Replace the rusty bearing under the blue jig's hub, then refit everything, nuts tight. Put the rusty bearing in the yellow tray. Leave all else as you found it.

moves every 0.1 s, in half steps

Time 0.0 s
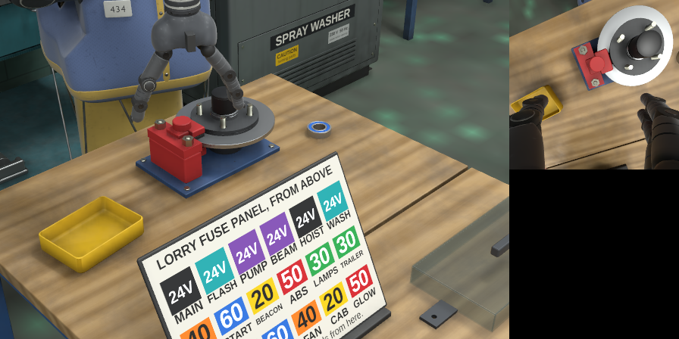C534 R470680572500600501595500532152t500408677i515590678m485590678e374580628

R501498504t500501500i500499500m500499500
R499498506498478502500t500509500i500491500m500491500
R498498509496446503500t500512500i500488500m500488500
R499496513497426505500t500511499i500489499m500489499e514476526
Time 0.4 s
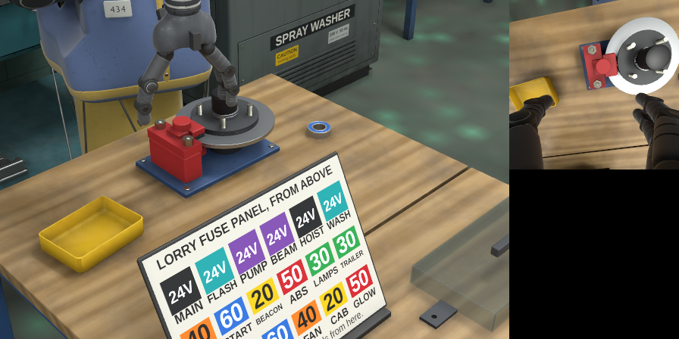C534 R470681572499600500587501550143t500416677i515582679m485582679e375578630

R497496515497420505500t500508499i500490499m500490499e512472530
R497498515496420503500t500507500i500489500m500489500e500482518
R495498513495420503500t500506500i500488500m500488500e486496503
R492498512495422503500t500506500i500488500m500488500e482496502
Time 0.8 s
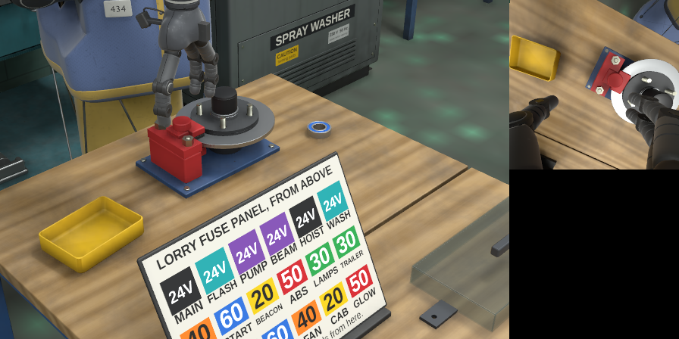C534 R468681575497600495534506594117t500427677i515566678m485566678e374573635

R495498513494422501500t500507500i500488500m500488500e473504496
R497496515494420499500t500508500i500488500m500488500e467504497
R495498513494420499500t500508500i500489500m500489500
R495498513494422499500t500509500i500495500m500495500e462506494
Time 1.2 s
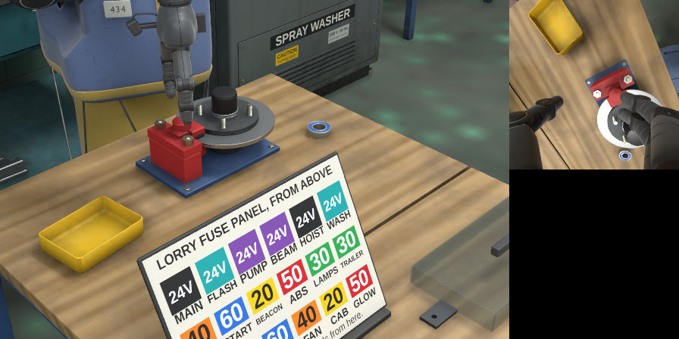C534 R467681577502600491481510598097t500435677i515554678m485554678e367572636

R495498513496422499500t500509500i500496500m500496500e456514485
R494500511496420499500t500510500
R495498513495420497500t500502500i500496500m500496500
R495498513497420496500t500514499i500486499m500486499e450520484
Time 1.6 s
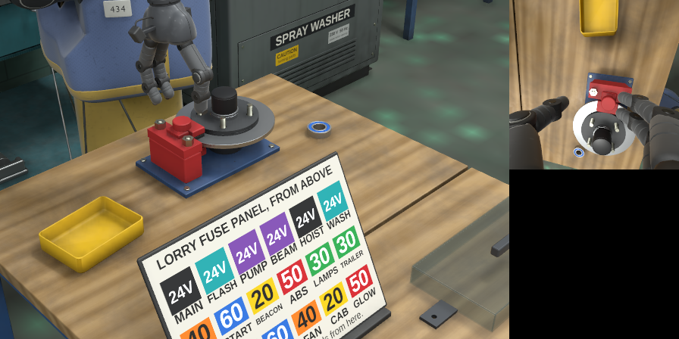C534 R466681579509599490429513569083t500445677i515550678m485550678e358573636

R492496512497420495500t500503500i500501500m500501500e451524482
R494500509497422495500t500512499i500495500m500495500
R494498511499422496500t500497500i500507500m500507500
R497498513499420496500e474524481
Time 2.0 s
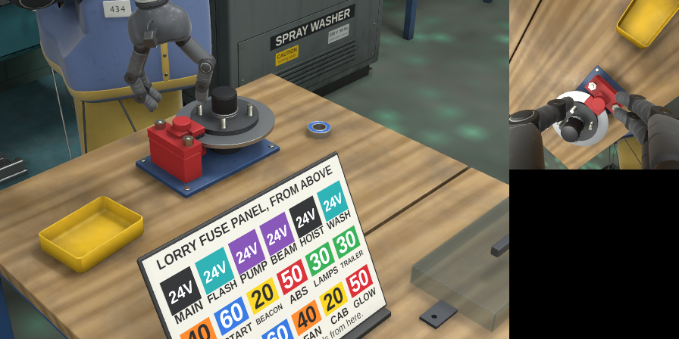C534 R464681582517599498402517507072t500452676i515547678m485547678e350575634

R496498511501420494500i500505500m500505500
R494500509503420495500
R496496509501420496500
R497496513501420496500
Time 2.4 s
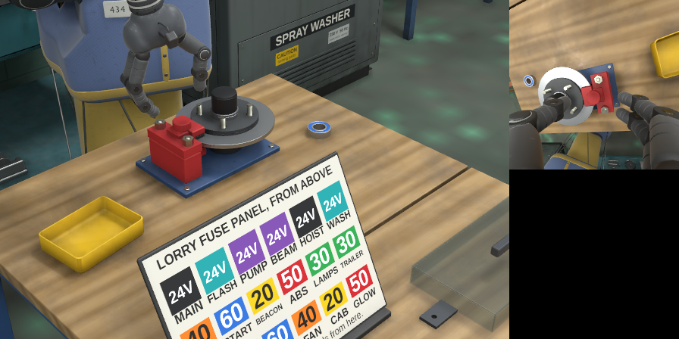C534 R463681584519598510413521456079t500449676i515550678m485550678e349576633

R497498513503420495500
R496500509504420497500
R498500509504422499500
R500498508504442499500
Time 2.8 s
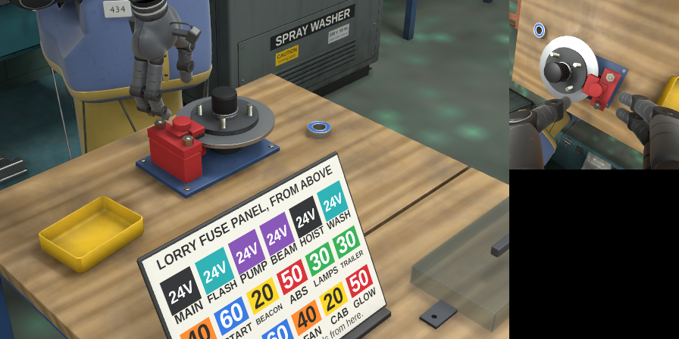C534 R462681586511597523459526412079t500449676i515550678m485550678e359571637

R499498506502474500500
hold
hold
hold
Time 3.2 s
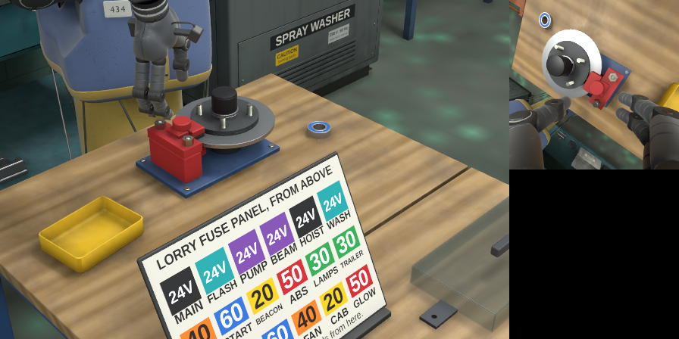C534 R461681586509596525465526410079t500449676i515550678m485550678e362570639

hold
hold
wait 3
R503496504
R503494505
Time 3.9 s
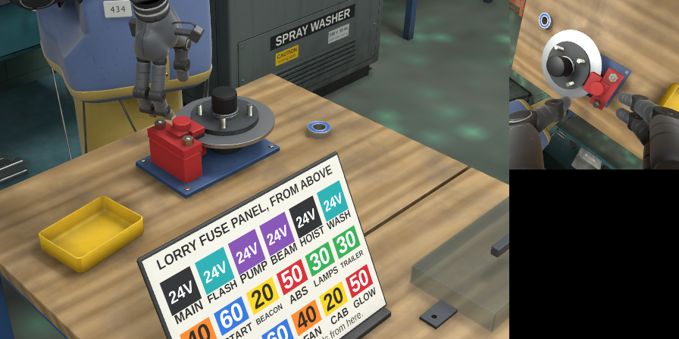C534 R461681586509597525464526410079t500449676i515550678m485550678e362570639

hold
hold
R503502504
R506518507
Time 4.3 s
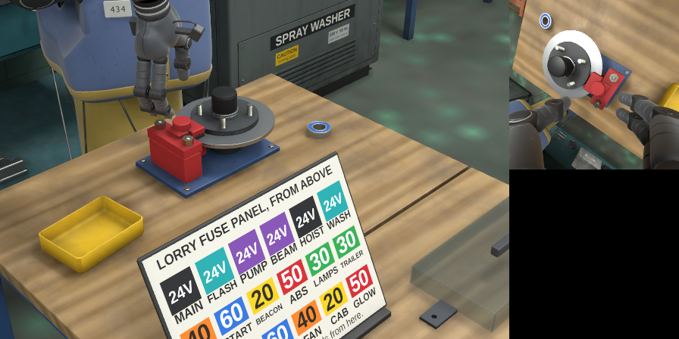C534 R462681587509597524464526410079t500449676i515550678m485550678e362570639

R510534510
R510542510500502500500
R508542509
R504538509
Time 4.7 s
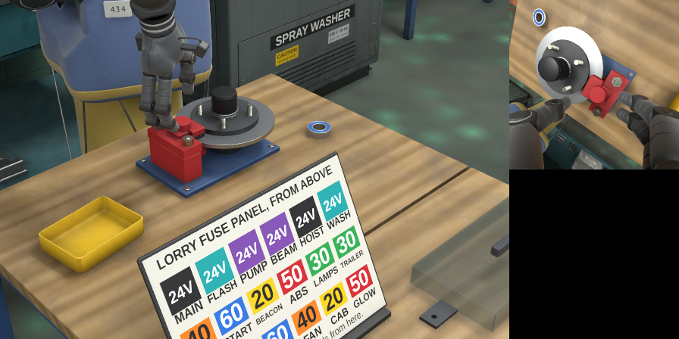C534 R463689588509597524464526411079t500449676i515550678m485550678e362574634

R510534508e496526472
R536520499e521534463
R567506486
R583500475
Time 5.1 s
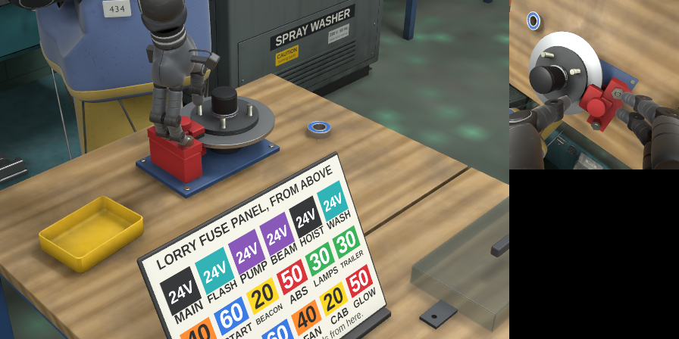C534 R470695587510597524463526411082t500449676i515556677m485550678e367579629

R573504468i500494501
R508498470
R438494484i500499500m500495500
R415490526499500496500m500498500
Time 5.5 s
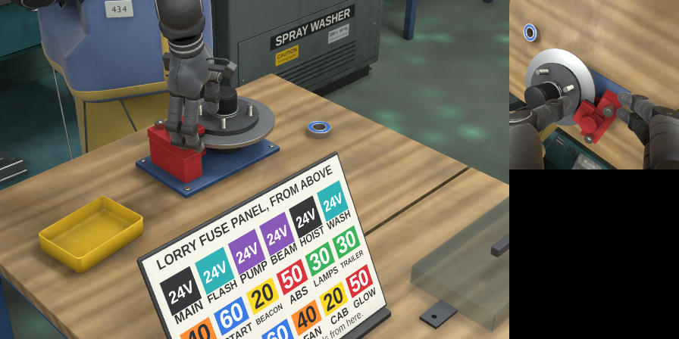C534 R475696581508597524463526411080t500449676i515550678m485552678e372580628

R444498563
R507502543
R564500501
R586500472
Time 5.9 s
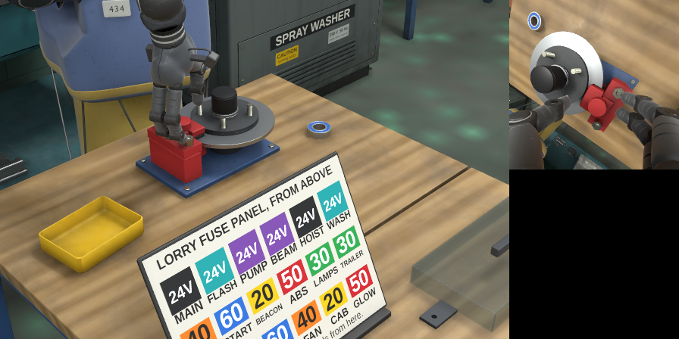C534 R470694587510597523463525411082t500449676i515556677m485550678e367579629

R573506466i500493501
R506498470i500497500
R438494484i500499500m500495501
R420492527m500499500
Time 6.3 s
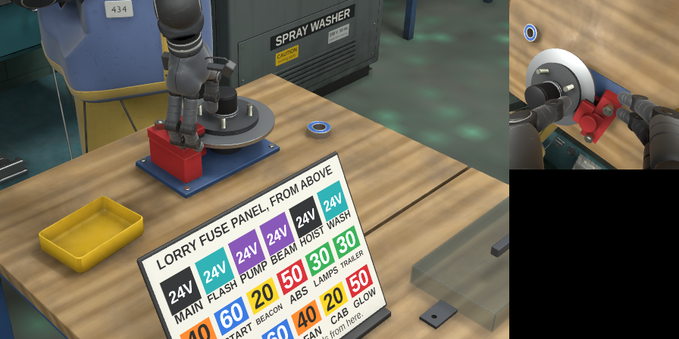C534 R472695580509597524463526411079t500448676i515550678m485551678e371579628

R446500562i500501500
R509502541
R561500499
R586500472
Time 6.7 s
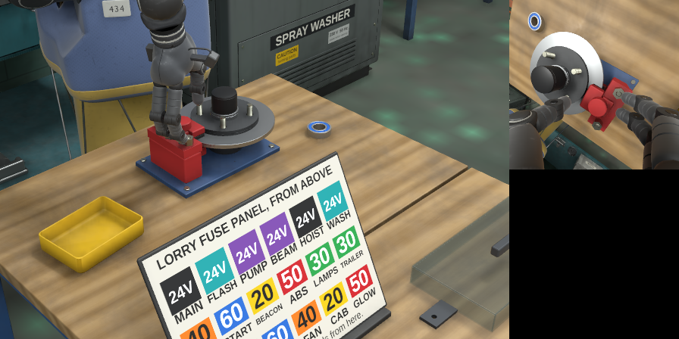C534 R468694588510597523463525411082t500448676i515556677m485550678e367579629

R573504466i500493501
R506498470i500497500m500495501
R438496484m500495501
R419492525m500498500
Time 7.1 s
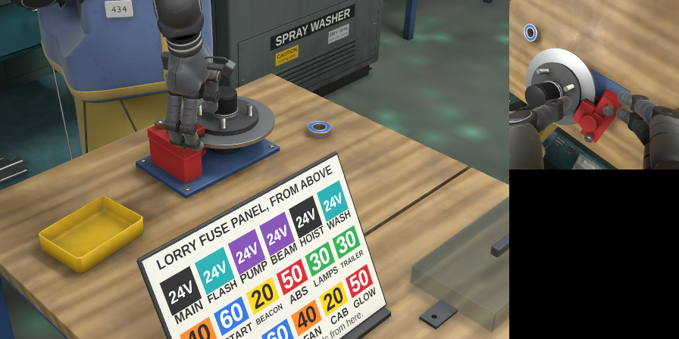C534 R472695581509597524463526411079t500448676i515550678m485551678e371579628

R446500562
R509502543
R563500499m500501500
R586500472
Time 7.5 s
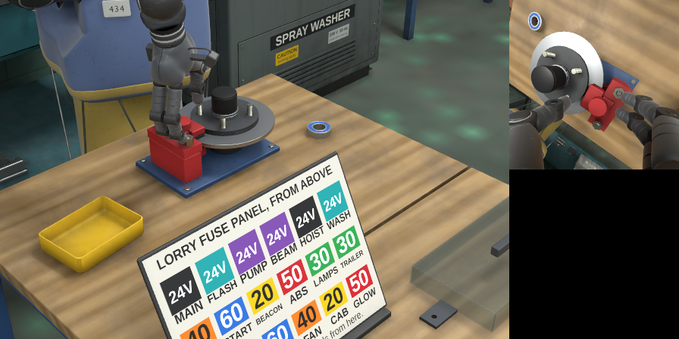C534 R468694588510597523463525411082t500448676i515556677m485550678e367579629

R573506466
R508498470m500495501
R439496484m500494501
R419492525m500498500
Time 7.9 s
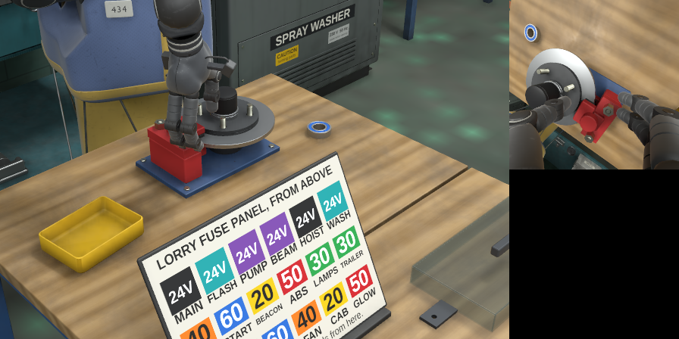C534 R472695581509597524463526411080t500448676i515551678m485551678e371579628

R445500560
R509502541
R564498501
R586500474
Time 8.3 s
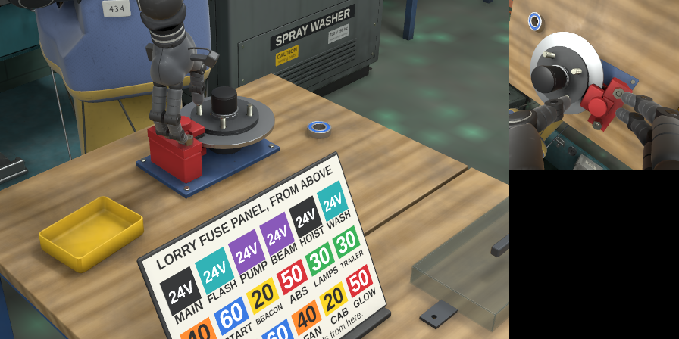C534 R468694588510597523463525411082t500448676i515556677m485550678e367579629

R573506466i500493501
R508498468
R439496484i500499500m500494501
R420492527m500498500
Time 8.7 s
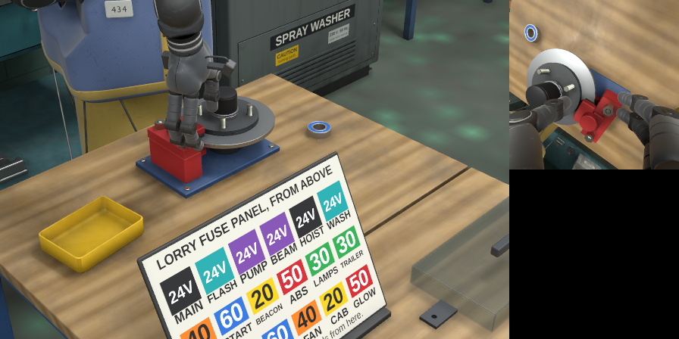C534 R472695581509597524463526411079t500448676i515550678m485551678e371579628

R446500562
R509502541m500501500
R563500499i500501500m500501500
R586500472
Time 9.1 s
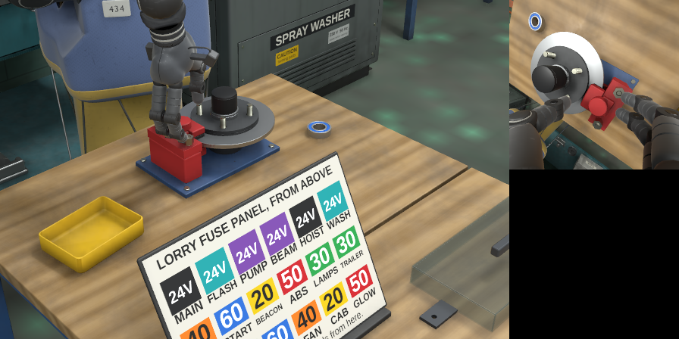C534 R468694588510597523463525411082t500448676i515555677m485550678e367578629

R573506466i500494501
R508500468m500495501
R442496477i500499500m500494501
R442488488m500498500
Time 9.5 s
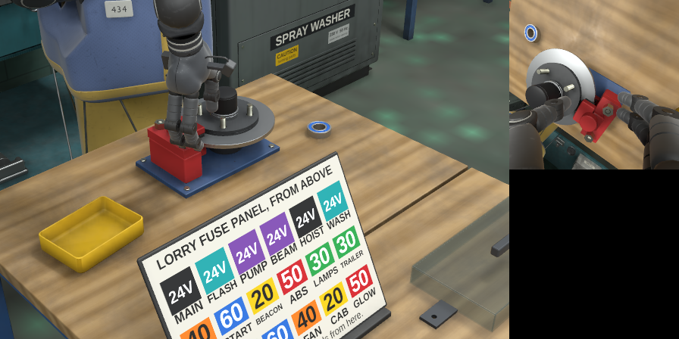C534 R475695581509597524463525411080t500448676i515550678m485551678e371579628

hold
hold
R509500502
hold
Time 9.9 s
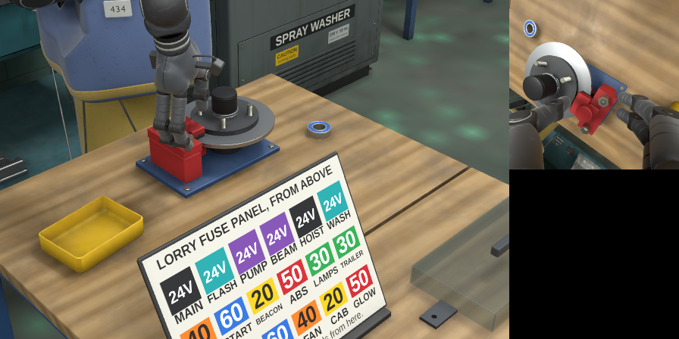C534 R470694580510597524464526411079t500448676i515550678m485550678e370579628

hold
hold
hold
R480500539
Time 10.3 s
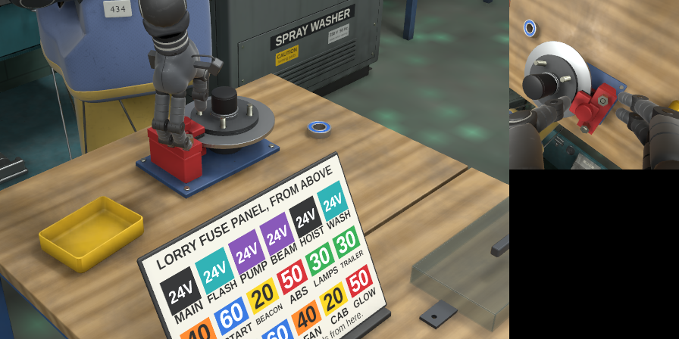C534 R469694580510597524464526411079t500448676i515550678m485550678e370579629

R466504570
R502500547
R555498501
R586500472
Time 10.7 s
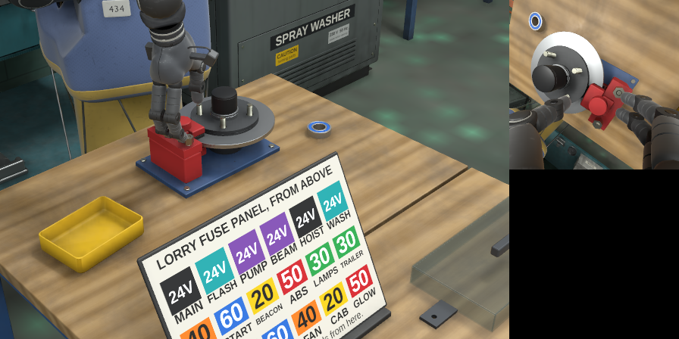C534 R467694588510597523463525411082t500448676i515555677m485550678e367578629

R575506466i500494501
R508500468i500498500
R438496484m500496501
R417492525
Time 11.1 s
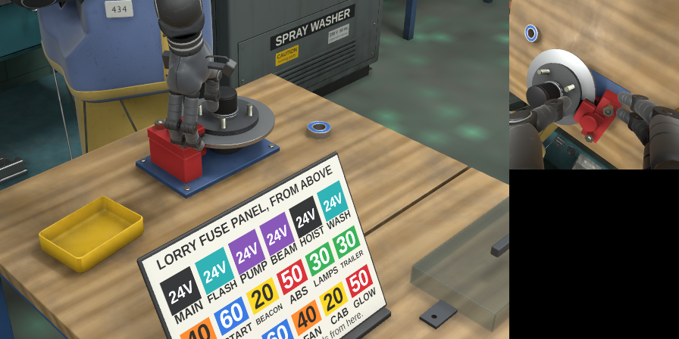C534 R472694581509597524463526411079t500448676i515550678m485551678e371579629

R444498563
R509502543
R563500499
R586502472
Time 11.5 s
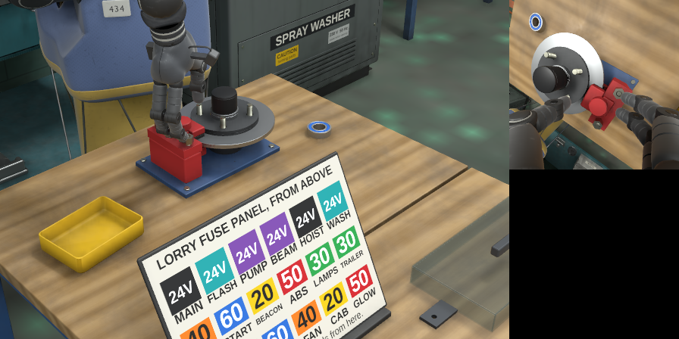C534 R470693587510597523463525411082t500448676i515555677m485550678e367578629

R573506466i500495501m500501500
R506498470m500495500
R438496484m500495500
R419492525m500498500
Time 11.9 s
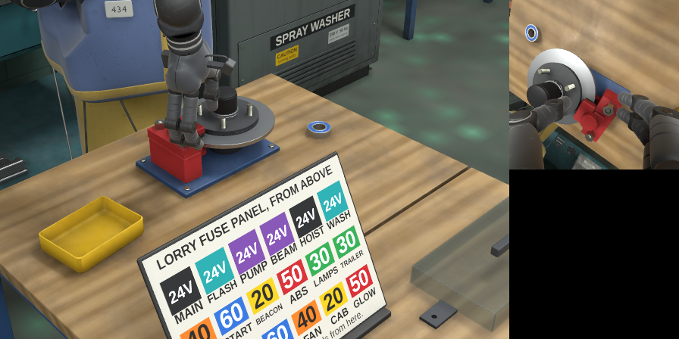C534 R472694581509597524463526411080t500448676i515550678m485551678e371579629

R446500562
R509502543
R563500499
R586500472i500498500
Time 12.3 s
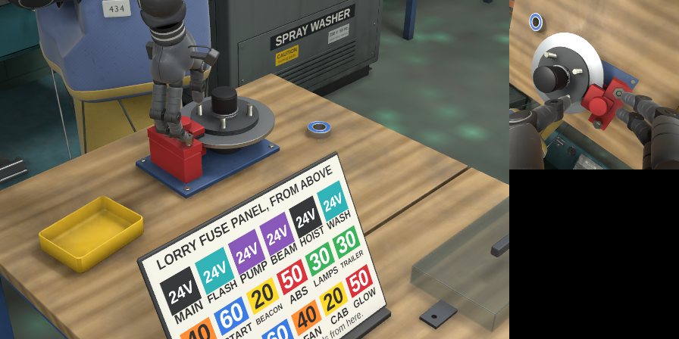C534 R470693587510597523463525411081t500448676i515555677m485550678e367578629

R573506466i500495501
R506500468i500498500
R438496484m500496500
R419492525i500501500m500499500
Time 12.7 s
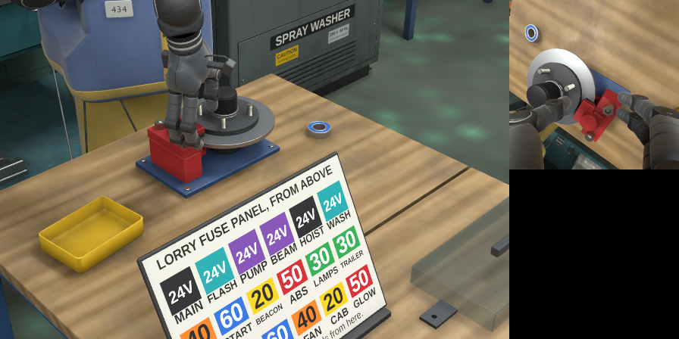C534 R472694581509597524463526411079t500448676i515550678m485551678e371579629

R446500562i500501500
R509502543
R563498499
R586500472
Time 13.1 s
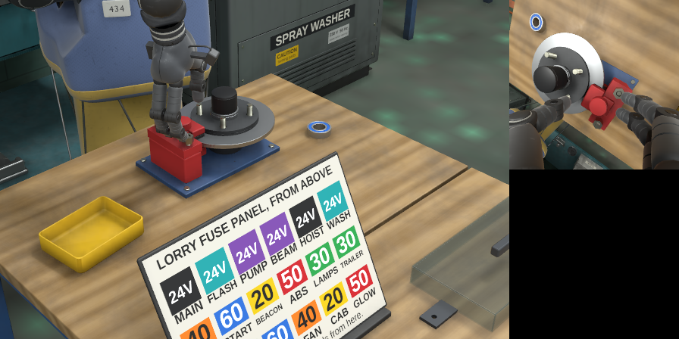C534 R470693587510597523463525411082t500448676i515555677m485550678e367578630

R573506466i500494501
R506500470i500498500
R438496484m500495500
R419492525m500499500
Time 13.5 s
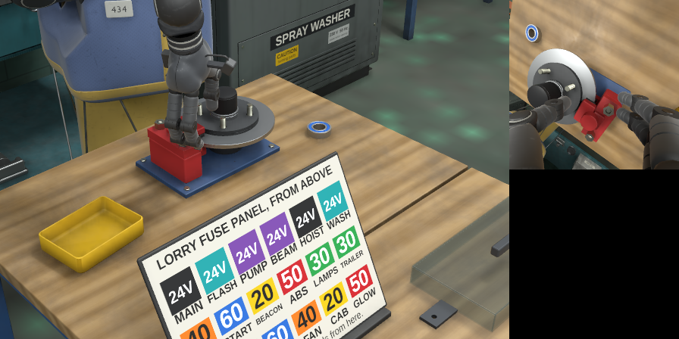C534 R472694581509597524463526411080t500448676i515550678m485551678e371579629

R445500560
R509502541
R564498501
R586500474
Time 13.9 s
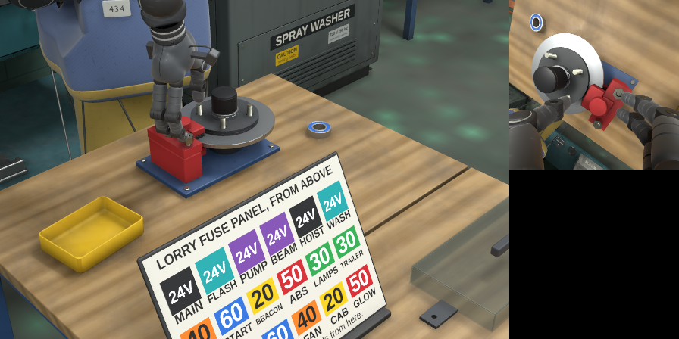C534 R470693587510597523463525411082t500448676i515555677m485551678e367578630

R571506467i500494501
R506500468i500498500m500494501
R437496482m500495500
R419492525m500498500
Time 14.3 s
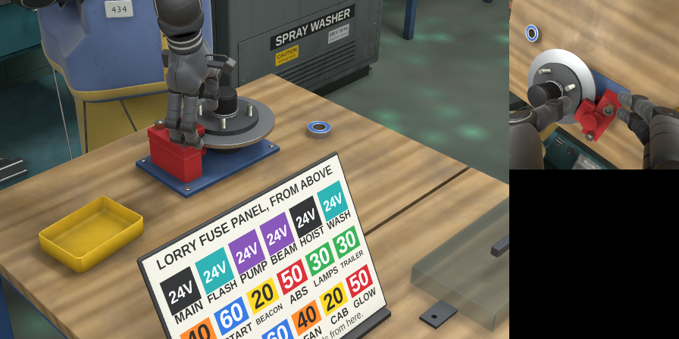C534 R472694580509597524463526411079t500448676i515550678m485551678e371579629

R446500562e433488514
R509502543
R564498501
R586502472m500501500
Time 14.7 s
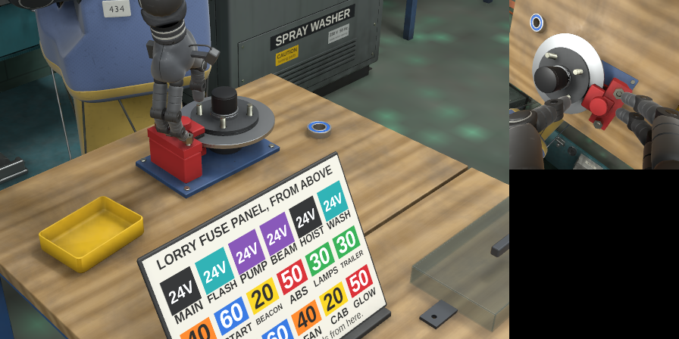C534 R470693587510597523463525411081t500448676i515555677m485550678e368577630

R570506465i500495501
R506498470i500498501m500495501
R438494484
R417492525
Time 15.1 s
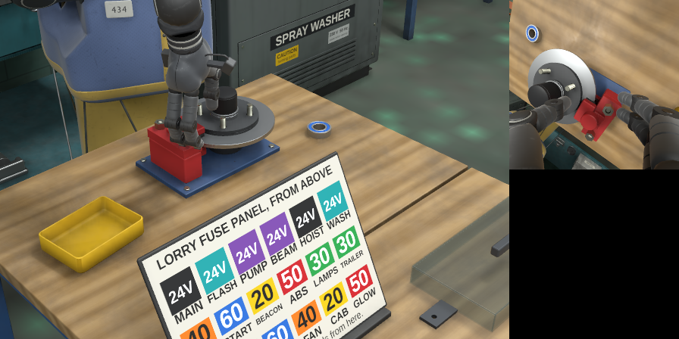C534 R472693581509597524463526411080t500448676i515550678m485551678e371578630

R446500562
R509502543
R563500499
R586504472i500498500
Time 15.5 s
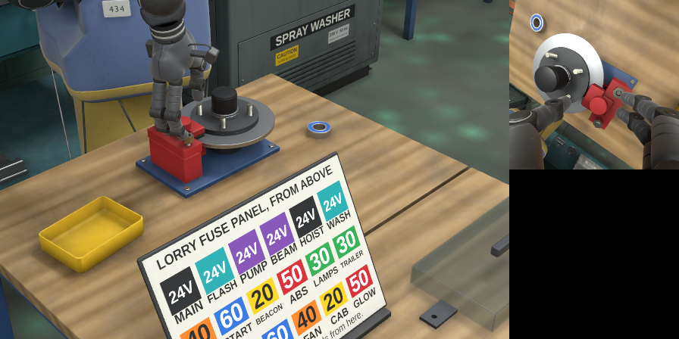C534 R470692587510597523463525411081t500448676i515554678m485550678e367577631

R573510466i500496500
R506498470
R440494478m500496500
R442488488m500499500
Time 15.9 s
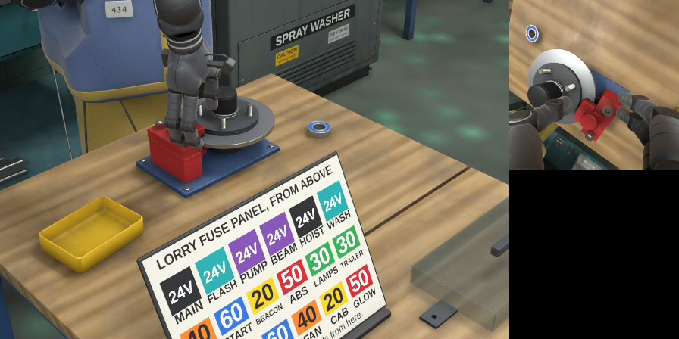C534 R472693580509597524463526411080t500448676i515550678m485551678e372578630

R482494500
hold
hold
hold
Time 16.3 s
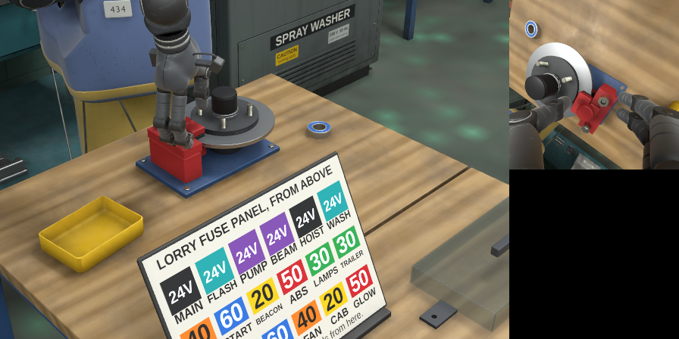C534 R470693580510597524464526411080t500448676i515550678m485550678e370578630

hold
R498496502
hold
R502498502498502500500t500504500i500496500m500496500
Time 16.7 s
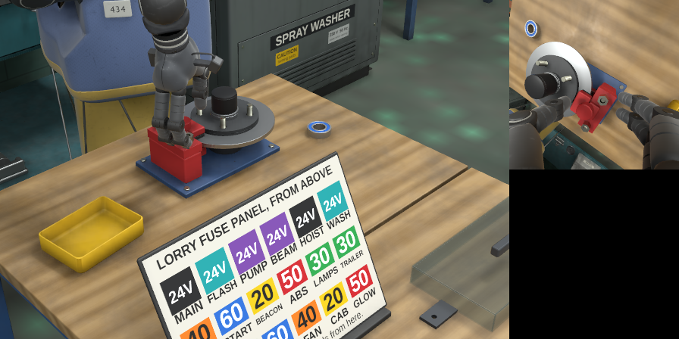C534 R469693580510597524464526411080t500448676i515550678m485550678e370578630

R502498500493510504500t500512500i500488500m500488500
R500496500485518507500t500512500i500488500m500488500
R500496500484520510500t500512500i500488500m500488500e502498502
R502500502482520510500t500512500i500488500m500488500e502508491
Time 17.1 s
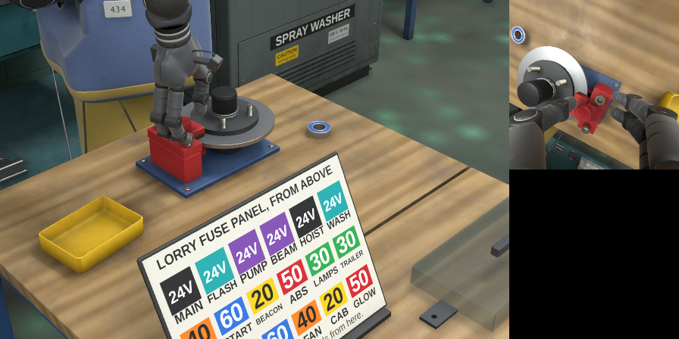C534 R469693579508598516455518413059t500459676i515540678m485540678e370577631

R502504500482522510500t500512500i500488500m500488500e505514487
R502504502484520512500t500512500i500488500m500488500e511514485
R503508504488516509500t500501500i500499500m500499500
R503512505491510508500t500504499i500497499m500496499
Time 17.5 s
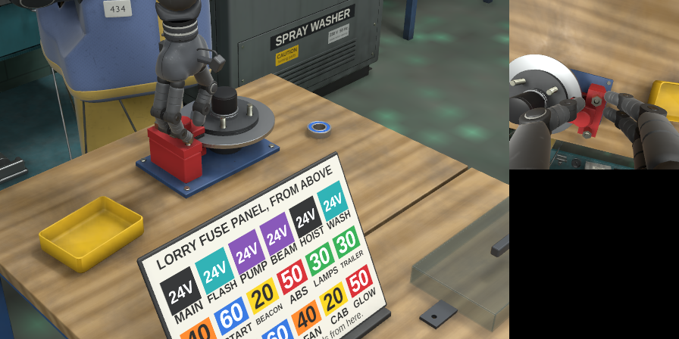C534 R469695578502600502440503420031t500473677i515526678m485527678e371579629

R501516504495506505500t500503500i500497500m500496500
R501518504
R500512502t500504500i500496500m500496500
Rt500501500i500499500m500499500
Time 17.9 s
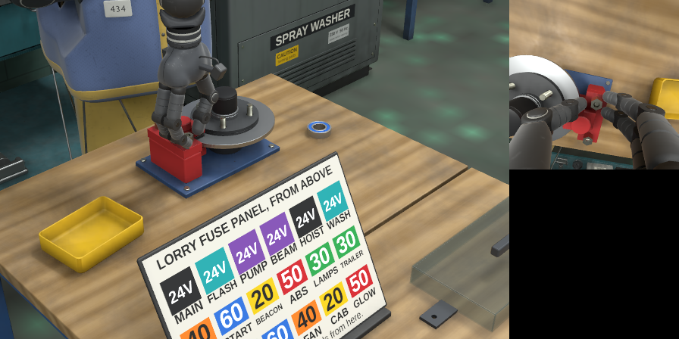C534 R469698578500600500437500422025t500476676i515524678m485523678e373580628

Rt500505499i500496499m500496499
Rt500504500i500495500m500495500
hold
Rt500503501i500496501m500496501
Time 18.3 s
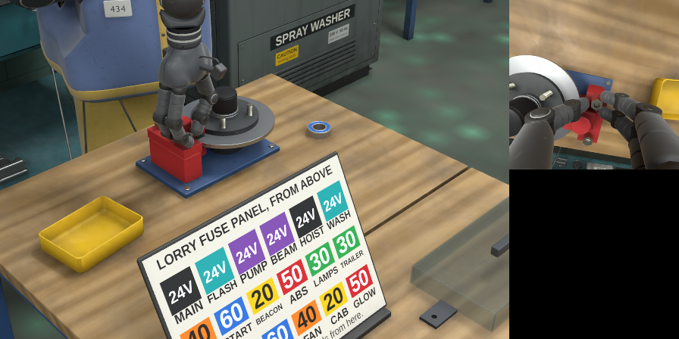C534 R469698578500600500438500422016t500481676i515519678m485519678e373579628

Rt500504500i500496500m500495500
Rt500504500i500495500m500494500
Rt500505500i500495500m500494500
Rt500499500i500499500m500494499
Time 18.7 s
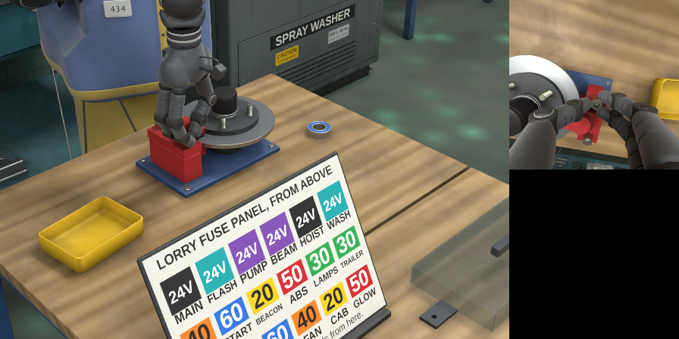C534 R469698578500600500438500422009t500484677i515516678m485515679e373579628

Rt500499500i500501500m500493499
Rt500501500i500498500m500495499
Rt500506498i500495498m500495498
Rt500510496i500492497m500493496
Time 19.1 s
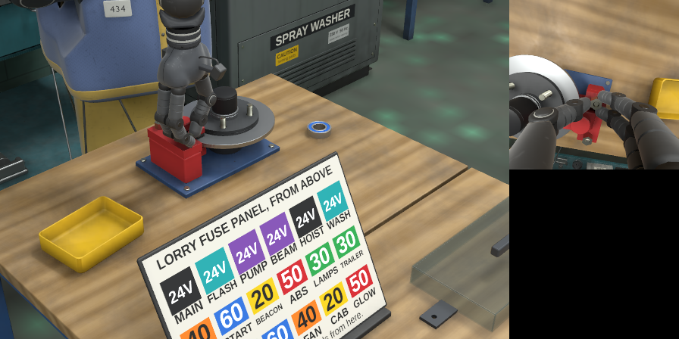C534 R469698578500600500438500422008t500484677i515515679m485513679e373579628

Rt500512495i500490496m500490496
hold
hold
R501496504500484500500
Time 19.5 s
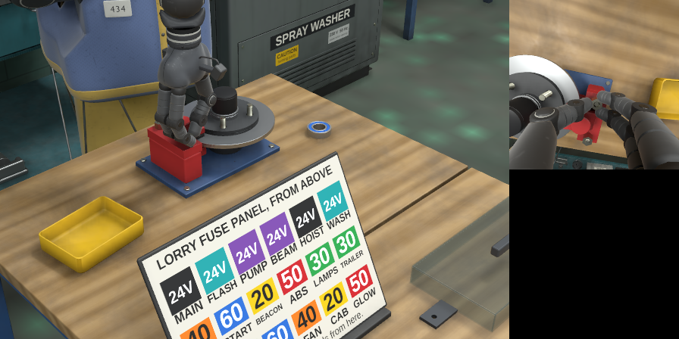C534 R469698578500600500438500422006t500486676i515514678m485513679e373579628

R501496504500468500500m500491496
R501494504500466500500t500509496i500492497
R503492504500468500500t500510496i500491497
R502486502500474500500
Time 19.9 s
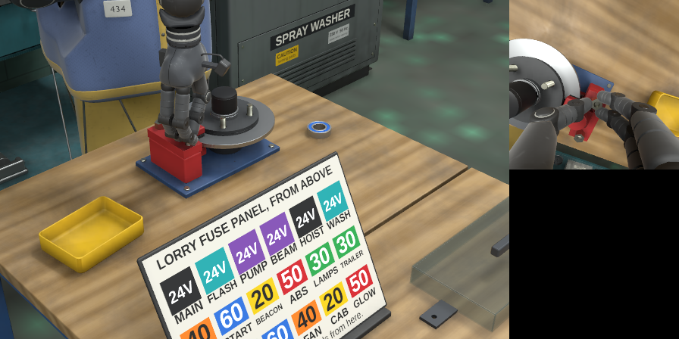C534 R469698578500600500456500410005t500486676i515514678m485513678e374577630

R502480502500482500500
R502472502
R505470497500502500500
R516482487500508500500t500507498i500494498m500494498
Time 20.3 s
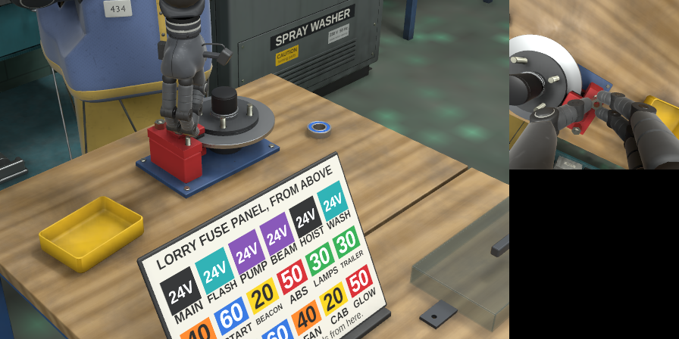C534 R470693578500600500465500406005t500485676i515514678m485513678e375575633

R527502472500512500500
R538530459500520500500
R545552452500526500500t500508497
R545570452498530500500t500509496i500493497m500493497
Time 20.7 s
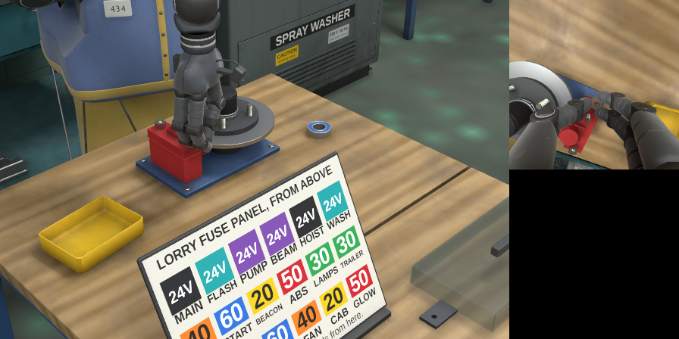C534 R477699569500600501452501412006t500485677i515514678m485513679e384582627

R538578459498530500500t500510496i500492497m500492497
R527578474498528498500t500511495m500491496
R517574484498524498500i500491497e505576444
R507556492498514498500t500510496e496564454
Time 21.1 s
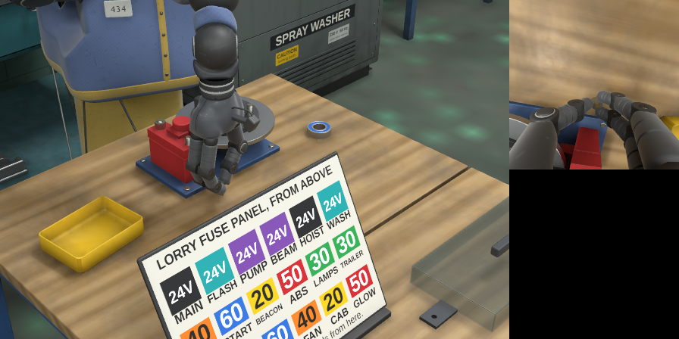C534 R484716562500600501435500424005t500486676i515514678m485513678e391596616

R502536500t500508497i500493497m500493497e499538474
R501514506t500503499i500498499m500498499
R501502506t500499500i500501500m500501500
R500498502500502500500t500498500i500502500m500502500
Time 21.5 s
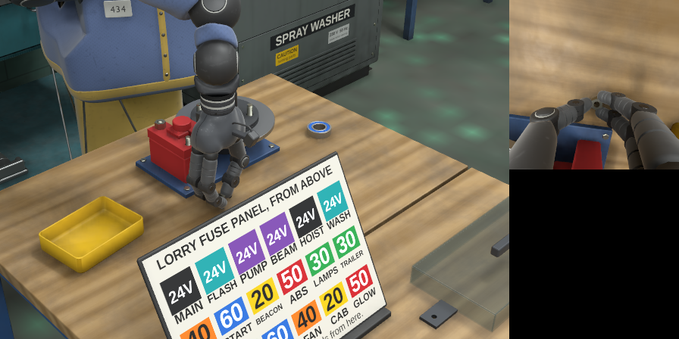C534 R484721562500600500433500426007t500485677i515515678m485514679e390600613

Rt500497500i500503500m500503500
R502498502500500500500t500496500i500504500m500504500
Rt500492500i500507500m500509500
Rt500492500i500507500m500509500
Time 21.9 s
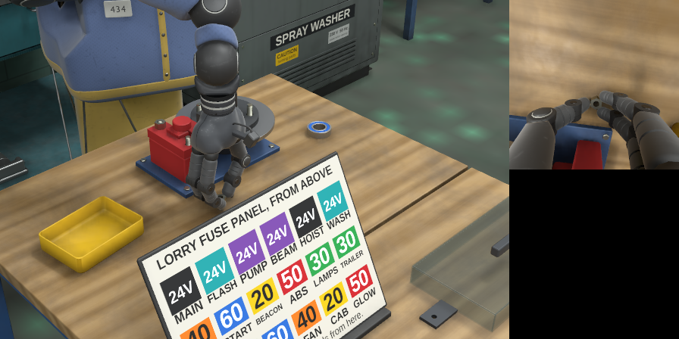C534 R484722562500600500433500426013t500481677i515518678m485516678e390601613

Rt500493500i500504500m500508500
Rt500498500i500501500m500502500
Rm500501500
Rt500505499i500497499m500496499
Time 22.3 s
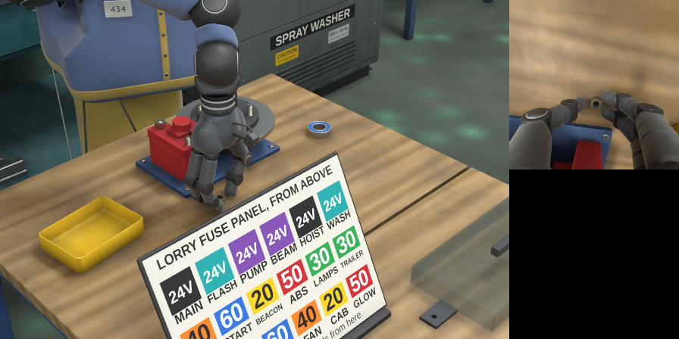C534 R484722562500600500433500426026t500475677i515523678m485524678e390601613

Rt500508497i500494498m500493498
Rt500511496i500492497m500491497
Rt500498501i500501501m500501501
R500494502
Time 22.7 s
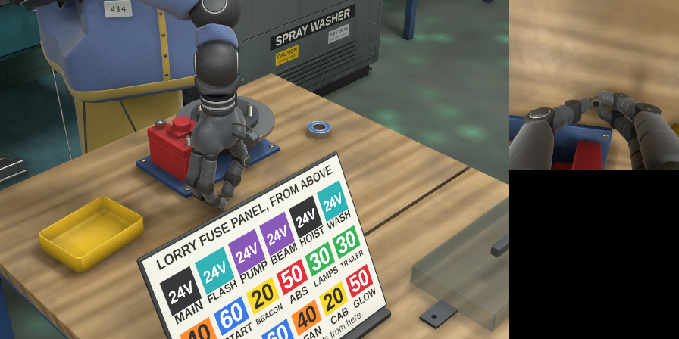C534 R484722562500600500433500426012t500483674i515517676m485517676e390601613

R500476502t500494503
R501454504500502500500
R496432511504508497500i500501500
R492416518507516494500t500496500i500504500m500504500
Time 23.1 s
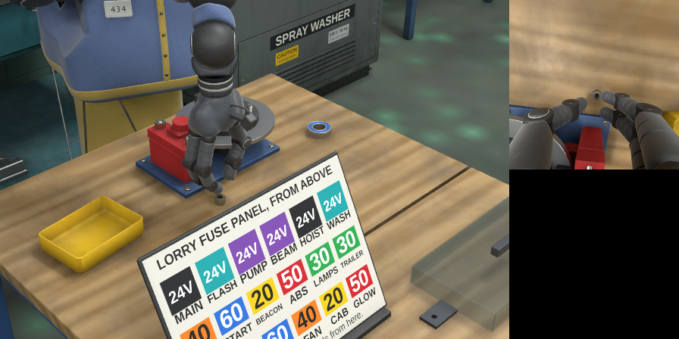C534 R483710563502600502429502429022t500477677i515521678m485521678e388597616

R480414533507522492500t500488500i500513500m500512500
R474422550508524490500t500480500i500520500m500520500
R464432563508524490500t500475500i500525500m500525500
R458444572509524492500
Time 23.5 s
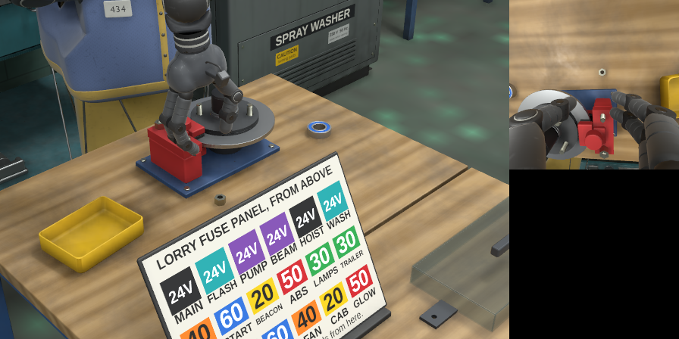C534 R476694574510599506418511443067t500454677i515543679m485543678e371591618

R455456579509524492500
R454468585508522490500e395506506
R453478587508522490500
R453486587506522491500m500501500
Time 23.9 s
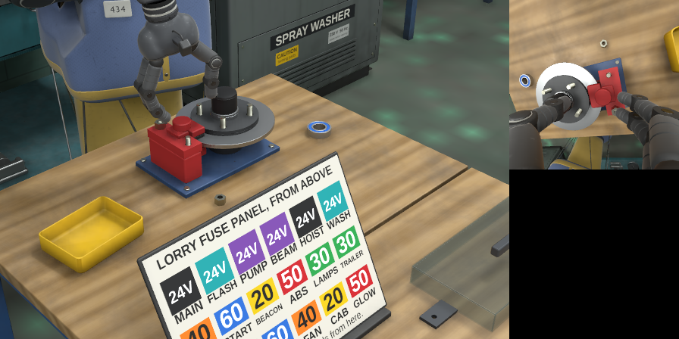C534 R466688592518598507411520459079t500448677i515550678m485550678e347591620

R459498578506520491500
R466506564506516491500
R478512541505510495500
R490516522504506497500
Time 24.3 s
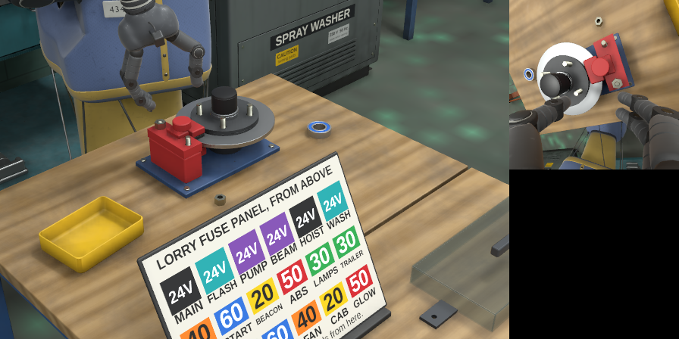C534 R459690604524597507408526470079t500448677i515550678m485550678e331597620

R500510510
hold
hold
hold
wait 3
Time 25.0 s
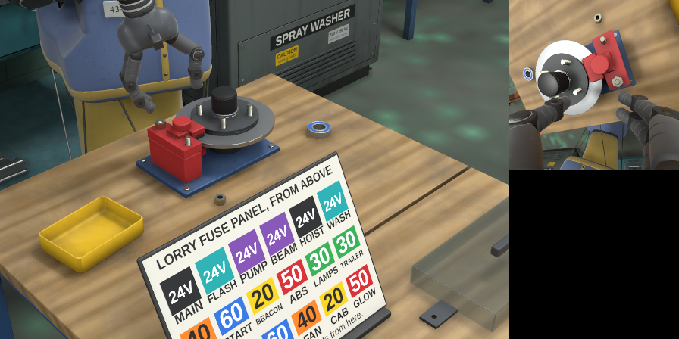C534 R459691604525597508408526470079t500448677i515550678m485550678e329598620

R503518504e503506495
R508534498
R520526469
R528506439
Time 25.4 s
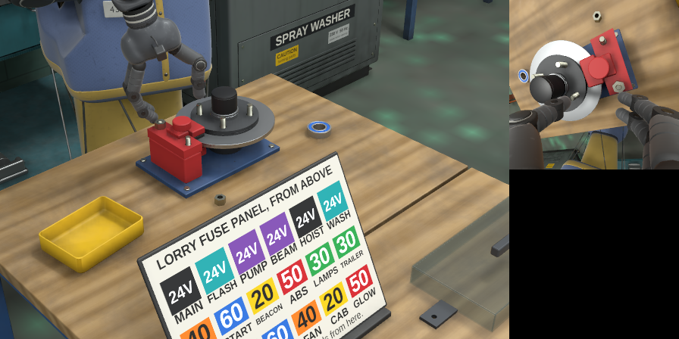C534 R461696601524597508408526471081t500448677i515554678m485550678e332600618

R529498422
R518498429i500492500e529502490
R479494478i500497500
R445490540i500499500m500494500
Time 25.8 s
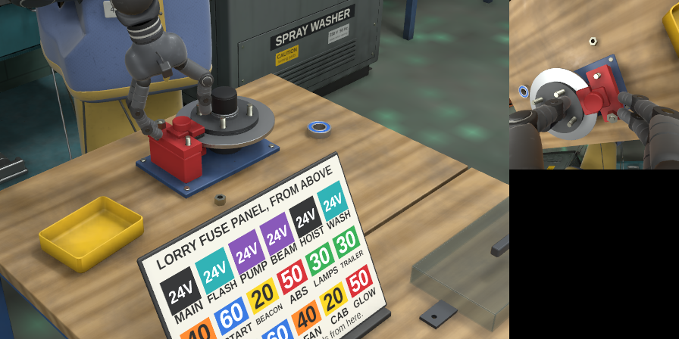C534 R462696589524597509408526471081t500448677i515550678m485552678e336600616

R464492581m500498500
R509500584
R538504525
R542502457500500502500e544498487
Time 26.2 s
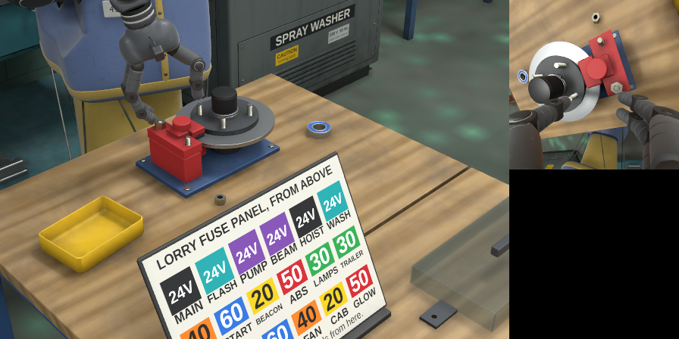C534 R459696602525597508408526470080t500448677i515550678m485550678e332600617

R531498422e542500487
R515498427i500491500e526506488
R477492478i500497500e476506503
R447492538m500494500e434504518
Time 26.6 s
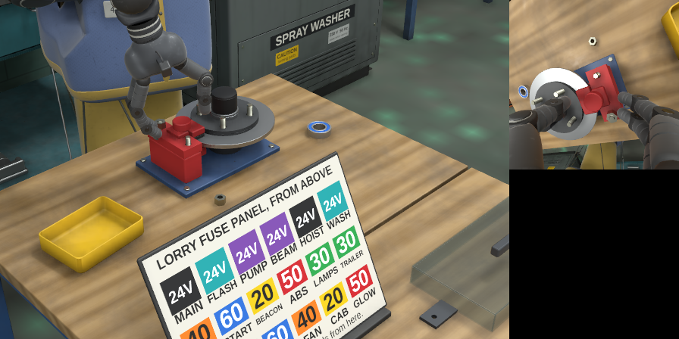C534 R462696589524597509408525471081t500448677i515550678m485552678e336600617

R467492578m500499500
R511500583
R538504525
R540502457
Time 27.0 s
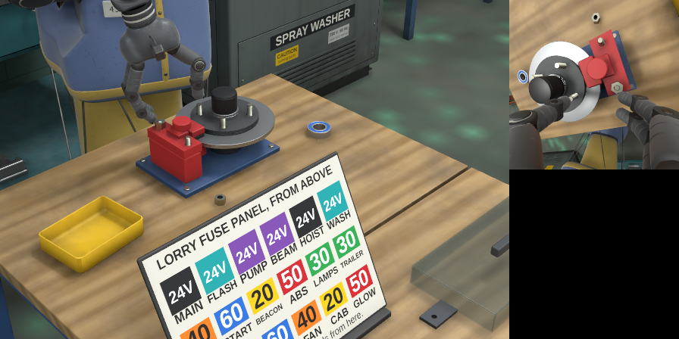C534 R461695602524597507408525471081t500448677i515553678m485550678e332599618

R531500422e538504486
R515500425i500491500
R477492476m500494500
R447490538i500499500m500494500
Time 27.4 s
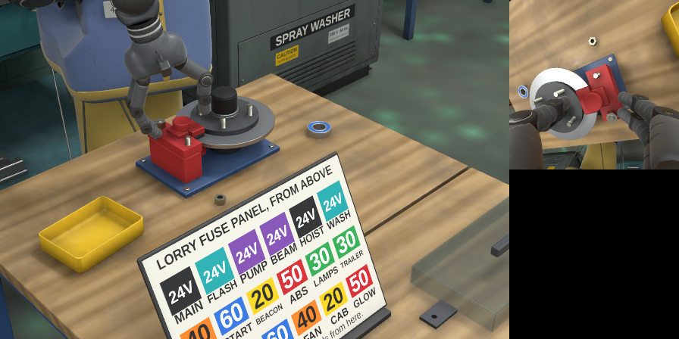C534 R462696589524597509408525471081t500448677i515550678m485552678e336600617

R467492578m500498500
R511500581
R538504525e529496492
R540502457e542498487
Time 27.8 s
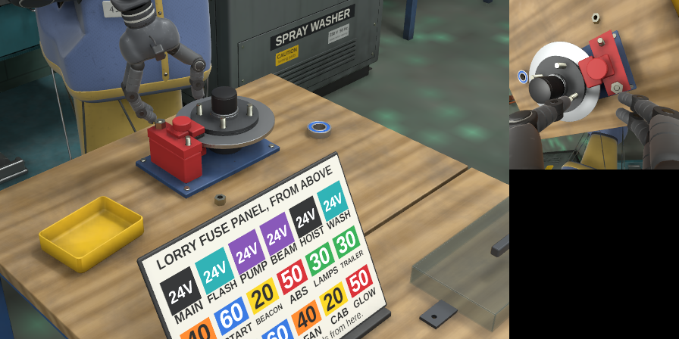C534 R461695601524597507408525471081t500448677i515553678m485550678e332599618

R531498422e539506484
R515500425i500491500e526510486
R478492474
R447492538i500499500m500494500
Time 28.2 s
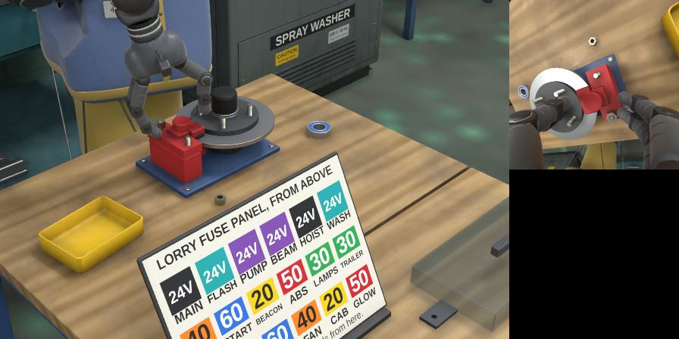C534 R462696589524597509408525471081t500448677i515550678m485552678e336600617

R467492578m500498500
R511500581
R538504525e529498492
R540502457e542498487
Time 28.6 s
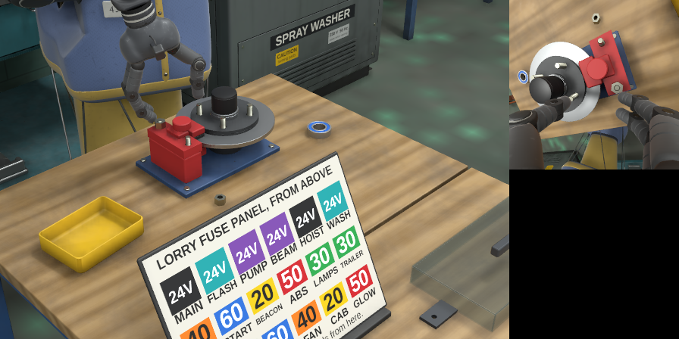C534 R461695602524597507408525471081t500448677i515553678m485550678e332599618

R531498422e538504484
R515502425i500491501
R478494474i500496500
R447492538i500499500m500494500
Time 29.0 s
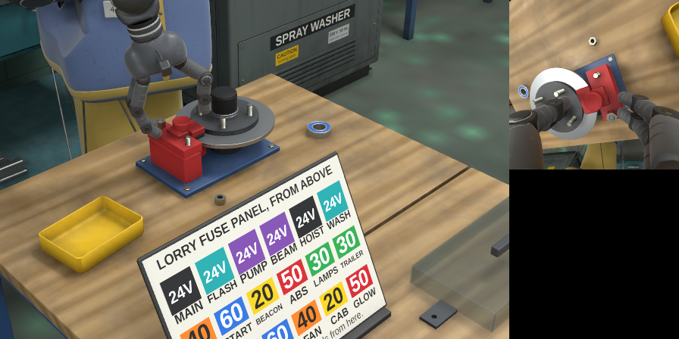C534 R464696588524597509408525471081t500448677i515550678m485553678e336600617

R465492579m500499500
R511500581i500501500e493498504
R539504522e531496493
R540502457e542502485
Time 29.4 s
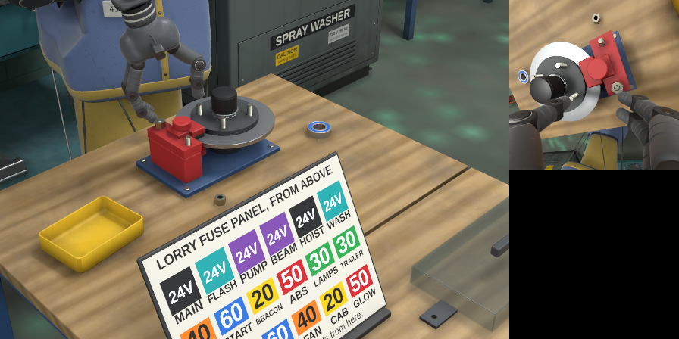C534 R461695602524597507408525470082t500448677i515554678m485550678e332599618

R529500422e537508482
R515500425i500491500e525510484
R479492476m500494500e476508503
R447490538i500499500m500494500e434506518
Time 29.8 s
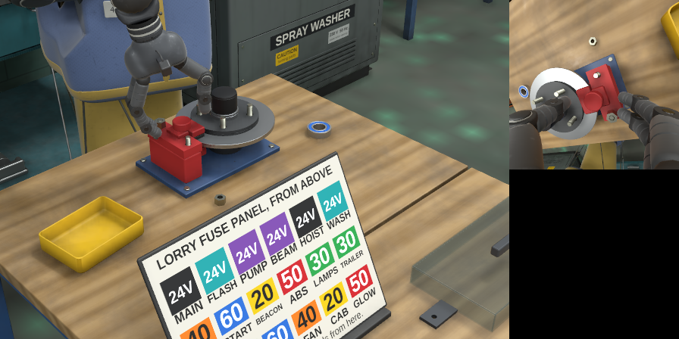C534 R462696589524597509408525471081t500448677i515550678m485552678e336599617

R467492578m500498500e448502515
R511500581
R537504523
R540502457
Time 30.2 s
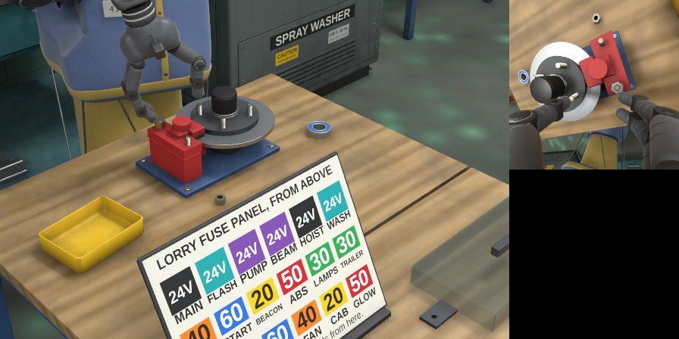C534 R460695602525597507408526470080t500448677i515550678m485550678e332599618

R531500422
R515502425i500491500
R478492474i500496500e477504505
R443490530i500499500m500494500e435500520
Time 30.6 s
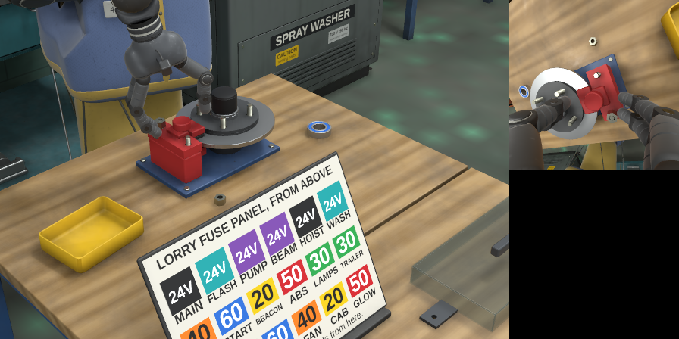C534 R462695589524597509408525471081t500448677i515550678m485552678e336599617

R450488537m500498500
R483494516
hold
hold
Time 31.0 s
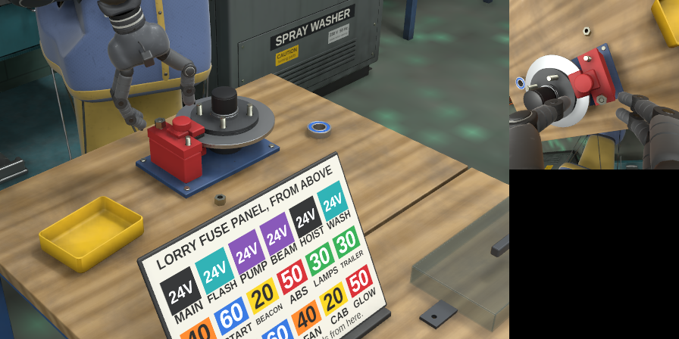C534 R456694594525597508408526471080t500448677i515550678m485550678e329599619

hold
hold
hold
hold
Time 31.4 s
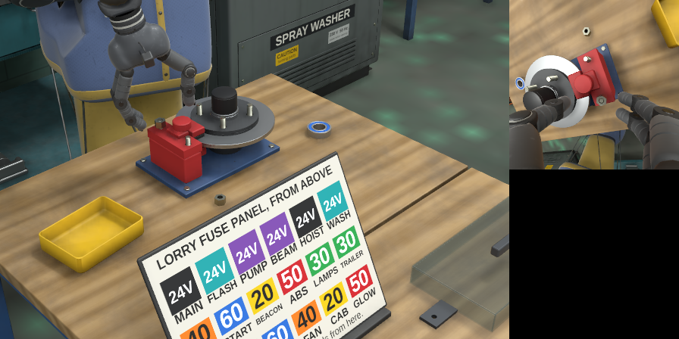C534 R456694593525597508408526471080t500448677i515550678m485550678e329599619

R517502543
R532504573
R536500527
R535498460e538502488
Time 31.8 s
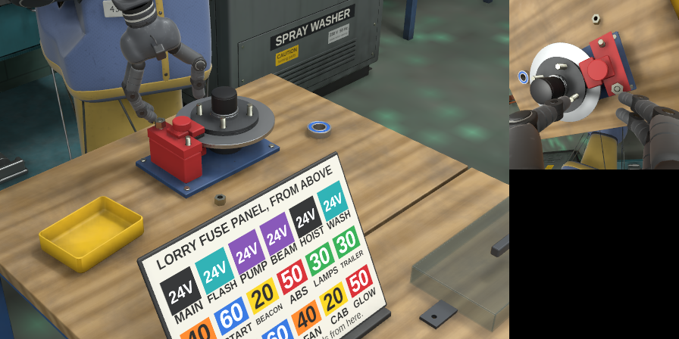C534 R460695602524597507408525470080t500448677i515551678m485550678e332599618

R529500422e538504486
R517500425i500492500e526508486
R479492476e476508503
R447492540i500499500e432506518
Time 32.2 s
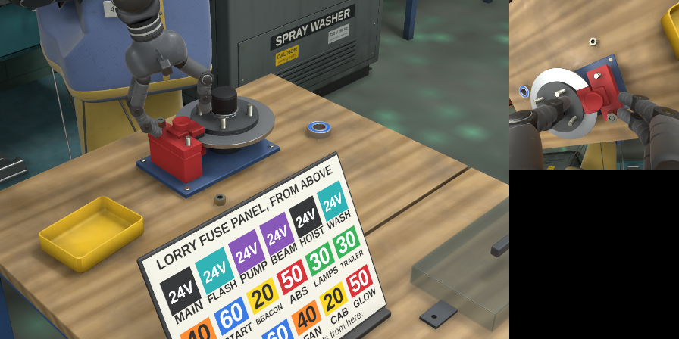C534 R462695589524597509408525471081t500448677i515550678m485551678e336599617

R465492579m500499500e446502515
R511500581
R537504523
R540502457
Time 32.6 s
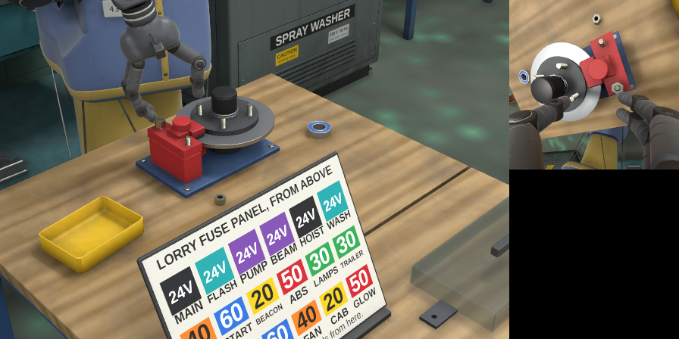C534 R460694602525597507408526470080t500448677i515550678m485551678e332598618

R529500422
R515502425i500491501
R479492476i500496501e477504505
R447490538i500499500m500494500e435500520
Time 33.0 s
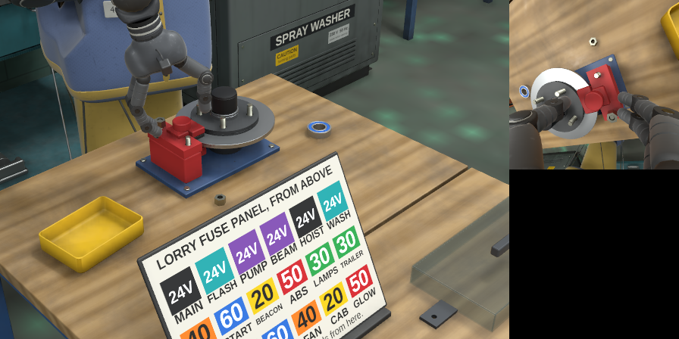C534 R462695589524597509408525471081t500448677i515550678m485552678e336599617

R467492578m500498500e448500517
R511502581
R537504523
R540500457
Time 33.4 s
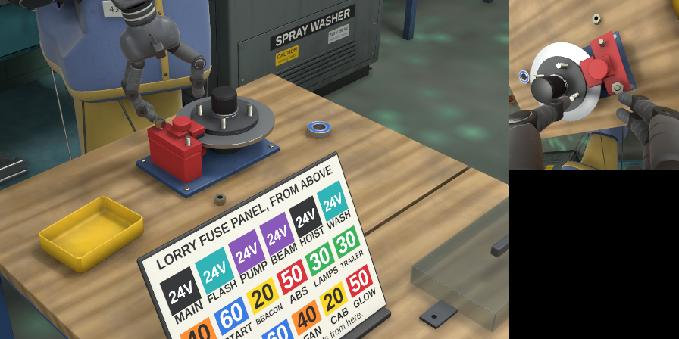C534 R461694602524597507408525471081t500448677i515553678m485550678e332598619

R531500422
R517502425i500491501
R478494474i500496500e476506503
R447492538i500499500m500494501e435502520
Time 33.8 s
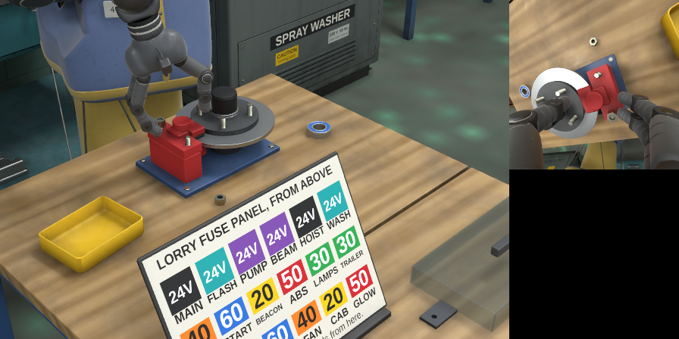C534 R462695589524597509408525471080t500448677i515550678m485552678e336599617

R467492578m500498500e446500517
R511502581i500501500
R537504523
R540502457m500501500
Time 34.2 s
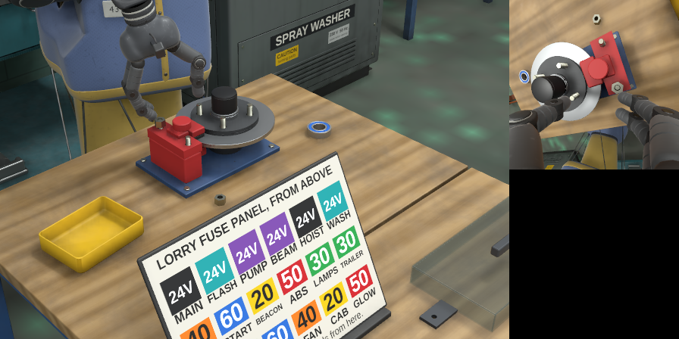C534 R461694602524597507408525470081t500448677i515553678m485550678e332598619

R530500420
R517502425i500491500
R479494476i500496500e477504505
R447492538i500499500m500494500e435500520
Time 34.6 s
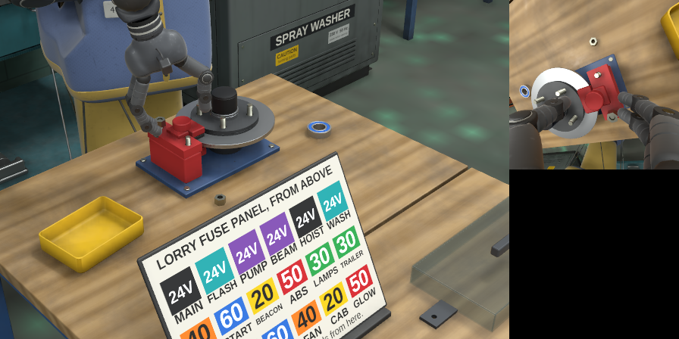C534 R464695588524597509408525471082t500448677i515551678m485553678e336599617

R467490578m500498500e448502515
R511500581e492502502
R537506523e529502490
R540502457e543504483
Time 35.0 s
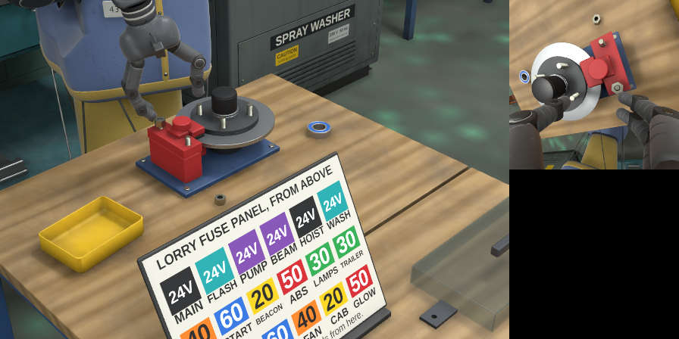C534 R461694602524597507408525470081t500448677i515553678m485551678e332598619

R531500422e539506482
R517502425i500491501
R478494474i500496501
R447492538i500499500m500494500
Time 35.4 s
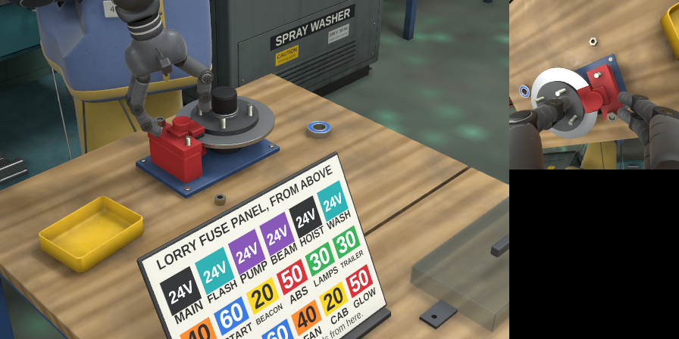C534 R462695589524597509408525471081t500448677i515550678m485552678e336598617

R467492578m500498500
R511500583e493500504
R537504523e529496494
R540502457e542502485
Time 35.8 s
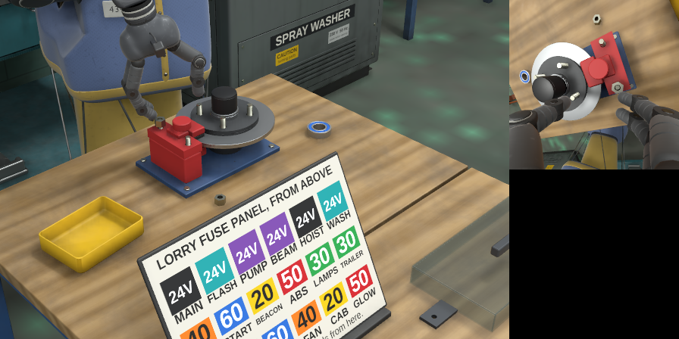C534 R460694603525597507408526470080t500448677i515550678m485550678e332598619

R530500420e539508482
R517502425i500492500e525510484
R479496476i500497500
R443492532i500499500
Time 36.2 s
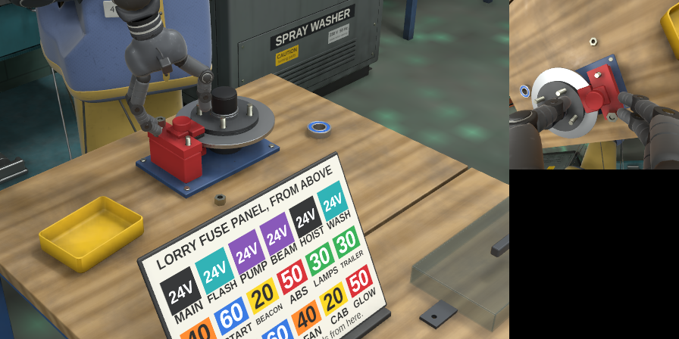C534 R462695589524597509408525471081t500448677i515550678m485551678e336598617

R452488536
R482494514
hold
R506500499
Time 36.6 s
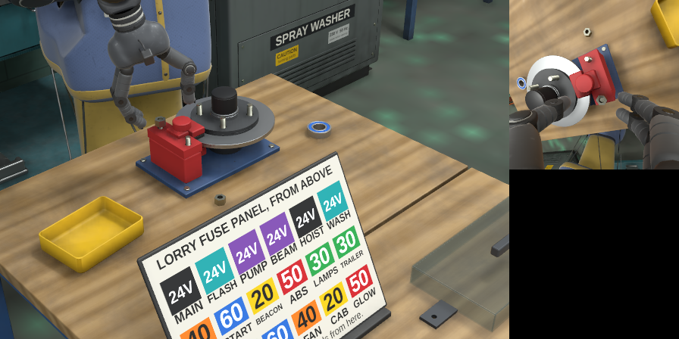C534 R456693593525597508408526471080t500448677i515550678m485550678e329599619

hold
hold
hold
hold
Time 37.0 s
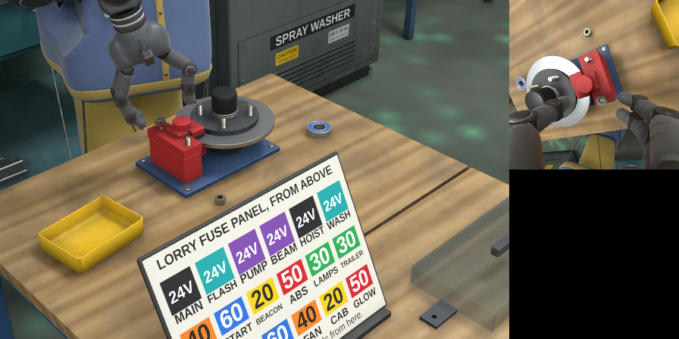C534 R456693593525597508408526471080t500448677i515550678m485550678e329599619

R500498502497486507500t500508500i500492500m500492500
R498498502495472515500t500512500i500488500m500488500
R501498504492468518500t500512500i500488500m500488500
R498500502489468517500t500512500i500488500m500488500
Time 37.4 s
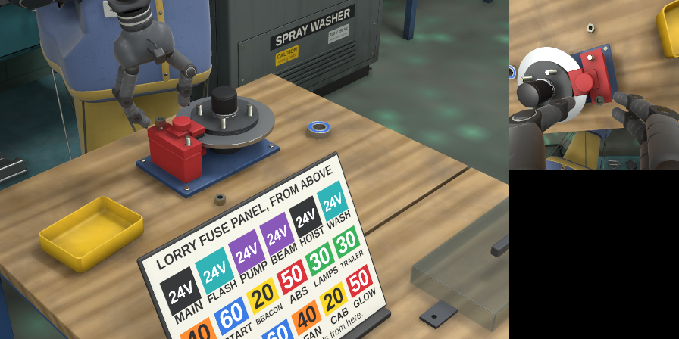C534 R456693593515599508412517455060t500458677i515541678m485541678e338593621

R498502502489468517500t500512500i500488500m500488500e557462517
R498502502489470517500t500513500i500488500m500488500
R503504504491474514500t500513500i500488500m500488500
R503508504492478510500t500503499i500499500m500499500
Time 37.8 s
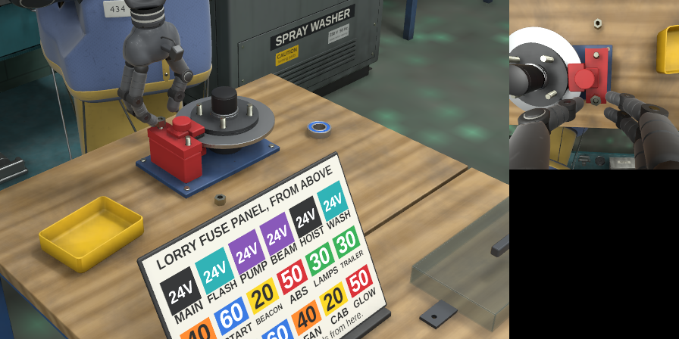C534 R455695593503600502424504435032t500473677i515527678m485527678e349585625

R501518504495488505500t500506498i500496499m500496499
R501524504498496502500t500501500i500499500m500499500
R500516502t500505499i500496499m500496499
Rt500507498i500494499m500494499
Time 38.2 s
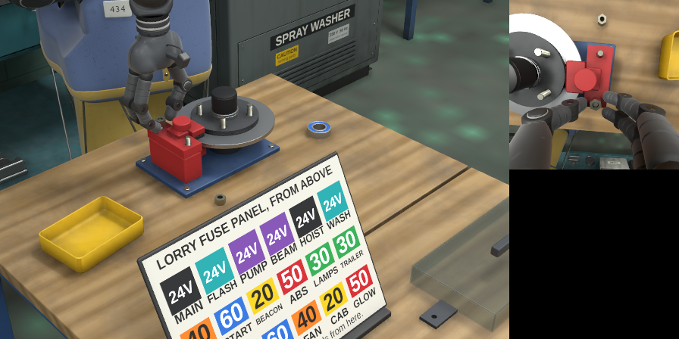C534 R455699593500600501428500431025t500477676i515524678m485524678e351586624

Rt500501500i500498500m500498500
Rt500502501i500497501m500497501
Rt500501502i500497501m500497501
Rt500503501
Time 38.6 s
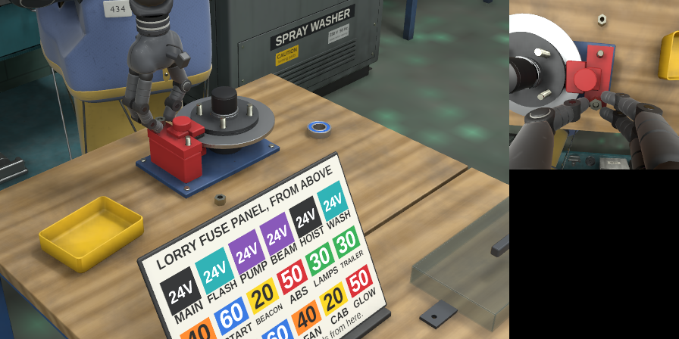C534 R455699593500600500428500431017t500480676i515520678m485520678e351586624

Rt500504500i500495500m500495500
Rt500505500i500495500m500495500
Rt500501500i500495500m500495500
Rt500499500i500495500m500495500
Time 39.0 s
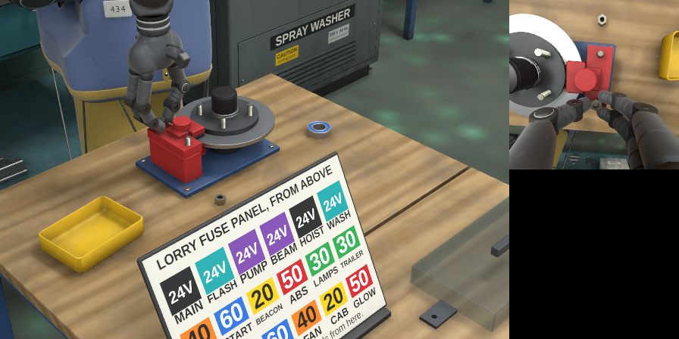C534 R455699593500600501428500431010t500483677i515516678m485515678e351586624

Ri500494500m500499500
Ri500494500m500501500
Ri500493499
Rt500505498i500496498m500495498
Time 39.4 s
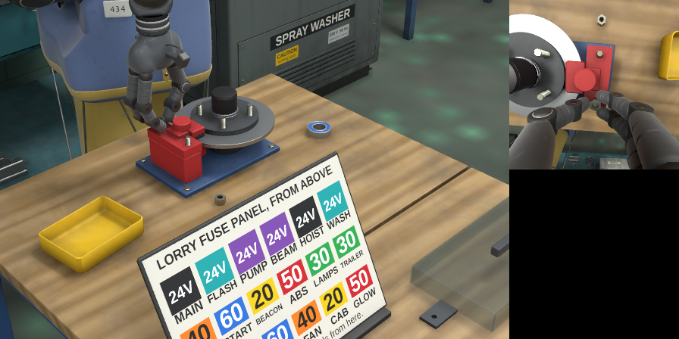C534 R455699593500600500428500431010t500481677i515512679m485515678e351586624

Rt500509496i500494496m500492497
Rt500512495i500491495m500490496
Rm500492497
hold
hold
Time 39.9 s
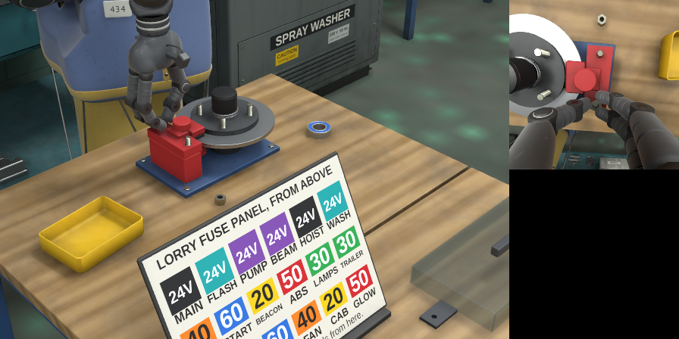C534 R455699593500600500428500431006t500484676i515512678m485513678e351586624

R501496504498484500500
R501496504498470500500e506490507
R501494504500466500500
R501492504500468500500
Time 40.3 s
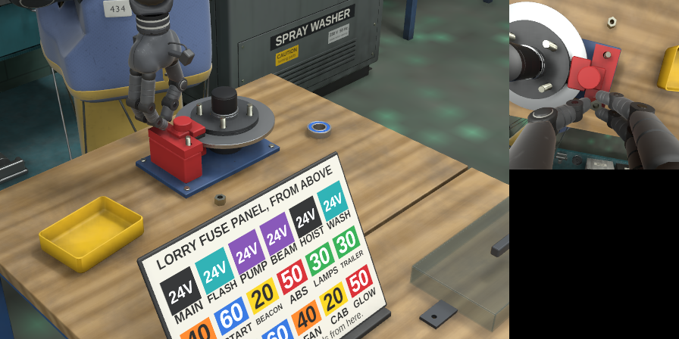C534 R455698593500600500441500419006t500484676i515512678m485513678e352583626

R500488502500474500500
R500480502500482500500
R500466502
R496460499500502500500
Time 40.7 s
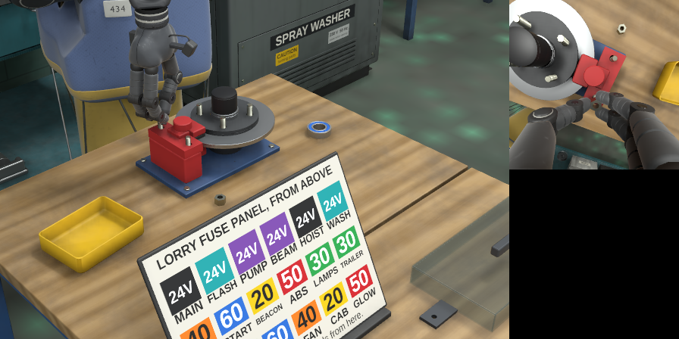C534 R454694593500600500453500412006t500484676i515512678m485513678e351581628

R483466487500508502500
R470482476500512502500
R453506461500516500500
R439530451500522500500e458526486
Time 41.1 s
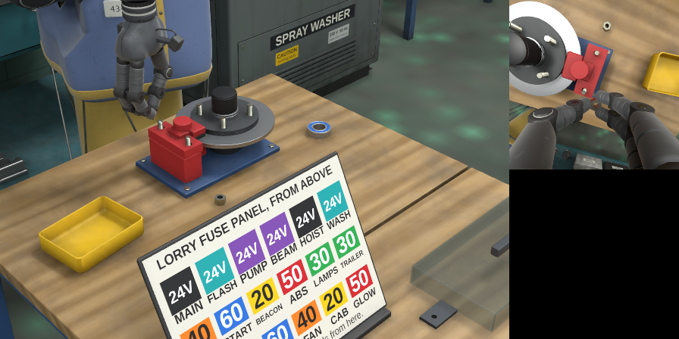C534 R448691587500600500446500416006t500484676i515512678m485513678e347581629

R434548446498524500500
R438558448498524500500
R441566453500524500500
R446572456498524500500
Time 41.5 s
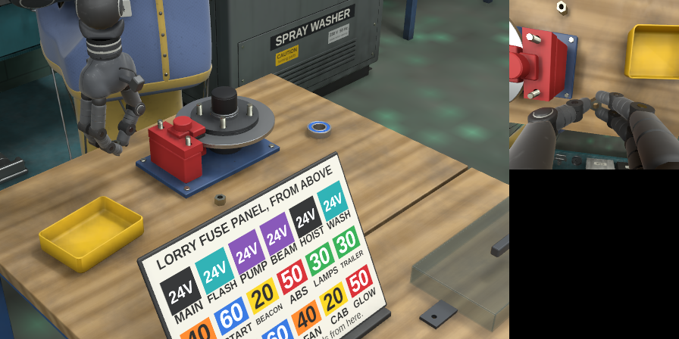C534 R435702577500600501433501426006t500484676i515512678m485513678e337590623

R456574464498524502500e475546470
R468570476498520500500e477556466
R483554489498512500500e476562464
R493536497t500507498i500494498m500494498e486548472
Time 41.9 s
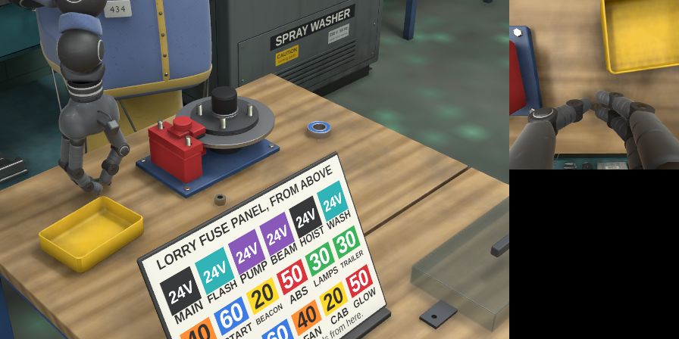C534 R426720569500600500421500438006t500484676i515512678m485513678e332602616

R500514502t500502499i500498499m500498499
Rt500499500i500501500m500501500
R503500504t500498500i500502500m500502500
Rt500497500i500503500m500503500
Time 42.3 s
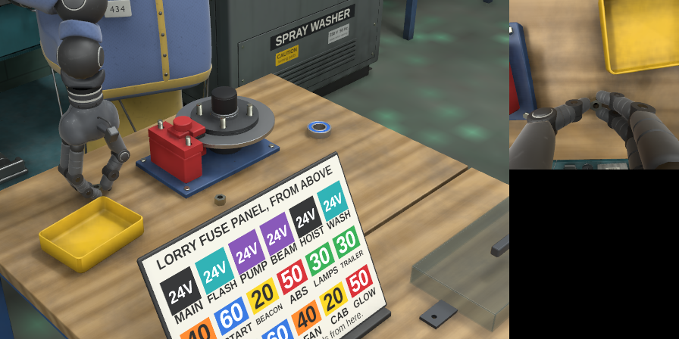C534 R426722569500600500421500438008t500483676i515513678m485514678e331604615

Rt500495500i500505500m500505500
Rt500493500i500510500m500508500
Rt500492501i500511501m500509501
Rt500492502i500510501m500508501
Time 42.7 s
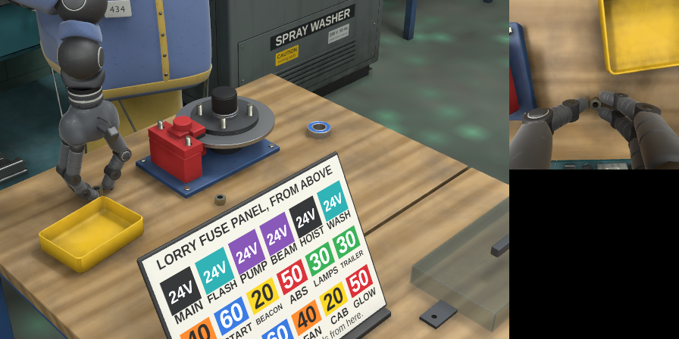C534 R426722569500600500421500438020t500477675i515520677m485520677e331604615

Ri500507501m500506501
Rt500499500i500501500m500501500
Rt500505499i500494499m500495499
Rt500509497i500490498m500491498
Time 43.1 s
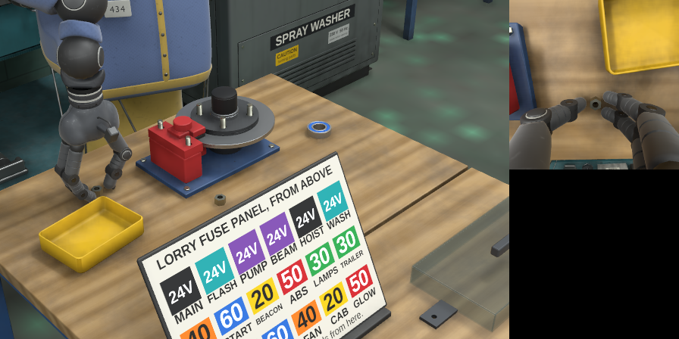C534 R426722569500600500421500438025t500475676i515523678m485523678e331604615

Rt500510497m500491498
Rt500507498i500493499
Rt500494503i500505502m500505502
Rt500492503i500508502m500508502
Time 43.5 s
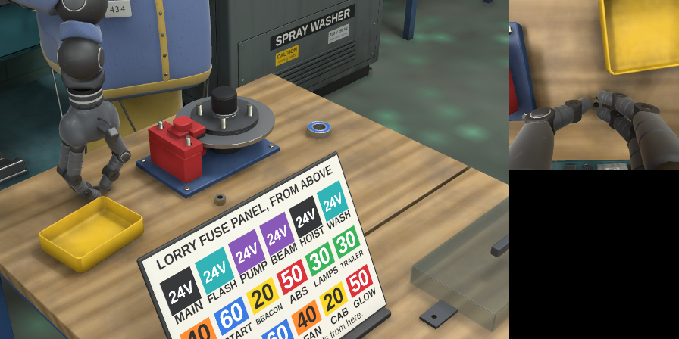C534 R426722569500600500421500438011t500483674i515516677m485516676e331604615

Rt500492503i500509502m500508502
Rt500494503i500507502m500506502
R502496502t500495502m500504502
R502482502
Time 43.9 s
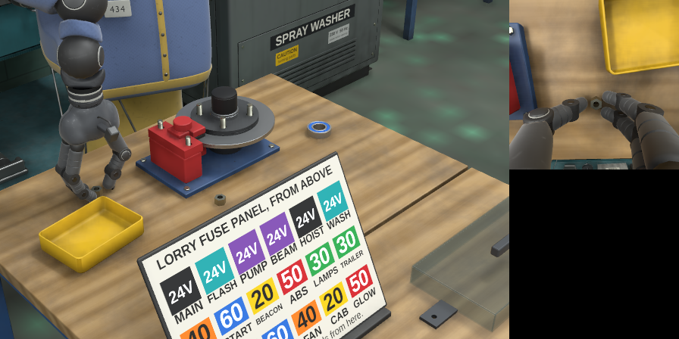C534 R426721569500600500421500438025t500476677i515524679m485524679e331604615

R503464504500504500500i500500499
R505452505500514500500t500501499i500497499m500498499
R509450506500524500500t500499499i500501499m500501499
R516456509500532500500t500490499i500510500m500510499
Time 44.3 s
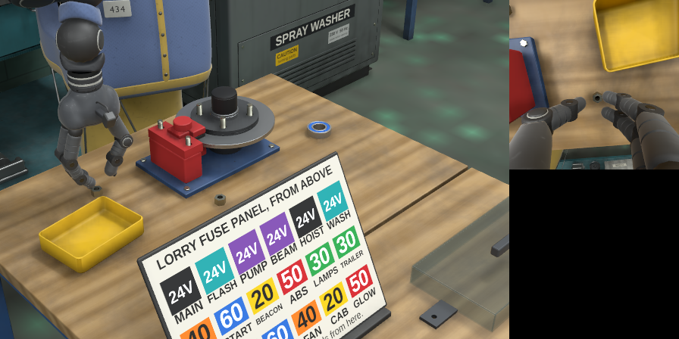C534 R427714569500600500417500444027t500474677i515524678m485524679e331601617

R523462512500534500500t500481500i500519500m500519500
R526464515500534500500t500476500i500525500m500525500e521488502
R528466515500534502500t500474500i500527500m500527500
R530466516500534500500t500473499i500528499m500528499
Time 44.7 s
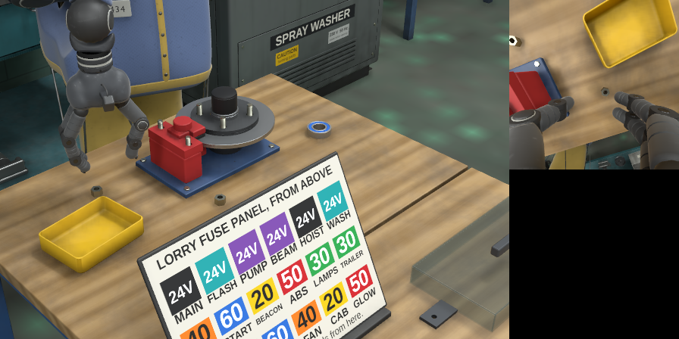C534 R431706572500600500405500468068t500454677i515544679m485544679e335597618

R532468516500536500500t500476499i500525499m500524499e524480507
R531468514500536500500m500516499e532466516
R534468515500534500500i500508500e531474512
R532472518500534500500
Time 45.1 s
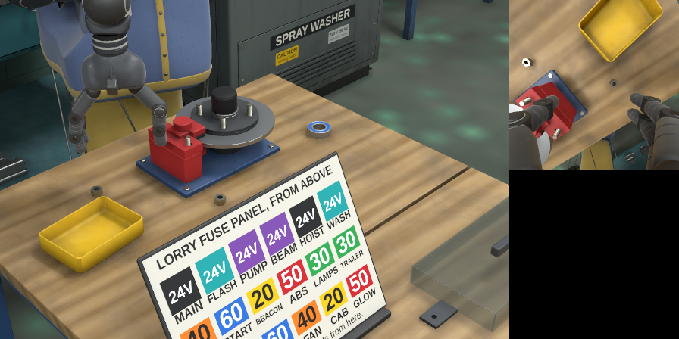C534 R439699575500600500400500498123t500427676i515572678m485572678e341591621

R534474517500534500500
R534476517500534500500e528484506
R536476517500534500500e532472516
R537474519500534500500e531482510
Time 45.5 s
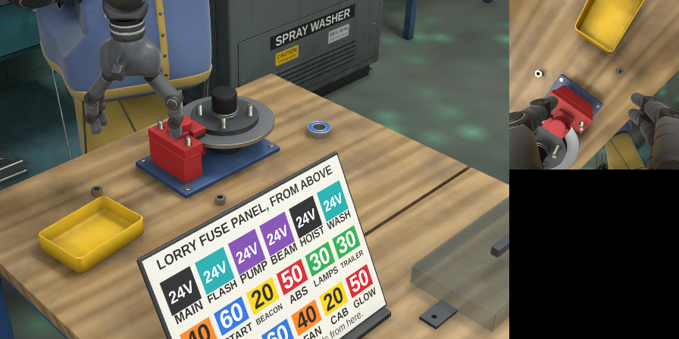C534 R446694578500600500403500525125t500426676i515573678m485573678e347587623

R537478519500534500500e524496499
R539482519500534500500e525502493
R539486519500534498500e525502493
R539492520500534500500e529494502
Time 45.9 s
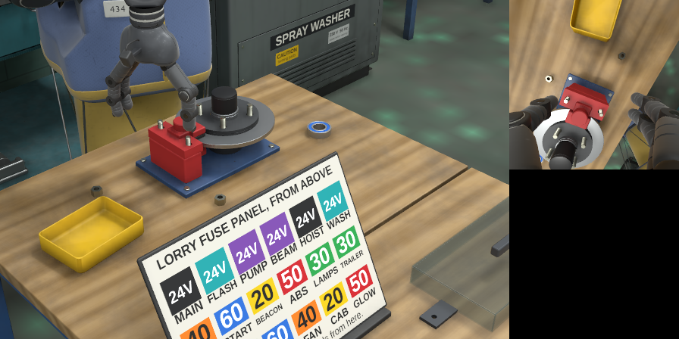C534 R455690582500600500413500550125t500426676i515573678m485573678e353586623

R539498520500534500500e534488507
R534512517500534500500e526500497
R523530512500532500500e514520481
R509546506502520498500e503532473
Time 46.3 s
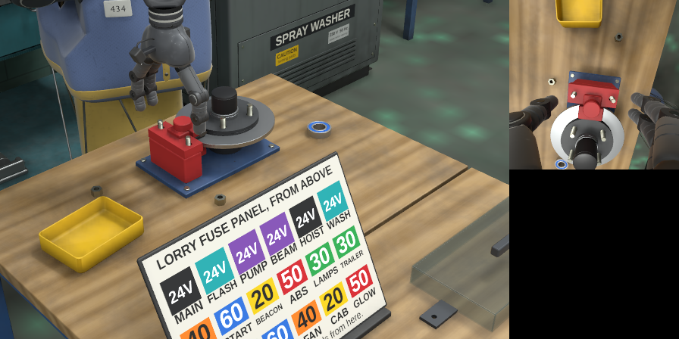C534 R461693585499600500429500571125t500426676i515573678m485573678e360585623

R503552504502508498500
R501546504
R503534504
R503516504498500500500
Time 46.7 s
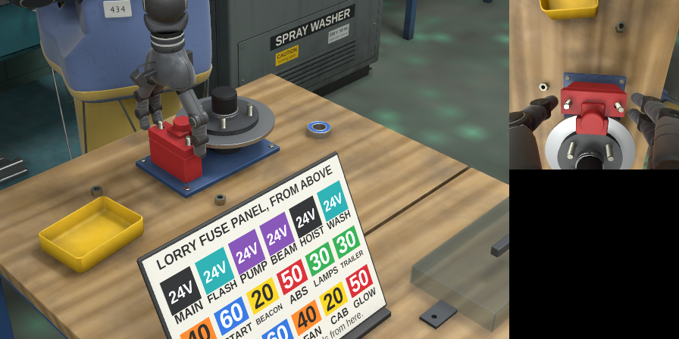C534 R462703585500600501432500573125t500426676i515573678m485573678e359591618

hold
R501498504500500500500
Rt500506500i500496500m500495500
Rt500507500i500495500
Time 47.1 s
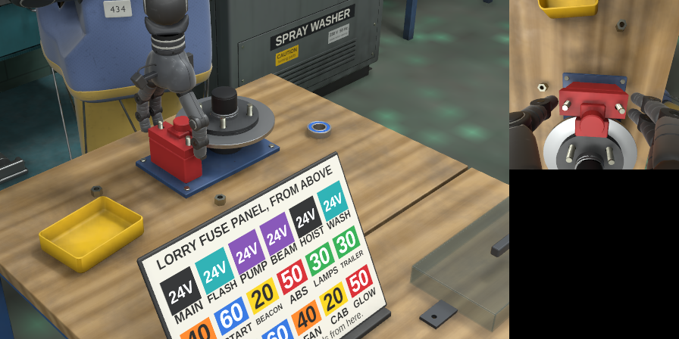C534 R462704585500600500432500573123t500427676i515573678m485572678e359592618

Rm500495500
Rt500502500i500495500m500494500
Rt500496500i500495500m500494500
Ri500495500m500494500
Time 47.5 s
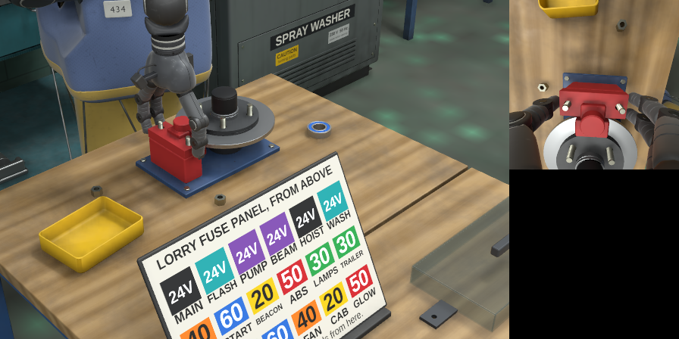C534 R462705585500600500432500573112t500432676i515567678m485566678e359592618

Ri500495500m500494500
Ri500495500m500500501
Rt500503500i500499500m500499500
Rt500519501i500489500m500487500
Rt500534499i500477499m500475499
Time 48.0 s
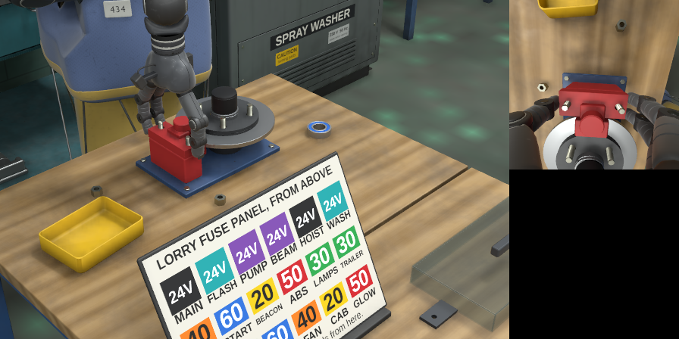C534 R462705585500600500432500573107t500433677i515563678m485563678e359592618

Rt500543496i500467498m500466498
hold
Rt500543495i500465497m500464497
Ri500466497
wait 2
R502480502
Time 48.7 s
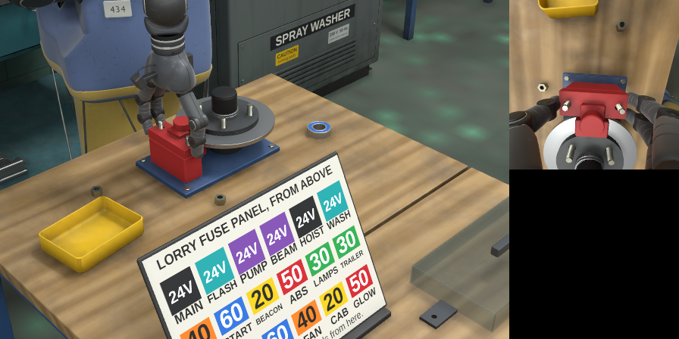C534 R462704585500600500432500573105t500434677i515562678m485562678e359592618

R502462502
R502446502
R502438500
R503446487
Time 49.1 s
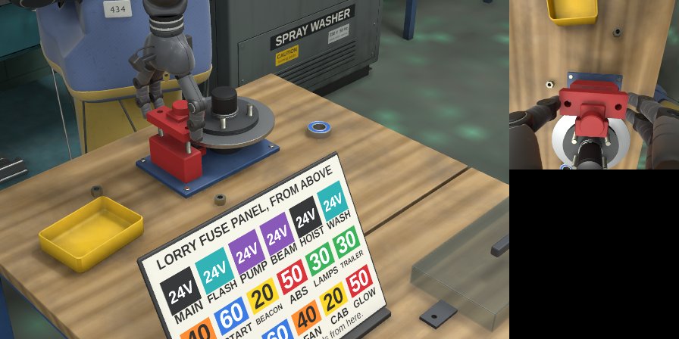C534 R462696585500600500432500573105t500434677i515562678m485562678e359588621

R506462468e519486510
R508476441e533496501
R511488418e543510489
R513506407e549522480
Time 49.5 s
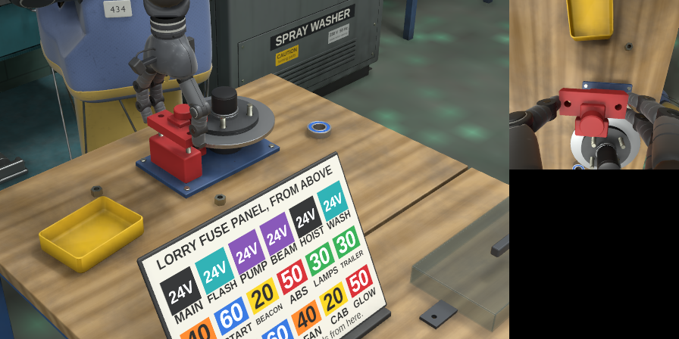C534 R464691570500600501432499573105t500434677i515562678m485562678e365586622

R513520405e552530475
R512536412e551538471
R510548420e546546468
R508564431e537552464
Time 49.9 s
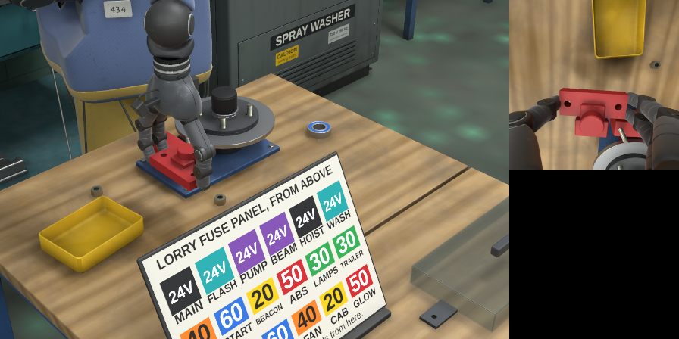C534 R466699552500600502432499573105t500434677i515562678m485562678e377594616

R509574445e531556463
R505578464e517556464
R503574483e506550468
R501554496
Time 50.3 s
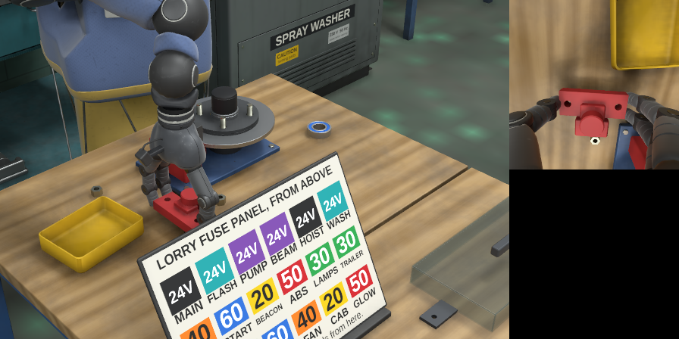C534 R467719543500600501432499573105t500434677i515562678m485562678e381604610

R500534502t500532498i500474499m500473498
R501514504t500511500i500491500m500491500
Rt500499500i500501500m500501500
Rt500498500i500502500m500502500
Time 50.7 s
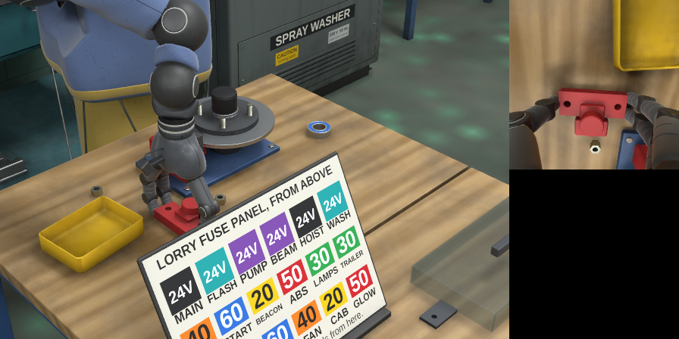C534 R467722543499600501432499573109t500432676i515563678m485563678e381607608

Rt500498500i500504500m500504500
Rt500497500i500504500m500504500
Rt500490500i500512500m500513500
Rt500492500i500513500m500514500
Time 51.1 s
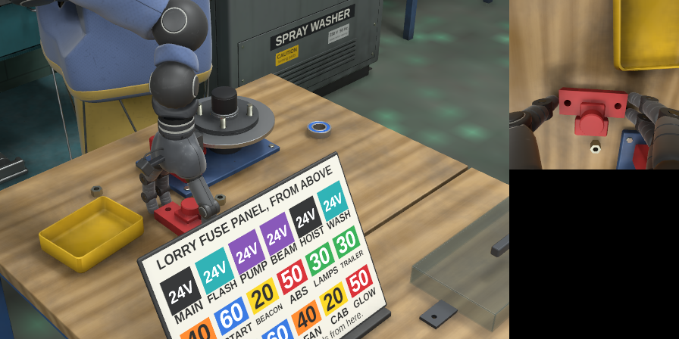C534 R467722543500600501432499573123t500425676i515571678m485571678e381607608

Rt500496500i500512500m500513500
Rt500501500i500507499m500508499
Rm500501500
Rt500501500i500501500m500495500
Ri500497500m500494500
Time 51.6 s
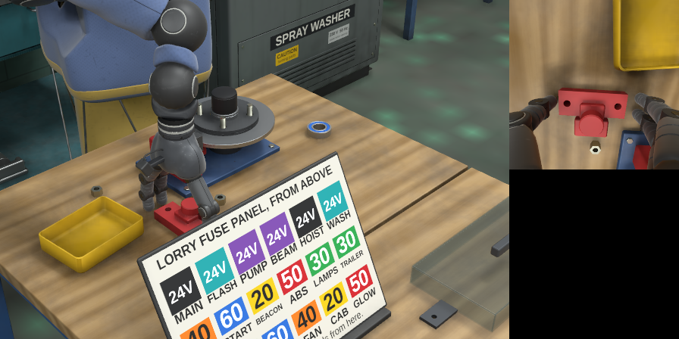C534 R467722543500600501432500573133t500424676i515580677m485579678e380607608

Ri500495500m500493500
Ri500495500
R502494502t500498500i500499500m500499500
R502476502i500501501m500500501
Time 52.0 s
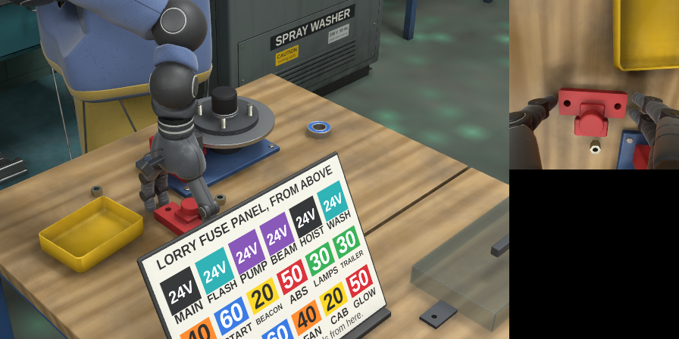C534 R467722543500600501432500573128t500424676i515575677m485573678e381607608

R500452502m500502501
R501428504
R504414509t500505500i500495500m500495500
R507418525t500506500i500489500m500491500
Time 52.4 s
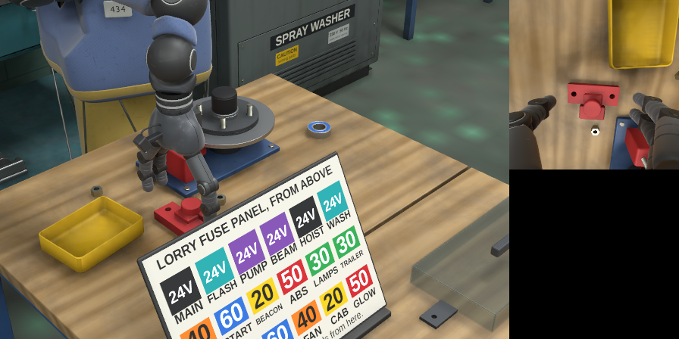C534 R468708543500600500432500573129t500424676i515576678m485574678e381600612

R513428542m500496500
R520440565i500495500m500496500e500462529
R526450585i500498500m500497500
R529462598t500502500
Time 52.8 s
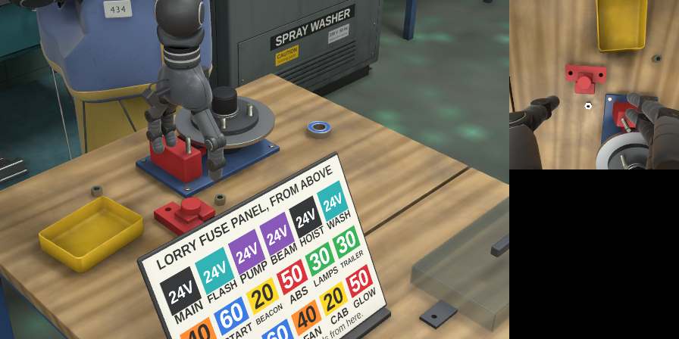C534 R471695557500600500432500573116t500428677i515567678m485568678e379591619

R529472600t500504500
R529482602t500503500i500498500m500498500
R530490604t500509501i500492500m500492500
R530498604t500502500i500498500m500498500e499492506
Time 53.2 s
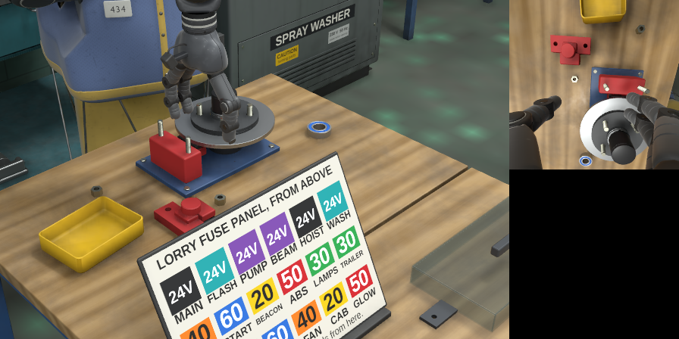C534 R477691579500600499432501573109t500433677i515564678m485564678e376587622

R532504604i500502500m500502500e503494505
R531512602502502500500m500504500e506502499
R528520594
R521530573t500499500
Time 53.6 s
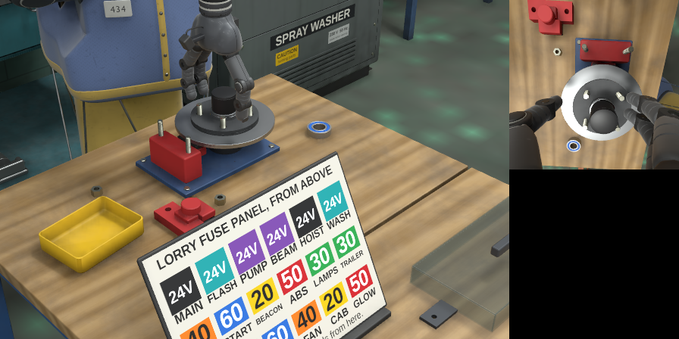C534 R483693600500600499433501574109t500433677i515565678m485565678e376586623

R514536548
R507536523
R504530509
R503518504
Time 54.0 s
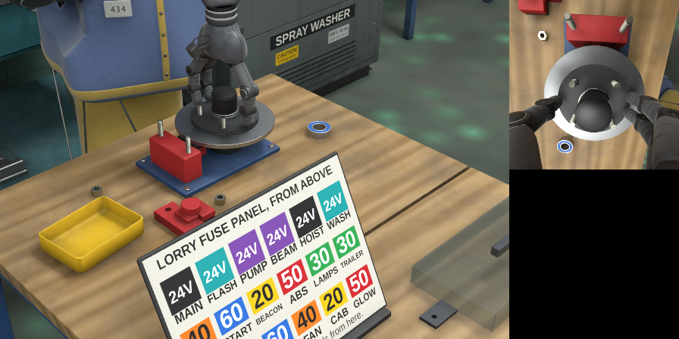C534 R485701607500600500433500574110t500433677i515566678m485566678e378589620

hold
R500506502t500506500i500495500m500495500
hold
Ri500494500m500494500
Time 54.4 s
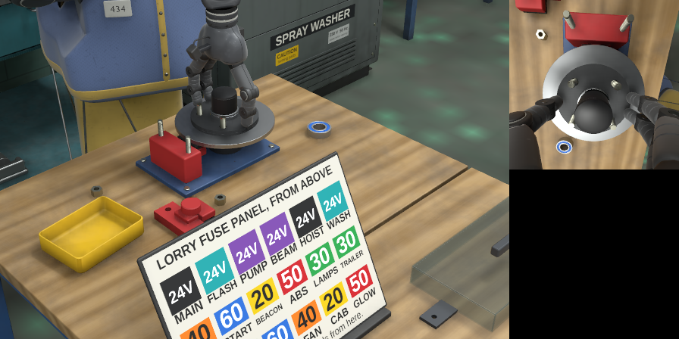C534 R485701607500600500433499574107t500435676i515565678m485564678e378590620

Ri500494500m500494500
Ri500494500m500494500
Rt500498501i500493501m500493501
Rt500498500i500493501m500493501
Rt500507501i500492501
Rt500523499i500481500m500481500
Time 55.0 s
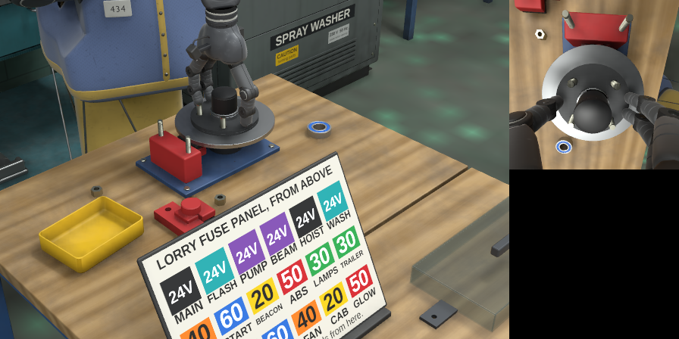C534 R485701607499600501433499574104t500435677i515562677m485561678e378590620

Rt500538496i500470498m500470498
Rt500542494i500466497m500466497
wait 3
R502498500
R502488500
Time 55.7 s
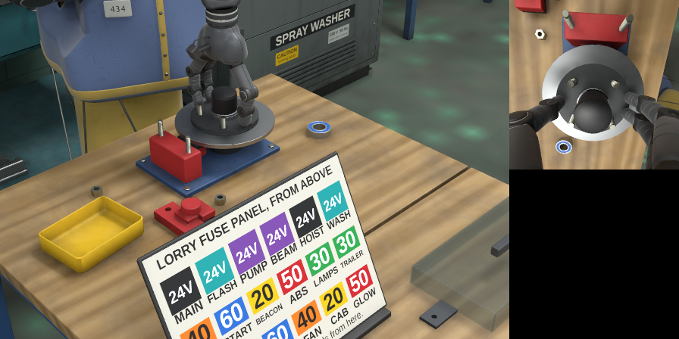C534 R485701607499600501433499574101t500438677i515562678m485561678e378590620

R502474500
R502458502
R502434502e495468526
R502418502e497460533
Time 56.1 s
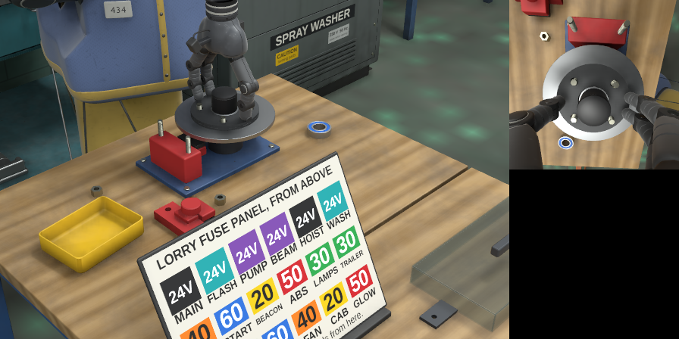C534 R485696607500600501433499574101t500438677i515562678m485562678e377587622

R502404502e500454539
R506412501e509444551
R518430496e522454548
R531448493e535476530
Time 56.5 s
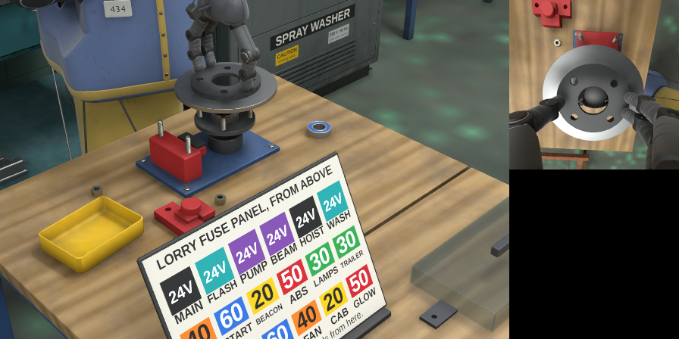C534 R486680606500600500433500574101t500438677i515562678m485561678e379576632

R548460484e553490518
R563470479e570498512
R580484473e588510508
R592496471e602520507
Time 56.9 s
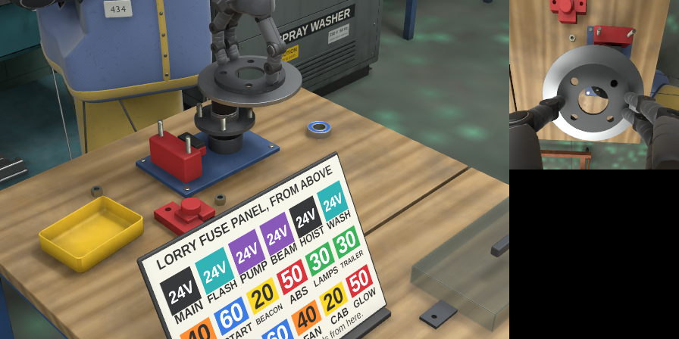C534 R500676601500600501433499574101t500438677i515562678m485561678e394576635

R597508467e608528506
R595518468e607536504
R593528468e605544503
R592536469e605552503
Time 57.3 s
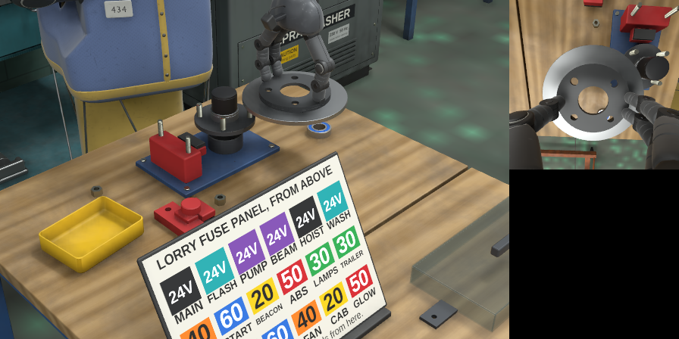C534 R519681594499600501433499574101t500438677i515562678m485561678e417584637

R586544470e600558502
R582552473e595572495
R574560474e586578490
R563566477e576574492
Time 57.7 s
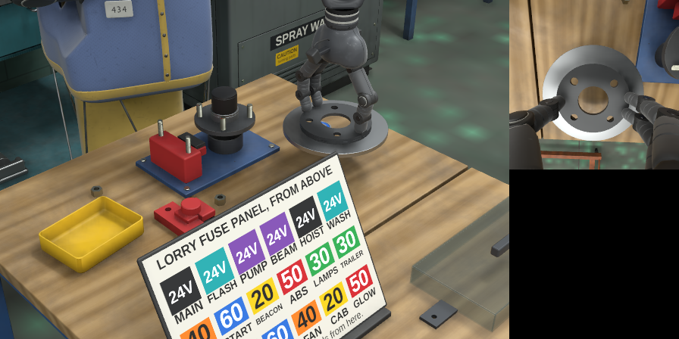C534 R540696587499600501433499574101t500438677i515562678m485561678e438598636

R545566482e557566490
R531560492e538556488
R515548495e519542486
R504534497e509530486
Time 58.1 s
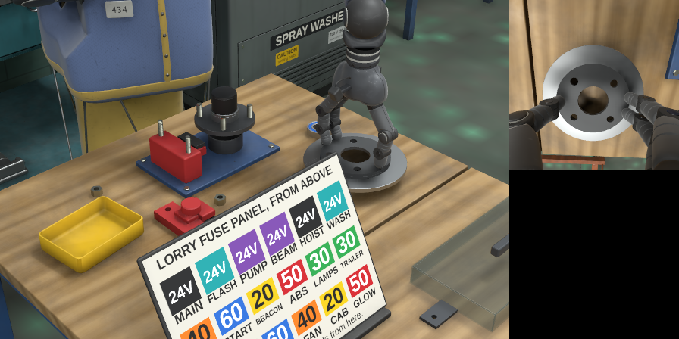C534 R548712584499600501433499574101t500438677i515562678m485561678e447610634

R498520498e504520489
R496520503t500539495i500466497e502516491
R496508503t500528498i500476499m500476499
Rt500505501i500496501m500496501
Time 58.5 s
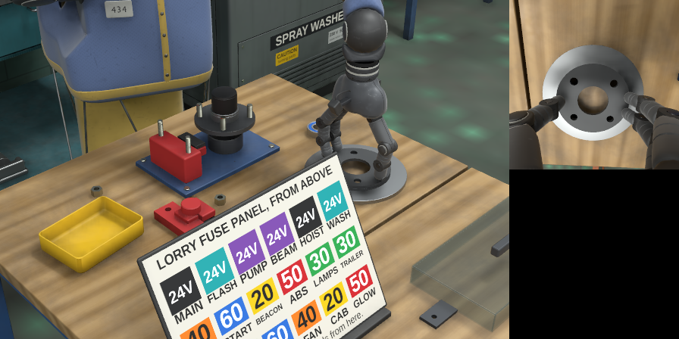C534 R548717584500600501433499574101t500438677i515561678m485561678e447612633

Rt500490500i500509500m500510500
Rt500487499i500512500m500512500
Rt500486498i500514499m500514499
Rt500491498i500508499
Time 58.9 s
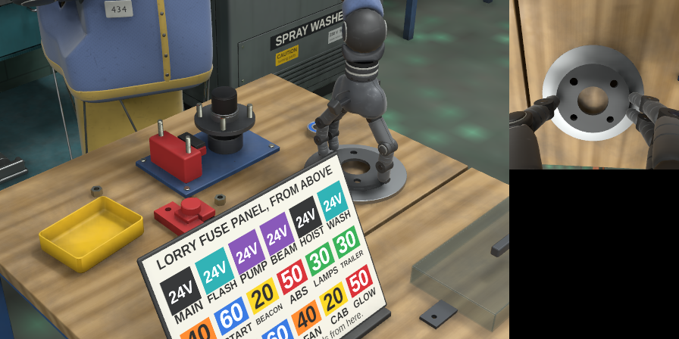C534 R548718584500600500433500574122t500426677i515571678m485571678e447613632

Rt500495499i500501500m500502500
Rt500501500m500499500
Rt500503501m500498500
hold
Rt500502501
hold
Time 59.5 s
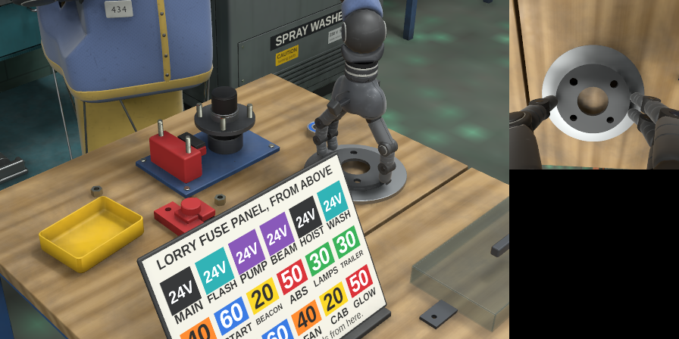C534 R548718584500600500433500574125t500425677i515573678m485572678e447613632

Rt500502500
hold
Rt500502500
hold
R498498502
R496498501
hold
R498498502
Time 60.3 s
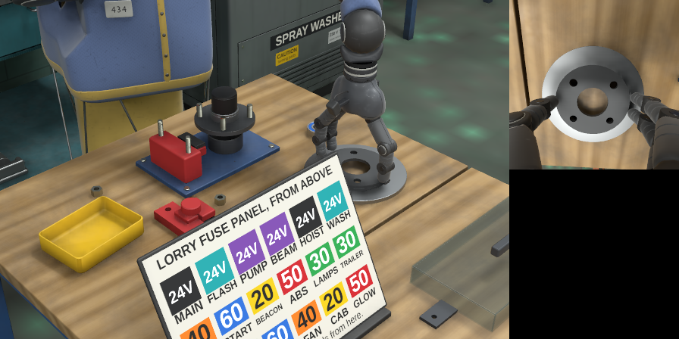C534 R548718584500600500433500574124t500426676i515573678m485572678e446612632

hold
hold
R498478502
R493456506t500505500i500496500m500495500
R476438511t500512500i500488500m500487500
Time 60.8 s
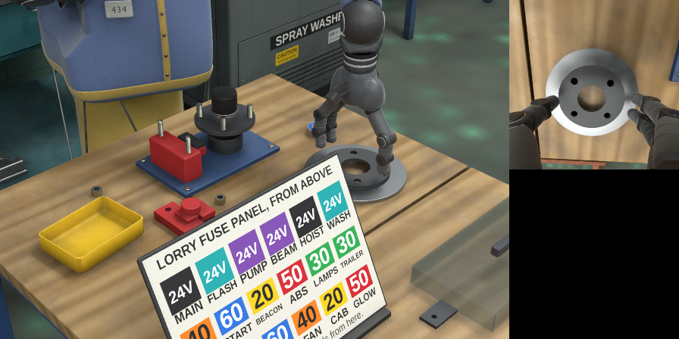C534 R547713584500600500433500574121t500428676i515572678m485571678e445610633

R455432518i500488500
R434434524t500508500i500488500m500487500
R420440529t500504500i500488500m500487500
R415444534t500504500i500488500m500488500
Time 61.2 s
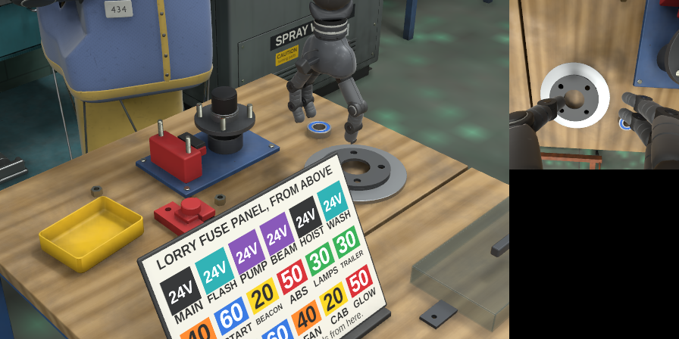C534 R534700589501600499433501574095t500439677i515557678m485555678e430597631

R413450534502498502500t500506500i500488500m500488500
R411456535t500508500i500488500m500489500
R411460535t500509500i500495500m500495500e411460496
R409464535t500510500i500495500m500495500
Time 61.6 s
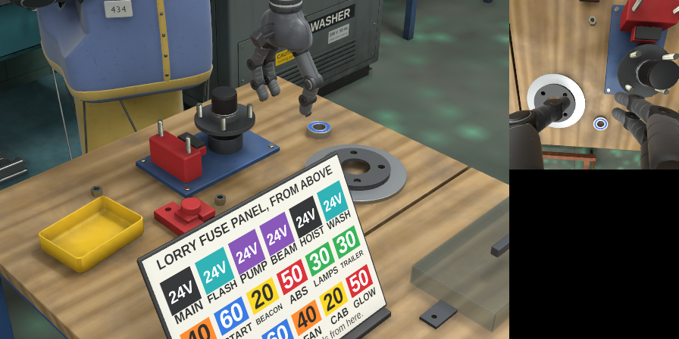C534 R514690596501600499432501573074t500447677i515544678m485543678e407586630

R408468538t500512500i500496500
R408476538t500508499i500491499m500492499
R409484535t500502500i500498500m500499500
R425494530t500506499i500495499m500496499
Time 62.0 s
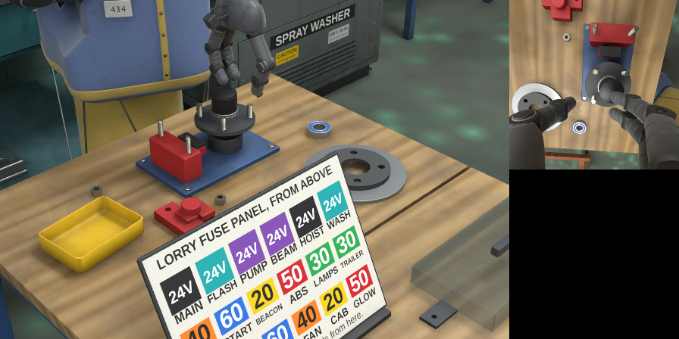C534 R494684603501600499432501573058t500457676i515538678m485538677e385581628

R444508524t500501501i500502501m500503501
R469526517i500502500e473508489
R489538508
R498540502m500501500
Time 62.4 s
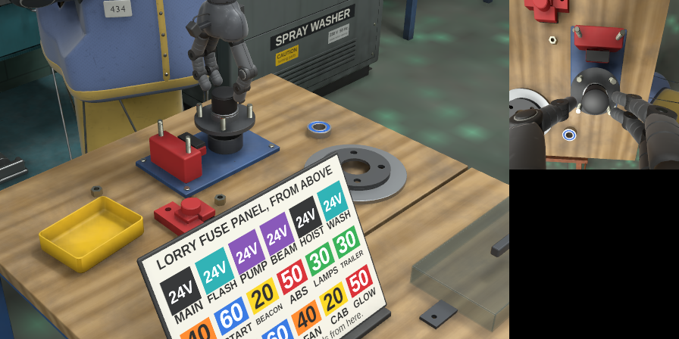C534 R485691606500600500432500573059t500458677i515540678m485540678e378582626

R500534502
R500518502
hold
hold
Rt500505500i500496500m500496500
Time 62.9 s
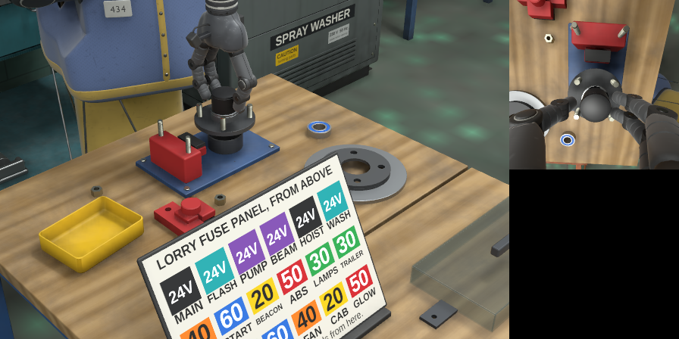C534 R485694606500600500432500573059t500458677i515540678m485540678e378585624

Rt500506500i500495500m500495500
Rm500495500
Rt500506500i500495500m500495500
Rt500506500i500495500m500495500
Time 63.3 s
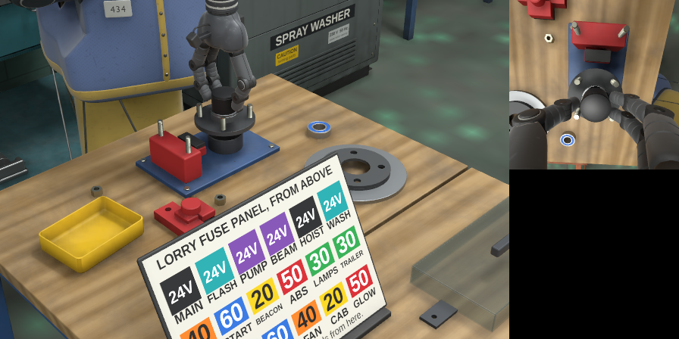C534 R485695606500600500432500573050t500464677i515536678m485536678e378585624

Rt500506500i500495500m500495500
Rt500501499i500500501m500500499
Rt500515495i500490497m500489497
Rt500528489i500479494m500478494
Rt500538483i500471490m500470490
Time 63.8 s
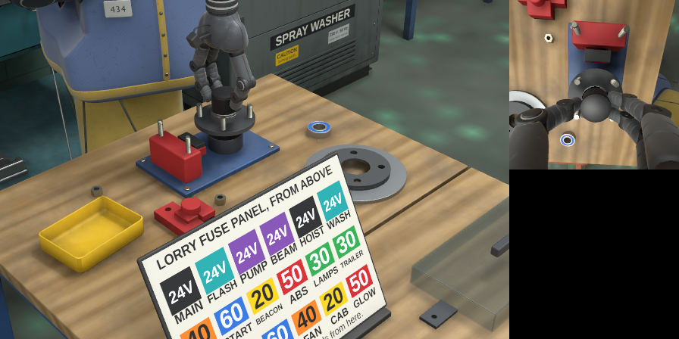C534 R485695606500600500432500573041t500469676i515532678m485533678e378585624

hold
R501496504m500471490
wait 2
R501486504
R501476504
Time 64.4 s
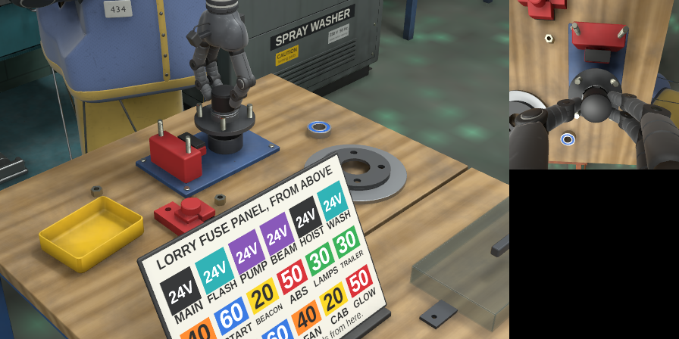C534 R485693606500600500432499574040t500469676i515531678m485533678e378584624

R501466504
R502458502
R506454499
R511458492
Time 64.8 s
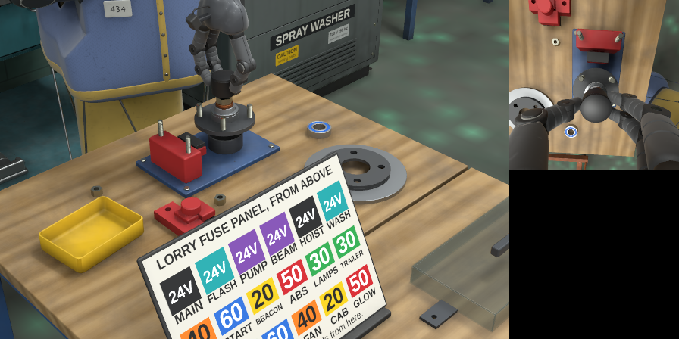C534 R486684605500600500432500573040t500469676i515531678m485533678e378581627

R526476476e531492512
R540496459
R554522446
R563542438
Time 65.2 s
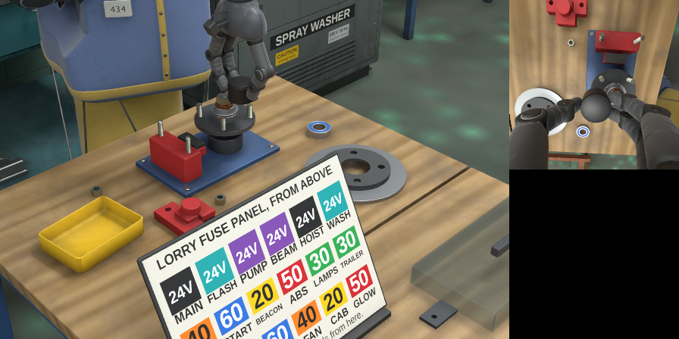C534 R494685597500600501432499573040t500469676i515531678m485533678e388582628

R560558436
R555566441
R549576449
R542584458e554556472
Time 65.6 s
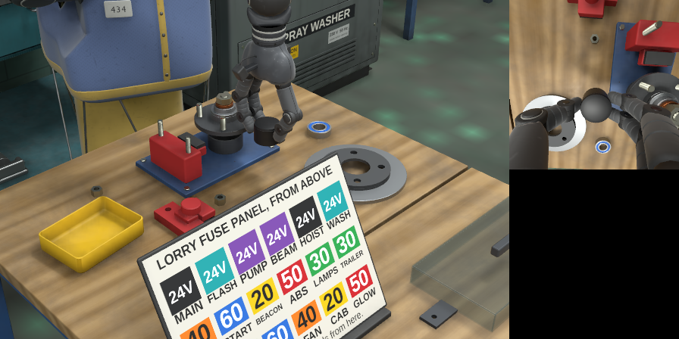C534 R507702582499600501432498573040t500469676i515531678m485533678e404593623

R531586471
R519582482
R509564494
R502540500t500528490i500478493m500477493
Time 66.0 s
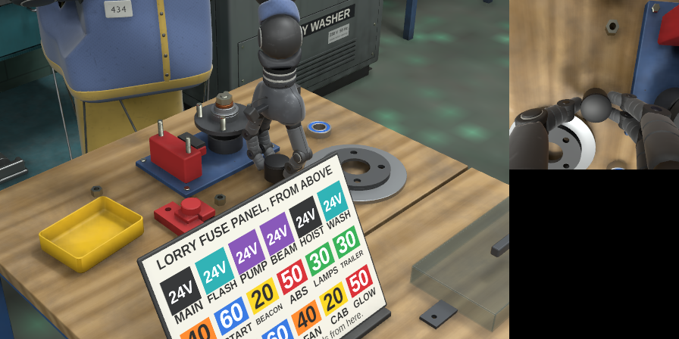C534 R511718578499600501432499573040t500469676i515531678m485533678e410603618

R501516504t500510497i500492498m500492498
Rt500499500i500501500m500501500
Rt500498500i500502500m500502500
Rt500497500i500503500m500503500
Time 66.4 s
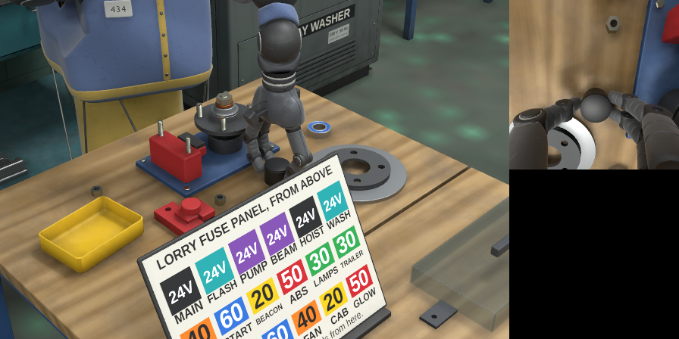C534 R511719579500600501432499573045t500466676i515533678m485535678e410604617

Rt500497500i500504500m500504500
Rt500492500i500507500m500507500
Rm500504500
Ri500503500
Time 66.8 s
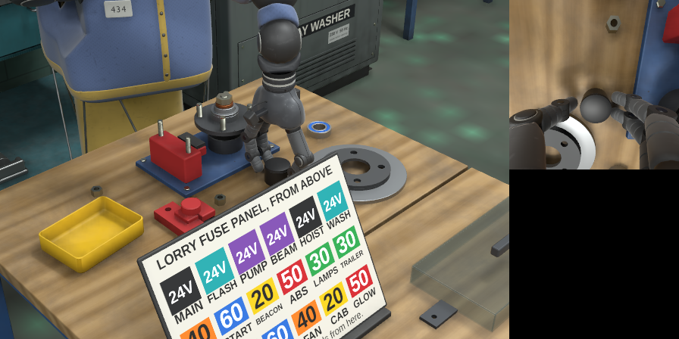C534 R511720579500600500432500573058t500459676i515540678m485540678e409604617

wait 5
R502498502
hold
hold
hold
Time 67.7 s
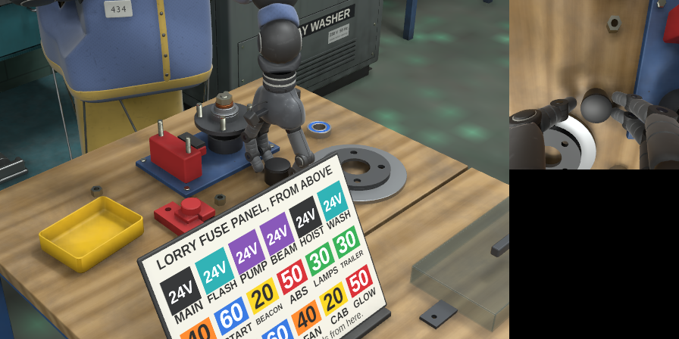C534 R511720579500600500432500573059t500458676i515540678m485540678e410604617

R503476504
R501454504
R499436506498502500500
R494428509500504500500t500503500i500496500m500496500
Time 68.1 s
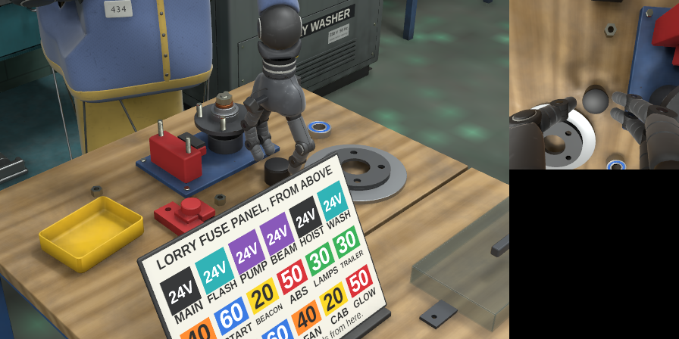C534 R511711579500600500432500574059t500458676i515540678m485540678e409600619

R481422524500508500500t500511500i500489500m500488500
R463426540500510500500i500489500e461456520
R452432553500510500500t500503500i500497500m500498500
R446442562500512502500t500514496i500489497m500489497
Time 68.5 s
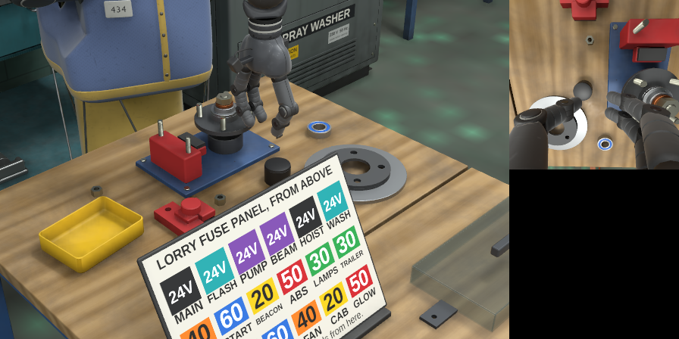C534 R503695587501600499438501578040t500468676i515530678m485530678e398590624

R443452567502512502500t500501500i500499500m500498500
R441460568502512502500t500513497i500490498m500489498
R444472563502510502500t500496503i500502502m500502502e438480507
R453482557502508502500t500506499i500495499m500496499e450474516
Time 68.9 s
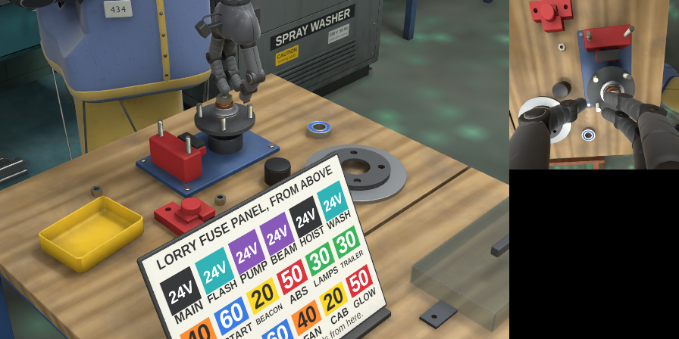C534 R490687600501600499445501583025t500476674i515524677m485523677e382583626

R470496541502506502500t500494502i500504501m500505501e471478516
R485506524i500503501e488488511
R494508509m500504501e496496503
hold
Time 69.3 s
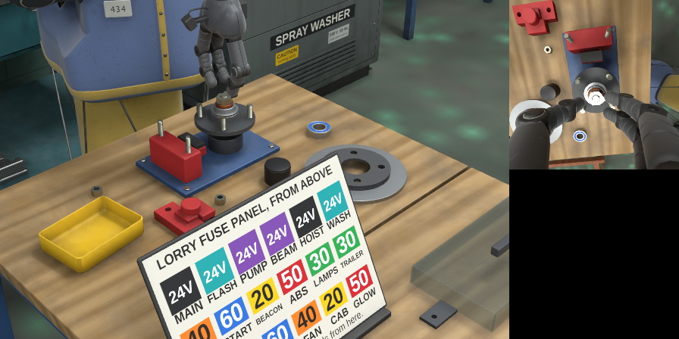C534 R485687606500600500447500585033t500472676i515527678m485527677e378579629

hold
hold
hold
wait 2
R500502502500516500500
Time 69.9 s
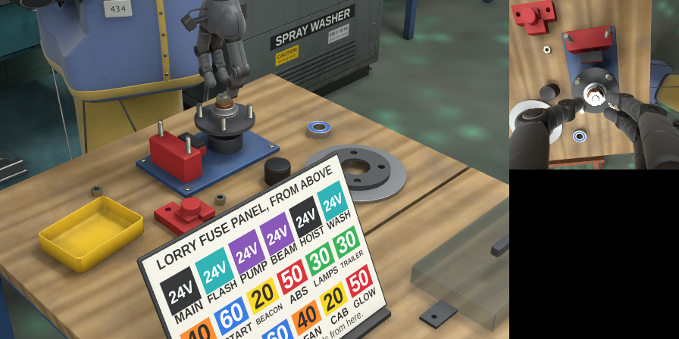C534 R485687606500600500447500585034t500471676i515527678m485528678e378579629

R498508502500530500500
R498510502500532500500
R500508502500530500500
R500510502500528500500
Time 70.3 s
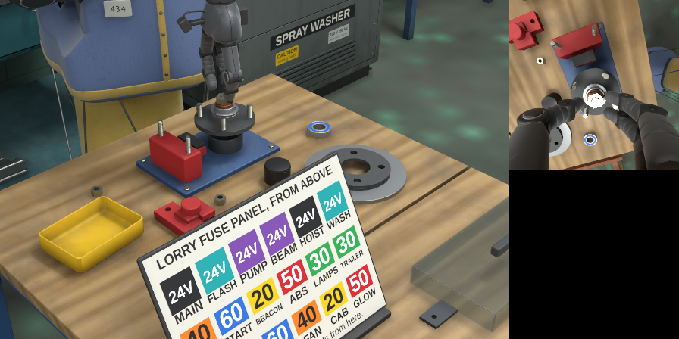C534 R485690606500600500468500595034t500471676i515527678m485528678e377582626

R501512504500522500500
R501518504500512500500
R502522502
R502514502
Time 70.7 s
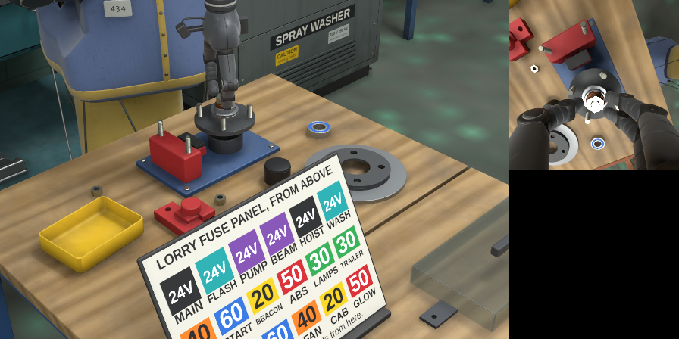C534 R485694606500600500478500598034t500471676i515527678m485528678e377586623

hold
hold
Rt500504500i500495500m500496500
hold
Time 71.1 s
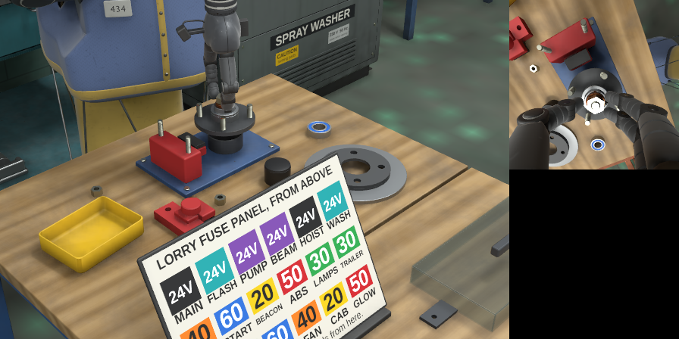C534 R485694606500600500478500598033t500471676i515527678m485527678e377586623

Rt500504500i500495500m500496500
Rt500504500i500495500m500496500
Rt500504500i500495500m500496500
Rt500504500i500499500m500501500
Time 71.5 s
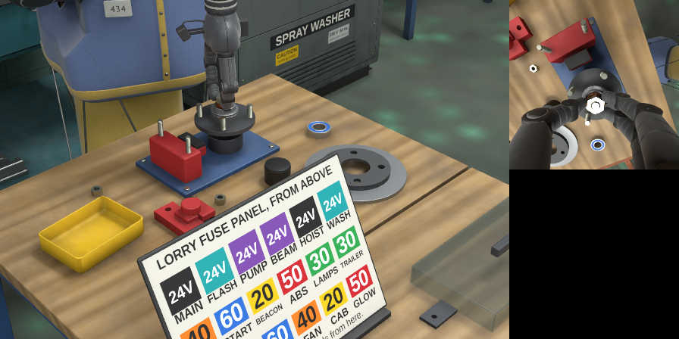C534 R485694606500600501478500598024t500476676i515522678m485524678e377586623

Rt500504500i500501499m500501500
Rt500512496i500489496m500490497
Rt500524489i500477491m500478492
R501498504t500533481i500469487m500470487
R501498504498492500500i500472488m500472488e503496505
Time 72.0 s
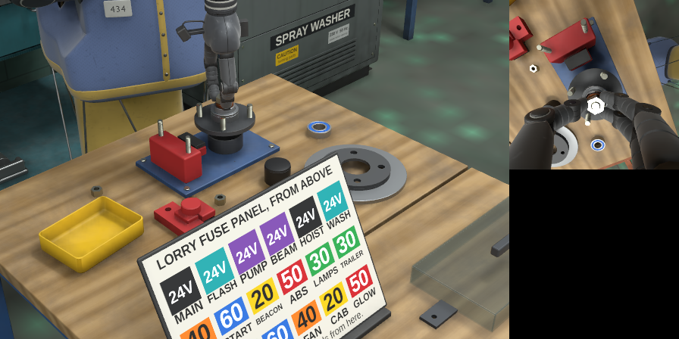C534 R485695606500600501478500598017t500480676i515518677m485521677e377586623

R501498504498478500500t500529485i500476490m500476490e506490509
R501496504500466500500t500525488i500479492m500479492
R503496504500462500500t500528486i500477491m500477491
R503498504498462500500t500531483i500474489m500474489
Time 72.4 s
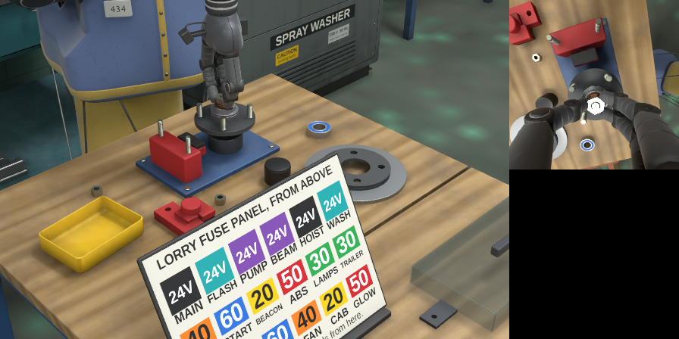C534 R485695606500600501458499591017t500480676i515518677m485521677e378584625

R503498504498462500500t500533482i500473488m500472488
R501496504500470498500
R501496504500486498500
Rt500518493i500486495m500486495
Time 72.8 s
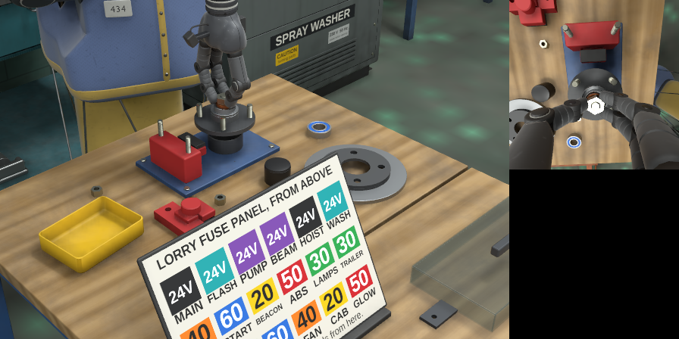C534 R485695606500600501441499581016t500480675i515518677m485520677e378583626

Rt500501500i500499500m500500501
Rt500499500i500501500m500501500
Rt500498500i500503500m500502500
Rt500497499i500504500m500503499
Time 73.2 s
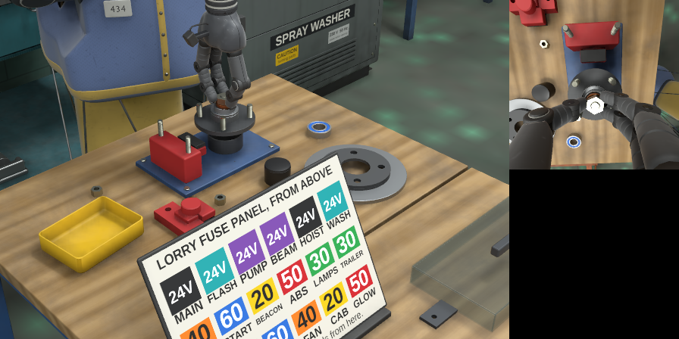C534 R485694606500600500441500581021t500477676i515520678m485523678e378582626

Rt500495500i500508500m500506500
Rt500493500i500509500m500507500
Rt500495500m500504500
Rt500498500i500503500m500501500
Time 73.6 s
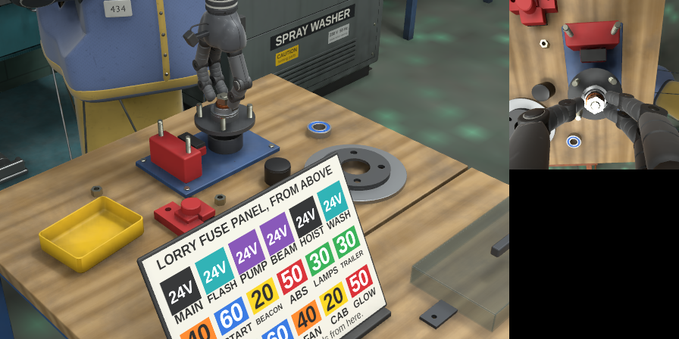C534 R485694606500600500441500580035t500471676i515528678m485529678e378582626

Ri500499500
Ri500499500
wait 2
R502478502
R503458504
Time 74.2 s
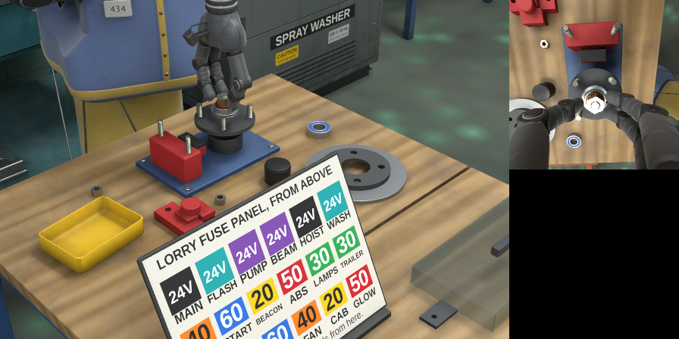C534 R485693606500600500441500581035t500471676i515528678m485529678e378582626

R508456509500496500500e506478521
R515466513498492500500t500503500i500496500m500496500
R532480524498490500500t500501500i500499500m500499500
R543496532500488500500t500504499i500496499m500497499
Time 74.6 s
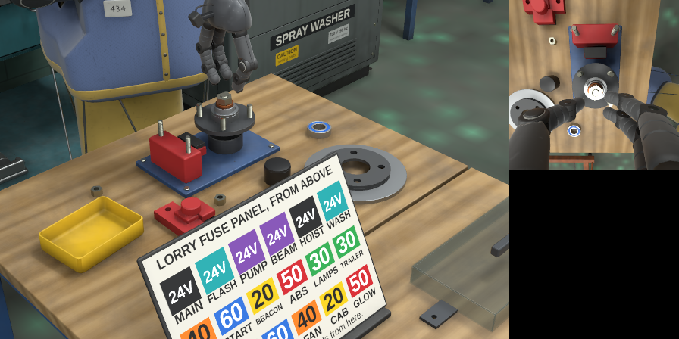C534 R487686608500600500437500578032t500472676i515527678m485527678e381577631

R536510525500490500500t500499500i500499500m500500501
R519518514500494500500t500502500i500498500m500498500
R507530505t500501501
R501536494t500501500
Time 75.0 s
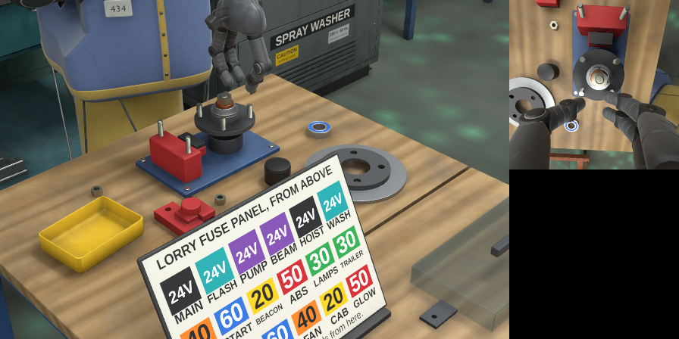C534 R494690612500600500433500574028t500474676i515525678m485525678e385579630

R477524470t500500501m500499500
R450506447t500502500i500498500m500498500e461508490
R429500435t500505499i500493499m500496499e447502493
R432502447
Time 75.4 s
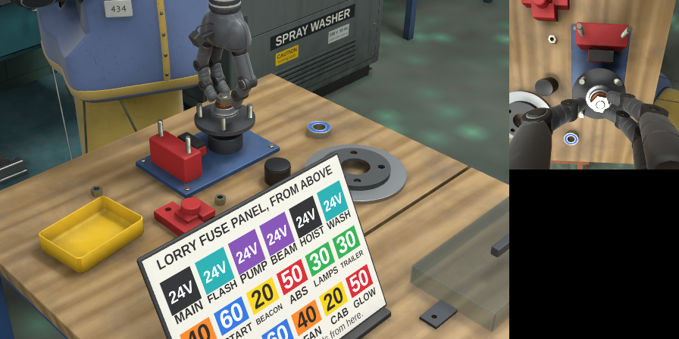C534 R485693603500600501433500574030t500476676i515527678m485531679e378581627

R469502507
R519498570t500496501i500502501m500494499
R567494574t500496501i500503501m500500501
R586494539500498502500m500502501e581500508
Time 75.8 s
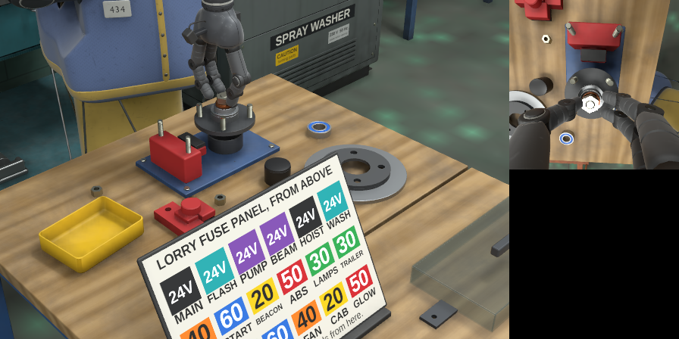C534 R486693609501600500433501574030t500471677i515523678m485523678e379581627

R536498488e539504502
R469498449e476506491
R427498434i500496499e440506486
R429500445i500489498
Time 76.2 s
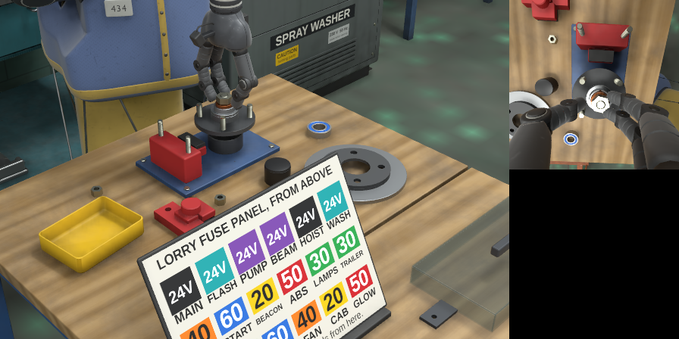C534 R485693603500600501433499574033t500474676i515528679m485532680e379581627

R467500507m500492498
R517496570i500499500m500492498
R566494572m500498499
R585496537e577502508
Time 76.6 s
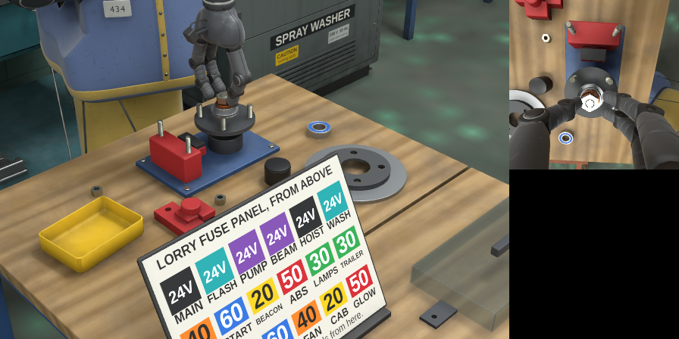C534 R484693608500600500433500574032t500469678i515523678m485524678e379581628

R534500487t500504499m500501500
R467496448t500501500
R427496434
R427498446i500489497
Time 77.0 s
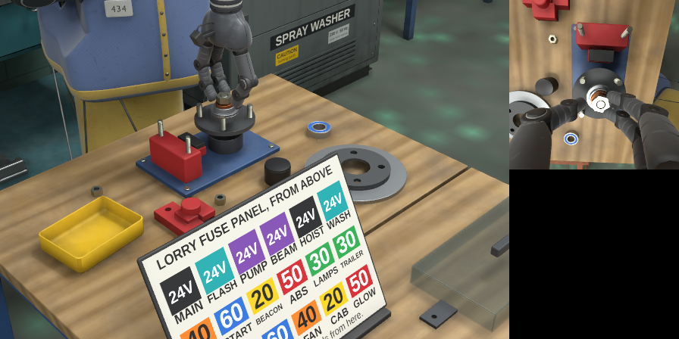C534 R487693605499600500433499574032t500474677i515532680m485526678e379581627

R467500507i500495499m500492499
R516498568i500499500m500492499e504492507
R564496570m500498500e553492511
R585496537e577502506
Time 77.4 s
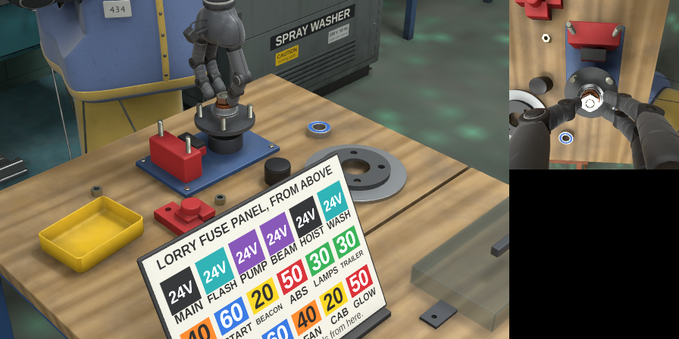C534 R486693610500600500433500574030t500471677i515524678m485523678e380580628

R534500487t500504499
R466498446
R427496434
R427498446i500489497
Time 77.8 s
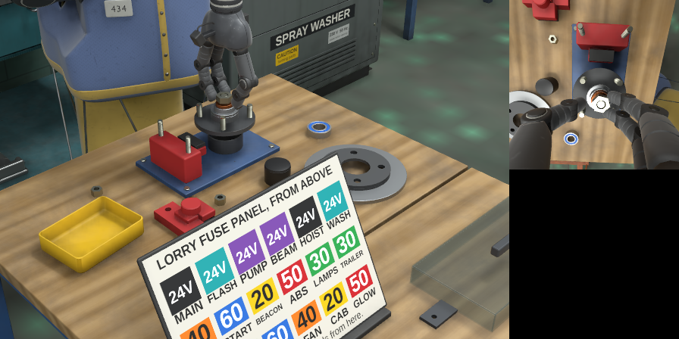C534 R485693603500600501433499574033t500475677i515528679m485532680e379581627

R465498507m500492498
R517496570i500498500m500492498e504490509
R564496570m500498499e553492511
R583496536t500503499i500501500e577504504
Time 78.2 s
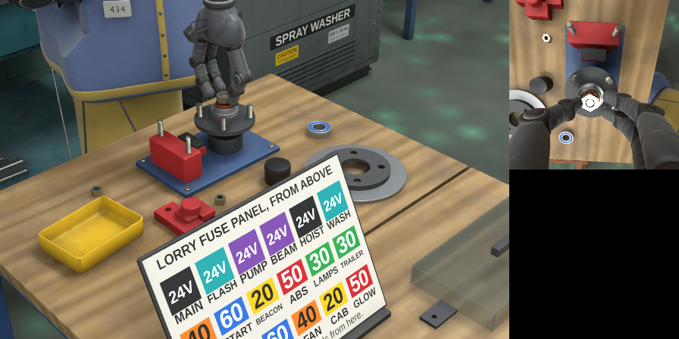C534 R487693610500600500433500574030t500471677i515524678m485523678e380580629

R534500485t500504499m500501500e534510495
R469498447t500501500e473508489
R427496434i500497500e440506488
R427498446i500489498
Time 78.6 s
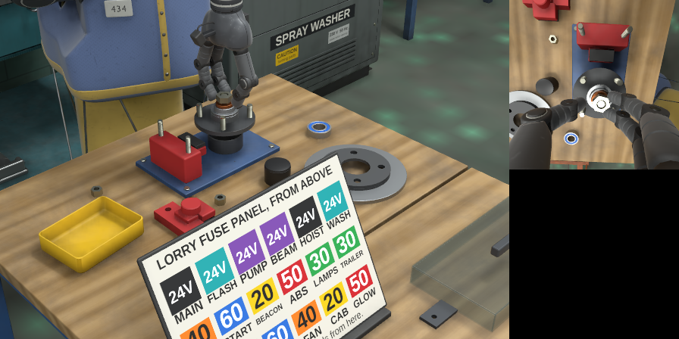C534 R487693604499600500433499574032t500475677i515532679m485527678e379580628

R465498507i500494499m500491499
R515498570i500498500m500491499
R564496570m500497500
R588496541m500500499e581502506
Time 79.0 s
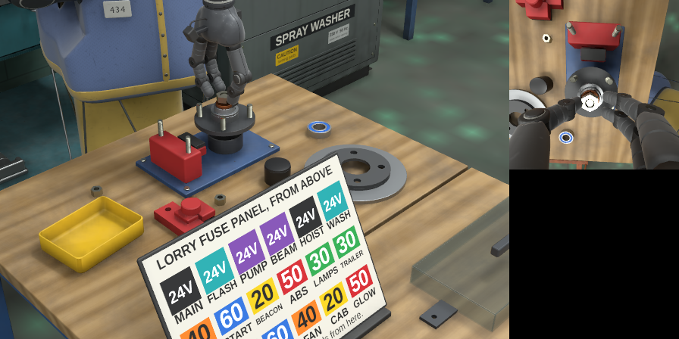C534 R484693608500600500433500574032t500469678i515524678m485523678e379580628

R562500516t500504499m500501500e558504504
hold
hold
hold
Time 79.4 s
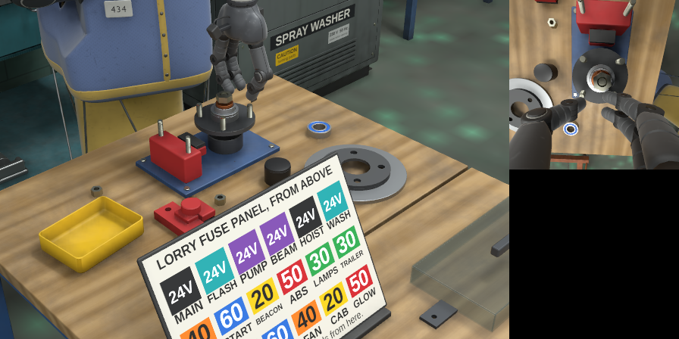C534 R494693611500600500433500574027t500475677i515524678m485524678e386580630

R503498504
hold
hold
hold
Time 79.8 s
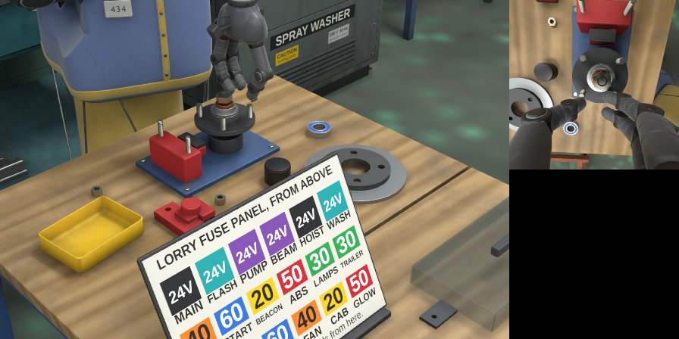C534 R494693612500600500433500574027t500475677i515524678m485524678e387580629

R472496473
R445494444
R429494433i500497499
R432498449i500490497e448500495
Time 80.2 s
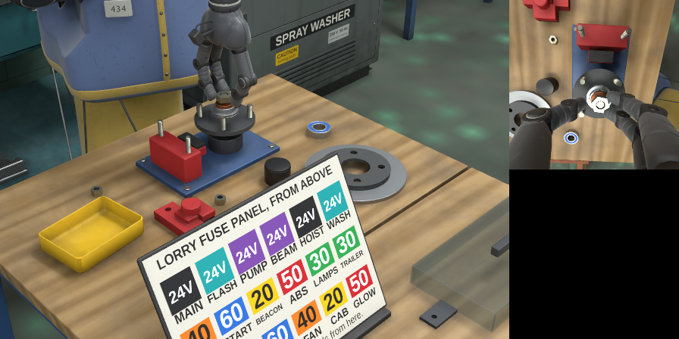C534 R486692604500600501433500574032t500475677i515530680m485527679e378581628

R469500508m500491498e472494504
R517496572i500499500m500493498e506492507
R566496572m500498499e555498507
R585498535t500503499e578506504
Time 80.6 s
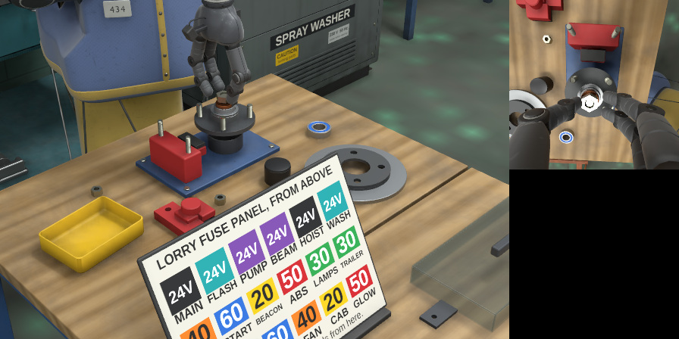C534 R483692608500600500433500574033t500468678i515524678m485524678e379579629

R536500486t500505499m500501500e536508497
R469496447t500501500
R427496434
R428498448i500489497
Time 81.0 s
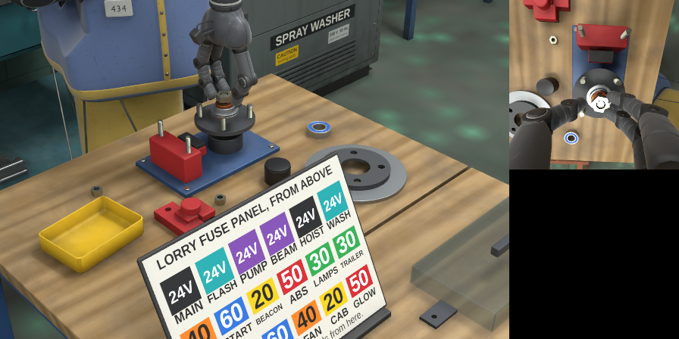C534 R487692604499600500433499574032t500475677i515531680m485527678e379580628

R467498509i500495499m500491499
R519498572i500499500m500493499e504492509
R566496570m500498500e553494511
R585496535e577504504
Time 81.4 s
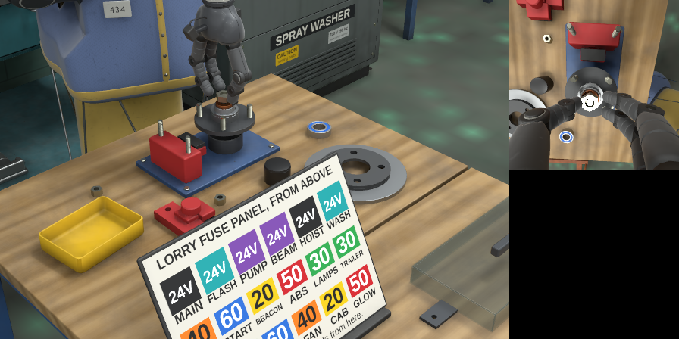C534 R486692610500600500433500574030t500471678i515524678m485523678e379579629

R536500486t500504499e536508495
R467498448e473506489
R425496434e440506486
R427498446i500489497e441506490
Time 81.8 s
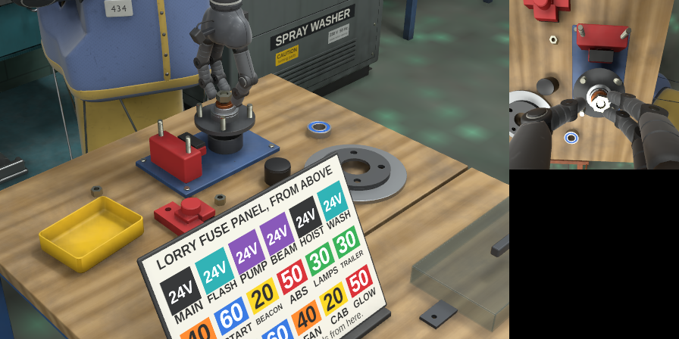C534 R485692603500600501433499574033t500474677i515528679m485532680e379580629

R467498507m500492498e465500499
R517498570i500499500m500492498e501494506
R564496570m500498500
R583498536
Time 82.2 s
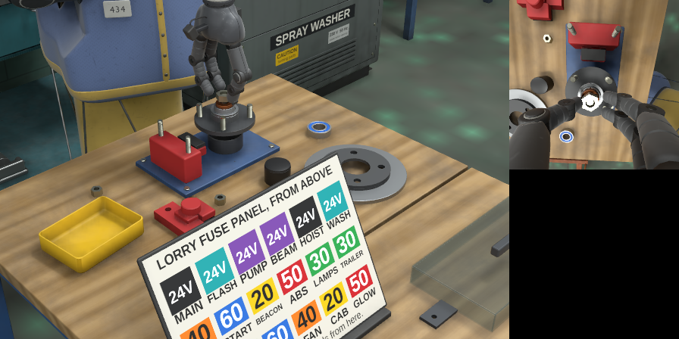C534 R484692608500600500433500574032t500469678i515524678m485523678e379579630

R534500485m500501500
R467498448
R427496435i500496499e441504490
R427498446i500487497e442500494
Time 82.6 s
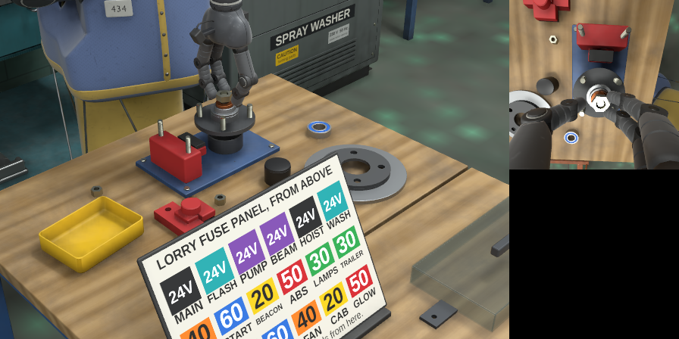C534 R487692605499600501433499574032t500474677i515531680m485527679e379580629

R465498507i500495499m500491498
R517498570i500499500
R566496570m500498500
R588496541
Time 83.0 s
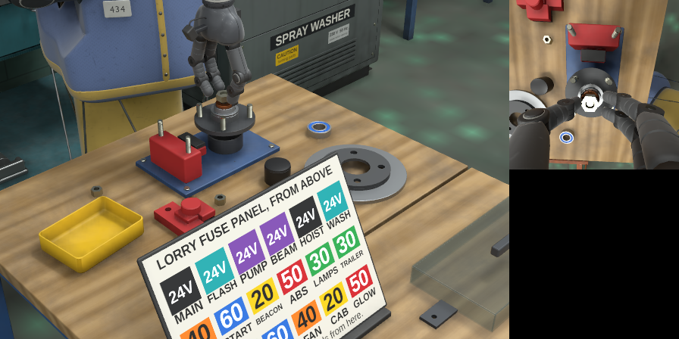C534 R484692608500600500433500574034t500467678i515524678m485524678e379579629

R563498518e556504505
hold
hold
R496498501
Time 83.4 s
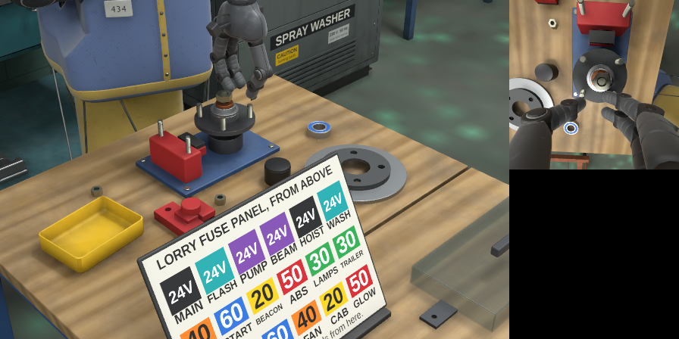C534 R494692611500600500433500574027t500474677i515524678m485524678e386579630

hold
hold
hold
hold
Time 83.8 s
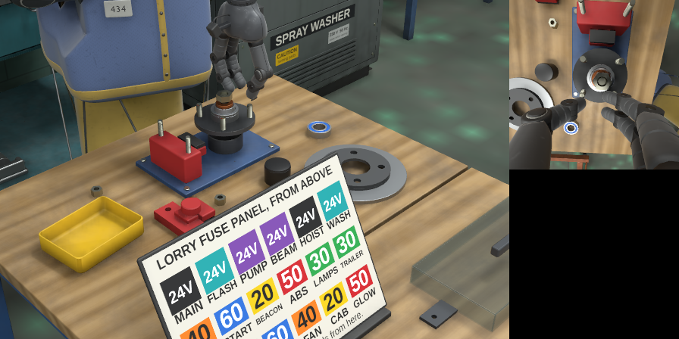C534 R494692611500600500433500574027t500474677i515524678m485524678e387579630

R494486499500514500500t500496500i500504500m500504500
R489474496500528500500
R482474492500532500500i500504500m500504500
R477480488500532500500
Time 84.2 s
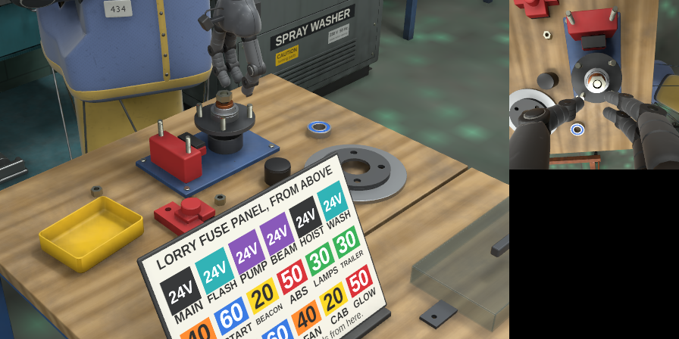C534 R491688610500600500446500584034t500471677i515527678m485527678e383579630

R474486485500532500500
R474494485500532500500
R477504488500530500500
R485516495500526502500e491512488
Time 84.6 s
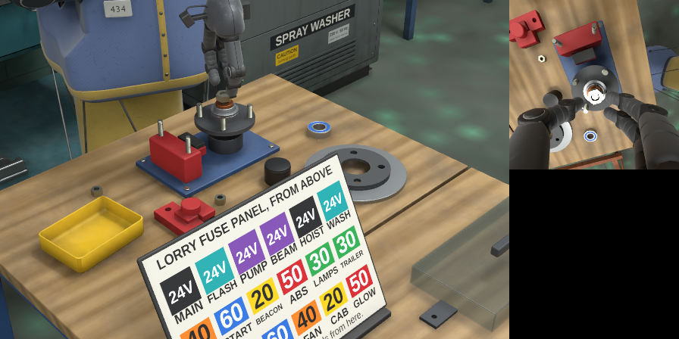C534 R486687606501600500468500595035t500470677i515528678m485528678e377581627

R494524499500516502500
R500526500
R502516502
R500504502
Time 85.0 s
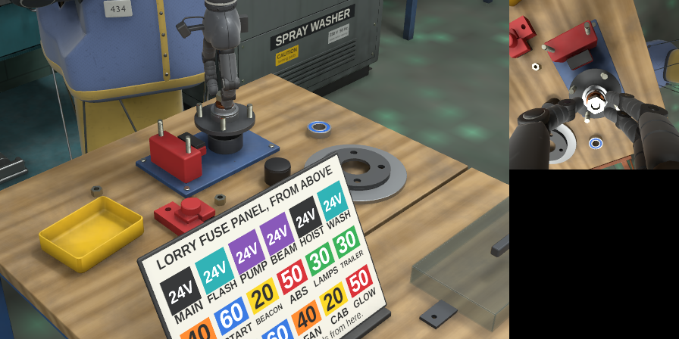C534 R485692606500600501475499597035t500470677i515528678m485528678e377583625

hold
Rt500505500i500495500m500495500
Rt500506500i500494500
Rm500495500
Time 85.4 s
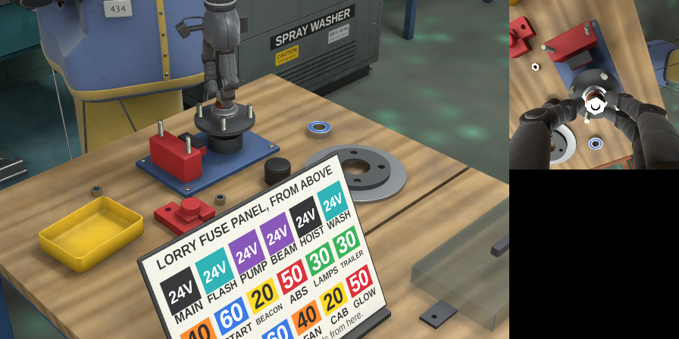C534 R484693606500600501475499597031t500473677i515526678m485526678e377583625

Rt500506500i500494500m500498500
Rt500506500i500494500m500500499
Rt500506500i500494500
Rt500501499i500499499m500498499
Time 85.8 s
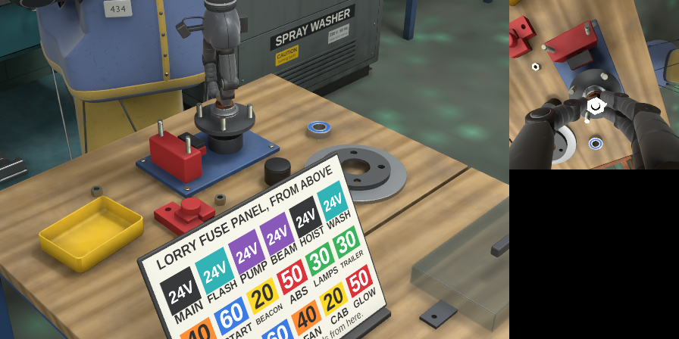C534 R485693606500600501474499597021t500479677i515519679m485525678e377583625

Rt500506497i500496498m500493499
Rt500512495i500491496m500489497
Rt500515494i500490496m500488496
Rm500489497
Rm500489497
hold
Rm500488496
Rt500515494i500491497
R503496504498498500500
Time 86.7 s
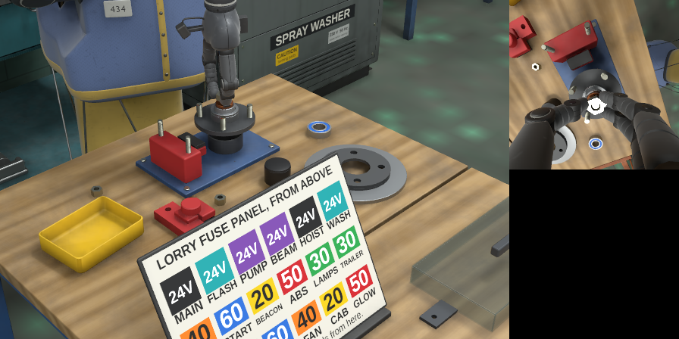C534 R484693606500600501474499597018t500480676i515517677m485523678e377584625

R503496504498486500500m500487496
R503494504500472500500
R503492504500466500500
R503490505500468500500
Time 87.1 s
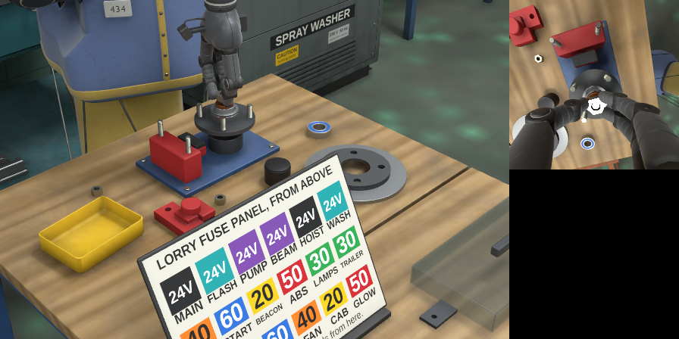C534 R484693606500600500458499591017t500480676i515517677m485523678e378582626

R503484505500472500500
R505476505498478500500
R504472501498488500500
R505472493500496500500e505488513
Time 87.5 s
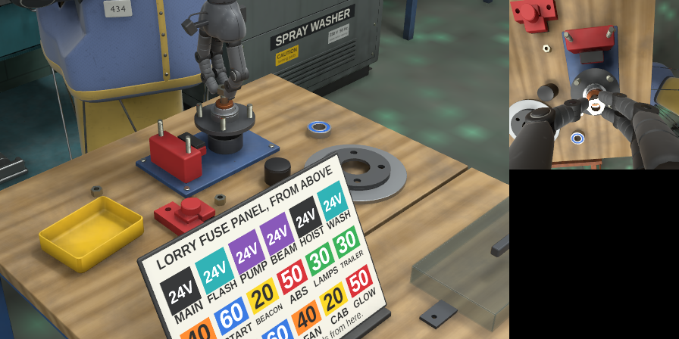C534 R485689606500600500445500583017t500480676i515516677m485523678e378579629

R508486472500496500500
R515504452500496500500
R523526434500494500500
R525546423500492500500
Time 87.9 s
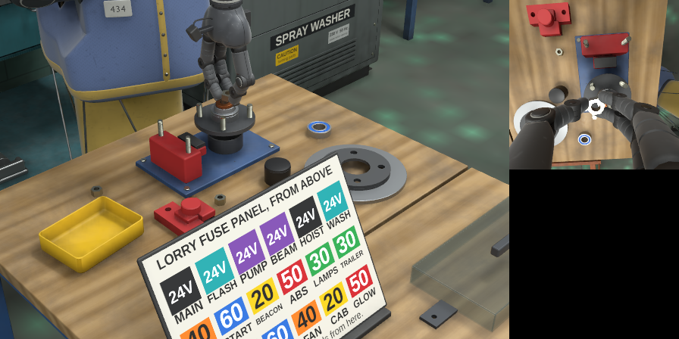C534 R487688598500600501442499582017t500480676i515516677m485523678e383581628

R526558421498492500500
R523564424498492498500e545544470
R522568428498492498500
R521572432496492499500
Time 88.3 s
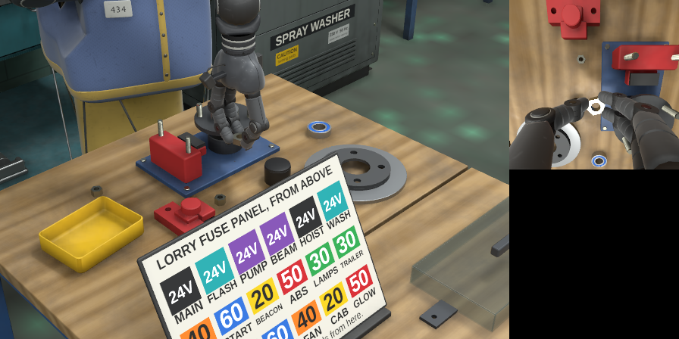C534 R493702580500600501437499578017t500480676i515516677m485523678e394590622

R517576445496492499500
R514572460498492498500
R506556480t500515494i500494498
R504536497498498500500t500512496i500495499m500490497
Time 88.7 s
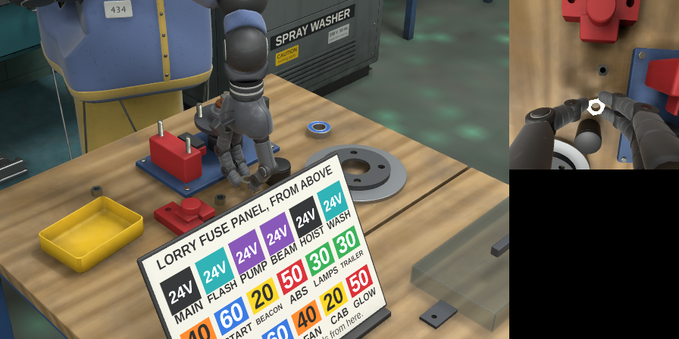C534 R496720568500600501432499574017t500480676i515516677m485523678e399600616

R501516504t500504499i500498500m500497499
Rt500499500i500501500m500501500
Rt500498500i500502500m500502500
Rt500496500i500503500m500503500
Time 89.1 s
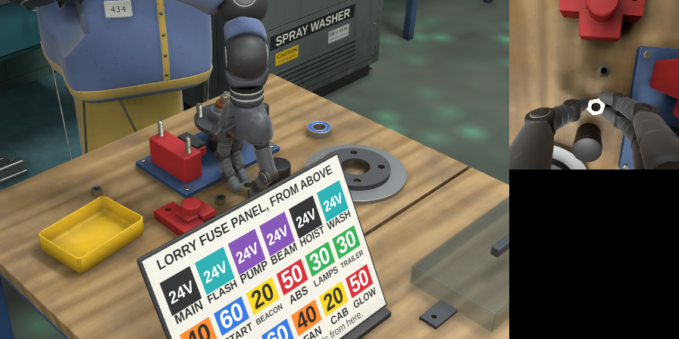C534 R496722568500600500432500573019t500479677i515517678m485524678e400601615

Rt500496500i500504500m500504500
Rt500491500i500509500m500507500
Rt500491500m500508500
Rt500491500m500508500
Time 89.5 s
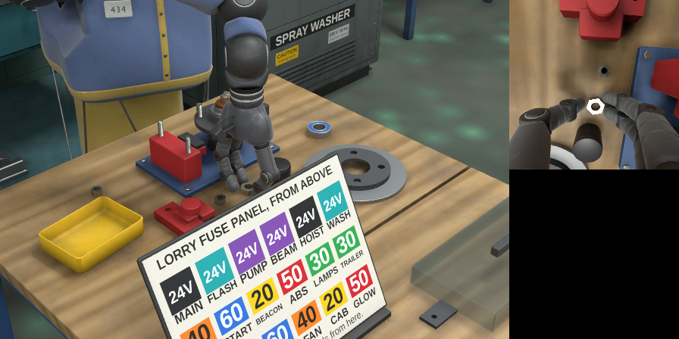C534 R496722568500600500432500573033t500472676i515525677m485529677e400601615

Ri500504501m500506501
Rt500498501m500500501
Rt500504499i500499500m500498500
Rt500511498i500494499m500493499
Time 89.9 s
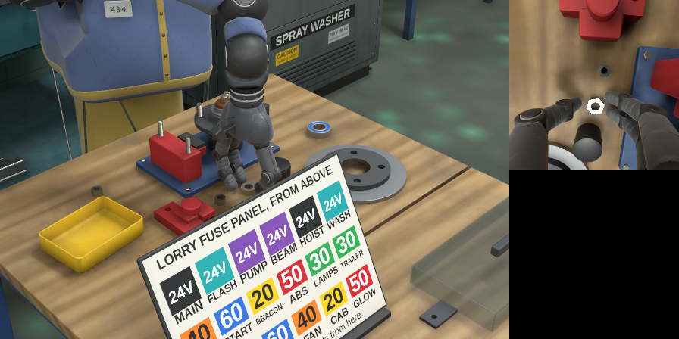C534 R496722568500600500432500573039t500468677i515527678m485532678e400601615

Rt500516495i500490497m500489497
Rt500514496i500490497m500489497
R501496504t500494502i500506501m500501501
R501486504t500488504m500504502
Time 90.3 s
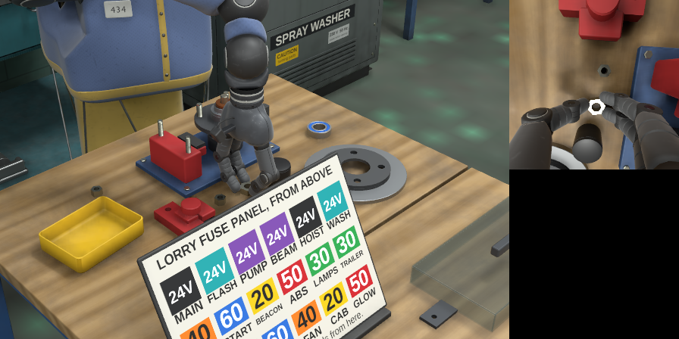C534 R496722568500600500432500573018t500481673i515518675m485525676e400601615

R500476502t500487504m500504502
R502472502t500495501i500504501m500502501
R502476502t500501500
R500486502
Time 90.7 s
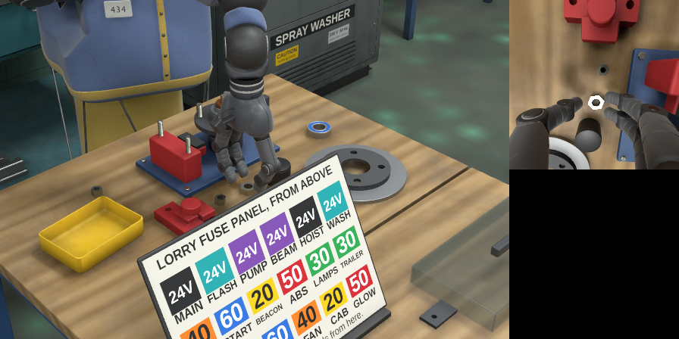C534 R496717568500600500432500573037t500469677i515528678m485528678e399599617

R501494504t500501500
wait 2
Ri500501500
Rt500491503i500509503m500509503
Rt500471506i500526505m500529505
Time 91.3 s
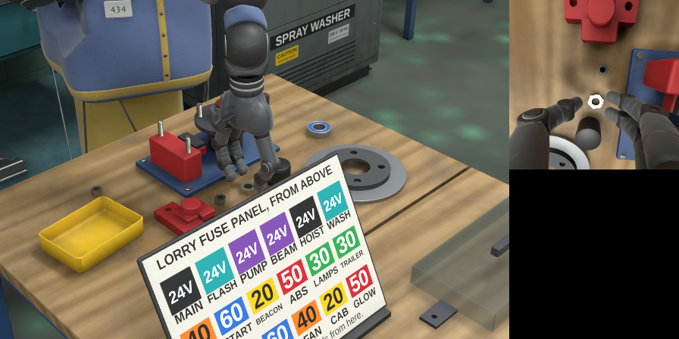C534 R496716569500600500432500573045t500465679i515533680m485533680e399599617

Rt500451503i500549503m500543503
Rt500450497i500550498m500551497
Rt500465494i500534496m500536495
Ri500519495m500521495
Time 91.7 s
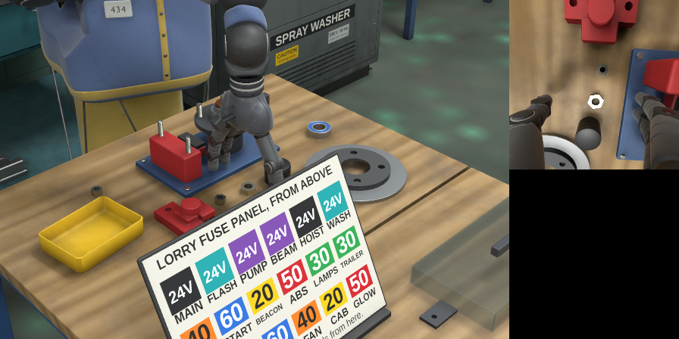C534 R496717569500600500432500573146t500414679i515582681m485583680e399599617

Rt500495498
Rt500497499
Rt500503500i500497500m500496500
Rt500511500i500488500m500488500
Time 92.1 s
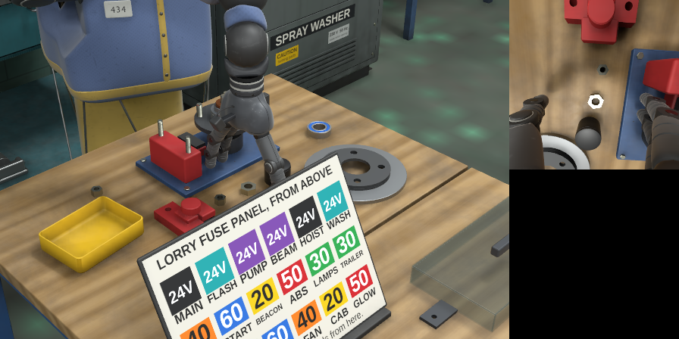C534 R496717569500600500432500573152t500409677i515589678m485589678e399599617

Rt500512500m500488500
Rt500510499i500490499m500489499
Rt500507499i500490499m500489499
Rt500506500i500489500m500488500
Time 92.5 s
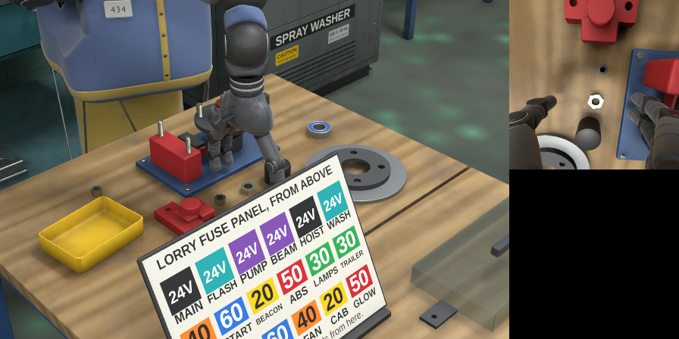C534 R496717569500600500432500573125t500424677i515572678m485571678e399599617

Rt500506500i500488500m500487500
Rt500507500i500488500m500487500
Rt500507500i500488500m500488500
Rt500508500i500488500m500487500
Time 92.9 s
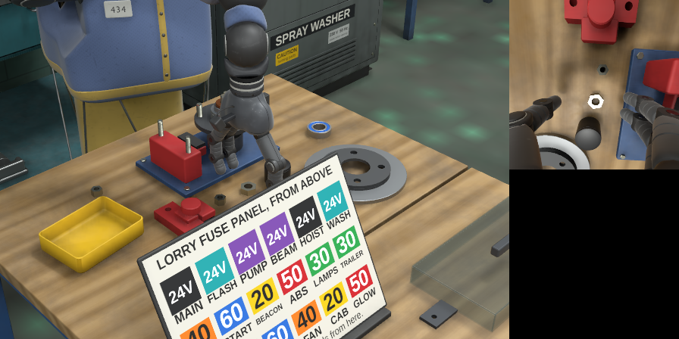C534 R496717569500600500432500573102t500432677i515558678m485556678e399599617

Rt500508500i500488500m500487499
Rt500509500i500488497m500488494
Rt500510500i500488491m500488488
Rt500510500i500487485m500487484
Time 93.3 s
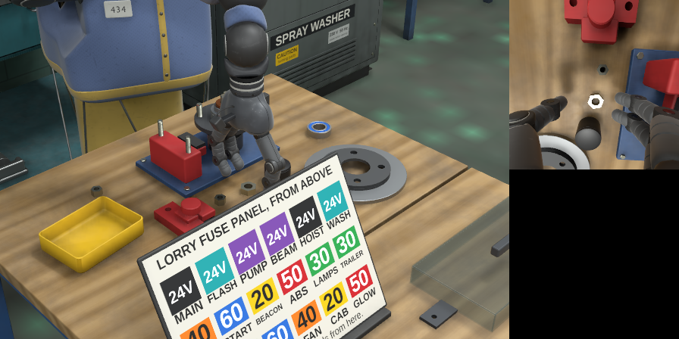C534 R496717569500600500432500573075t500443677i515542672m485539669e399599617

Rt500510500i500488485m500489488
Rt500511494i500491491m500497494
Rt500512488i500497496m500498498
Rt500512484i500498499m500498499
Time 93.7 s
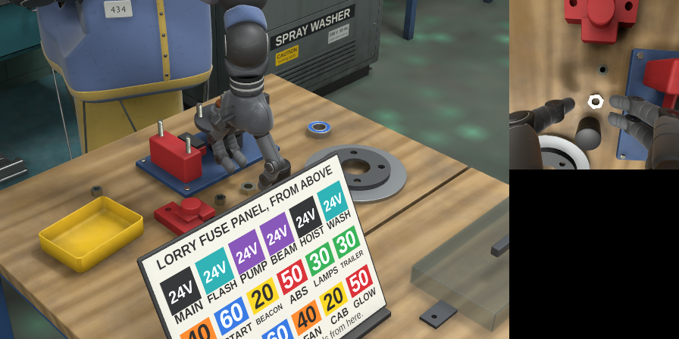C534 R496717569500600500432500573051t500458669i515532660m485532660e399599617

Rt500512487
Rt500510498i500494499m500495499
Rt500496504i500499500m500499500
Rt500498499
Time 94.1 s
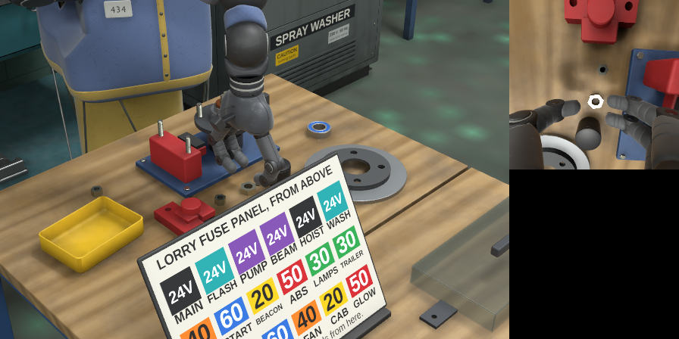C534 R496717569500600500432500573041t500465664i515529660m485529660e399599617

Rt500500495
Rt500504495
Rt500500499i500499500
Rt500502500i500501500
R500494502
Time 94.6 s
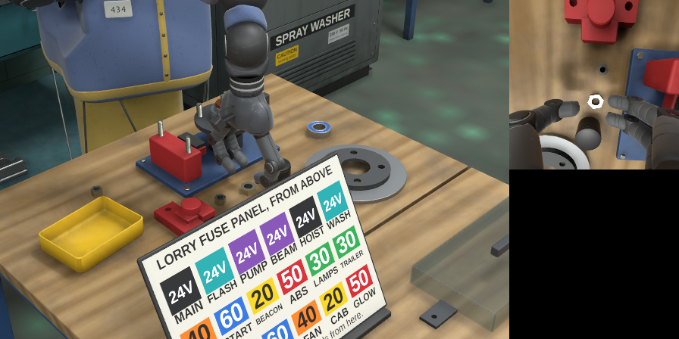C534 R496717569500600500432500573041t500467659i515530660m485529660e399599617

R501476504500498500500i500501500
R498456511500496500500e499476516
R494434528500494500500e489460527
R489422547500492500500
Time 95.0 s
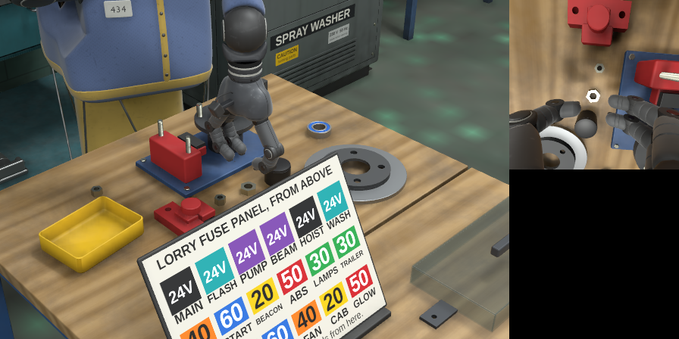C534 R496710570500600500431500572039t500468659i515530660m485529660e398593621

R483426565500490500500
R478438578500490500500
R476450589500492500500
R476462591502492502500e460466525
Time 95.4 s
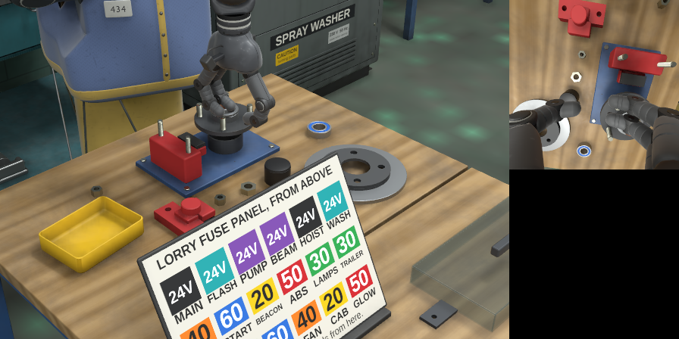C534 R490694587501600499425501566039t500468659i515530660m485529660e387582627

R476474591502492502500
R479484584502492502500
R484498561502494502500
R492510539502496502500
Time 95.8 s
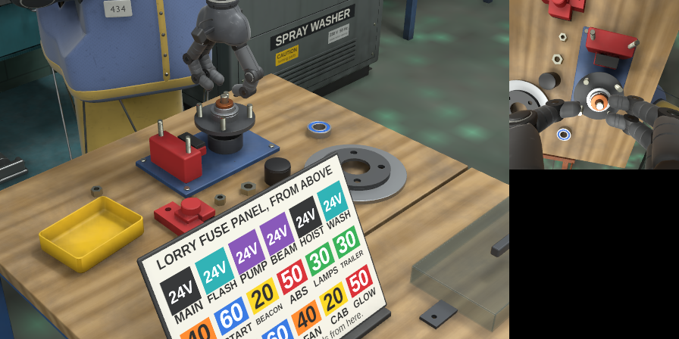C534 R486691603500600499422501562039t500468659i515530660m485530660e379577631

R498530519
R500544508
R500544502
R500534502e503516485
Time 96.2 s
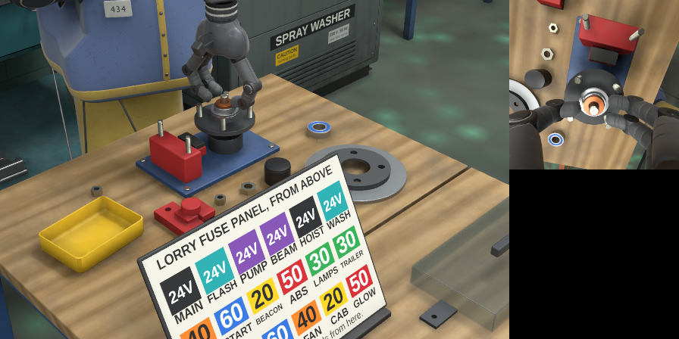C534 R485699606499600500421499561039t500468659i515530660m485530660e379581627

R501516504
hold
R500500502
Rt500505500i500495500m500495500
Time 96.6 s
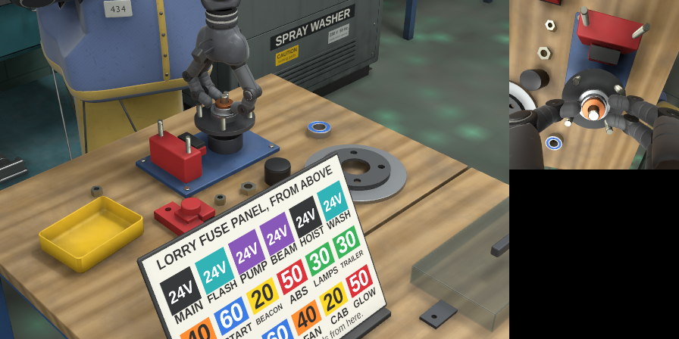C534 R485702607499600500421499561039t500468659i515530660m485529660e380582627

Rt500501500
hold
Ri500495500m500501500
Rt500499500i500495500m500501500
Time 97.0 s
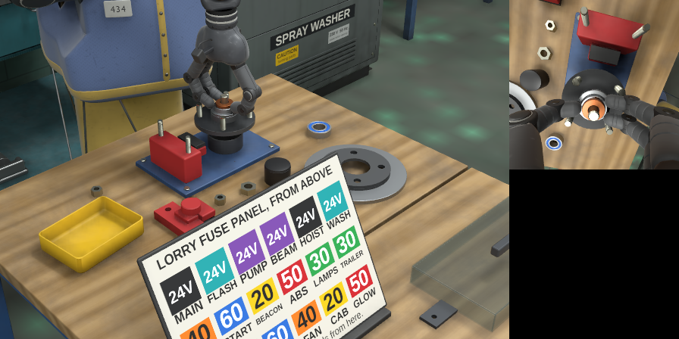C534 R485702606500600500421499561034t500469659i515524660m485527660e380582627

Rt500501500i500501500m500499500
Rt500509496i500495497m500492497
Rt500518492i500488494m500486494
Rt500523488i500482491m500482491
hold
Rt500523489i500480491m500480491
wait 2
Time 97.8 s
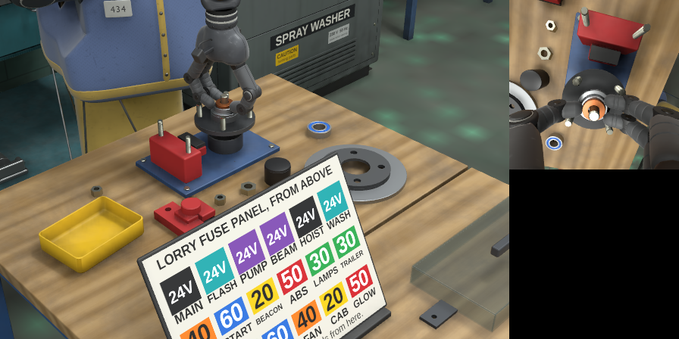C534 R485702606500600500421499561031t500471658i515524660m485525660e380582627

hold
R502498502500512500500
R500494502500526500500
R500492502500530500500
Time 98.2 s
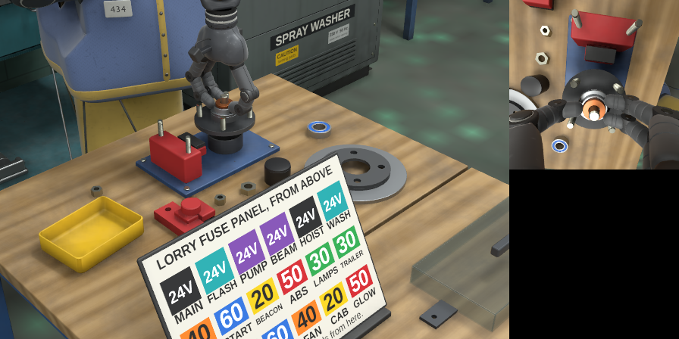C534 R485701606500600500429499571031t500472659i515525661m485526661e379582626

R501490504500530500500
R500488502500530500500
R500486502500530500500
R500484502500532500500
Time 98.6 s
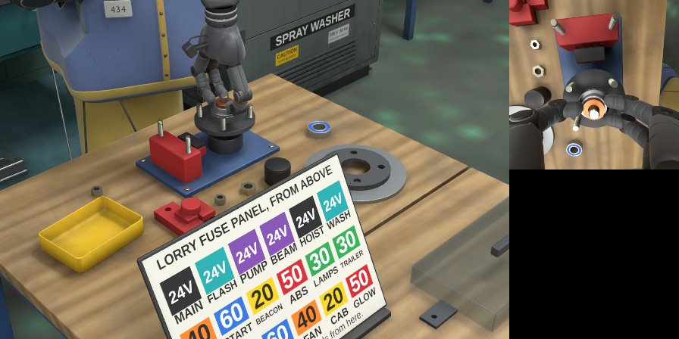C534 R485700606500600501445499583030t500472660i515524661m485525661e378584624

R502484502500532500500e500502498
R502486502500530500500
R502486502498530500500t500523485i500481489
R500486500498530500500
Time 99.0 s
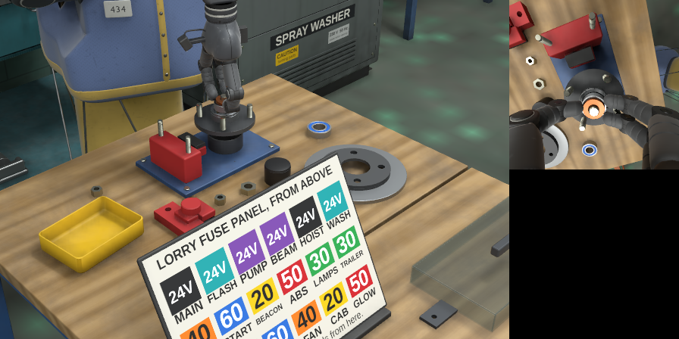C534 R484699606500600500469500595030t500472661i515524661m485525661e378585624

R500484500500528500500
R500486500500516500500
hold
hold
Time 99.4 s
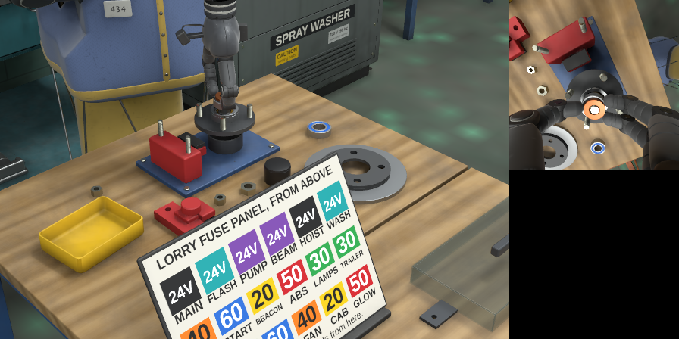C534 R484697606500600500478500598030t500472661i515524660m485525661e377585623

R503500504500500500500
hold
hold
R500480502
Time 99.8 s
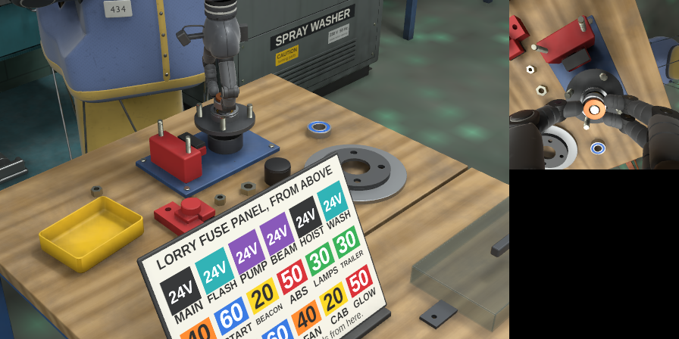C534 R484697606500600500479500598030t500472661i515524660m485525661e377585623

R500462502
R503456505500498500500
R508462511500496500500
R523478522500490500500e521486514
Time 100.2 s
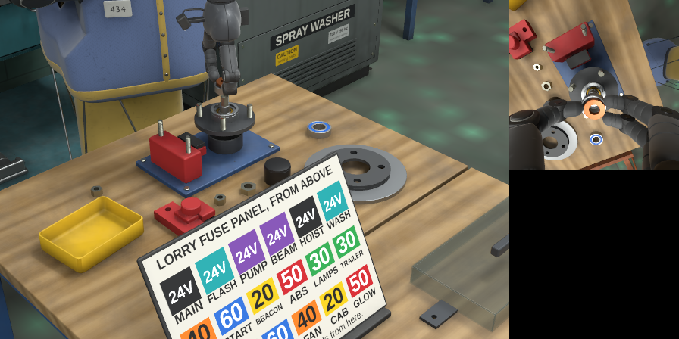C534 R485689607500600500477500597030t500472661i515524660m485525661e377582626

R540498535500484500500e537492511
R555520548500478500500
R561538557500474500500
R563554556500470500500
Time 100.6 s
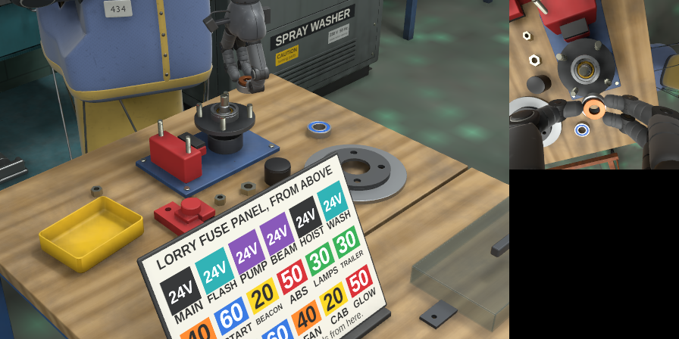C534 R497695618500600500459500591030t500471661i515524660m485525661e388582628

R558564553500470500500
R551574549500470498500e559530488
R541580540500470498500
R528580529500472498500
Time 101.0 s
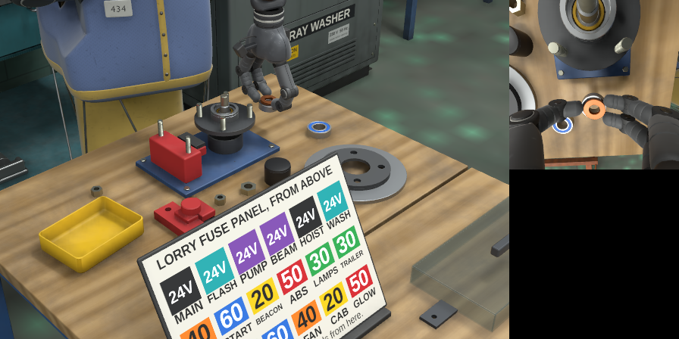C534 R508712627499600500439499579030t500472661i515524660m485525661e402588626

R518576517500476498500
R508558509500486500500
R501536506t500518489i500486493m500485493
R501516504t500507497i500495498m500495498
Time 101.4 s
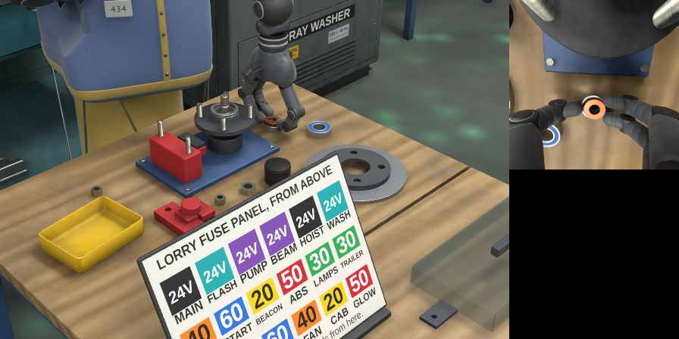C534 R509724629499600500432500574030t500472660i515524661m485525661e407595622

R500502502500500498500t500499500i500501500m500501500
Rt500497501i500502500m500502500
Rt500496501i500504500m500504500
Rt500495500i500505500m500505500
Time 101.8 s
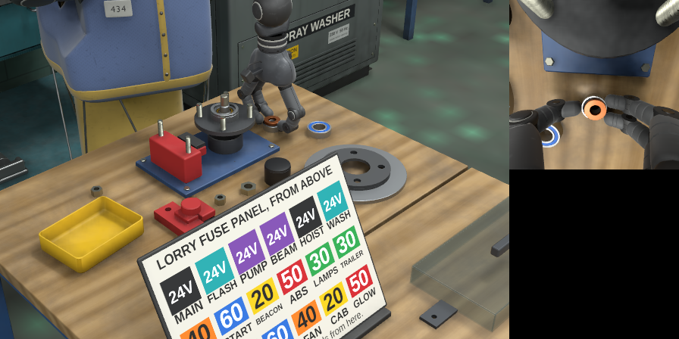C534 R509724629500600500432500574034t500469660i515526661m485527661e407595622

Rt500492499i500510500m500509501
Rt500495498i500508499m500507499
Ri500505499m500504499
Rt500500499
Rt500501500
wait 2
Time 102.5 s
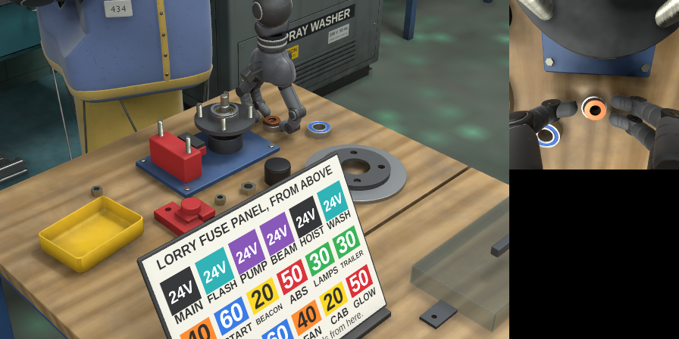C534 R509724629500600500432500574049t500463659i515534660m485534660e407595622

R501488504
R501478504e500488510
R500476502
R500480502
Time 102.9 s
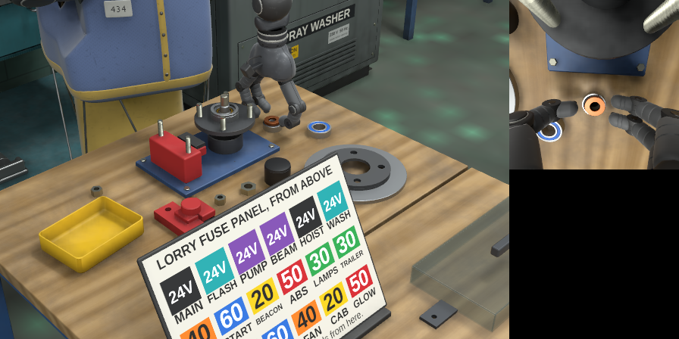C534 R509721629500600500432500574048t500464659i515534660m485534660e406593623

R502488502
R502494502
hold
hold
Rt500498503i500502503m500502503
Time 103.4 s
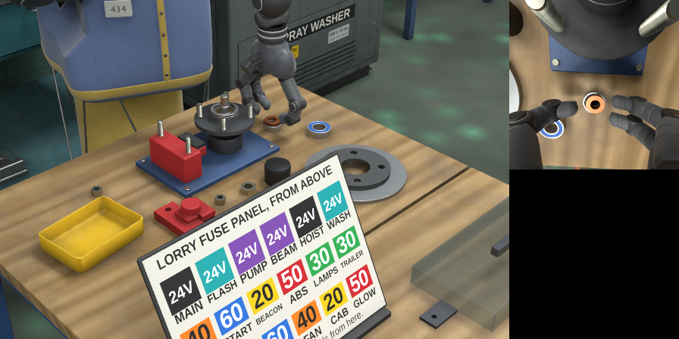C534 R509719629500600500432500574048t500464659i515534660m485534660e405592624

Rt500488512i500514512m500514512
Rt500472519i500534519m500534519
Rt500455515i500542515m500542515
Rt500458506i500536507m500536507
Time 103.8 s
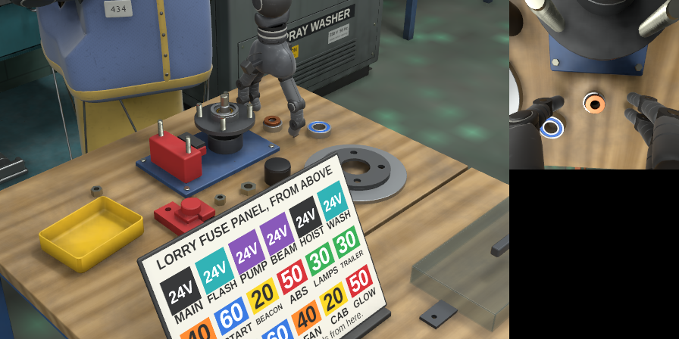C534 R509719629500600500432500574108t500436678i515566679m485566678e405592624

hold
Rt500488498i500512499m500512499
Ri500506499
Rm500504499
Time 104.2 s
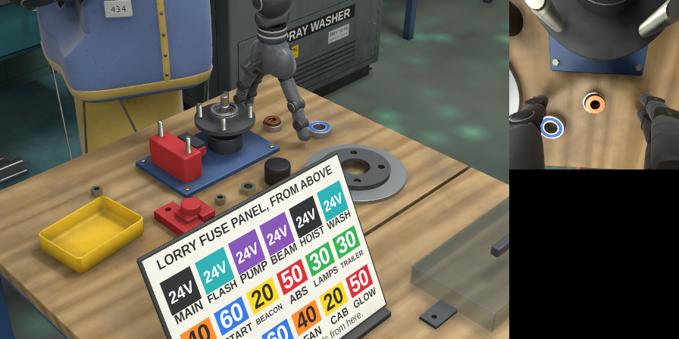C534 R509719629500600500432500574152t500408677i515590679m485589679e405592624

R500486502
R500464502
R496442499t500509500i500492500m500492500
R485428489t500512500i500488500m500488500
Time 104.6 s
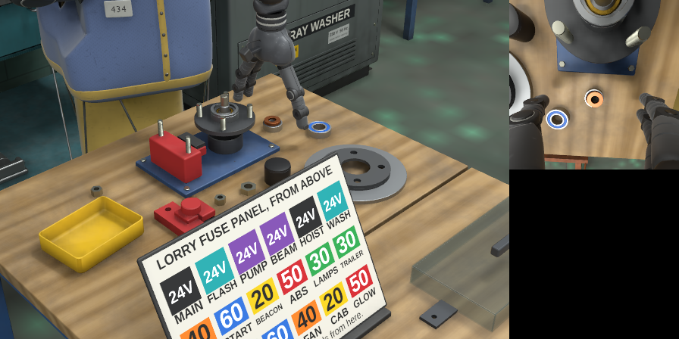C534 R509712628500600500432500574152t500410677i515588679m485588679e403589626

R473426477t500511499m500489499e464464522
R462432467t500508499i500491499m500490499
R455438460t500507499i500490499m500489499
R450446457t500507500i500490499m500488500
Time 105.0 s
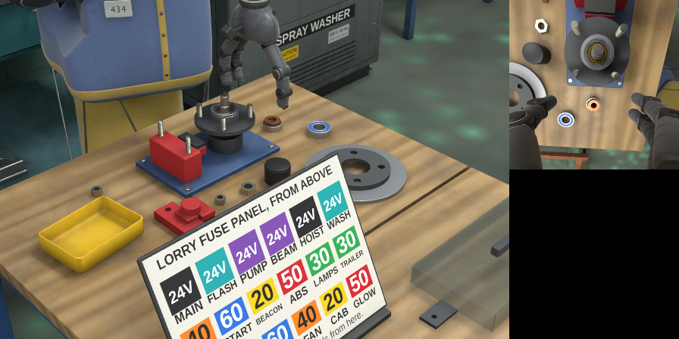C534 R499696620501600500432500574124t500425676i515571678m485571678e392581630

R447456454t500506500i500489500m500487500
R443468451t500507500i500495500m500494500e454484505
R447482454t500507500i500494500m500494500
R458500466t500508500i500495500m500497500
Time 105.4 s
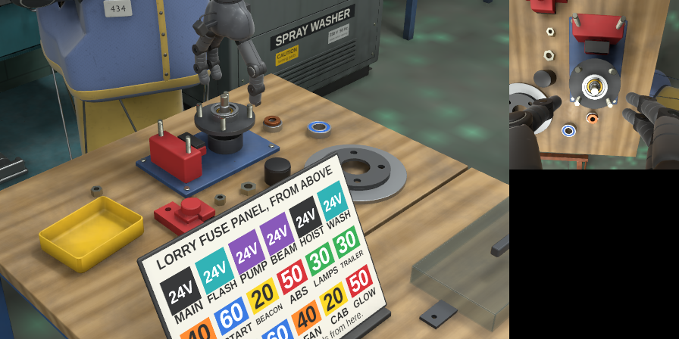C534 R487691609501600501432500574107t500433677i515563678m485561678e380578631

R475524479t500500501i500497500m500496500
R490546490t500513501i500487500m500487500
R498552498t500503500i500499500m500500501
R500544502t500503499m500503500
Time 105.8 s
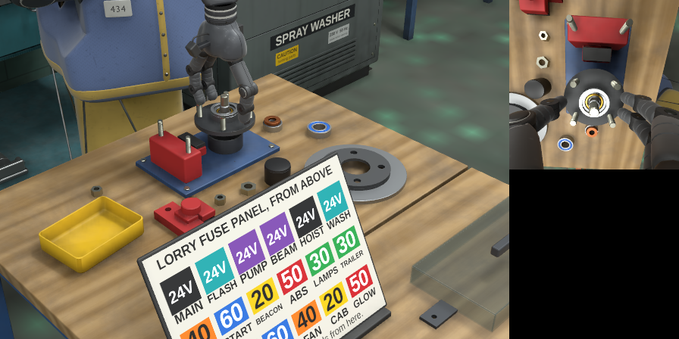C534 R485700606500600501432500574093t500441677i515556678m485555678e379582626

R501528504
Ri500502500
Rt500503500i500496500m500496500
Rt500505500i500495500m500494500
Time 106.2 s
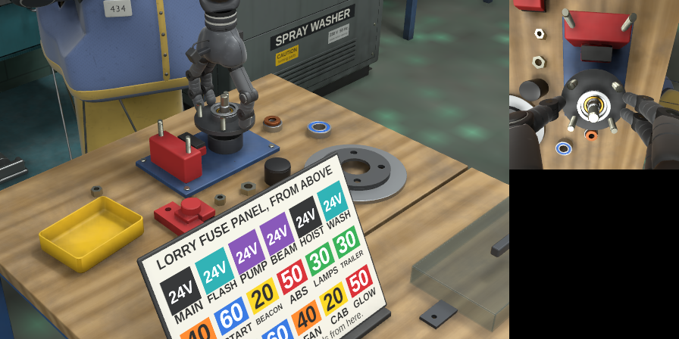C534 R484702607500600501432500574096t500440676i515558678m485558678e379584625

Ri500495500
Rt500504500i500495500
Rt500503500i500494500m500494500
Rt500503500m500499500
Rt500503500i500494500
Rt500505501i500499501m500499501
hold
Rt500507500i500494501m500494501
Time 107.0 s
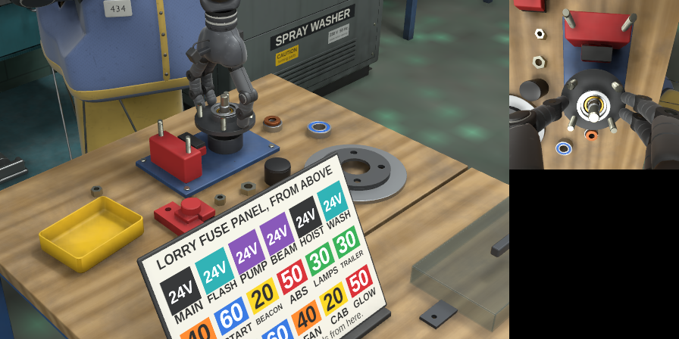C534 R485702606500600501432499574088t500445677i515556678m485556678e379584625

Rt500522497i500481499m500481499
R501504504t500537492i500470496m500470496
Rt500542490i500466495m500466495
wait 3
R501496504
R501486504e500492508
R501472504
R501456504
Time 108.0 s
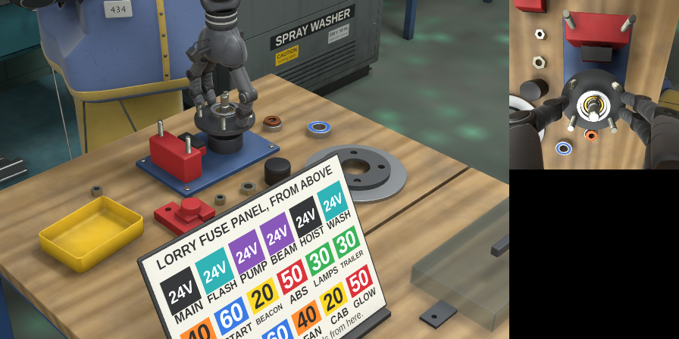C534 R485701606500600501432499574088t500445677i515556678m485556678e379582626

R501438504
R503418504
R502410502
R502416502
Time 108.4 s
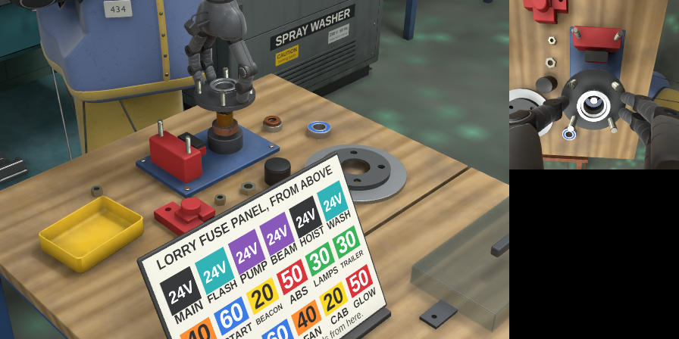C534 R484687607500600500432500574088t500445677i515556678m485556678e377576632

R505432495e510474529
R509448486e517482523
R513464475e525492511
R517476462e531500504
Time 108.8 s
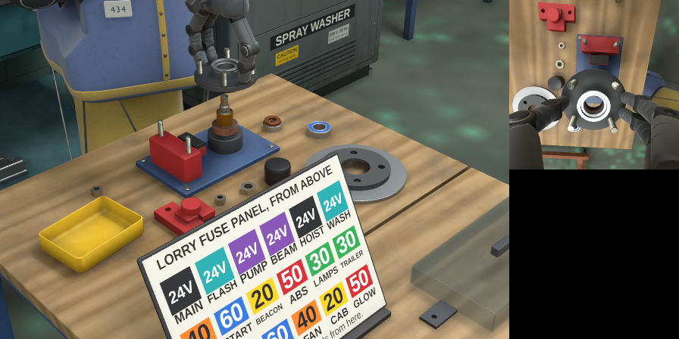C534 R486676603500600501432500574088t500445677i515556678m485556678e379572637

R523490446e544510495
R531506432e554520487
R535520421e561530479
R537530415e566538474
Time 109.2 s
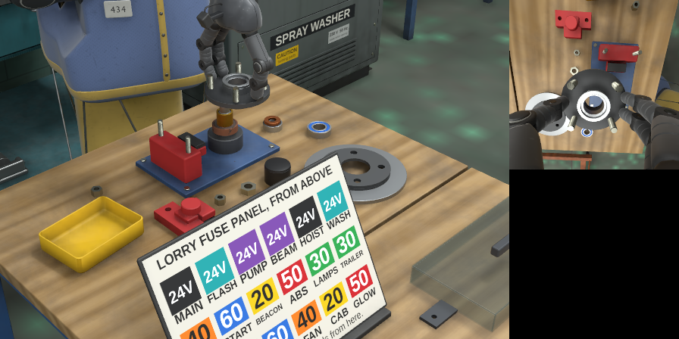C534 R492679588500600501432499574088t500445677i515556678m485556678e390576634

R537538415e568544472
R535544415e568548472
R534548419e568554472
R535550421e567560470
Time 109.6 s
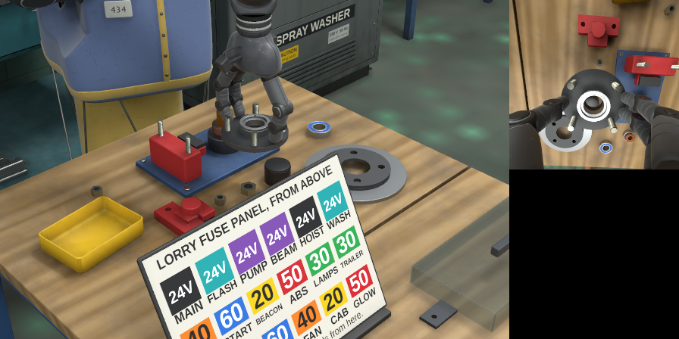C534 R499689571500600502432499574088t500445677i515556678m485556678e405586629

R533554424e564574462
R530556428e558584457
R526556439e554576466
R521548453e546560478
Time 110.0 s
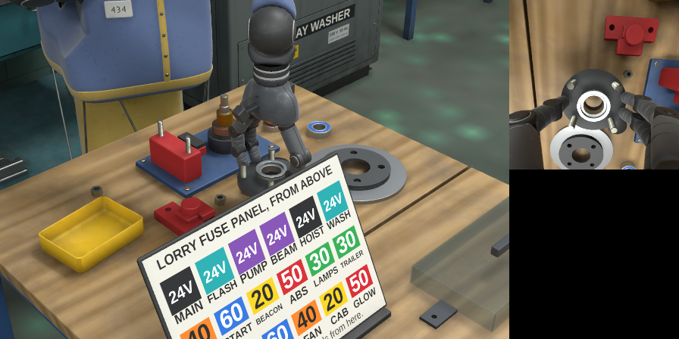C534 R507705552500600502432499574088t500445677i515556678m485556678e418602621

R513538473496500501500e534546485
R505530487e519536486
R504522497e507530486
R502522502t500541491i500467495m500467495
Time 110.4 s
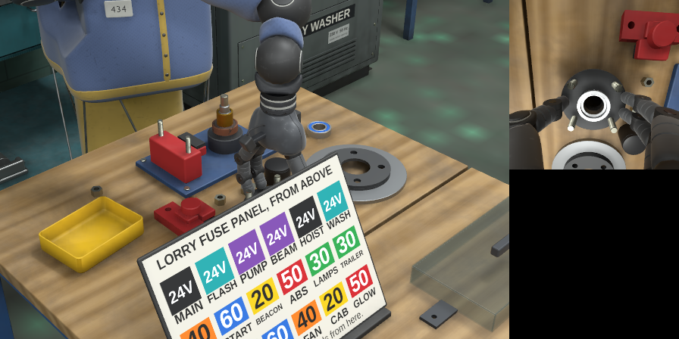C534 R509714547499600500432499574088t500445677i515556678m485556678e421609618

R501510504t500529495i500476497m500476497
R501500504t500507500i500495500m500494500
Rt500491500i500508500m500507500
Rt500488500i500510500m500510500
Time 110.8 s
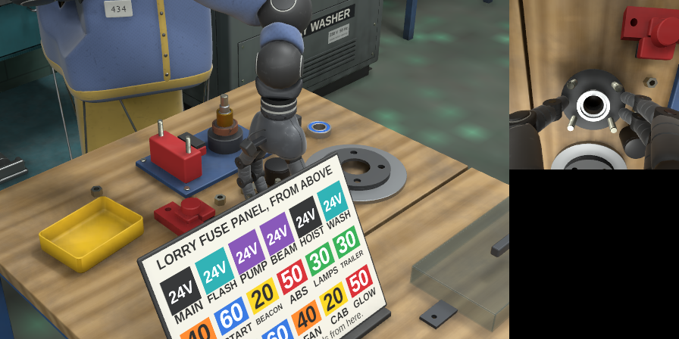C534 R509716547499600500432499574089t500444677i515556678m485556678e422610618

Rt500486499i500512499m500512499
Rt500490499i500506500m500506500
Rt500495499i500501500m500501500
Rt500501500
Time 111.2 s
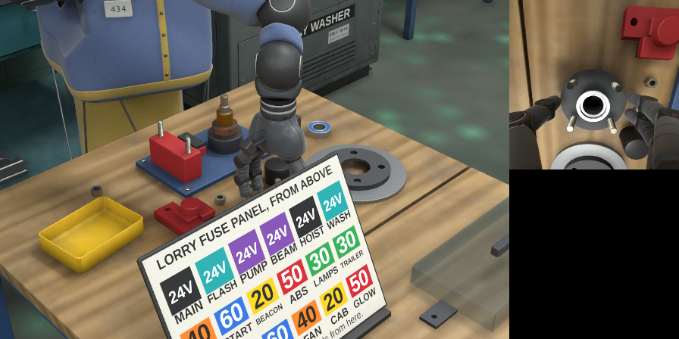C534 R509716547500600500432500574113t500430676i515566678m485566678e421611617

Rt500503500
hold
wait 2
R500478502t500500501i500501500m500501500
R501456504
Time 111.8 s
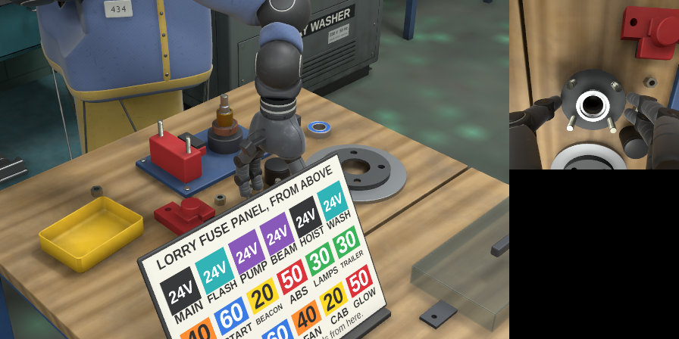C534 R509716547500600500432500574110t500433676i515565678m485566678e422610618

R501438506
R498432511t500504500i500496500m500496500
R490432529t500512500i500489500m500488500
R482434549i500489500m500488500
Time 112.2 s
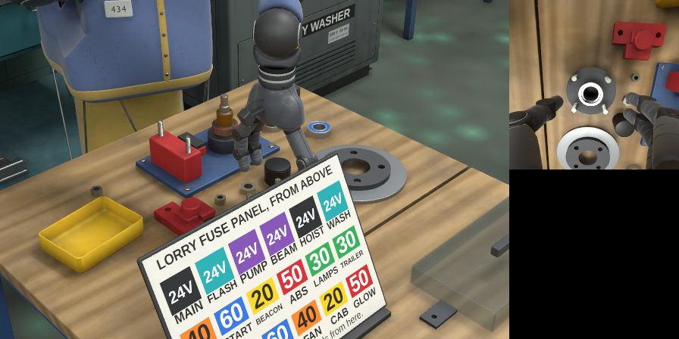C534 R509703549500600500432500574107t500435677i515564678m485564678e420602622

R475440566t500508500i500489500m500488500
R469446578t500504500i500488500m500488500
R469454584t500503500i500488500m500488500
R467462589502500500500t500505500i500488500m500488500
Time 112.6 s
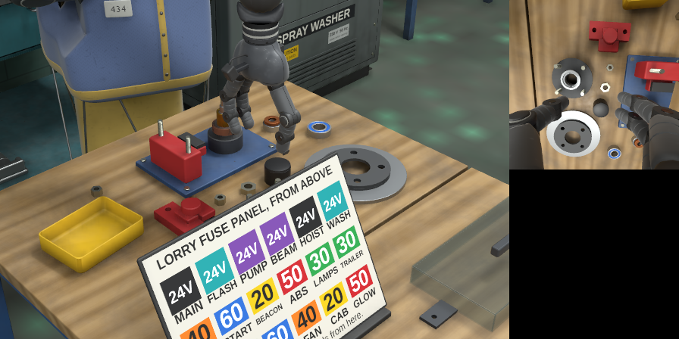C534 R501689566500600499432501574079t500445677i515548678m485547678e406590626

R466470593t500508500i500488500m500488500
R466476593t500511500i500488500m500488500e441470510
R466484593t500512500i500494500m500495500
R465492595t500512500i500494500m500495500
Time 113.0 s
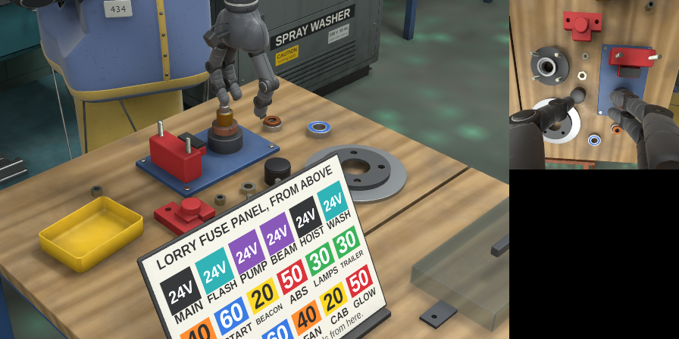C534 R493684586500600499432501574056t500456677i515535678m485534678e390582628

R466506591i500499500m500499500
R470520584t500508498i500491498m500491498
R479536564t500504500i500498500m500498500
R486550542t500509498i500493499m500494499e483520479
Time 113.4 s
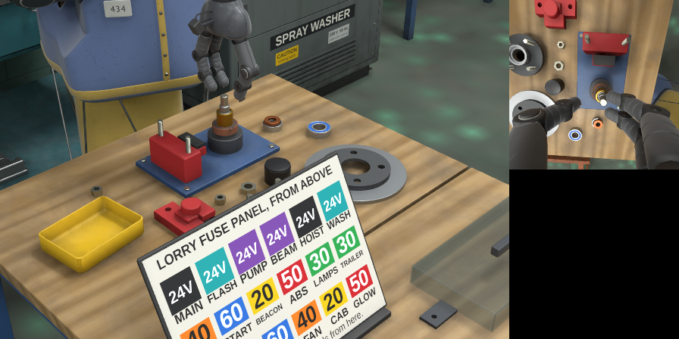C534 R486688603500600499432501574040t500466676i515529677m485529677e379582626

R495564524t500519495i500487497m500488497e497528474
R498566511t500500501i500501500m500502500e504536471
R501554504t500494502i500505501m500505501
R500536502
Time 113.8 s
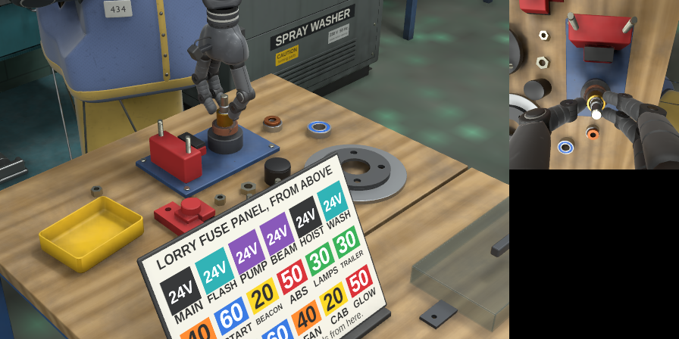C534 R485702606500600500432500574032t500472676i515526677m485527677e379588621

R501516504i500504501
hold
hold
Rt500505500i500496500m500497500
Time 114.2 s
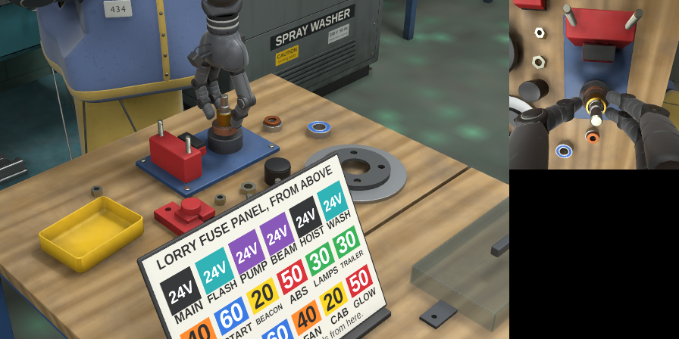C534 R485704606500600500432500574039t500468677i515530678m485530678e379590620

Ri500495500m500496500
Rt500505500i500495500
R500498502t500505500i500495500m500496500
Rt500505500i500495500m500496500
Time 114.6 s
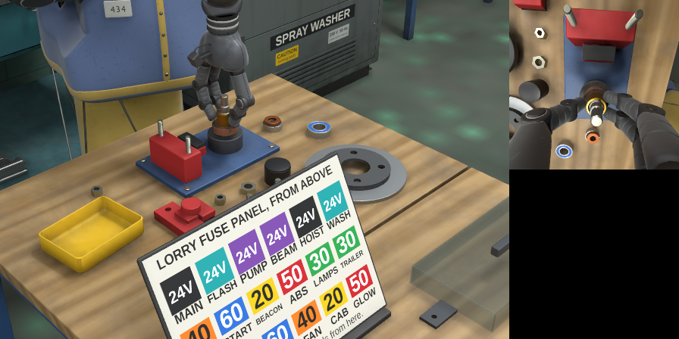C534 R485704606500600500432500574029t500474677i515525678m485526678e379590620

Rt500505500i500495500m500496500
Rt500501500i500499500m500501500
Rt500513495i500490496m500491497
Rt500527488i500480492m500480493
Rt500536481i500472488m500472489
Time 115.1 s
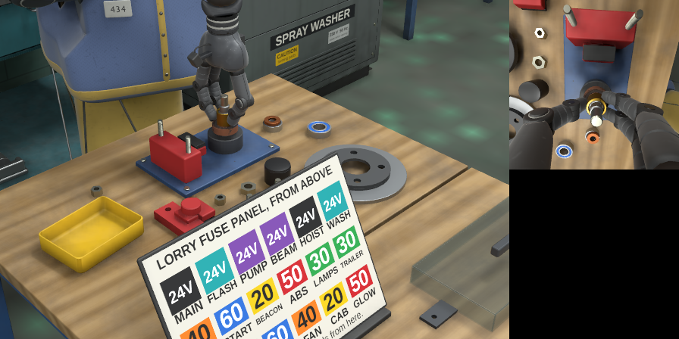C534 R485704606500600500432500574023t500478676i515522678m485524677e379590620

Rt500534482
Ri500472488m500472489
hold
hold
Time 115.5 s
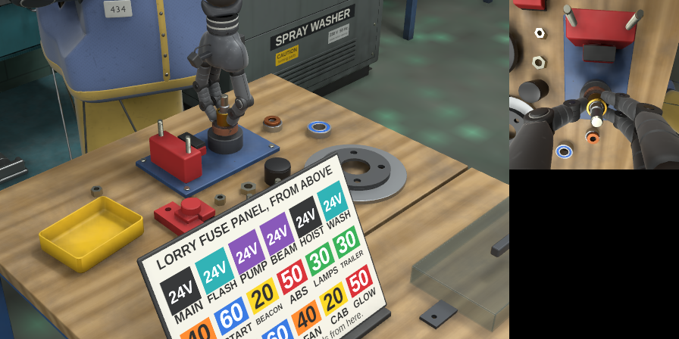C534 R485704606500600500432500574020t500479676i515521677m485523677e379590620

R501480504
R503458504
R501432504
R501416504e497462533
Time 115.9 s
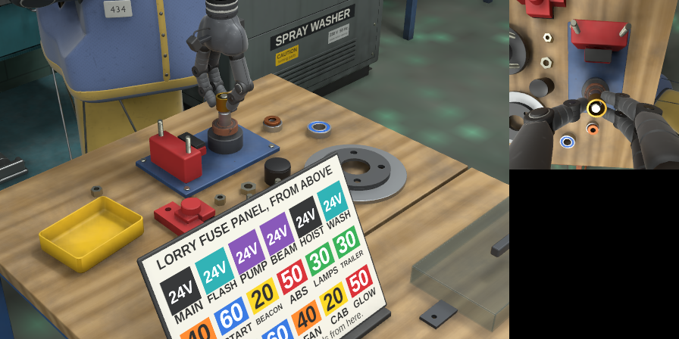C534 R485694606500600500432500574020t500480676i515521677m485523677e378586623

R506418507e501460535
R509432514e508470527
R518458529e514482518
R528482545e520494510
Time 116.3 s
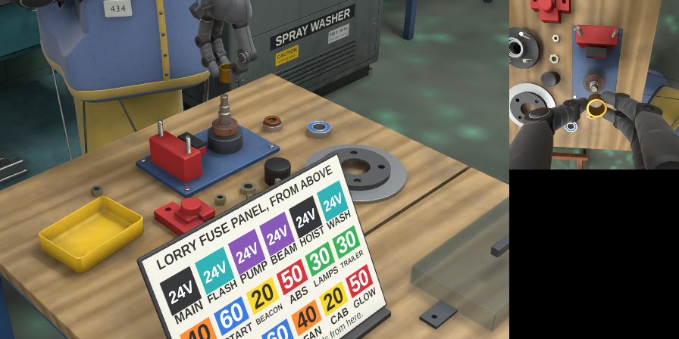C534 R488682610500600500432500574020t500480676i515521677m485523677e379578630

R538510564e531506500
R543532577e537514490
R545548578e542522485
R543556577e545528482
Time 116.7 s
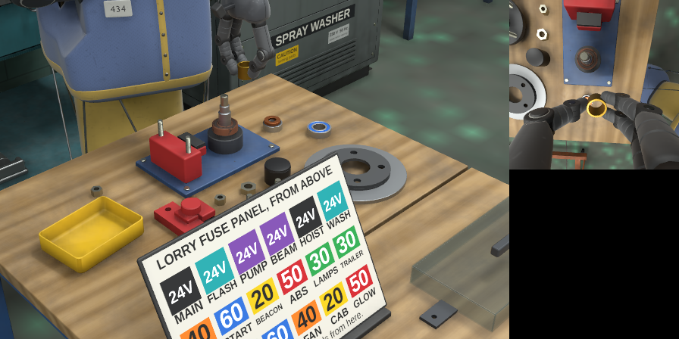C534 R497690626500600499432500574020t500480676i515521677m485523677e387580629

R542564573e546534478
R539566571e551536479
R536570566e553538479
R535572562e553540479
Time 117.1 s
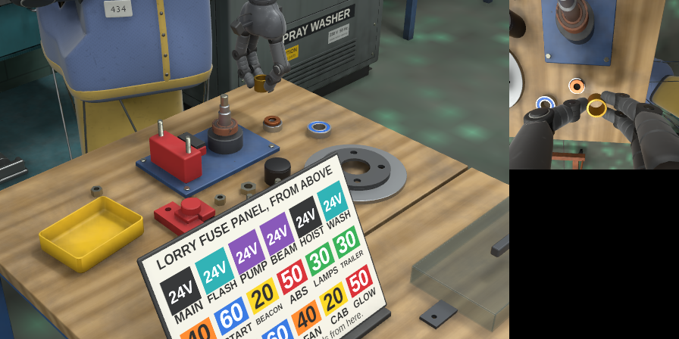C534 R505706641499600499432500574020t500480676i515521677m485523677e399587626

R529574551e549542480
R520568537e539542480
R510552520e523534481
R504534507t500525488i500479492m500478492e509524486
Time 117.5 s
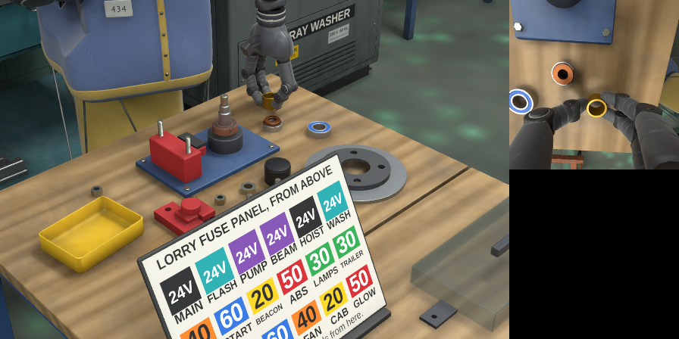C534 R509720647500600499432500574020t500480676i515521677m485523677e408595622

R500516502t500509497i500493498m500492498e502514491
Rt500499500i500501500m500501500e499506494
Rt500498500i500502500m500502500
Rt500498500i500503500m500503500
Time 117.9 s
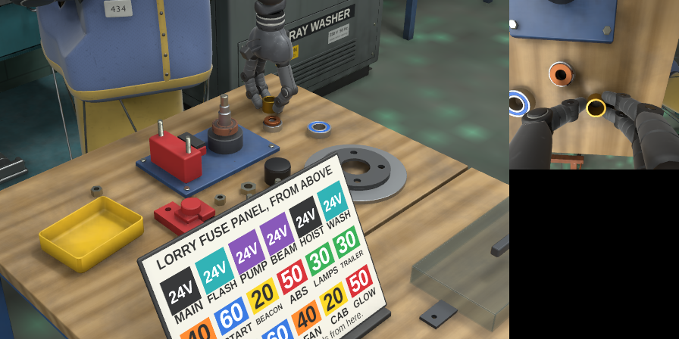C534 R508721647500600500432500574025t500476676i515523678m485525678e409596622

Rt500497500i500504500m500504500
Rt500492500i500508500m500507500
hold
Rm500502500
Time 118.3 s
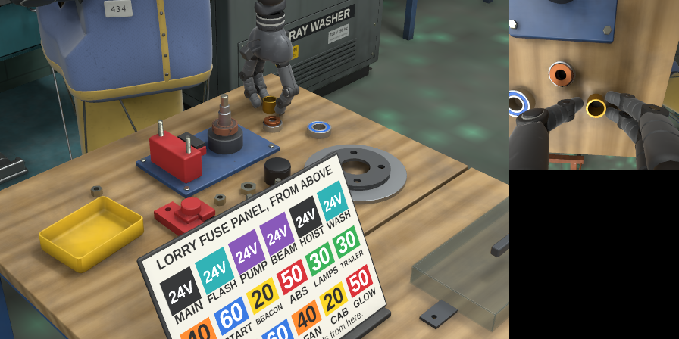C534 R509721647500600500432500574039t500469676i515530678m485532678e409596622

hold
hold
hold
R503476504t500499500i500501500m500501500
R500454502
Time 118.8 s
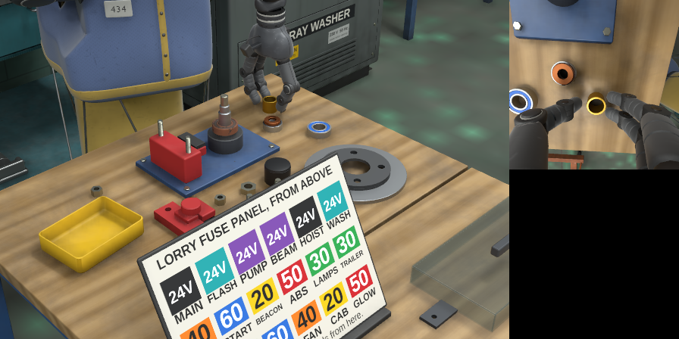C534 R509719647500600500432500574041t500468676i515531678m485531678e408595622

R498444498
R493446487t500495500i500505500m500505500
R480446465t500491500i500509500m500509500
R468448443e446476503
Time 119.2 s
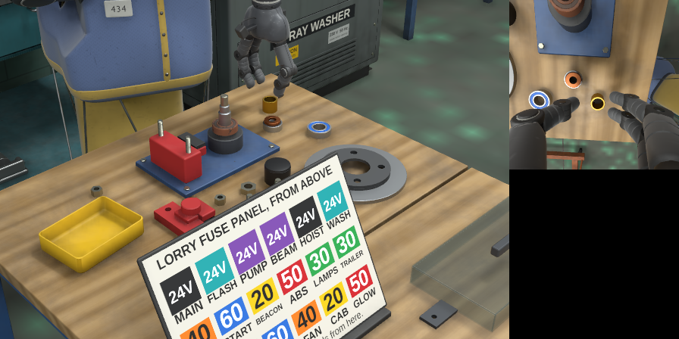C534 R505706642500600500432500574053t500461676i515537678m485537678e402590625

R456456427m500505500e441480502
R453464420e440486498
R452470416e444492495
R451476414e450496494
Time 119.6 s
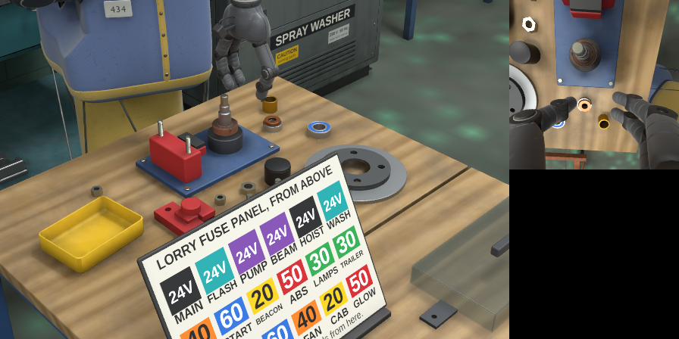C534 R495698623500600500432500574059t500459676i515540678m485540678e388586624

R452486416e454500493
R455494422e461502492
R465504442
R478516464
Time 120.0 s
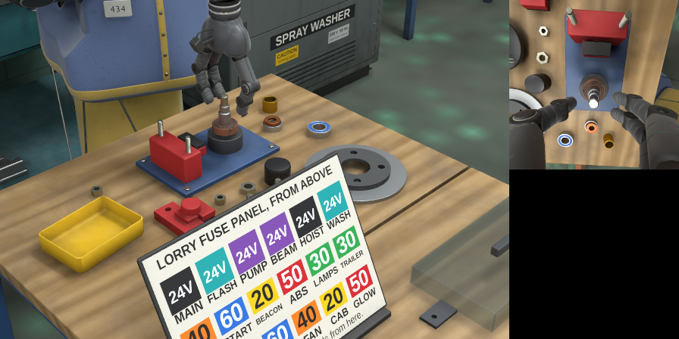C534 R486699608500600501432500574059t500458676i515540678m485540678e379586622

R490534484
R497546496
R500546502
R503536504
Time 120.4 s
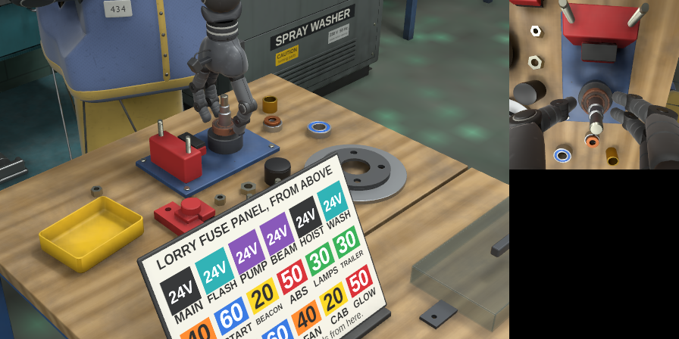C534 R485708606500600500432500574059t500458676i515540678m485540678e379591619

R501518504
R501504504
hold
Rt500504500i500496500m500496500
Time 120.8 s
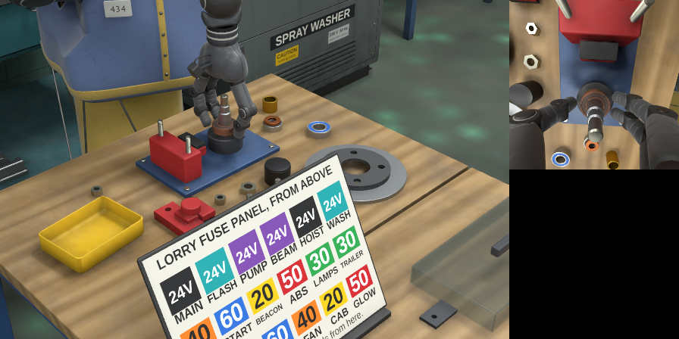C534 R485710606500600500432500574059t500458676i515540678m485540678e379593617

Ri500495500
Rt500504500m500496500
Rt500504500i500495500m500496500
Rt500504500i500495500m500496500
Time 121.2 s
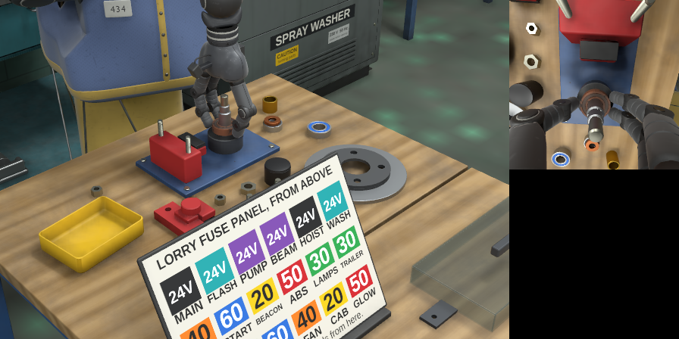C534 R485710606500600500432500574049t500464676i515535678m485535678e379593617

Rt500504500i500495500m500496500
Rt500504500i500500501m500496500
Rt500506499i500495499m500495499
Rt500520494i500484496m500485496
Rt500532487i500473491m500474492
Rt500535485i500471490m500472491
Rt500536484i500470489m500471490
Rt500536485i500471490
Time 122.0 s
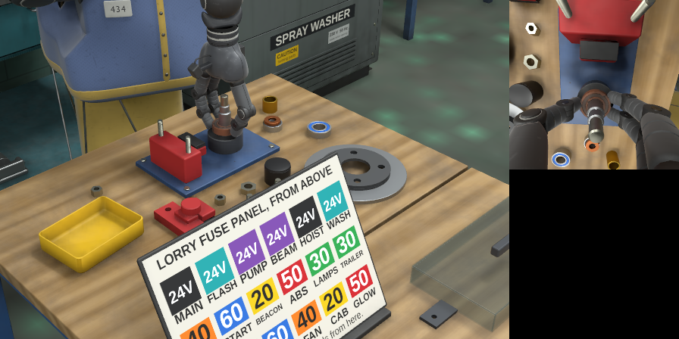C534 R485710606500600500433500574041t500468676i515531678m485532677e379593617

hold
hold
R500480502
R500462502
R501450504e496476519
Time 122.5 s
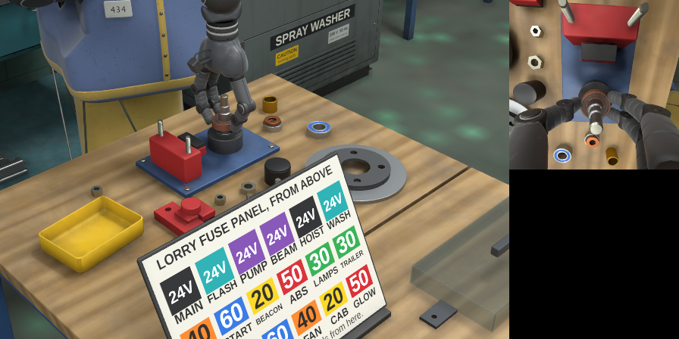C534 R485707606500600500432500574041t500468676i515531678m485532678e379591618

R501440504e498474521
R503432504e498474521
R502428502e499472523
R500426500500504500500e497470525
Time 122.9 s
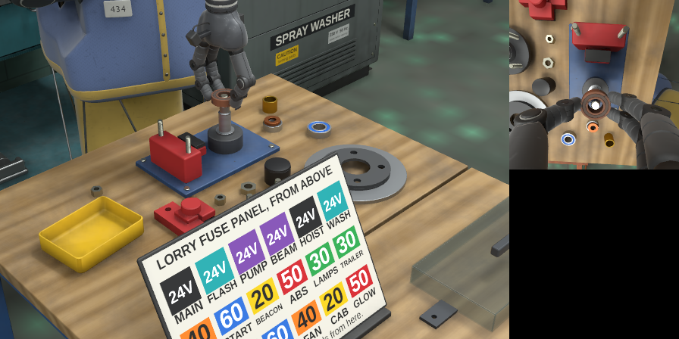C534 R485692606500600500433500574041t500468676i515531678m485532678e377585624

R495434497500512502500e497474523
R486444482500518502500e493474526
R475458468500524500500e486468531
R461474451500530500500e477480517
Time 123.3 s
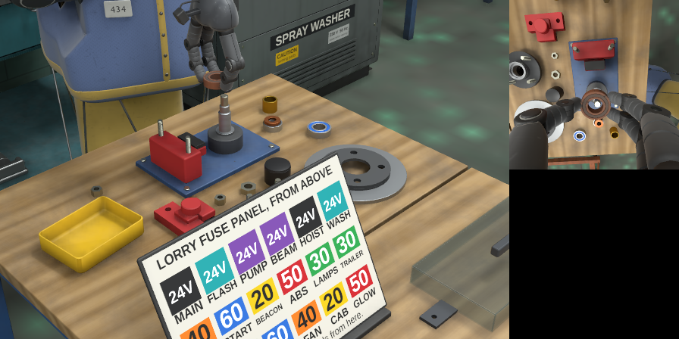C534 R481681600500600500445500584041t500468676i515531678m485532678e375578630

R451488441500534500500e471502496
R447504433500534500500e470518482
R447512433500534500500e471524477
R450516437498534502500
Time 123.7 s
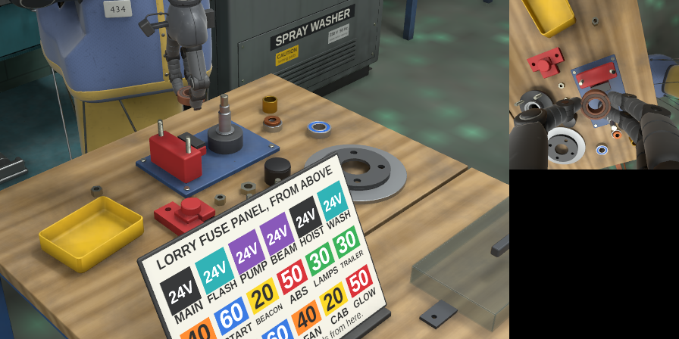C534 R469683585500600501469499595041t500468676i515531678m485532678e367580628

R450518439498536502500
R450522439498536500500
R450524437498534500500
R450524437498534500500e477528476
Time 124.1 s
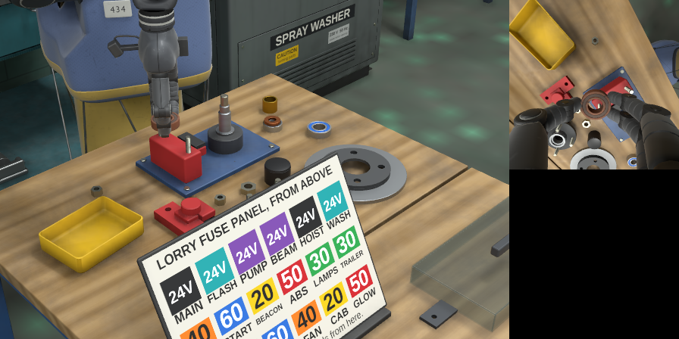C534 R459688572500600500493500600041t500468676i515531678m485532678e361586623

R451528441498534500500e479528478
R451528441500536500500e479532476
R451528441500536500500
R450530439498534500500
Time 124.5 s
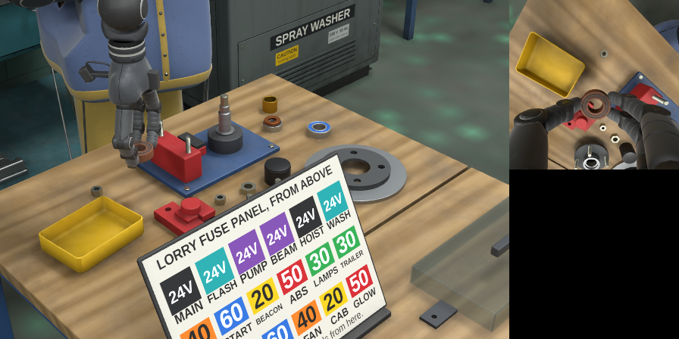C534 R447696556500600501523499597041t500468676i515531678m485532678e356592618

R452530438498534500500
R453530440498534502500
R453530440498534502500
R451532443498536500500e490534480
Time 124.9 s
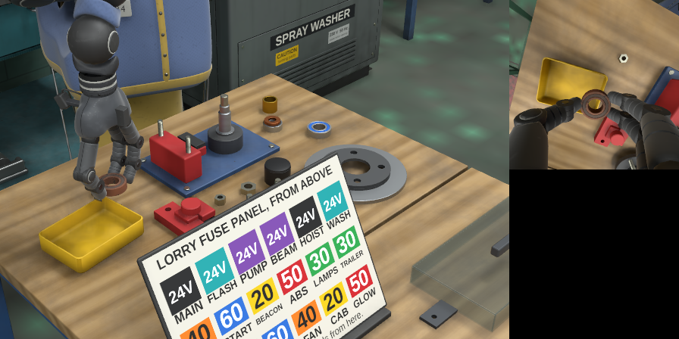C534 R436703542500600501548500588041t500468676i515531678m485532678e352600613

R454530444498534500500
R462522455498526500500
R473516469498520500500
R487506484
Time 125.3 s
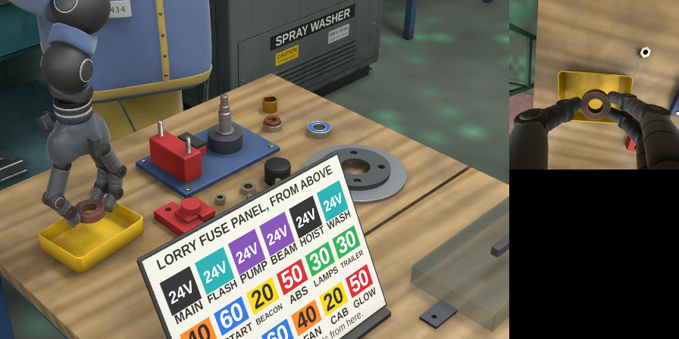C534 R428709533500600500564500577041t500468676i515531678m485532678e350606610

hold
hold
hold
hold
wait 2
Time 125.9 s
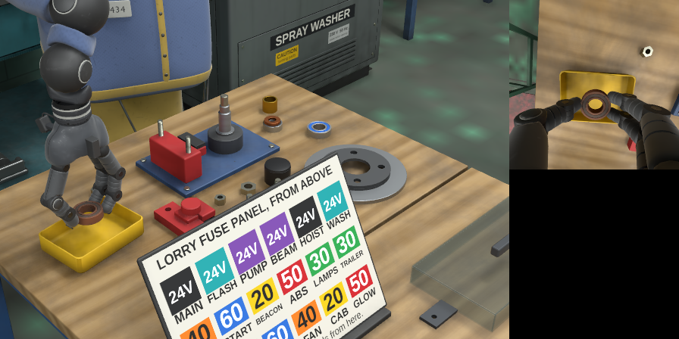C534 R428709532500600500564500577041t500468676i515531678m485532678e350606610

R502510502
R504526501
R504540501
R502542502
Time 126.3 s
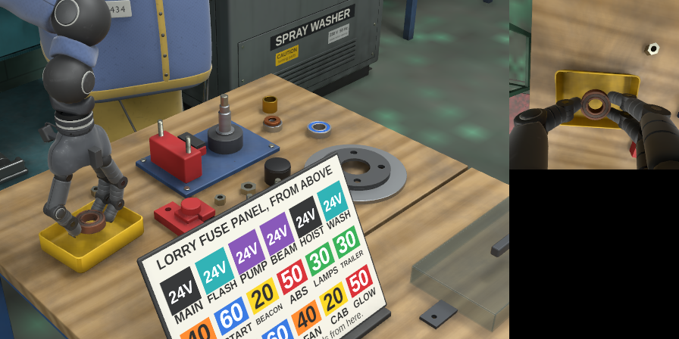C534 R429715532500600500564500577041t500468676i515531678m485532678e350609608

R501534504
R501520504t500527490i500477493m500477493
R501506504t500509497i500492498m500492498
Rt500499500i500501500m500501500
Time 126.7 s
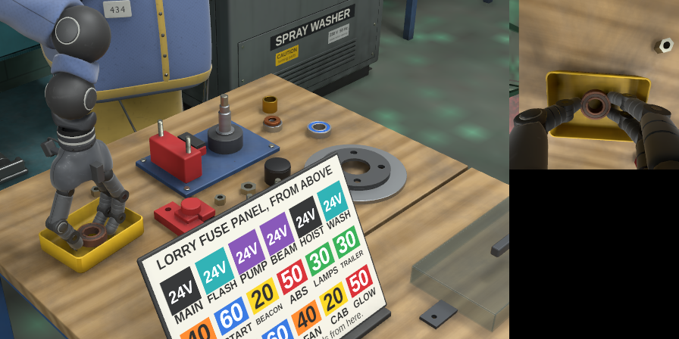C534 R428721532500600500564500577042t500467676i515531678m485532678e349612606

Rt500498500i500502500m500502500
Rt500498500i500504500m500503500
Rt500497500i500504500m500504500
Rt500496500i500506500m500505500
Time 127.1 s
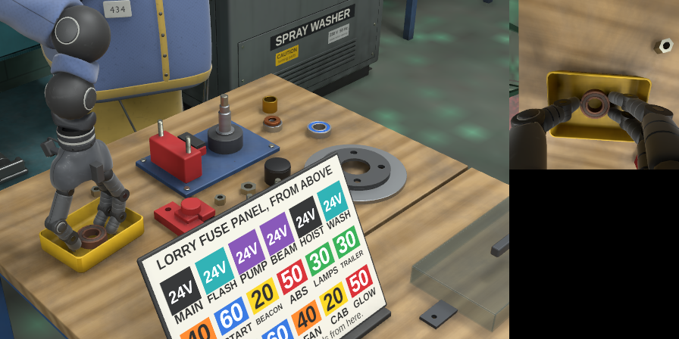C534 R428721532500600500564500577048t500464676i515534678m485535678e349612606

Ri500506500
Ri500506500
Ri500504501
Rt500499501i500503501
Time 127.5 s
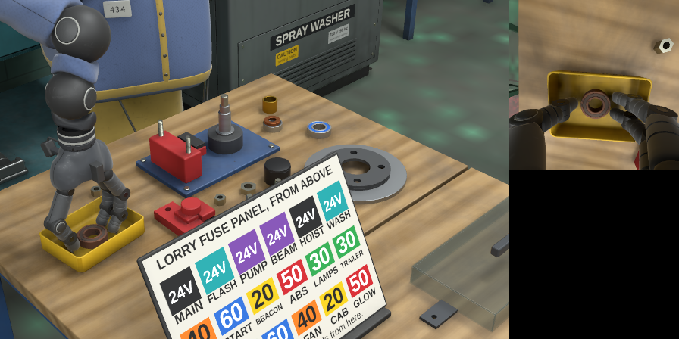C534 R428721532500600500564500577056t500461676i515540678m485539678e349612606

hold
Ri500501501m500499501
hold
Rm500499500
R500496502i500500501
R500478502i500499500e509490504
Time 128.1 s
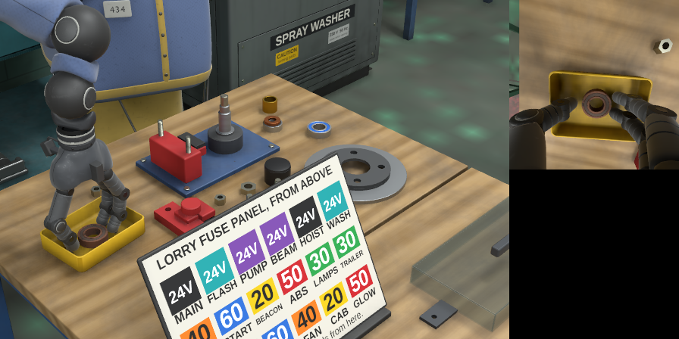C534 R428720532500600500564500577057t500460677i515541679m485538678e349612606

R503454504e512478510
R513434514500492500500i500498499e517470513
R525428523500482500500t500499499i500500499m500502500e522466516
R545432538500476500500t500499500e530464518
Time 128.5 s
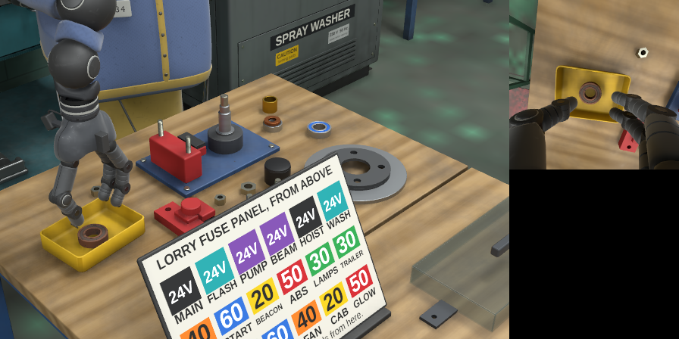C534 R432706535500600500557500582057t500459676i515539678m485539678e351605610

R562440552500474500500i500501500
R575450564500472502500t500499500
R577460568500472502500
R580468569500472500500e542476514
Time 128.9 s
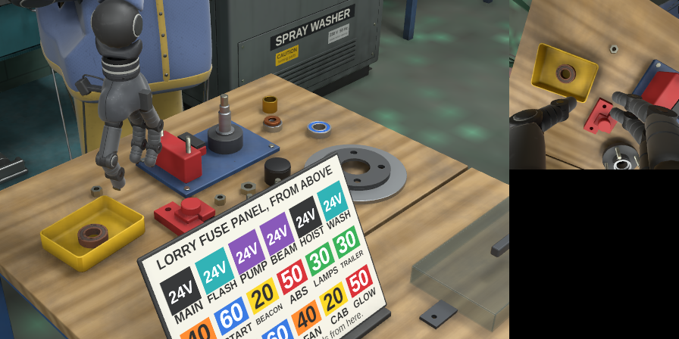C534 R448697549499600499538501593059t500458677i515540678m485540678e359597614

R580474569502472500500e541478512
R582478571502472500500e545484509
R582482569500472500500e547486511
R582488571500472500500e547488511
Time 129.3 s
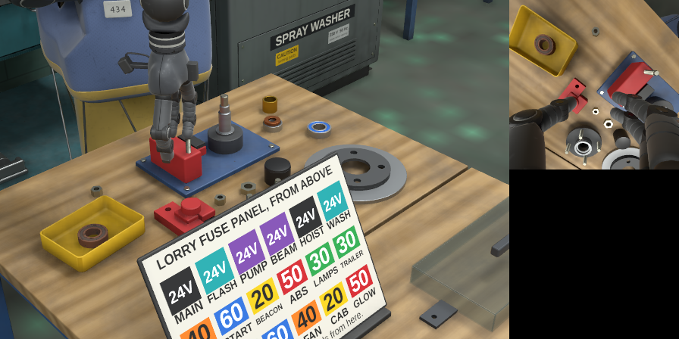C534 R466693564499600499517501599059t500458676i515540678m485540678e369591618

R582488571502472498500e549490508
R582492571502472500500e551492508
R580496571500470500500e555494509
R583498573500472500500e557496511
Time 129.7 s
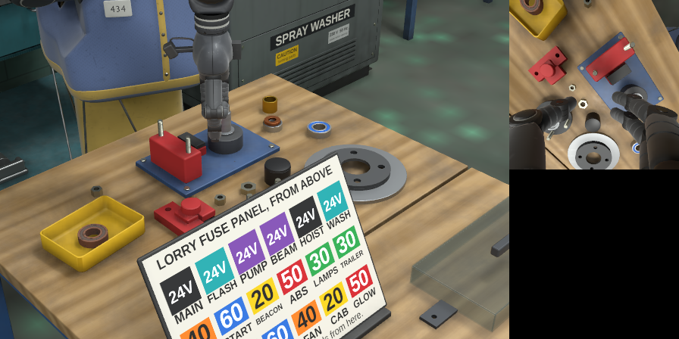C534 R481692578499600500497500600059t500458676i515540678m485540678e381588621

R583498573502472498500e557498511
R582502571502472498500e560498512
R582506571500472500500
R582510571500472500500
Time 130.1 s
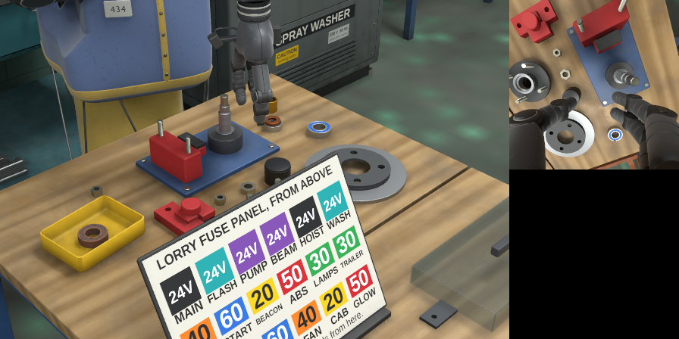C534 R502693596499600500473500596059t500458676i515540678m485540678e395586625

R580512571502472498500
R580516571502472498500
R580520569500472500500
R580528569500472500500e574512519
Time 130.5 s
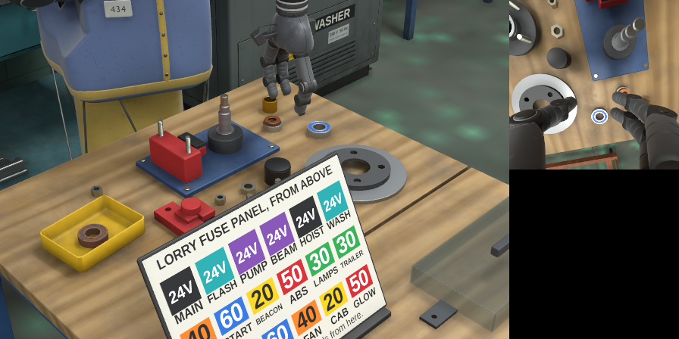C534 R519698611499600500453500588059t500458676i515540678m485540678e410588629

R575536566500472498500e569516516
R567546557500472498500e563524509
R555554550500474498500e556530503
R536554533500480498500e540530496
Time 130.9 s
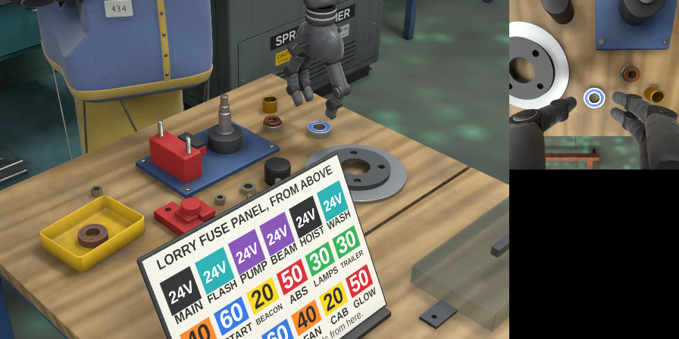C534 R533709623499600500436500576059t500458676i515540678m485540678e424591633

R518544517502486498500
R505522505
R500506502500498500500
hold
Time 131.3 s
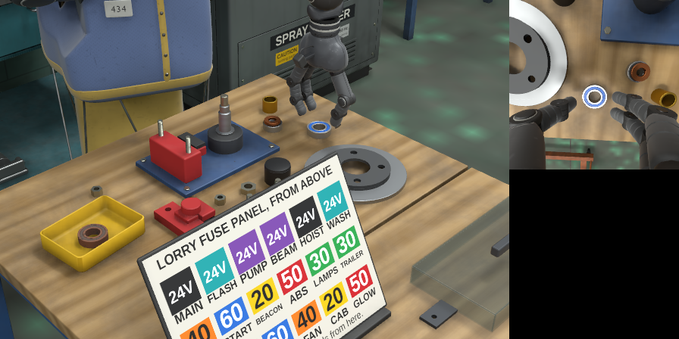C534 R534714624500600500432499573059t500458676i515540678m485540678e427595632

hold
hold
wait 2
R500516500
R500534498
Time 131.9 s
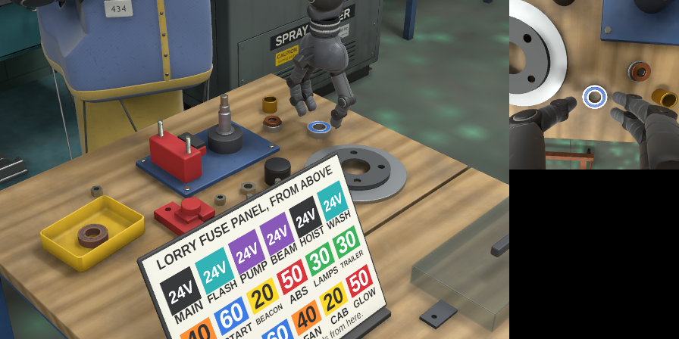C534 R534715624500600500432500573059t500458676i515540678m485540678e428595631

R500536498
R500526502
R501512504
hold
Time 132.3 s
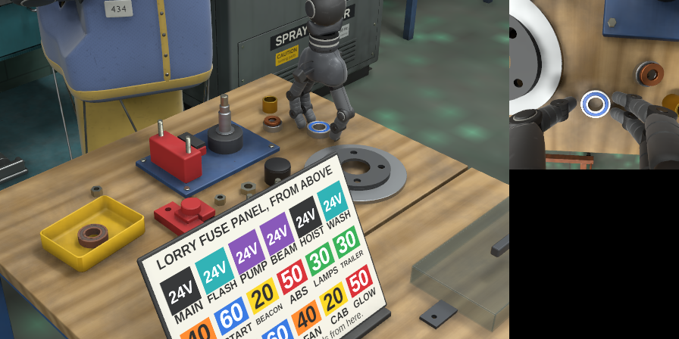C534 R534721623499600500432499573059t500458676i515540678m485540678e429599629

hold
Rt500505500i500495500m500495500
hold
Rt500505500i500495500
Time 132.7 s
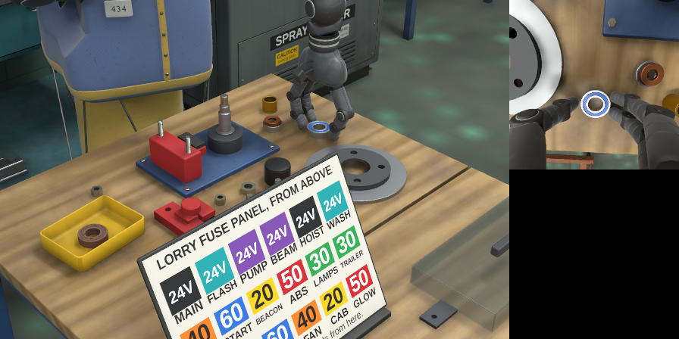C534 R534721623500600500432499573052t500462677i515536678m485536678e429599629

Rt500505500i500495500m500495500
Rt500505500i500495500m500495500
Rt500505500i500495500m500495500
Rt500506499i500496499m500496499
Rt500520494i500485496m500486496
Rt500533487i500475492m500475492
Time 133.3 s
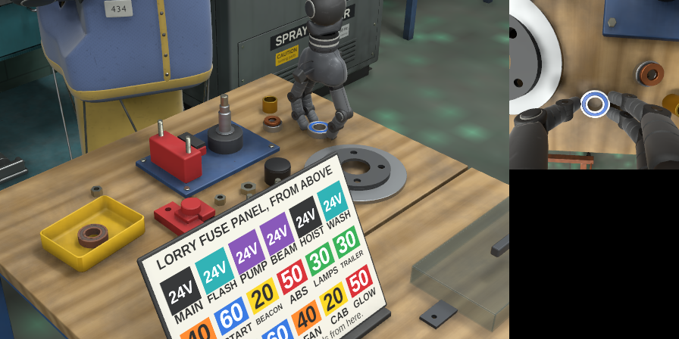C534 R534722623500600500432499573042t500467676i515532678m485532678e429599629

Rt500537484i500472490m500472490
Rt500537484i500470490m500470490
hold
Rt500535485
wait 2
R500484502
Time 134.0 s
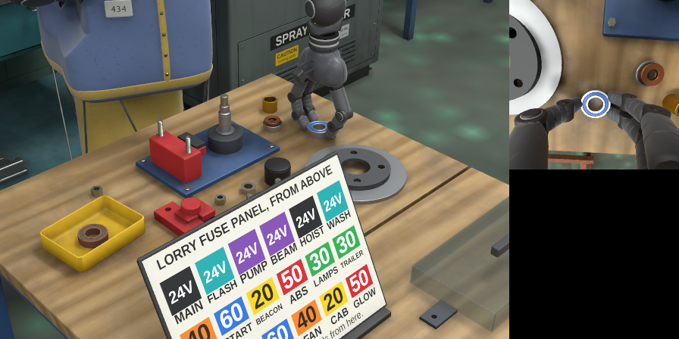C534 R534722623500600500432499573041t500469676i515532678m485532678e429599629

R498466500
R489442498
R476424495
R454418487e450452515
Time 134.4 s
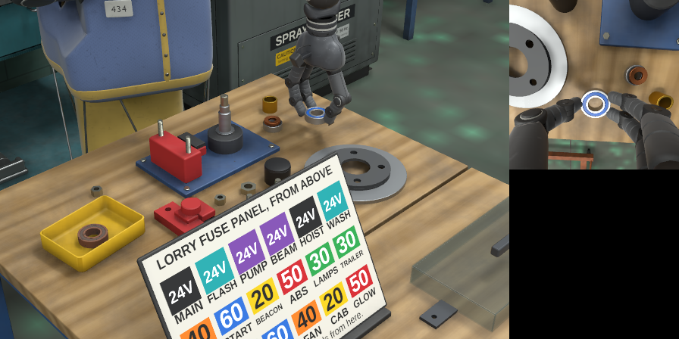C534 R532710622500600500432500573041t500469676i515532678m485532678e424593632

R439422480e437452509
R426430477500500500500e427458503
R419438474e422464500
R415446473e420470500
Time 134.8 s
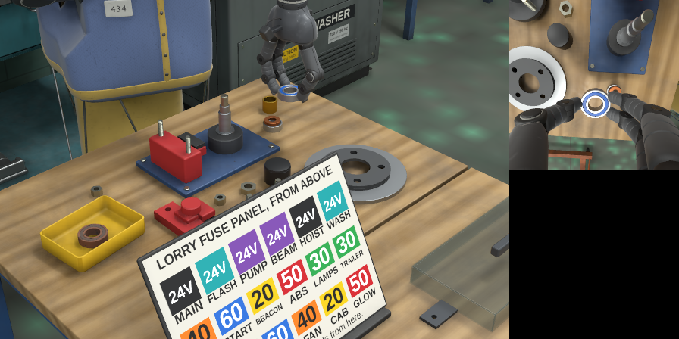C534 R516695617500600500432500573041t500469676i515532678m485532678e407583633

R413454473e420474500
R410460472e420478500
R410466472e420482500
R417478474e430488498
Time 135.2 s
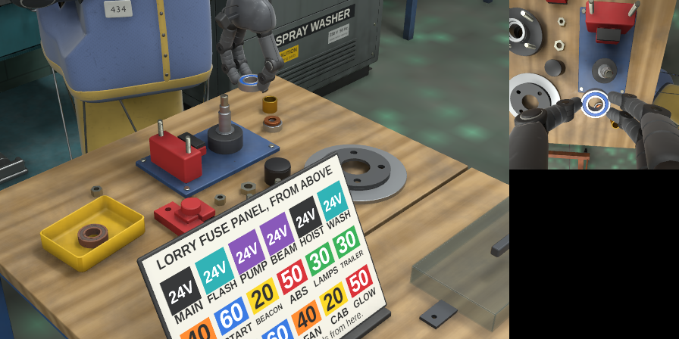C534 R498687611501600500432501573041t500469676i515532678m485532678e387577633

R430492480e444494495
R459506488
R483514495
R496510499
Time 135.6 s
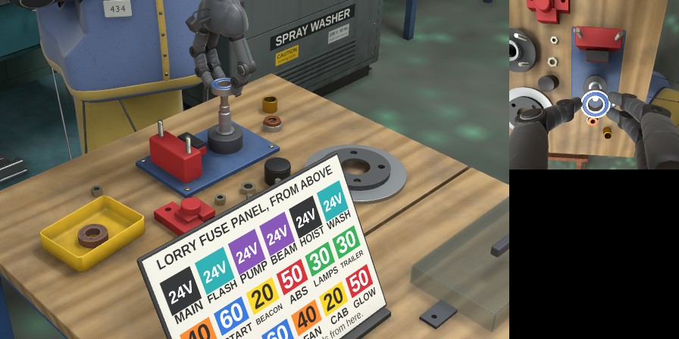C534 R485687606501600500432500573041t500469676i515532678m485532678e378577631

hold
R501496504
hold
R500500502
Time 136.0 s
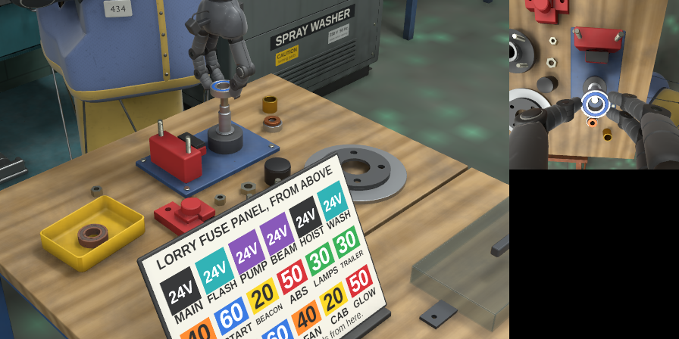C534 R485688606500600500432500573041t500469676i515532678m485532678e378577631

R500514502
R503530504
R503540504
R501542504
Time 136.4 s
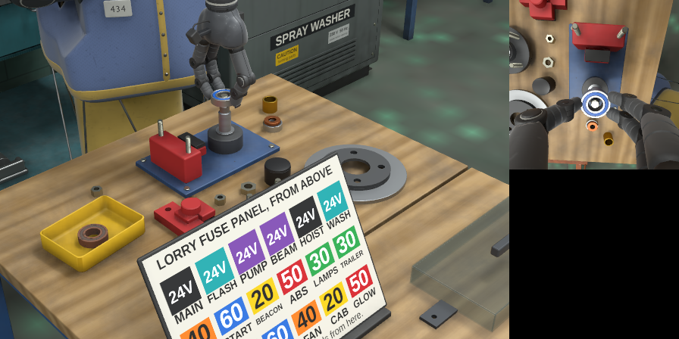C534 R485694606500600500432500573041t500469676i515532678m485532678e379580628

R500532502
R501520504
R501516504
R500514502
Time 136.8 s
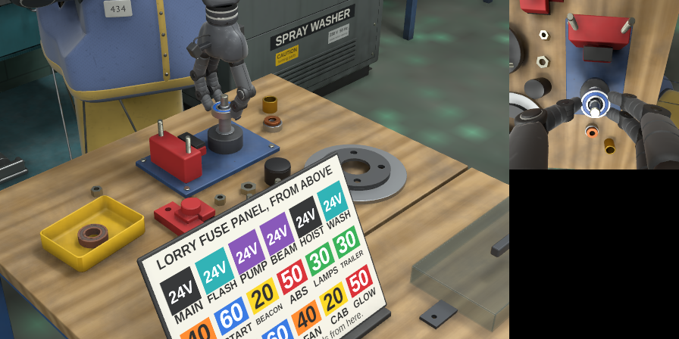C534 R485700606500600500432500573041t500468676i515532678m485532678e379583625

R500510502
hold
hold
R500522502
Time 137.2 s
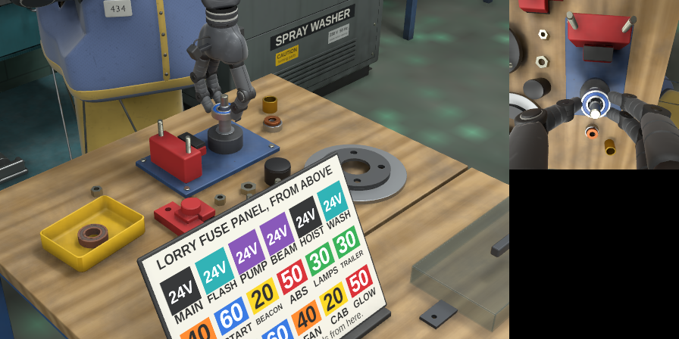C534 R485701606500600500432500573041t500469676i515532678m485532678e379584625

R500536502e507516486
R500540502e507518486
R498538502e505520485
R498534502
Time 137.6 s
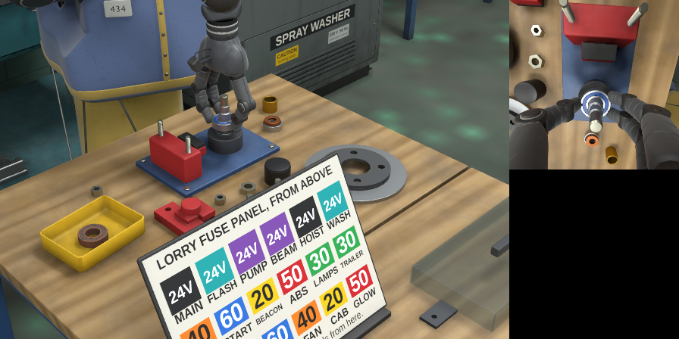C534 R485707606500600500432500573041t500469676i515532678m485532678e380586623

R498530502
R500530502
R500528502
hold
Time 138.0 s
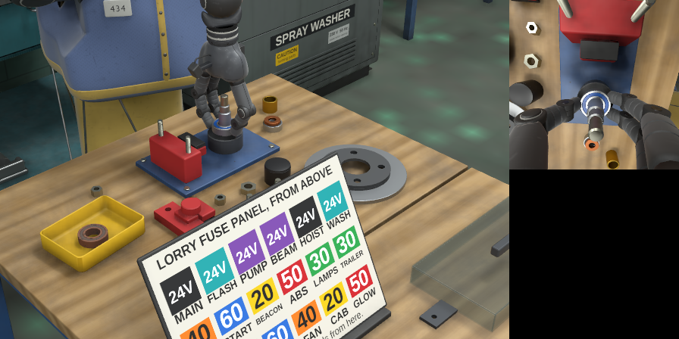C534 R485710606500600500432500573040t500468676i515531677m485531677e381588622

R500524502
hold
hold
R498510502
R498498502t500528490i500478494m500478494
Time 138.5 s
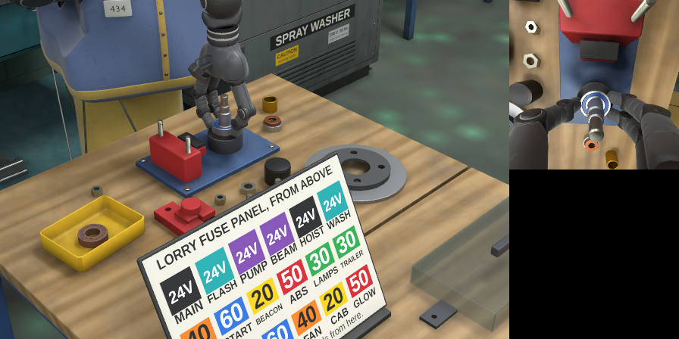C534 R485710606500600501432499573041t500468676i515531677m485531677e381588622

R500498502t500510497i500492498m500492498
Rt500499500i500501500m500501500
Rt500498500i500502500m500501500
Rt500497500i500503500m500502500
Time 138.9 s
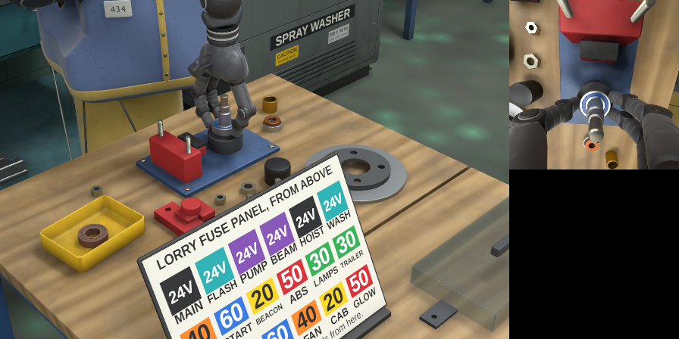C534 R485710606500600500432499573046t500465676i515534678m485534677e381588622

R500498502t500497500i500503500m500503500
Rt500493500i500506500m500506500
Rm500506500
hold
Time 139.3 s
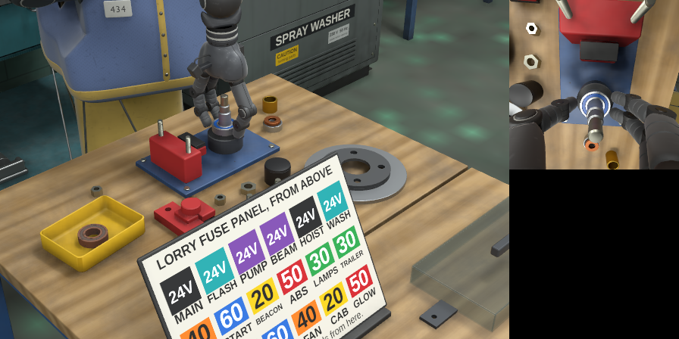C534 R485710606500600500432500573057t500459676i515539678m485539677e380588622

hold
Rt500500501m500500501
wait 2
R500478502
R503456504
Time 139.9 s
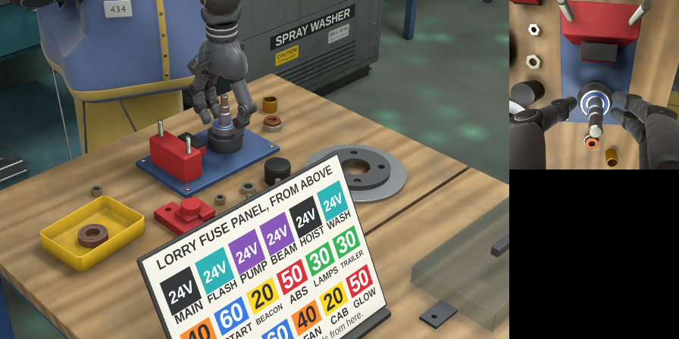C534 R485707606500600500432500573059t500459677i515540678m485540678e380587622

R506450509
R510458520t500505500i500496500m500496500e506478519
R523472540m500495500
R537486562t500506500i500495500m500495500
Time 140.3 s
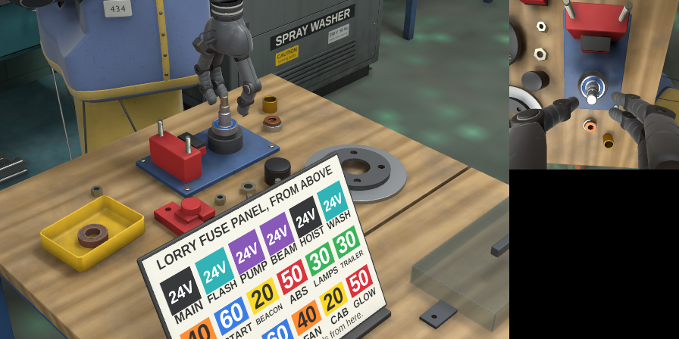C534 R487699611500600500432500573053t500462677i515537678m485537678e381582627

R547504578t500506500i500495500m500495500
R551518585i500495500m500495500
R551526589t500501500i500500501m500499500e553512501
R551528589t500506498i500496499m500495499e558512502
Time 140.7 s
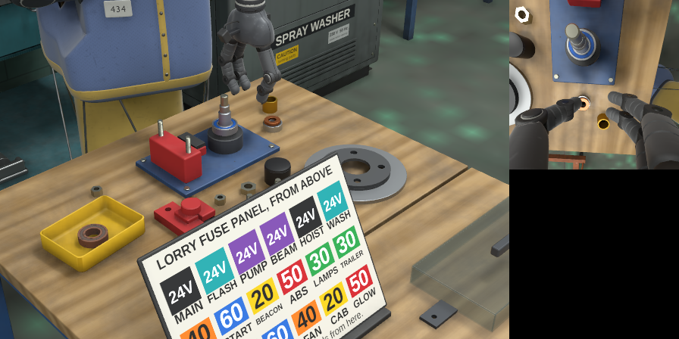C534 R498703628500600500432500573043t500467677i515533678m485532678e392583628

R551528585t500501500i500498500m500498500e557516500
R547530578e555520499
R537526562e545518499
R525516544t500499500
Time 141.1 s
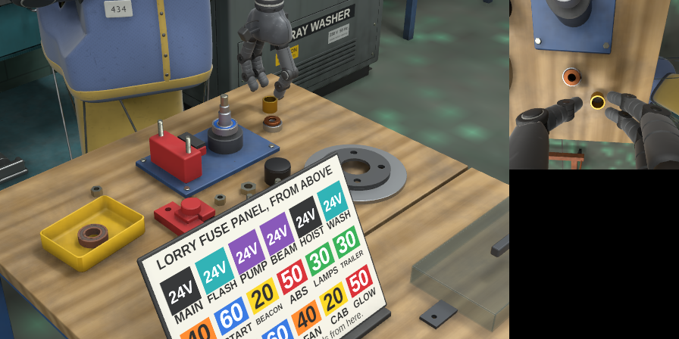C534 R508710646499600499432500573040t500469677i515531678m485530678e404585629

R513506524
hold
hold
hold
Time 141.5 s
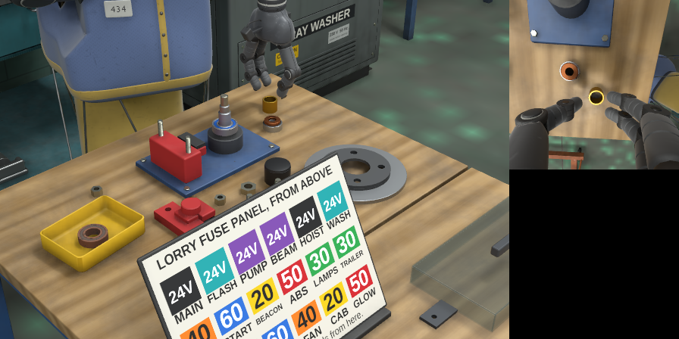C534 R509710648500600500432500573040t500468677i515531678m485530678e406586630

hold
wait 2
R500514502
R500528502
R500536502
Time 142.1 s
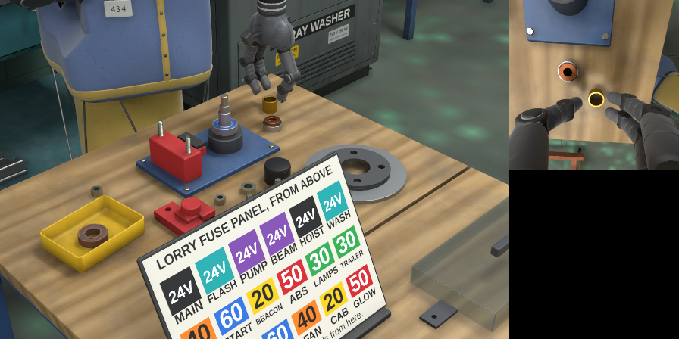C534 R509713648500600500432500573040t500468677i515531678m485530678e407588628

R501536504
R501530504
R500520502
R500508502
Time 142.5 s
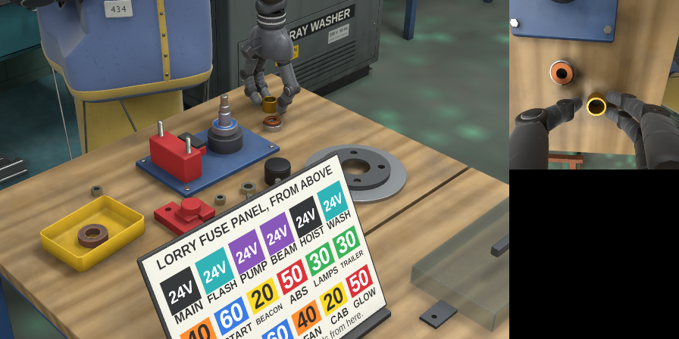C534 R509721648500600500432500573040t500468677i515531678m485530678e409592625

hold
hold
Rt500505500i500495500m500495500
hold
Rt500505500i500495500m500495500
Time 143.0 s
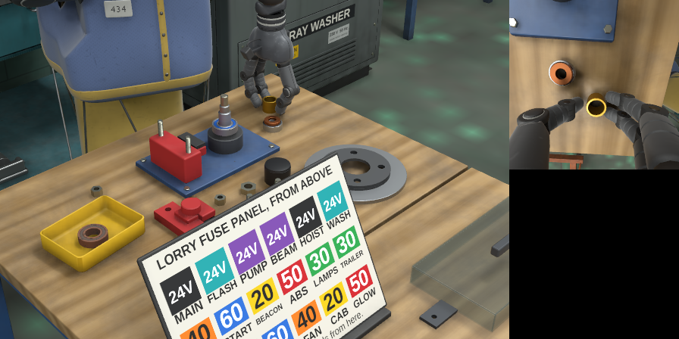C534 R509721648500600500432500573036t500470677i515529678m485528678e409592625

Rt500505500i500495500m500495500
Rt500505500i500495500m500495500
Rt500505500i500495500m500495500
Rt500501500i500499500m500499500
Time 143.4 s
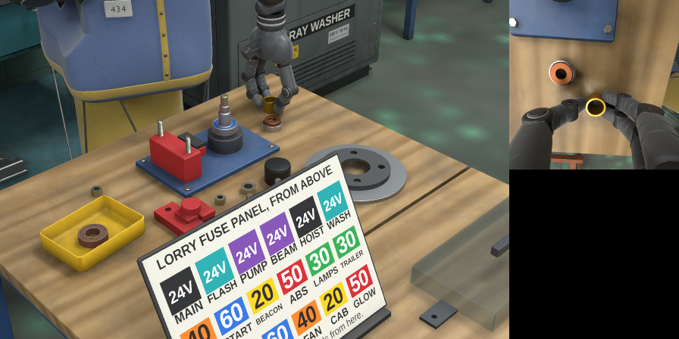C534 R509721648500600500432500573025t500476677i515523678m485523679e409592625

Rt500514495i500490497m500489496
Rt500527487i500480492m500479491
Rt500536481i500472488m500472488
Rt500534482m500472488
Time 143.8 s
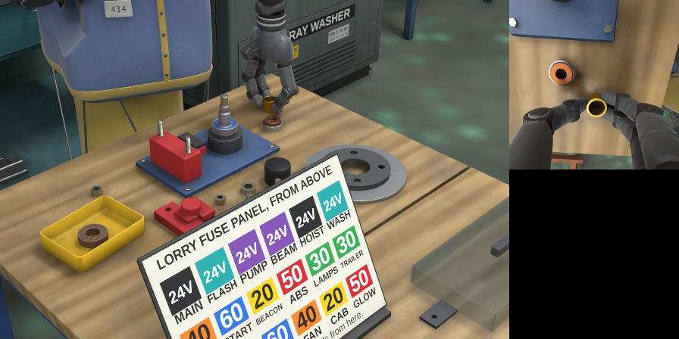C534 R509721648500600500432500573020t500479675i515522678m485522678e409592625

Ri500472488m500471488
hold
hold
R500486502
R500470500e492484510
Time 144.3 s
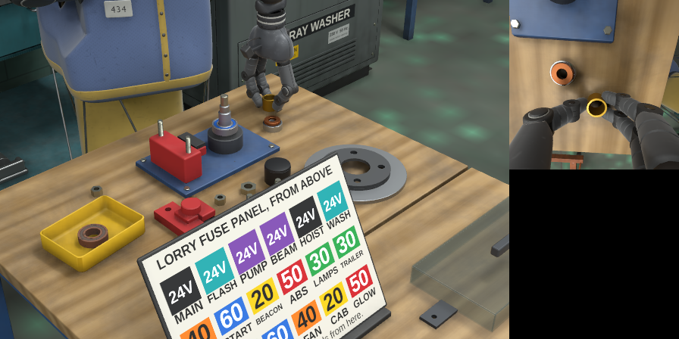C534 R509720647500600500432500573020t500479675i515522678m485522678e409592626

R496450493e481474514
R488434480e466470515
R478426462502500502500e454468514
R469428447
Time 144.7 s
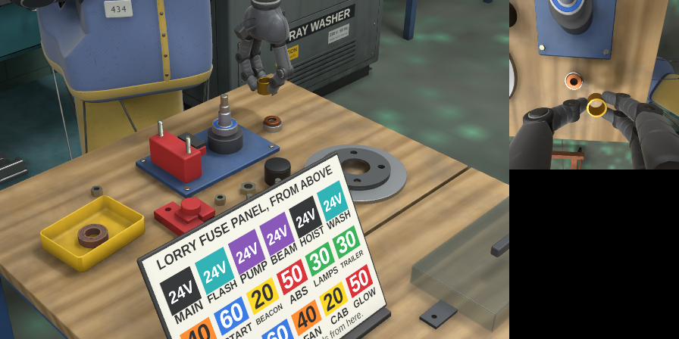C534 R505705641500600501432499573020t500479675i515522678m485522678e401584629

R462434436
R461440432
R461444431
R459450429500500502500
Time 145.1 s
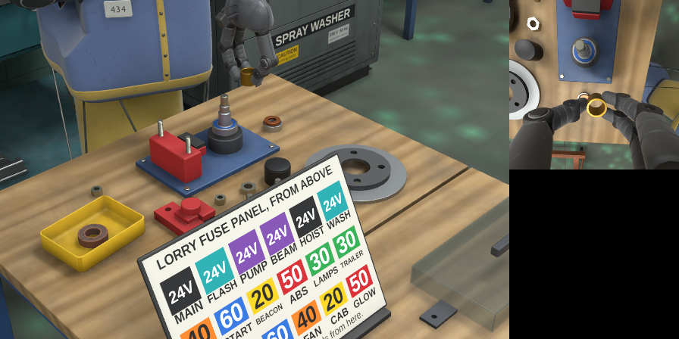C534 R496692625500600502432499573020t500479675i515522678m485522678e389579631

R456456425e464480512
R456460425
R462472434498500502500
R471486449
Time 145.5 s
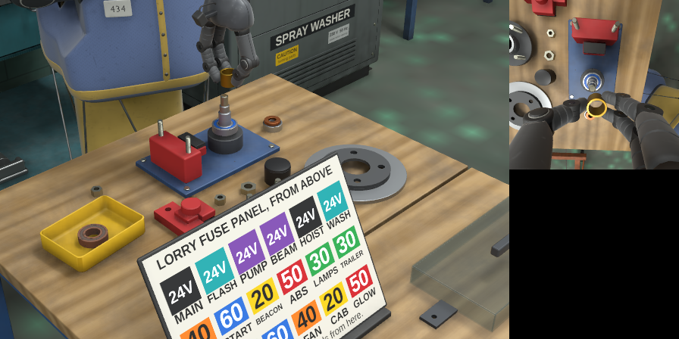C534 R488686611499600502432498573020t500479675i515522678m485522678e381576633

R483502469
R491512488
R497510496
hold
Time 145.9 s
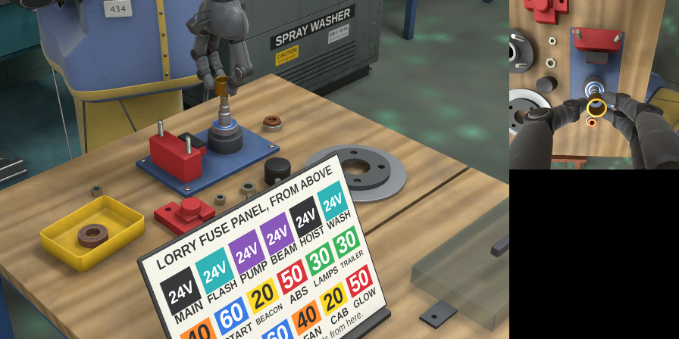C534 R485687606499600502432497573020t500479675i515522678m485522678e379577631

hold
R503518504500500502500
R503540504503500504500
R502548502
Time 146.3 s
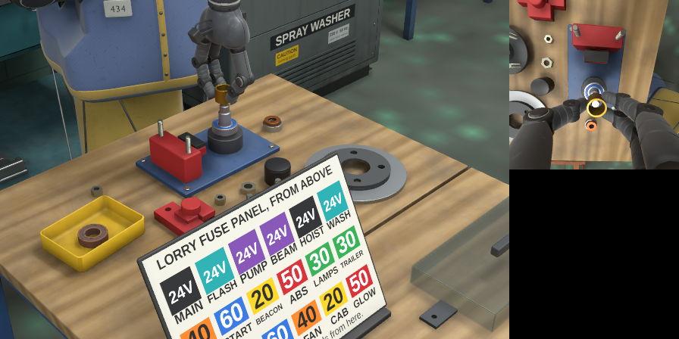C534 R485693606497600503432496573020t500479675i515522678m485522678e381579629

R503542504
R501530504
R501520504
R501510504e501506496
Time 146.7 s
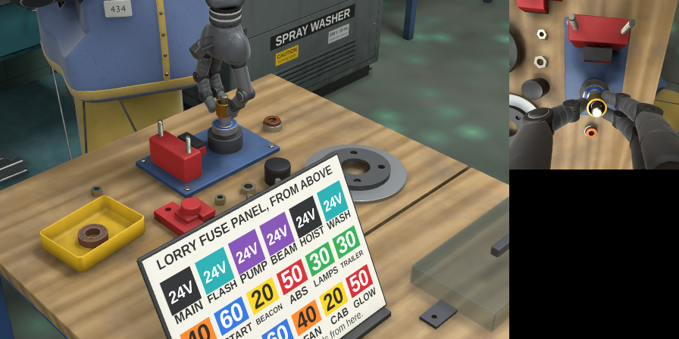C534 R485700606497600503432496573020t500479675i515522678m485522678e382583626

hold
hold
hold
R500510502
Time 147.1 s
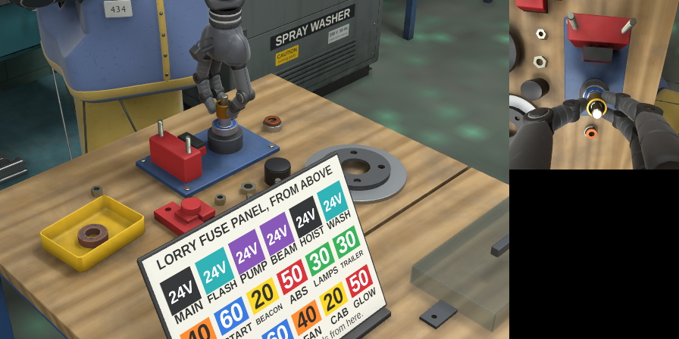C534 R485701606497600503432496573020t500479675i515522678m485522678e382583626

R500522502
R500524500
R500520502t500532484i500472487m500471487
R498510502
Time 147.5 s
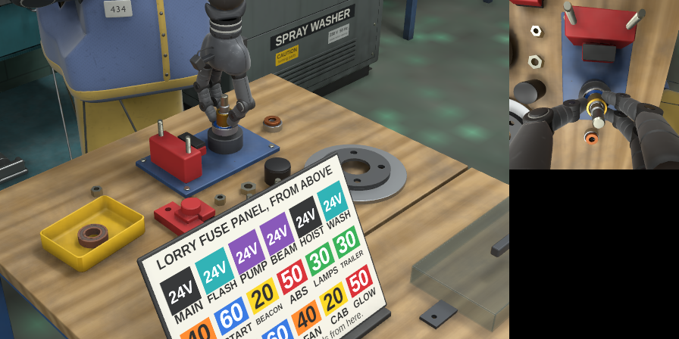C534 R485705606497600503432496573020t500479675i515521677m485522678e383585624

hold
R500506502
hold
R500504502500500500500
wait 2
R500500502
R500498502t500525489i500479492m500477491
Rt500509497i500492498m500492498
Rt500499500i500501500m500501500
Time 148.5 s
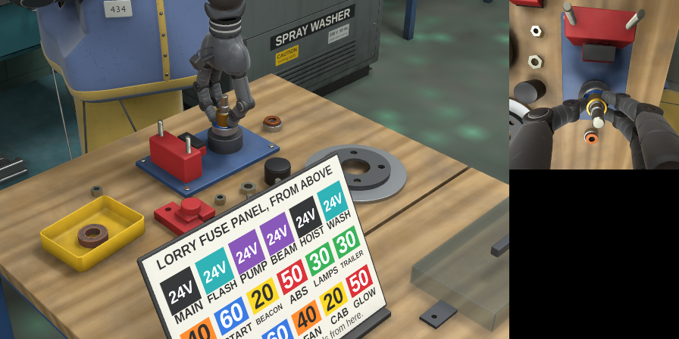C534 R485705606497600503432496573022t500478676i515522678m485522678e382585624

R500498502t500498500i500502500m500502500
Rt500497500i500503500m500503500
Rt500497500i500503500m500503500
Rt500493500i500507500m500506500
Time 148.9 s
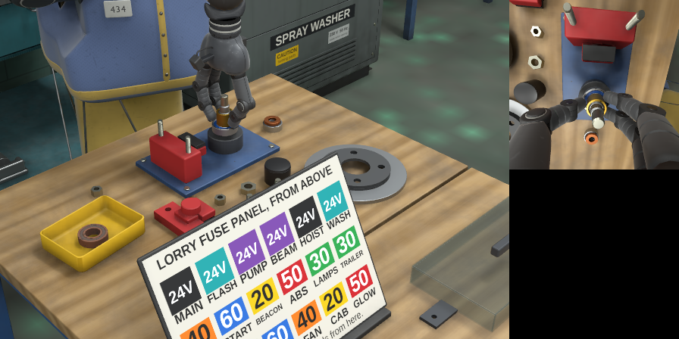C534 R485705606497600503432496573029t500474676i515526678m485526678e382585624

Rm500506500
Rt500495501i500504500m500504500
Rm500501500
hold
hold
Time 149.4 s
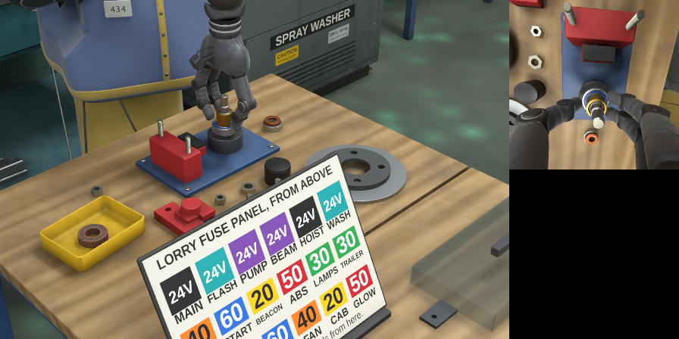C534 R485705606497600503432496573040t500468677i515530678m485531678e382585624

R500476502
R500452502
R502426500e498466529
R507414492t500496500i500504500m500504500e504460538
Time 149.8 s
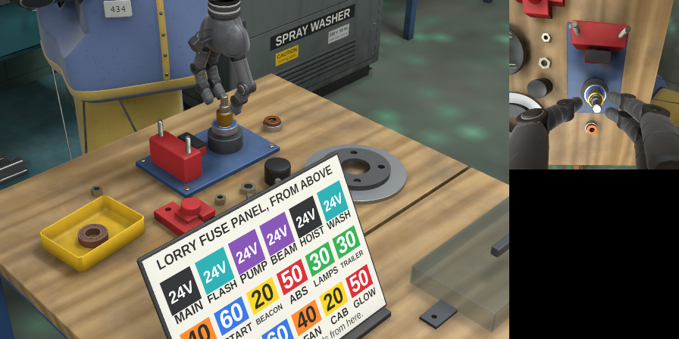C534 R485696605498600503432496573040t500468677i515530678m485531678e381581628

R512422477t500487500i500513500m500512500
R518444459498500500500t500480500i500520500m500520500
R528468437t500475500i500525500m500525500
R535488421498500498500
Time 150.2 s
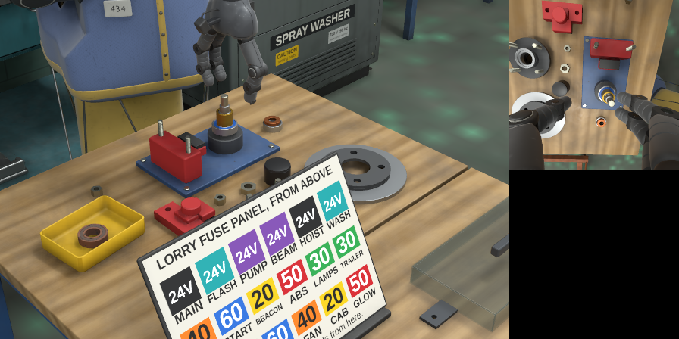C534 R490683594498600503432496573085t500445677i515553678m485553679e387576633

R539508414
R539522412
R537532413e570540481
R537538413496500499500e568544482
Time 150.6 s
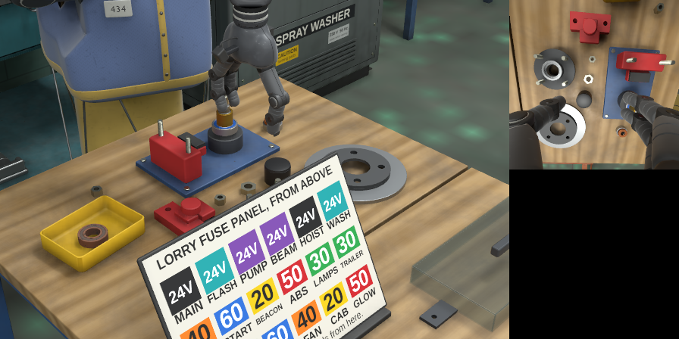C534 R498687576498600503432496573097t500439677i515559678m485559678e401583630

R537544415
R536548417496502499500
R534548419e561572469
R532548426496500499500e557578468
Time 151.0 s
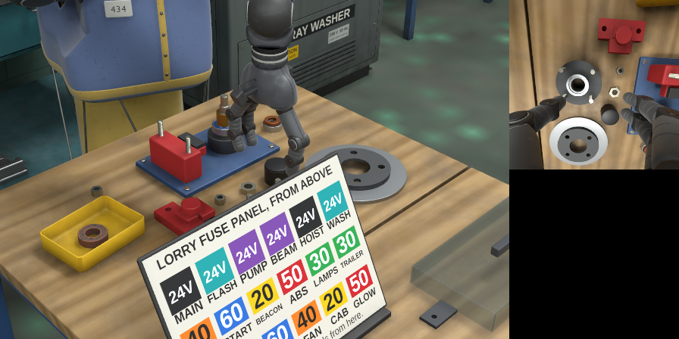C534 R506697557499600502433498574097t500439677i515559678m485559678e416595626

R525540442496500499500e548564478
R519526461496500499500e536546486
R509510484
R504502497
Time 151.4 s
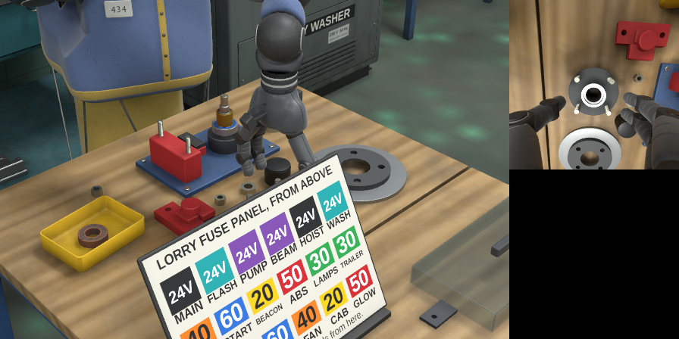C534 R510704547500600501432499574098t500439677i515559678m485559678e424604623

hold
hold
hold
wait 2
R500514502
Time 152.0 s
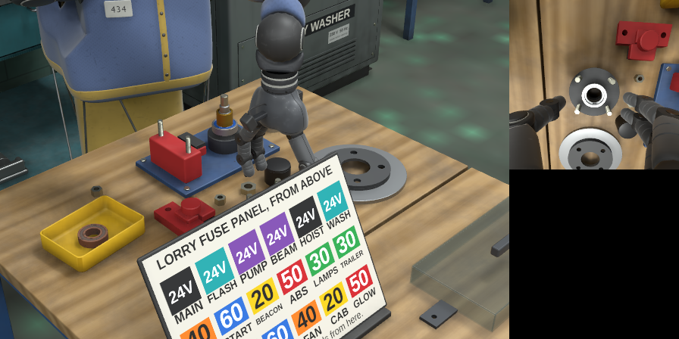C534 R510704547500600500432500574098t500439677i515559678m485559678e424604623

R500532502
R500546502
R500548502
R501540504
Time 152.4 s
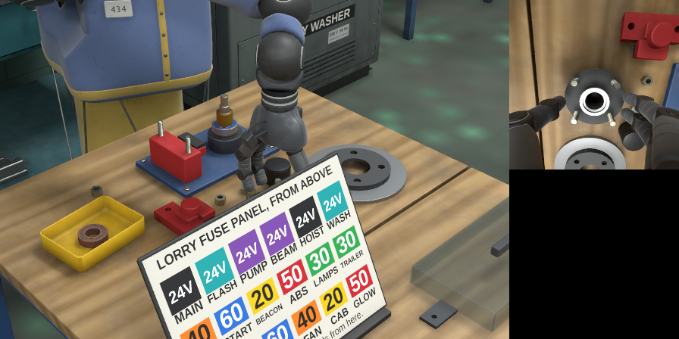C534 R510713547500600500432499574098t500439677i515559678m485559678e423609619

R501524504
R501508504
Rt500505500i500496500m500496500
Rt500507500i500495500m500495500
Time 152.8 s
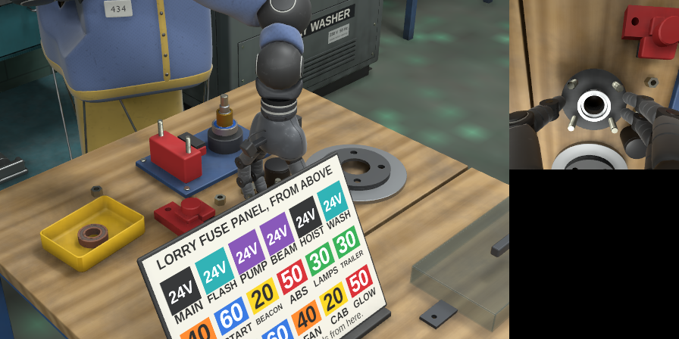C534 R510716547500600500433499574097t500439677i515559678m485559678e422610618

Rt500506500i500494500
Rm500495500
Ri500494500m500495500
Rm500495500
Rt500503500i500499501m500494501
hold
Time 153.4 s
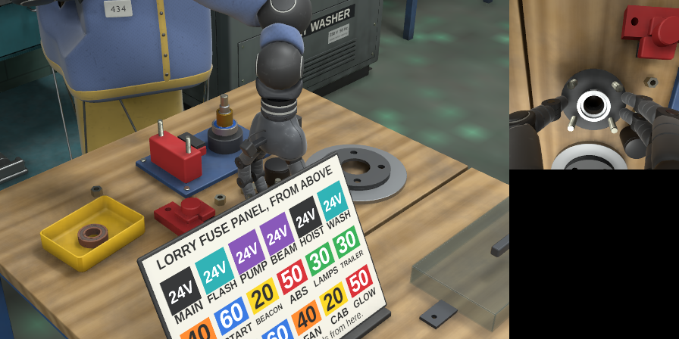C534 R510716547500600501433499574091t500443677i515556677m485557678e423611618

Rt500505500
Rt500505500m500499500
Rt500501500
Rt500515499i500488500m500488500
Rt500530495i500476498m500476498
Rt500541491i500467496m500467496
Rt500541490
hold
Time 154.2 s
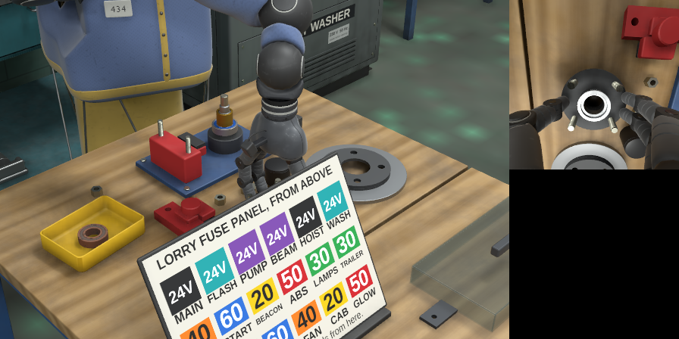C534 R510716547499600501432499574088t500446677i515556678m485556678e423611618

hold
hold
R501496504
R501486504
R501472504
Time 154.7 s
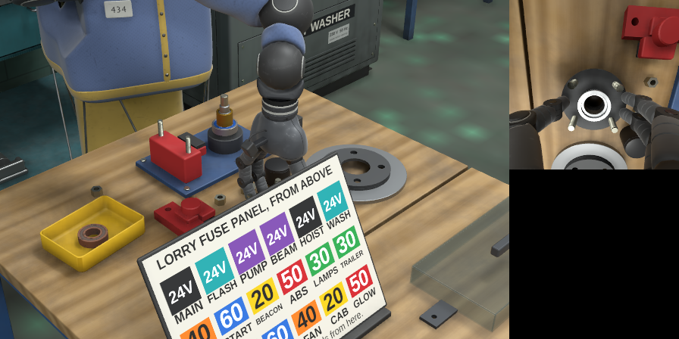C534 R510716547499600501432499574088t500446676i515557678m485557678e423610619

R499454504
R497434513
R493426526
R484418542
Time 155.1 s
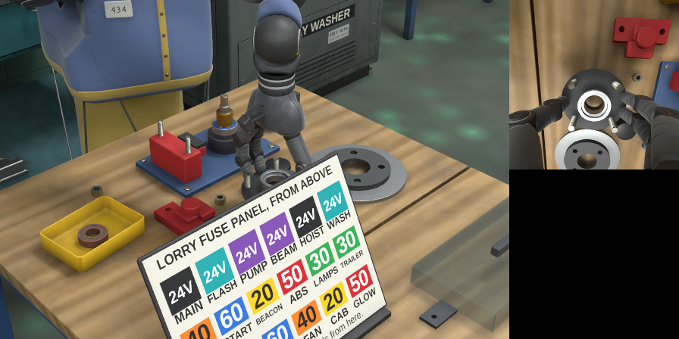C534 R508704551500600500432500574088t500446676i515556679m485557678e420604621

R477418558
R472426571
R470438580
R467444585
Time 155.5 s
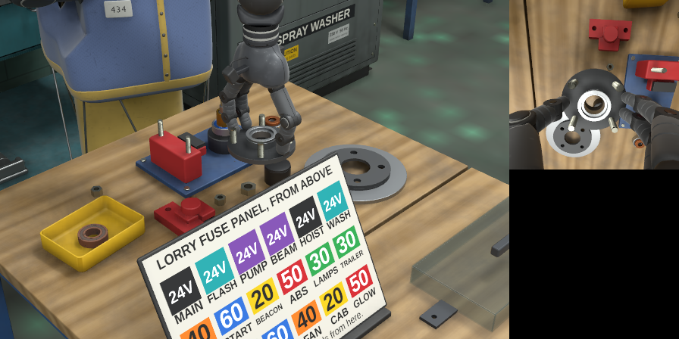C534 R503691564500600499432501574088t500446676i515557679m485557678e407591626

R467448587
R465452589e444464516
R464458591e444466516
R464464593e446472515
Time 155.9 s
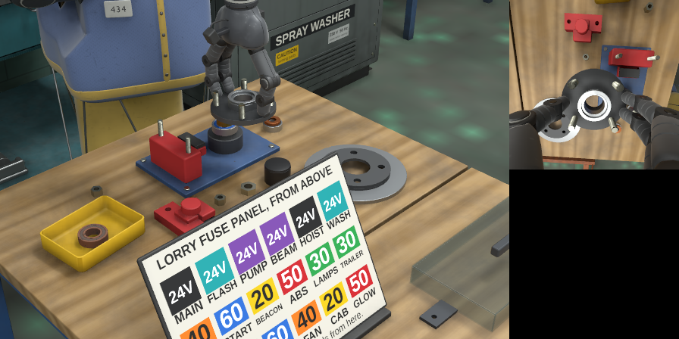C534 R494683583500600499432501574088t500446676i515557679m485557678e392582629

R466468591e448476513
R470476582e455482509
R474480571502502502500e465488507
R481490557e474496503
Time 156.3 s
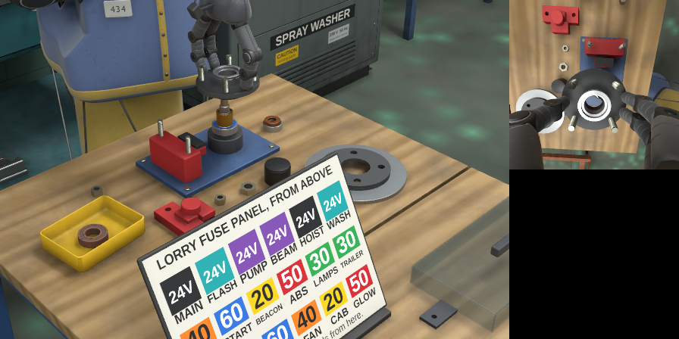C534 R486679602500600499433501574088t500446676i515557679m485557679e380577631

R486498542e482500500
R493504526e491504494
R497506513e498506492
R499502506e501506496
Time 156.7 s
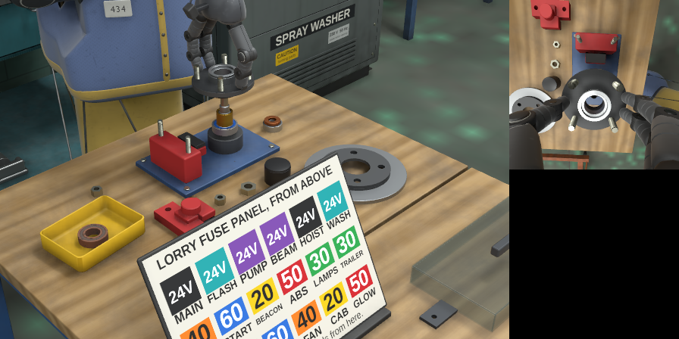C534 R484682606500600500433500574088t500446676i515557679m485557679e377577631

R501494504e502502498
Re502500500
hold
hold
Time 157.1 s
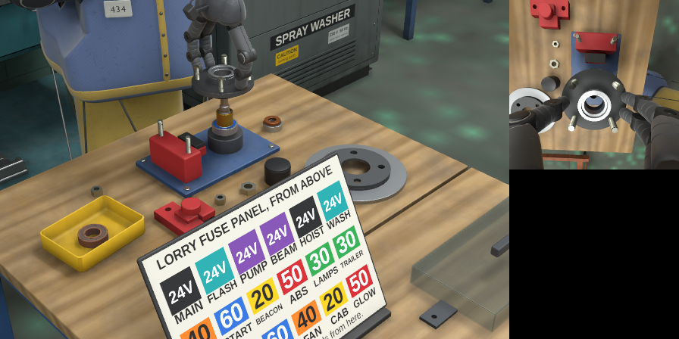C534 R484682607500600500433500574088t500446676i515557679m485557679e377578630

R502490502502500500500
R504494501
R502506502
R503520504e506512489
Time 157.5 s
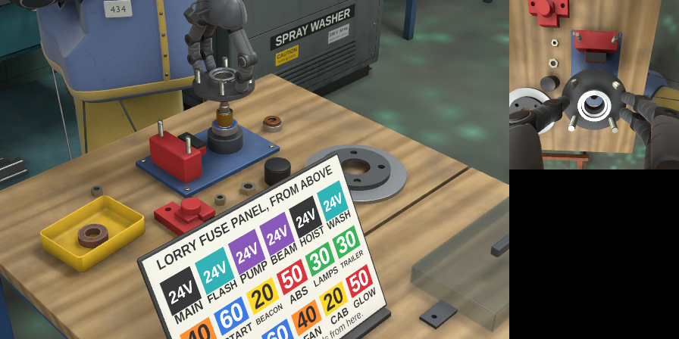C534 R485684606500600501433499574088t500446676i515557679m485557679e377579629

R501534504e507518482
R500540502e506524478
R500534502e504522481
R500522502e505516485
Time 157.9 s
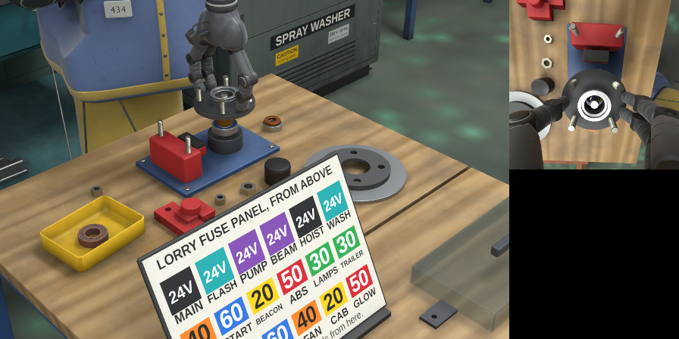C534 R485693606500600501433499574088t500446676i515557679m485557679e378583625

R501512504e504512489
R501506504e505510493
R501498504e503506495
Re504502497
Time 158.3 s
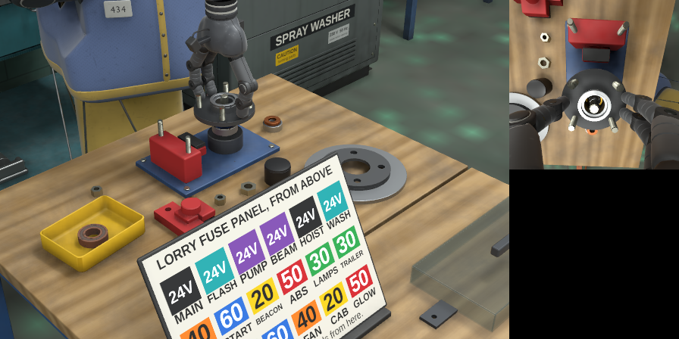C534 R485697606500600501433499574088t500446676i515557679m485557679e378585624

hold
hold
R500504502
R500518502
R500520502
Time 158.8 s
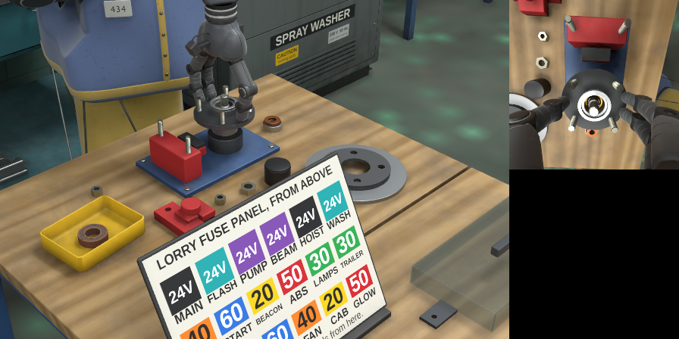C534 R485699606500600501433499574088t500446676i515557679m485557679e378587622

R502516502t500540491i500467495
R503506504t500529496i500476498m500476498
Rt500506500i500494500m500494500
Rt500490501i500507500m500507500
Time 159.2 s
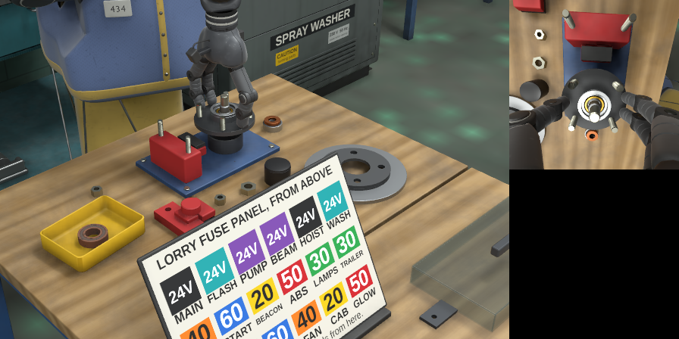C534 R485702606499600501433499574088t500446676i515557678m485557679e379588621

Rt500487500i500509499m500509499
Rt500485499i500511499m500510499
Rt500489499
Rt500493499i500502500m500501500
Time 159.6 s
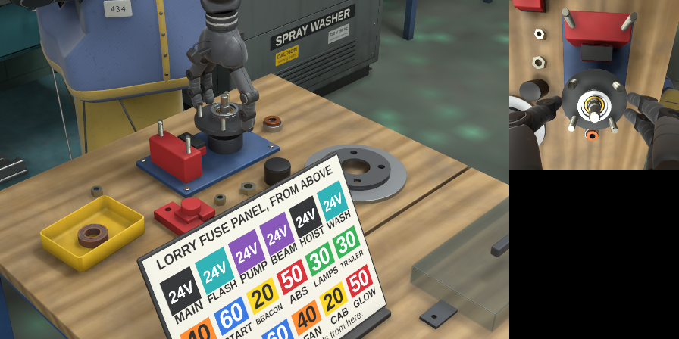C534 R485703606500600501433499574112t500432676i515566678m485566678e378588621

Rt500501500i500499500
hold
Rt500504500
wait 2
R500478502e502488512
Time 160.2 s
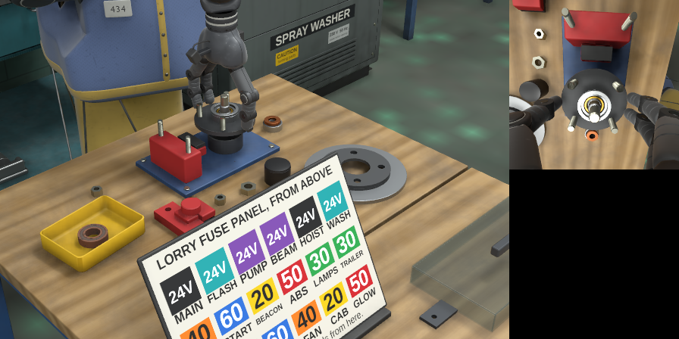C534 R485703606500600501433499574110t500433676i515566678m485565678e378588621

R500456502
R501448504
R501456504
R502474502
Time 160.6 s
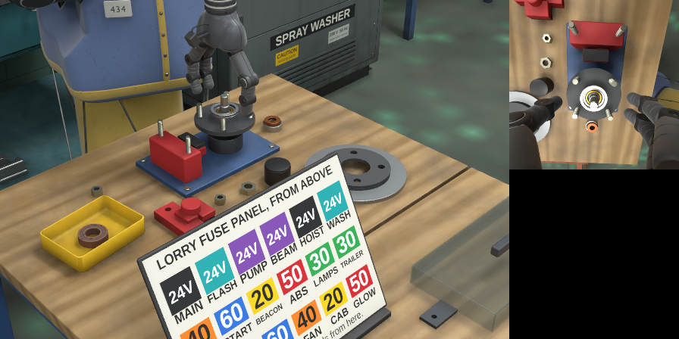C534 R485693607500600501433499574110t500433676i515566678m485565678e377583625

hold
hold
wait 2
Rt500496502i500503501m500504501
Rt500488503i500511502m500512502
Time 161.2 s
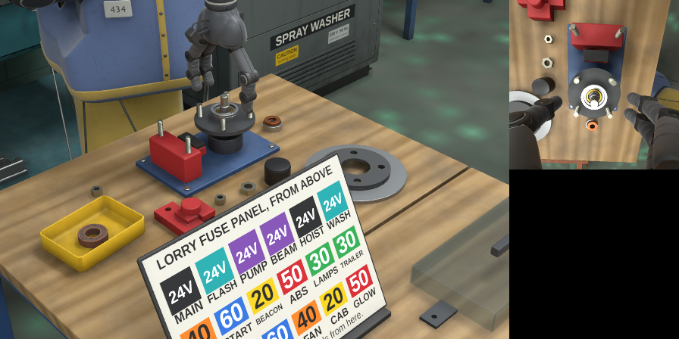C534 R485693606500600501433499574110t500433676i515566678m485565678e377583626

Rt500480501i500518501m500519501
Rt500483500i500516501m500519500
Ri500514498m500513498
Rt500493499i500508499
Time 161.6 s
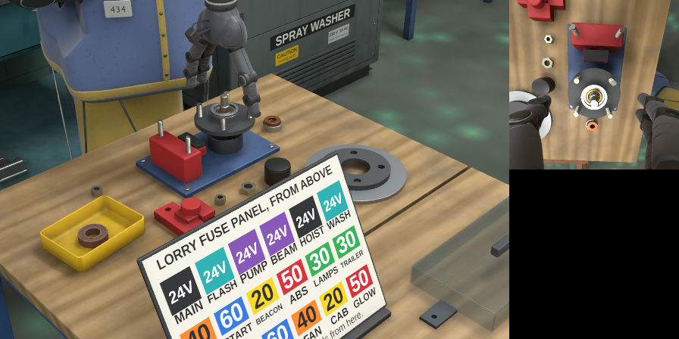C534 R485693606500600501433499574150t500413678i515585679m485587679e377583626

Rt500496499i500504499
Rm500501500
R503498504t500504499i500495500m500495500
R511504512t500512500i500488500m500487500
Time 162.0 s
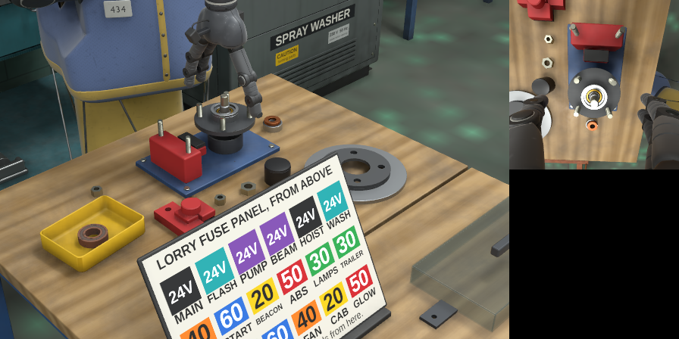C534 R485693606500600501433499574152t500409677i515589678m485589678e378583626

R523512522i500488500m500488500
R528514527t500510500i500489500m500489500
R528514527500498500500t500508500i500489500m500488500
R528516527t500506500i500489500m500488500
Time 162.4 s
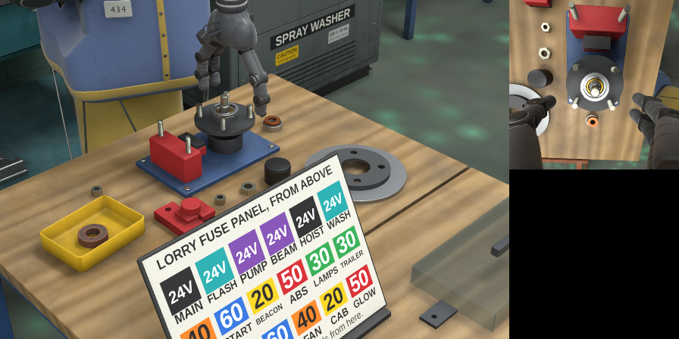C534 R490696611500600501433499574128t500423677i515574678m485573678e382584625

R528516527t500506500i500489500m500489500
R528516527t500506500i500489500m500488500
R528516527t500507500i500489500m500488500e529506500
R528516527t500508499i500489500m500488500e529506500
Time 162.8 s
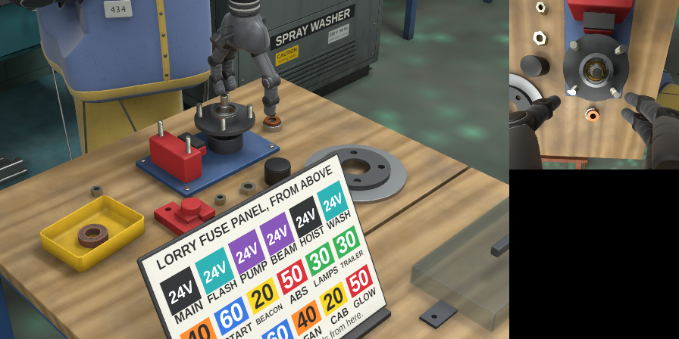C534 R496700617500600501433499574106t500431677i515560678m485558678e389586624

R528514527t500509500i500489500m500488500
R528516525t500509500i500488498m500488494
R526518525t500509500i500488493m500488489
R526518527t500509499i500488487m500488483
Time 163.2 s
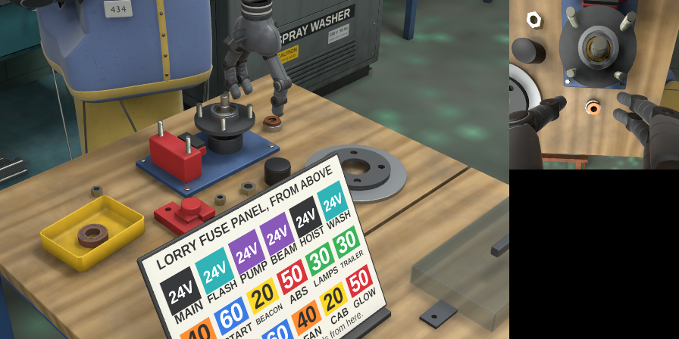C534 R501703621500600501433499574083t500440677i515548677m485544675e395588624

R528518527t500509499i500489484m500496492
R528520525498500500500t500511494i500496492m500496492
R525522523t500512489i500497494m500499497
R521524520t500512486i500499498
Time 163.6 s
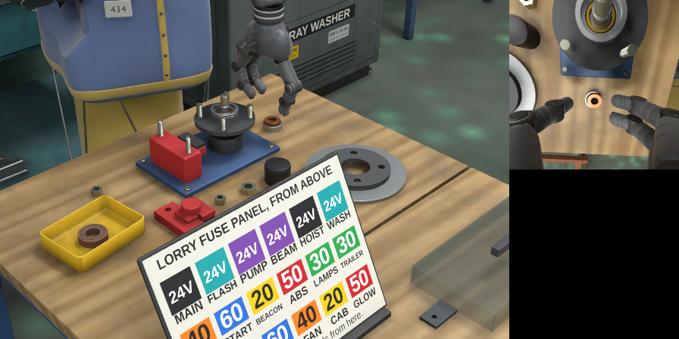C534 R507709627499600500433500574057t500455671i515536662m485535661e402591624

R515522515t500511492i500497498m500498499
R508514511t500512500i500493497m500492498
Rt500499501i500501500m500500499
Rt500499495i500502500m500501500
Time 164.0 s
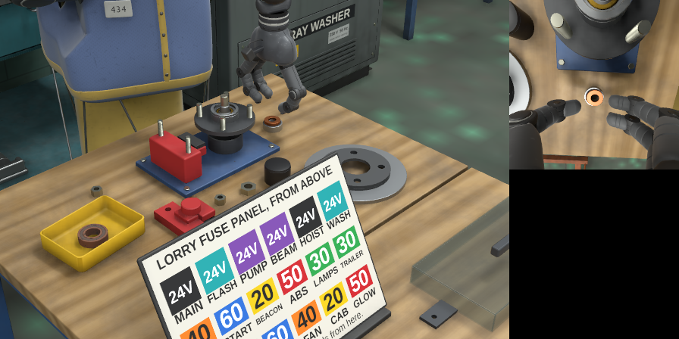C534 R509713629499600500433500574041t500468665i515531659m485531659e404593623

Rt500496495m500504501
hold
R502498502t500499498
hold
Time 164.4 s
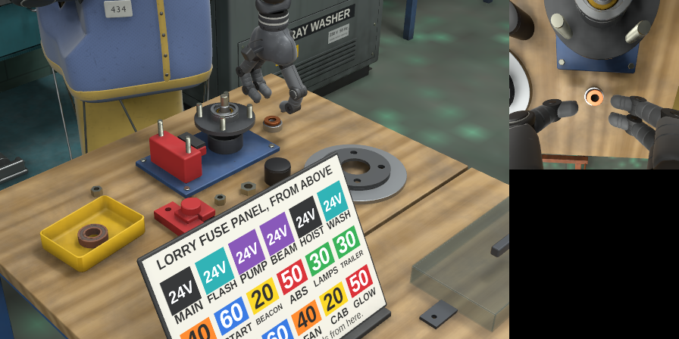C534 R509712629500600500432500574048t500464659i515534660m485534660e404593623

Rt500500499
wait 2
R501514504
R500532502
R500544502e509524484
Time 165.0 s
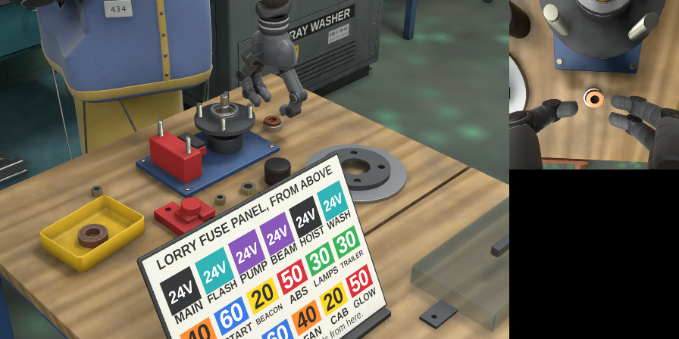C534 R509716629500600500432500574048t500464658i515534660m485534660e405595621

R500544502e509524484
R500534502e507522486
R501524504e504516491
hold
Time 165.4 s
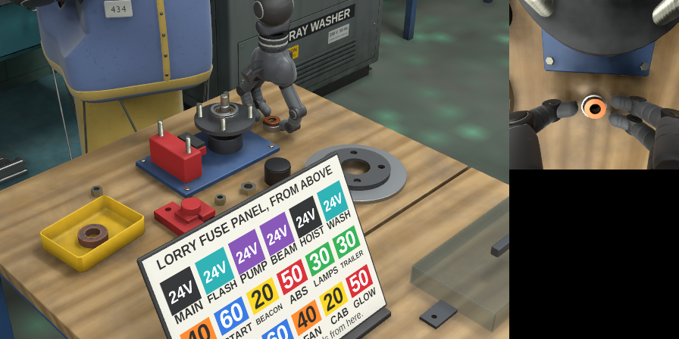C534 R509724629500600500432500574048t500464658i515534660m485534660e407599619

hold
Rt500504500i500496500m500496500
Ri500495500m500495500
Rt500504500m500495500
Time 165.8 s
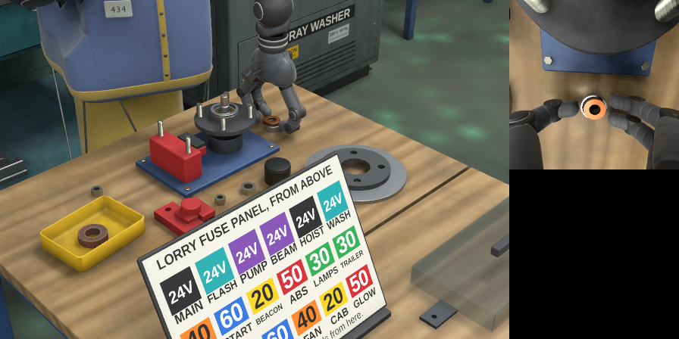C534 R509725629500600500432500574042t500467658i515531660m485531660e407599619

Rt500506500i500495500m500495500
Ri500495500m500495500
Rt500504500i500495500m500495500
Rt500497500i500495500m500495500
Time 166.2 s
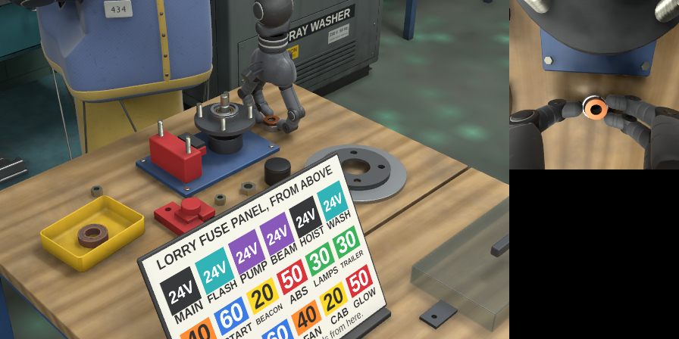C534 R509725629500600500432500574033t500471659i515527660m485526660e407599619

Rt500501499i500498499m500498499
R502500502i500499499
Rt500505498i500499499m500499499
hold
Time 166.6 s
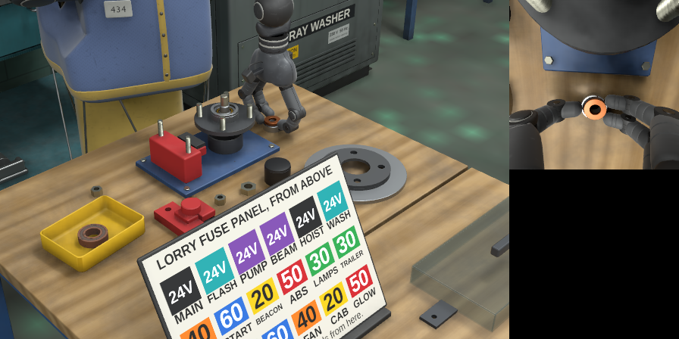C534 R509725629500600500432500574032t500471658i515526660m485525660e407599619

Rt500504499
Rm500497500
R500498502
R500486502
R500470502
R498446500t500504499i500496499m500496498
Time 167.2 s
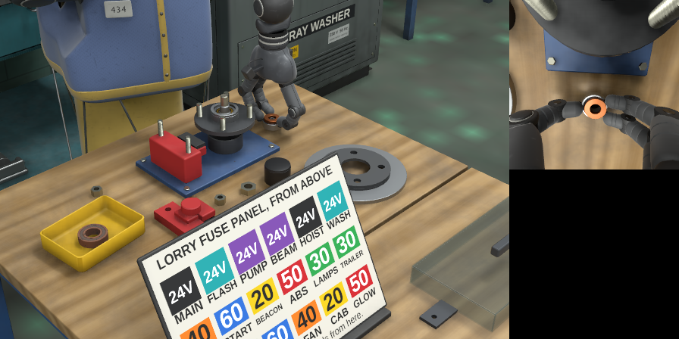C534 R509722629500600500433500574031t500472658i515526660m485525661e406597620

R493424495
R483412485
R470408476t500506498i500495499m500495498e456454524
R460414465e447456521
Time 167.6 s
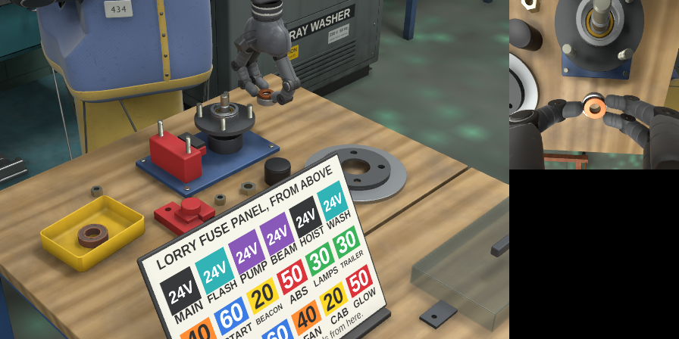C534 R506706626500600500433500574031t500472659i515525660m485525660e398588625

R450426457t500507497i500494498m500494498e444464516
R440440449e439474511
R436452446t500508496i500493497m500493497e438482509
R440468449500502500500e447490503
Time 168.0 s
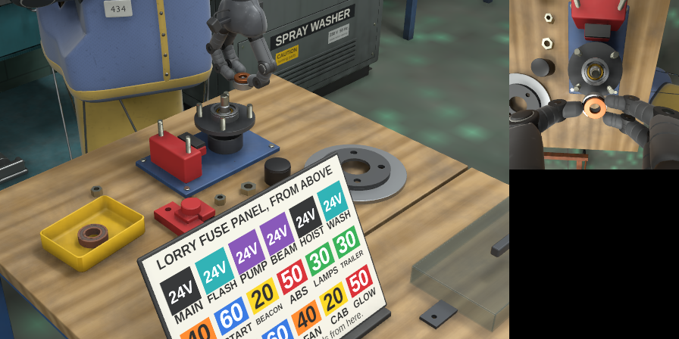C534 R494691615500600500433500574031t500472659i515525660m485525661e384581628

R450484455t500509496i500492497m500492497
R468502472
R485512489498500502500t500510495i500491496m500491496
R498508498
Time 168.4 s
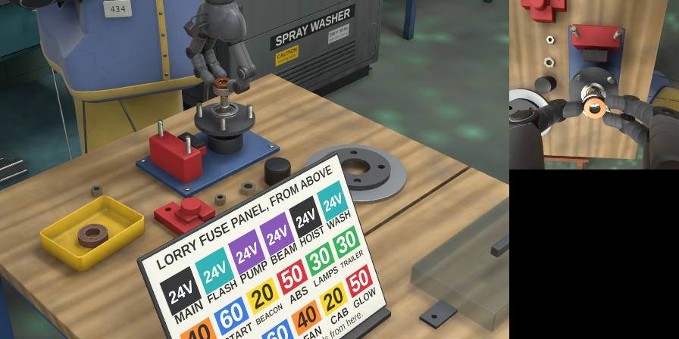C534 R484690607500600500433500574031t500472659i515525660m485525661e377582627

Rt500512495
hold
Rt500512494i500490495m500490495
R500498502
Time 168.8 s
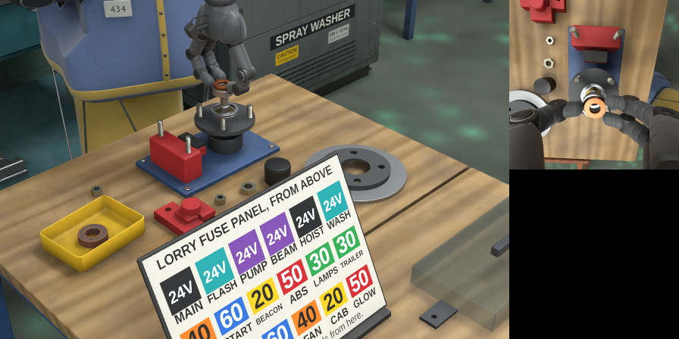C534 R484690607500600500433500574031t500472660i515525660m485525661e377582627

R502498500t500513493i500489495m500489495
R502500498
R502506502t500514493i500488495m500488495
R503516504
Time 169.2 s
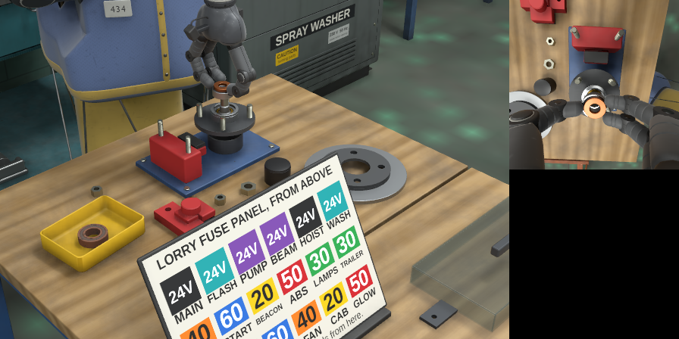C534 R484691606500600500433500574031t500472660i515525660m485525661e377582626

R503522504t500515492m500488494
R503522504
R500518502t500516491i500487494m500487494
R498514502
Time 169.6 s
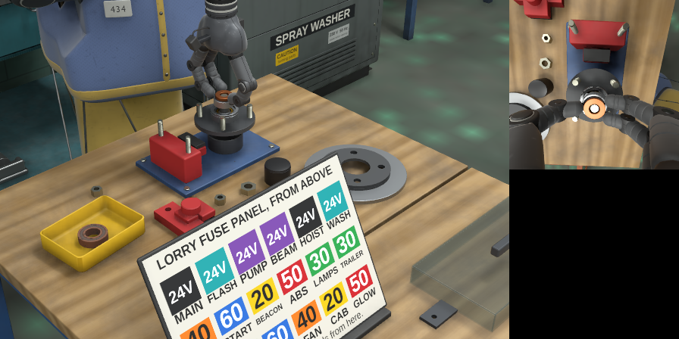C534 R485696606500600500433500574031t500472660i515525660m485525661e378585624

R498514502t500517491i500486494m500486494
R500518502
Rt500519490i500486493m500486493
R500508500
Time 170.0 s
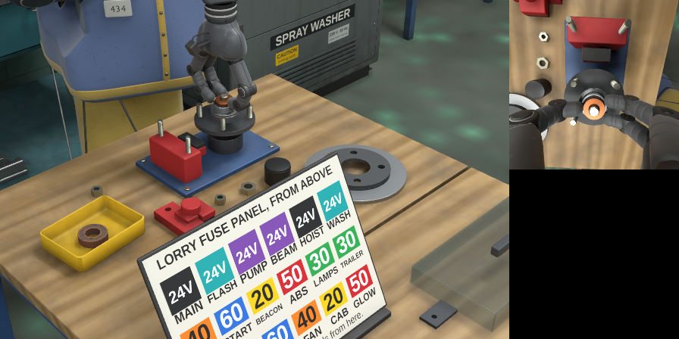C534 R485699606500600500433500574031t500472660i515525660m485525660e378586623

hold
Rt500520489i500484493m500484493
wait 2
R500514500500516500500t500521488i500483492m500483492
R500522500500532500500e503518485
R500528500500536500500
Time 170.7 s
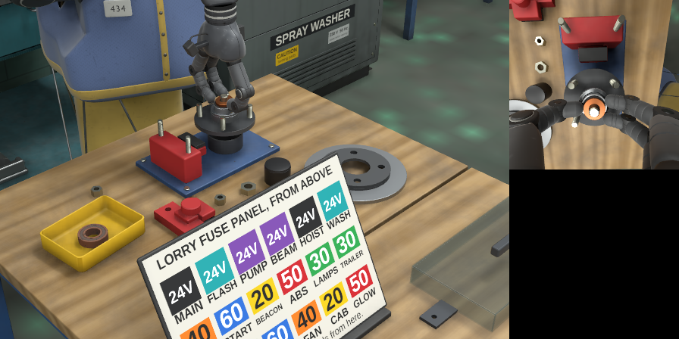C534 R485699606500600500439500580031t500472659i515525660m485525660e378587622

R500532500500534502500t500522488i500481491m500481491
R498530500500522502500
hold
hold
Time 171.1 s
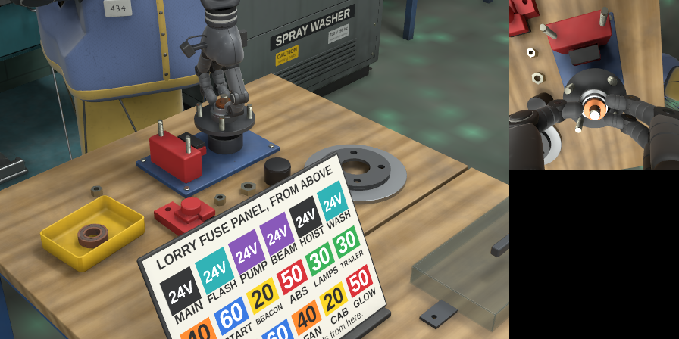C534 R485701606500600500456500590031t500472657i515526660m485526660e378589620

R498508502t500523489i500479490m500479490
R498498502t500518492i500484493m500484493
R498496502t500506498i500494498m500494498
Rt500499500i500501500m500501500
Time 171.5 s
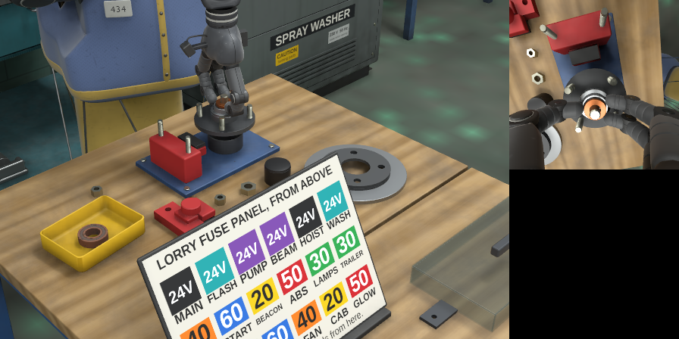C534 R485701606500600500456500590031t500472658i515526661m485526661e378589620

Rt500497500i500502500m500502500
R498498502t500496500i500504500m500504500
hold
Rt500499500
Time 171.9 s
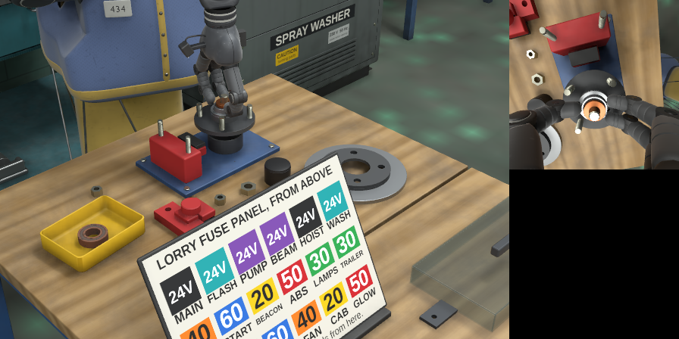C534 R484701606500600500456500590038t500469658i515529661m485530661e377589620

Ri500501499m500501499
R503494504
R502476502t500500501
R503460504
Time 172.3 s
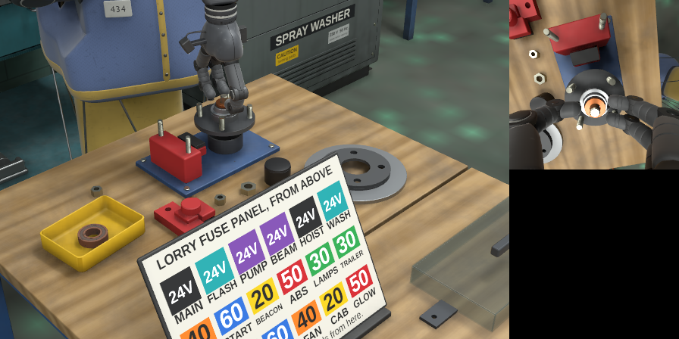C534 R485699606500600500456500590038t500469658i515530660m485530660e377588621

R503470504
hold
hold
Rt500504500i500496500m500496500
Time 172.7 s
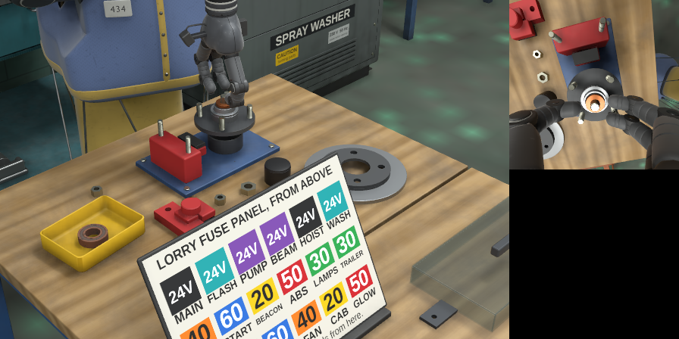C534 R485696606500600500456500590039t500469659i515530660m485530660e377587622

Rt500512500i500488500m500488500
hold
Rt500500499i500499499m500499499
Rt500506496i500495497m500495497
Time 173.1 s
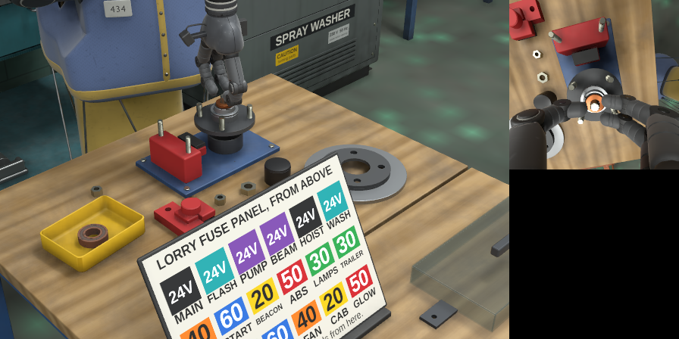C534 R485695606500600500456500590022t500477658i515521659m485521659e377586622

Rt500499500i500497500m500497500
Rt500502501
Rt500499502i500501502m500501502
Rt500508497i500494498m500494498
Rt500502500i500499500m500499500
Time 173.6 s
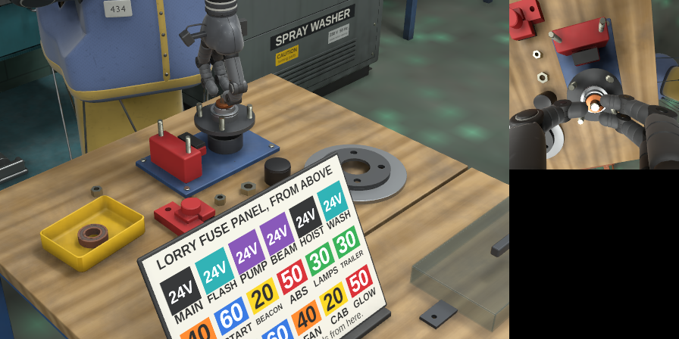C534 R485696606500600500456500590015t500481658i515518660m485518660e377587622

Rt500504498i500495498m500495498
Rt500498502i500502501m500502501
hold
R501506504
R501516504i500501501m500501501
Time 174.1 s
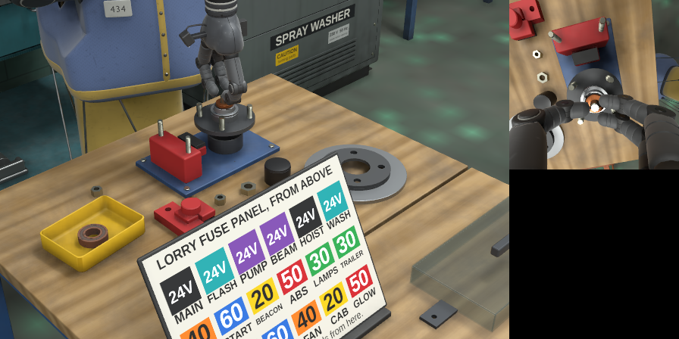C534 R485696606500600500456500590012t500482658i515517660m485517660e377587622

R500520502
R502520502e502510491
R500522502e505510493
R500528502
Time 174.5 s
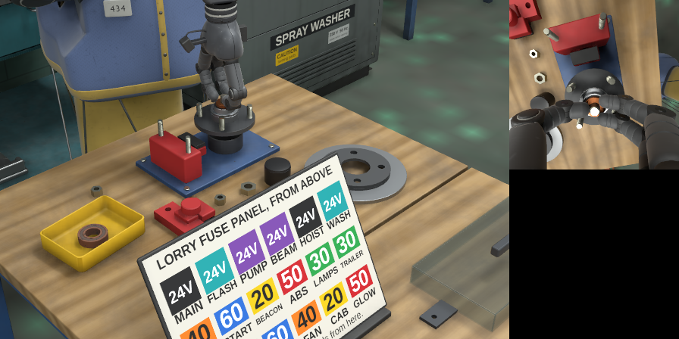C534 R485699606500600500456500590012t500482657i515516658m485516658e378588621

R502528502
Ri500501502m500501502
Rt500503500i500498501m500498501
Rt500506499i500496500m500496500
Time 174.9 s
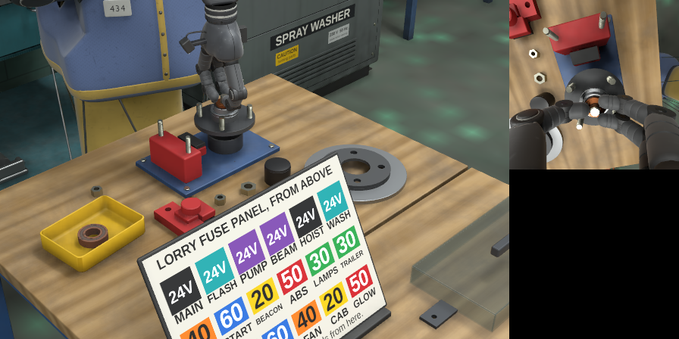C534 R485699606500600500456500590011t500482656i515515657m485516657e378588621

Rt500508498i500495499m500494499
hold
R499520504i500498501m500497501
R499494506t500501502i500501503m500501503
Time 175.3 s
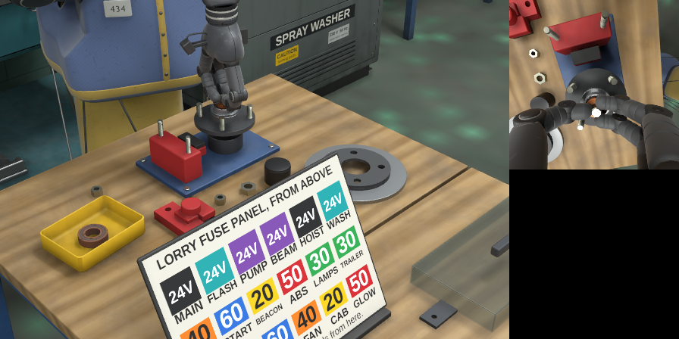C534 R485700606500600500456500590003t500486654i515511655m485511655e378588621

R499472506t500495503i500507504m500507504
R499470506t500484504i500518503m500518503
R499480506t500482504i500517502m500517502
Rt500487503
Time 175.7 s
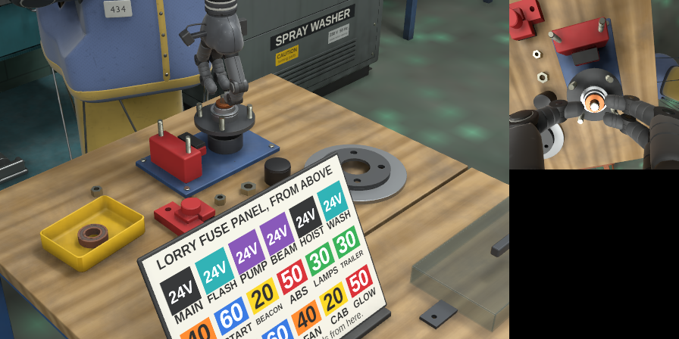C534 R485695606500600500456500590034t500471660i515527660m485527660e377586623

hold
Rt500499499
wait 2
R501500504
R501512504
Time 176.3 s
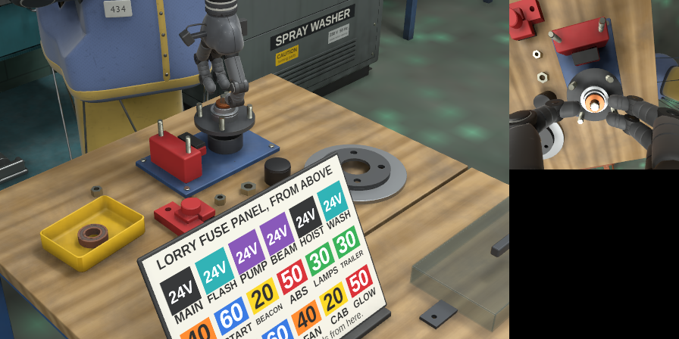C534 R485696606500600500456500590040t500468659i515530660m485530660e377586622

R500524502
R500526502
R501520504
R501510504
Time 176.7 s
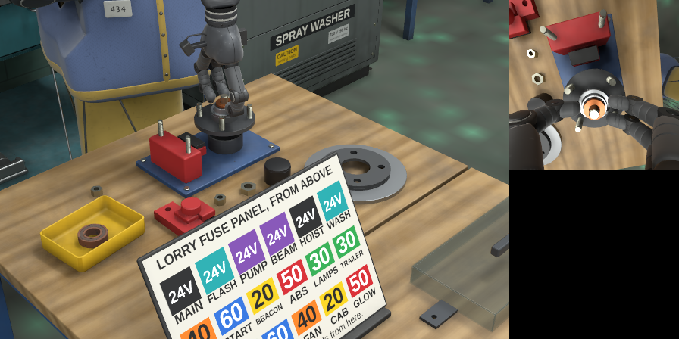C534 R485701606500600500456500590040t500468659i515530660m485530660e378589620

hold
hold
Rt500506500i500495501m500496501
hold
Ri500495500m500495500
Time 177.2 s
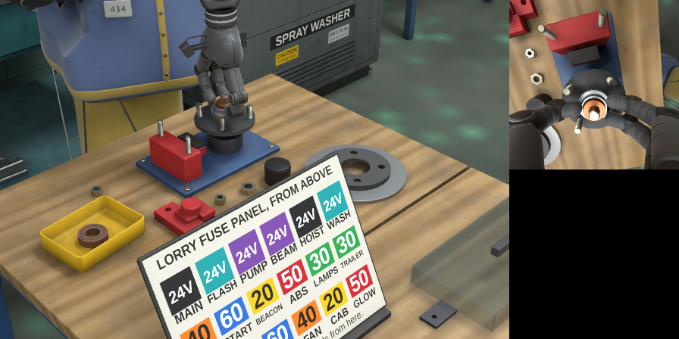C534 R485701606500600500456500590034t500471659i515527661m485527660e378589620

Rt500499500i500494500m500495500
Rt500503497i500496498m500497498
Rt500512493i500490495m500490495
R502500502t500521488i500484491m500485492
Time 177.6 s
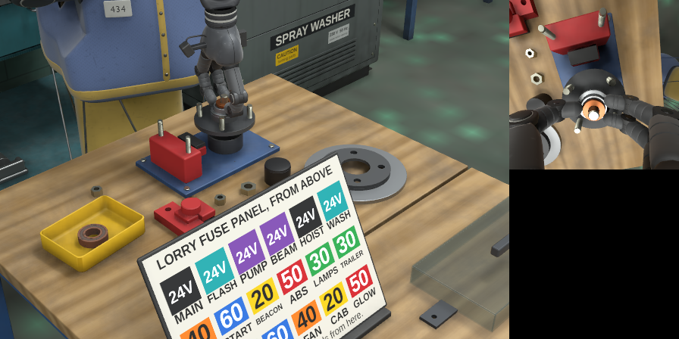C534 R485701606500600500456500590031t500471658i515525660m485525660e378589620

Rt500523488i500482490m500483491
R502502502500492500500t500524488i500480490m500481491
R503506504500478500500e505498503
R503510504500468500500
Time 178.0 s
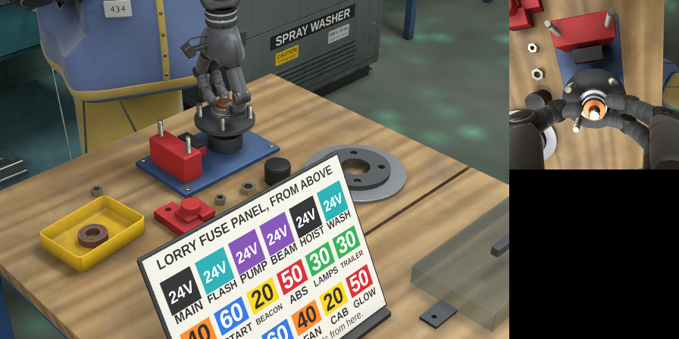C534 R485701606500600500447500585031t500472658i515525660m485526660e378589621

R501514504500462500500
R500514502500462502500
R500514502500462502500
R503514504500462500500
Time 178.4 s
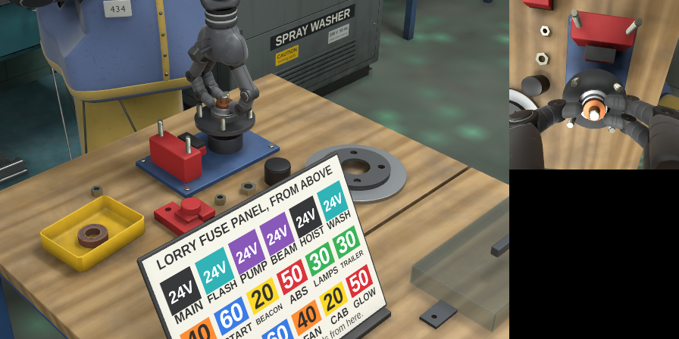C534 R485701606500600500425500567031t500472658i515525660m485526660e378587622

R501514504500462500500
R501514504500470502500e507496503
hold
hold
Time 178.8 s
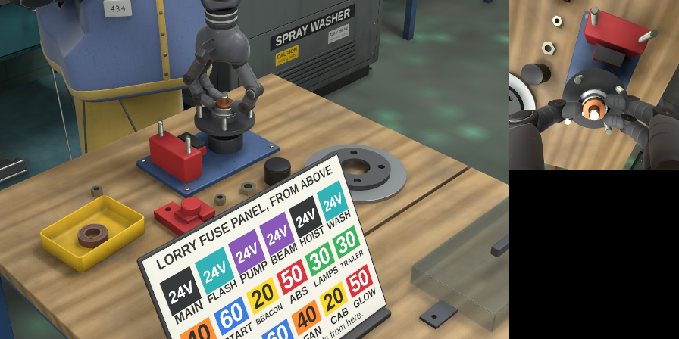C534 R485701606500600500416500554031t500472658i515525660m485526660e379585624

R501514504500498500500
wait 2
R501504504
R501496504t500518492i500484493m500485494
R501494504t500506498i500494498m500494498
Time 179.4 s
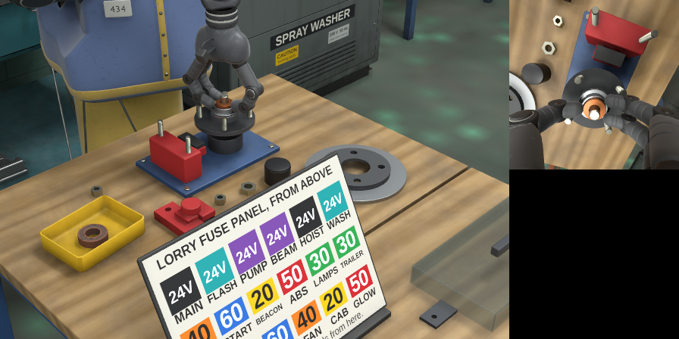C534 R485701606500600500415500553031t500472658i515525661m485526660e379585624

Rt500499500i500500499m500500499
Rt500497499i500502499m500502499
Rt500496500i500504500m500504500
Rt500496500i500504500m500504500
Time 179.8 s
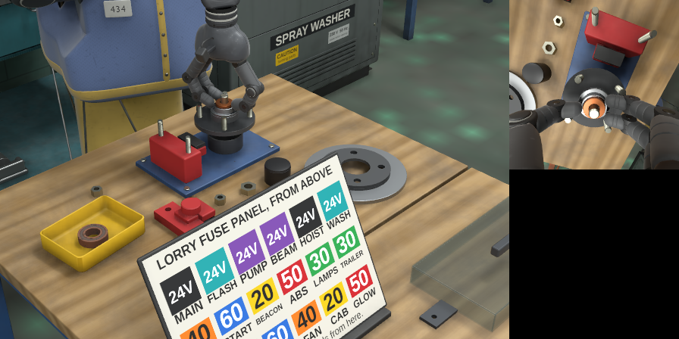C534 R485701607500600500415500553033t500470658i515526660m485526660e379585624

Rt500499500i500504500
hold
R500494502
R502478502t500500501
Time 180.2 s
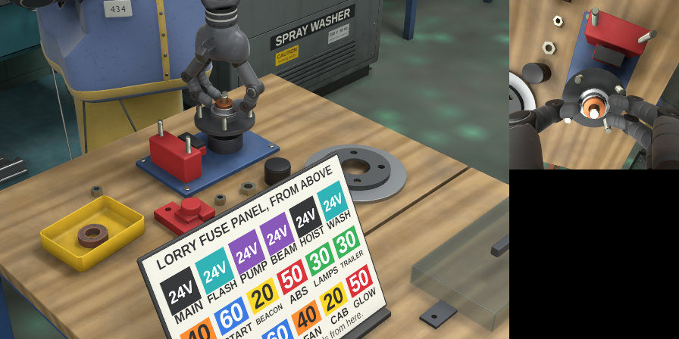C534 R485701607500600500415500553039t500468658i515530660m485530660e379584624

R502464502
R503472504
hold
hold
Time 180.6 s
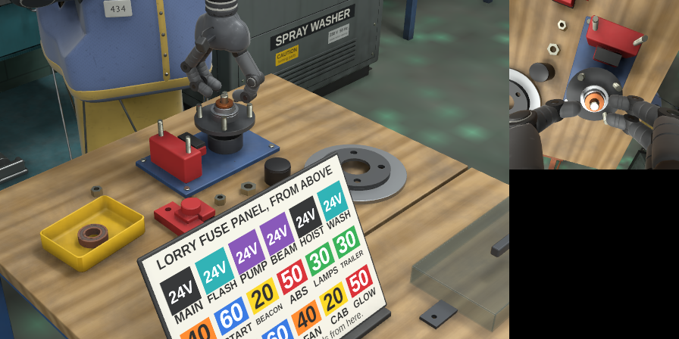C534 R485696607500600500415500553040t500468659i515531660m485530660e378582626

Rt500505500i500495500m500496500
R500498502t500513500i500488500m500488500
Ri500488500
Rt500500499i500498499m500499500
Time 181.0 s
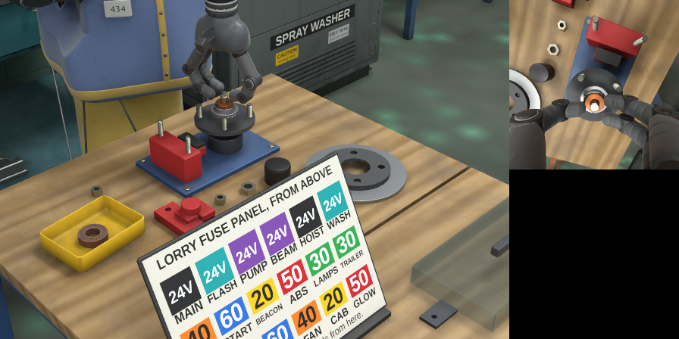C534 R485696606500600500415500553021t500478659i515522661m485521660e378582626

Rt500505496i500494497m500495497
Rt500499500i500497500m500497500
Rt500502501
Ri500501501m500501501
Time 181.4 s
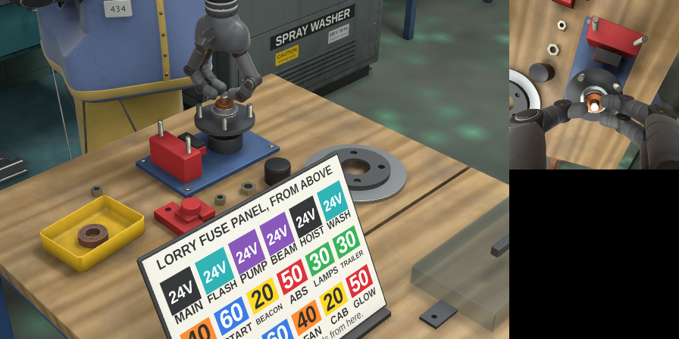C534 R485696606500600500415500553016t500479657i515518659m485518659e378582626

Rt500508496i500494497m500494497
Rt500502500i500499500m500499500
Rt500504498i500496499m500496499
R502506502t500498502i500502502m500502502
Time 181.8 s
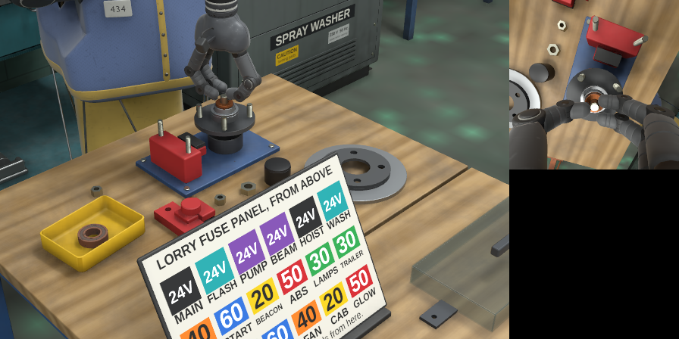C534 R485696606500600500415500553009t500483657i515515659m485515659e378582626

R502516502
R500520502i500502501
R501518504t500499501
R501522504
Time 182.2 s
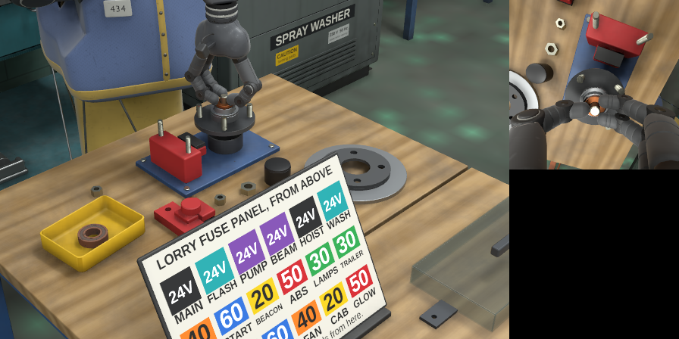C534 R485699606500600500415500553011t500482657i515516658m485516658e379584624

R501528504
R500528502i500502502
Rt500500502i500501502
Rt500503500i500499501m500499501
Rt500506499i500496500m500496500
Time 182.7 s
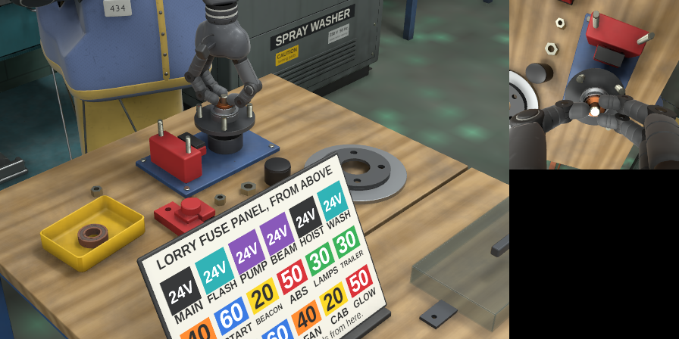C534 R485699606500600500415500553011t500482656i515516657m485516657e379585624

Rt500507498i500495499m500495499
Ri500496500m500496500
R499520504t500504500i500498501m500498501
R499496504t500501502i500501503m500501503e499494506
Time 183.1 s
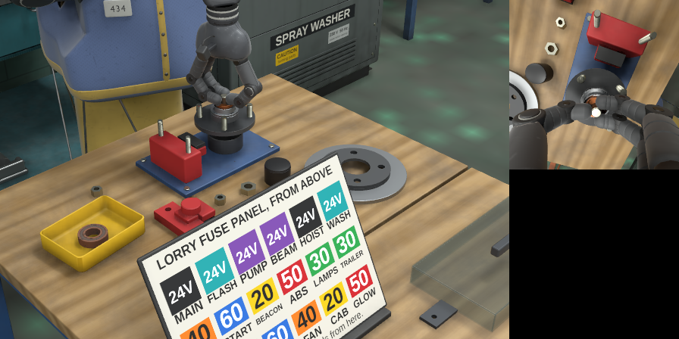C534 R485700606500600500415500553003t500486654i515511655m485511655e379585624

R497472505t500497504i500505505m500505505
R497470507t500495504i500507504m500507504
Rt500495502
Rt500497501
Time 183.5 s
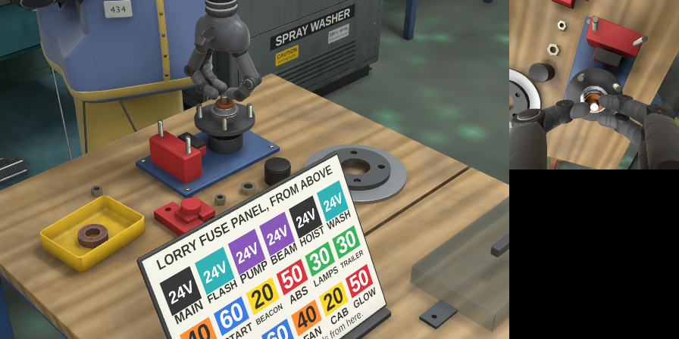C534 R485696606500600500415500553011t500482658i515516659m485516659e378582627

hold
hold
hold
hold
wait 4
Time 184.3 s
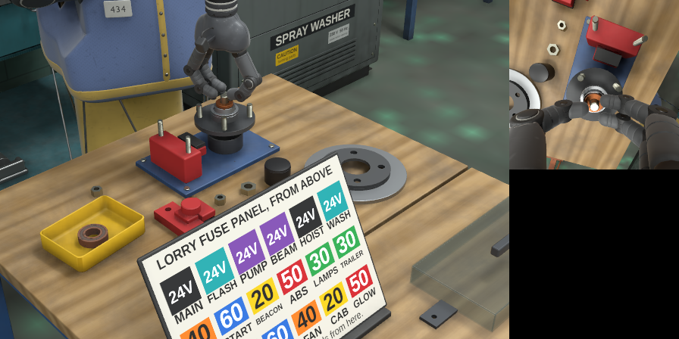C534 R485696607500600500415500553015t500480658i515518660m485518660e378582626

R502486502
R502474502
R501470504
R501474504
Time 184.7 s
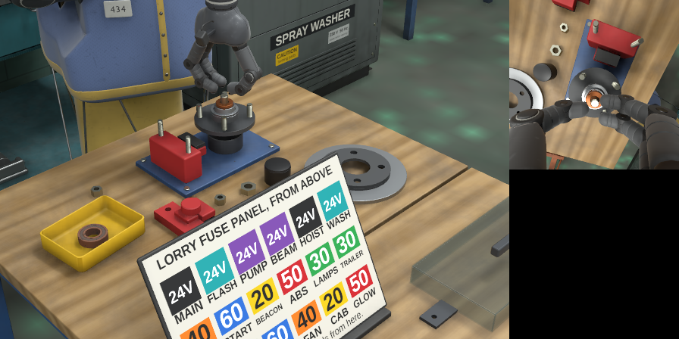C534 R485692607500600500415500553015t500480658i515518660m485518660e378580628

R500484502
hold
hold
hold
Rt500499501i500501501
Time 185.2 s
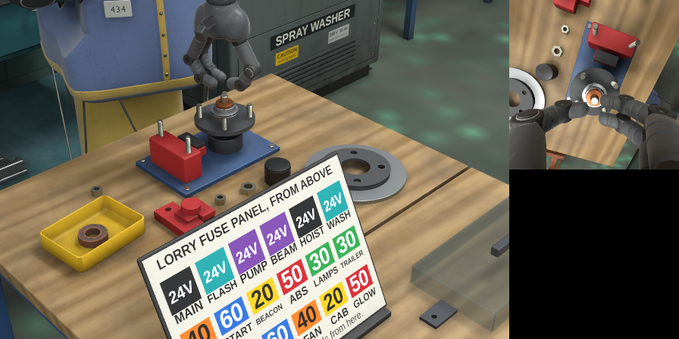C534 R485690606500600500415500553015t500480658i515518660m485518660e378579629

Rt500492508i500509508m500509508
Rt500471519i500531519m500531519
Rt500448520i500549519m500549519
Rt500441510i500556510m500556510
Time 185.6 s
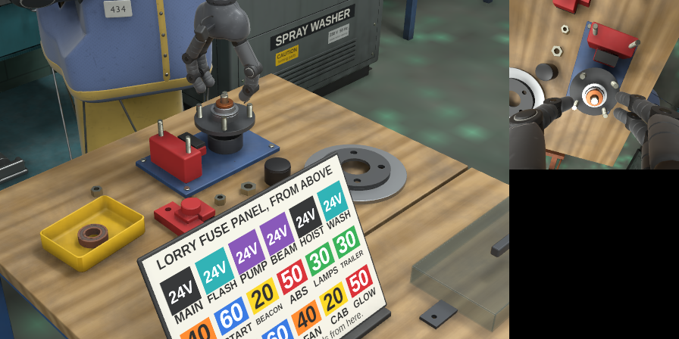C534 R485690606500600500415500553070t500453677i515546678m485546678e378579629

Rt500457500i500539501m500539501
Rt500476496i500523498m500523498
Ri500512498m500512498
hold
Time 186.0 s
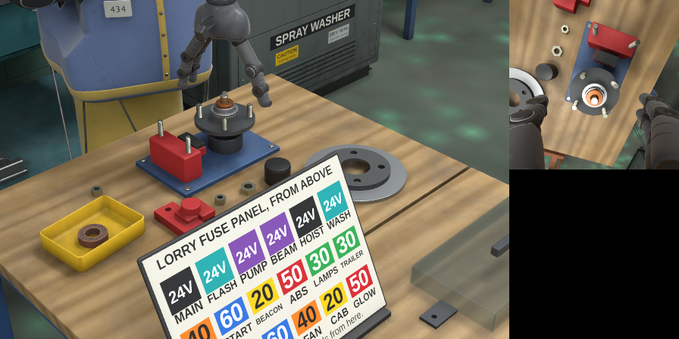C534 R485690606500600500415500553152t500408677i515588679m485588679e378579629

R502496500t500504500i500497499m500497499
R506486491500504500500t500512500i500488500m500489500
R510478478500510500500m500489499
R511478467500512500500t500510499i500490499m500490499
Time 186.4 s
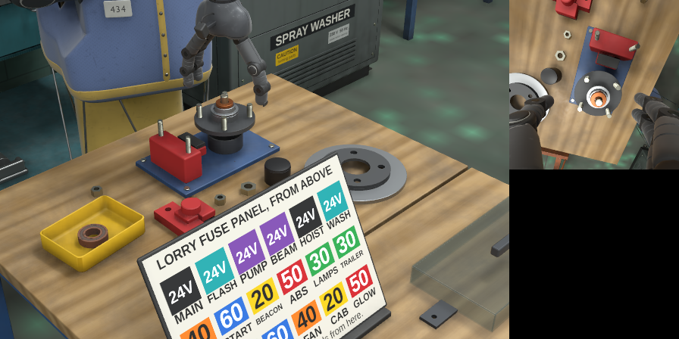C534 R486687603500600501418500557137t500419677i515578679m485578678e379579629

R514482460498512500500t500508499i500490499m500490499
R515488456498512500500t500507500i500490500m500488500
R515492456500512500500t500506500i500489500m500488500
R515498456500514500500t500506500i500488500m500487500e530510496
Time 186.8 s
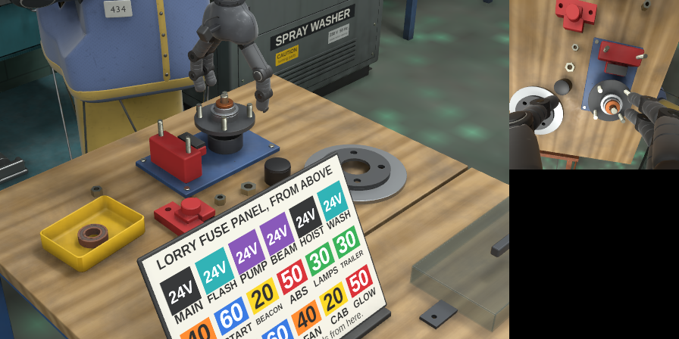C534 R489685592500600501424499565115t500428677i515566678m485565678e384581629

R515502454498514500500t500507500i500489500m500488500e532510495
R515506456498512500500t500508500i500489500m500488500
R516512458498512500500t500509500i500488500m500488500
R514518458498512500500t500509500i500488500m500488500
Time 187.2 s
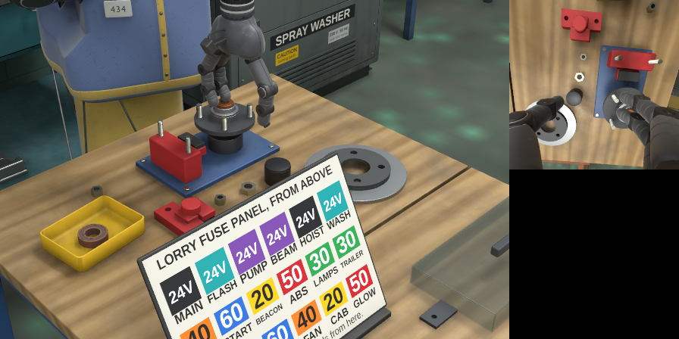C534 R492687583500600501430499571094t500436677i515554678m485552678e391583627

R512522461498514500500t500509500i500488500m500488500
R511528467498514500500t500509500i500488500m500488500
R512534471498512498500t500509500i500488500m500488500
R511536473498512498500t500511500i500488500m500488500
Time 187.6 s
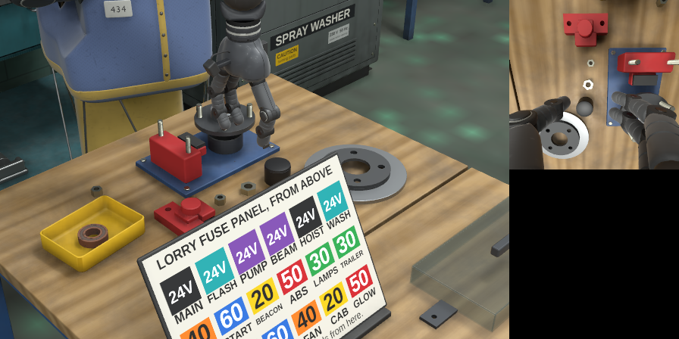C534 R495695574500600500438500579066t500449677i515538678m485536678e395589623

R508540478500514500500t500512500i500489500m500495500
R507542484500514500500t500512500i500494500m500495500
R506546489498512500500t500512500i500496500m500496500
R505546493498512500500t500512500
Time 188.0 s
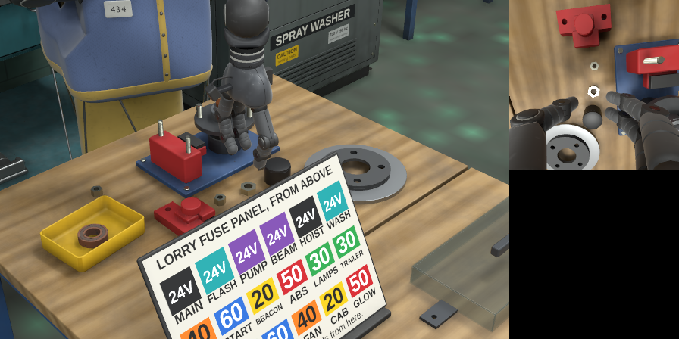C534 R496704570500600500445499584046t500461677i515530678m485530678e398596618

R503546495500512500500t500508498i500492498m500493499
R502542498500512498500t500503500i500499500m500499500
R502536500500510498500t500507498i500495499m500496499e501524484
R500518502t500501501i500503501m500502501
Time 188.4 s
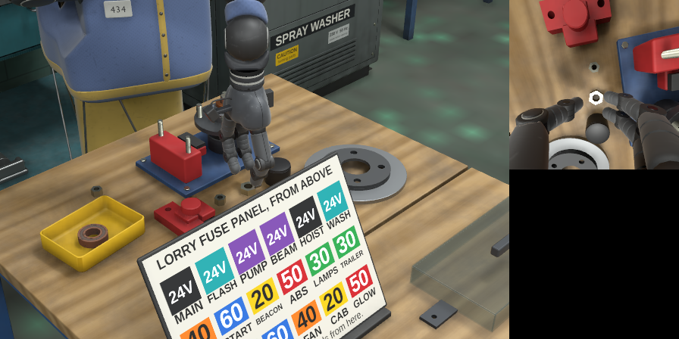C534 R497714569500600501453500588034t500470676i515526678m485526678e397602614

R501504506498502500500
R501498504
R502498502500500500500
Rm500501500
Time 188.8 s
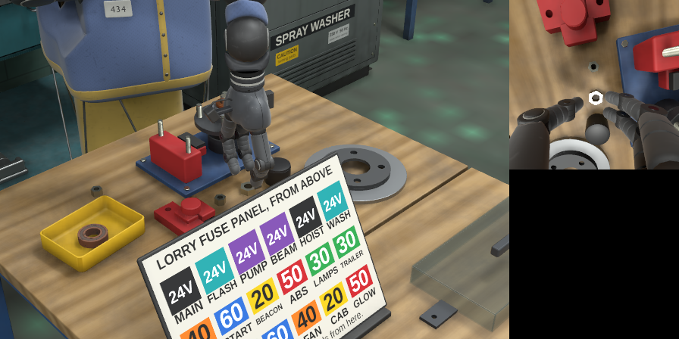C534 R497714569500600500454500589035t500470677i515528678m485527678e397602614

hold
hold
R499514506500502500500
R499530506
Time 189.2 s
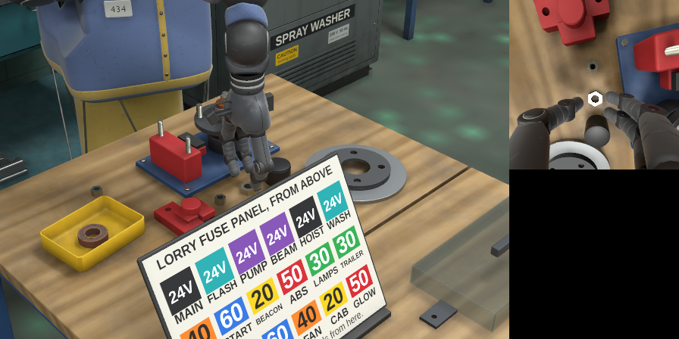C534 R497716569500600500454500589035t500470677i515528678m485528678e397603613

R499534504500502500500
R501526504
R501512504
R501502504
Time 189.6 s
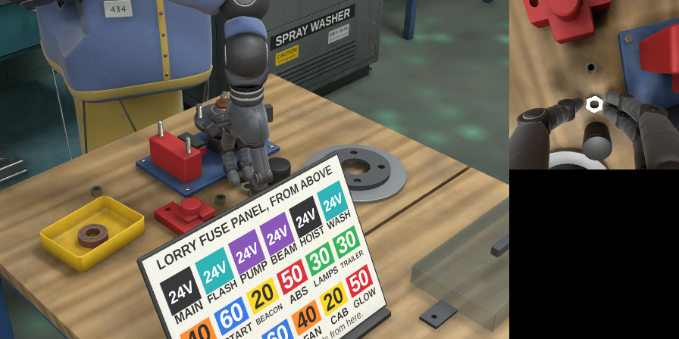C534 R496722570500600500455500589035t500470677i515528678m485528678e397606611

Rt500506500i500495500m500495500
hold
Ri500495500m500495500
Rt500506500i500495500m500495500
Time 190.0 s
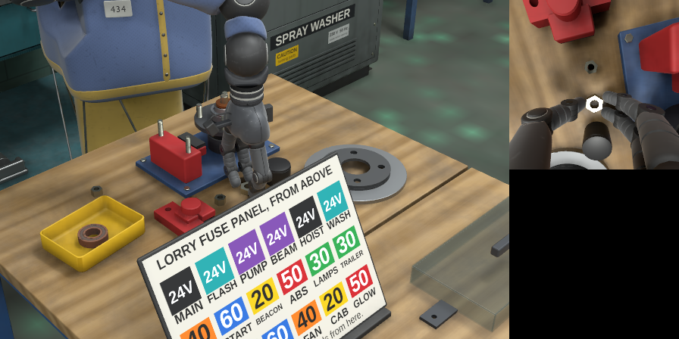C534 R496722570500600500455500589026t500475677i515523678m485523678e397606611

Rt500506500i500495500m500495500
Rt500506500i500495500m500495500
Rt500501500i500499500m500499500
Rt500505498i500498499m500497499
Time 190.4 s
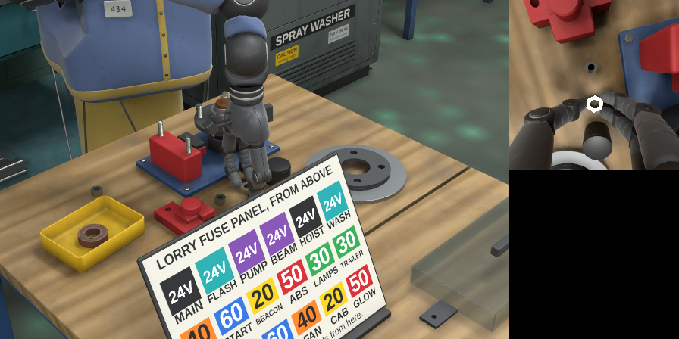C534 R496721570500600500455500589021t500477677i515520678m485521679e397606611

Rt500508497i500496498m500495498
Rt500510496i500494498m500493497
hold
Rm500493498
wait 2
R501486504
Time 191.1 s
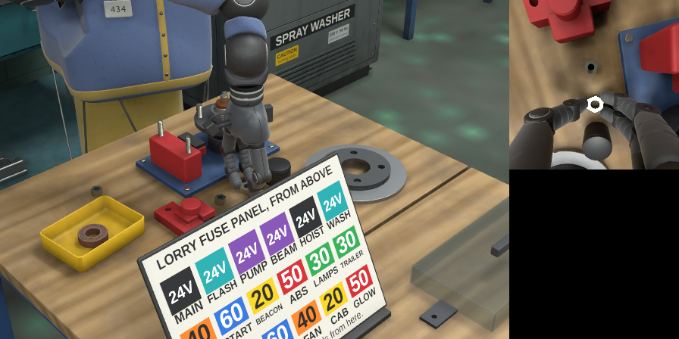C534 R496722570500600500455500589019t500478676i515519678m485521678e397606611

R501468504
R499442513
R495422524
R488410541
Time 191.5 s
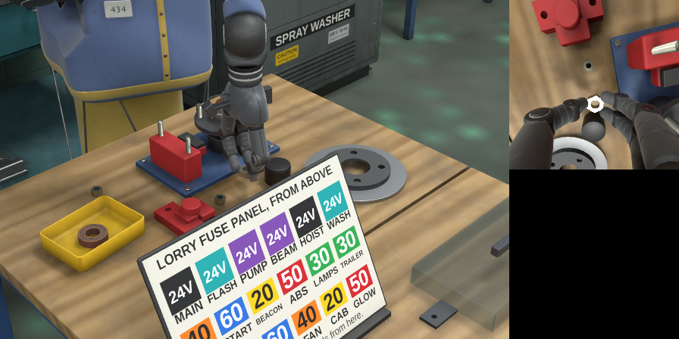C534 R496713571500600500455500589019t500479676i515520678m485521678e395600615

R485412556e476448532
R480420570e470450533
R478430578e465456528
R475440585e465448536
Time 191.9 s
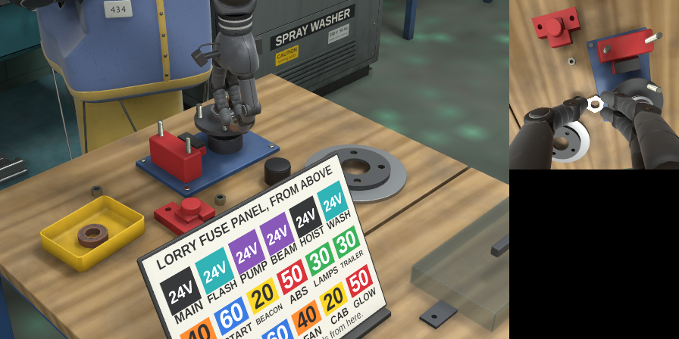C534 R491693586501600499455501589019t500479676i515520678m485521678e386589622

R473448587e464442544
R477464585e468462531
R480482572e472484514
R489504545
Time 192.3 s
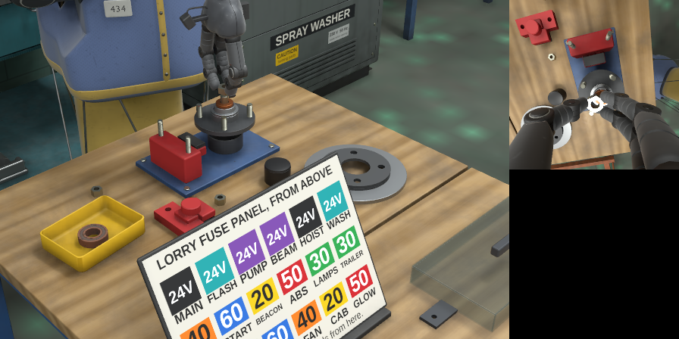C534 R486686602500600499455501589019t500479676i515520678m485521678e378579629

R497516523
R500514510
hold
hold
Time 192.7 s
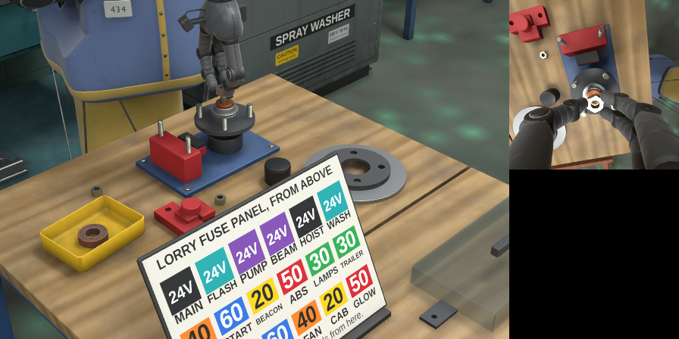C534 R485688606500600500455500589019t500479676i515520678m485521678e377580628

hold
R500506502
R502514500
R502516500
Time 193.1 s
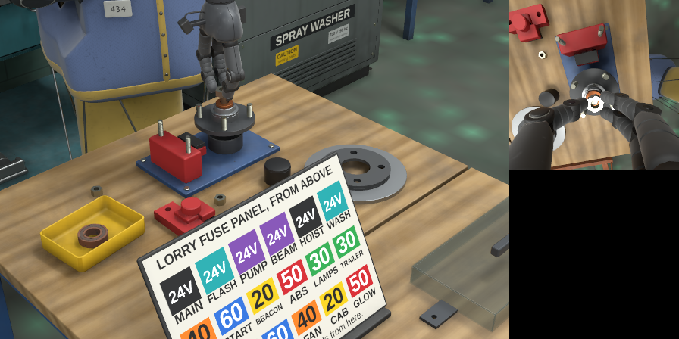C534 R485690606500600500455500589019t500479676i515520678m485521678e377581627

R502514502t500506498i500496499m500494498
R501508504t500502500i500499500m500498500
Rt500499500i500501500m500501500
Rt500498500i500503500m500502500
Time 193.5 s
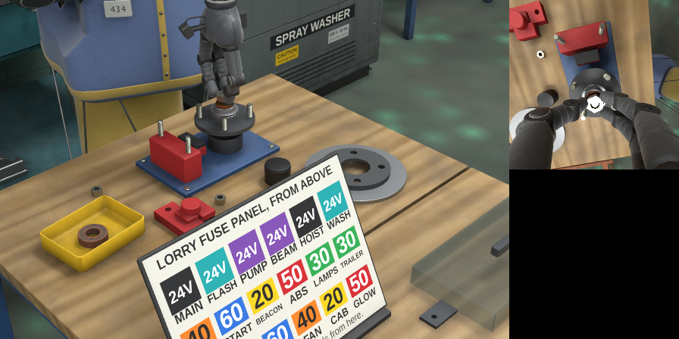C534 R485692606500600500455500589021t500477677i515519678m485522678e377582626

Rt500497499i500505500m500504500
Rt500496500i500505500m500504500
Rt500494500i500507500m500506500
Rm500503499
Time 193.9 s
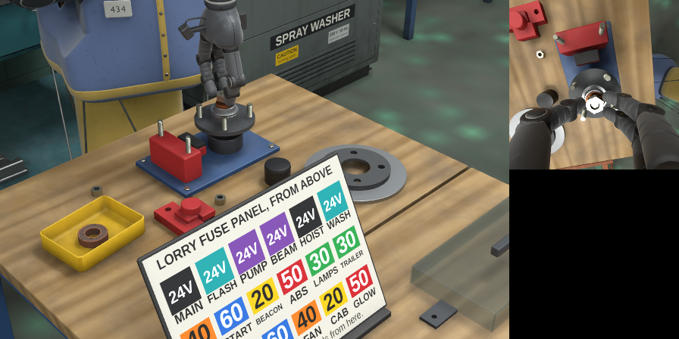C534 R485692606500600500455500589030t500473677i515525678m485527678e377582626

Rt500497500m500502500
hold
hold
hold
R500478502m500499500
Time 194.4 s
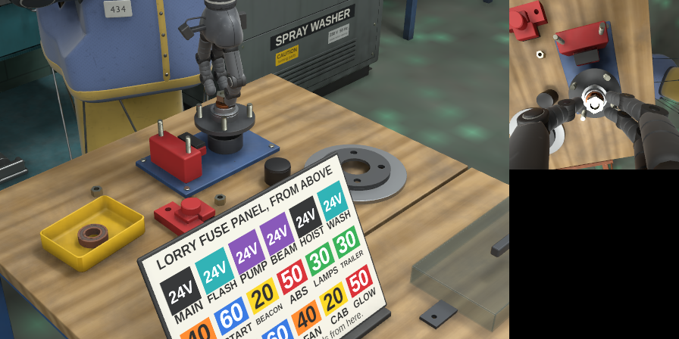C534 R485692606500600500455500589036t500470677i515528678m485529678e377582626

R500458502500498500500
R495454495500488500500
R488462484498476500500t500504500i500496500m500496500
R480480473498468500500t500502499i500499500m500498499
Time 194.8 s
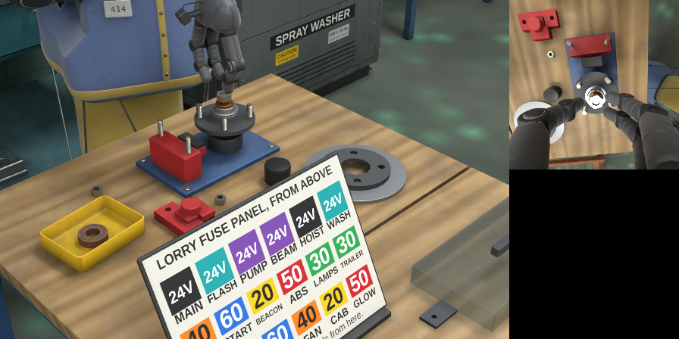C534 R483684604500600500447500585034t500471677i515528678m485527678e376578630

R475496466500464500500t500505499i500496500m500495499e489490508
R480512473500470500500t500501500i500500501m500499500
R489520488498480500500t500503500i500498500m500497500
R497516496498490500500t500500501m500500501
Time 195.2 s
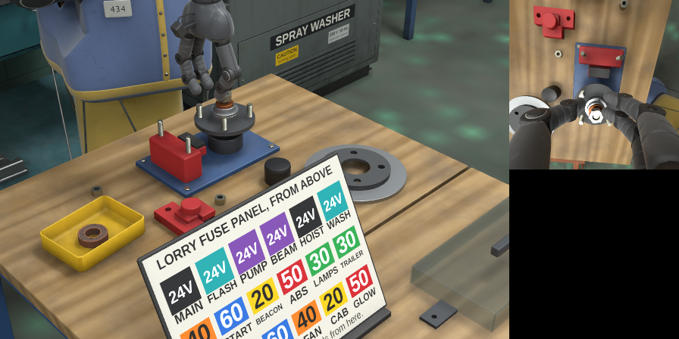C534 R479686598500600500430500571028t500474676i515526678m485524678e373577631

Rt500502500i500497499m500498500
Rt500499500i500499500m500501500
R501496504500500500500
Rm500501500
hold
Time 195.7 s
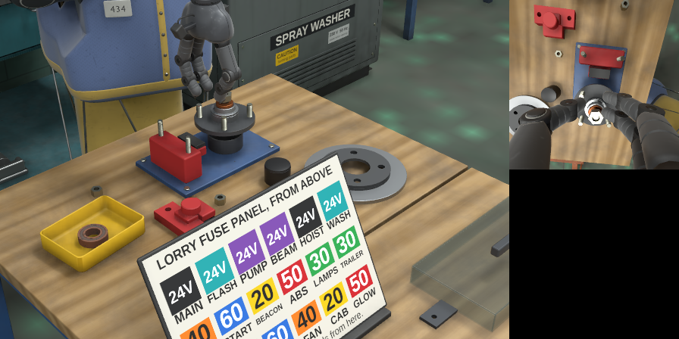C534 R479686598500600500429500570028t500474676i515524678m485524678e373577630

hold
R504520501
R511538502
R535528523
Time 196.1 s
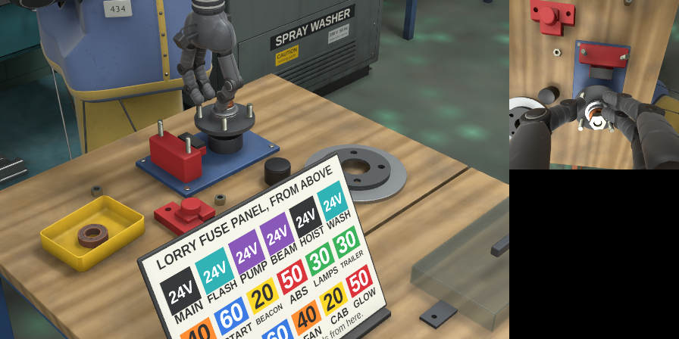C534 R480692598500600500429500570028t500474676i515524678m485524678e374580628

R562506550
R572496569
R557496570m500489497e545498509
R495498536m500494499e486496503
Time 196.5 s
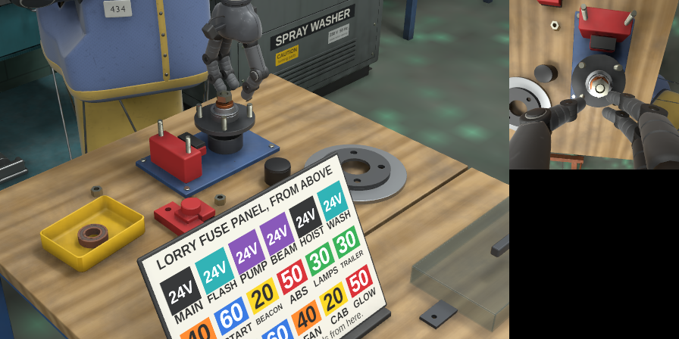C534 R491692610500600500429500570031t500474676i515530679m485525678e384580630

R432498490i500492498m500498500e431500494
R427494442i500498499
R461496420m500501500
R518500468t500505499i500501500
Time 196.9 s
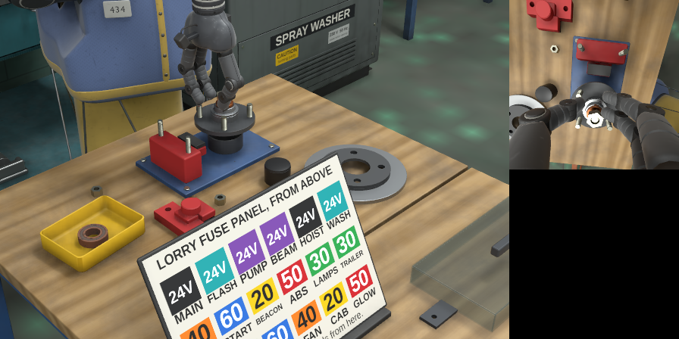C534 R480692599501600501429500570028t500473676i515524678m485524678e374580628

R560500532t500502500
R574496568
R559498569m500489498e547496509
R498498537i500492499
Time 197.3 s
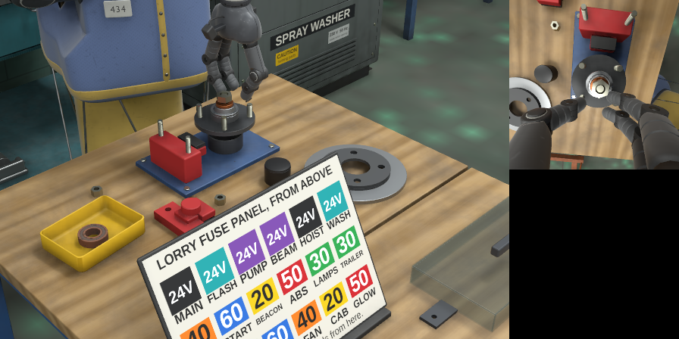C534 R491692610500600500429500570031t500475676i515531679m485525678e384580629

R433498493500500500500i500491499m500498500
R427496444i500497500
R463498420m500501500
R518500468i500501500e526506497
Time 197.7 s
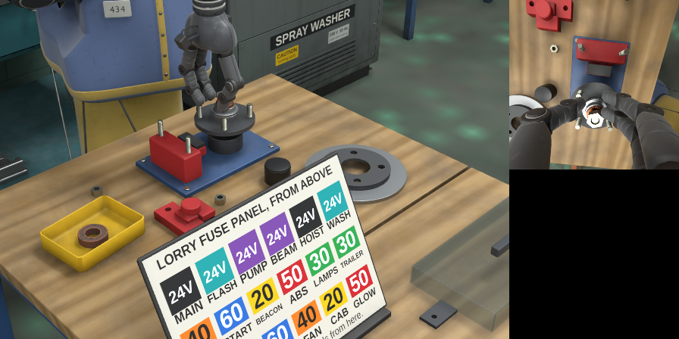C534 R480693599500600501429500570027t500474677i515523678m485524678e374581627

R560498532t500501500e552498505
R574496570e557496509
R560498571m500489498
R498498537i500492498
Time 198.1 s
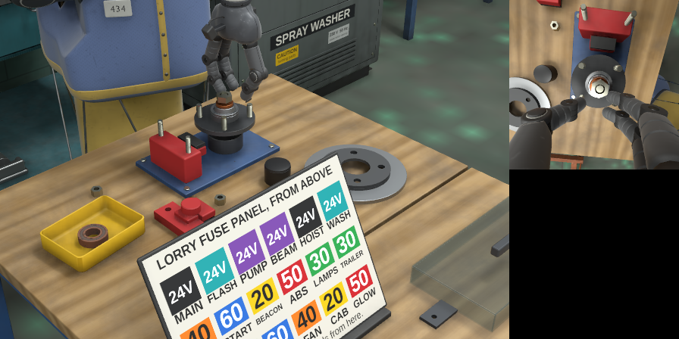C534 R491693611499600500428500570029t500475677i515527679m485525678e384580629

R435498491i500492498m500498500
R429496443i500498499
R463498422
R518498470t500504499i500501500e526504499
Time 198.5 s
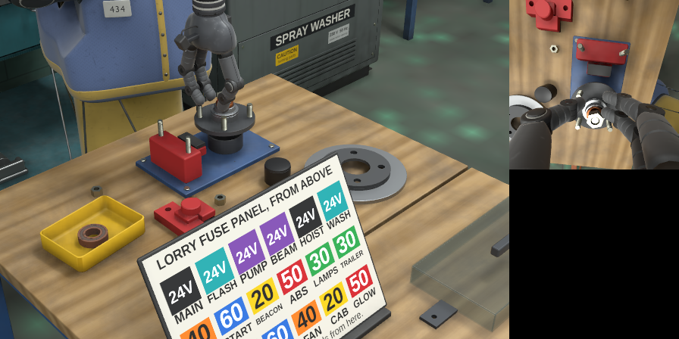C534 R480693599501600501429500570027t500474677i515524678m485524678e374581627

R560498534e555498507
R574496570e559498508
R560498571m500489498e544500505
R498498537i500492499e485500499
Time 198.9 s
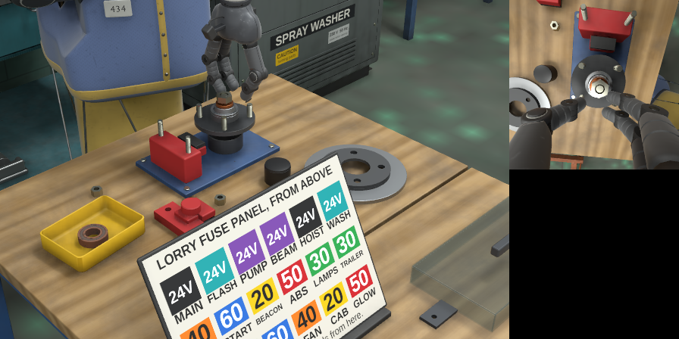C534 R491693610499600500428500570030t500475677i515530679m485525679e384580629

R435500491i500492499m500499500e433502492
R429496443i500497500e440506488
R463498422t500504499i500499500m500501500e483510487
R520500469t500504499i500501500e525508493
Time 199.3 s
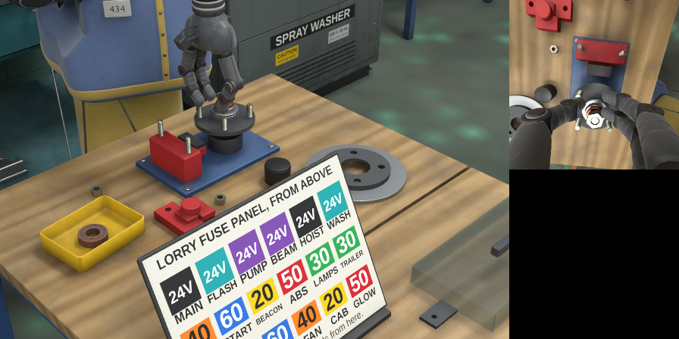C534 R480693600501600500428500570027t500474677i515523678m485524678e374581627

R562500534t500501500e553504501
R574496570e559500508
R560498571m500489497e544500507
R498498537i500492498e485500499
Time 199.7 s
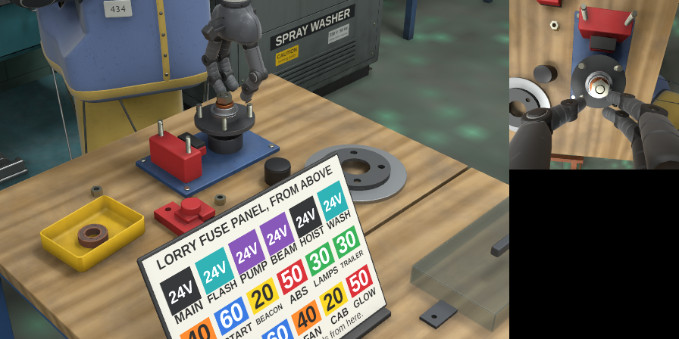C534 R491693610499600500428500570031t500475677i515530679m485525678e384580629

R435498493i500492498m500498500e433502492
R429496445i500497500e440506488
R459498419i500499500m500501500e479510488
R488498443i500501500
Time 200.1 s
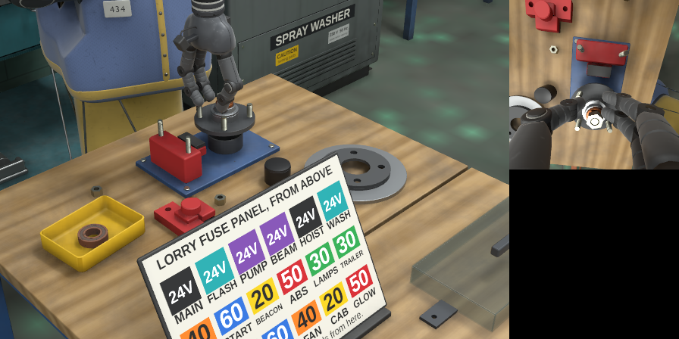C534 R479693600500600500428500570028t500474677i515523678m485524678e374581627

R503498483
hold
hold
hold
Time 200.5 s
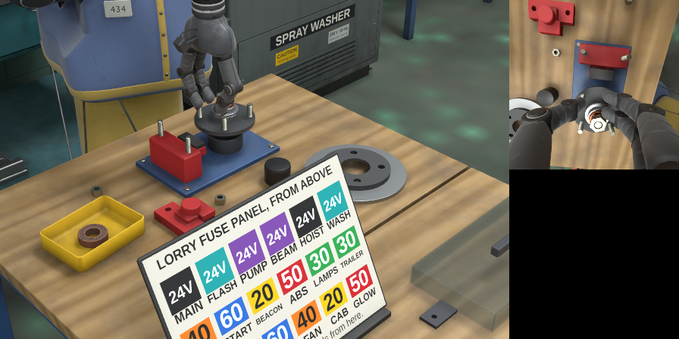C534 R479693597500600500428500570027t500474677i515524678m485524678e374581627

hold
hold
hold
hold
hold
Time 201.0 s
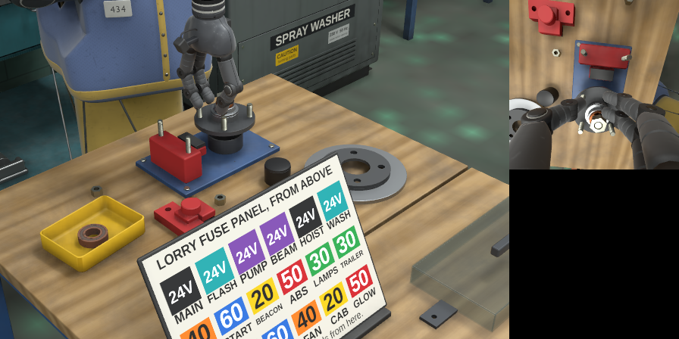C534 R479693597500600500429500570028t500474677i515524678m485524678e374581627

R532498528
R562500554
R572500571m500497500
R557498568m500489498e542498506
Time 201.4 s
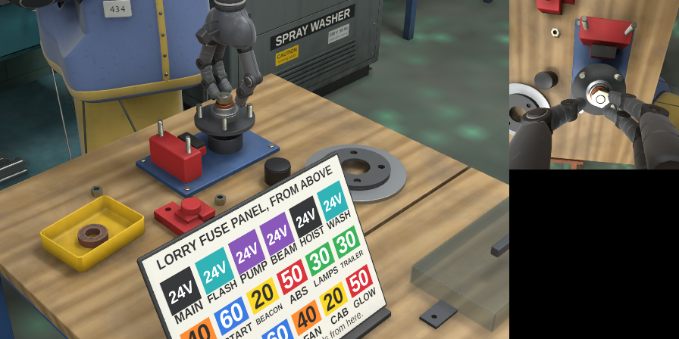C534 R488693607499600500428500570033t500474677i515532679m485528679e382581628

R495498536i500492498m500495499e484498501
R433498492i500492499m500499500e431502492
R427496442i500497500e436508487
R463498420i500499500e481510488
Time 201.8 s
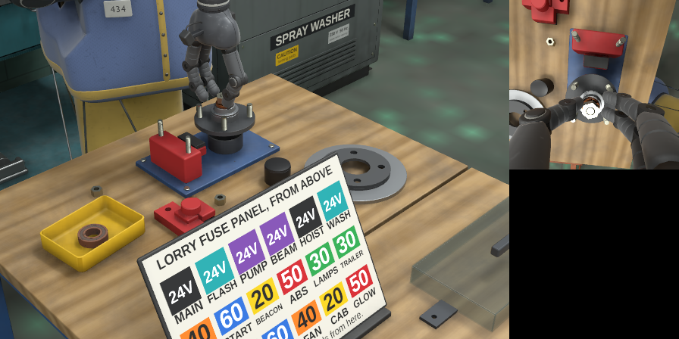C534 R481693605500600500428500570031t500471678i515523678m485524678e375580628

R518500468i500501500
R560500532
R574496568
R557498570m500489497
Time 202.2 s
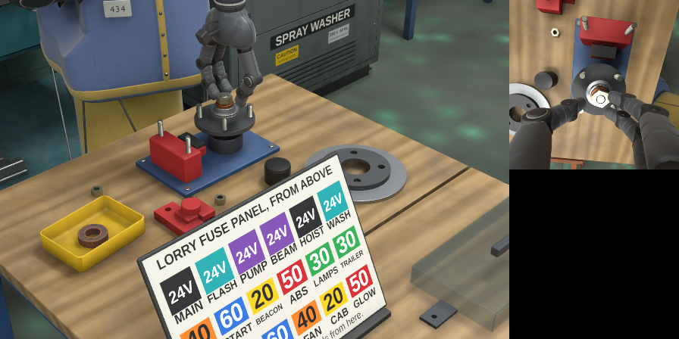C534 R490693609499600500428500570032t500474677i515532680m485526679e382581628

R495500536i500492499
R433500492i500492499m500499500e433500493
R429496443i500497500e439502492
R463496422i500499500e481510490
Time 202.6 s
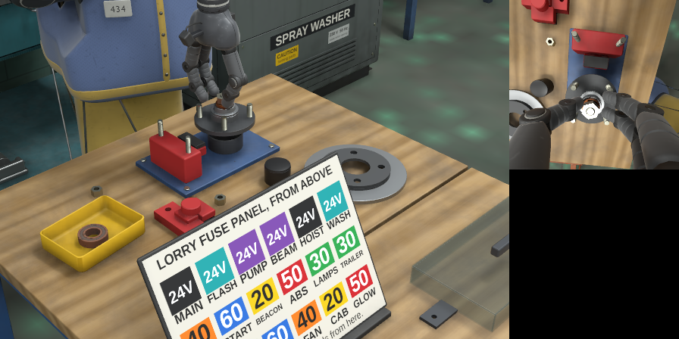C534 R480693603500600500428500570029t500473677i515523678m485524678e375581627

R518500470i500501500e523508493
R560500532e553502501
R574496568e558500506
R559498569m500489498e544502505
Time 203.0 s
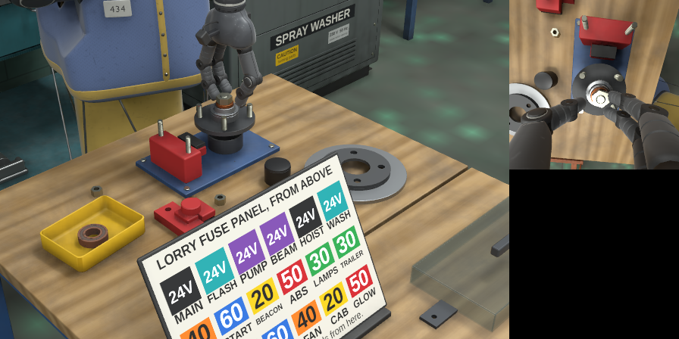C534 R488693606499600500428499570033t500474677i515532680m485528679e382581628

R496498538i500492498e485500499
R433500492i500492498m500498500e433502492
R429498443i500497500e438508486
R463498422i500499500m500501500e483510487
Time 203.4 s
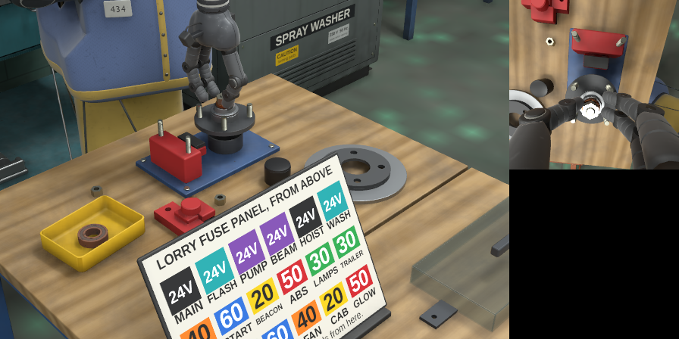C534 R480693602500600500428500570029t500472677i515523678m485523679e375581627

R518498470t500505498i500501500e525508495
R560498532e554502503
R574498570t500500499e558500506
R562498573t500499500m500488497e546500505
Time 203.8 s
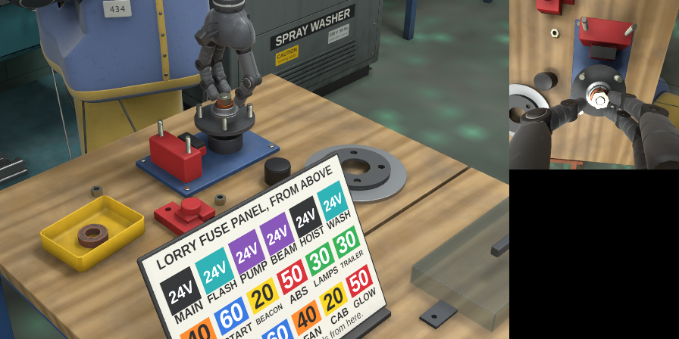C534 R490693608499600500428500570032t500475676i515532680m485527679e382581628

R500498539i500491498e485502497
R433498492i500493499m500498500e432502490
R427496444i500498499e438508486
R456498417m500501500e477512488
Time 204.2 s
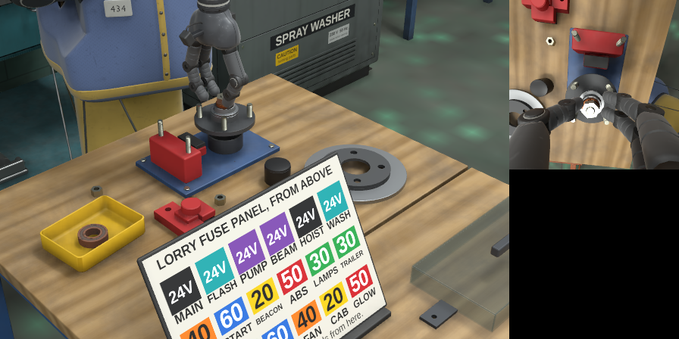C534 R480693603500600500428500570029t500472677i515523678m485524678e375581627

R486500442t500505499i500501500e500510492
R503498483t500502500e508502498
Rt500501500
hold
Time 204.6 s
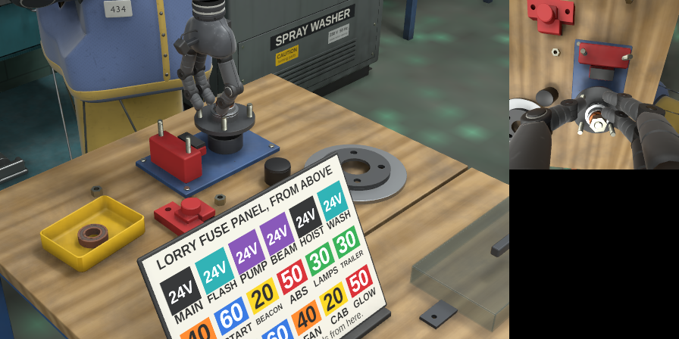C534 R479693598500600500428500570027t500475676i515524678m485524678e374582626

hold
hold
hold
hold
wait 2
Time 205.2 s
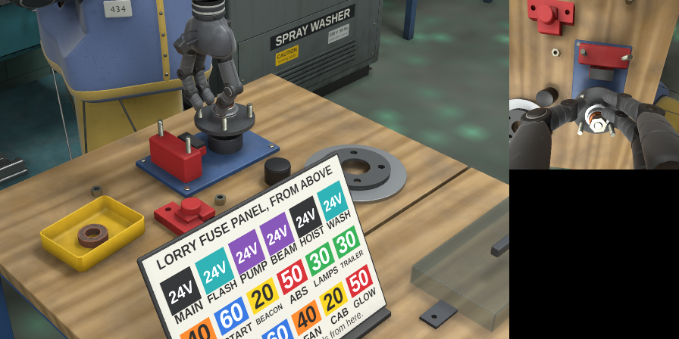C534 R479694597500600500429500570027t500475676i515524678m485524678e374582626

R506484511500512500500t500496500i500504500m500504500
R512470520500524500500
R521472532500530500500
R525484540500530500500
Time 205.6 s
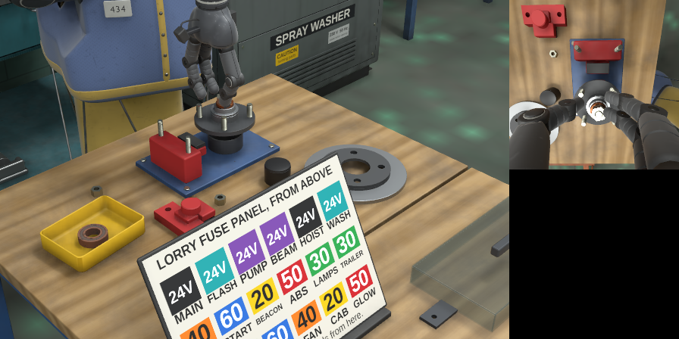C534 R481690600500600500437500578033t500471676i515527678m485527678e375581627

R521500532500526500500
R515514521500520500500
R508526511500512500500
R503528505
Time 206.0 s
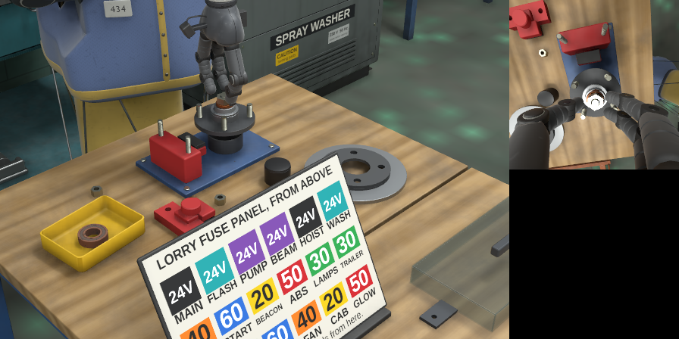C534 R485692606500600500453500588035t500471676i515528678m485528678e378583625

R500516502
hold
R501498504
Rt500504500i500496500m500496500
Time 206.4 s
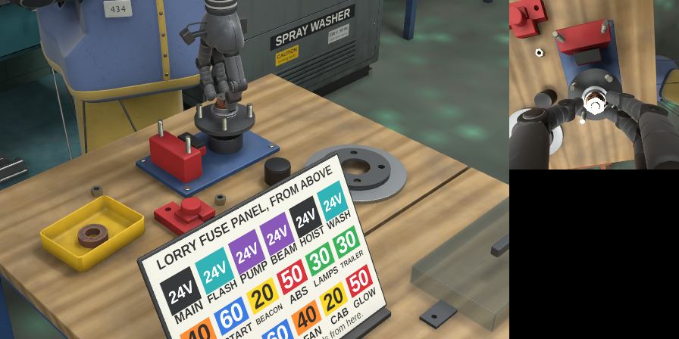C534 R485694606500600500453500588035t500471676i515528678m485528678e377585624

Ri500495500
Rt500504500m500495500
Rt500504500i500495500m500495500
Rt500504500i500495500m500495500
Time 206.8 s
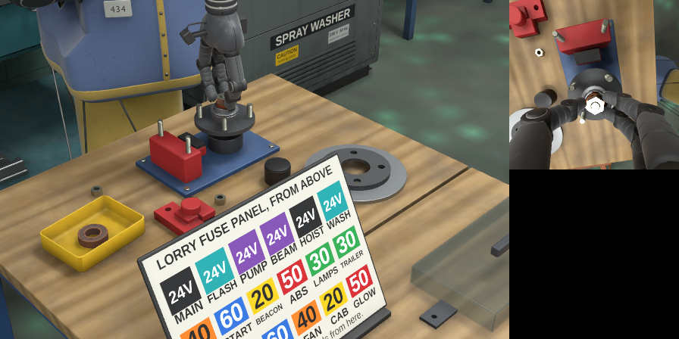C534 R485695606500600500453500588026t500475676i515524678m485524678e377585624

Rt500504500i500495500m500501500
Rt500500501i500499500m500499500
Rt500513495i500491496m500489496
Rt500523490i500483493m500479493
Rt500525488i500481492m500479492
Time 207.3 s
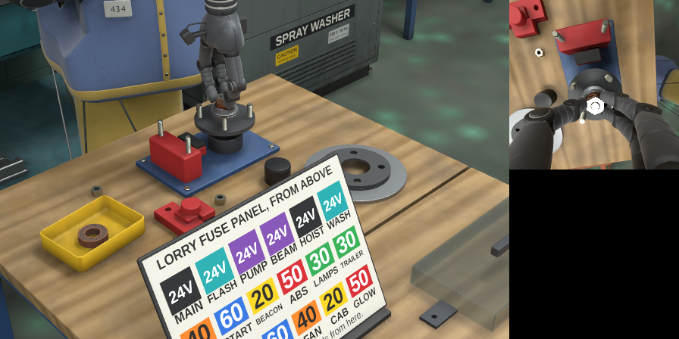C534 R485695606500600500453500588019t500479676i515519677m485522678e378585624

R501496504500502500500t500524489m500479492
R500496502500512500500t500524489
R500496502500522500500
R501496504500526500500t500527487i500480492m500477491e501504496
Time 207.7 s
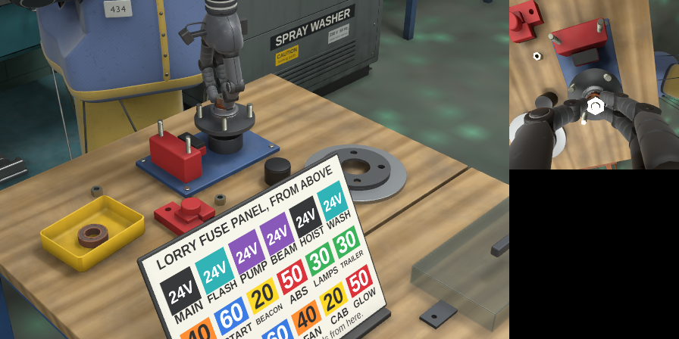C534 R485695606500600500461500592017t500480676i515518677m485520678e377586623

R501496504500528500500t500531484i500477490m500475489
R501496504500528500500t500534482i500475489m500472488
R500496502500526500500m500473488
R501496504500518500500
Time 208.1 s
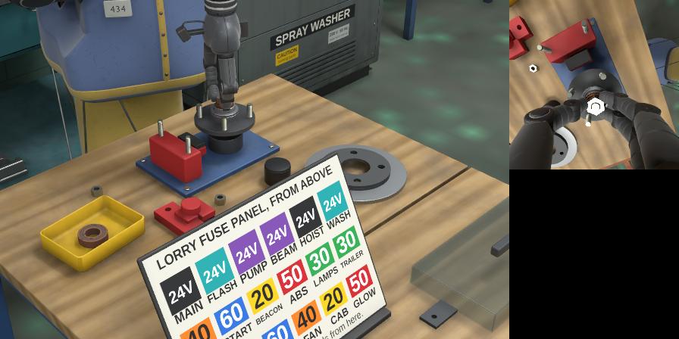C534 R484695606500600501479499598017t500480676i515518677m485520678e377586622

R503496504t500526487i500481492m500479491
Rt500509497i500494498m500492498
Rt500499500i500501500m500501500
Rt500498500i500502500m500501500
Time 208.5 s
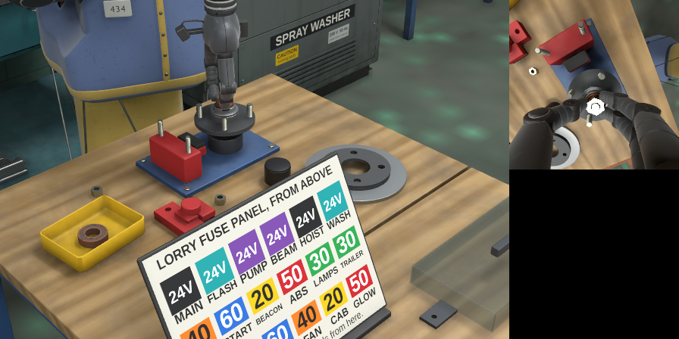C534 R484695606500600501481499598020t500478676i515519677m485522678e377587622

Rt500497500i500504500m500502500
Rt500497500i500504500m500503500
Rt500494500i500507500m500506500
Rt500495500i500507500
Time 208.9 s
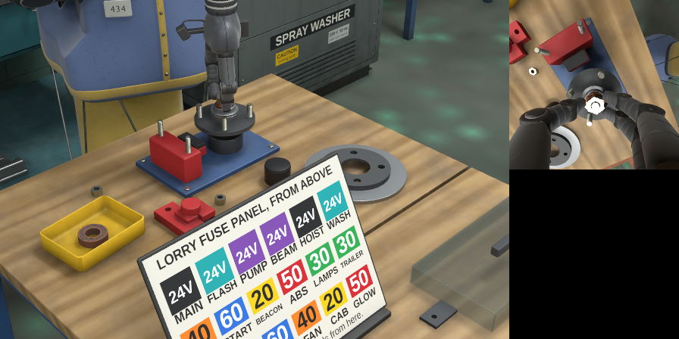C534 R485695606500600501482499598031t500472676i515525677m485526678e377587622

Rt500497500
Ri500502500m500501500
hold
hold
R501478504
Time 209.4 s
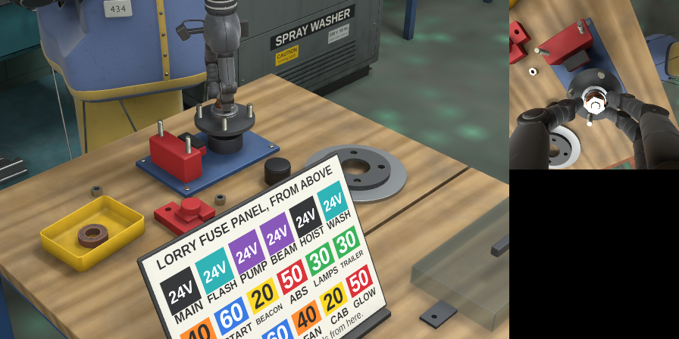C534 R485695606500600501482499598035t500471676i515529678m485528678e377587622

R502458502e500480518
R506452499498496500500e507464533
R512462491498490500500t500495500i500504501m500505500e518460539
R528478476500484500500t500488500i500511501m500512500e536476525
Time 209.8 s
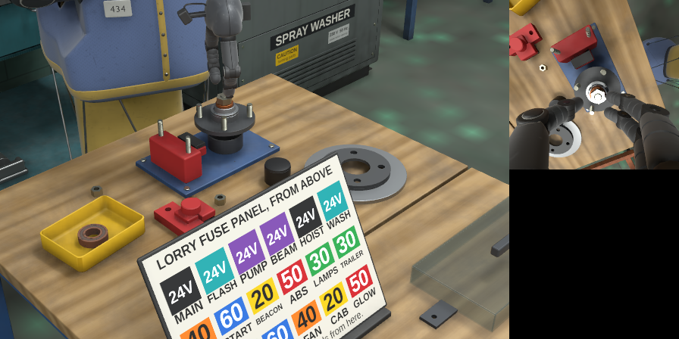C534 R487685604500600500477500597039t500468676i515530678m485530678e379579629

R542498458500480500500e553500507
R556520443500474500500i500508500e569516496
R563534438498468500500t500497500
R563542440498466498500
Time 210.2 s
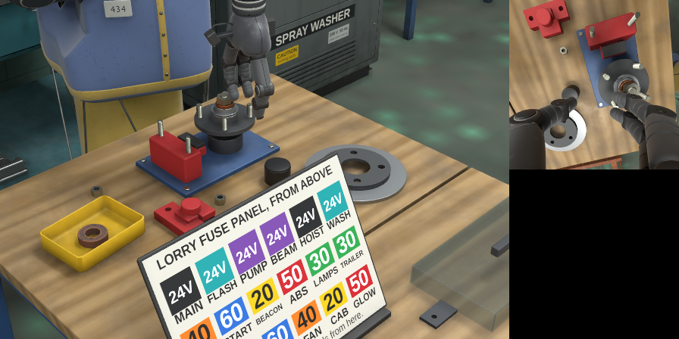C534 R499691591499600501457499590058t500459676i515540678m485540678e393581630

R560550443498466498500
R553558448498466498500
R546562456498468498500
R531552471498476498500
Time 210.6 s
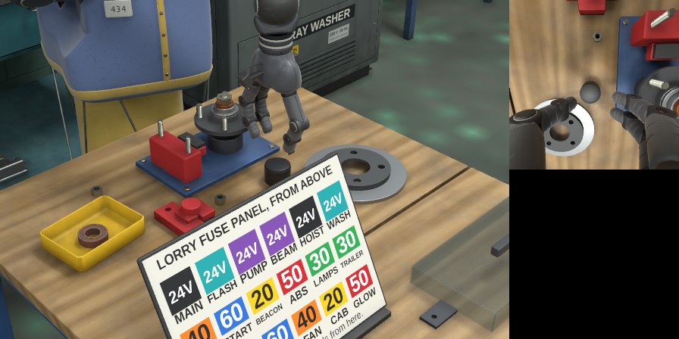C534 R509702581499600501438499578059t500459676i515540678m485540678e409589627

R516540487496484499500
R505520497496492499500
R503506504
hold
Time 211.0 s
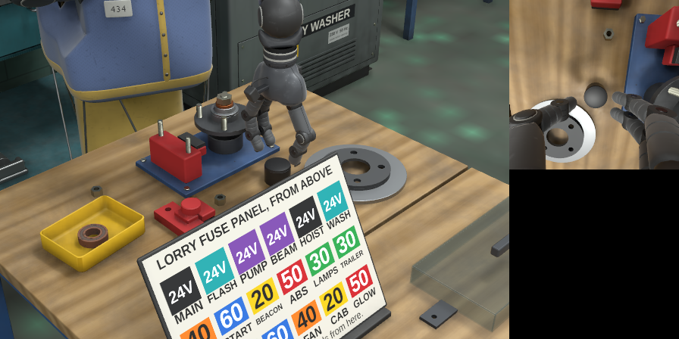C534 R511708579500600500432500574059t500459676i515540678m485540678e411592626

R501498504500500500500
R500498502
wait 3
R500512502
R498528502
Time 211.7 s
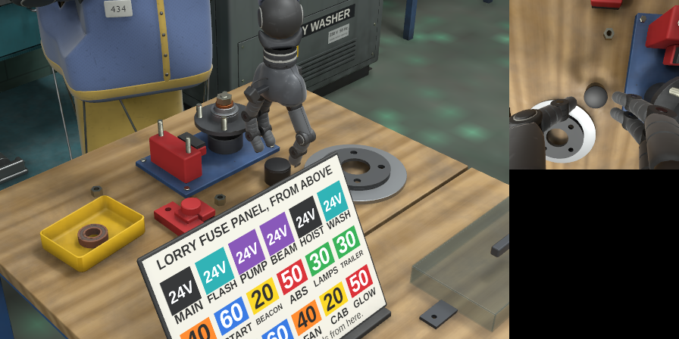C534 R511709579500600500432500574059t500459676i515540678m485540678e411593625

R498538502
R501538504e507522486
R501532504e508518490
R501520504
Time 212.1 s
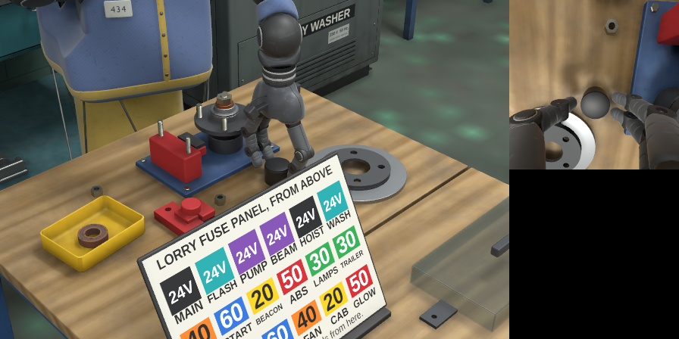C534 R511718579500600500432500574059t500459676i515540678m485540678e412597623

hold
R502500502
Rt500504500i500495500m500496500
Rt500505500m500495500
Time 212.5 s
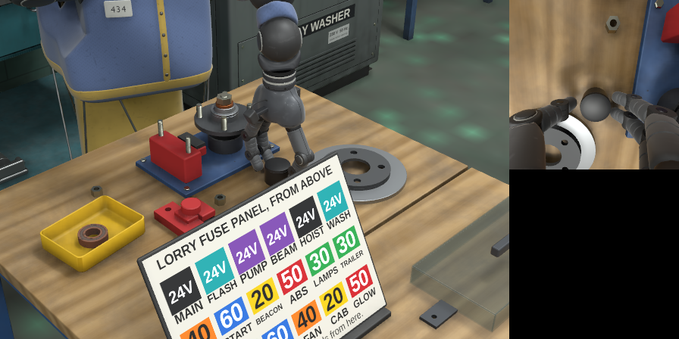C534 R511719579500600500432500574059t500459676i515540678m485540678e412597622

Ri500495500m500495500
Rt500505500i500494500m500495500
Rt500505500i500494500m500495500
Rt500505500i500494500m500495500
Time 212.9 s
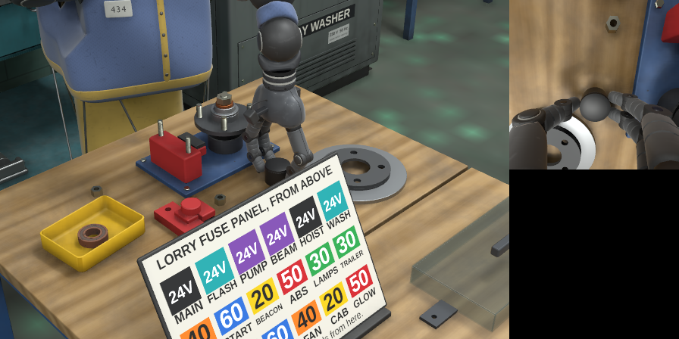C534 R511719579500600500432500574046t500465677i515533678m485534678e412597622

Rt500499500i500499500m500499500
Rt500513496i500489497m500490497
Rt500528490i500479493m500479493
Rt500538484i500471489m500471490
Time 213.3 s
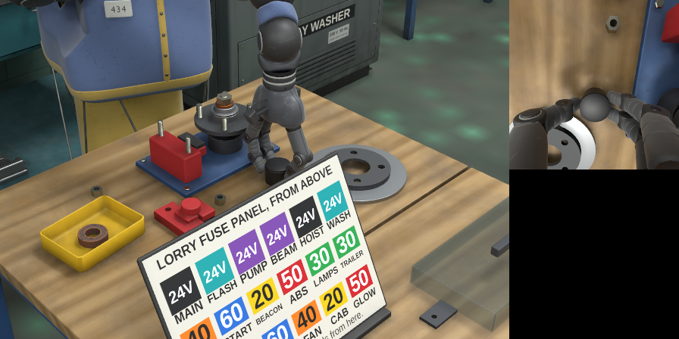C534 R511719579500600500432500574041t500468676i515531678m485531678e412597622

hold
Ri500471490m500471490
hold
hold
R500484502
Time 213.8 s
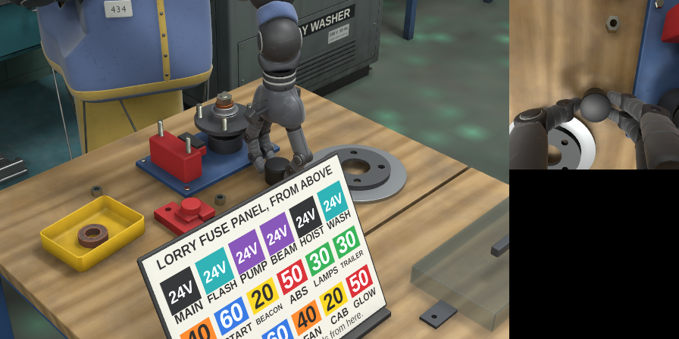C534 R511719579500600500432500574040t500468676i515531678m485531678e412597622

R499466504
R494442511
R488424519
R476414530
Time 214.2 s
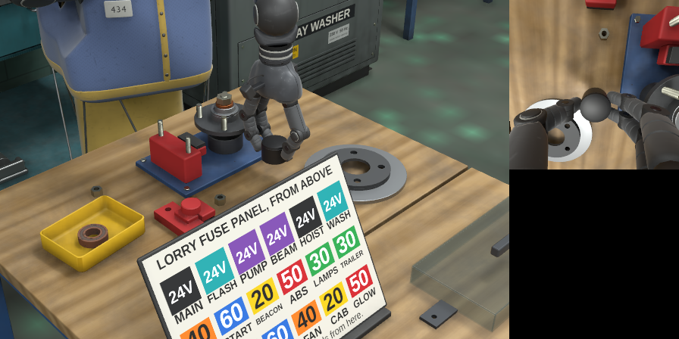C534 R509708581500600500432500574040t500468676i515531678m485531678e409591626

R462414543
R454420553
R447430558e441450529
R442442565e434456528
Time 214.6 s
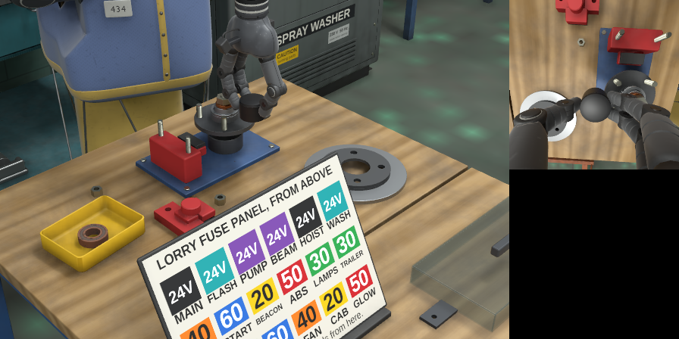C534 R497689593500600499432501574040t500468676i515531678m485531678e395579632

R441452568e431464523
R446468562e438476515
R456484554e450486506
R470504535
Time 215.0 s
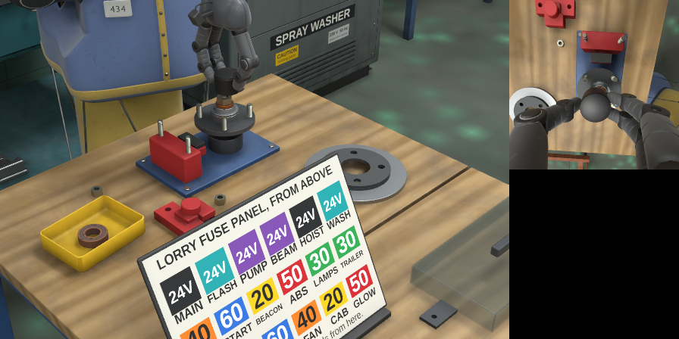C534 R486683605500600499432501574040t500468676i515531678m485531678e380572636

R487516517
R498514509
hold
hold
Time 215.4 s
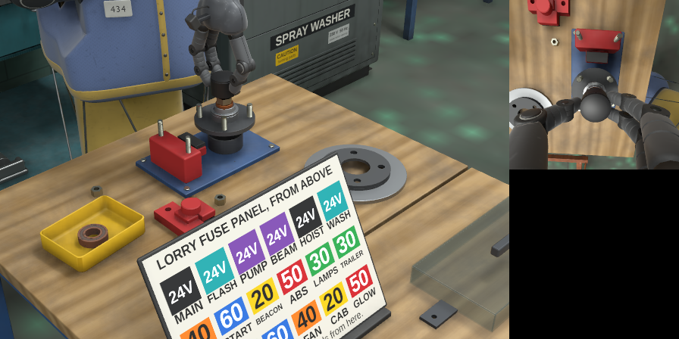C534 R485686606500600500432500574040t500468676i515531678m485531678e379573635

hold
R500498500
R502500500502500502500
R502512500
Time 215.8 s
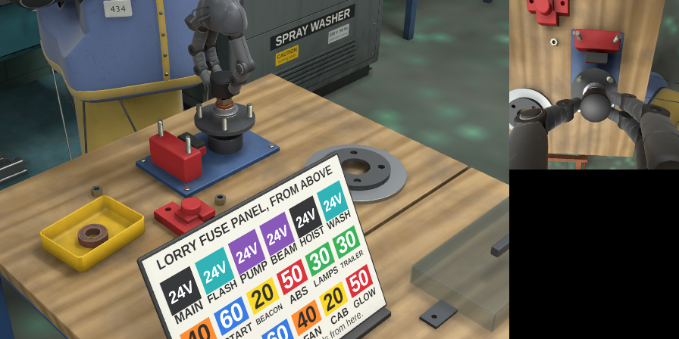C534 R485686606499600501432499574040t500468676i515531678m485531678e379573635

R502526502
R501532504
R501530504
R501524504
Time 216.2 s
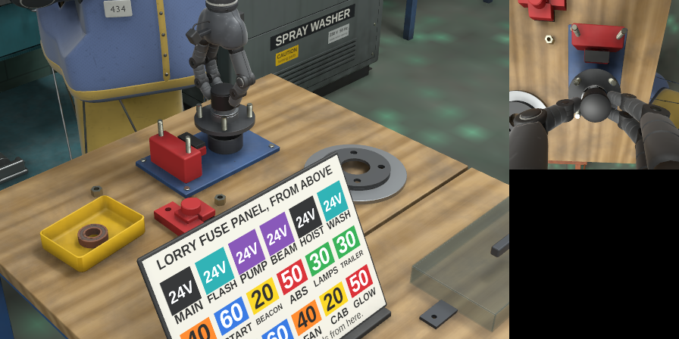C534 R485694606499600501432499574040t500468676i515531678m485531678e380577632

R500518502
R500516502
R500520502
R500520502
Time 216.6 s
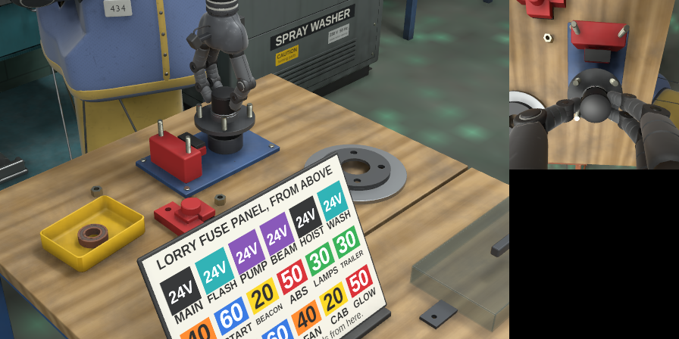C534 R485695606499600501432499574040t500469675i515530677m485531677e380578630

hold
hold
R498504502e502500502
R498494502
R500492502
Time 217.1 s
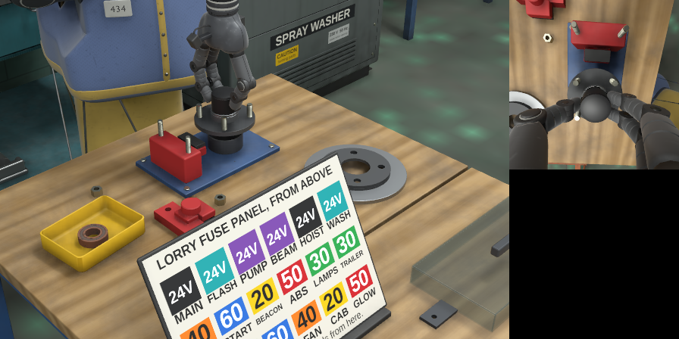C534 R485695606499600501432498574040t500469675i515531678m485531678e380577631

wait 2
R498496502
R498498502t500527490i500478493m500478493
Rt500510497i500492498m500492498
Rt500499500i500501500m500501500
Rt500498500i500502500m500502500
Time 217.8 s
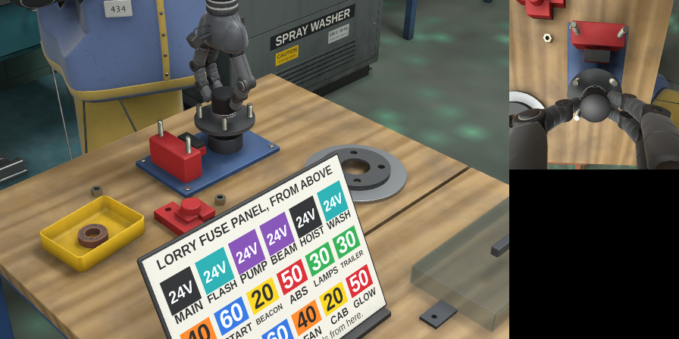C534 R485695606499600501432499574042t500467676i515531678m485532678e380577631

Rt500498500i500503500m500503500
Rt500497500i500504500m500504500
Rt500493500i500508500m500507500
Rt500493501i500506500
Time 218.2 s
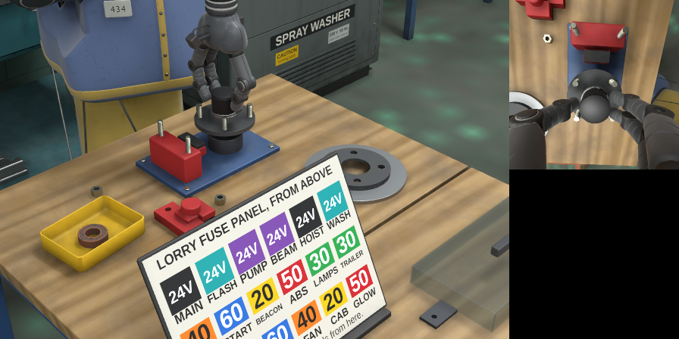C534 R485695606499600501432499574054t500461676i515538678m485538678e380577631

R503498504t500496501m500503500
hold
hold
hold
R500478502
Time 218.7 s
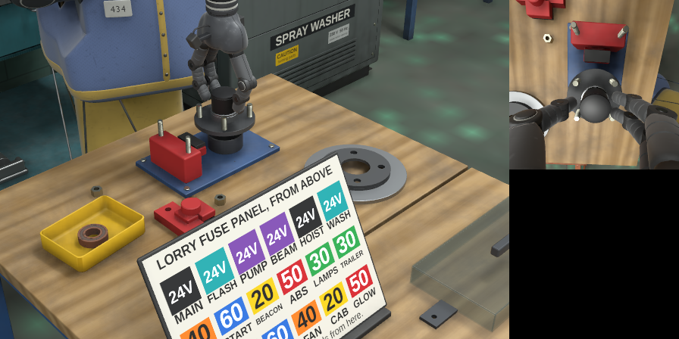C534 R485695606499600501432499574059t500459677i515540678m485540678e380577631

R500456502
R505444503
R509448502t500496500i500504500m500504500
R523460493t500487500i500513500m500513500
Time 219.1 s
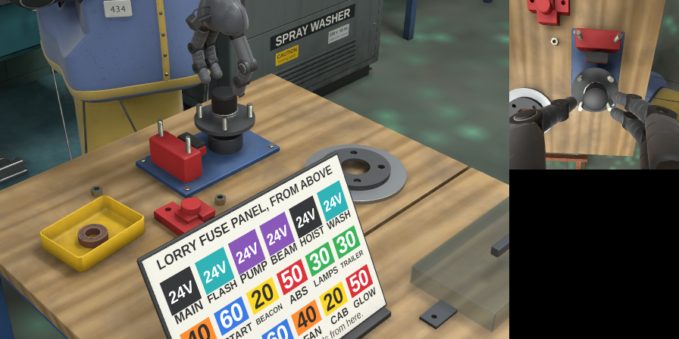C534 R485684606499600501432499574060t500458677i515540678m485540678e380573635

R542476487t500479500i500521500m500521500
R567496478t500478500i500522500m500522500e571506506
R582512473498500500500
R588522471
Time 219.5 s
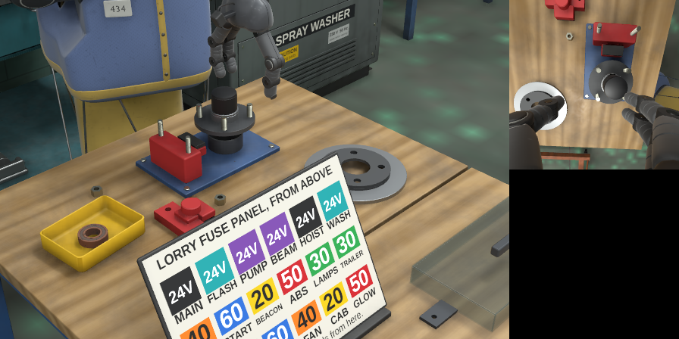C534 R499683601499600501432498574106t500435677i515563678m485563678e394574637

R588530471
R588536471
R586538472
R584542472
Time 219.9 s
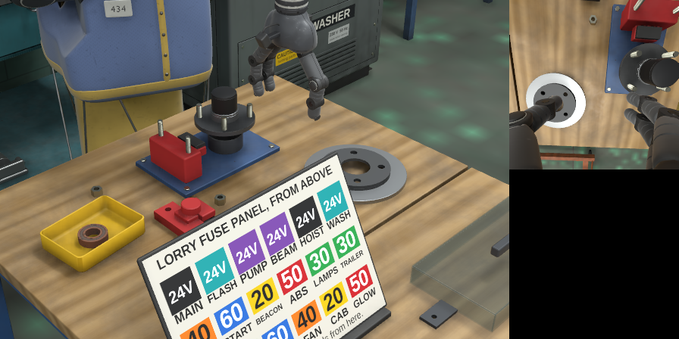C534 R518691594499600501432498574110t500433677i515565678m485566678e415583636

R584544472
R584548472
R580550471
R576552474497500496500
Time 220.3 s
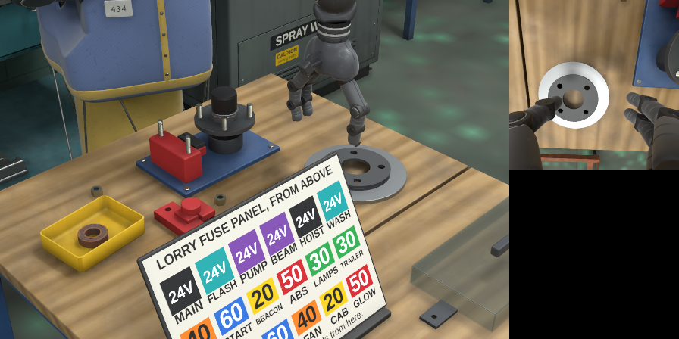C534 R537701588499600501432498574110t500433677i515565678m485566678e436595637

R567550478
R548544484
R529534490e534550489
R511518496e516536487
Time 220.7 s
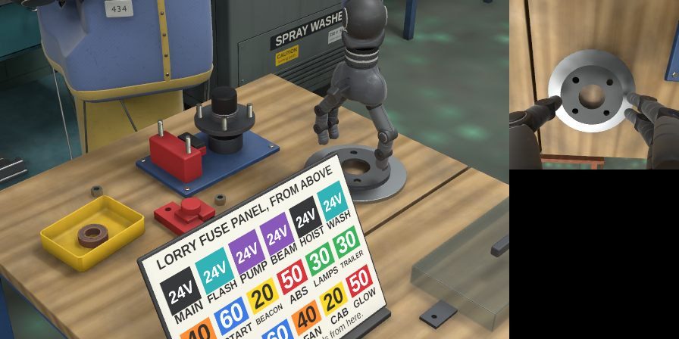C534 R548711584499600501432499574110t500433677i515565678m485566678e448607637

hold
hold
hold
hold
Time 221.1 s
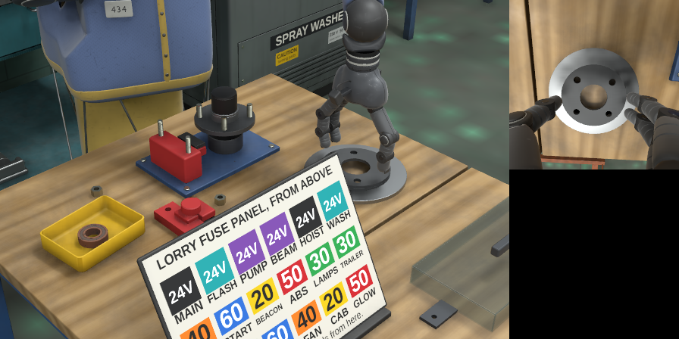C534 R548712583500600500432500573110t500433677i515565678m485566678e447608636

hold
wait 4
R498498502
hold
hold
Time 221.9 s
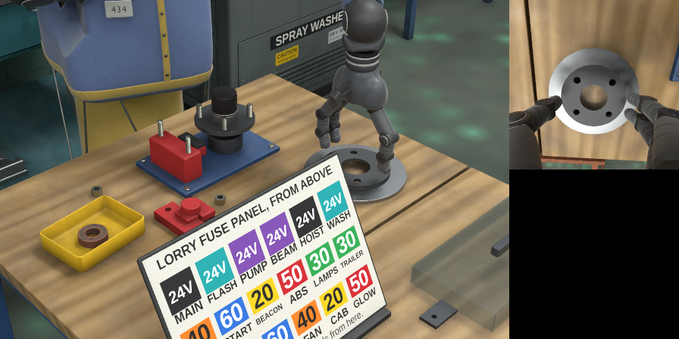C534 R548712583500600500432500574110t500433677i515565678m485566678e447608636

R498512502
R498526502
R498528502
R500518502
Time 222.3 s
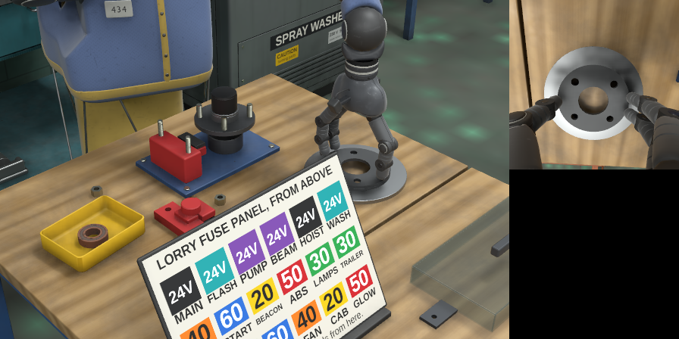C534 R548717583500600500432500574110t500433677i515565678m485566678e447610634

R500508502
hold
hold
Rt500506500i500495500m500495500
Rt500507500m500494500
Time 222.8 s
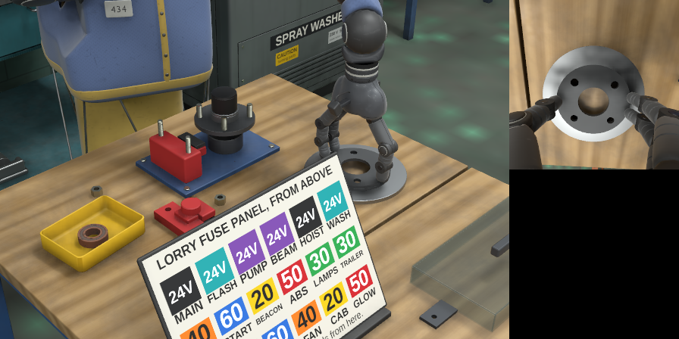C534 R548718583500600501432500574110t500433677i515566678m485566678e447611634

Ri500494500
Rt500503500i500494500m500494500
Ri500494500m500493500
Rt500497500i500493501m500493501
Ri500493501m500498501
hold
R500506502t500506501m500494501
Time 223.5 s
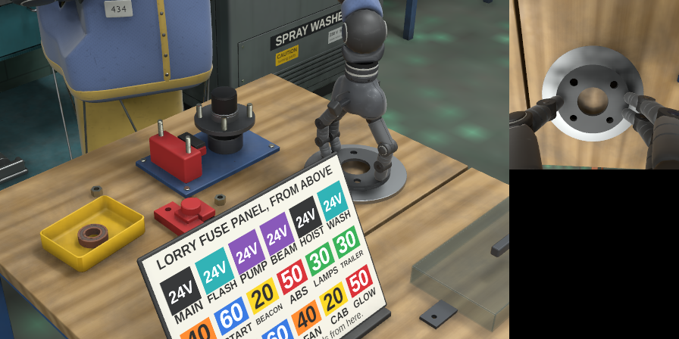C534 R548717584500600501432499574103t500436676i515561678m485562678e448611634

Rt500523499i500482500m500482500
Rt500538496i500470498m500470498
Rt500543493i500466497m500466497
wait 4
R500496502
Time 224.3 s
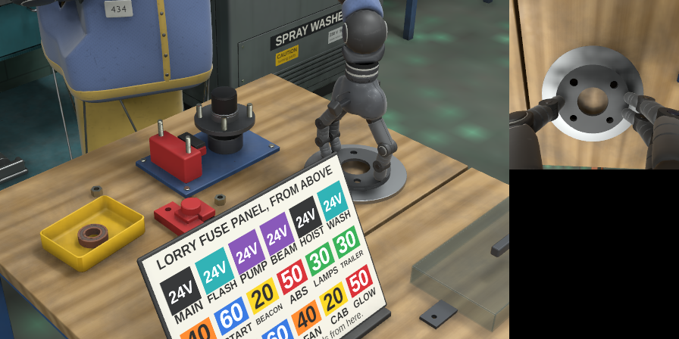C534 R548718584499600501432499574101t500437677i515561678m485561678e448611634

R500486502
R500468502
R498446502
R491420506
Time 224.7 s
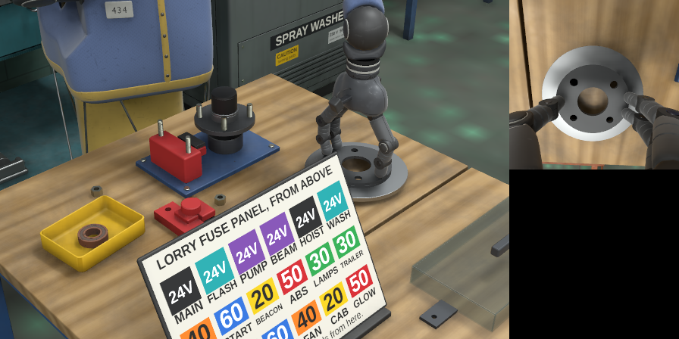C534 R548716583499600501432499573101t500437677i515561678m485561678e447609636

R481394508
R468392513
R453400518500498500500
R435414524
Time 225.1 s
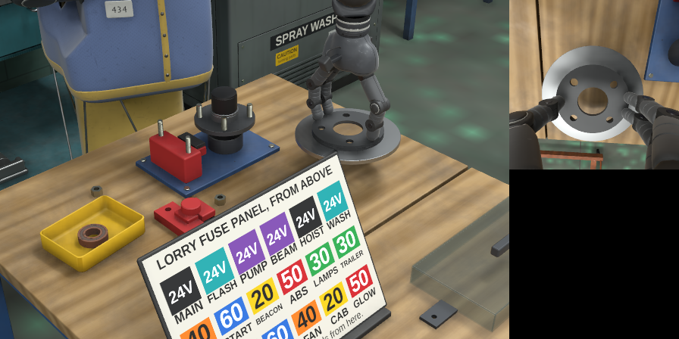C534 R542695586500600500432500573101t500438677i515561678m485561678e440596640

R424420528500498500500
R413430534
R407440536502498500500
R404452538
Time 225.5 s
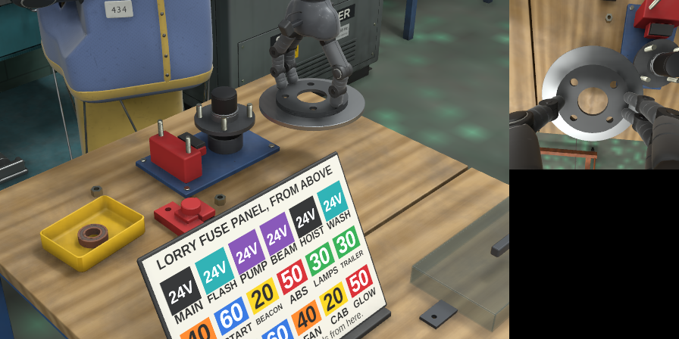C534 R526683592501600499431501572101t500438677i515561678m485561678e418582639

R402462539502498502500
R400472539
R400478539e402476492
R406488538502498502500e409484493
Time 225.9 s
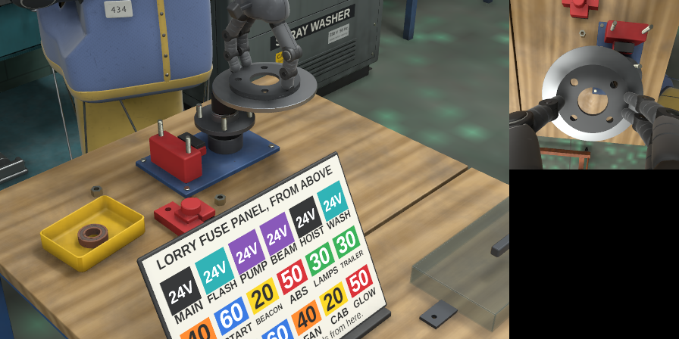C534 R501677600501600500430501571101t500438677i515561678m485561678e393575636

R418496536e421492492
R435506530e441500490
R454512522e459504490
R474514514e480508490
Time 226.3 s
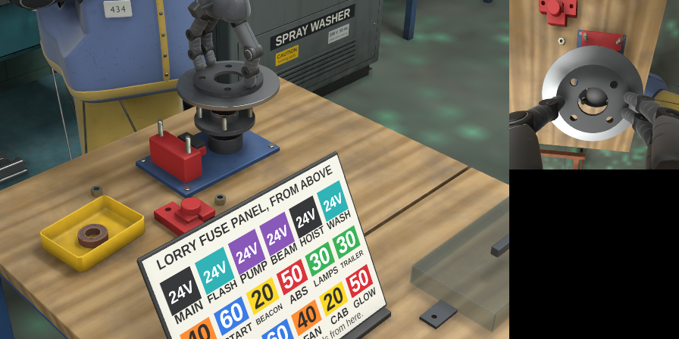C534 R486680606501600500429500571101t500438677i515561678m485561678e377574634

R489512508e494510489
R499502504e503506493
Re504502497
Re504500499
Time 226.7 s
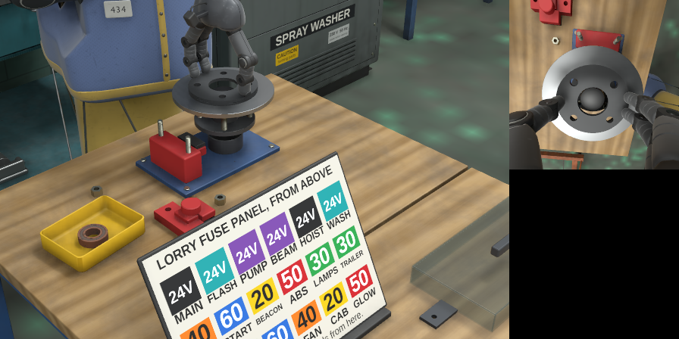C534 R484684607500600501429500570101t500438677i515561678m485561678e376576632

R501488504e504500501
Re504500501
R500488502500498500500
hold
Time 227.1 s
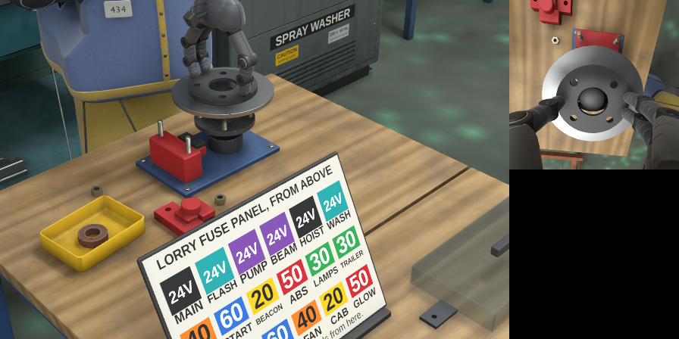C534 R484684607500600501429499570101t500438677i515561678m485561678e376576632

R503486504
R505490503502500500500
R505506503e506510491
R502522502e505516485
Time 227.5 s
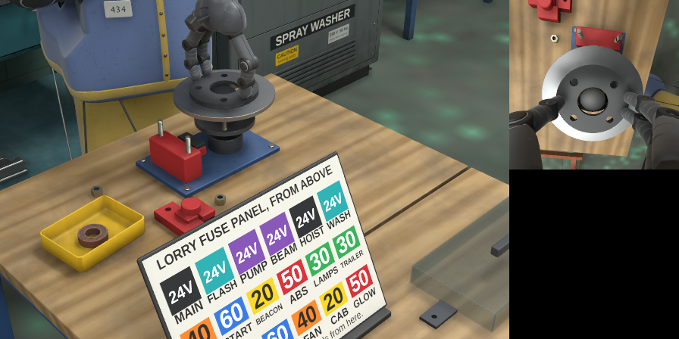C534 R484686607500600502428499570101t500438677i515561678m485561678e377577631

R500526502e505518483
R501522504e503516483
R501516504e503512487
R501508504e502508491
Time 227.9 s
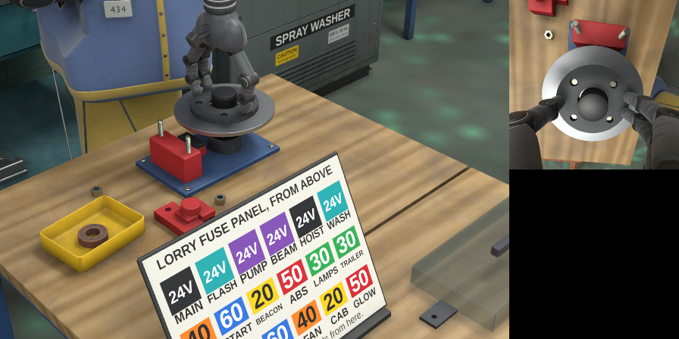C534 R484694607500600502428498570101t500438677i515561678m485561678e377580628

R501496504e501504496
Re502502500
hold
R500486502
hold
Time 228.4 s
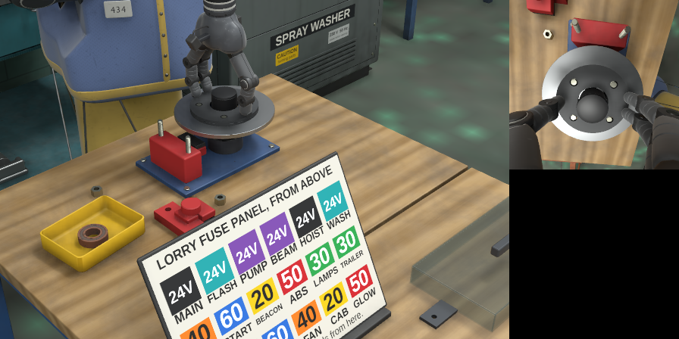C534 R484695607500600502428499570101t500438677i515561678m485561678e377581627

hold
hold
hold
R503486504
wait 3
R503502504
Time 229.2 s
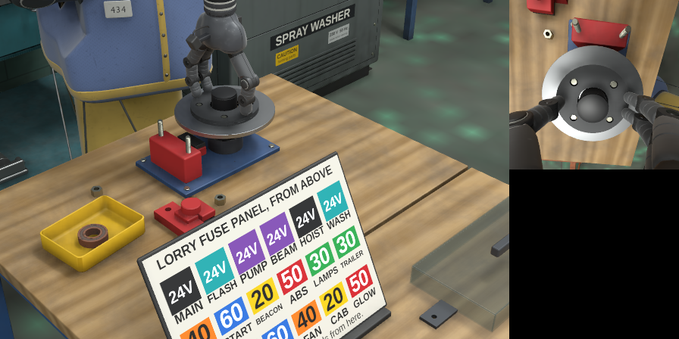C534 R484695607500600502428499570101t500438677i515561678m485561678e377581627

R503514504e506512489
R500516502e506512489
R497530507t500535495e503514487
R495524507t500511499i500503502m500503502
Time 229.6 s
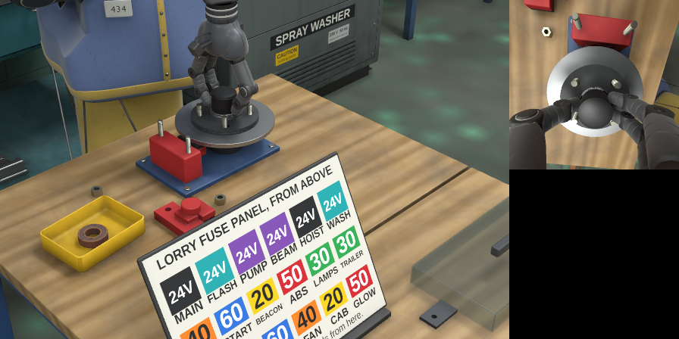C534 R485699606501600501429499570042t500467673i515532675m485532675e378582626

Rt500477505i500525504m500525504
R497514505t500464503i500533502m500534502
Rt500464500i500533500m500533500
Rt500472497i500529498m500526498
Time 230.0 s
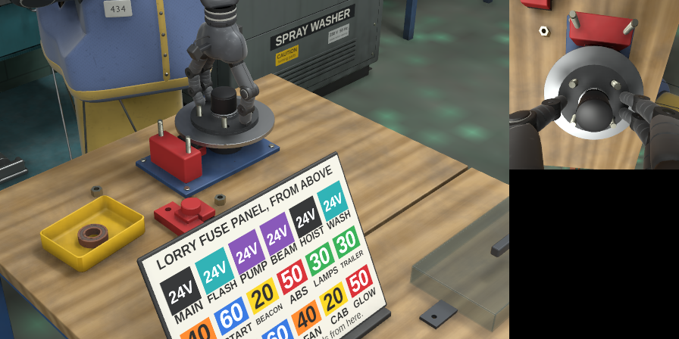C534 R485700607500600502428499570092t500441678i515554679m485557679e379583626

Rt500488499i500522498m500512499
Rt500498500i500507499m500503499
Ri500498500m500499500
Ri500495501
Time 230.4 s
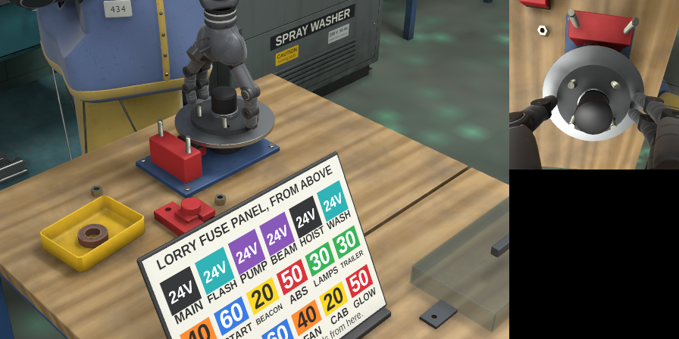C534 R484701607500600502428499570126t500426676i515576677m485573678e378583625

Ri500496501
hold
hold
R500478502i500501500
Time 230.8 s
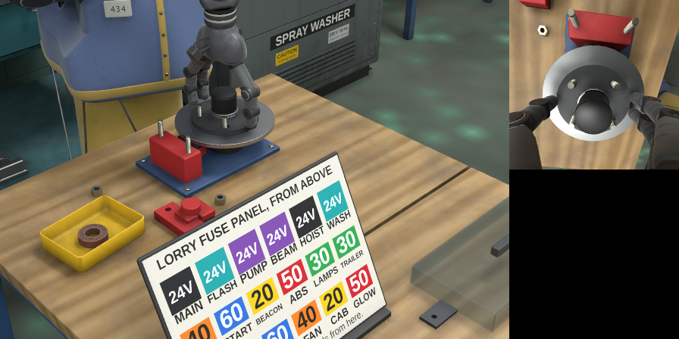C534 R484701607500600502428499570124t500426676i515572678m485573678e378583625

R499458496i500501500
R496452478
R489460455498502500500
R481472428
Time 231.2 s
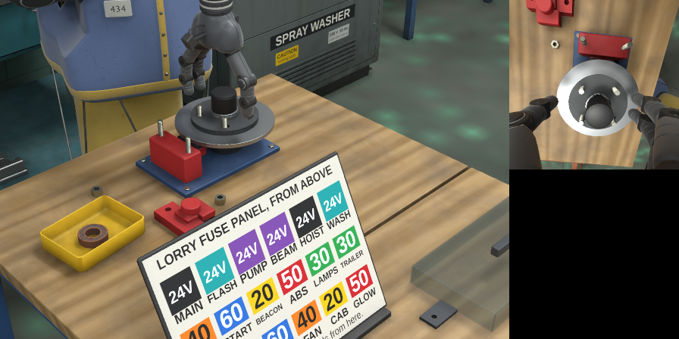C534 R482692599500600501429499570124t500426676i515573678m485573678e377580628

R477484409500502500500e504504497
R475496399
R473502399498502500500
R473510401496504501500
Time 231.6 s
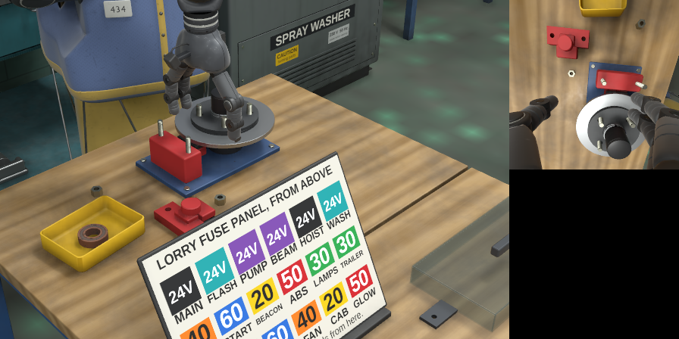C534 R477691579500600502430499571124t500426676i515573678m485573678e377582626

R473516401
R474524403496502501500
R476528405496502501500e517548462
R477534409496502501500e518556457
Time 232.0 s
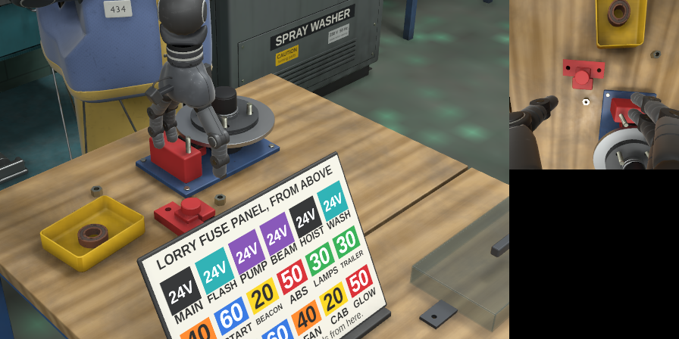C534 R472696557500600501431499572124t500426676i515573678m485573678e381589621

R477542419496504501500
R484542444
R492534469
R498518488
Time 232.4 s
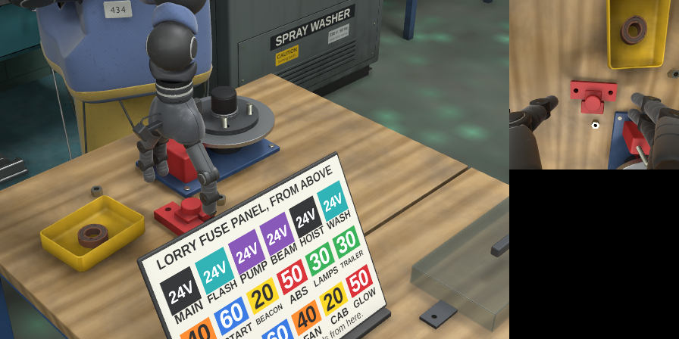C534 R468706543500600501432500574124t500426676i515573678m485573678e383597615

hold
hold
hold
hold
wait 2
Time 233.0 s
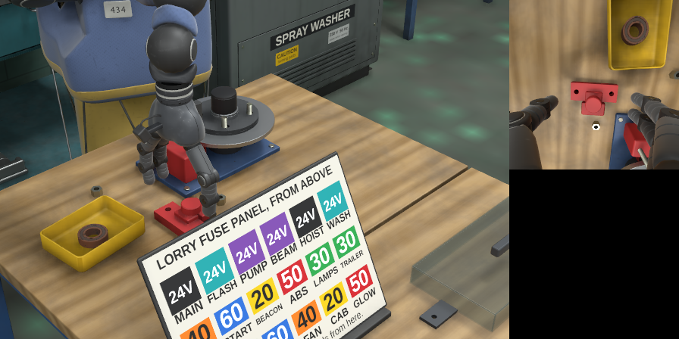C534 R468706543500600500432500574124t500426676i515573678m485573678e383598614

R501518504
R501540504
R500556502e495548466
R500558502e492558461
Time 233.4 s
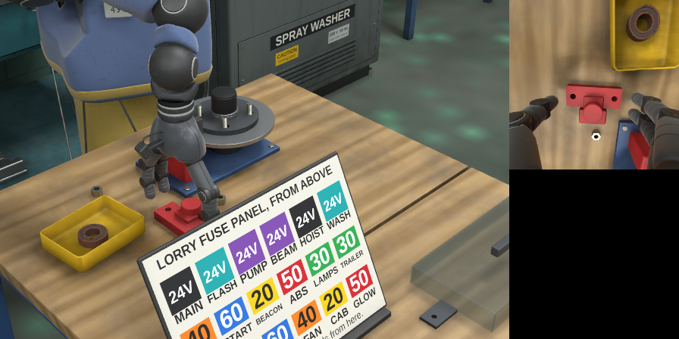C534 R468716543500600500432500574124t500426676i515573678m485573678e381603611

R500548502
R501528504500500500500
R503508505
R503500504
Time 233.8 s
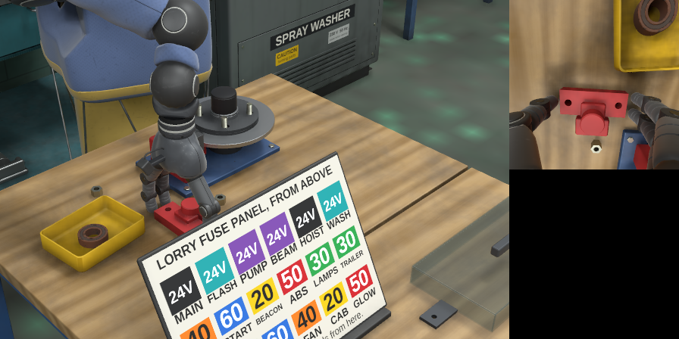C534 R468722543500600500432500574124t500426676i515573678m485573678e380608607

hold
Rt500505500i500495500m500494500
hold
Ri500495500m500494500
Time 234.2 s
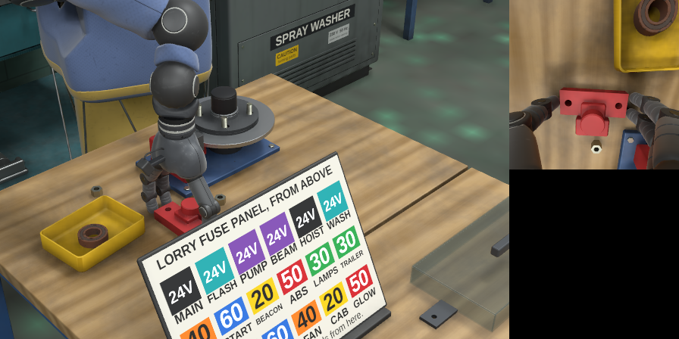C534 R468722543500600500432500574117t500430676i515570678m485568678e380608607

Rt500502500i500495500m500494500
Rt500502500i500494500m500494500
Ri500494500m500494500
Rt500503500i500494500m500499500
Rt500499500i500494500
Ri500494501
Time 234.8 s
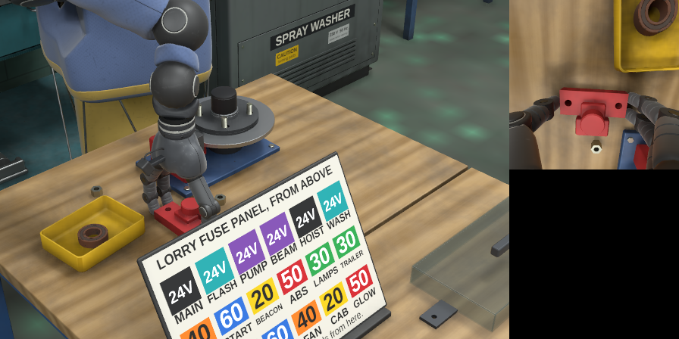C534 R468722543500600500432500574110t500431676i515564677m485564677e380608607

Rt500514501i500488501m500487501
Rt500531499i500477500m500475500
Rt500544496i500467498m500466498
hold
Rt500543495i500465497m500465497
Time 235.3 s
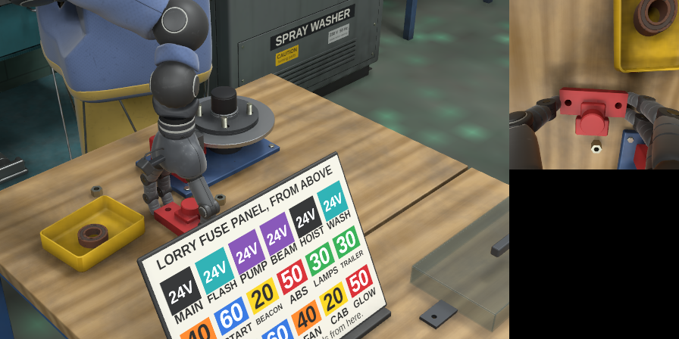C534 R468722543500600500432500574105t500435677i515562678m485562678e380608607

hold
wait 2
R501484504
R501466504
R500436510
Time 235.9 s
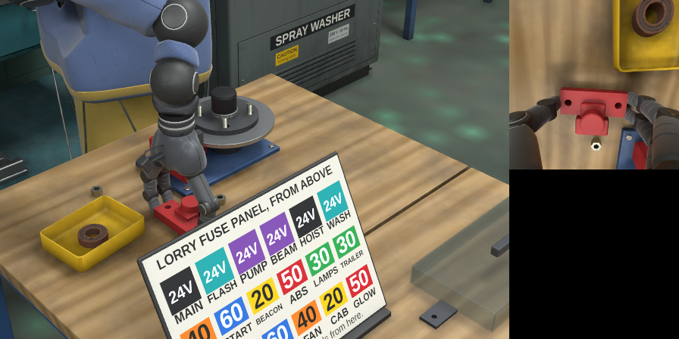C534 R468719543500600500432500574105t500434677i515562678m485562678e380607608

R499410523
R497402544
R493410563
R492426581e468454531
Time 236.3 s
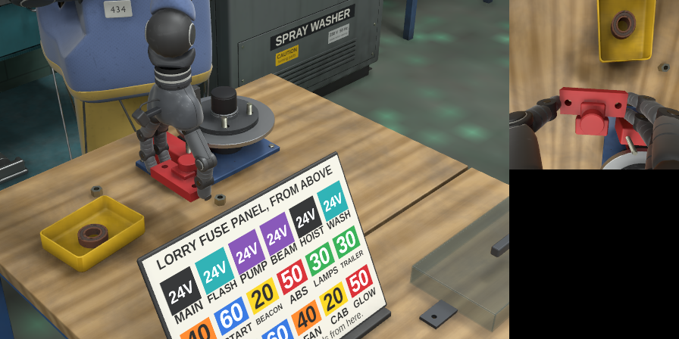C534 R467701551500600499432501574105t500434677i515562678m485562678e375596615

R489442592e461460529
R488458601e455470522
R489470604e455478518
R490486598e459488511
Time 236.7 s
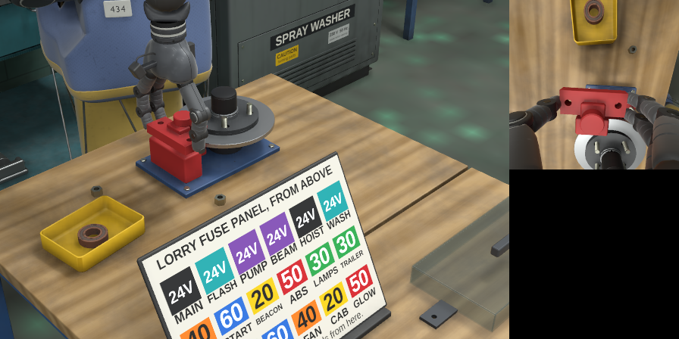C534 R463691573500600499432501574105t500434677i515562678m485562678e364588621

R491498586e466498505
R496508558e479506498
R498514531e490510492
R500510512e496510491
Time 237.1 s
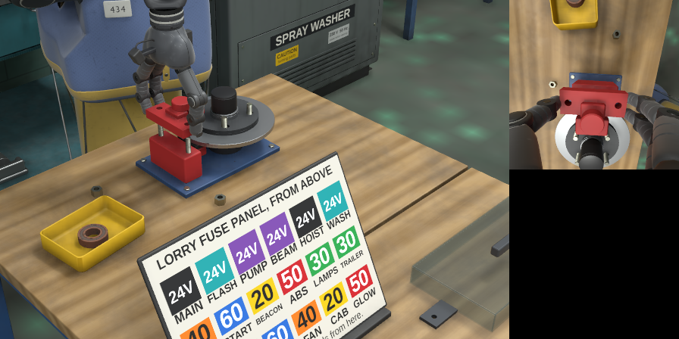C534 R462693585500600499432501574105t500434677i515562678m485562678e359587621

Re499506494
hold
hold
R501498504502500498500
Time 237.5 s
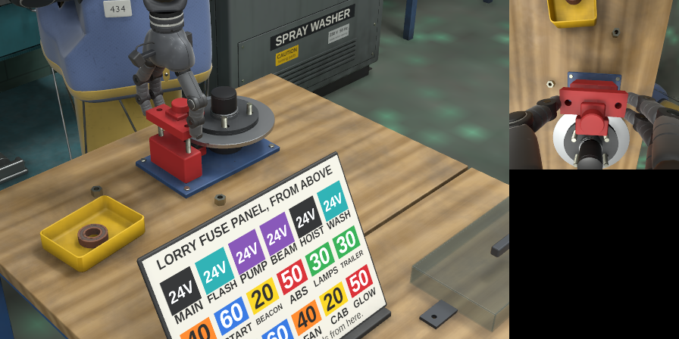C534 R462694586500600500432500574105t500434677i515562678m485562678e358588621

R501504504
R500508502
R500506502
R500502502
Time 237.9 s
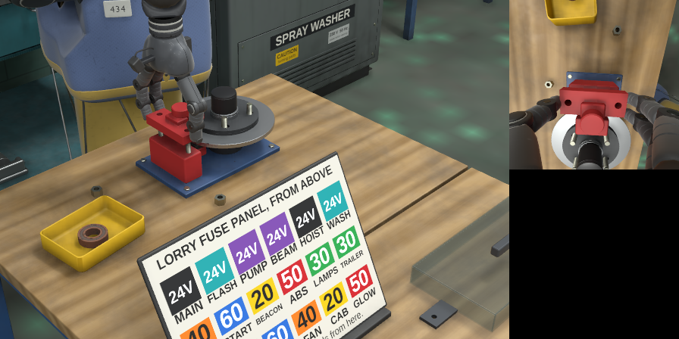C534 R461697586501600500432500574105t500434677i515562678m485562678e357589620

hold
hold
hold
R503512504
R503530504
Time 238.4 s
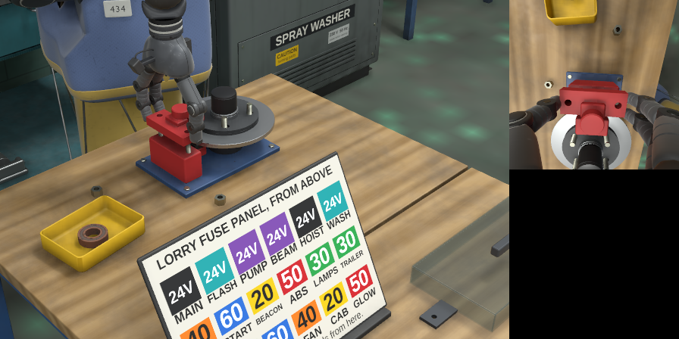C534 R462698586501600500432500574105t500434677i515562678m485562678e358590619

R502532502
R500524502t500533498i500474499m500474499
R501512504t500511500i500491500m500491500
Rt500499500i500501500m500501500
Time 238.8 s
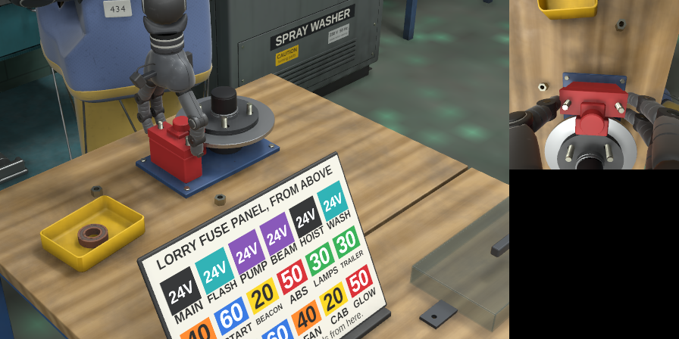C534 R462704586501600500432500574105t500434677i515562678m485562678e358593617

Rt500498500i500502500m500502500
Rt500498500i500503500m500503500
Rt500497500i500504500m500504500
Rt500490500i500511500m500511500
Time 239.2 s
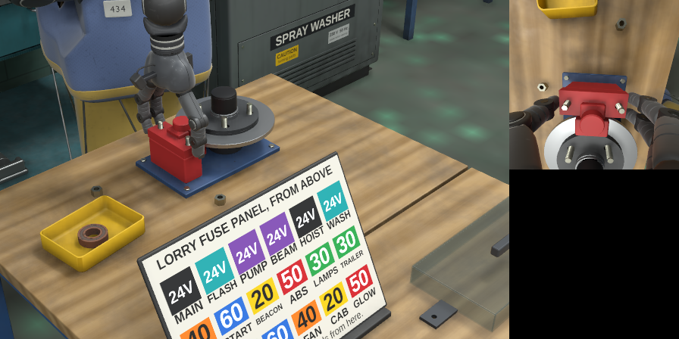C534 R462705586501600501432500574112t500430676i515565678m485565678e358594616

Rt500492500i500509500m500509500
Rt500496500
Ri500501500m500501500
Rt500501500
Rt500501500
hold
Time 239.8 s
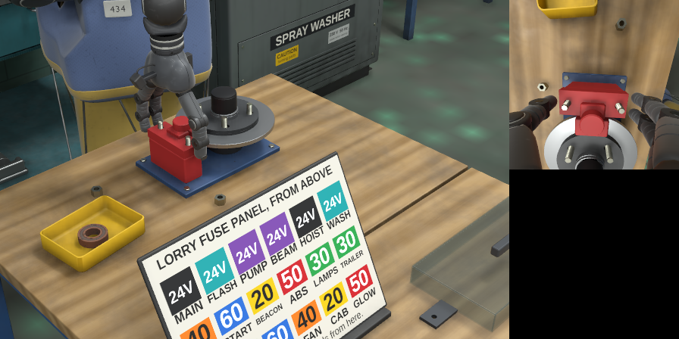C534 R462705586501600500432500574127t500424676i515574678m485574678e358594616

hold
R501482504
R501466504e499484513
R501454504e500478518
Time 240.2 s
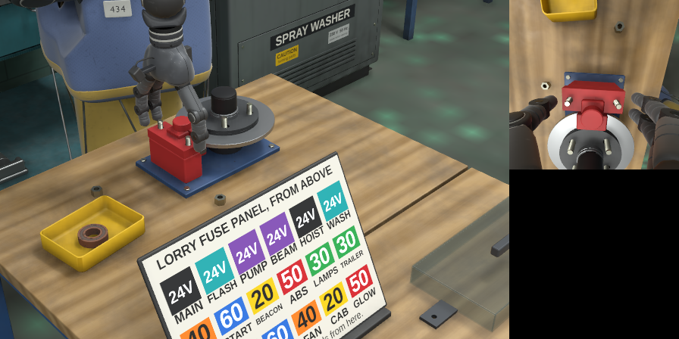C534 R461700586501600500432500574127t500425676i515574678m485574678e357592618

R502448502e502478518
R502452502
R502466502
R500482502
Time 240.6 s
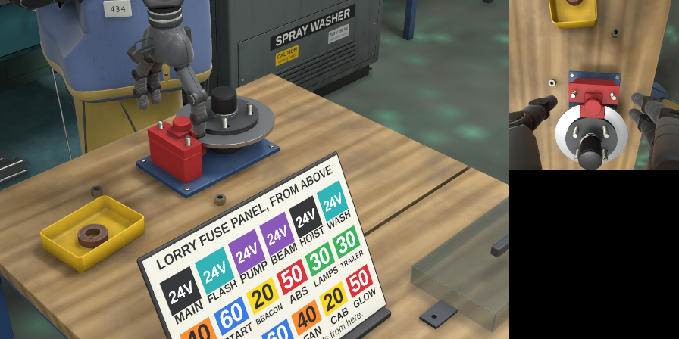C534 R462691586501600500432500574127t500425676i515574678m485574678e357587622

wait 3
Rt500499500i500501500m500501500
Rt500495501i500505501m500505501
Rt500489501i500511501m500511501
Rt500487500i500513500m500513500
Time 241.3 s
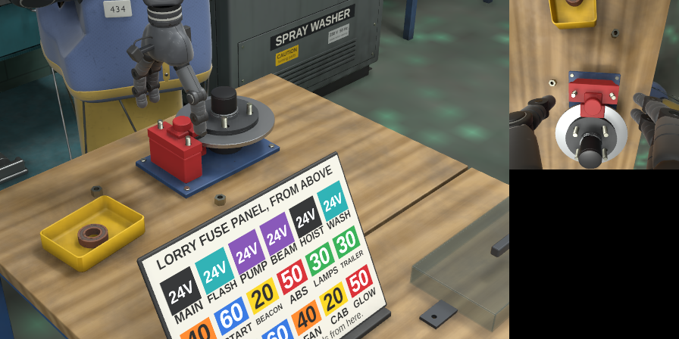C534 R462691586501600500432500574138t500419677i515580679m485580679e358587622

Rt500493500i500511499m500511499
Rt500494499
hold
hold
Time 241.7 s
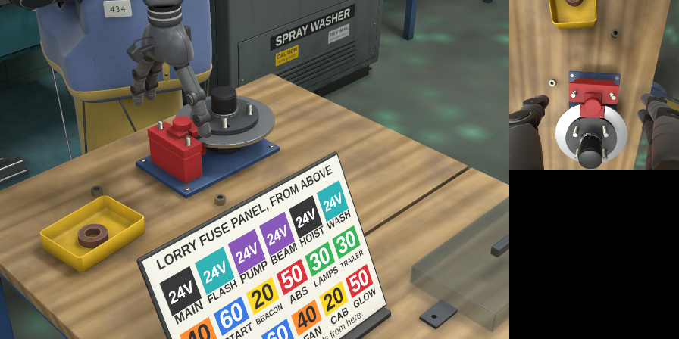C534 R462691586501600500432500574152t500410677i515590678m485590678e358587622

Rt500499500
R507496496500492500500t500511500i500490500m500490500
R518494486498480500500t500513500i500487500m500487500
R524494479498470500500t500512500i500488500m500488500
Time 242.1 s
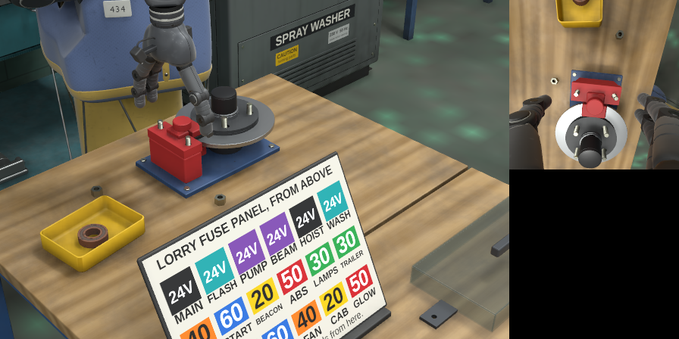C534 R462691585501600501429500570148t500414677i515585678m485585678e360586622

R527496474500466500500t500508500i500488500m500488500
R527498472500464500500t500507500i500488500m500488500
R525498474498464500500t500506500i500488500m500488500
R525498474498466500500t500506500i500488500m500488500
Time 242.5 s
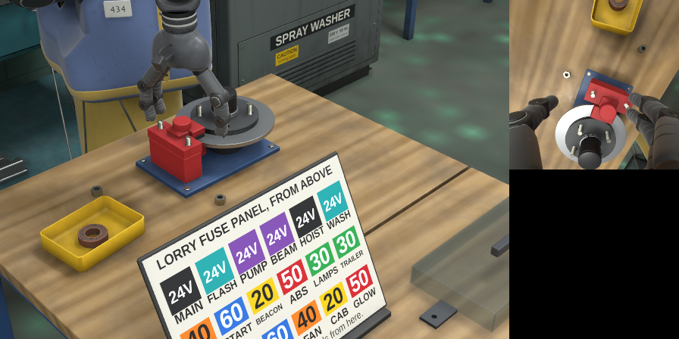C534 R468691578501600501413500549121t500426677i515569678m485569678e368586623

R527500474498466500500t500507500i500488500m500488500
R528506476498466500500t500507500i500488500m500488500e541500502
R526508476498466500500t500508500i500488500m500488500e539500502
R524510477498464498500t500509500i500488497m500488497e536504499
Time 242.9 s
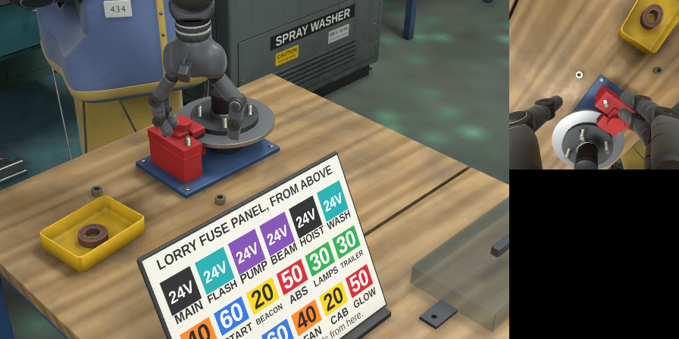C534 R475692571500600501402500521096t500435677i515553678m485553678e377585624

R522514477500464500500t500510500i500488492m500488492
R522518479500466500500t500510500i500487486m500487486
R523522481498466498500t500510499i500488485m500488485
R519526484498464498500t500509498i500489490m500489490
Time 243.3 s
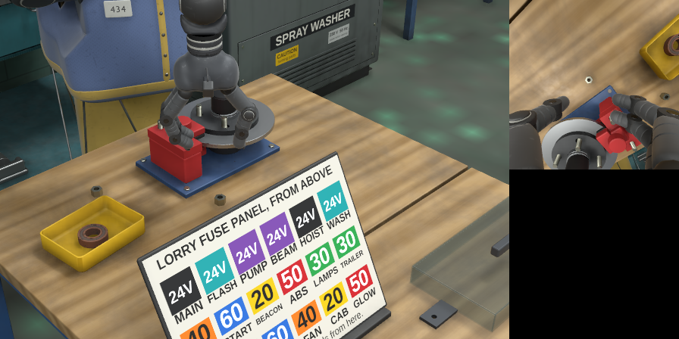C534 R480697566500600501400500493066t500447677i515536665m485536665e385586624

R515526485498466500500t500512490i500490495m500490495e520530479
R514530487498466500500t500512486i500491499m500491499e515536474
R512534489500464500500t500512485i500495500m500495500e517526482
R509532494500464500500t500510490i500496500m500496500e515522485
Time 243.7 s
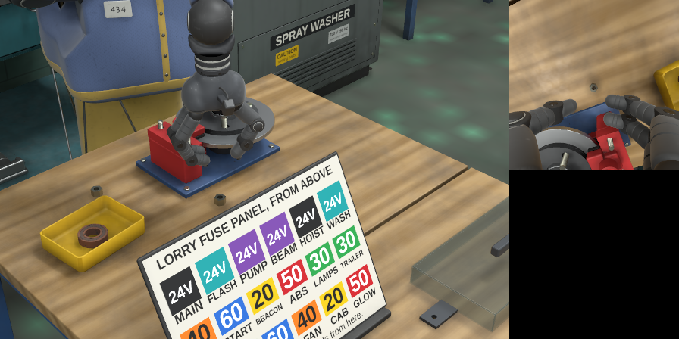C534 R482704563500600501406500466040t500463663i515525660m485526660e389591620

R510532498498466500500t500508496e508530478
R506534499498466500500t500506499e505532476
R505536497498466500500t500505500
R504534499500466498500t500504500e505522485
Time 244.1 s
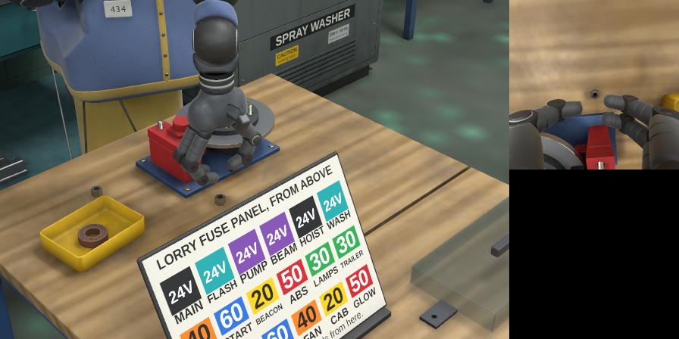C534 R484712561499600500418500443030t500471659i515524660m485524660e390596617

R502532502500468500500t500505499i500498499m500498499e497532478
R500524502498476500500t500503500i500499500m500499500e497532478
Rt500502499i500498499m500498499
Rt500500501i500501500m500501500
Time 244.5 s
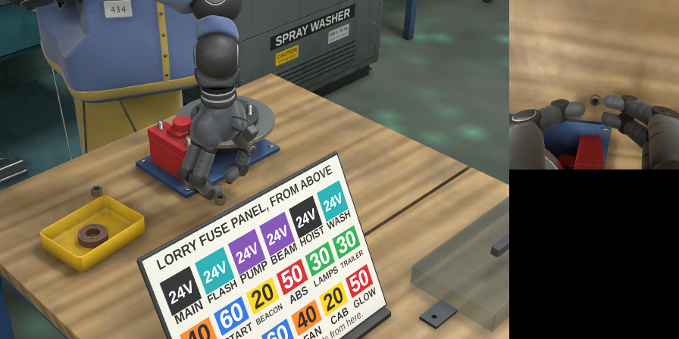C534 R484718561500600500429500429025t500475658i515522660m485523660e390600614

hold
Rm500501501
hold
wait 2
R500510500
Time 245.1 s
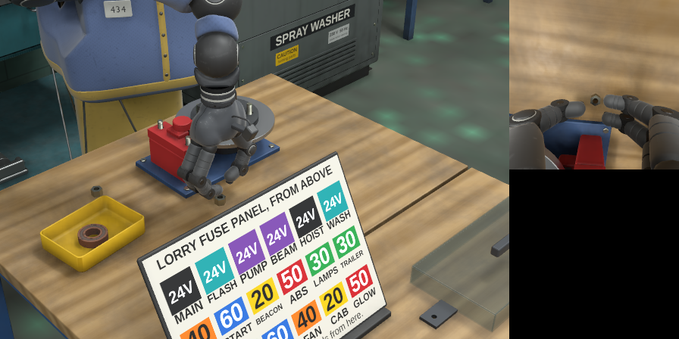C534 R484718561500600500429500429026t500475659i515523660m485523660e389600614

R498522498
R498532500
R500532502
R500524502
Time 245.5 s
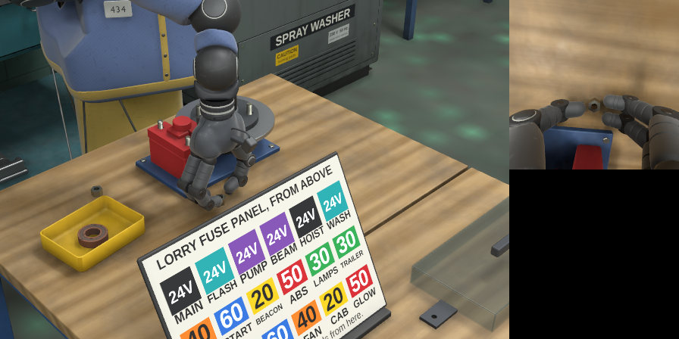C534 R484724561500600500429500429026t500475659i515523660m485523660e389604611

R500516502
hold
R501500504
Rt500505500i500496501m500496500
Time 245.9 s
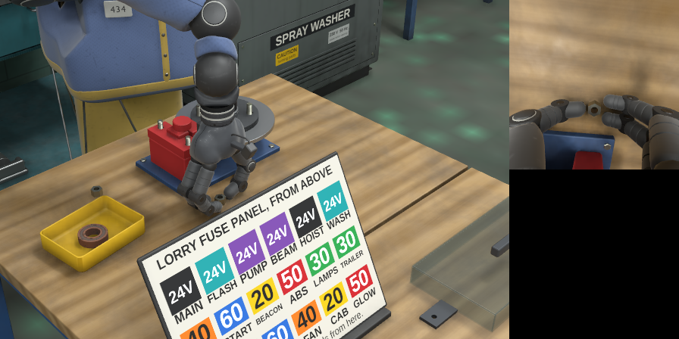C534 R484727561500600500429500429025t500475659i515523660m485523660e389605611

R500500502m500495500
Rt500505500i500495500m500495500
Rt500503500i500495500m500495500
Rt500503500i500495500m500495500
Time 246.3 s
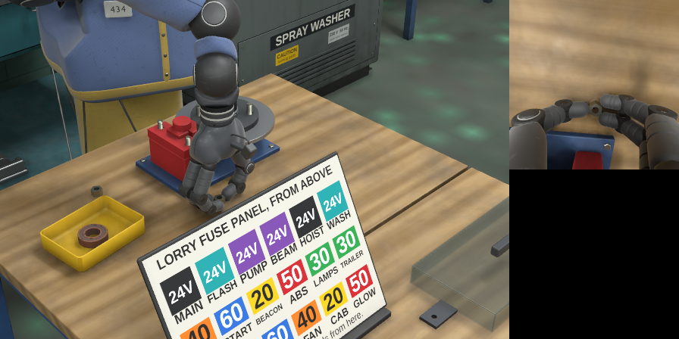C534 R483727561500600500429500429014t500481658i515518660m485517660e389605611

Ri500495500m500495500
Rt500503500i500495500m500495500
Rt500499500i500495500m500495500
Ri500501500m500495500
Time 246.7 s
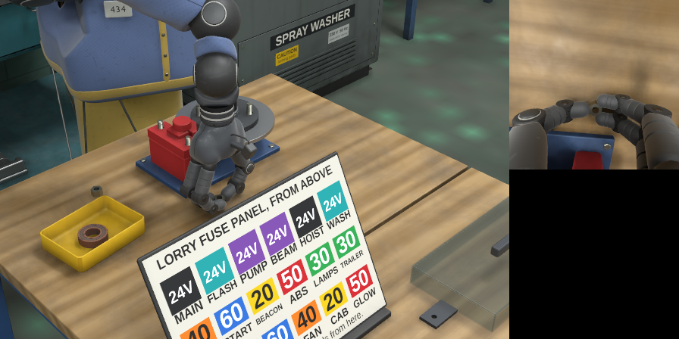C534 R483727561500600500429500429009t500482659i515513660m485513660e389605611

Rm500495500
Rm500495500
Rt500502500i500498500m500499500
Rt500503499i500497499m500500499
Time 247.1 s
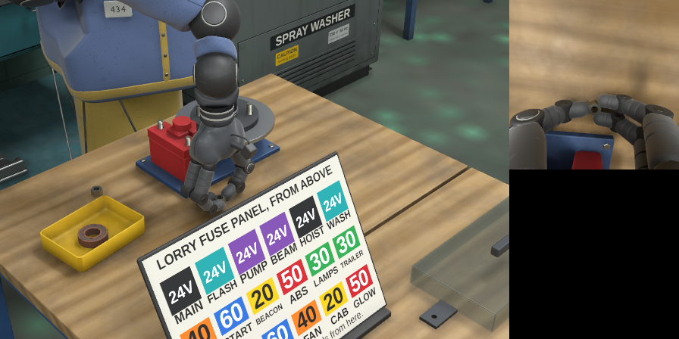C534 R483727561500600500429500429009t500481659i515514660m485510660e389605611

Rm500500499
Rt500503499i500497499m500499499
hold
hold
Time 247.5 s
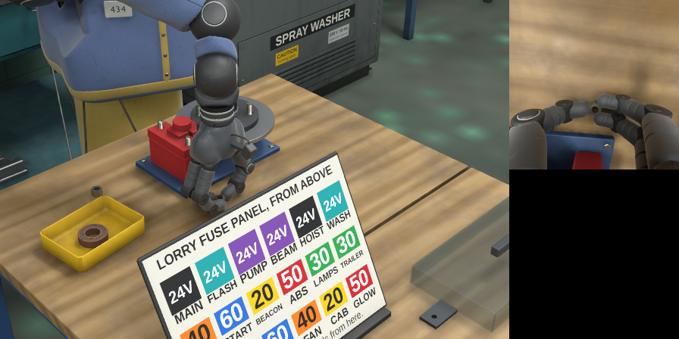C534 R483727561500600500429500429008t500482658i515514660m485511660e389605611

R500486502
R501472504
R499446506500498500500
R494426511500494500500
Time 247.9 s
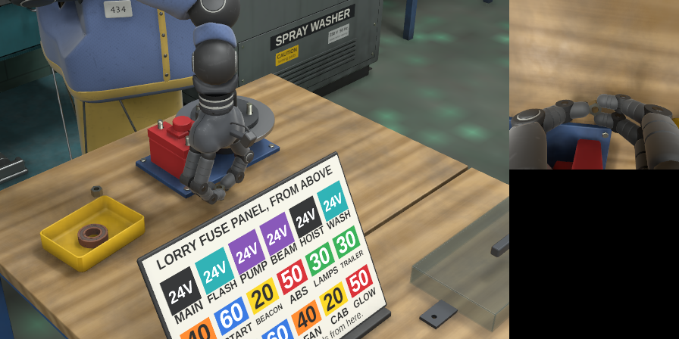C534 R483719561500600500430500429008t500482658i515514660m485511660e389602613

R485414524500490500500
R473414536500490500500
R462420545500490500500
R456434552502490502500
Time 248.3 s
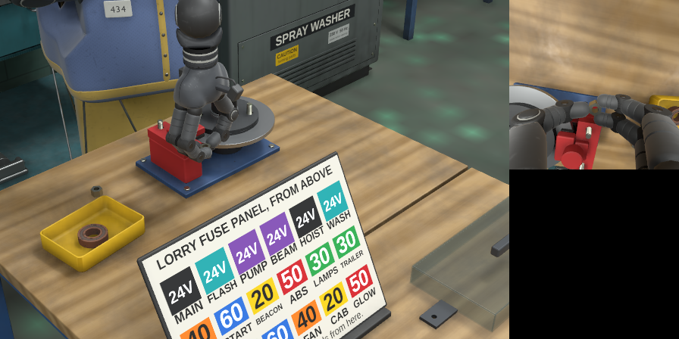C534 R477703568501600499435500424008t500482658i515514660m485511660e380590620

R458456554502492502500
R465478546500494502500
R476500532500496502500
R489510517
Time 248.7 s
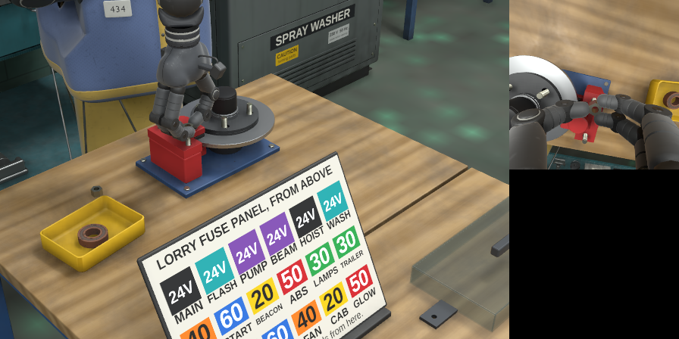C534 R469697577500600499439499421008t500482658i515514660m485511660e370585623

hold
hold
R501498504
hold
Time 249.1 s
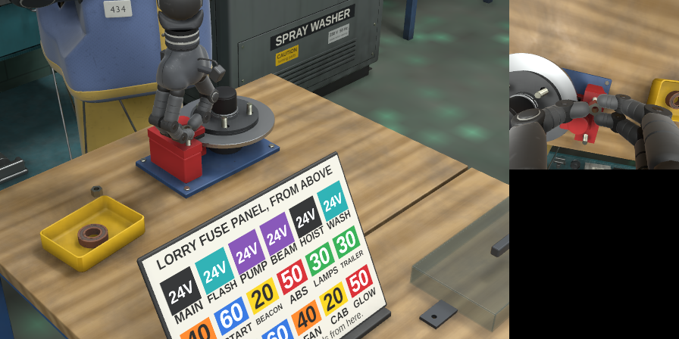C534 R468699578500600500439500421008t500482658i515514660m485511660e369585623

hold
hold
R502506502
R502514502
R502516502
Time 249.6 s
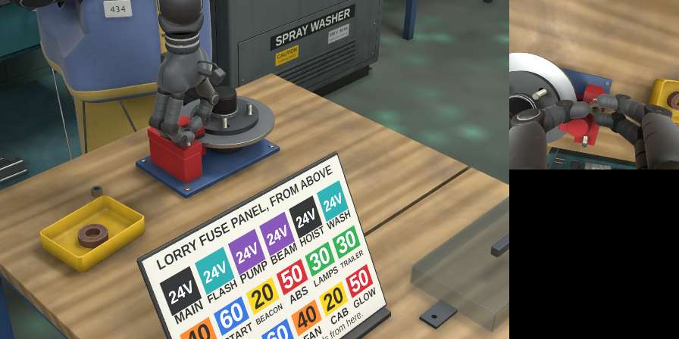C534 R469701578500600500439500421008t500482658i515514660m485511660e370586622

R502514502t500501500i500498499m500499500
R500508502i500499500e503506495
Rt500499500i500501500m500501500e502502498
Rt500498500i500503500m500502500
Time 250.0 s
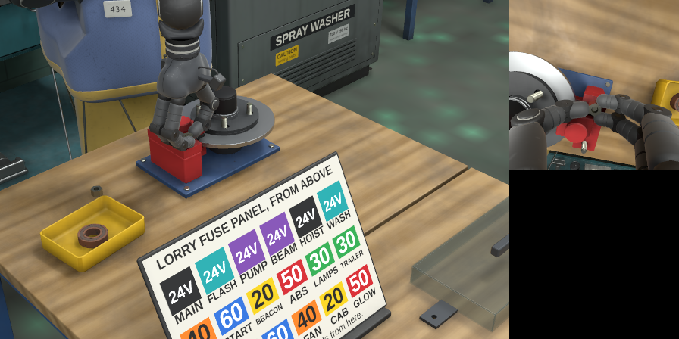C534 R469703578500600500439500421009t500481659i515513660m485511660e370587622

R502500502t500497500i500504500m500504500
Rt500496500i500505500m500505500
Rt500491500i500509500m500513500
R501496504t500491500m500513500
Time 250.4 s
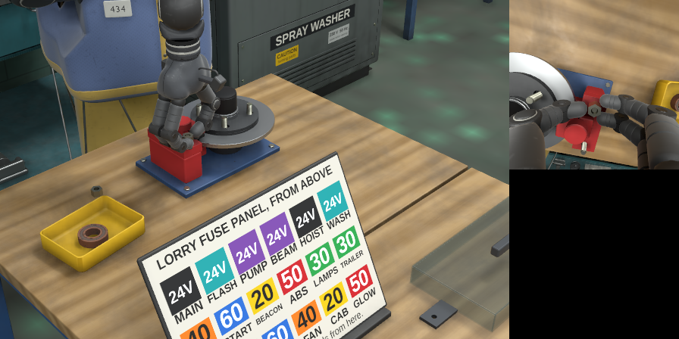C534 R469703577500600500439500421019t500476659i515519660m485517660e370587621

Rt500492500i500505500m500508500
Rm500502500
hold
hold
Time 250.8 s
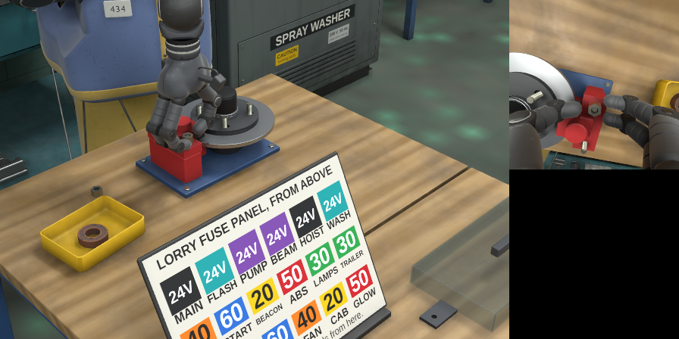C534 R469703578500600500439500421032t500470658i515524660m485525660e370587621

Rt500500501
hold
Rt500501501
R500496502500498500500t500500501i500502500m500501500
R500478502
R498460502
R492456502500502500500t500502500
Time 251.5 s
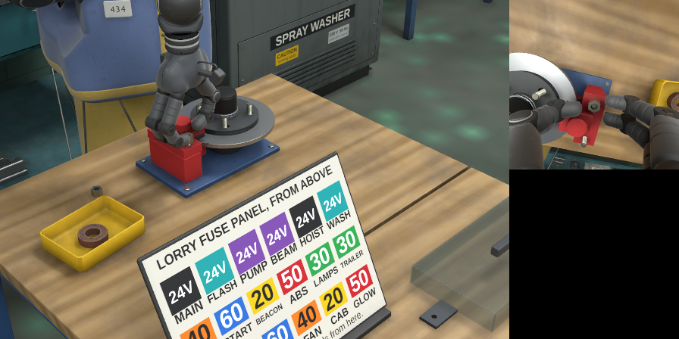C534 R468699577500600500440500420033t500470659i515526660m485525660e369585623

R479464498500504500500t500505500i500498500m500498500
R451482492500508500500t500504499
R426500489500510500500t500504500
R411518486500512500500t500501499e428512497
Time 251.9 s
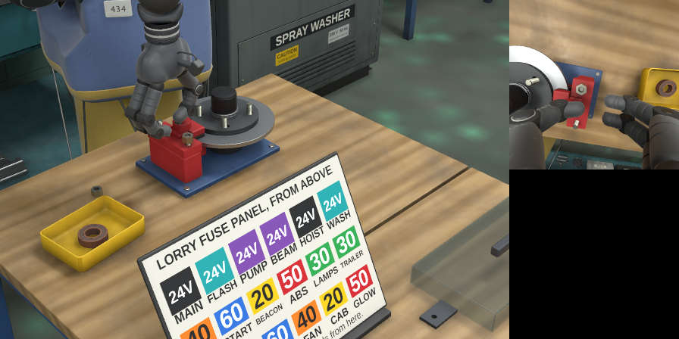C534 R458695576500600500435500424027t500474659i515524660m485524660e360584624

R407532485500512500500t500501500e427518495
R407542485500512502500t500500499i500498499m500498499
R409548486498512502500t500501500i500499500m500499500
R420554488498512500500m500500501e426552477
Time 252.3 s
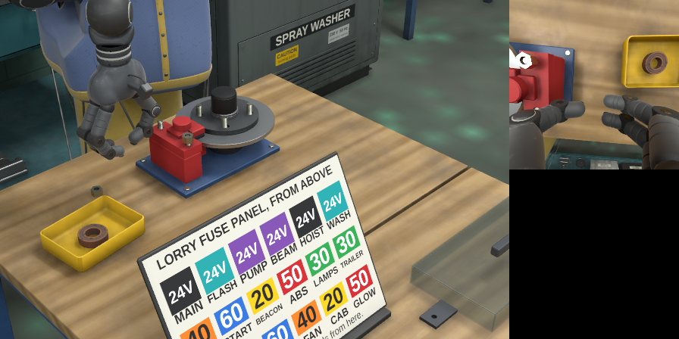C534 R437705571500600500428500430025t500475658i515523660m485523660e343589623

R429558490500512500500i500501500m500501500e430566468
R449554492500510502500e453554473
R475540497500506502500e480532482
R494520501
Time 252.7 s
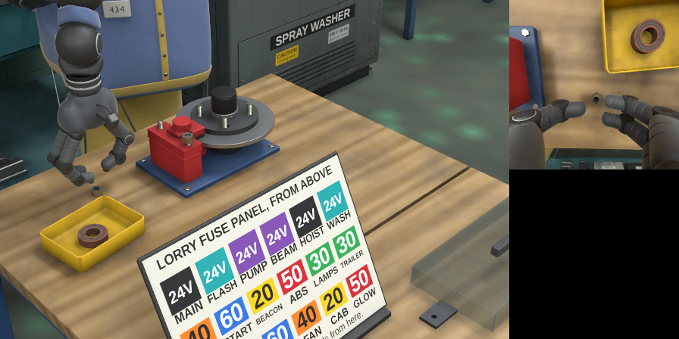C534 R426717569500600501424500435025t500476658i515524660m485523660e332599618

hold
hold
hold
hold
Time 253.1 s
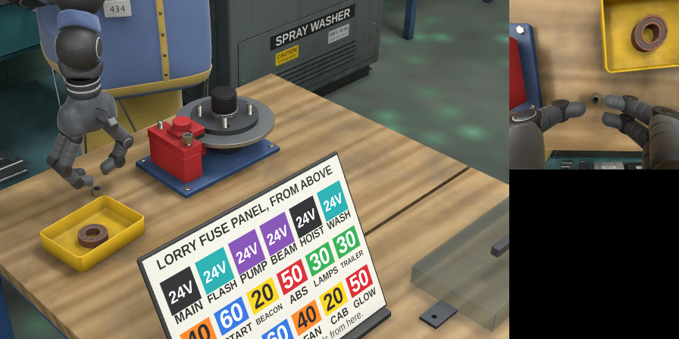C534 R425717569500600500424500436025t500476658i515524660m485523660e332599618

hold
hold
R500510500
R498524498500502500500
R498532500
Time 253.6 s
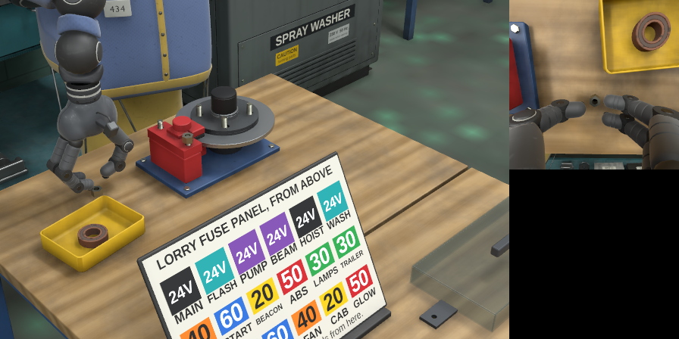C534 R425720569500600500423500436025t500476658i515524660m485523660e332601617

R500534502
R500526502
R501516504
R501506504
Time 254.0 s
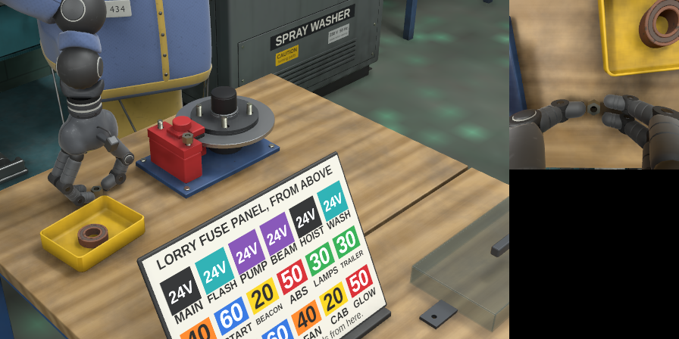C534 R425726569500600501423500436025t500476658i515524660m485523660e332604615

hold
Rt500504500i500496500m500497500
Rm500496500
Rt500504501i500496501m500496501
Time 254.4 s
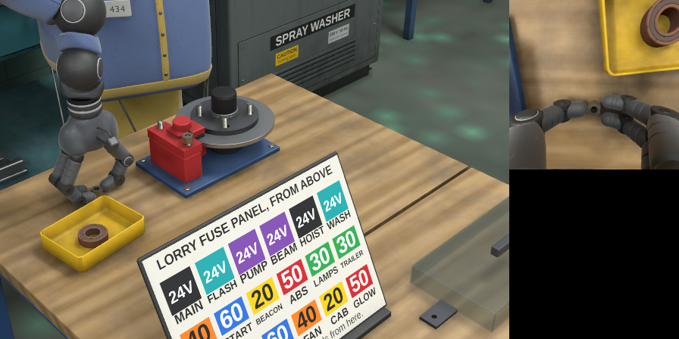C534 R425727569500600501423500436019t500479658i515521660m485521659e332605614

Rt500503501i500496501m500496501
Rt500503500i500496500m500496500
Rt500503500i500495500m500495500
Rt500503500i500495500m500495500
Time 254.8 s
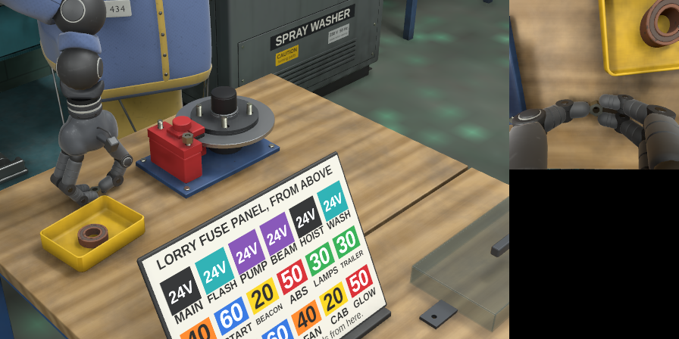C534 R425727569500600501423500436011t500482659i515516660m485516660e332605614

Rt500503500i500495500m500495500
Rt500499500i500501500m500495500
Ri500501500m500495500
Rm500495500
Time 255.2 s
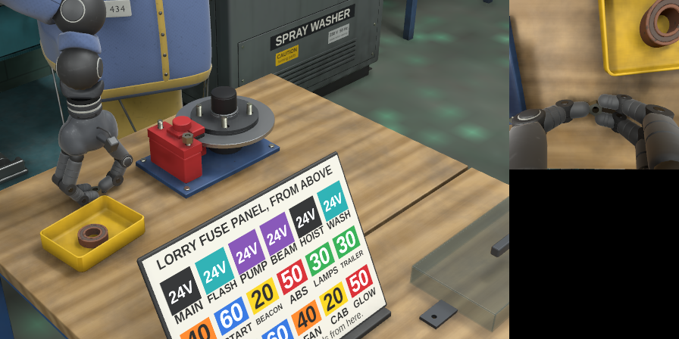C534 R425726569500600500423500436010t500482659i515515660m485512660e332605614

Rt500499500m500495500
Rt500502499i500499499m500499499
Rt500503499i500498499m500499499
hold
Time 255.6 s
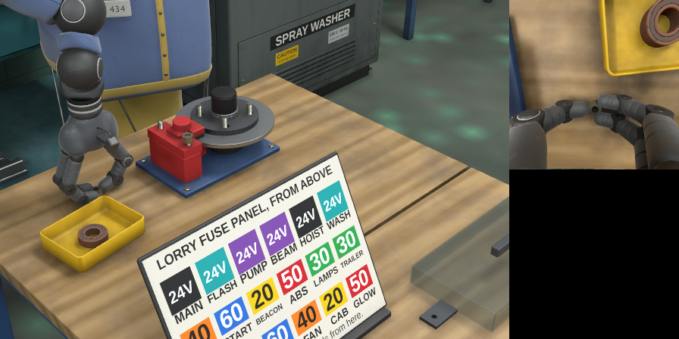C534 R425727569500600501423500436009t500482658i515515660m485511660e332605614

Rt500503499
hold
hold
R502486502
R503470504
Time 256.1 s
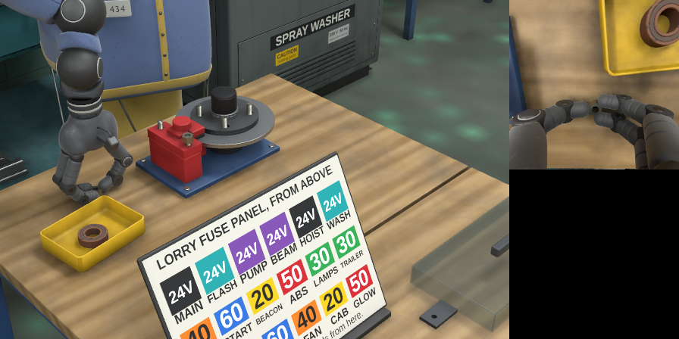C534 R425726569500600501423500436008t500482658i515515660m485511660e332604615

R510448510498502500500
R521432520498504500500e510468520
R537424531500506500500e521462520
R552426542500506500500e530464516
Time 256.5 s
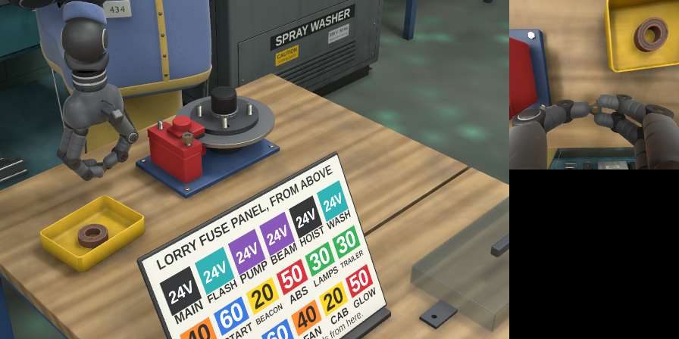C534 R428715571500600500422500438008t500482658i515515660m485511660e333597619

R562434550500506500500e537468513
R564442554502508500500e541472510
R569448557502508500500
R569458557500506500500
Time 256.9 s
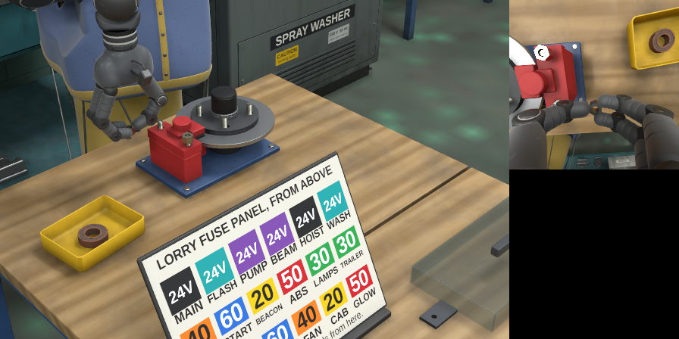C534 R441701582500600500418500443008t500482658i515515660m485511660e342589622

R562474550500504500500
R550488543502504500500
R532504528502504500500
R515516513
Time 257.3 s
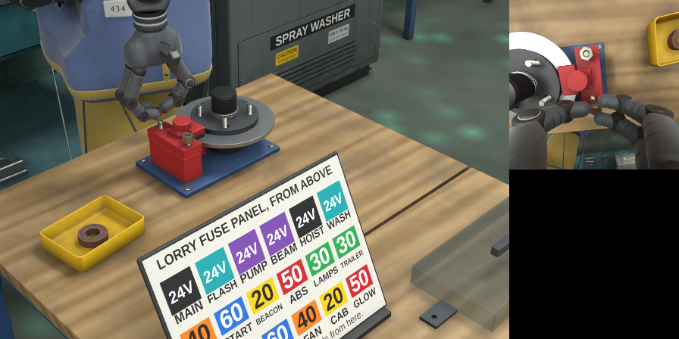C534 R454697593500600500416499446008t500482658i515515660m485511660e350588622

R506512507
hold
hold
hold
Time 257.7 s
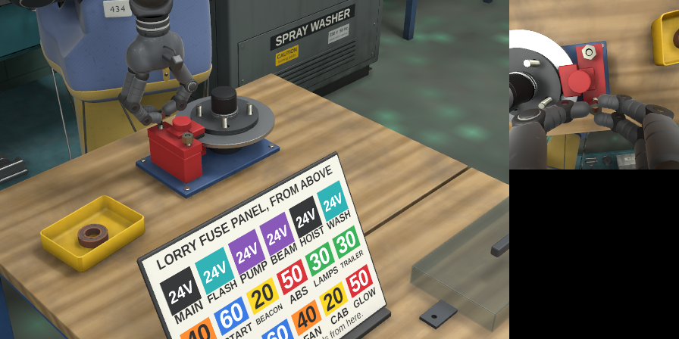C534 R454699593500600500416500446008t500482658i515515660m485511660e350589621

R502506502
R502514500
R500516502
R500514502t500501500
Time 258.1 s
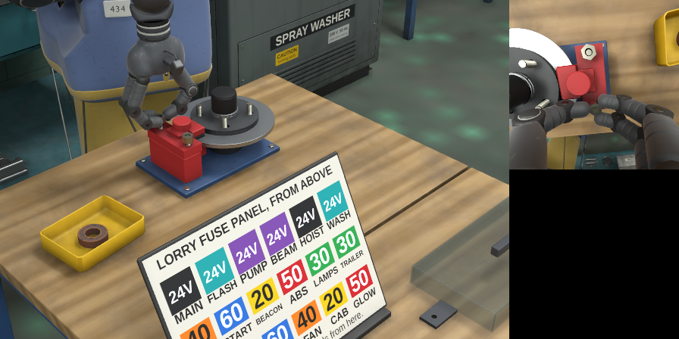C534 R455701593500600500416500446008t500482658i515515660m485511660e351590620

R500508502i500499500m500499500
Rt500499500i500501500m500501500
Rt500498500i500503500m500502500
Rt500496500i500504500m500504500
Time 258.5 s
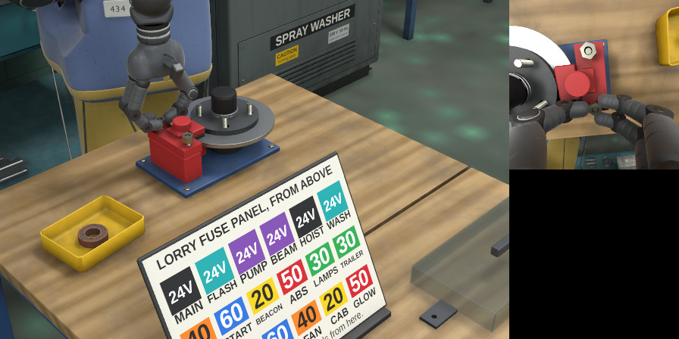C534 R455703593500600500416500446009t500481659i515515660m485511660e350591620

Rt500495500i500505500m500505500
Rt500493500i500507500m500514500
R503498504t500496500m500511500
Rm500507500
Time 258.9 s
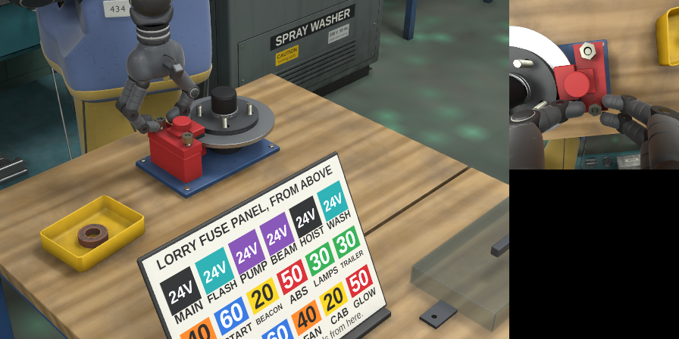C534 R455703593500600500416500446025t500474659i515522660m485523660e351591620

hold
hold
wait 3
R500476502e500488510
R500454502
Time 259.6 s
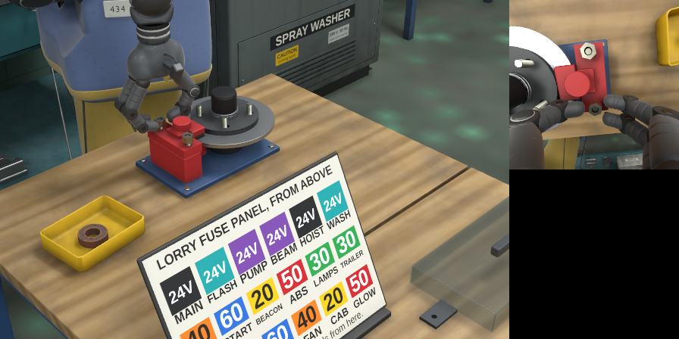C534 R455703593500600500416500446027t500474659i515524660m485524660e351590621

R501446504
R501454504
R503472504
hold
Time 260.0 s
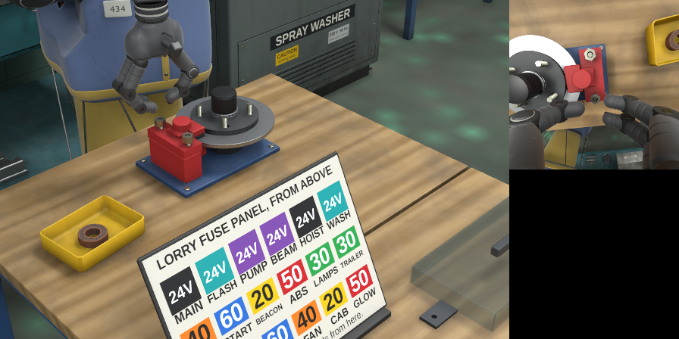C534 R455692593500600500416500446027t500474659i515524660m485524660e350585624

hold
R500498502
hold
Rt500493507i500508507m500508507
Rt500474518i500528518m500528518
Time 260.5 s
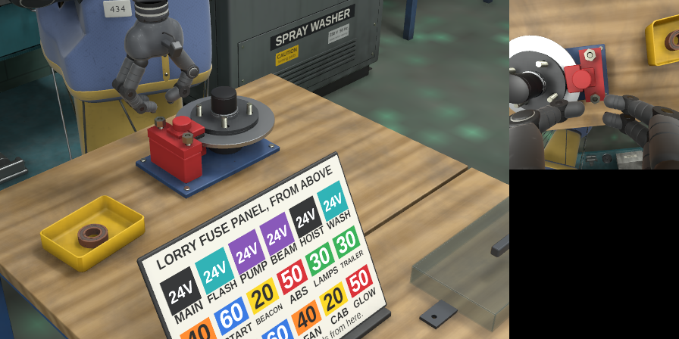C534 R455692593500600500416500446030t500473660i515525661m485526662e350585624

Rt500454520i500552519m500551519
Rt500448511i500556510m500556510
Ri500539501
Rt500477496i500519497m500519497
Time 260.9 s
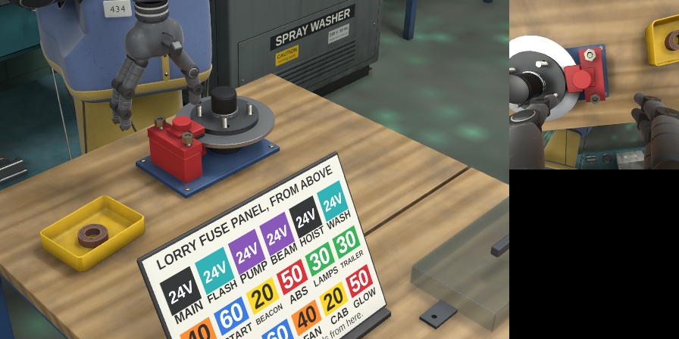C534 R455692593500600500416500446144t500419679i515584680m485585680e350585624

hold
Rm500502499
R502496502t500504500i500496500m500496500
R502488502501504496500t500513500i500488500m500488500
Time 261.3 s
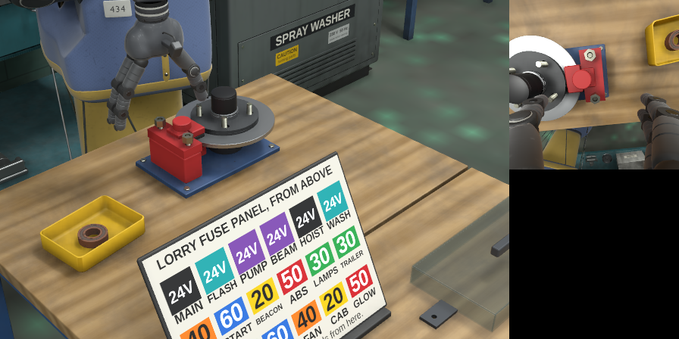C534 R455692593500600500416500446152t500408676i515590678m485590678e350585624

R502480500505510493500t500513500i500488500
R505476497506510491500t500510499i500489499m500490499
R511480496504510491500t500506499i500489499m500490499
R513482493504510491500t500506500i500489500m500489500
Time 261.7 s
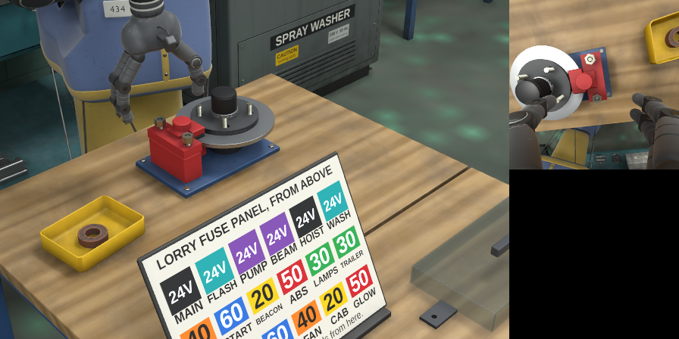C534 R456689592506600503413507451130t500423677i515575678m485576678e346587623

R516484490504510491500t500506500i500488500m500489500
R516488490504510491500t500506500i500487500m500488500
R516494490504510491500t500507500i500488500m500489500
R518496490504510491500t500508500i500488500m500488500
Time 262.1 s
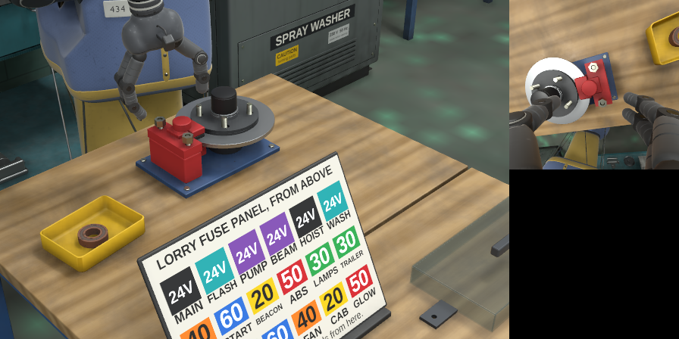C534 R459686589513599506410515460105t500432676i515558678m485560678e343591621

R518496490504510489500t500509500i500495500m500495500
R518502490504510489500t500509500i500495500m500495500
R514508491502510491500t500509500i500498500m500496500
R511514496502508491500t500498500i500499500m500499500
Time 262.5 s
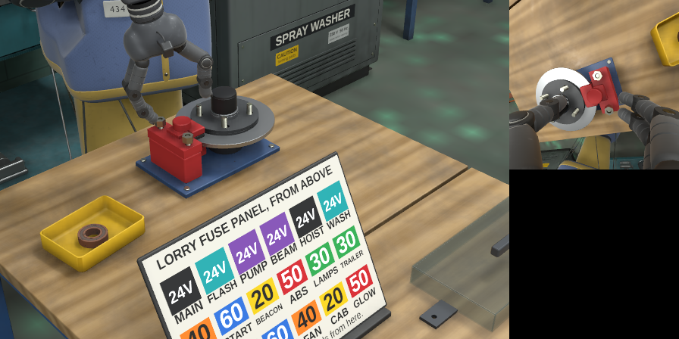C534 R463687587521597508408522467087t500442677i515551678m485553678e341596618

R508516500503506493500t500500501i500496500m500496500e481524488
R502510502501504496500t500501500i500499500m500498500e487514495
Rt500505500
hold
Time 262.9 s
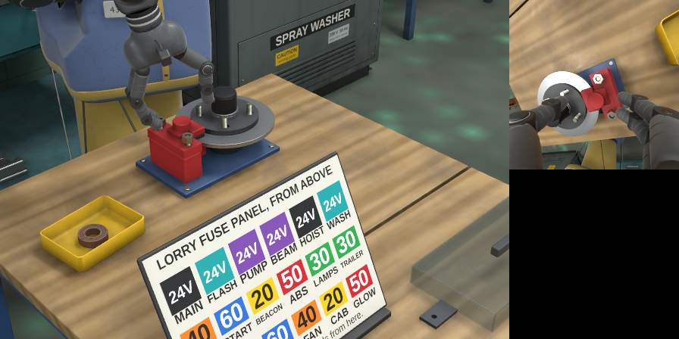C534 R464690586525597508408526471084t500443677i515550678m485551678e338598617

Rt500505500
Rt500502500i500498500m500498500
Rt500502500i500501500m500500499
Rm500501500
Rm500501500
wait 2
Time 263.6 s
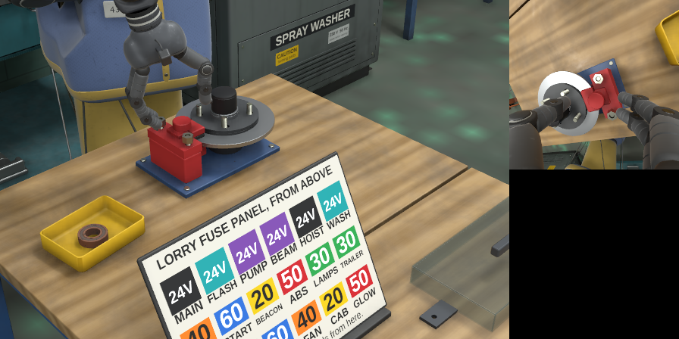C534 R464690586525597508408526471081t500447677i515550678m485551678e338599617

R505516503
R506530511
R500522539
R490506570
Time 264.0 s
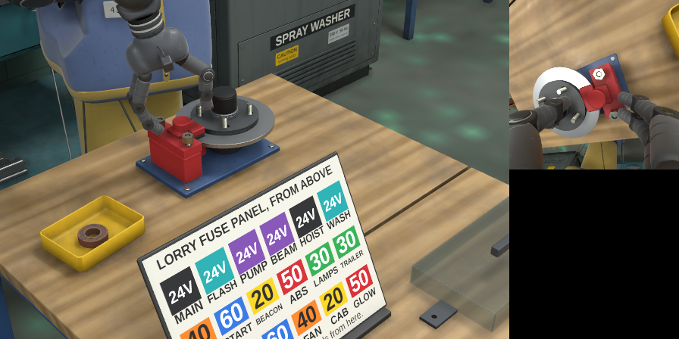C534 R464694591524597508408526470083t500447677i515550678m485556678e337601616

R479498586
R472498573m500493500e455502511
R469496508i500495500m500497500
R477492439i500495500m500499500
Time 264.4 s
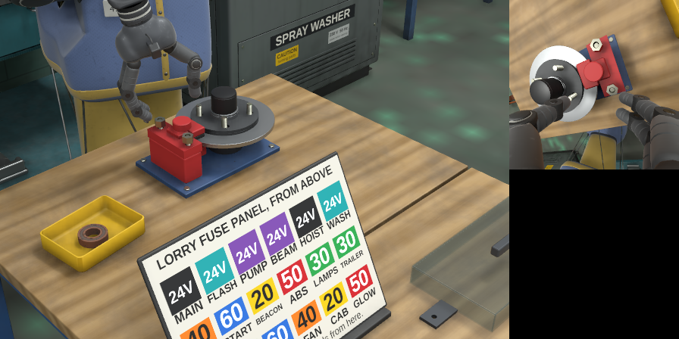C534 R458693598525597507408526470081t500448677i515551678m485550678e329600618

R518500421i500498500
R555504441
R544502503
R507498562e487498507
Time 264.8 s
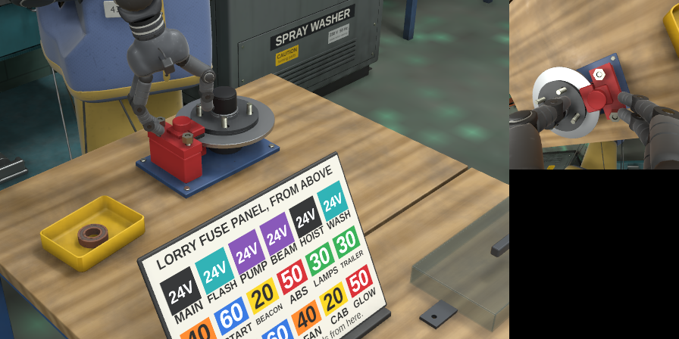C534 R464695591524597509408526470084t500448677i515550678m485557678e337601615

R477494586e458498515
R468494574m500491500
R469494508m500497500
R477494439
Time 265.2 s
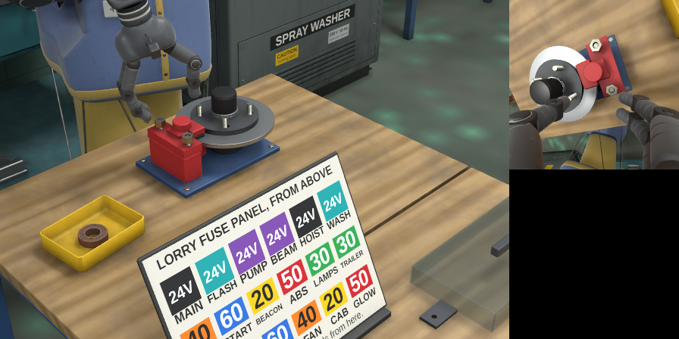C534 R458693600525597507408526470081t500448677i515551678m485550678e329601618

R519500423
R556504443
R544504503e537496492
R507498562
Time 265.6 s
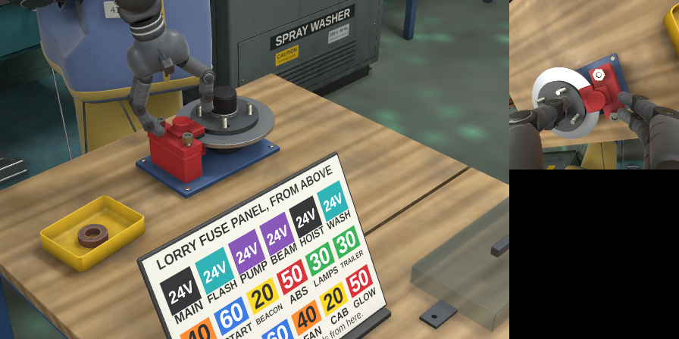C534 R464695591524597509408525471083t500448677i515550678m485556678e337601615

R477494586
R469496576m500492500
R469496510
R480494441m500499500
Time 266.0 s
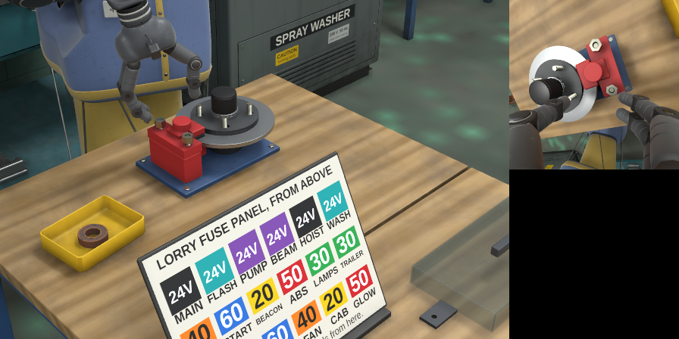C534 R458694598525597508408526470080t500448677i515551678m485550678e329601618

R519500423e532502487
R554504444
R542502504
R507498562
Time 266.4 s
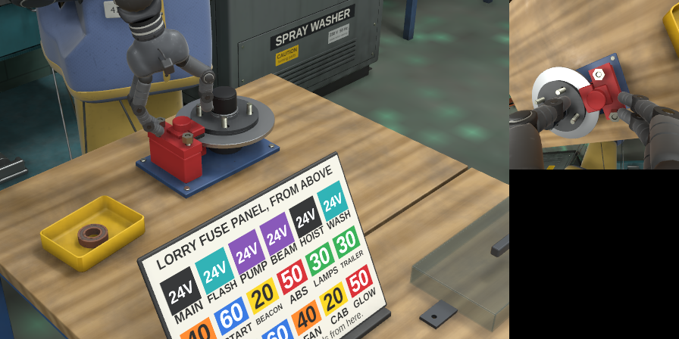C534 R464695591524597509408526471083t500448677i515550678m485556678e337601615

R477494586
R471496576m500492500
R469496510e467504509
R478494441m500499500
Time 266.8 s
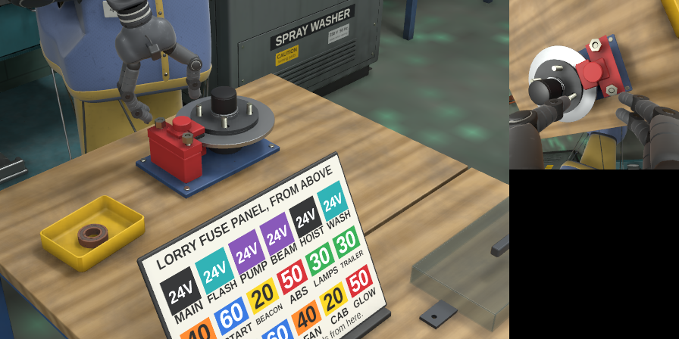C534 R458694600525597507408526470080t500448677i515551678m485550678e329601618

R519498423
R556504443m500501500
R544504503
R507498562
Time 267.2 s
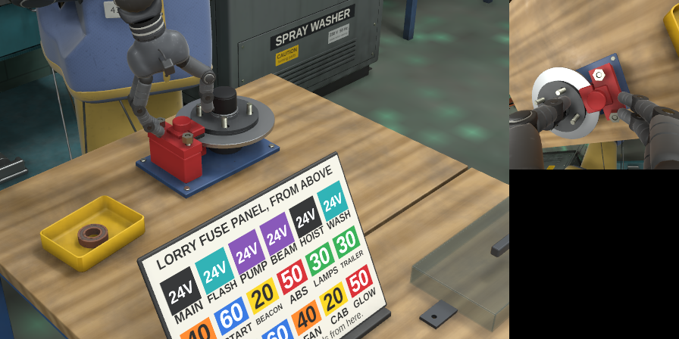C534 R464695591524597509408526471084t500448677i515550678m485557677e337602615

R477494586e458498513
R469494576m500491501
R468496513m500496501
R478496441m500499500
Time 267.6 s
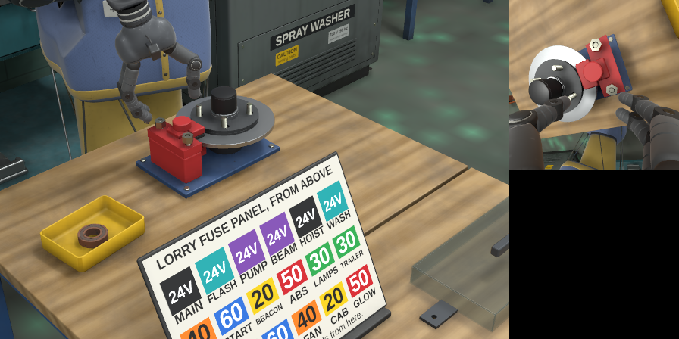C534 R458694598525597508408526470080t500448677i515551678m485550678e329601617

R518500421
R556504443
R544502505e537496492
R507496562e488494509
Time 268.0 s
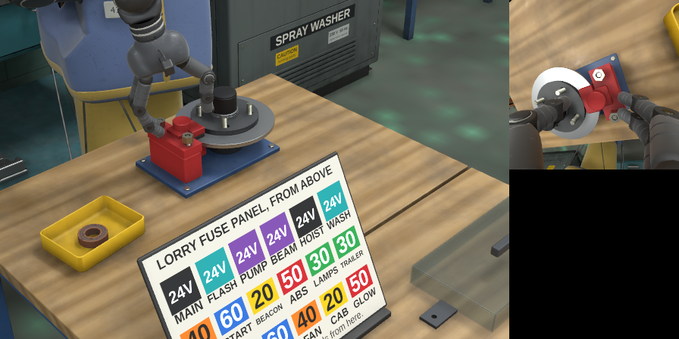C534 R464695591524597509408526471083t500448677i515550678m485557678e337602615

R477494586e458500513
R469496576m500492500
R470496512
R480494443m500499500
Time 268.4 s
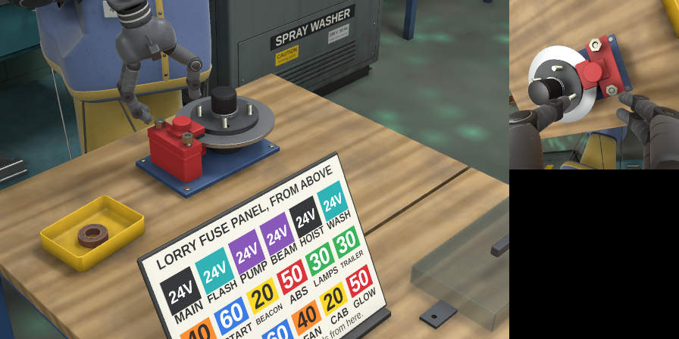C534 R458694600525597507408526470081t500448677i515551678m485551678e329602617

R519498423
R554504444
R542504504
R507498562e487494507
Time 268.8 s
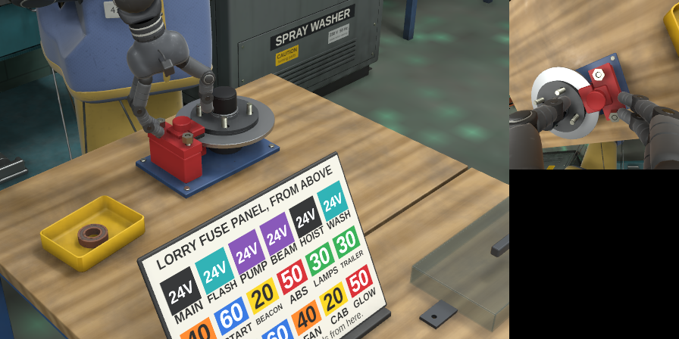C534 R464695591524597509408526471083t500448677i515550678m485556678e337603614

R477494586
R471494576m500492501
R469496510
R472494446m500499500
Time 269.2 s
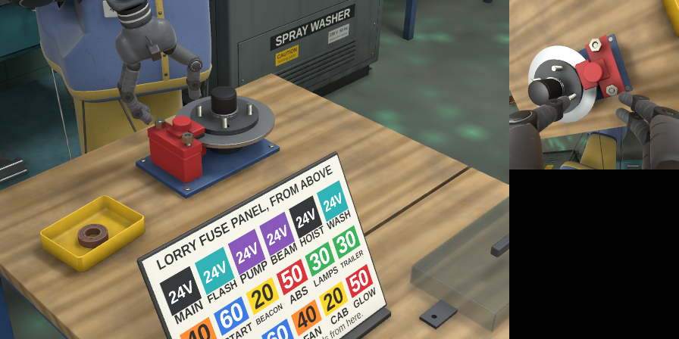C534 R457694598525597508408526470080t500448677i515551678m485550678e329602617

R483494448
hold
R501496504
R501496506
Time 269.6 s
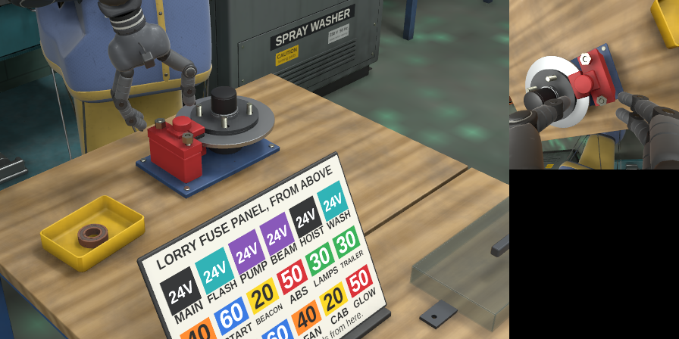C534 R456694593525597509408526471080t500448677i515550678m485550678e328603617

hold
hold
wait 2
R536502478
R565504460e569498479
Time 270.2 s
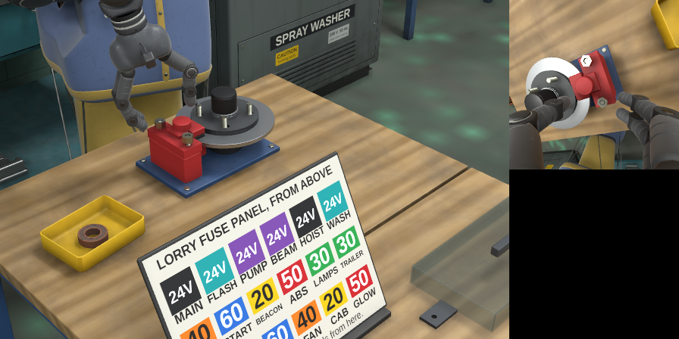C534 R457694593525597508408526471080t500448677i515550678m485550678e332603616

R547506500
R504500558
R475494587
R469494576m500491500
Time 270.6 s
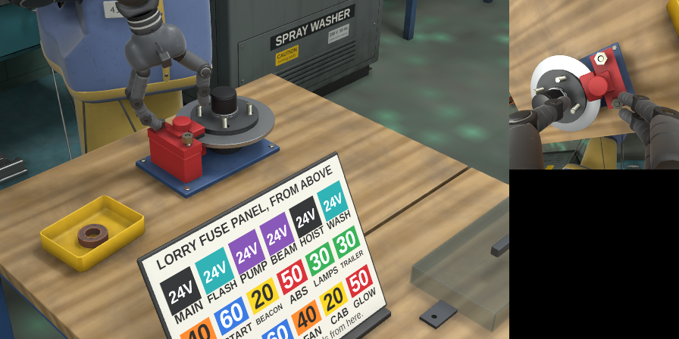C534 R463695596524597508408525470083t500448677i515551678m485555678e333602616

R468494511m500497500
R478494441e486506501
R518500421e530502488
R553504442e563502479
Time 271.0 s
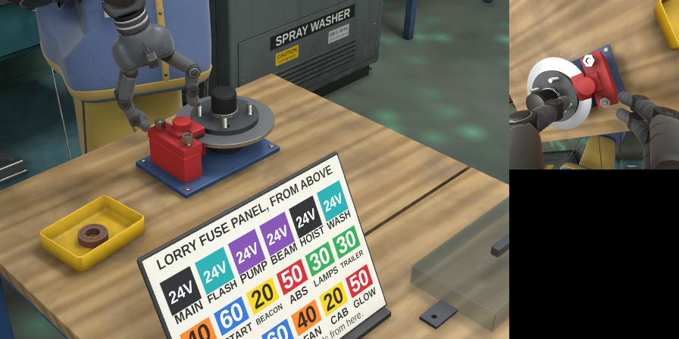C534 R458694593525597508408526470080t500448677i515551678m485550678e332602616

R542504504e534502489
R504498560e486500503
R477494586e457502511
R469494576m500492501
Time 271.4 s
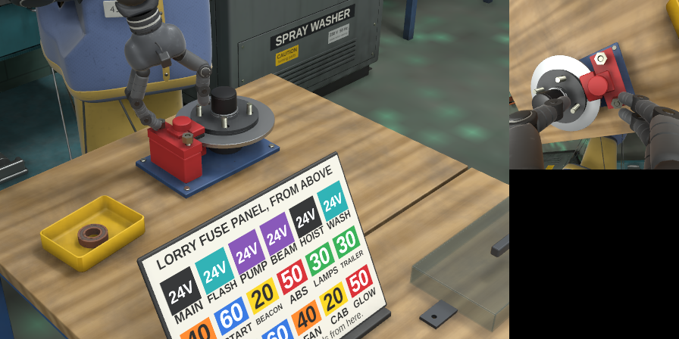C534 R462695598524597508408526470084t500448677i515555678m485553678e333601616

R469496510
R478494441m500499500
R518500421
R554506444m500501500
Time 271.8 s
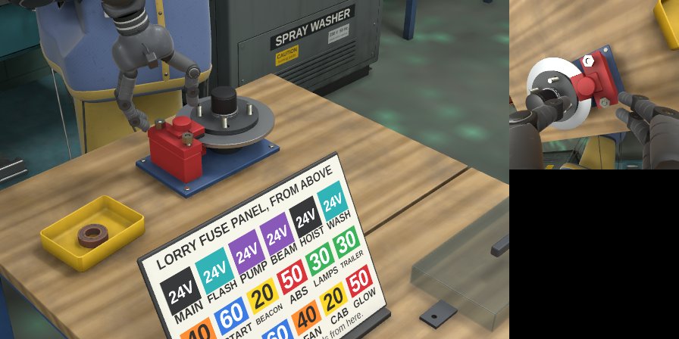C534 R458694593525597508408526471080t500448677i515551678m485550678e332603615

R544504505
R507496562e487494507
R477494586m500497500
R469494576m500491500
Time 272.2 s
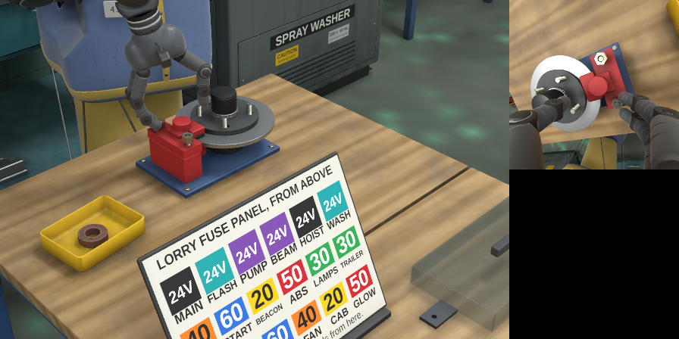C534 R462695598524597508408526470084t500448677i515555678m485554678e333602616

R469496510m500496500
R478494441m500499500
R519500423
R556504443e561498481
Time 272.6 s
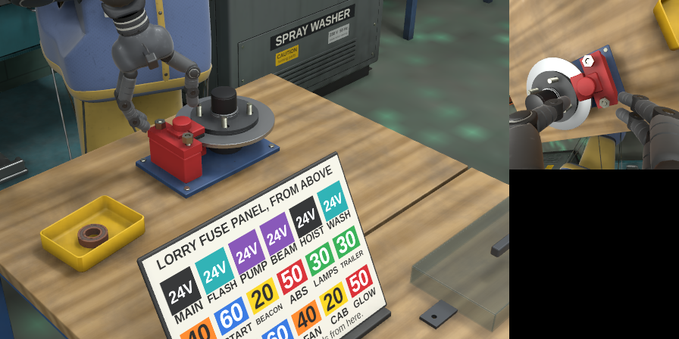C534 R458694593525597508408526471080t500448677i515551678m485550678e332604615

R544502505
R505496562
R475494587
R469496576m500491500
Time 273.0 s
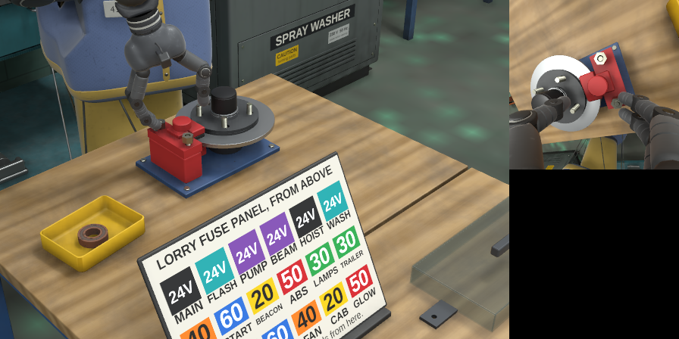C534 R462695598524597508408526470084t500448677i515554678m485553678e333602615

R469496510m500497500
R480494441e488506502
R519498423e531502490
R556502445e563502479
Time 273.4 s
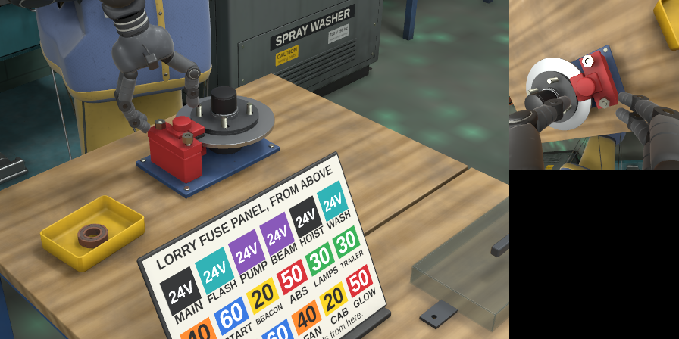C534 R459695591525596509408526471080t500448677i515551678m485550678e332603615

R544502505e536500488
R504500560e486500503
R475496587
R469494576m500492500
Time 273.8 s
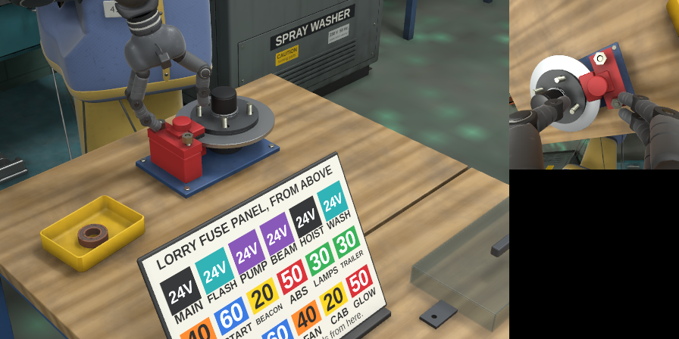C534 R462696598524597508408526470084t500448677i515555678m485553678e333602616

R469494510m500497500
R480494443m500499500
R519500423
R556504443e563500481
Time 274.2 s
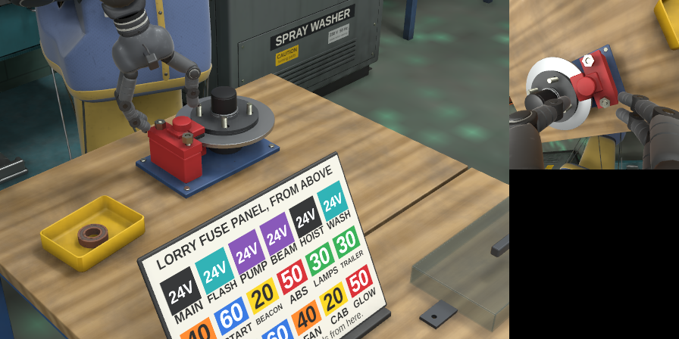C534 R459695591525596509408526471080t500448677i515551678m485550678e332604615

R544502505e535494493
R507496562
R476494589
R469496576m500490500
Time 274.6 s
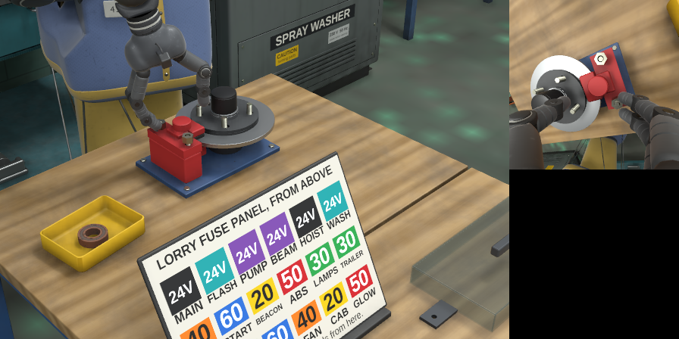C534 R462695597524597507408526470084t500448677i515554677m485553678e333603615

R470496512m500497500
R478494443
R519500423e531504490
R556504443
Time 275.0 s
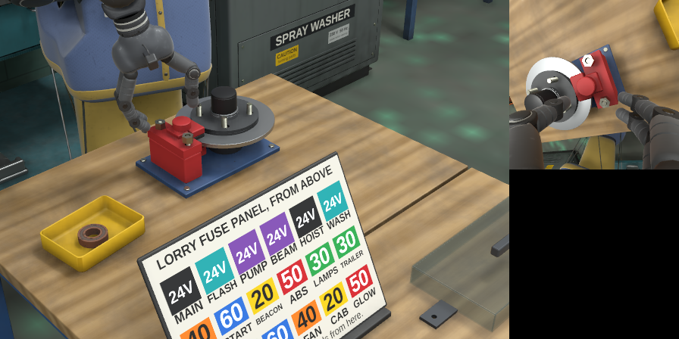C534 R459695591525596509408526471080t500448677i515551678m485550678e332604615

R544502505
R507496562
R475494587m500497500
R469494578m500491500
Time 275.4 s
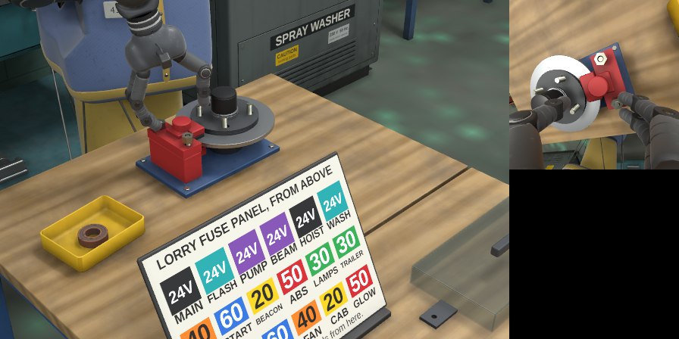C534 R462695598524597508408526470084t500448677i515555678m485553678e333603615

R470496512m500497500e467504507
R472494446
R483494448
R494498483
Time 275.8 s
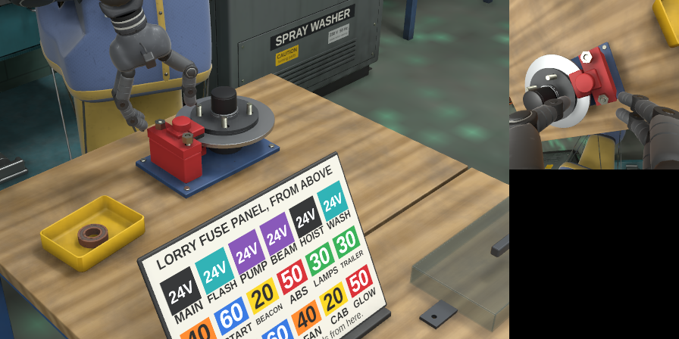C534 R456695593525597509408526471080t500448677i515550678m485550678e328604616

hold
hold
R501496504
hold
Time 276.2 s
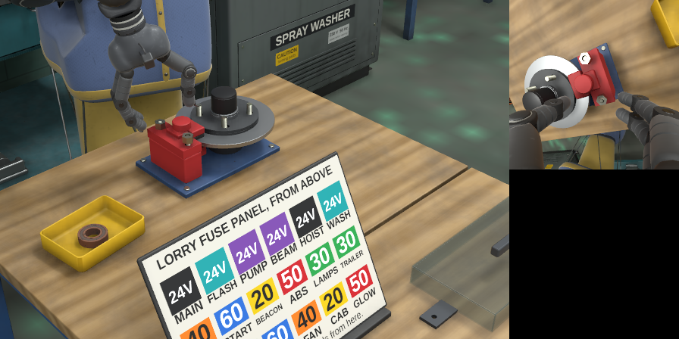C534 R456695593525597508408526471080t500448677i515550678m485550678e328604616

hold
hold
R514490497498486500500
R528482488498474500500
R536480484500468500500
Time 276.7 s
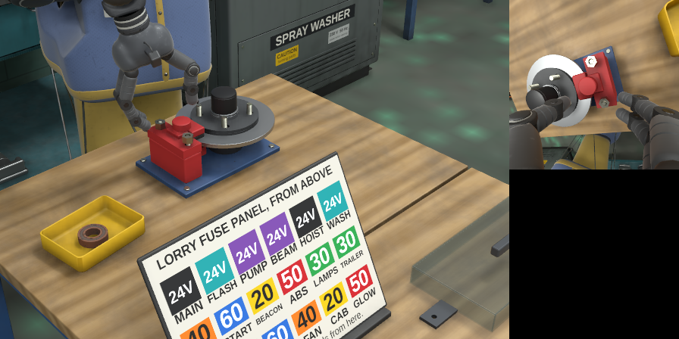C534 R458693592524597510410526464080t500448677i515550678m485550678e332602616

R536480484500466500500
R536480484500464500500
R536480484500464500500
R536482484498466500500
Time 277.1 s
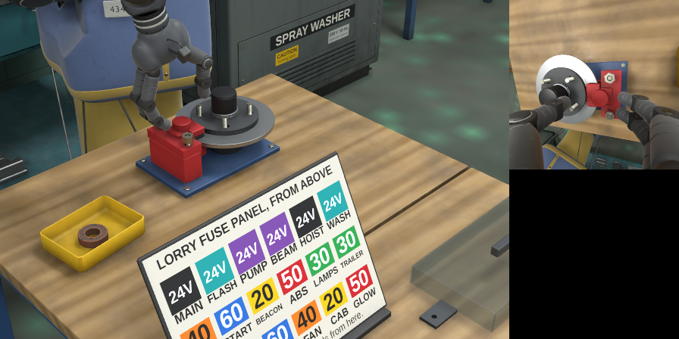C534 R466689588520596517425526439080t500448677i515550678m485550678e345597616

R536484484498466500500e567472508
R538484484498466500500
R538486484498466500500
R537494482500466500500
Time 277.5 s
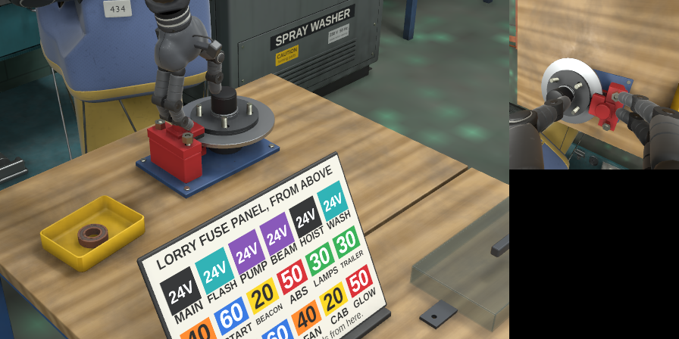C534 R474686584515597521444526421080t500448677i515550678m485550678e361591618

R535502482500468500500
R525514491498472500500
R514520497498480500500
R506512501498490500500
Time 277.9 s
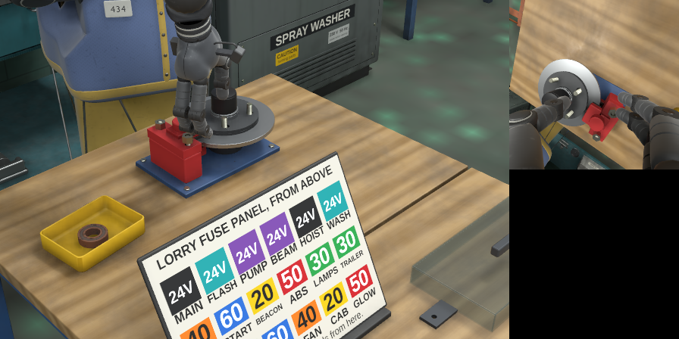C534 R480689581510597524462526411080t500448677i515550678m485550678e373589620

hold
R500498502500500500500
hold
hold
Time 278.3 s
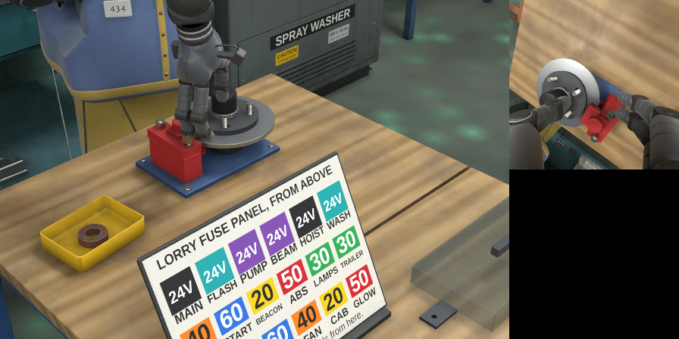C534 R480690581510597524463526411080t500448677i515550678m485550678e374589620

hold
hold
R504514507
R499530515
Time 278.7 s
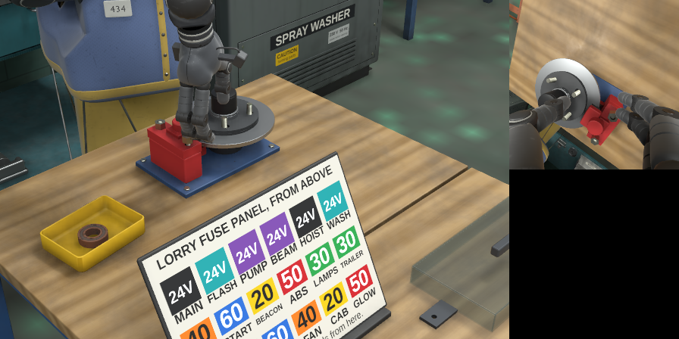C534 R480692582510597524463526411080t500448677i515550678m485550678e374590619

R471524527
R440504537
R422496539
R430494527m500492500
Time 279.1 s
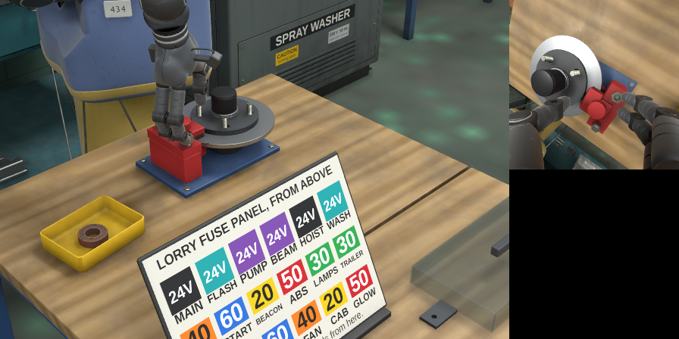C534 R469694587510597523464525410084t500448677i515557678m485553678e360591619

R476494483m500497500
R533492444i500495500m500499500
R578500461i500499500
R585504505m500501500
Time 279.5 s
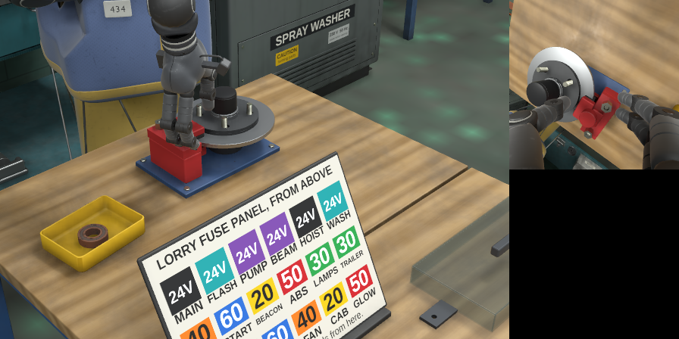C534 R475694581510596525463527411080t500448677i515550678m485550678e367591618

R527502533
R458496542
R420496539m500496500
R428496525m500492500
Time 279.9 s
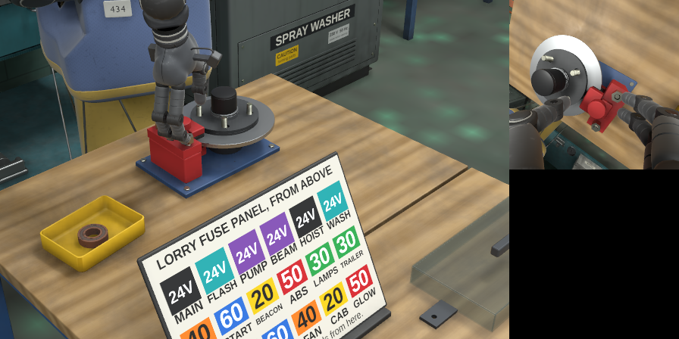C534 R467694587510597523464525410084t500448677i515556678m485552678e360591618

R478498482
R535494444m500499501
R578498463
R583504505m500501500
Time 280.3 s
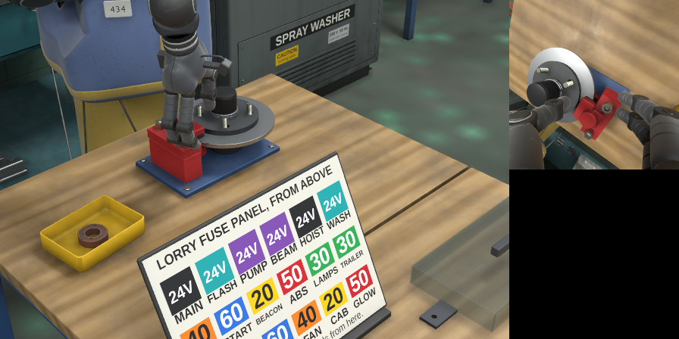C534 R476694581510596525463527411081t500448677i515551678m485550679e368592617

R523502534
R456496542
R420494539m500496500
R427496523m500491500
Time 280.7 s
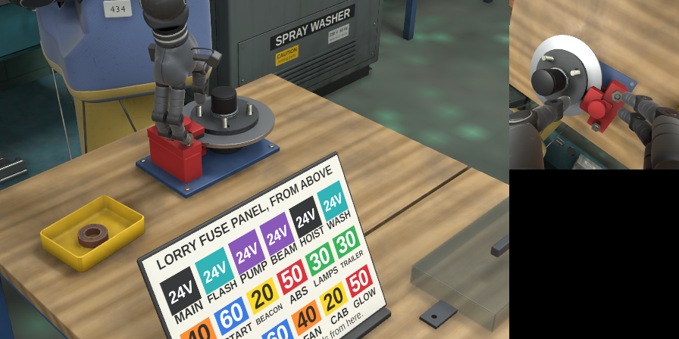C534 R467694587510597523464525410084t500448677i515555678m485552678e360591618

R478498482m500497500
R535494444
R578500463
R583504505
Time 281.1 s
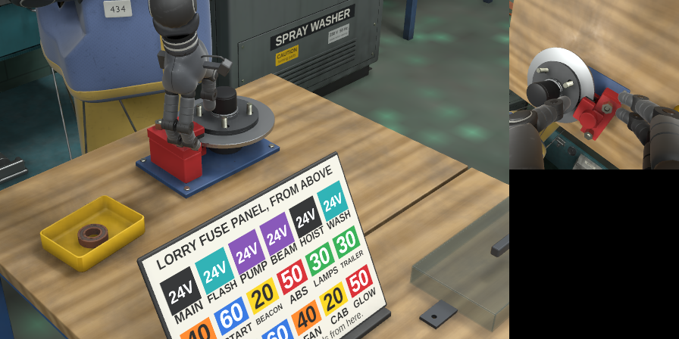C534 R476695581510596525463527411080t500448677i515551678m485550678e368592617

R523502534
R456496542
R420496539
R426496526m500491500
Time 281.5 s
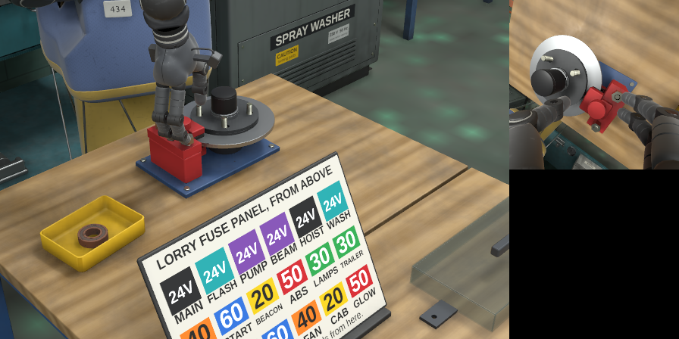C534 R467694587510597523464525410084t500448677i515556678m485552678e360592618

R476498483m500497500
R535494442i500496500m500499500
R578500461i500499500
R583504507m500501500
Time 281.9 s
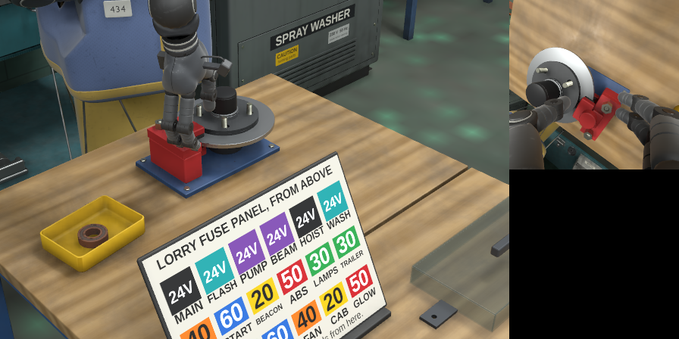C534 R476695581510596525463527411080t500448677i515551678m485550678e367593617

R523500534
R456496542
R420498539m500496500e416496507
R426498526m500491501e428498509
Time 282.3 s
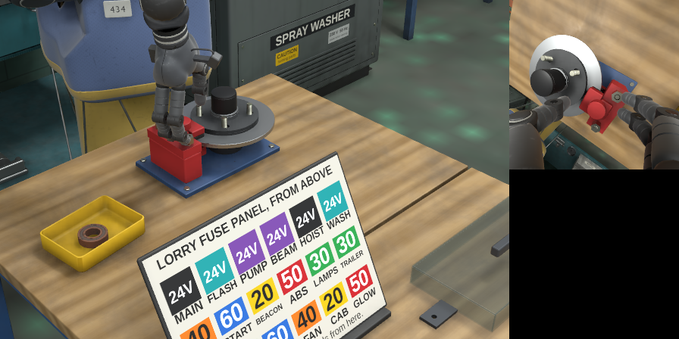C534 R467694587510597523464525410084t500448677i515556678m485552678e360592618

R476496483m500497501
R535494442i500496501m500499500
R578500461
R583504507
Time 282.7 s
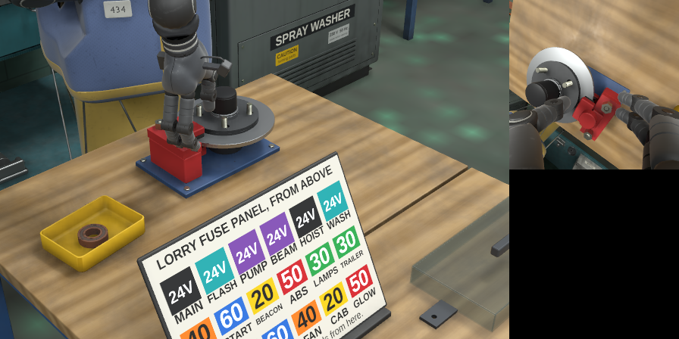C534 R476695581510596525463527411080t500448677i515550678m485550678e368592617

R525500534
R458496542
R420496539i500501500
R426498526m500492501
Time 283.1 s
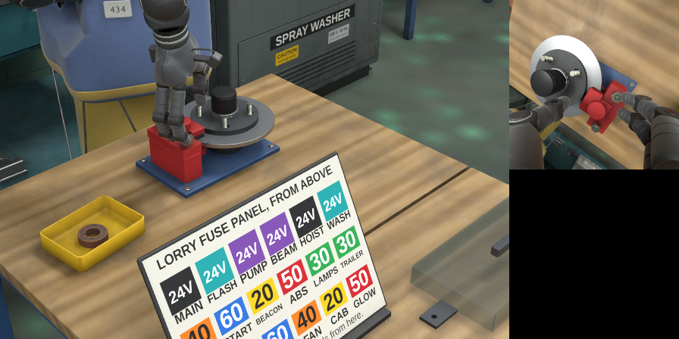C534 R469694587510597523464525410084t500448677i515556678m485553678e360592618

R476498483i500494500m500497500
R533494444i500495500m500499500
R578500463i500498500
R583504505m500501500
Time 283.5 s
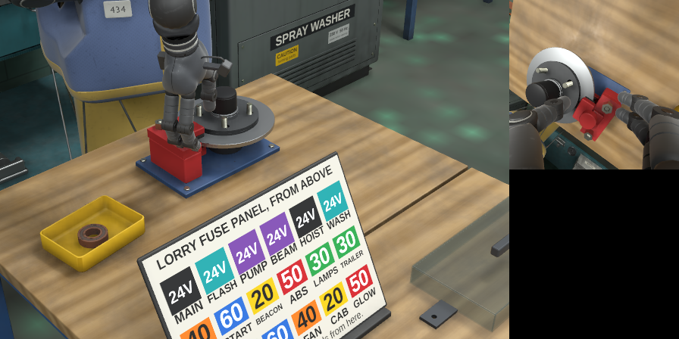C534 R476695581510596525463527411080t500448677i515550678m485550678e367593617

R523500534
R456496542
R420496539m500496500
R426498526m500491500
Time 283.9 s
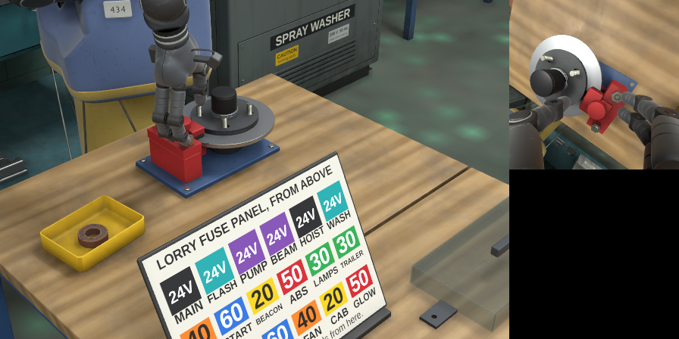C534 R467694587510597523464525410084t500448677i515556678m485552678e360592618

R476498483m500497500
R527494441
R535496452
R513496485
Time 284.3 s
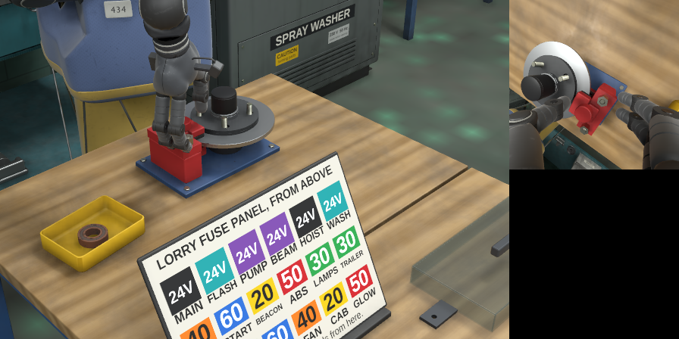C534 R470694579510596525463527411080t500448677i515551679m485550678e364593617

hold
hold
hold
hold
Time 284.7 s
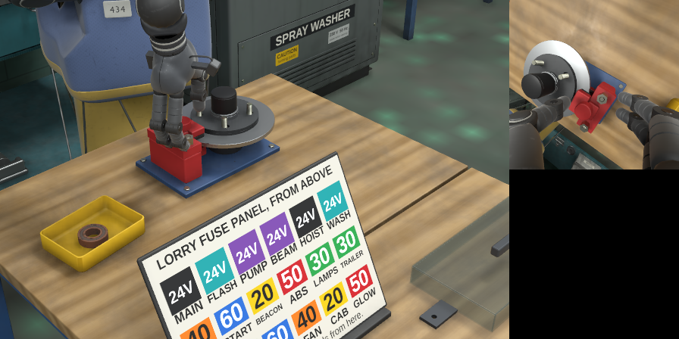C534 R469694579510597524463526411080t500448677i515550679m485550678e364593617

hold
hold
R544502513
R574504523
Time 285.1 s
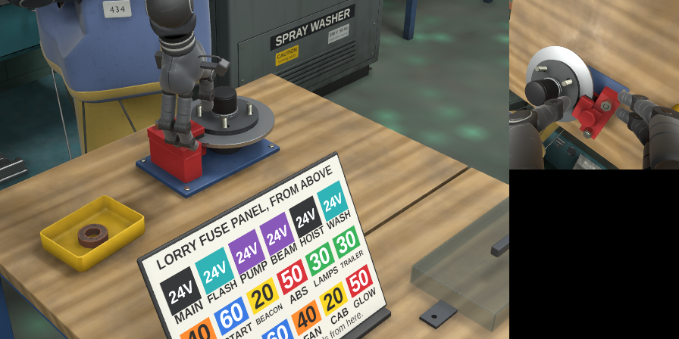C534 R472694580510596524463526411080t500448677i515550679m485550678e367593617

R532504534
R462500541
R418496540
R424496526m500491501
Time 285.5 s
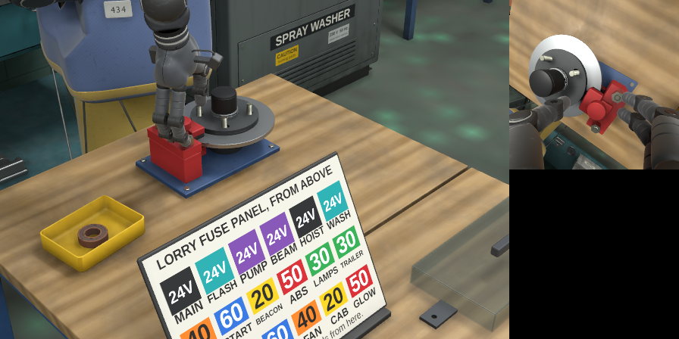C534 R469695587510597523464525410085t500448677i515557678m485553678e360593617

R476494483m500497500
R535494442
R578500461
R583506505m500501500
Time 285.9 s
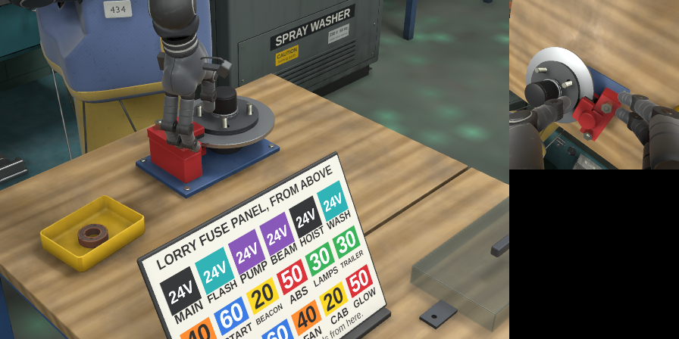C534 R473695580510596525463527411080t500448677i515551678m485550678e367594616

R523500534
R456496544
R420496539m500496500
R427498523m500491500
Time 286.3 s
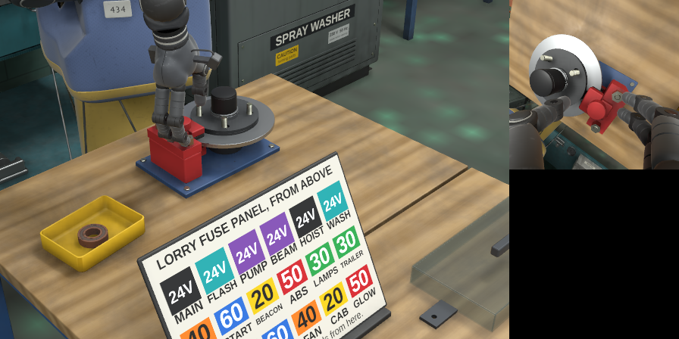C534 R467695587510597523464525410084t500448677i515556678m485552678e359593617

R476496481i500493500m500497500e496498501
R533492444
R578498463
R583506505
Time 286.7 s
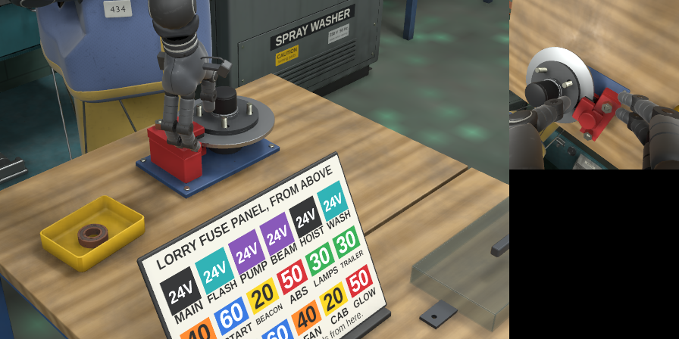C534 R476695581510596525463527411080t500448677i515550678m485550678e367593616

R523502534
R456498542
R420496539m500496500
R428496525m500492500
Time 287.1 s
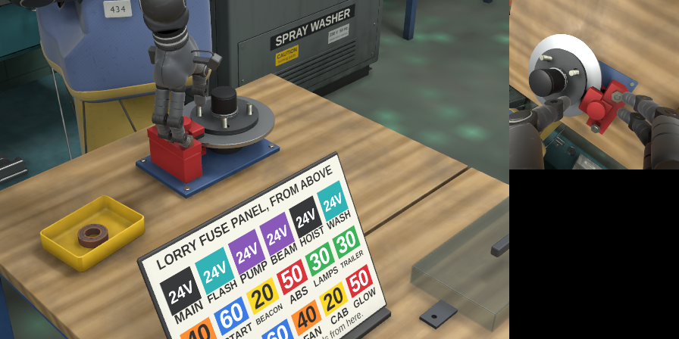C534 R467695587510597523464525410084t500448677i515556678m485552678e359593617

R476496483m500497500
R533494444i500496500m500499500
R578500461i500499500
R585504505
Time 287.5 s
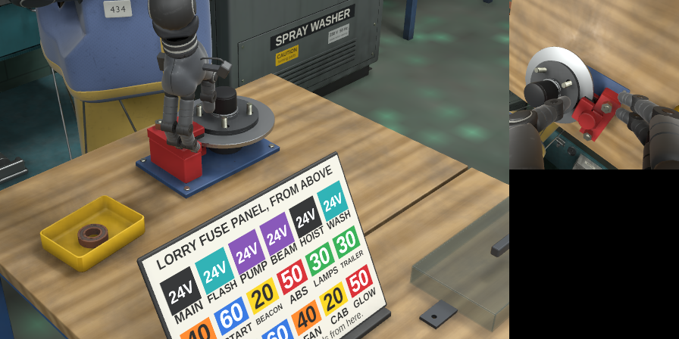C534 R476695581510596525463527411080t500448677i515551678m485550678e367594616

R525500534
R456496544
R418496540
R426498526m500492500
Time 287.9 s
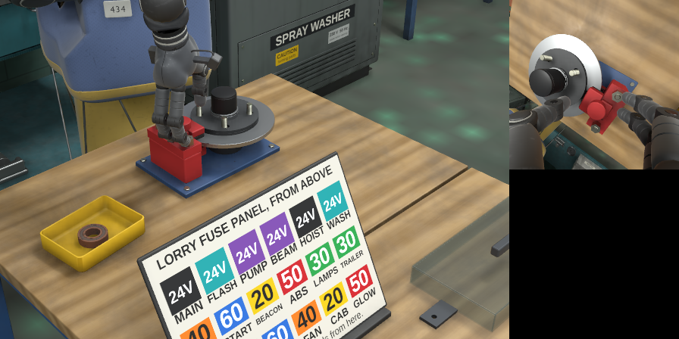C534 R467695587510597523464525410084t500448677i515556678m485552678e359593617

R476498481i500493500
R535494442m500499500
R578498463i500499500
R583504507
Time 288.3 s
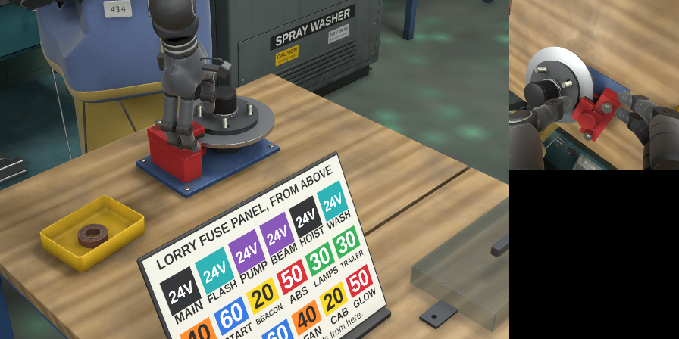C534 R473695580510596525463527411080t500448677i515551678m485550678e367594616

R525500534
R458498542
R420496539
R426496526m500492500
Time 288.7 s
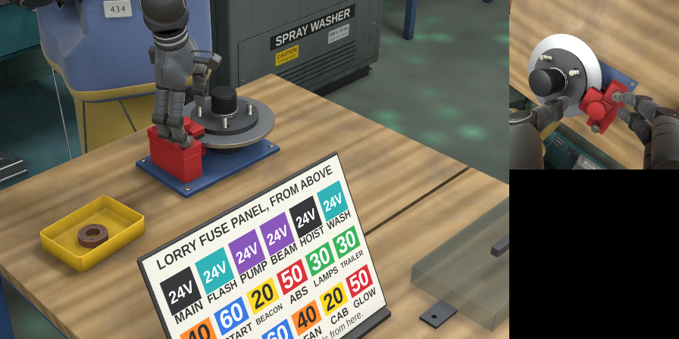C534 R466695587510597523464525410084t500448677i515556678m485551678e359594616

R477496480i500493500m500498500
R535494442i500496500
R578500463
R583504505
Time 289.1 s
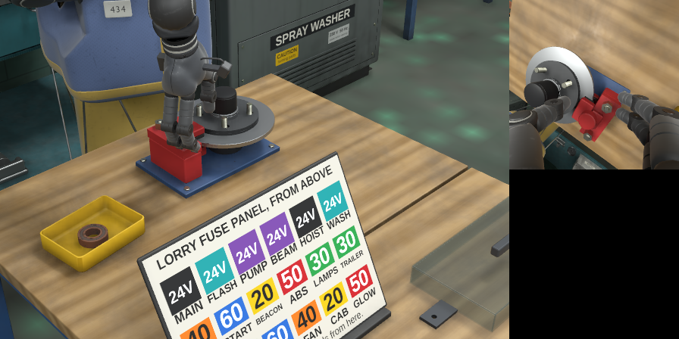C534 R476695581510596525463527411080t500448677i515550678m485550678e367595615

R525502534e510500500
R458496542e444496506
R420494539
R426496526m500491500
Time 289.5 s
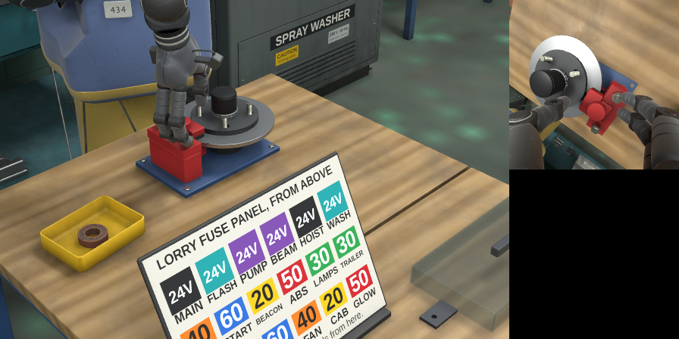C534 R467695587510597523464525410083t500448677i515555678m485552678e359593617

R472500483m500497500
R533496444m500499500
R578500461i500499500
R585504505
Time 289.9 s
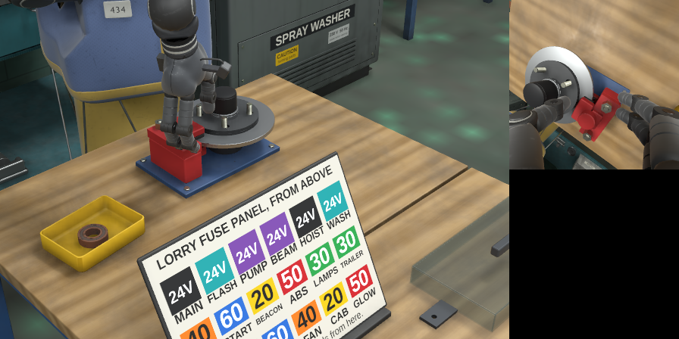C534 R476696581510596525463527411080t500448677i515551678m485550678e367594616

R525500534
R458496542
R418496540
R424496526m500491500
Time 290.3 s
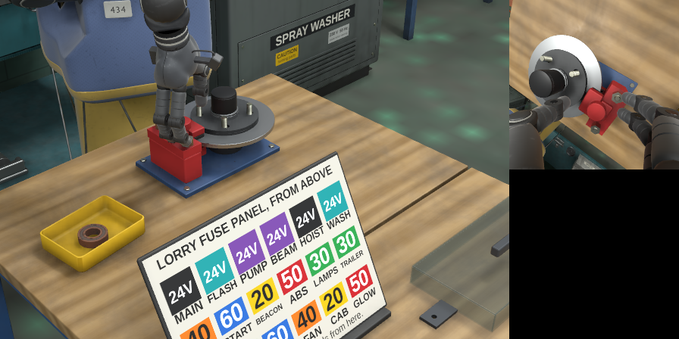C534 R469695587510597523464525410085t500448677i515556678m485553678e359594616

R474498483m500497501
R527492441i500496500m500499500
R535496452i500499500m500501500
R513498485
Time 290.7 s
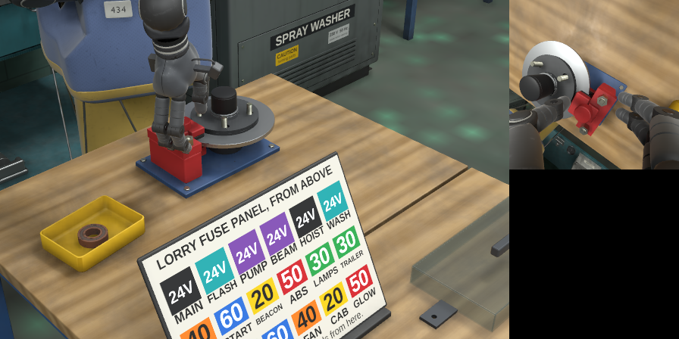C534 R469695579510596525463526411080t500448677i515551678m485550678e364594616

hold
hold
hold
hold
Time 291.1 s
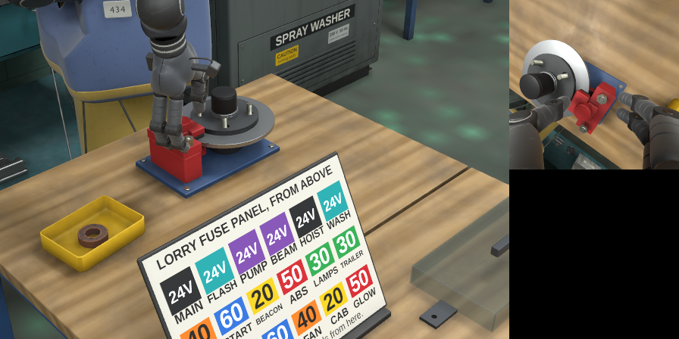C534 R469695579510597524463526411081t500448677i515551678m485551678e363594616

hold
hold
R500476502
R501454504498500500500t500496500i500505500m500504500
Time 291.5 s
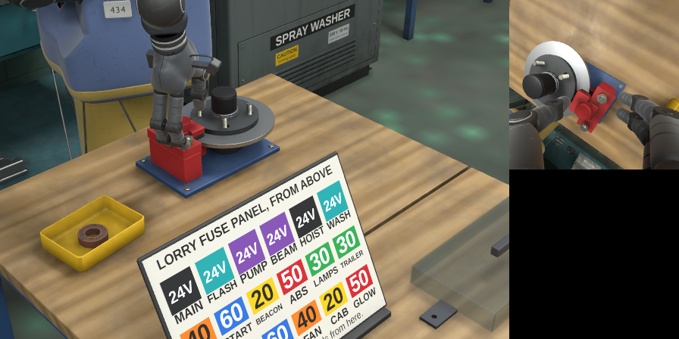C534 R469692579510597524463526411081t500448677i515551678m485551678e363593617

R503442505491500504500t500487500i500513500m500513500
R503440505485500507500t500480500i500521500m500521500
R503438504483500508500t500474500i500525500m500525500
R503440504483500508500t500473499i500524500m500524500e527442552
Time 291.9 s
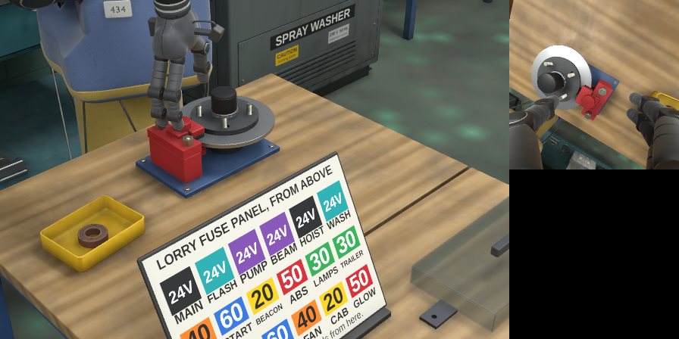C534 R469679579506599514462515409129t500423677i515575679m485575679e366584624

R503440504483500508500t500480500i500520500m500520500e533434562
R503438505483500508500t500491500e530444557
R501446506485500507500t500496500e524460544
R501456504489500504500t500499500m500501500
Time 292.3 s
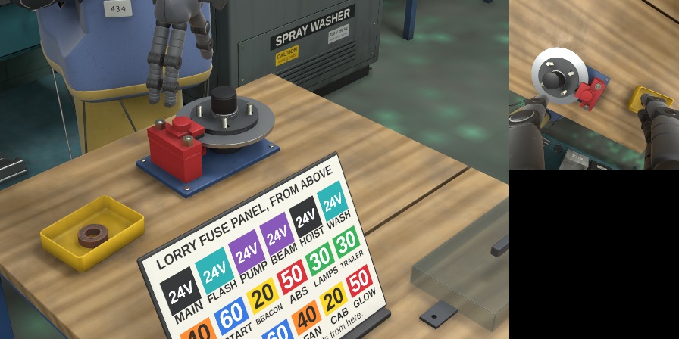C534 R469668580501600503462503408152t500409677i515591678m485591678e372571637

R502474502493500504500
R500490502
hold
hold
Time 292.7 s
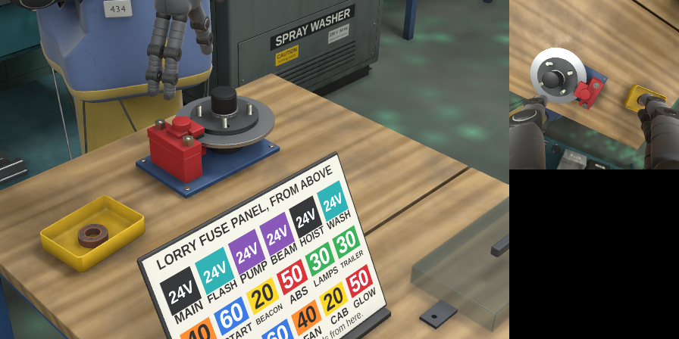C534 R469665579500600500462500408152t500408677i515591678m485591678e373569640

hold
hold
hold
hold
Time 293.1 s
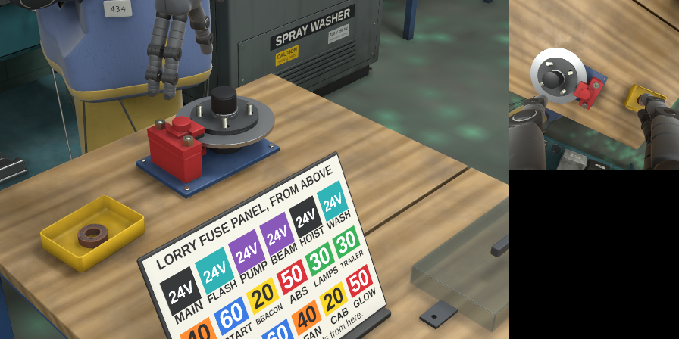C534 R469665579500600500462500408152t500408677i515591678m485591678e373569640

hold
hold
hold
hold
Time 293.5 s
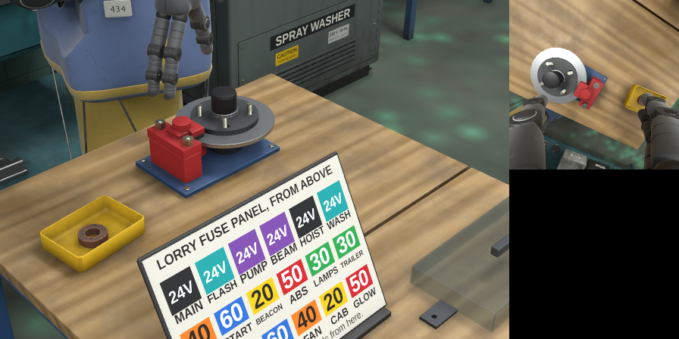C534 R469665579500600500462500408152t500408677i515591678m485591678e373569640

done
